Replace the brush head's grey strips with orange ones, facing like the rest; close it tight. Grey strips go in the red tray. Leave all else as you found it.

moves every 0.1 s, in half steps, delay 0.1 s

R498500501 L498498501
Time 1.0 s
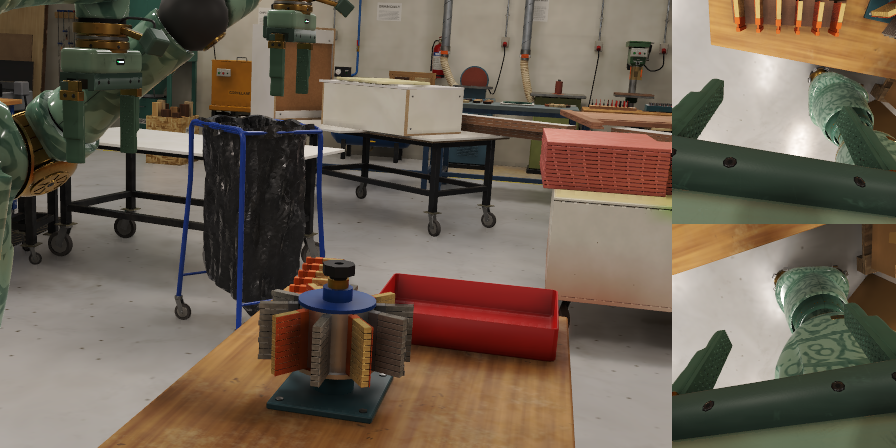C511 R430533515500600500471501404110e399491450 L481515605501600500471500404110e452488544

B501502502
B505509507
B510518515
L505504504 B515527522
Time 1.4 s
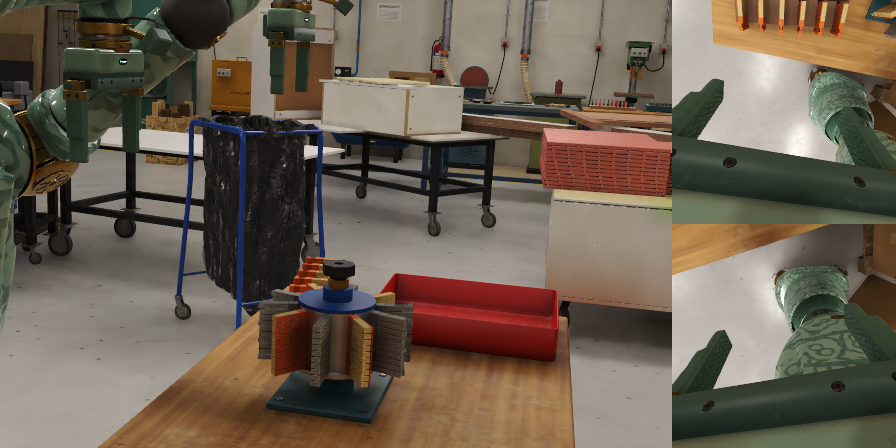C511 R431533517501600501472501404110e401491451 L481515607501600500472501404110e453488546

B518534529
B520539533
R498498501 B522542535
B523543535
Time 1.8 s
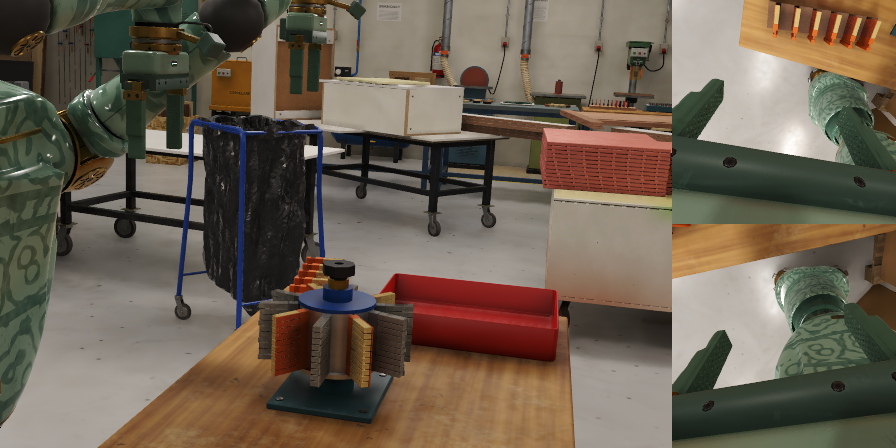C511 R443533532500600501479501402110e418491465 L486515626501600500480500402110e462488563

B522542535
B520538532
B517533527
B513526521
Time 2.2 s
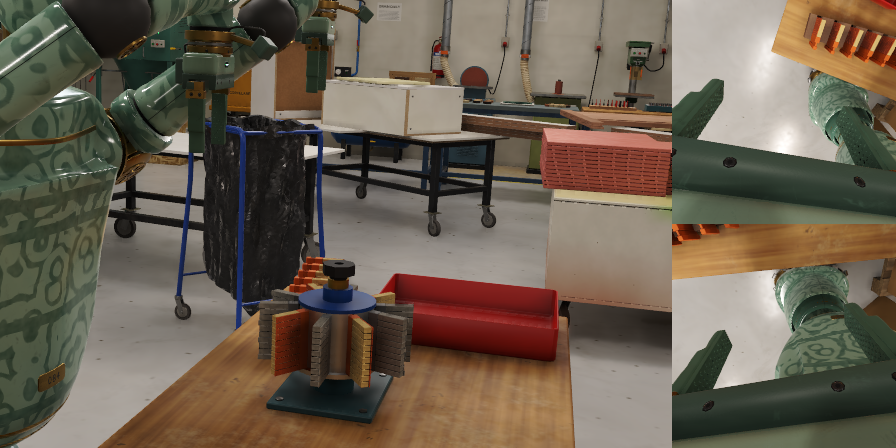C511 R458533556500600500490500401110e438491484 L491516654500600500490500400110e472488586

B509517514
B504507507
hold
hold
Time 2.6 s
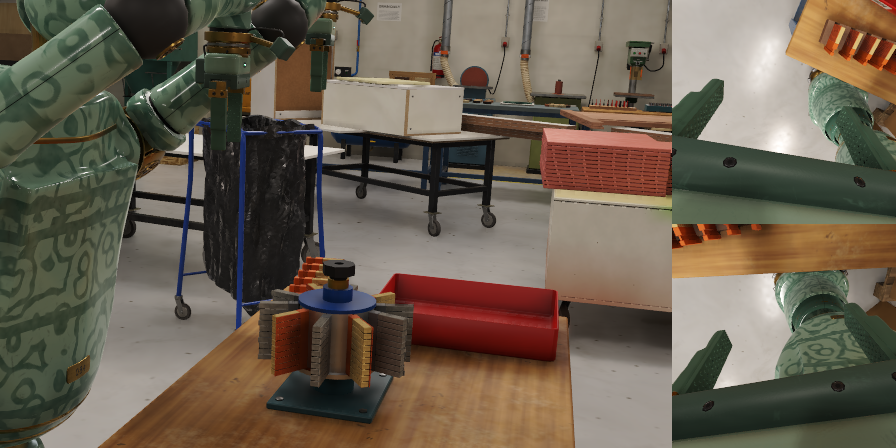C511 R462533564500600500493500400110e446491494 L491516663500600500494500400110e476488597

hold
hold
hold
hold
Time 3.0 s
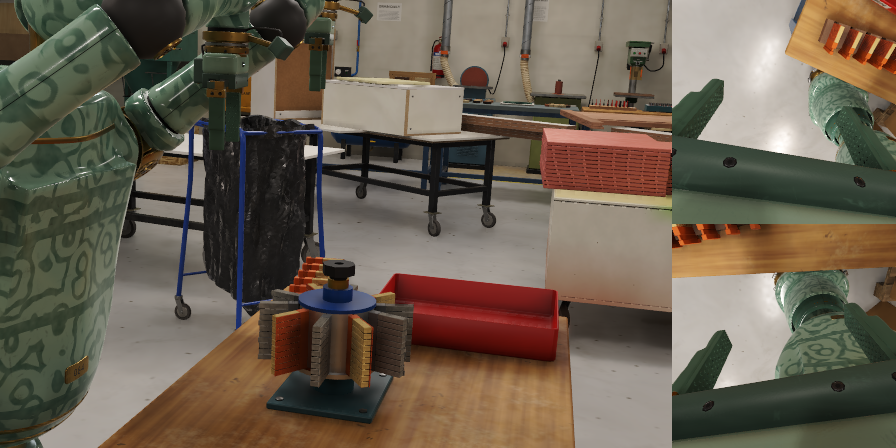C511 R461533563500600500493500400110e446491493 L491516663501600500494500400110e476488597

R501500495500512500460
R509504492500528500460
R519508484500556500460
R525510476500578500482
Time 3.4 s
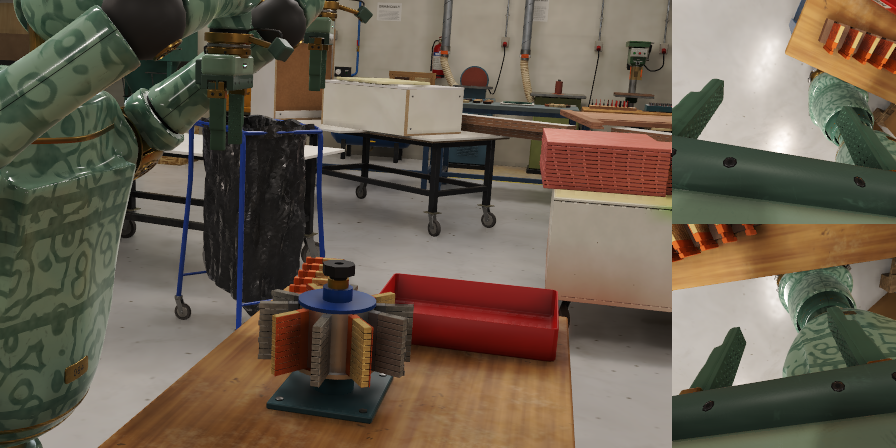C511 R462534562500600500480501402070e447491493 L491516663501600500494500400110e476488597

R533510469499596498500
R536512470499604498500
R537514469500608500500
R536514467500608500500
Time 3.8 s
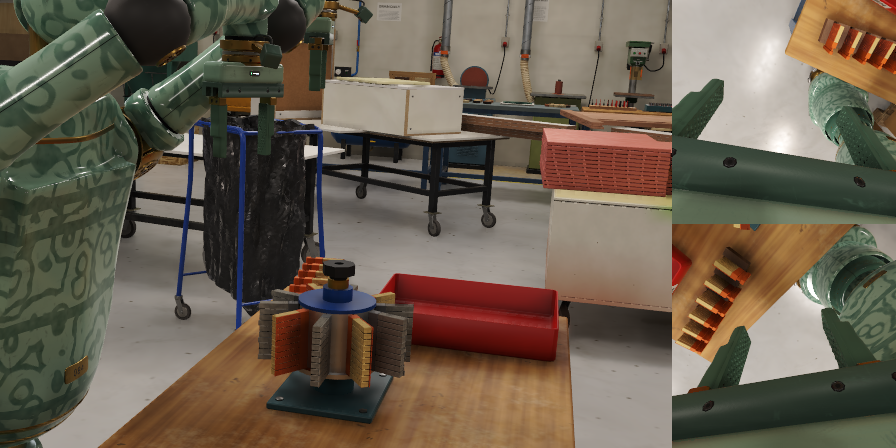C511 R469536556500600500422500438070e449492488 L491515663501600500494500400110e476488597

R536514467499610498500e515518475
R535514468499610498500
R536514470499610498500
R536512470500608500500
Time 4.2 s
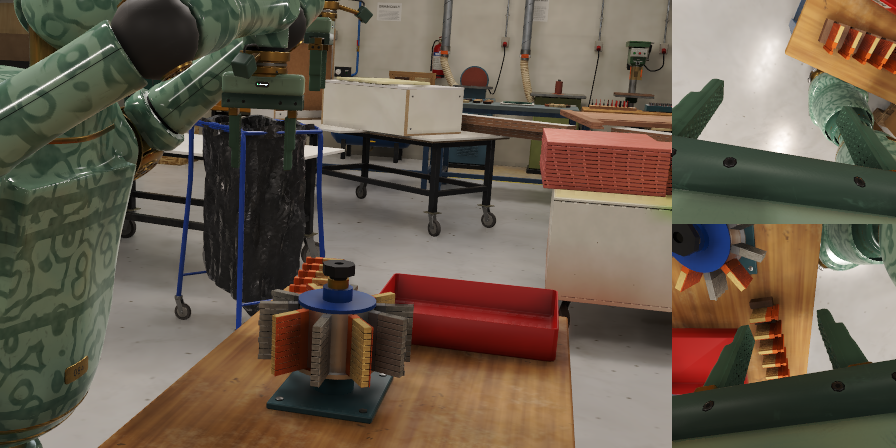C511 R476539550500600500400500502062e452496483 L491516663501600500494500400110e476488597

R535512468500608500500
R536514467499610498500
R536514467499608498500
R536514470500608500500
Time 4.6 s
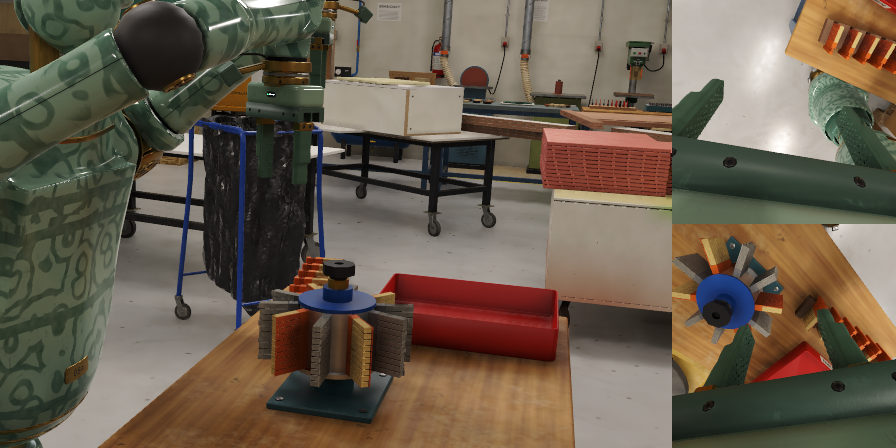C511 R485542542500600500438500579062e454498479 L491515663501600500494500400110e476488597

R536512470500608500500
R535514468499608498500
R535514468499610498500e512522486
R536514470499610498500e512526486
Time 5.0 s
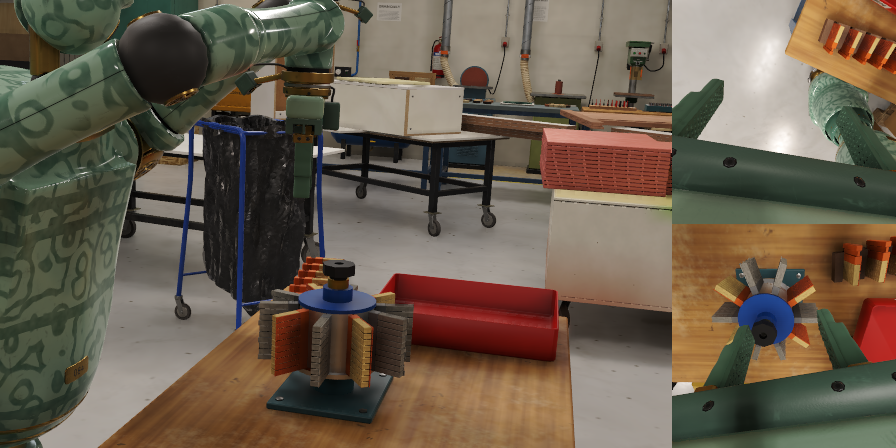C511 R492546535500600500512500599062e455501475 L491516663501600500494500400110e476488597

R537514469500608500500
R536512470500608500500
R535518468499606498500
R532526472499598498500
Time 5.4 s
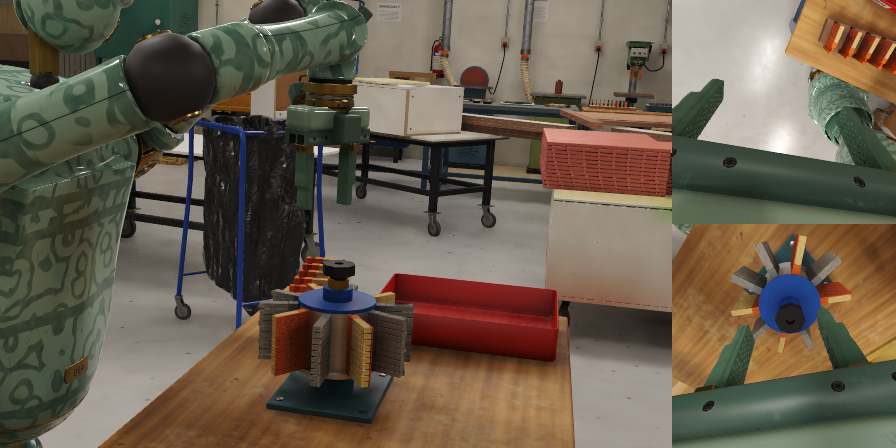C511 R500549529500600500578500562062e458506472 L491515663501600500494500400110e476488597

R526544478500578500500
R518558483500556500500
R508554490500532500500
R502538496
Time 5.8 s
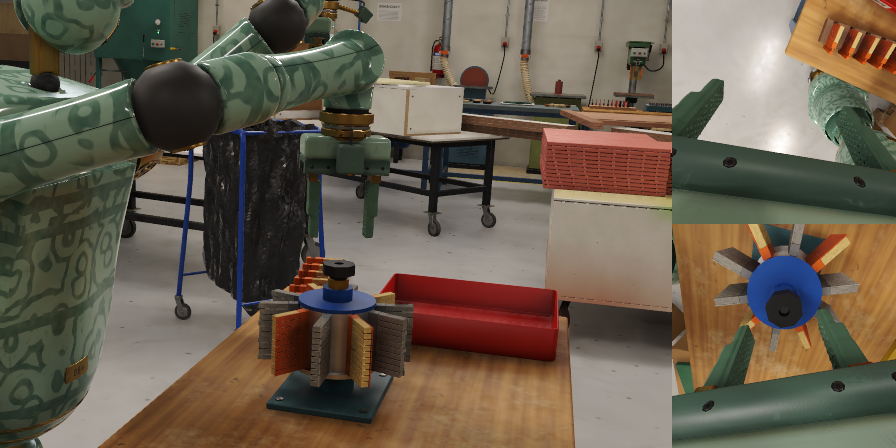C511 R505559524500600500599500515062e460513469 L491516663501600500494500400110e476488597

R498518501499502498500
hold
hold
hold
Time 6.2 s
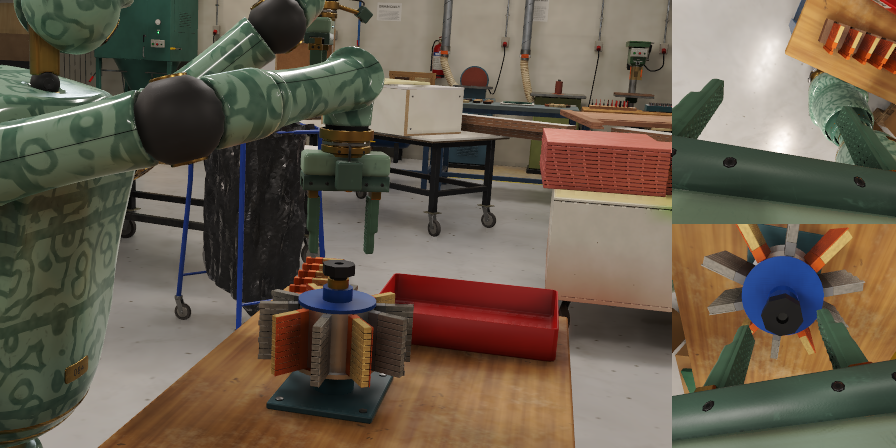C511 R505562524500600500599500513062e461516468 L491515663501600500494500400110e476488597

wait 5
R497498499500514500500
R497498499500530500500
R497500499500556500500
R497502502500578500500
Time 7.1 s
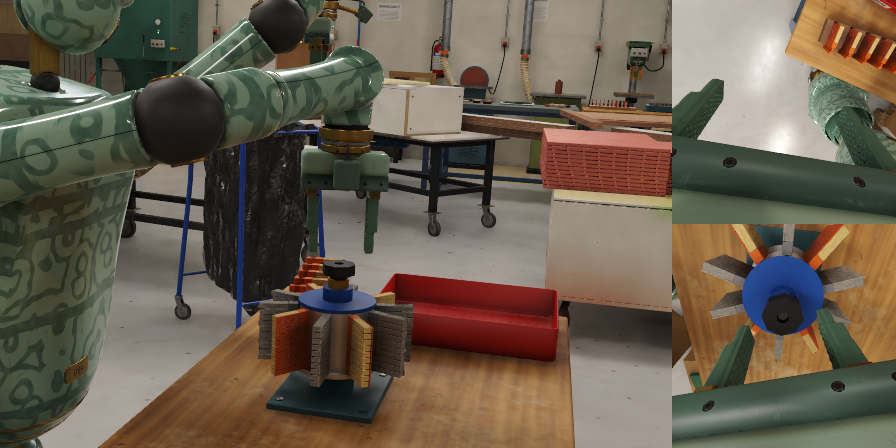C511 R505562524500600500600500506062e461517468 L491515663501600500494500400110e476488597

R497504502500584500500
R496506500500574500500
R497516499500552500500
R497530499500528500500
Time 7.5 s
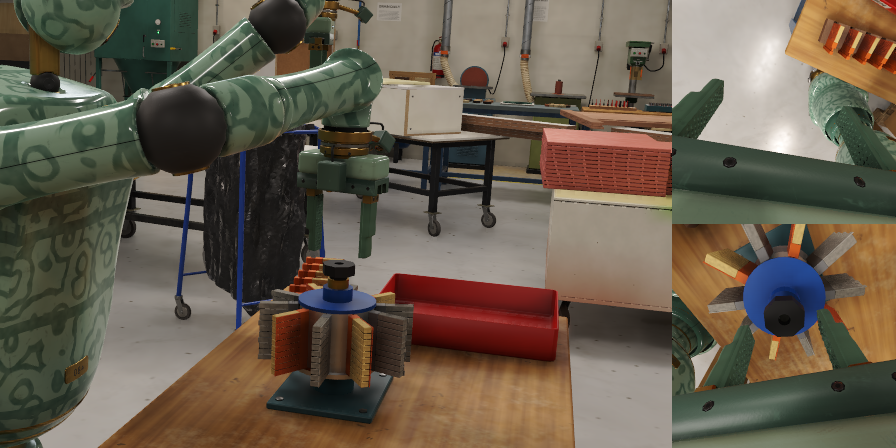C511 R504563524500600500587500450062e462519468 L491516663501600500494500400110e476488597

R500536500
R500530500500502500460
R497518499500500500460
R497506499500500500460
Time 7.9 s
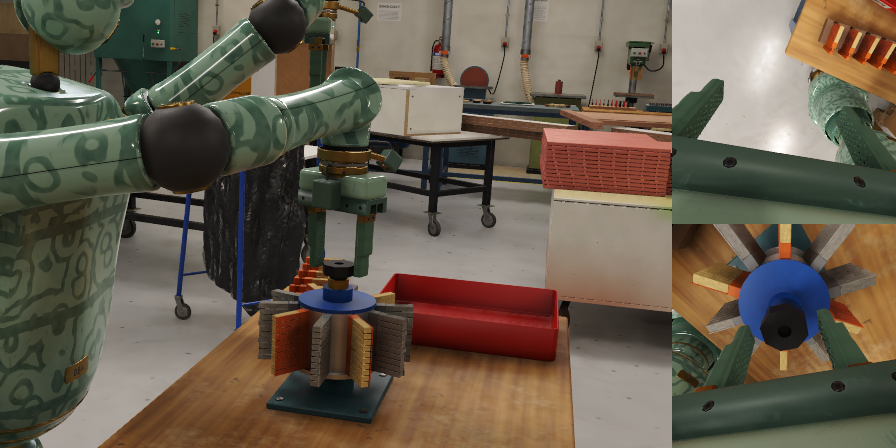C511 R504570524500600500580500440062e462524467 L491516663501600500494500400110e476488597

R497500499500500500460
hold
hold
Re503522498
Re505540501
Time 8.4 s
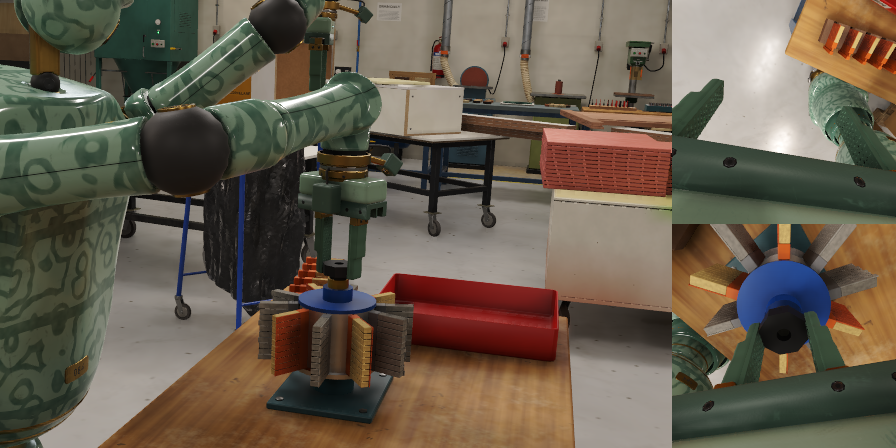C511 R505570524500600500580500440040e463524466 L491516663501600500494500400110e476488597

Re508548505
Re505548509
Re504546511
Re503544512
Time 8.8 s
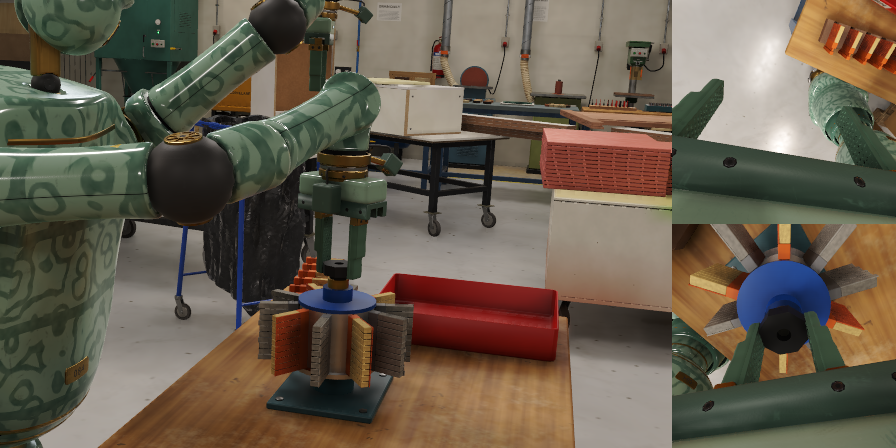C511 R505570524500600499580500440040e464532467 L491516663500600500494500400110e476488597

R498500501502498499500e503538512
R498500501502480499500
R498500501500454500500e499486494
R497500499500420500500e498458485
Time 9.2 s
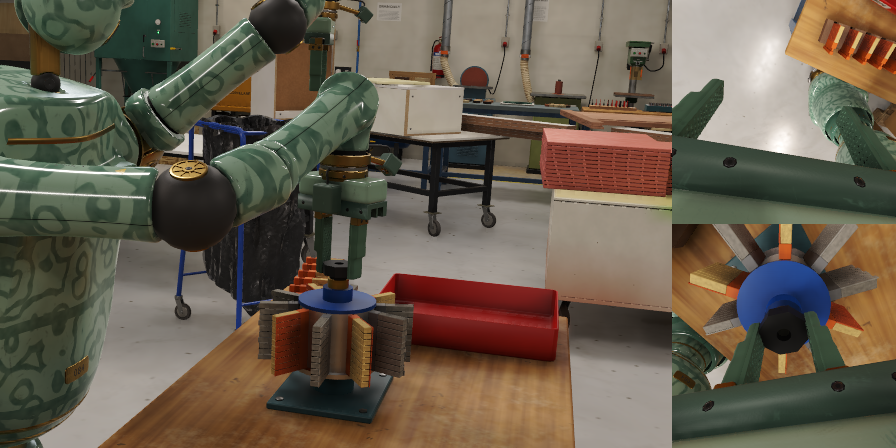C511 R505570524500600499583500444040e464539469 L491515663501600500494500400110e476488597

R497500499501392502500
R497498499501380502500
R497498499501376502500
R497498499500376500500
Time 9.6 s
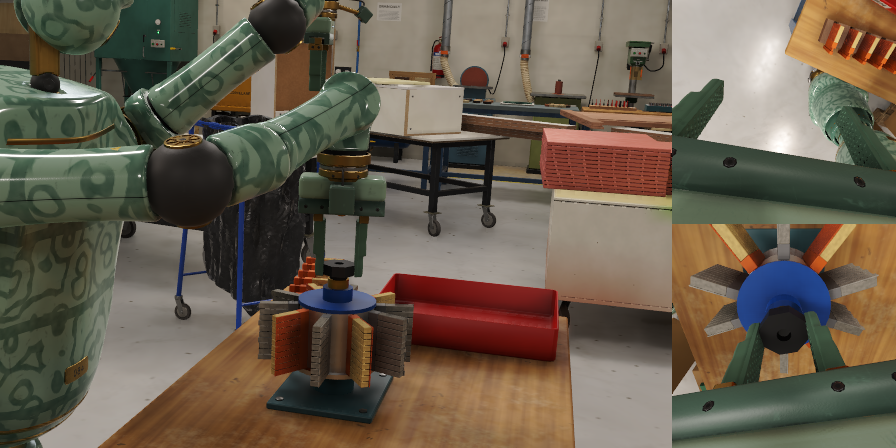C511 R505570524500600500600500497040e464531467 L491515663501600500494500400110e476488597

R497498499500376500500
R496498500500376500500
R496498500500376500500
R496498500500376500500
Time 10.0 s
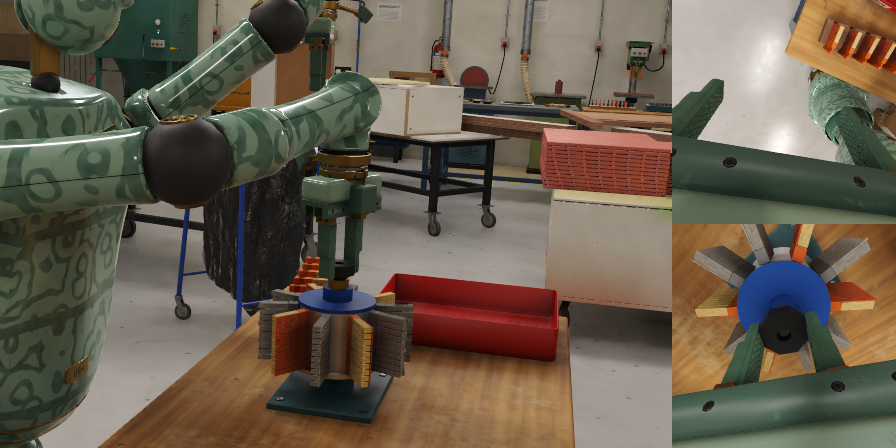C511 R505570524500600500565500576040e463526466 L491516663501600500494500400110e476488597

R496498500500376500500
R497496499500376500500
R497496499500376500500
R497496499500376500500
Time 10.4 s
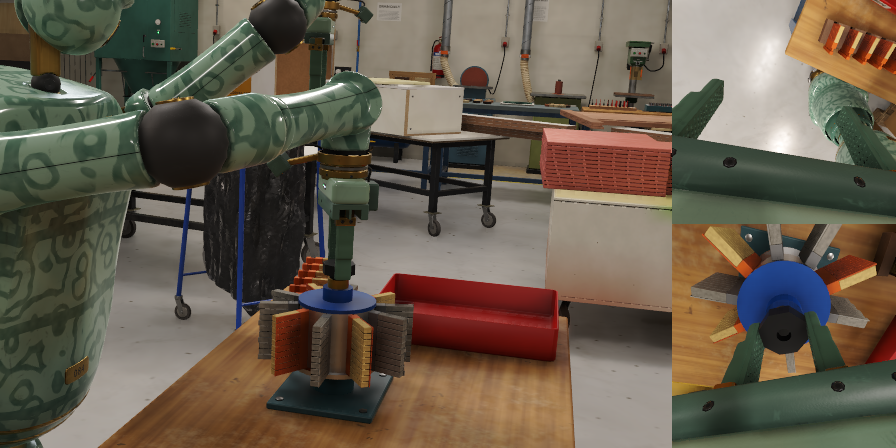C511 R505570524500600500472500596040e462521466 L491516663501600500494500400110e476488597

R497496499500376500500
R496496498500376500500e498490501
R496496498500378500500
R496496498500378500500
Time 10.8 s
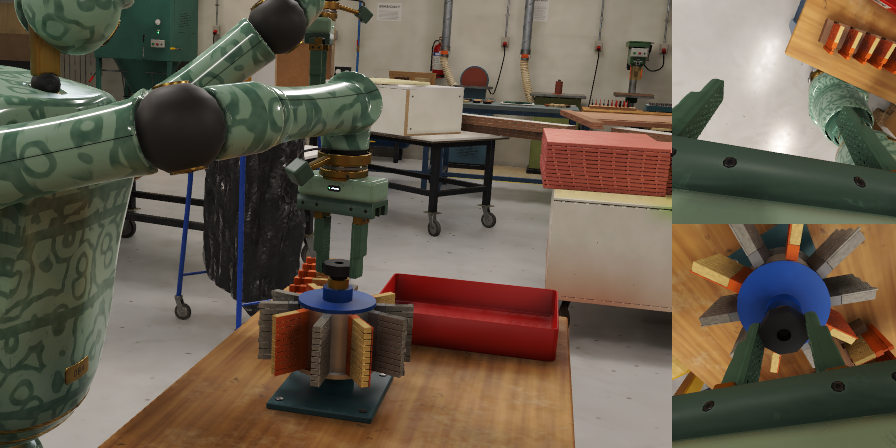C511 R505570524500600500413500549040e461518467 L491516663501600500494500400110e476488597

R497496499500378500500
R497494499500376500500
R497494499500376500500
R496494498500376500500
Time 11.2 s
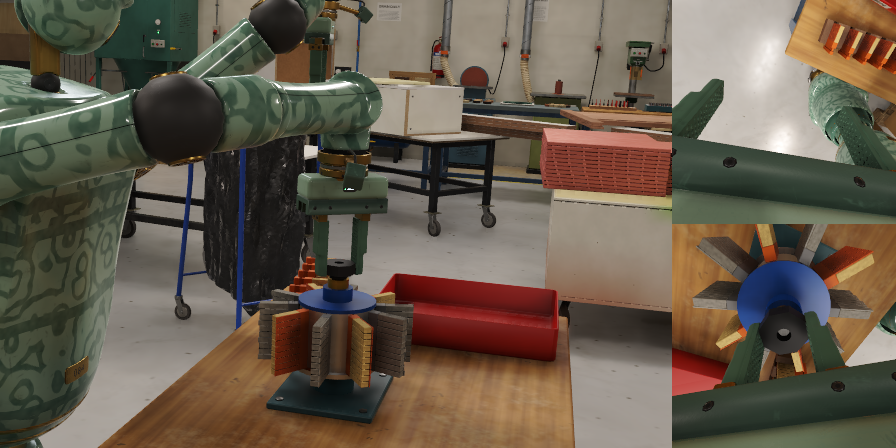C511 R505570524500600500411500454040e461516467 L491516663501600500494500400110e476488597

R496494498500378500500
R497494499500376500500
R497494499500380500500
R497494499500400500500
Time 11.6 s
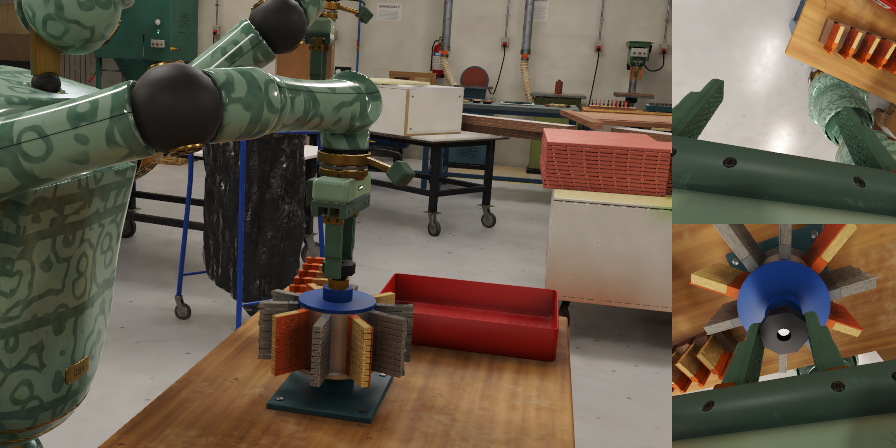C511 R505570524500600500480500402040e460513468 L491516663501600500494500400110e476488597

R496492498501430497500
R495492499501464495500
hold
hold
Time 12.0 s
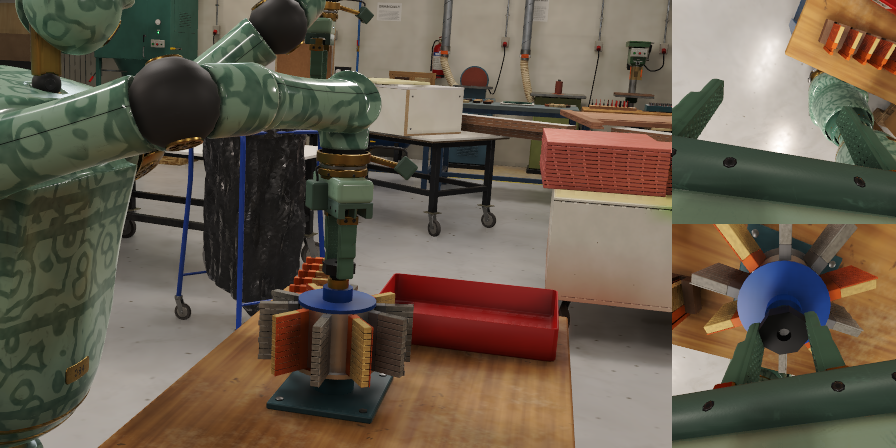C511 R505570524501600500532500405040e459512467 L491516663500600500494500400110e476488597

hold
L496502486500500500460
L498504473500500500460
L498504478500500500460
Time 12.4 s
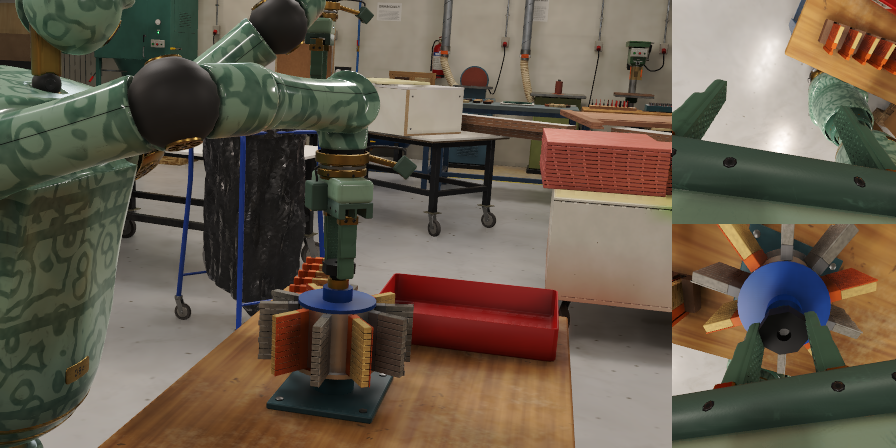C511 R505570524502600501533500406040e459512467 L491516662500600500494500400089e476488596

L497500490500500500478
hold
hold
hold
hold
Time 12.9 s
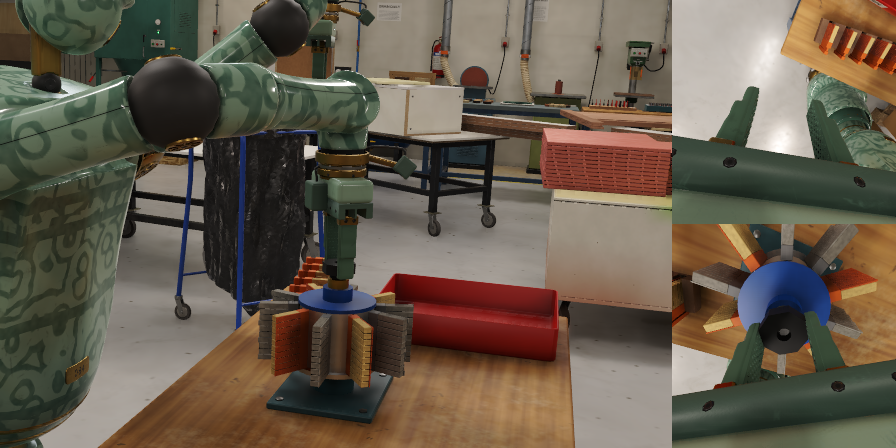C511 R505570524502600501533500406040e459512467 L492517659500600500494500400048e477489593

hold
hold
L493496500
L491494501
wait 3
R495492499500500500512
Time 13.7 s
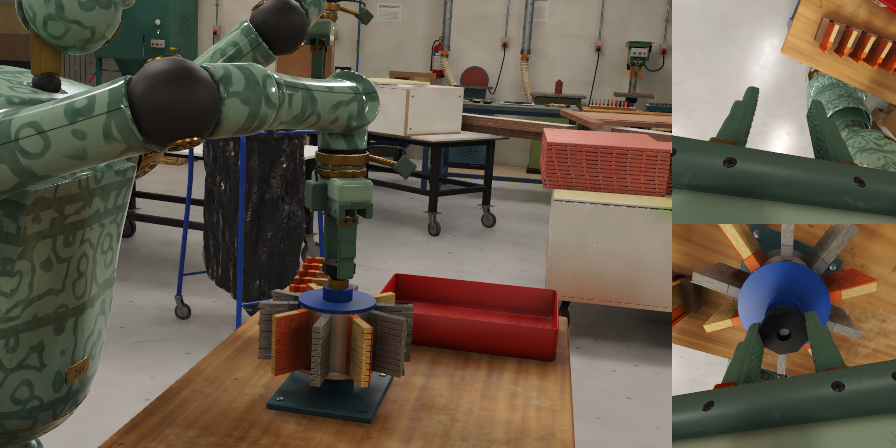C511 R505570524502600501533500406040e459512467 L491516659500600500494500400048e476488593

L495498499
R496494498501502497500
hold
R500500500500506500500
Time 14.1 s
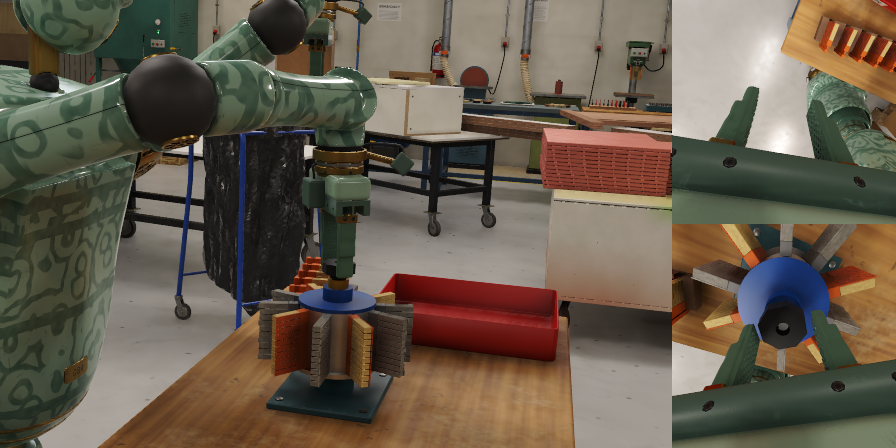C511 R504569524503600501533500406052e459512466 L490516659500600500494500400048e476489593

R498498501500524500500
R498498501500548500500
R499500498500580500500
R499500498500604500500
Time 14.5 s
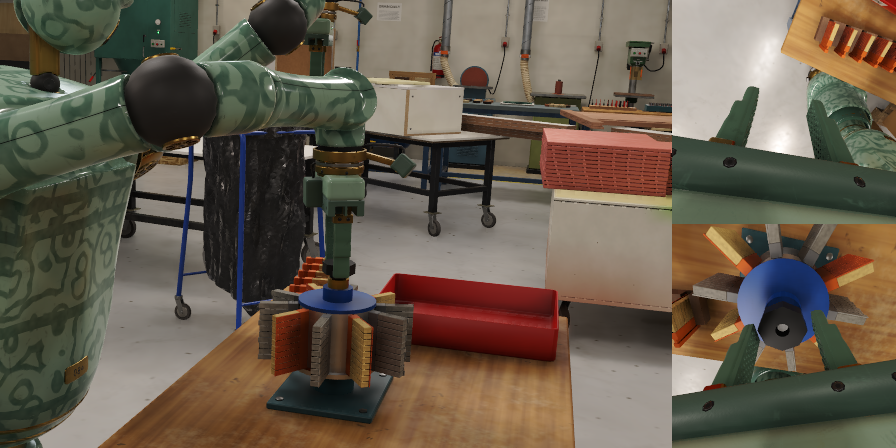C511 R504569524503600501516500401052e459512466 L491516659500600500494500400048e476489593

R498500501500616500500
R498498501500620500500
R499498498500618500500
R499498498500618500500
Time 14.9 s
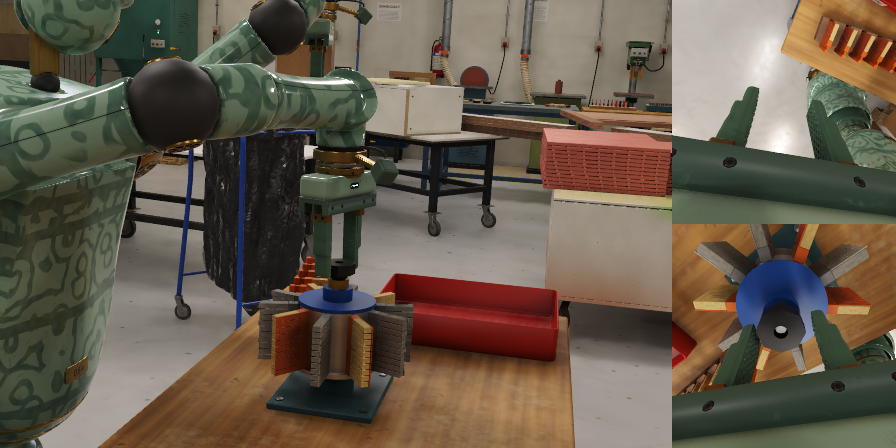C511 R504569524502600499441500419052e460513467 L491516659500600500494500400048e476489593

R497500499502618499500
R498500501502620499500
R498500501502618499500e505518497
R498500501500618500500
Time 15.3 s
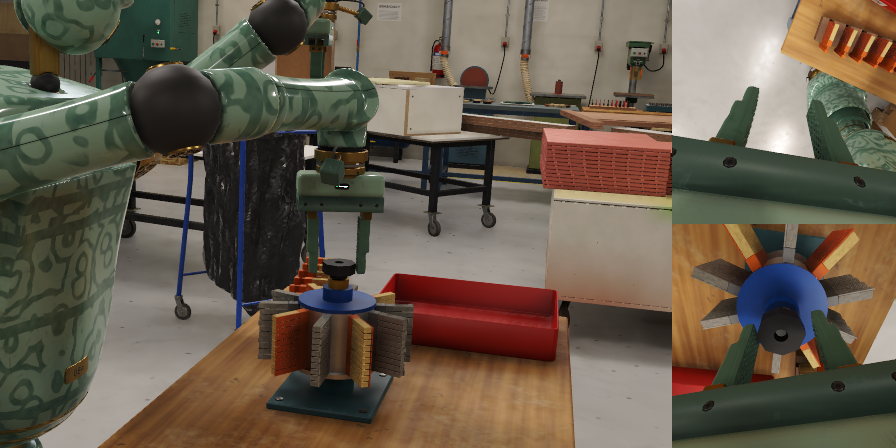C511 R504569524501600499400501502052e460514467 L491516659500600500494500400048e476489593

R499498498500618500500
R498498501502618499500
R498498501502620499500
R500500500500618500500
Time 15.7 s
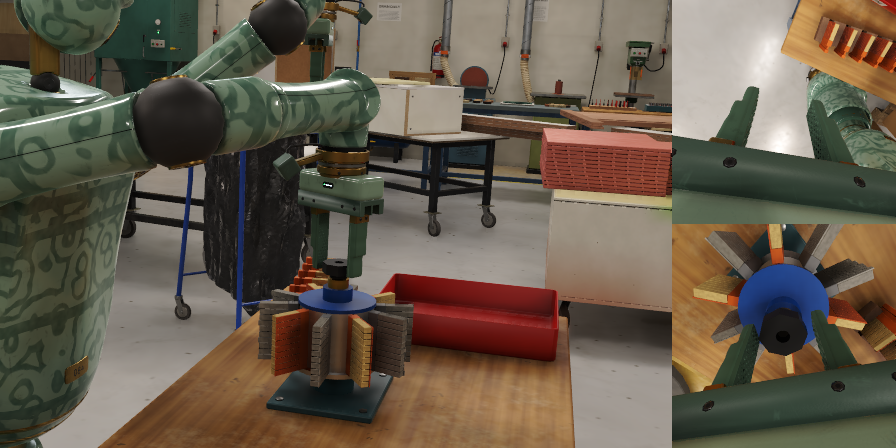C511 R504569524500600499435501576052e461517467 L491516659500600500494500400048e476489593

R500500500500618500500
R498500501502618499500
R497498499500618500500e504522495
R497498499500618500500
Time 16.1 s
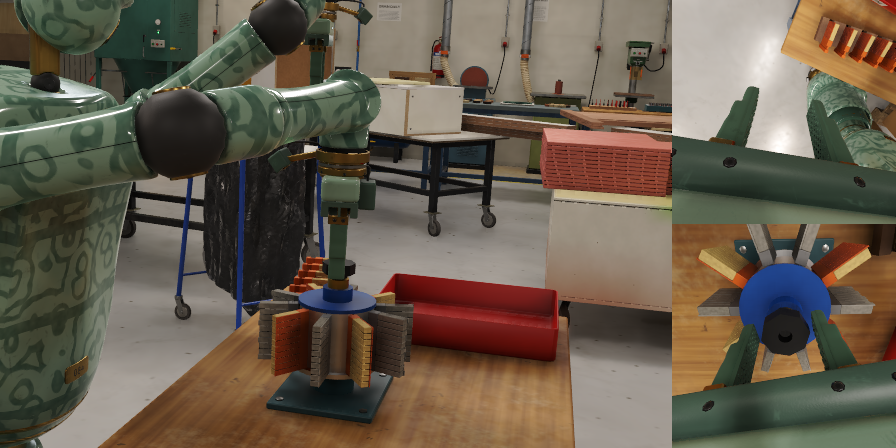C511 R504569524500600501514499599052e462520466 L491516659500600500494500400048e476489593

R498500501500620500500
R500500500499620498500
R500500500499618498500
R498500501500618500500
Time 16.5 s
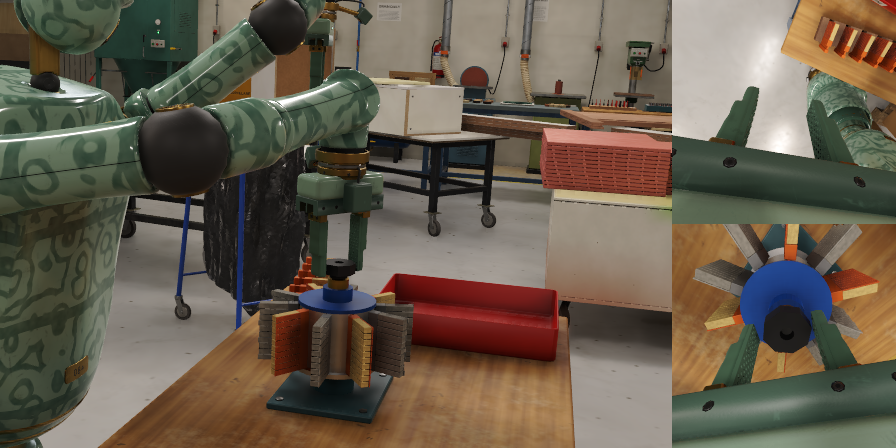C511 R504569524501600500584499554052e462524466 L491516659500600500494500400048e476489593

R498500501500618500500
R498498501500612500500
R498500501500590500500
R498500501500564500500
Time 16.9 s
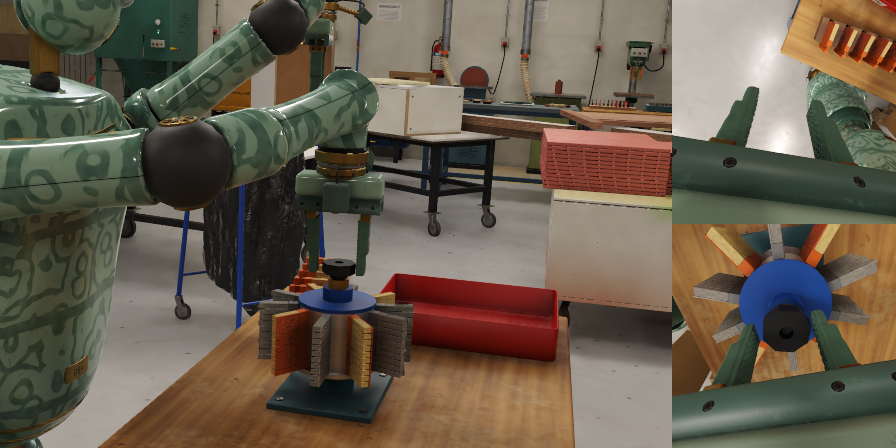C511 R504569524501600500597499476052e463527466 L491516659500600500494500400048e476488593

R499500498500532500500
R499498498500510500460
R499498498500500500460
R498498501500500500460
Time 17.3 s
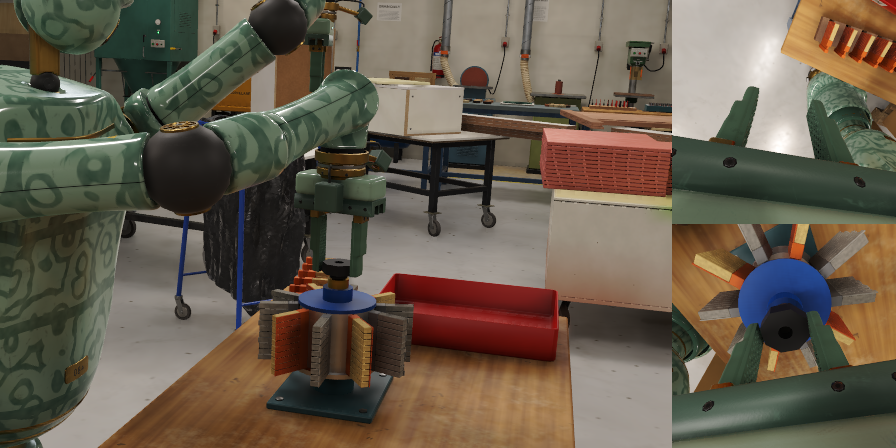C511 R504570524501600500590499456040e463528466 L491516659500600500494500400048e476488593

R495498503501500502490
R497498502501494502490
R497498502501474502490
R496498500501450502500e500496500
R494498501501418502500
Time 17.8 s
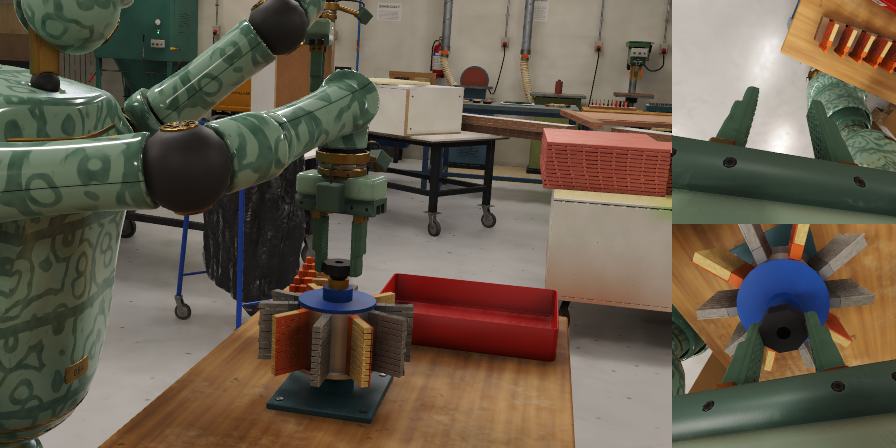C511 R504570524501600500591499459040e463528466 L491516659500600500494500400048e476488593

R494498501498394501500
R494496501498382501500
R494496501498378501500
R492496502498378501500
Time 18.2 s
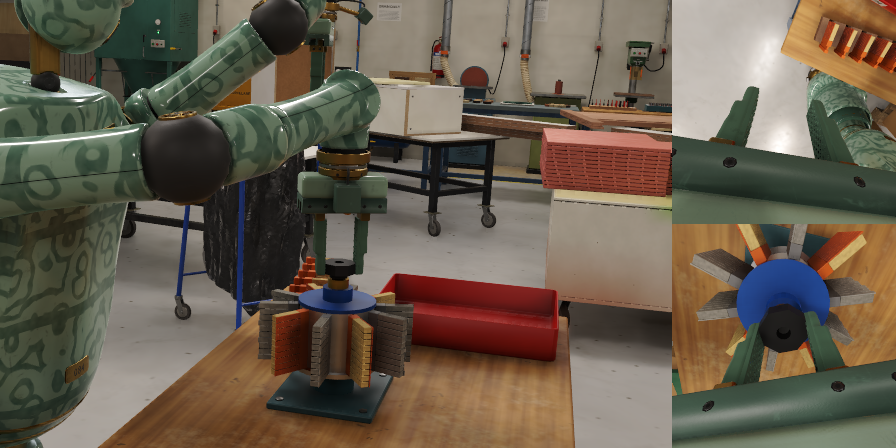C511 R505569524501600500596499528040e463525466 L491516659500600500494500400048e477488593

R492496502498378501500e497484502
R491496501498378501500e497484502
R491496501497378499500e497482502
R491496501497378499500e497484502
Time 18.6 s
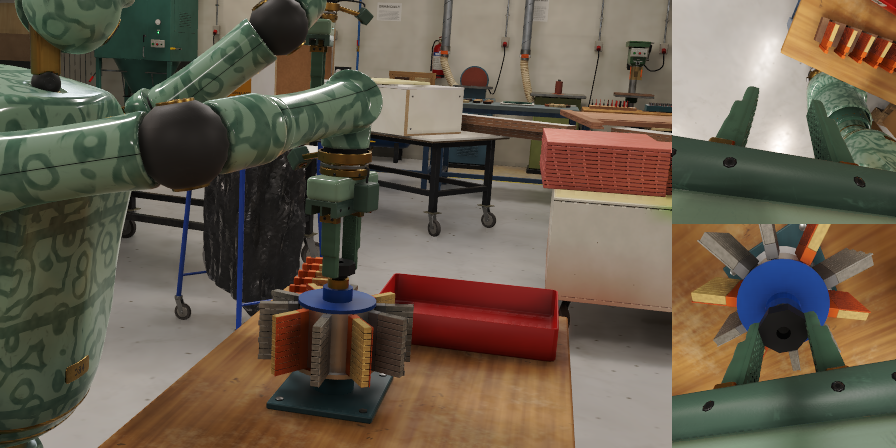C511 R505569524501600501541499591040e462522466 L491516659500600500494500400048e476488593

R490496499497378499500
R490494499497380499500
R492494498497380499500
R491494496497378499500
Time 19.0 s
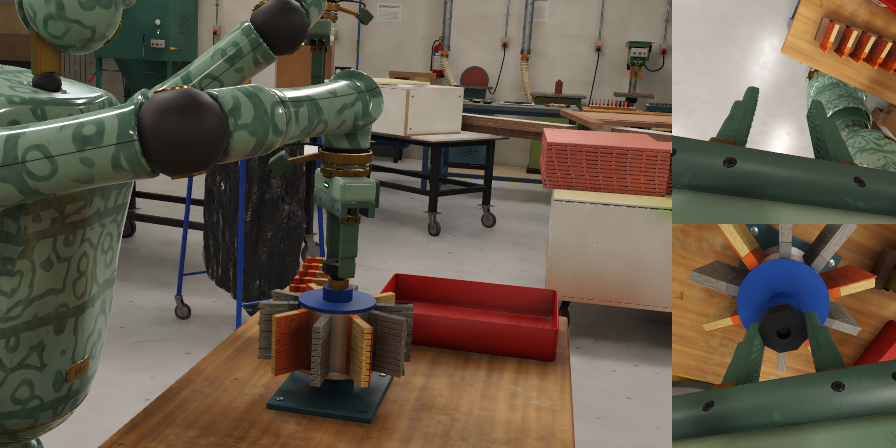C511 R505569525500600501458499591040e461519466 L491516659500600500494500400048e476488593

R491494496497378499500
R492494495499380498500
R492494495499380498500
R492494495499380498500
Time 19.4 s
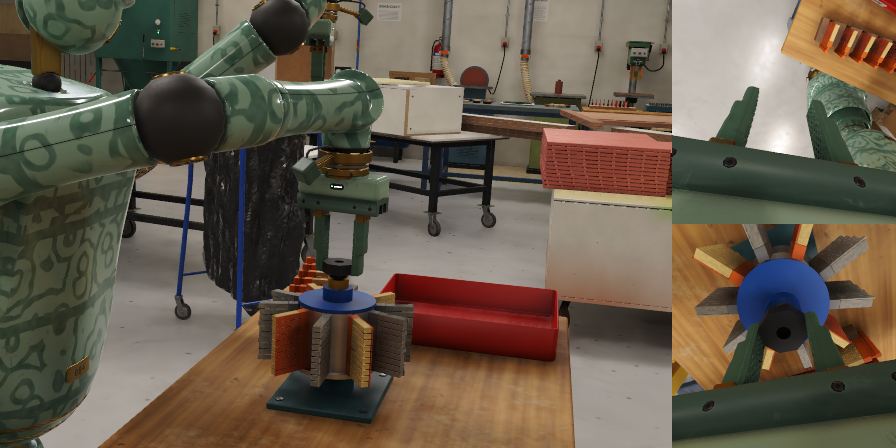C511 R505569525500600501404500528040e461516467 L491516659500600500494500400048e476488593

R494492494499378498500
R494492494499378498500
R495492496501380497500
R495492496501380497500
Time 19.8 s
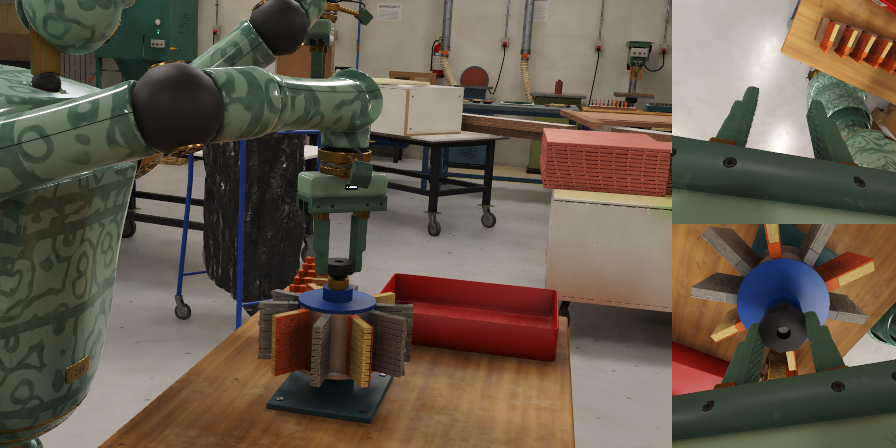C511 R504569525500600500411500455040e460513468 L491516659500600500494500400048e476488593

R497492495501380497500
R497492495502380499500
R498492497502386499500
R496492498502408499500
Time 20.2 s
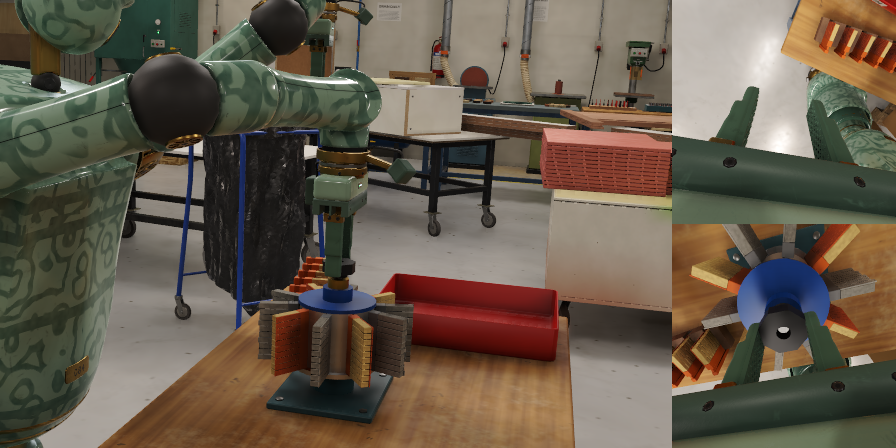C511 R504569524500600500485500401040e459511468 L491516659500600500494500400048e476488593

R496492498502442499500e490476503 Le499500498
R496492498502474499500e490474503
hold
hold
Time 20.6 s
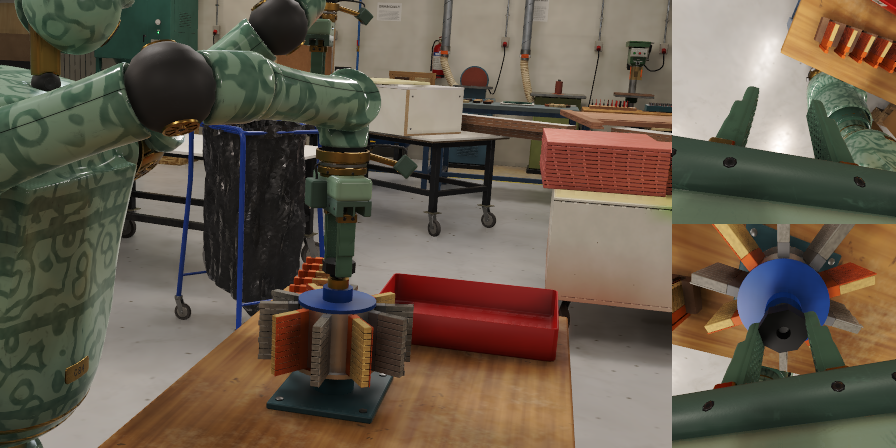C511 R504569524500600500530500405040e458508469 L491516659500600500494500400048e476488593

hold
R497492499500500500512
hold
hold
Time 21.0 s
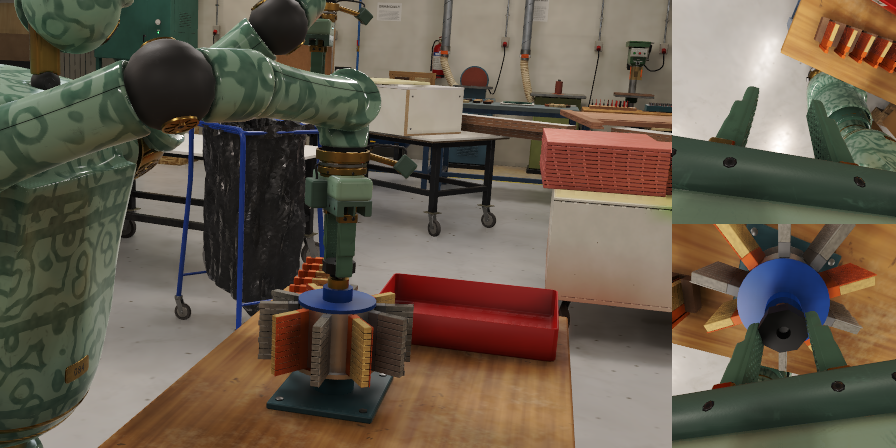C511 R504569524500600500530500405052e458508469 L491516659500600500494500400048e476488593

R499498498
R500500500502504499500
R500498500502524499500
R497498499500548500500
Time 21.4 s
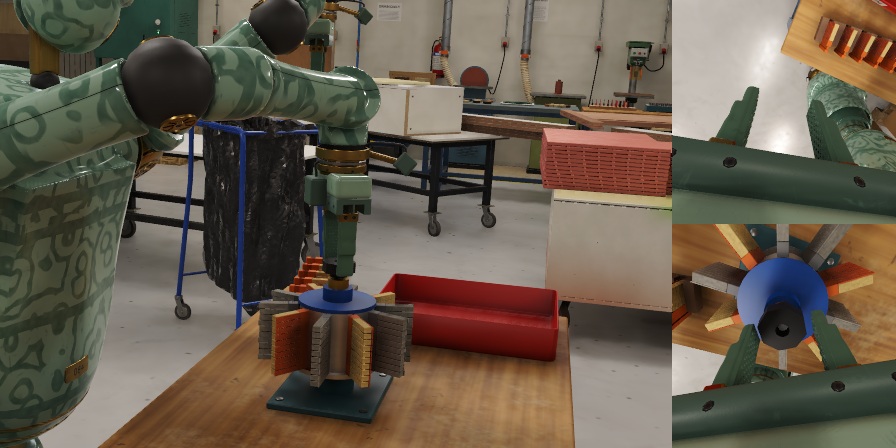C511 R504568524501600500528500404052e458508469 L491516659500600500494500400048e476488593

R497500499500580500500
R498500501500604500500
R500500500500616500500
R500500500500618500500
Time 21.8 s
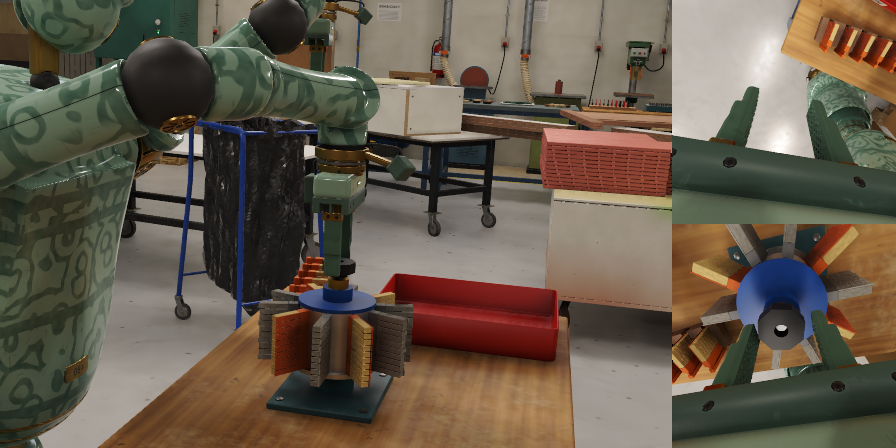C511 R504568524501600500468500405052e458508468 L491516659500600500494500400048e476488593

R498500501500618500500
R498498501502618499500
R499498498502620499500
R499500498500620500500
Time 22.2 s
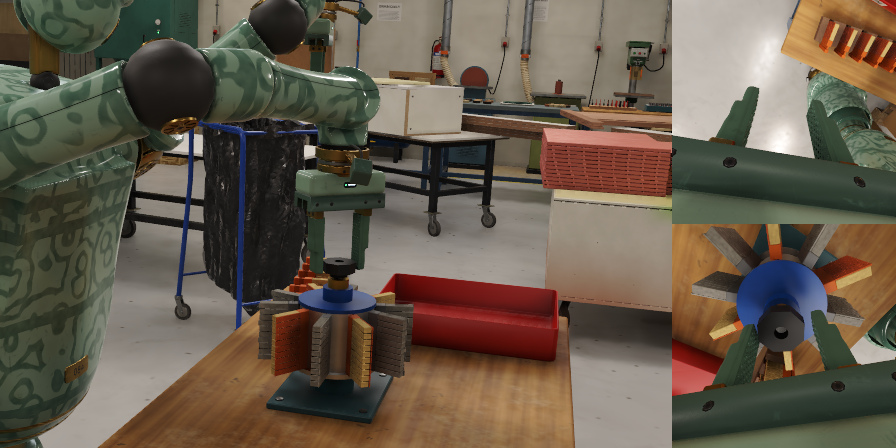C511 R504568524501600500412501452052e458508469 L491516659500600500494500400048e476488593

R498500501500618500500
R498500501500618500500
R497498499500618500500
R499498498500618500500
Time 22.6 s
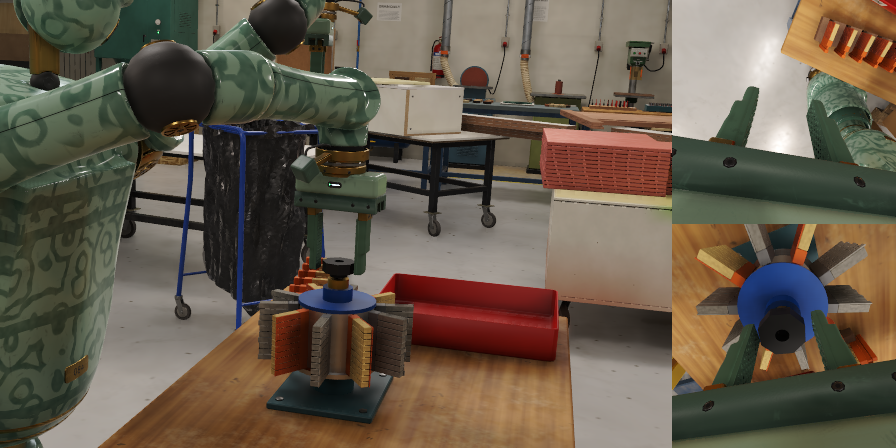C511 R504569524500600500410500545052e458509468 L491516659500600500494500400048e476488593

R500500500502620499500
R498500501502620499500
R498500501500618500500
R497500499500618500500
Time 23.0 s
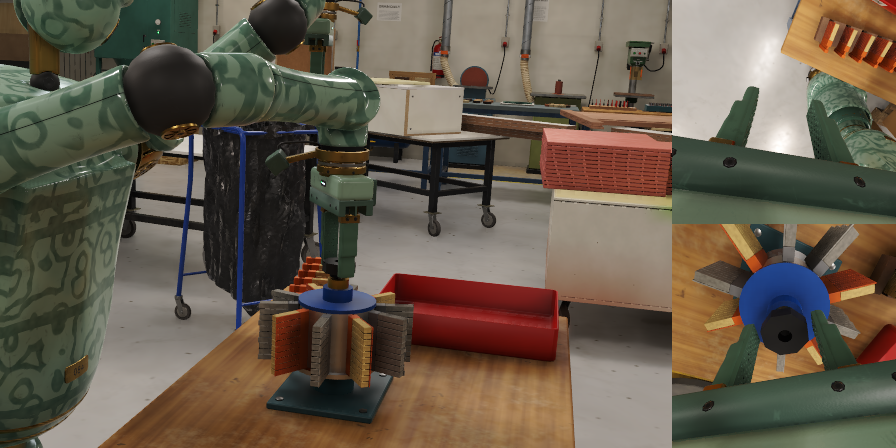C511 R504569524501600501475500597052e458509468 L491516659500600500494500400048e476488593

R498500501500618500500
R500500500500618500500
R500500500500620500500
R499500498500620500500
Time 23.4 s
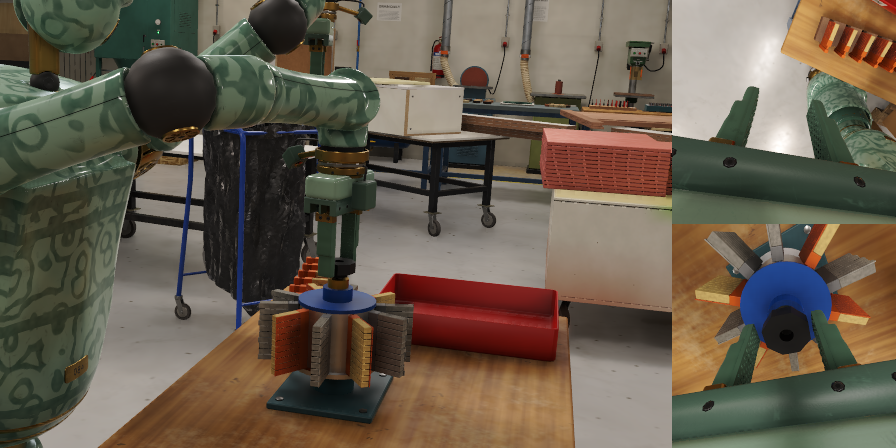C511 R504569524501600500556499583052e459510468 L491516659500600500494500400048e476488593

R497498499500618500500
R498498501500618500500
R498500501500618500500
R500500500500612500500
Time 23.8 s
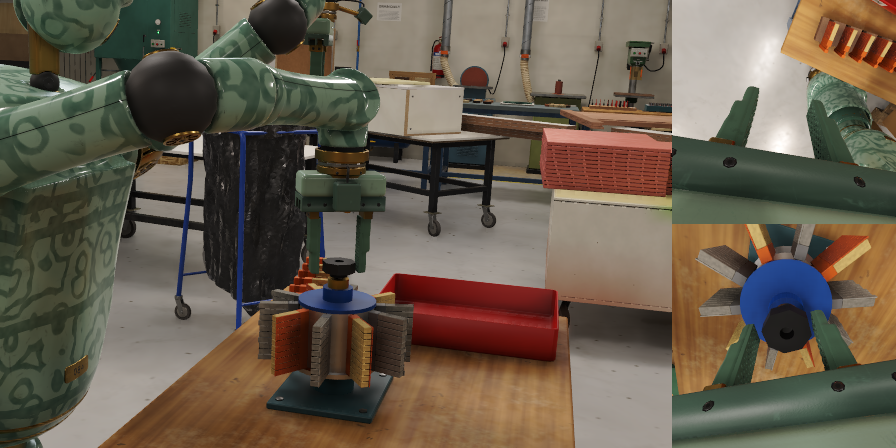C511 R504569524501600500599499512052e459511468 L491516659500600500494500400048e476488593

R499500498502590499500
R497500499502564499500
R497498499500532500500
R500498500500510500460
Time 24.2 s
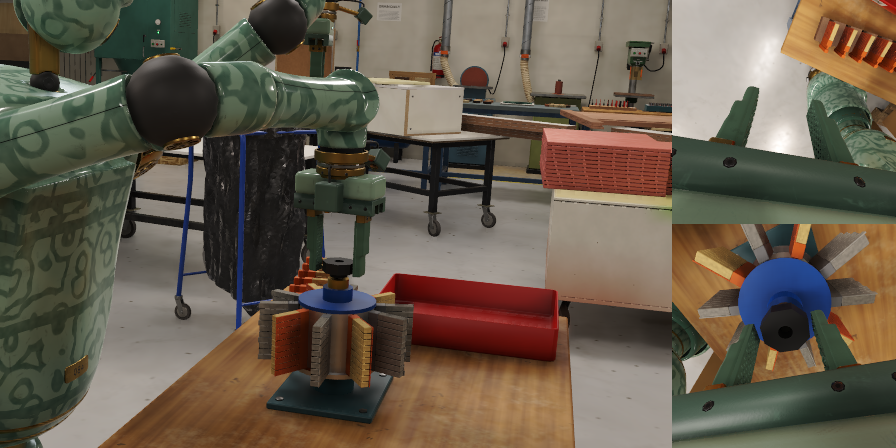C511 R504569524501600500591499458052e459512467 L491516659500600500494500400048e476488593

R500498500500500500460
R497500502501500502460
hold
R497500502500494500500
R497500502501474502500
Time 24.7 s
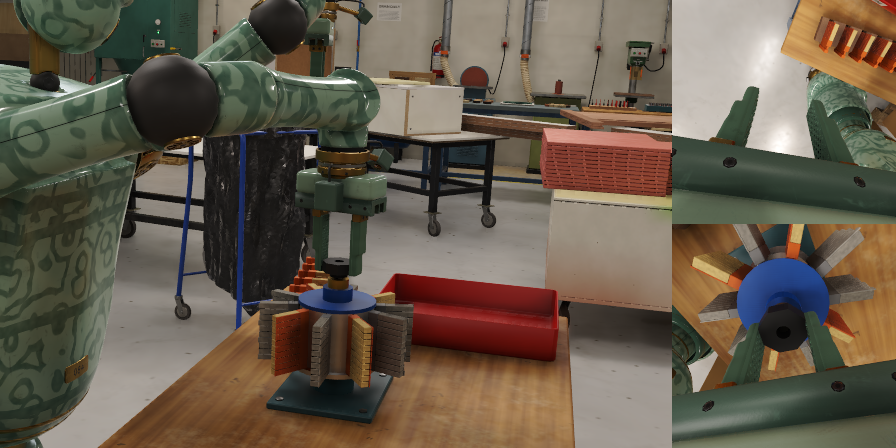C511 R504569524501600500589499454040e459512467 L491516659500600500494500400048e476488593

R496498500501450502500
R496498500500418500500
R496498500498394501500
R494498501498382501500
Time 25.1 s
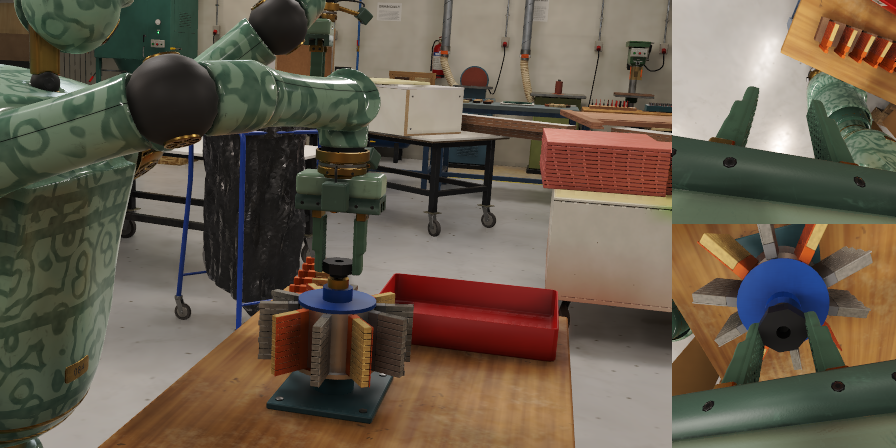C511 R505569524501600500599499485040e459511467 L491516659500600500494500400048e476488593

R494498501498380501500
R492498502498380501500
R492498502498380501500
R491496501497380499500
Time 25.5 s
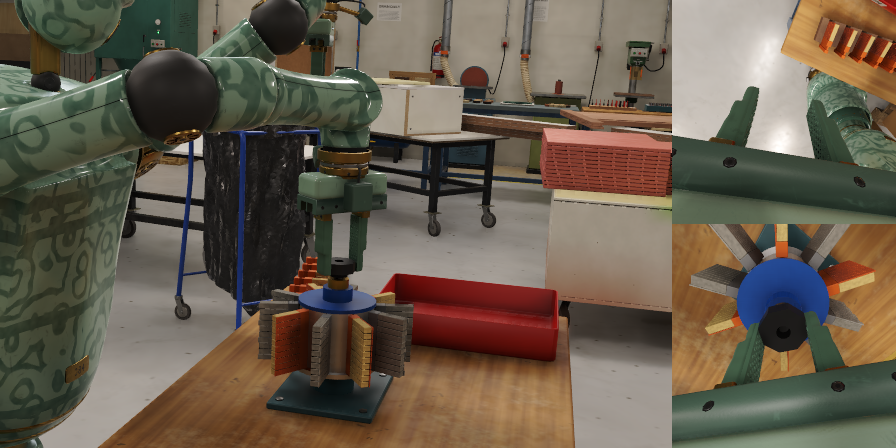C511 R505569524501600501577499564040e459510467 L491516659500600500494500400048e476488593

R491496501497380499500
R490496499497380499500
R490496499497378499500
R489496497497380499500
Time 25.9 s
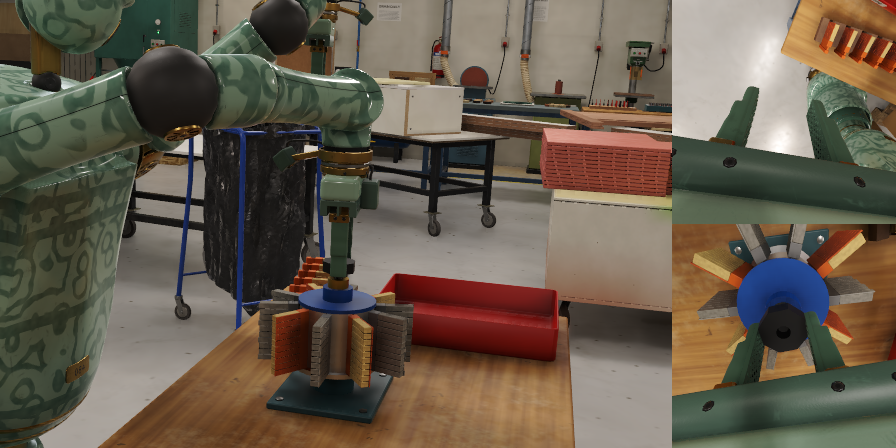C511 R505569524501600501513499599040e459510468 L491516659500600500494500400048e476488593

R489496497497380499500
R491494496497380499500
R491494496497378499500
R491494493497380499500
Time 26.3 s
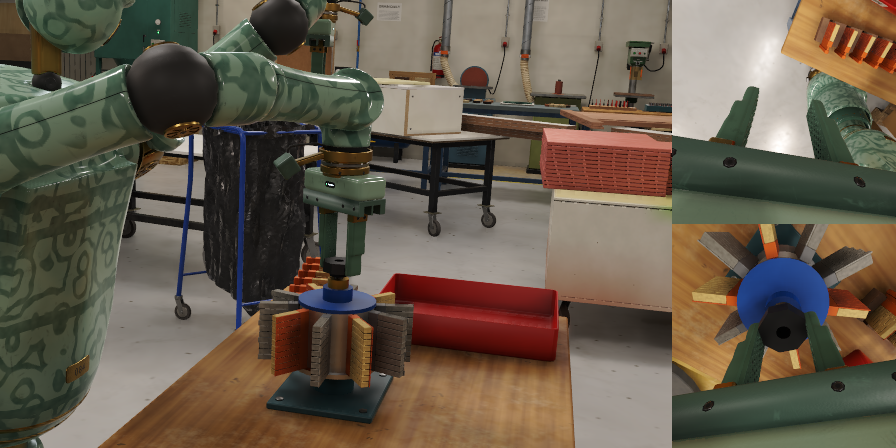C511 R505569525500600501427499568040e458509469 L491516659500600500494500400048e476488593

R491494493499380498500
R493494492498380497500
R493494492498380497500
R494494494499380498500
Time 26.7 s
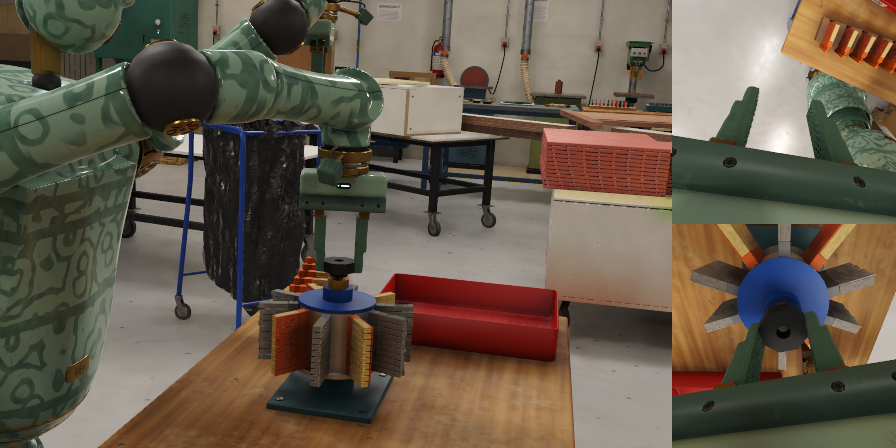C511 R505569525500600501401500489040e458508469 L491516659500600500494500400048e476488593

R496492493499380498500
R496492493501380497500
R497492495501380497500
R497492495501380497500
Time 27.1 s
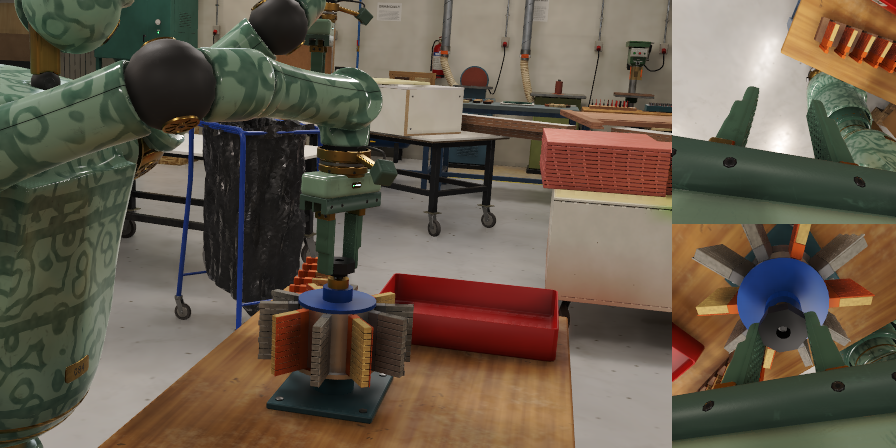C511 R504569525500600500443500418040e458508469 L491516659500600500494500400048e476488593

R497492495501386497500
R498492497501408497500
R498492497502436499500
R498492497502466499500
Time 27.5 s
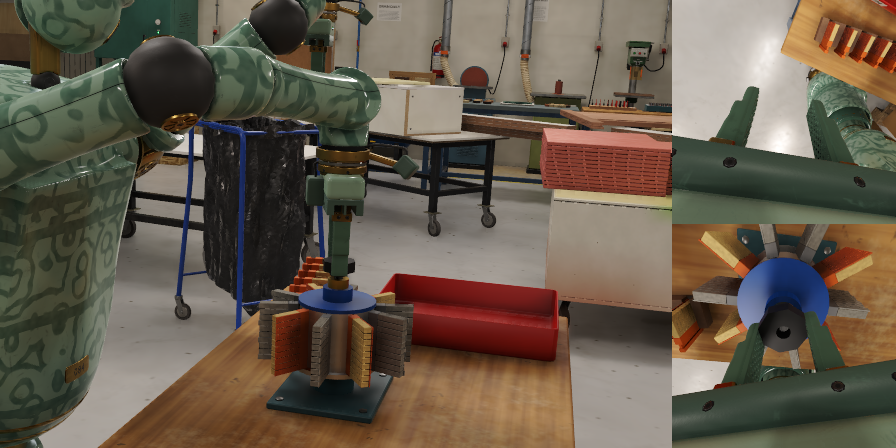C511 R504569524500600500510500400040e458507469 L491516659500600500494500400048e476488593

hold
hold
R499492498502500499512
hold
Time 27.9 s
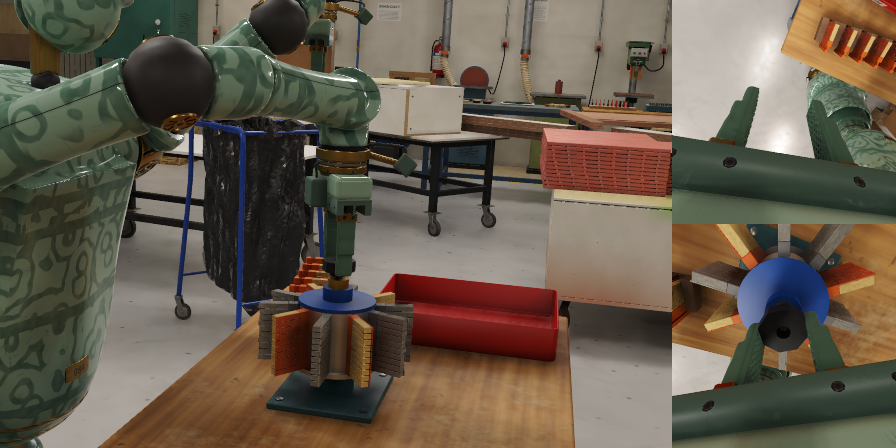C511 R504569524500600500530500405040e458507469 L491516659500600500494500400048e476488593

hold
hold
hold
R498500501500506500500
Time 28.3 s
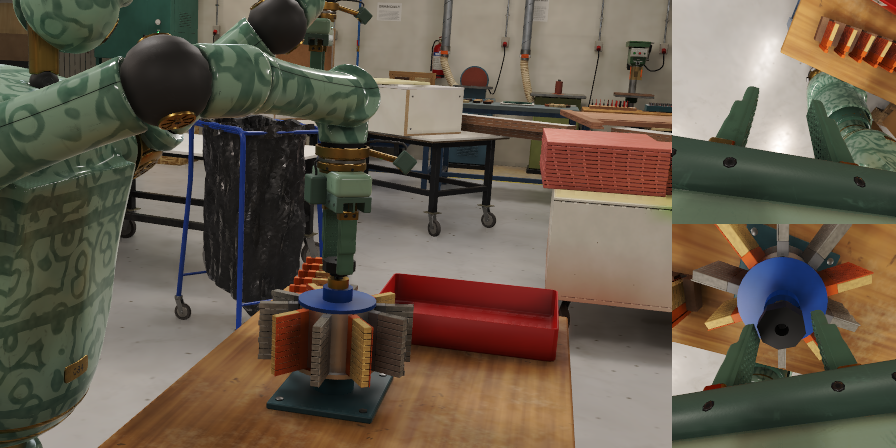C511 R504568524501600500530500405052e458507469 L491516659500600500494500400048e476488593

R497498499500518500500
R497498499500542500500
R500498500500570500500
R498500501500592500500
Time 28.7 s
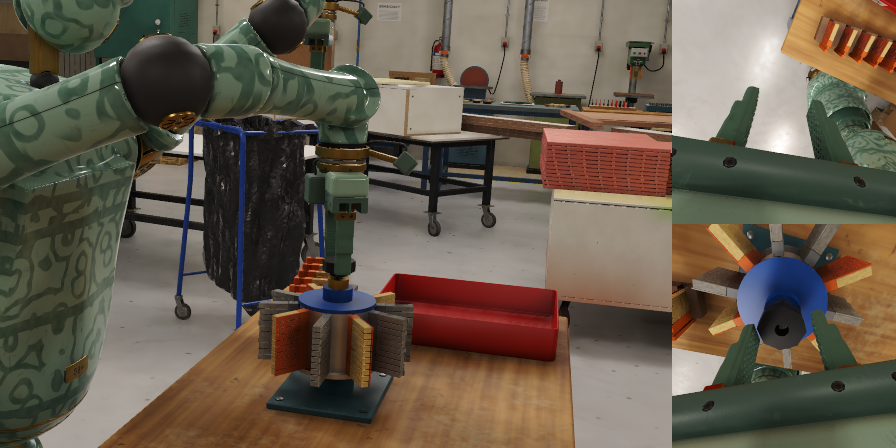C511 R504568524501600500516500401052e458507469 L491516659500600500494500400048e476488593

R498500501500606500500
R498500501500614500500
R500500500500618500500
R500500500502618499500
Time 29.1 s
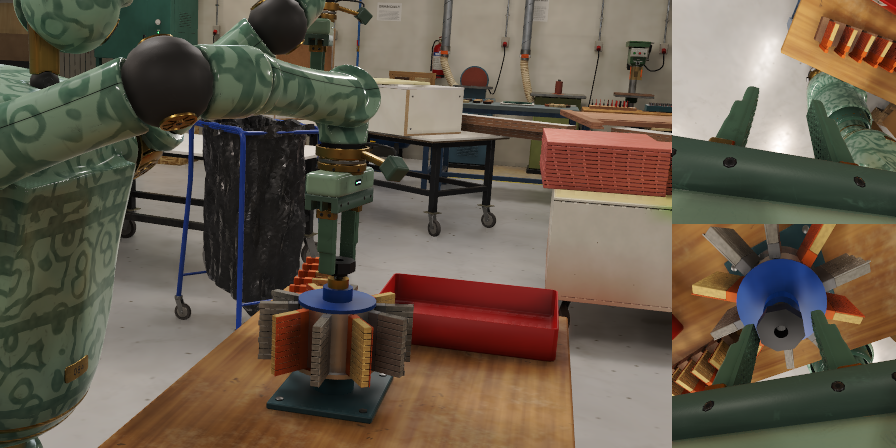C511 R504568524500600500456500410052e458507469 L491516659500600500494500400048e476488593

R499498498502618499500
R497498499500616500500
R497500499500616500500
R498500501500616500500e499494505
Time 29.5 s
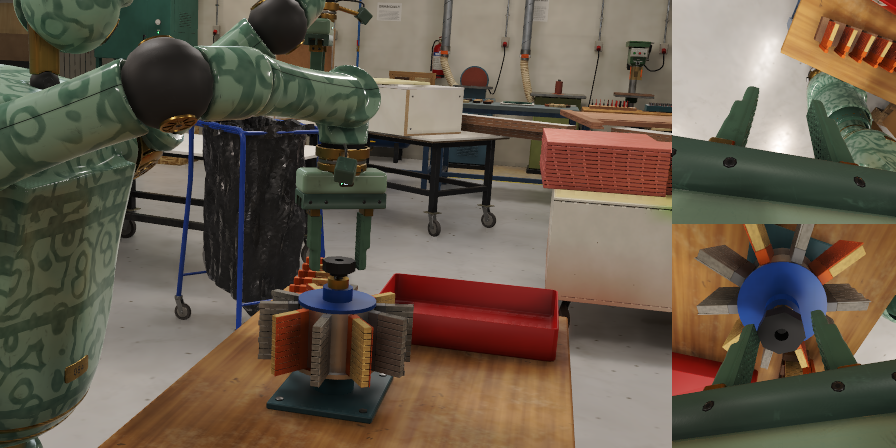C511 R504568524500600500401501484052e458508469 L491516659500600500494500400048e476488593

R500500500500618500500
R498498501500618500500
R499498498500616500500
R497500499500616500500
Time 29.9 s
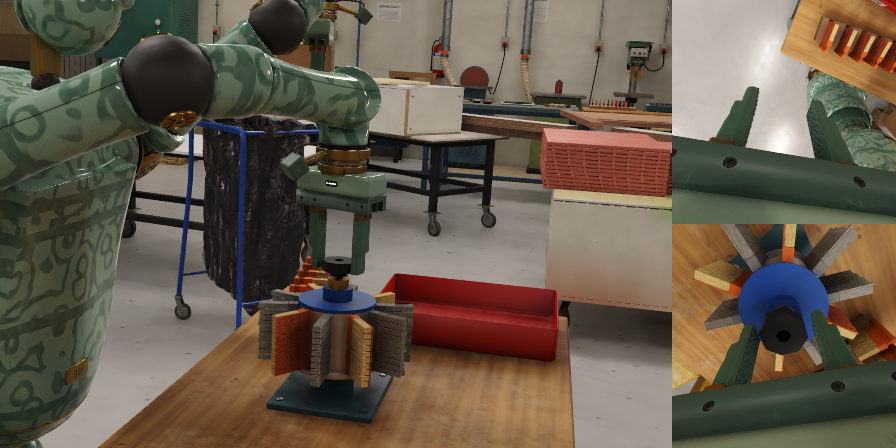C511 R504568524500600500422500563052e458507469 L491516659500600500494500400048e476488593

R500500500500618500500
R500500500500618500500
R498500501500618500500
R497500499500618500500
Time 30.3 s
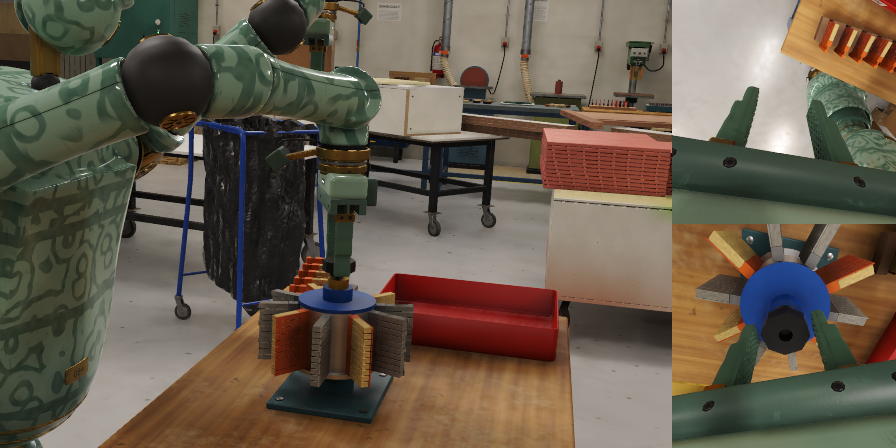C511 R504568524500600500495500600052e458507469 L491516659500600500494500400048e476488593

R497500499500616500500
R500500500500616500500
R500500500500618500500
R498498501500616500500
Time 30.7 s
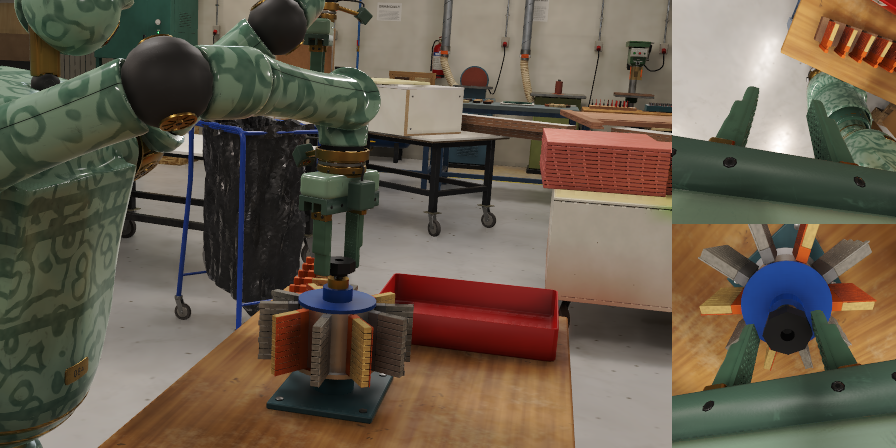C511 R504569524500600500563499577052e458507469 L491516659500600500494500400048e476488593

R497498499500616500500
R497498499500610500500
R500500500500600500500
R500500500500580500500
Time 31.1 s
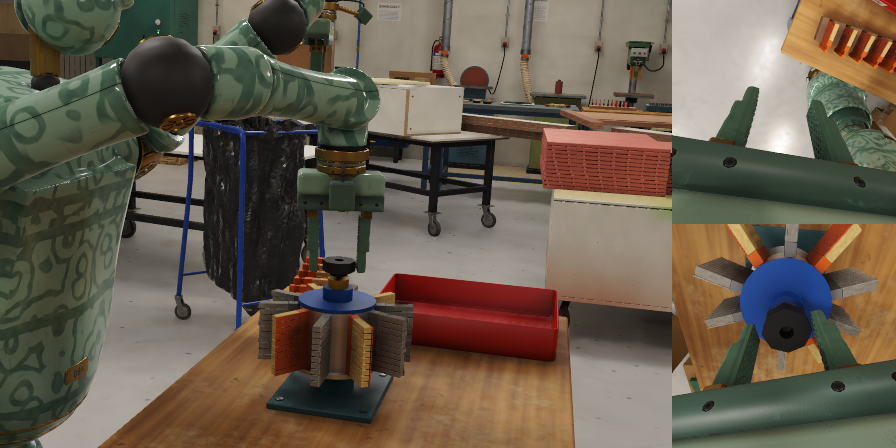C511 R504569524501600500600499496052e458507469 L491516659500600500494500400048e476488593

R498500501500554500500
R497498499500528500500
R497498499500510500500
hold
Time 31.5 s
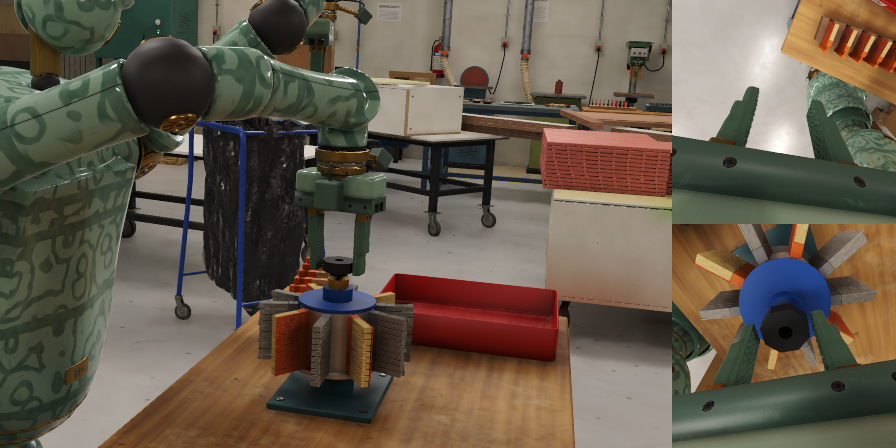C511 R504569524501600500589499455052e458507469 L491516659500600500494500400048e476488593

R500500500
hold
R501502502
R502504503
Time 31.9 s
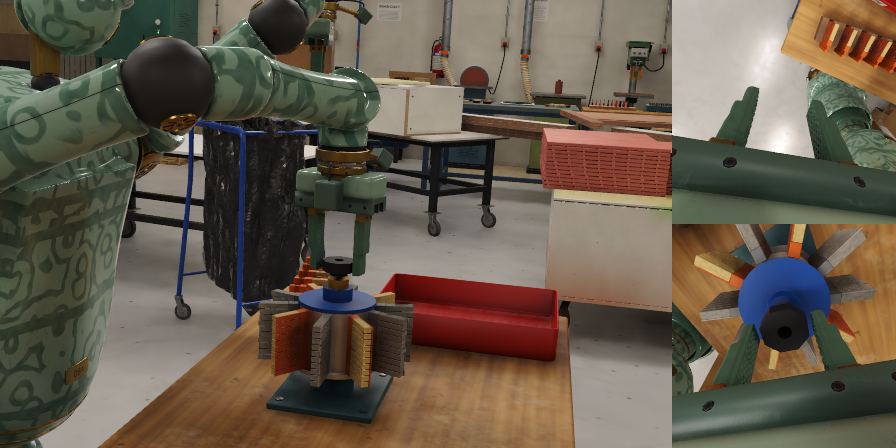C511 R504569524501600500589500454052e458508469 L491516659500600500494500400048e476488593

R504504502
R502502499498500501460
R499500498498500501460
R499498498500500500460
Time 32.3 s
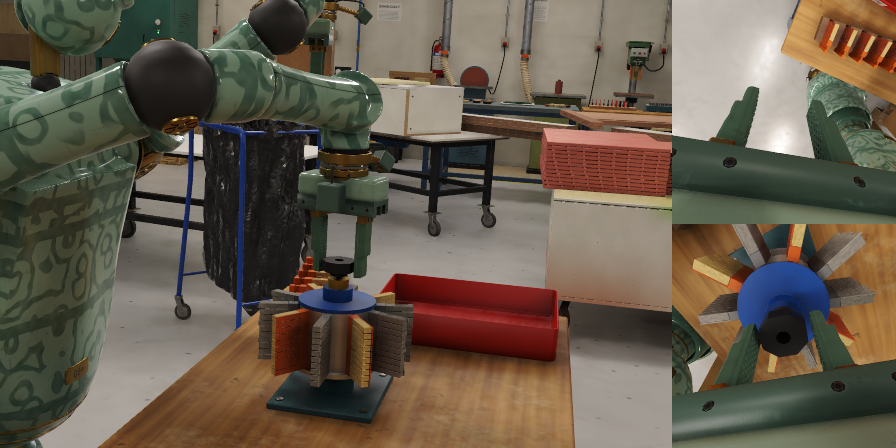C511 R505570525500600500589500455040e458508470 L491516659500600500494500400048e476488593

hold
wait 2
Re496490505
Re492482507
R499500498500492500500
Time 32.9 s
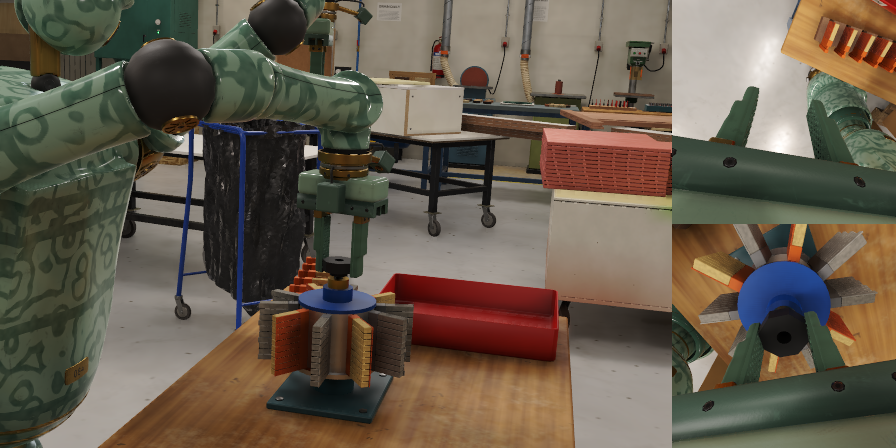C511 R505570525500600500589500455040e458508470 L491516659500600500494500400048e476489593

R499498498500480500500
R499498498500454500500
R500498500500428500500
R499498498500406500500
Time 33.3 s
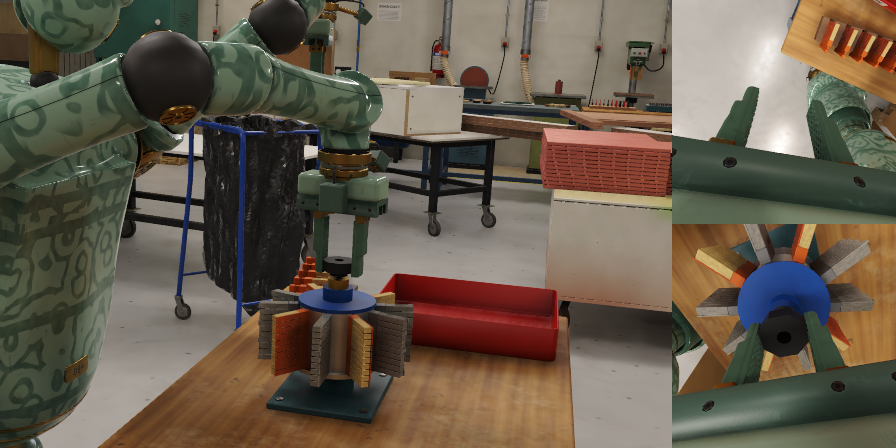C511 R505570525500600500595500469040e457506471 L491516659500600500494500400048e476488593

R499498498500390500500
R499498498500384500500
R499498498501382502500
R500498500501382502500
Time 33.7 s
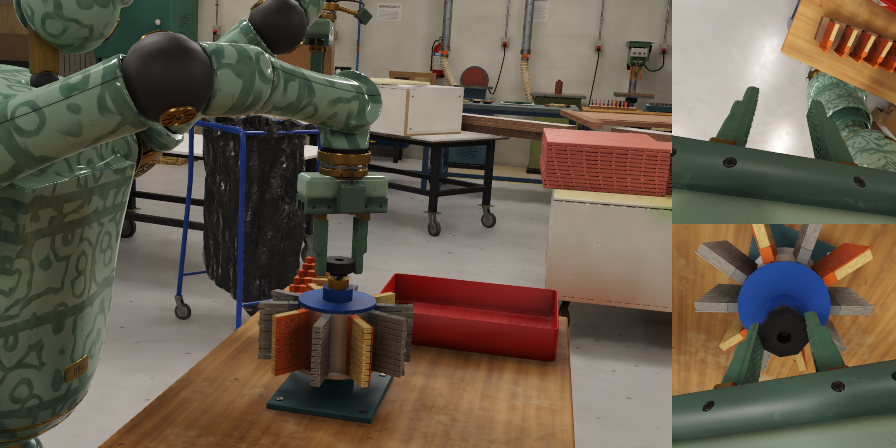C511 R505570525500600500591500541040e457506470 L491516659500600500494500400048e476488593

R500498500501382502500
R500498500500382500500
R500498500500382500500
R500498500500382500500
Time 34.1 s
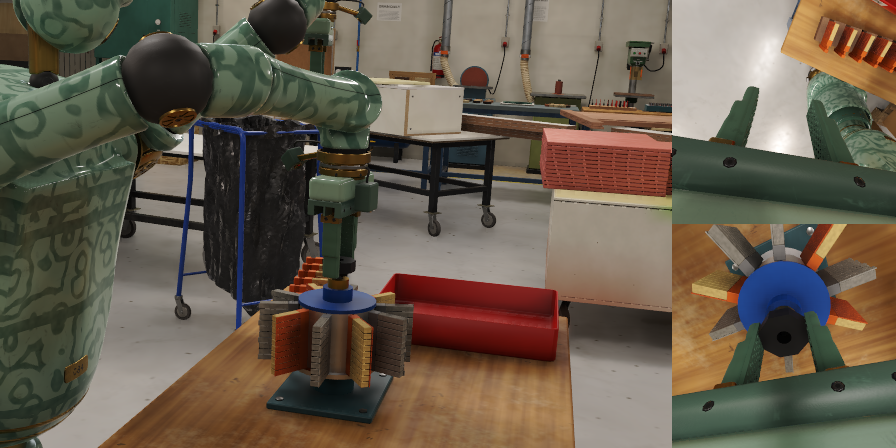C511 R504569525500600500531500595040e458507470 L490516659500600500494500400048e476488593

R500496500500382500500
R500496500500382500500
R500496500500382500500
R500496500500382500500
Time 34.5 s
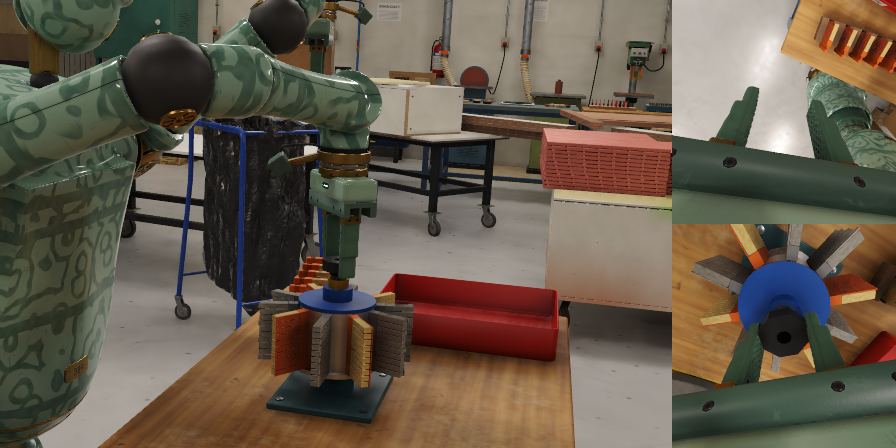C511 R505569524500600500449500586040e458507470 L491516659500600500494500400048e476488593

R500496500500382500500
R500496500500384500500
R500496500498384501500
R500496500498382501500
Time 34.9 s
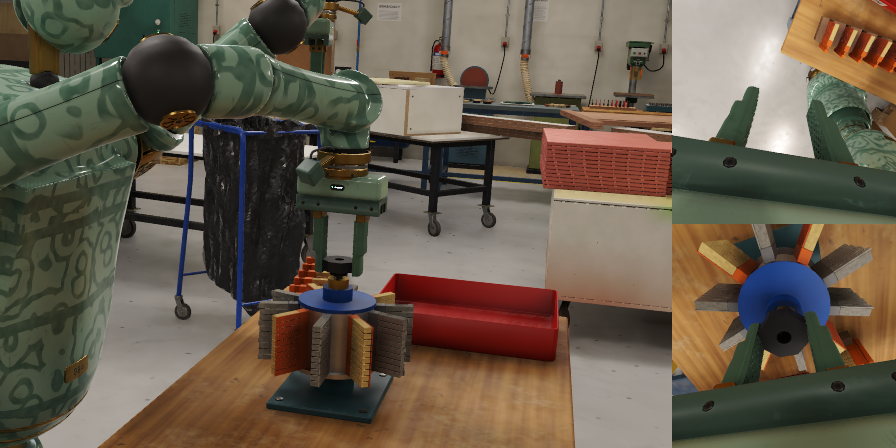C511 R505569524500600500402500519040e458507470 L491516659500600500494500400048e476488593

R500496500500382500500
R500496500500382500500
R500496500498384501500
R500496500500382500500
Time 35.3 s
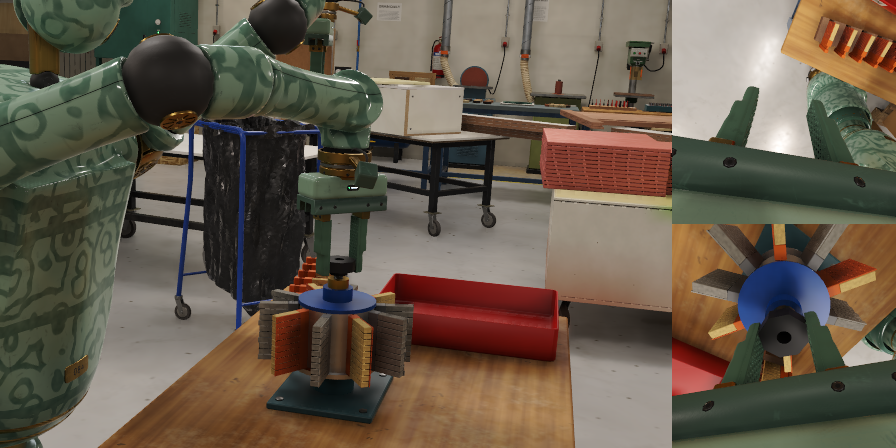C511 R505569524500600500420500440040e458507470 L491516659500600500494500400048e476488593

R500496500500382500500
R500496500500390500500
R500494500500402500500
R500494500500424500500
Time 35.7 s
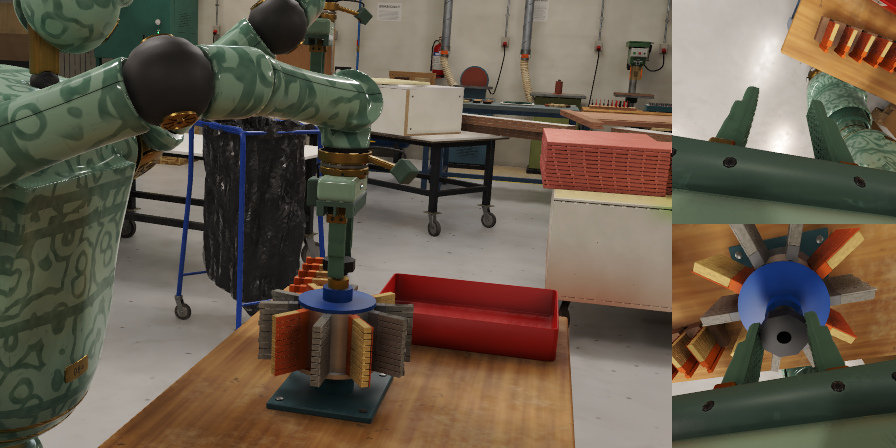C511 R505569524500600500490500401040e458507470 L491516659500600500494500400048e476488593

R497496499500450500500e504510495
R497496499499474498500
Re503508494
hold
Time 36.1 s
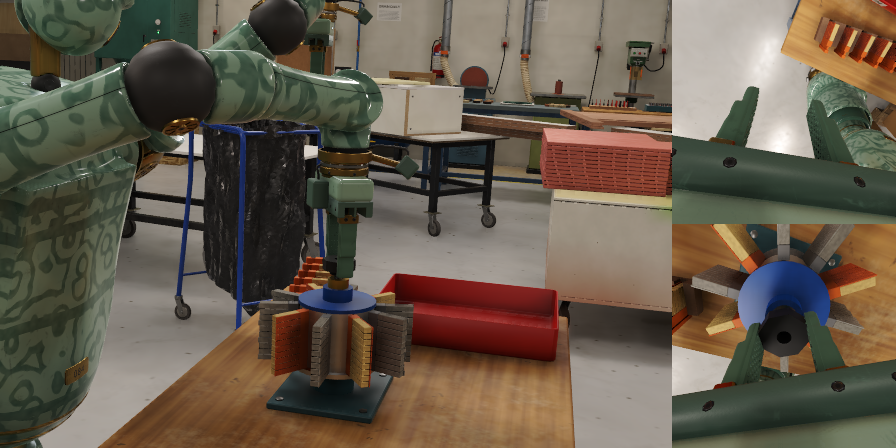C511 R505569525500600500528500404040e458508469 L491516659500600500494500400048e476489593

hold
R497496499500500500512
hold
hold
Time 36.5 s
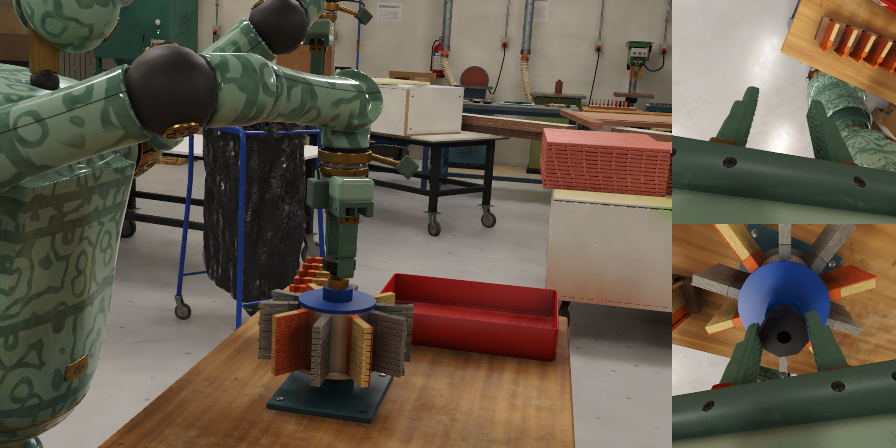C511 R505569524500600500530500405052e459509469 L491516659500600500494500400048e476488593

R500498500500516500500
R501500502498538501500
R500500500498570501500
R498500501500600500500
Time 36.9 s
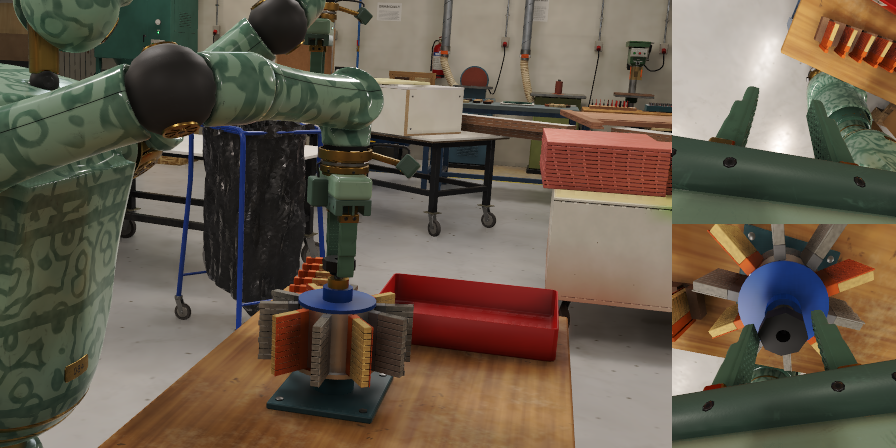C511 R505569524500600500518500402052e459509469 L491516659500600500494500400048e476488593

R499498498499618498500
R499500498499622498500
R498500501500622500500
R498500501500622500500
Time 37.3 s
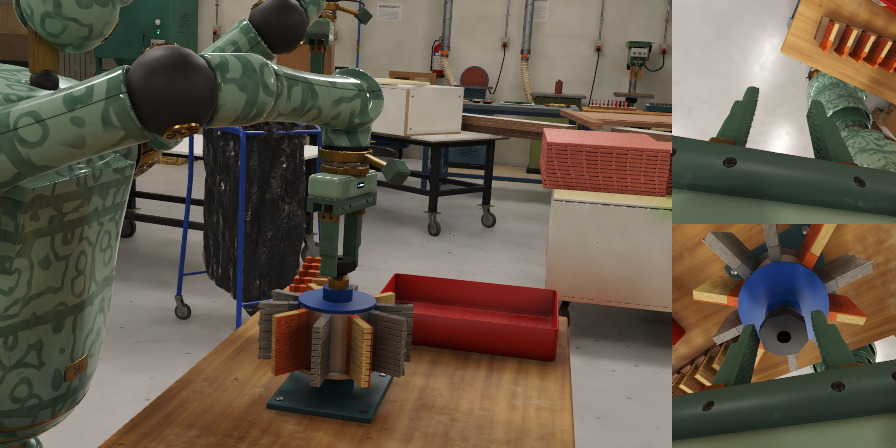C511 R505569524500600499444500417052e459509469 L491516659500600500494500400048e476488593

R498498501500622500500
R498498501499622498500
R499498498499624498500
R499500498499624498500
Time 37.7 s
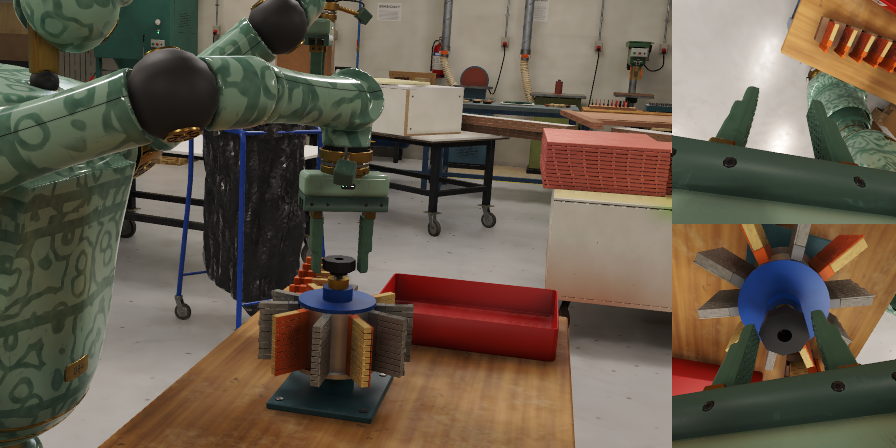C511 R505569525500600500400500490052e459510469 L491516659500600500494500400048e476488593

R500500500500622500500
R498500501500622500500e503514494
R498500501500622500500
R497500499499622498500
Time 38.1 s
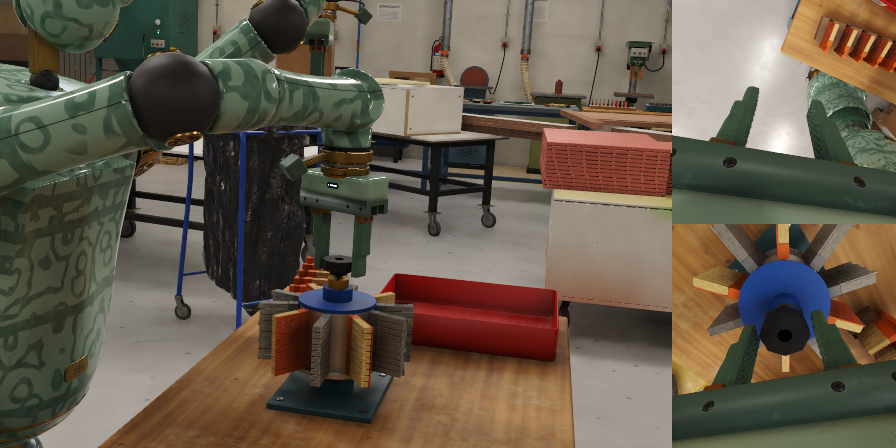C511 R505569525500600500429500571052e459512469 L491516659500600500494500400048e476488593

R498498501499622498500
R498498501500622500500
R500500500500604500500
R499500498500578500500
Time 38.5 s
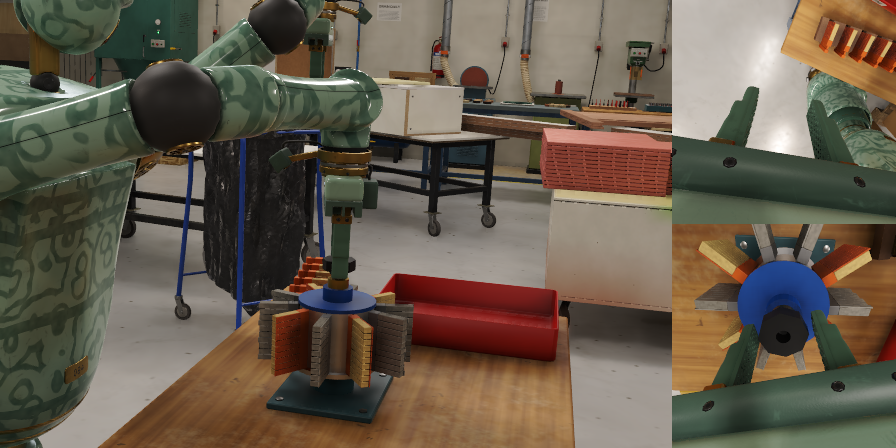C511 R505569525500600500498500600052e460513468 L490516659500600500494500400048e476488593

R497500499500546500500
R498498501500520500460
R498498501500504500460
R500498500500498500490
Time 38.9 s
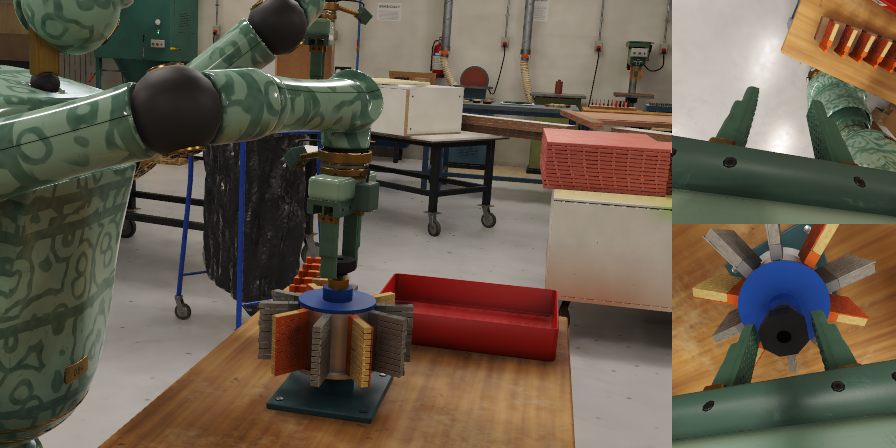C511 R505569524500600500546500589040e460514468 L491516659500600500494500400048e476488593

R500498500500498500490
R500498500500498500490
R500498500500486500500
R500498500500464500500
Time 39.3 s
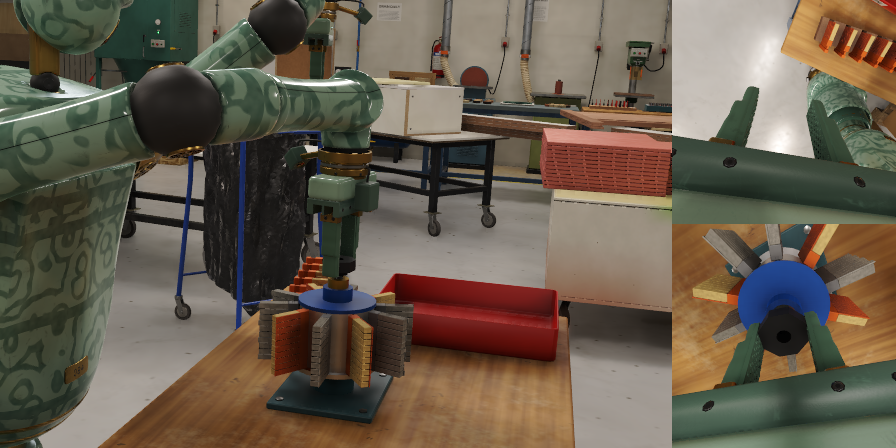C511 R505569524500600500546500589040e460514468 L490516659500600500494500400048e476488593

R500498500500434500500
R500498500500406500500
R500496500500390500500
R500496500500384500500
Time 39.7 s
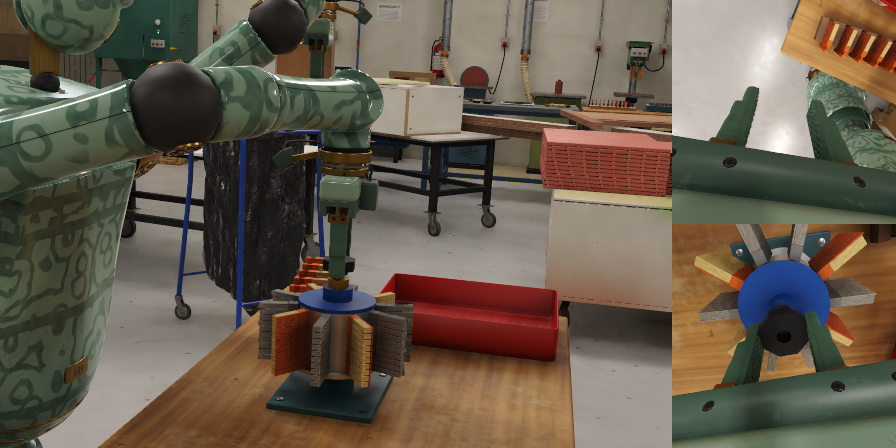C511 R505569524500600500514500599040e460513468 L490516659500600500494500400048e476488593

R500496500500384500500
R500496500500384500500
R500496500500384500500
R500494500500384500500
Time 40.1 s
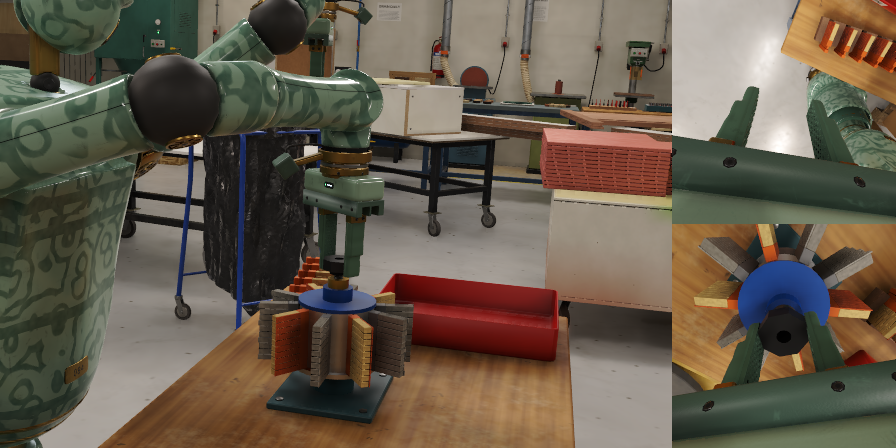C511 R505569524500600500437500578040e459512469 L491516659500600500494500400048e476488593

R500494500500384500500
R500494500501384502500
R500494500501384502500
R500494500501384502500
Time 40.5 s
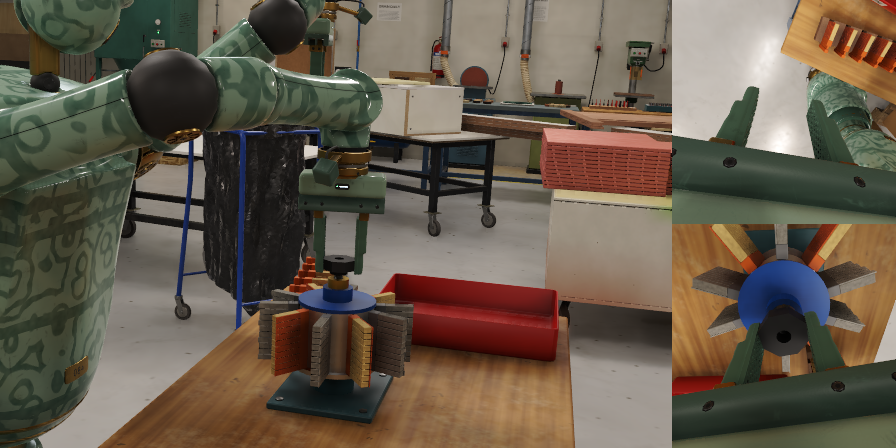C511 R505569525500600500400500495040e459510469 L491516659500600500494500400048e476488593

R500492500501384502500
R500492500501384502500
R500492500500384500500
R500492500500386500500
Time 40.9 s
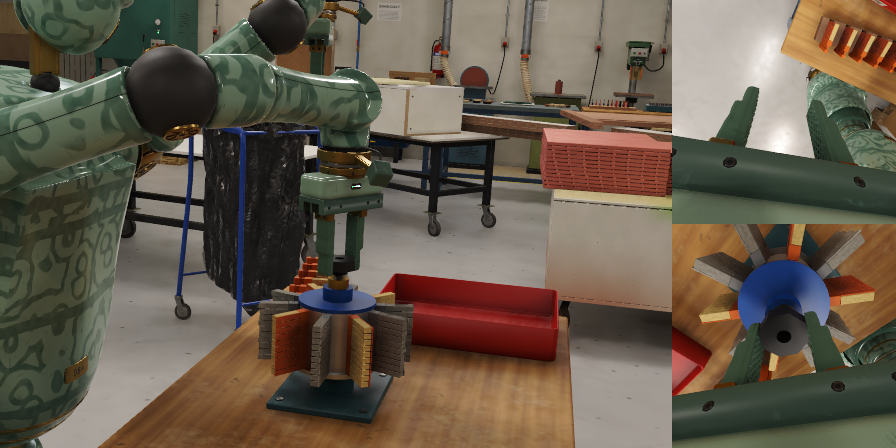C511 R505569525500600500436500423040e459510469 L491516659500600500494500400048e476488593

R500494500500404500500
R499498498500428500500
R499498498500458500500
hold
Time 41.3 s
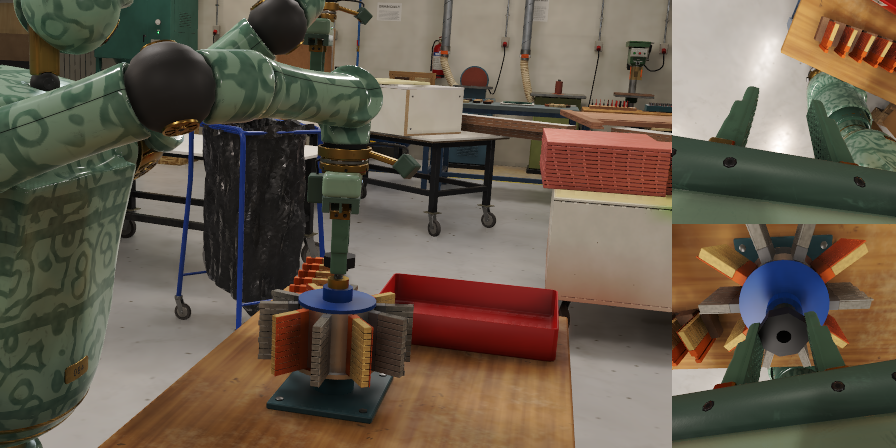C511 R505568524500600500500500400040e458509469 L491516659500600500494500400048e476488593

R500498500498496501500
hold
hold
R500486500 L501502486
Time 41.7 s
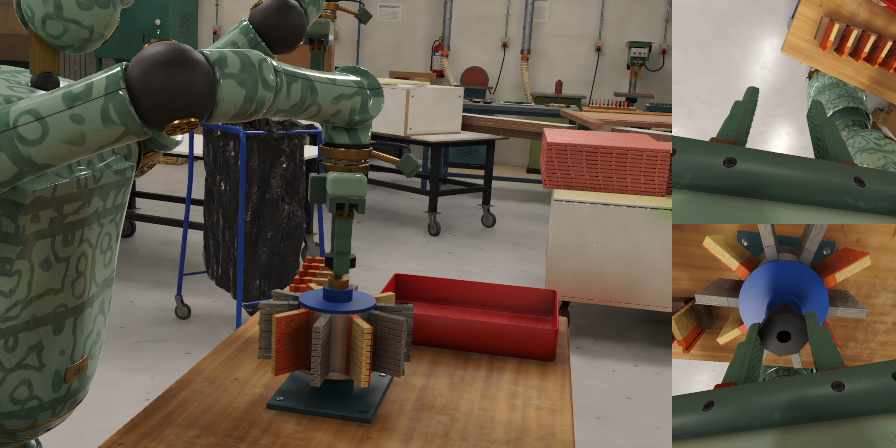C511 R505568524500600500508500400040e458508470 L491516659500600500494500400048e476488593

R499476498 L502508468
R494476490502502499500 L505514441
R485486479500504500500 L508520419
R475500457500508500500 L510526399
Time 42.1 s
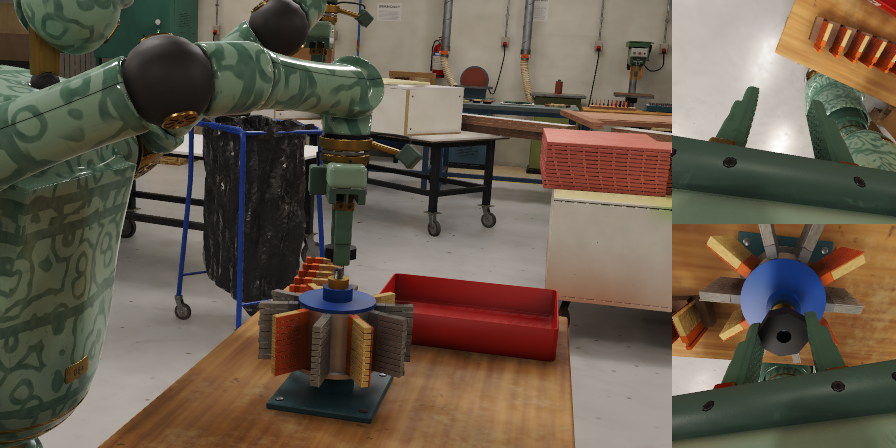C511 R504565524500600500507500400040e457507469 L491518653500600500494500400048e477490586

R462514436500512500500 L512528391
R452524419500514500500 L510530387
R448528412501516502500 L508528388
R453526421501514502500 L508524403
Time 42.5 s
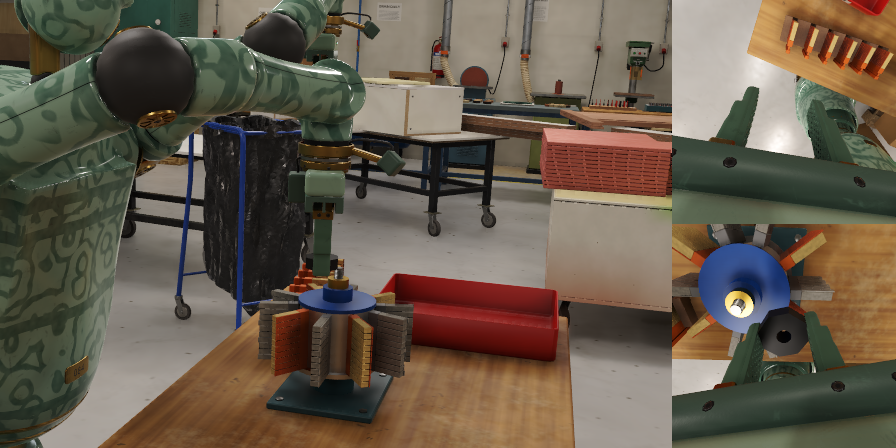C511 R499566514501600500501500400040e454506455 L493523634501600501494501400048e477497566

R460524433498512501500 L505520418497500502500e494548443
R465520444498510501500 L506518439e518570468
R479512464498508501500e483510464 L507512468500500500500e521554485
R492504486 L504504491e509522495
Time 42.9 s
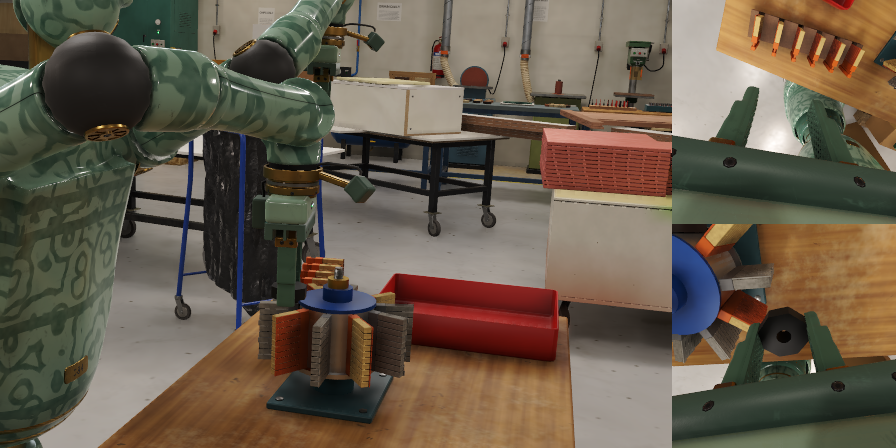C511 R489572497500600500490500400040e447507439 L495528613500600500494500400048e475509553

Le502500499
hold
L498498501
hold
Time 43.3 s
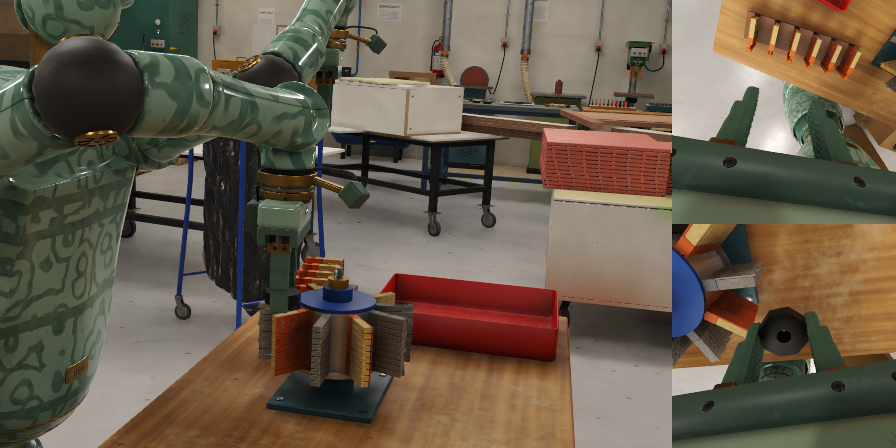C511 R488573496500600500489500401040e447508437 L495529612500600500494500400048e476511552

hold
L501500502
R500498500 L501500502
hold
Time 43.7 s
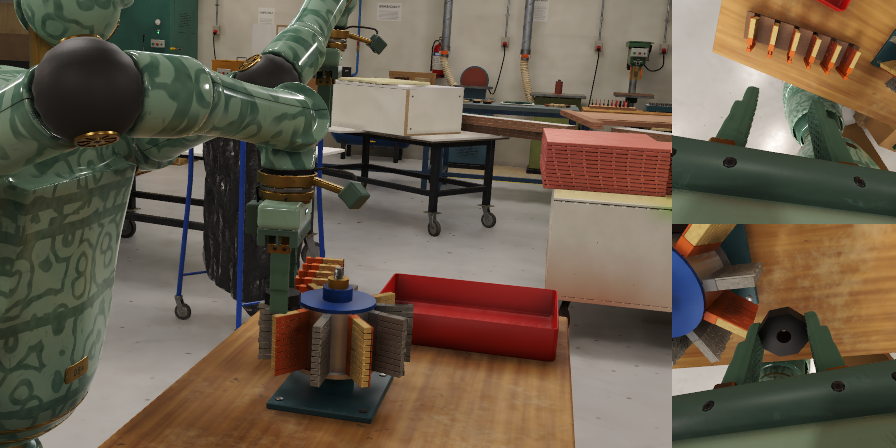C511 R488573496500600500489500401040e447508437 L496529612500600500494500400048e476511552

hold
hold
R492506491
R486514480500504500500
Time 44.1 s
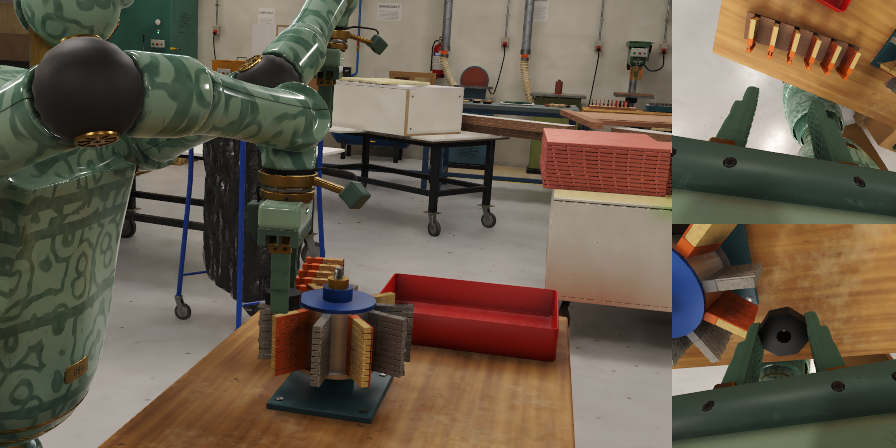C511 R488573496500600500489500401040e447508437 L496529612500600500494500400048e477511552

R477528460502508499500
R467544445502510499500 L500498500
R459558434501510502500
R459566431498512501500
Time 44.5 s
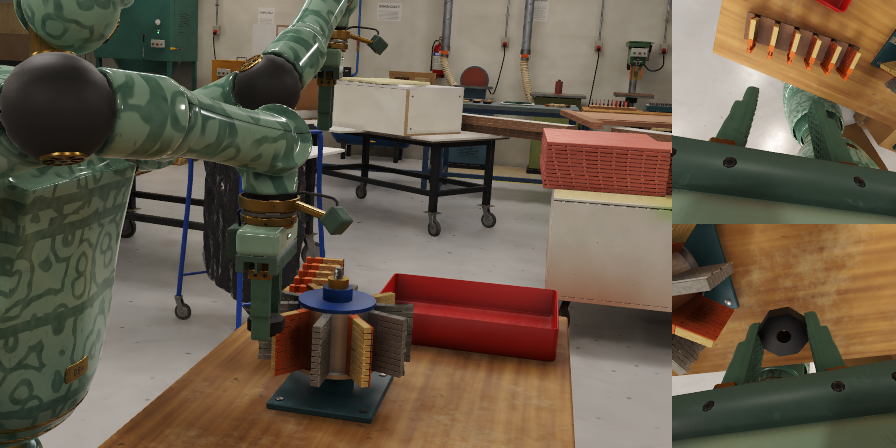C511 R482581487501600501483501401040e443512430 L496529612500600500494500400048e477511552

R461574435498512501500
R463580441500512500500
R471586455500508500500
R480586470500506500500
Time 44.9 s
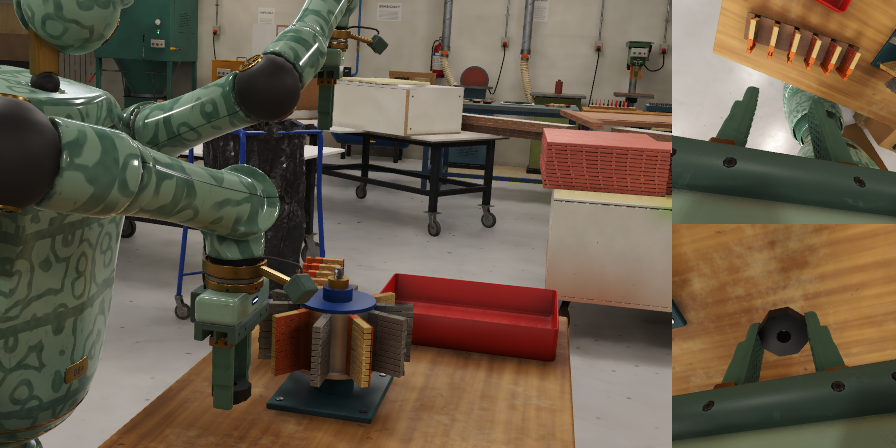C511 R475597474500600501475501403040e435520418 L496529612500600500494500400048e477511552

R489572486
R497552495
R500532500
R500520500
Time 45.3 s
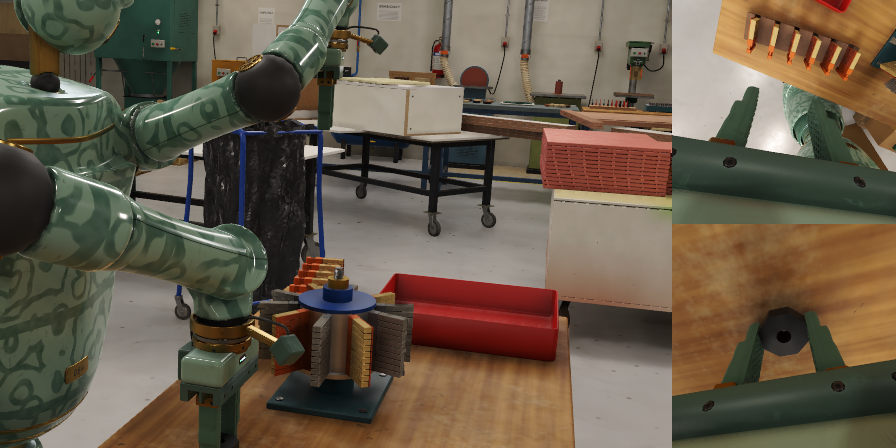C511 R473611471500600500473500404040e434529416 L496529612500600500494500400048e477511552

R498510501
hold
hold
R498504501500500500520
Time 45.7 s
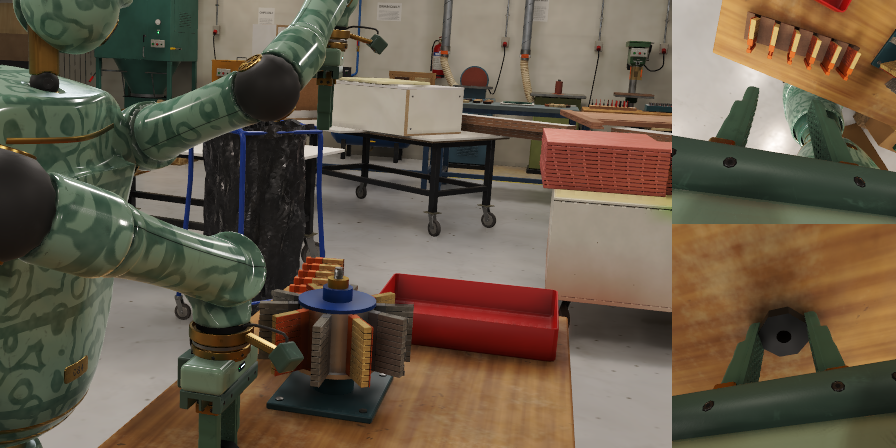C511 R473612471500600500473500404040e434530416 L496529612500600500494500400048e477511552

hold
hold
hold
R500500500
R500490500
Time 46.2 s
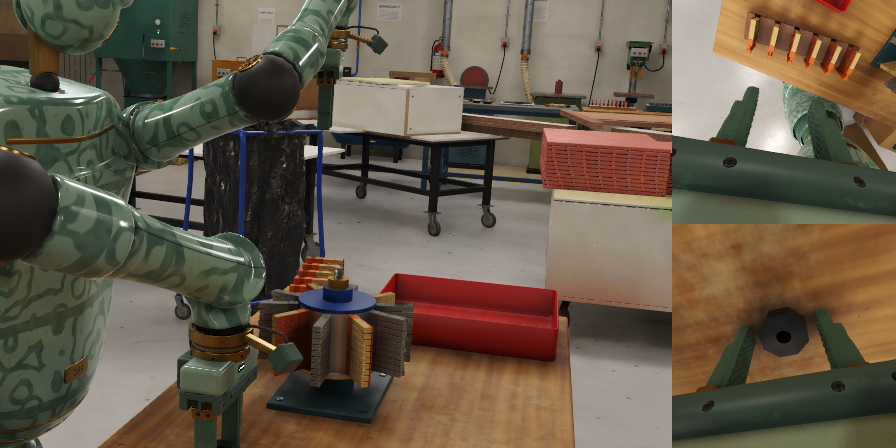C511 R473612471500600500473500404060e435530416 L496529612500600500494500400048e477511552

R500474500
R499448498
R498426497
R498412489
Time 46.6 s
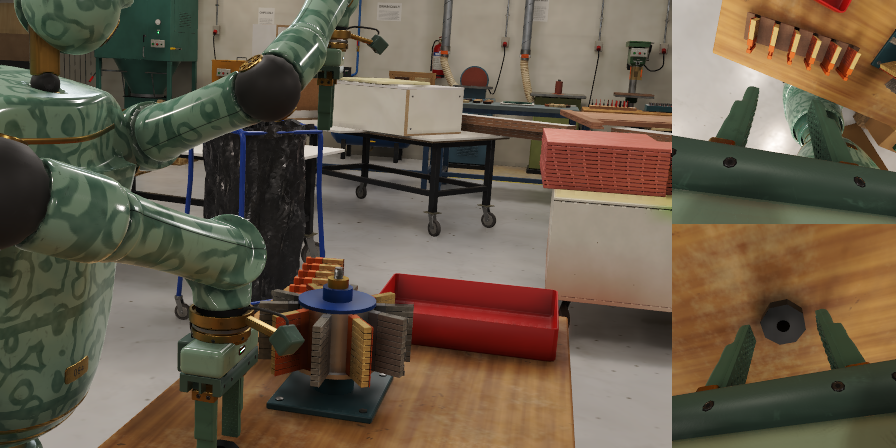C511 R473605470501600500473500404060e433527415 L496529612500600500494500400048e477511552

R498408480
R496408465
R495408452
R496410442
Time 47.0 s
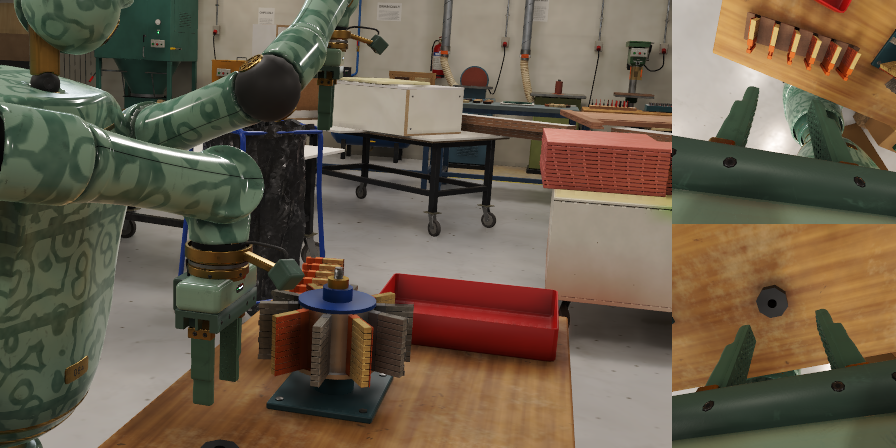C511 R472586465501600500474501404060e426518413 L496529612500600500494500400048e477511552

R495414436
R494422439
R494430446
R495450461
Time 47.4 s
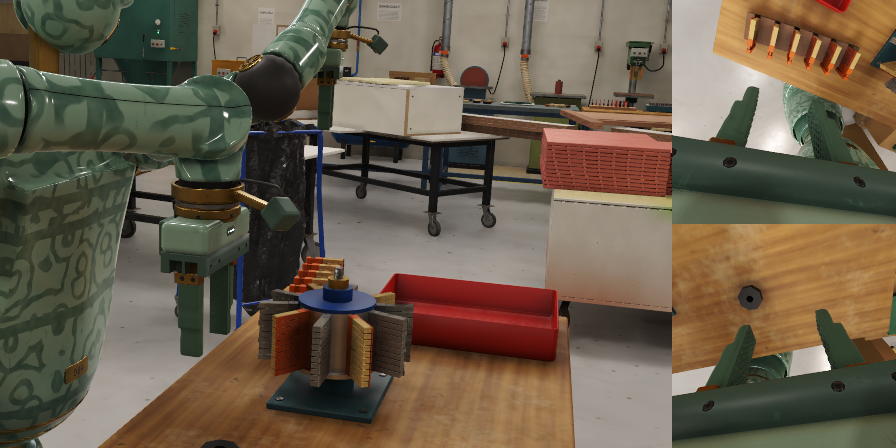C511 R471569453501600501474501404060e414512409 L496529612500600500494500400048e477511552

R499468475
R500486488
R500494496
hold
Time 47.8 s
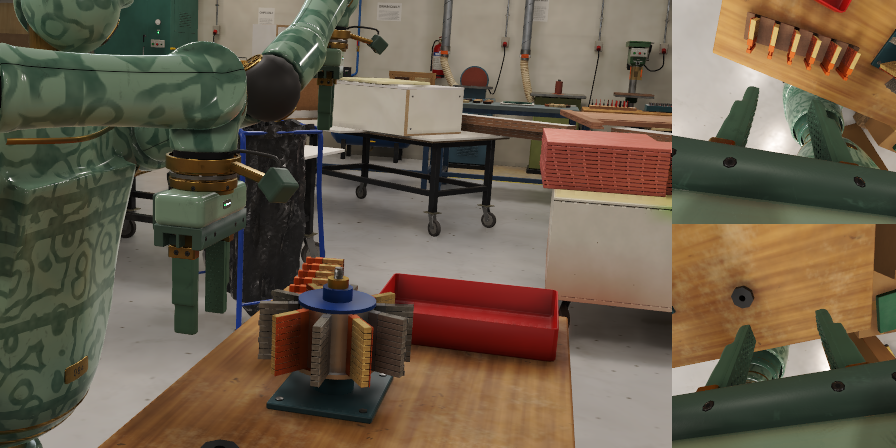C511 R471563448500600500474501404060e410510408 L496529612500600500494500400048e477511552

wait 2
L496500505501500502500
L489500513503502505500
L480500528508504509500e516516516
L470500543514506515500e526528524
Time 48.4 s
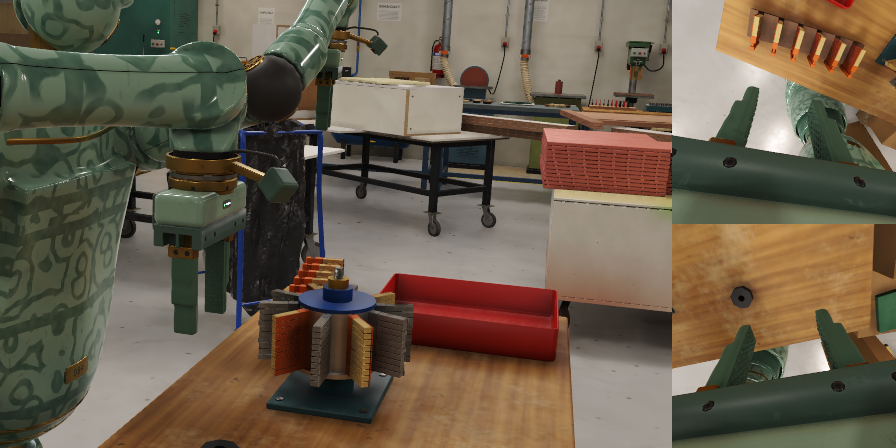C511 R471563448500600500473500404060e410510408 L495529614498600502493502400048e477512553

L456498556518508522500e529532529
L444494563521510532500e534542538
L431484568522512541500e537550548
L420474568523512551500e540564555
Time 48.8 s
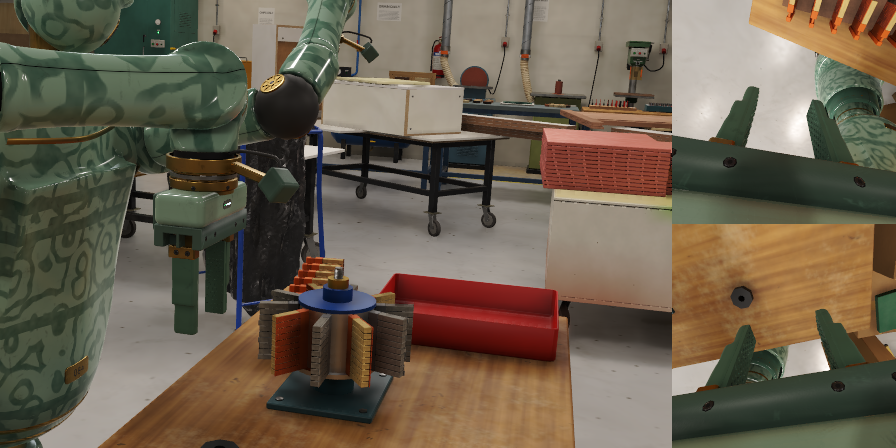C511 R471563448500600500473500404060e410510408 L485528626481597516485513402048e483518559

L408458561522512561500e539572565
L404440545519510572500e535582575
L405420524514506582500e528592586
L413402494508498593500e518600594
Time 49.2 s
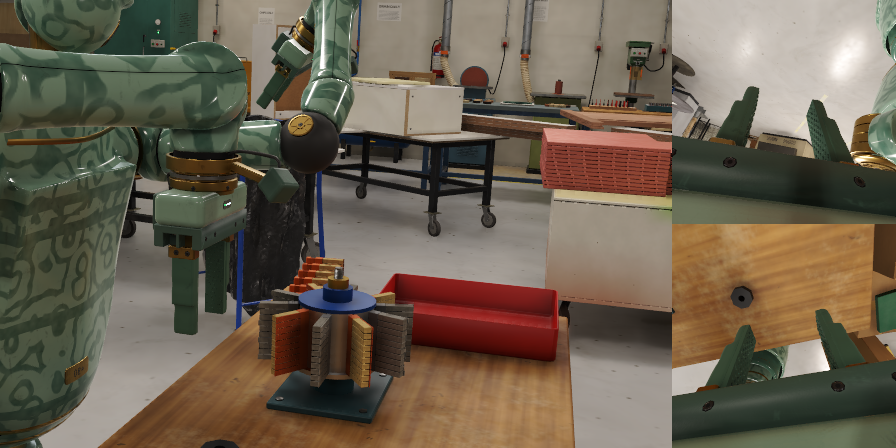C511 R471563448500600500473500404060e410510408 L467519637443575532470517406048e491532572

L431388455505482599500e507606603
L450382400512452591500e497592609
L468396352531420568500e490560601
L491422327550402545500e489528588
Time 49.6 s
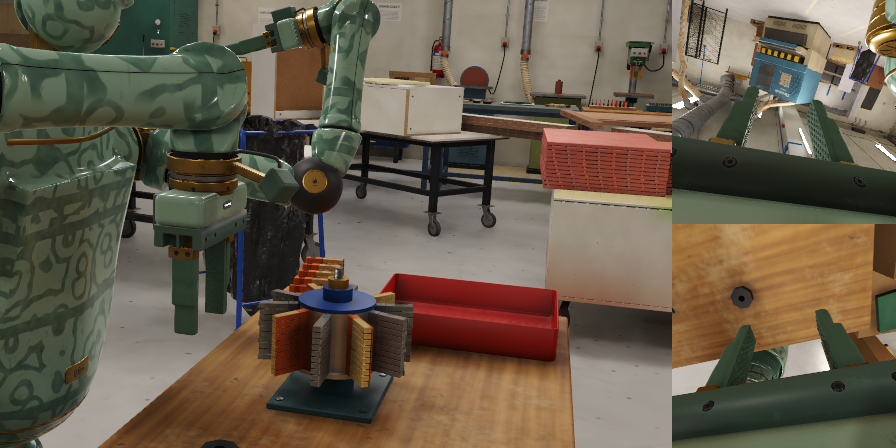C511 R471563448500600500473500404060e410510408 L454496623404523517484508402048e493551592

L520450318560394534500e488512579
L560478311565392531500e487504577
L582506301566404529500e488500558
L564528297556436520500e495492524
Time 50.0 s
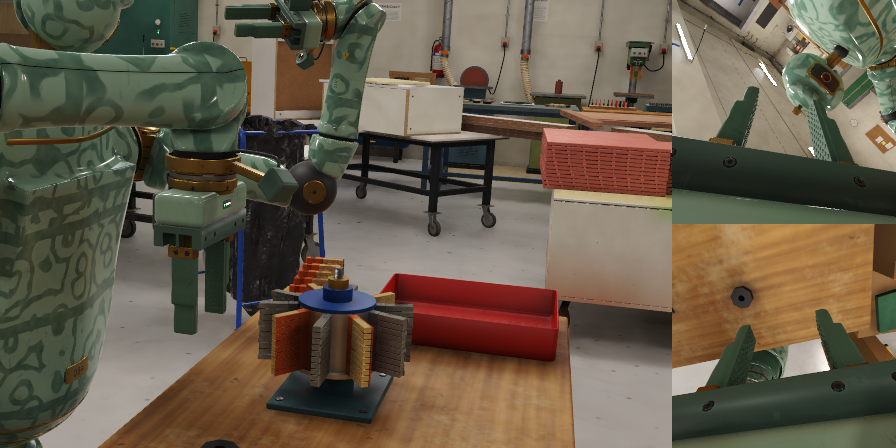C511 R471563448500600500473500404060e410510408 L458488590409507460539544419048e491555608

L528544304546466510500e504488495
L505562316541480506500e506486483
L497580330538484501500e507486480
L493590351533488490500e509474476
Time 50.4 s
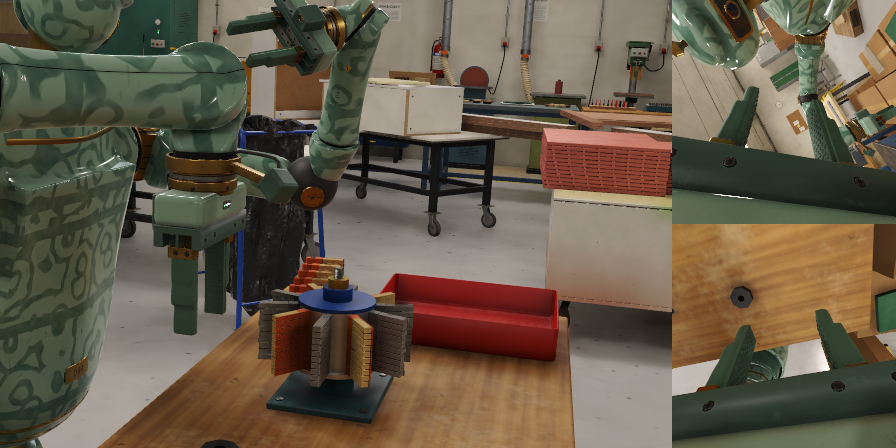C511 R471563448500600500473500404060e410510408 L466497550424518437554572455048e491553609

L500596374527496468500e513452474
L512596398525504448500e512430470
L522596420525508441500e509420472
L533596441527510440500e504422472
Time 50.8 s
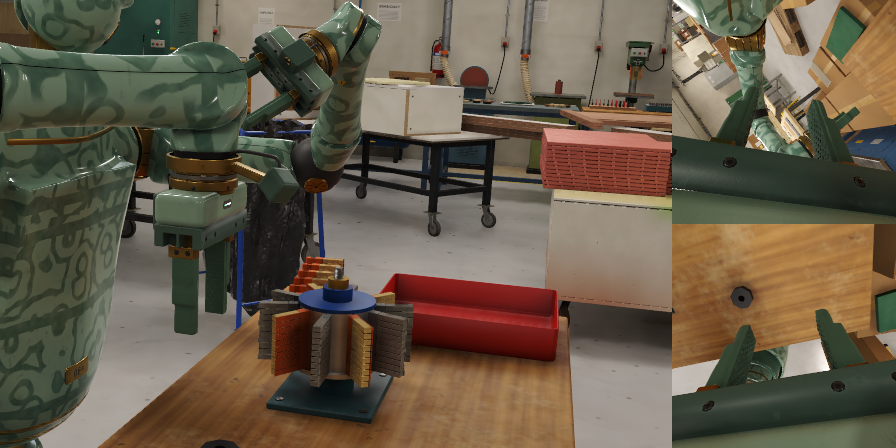C511 R471563448500600500473500404060e410510408 L468519521434550443572563472048e493544604

L544594460528512442500e499424475
L554586477530512445500e496426477
L560576492530512448500e493432483
L564566506530512452500e490434483
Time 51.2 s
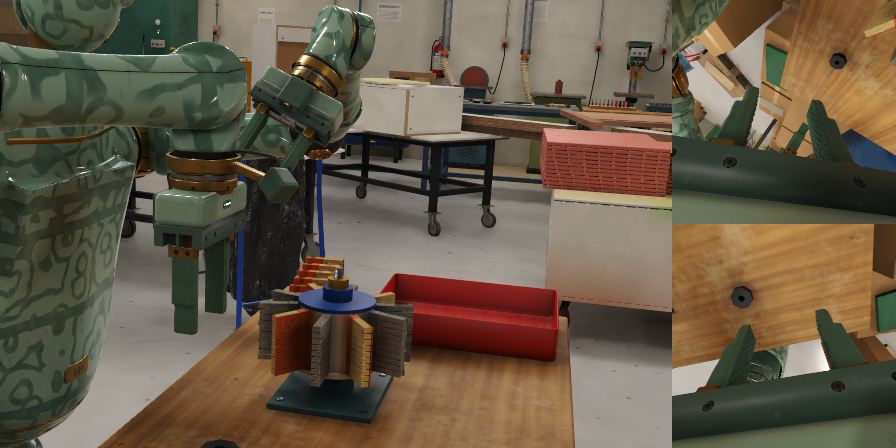C511 R471563448500600500473500404060e410510408 L476536513453578459588540475048e494529598

L567552516530510457500
L566540526528508460500
L564530530526508466500
L558522531525508471500
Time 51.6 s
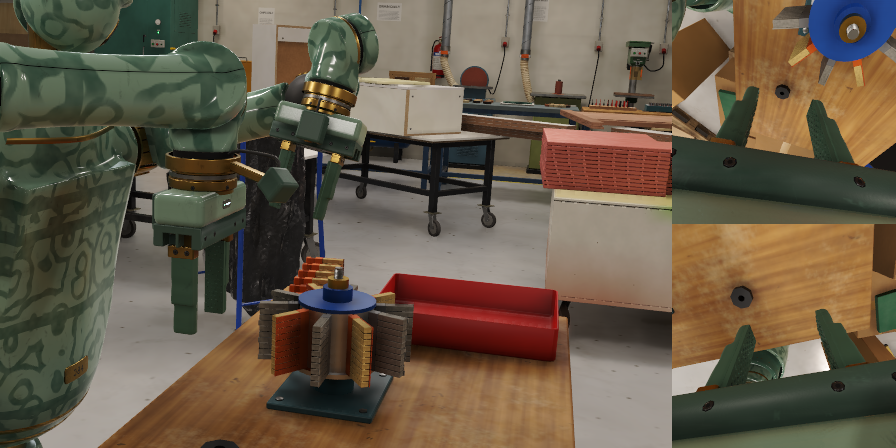C511 R471563448500600500473500404060e410510408 L492549517481596482595514473048e492518595

L550514529522506475500
L541508527518504480500
L532504523514502485500
L522500517510502489500
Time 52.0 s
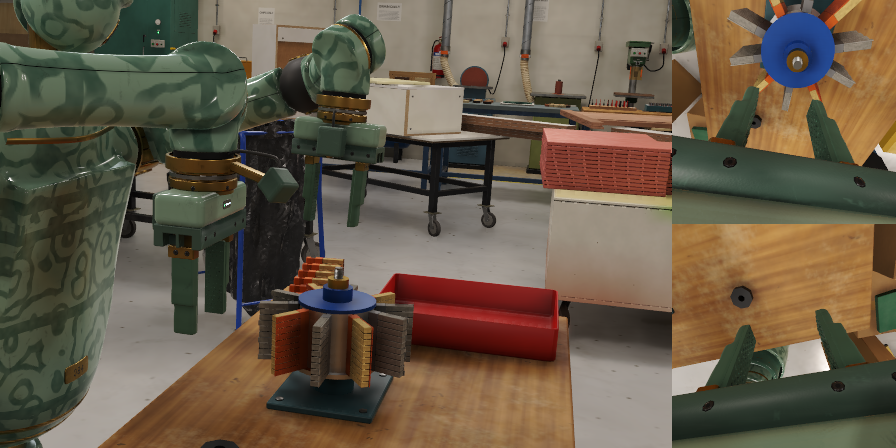C511 R471563448500600500473500404060e410510408 L501552522495600495596504471048e489511594

L512500509
hold
hold
L498498501
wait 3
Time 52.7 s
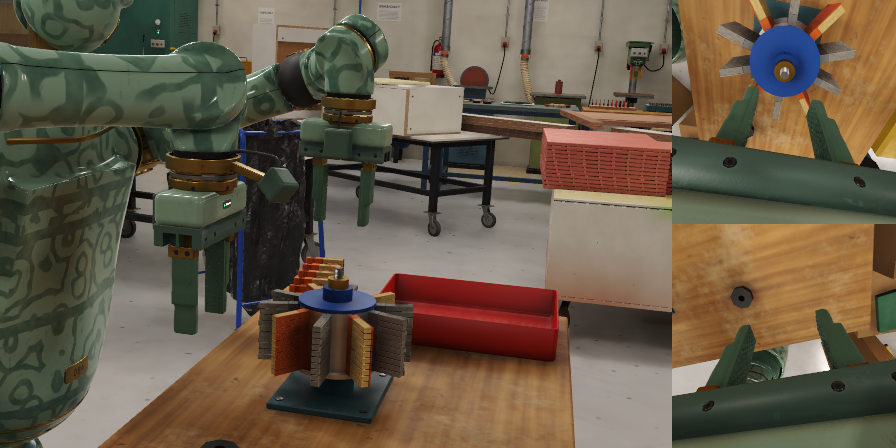C511 R471563448500600500473500404060e410510408 L505552524499600500595500470048e489509594

L498510501502500499500
L498524501
L498542501
L498554501499500498500
L498550501
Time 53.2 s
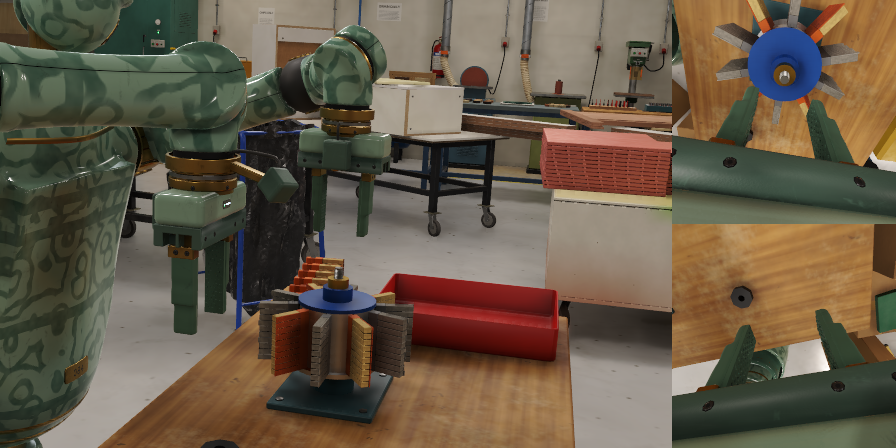C511 R471563448500600500473500404060e410510408 L505557524500600501595500470048e490511594

L498532501
L498514501
hold
hold
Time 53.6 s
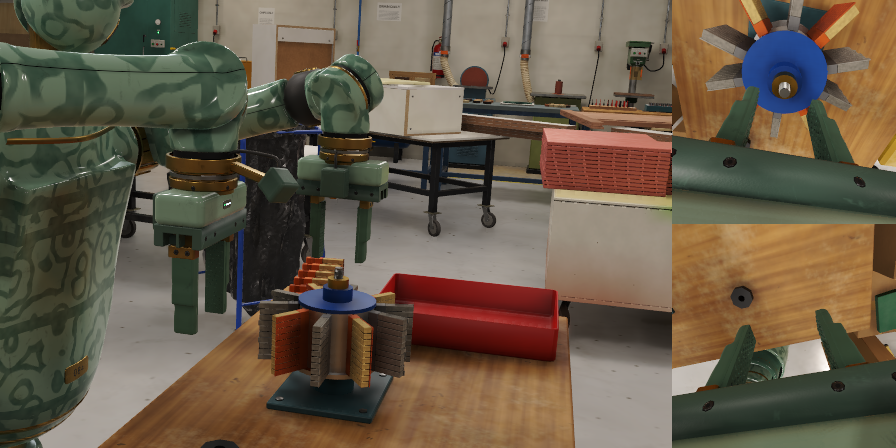C511 R471563448500600500473500404060e410510408 L505564525501600500595500470048e491516595

hold
L499506503
L500516504
L500528504
L500536504
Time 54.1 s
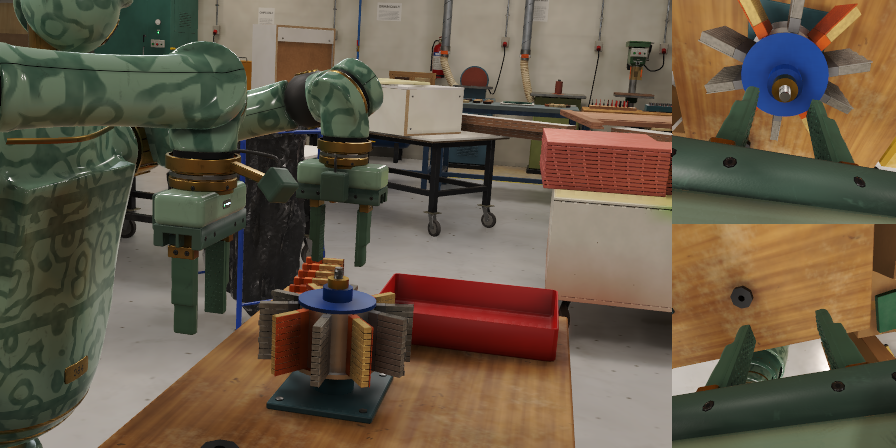C511 R471563448500600500473500404060e410510408 L505566525500600500595500470048e491517596

L499532503
L501522502
L500510500
L498504501
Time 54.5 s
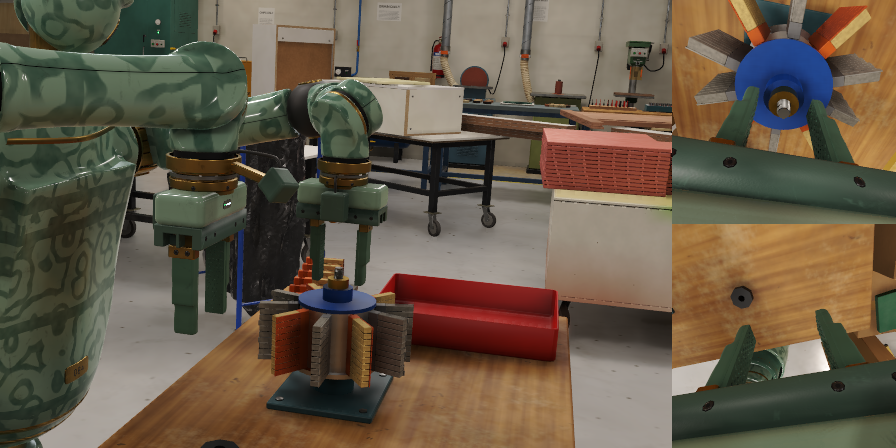C511 R471563448500600500473500404060e410510408 L505573525501600500595500470048e492521596

hold
hold
L500498500500500500460
L500498500500500500460
L498498501500500500460
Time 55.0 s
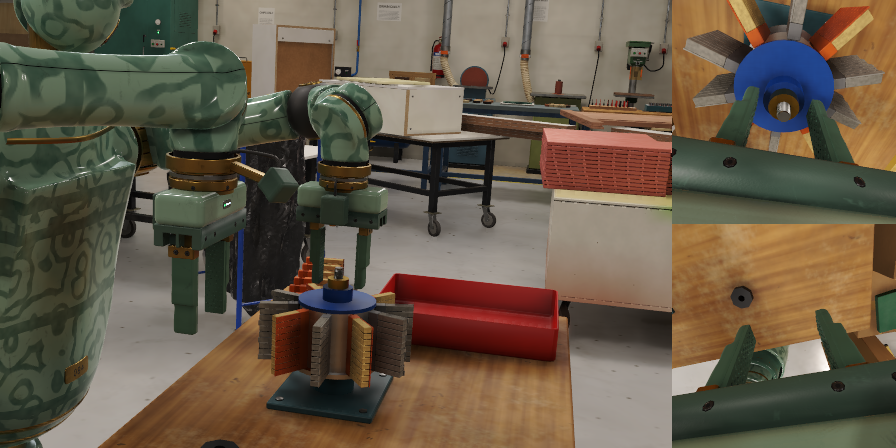C511 R471563448500600500473500404060e410510408 L505573526500600500595500470048e492521596

L498498501500500500490
L498498501500500500490
L500498500500500500490
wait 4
L498486501
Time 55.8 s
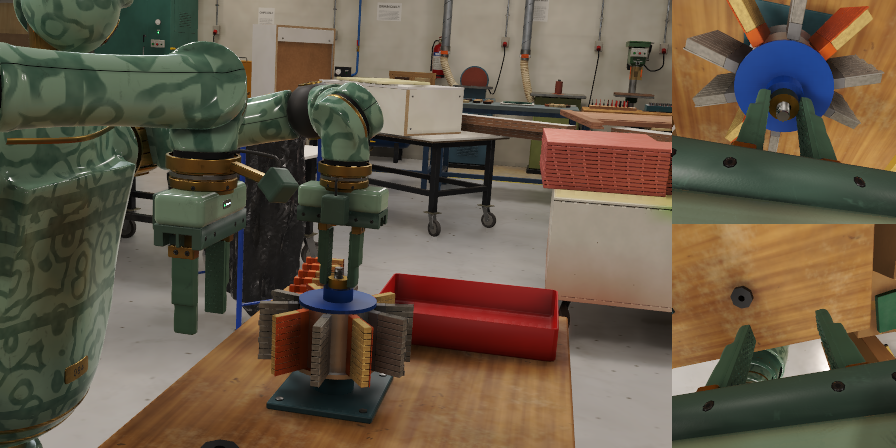C511 R471563448500600500473500404060e410510408 L505573526500600500595500470027e492521596

L498470501
L498452501
R499498503 L501446502
R504498514 L512462509
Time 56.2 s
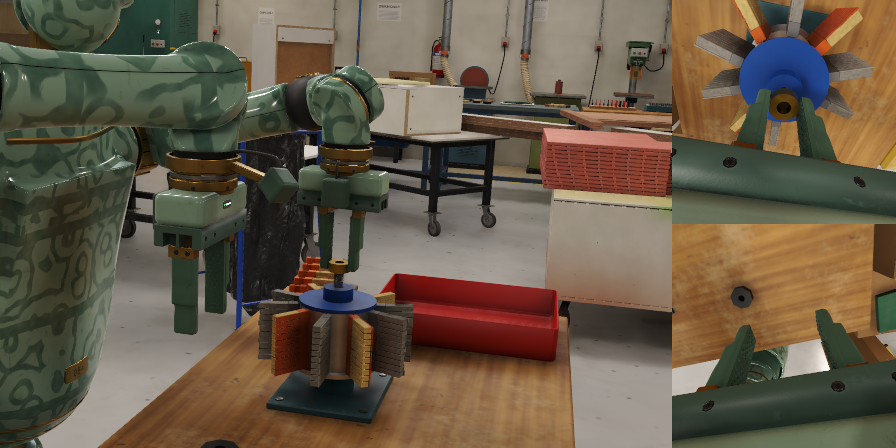C511 R471563448500600500473500404060e410510408 L505568526500600500595500470027e492518596

R512500528500502500500 L529490522
R524498556500504500500 L556514539
R533496580500506500500 L575526553
R539496598500506500500e575478553 L585532561
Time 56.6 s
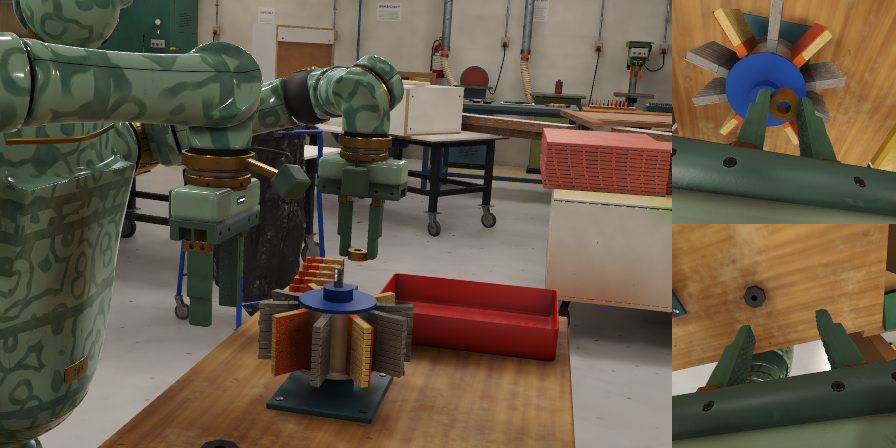C511 R474563456500600500472500404060e415508411 L513565531500600500595500470027e491516599

R542496603500506500500e580478564 L589534564
R544496606502506499500e578484570 L588540562
R544496609502506499500 L586548559
R544496609502508499500 L579562555
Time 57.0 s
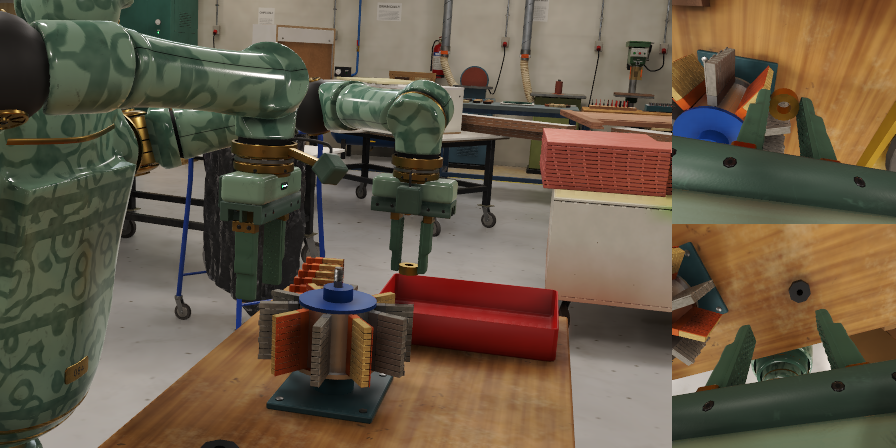C511 R484562477500600500467500406060e432504423 L532573544500600500595500470027e492520603

R545496608502508499500 L573572552
R544496606502506499500 L565582547
R545496608501506497500 L560588543
R544496606499508498500 L547594533
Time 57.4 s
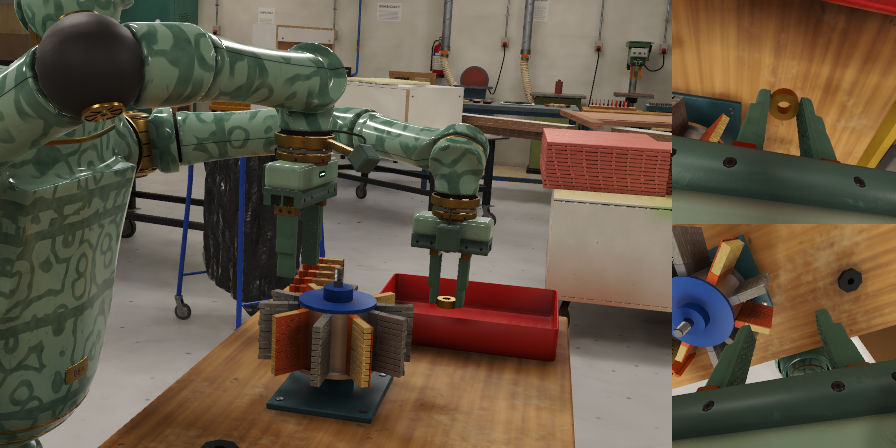C511 R493562499499600500463500407060e446503441 L547588554500600500595500470027e493529603

R544496606500508500500 L534598522
R538498596502506499500 L518584510
R532506578 L506562503
R520526549501502497500 L499538498
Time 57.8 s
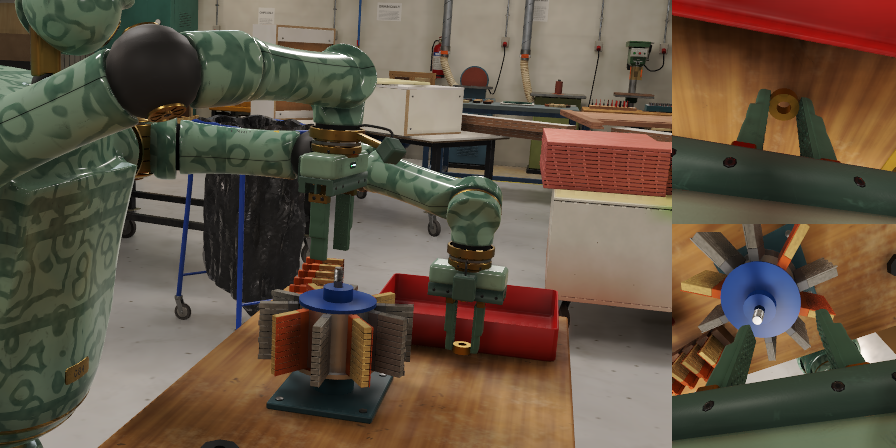C511 R502562520499600500458500409060e455505462 L554607559500600501595500470027e494540599

R509546523 L498524497
R503558505 L498512497
R500560500
R502552499
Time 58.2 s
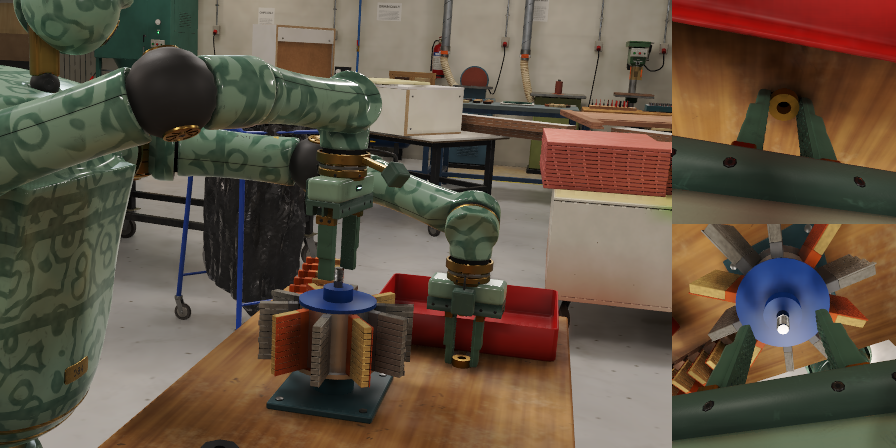C511 R504571525500600500458500409060e459510469 L554611559501600501595499470027e494543598

R502538499
R500520500
hold
hold
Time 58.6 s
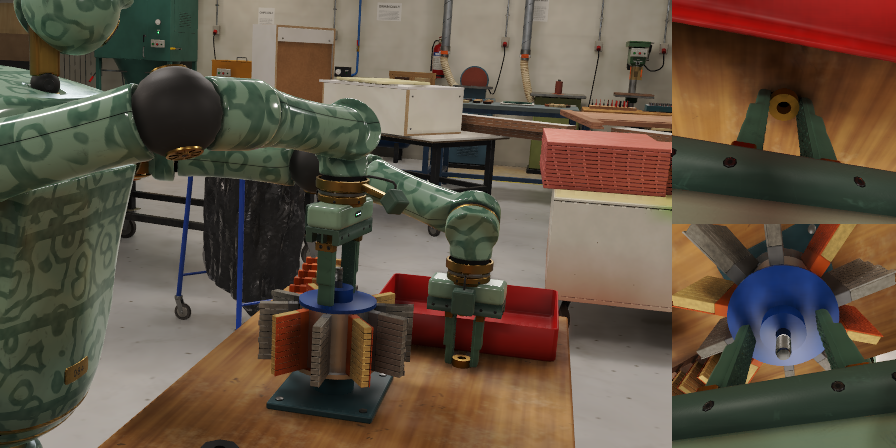C511 R504578525500600500458500409060e460515468 L554611559501600501595500470027e494543598

hold
R500498500500502500460
R500498500500502500460
R500498500500500500460
R499498498500500500490
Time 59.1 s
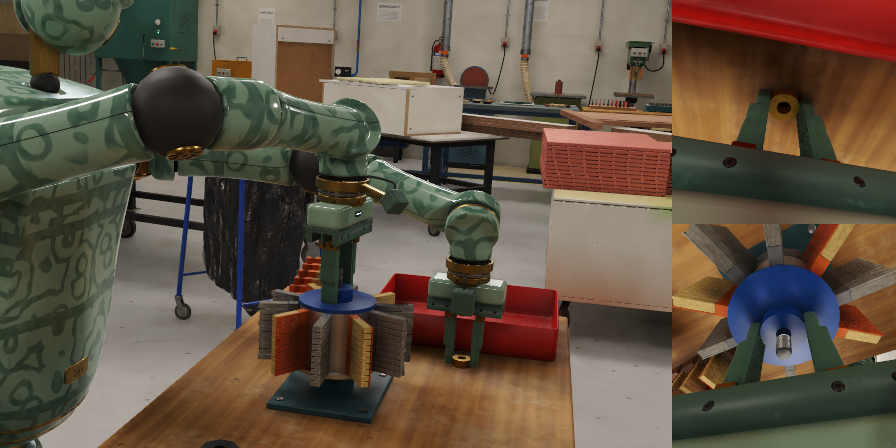C511 R504578525500600500457500410038e460515468 L554611559501600501595500470027e494543598

R499498498500500500490
R500500500500500500490
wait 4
L497506499500500500521
hold
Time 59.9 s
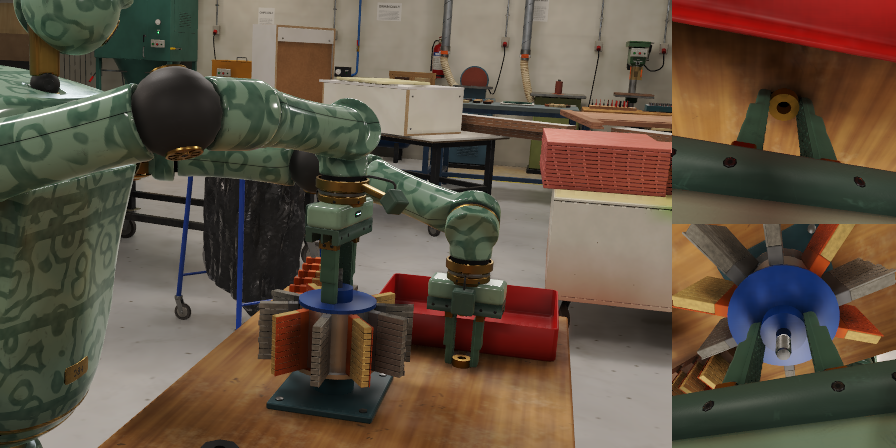C511 R504578525500600500457500410038e460515468 L554611559501600501595500470027e494543598

hold
L500500500
R500492500
R500478500
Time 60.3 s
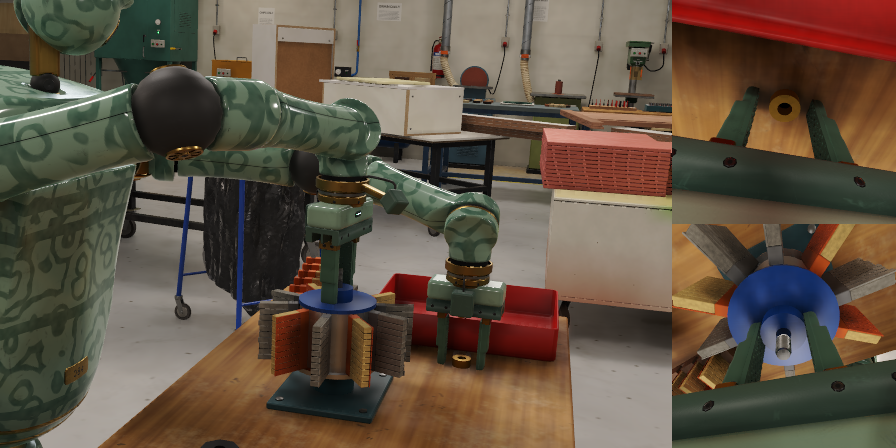C511 R504578525500600500457500410038e460515468 L553611559501600500595499470047e494544598

R500456500
R499438498
R498426497
R498422497
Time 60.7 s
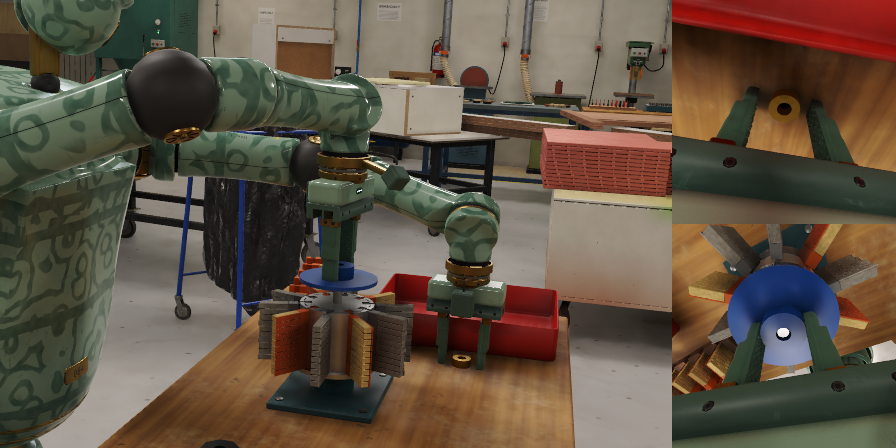C511 R504569524500600500457500410038e459510469 L553611559501600500595500470047e494544598

R492430482 L499492498
R482444462 L499480498
R472464433 L498456497
R459484408 L495428496500504500500
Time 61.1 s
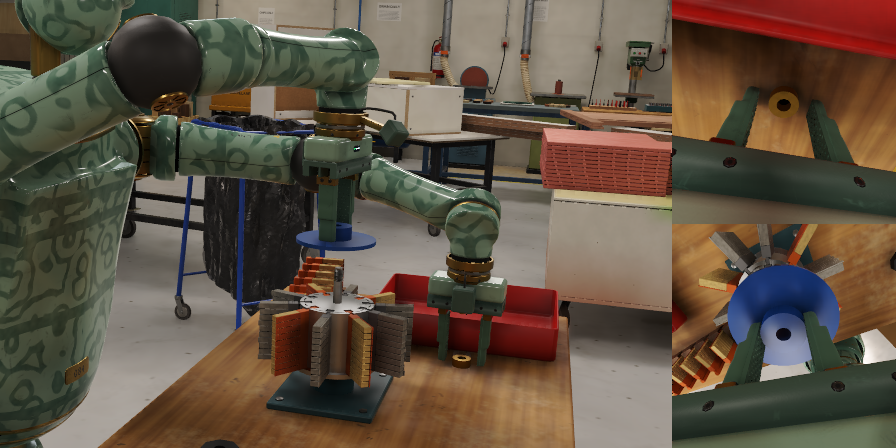C511 R502556519500600500457500410038e455502466 L554609559501600501595500470048e494543598

R453502393 L486410488500514500480
R451510390 L473404474500528500500
R451514390 L459410459500544500500
R451514390 L448416447498558501500
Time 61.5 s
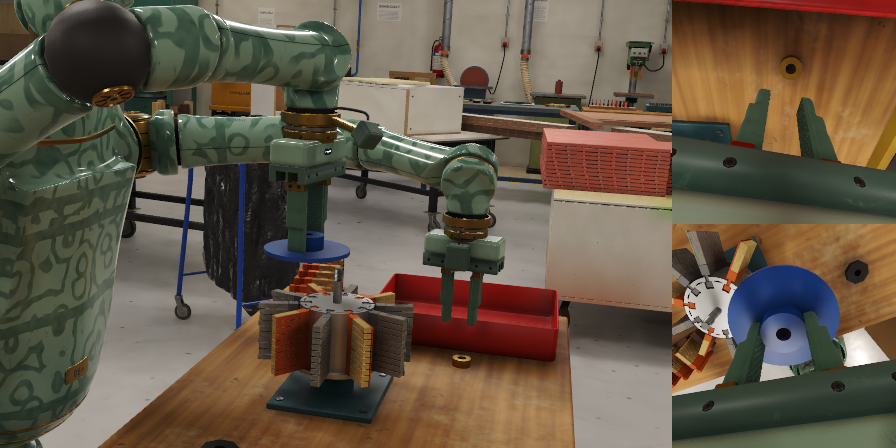C511 R494556501501600501457501410038e447500445 L551593556501600500592499460028e494533600

R451514390 L437428437499568503500
R451516390 L430440430501576502500
R451516390 L425454424500580500500
R451516390 L424466422500582500500
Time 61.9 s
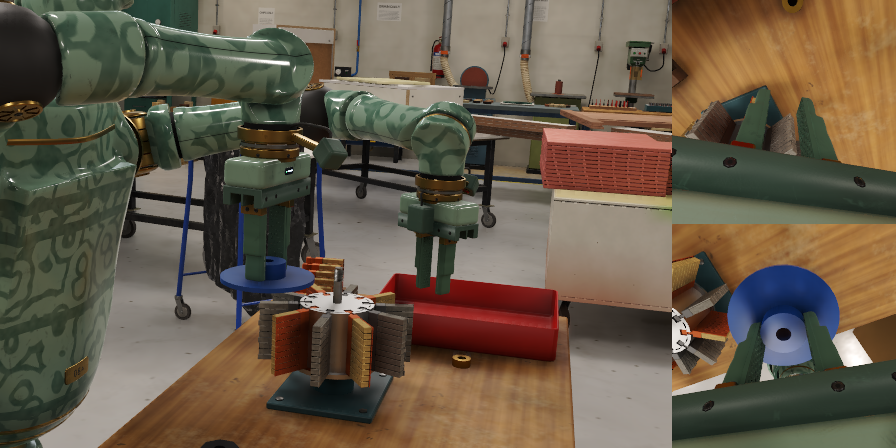C511 R483559475501600501457501410038e433503426 L537577541501600500558500418028e493522599

R454514395 L430480430499576503500
R457514400 L444496445499560503500
R465512416 L463518464498538501500
R475508443 L481540483500520500500
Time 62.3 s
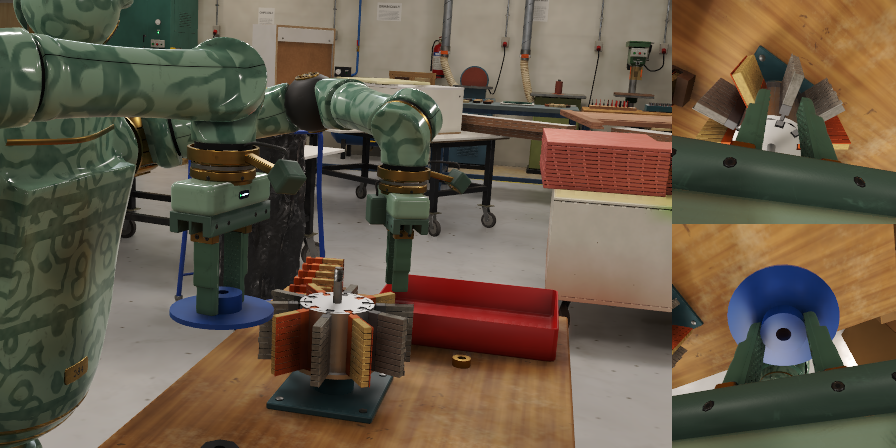C511 R473562454500600501457501410038e417507412 L524574528501600500513500401028e492518593

R486504469 L495550496
L501544502
R498498497 L498528501498498501472
L498512501
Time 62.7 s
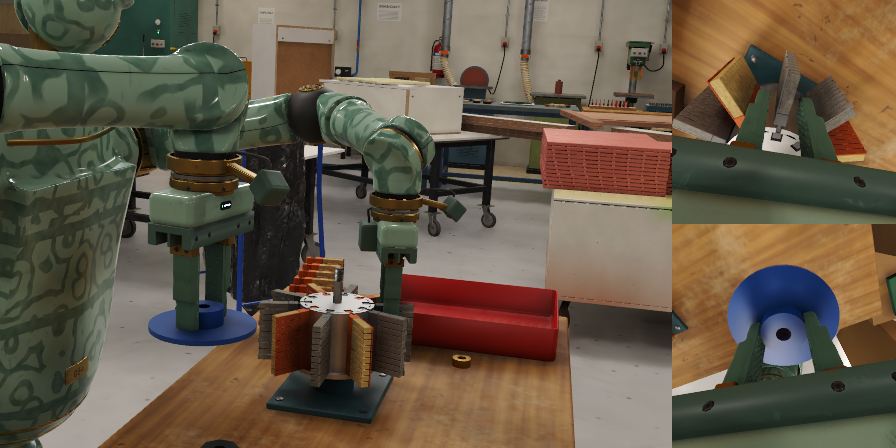C511 R471563448500600500457500410038e411510408 L522583527500600501507501400028e493522592

hold
R498500501
hold
hold
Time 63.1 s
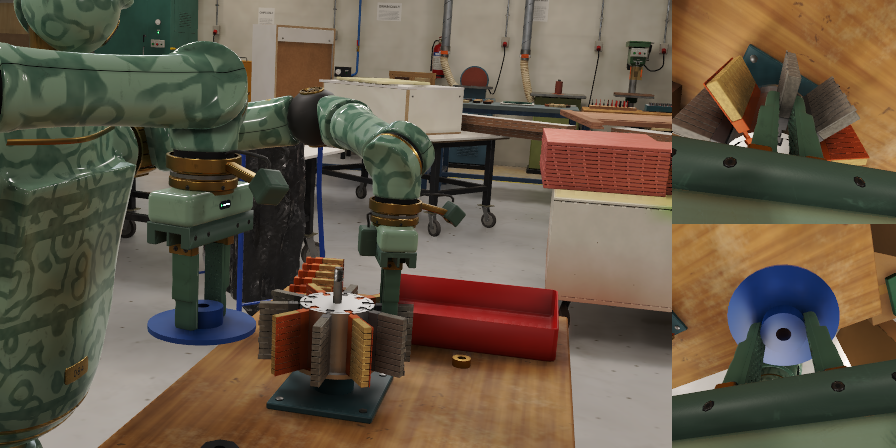C511 R470563448500600500457500410038e410510408 L522584527500600500508500400011e493524592

hold
L500486500
L500468500
L500442500
L500424500
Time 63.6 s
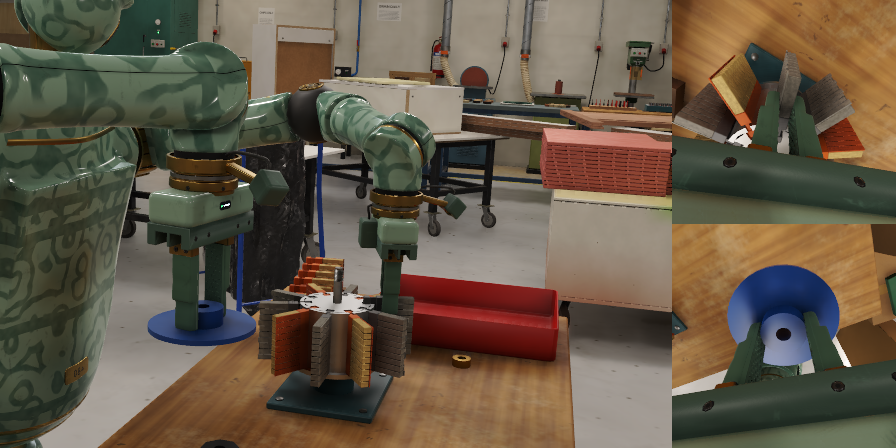C511 R471563448500600500457500410038e410510408 L522580527500600500508500400011e493522592

L500414500
L499412503
L500412507501502497500
L503414517502504499500
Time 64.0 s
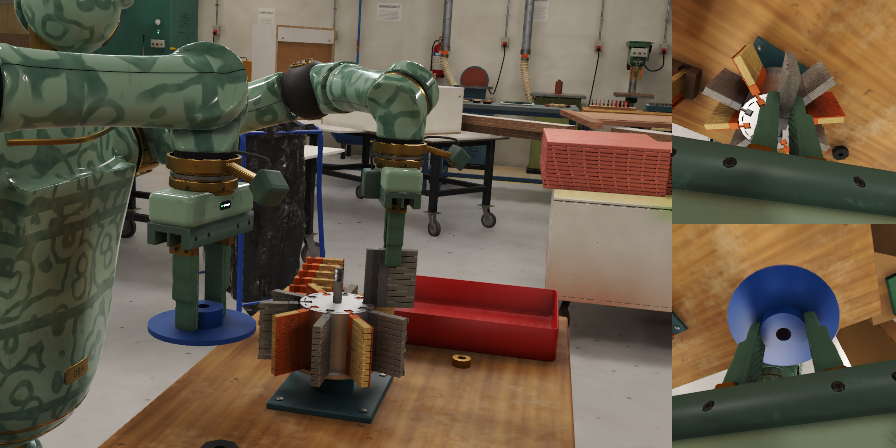C511 R471563448500600500457500410038e410510408 L522563527500600500508500400011e490513591

L509430543500506500500
L517450571500510500500
L522474596500514500500
L522494608501516502500
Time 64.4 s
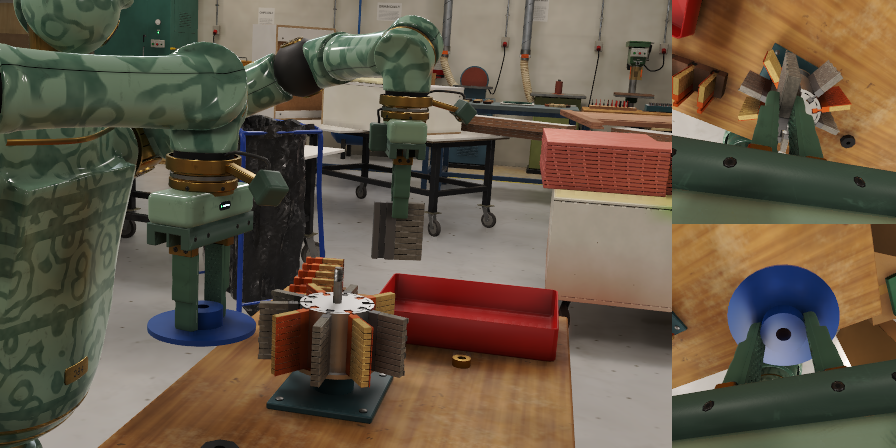C511 R470563448500600500457500410038e410510408 L524551535501600500503500400011e487505596

L523516610501518502500
L524534607500516500500e494526580
L522548601502514499500
L521556594502514499500
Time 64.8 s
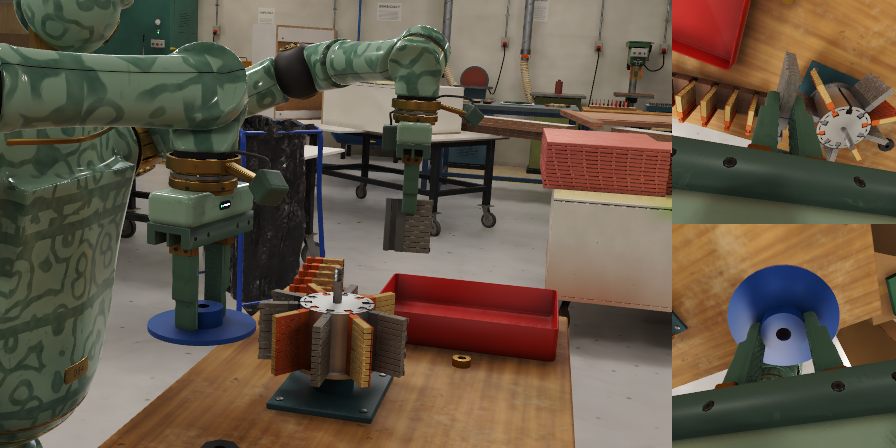C511 R471563448500600500457500410038e410510408 L530555560500600500490500401011e485506614

L513554573502512499500e480496544
L508538549500508500500e473456514
L503512521e481456495
L501500506e491478493
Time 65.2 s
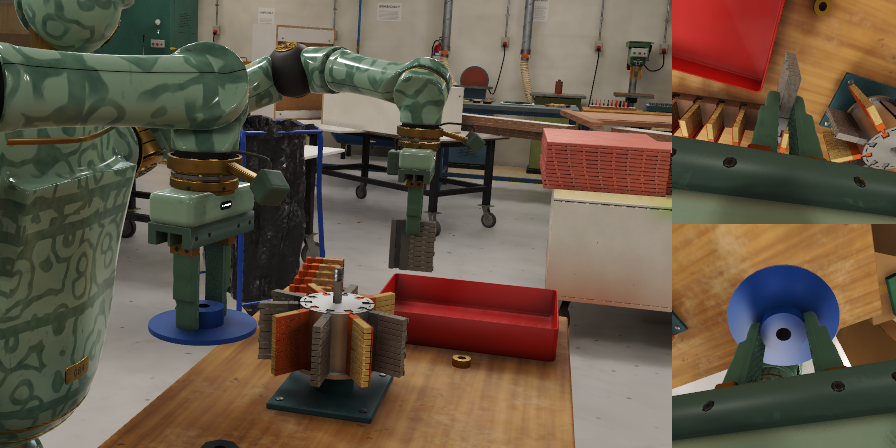C511 R471563448500600500457500410038e410510408 L533564574500600500482500402011e481506623

Le497496499
hold
hold
hold
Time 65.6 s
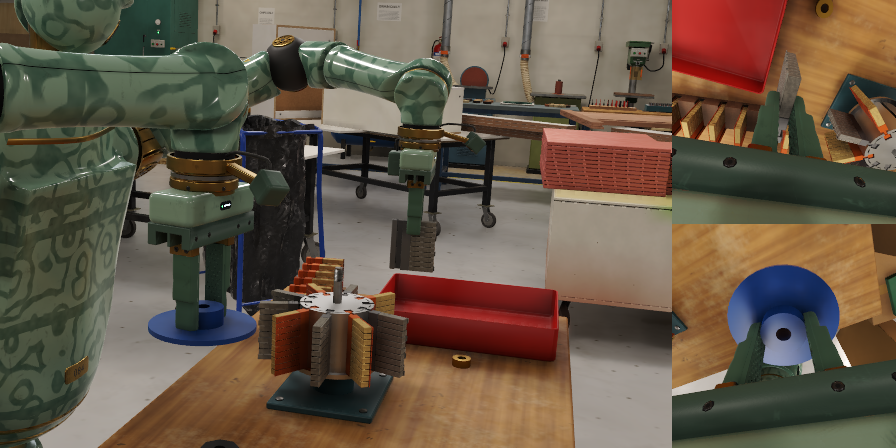C511 R471563448500600500457500410038e410510408 L533564574501600500482500402011e480504622

hold
B500501499
B500508494
B499520484
B499535473
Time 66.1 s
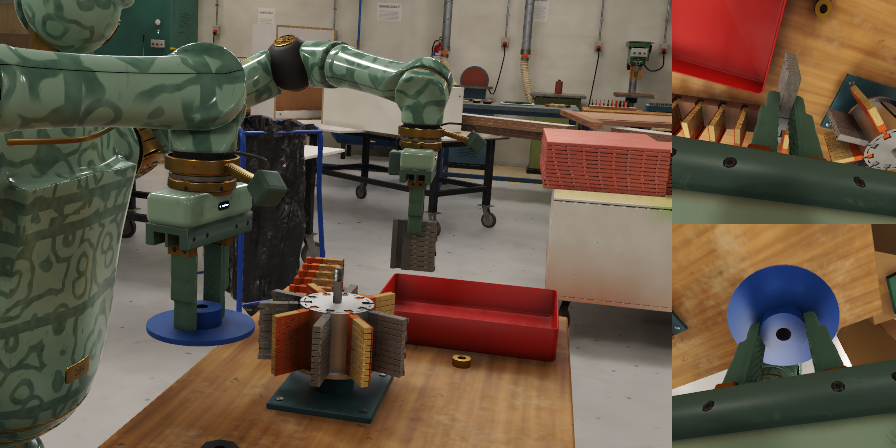C511 R470563448500600500456500410038e410510409 L534564573501600500481500402011e481504623

B500546464
B500552460
B500552459
B499548463
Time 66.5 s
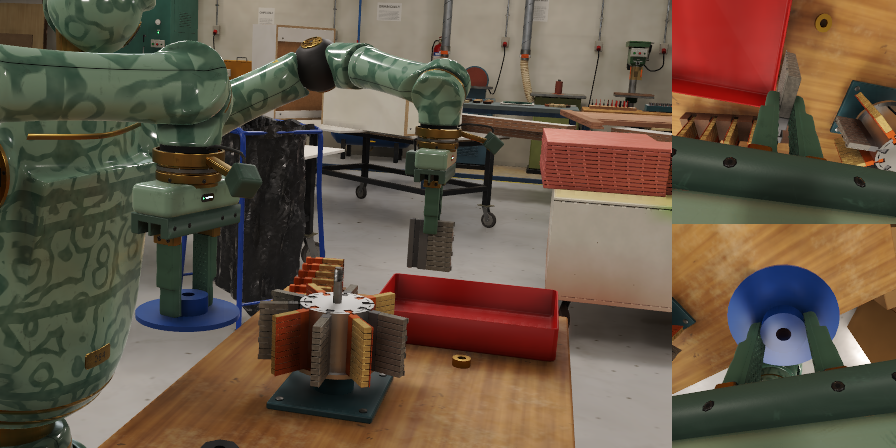C511 R465563458500600500447500415038e402510423 L542564576500600500471500404011e492504629

B499538470
B500525480
hold
hold
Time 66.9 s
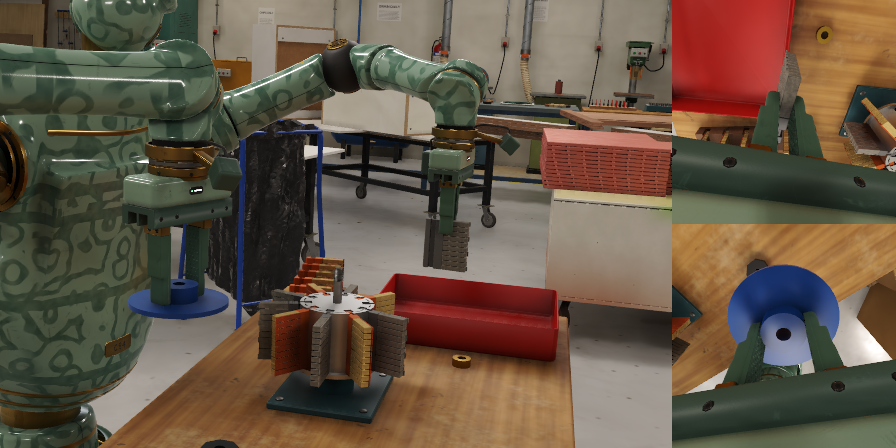C511 R462563466500600500441500420038e395510437 L547564577500600500464500407011e504504634

hold
hold
hold
hold
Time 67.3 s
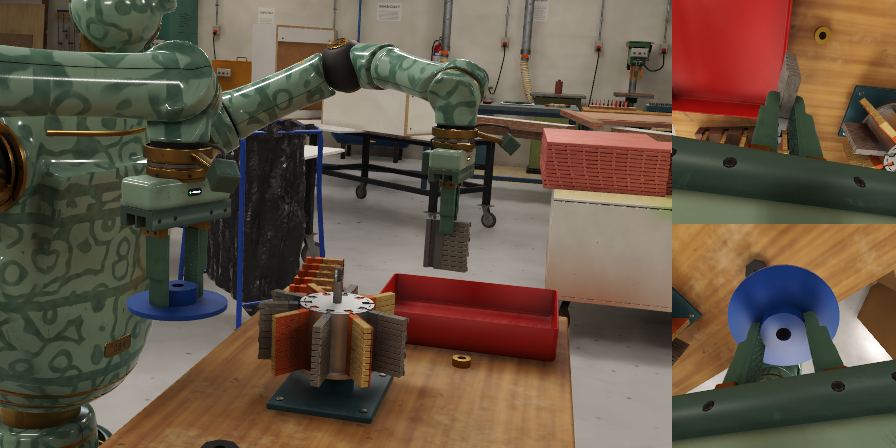C511 R461563465500600500441500419038e395510437 L547564576501600500464500407011e504504634

hold
hold
L498498501
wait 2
L501502502500496500500
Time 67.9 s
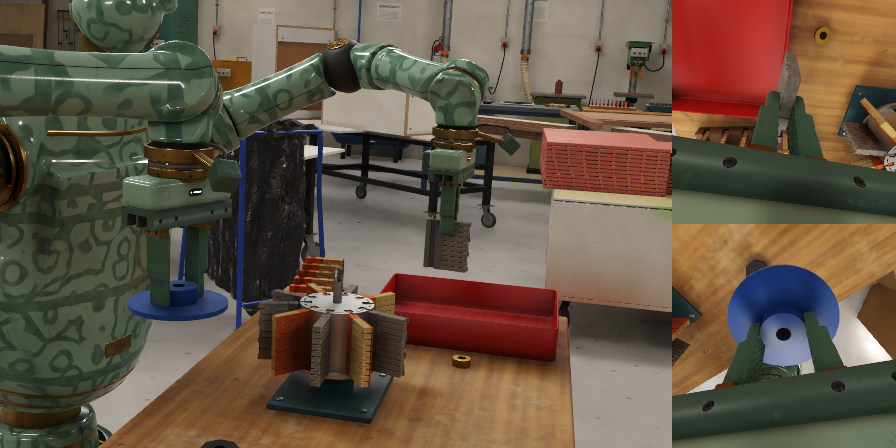C511 R462563465500600500441500419038e395510437 L547564576500600500464500407011e504504634

L504510507500488500500
L509524515500476500500
L514540524500462500500
L517548529500452500500
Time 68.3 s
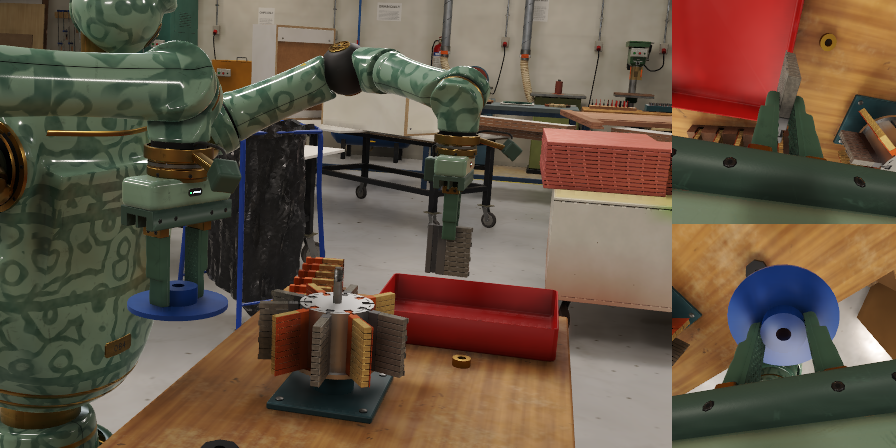C511 R461563465500600500441500419038e395510437 L548568578500600500476500403011e505505635

L520550530500448500500
L517540525500456500500
L510528517500470500500
L505514509499484498500
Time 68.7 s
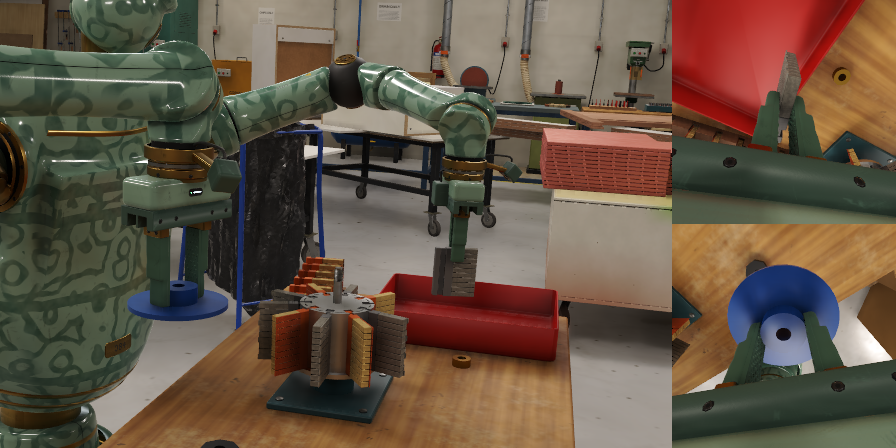C511 R462563465500600500441500419038e395510437 L552577584500600500509500400011e506511638

hold
hold
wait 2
L498510501
L498524501
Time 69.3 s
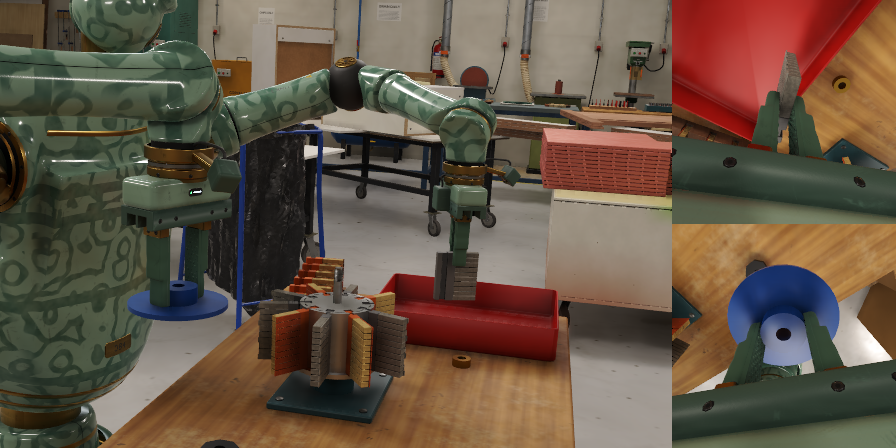C511 R462563465500600500441500419038e395510437 L553579584500600500513500401011e507512639

L498548501
L498564501
L498564501
L500552500
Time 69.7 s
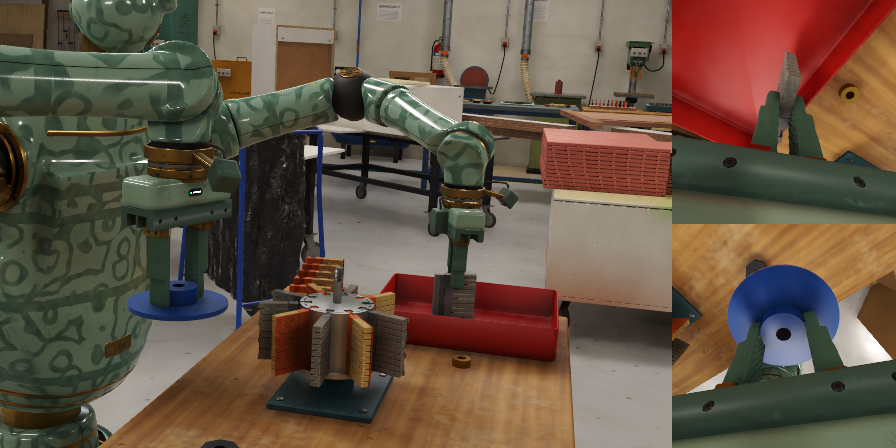C511 R462563465500600500441500419038e395510437 L553590584500600500513500401011e508516639

L500534500
L498520501
L498508501
hold
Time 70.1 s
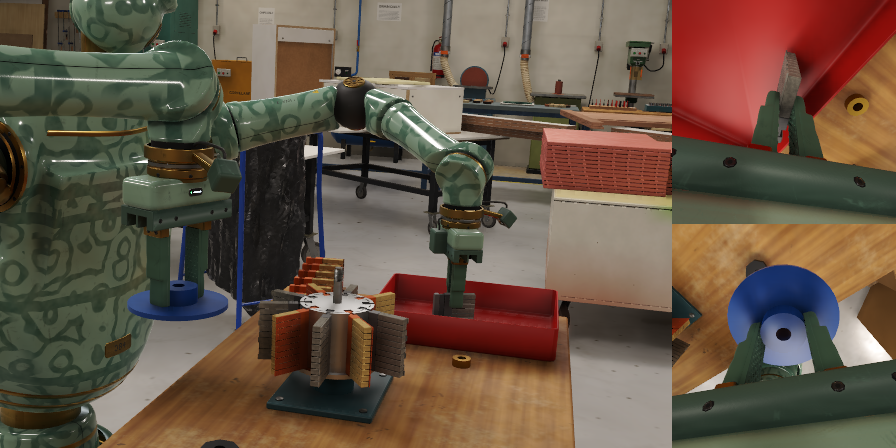C511 R461563465500600500441500419038e395510437 L553596584501600500513500401011e509520638

L498504501501500502500
hold
hold
L498504501501500502514
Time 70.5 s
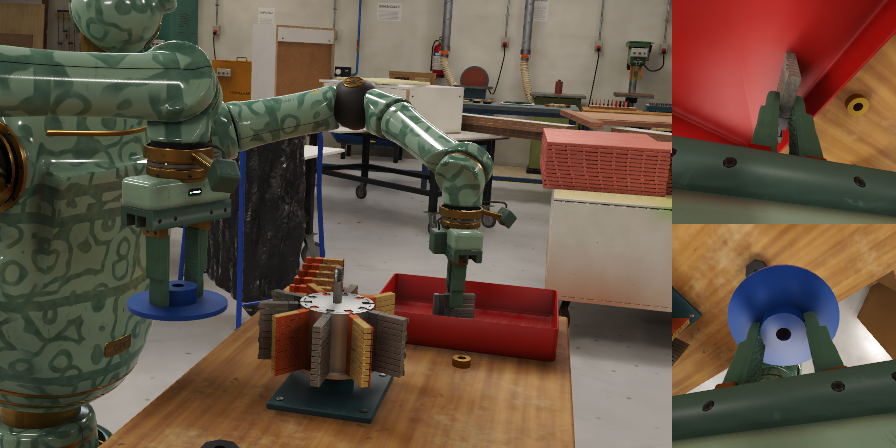C511 R461563465500600500441500419038e395510437 L553596584501600500513500401011e509520638

hold
hold
hold
L498496501
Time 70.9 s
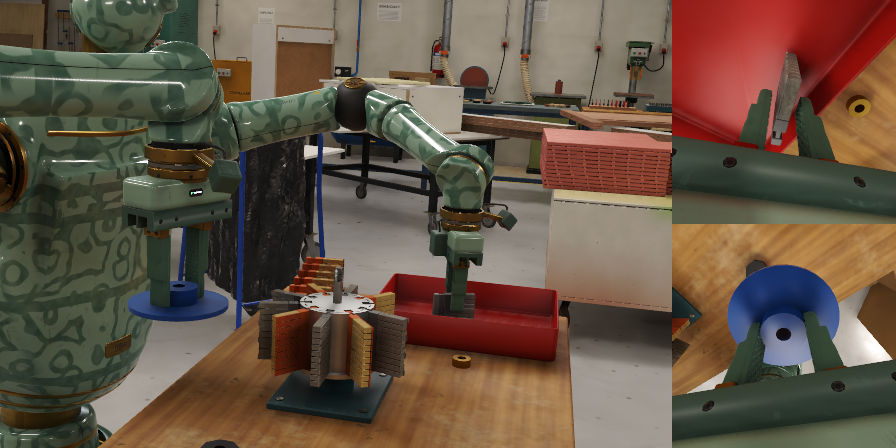C511 R462563465500600500441500419038e395510437 L553597584500600501513501401025e510521638

L498484501
L498468501
L496446500
L487434498500502500500
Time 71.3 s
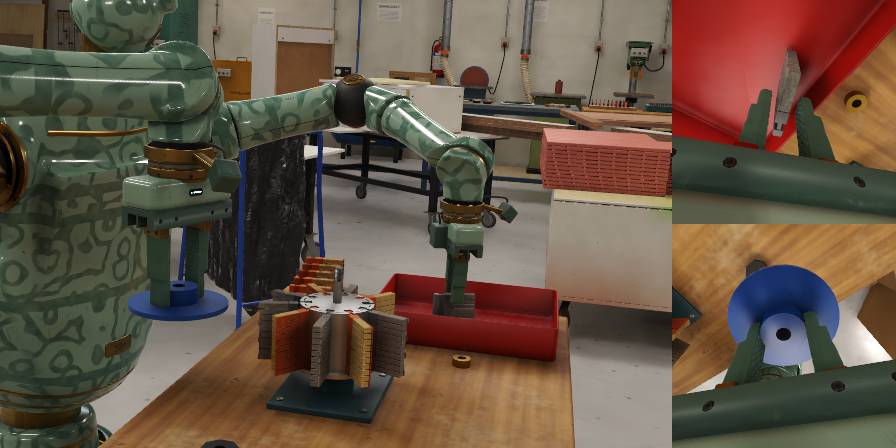C511 R462563465500600500441500419038e395510437 L553594585500600501513501401025e509519638

L462450490500504500500
L433476484500508500507
L406494479500510500500
L391500476500512500500
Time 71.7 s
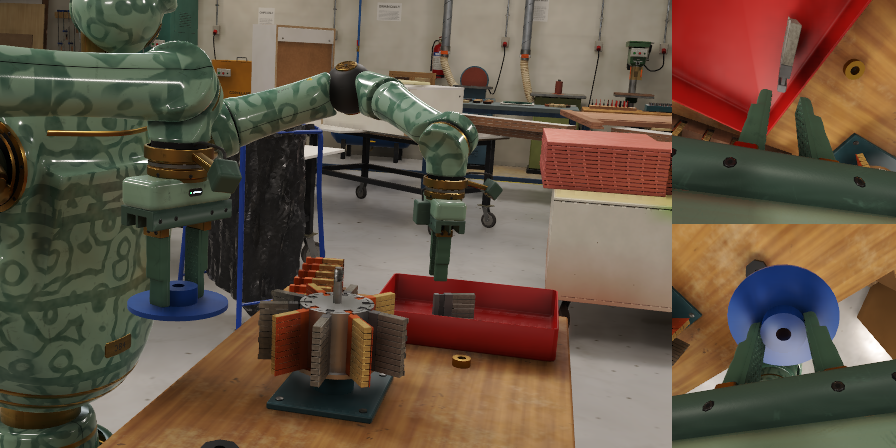C511 R462563465500600500441500419038e395510437 L543584582500600500509500400025e506514641

L384504473500514500500
L383504474500514500500
L382504472499514503500
L383504474499514503500
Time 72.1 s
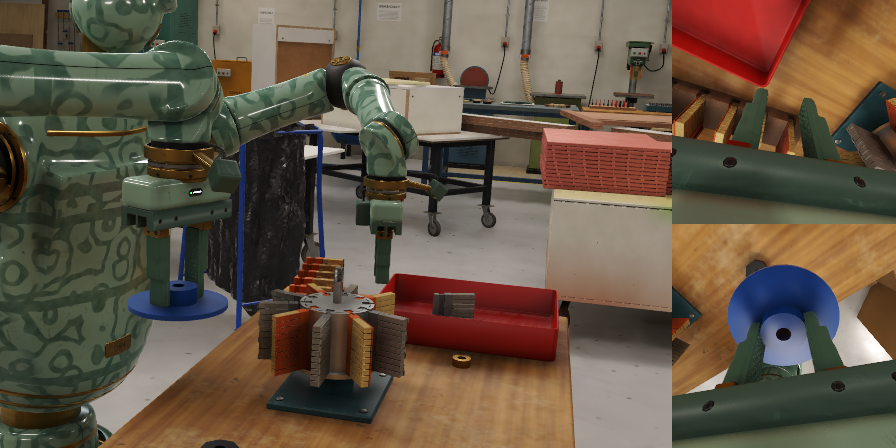C511 R462563465500600500441500419038e395510437 L519585577501600500500500400032e505512645

L387506474499512503500
L396504478498510501500
L423504483500508500500
L451502487501506502500
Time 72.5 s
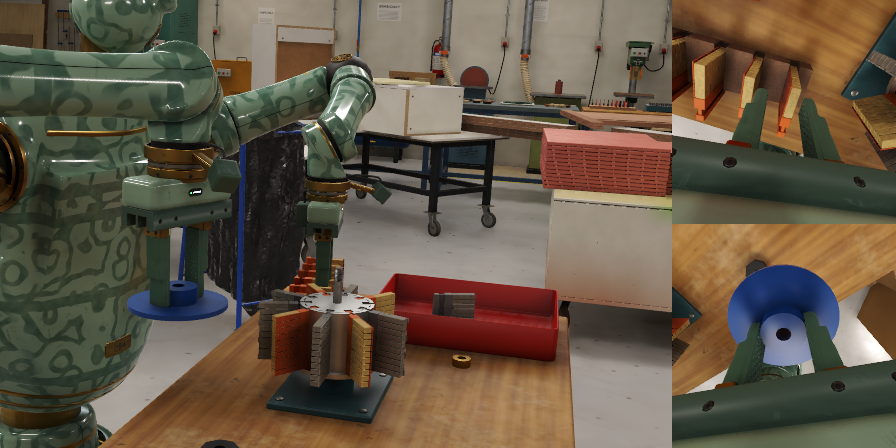C511 R462563465500600500441500419038e395510437 L497586572501600500491500400032e505510641

L475502494499504503500
hold
hold
hold
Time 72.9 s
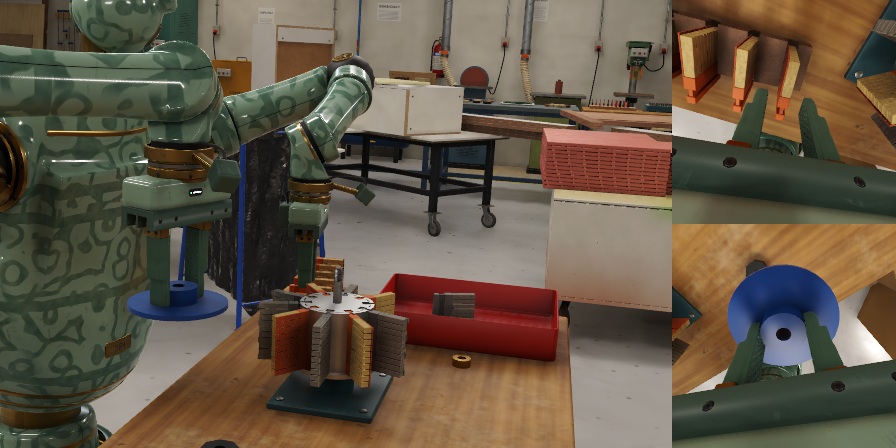C511 R462563465500600500441500419038e395510437 L493586571500600500489500401032e506510638

L500506500
L500516500
L500530500
L499538498
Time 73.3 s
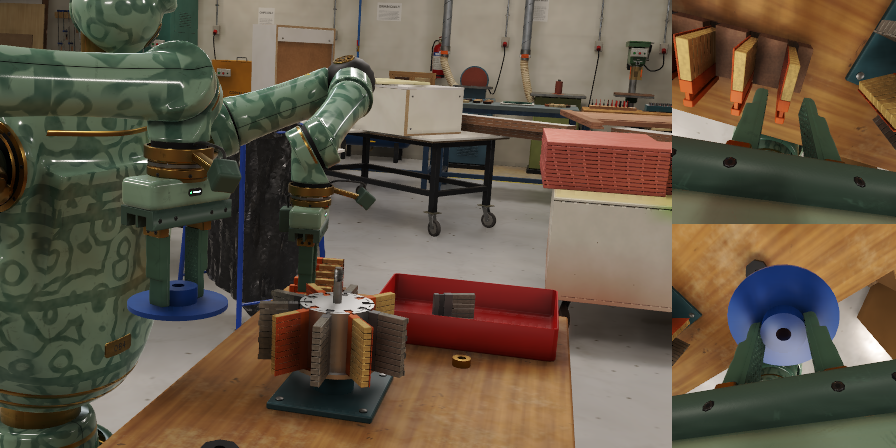C511 R461563465500600500441500419038e395510437 L493589571500600500489500401032e506511638

L501534497
L500524500
L500512500
hold
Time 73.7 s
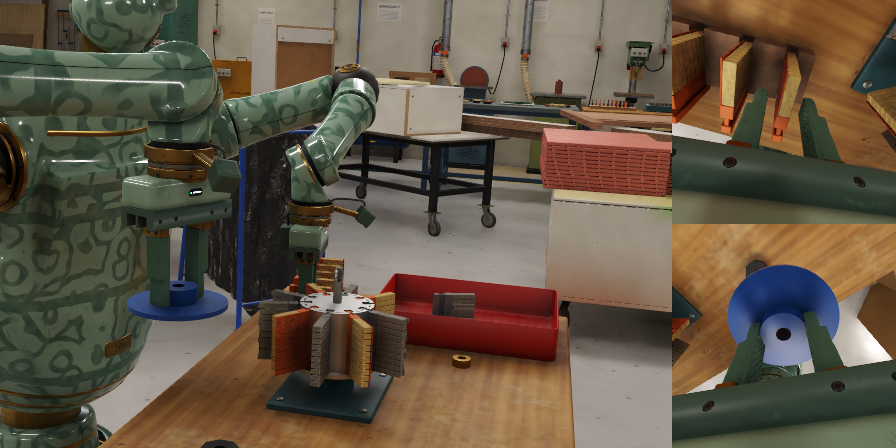C511 R462563465500600500441500419038e395510437 L493595571500600500489500401032e508515636

hold
L498498501500500500468
hold
hold
hold
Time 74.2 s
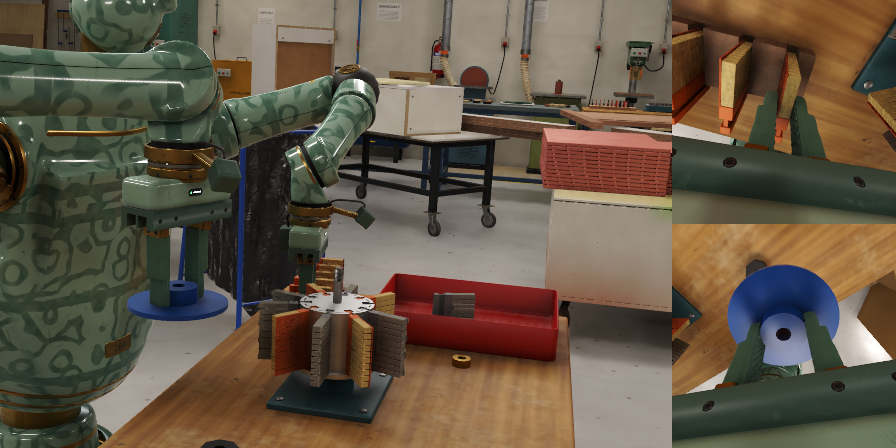C511 R462563465500600500441500419038e395510437 L493595571500600500489500401011e508515636

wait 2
L500488500
L500472500
L500446500
L498426501e480460514
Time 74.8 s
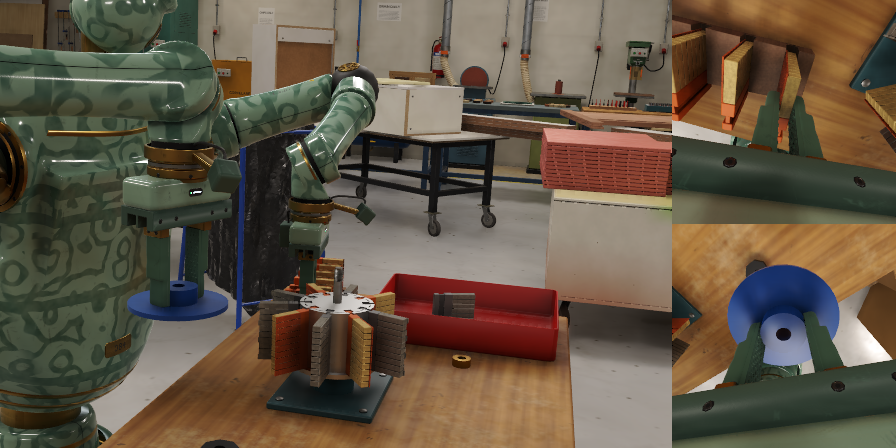C511 R462563465500600500441500419038e395510437 L493593571500600500489500401011e508514637

L498412501e475452513
L500408500e473452514
L505408492500498500500
L512414481
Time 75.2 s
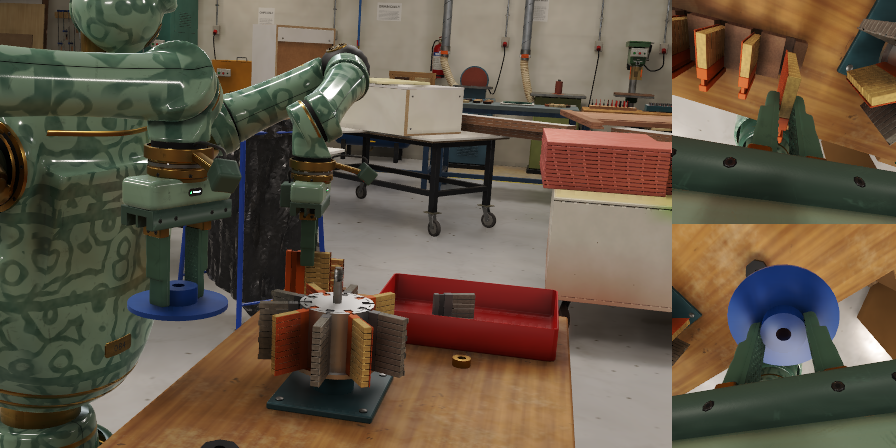C511 R461563465500600500441500419038e395510437 L493576571500600500489500401011e503505640

L528432458500496500500
L543456435500492500500
L553476420502490499500
L558488413500490500500
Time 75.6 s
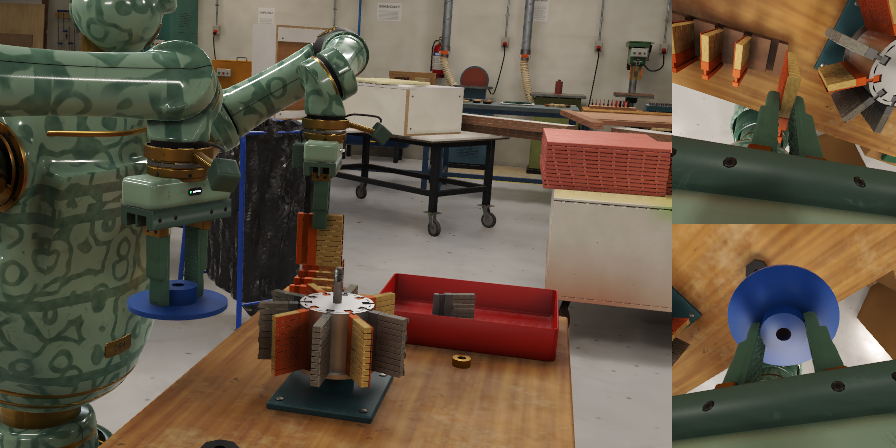C511 R461563465500600500441500419038e395510437 L499561563499600500493500400011e501498634

L560492409499490498500
L560494409499490498500
L559494412499490498500
L559496414499490498500
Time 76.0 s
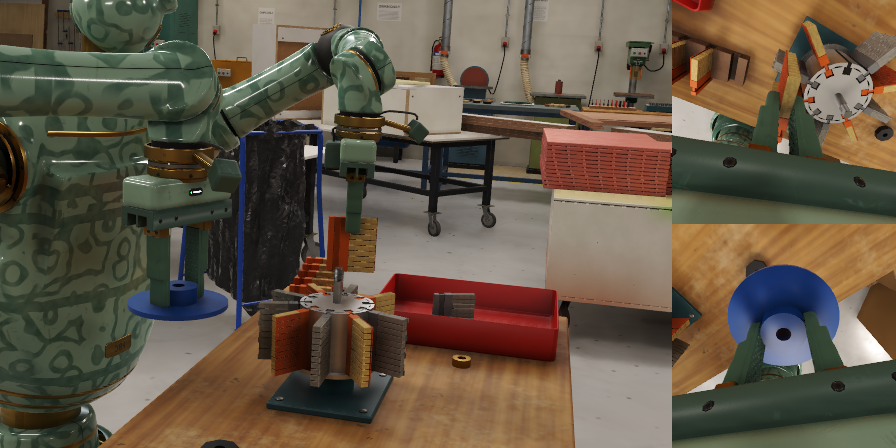C511 R462563465500600500441500419038e395510437 L511559544499600501500501400011e503498615

L550502427499490498500
L538510443499492498500
L523520468
L511524487
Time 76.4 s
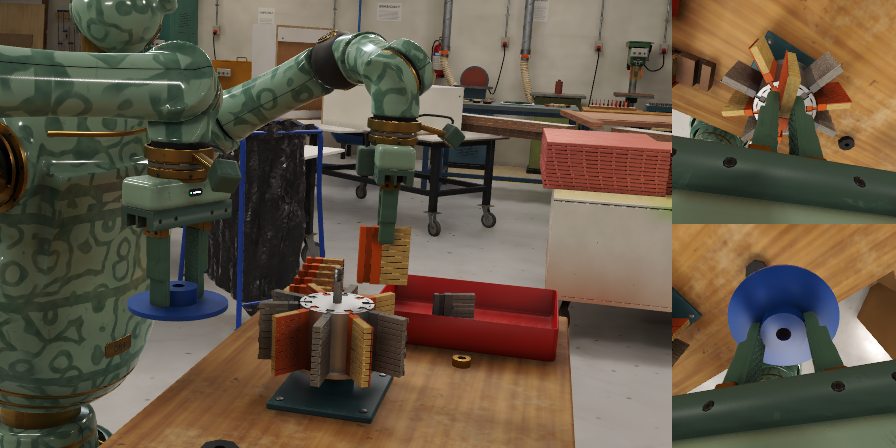C511 R462563465500600500441500419038e395510437 L521559528499600501506501400011e501502597

L503518498
L501506502499500498500
hold
hold
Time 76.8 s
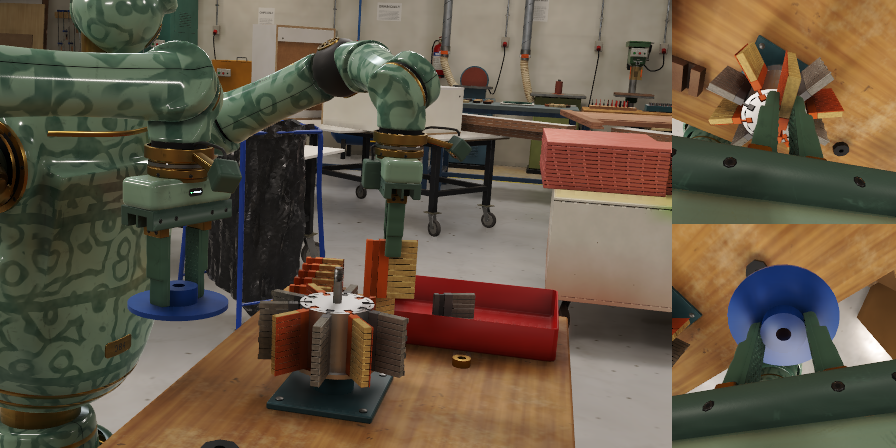C511 R462563465500600500441500419038e395510437 L522562527500600500507500400011e502504596

L498506501499498503500
L498512501500498504500
L500516500
L500514500
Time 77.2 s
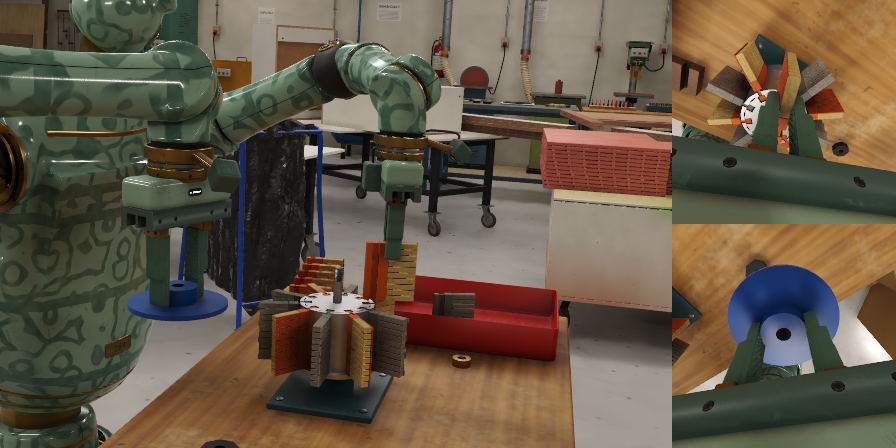C511 R461563465500600500441500419038e395510437 L522564527498600500508500400011e503505596

L498512501
L498510501
L498506501
hold
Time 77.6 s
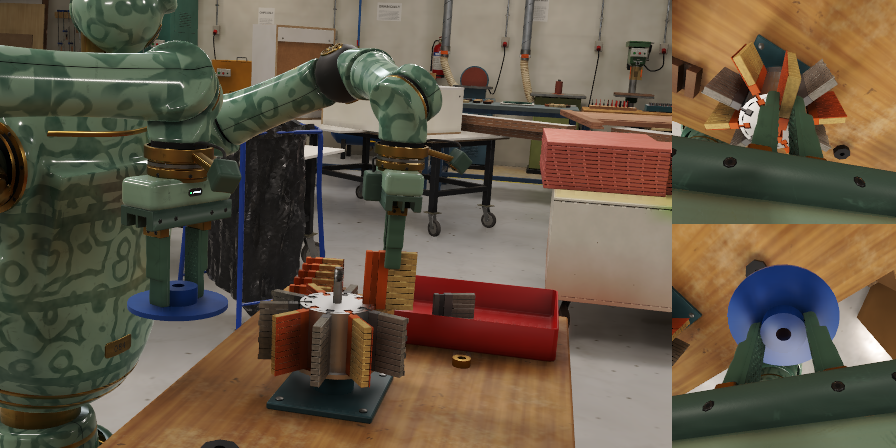C511 R461563465500600500441500419038e395510437 L522566527498600500508500400011e503506595

hold
hold
L498512501
L498528501
L498550501
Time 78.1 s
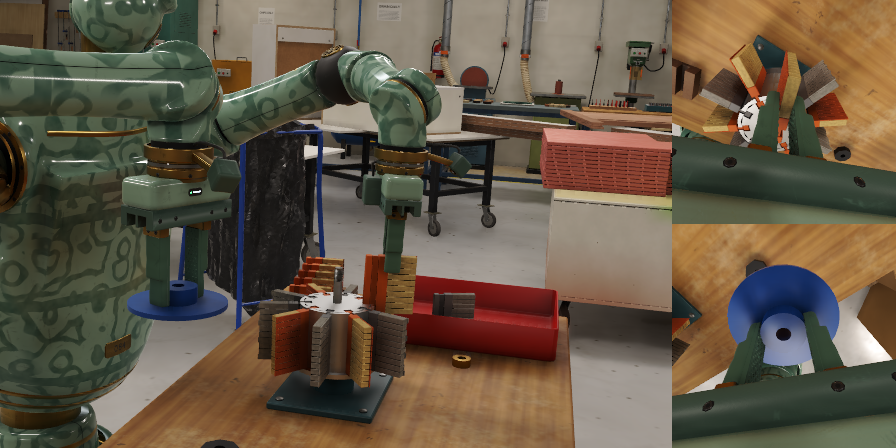C511 R461563465500600500441500419038e395510437 L522569527498600500508500400011e503507596

L498562501498500501500
L498564501
L498556501
L498538501
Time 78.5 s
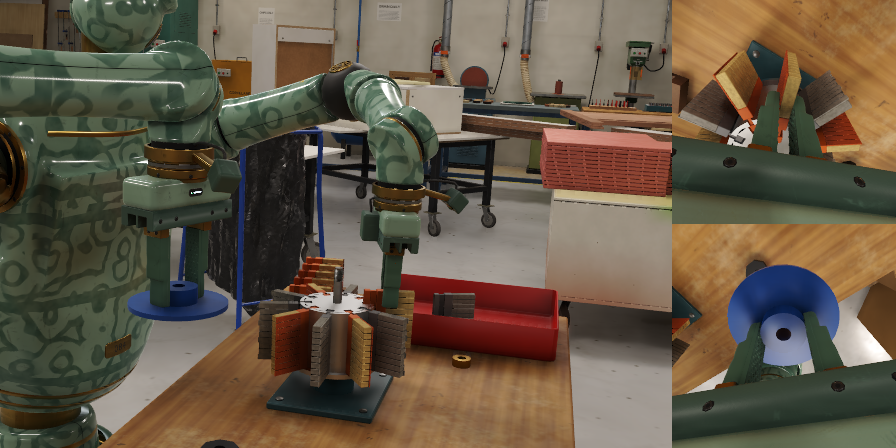C511 R462563465500600500441500419038e395510437 L522581527498600500508500400011e506513596

L498524501
L498510501
hold
L498508501
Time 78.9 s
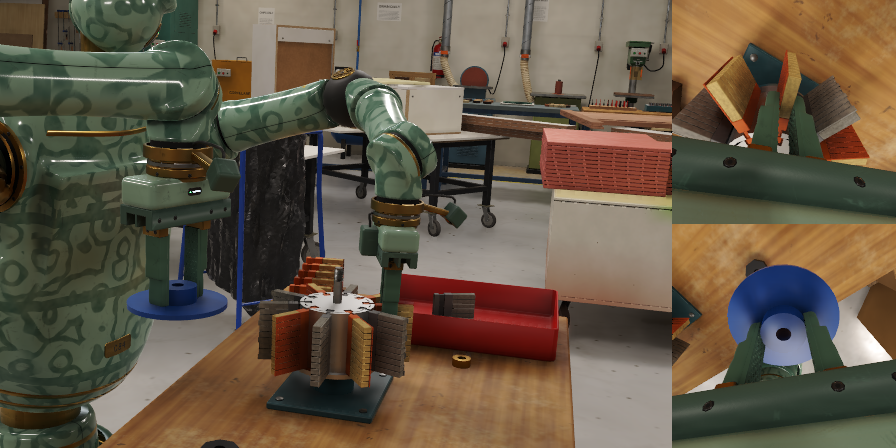C511 R461563465500600500441500419038e395510437 L522585527498600499508500400011e507516596

hold
L498508501501500502517
hold
hold
hold
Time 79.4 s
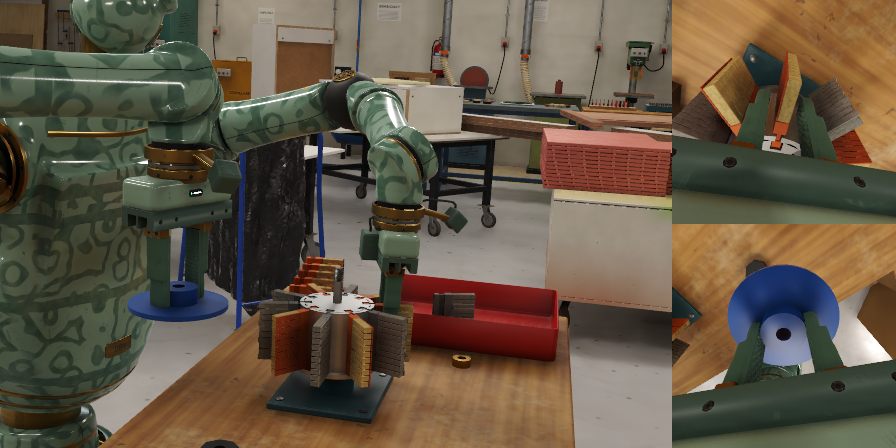C511 R462563465500600500441500419038e395510437 L522586527497600500508500400028e507517595

L498494501
L500486500
L500472500499500498500
L500452500501502497500
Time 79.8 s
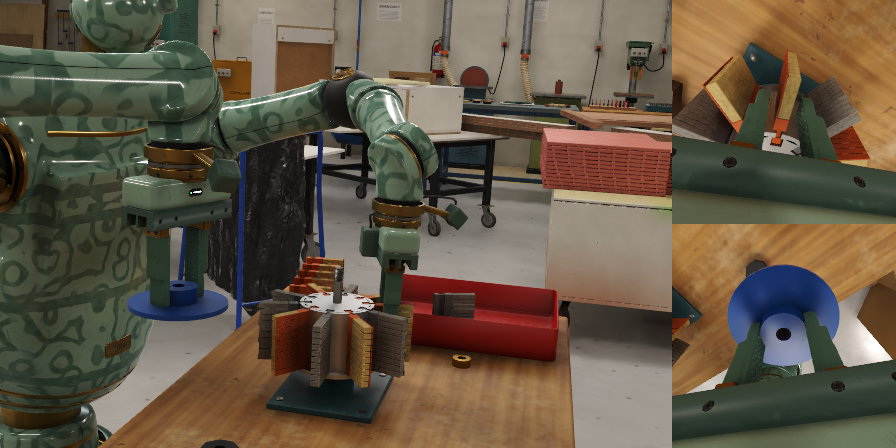C511 R462563465500600500441500419038e395510437 L522584527498600500508500400028e507516595

L499438498501504497500
L498446489501520497500
L495464480499538498500
L491486466500560500500
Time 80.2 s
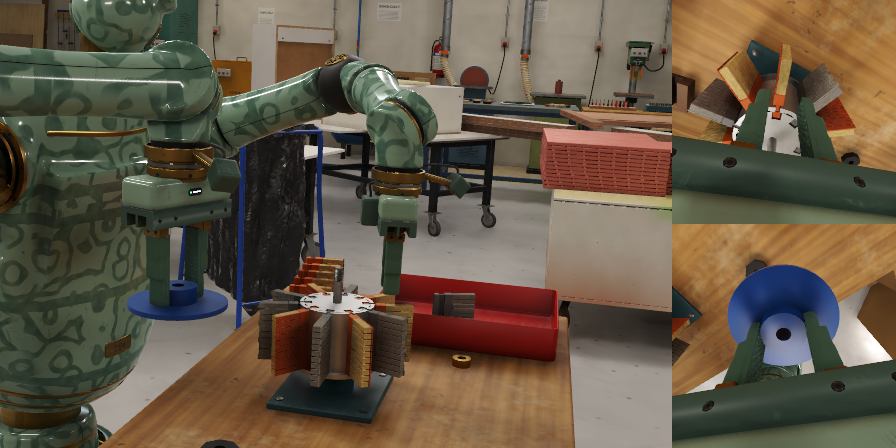C511 R461563465500600500441500419038e395510437 L522574525500600500498500400028e505510595

L489498458500572500500
L489512462500566500500
L491524473497550499500
L495538487497526499500
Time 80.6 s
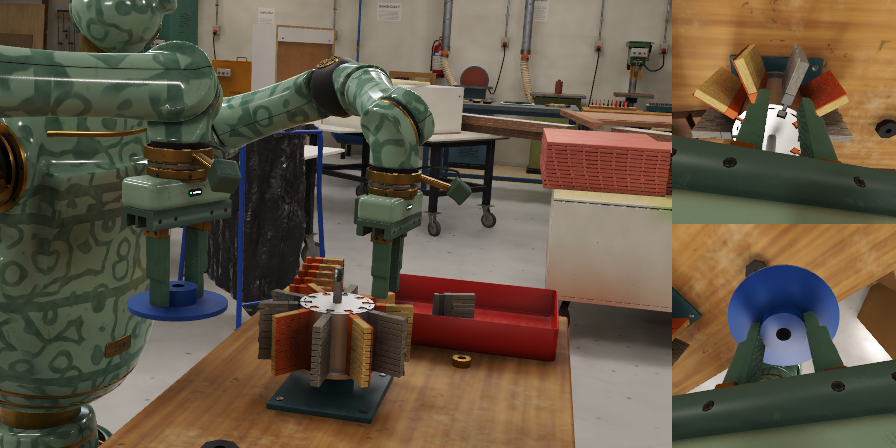C511 R461563465500600500441500419038e395510437 L520574517500600501454500411028e502511587

L498548497500510500500
L500544500
L500532500500500500472
L498516501
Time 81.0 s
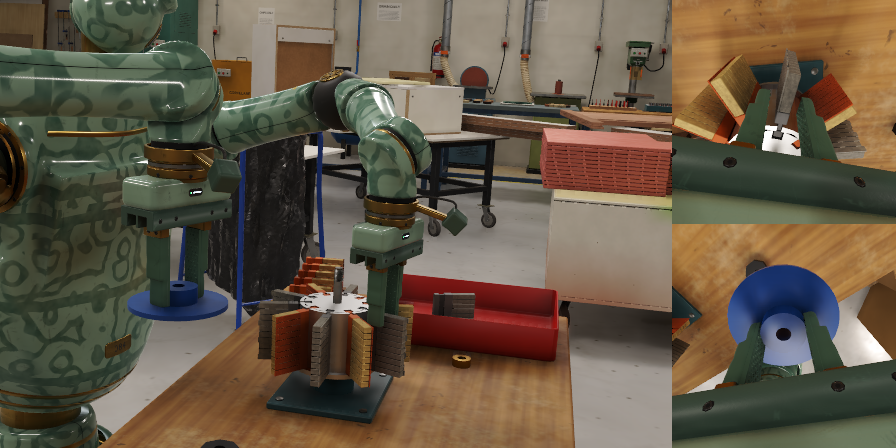C511 R462563465500600500441500419038e395510437 L520583516500600500447500415027e503516585

hold
hold
L498504501
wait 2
L498490501
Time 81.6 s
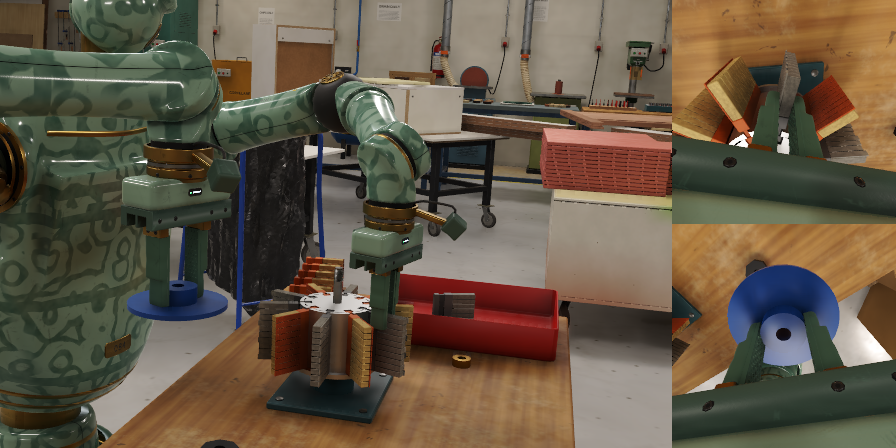C511 R461563465500600500441500419038e395510437 L520584516500600500447500415011e503517585

L498472501
L498442501
L498422501
L500410500
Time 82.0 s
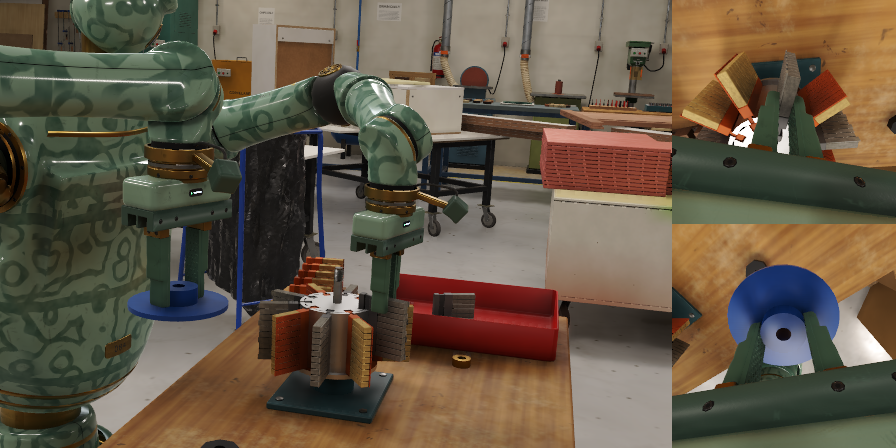C511 R462563465500600500441500419038e395510437 L520578516500600500447500415011e502514585

L501410502
L503410510500498500500
L509416523500494500500
L518434550500486500500
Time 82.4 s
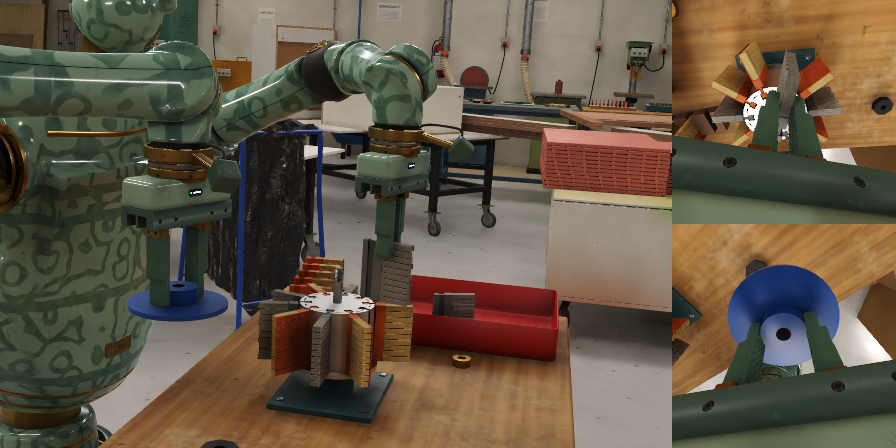C511 R462563465500600500441500419038e395510437 L520558517500600500448500415011e498505586

L530454578500480500500
L540476599502476499500
L544492609502474499500e514480591
L543502612503472501500
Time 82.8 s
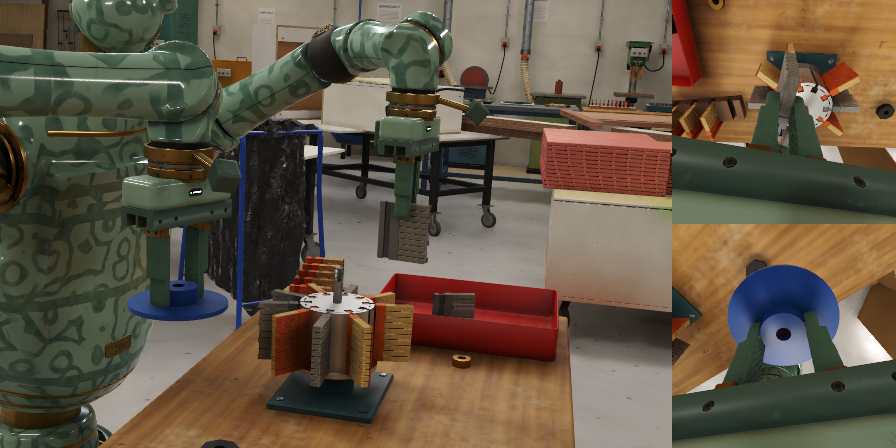C511 R462563465500600500441500419038e395510437 L527550534500600500461500408011e500499598

L542506610501472502500
L545514611500472500500
L544518609502472499500
L542522610502472499500
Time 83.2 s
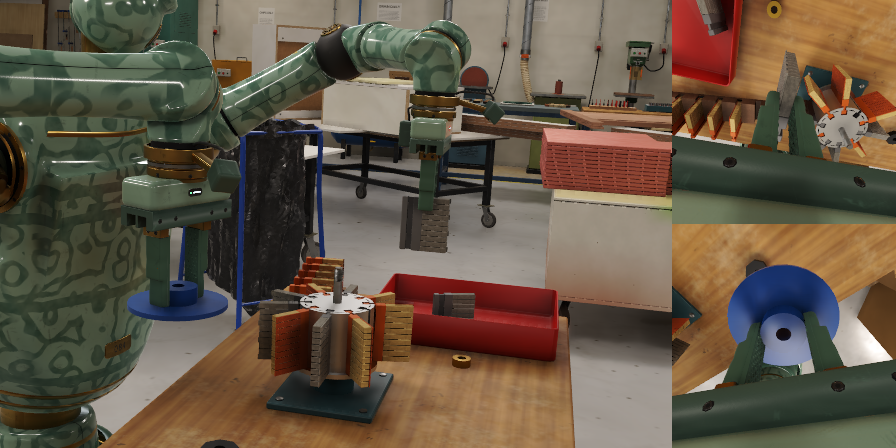C511 R462563465500600500441500419038e395510437 L537552557500600499480499402011e503498618

L541524608502472499500
L543526607500472500500
L541528606500472500500
L537544594502476499500
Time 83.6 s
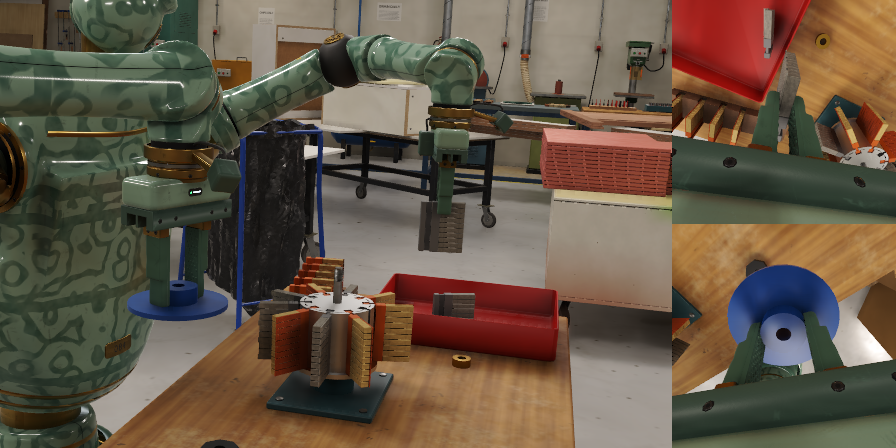C511 R462563465500600500441500419038e395510437 L546557579500600499500499400011e503502635

L530564578502480499500
L518584550503488501500
L508596525500494500500
L502600508
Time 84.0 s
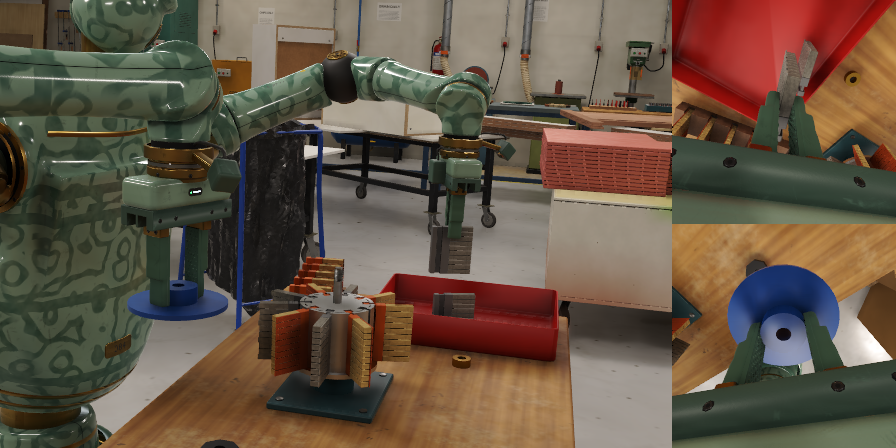C511 R461563465500600500441500419038e395510437 L551569592500600500512500401011e503509645

L498600501
L498586501
L498568501
L498544501
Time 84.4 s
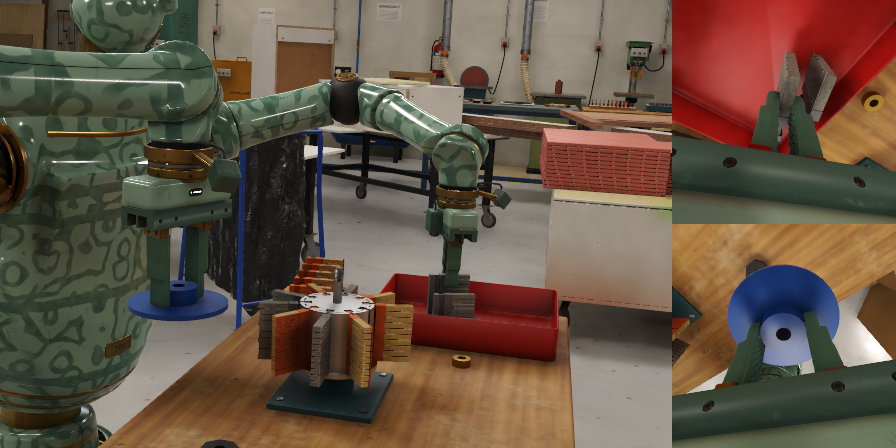C511 R462563465500600500441500419038e395510437 L552591593500600500513500401011e506519647

L497526499
L499510498e503514501
hold
hold
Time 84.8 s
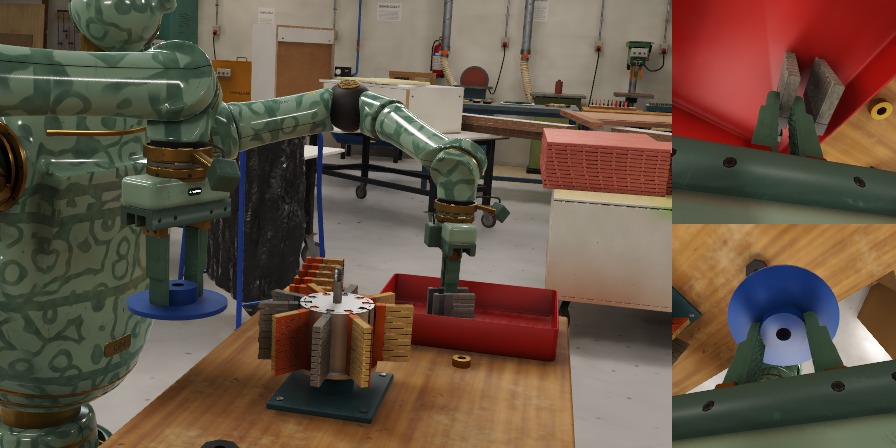C511 R461563465500600500441500419038e395510437 L552596593500600500513500401011e507522646

hold
L498508501500500500514
hold
hold
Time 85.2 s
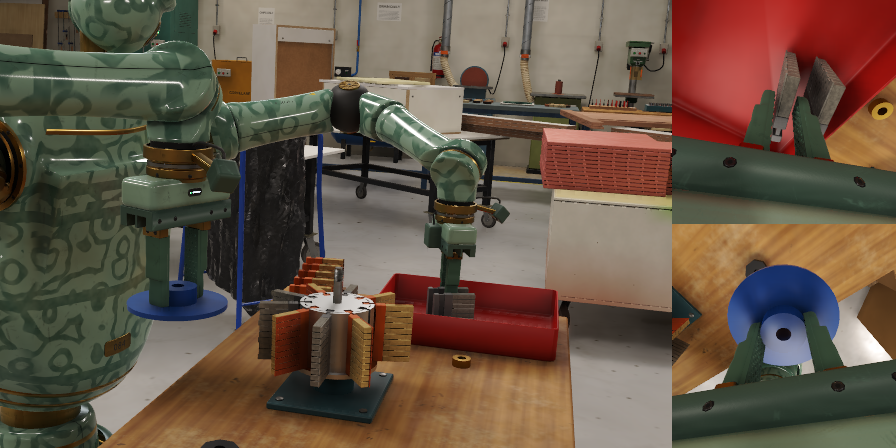C511 R461563465500600500441500419038e395510437 L551596593500600500513500401025e507523647

L500496500
L500494500
L500484500
L500468500
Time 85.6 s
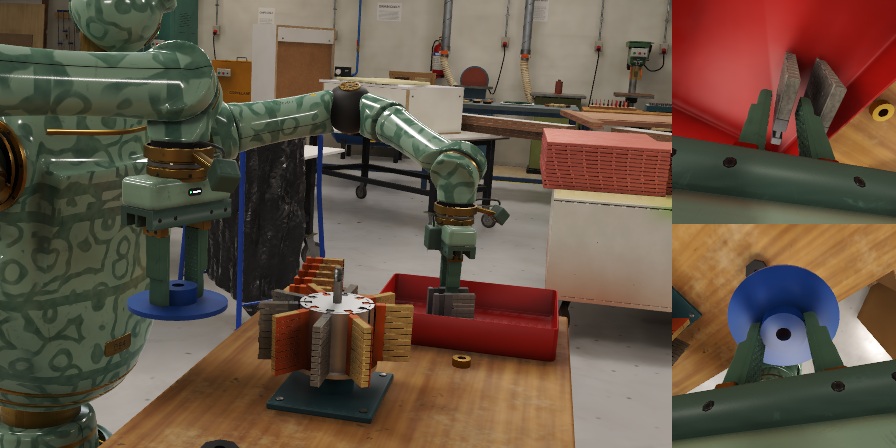C511 R461563465500600500441500419038e395510437 L552597593500600500513500401025e507523647

L496446500
L487434498500502500500
L461448493500504500500
L433472489500508500507
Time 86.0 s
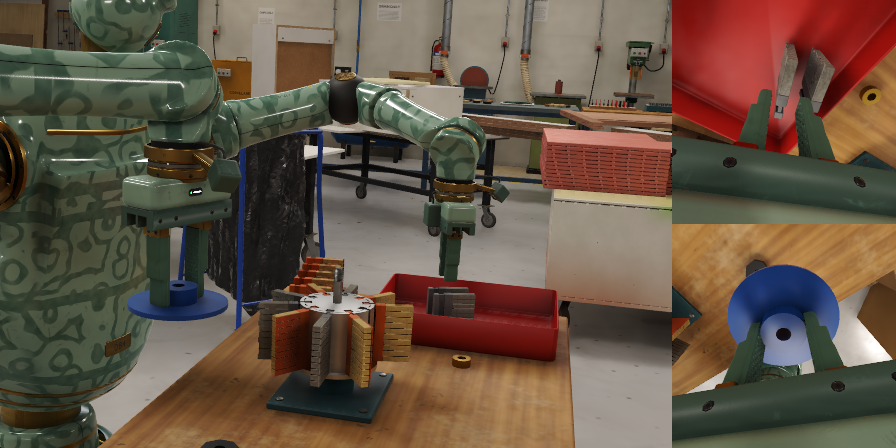C511 R462563465500600500441500419038e395510437 L550585593500600500512500401025e506519648

L406490483500510500500
L393496480500512500500
L383498479501514502500
L380498478501514502500
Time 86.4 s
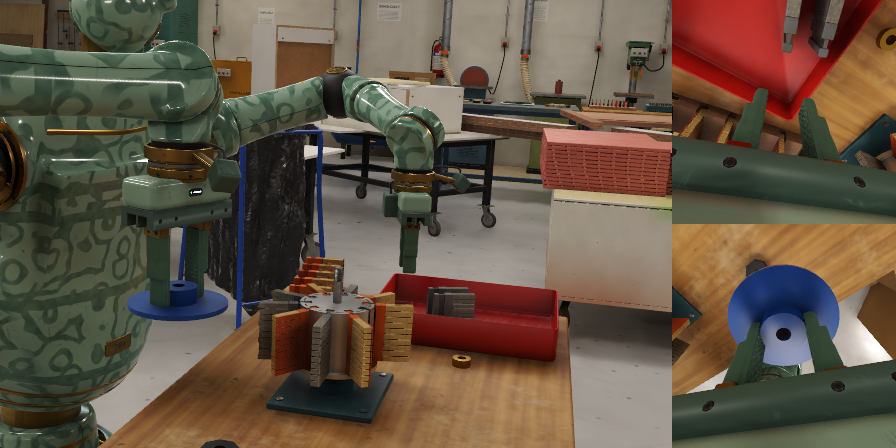C511 R462563465500600500441500419038e395510437 L533583590501600500506500400032e502516654

L382498477501514502500
L383500479498514501500e497490495
L390502479499514503500
L401504482499512503500
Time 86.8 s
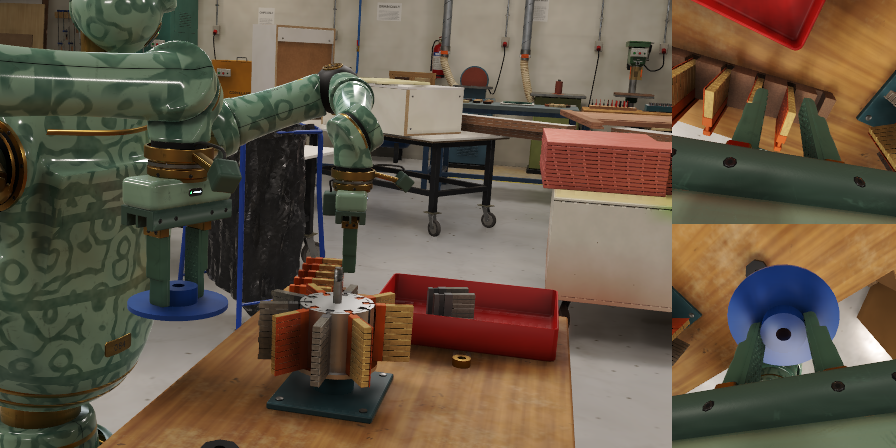C511 R462563465500600500441500419038e395510437 L506583585501600500495500400032e501515656

L435510488
L464518494
L485516497501502502500
hold
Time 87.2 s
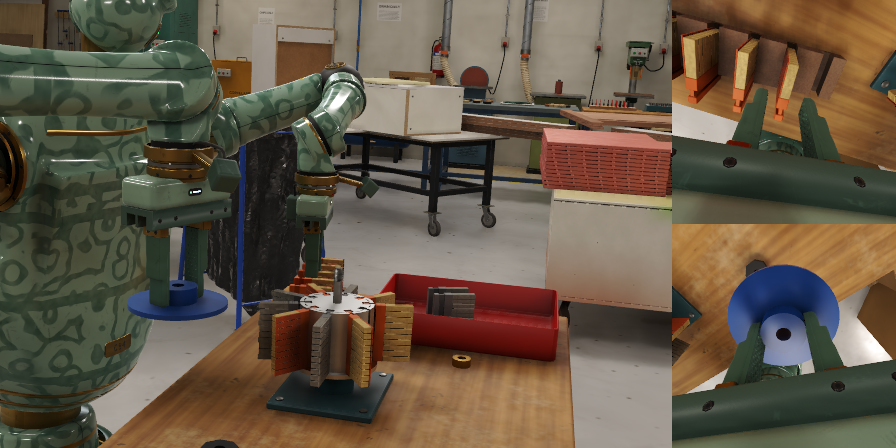C511 R461563465500600500441500419038e395510437 L495586583500600500490500400032e502514653

hold
hold
L500506500
L500516500
L500530500
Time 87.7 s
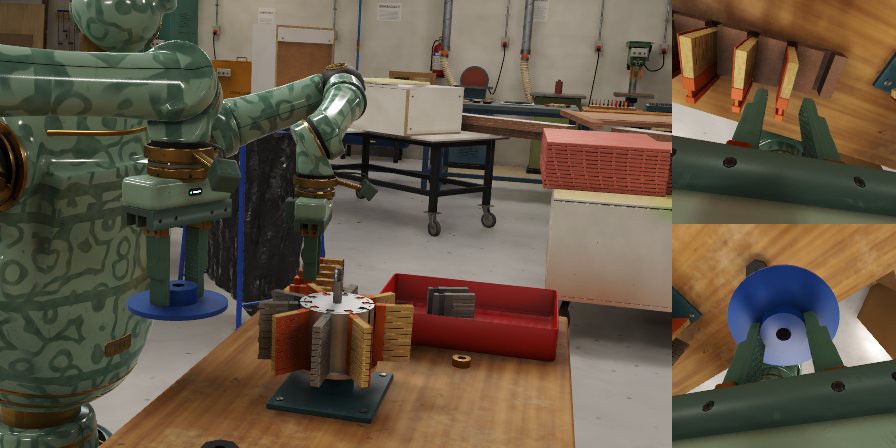C511 R461563465500600500441500419038e395510437 L494587583500600501490501401032e503515652

L498538501
L497534499
L497524499497500499500
L498512501
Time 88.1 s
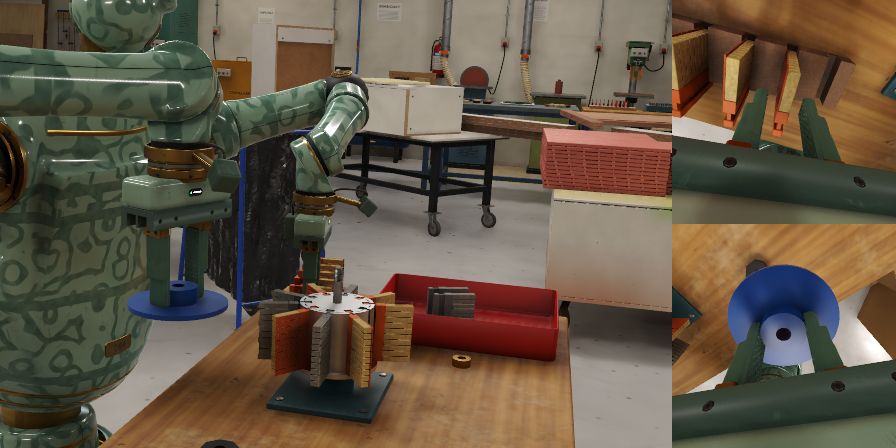C511 R462563465500600500441500419038e395510437 L494593583500600501490501401032e504518650

hold
hold
L499498498500500500468
hold
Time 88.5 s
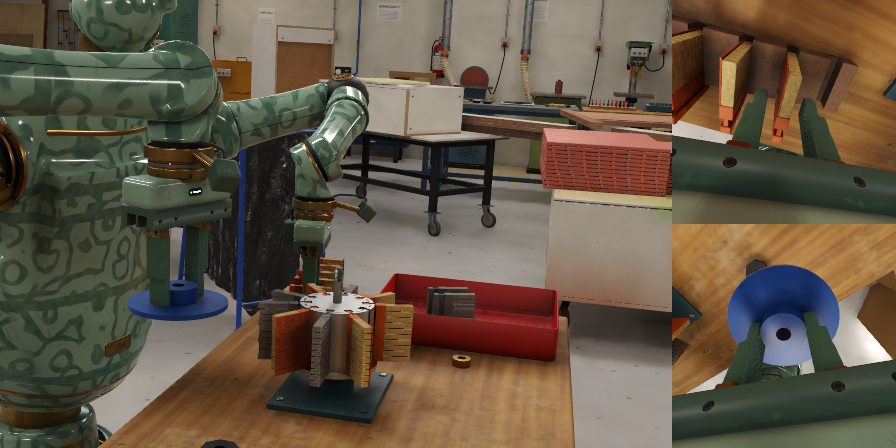C511 R461563465500600500441500419038e395510437 L494595583500600500490500401032e504519651

hold
hold
hold
hold
L498488501
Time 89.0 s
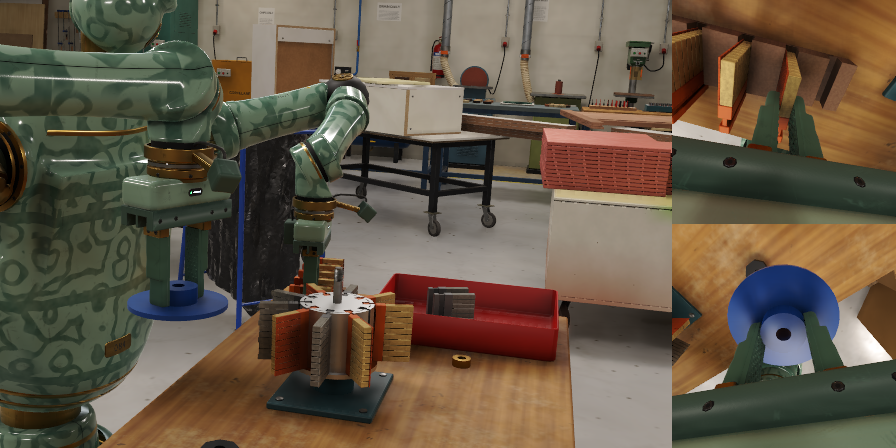C511 R462563465500600500441500419038e395510437 L494595582500600500490500401011e505519651

L499470503
L501444502
L500422500
L500408500
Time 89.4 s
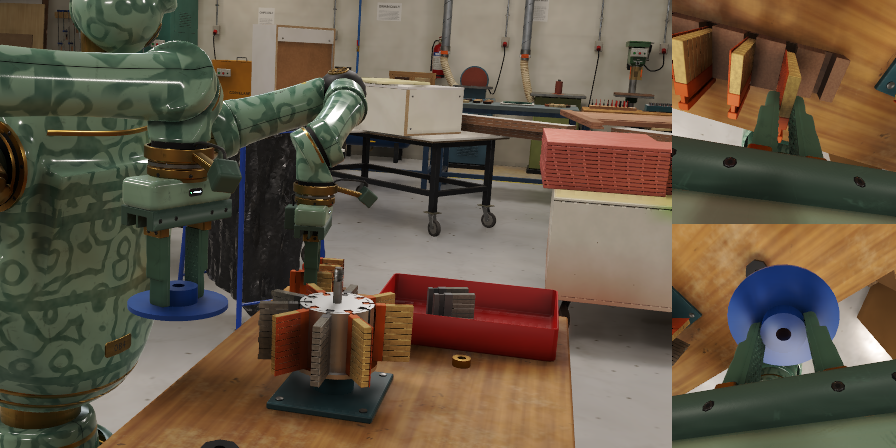C511 R462563465500600500441500419038e395510437 L494587583500600499490499401011e503517652

L499402498e476450503
L504402491503502501500
L507408477503506501500
L519424449500510500500
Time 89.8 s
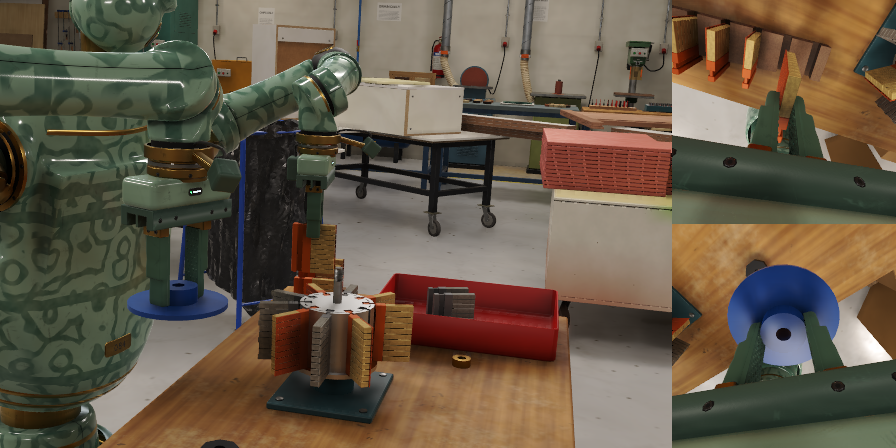C511 R461563465500600500441500419038e395510437 L495567581500600500489500401011e499507653

L530442424500514500500
L536460407500518500500
L538472399500520500500
L539478398497520499500
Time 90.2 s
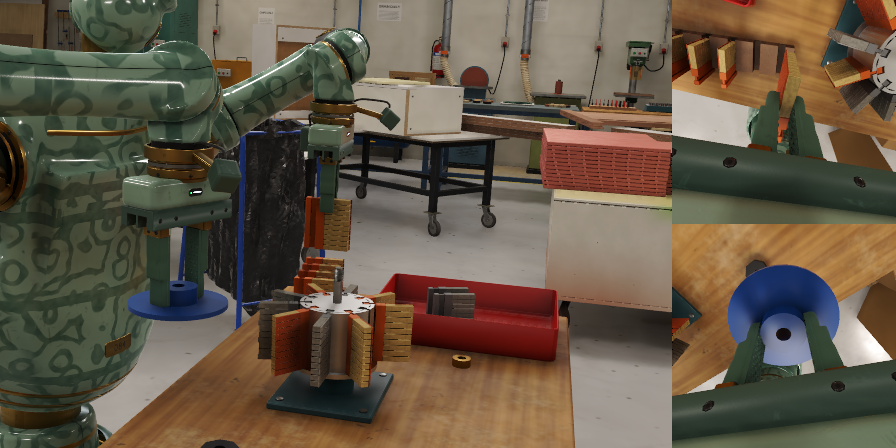C511 R462563465500600500441500419038e395510437 L501556565499600501478501402011e500499639

L541478397497520499500
L541480397497520499500
L540482395499520498500
L540488395499522498500
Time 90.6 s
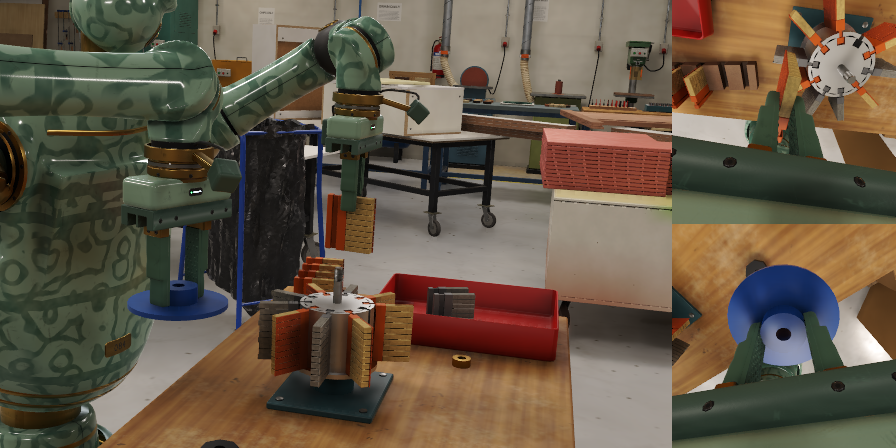C511 R462563465500600500441500419038e395510437 L509551544499600500464500407011e502496618

L541494397499522498500
L539508405497518499500
L533524415499516498500
L525542441499512498500
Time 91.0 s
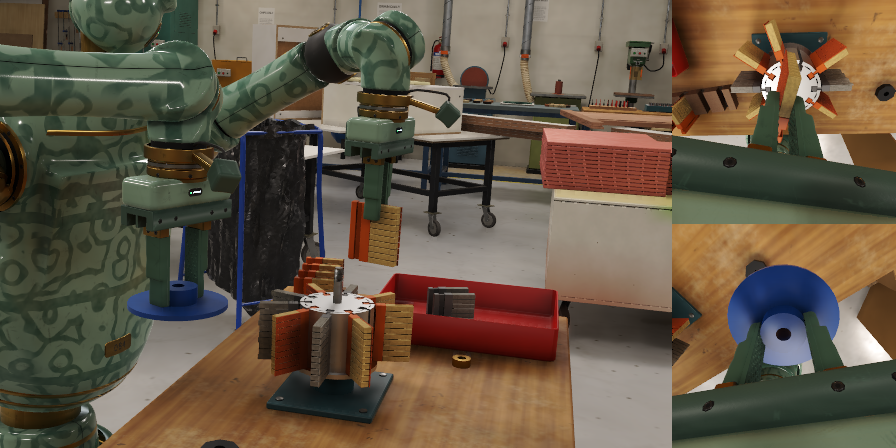C511 R461563465500600500441500419038e395510437 L517551523499600500451500413011e499498595

L516554465499508498500
L508550486
L502538496
L500520500499500498500
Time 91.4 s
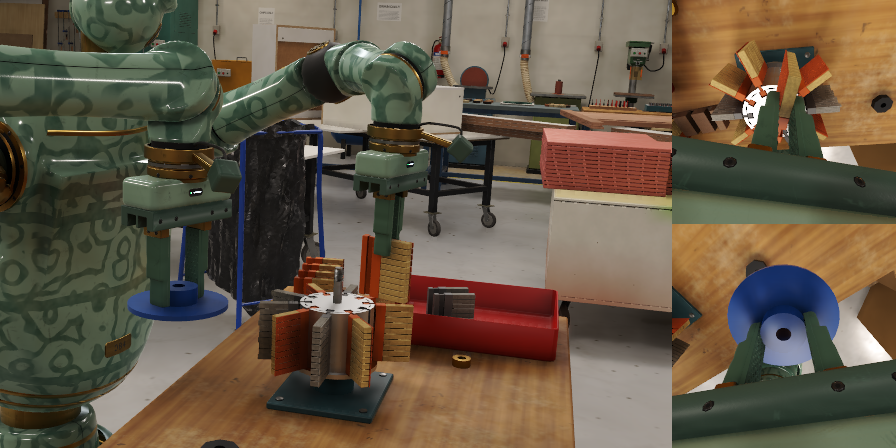C511 R462563465500600500441500419038e395510437 L520560516499600500447500415011e498506585

hold
hold
hold
L498504501
L498508501
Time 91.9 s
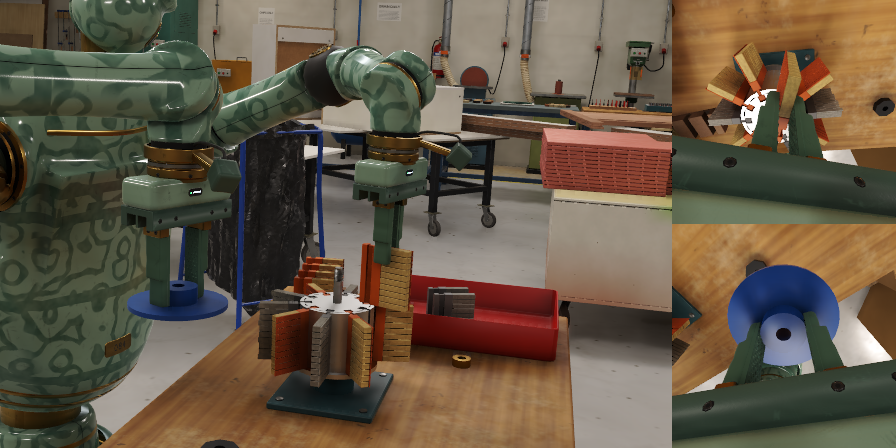C511 R462563465500600500441500419038e395510437 L520562516500600500447500415011e499507585

L498512501
L498512501
L498512501
L498510501
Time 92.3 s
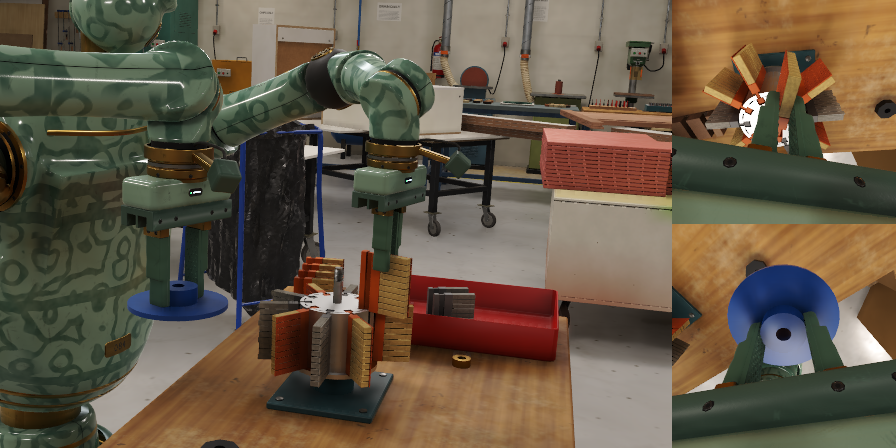C511 R462563465500600500441500419038e395510437 L520565516500600500447500415011e500508585

hold
hold
hold
L498512501
L498528501
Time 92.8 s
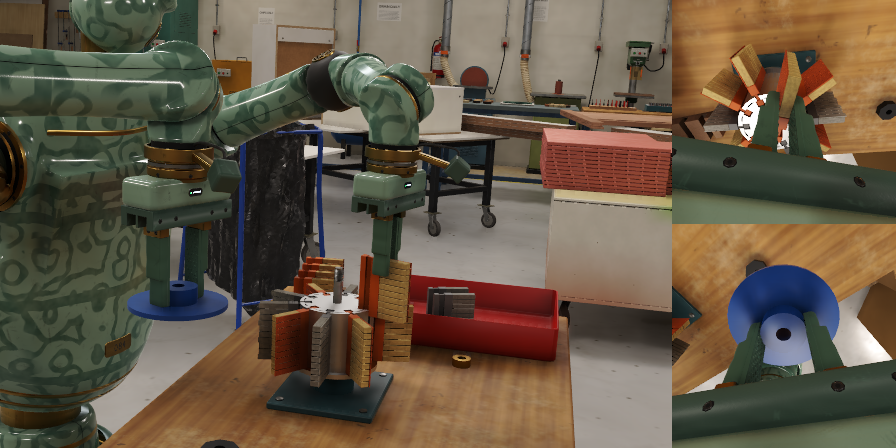C511 R462563465500600500441500419038e395510437 L520566516500600500447500415011e500509586

L498550501
L498564501
L498564501
L498554501
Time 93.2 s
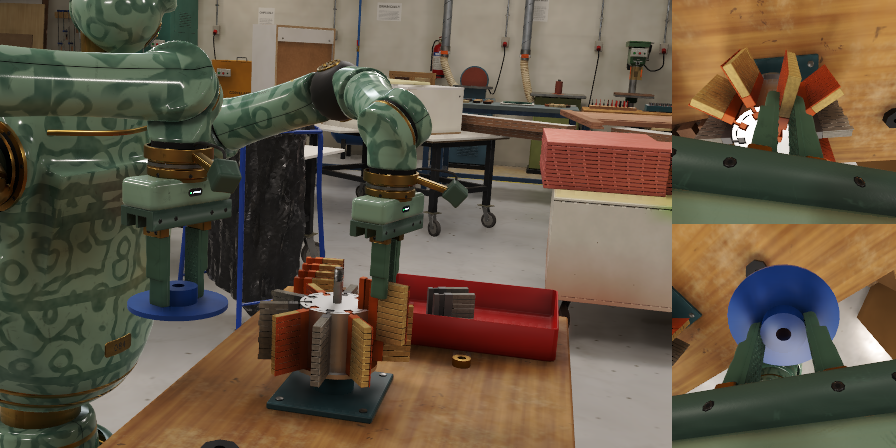C511 R462563465500600500441500419038e395510437 L520575516500600500447500415011e502513586

L498538501
L498524501
hold
L498502501
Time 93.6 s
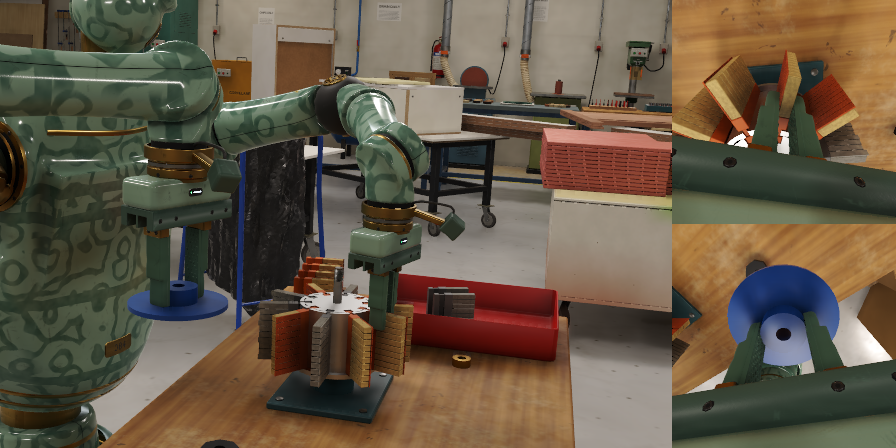C511 R462563465500600500441500419038e395510437 L520584516500600500447500415011e504518586

hold
hold
L498504501500500500517
hold
L501500502
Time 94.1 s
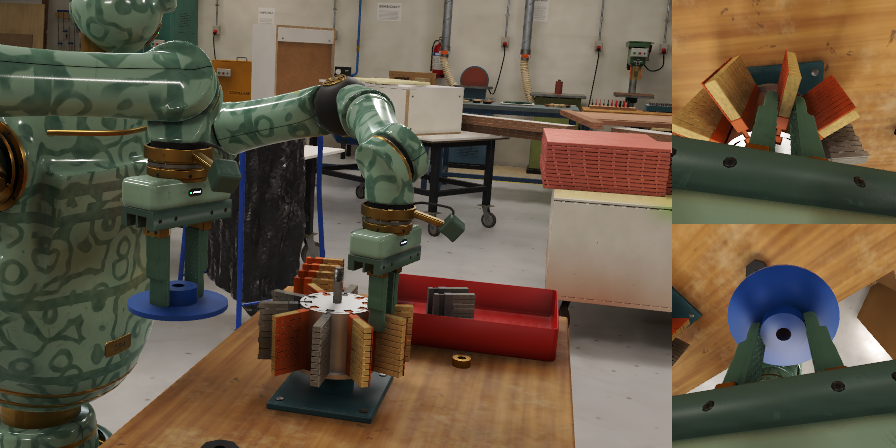C511 R461563465500600500441500419038e395510437 L519585516500600500447500415027e504518586

hold
L500490500
L500476500
L498452501500498500500
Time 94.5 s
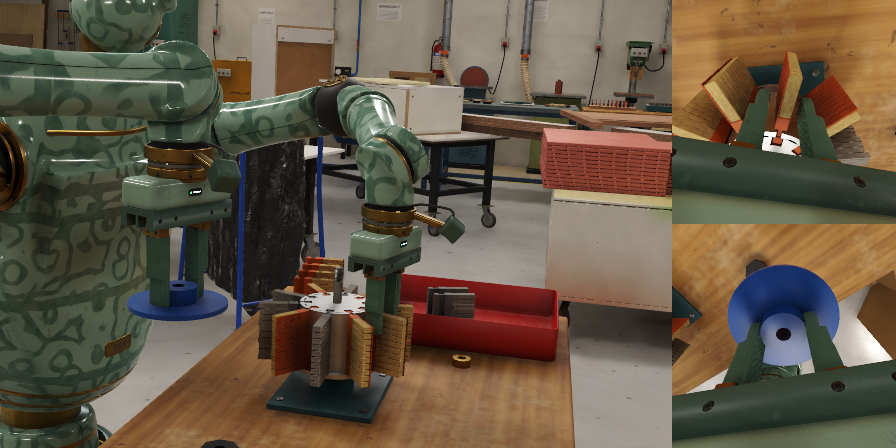C511 R461563465500600500441500419038e395510437 L520585516500600500447500415028e504518586

L498426504500496500500
L494416510500480500500
L492424521500456500500
L485448534500430500500
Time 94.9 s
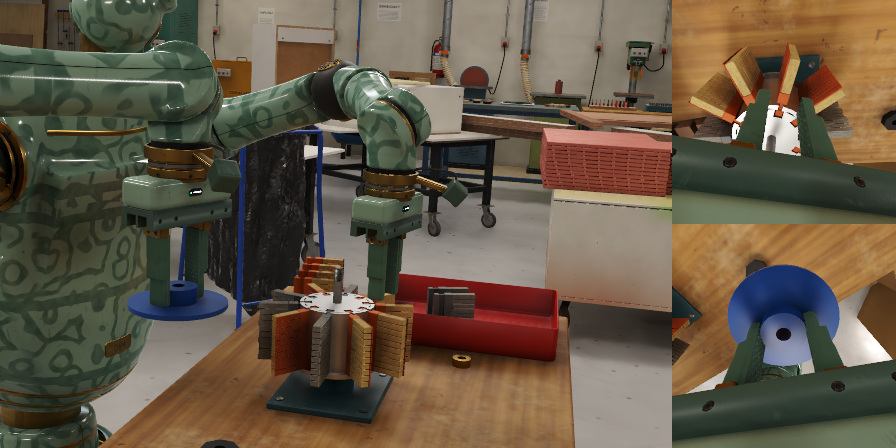C511 R461563465500600500441500419038e395510437 L519571517500600500452500412028e502511587

L481474546503408501500
L479492552503394501500
L479496554502388499500e509482558
L477498555500386500500e508484560
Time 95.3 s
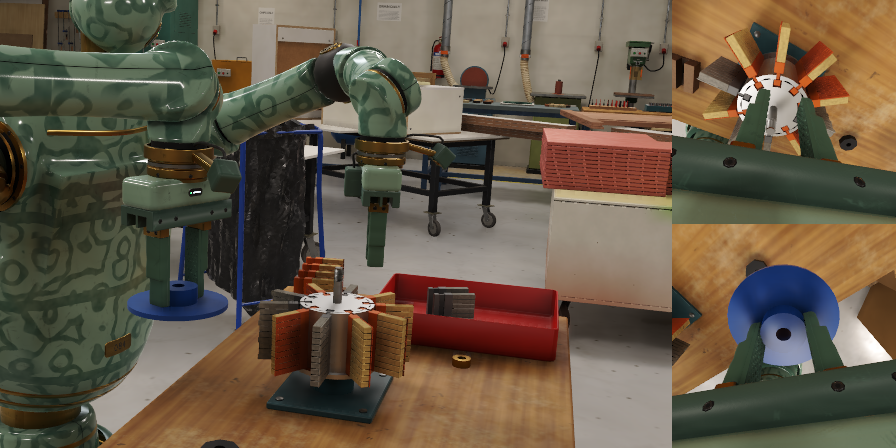C511 R462563465500600500441500419038e395510437 L516565525500600500511500401028e503506596

L477498555500386500500
L479506552501392502500
L481518546503402501500
L485534537502422499500
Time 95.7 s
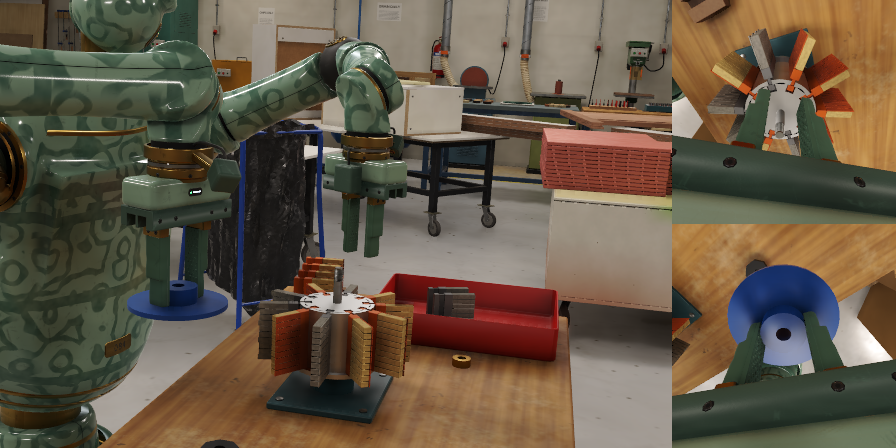C511 R461563465500600500441500419038e395510437 L512565537500600499579500439028e505503608

L489548525500450500500
L494558513500474500500
L498562504
L498554501500498500500
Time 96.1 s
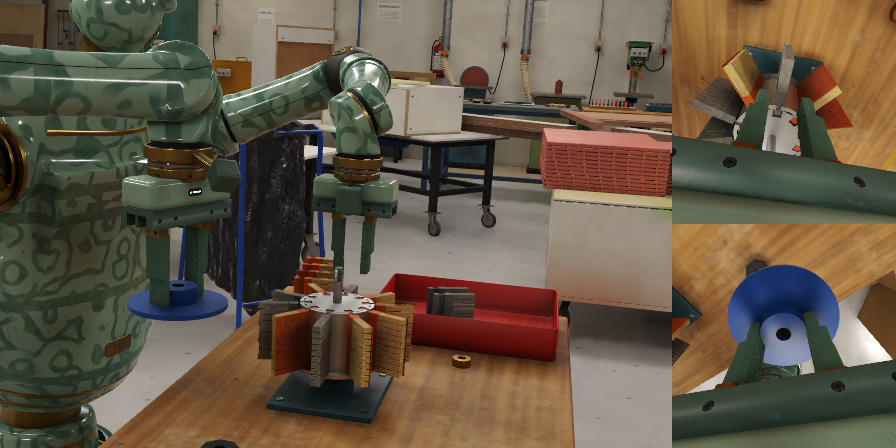C511 R461563465500600500441500419038e395510437 L510573542500600500596500474028e508508613

L498544501
L498528501500500500472
hold
hold
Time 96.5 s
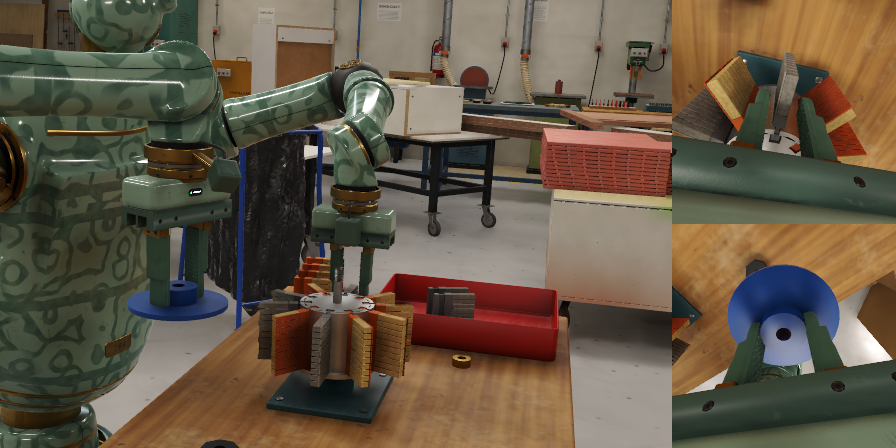C511 R462563465500600500441500419038e395510437 L509584542500600500597500476028e509513612

hold
hold
L500500500
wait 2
L500486500
L500470500
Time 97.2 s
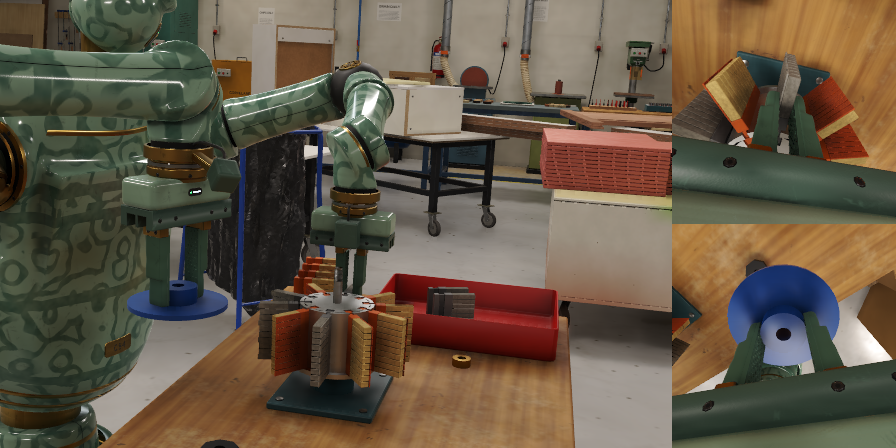C511 R461563465500600500441500419038e395510437 L509584542500600500597500476011e509513612

L500446500
L501428502
L501416502
L501414502
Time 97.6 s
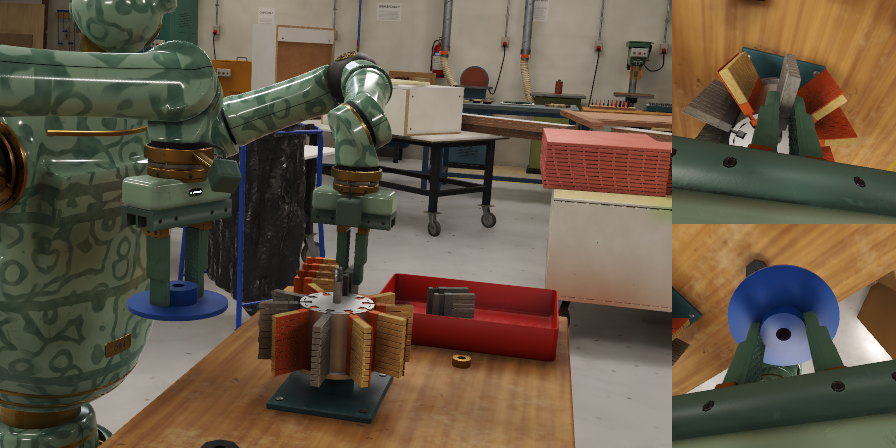C511 R462563465500600500441500419038e395510437 L509577542500600500597500476011e508508613

L502412503
L508416509500506500500
L519428528500518500500
L532446551500528500500
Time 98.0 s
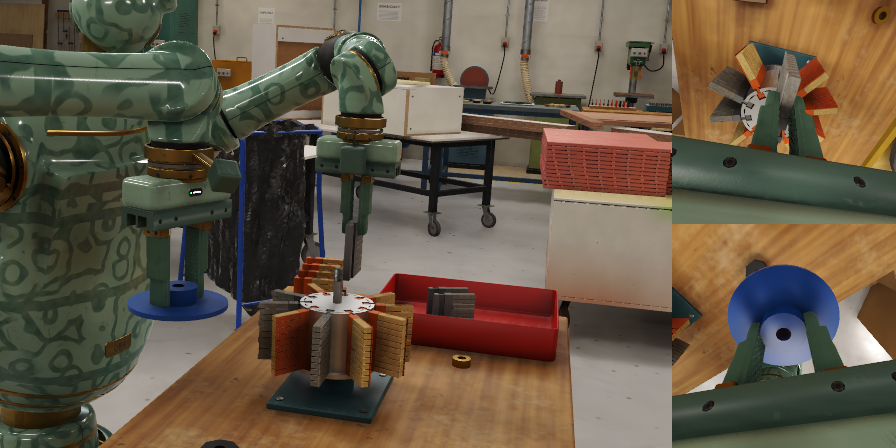C511 R461563465500600500441500419038e395510437 L510557543500600500597500474011e504499615

L548472574500540500500
L558494586500548500500
L559510593500552500500
L560514594502554499500
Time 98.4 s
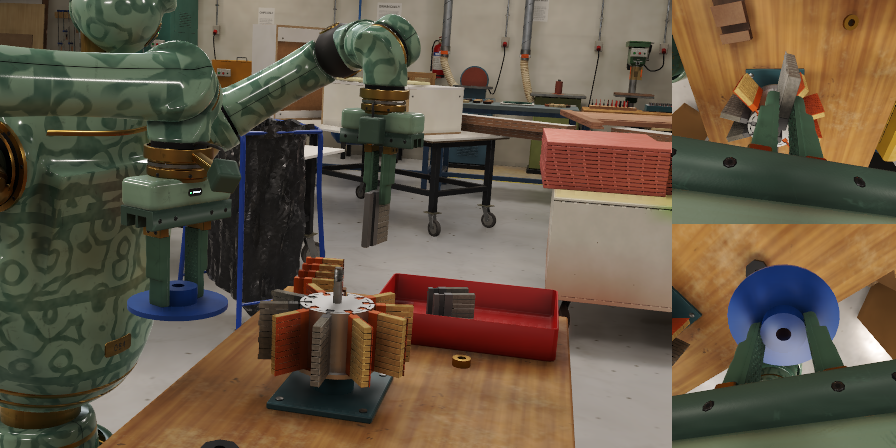C511 R461563465500600500441500419038e395510437 L519550557500600499586500450011e502498627

L562518593502554499500
L561520592502552499500
L561522592500552500500
L561524592500552500500
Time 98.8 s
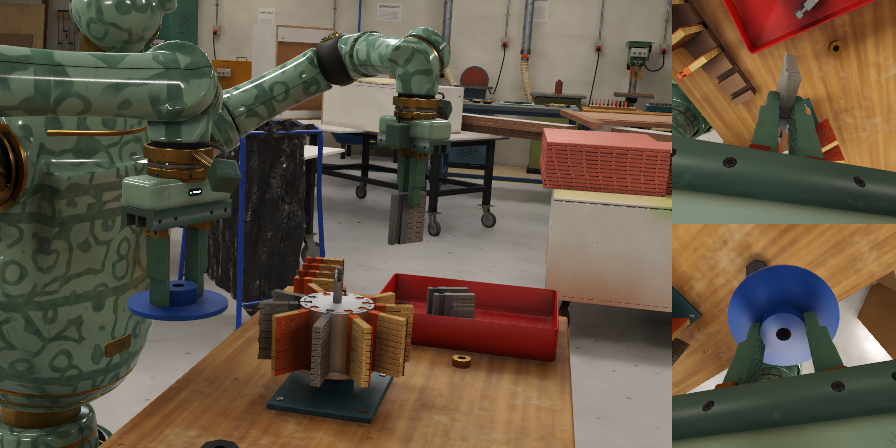C511 R461563465500600500441500419038e395510437 L532554576500600500561500421011e501501641

L558526591500552500500
L556532587502550499500
L548548574502542499500e497522527
L537570555502532499500e502530522
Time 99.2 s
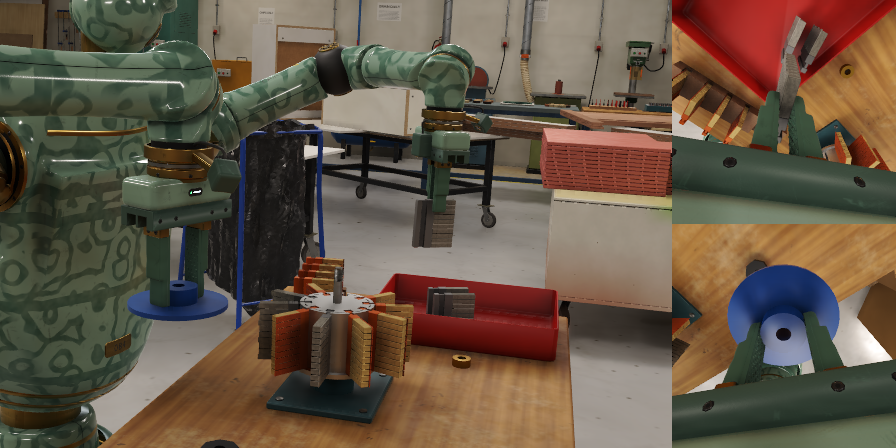C511 R462563465500600500441500419038e395510437 L544559592499600499533499406011e500506650

L521586532502520499500
L508594514e512554516
L502594503499502498500
L498592501
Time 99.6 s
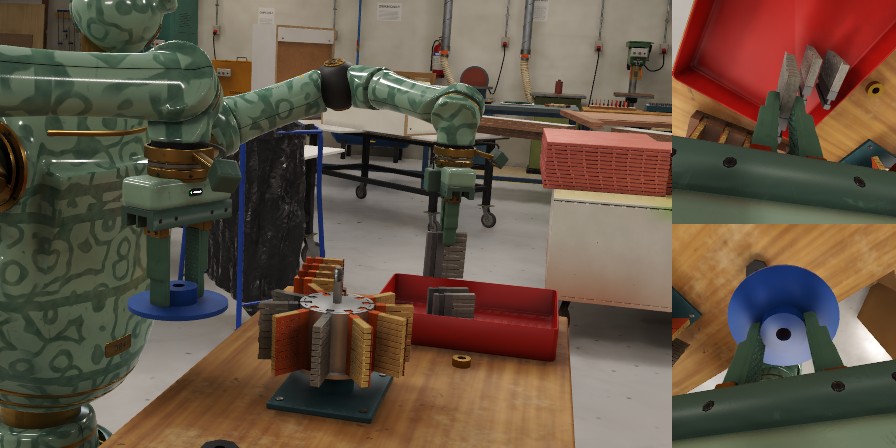C511 R462563465500600500441500419038e395510437 L551577602499600501513501401011e502514654

L497578499
L497562499
L499540498
L498522501
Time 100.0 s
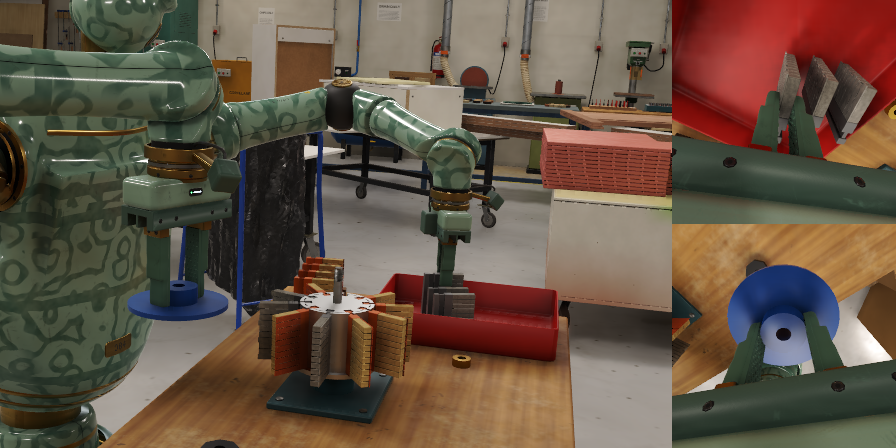C511 R462563465500600500441500419038e395510437 L551594602500600500513500401011e504523654

L498508501
hold
hold
L500506500499500503514
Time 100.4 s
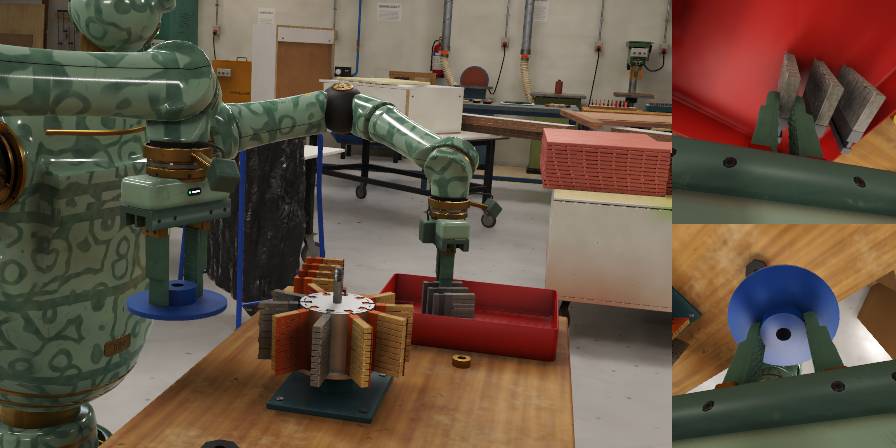C511 R461563465500600500441500419038e395510437 L550596602501600500513500401011e504524655

hold
hold
hold
hold
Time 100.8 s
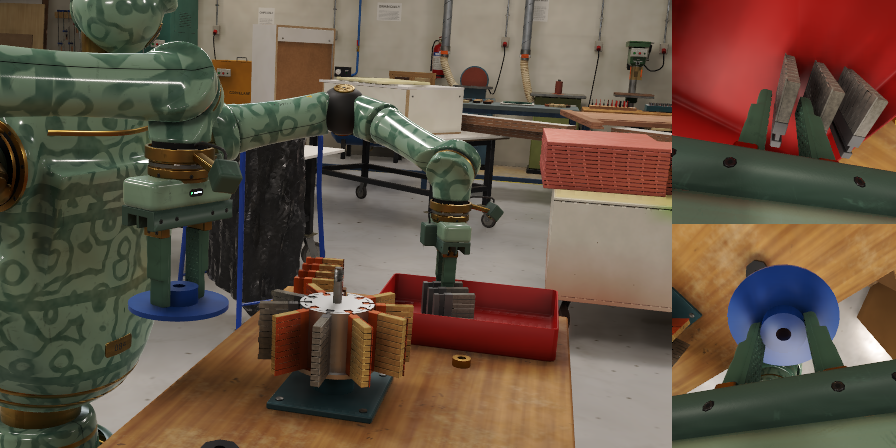C511 R462563465500600500441500419038e395510437 L551597602500600500513500401025e504524654

L498486501
L498470501
L497448499
L490436499
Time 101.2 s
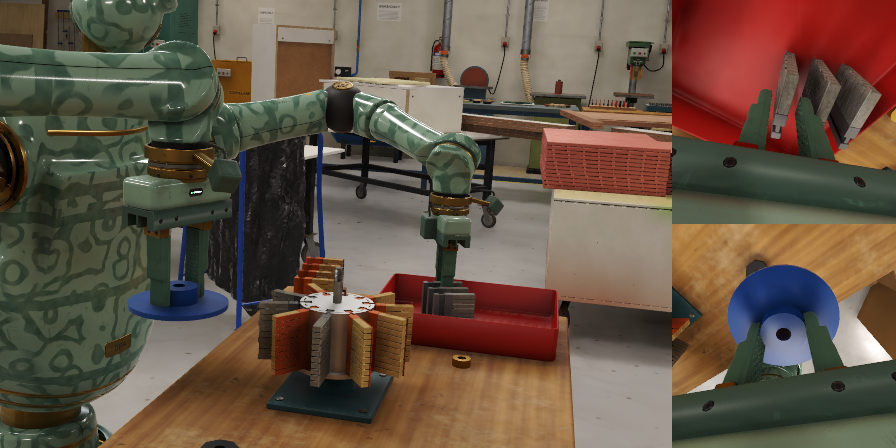C511 R462563465500600500441500419038e395510437 L550593602500600499513499401025e504523655

L470450497502504499500
L445472493502508499507
L418490491501510502500
L400498487501512502500
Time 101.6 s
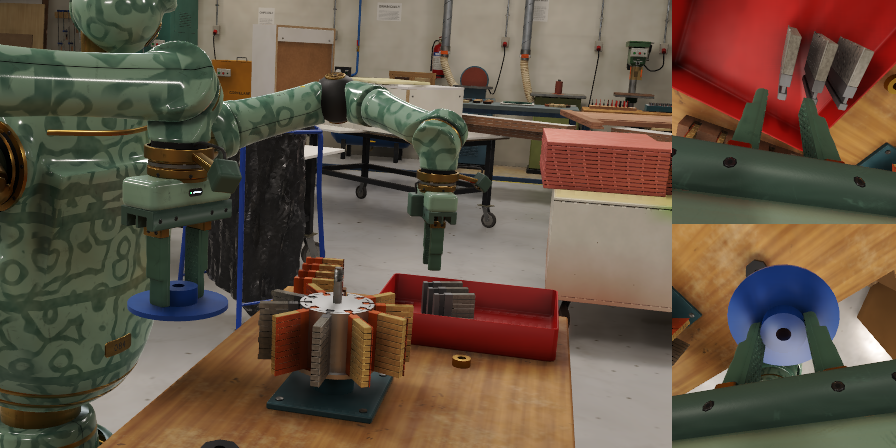C511 R462563465500600500441500419038e395510437 L543584601501600500509500400032e501519658

L389504485500514500500
L387504486498514501500
L387504486499512503500
L389504485499512503500e491498508
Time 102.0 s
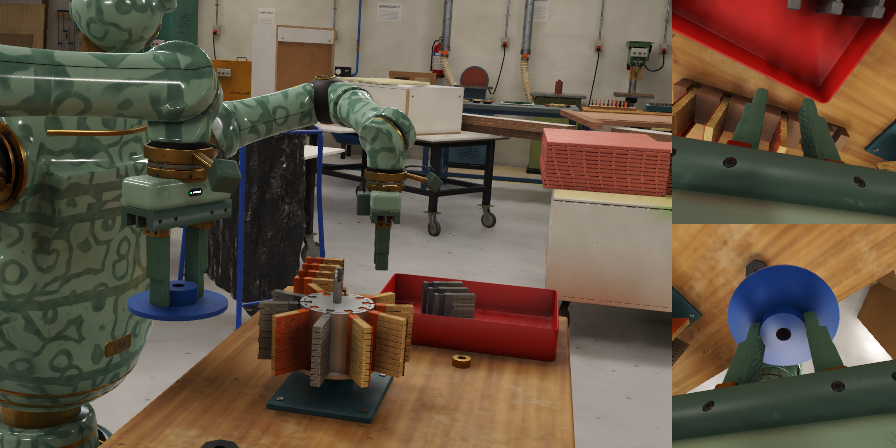C511 R461563465500600500441500419038e395510437 L520585598501600500500500400032e496520665

L395504483501514502500
L404504487501512502500
L429504491498508501500
L455502494498506501500
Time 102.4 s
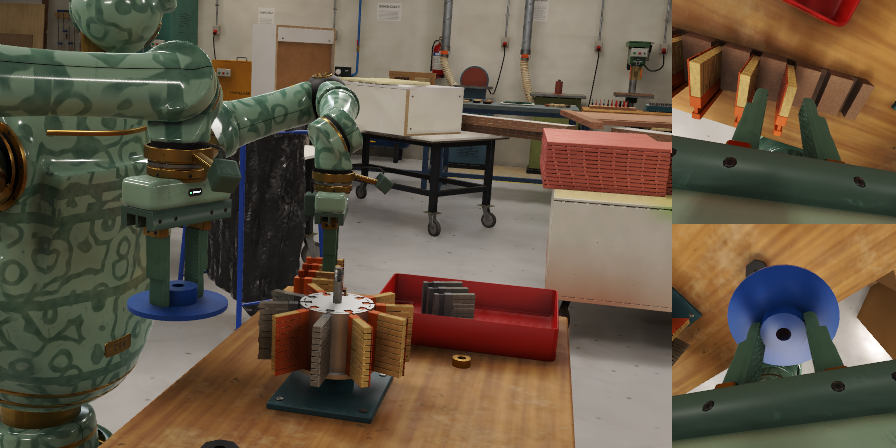C511 R461563465500600500441500419038e395510437 L499586595501600501491501400032e495520666

L477502497
hold
hold
hold
L500506500
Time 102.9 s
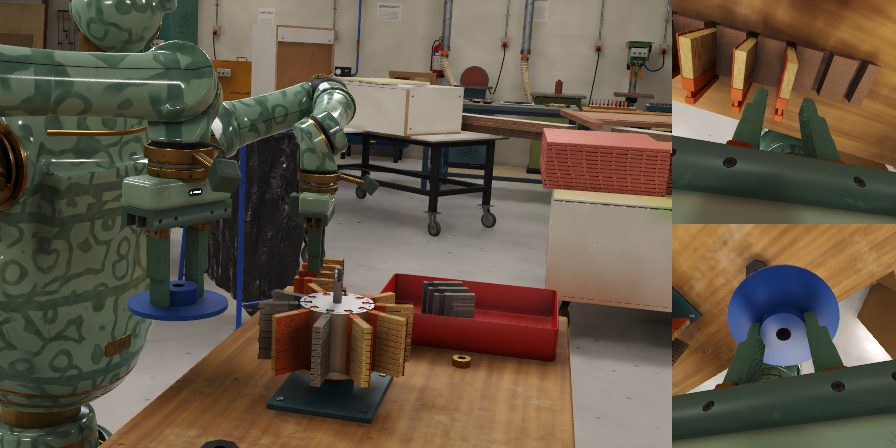C511 R462563465500600500441500419038e395510437 L496586594500600500489500401032e496520666

L498516501
L497530499
L497538499
L497536499
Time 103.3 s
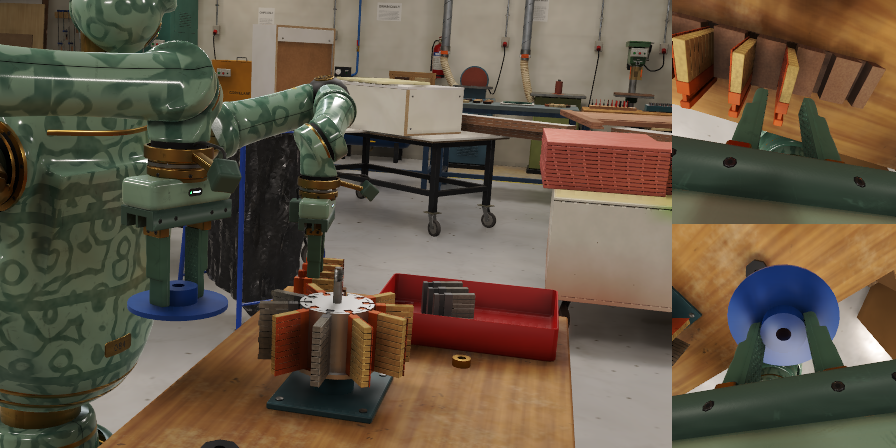C511 R461563465500600500441500419038e395510437 L495590594500600500489500401032e496521665

L498524501
L498512501
hold
hold
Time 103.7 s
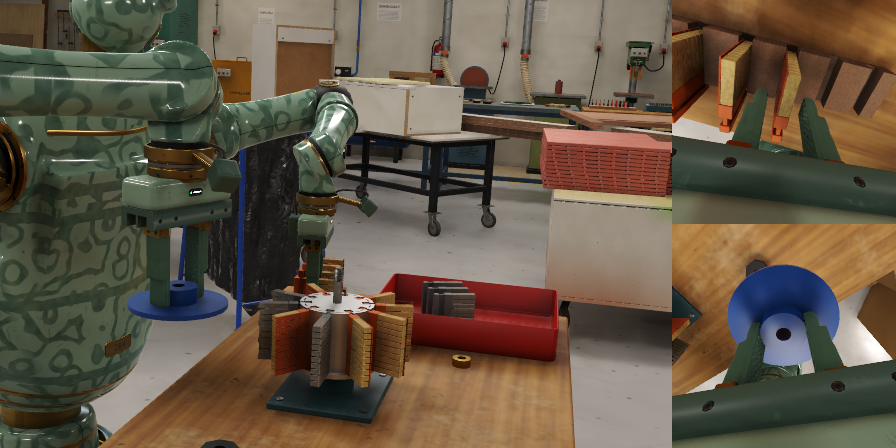C511 R462563465500600500441500419038e395510437 L495596594500600500489500401032e498524664

L500498500500500500468
hold
hold
hold
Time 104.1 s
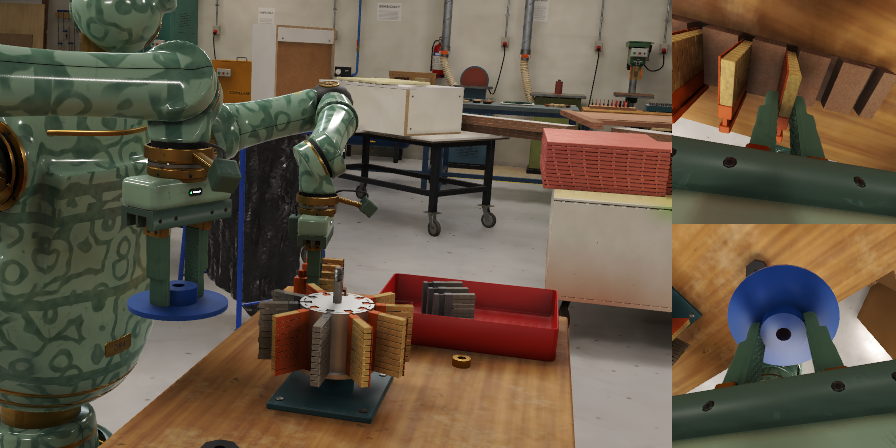C511 R461563465500600500441500419038e395510437 L495596594500600500490500401012e498524664

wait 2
L500488500
L500472500
L498446501
L498426501
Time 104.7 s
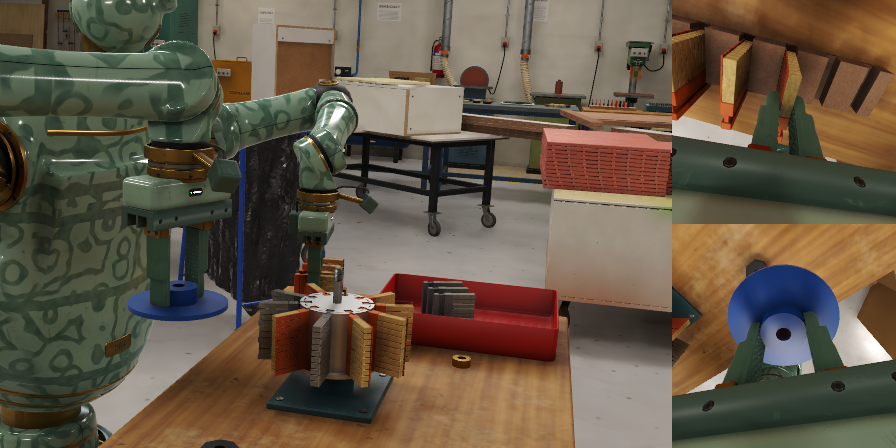C511 R462563465500600500441500419038e395510437 L495593594500600500489500401011e497523665

L500412500e483464507
L501408497501498502500e485458502
L503414489501490502500e491456489
L505426474500478500500
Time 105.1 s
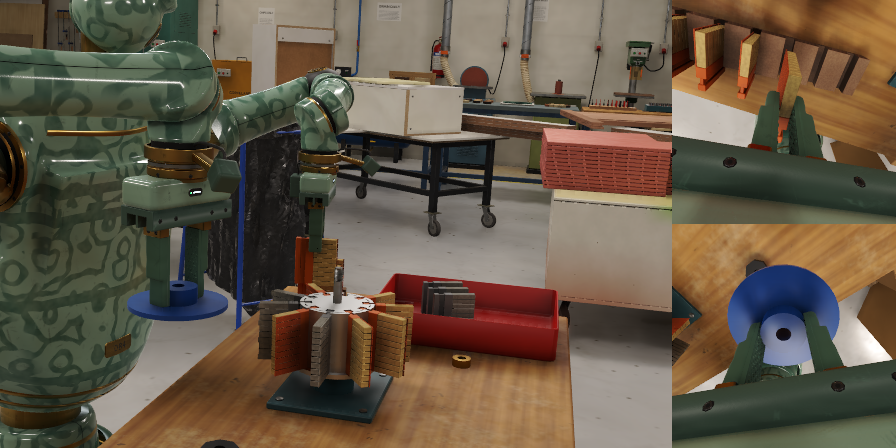C511 R461563465500600500441500419038e395510437 L495576594500600500490500401011e494516666

L514448445500456500500
L521468418500436500500
L527480400500424500500
L527484396500420500500
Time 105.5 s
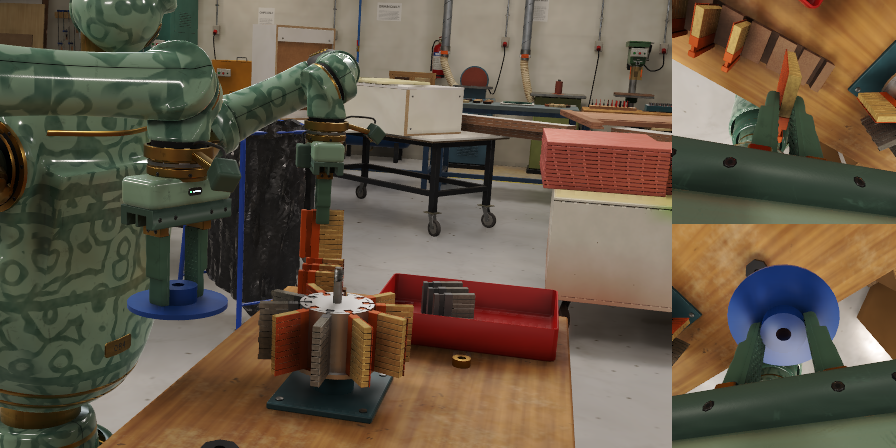C511 R461563465500600500441500419038e395510437 L498564584500600500519500402011e497507656

L528484395499418498500
L528484395499416498500
L528484395499416498500
L527486400499420498500e508488403
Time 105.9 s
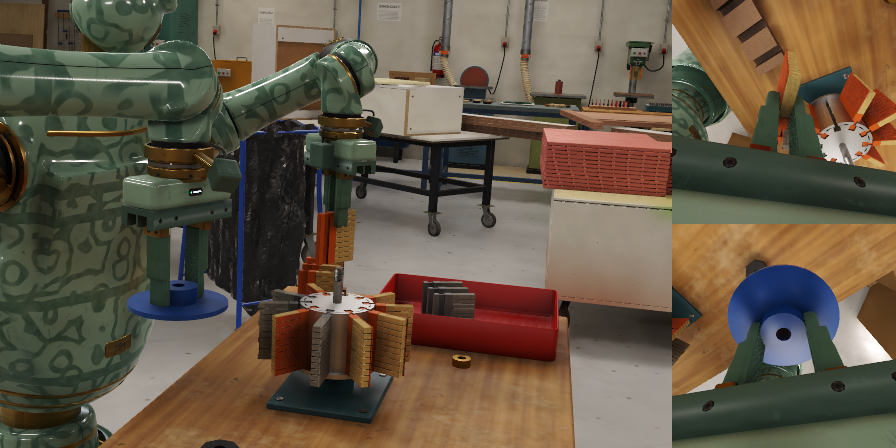C511 R462563465500600500441500419038e395510437 L504561562499600501570501429011e504503634

L522494415499432498500
L517504434499448498500
L511514463499468498500
L505522485499486498500
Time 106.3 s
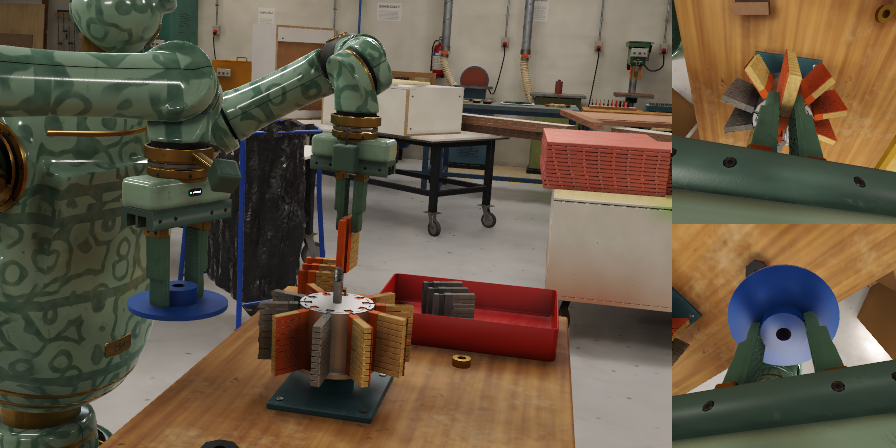C511 R461563465500600500441500419038e395510437 L508559546499600501594501466011e505501616

L502516496
L500506500
hold
hold
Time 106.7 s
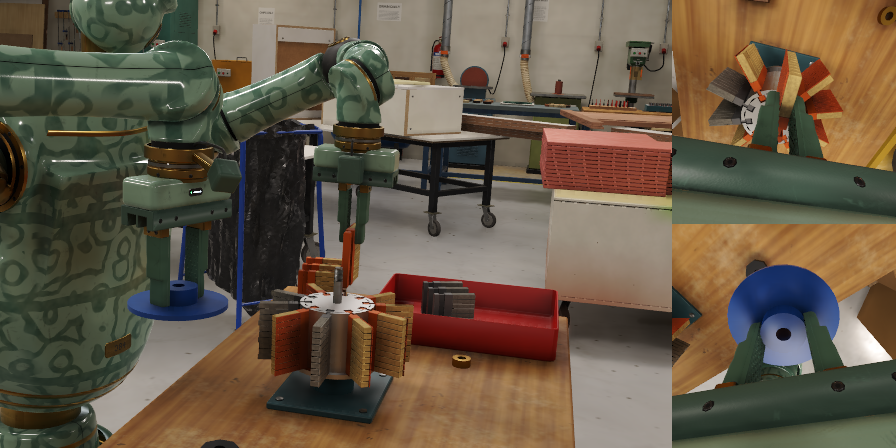C511 R462563465500600500441500419038e395510437 L509562542500600500597500476011e505503614

L499504498
L500510496
L500512496500498500500
L499512498
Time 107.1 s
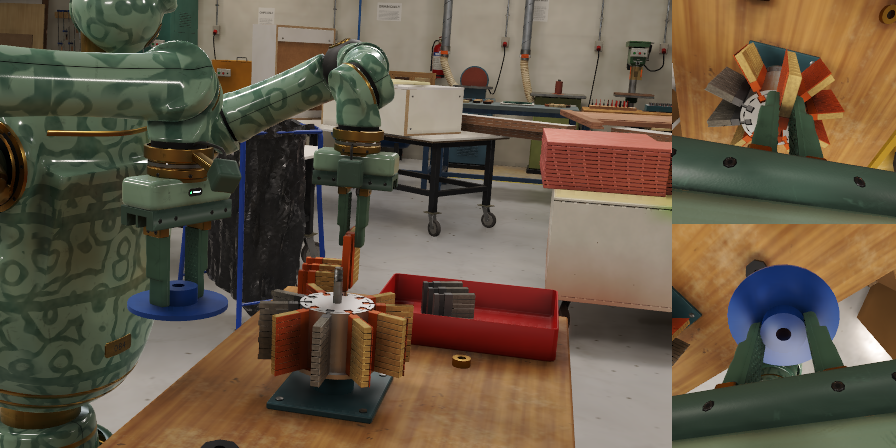C511 R461563465500600500441500419038e395510437 L509564542500600500597500476011e506504613

L498512501
L498510501
L498506501
hold
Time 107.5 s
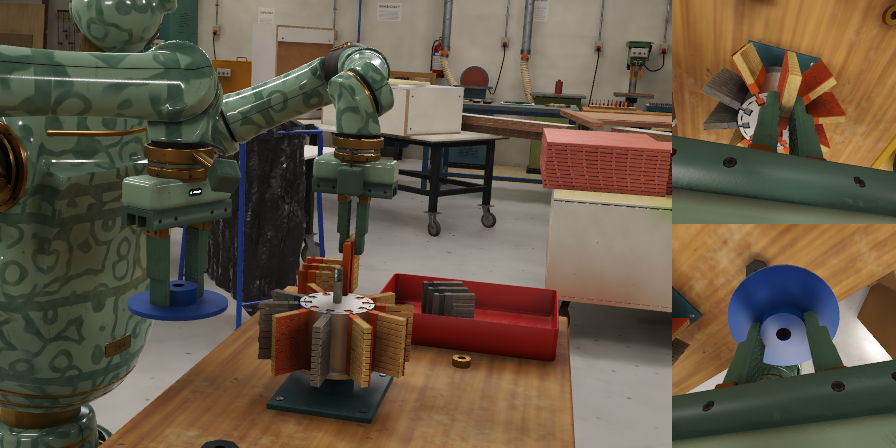C511 R462563465500600500441500419038e395510437 L509566541500600500597500477011e506505613

hold
hold
L498512501
L498528501
L498550501
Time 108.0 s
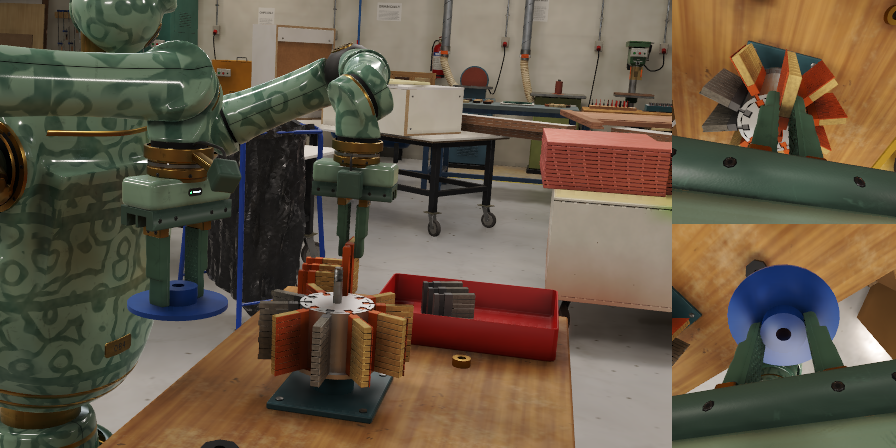C511 R461563465500600500441500419038e395510437 L509568541500600500597500477011e507506613

L500562500
L498564501
L498556501
L498540501
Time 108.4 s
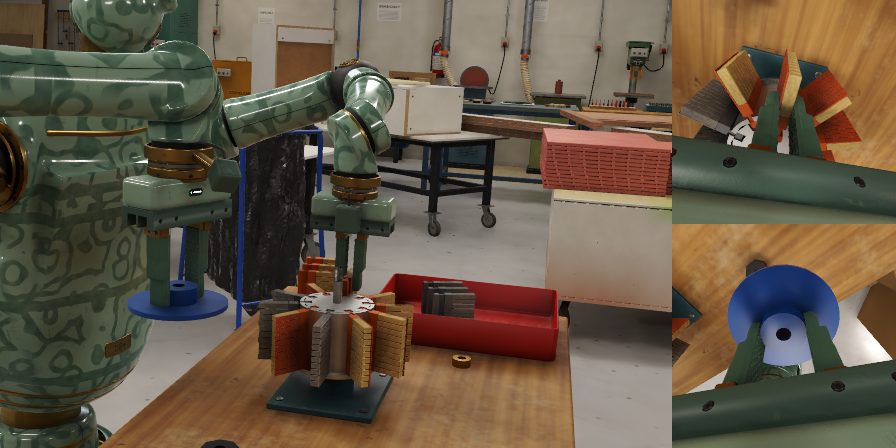C511 R462563465500600500441500419038e395510437 L509580542500600500597500477011e509512612

L500524500
hold
hold
hold
L500502500500500500517
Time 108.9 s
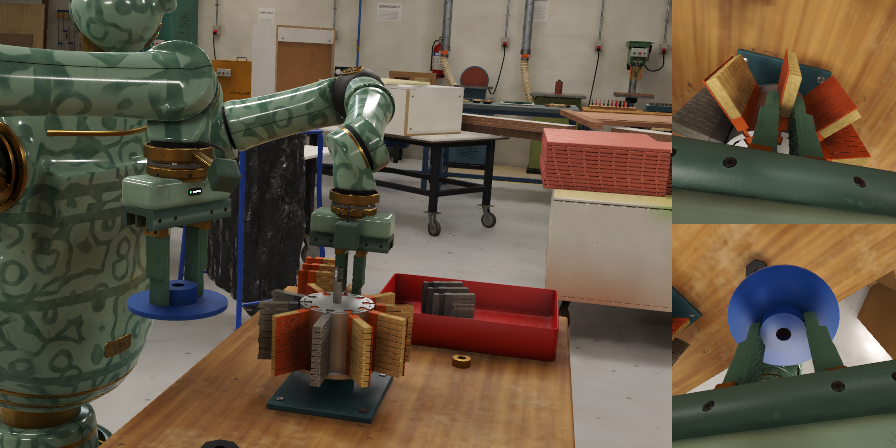C511 R461563465500600500441500419038e395510437 L509585542500600500597500477011e510515612

hold
hold
hold
L498496501
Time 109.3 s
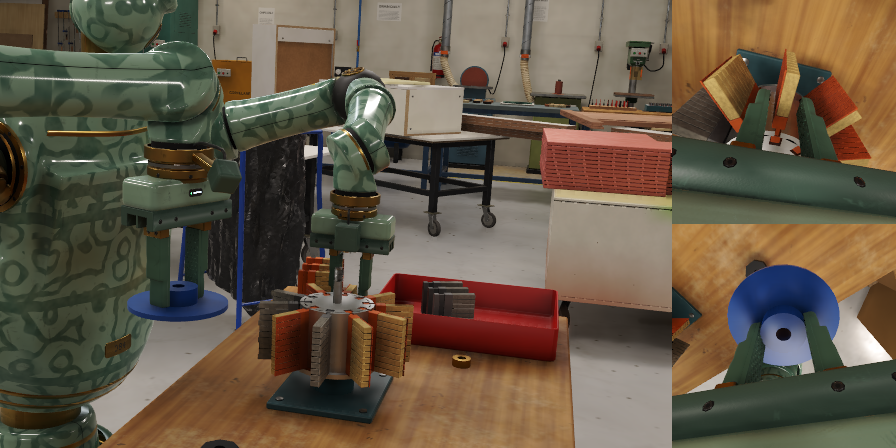C511 R462563465500600500441500419038e395510437 L509585541500600500597500477028e510516612

L498484501
L498468501
L497448499499498498500
L495438499500490500500
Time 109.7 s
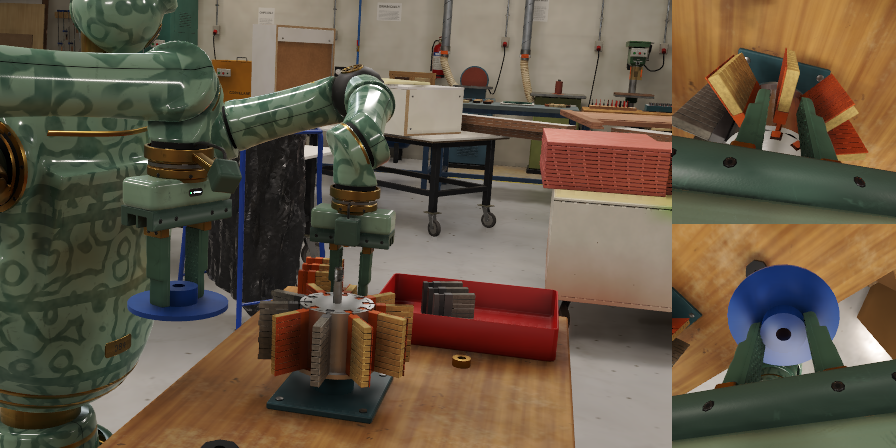C511 R462563465500600500441500419038e395510437 L509583541500600500597500477028e510514612

L484450496500470500500
L471472490500446500500
L456490484502420499500
L447498480502400499500
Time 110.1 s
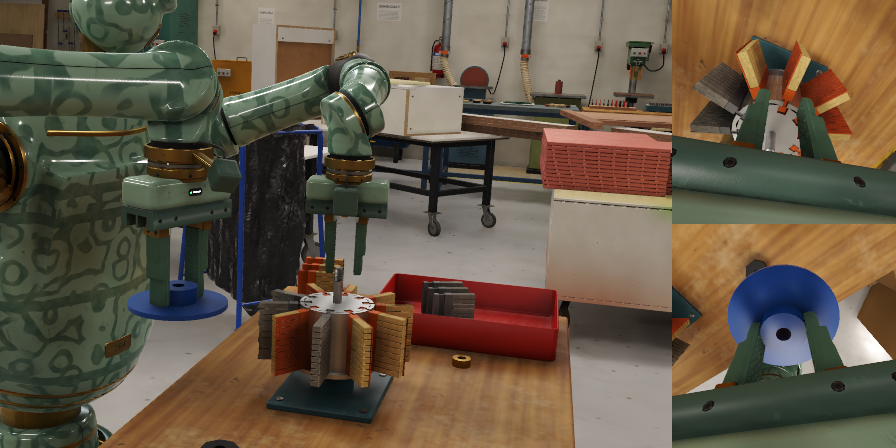C511 R462563465500600500441500419038e395510437 L506573540500600500600500497028e508509612

L443500478500392500500
L444502480500396500500
L454508485500414500500e496502474
L466518490500436500500
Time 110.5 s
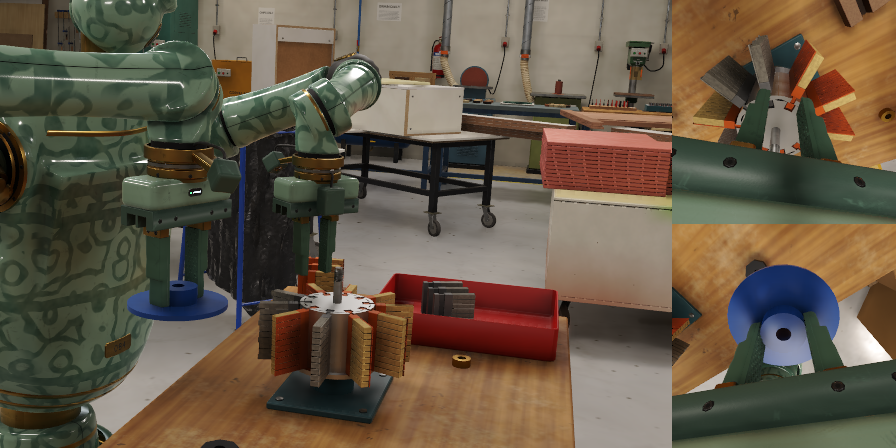C511 R461563465500600500441500419038e395510437 L495573536500600500577500564028e508510606

L481534495500462500500
L492548498500484500500
L497548499
L498538501498500501472
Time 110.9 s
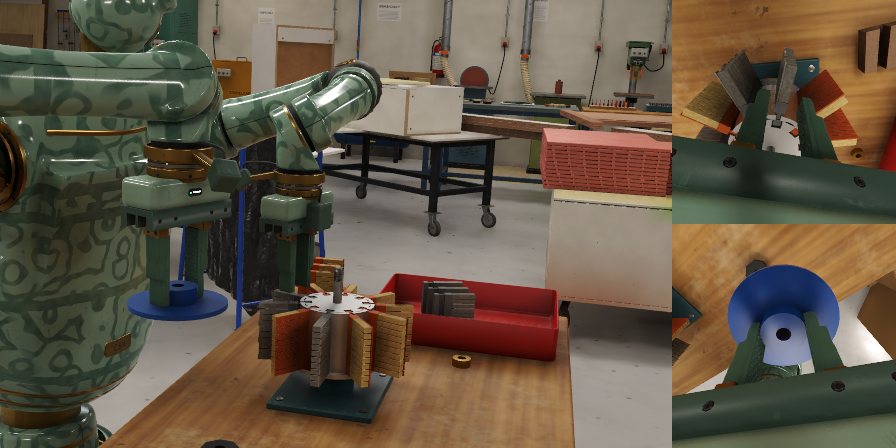C511 R462563465500600500441500419038e395510437 L490579534500600500553500585028e508513603

L498520501
L500506500500500500500
hold
hold
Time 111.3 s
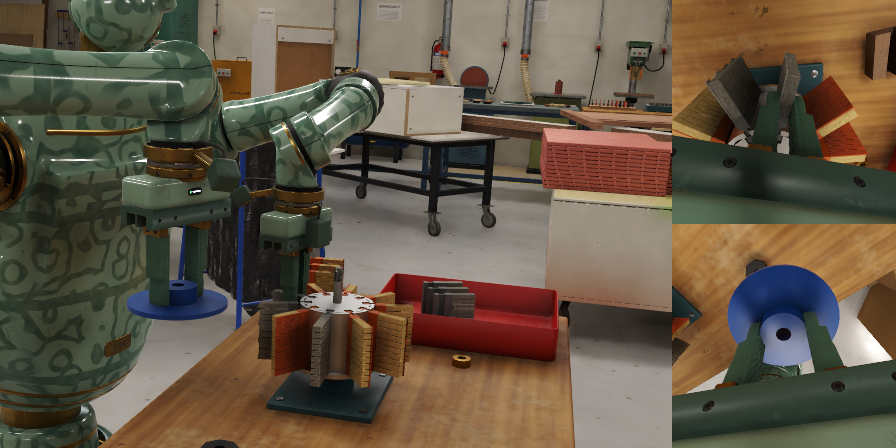C511 R461563465500600500441500419038e395510437 L490584534500600500553500585011e509516603

hold
L501492502
L501474502
L500444500
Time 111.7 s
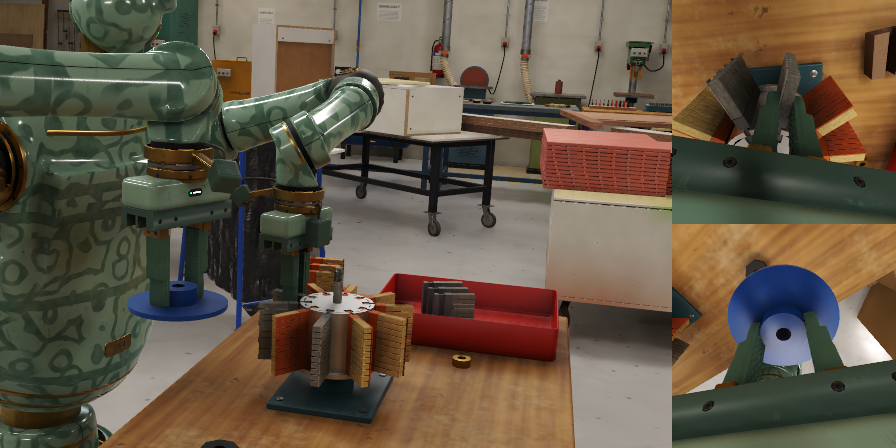C511 R462563465500600500441500419038e395510437 L490583534500600500553500585011e509515603

L498422501
L498410501
L501408502
L505410509500506500500
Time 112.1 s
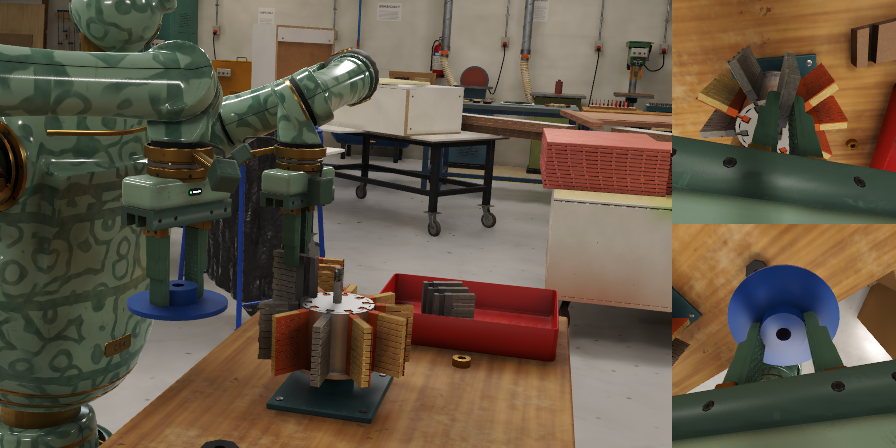C511 R461563465500600500441500419038e395510437 L490567534500600500553500585011e506508604

L514416520500518500500
L533434543500540500500
L551456567500560500500
L563480586501576502500
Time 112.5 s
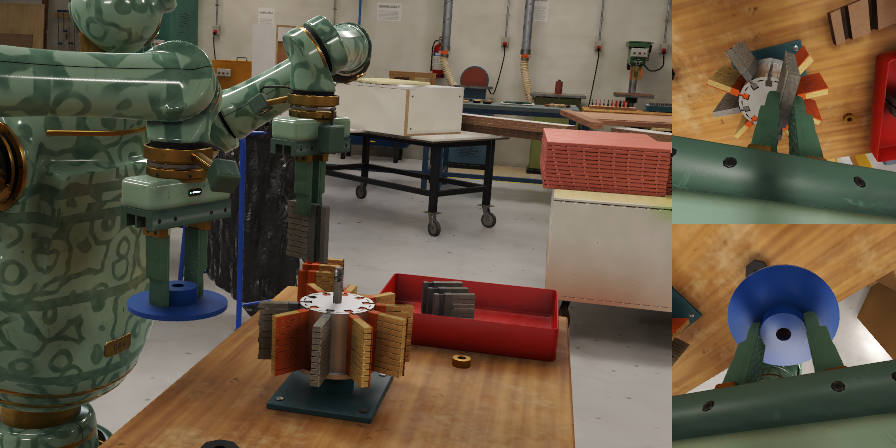C511 R461563465500600500441500419038e395510437 L495551541500600499569500573011e503499611

L569494594500584500500
L572502594502588499500
L572506594502588499500
L572512594502588499500
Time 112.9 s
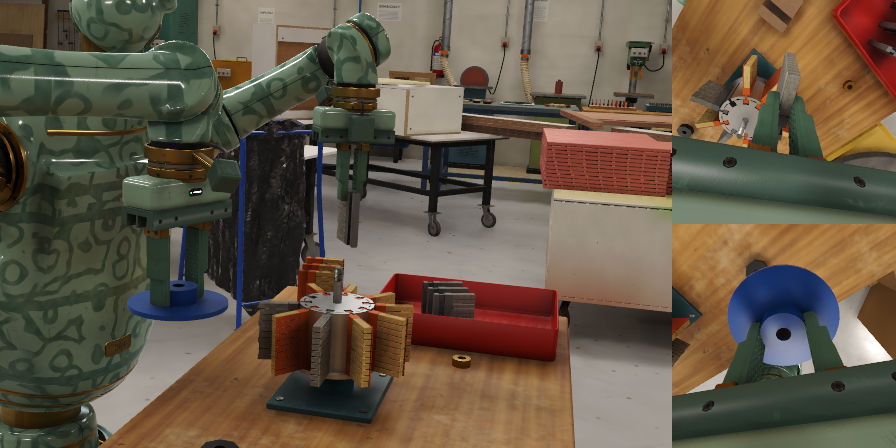C511 R462563465500600500441500419038e395510437 L510550559500600500598500521011e503499629

L572516594500586500500
L570520595500586500500
L570520595500586500500
L572520594502588499500
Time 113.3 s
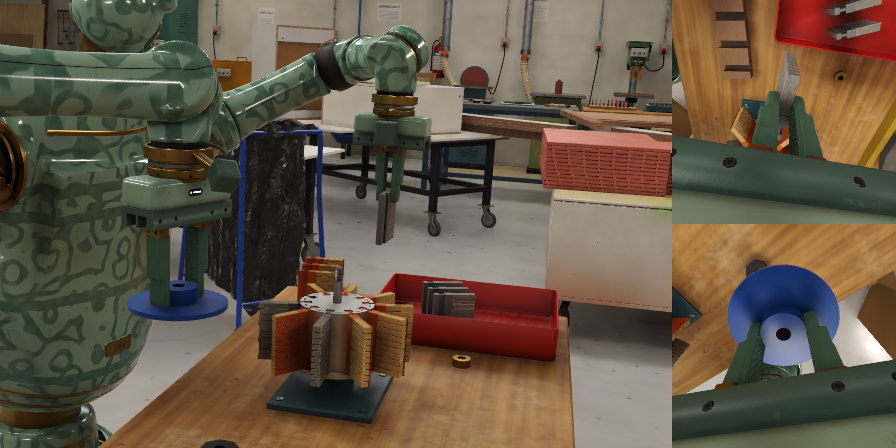C511 R462563465500600500441500419038e395510437 L524554579499600499592500461011e501503645

L572522594501588497500
L572522594501586497500
L571524593502584499500
L563540583502578499500
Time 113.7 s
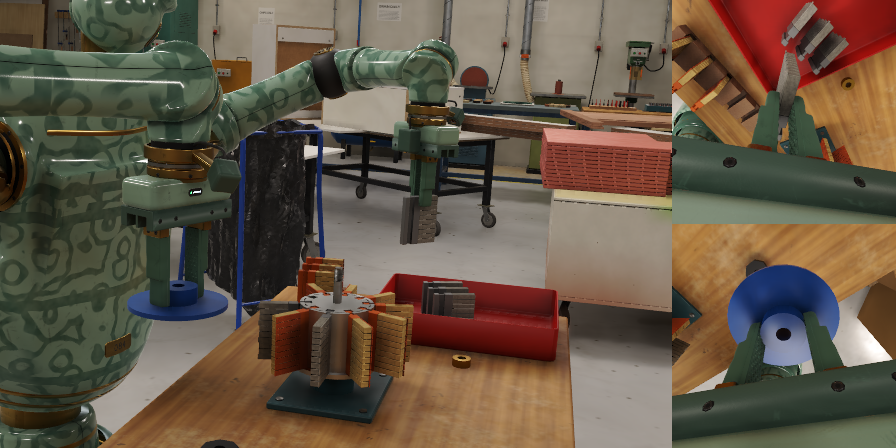C511 R461563465500600500441500419038e395510437 L539558598500600499552499414011e498508656

L553562571502564499500
L535584547502542499500
L519596524500522500500
L504602507e509538507
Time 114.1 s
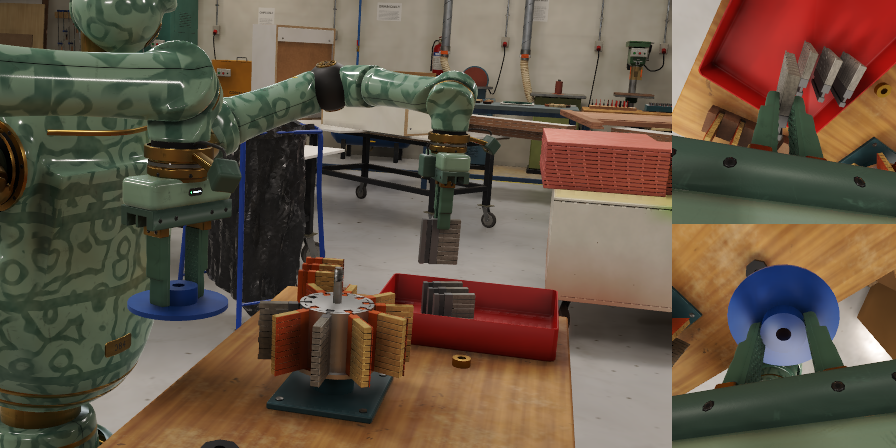C511 R462563465500600500441500419038e395510437 L549572610499600500515500401011e497514660

L498600501e509536504
L498586501e511536503
L498568501499500498500e506540503
L498546501
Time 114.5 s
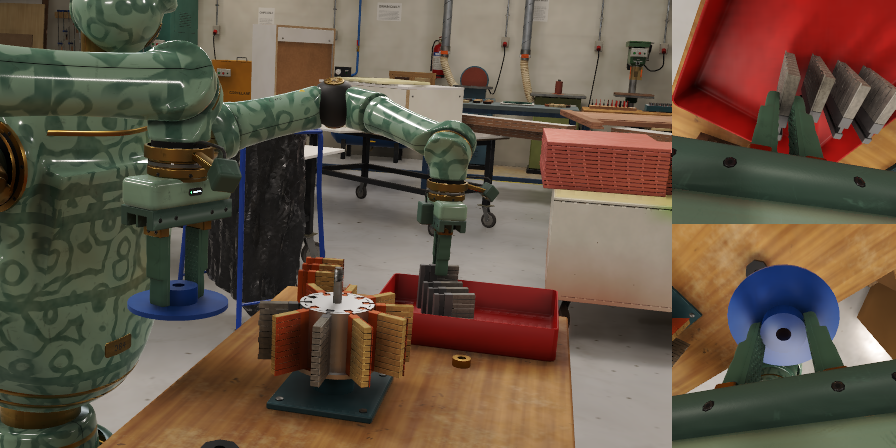C511 R462563465500600500441500419038e395510437 L549592611499600500513500401011e500522661

L499526498
L500514500
hold
hold
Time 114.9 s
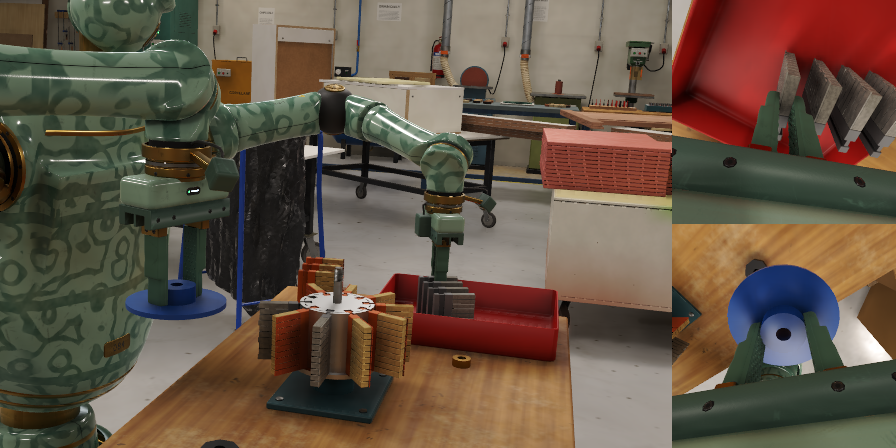C511 R461563465500600500441500419038e395510437 L549595611501600500513500401011e500525661

L499514503499500503514
hold
L500510500
hold
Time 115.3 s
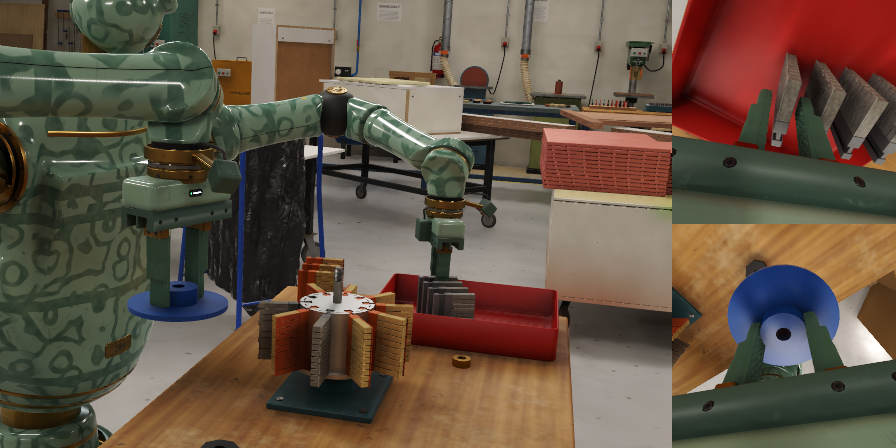C511 R462563465500600500441500419038e395510437 L550597611500600500513500401025e500526661

L497488499
L500480500
L500462500
L498442501
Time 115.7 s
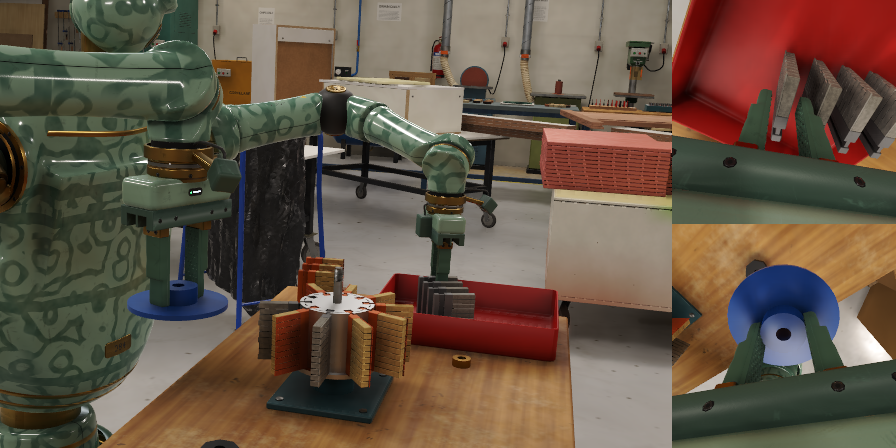C511 R462563465500600500441500419038e395510437 L549595611500600500513500401025e500525661

L483440499500502500500
L461458497500506500500
L435480496500508500507
L413496494500510500500
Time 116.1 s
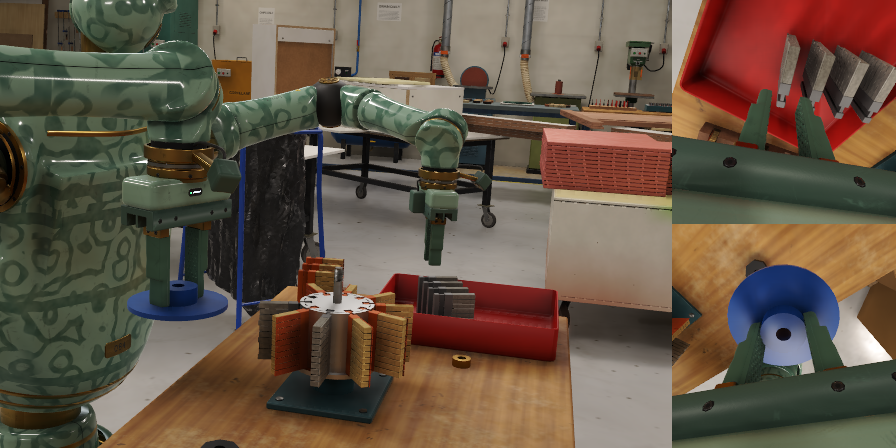C511 R461563465500600500441500419038e395510437 L546585610500600500511500401025e498522663

L397502491500514500500
L390504491501514502500
L388504492501514502500
L388506492500514500500
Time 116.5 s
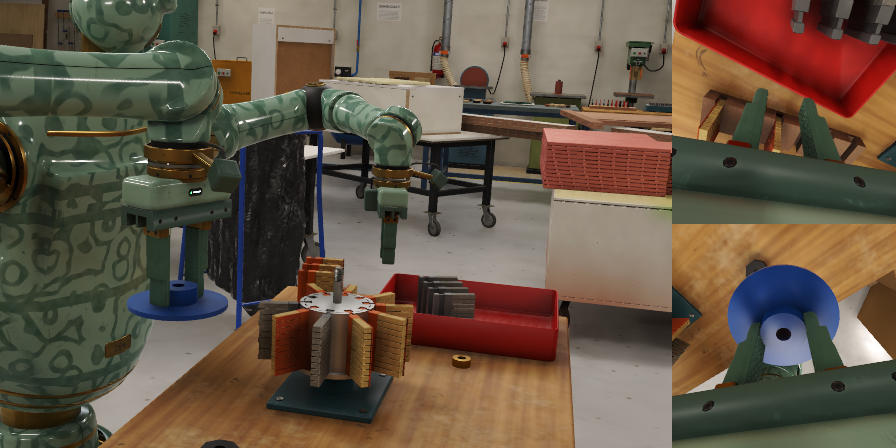C511 R461563465500600500441500419038e395510437 L523585608500600500502500400032e491524672

L393504491500514500500
L400504492499512503500
L420504494499510503500
L446504495499506503500
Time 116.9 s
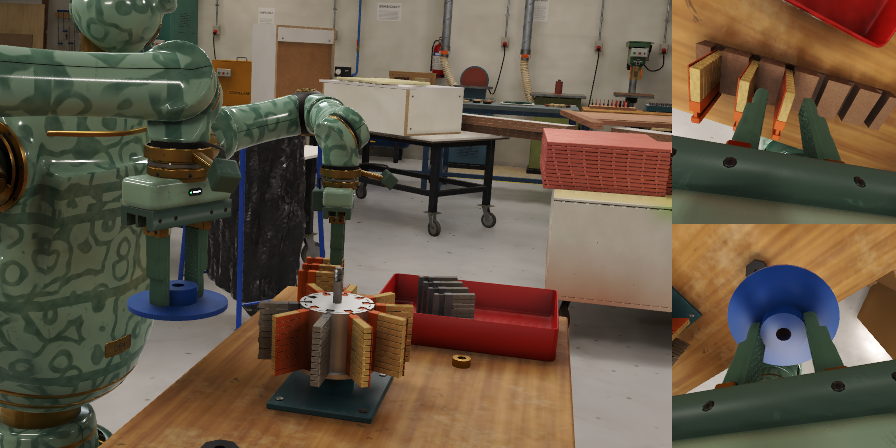C511 R461563465500600500441500419038e395510437 L502586607501600500492500400032e487528677

L470502497501504502500
L486500499
hold
hold
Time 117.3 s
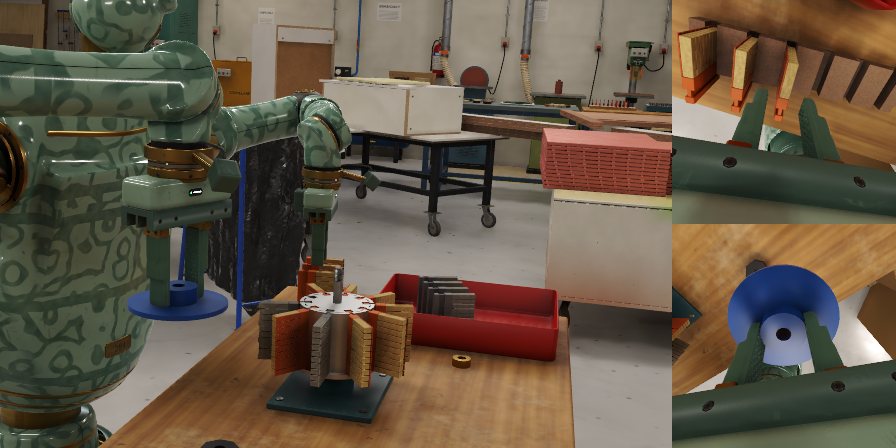C511 R462563465500600500441500419038e395510437 L497587606500600500490500401032e486528678

L500500500
L500504500
L500512500e498494501
L500522500e503502501
L497534499e505512501
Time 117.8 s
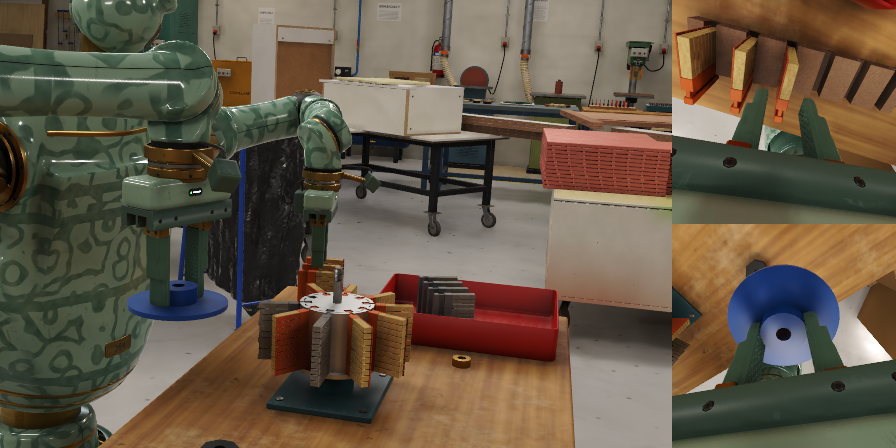C511 R462563465500600500441500419038e395510437 L497588606500600500490500401032e486528678

L497538499e505516501
L500528500e501512502
L500516500
hold
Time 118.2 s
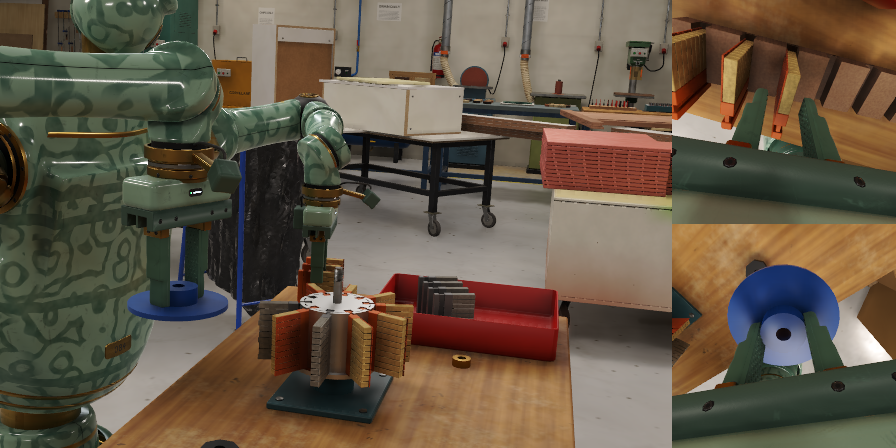C511 R462563465500600500441500419038e395510437 L497595606500600500490500401032e487530677

hold
hold
L498500501498502501468
hold
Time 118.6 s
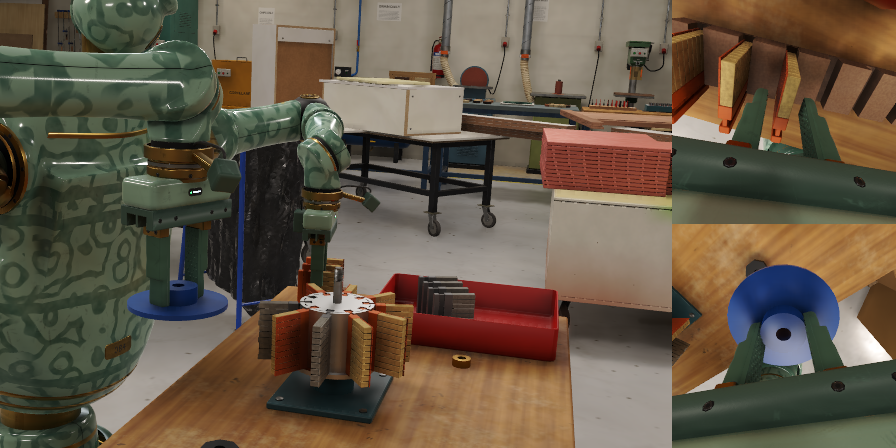C511 R461563465500600500441500419038e395510437 L497596606500600500490500401032e488531677

L498498501500500500500
hold
hold
L500500500
hold
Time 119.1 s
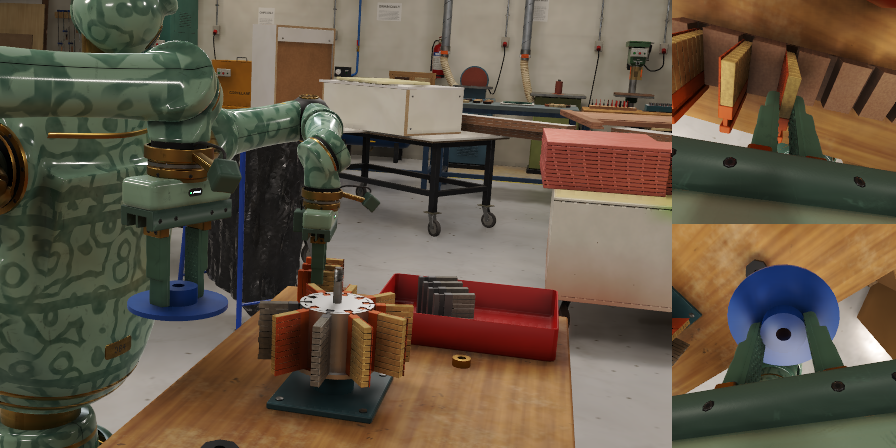C511 R461563465500600500441500419038e395510437 L497596606500600500489500401011e487531677

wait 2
L498486501
L498468501
L500444500
L500422500
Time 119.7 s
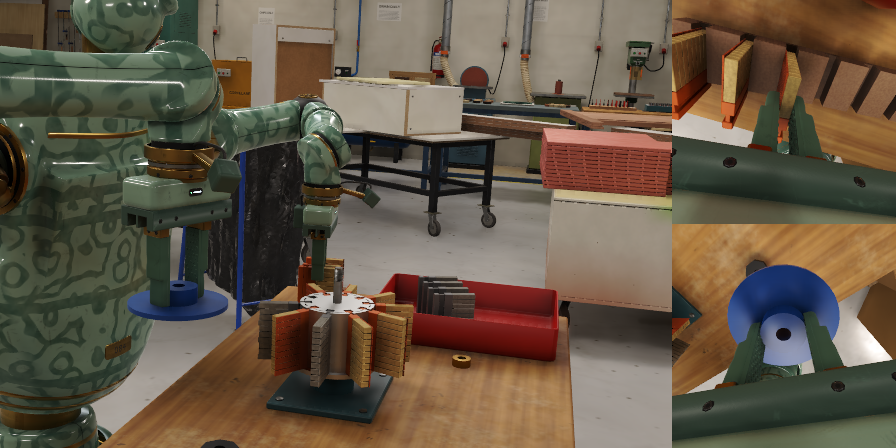C511 R462563465500600500441500419038e395510437 L497593606500600500489500401011e487530677

L500408500
L499404498500496500500
L498414485500482500500
L496432465500464500500
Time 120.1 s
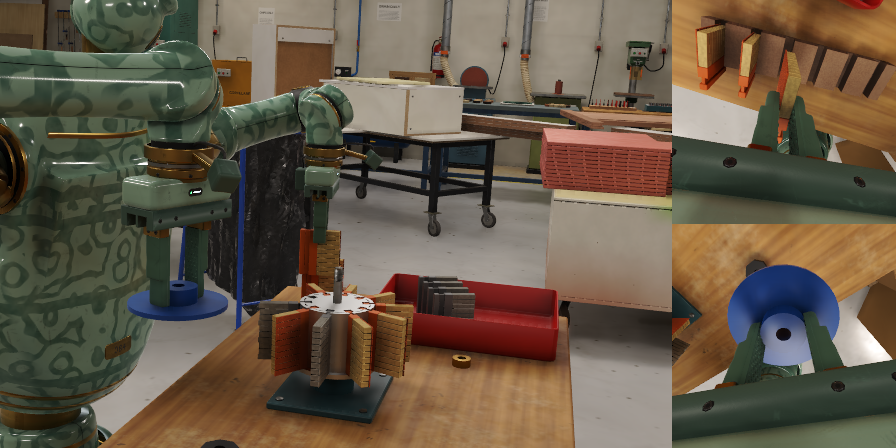C511 R461563465500600500441500419038e395510437 L497575606500600499490499400011e486526678

L495456440501438502500
L493476418500414500500e551448426
L491488406500400500500e555452412
L490490401499394498500e552462404
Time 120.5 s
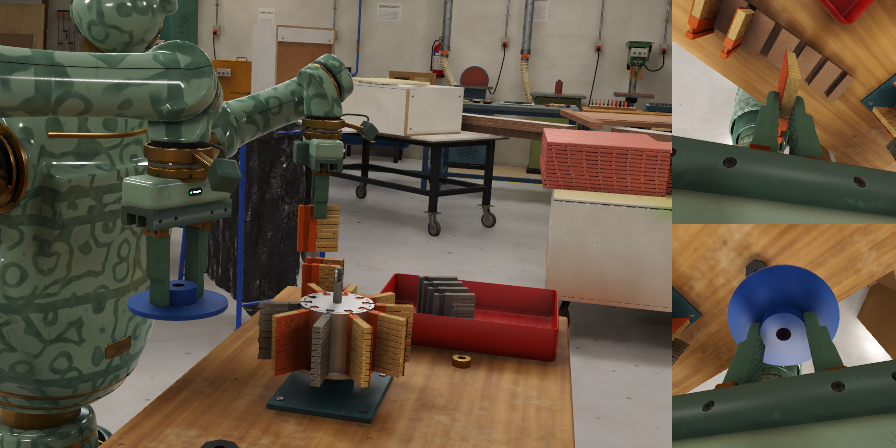C511 R462563465500600500441500419038e395510437 L496565595500600500531500405011e493515667

L490490401497392499500e544470402
L491488398497392499500
L491488398497392499500
L491490398499392498500
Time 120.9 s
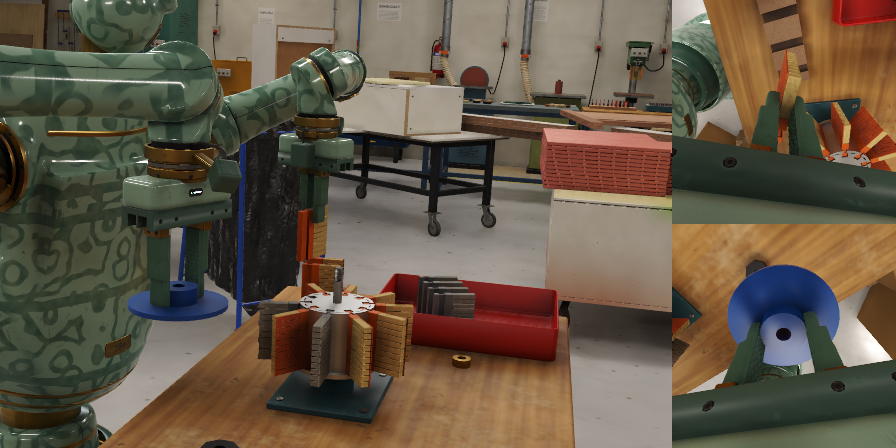C511 R462563465500600500441500419038e395510437 L494562575500600501588500453011e503508646

L491490398499390498500
L491488398497390499500
L492488400497392499500
L492490405499396498500
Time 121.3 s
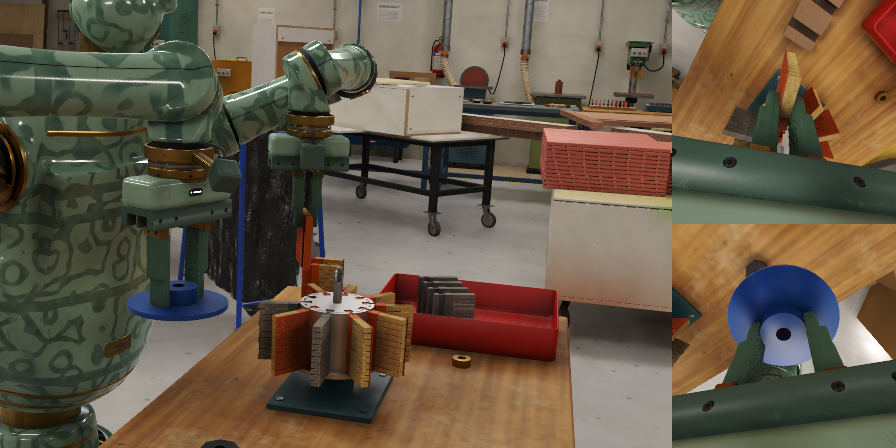C511 R462563465500600500441500419038e395510437 L492560554500600501596500529011e507506624

L493496418500412500500
L493504437500432500500
L496516463499458498500
L500522484499480498500
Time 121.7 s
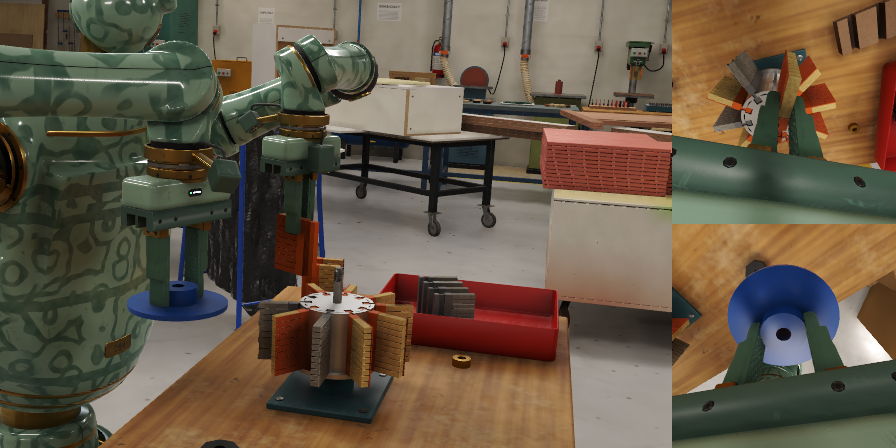C511 R461563465500600500441500419038e395510437 L490559537499600501560500580011e506506607

L501516497
L500506500498498501500
hold
hold
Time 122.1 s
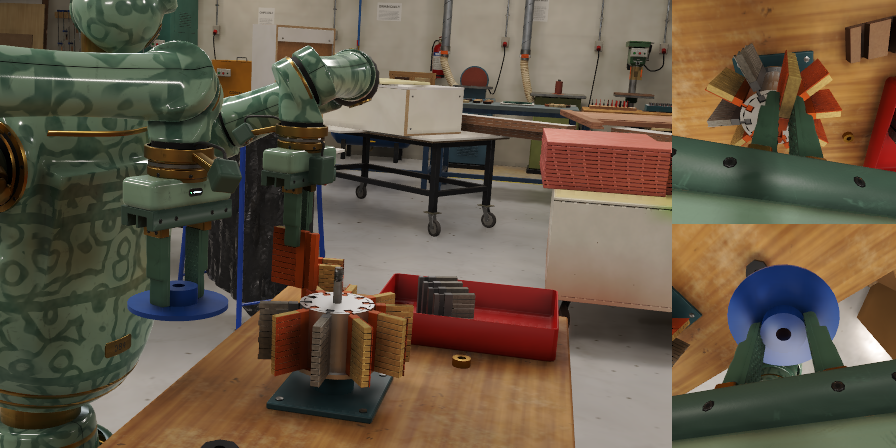C511 R462563465500600500441500419038e395510437 L490562534500600500553500585011e506508605

L500504500
L502510499
L502514499
L500514500
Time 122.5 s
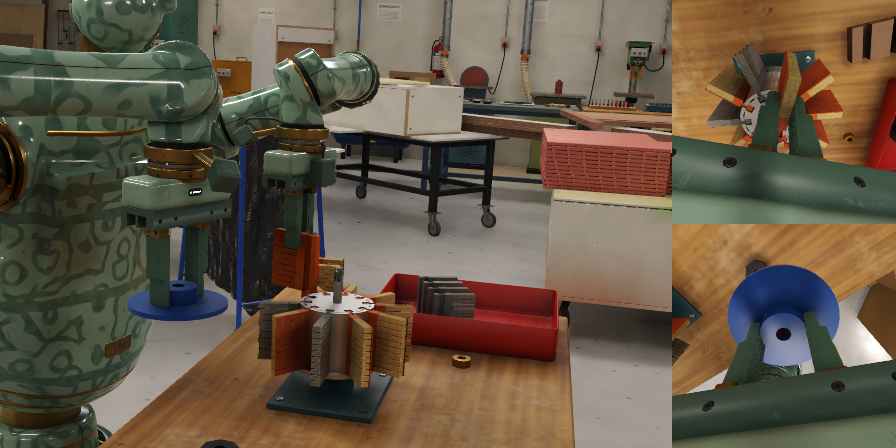C511 R461563465500600500441500419038e395510437 L490563534500600500553500585011e507509604

L498512501
L498510501
hold
hold
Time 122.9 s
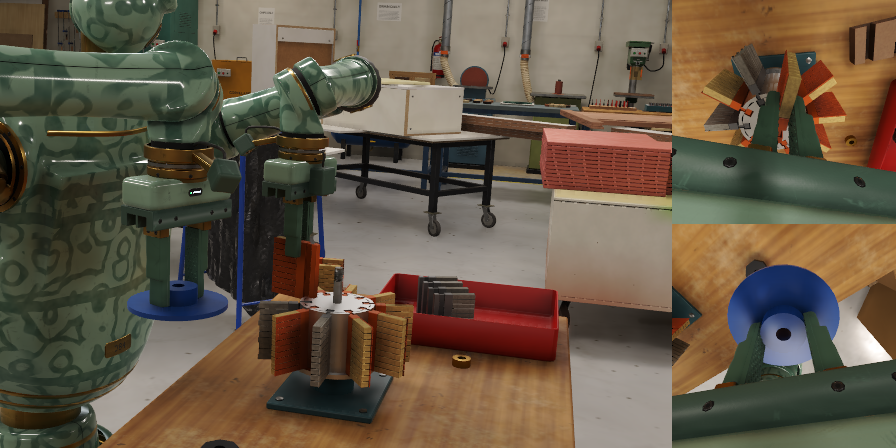C511 R461563465500600500441500419038e395510437 L490566534500600500553500585011e507510604

hold
L500512500
L500528500
L498550501
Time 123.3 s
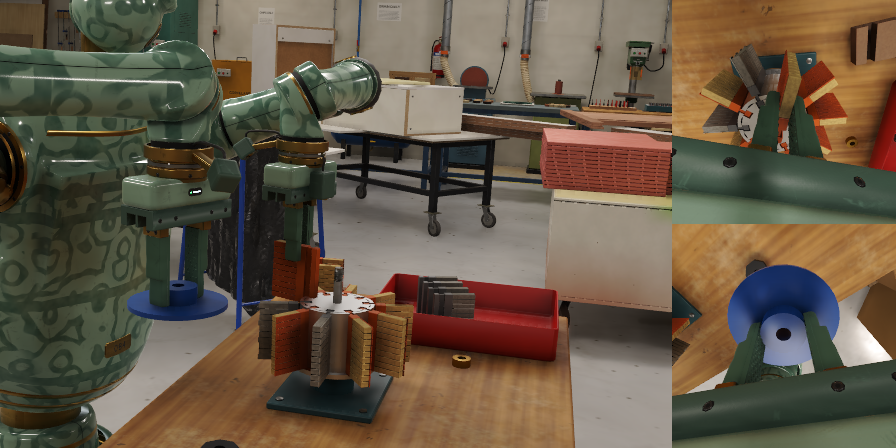C511 R461563465500600500441500419038e395510437 L491568534500600500553500585011e508511604

L498564501
L500564500
L500554500
L500538500
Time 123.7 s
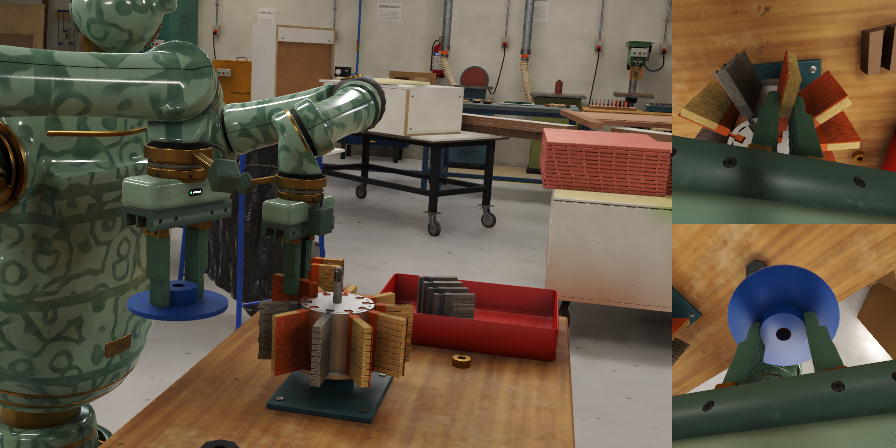C511 R461563465500600500441500419038e395510437 L490579534500600500553500585011e510518603

L500526500
L500512500
hold
hold
L500504500500500500517
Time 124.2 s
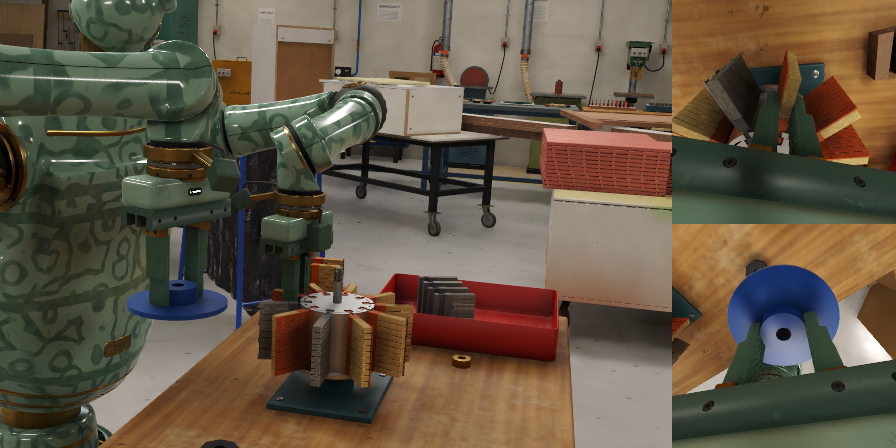C511 R461563465500600500441500419038e395510437 L490585534500600500553500585011e510521603

hold
L500502500
hold
L498490501
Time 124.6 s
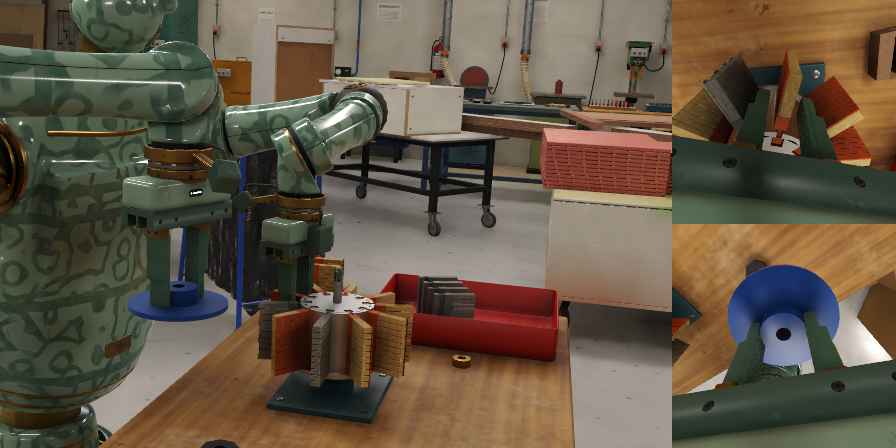C511 R462563465500600500441500419038e395510437 L491586534500600500553500585028e510521603

L498480501
L500462500
L500444500
L497440495500488500500
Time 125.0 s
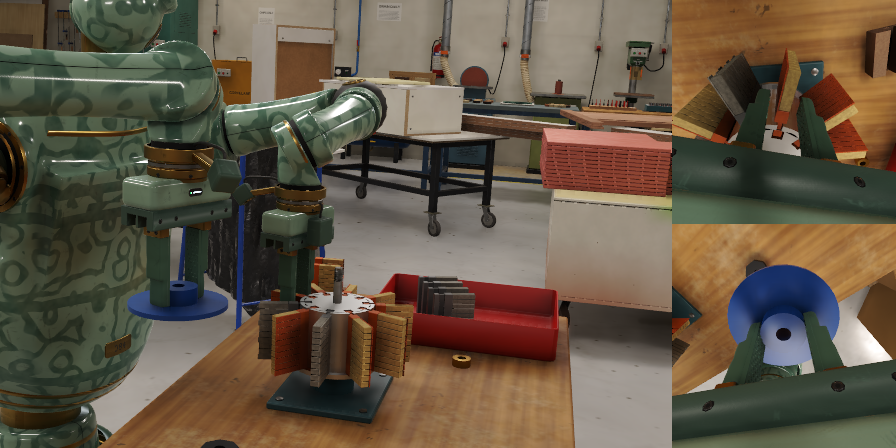C511 R462563465500600500441500419038e395510437 L491583534500600500553500585028e510519603

L494456485500470500500
L491478473502450499500
L488492460502432499500
L487504459500430500500
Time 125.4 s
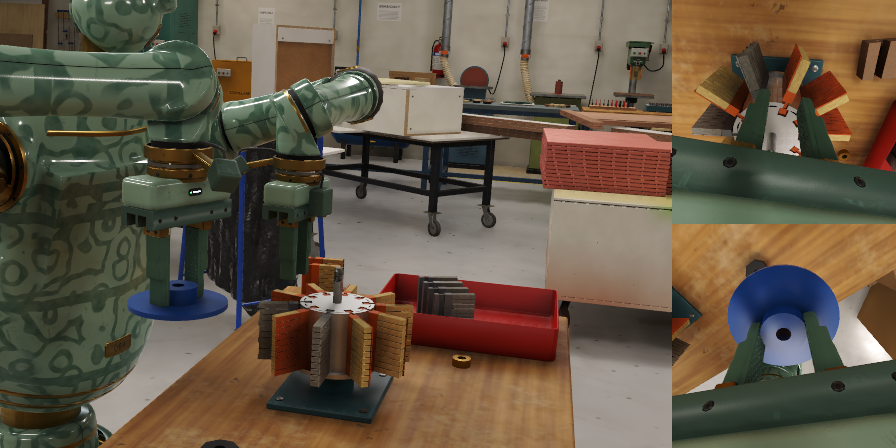C511 R461563465500600500441500419038e395510437 L490573531500600500535500594028e508515601

L491516468500442500500e494514466
L493532481500464500500e499520479
L496546493500484500500e504524491
L497548499
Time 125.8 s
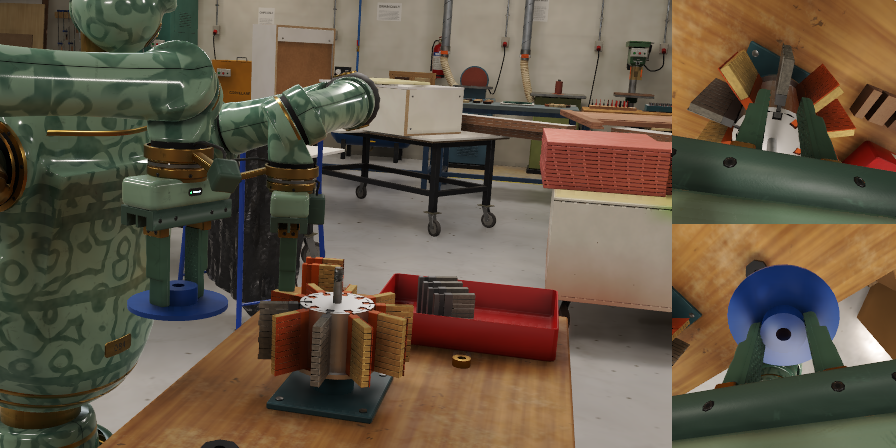C511 R461563465500600500441500419038e395510437 L488576524500600500495500600028e507517593

L498538501
L498524501498500501472
hold
hold
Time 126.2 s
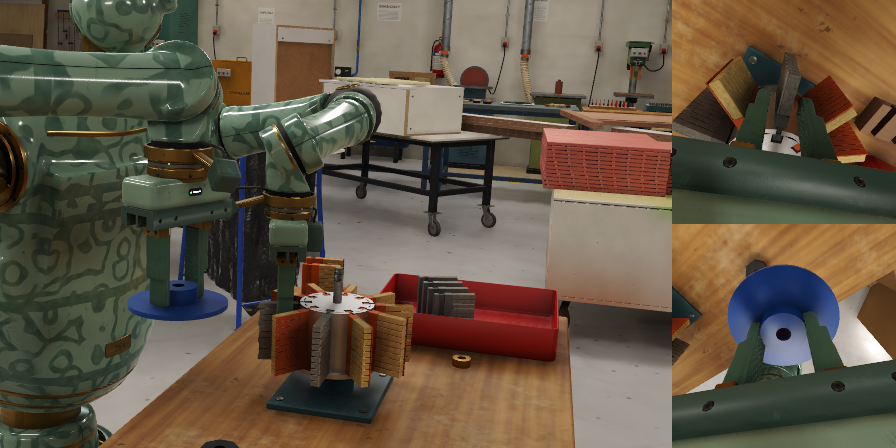C511 R461563465500600500441500419038e395510437 L487584524500600500493500600019e508522593

hold
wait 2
L500486500
L500470500
L498446501
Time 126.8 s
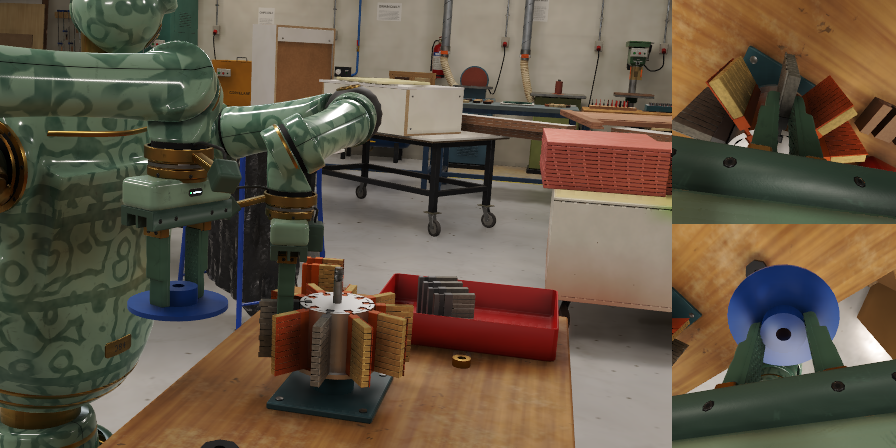C511 R462563465500600500441500419038e395510437 L488583524499600500493500600011e508522593

L498426501501500497500
L500414500
L501412502
L504414507500506500500
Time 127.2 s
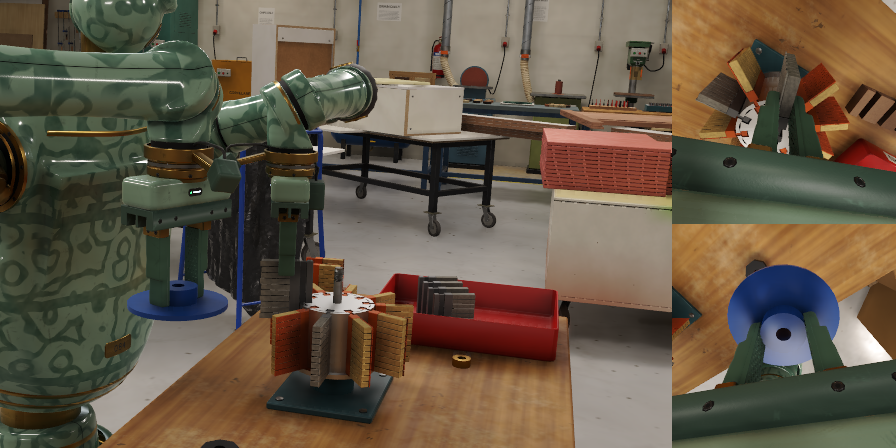C511 R461563465500600500441500419038e395510437 L488568524500600500493500600011e506513594

L509418515500514500500
L522432538500534500500
L537448562500556500500
L552472583500574500500
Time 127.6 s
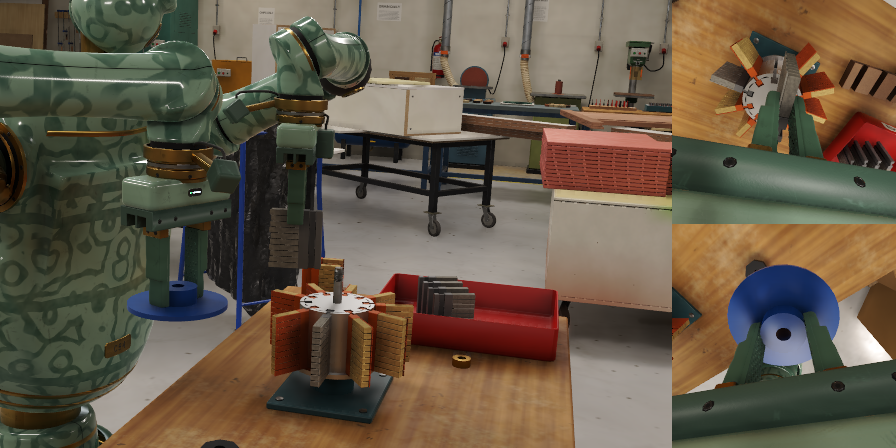C511 R461563465500600500441500419038e395510437 L490553527500600500505500600011e503504598

L558490594500584500500
L560498597500590500500
L561500599500592500500
L561502599502590499500
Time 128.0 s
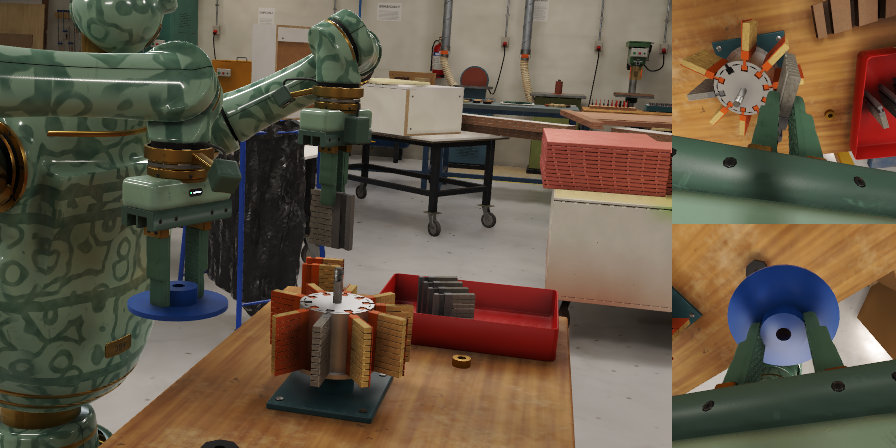C511 R462563465500600500441500419038e395510437 L503550548500600499565501576011e505502618

L558506598502590499500
L560510597502590499500
L561514599500590500500
L561516599500590500500
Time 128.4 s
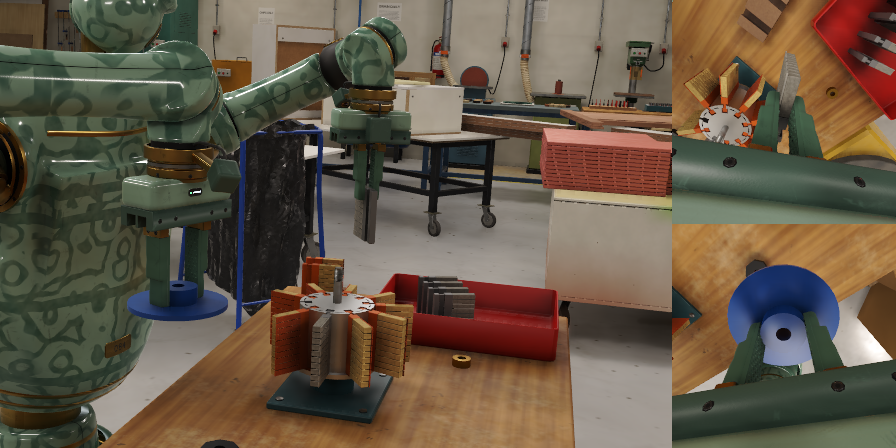C511 R461563465500600500441500419038e395510437 L516551568500600499598500522011e503503637

L560518597502590499500
L560518597502590499500
L560518597502590499500
L560516597500590500500
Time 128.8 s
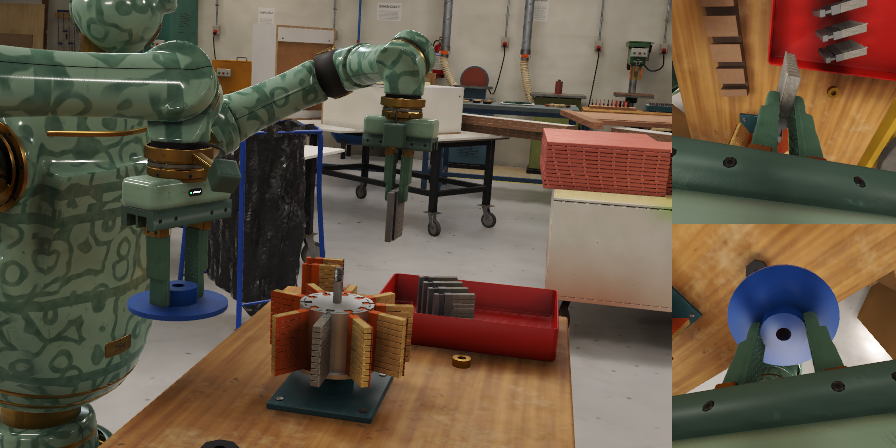C511 R461563465500600500441500419038e395510437 L528555588499600499591500459011e499507652

L560518597502590499500
L561520596502590499500
L560524594502586499500
L552544583502574499500e493532527
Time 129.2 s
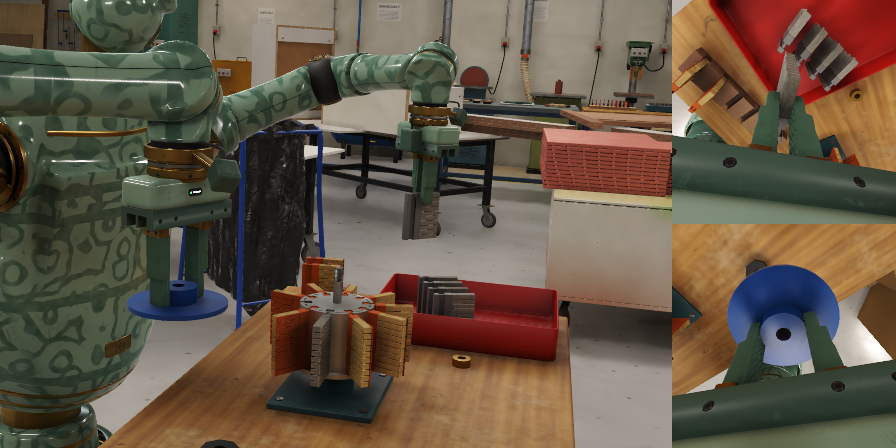C511 R461563465500600500441500419038e395510437 L541559607499600499548500412011e495511662

L539566565502558499500
L524586541502536499500
L511594519499518498500
L503598505
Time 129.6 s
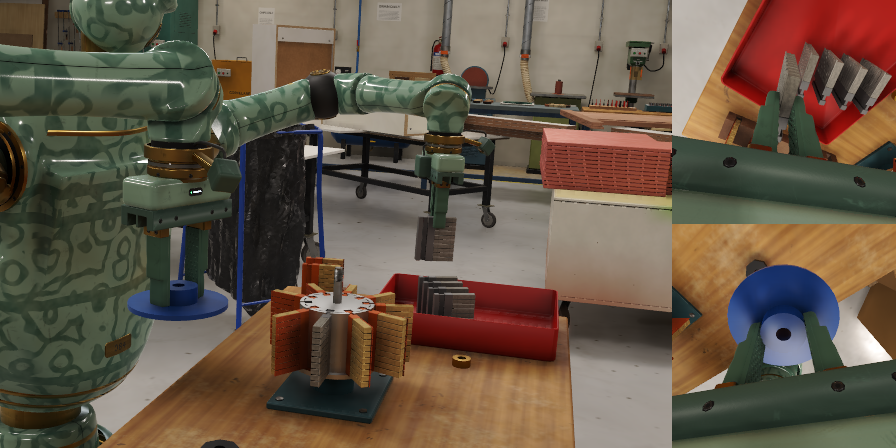C511 R462563465500600500441500419038e395510437 L548574619500600500514500401011e494518667

L498596501
L497582499
L497562499
L500540500
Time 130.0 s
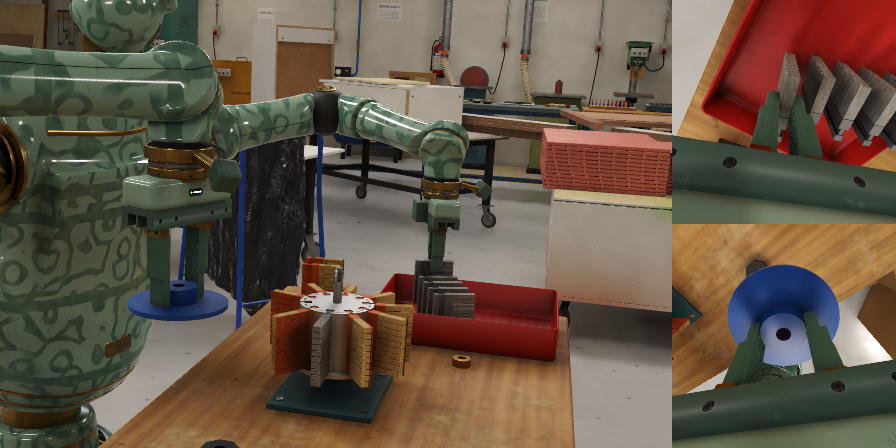C511 R462563465500600500441500419038e395510437 L548592619500600500513500401011e496526668

L500524500
L500510500
hold
hold
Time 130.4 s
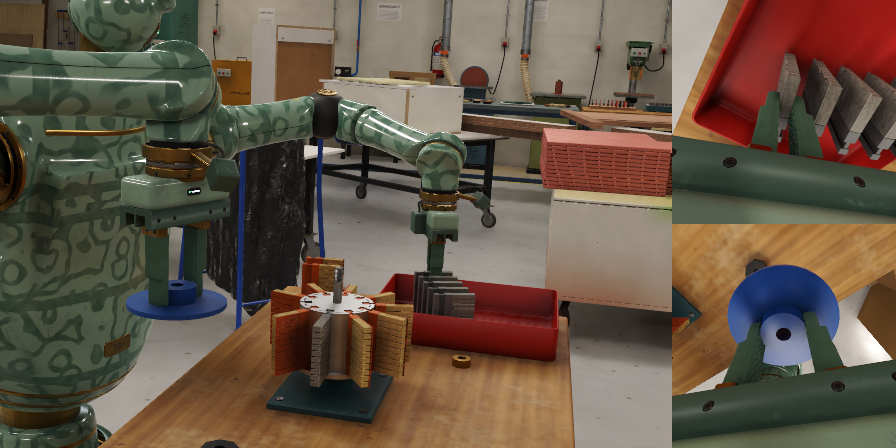C511 R461563465500600500441500419038e395510437 L548596619501600500513500401011e496528667

L499508503501500502514
hold
hold
hold
L497494499
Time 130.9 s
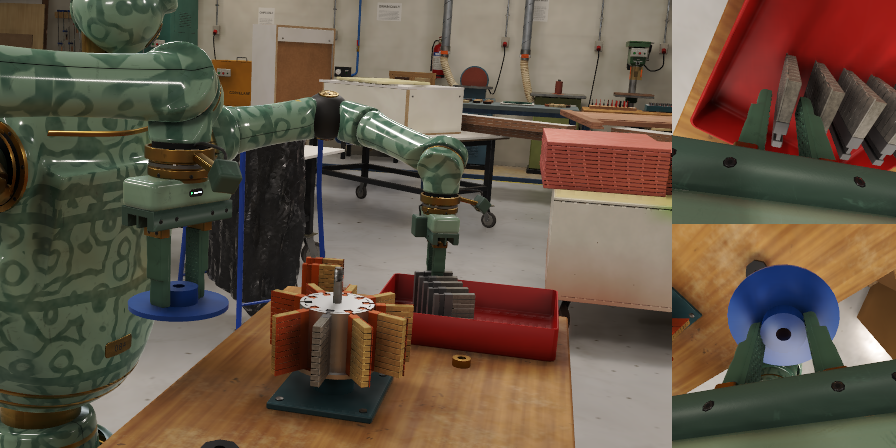C511 R462563465500600500441500419038e395510437 L549597619500600500513500401025e496528667

L499486498
L500474500
L498452501
L494438501
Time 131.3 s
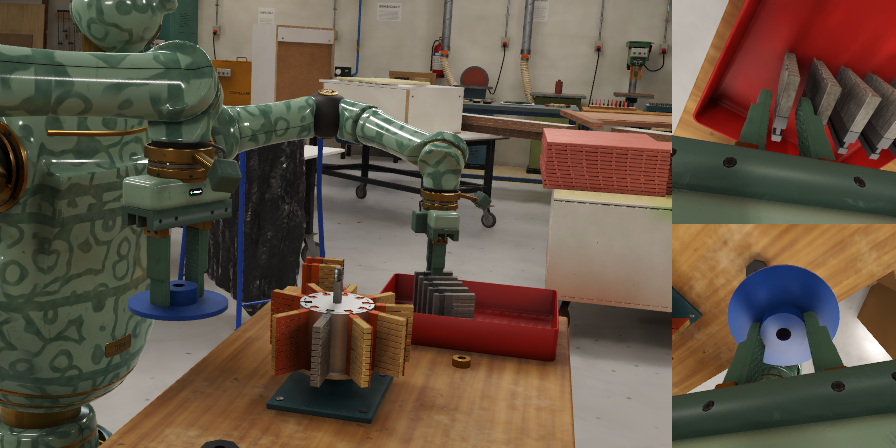C511 R462563465500600500441500419038e395510437 L548595619500600500513500401025e496527667

L477448500500504500500
L455468499500506500507
L427488499500510500500
L407498499501512502500
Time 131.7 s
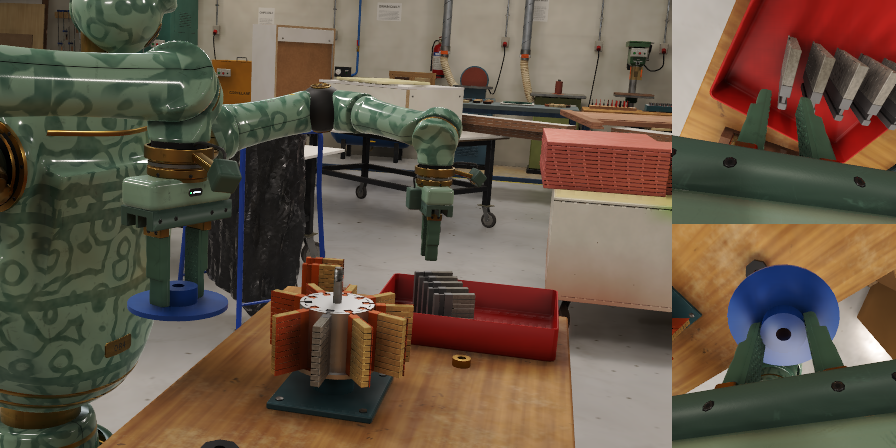C511 R462563465500600500441500419038e395510437 L545585619500600500511500401026e493525670

L395504499501514502500
L394504498500514500500
L391506497498514501500
L394506498499514503500
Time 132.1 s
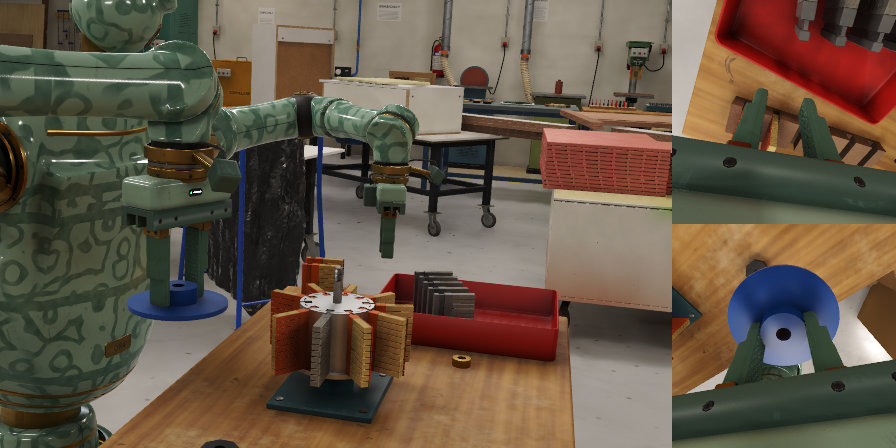C511 R462563465500600500441500419038e395510437 L524585619501600500501500400032e484530680

L401504498499512503500
L413502498501512502500
L434502499501508502500
L458502499501506502500
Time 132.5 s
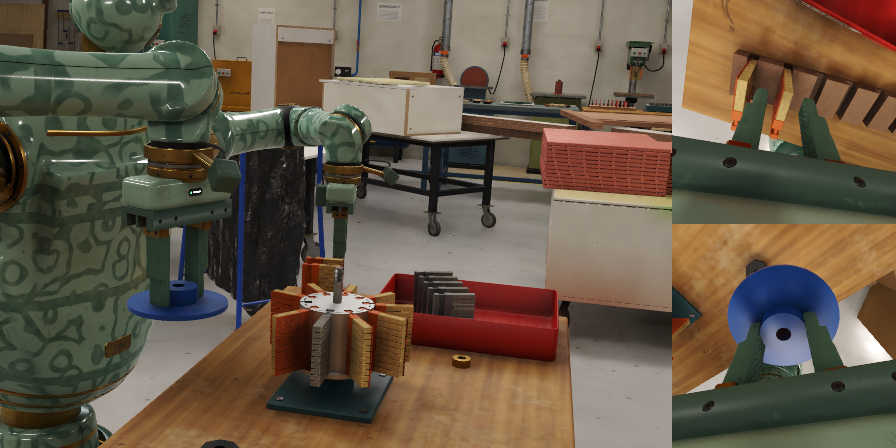C511 R461563465500600500441500419038e395510437 L503586618501600500492500400032e477536685

L481502500
hold
hold
hold
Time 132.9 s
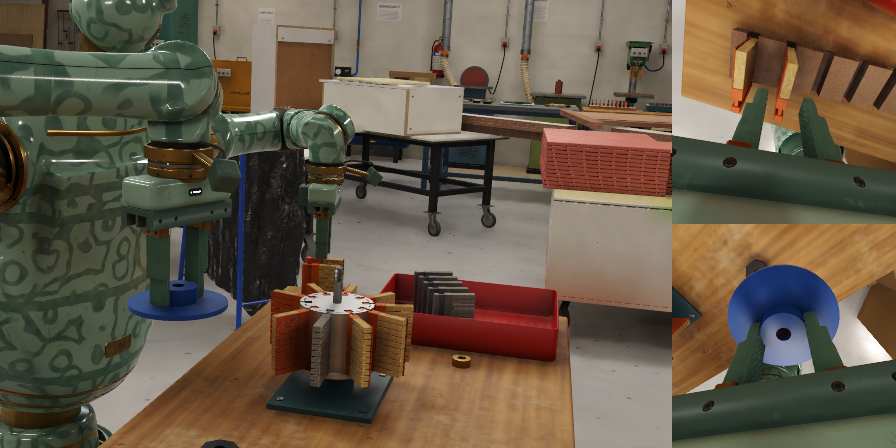C511 R462563465500600500441500419038e395510437 L498586618500600500489500401032e475538686

L498508501
L498518501
L497530499
L499538498
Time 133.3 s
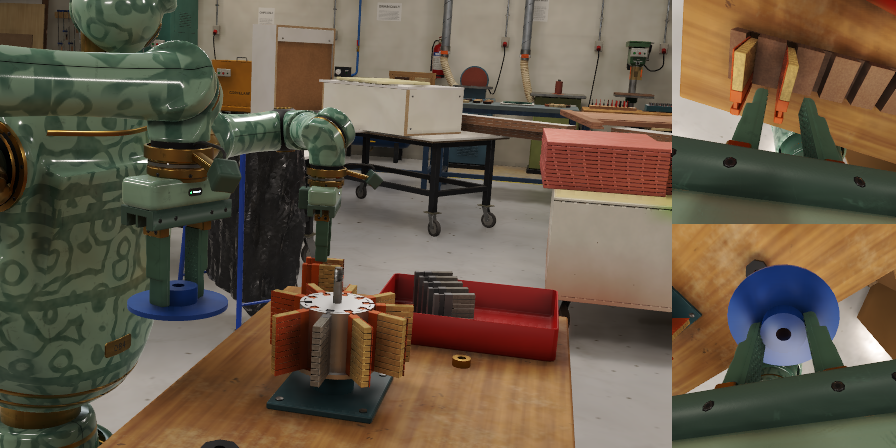C511 R461563465500600500441500419038e395510437 L498588618500600500489500401032e475538686

L500534500
L500524500
L498512501
hold
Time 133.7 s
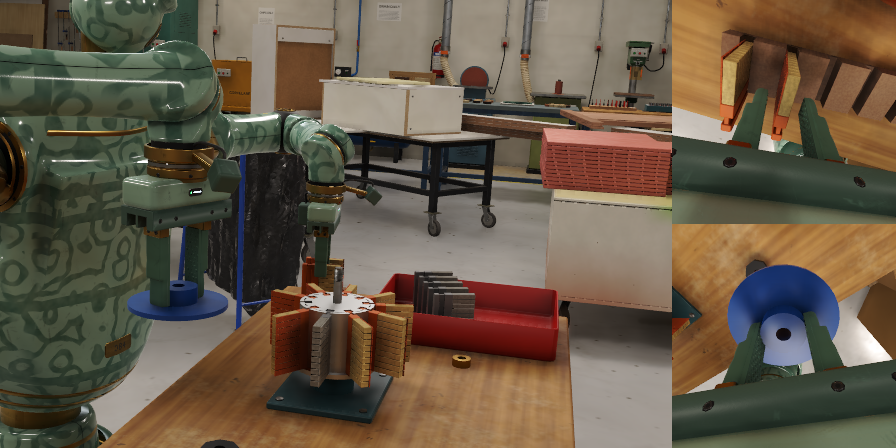C511 R462563465500600500441500419038e395510437 L498595618500600500490500401032e475539686

hold
L500498500500500500468
hold
hold
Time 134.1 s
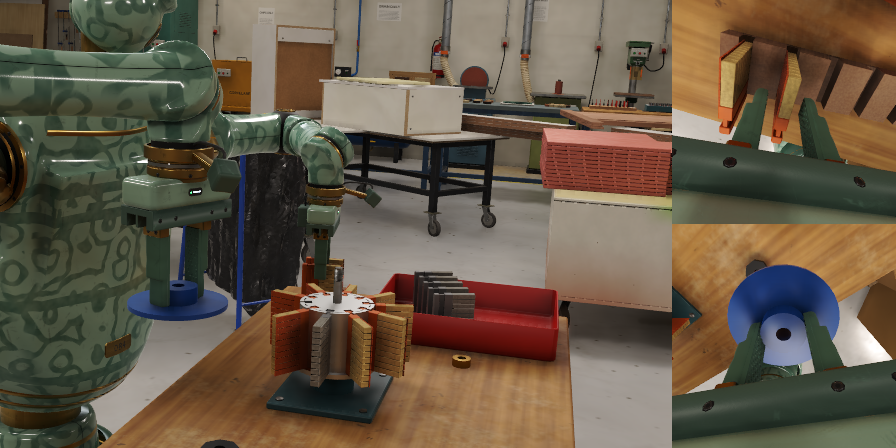C511 R461563465500600500441500419038e395510437 L498596618500600500489500401030e475539686

hold
hold
hold
L500486500
L500468500
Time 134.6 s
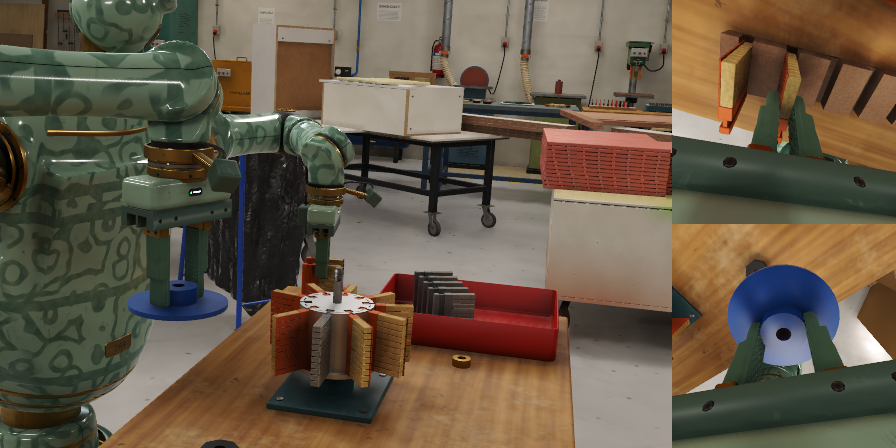C511 R462563465500600500441500419038e395510437 L498596618500600500490500401011e475539686

L499438498
L497416499
L498402501
L498400497500496500500
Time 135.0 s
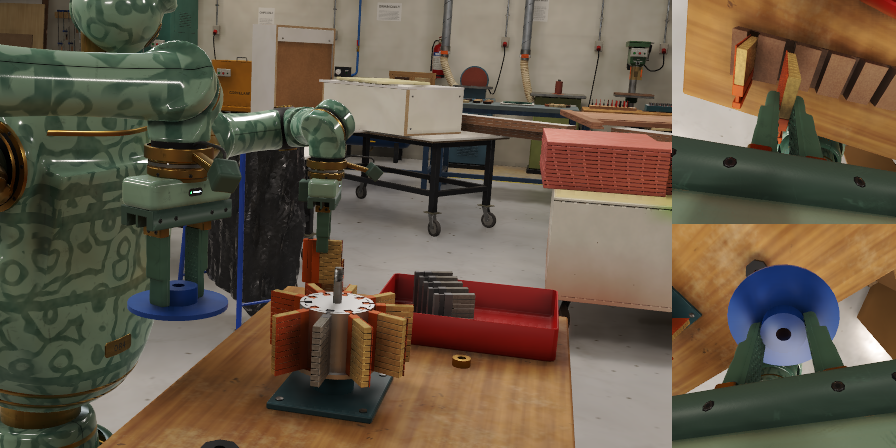C511 R462563465500600500441500419038e395510437 L498584618500600500489500401011e475537686

L498416478500478500500
L496436454500456500500
L492462428500428500500
L490480408500406500500e566436431
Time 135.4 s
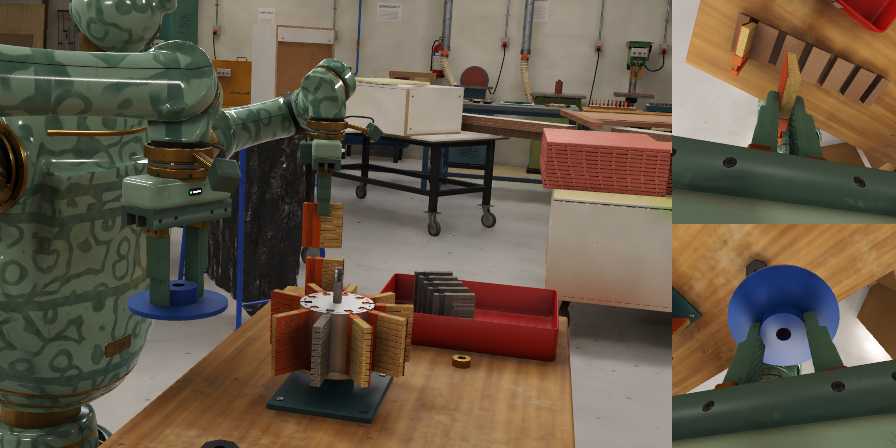C511 R461563465500600500441500419038e395510437 L497566612501600500511500401011e481529682

L489490395498394501500e570440414
L488492389497388499500
L487492387497386499500
L487490387497386499500
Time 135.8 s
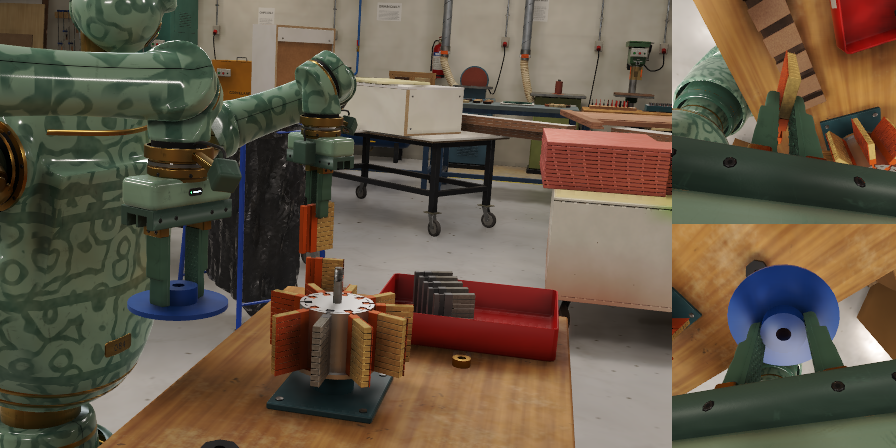C511 R462563465500600500441500419038e395510437 L495564593500600501570501428011e496517664

L488490386497386499500
L488490386497386499500
L487490387499386498500e531486384
L487490387499386498500e520488381
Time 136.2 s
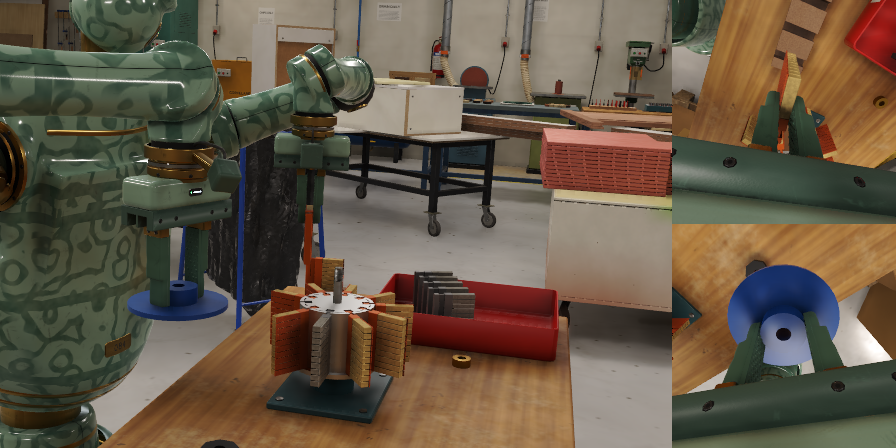C511 R462563465500600500441500419038e395510437 L492561567500600500599500511011e506512640

L487490387499386498500e512494383
L489492388497386499500e505500386
L489490388497386499500
L487490392500388500500
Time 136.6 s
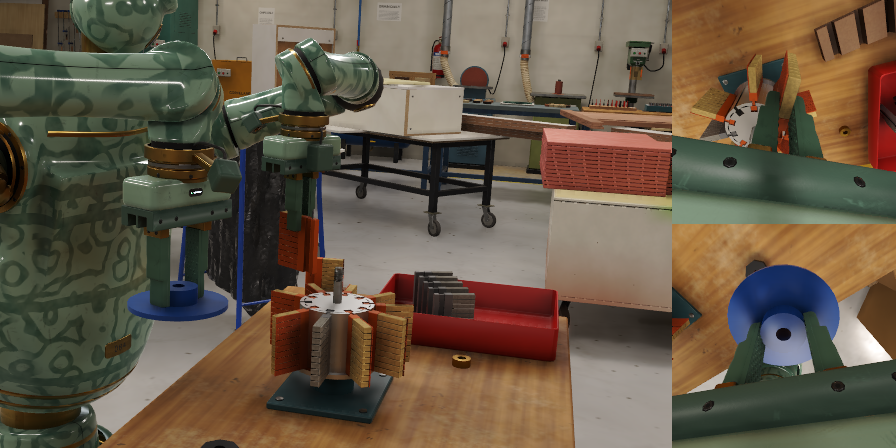C511 R462563465500600500441500419038e395510437 L490559544500600500560500580011e509510616

L488496405500402500500
L493504421499418498500
L497514451499448498500
L497522476499474498500
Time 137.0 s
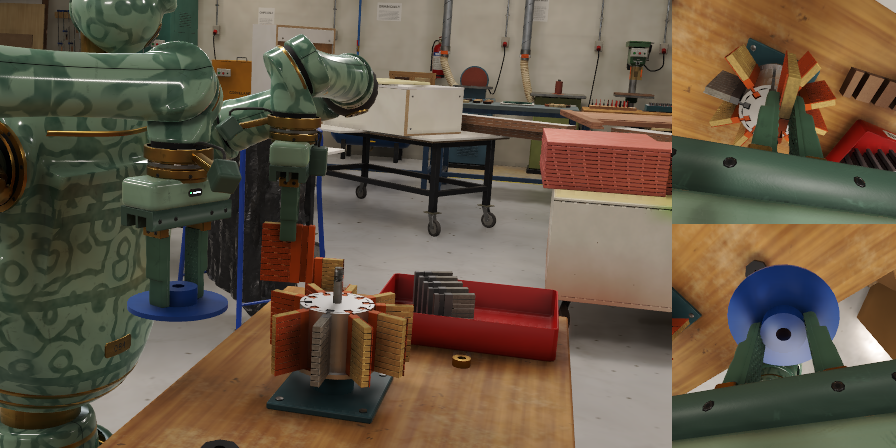C511 R462563465500600500441500419038e395510437 L488559526500600501500499600011e506511596

L499518494
L500508500
hold
L500500500
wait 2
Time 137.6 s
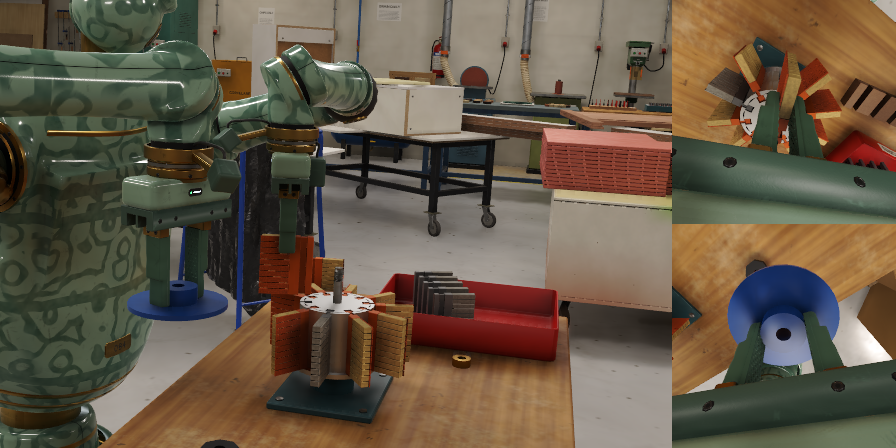C511 R461563465500600500441500419038e395510437 L488562524500600500493500600011e506514593

L500506500
L500512500500498500500
L500516500
L500516500
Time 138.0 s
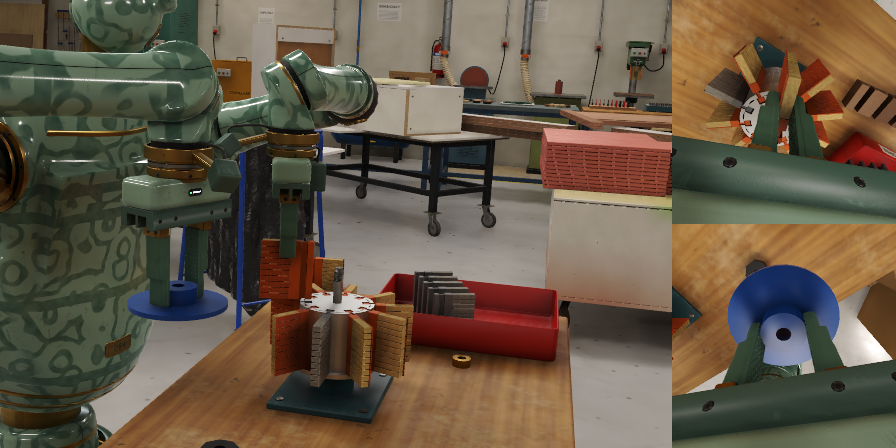C511 R461563465500600500441500419038e395510437 L488564524500600500493500600011e506515593

L500514500
L498510501
L498506501
hold
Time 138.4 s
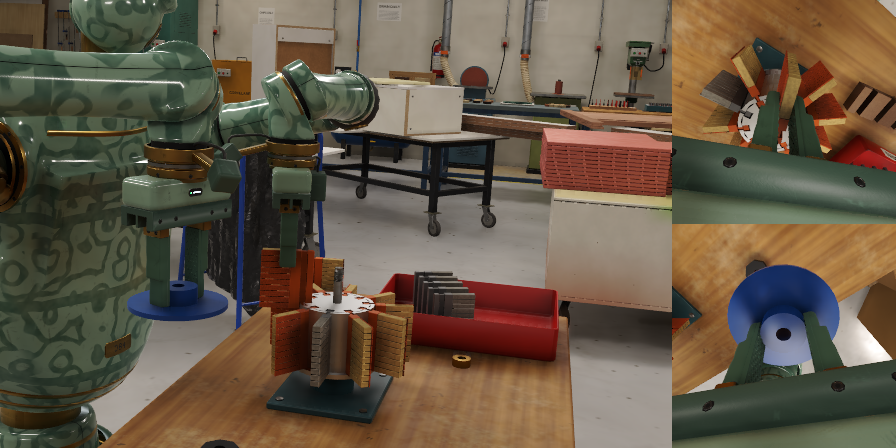C511 R462563465500600500441500419038e395510437 L488567524500600500493500600011e506517593

hold
hold
L498512501
L498528501
L498550501
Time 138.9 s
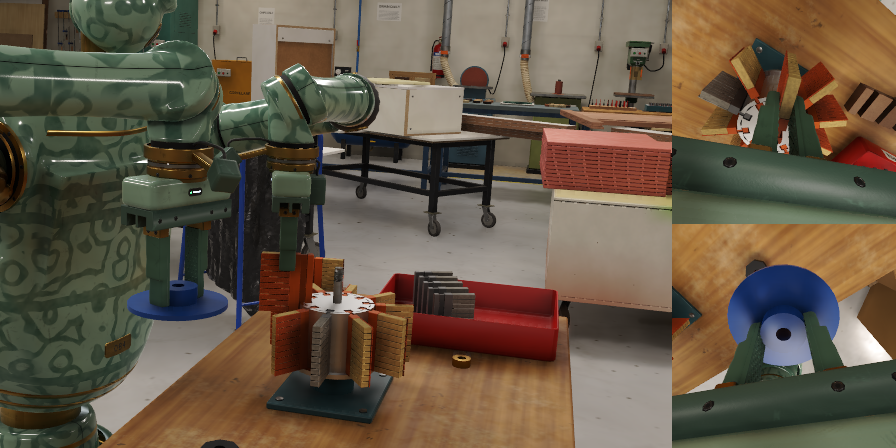C511 R461563465500600500441500419038e395510437 L488568524500600500493500600011e507517593

L500562500
L498564501
L498554501
L498538501
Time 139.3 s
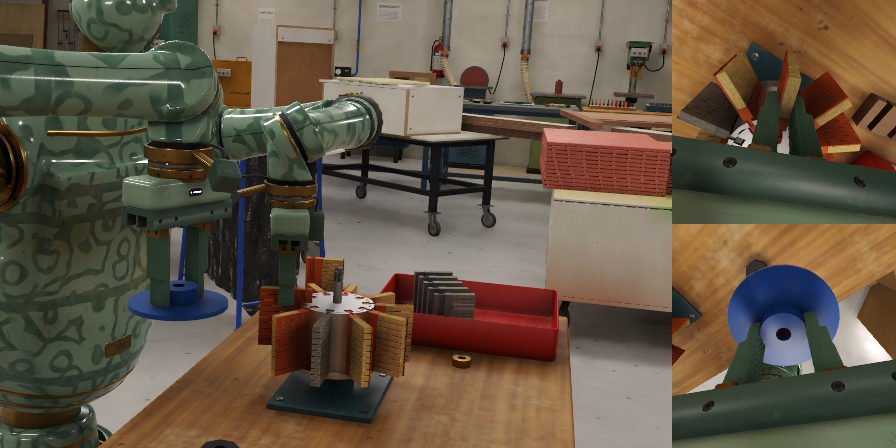C511 R462563465500600500441500419038e395510437 L488581524500600500492500600011e508525593

L500524500
hold
L500508500
L500508500
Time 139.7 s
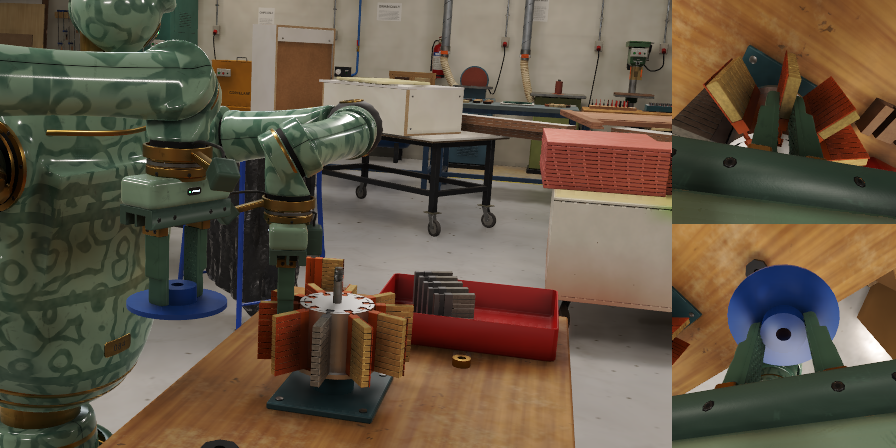C511 R461563465500600500441500419038e395510437 L488585524501600500492500600011e509528592

hold
L500508500499500503517
hold
hold
hold
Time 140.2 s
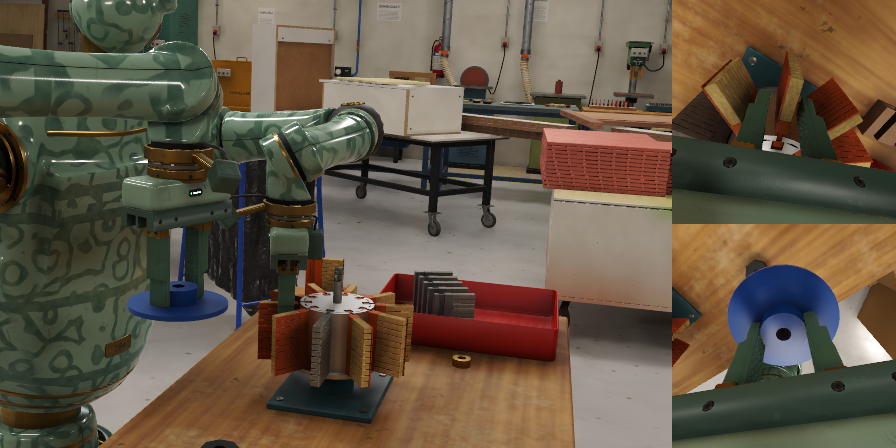C511 R462563465500600500441500419038e395510437 L488586524500600500492500600028e509528592

L498494501
L498484501
L500468500
L500446500500498500500
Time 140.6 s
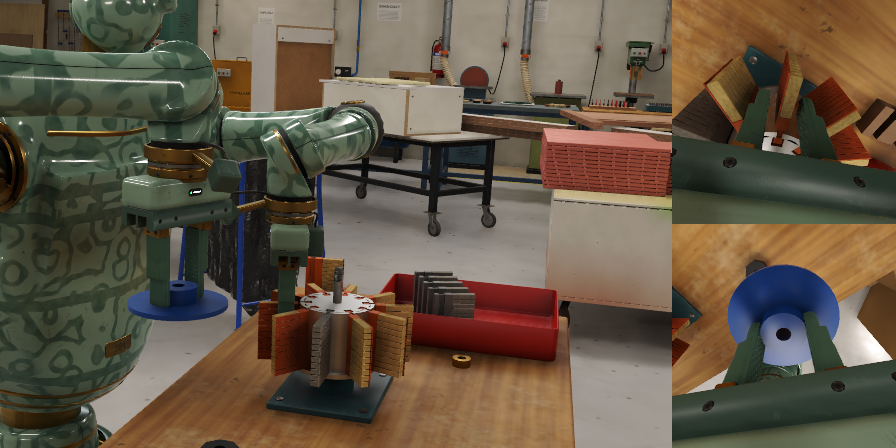C511 R462563465500600500441500419038e395510437 L488585524500600500492500600028e509528593

L501432497500492500500
L509446488500474500500
L517470478500450500500
L529490467502422499500
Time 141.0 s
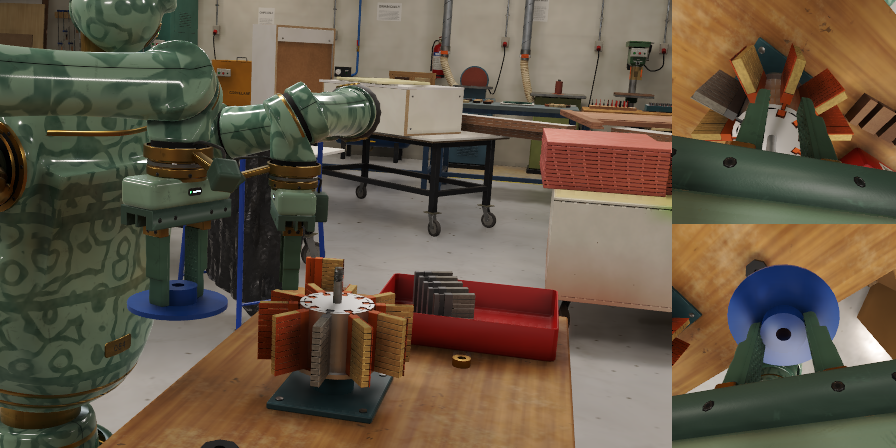C511 R461563465500600500441500419038e395510437 L489573522500600500480500598028e507521592

L537498460502402499500
L539500456502392499500
L536502455500394500500
L530508464500410500500
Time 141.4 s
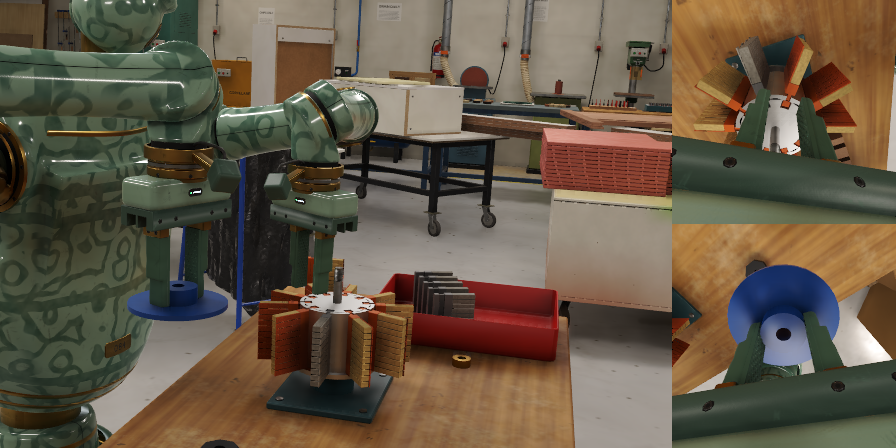C511 R461563465500600500441500419038e395510437 L496572515500600500428500569028e505523586

L521518473499434498500
L512534486499462498500
L503548494499484498500
L502548499
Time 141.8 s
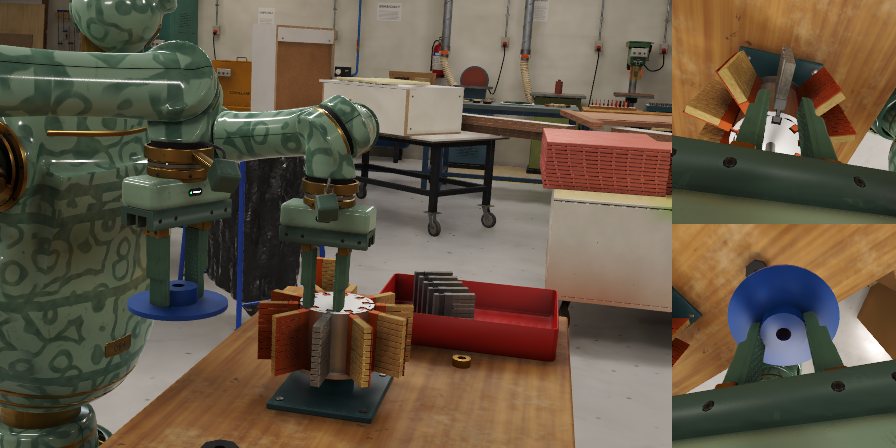C511 R461563465500600500441500419038e395510437 L501578508500600500403500525028e503527580

L500538500500500500472
L498520501
hold
hold
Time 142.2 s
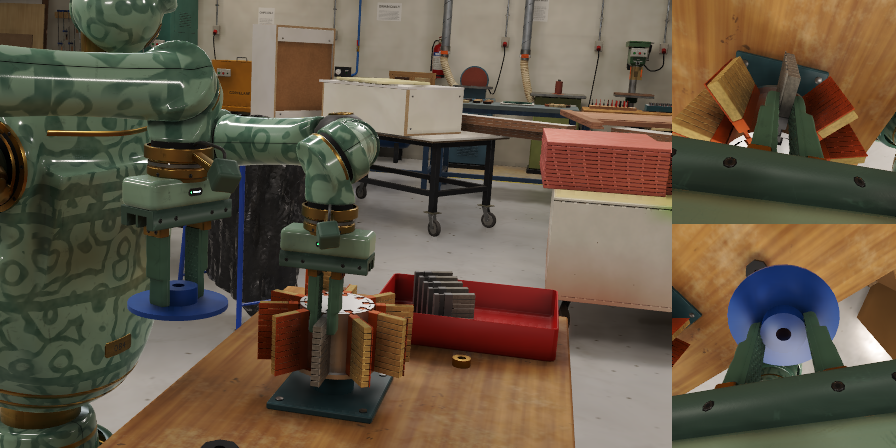C511 R462563465500600500441500419038e395510437 L501584508500600500403500524011e504532580

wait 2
L498488501
L498470501
L498442501e496472500
L498420501
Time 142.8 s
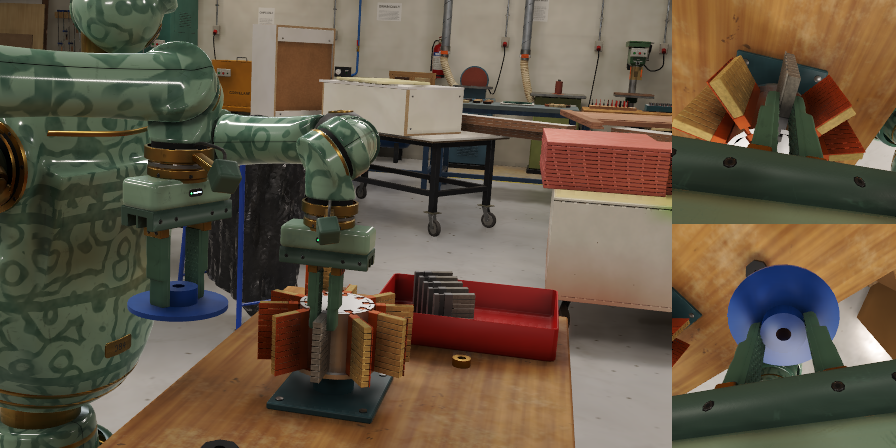C511 R462563465500600500441500419038e395510437 L501582508500600500403500524011e503530580

L499410503
L499408503500502500500
L500408504500506500500
L504410511500514500500
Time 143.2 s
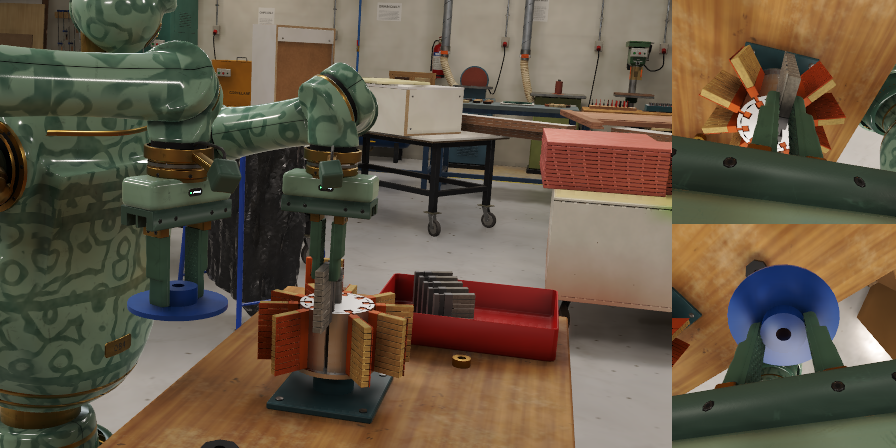C511 R461563465500600500441500419038e395510437 L501564508500600500403500524011e501520580

L513420534500534500500
L523434558500558500500
L531458584500584500500
L537478601500602500500
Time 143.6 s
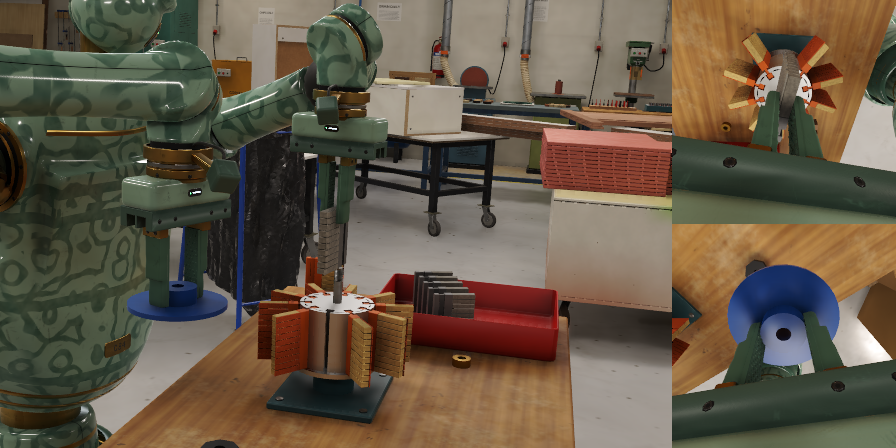C511 R461563465500600500441500419038e395510437 L503548515500600500411500546011e500509585

L539496609500612500500
L540504611500614500500
L540512611500616500500
L540516611500614500500
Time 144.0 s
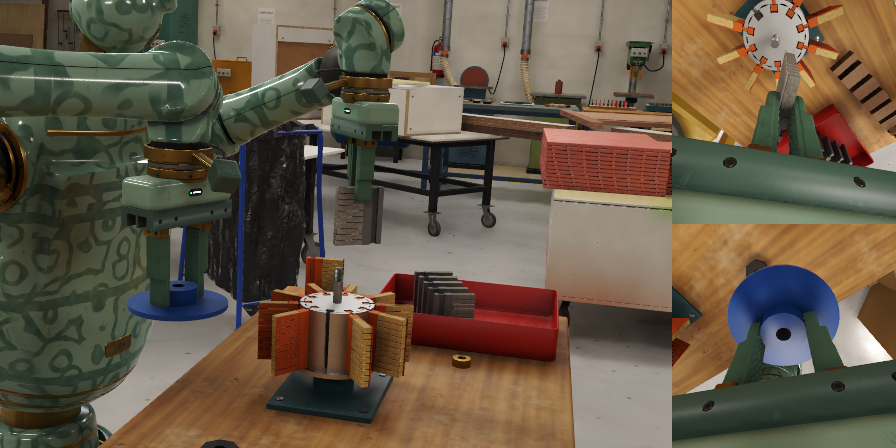C511 R462563465500600500441500419038e395510437 L512546536500600499469501595011e506505607

L543518612500614500500
L542516610500614500500
L540516611500616500500
L540516611500616500500
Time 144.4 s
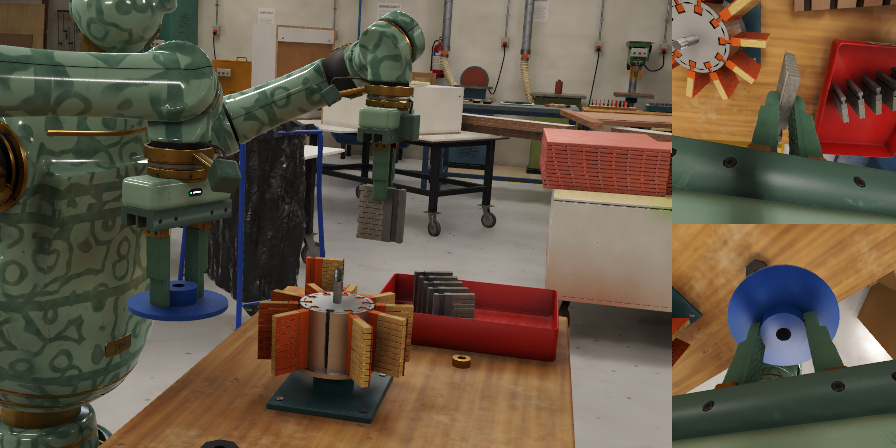C511 R462563465500600500441500419038e395510437 L521549559500600499548501588011e506506629

L540518611500616500500
L542518610502614499500
L541516608502614499500
L539516609500616500500
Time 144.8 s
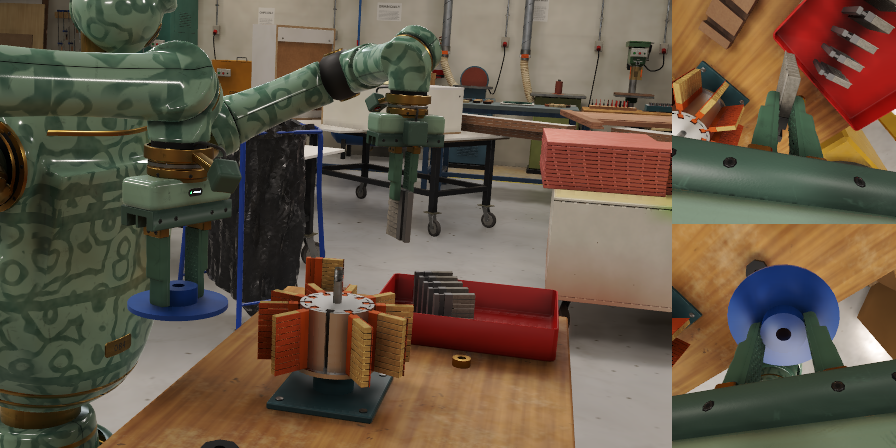C511 R462563465500600500441500419038e395510437 L529553582500600499597500525011e502508648

L539516609500616500500
L542516610500614500500
L542516610502614499500
L541520608502612499500e474526546
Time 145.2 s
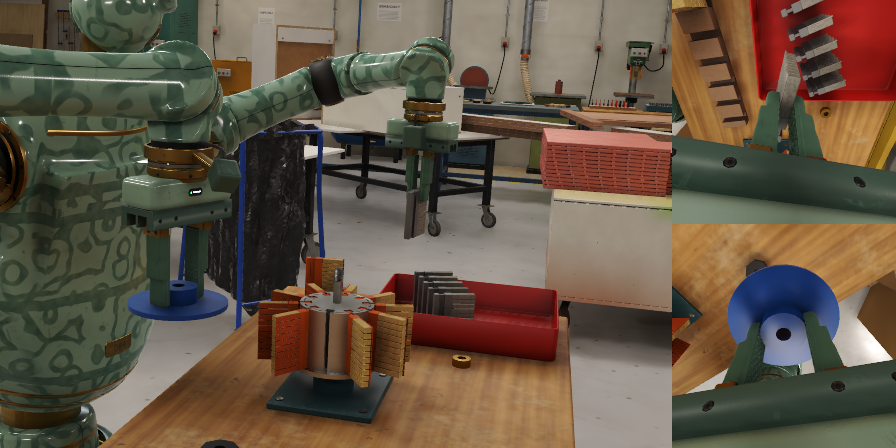C511 R462563465500600500441500419038e395510437 L537556601500600499589500454011e495512662

L537536599500602500500e479536540
L531556584500588500500
L521580555502558499500
L510594529502530499500
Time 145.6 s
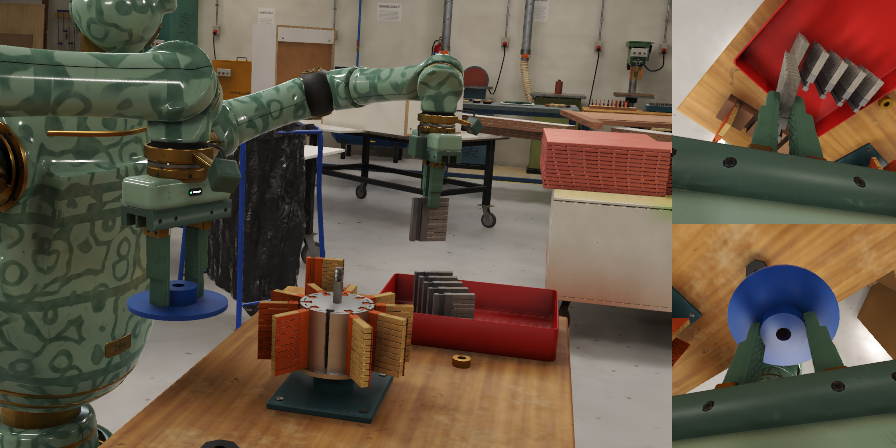C511 R462563465500600500441500419038e395510437 L546565624499600499526499403011e491519671

L503602510
L501600502
L499588498
L497570499
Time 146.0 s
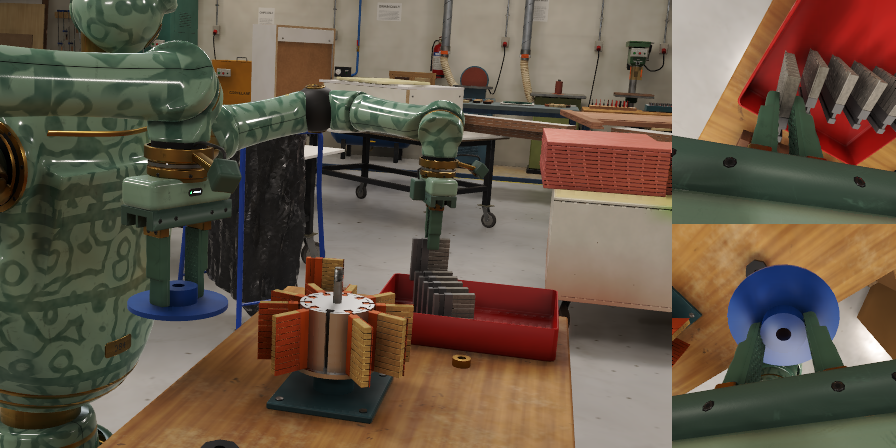C511 R462563465500600500441500419038e395510437 L547585628499600500513500401011e491526673

L498546501
L498526501
L500510500
hold
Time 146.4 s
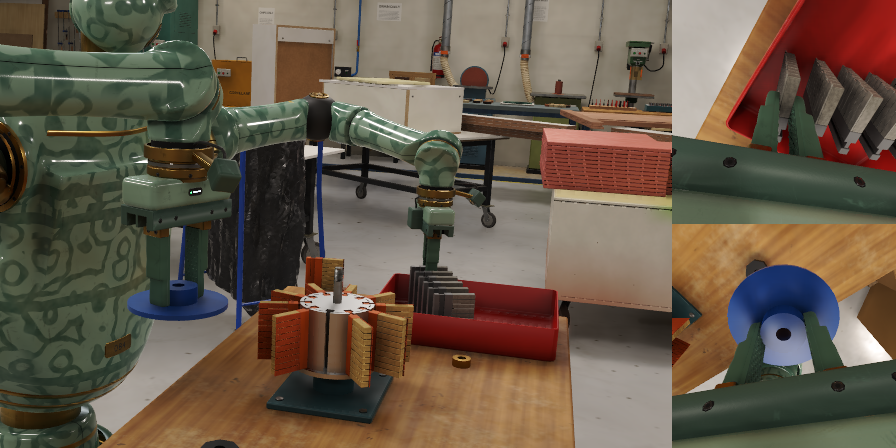C511 R461563465500600500441500419038e395510437 L547596628500600500513500401011e492530673

hold
hold
L498508501500500500514
hold
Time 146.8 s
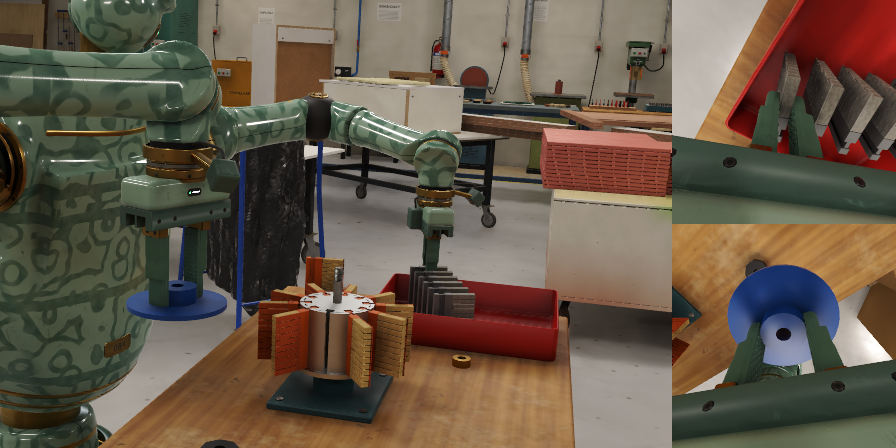C511 R461563465500600500441500419038e395510437 L547596628500600500513500401013e492530673

hold
hold
L500494500
L500486500
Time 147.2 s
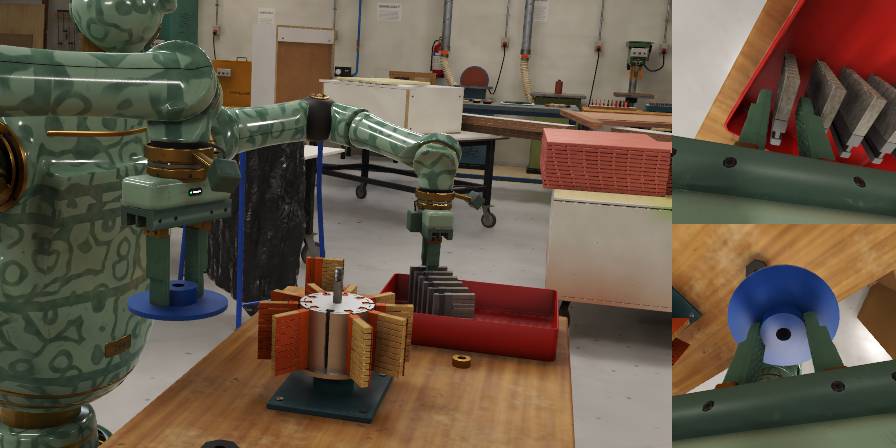C511 R461563465500600500441500419038e395510437 L547597628500600500513500401025e492530673

L500474500
L498454501
L494438501500502500500
L475446501500504500500
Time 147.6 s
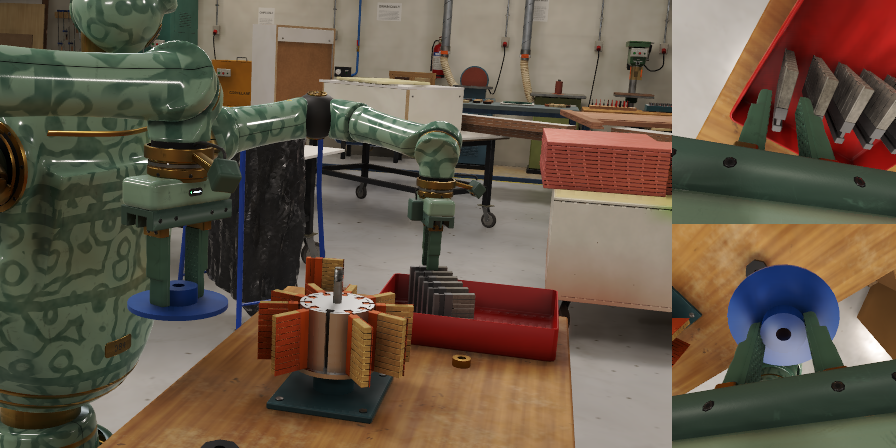C511 R462563465500600500441500419038e395510437 L547590628500600500513500401025e491529673

L453466502500506500507
L428484503500510500500
L407494504501514502500
L395498504501514502500
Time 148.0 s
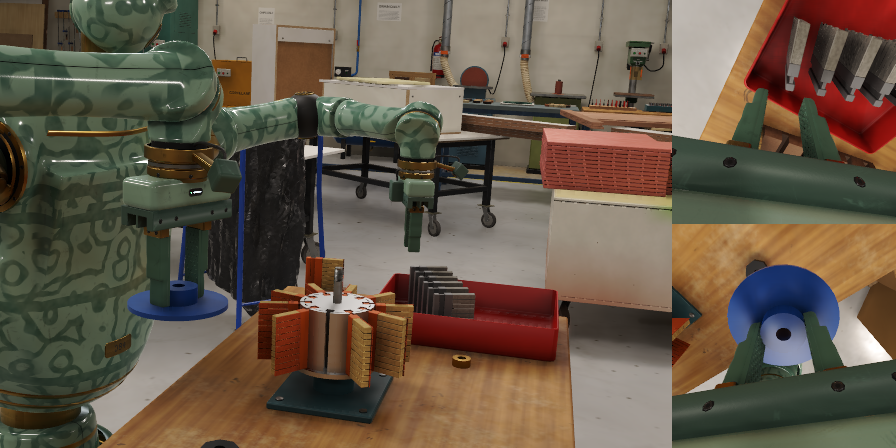C511 R462563465500600500441500419038e395510437 L538584628501600500509500400032e486529678

L394498505501514502500
L392498506498514501500
L394500505499516503500
L403502504501514502500
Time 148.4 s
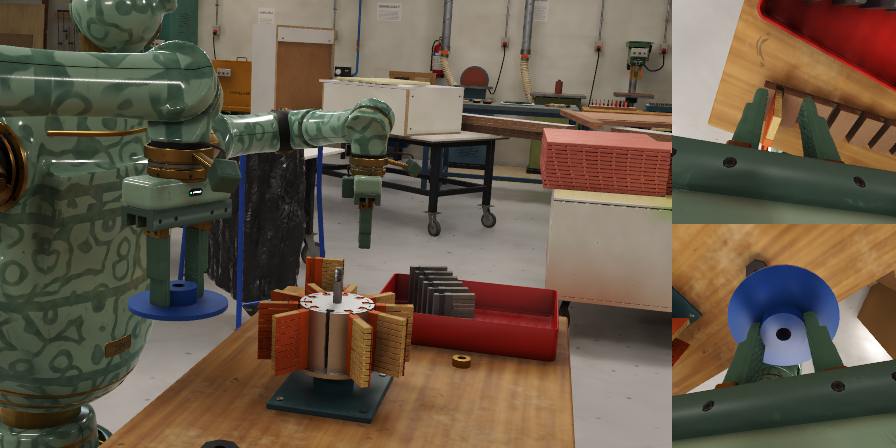C511 R462563465500600500441500419038e395510437 L514584629501600499497499400032e474539687

L420504503501512502500
L446512504
L472518503499504503500
L488514500
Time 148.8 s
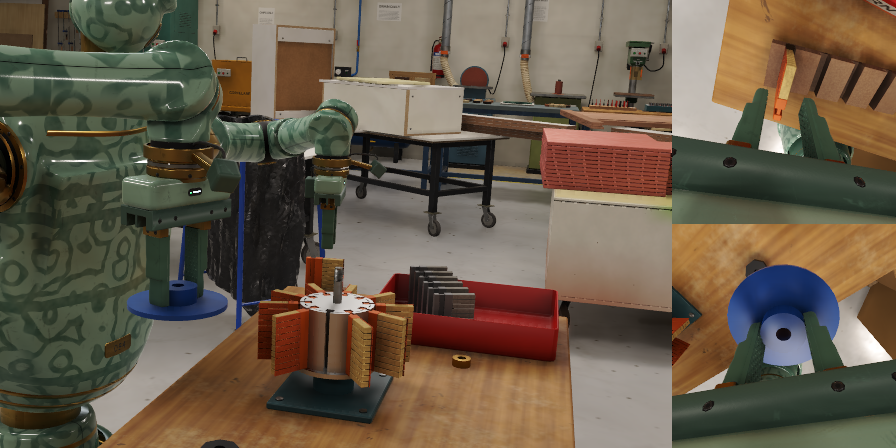C511 R461563465500600500441500419038e395510437 L500585630500600500490500401032e465546691

hold
hold
hold
L500508500
L500518500
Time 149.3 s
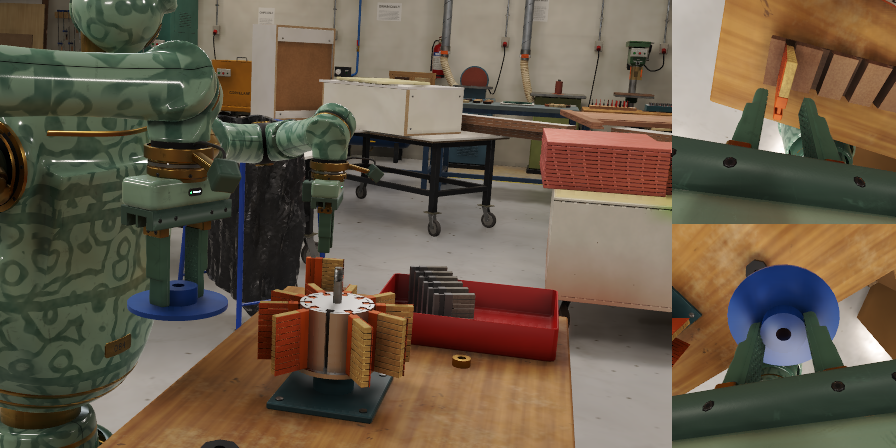C511 R461563465500600500441500419038e395510437 L499587630500600500489500401032e464546691

L500530500
L500538500
L498534501
L498524501e495492503
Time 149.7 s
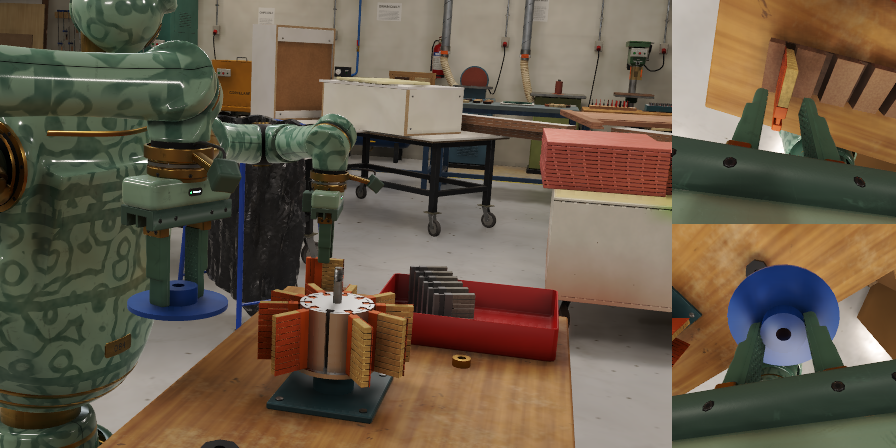C511 R461563465500600500441500419038e395510437 L499592630500600500489500401032e463547692

L500510500e498492501
hold
L500500500
L498500501500500500468
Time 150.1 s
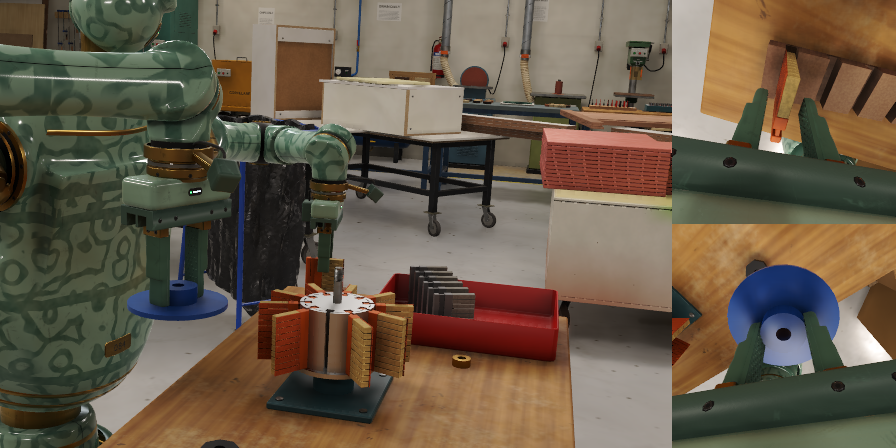C511 R461563465500600500441500419038e395510437 L499596630500600500489500401032e462546692

hold
hold
hold
hold
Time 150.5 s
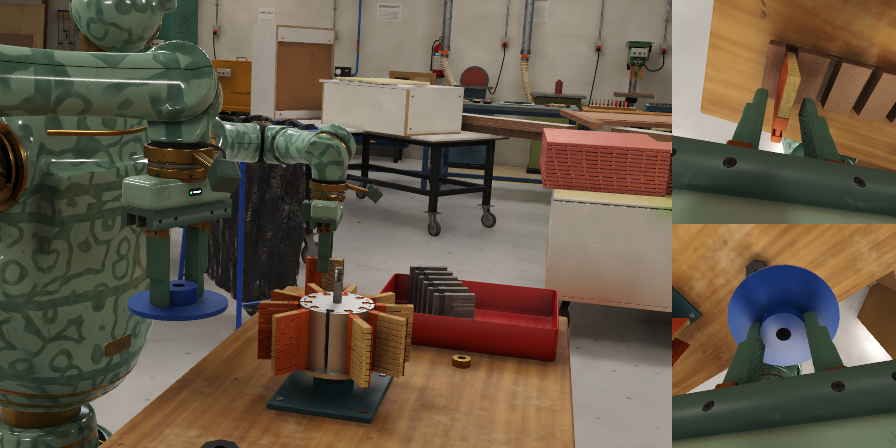C511 R461563465500600500441500419038e395510437 L499596630500600500489500401031e462546692

hold
hold
hold
L500486500
L500468500
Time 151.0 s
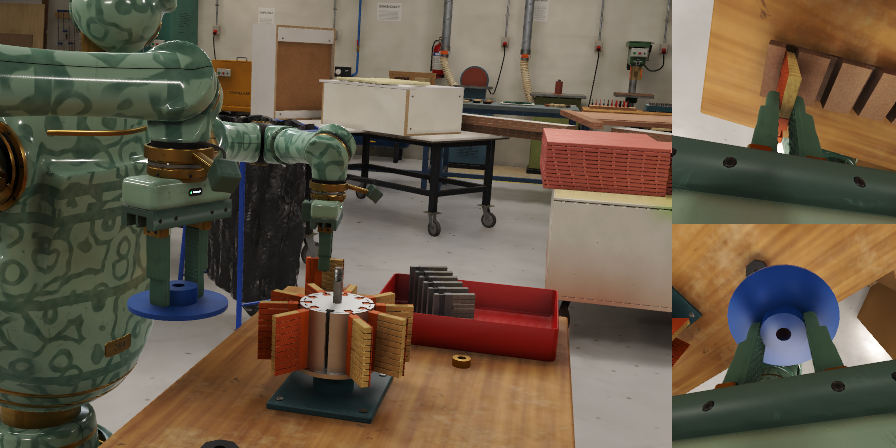C511 R462563465500600500441500419038e395510437 L499596630500600500489500401011e462546692

L499444498500498500500
L500422493500494500500
L502412476502474499500
L500416453500450500500
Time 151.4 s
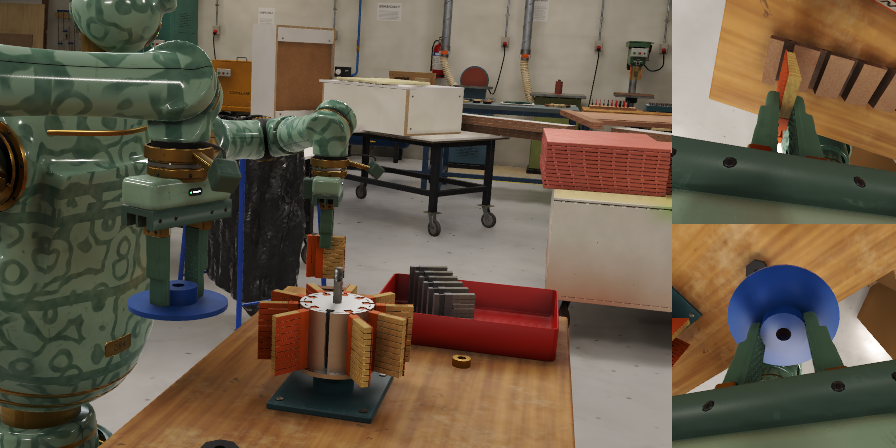C511 R461563465500600500441500419038e395510437 L499583629500600499493499400011e464544691

L501436427500424500500
L503454410500404500500
L502468401500394500500
L501472400498390501500e578434424
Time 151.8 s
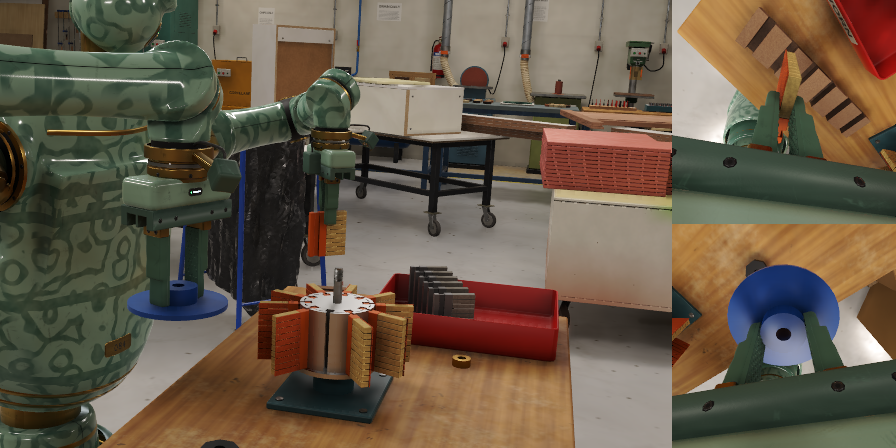C511 R462563465500600500441500419038e395510437 L500570614500600501548501412011e480532683

L500474398497390499500
L502474397499390498500
L502474397499390498500
L503474398497390499500
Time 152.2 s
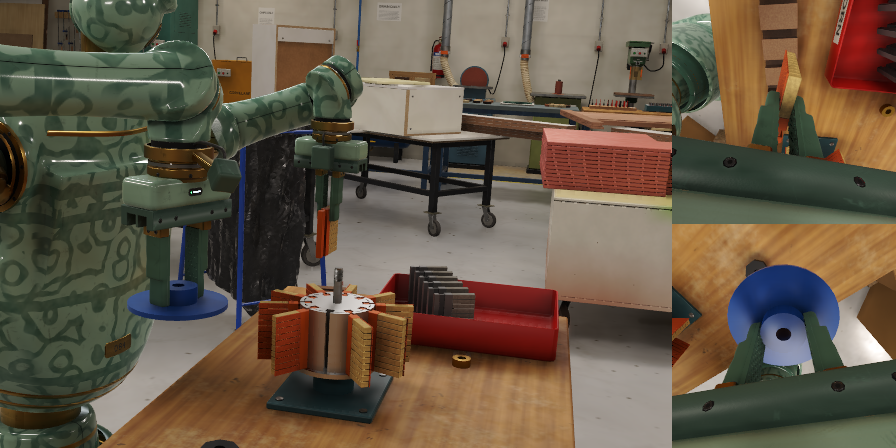C511 R461563465500600500441500419038e395510437 L500565593500600501596500472011e495520666

L501474400497390499500
L501474400499392498500e540478399
L500474398499390498500e532478397
L502474397499390498500e525482397
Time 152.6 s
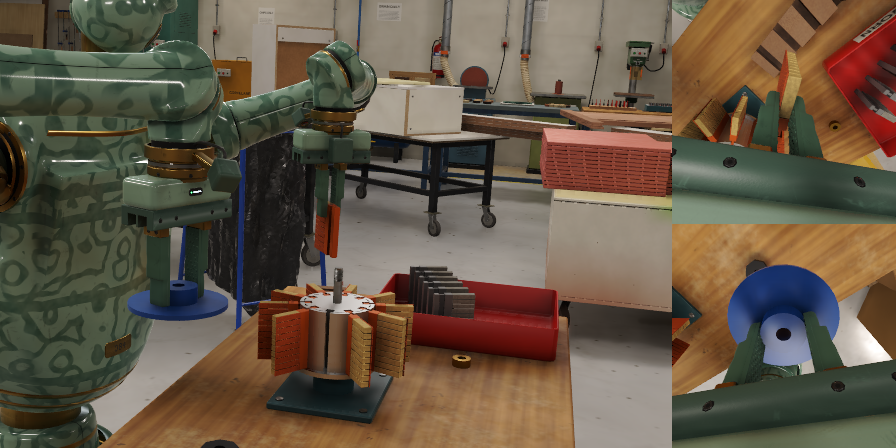C511 R462563465500600500441500419038e395510437 L500559572500600501588500548011e505515646

L503474398500390500500e519488398
L503476398500390500500e512490398
L501476400499392498500
L501476400499392498500
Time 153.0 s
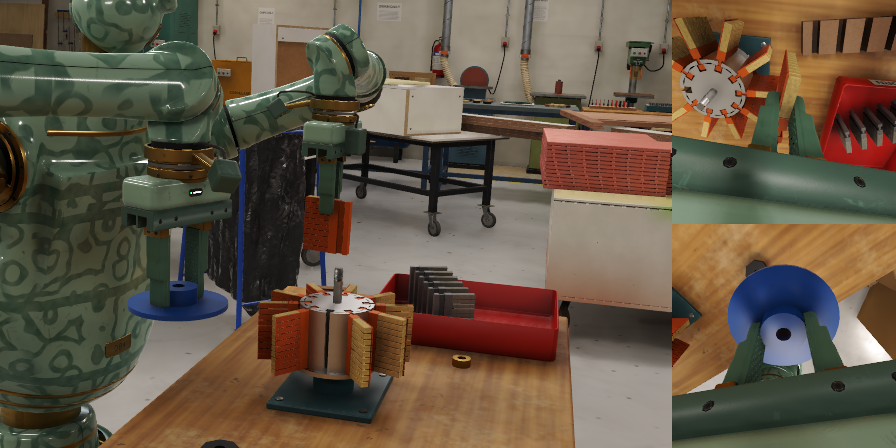C511 R462563465500600500441500419038e395510437 L500554551499600501529500596011e509511624

L501480400499390498500
L503486398500388500500
L503492398499390498500
L501498400499392498500
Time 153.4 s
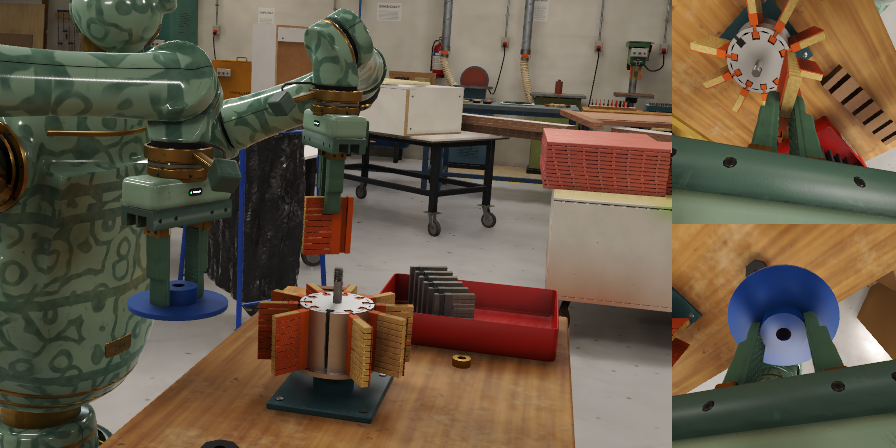C511 R462563465500600500441500419038e395510437 L501550530499600500453499588011e507510603

L502510406501398497500
L503524415500408500500
L501542439499432498500
L501554462499456498500
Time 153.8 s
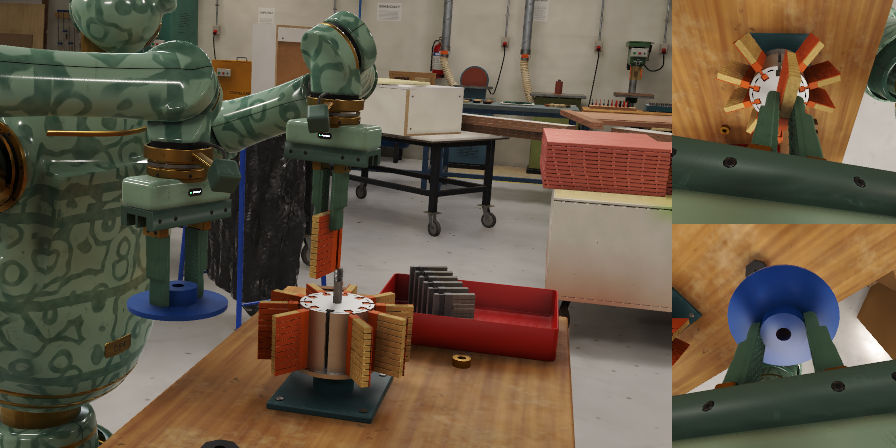C511 R461563465500600500441500419038e395510437 L501553512499600500408499538011e501513584

L501548483499478498500
L500536493
L500520500
hold
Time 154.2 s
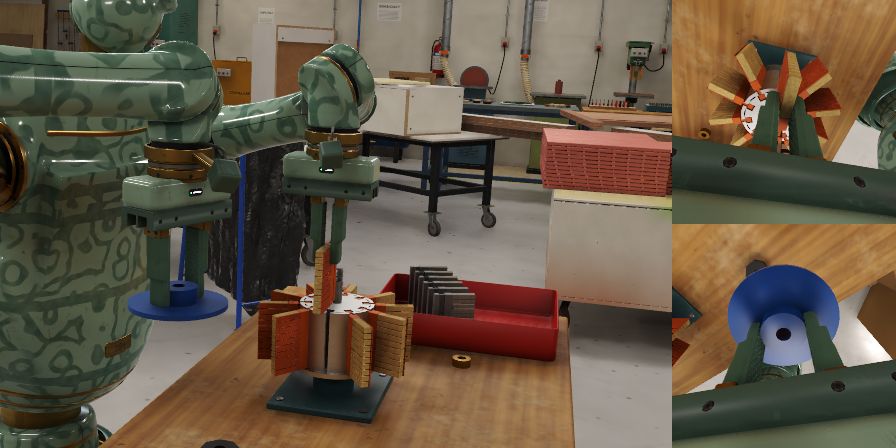C511 R462563465500600500441500419038e395510437 L501562508500600500403500525011e501519579

hold
hold
L498504501
L499510503500498500500
L499514503
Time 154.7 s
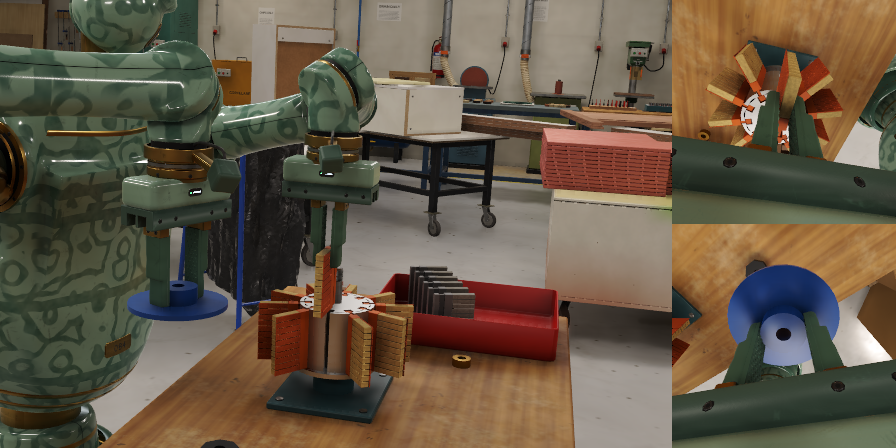C511 R461563465500600500441500419038e395510437 L501563508500600500403500525011e501520580

L499514503
L498514501
L498512501
hold
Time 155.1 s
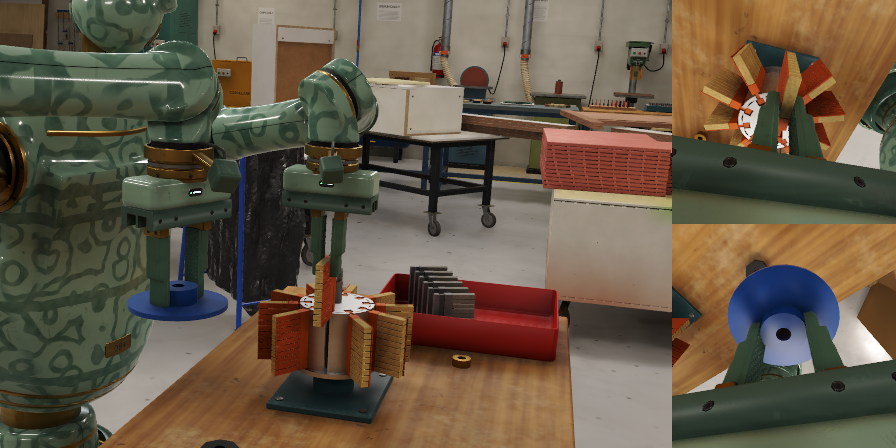C511 R462563465500600500441500419038e395510437 L501566509500600500403500524011e502522580

hold
hold
L500512500
L500528500
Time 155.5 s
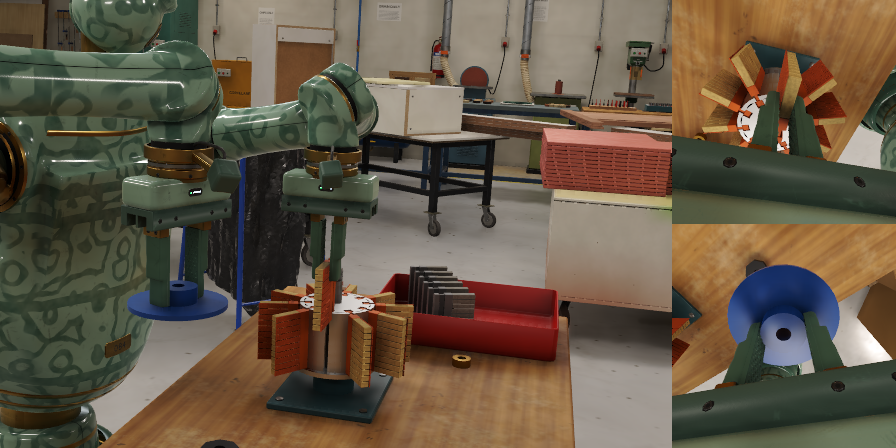C511 R461563465500600500441500419038e395510437 L501567509500600500403500524011e502523580

L498550501
L498564501
L499564503
L499554503
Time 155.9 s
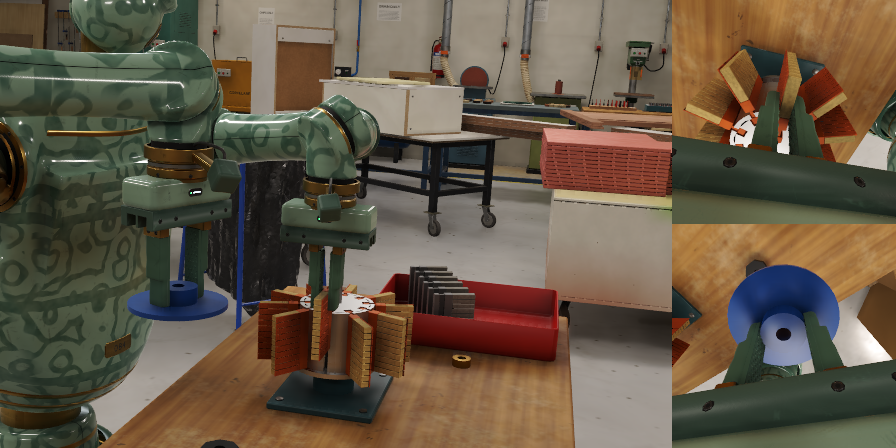C511 R462563465500600500441500419038e395510437 L501578509500600500403500524011e503529580

L498538501
L498524501
L498510501
hold
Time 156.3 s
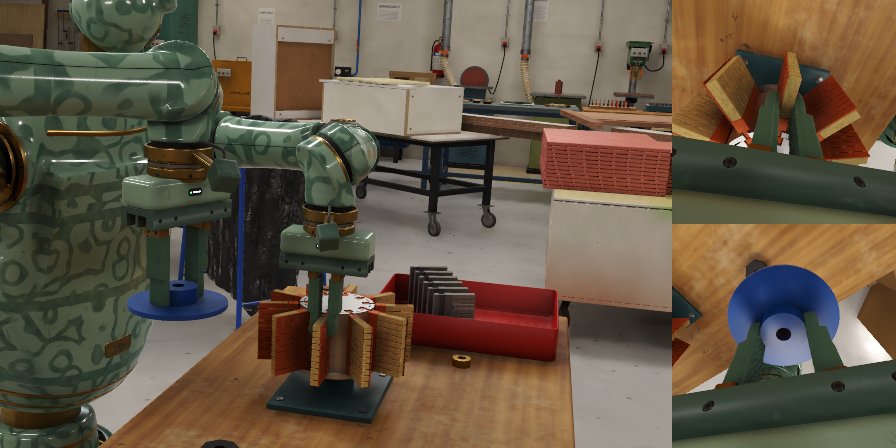C511 R461563465500600500441500419038e395510437 L501585509500600500403500524011e504534581

hold
L501506502499500503517
hold
hold
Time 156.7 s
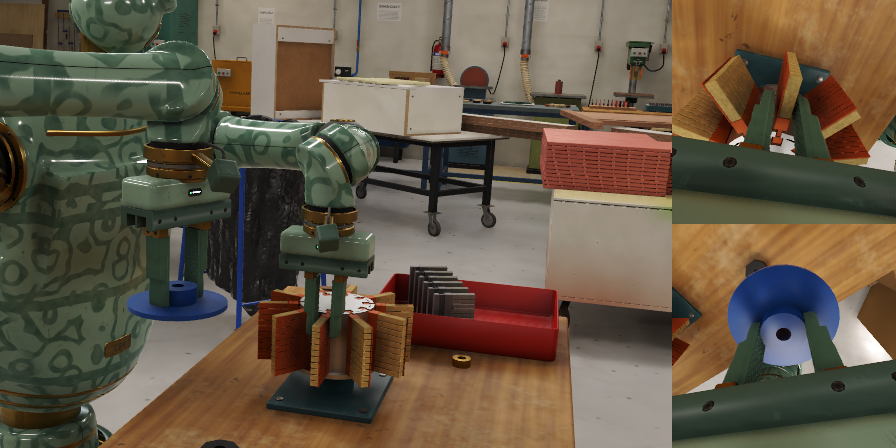C511 R461563465500600500441500419038e395510437 L501586509500600500403500524028e504534580

hold
L497494499
L497484499
L498468501
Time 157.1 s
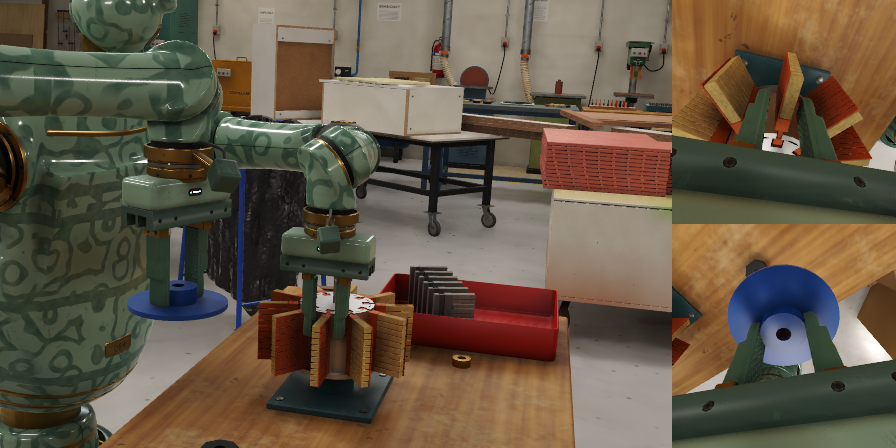C511 R461563465500600500441500419038e395510437 L501586509499600500403499524028e504535581

L501440502
L502418503
L509412511500504500500
L520424523500508500520
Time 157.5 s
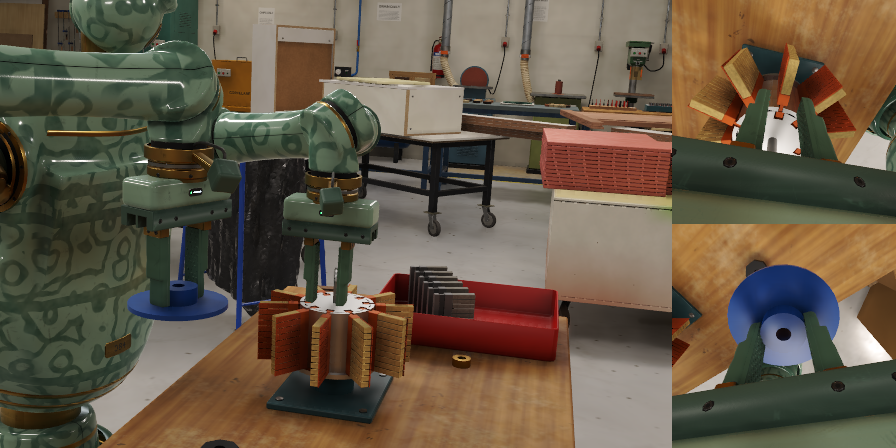C511 R462563465500600500441500419038e395510437 L501575509500600500403500524028e503528581

L540450539500512500500
R502498503 L556478555500518500500e521488551
R508498514 L571498569500522500500e527502565
R518496527500498500500 L579508579500526500500e527506570
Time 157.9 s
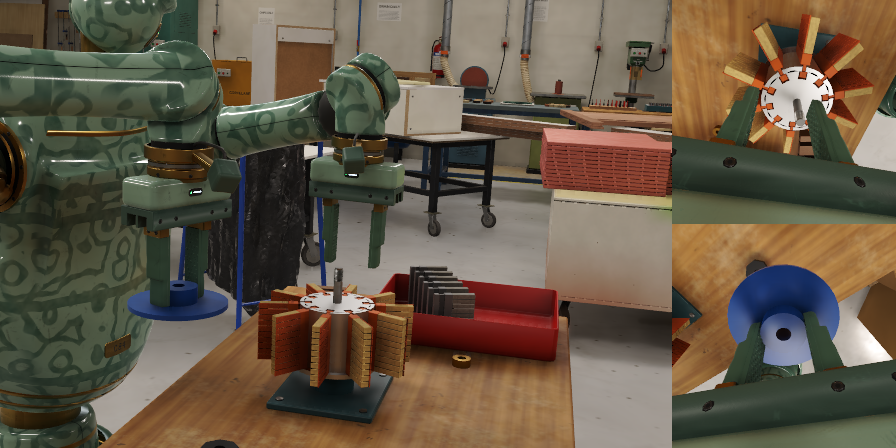C511 R462563465500600500441500419038e395510437 L511564518500600500406500535048e505521588

R535494551500494500500 L580522580500526500500
R549494575500492500500 L579534579500526500500
R561494592500492500500 L578546577502524499500
R566494596500492500500 L576552574501524497500
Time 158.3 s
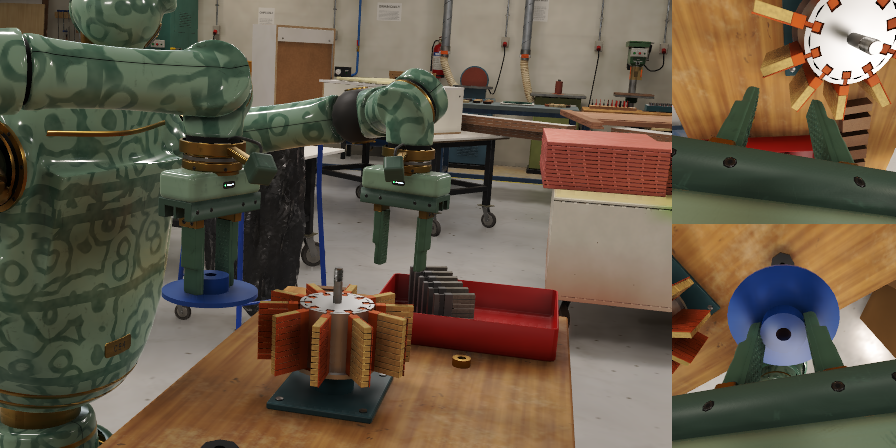C511 R468563475500600500443500418038e405507441 L526568532499600500413500549048e511523602

R568492599502492499500 L568560569499522498500
R568492599501492497500 L564570565500522500500
R568492599501490497500 L558582559500520500500
R568494599501490497500 L552588553500516500500
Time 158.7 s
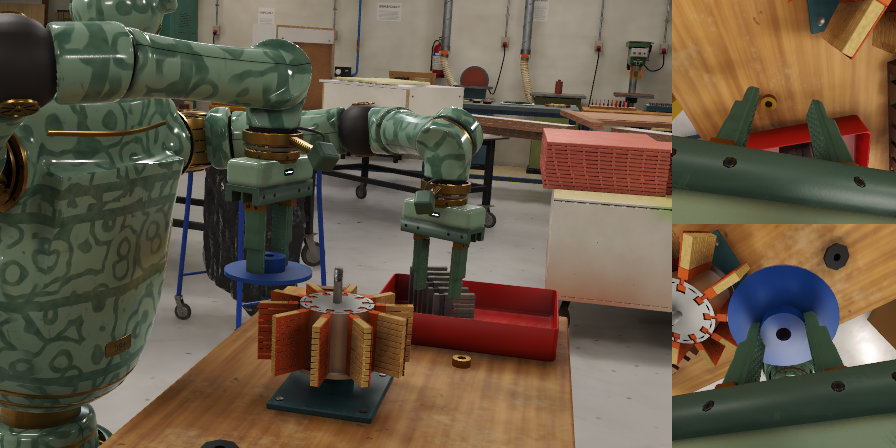C511 R483561494499600500448500414038e425504452 L541580546499600500423500563048e513529613

R568492599502492499500 L546586547499514498500
R567494598500492500500 L541578541501514497500
R560496585499492498500 L529558529501510497500
R548504569501494497500 L517538520500506500500
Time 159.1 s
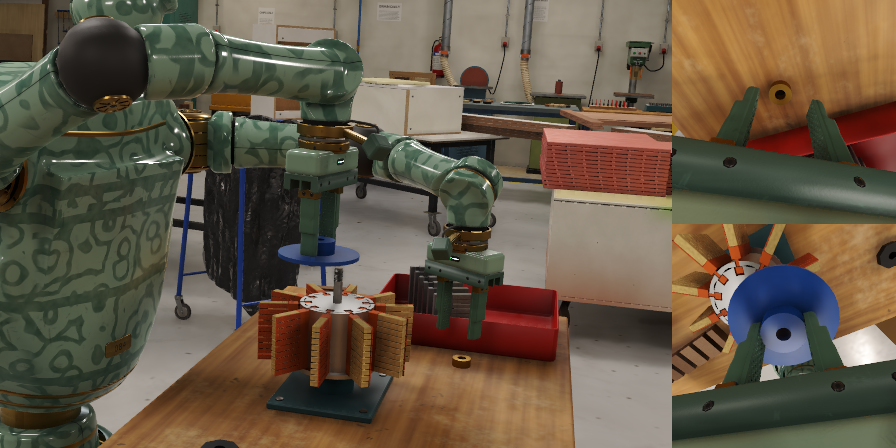C511 R497560514499600500454499411038e442503469 L551598556500600500430500572048e514539618

R529514541501496497500 L507516508
R513522518 L501504502
R502516503
R498506501
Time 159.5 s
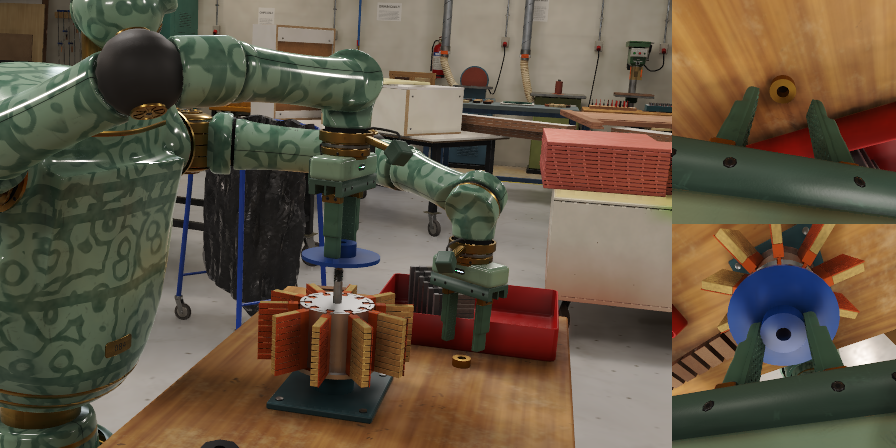C511 R505564524500600500457500410038e449506479 L554604559499600500432500574048e514541618

hold
hold
R498504501 L499504498
R498510501 L499512498
R498514501 L499526498
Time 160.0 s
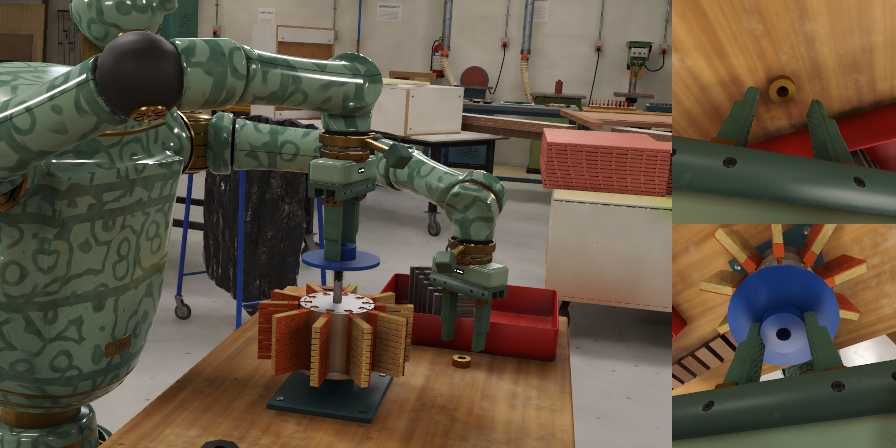C511 R505564525500600500457500410038e449506479 L554604559500600500432500574048e514542619

R497512499 L497534499
R497510499 L497530499
R499512498 L500520500
R500508500 L500508500
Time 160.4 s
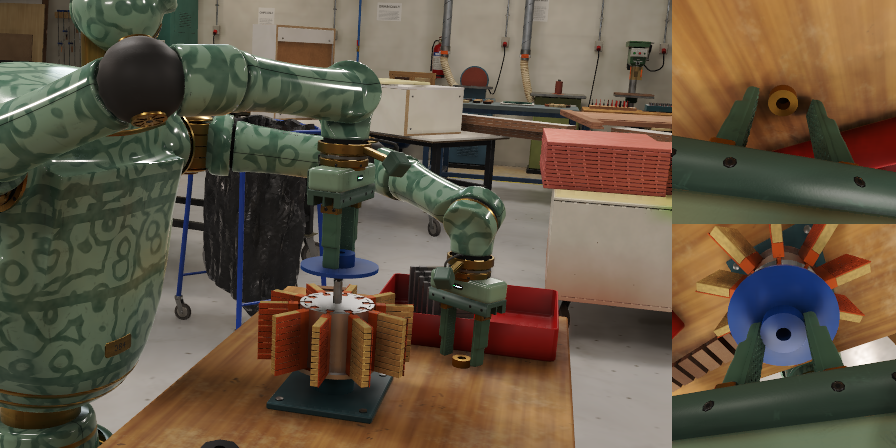C511 R504567525500600500457500410038e449508478 L553610558499600500432500574048e514545618

hold
hold
L500498500499500498460
L500500500499500498460
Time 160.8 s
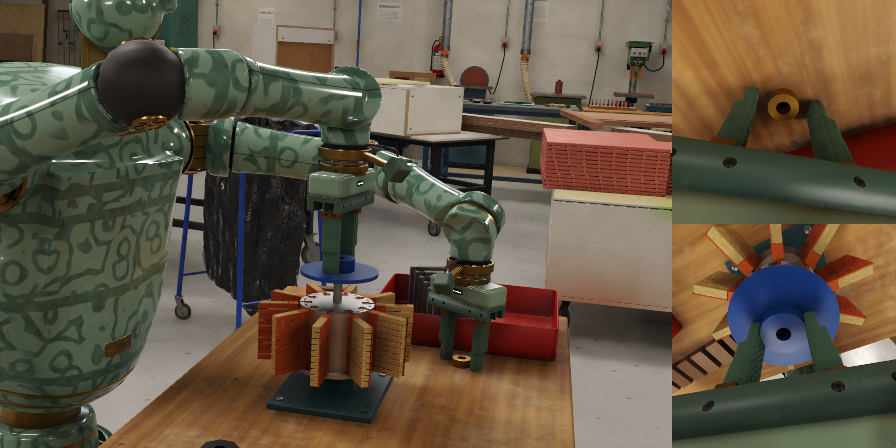C511 R504568525500600500457500410038e450508478 L553611558500600500432500574048e514546618

L498500501500500500473
hold
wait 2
R500504500
R501508502
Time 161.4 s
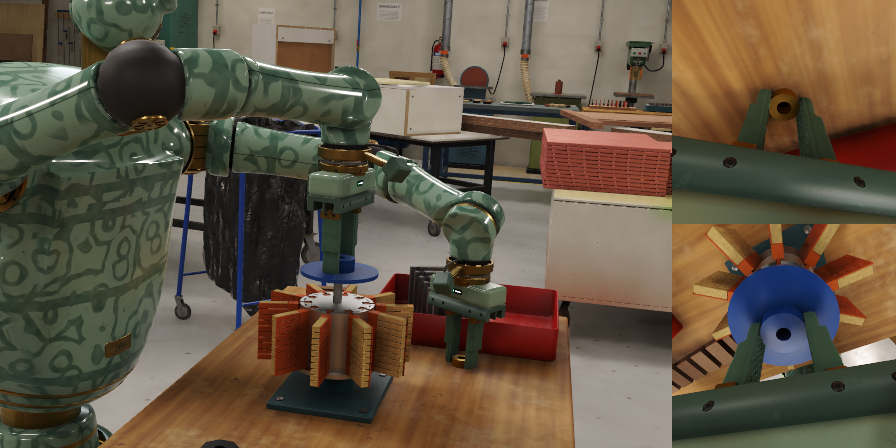C511 R504568525500600500457500410038e450508478 L554611558500600500432500574026e514546618

R501512502
R501514502
R500514500
R500512500
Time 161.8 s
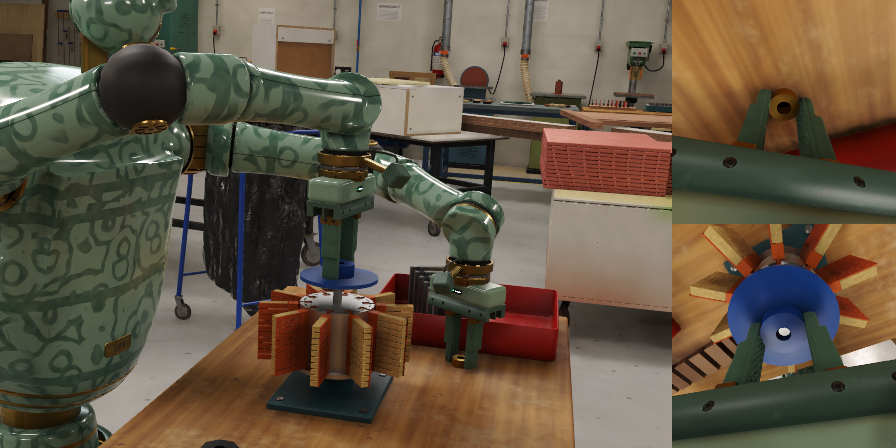C511 R504571525500600500457500410038e450510478 L553611558500600500432500574026e514546618

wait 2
R500508500
R500504500
R500500500
R500496500
hold
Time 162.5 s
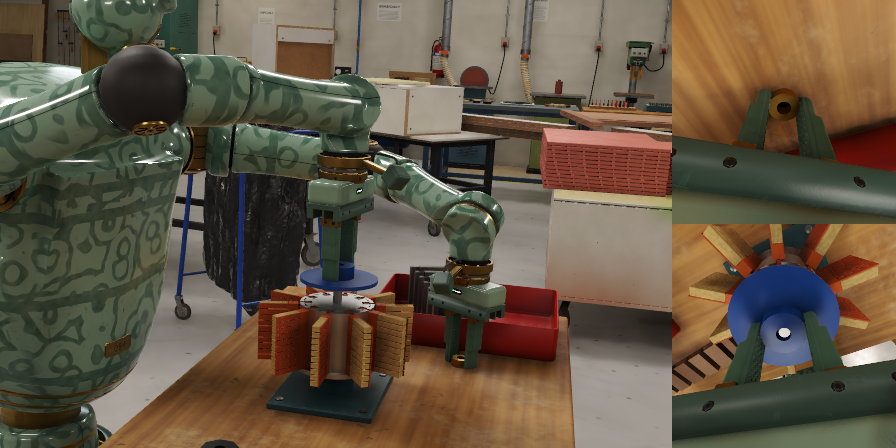C511 R504571525500600500457500410038e450510478 L553611558500600500432500574026e514546618

hold
R500500500
R500504500
R500508500
R498510501
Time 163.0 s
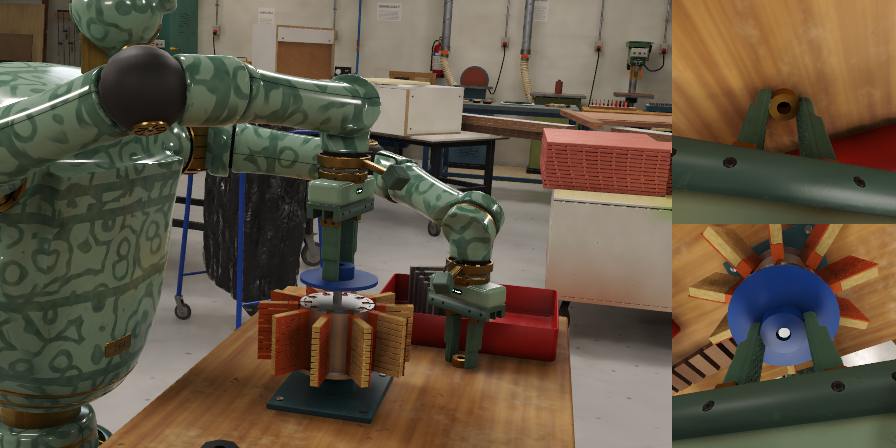C511 R504571525500600500457500410038e450510478 L553611558500600500432500574026e514546618

hold
hold
R500508500
R500504500
R500500500
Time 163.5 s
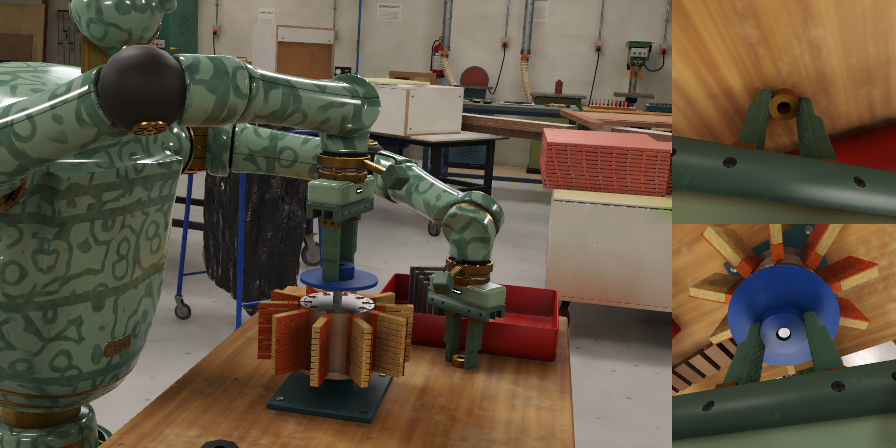C511 R504571525500600500457500410038e450510478 L553611558500600500432500574026e514546618

R498496501
hold
hold
R498500501
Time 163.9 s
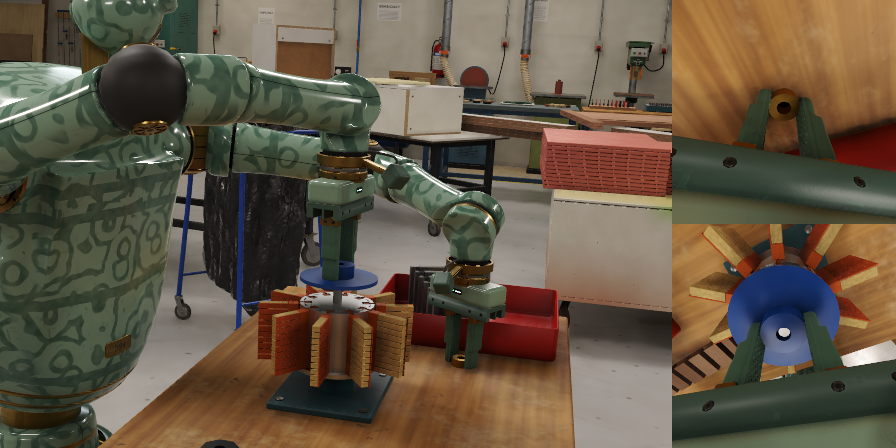C511 R504570525500600500457500410038e450510478 L553611558500600500432500574026e514546618

R498506501
R498508501
R499508498
hold
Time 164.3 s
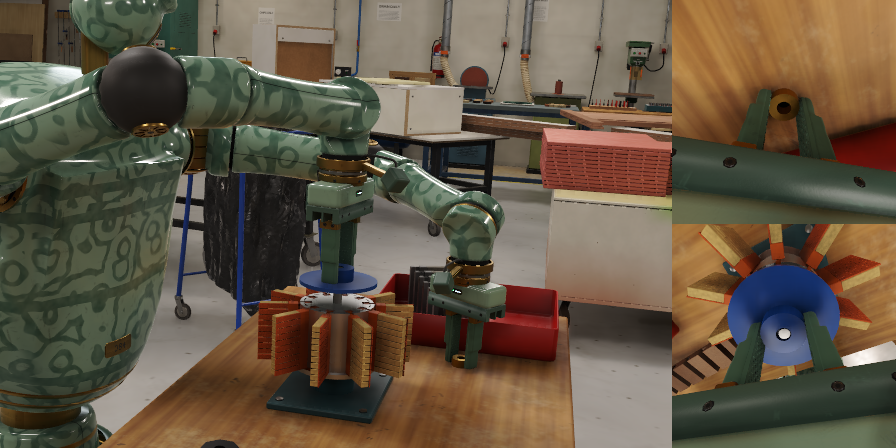C511 R504572525500600500457500410038e450510478 L553611558500600500432500574026e514546618

R498502501
hold
hold
R500506500
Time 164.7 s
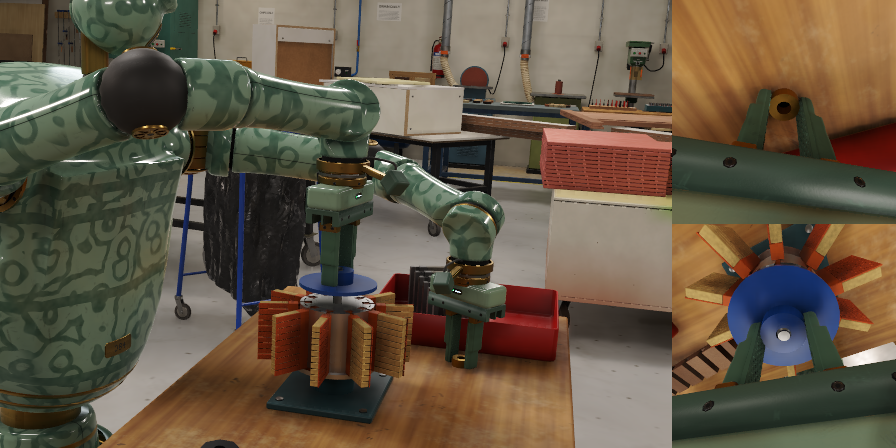C511 R504572525500600500457500410038e450511477 L553611558500600500432500574026e514546618

R500514500
R498524501
R498526501
R498522501
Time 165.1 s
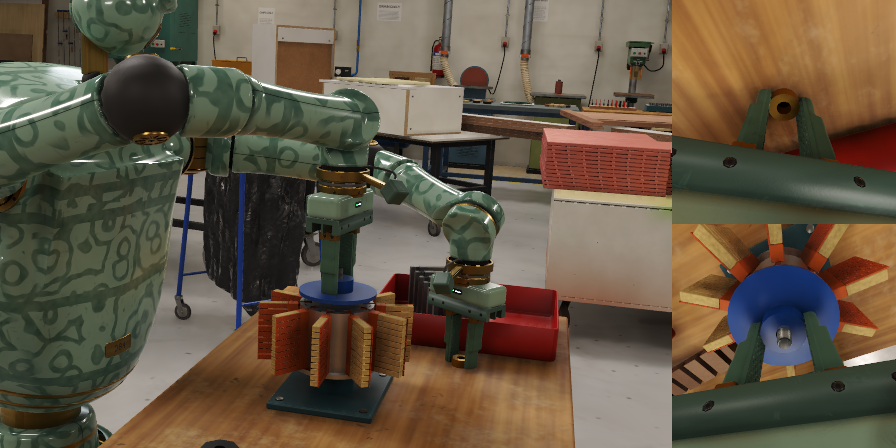C511 R504575525500600500457500410038e451512477 L553611558500600500432500574026e514546618

R500514500
R499506498
R499504498500500500500
hold
hold
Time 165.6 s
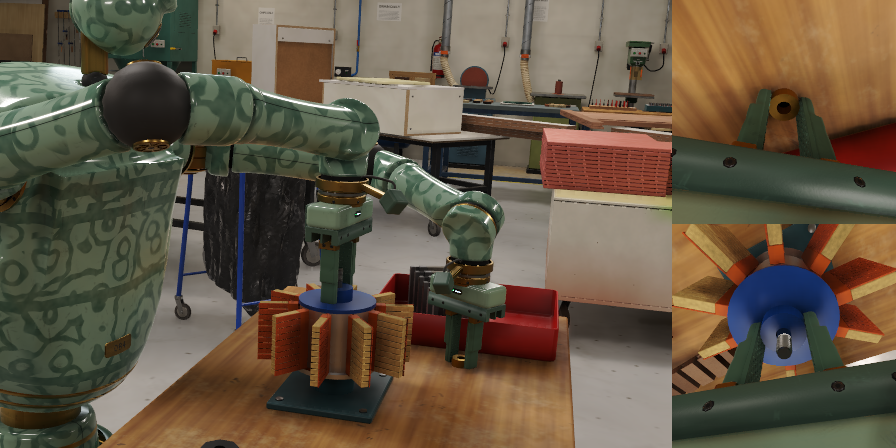C511 R504578525500600500457500410038e451514477 L553611558500600500432500574026e514546618

R500504500500500500522
hold
hold
hold
R498496501
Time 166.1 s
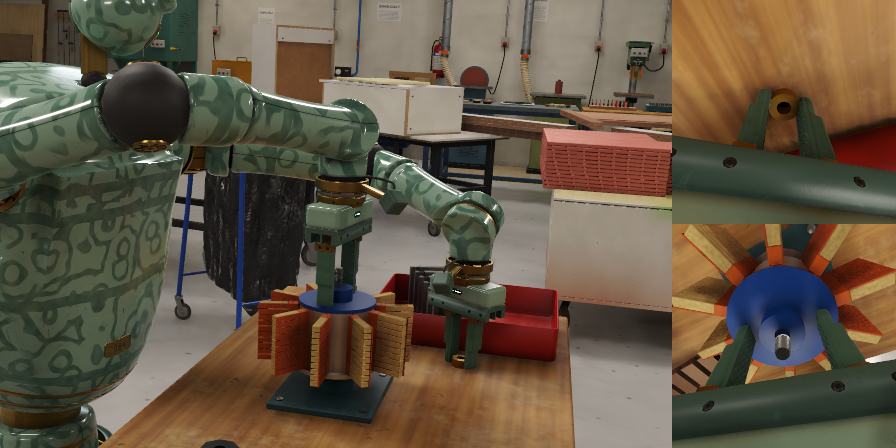C511 R504578524500600500457500410060e451514477 L553611558500600500432500574026e514546618

R498482501
R500456500
R500428500
R495426496 L500492500
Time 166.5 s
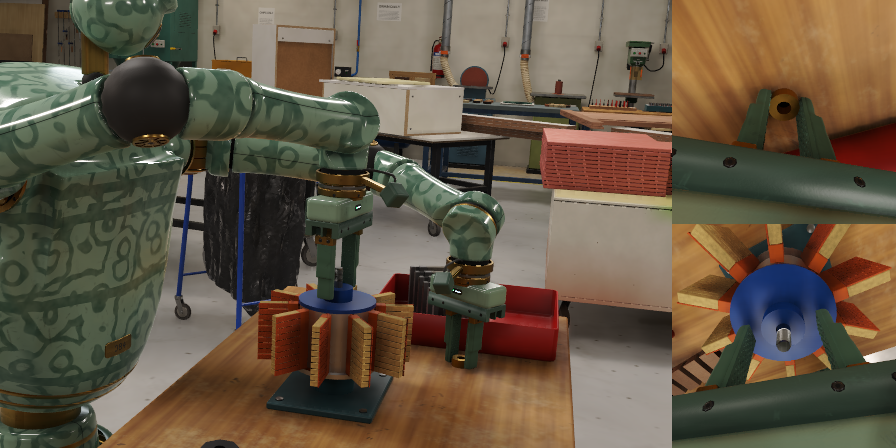C511 R504575525500600500457500410060e450512477 L553611558500600500432500574026e514546618

R490444487500498500500 L500478500
R480476466500496500500 L496454498500504500500
R464502440500494500500 L490428494500512500500
R454520418500492500503 L480410486500530500500
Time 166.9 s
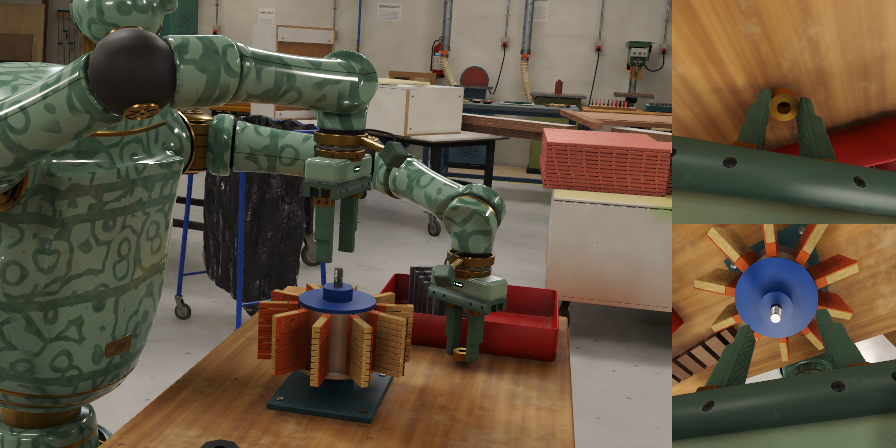C511 R502563521500600500458500409060e447505475 L553607558500600500433500574026e514543618

R447528406501492502500 L464404475500554500500
R442532402499492503500 L449406465500578500500
R442536402498492501500 L438412458500594500500
R445546407500490500500 L433420454500604500500
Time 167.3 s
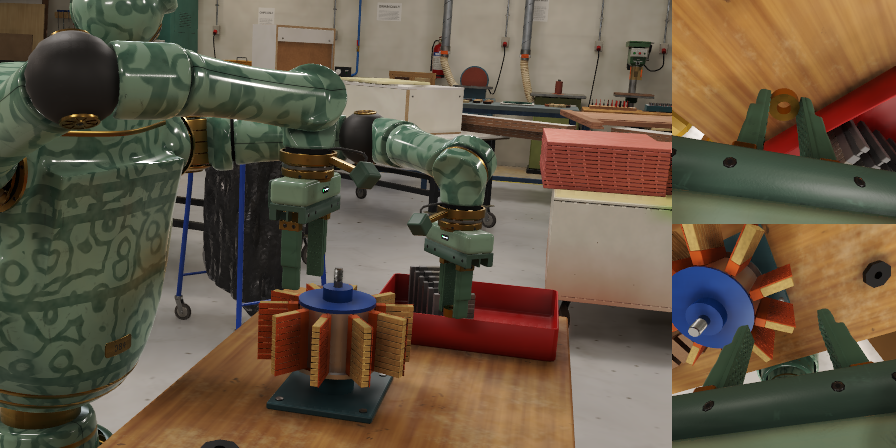C511 R492569503500600500463500407063e435507458 L547588554500600500464500593026e514532618

R450560411500492500500 L429428451500610500500
R456574422498494501500 L429440451499612503500
R459584431498494501500 L429454451499610503500
R463588438500494500500 L429466451498610501500
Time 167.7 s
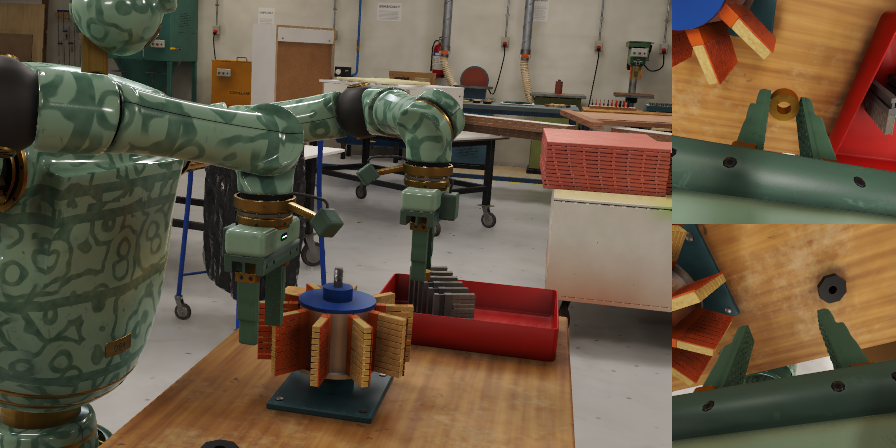C511 R481581485500600500469500405063e422514445 L532573544500600500539500592026e512521613

R466586443500494500500 L429472451498610501500
R473570454 L428472452498610501500
R481546467500498500500 L428472452498610501500
R490524483500498500500 L435474457498602501500
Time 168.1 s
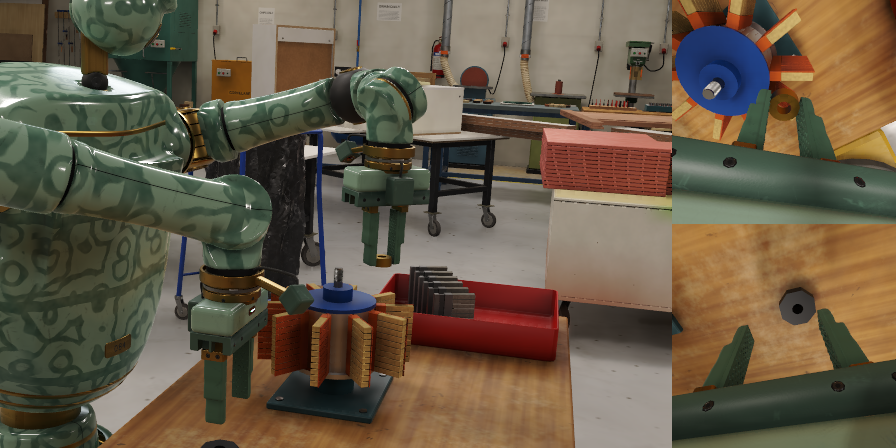C511 R474599473500600500472500404063e414523438 L518567534500600500593500537026e509514605

R494510494 L445478463500586500500
L461490474500560500500
L480504486498534501500
L492510495498514501500
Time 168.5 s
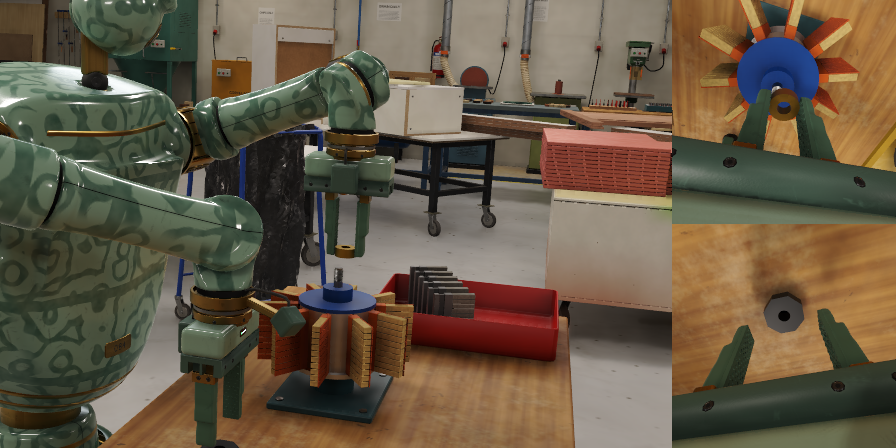C511 R473602471500600501473500404063e412525437 L506563526500600501597500476026e505510598

hold
R500498500
hold
hold
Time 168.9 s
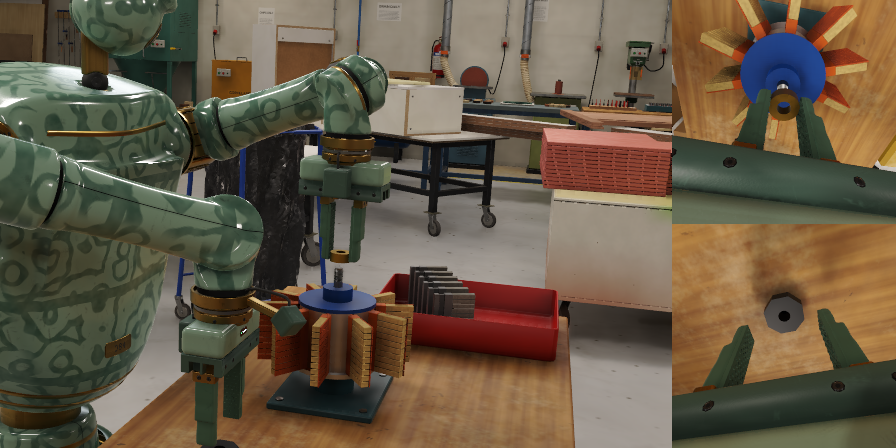C511 R473602471500600500473500404063e412525437 L505564525500600500595500470026e506511597

R500508500 L497506502
R500520500 L495512503
R498534501 L495514503
R498540501 L498514504
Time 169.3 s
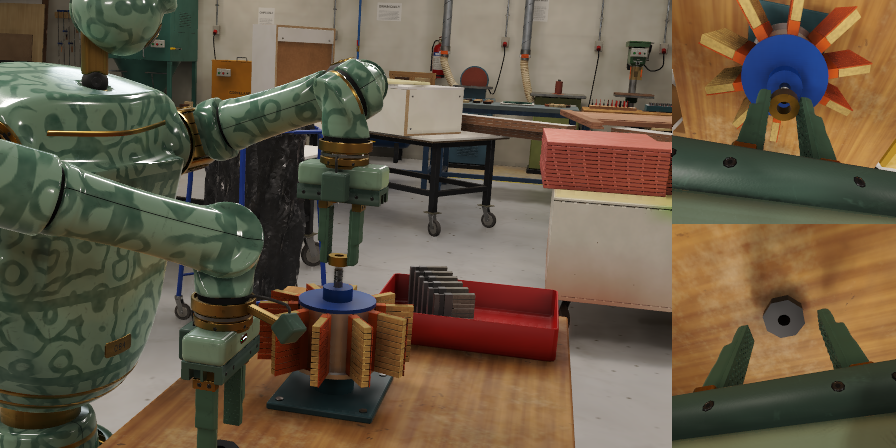C511 R473605470500600500473500404063e413526437 L505566525500600500595500470026e506511597

R498536501 L499514503
R500524500499502498500 L498512501
R498512501 L498506501
hold
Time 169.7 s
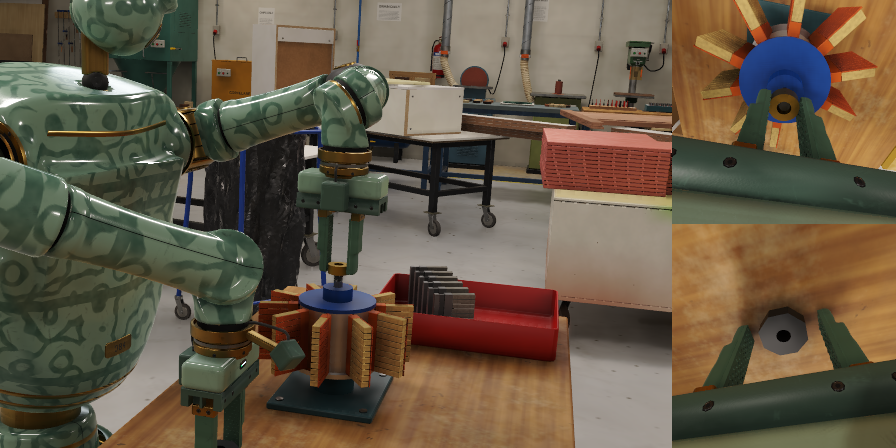C511 R473611470500600500473500404063e414530437 L505569525500600500595500470026e507513598

hold
R500498500500500500460
R500498500500500500460
R500498500500500500460
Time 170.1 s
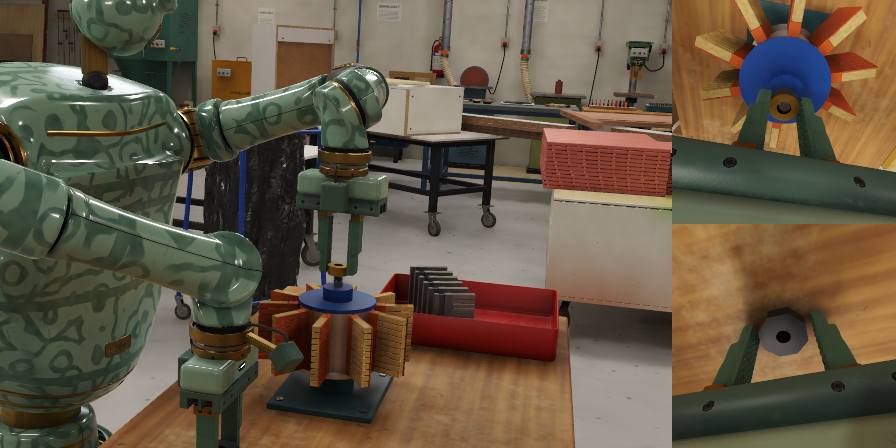C511 R473612470500600500472500404052e414530437 L505569525500600500595500470026e507513598

R498498501500500500490
R498498501500500500490
R498498501500500500490
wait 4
L499506503
L498512504
L498516504
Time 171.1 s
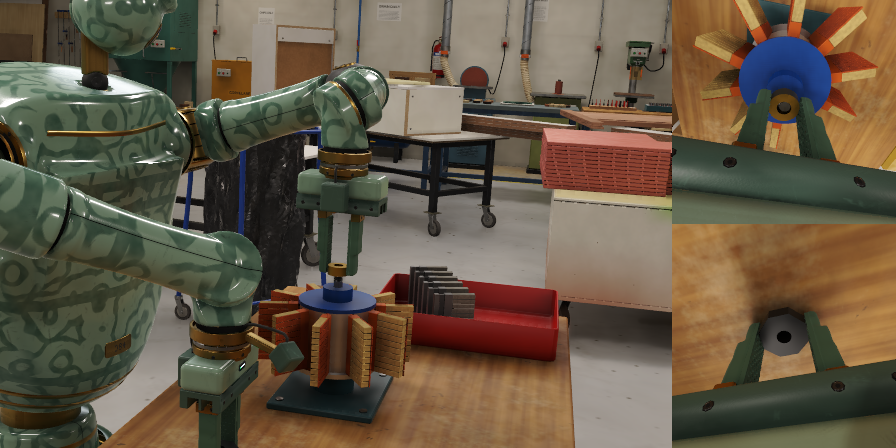C511 R473612470500600500472500404040e414530437 L505569525500600500595500470026e507514598

L497516502
L497516502
L497520502
hold
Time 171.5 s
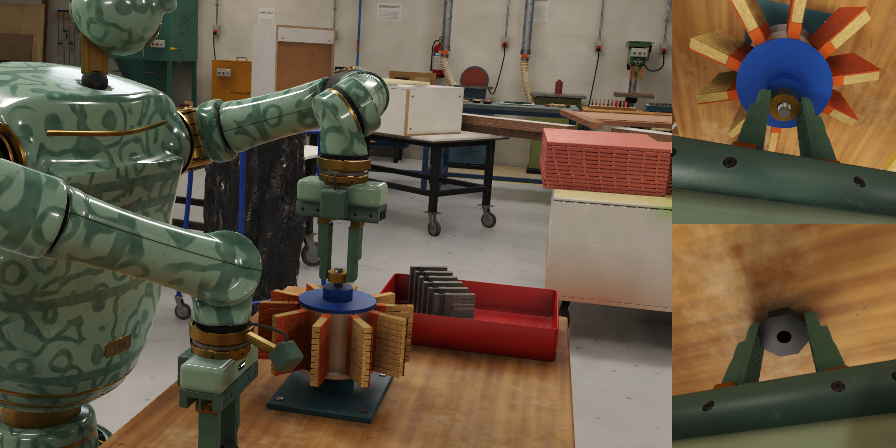C511 R473612470500600500472500404040e414530437 L505571525501600499595499470026e507515598

hold
hold
hold
L498502504501500502523
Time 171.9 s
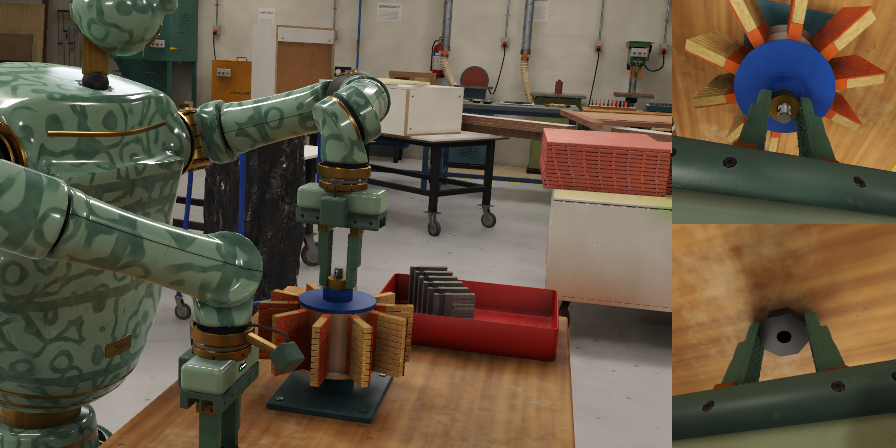C511 R473612470500600500472500404040e414530437 L505574525500600500595500470025e508516598

hold
hold
hold
L500496500
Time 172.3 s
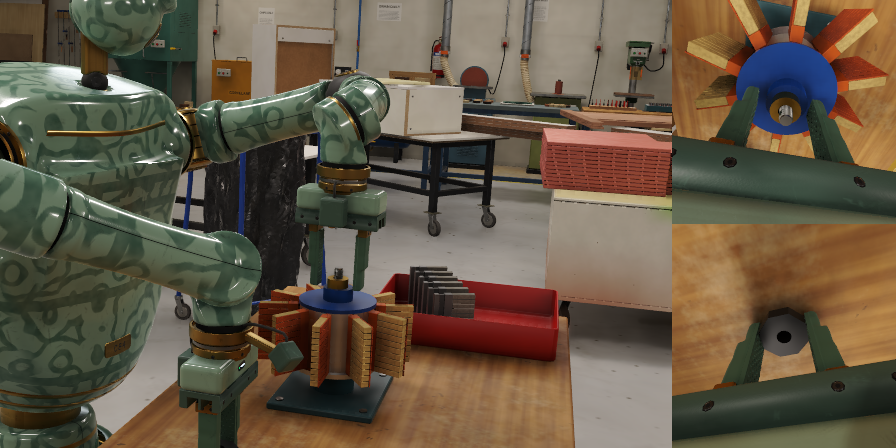C511 R473612470500600500472500404040e414530437 L505574526500600500595500470048e508516598

L497484499
R498496501 L498470501
R500486500 L499448503
R501472502 L501432509
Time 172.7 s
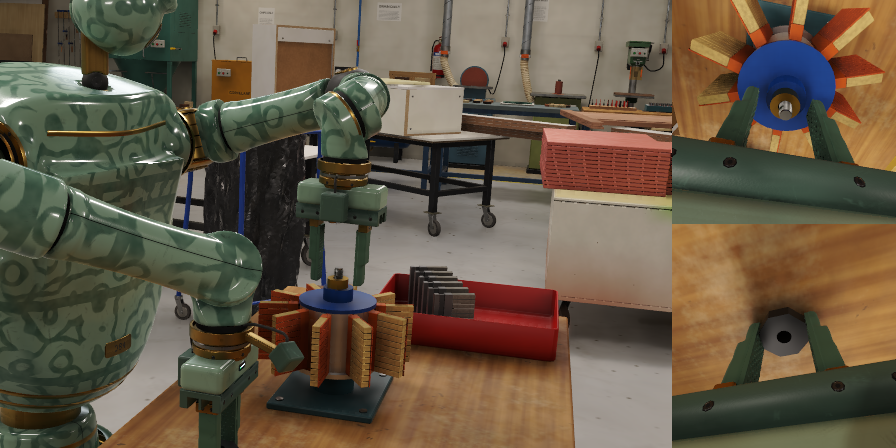C511 R473612470500600500472500404040e414530437 L505571526499600500595501470048e507515598

R501448506 L500444532
R504426511500498500500 L502470559
R513414525 L506490589
R522412541498496501500 L508498607
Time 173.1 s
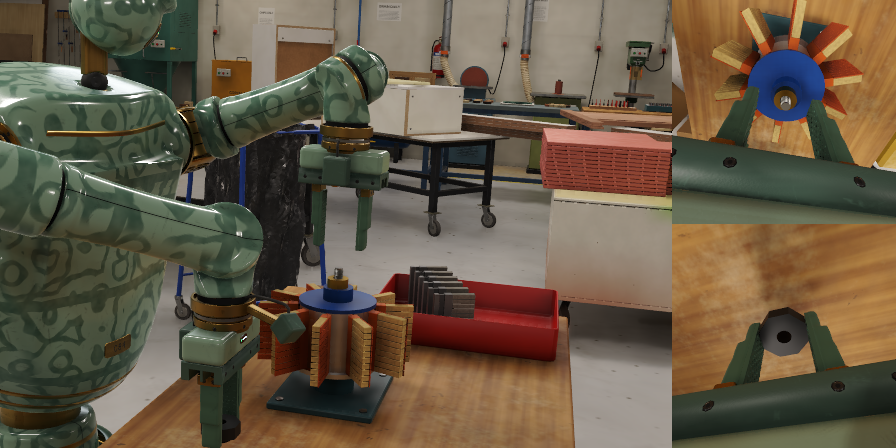C511 R473602471501600500473500404040e413525438 L505561532500600500595500470048e507509604

R531416556498494501500 L506502617502500499500
R537422566500494500500e548450539 L507502619
R540430572500494500500 L507500619
R541434573500494500500 L507502619
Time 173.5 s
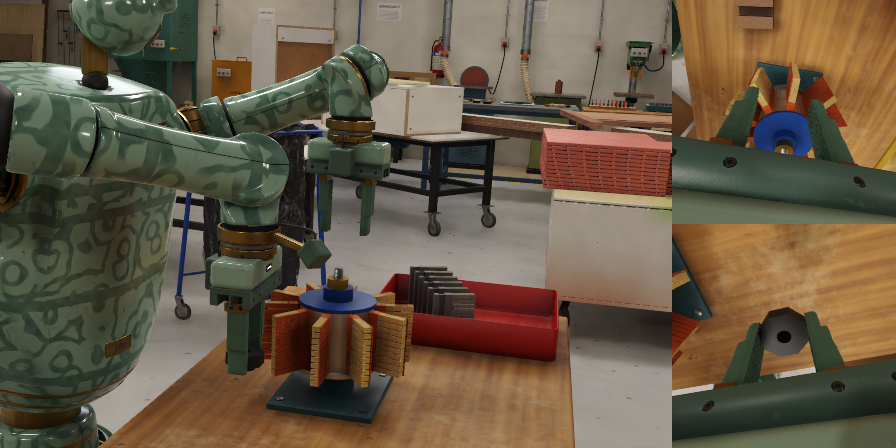C511 R478586480500600500476500403040e420516443 L507561552500600500595500470048e508509627

R544442578500492500500 L507502619
R547450584500492500500 L507502619
R549458587500492500500 L507502619
R550464589502492499500 L506502617
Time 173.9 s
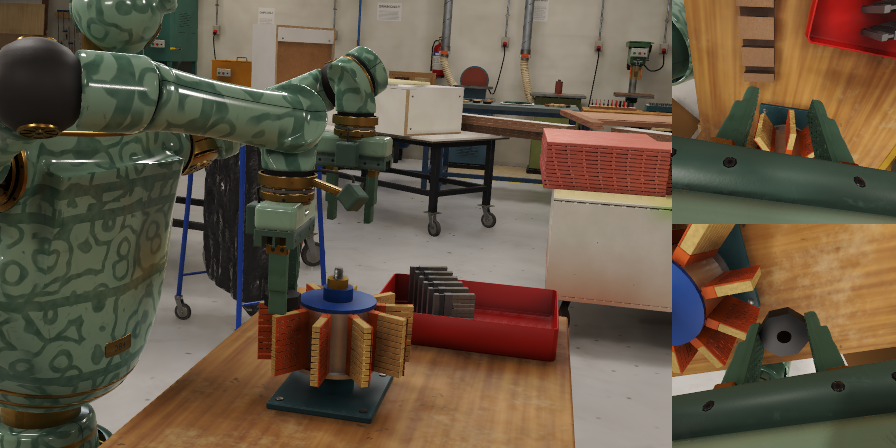C511 R489572498500600499481499402040e432508455 L509562579500600500595500470048e502512651

R551468591502492499500 L506502613
R549472587502492499500 L506502601
R541476573499492498500 L504500574
R531482556499494498500 L502500547
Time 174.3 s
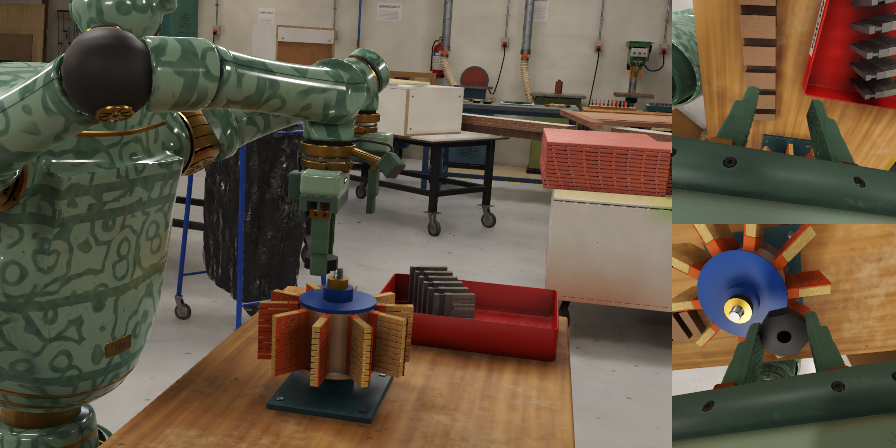C511 R500565516499600500487500401040e444505471 L510562602500600499595500470048e491519670

R519496533 L500500523
R509508515502498499500
hold
L499498498
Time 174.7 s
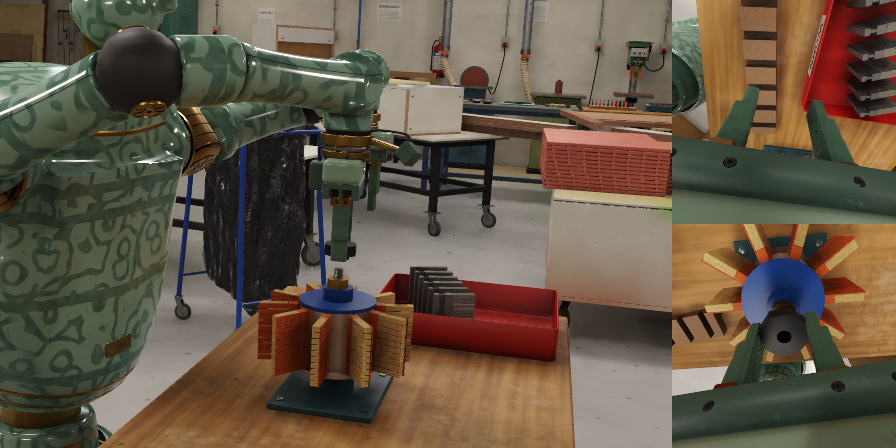C511 R505564524500600500490500401040e449506479 L511563608500600500595500470048e488522675

hold
R498500501
hold
R497506499
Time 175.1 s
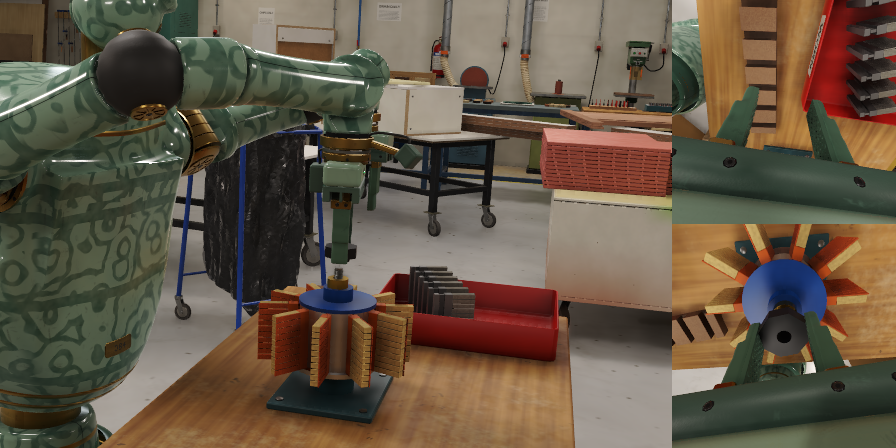C511 R505565525500600500490500400040e449506479 L511562608500600500595500470048e488522675

R496512500
R496514500
R497514499
R499514498
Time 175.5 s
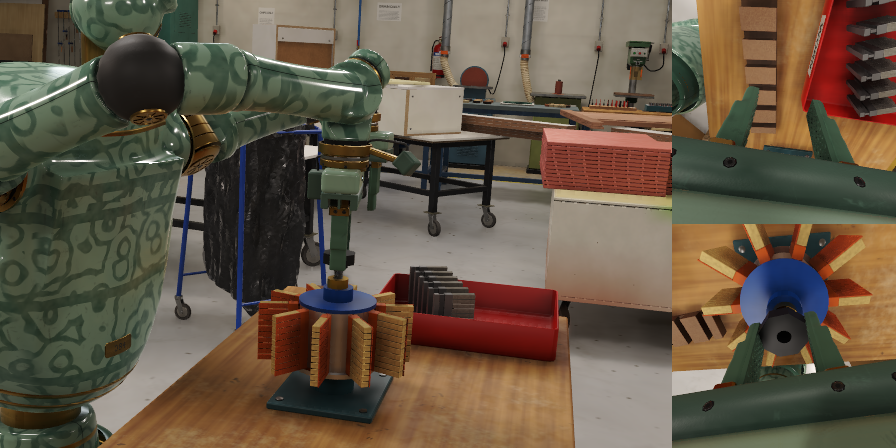C511 R504567525500600500490500400040e449507479 L511562608500600500595500470048e488522675

R498512501
R498506501
hold
hold
R498504501500524500500
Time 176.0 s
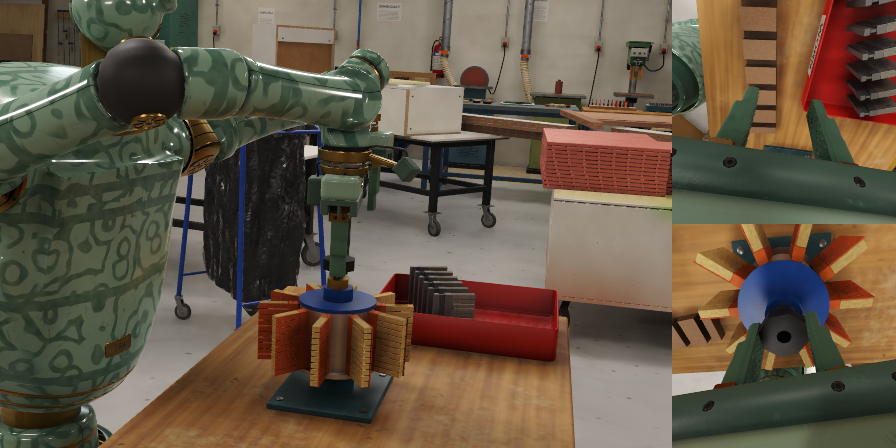C511 R505569524500600500490500400040e449508478 L511562608500600500595500470048e488522675

R498504501500550500500
R498504501500582500500
R498504501500608500500
R498504501500620500500
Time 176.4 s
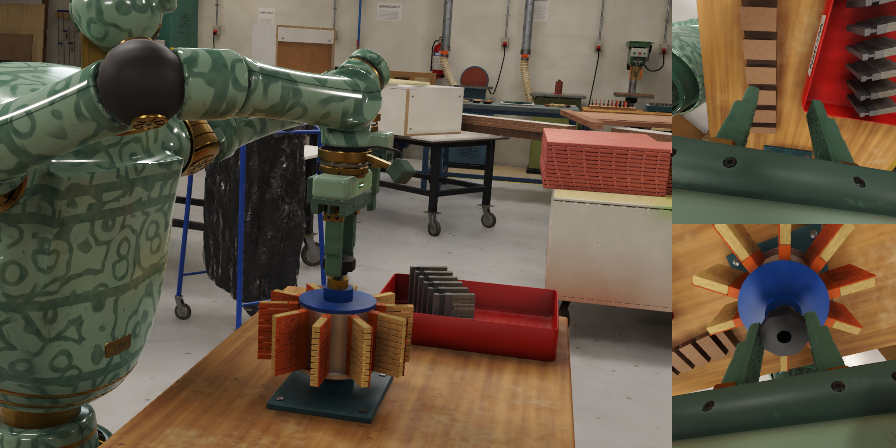C511 R505569524500600500467500405040e449508478 L511562608500600500595500470048e488522675

R498504501498622501500
R498504501498624501500
R498504501498624501500
R498504501498624501500
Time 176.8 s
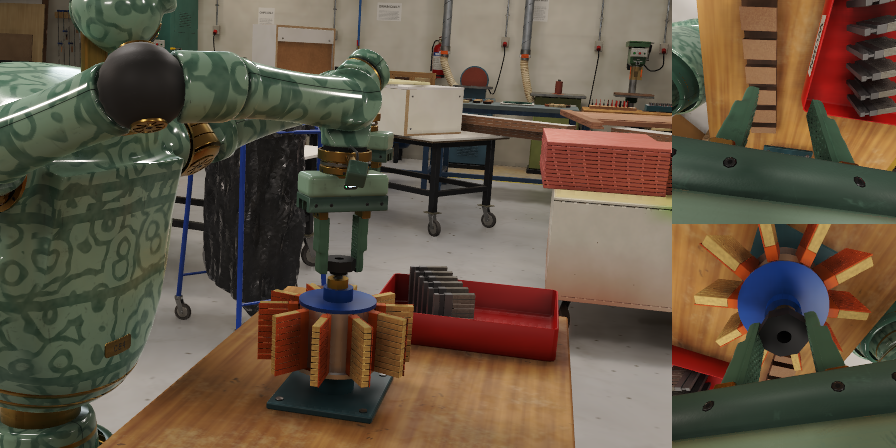C511 R504569524500600500404500472040e450509478 L511562608500600500595500470048e488522675

R498504501498624501500
R498504501498624501500
R498504501498624501500
R498504501498624501500
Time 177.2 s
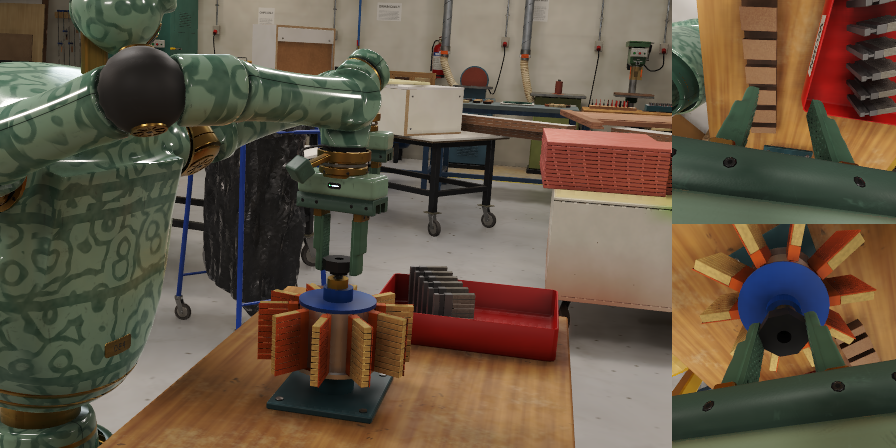C511 R504569524500600500417500556040e450510477 L511562608500600500595500470048e488522675

R498504501498624501500
R498504501498624501500
R498504501500624500500
R498504501500626500500
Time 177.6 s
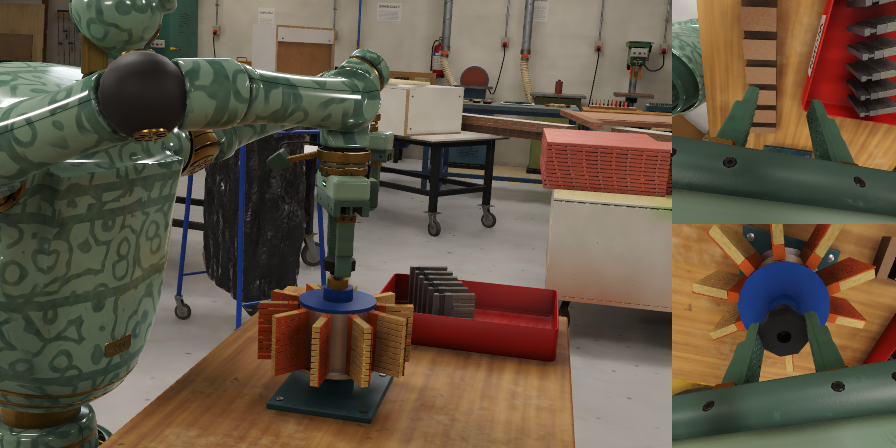C511 R504569524500600500490500600040e450511477 L511562608500600500595500470048e488522675

R498504501498624501500e506518499
R498504501500624500500
R498504501500624500500
R498504501501624502500
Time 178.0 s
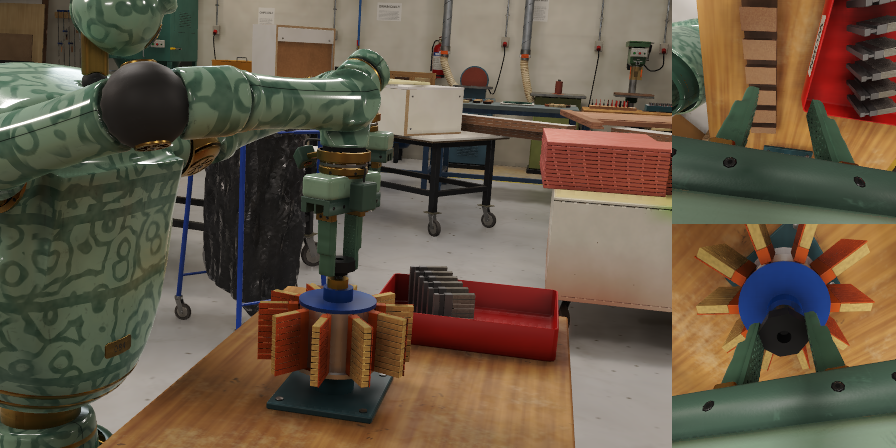C511 R504569524501600500571500571040e451514476 L511562608500600500595500470048e488522675

R498504501500624500500
R498504501500624500500
R498504501501624502500
R498504501500624500500
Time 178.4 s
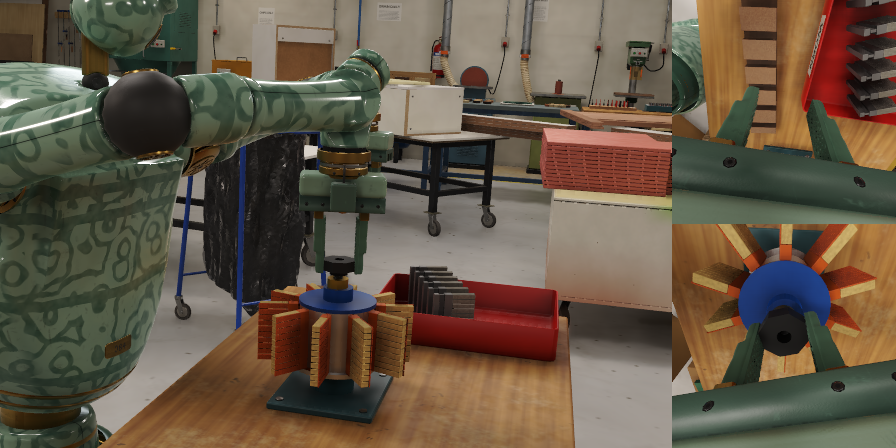C511 R504569524501600500600499501040e451516475 L511562608500600500595500470048e488522675

R498504501500620500500
R498502501500598500500
R498502501500570500500
R498502501500540500500
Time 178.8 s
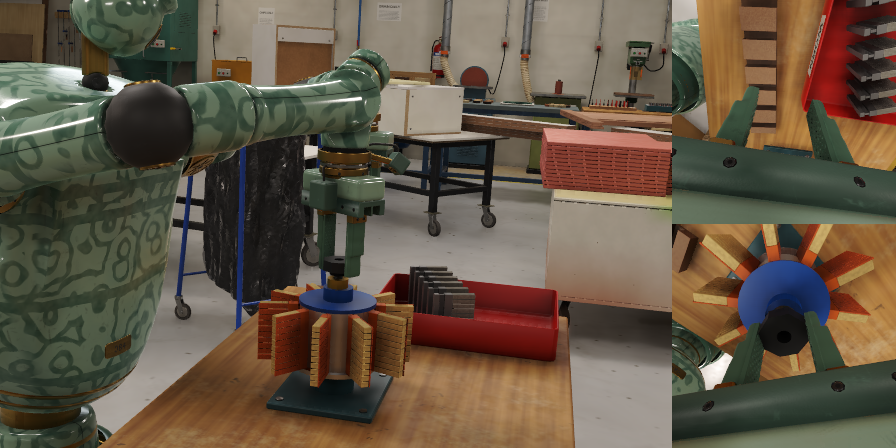C511 R505569524500600500562500422040e452519475 L511562608500600500595500470048e488522675

hold
hold
hold
R498502501500500500512
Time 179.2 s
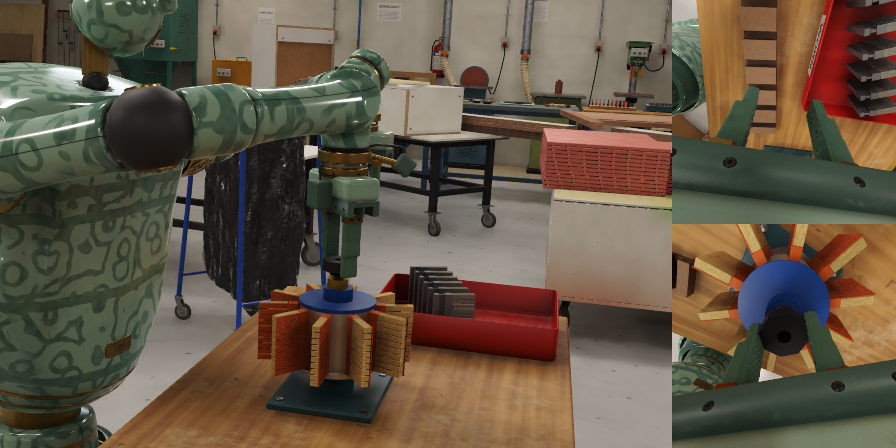C511 R505569524500600500548500412040e452520475 L511562608500600500595500470048e488522675

hold
hold
hold
R498500501500488500500
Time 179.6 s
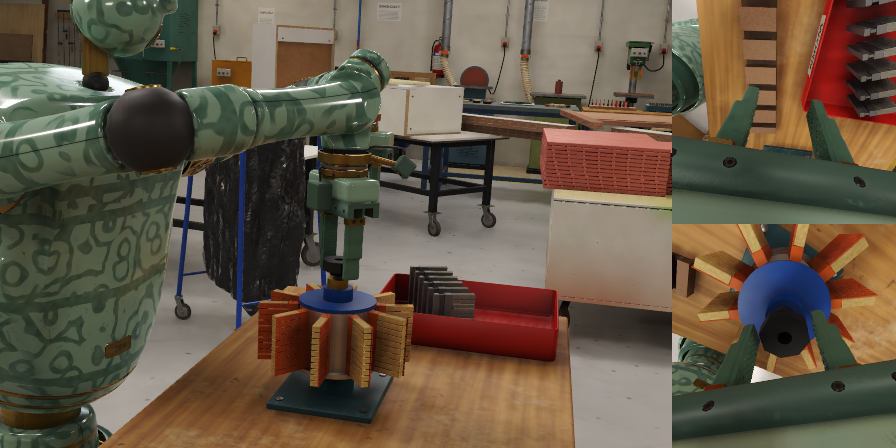C511 R504570524500600500548500412052e452520475 L511562608500600500595500470048e488522675

R498500501500468500500
R498498501500438500500
R499498498500410500500
R499498498500390500500
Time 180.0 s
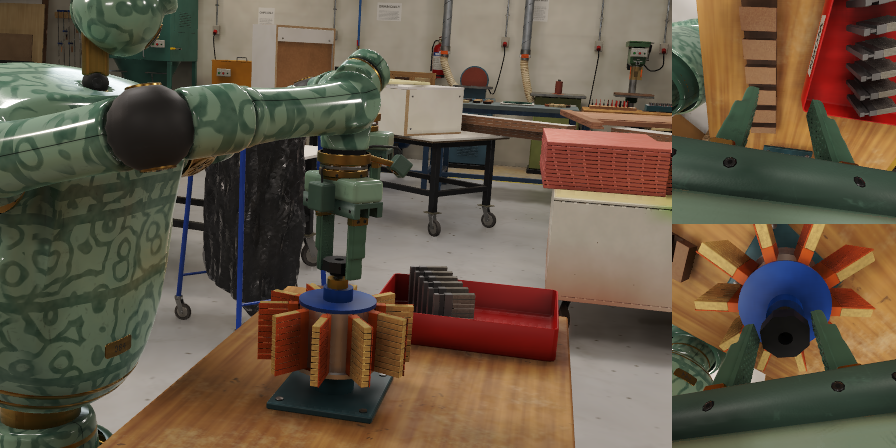C511 R504570525500600500566500425052e452519475 L511562608500600500595500470048e488522675

R500500500501382502500
R498498501500380500500
R498498501500382500500
R497498499500382500500
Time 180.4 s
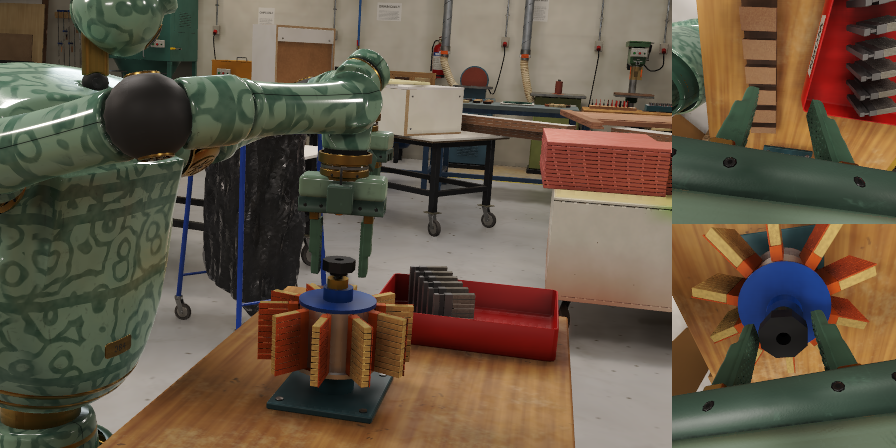C511 R504570525500600500600500497052e451516476 L511562608500600500595500470048e488522675

R500498500500382500500
R500498500500380500500
R500500500500382500500
R499498498502382499500
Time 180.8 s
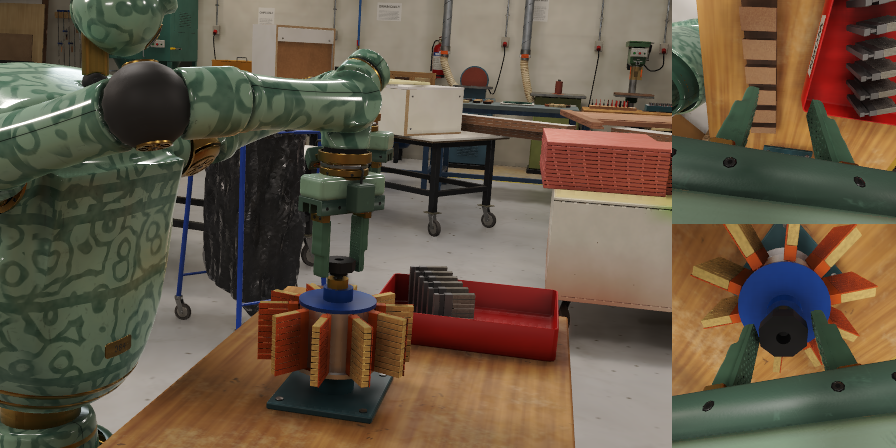C511 R504570525500600500568500573052e451513477 L511562608500600500595500470048e488522675

R497498499503382501500
R498498501500382500500
R498500501500382500500
R500498500500380500500
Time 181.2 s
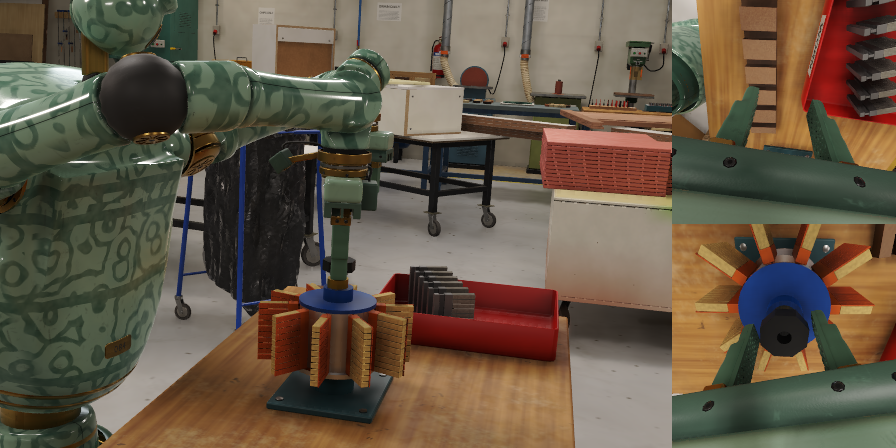C511 R504570524500600500501500600052e450512477 L511562608500600500595500470048e488522675

R499498498500380500500
R498498501500382500500
R498500501500382500500
R500500500501382502500
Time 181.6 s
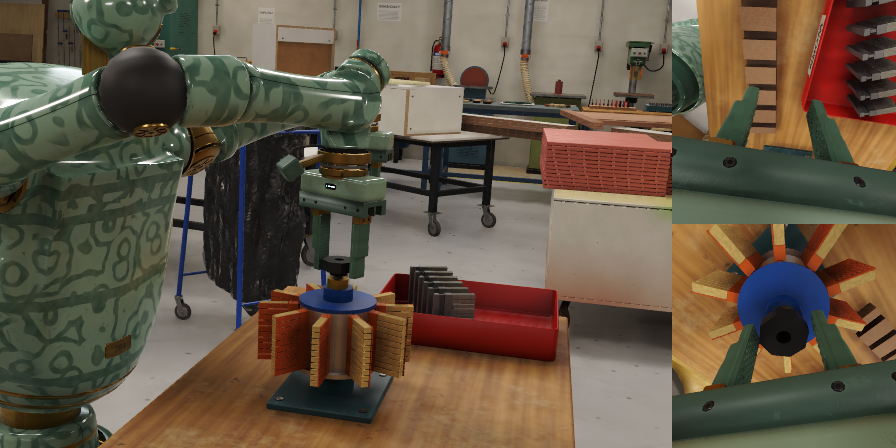C511 R504569524500600500418500558052e450510478 L511562608500600500595500470048e488522675

R500498500501382502500
R500498500500380500500
R498498501502380499500
R498498501501382502500
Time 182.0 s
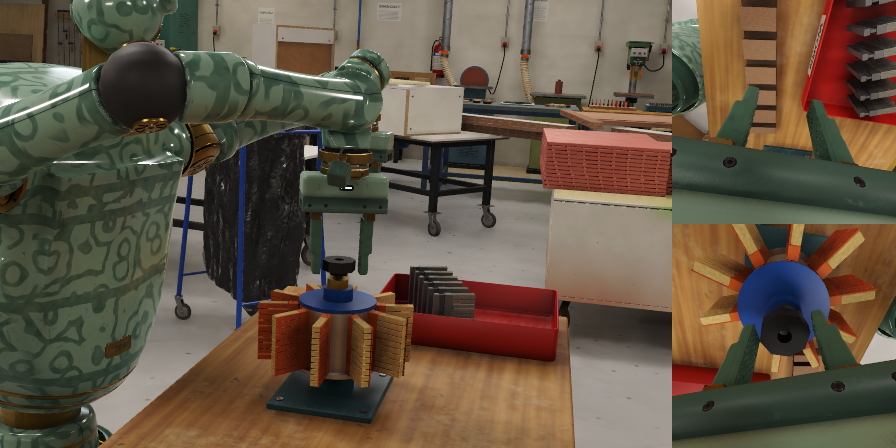C511 R505569524500600500401500487052e450509478 L511562608500600500595500470048e488522675

R497498499500382500500
R498500501500396500500
R500500500500420500500
R500498500500450500500
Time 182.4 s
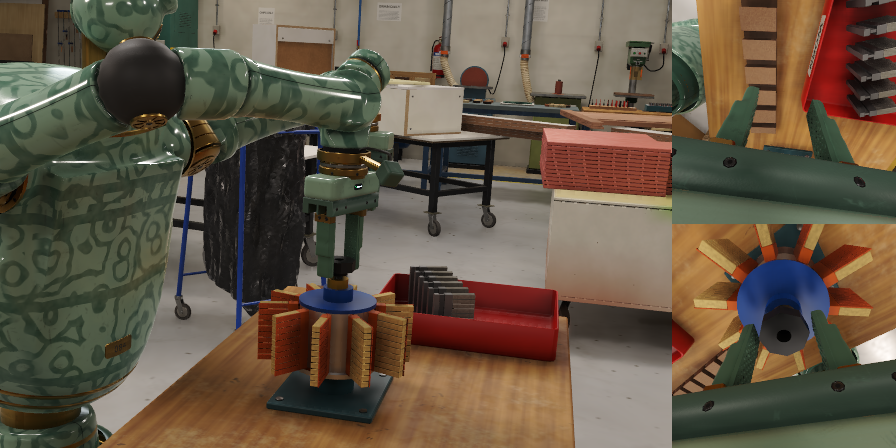C511 R504569525500600500451500413052e449508478 L511562608500600500595500470048e488522675

R500498500500478500500
R497498499500494500460
R497500499500500500460
R498500501500500500460
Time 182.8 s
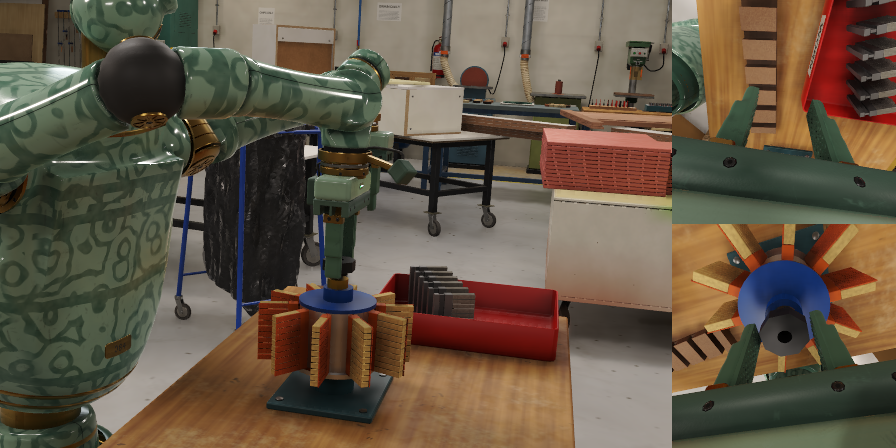C511 R505569524500600500472500404040e449508478 L511562608500600500595500470048e488522675

hold
R498500501500512500500
R498500501500534500500
R498500501500562500500
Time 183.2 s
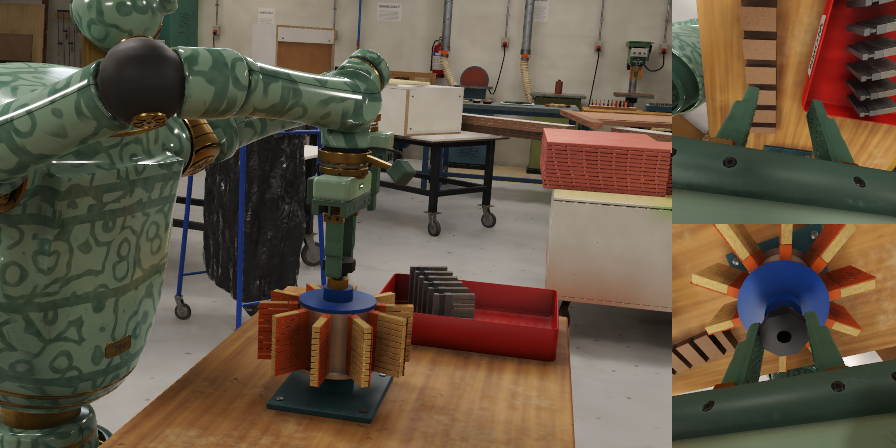C511 R505569524500600500466500406040e449508478 L511562608500600500595500470048e488522675

R498500501500592500500
R498500501500610500500
R498500501500618500500
R498500501500618500500
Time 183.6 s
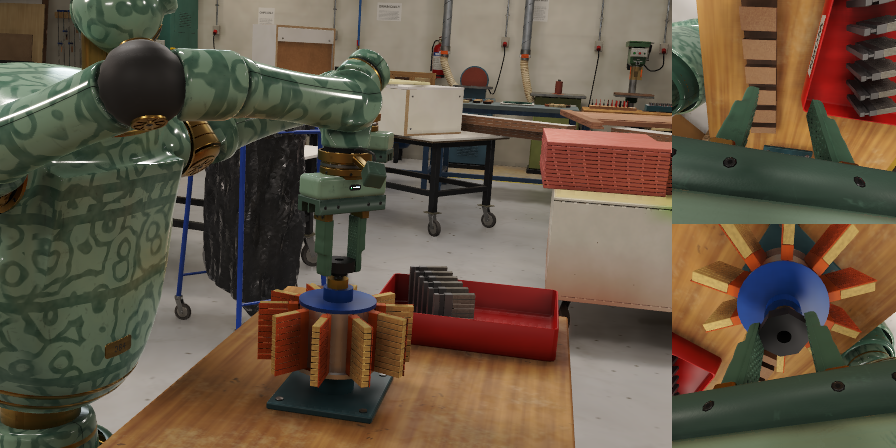C511 R504569524500600500415500447040e450508478 L511562608500600500595500470048e488522675

R498500501500618500500
R498500501500620500500
R498500501500620500500
R498500501498620501500e503512498 Le500500500
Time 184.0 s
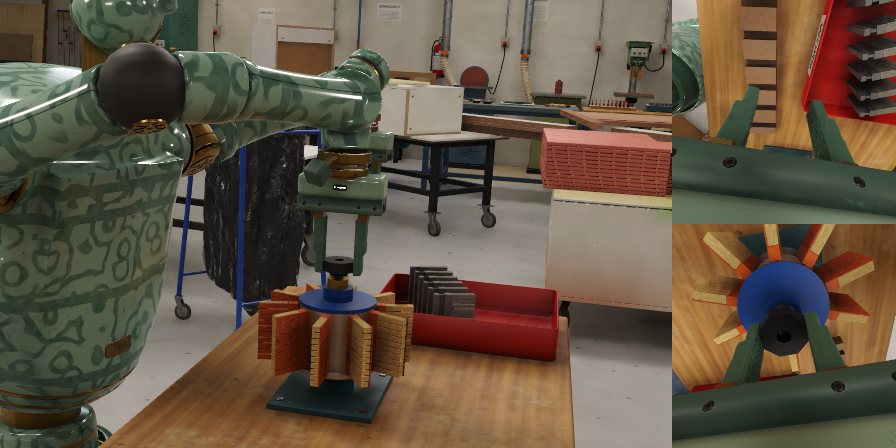C511 R504569524500600500404500529040e450509478 L511562608500600500595500470048e488522675

R498500501498620501500
R498500501498618501500
R498500501498618501500
R498500501498618501500
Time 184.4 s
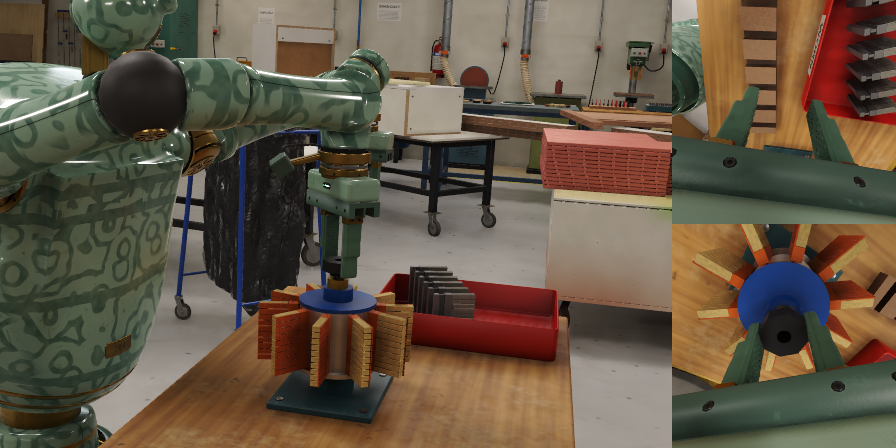C511 R504569524500600500459500591040e450511477 L511562608500600500595500470048e488522675

R498500501498620501500
R498500501498620501500
R498500501498618501500
R498500501498618501500
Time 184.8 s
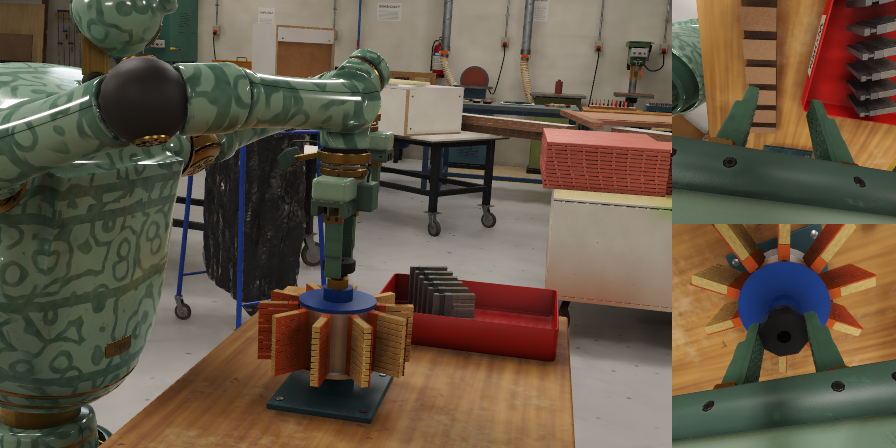C511 R504569524501600500542499591040e450513476 L511562608500600500595500470048e488522675

R498500501498618501500
R498500501498618501500
R498500501498618501500
R498500501498620501500
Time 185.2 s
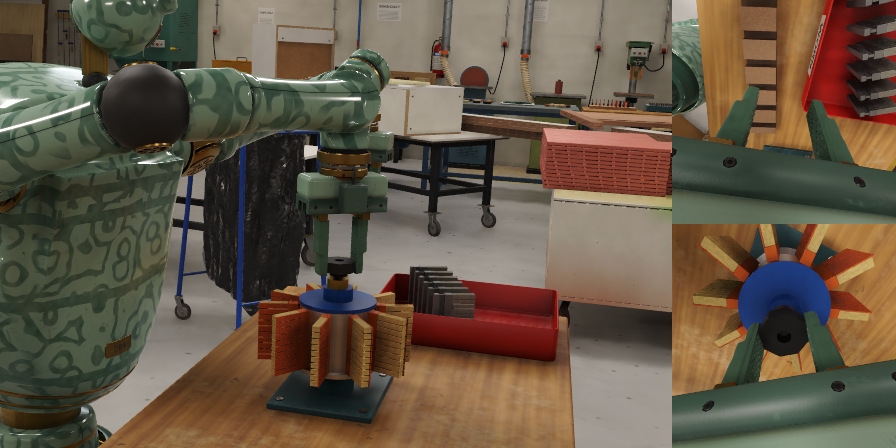C511 R504570524501600500596499529040e451514476 L511562608500600500595500470048e488522675

R498500501500620500500e505520497
R498500501500620500500
R498500501501618502500
R498500501500604500500
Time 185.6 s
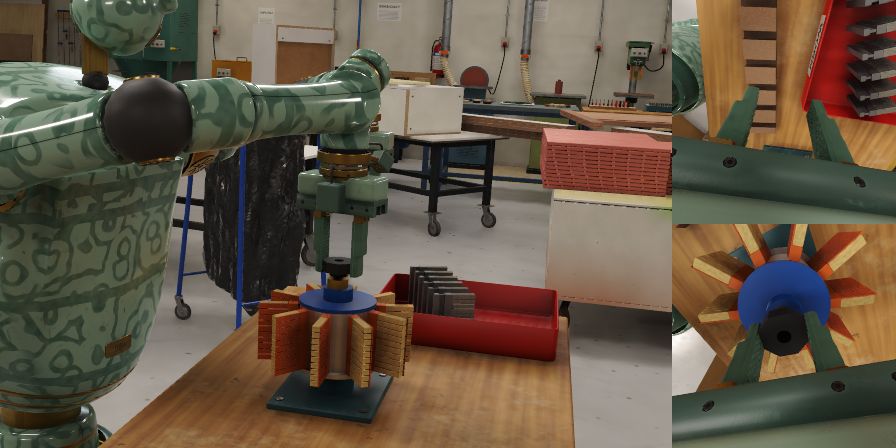C511 R504570524501600500584499446040e452518475 L511562608500600500595500470048e488522675

R498500501500580500500
R498500501501550502500
R498500501500522500500
hold
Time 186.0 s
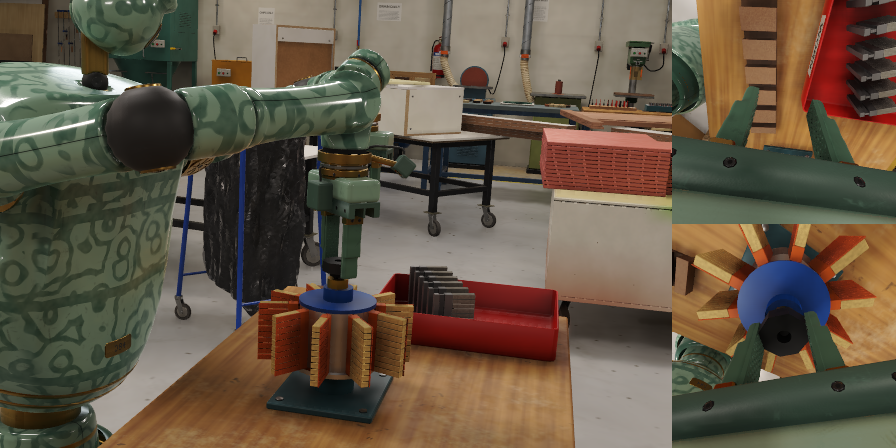C511 R505570524500600500548500412040e452520475 L511562608500600500595500470048e488522675

hold
R498500501500500500512
hold
hold
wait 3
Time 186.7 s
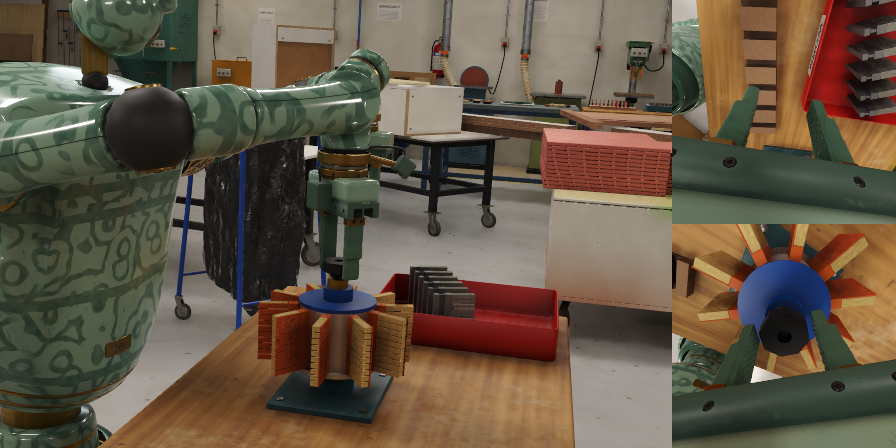C511 R504570524500600500548500412052e452520475 L511562608500600500595500470048e488522675

R500498500500496500500
R500498500500478500500
R498498501500456500500
R497500499500424500500
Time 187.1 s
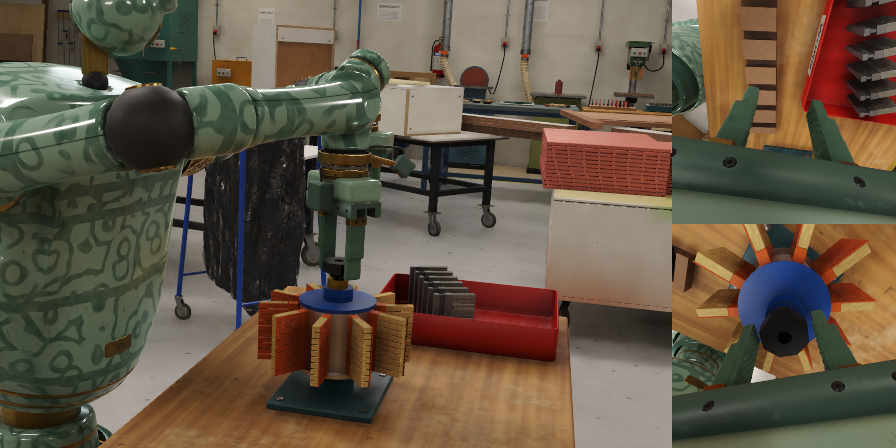C511 R505570525500600500556500417052e452520475 L511562608500600500595500470048e488522675

R499500498500398500500
R500498500500384500500
R498498501500382500500
R498498501500380500500
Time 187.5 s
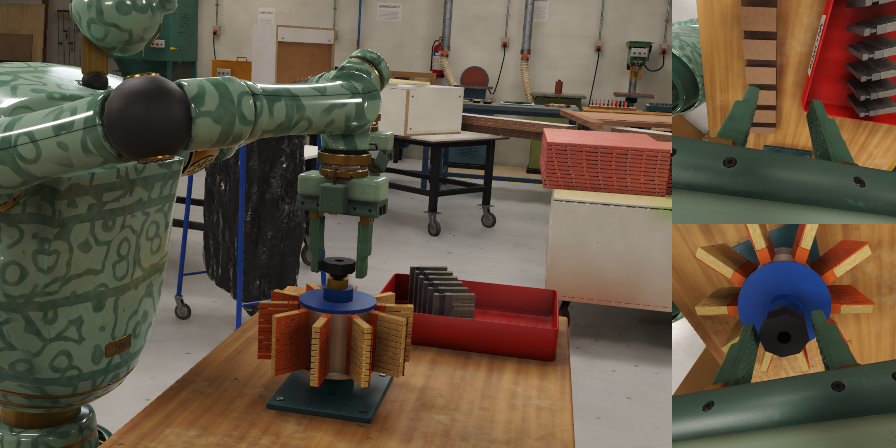C511 R504570525500600500597500476052e452517476 L511562608500600500595500470048e488522675

R500498500501380502500
R500500500500382500500
R498498501500382500500
R497498499500382500500
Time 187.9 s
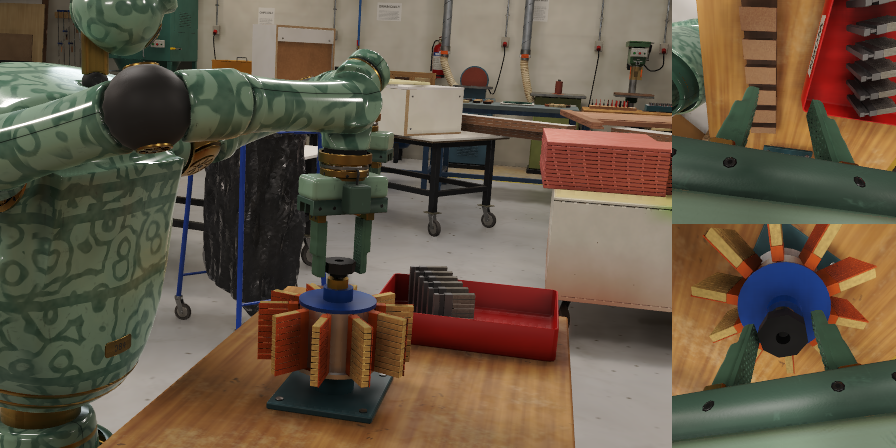C511 R505570525500600500582500557052e451514476 L511562608500600500595500470048e488522675

R499498498500382500500
R500500500502382499500
R500500500500382500500
R497498499500382500500
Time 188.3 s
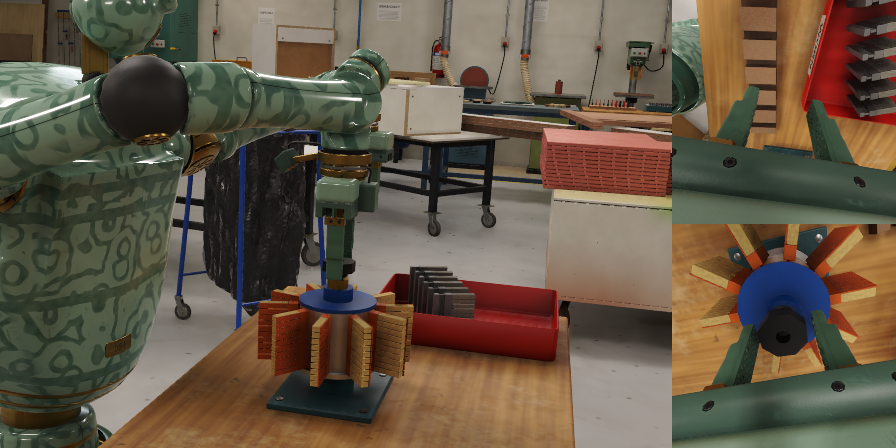C511 R505570525500600500511500599052e451512477 L511562608500600500595500470048e488522675

R498498501501382502500
R500498500501380502500
R500498500500380500500
R498498501502382499500
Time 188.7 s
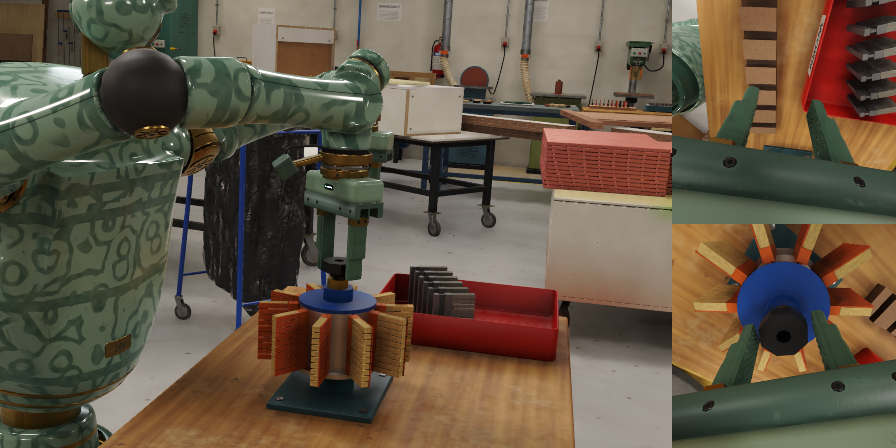C511 R505570524500600500432500574052e450511478 L511562608500600500595500470048e488522675

R497500499502382499500
R497500499500382500500
R500500500500382500500
R500498500500380500500
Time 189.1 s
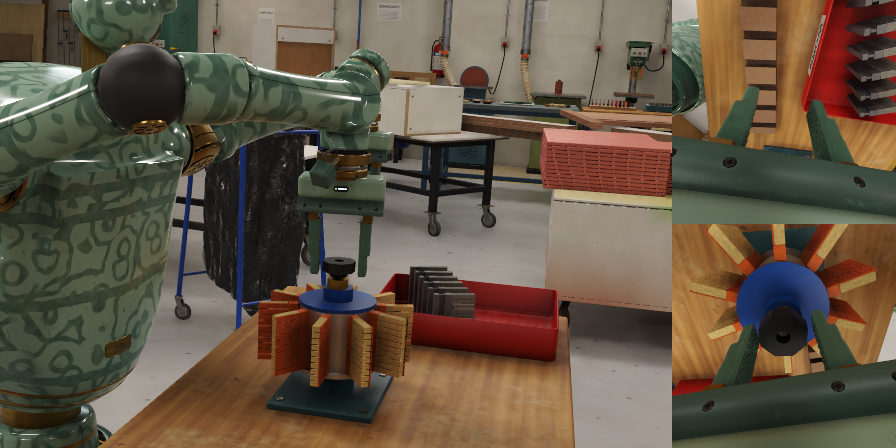C511 R504570524500600500400500498052e450509478 L511562608500600500595500470048e488522675

R500498500500380500500
R498498501500382500500
R498498501501386502500
R498500501501408502500
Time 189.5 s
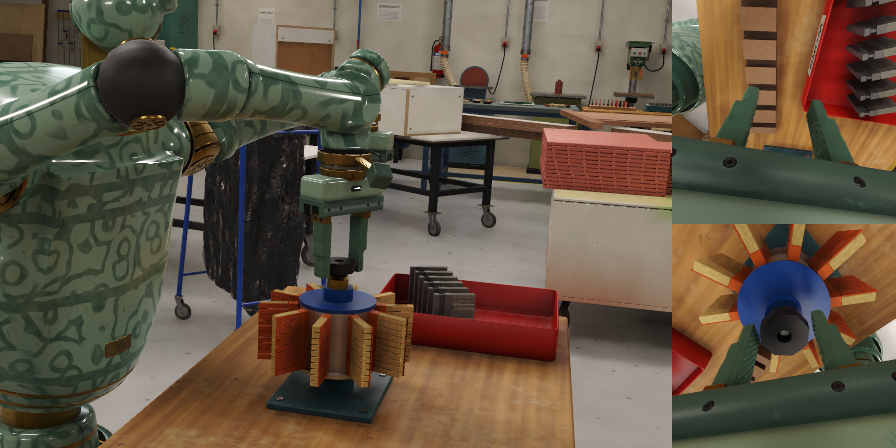C511 R504570525500600500436500423052e450508478 L511562608500600500595500470048e488522675

R500500500500434500500
R497500499500466500500
R497498499500488500460
R498498501500498500460
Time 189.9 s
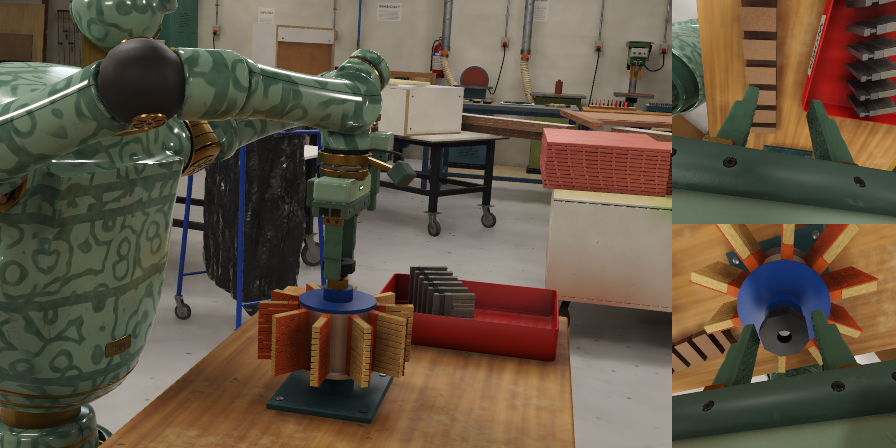C511 R504570525500600500471500404052e449508478 L511562608500600500595500470048e488522675

R500498500500500500460
hold
R500498500500504500500
R500498500500522500500
R500498500499546498500
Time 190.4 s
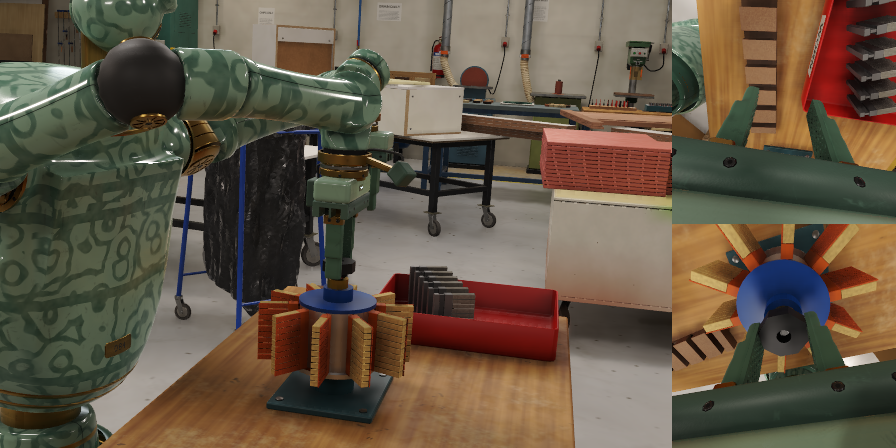C511 R504570524500600500471500404040e449508478 L511562608500600500595500470048e488522675

R500498500499578498500
R500498500500604500500
R500498500500616500500
R500498500497618499500
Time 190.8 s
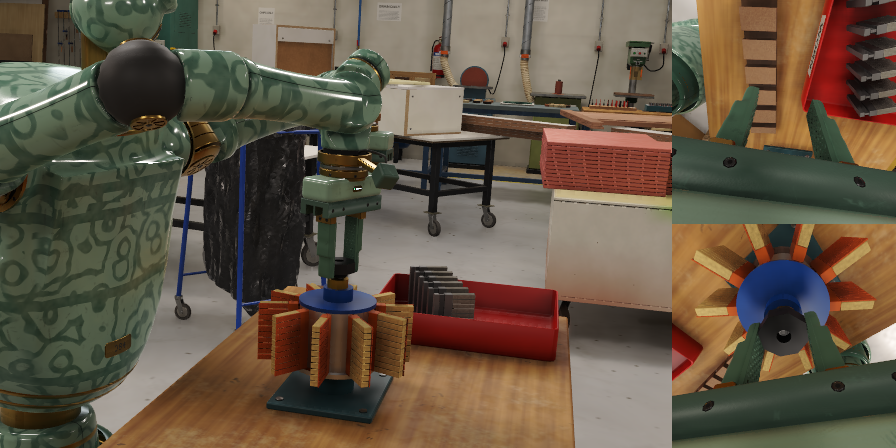C511 R504570525500600500435500424040e450509478 L511562608500600500595500470048e488522675

R500498500498618501500
R500498500498620501500
R500498500498620501500
R498498501498618501500e501510497
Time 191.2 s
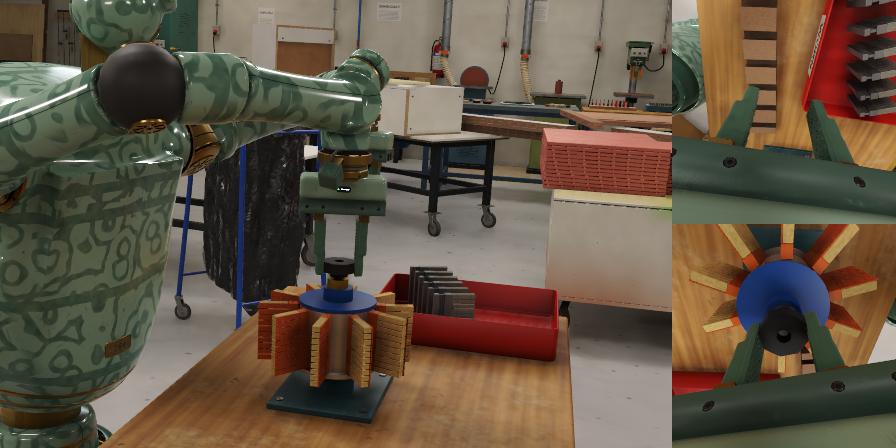C511 R504570525500600501400500509040e450509478 L511562608500600500595500470048e488522675

R497498499498618501500
R497498499498618501500
R498498501498620501500
R498498501498620501500
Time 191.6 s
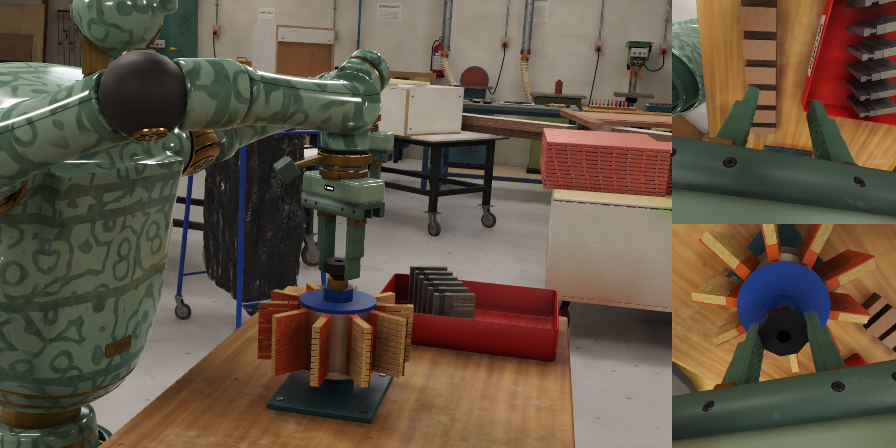C511 R505570524501600500432500574040e450511477 L511562608500600500595500470048e488522675

R498498501498620501500
R498498501498618501500
R498498501499618503500
R498498501499618503500
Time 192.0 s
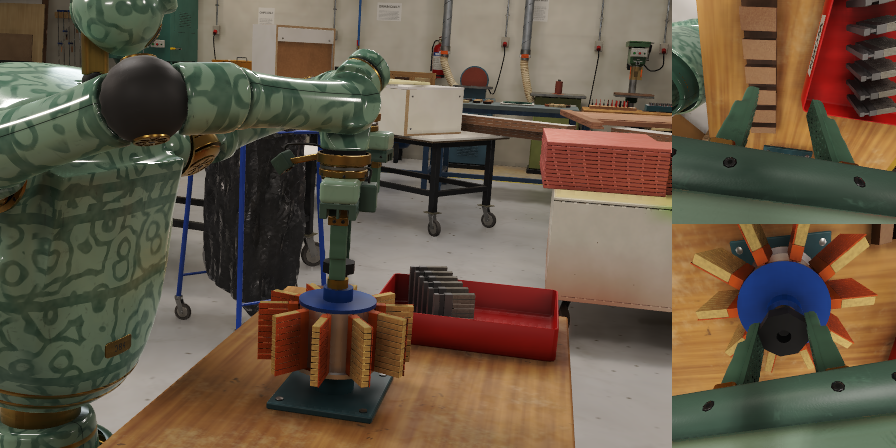C511 R505570524501600500522500598040e450512476 L511562608500600500595500470048e488522675

R498498501498618501500
R498498501500620500500
R498498501500620500500
R498498501500618500500
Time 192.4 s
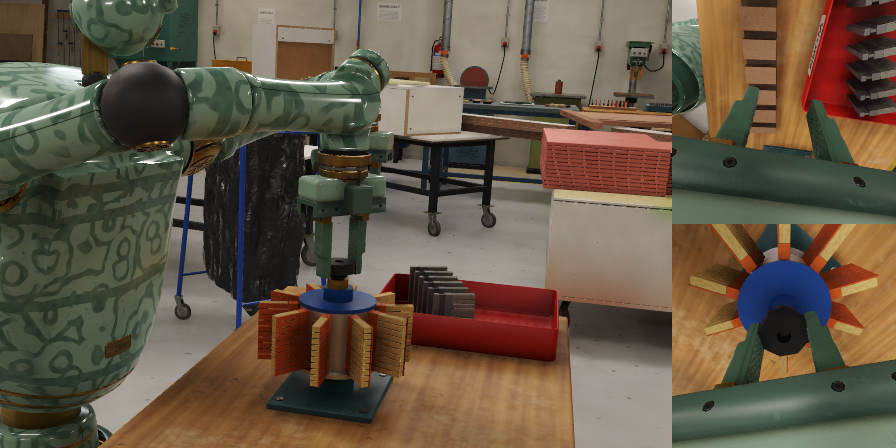C511 R505570524501600500588500548040e451514476 L511562608500600500595500470048e488522675

R499498503500618500500
R499498503500618500500e507520500
R499500503500618500500
R499500503500614500500
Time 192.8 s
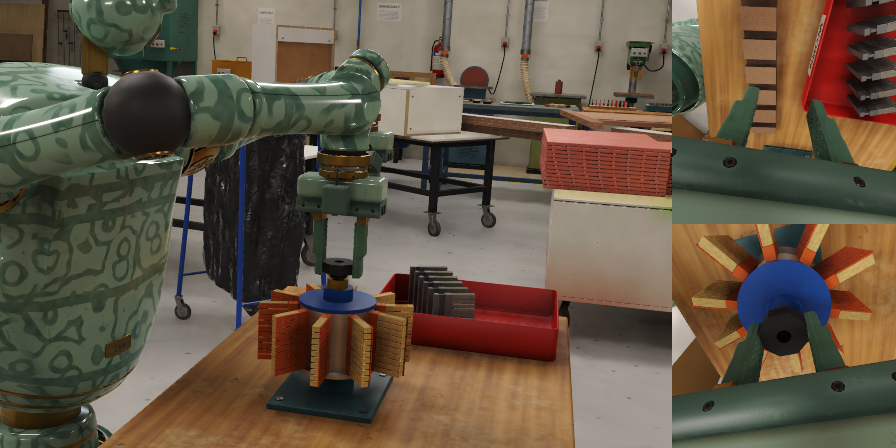C511 R504570524500600500597500475040e452517475 L511562608500600500595500470048e488522675

R499498503500592500500
R499498503500566500500
R499498503500536500500
hold
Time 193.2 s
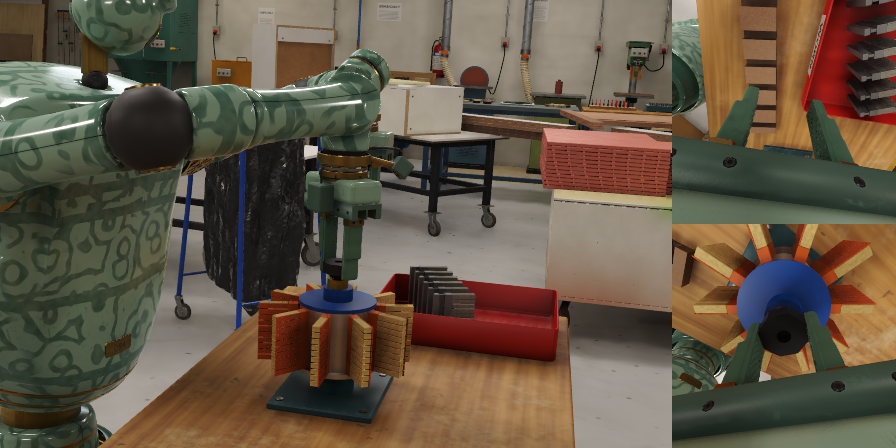C511 R504570524500600500552500415040e452520475 L511562608500600500595500470048e488522675

hold
hold
R499498503500498500512
hold
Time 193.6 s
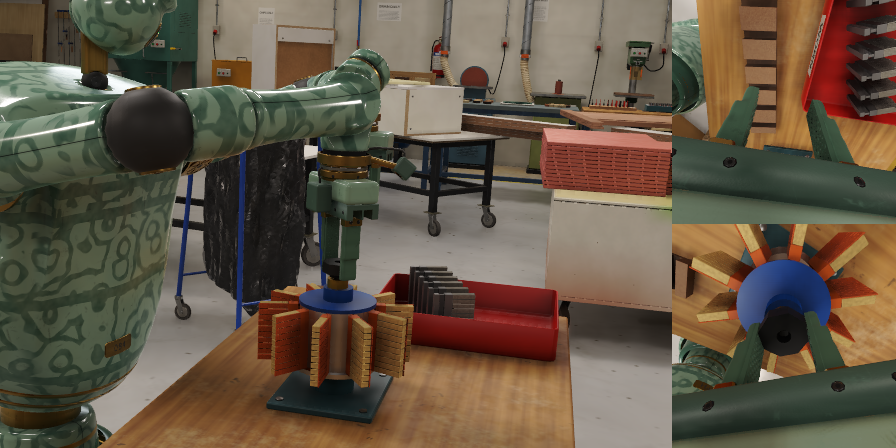C511 R504570524500600500547500412040e452520475 L511562608500600500595500470048e488522675

hold
hold
R499500498500488500500
R499500498500468500500
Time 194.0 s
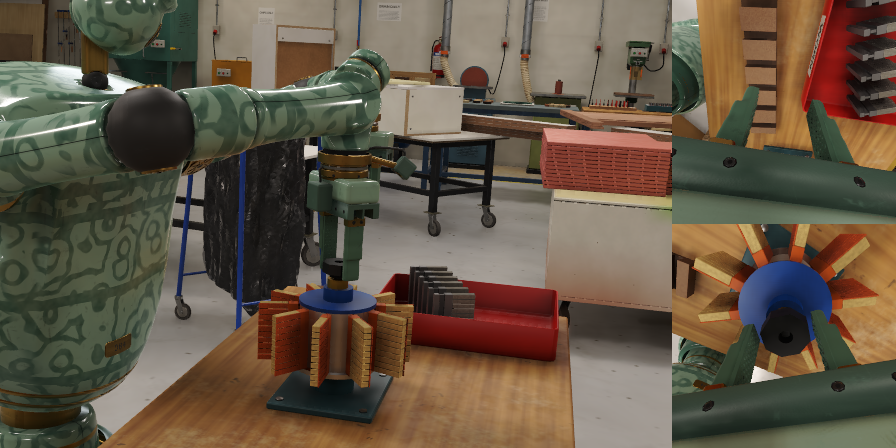C511 R504570525500600500547500412052e452520475 L511562608500600500595500470048e488522675

R498500501500438500500
R498498501500408500500
R500498500500388500500
R499498498500382500500
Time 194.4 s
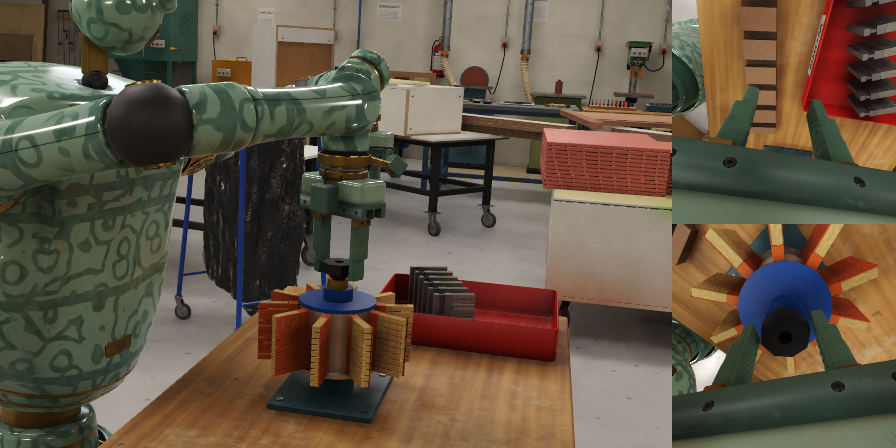C511 R504570525500600500572500431052e452518475 L511562608500600500595500470048e488522675

R497500499500382500500
R498498501500382500500
R498498501501382502500
R500498500501382502500
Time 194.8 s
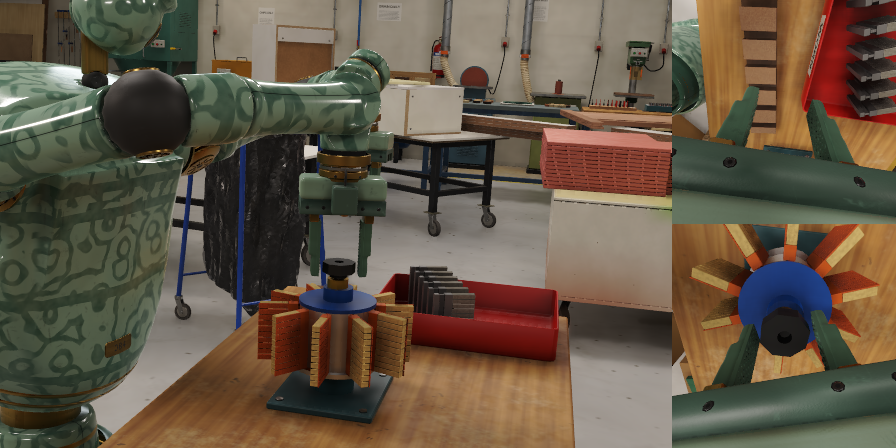C511 R504570524500600500598500518052e451515476 L511562608500600500595500470048e488522675

R500498500502382499500
R498498501502380499500
R497500499500382500500
R499500498500382500500
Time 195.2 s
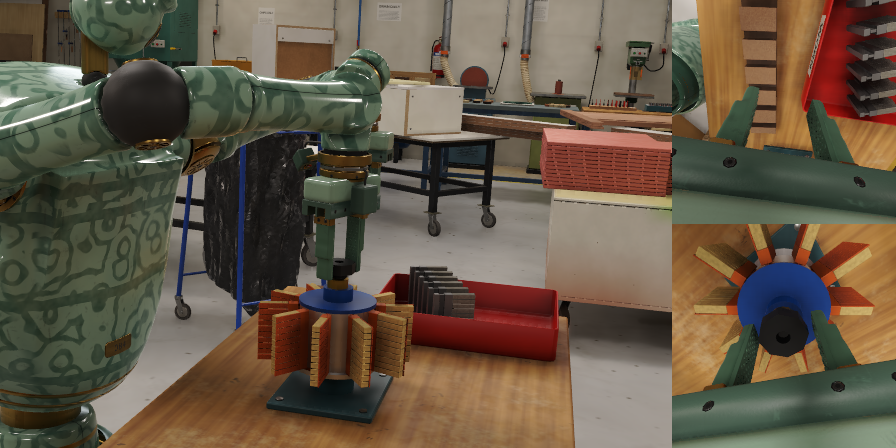C511 R504570525500600500551500586052e451513476 L511562608500600500595500470048e488522675

R500498500500382500500
R500498500500382500500
R498498501500380500500
R498500501502380499500
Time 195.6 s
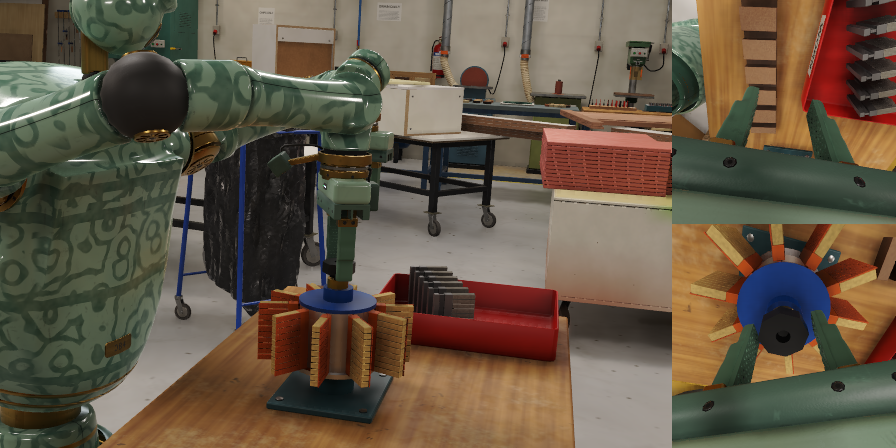C511 R505570524500600500469500595052e450511477 L511562608500600500595500470048e488522675

R498498501503382501500
R499498498500382500500
R500498500500382500500
R498500501500380500500
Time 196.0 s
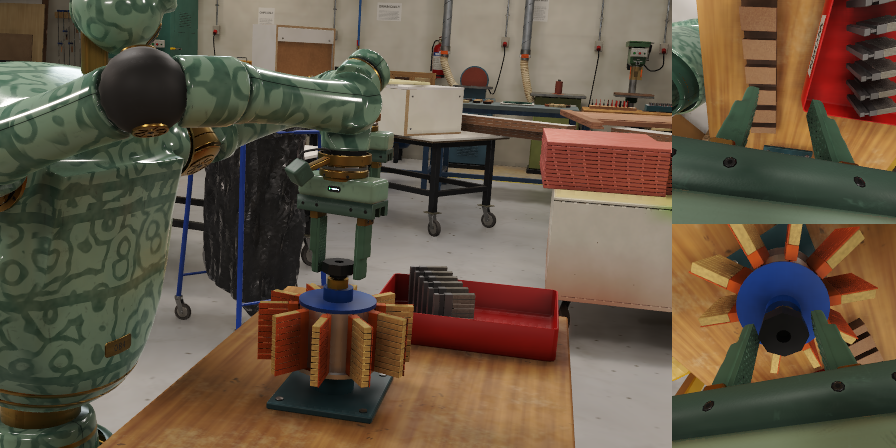C511 R504570524500600500408500539052e450510478 L511562608500600500595500470048e488522675

R498500501500382500500
R499498498500382500500
R500498500500382500500
R500498500501382502500
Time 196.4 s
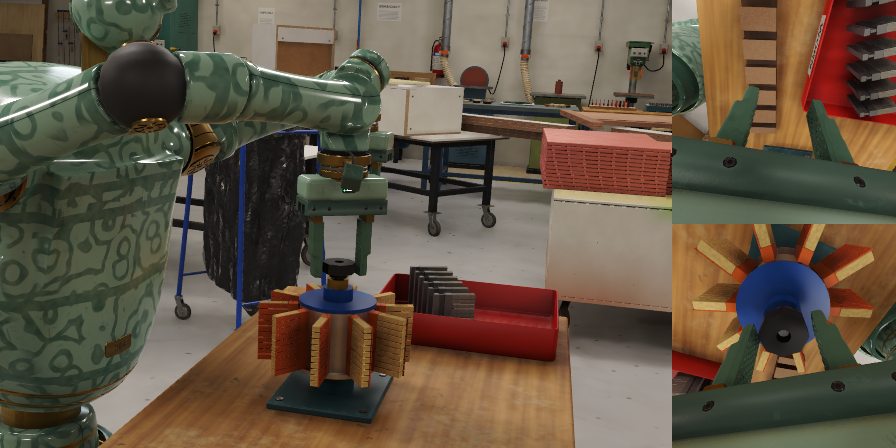C511 R504570524500600500410500457052e450509478 L511562608500600500595500470048e488522675

R498500501501396502500
R497498499500420500500
R497498499500450500500
R498498501500478500500
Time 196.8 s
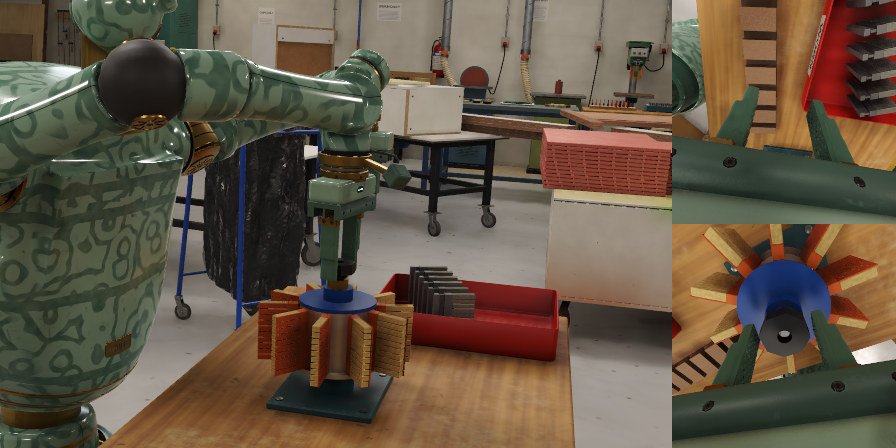C511 R504570524500600500462500408052e450508478 L511562608500600500595500470048e488522675

R500500500500494500460
R500500500500500500460
R498500501500500500460
R498498501500500500490
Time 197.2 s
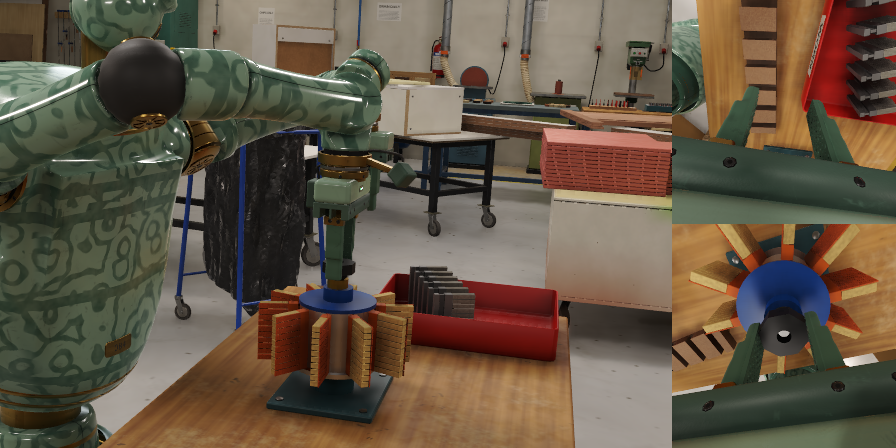C511 R504570524500600500472500404040e450508478 L511562608500600500595500470048e488522675

R498498501500512500490
R498500501500534500490
R498500501500562500500
R498500501500592500500
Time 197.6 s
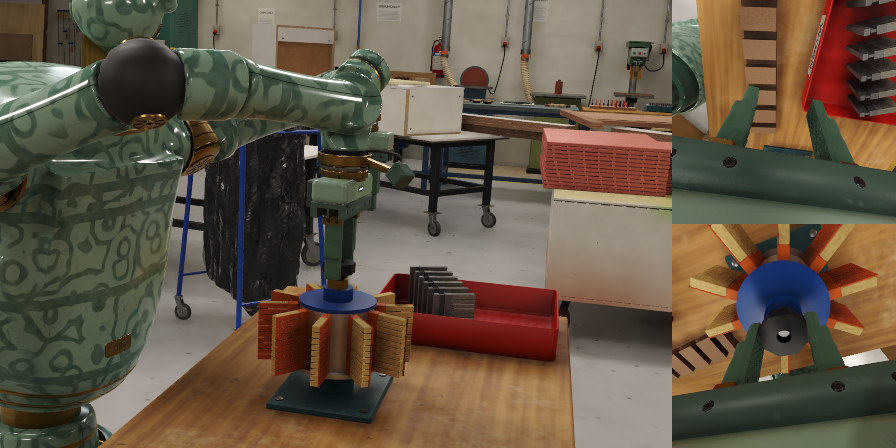C511 R504570524500600500462500408040e450508478 L511562608500600500595500470048e488522675

R498500501500610500500
R498500501500618500500
R498500501500618500500
R498500501498620501500
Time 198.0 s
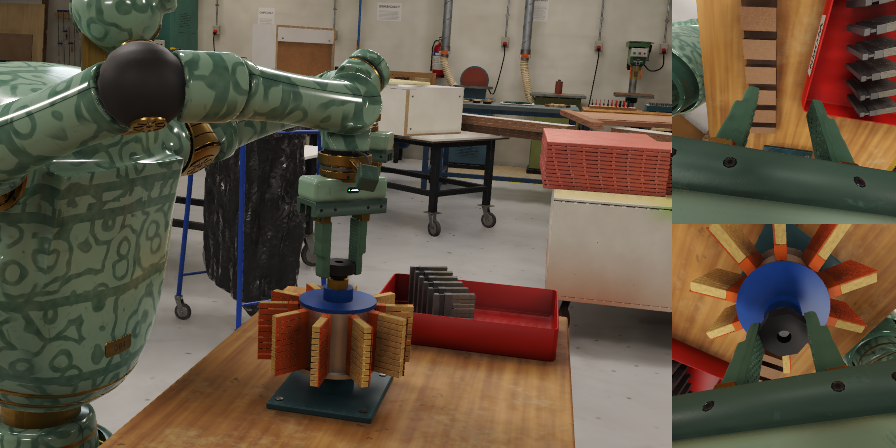C511 R504570524500600500415500447040e450509478 L511562608500600500595500470048e488522675

R498500501498618501500
R498500501498618501500
R498500501498618501500e503512498
R498500501498620501500
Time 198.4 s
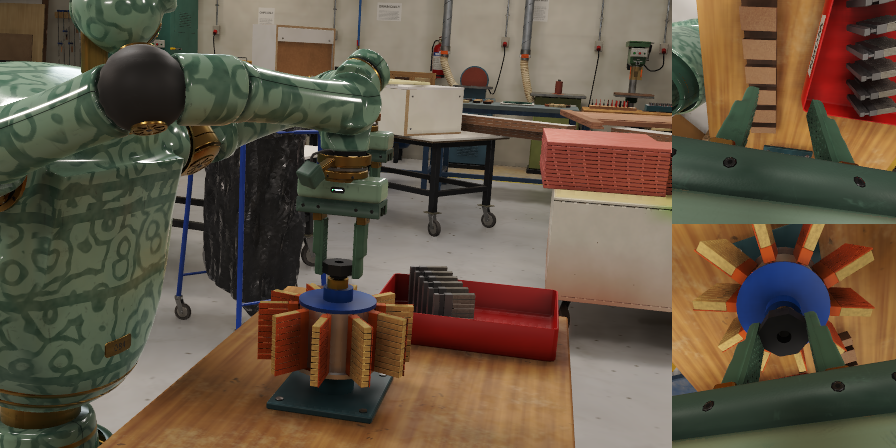C511 R504570524500600501408500539040e450510477 L511562608500600500595500470048e488522675

R498500501498620501500
R498500501498620501500
R498500501498618501500
R498500501498618501500
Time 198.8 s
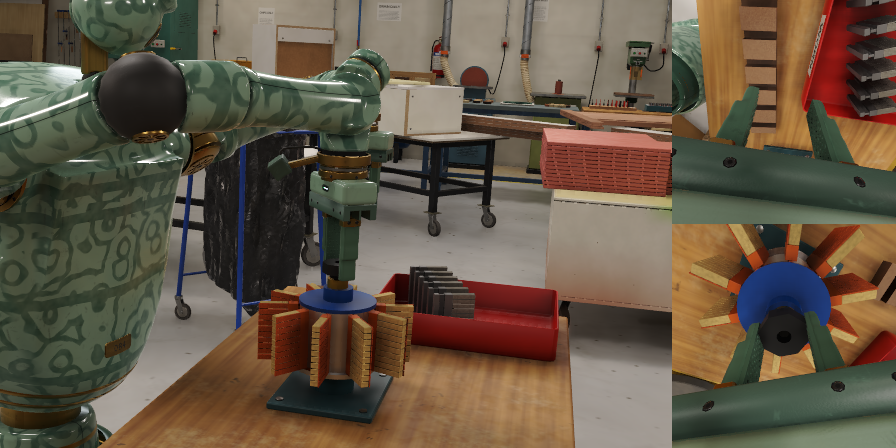C511 R504570524501600500469500595040e450512477 L511562608500600500595500470048e488522675

R498500501498620501500
R498500501499620503500
R498500501499620503500
R498500501499620503500
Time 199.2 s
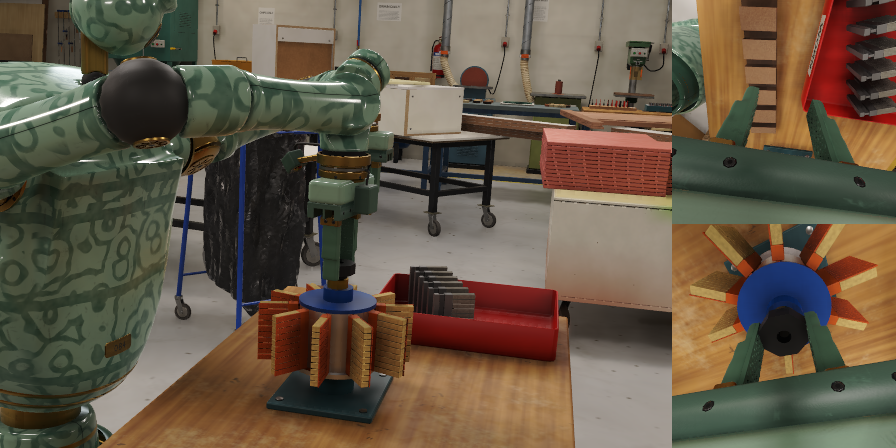C511 R504570524501600500551500586040e451513476 L511562608500600500595500470048e488522675

R498500501501620502500
R498500501501618502500
R498500501501618502500
R498500501500618500500
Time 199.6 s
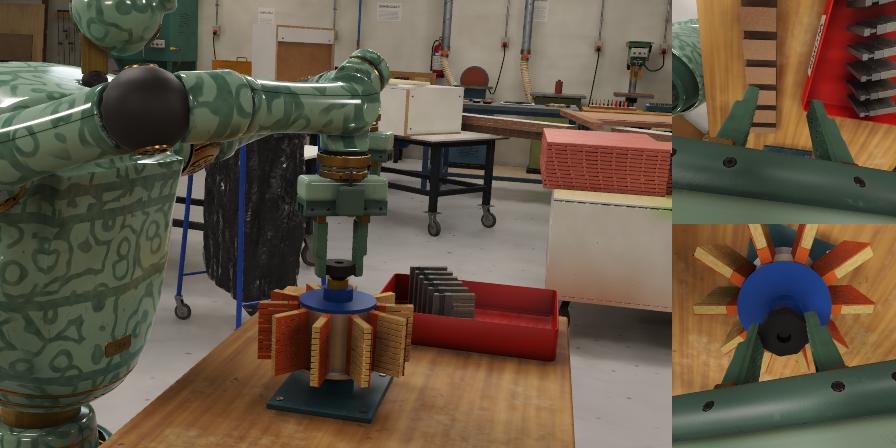C511 R504570524501600500596499528040e451515476 L511562608500600500595500470048e488522675

R498500501500620500500
R498500501500620500500
R498500501500604500500
R498500501500580500500
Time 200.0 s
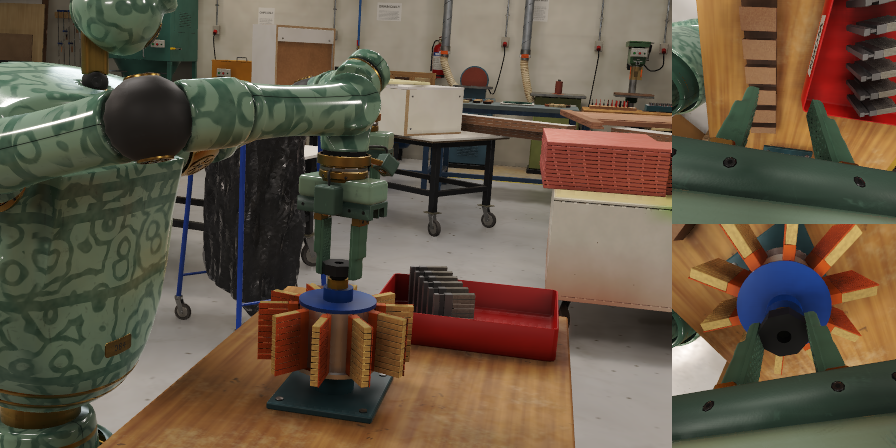C511 R504570524500600500578500438040e452517475 L511562608500600500595500470048e488522675

R498500501500550500500
R498500501500524500500
hold
hold
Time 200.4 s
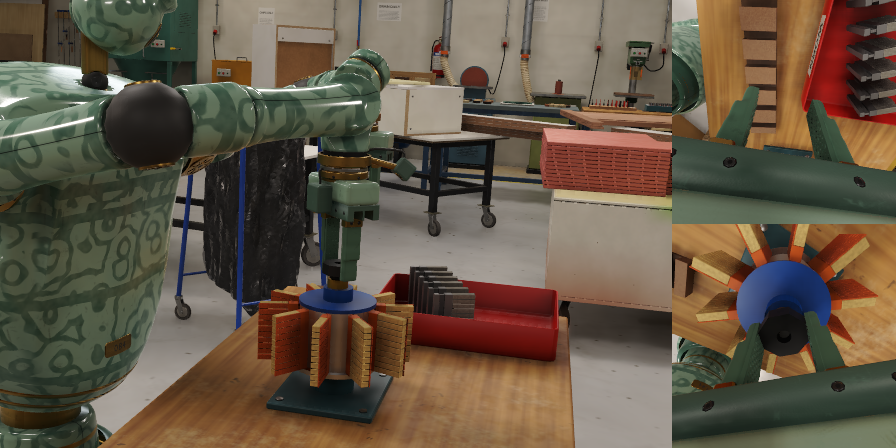C511 R504571524500600500547500412040e452519475 L511562608500600500595500470048e488522675

R498500501500498500512
hold
hold
hold
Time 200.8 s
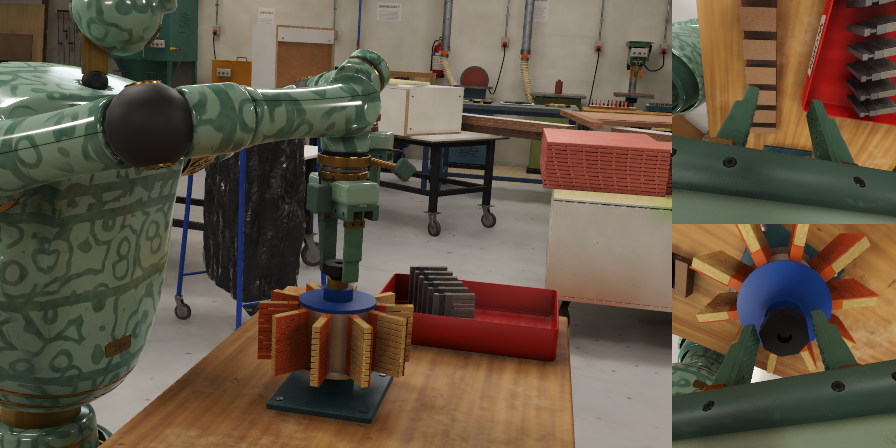C511 R504571524500600500548500412052e452519475 L511562608500600500595500470048e488522675

R500498500500496500500
R500498500500478500500
R498498501500452500500
R498498501500420500500
R500498500500394500500
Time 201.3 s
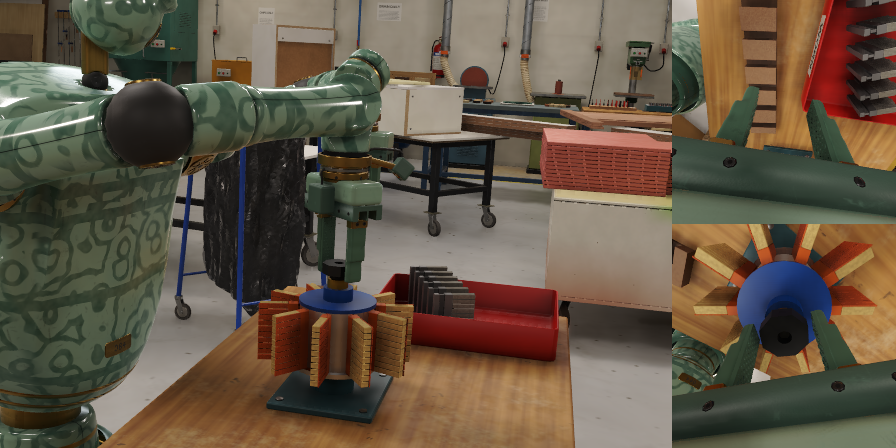C511 R504571525500600500561500421052e452518475 L511562608500600500595500470048e488522675

R499500498500380500500
R499500498500378500500
R497498499500378500500
R498498501501378502500
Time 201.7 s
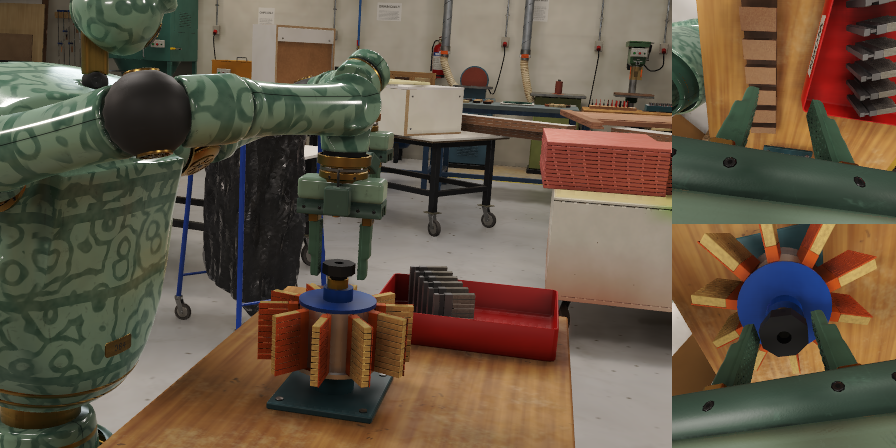C511 R504571524500600500598500479052e451516476 L511562608500600500595500470048e488522675

R500498500500378500500
R500500500500378500500
R498498501502376499500
R498498501501376502500
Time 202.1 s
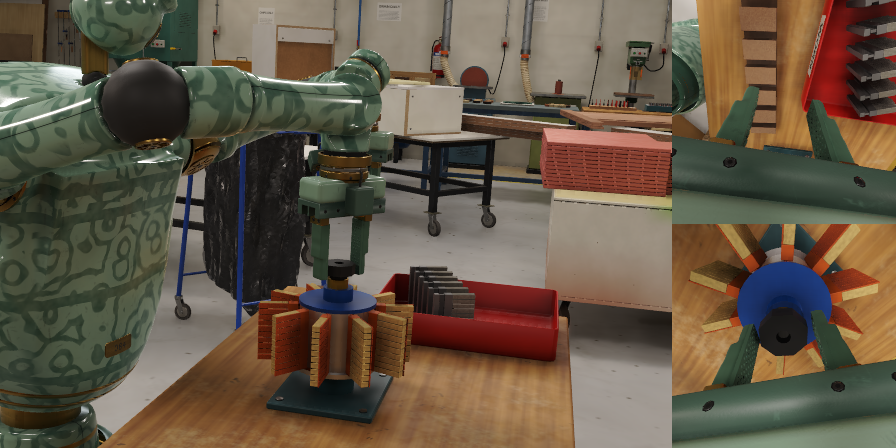C511 R505571524500600499571500570052e451513477 L511562608500600500595500470048e488522675

R500498500500378500500
R500500500500378500500
R497500499500378500500
R497498499500378500500
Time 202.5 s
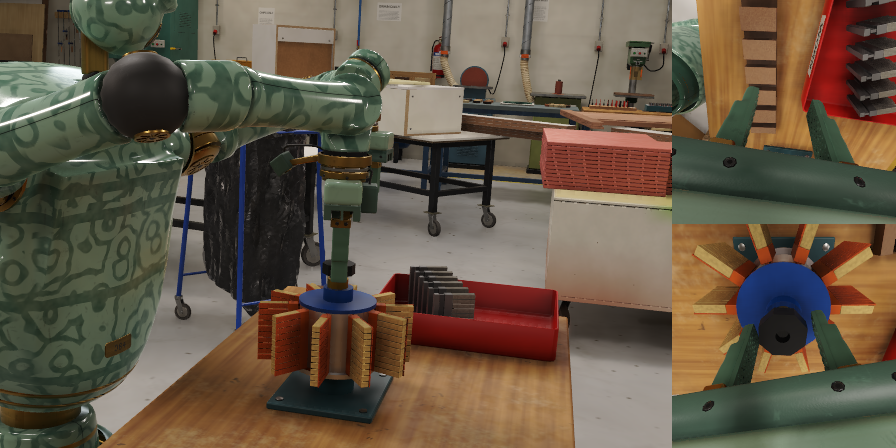C511 R505570525500600500502500600052e450511477 L511562608500600500595500470048e488522675

R498498501503378501500
R500498500501382502500
R500498500500404500500
R498498501500432500500
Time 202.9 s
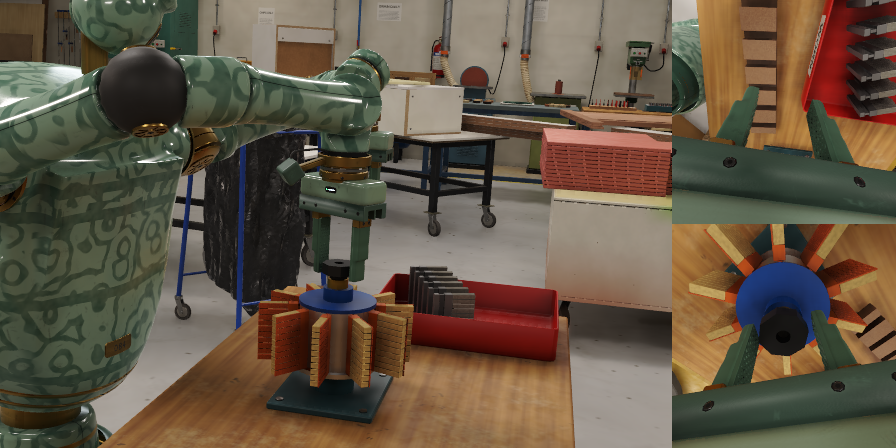C511 R504570525500600500425500566052e450510478 L511562608500600500595500470048e488522675

R498500501500462500500
R500500500500486500460
R500500500500498500460
R498498501500502500460
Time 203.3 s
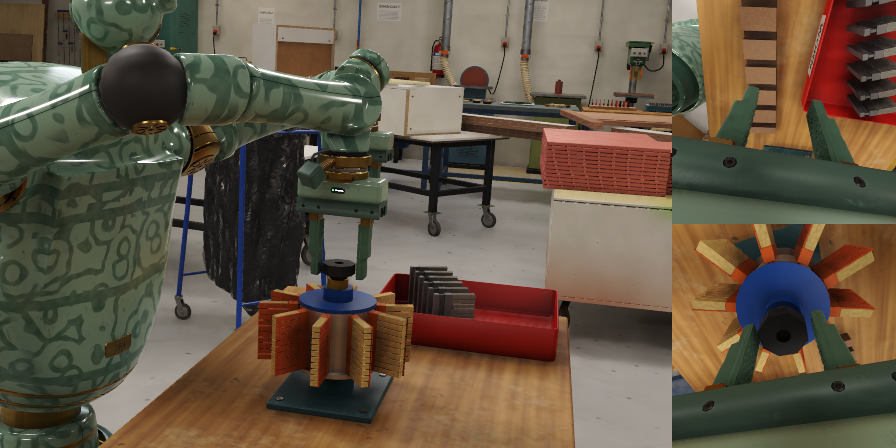C511 R504570525500600500404500528040e450509478 L511562608500600500595500470048e488522675

hold
R498498501500504500500
R498498501500522500500
R498498501500546500500
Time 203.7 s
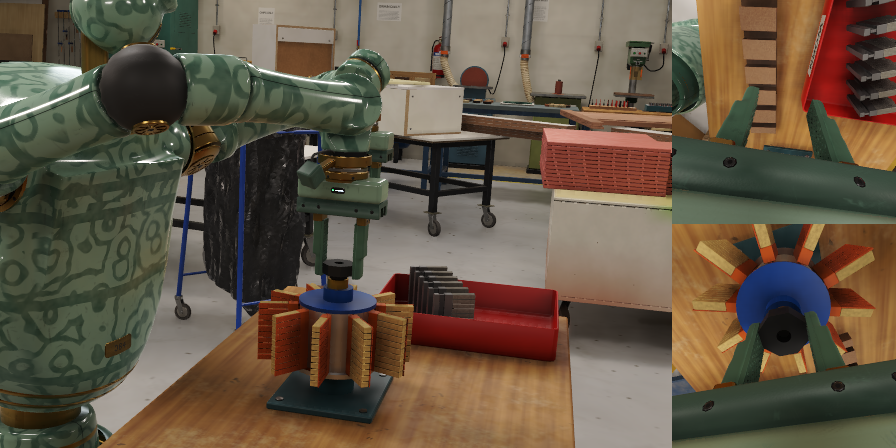C511 R504570525500600500404500529040e450509478 L511562608500600500595500470048e488522675

R498498501500578500500
R498500501500602500500
R498500501500616500500
R498500501500618500500e503516494
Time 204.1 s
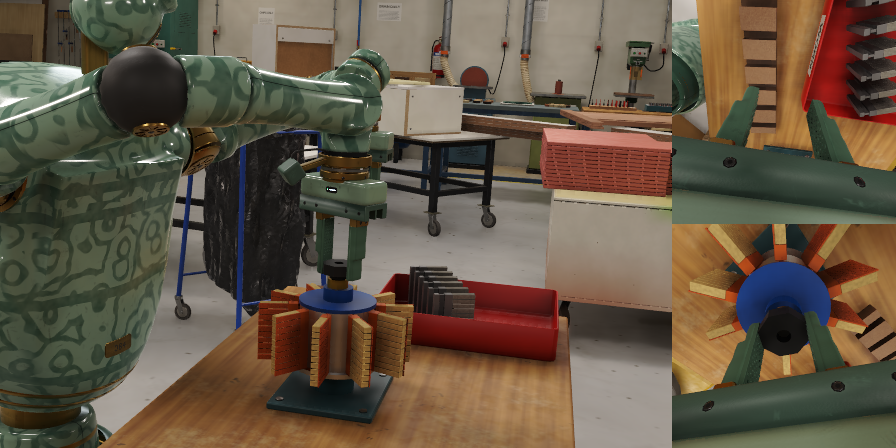C511 R505571524500600500431500572040e450510478 L511562608500600500595500470048e488522675

R498500501499618498500
R498500501499618498500
R498500501499618498500
R498500501497618499500
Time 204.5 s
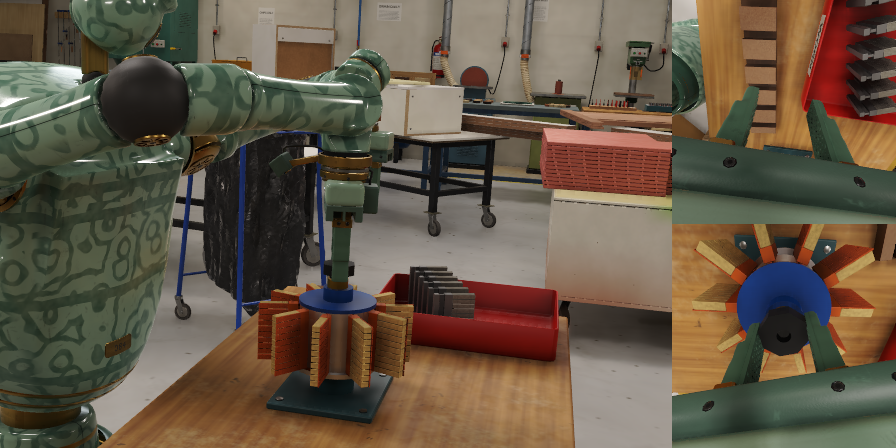C511 R505571524500600500508500600040e451513477 L511562608500600500595500470048e488522675

R498500501498620501500
R498500501498618501500
R498500501498618501500
R498500501498612501500
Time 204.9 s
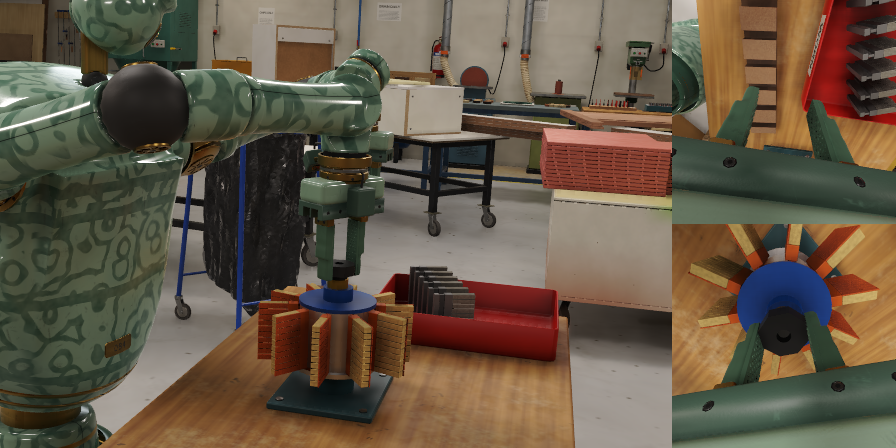C511 R505571524500600501574499567040e451515476 L511562608500600500595500470048e488522675

R498500501498594501500
R498500501498574501500
R499500503498560501500
R499500503498556501500
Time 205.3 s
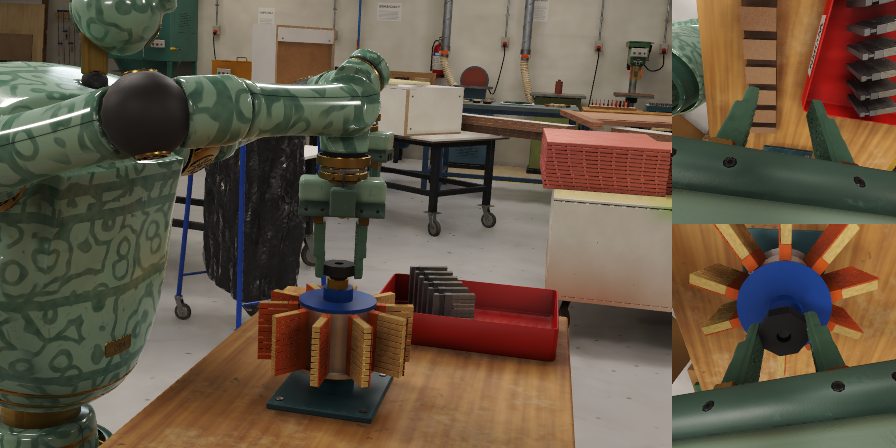C511 R504571524501600501600499496040e451516475 L511562608500600500595500470048e488522675

R499500503499552503500
R499500503499548503500
R498500501500534500500
hold
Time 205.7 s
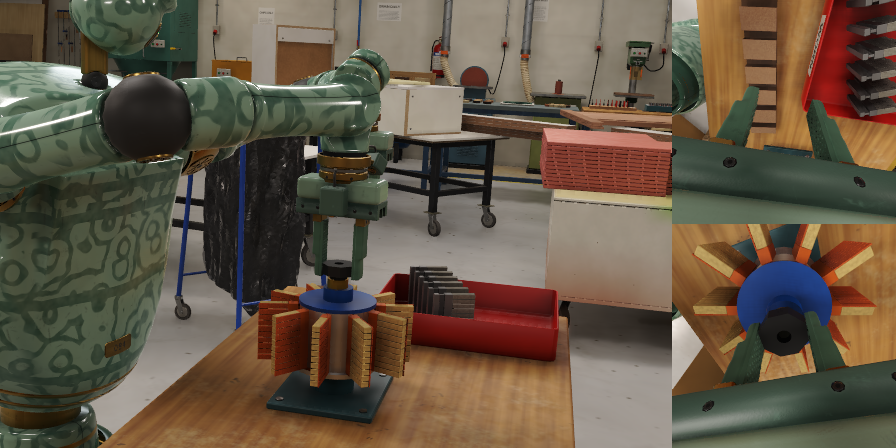C511 R504571524500600500594500467040e452517476 L511562608500600500595500470048e488522675

hold
hold
R498500501501508502525
hold
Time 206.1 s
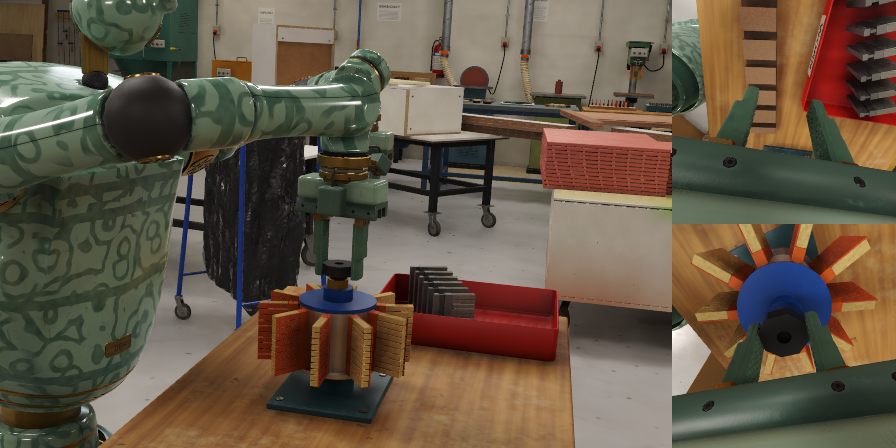C511 R505571524500600500591499460040e452517475 L511562608500600500595500470048e488522675

hold
hold
R500492500
R500482500
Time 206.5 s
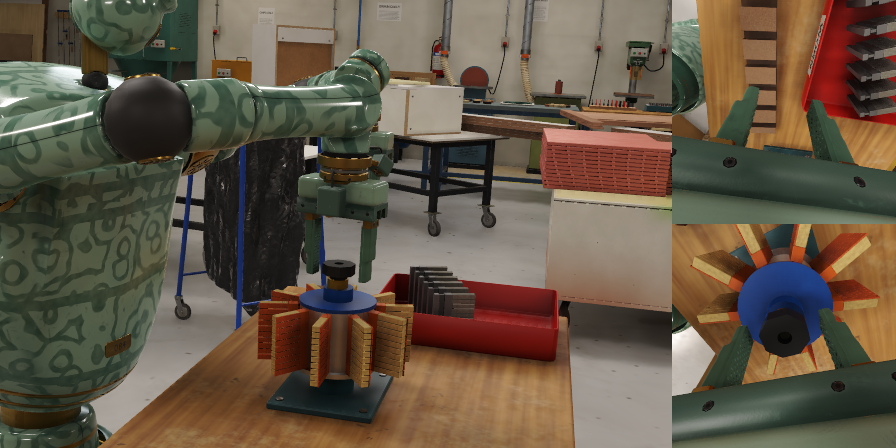C511 R504571525500600500590500457065e452517476 L511562608500600500595500470048e488522675

R497462499
R496440498
R490434487
R477444469
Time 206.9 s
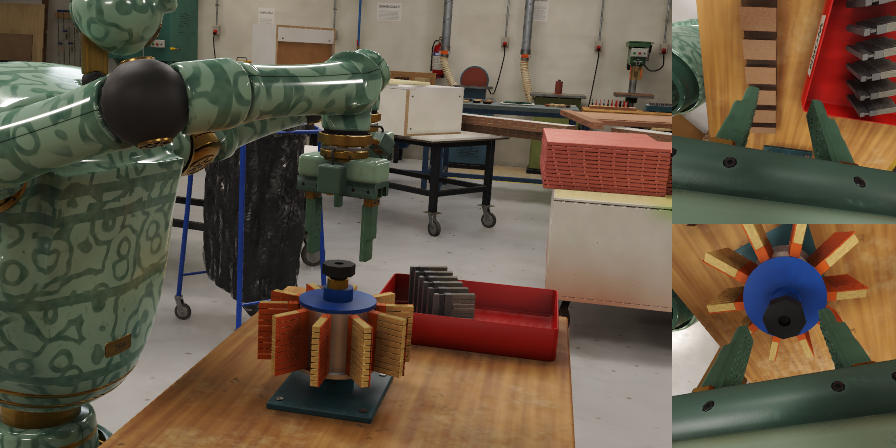C511 R504562524500600500590500457065e451513476 L511562608500600500595500470048e488522675

R461462446
R450476427
R441486416
R437488414
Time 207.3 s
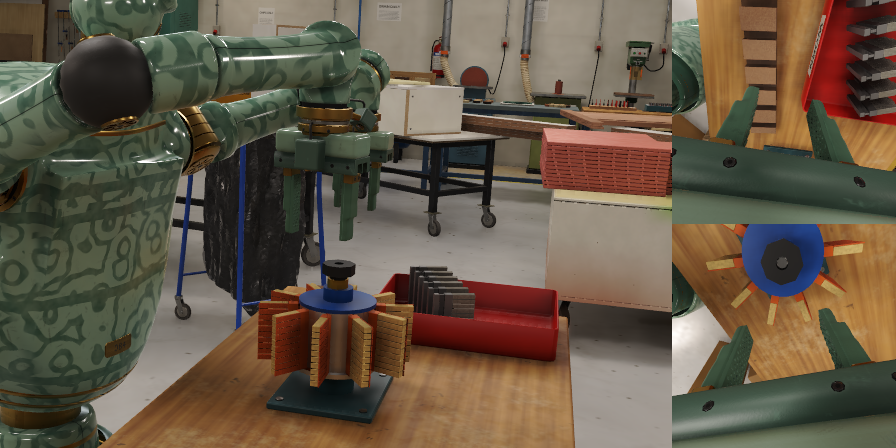C511 R496555512500600500590500457065e443508468 L511562608500600500595500470048e488522675

R439488417
R445490423
R456492438498500501500
R468494458
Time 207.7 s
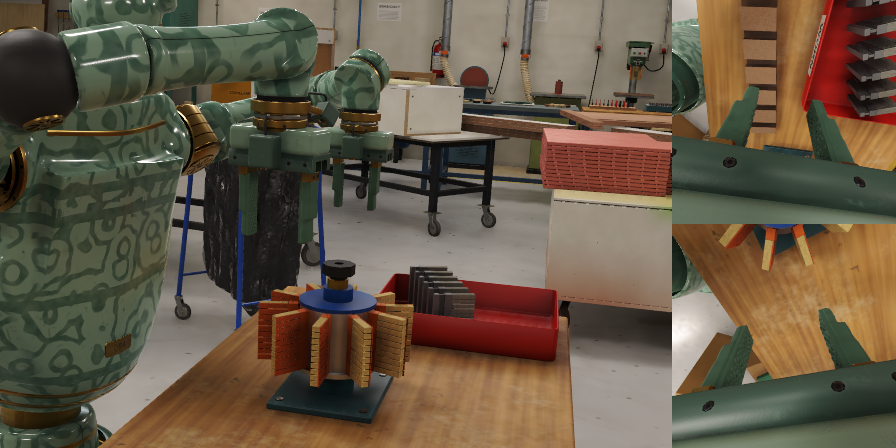C511 R484552496500600501590500457065e429507453 L511562608500600500595500470048e488522675

R482496478
hold
R499500498
hold
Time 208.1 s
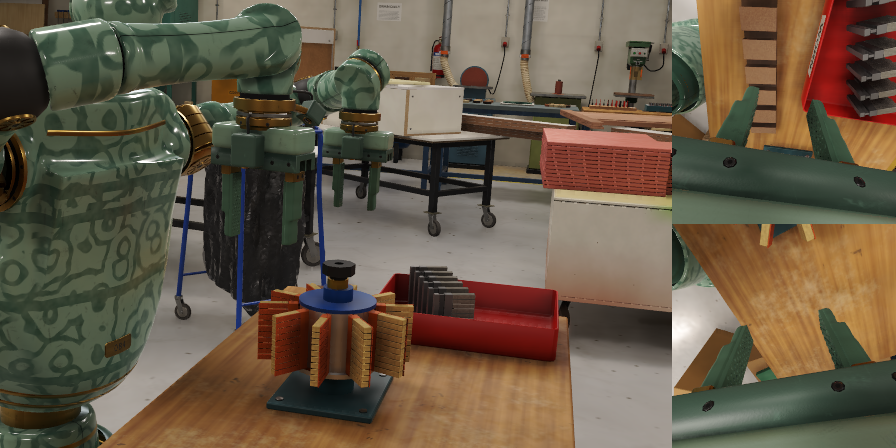C511 R481552492500600500590500457065e424507449 L511562608500600500595500470048e488522675

hold
hold
hold
hold
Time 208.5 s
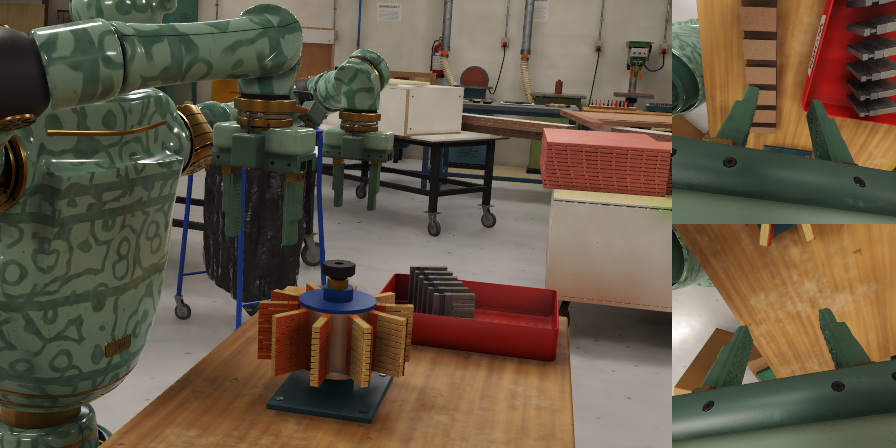C511 R481552492500600500590500457065e424507449 L511562608500600500595500470048e488522675

hold
hold
hold
hold
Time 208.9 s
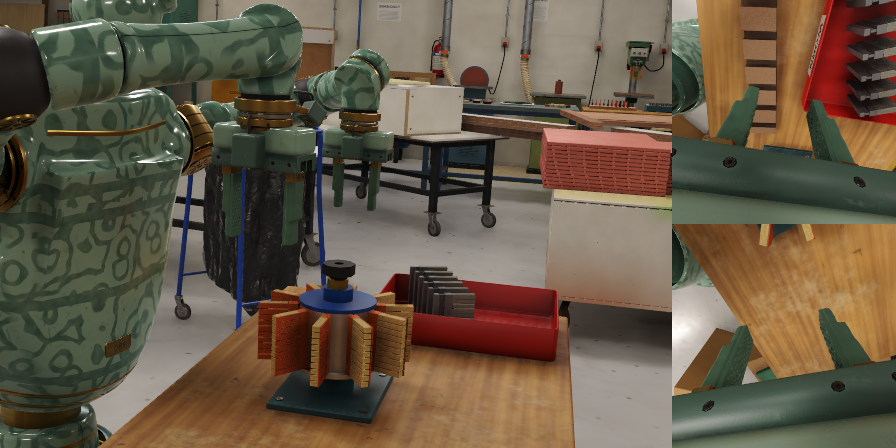C511 R481552492500600500590500457065e424507449 L511562608500600500595500470048e488522675

done
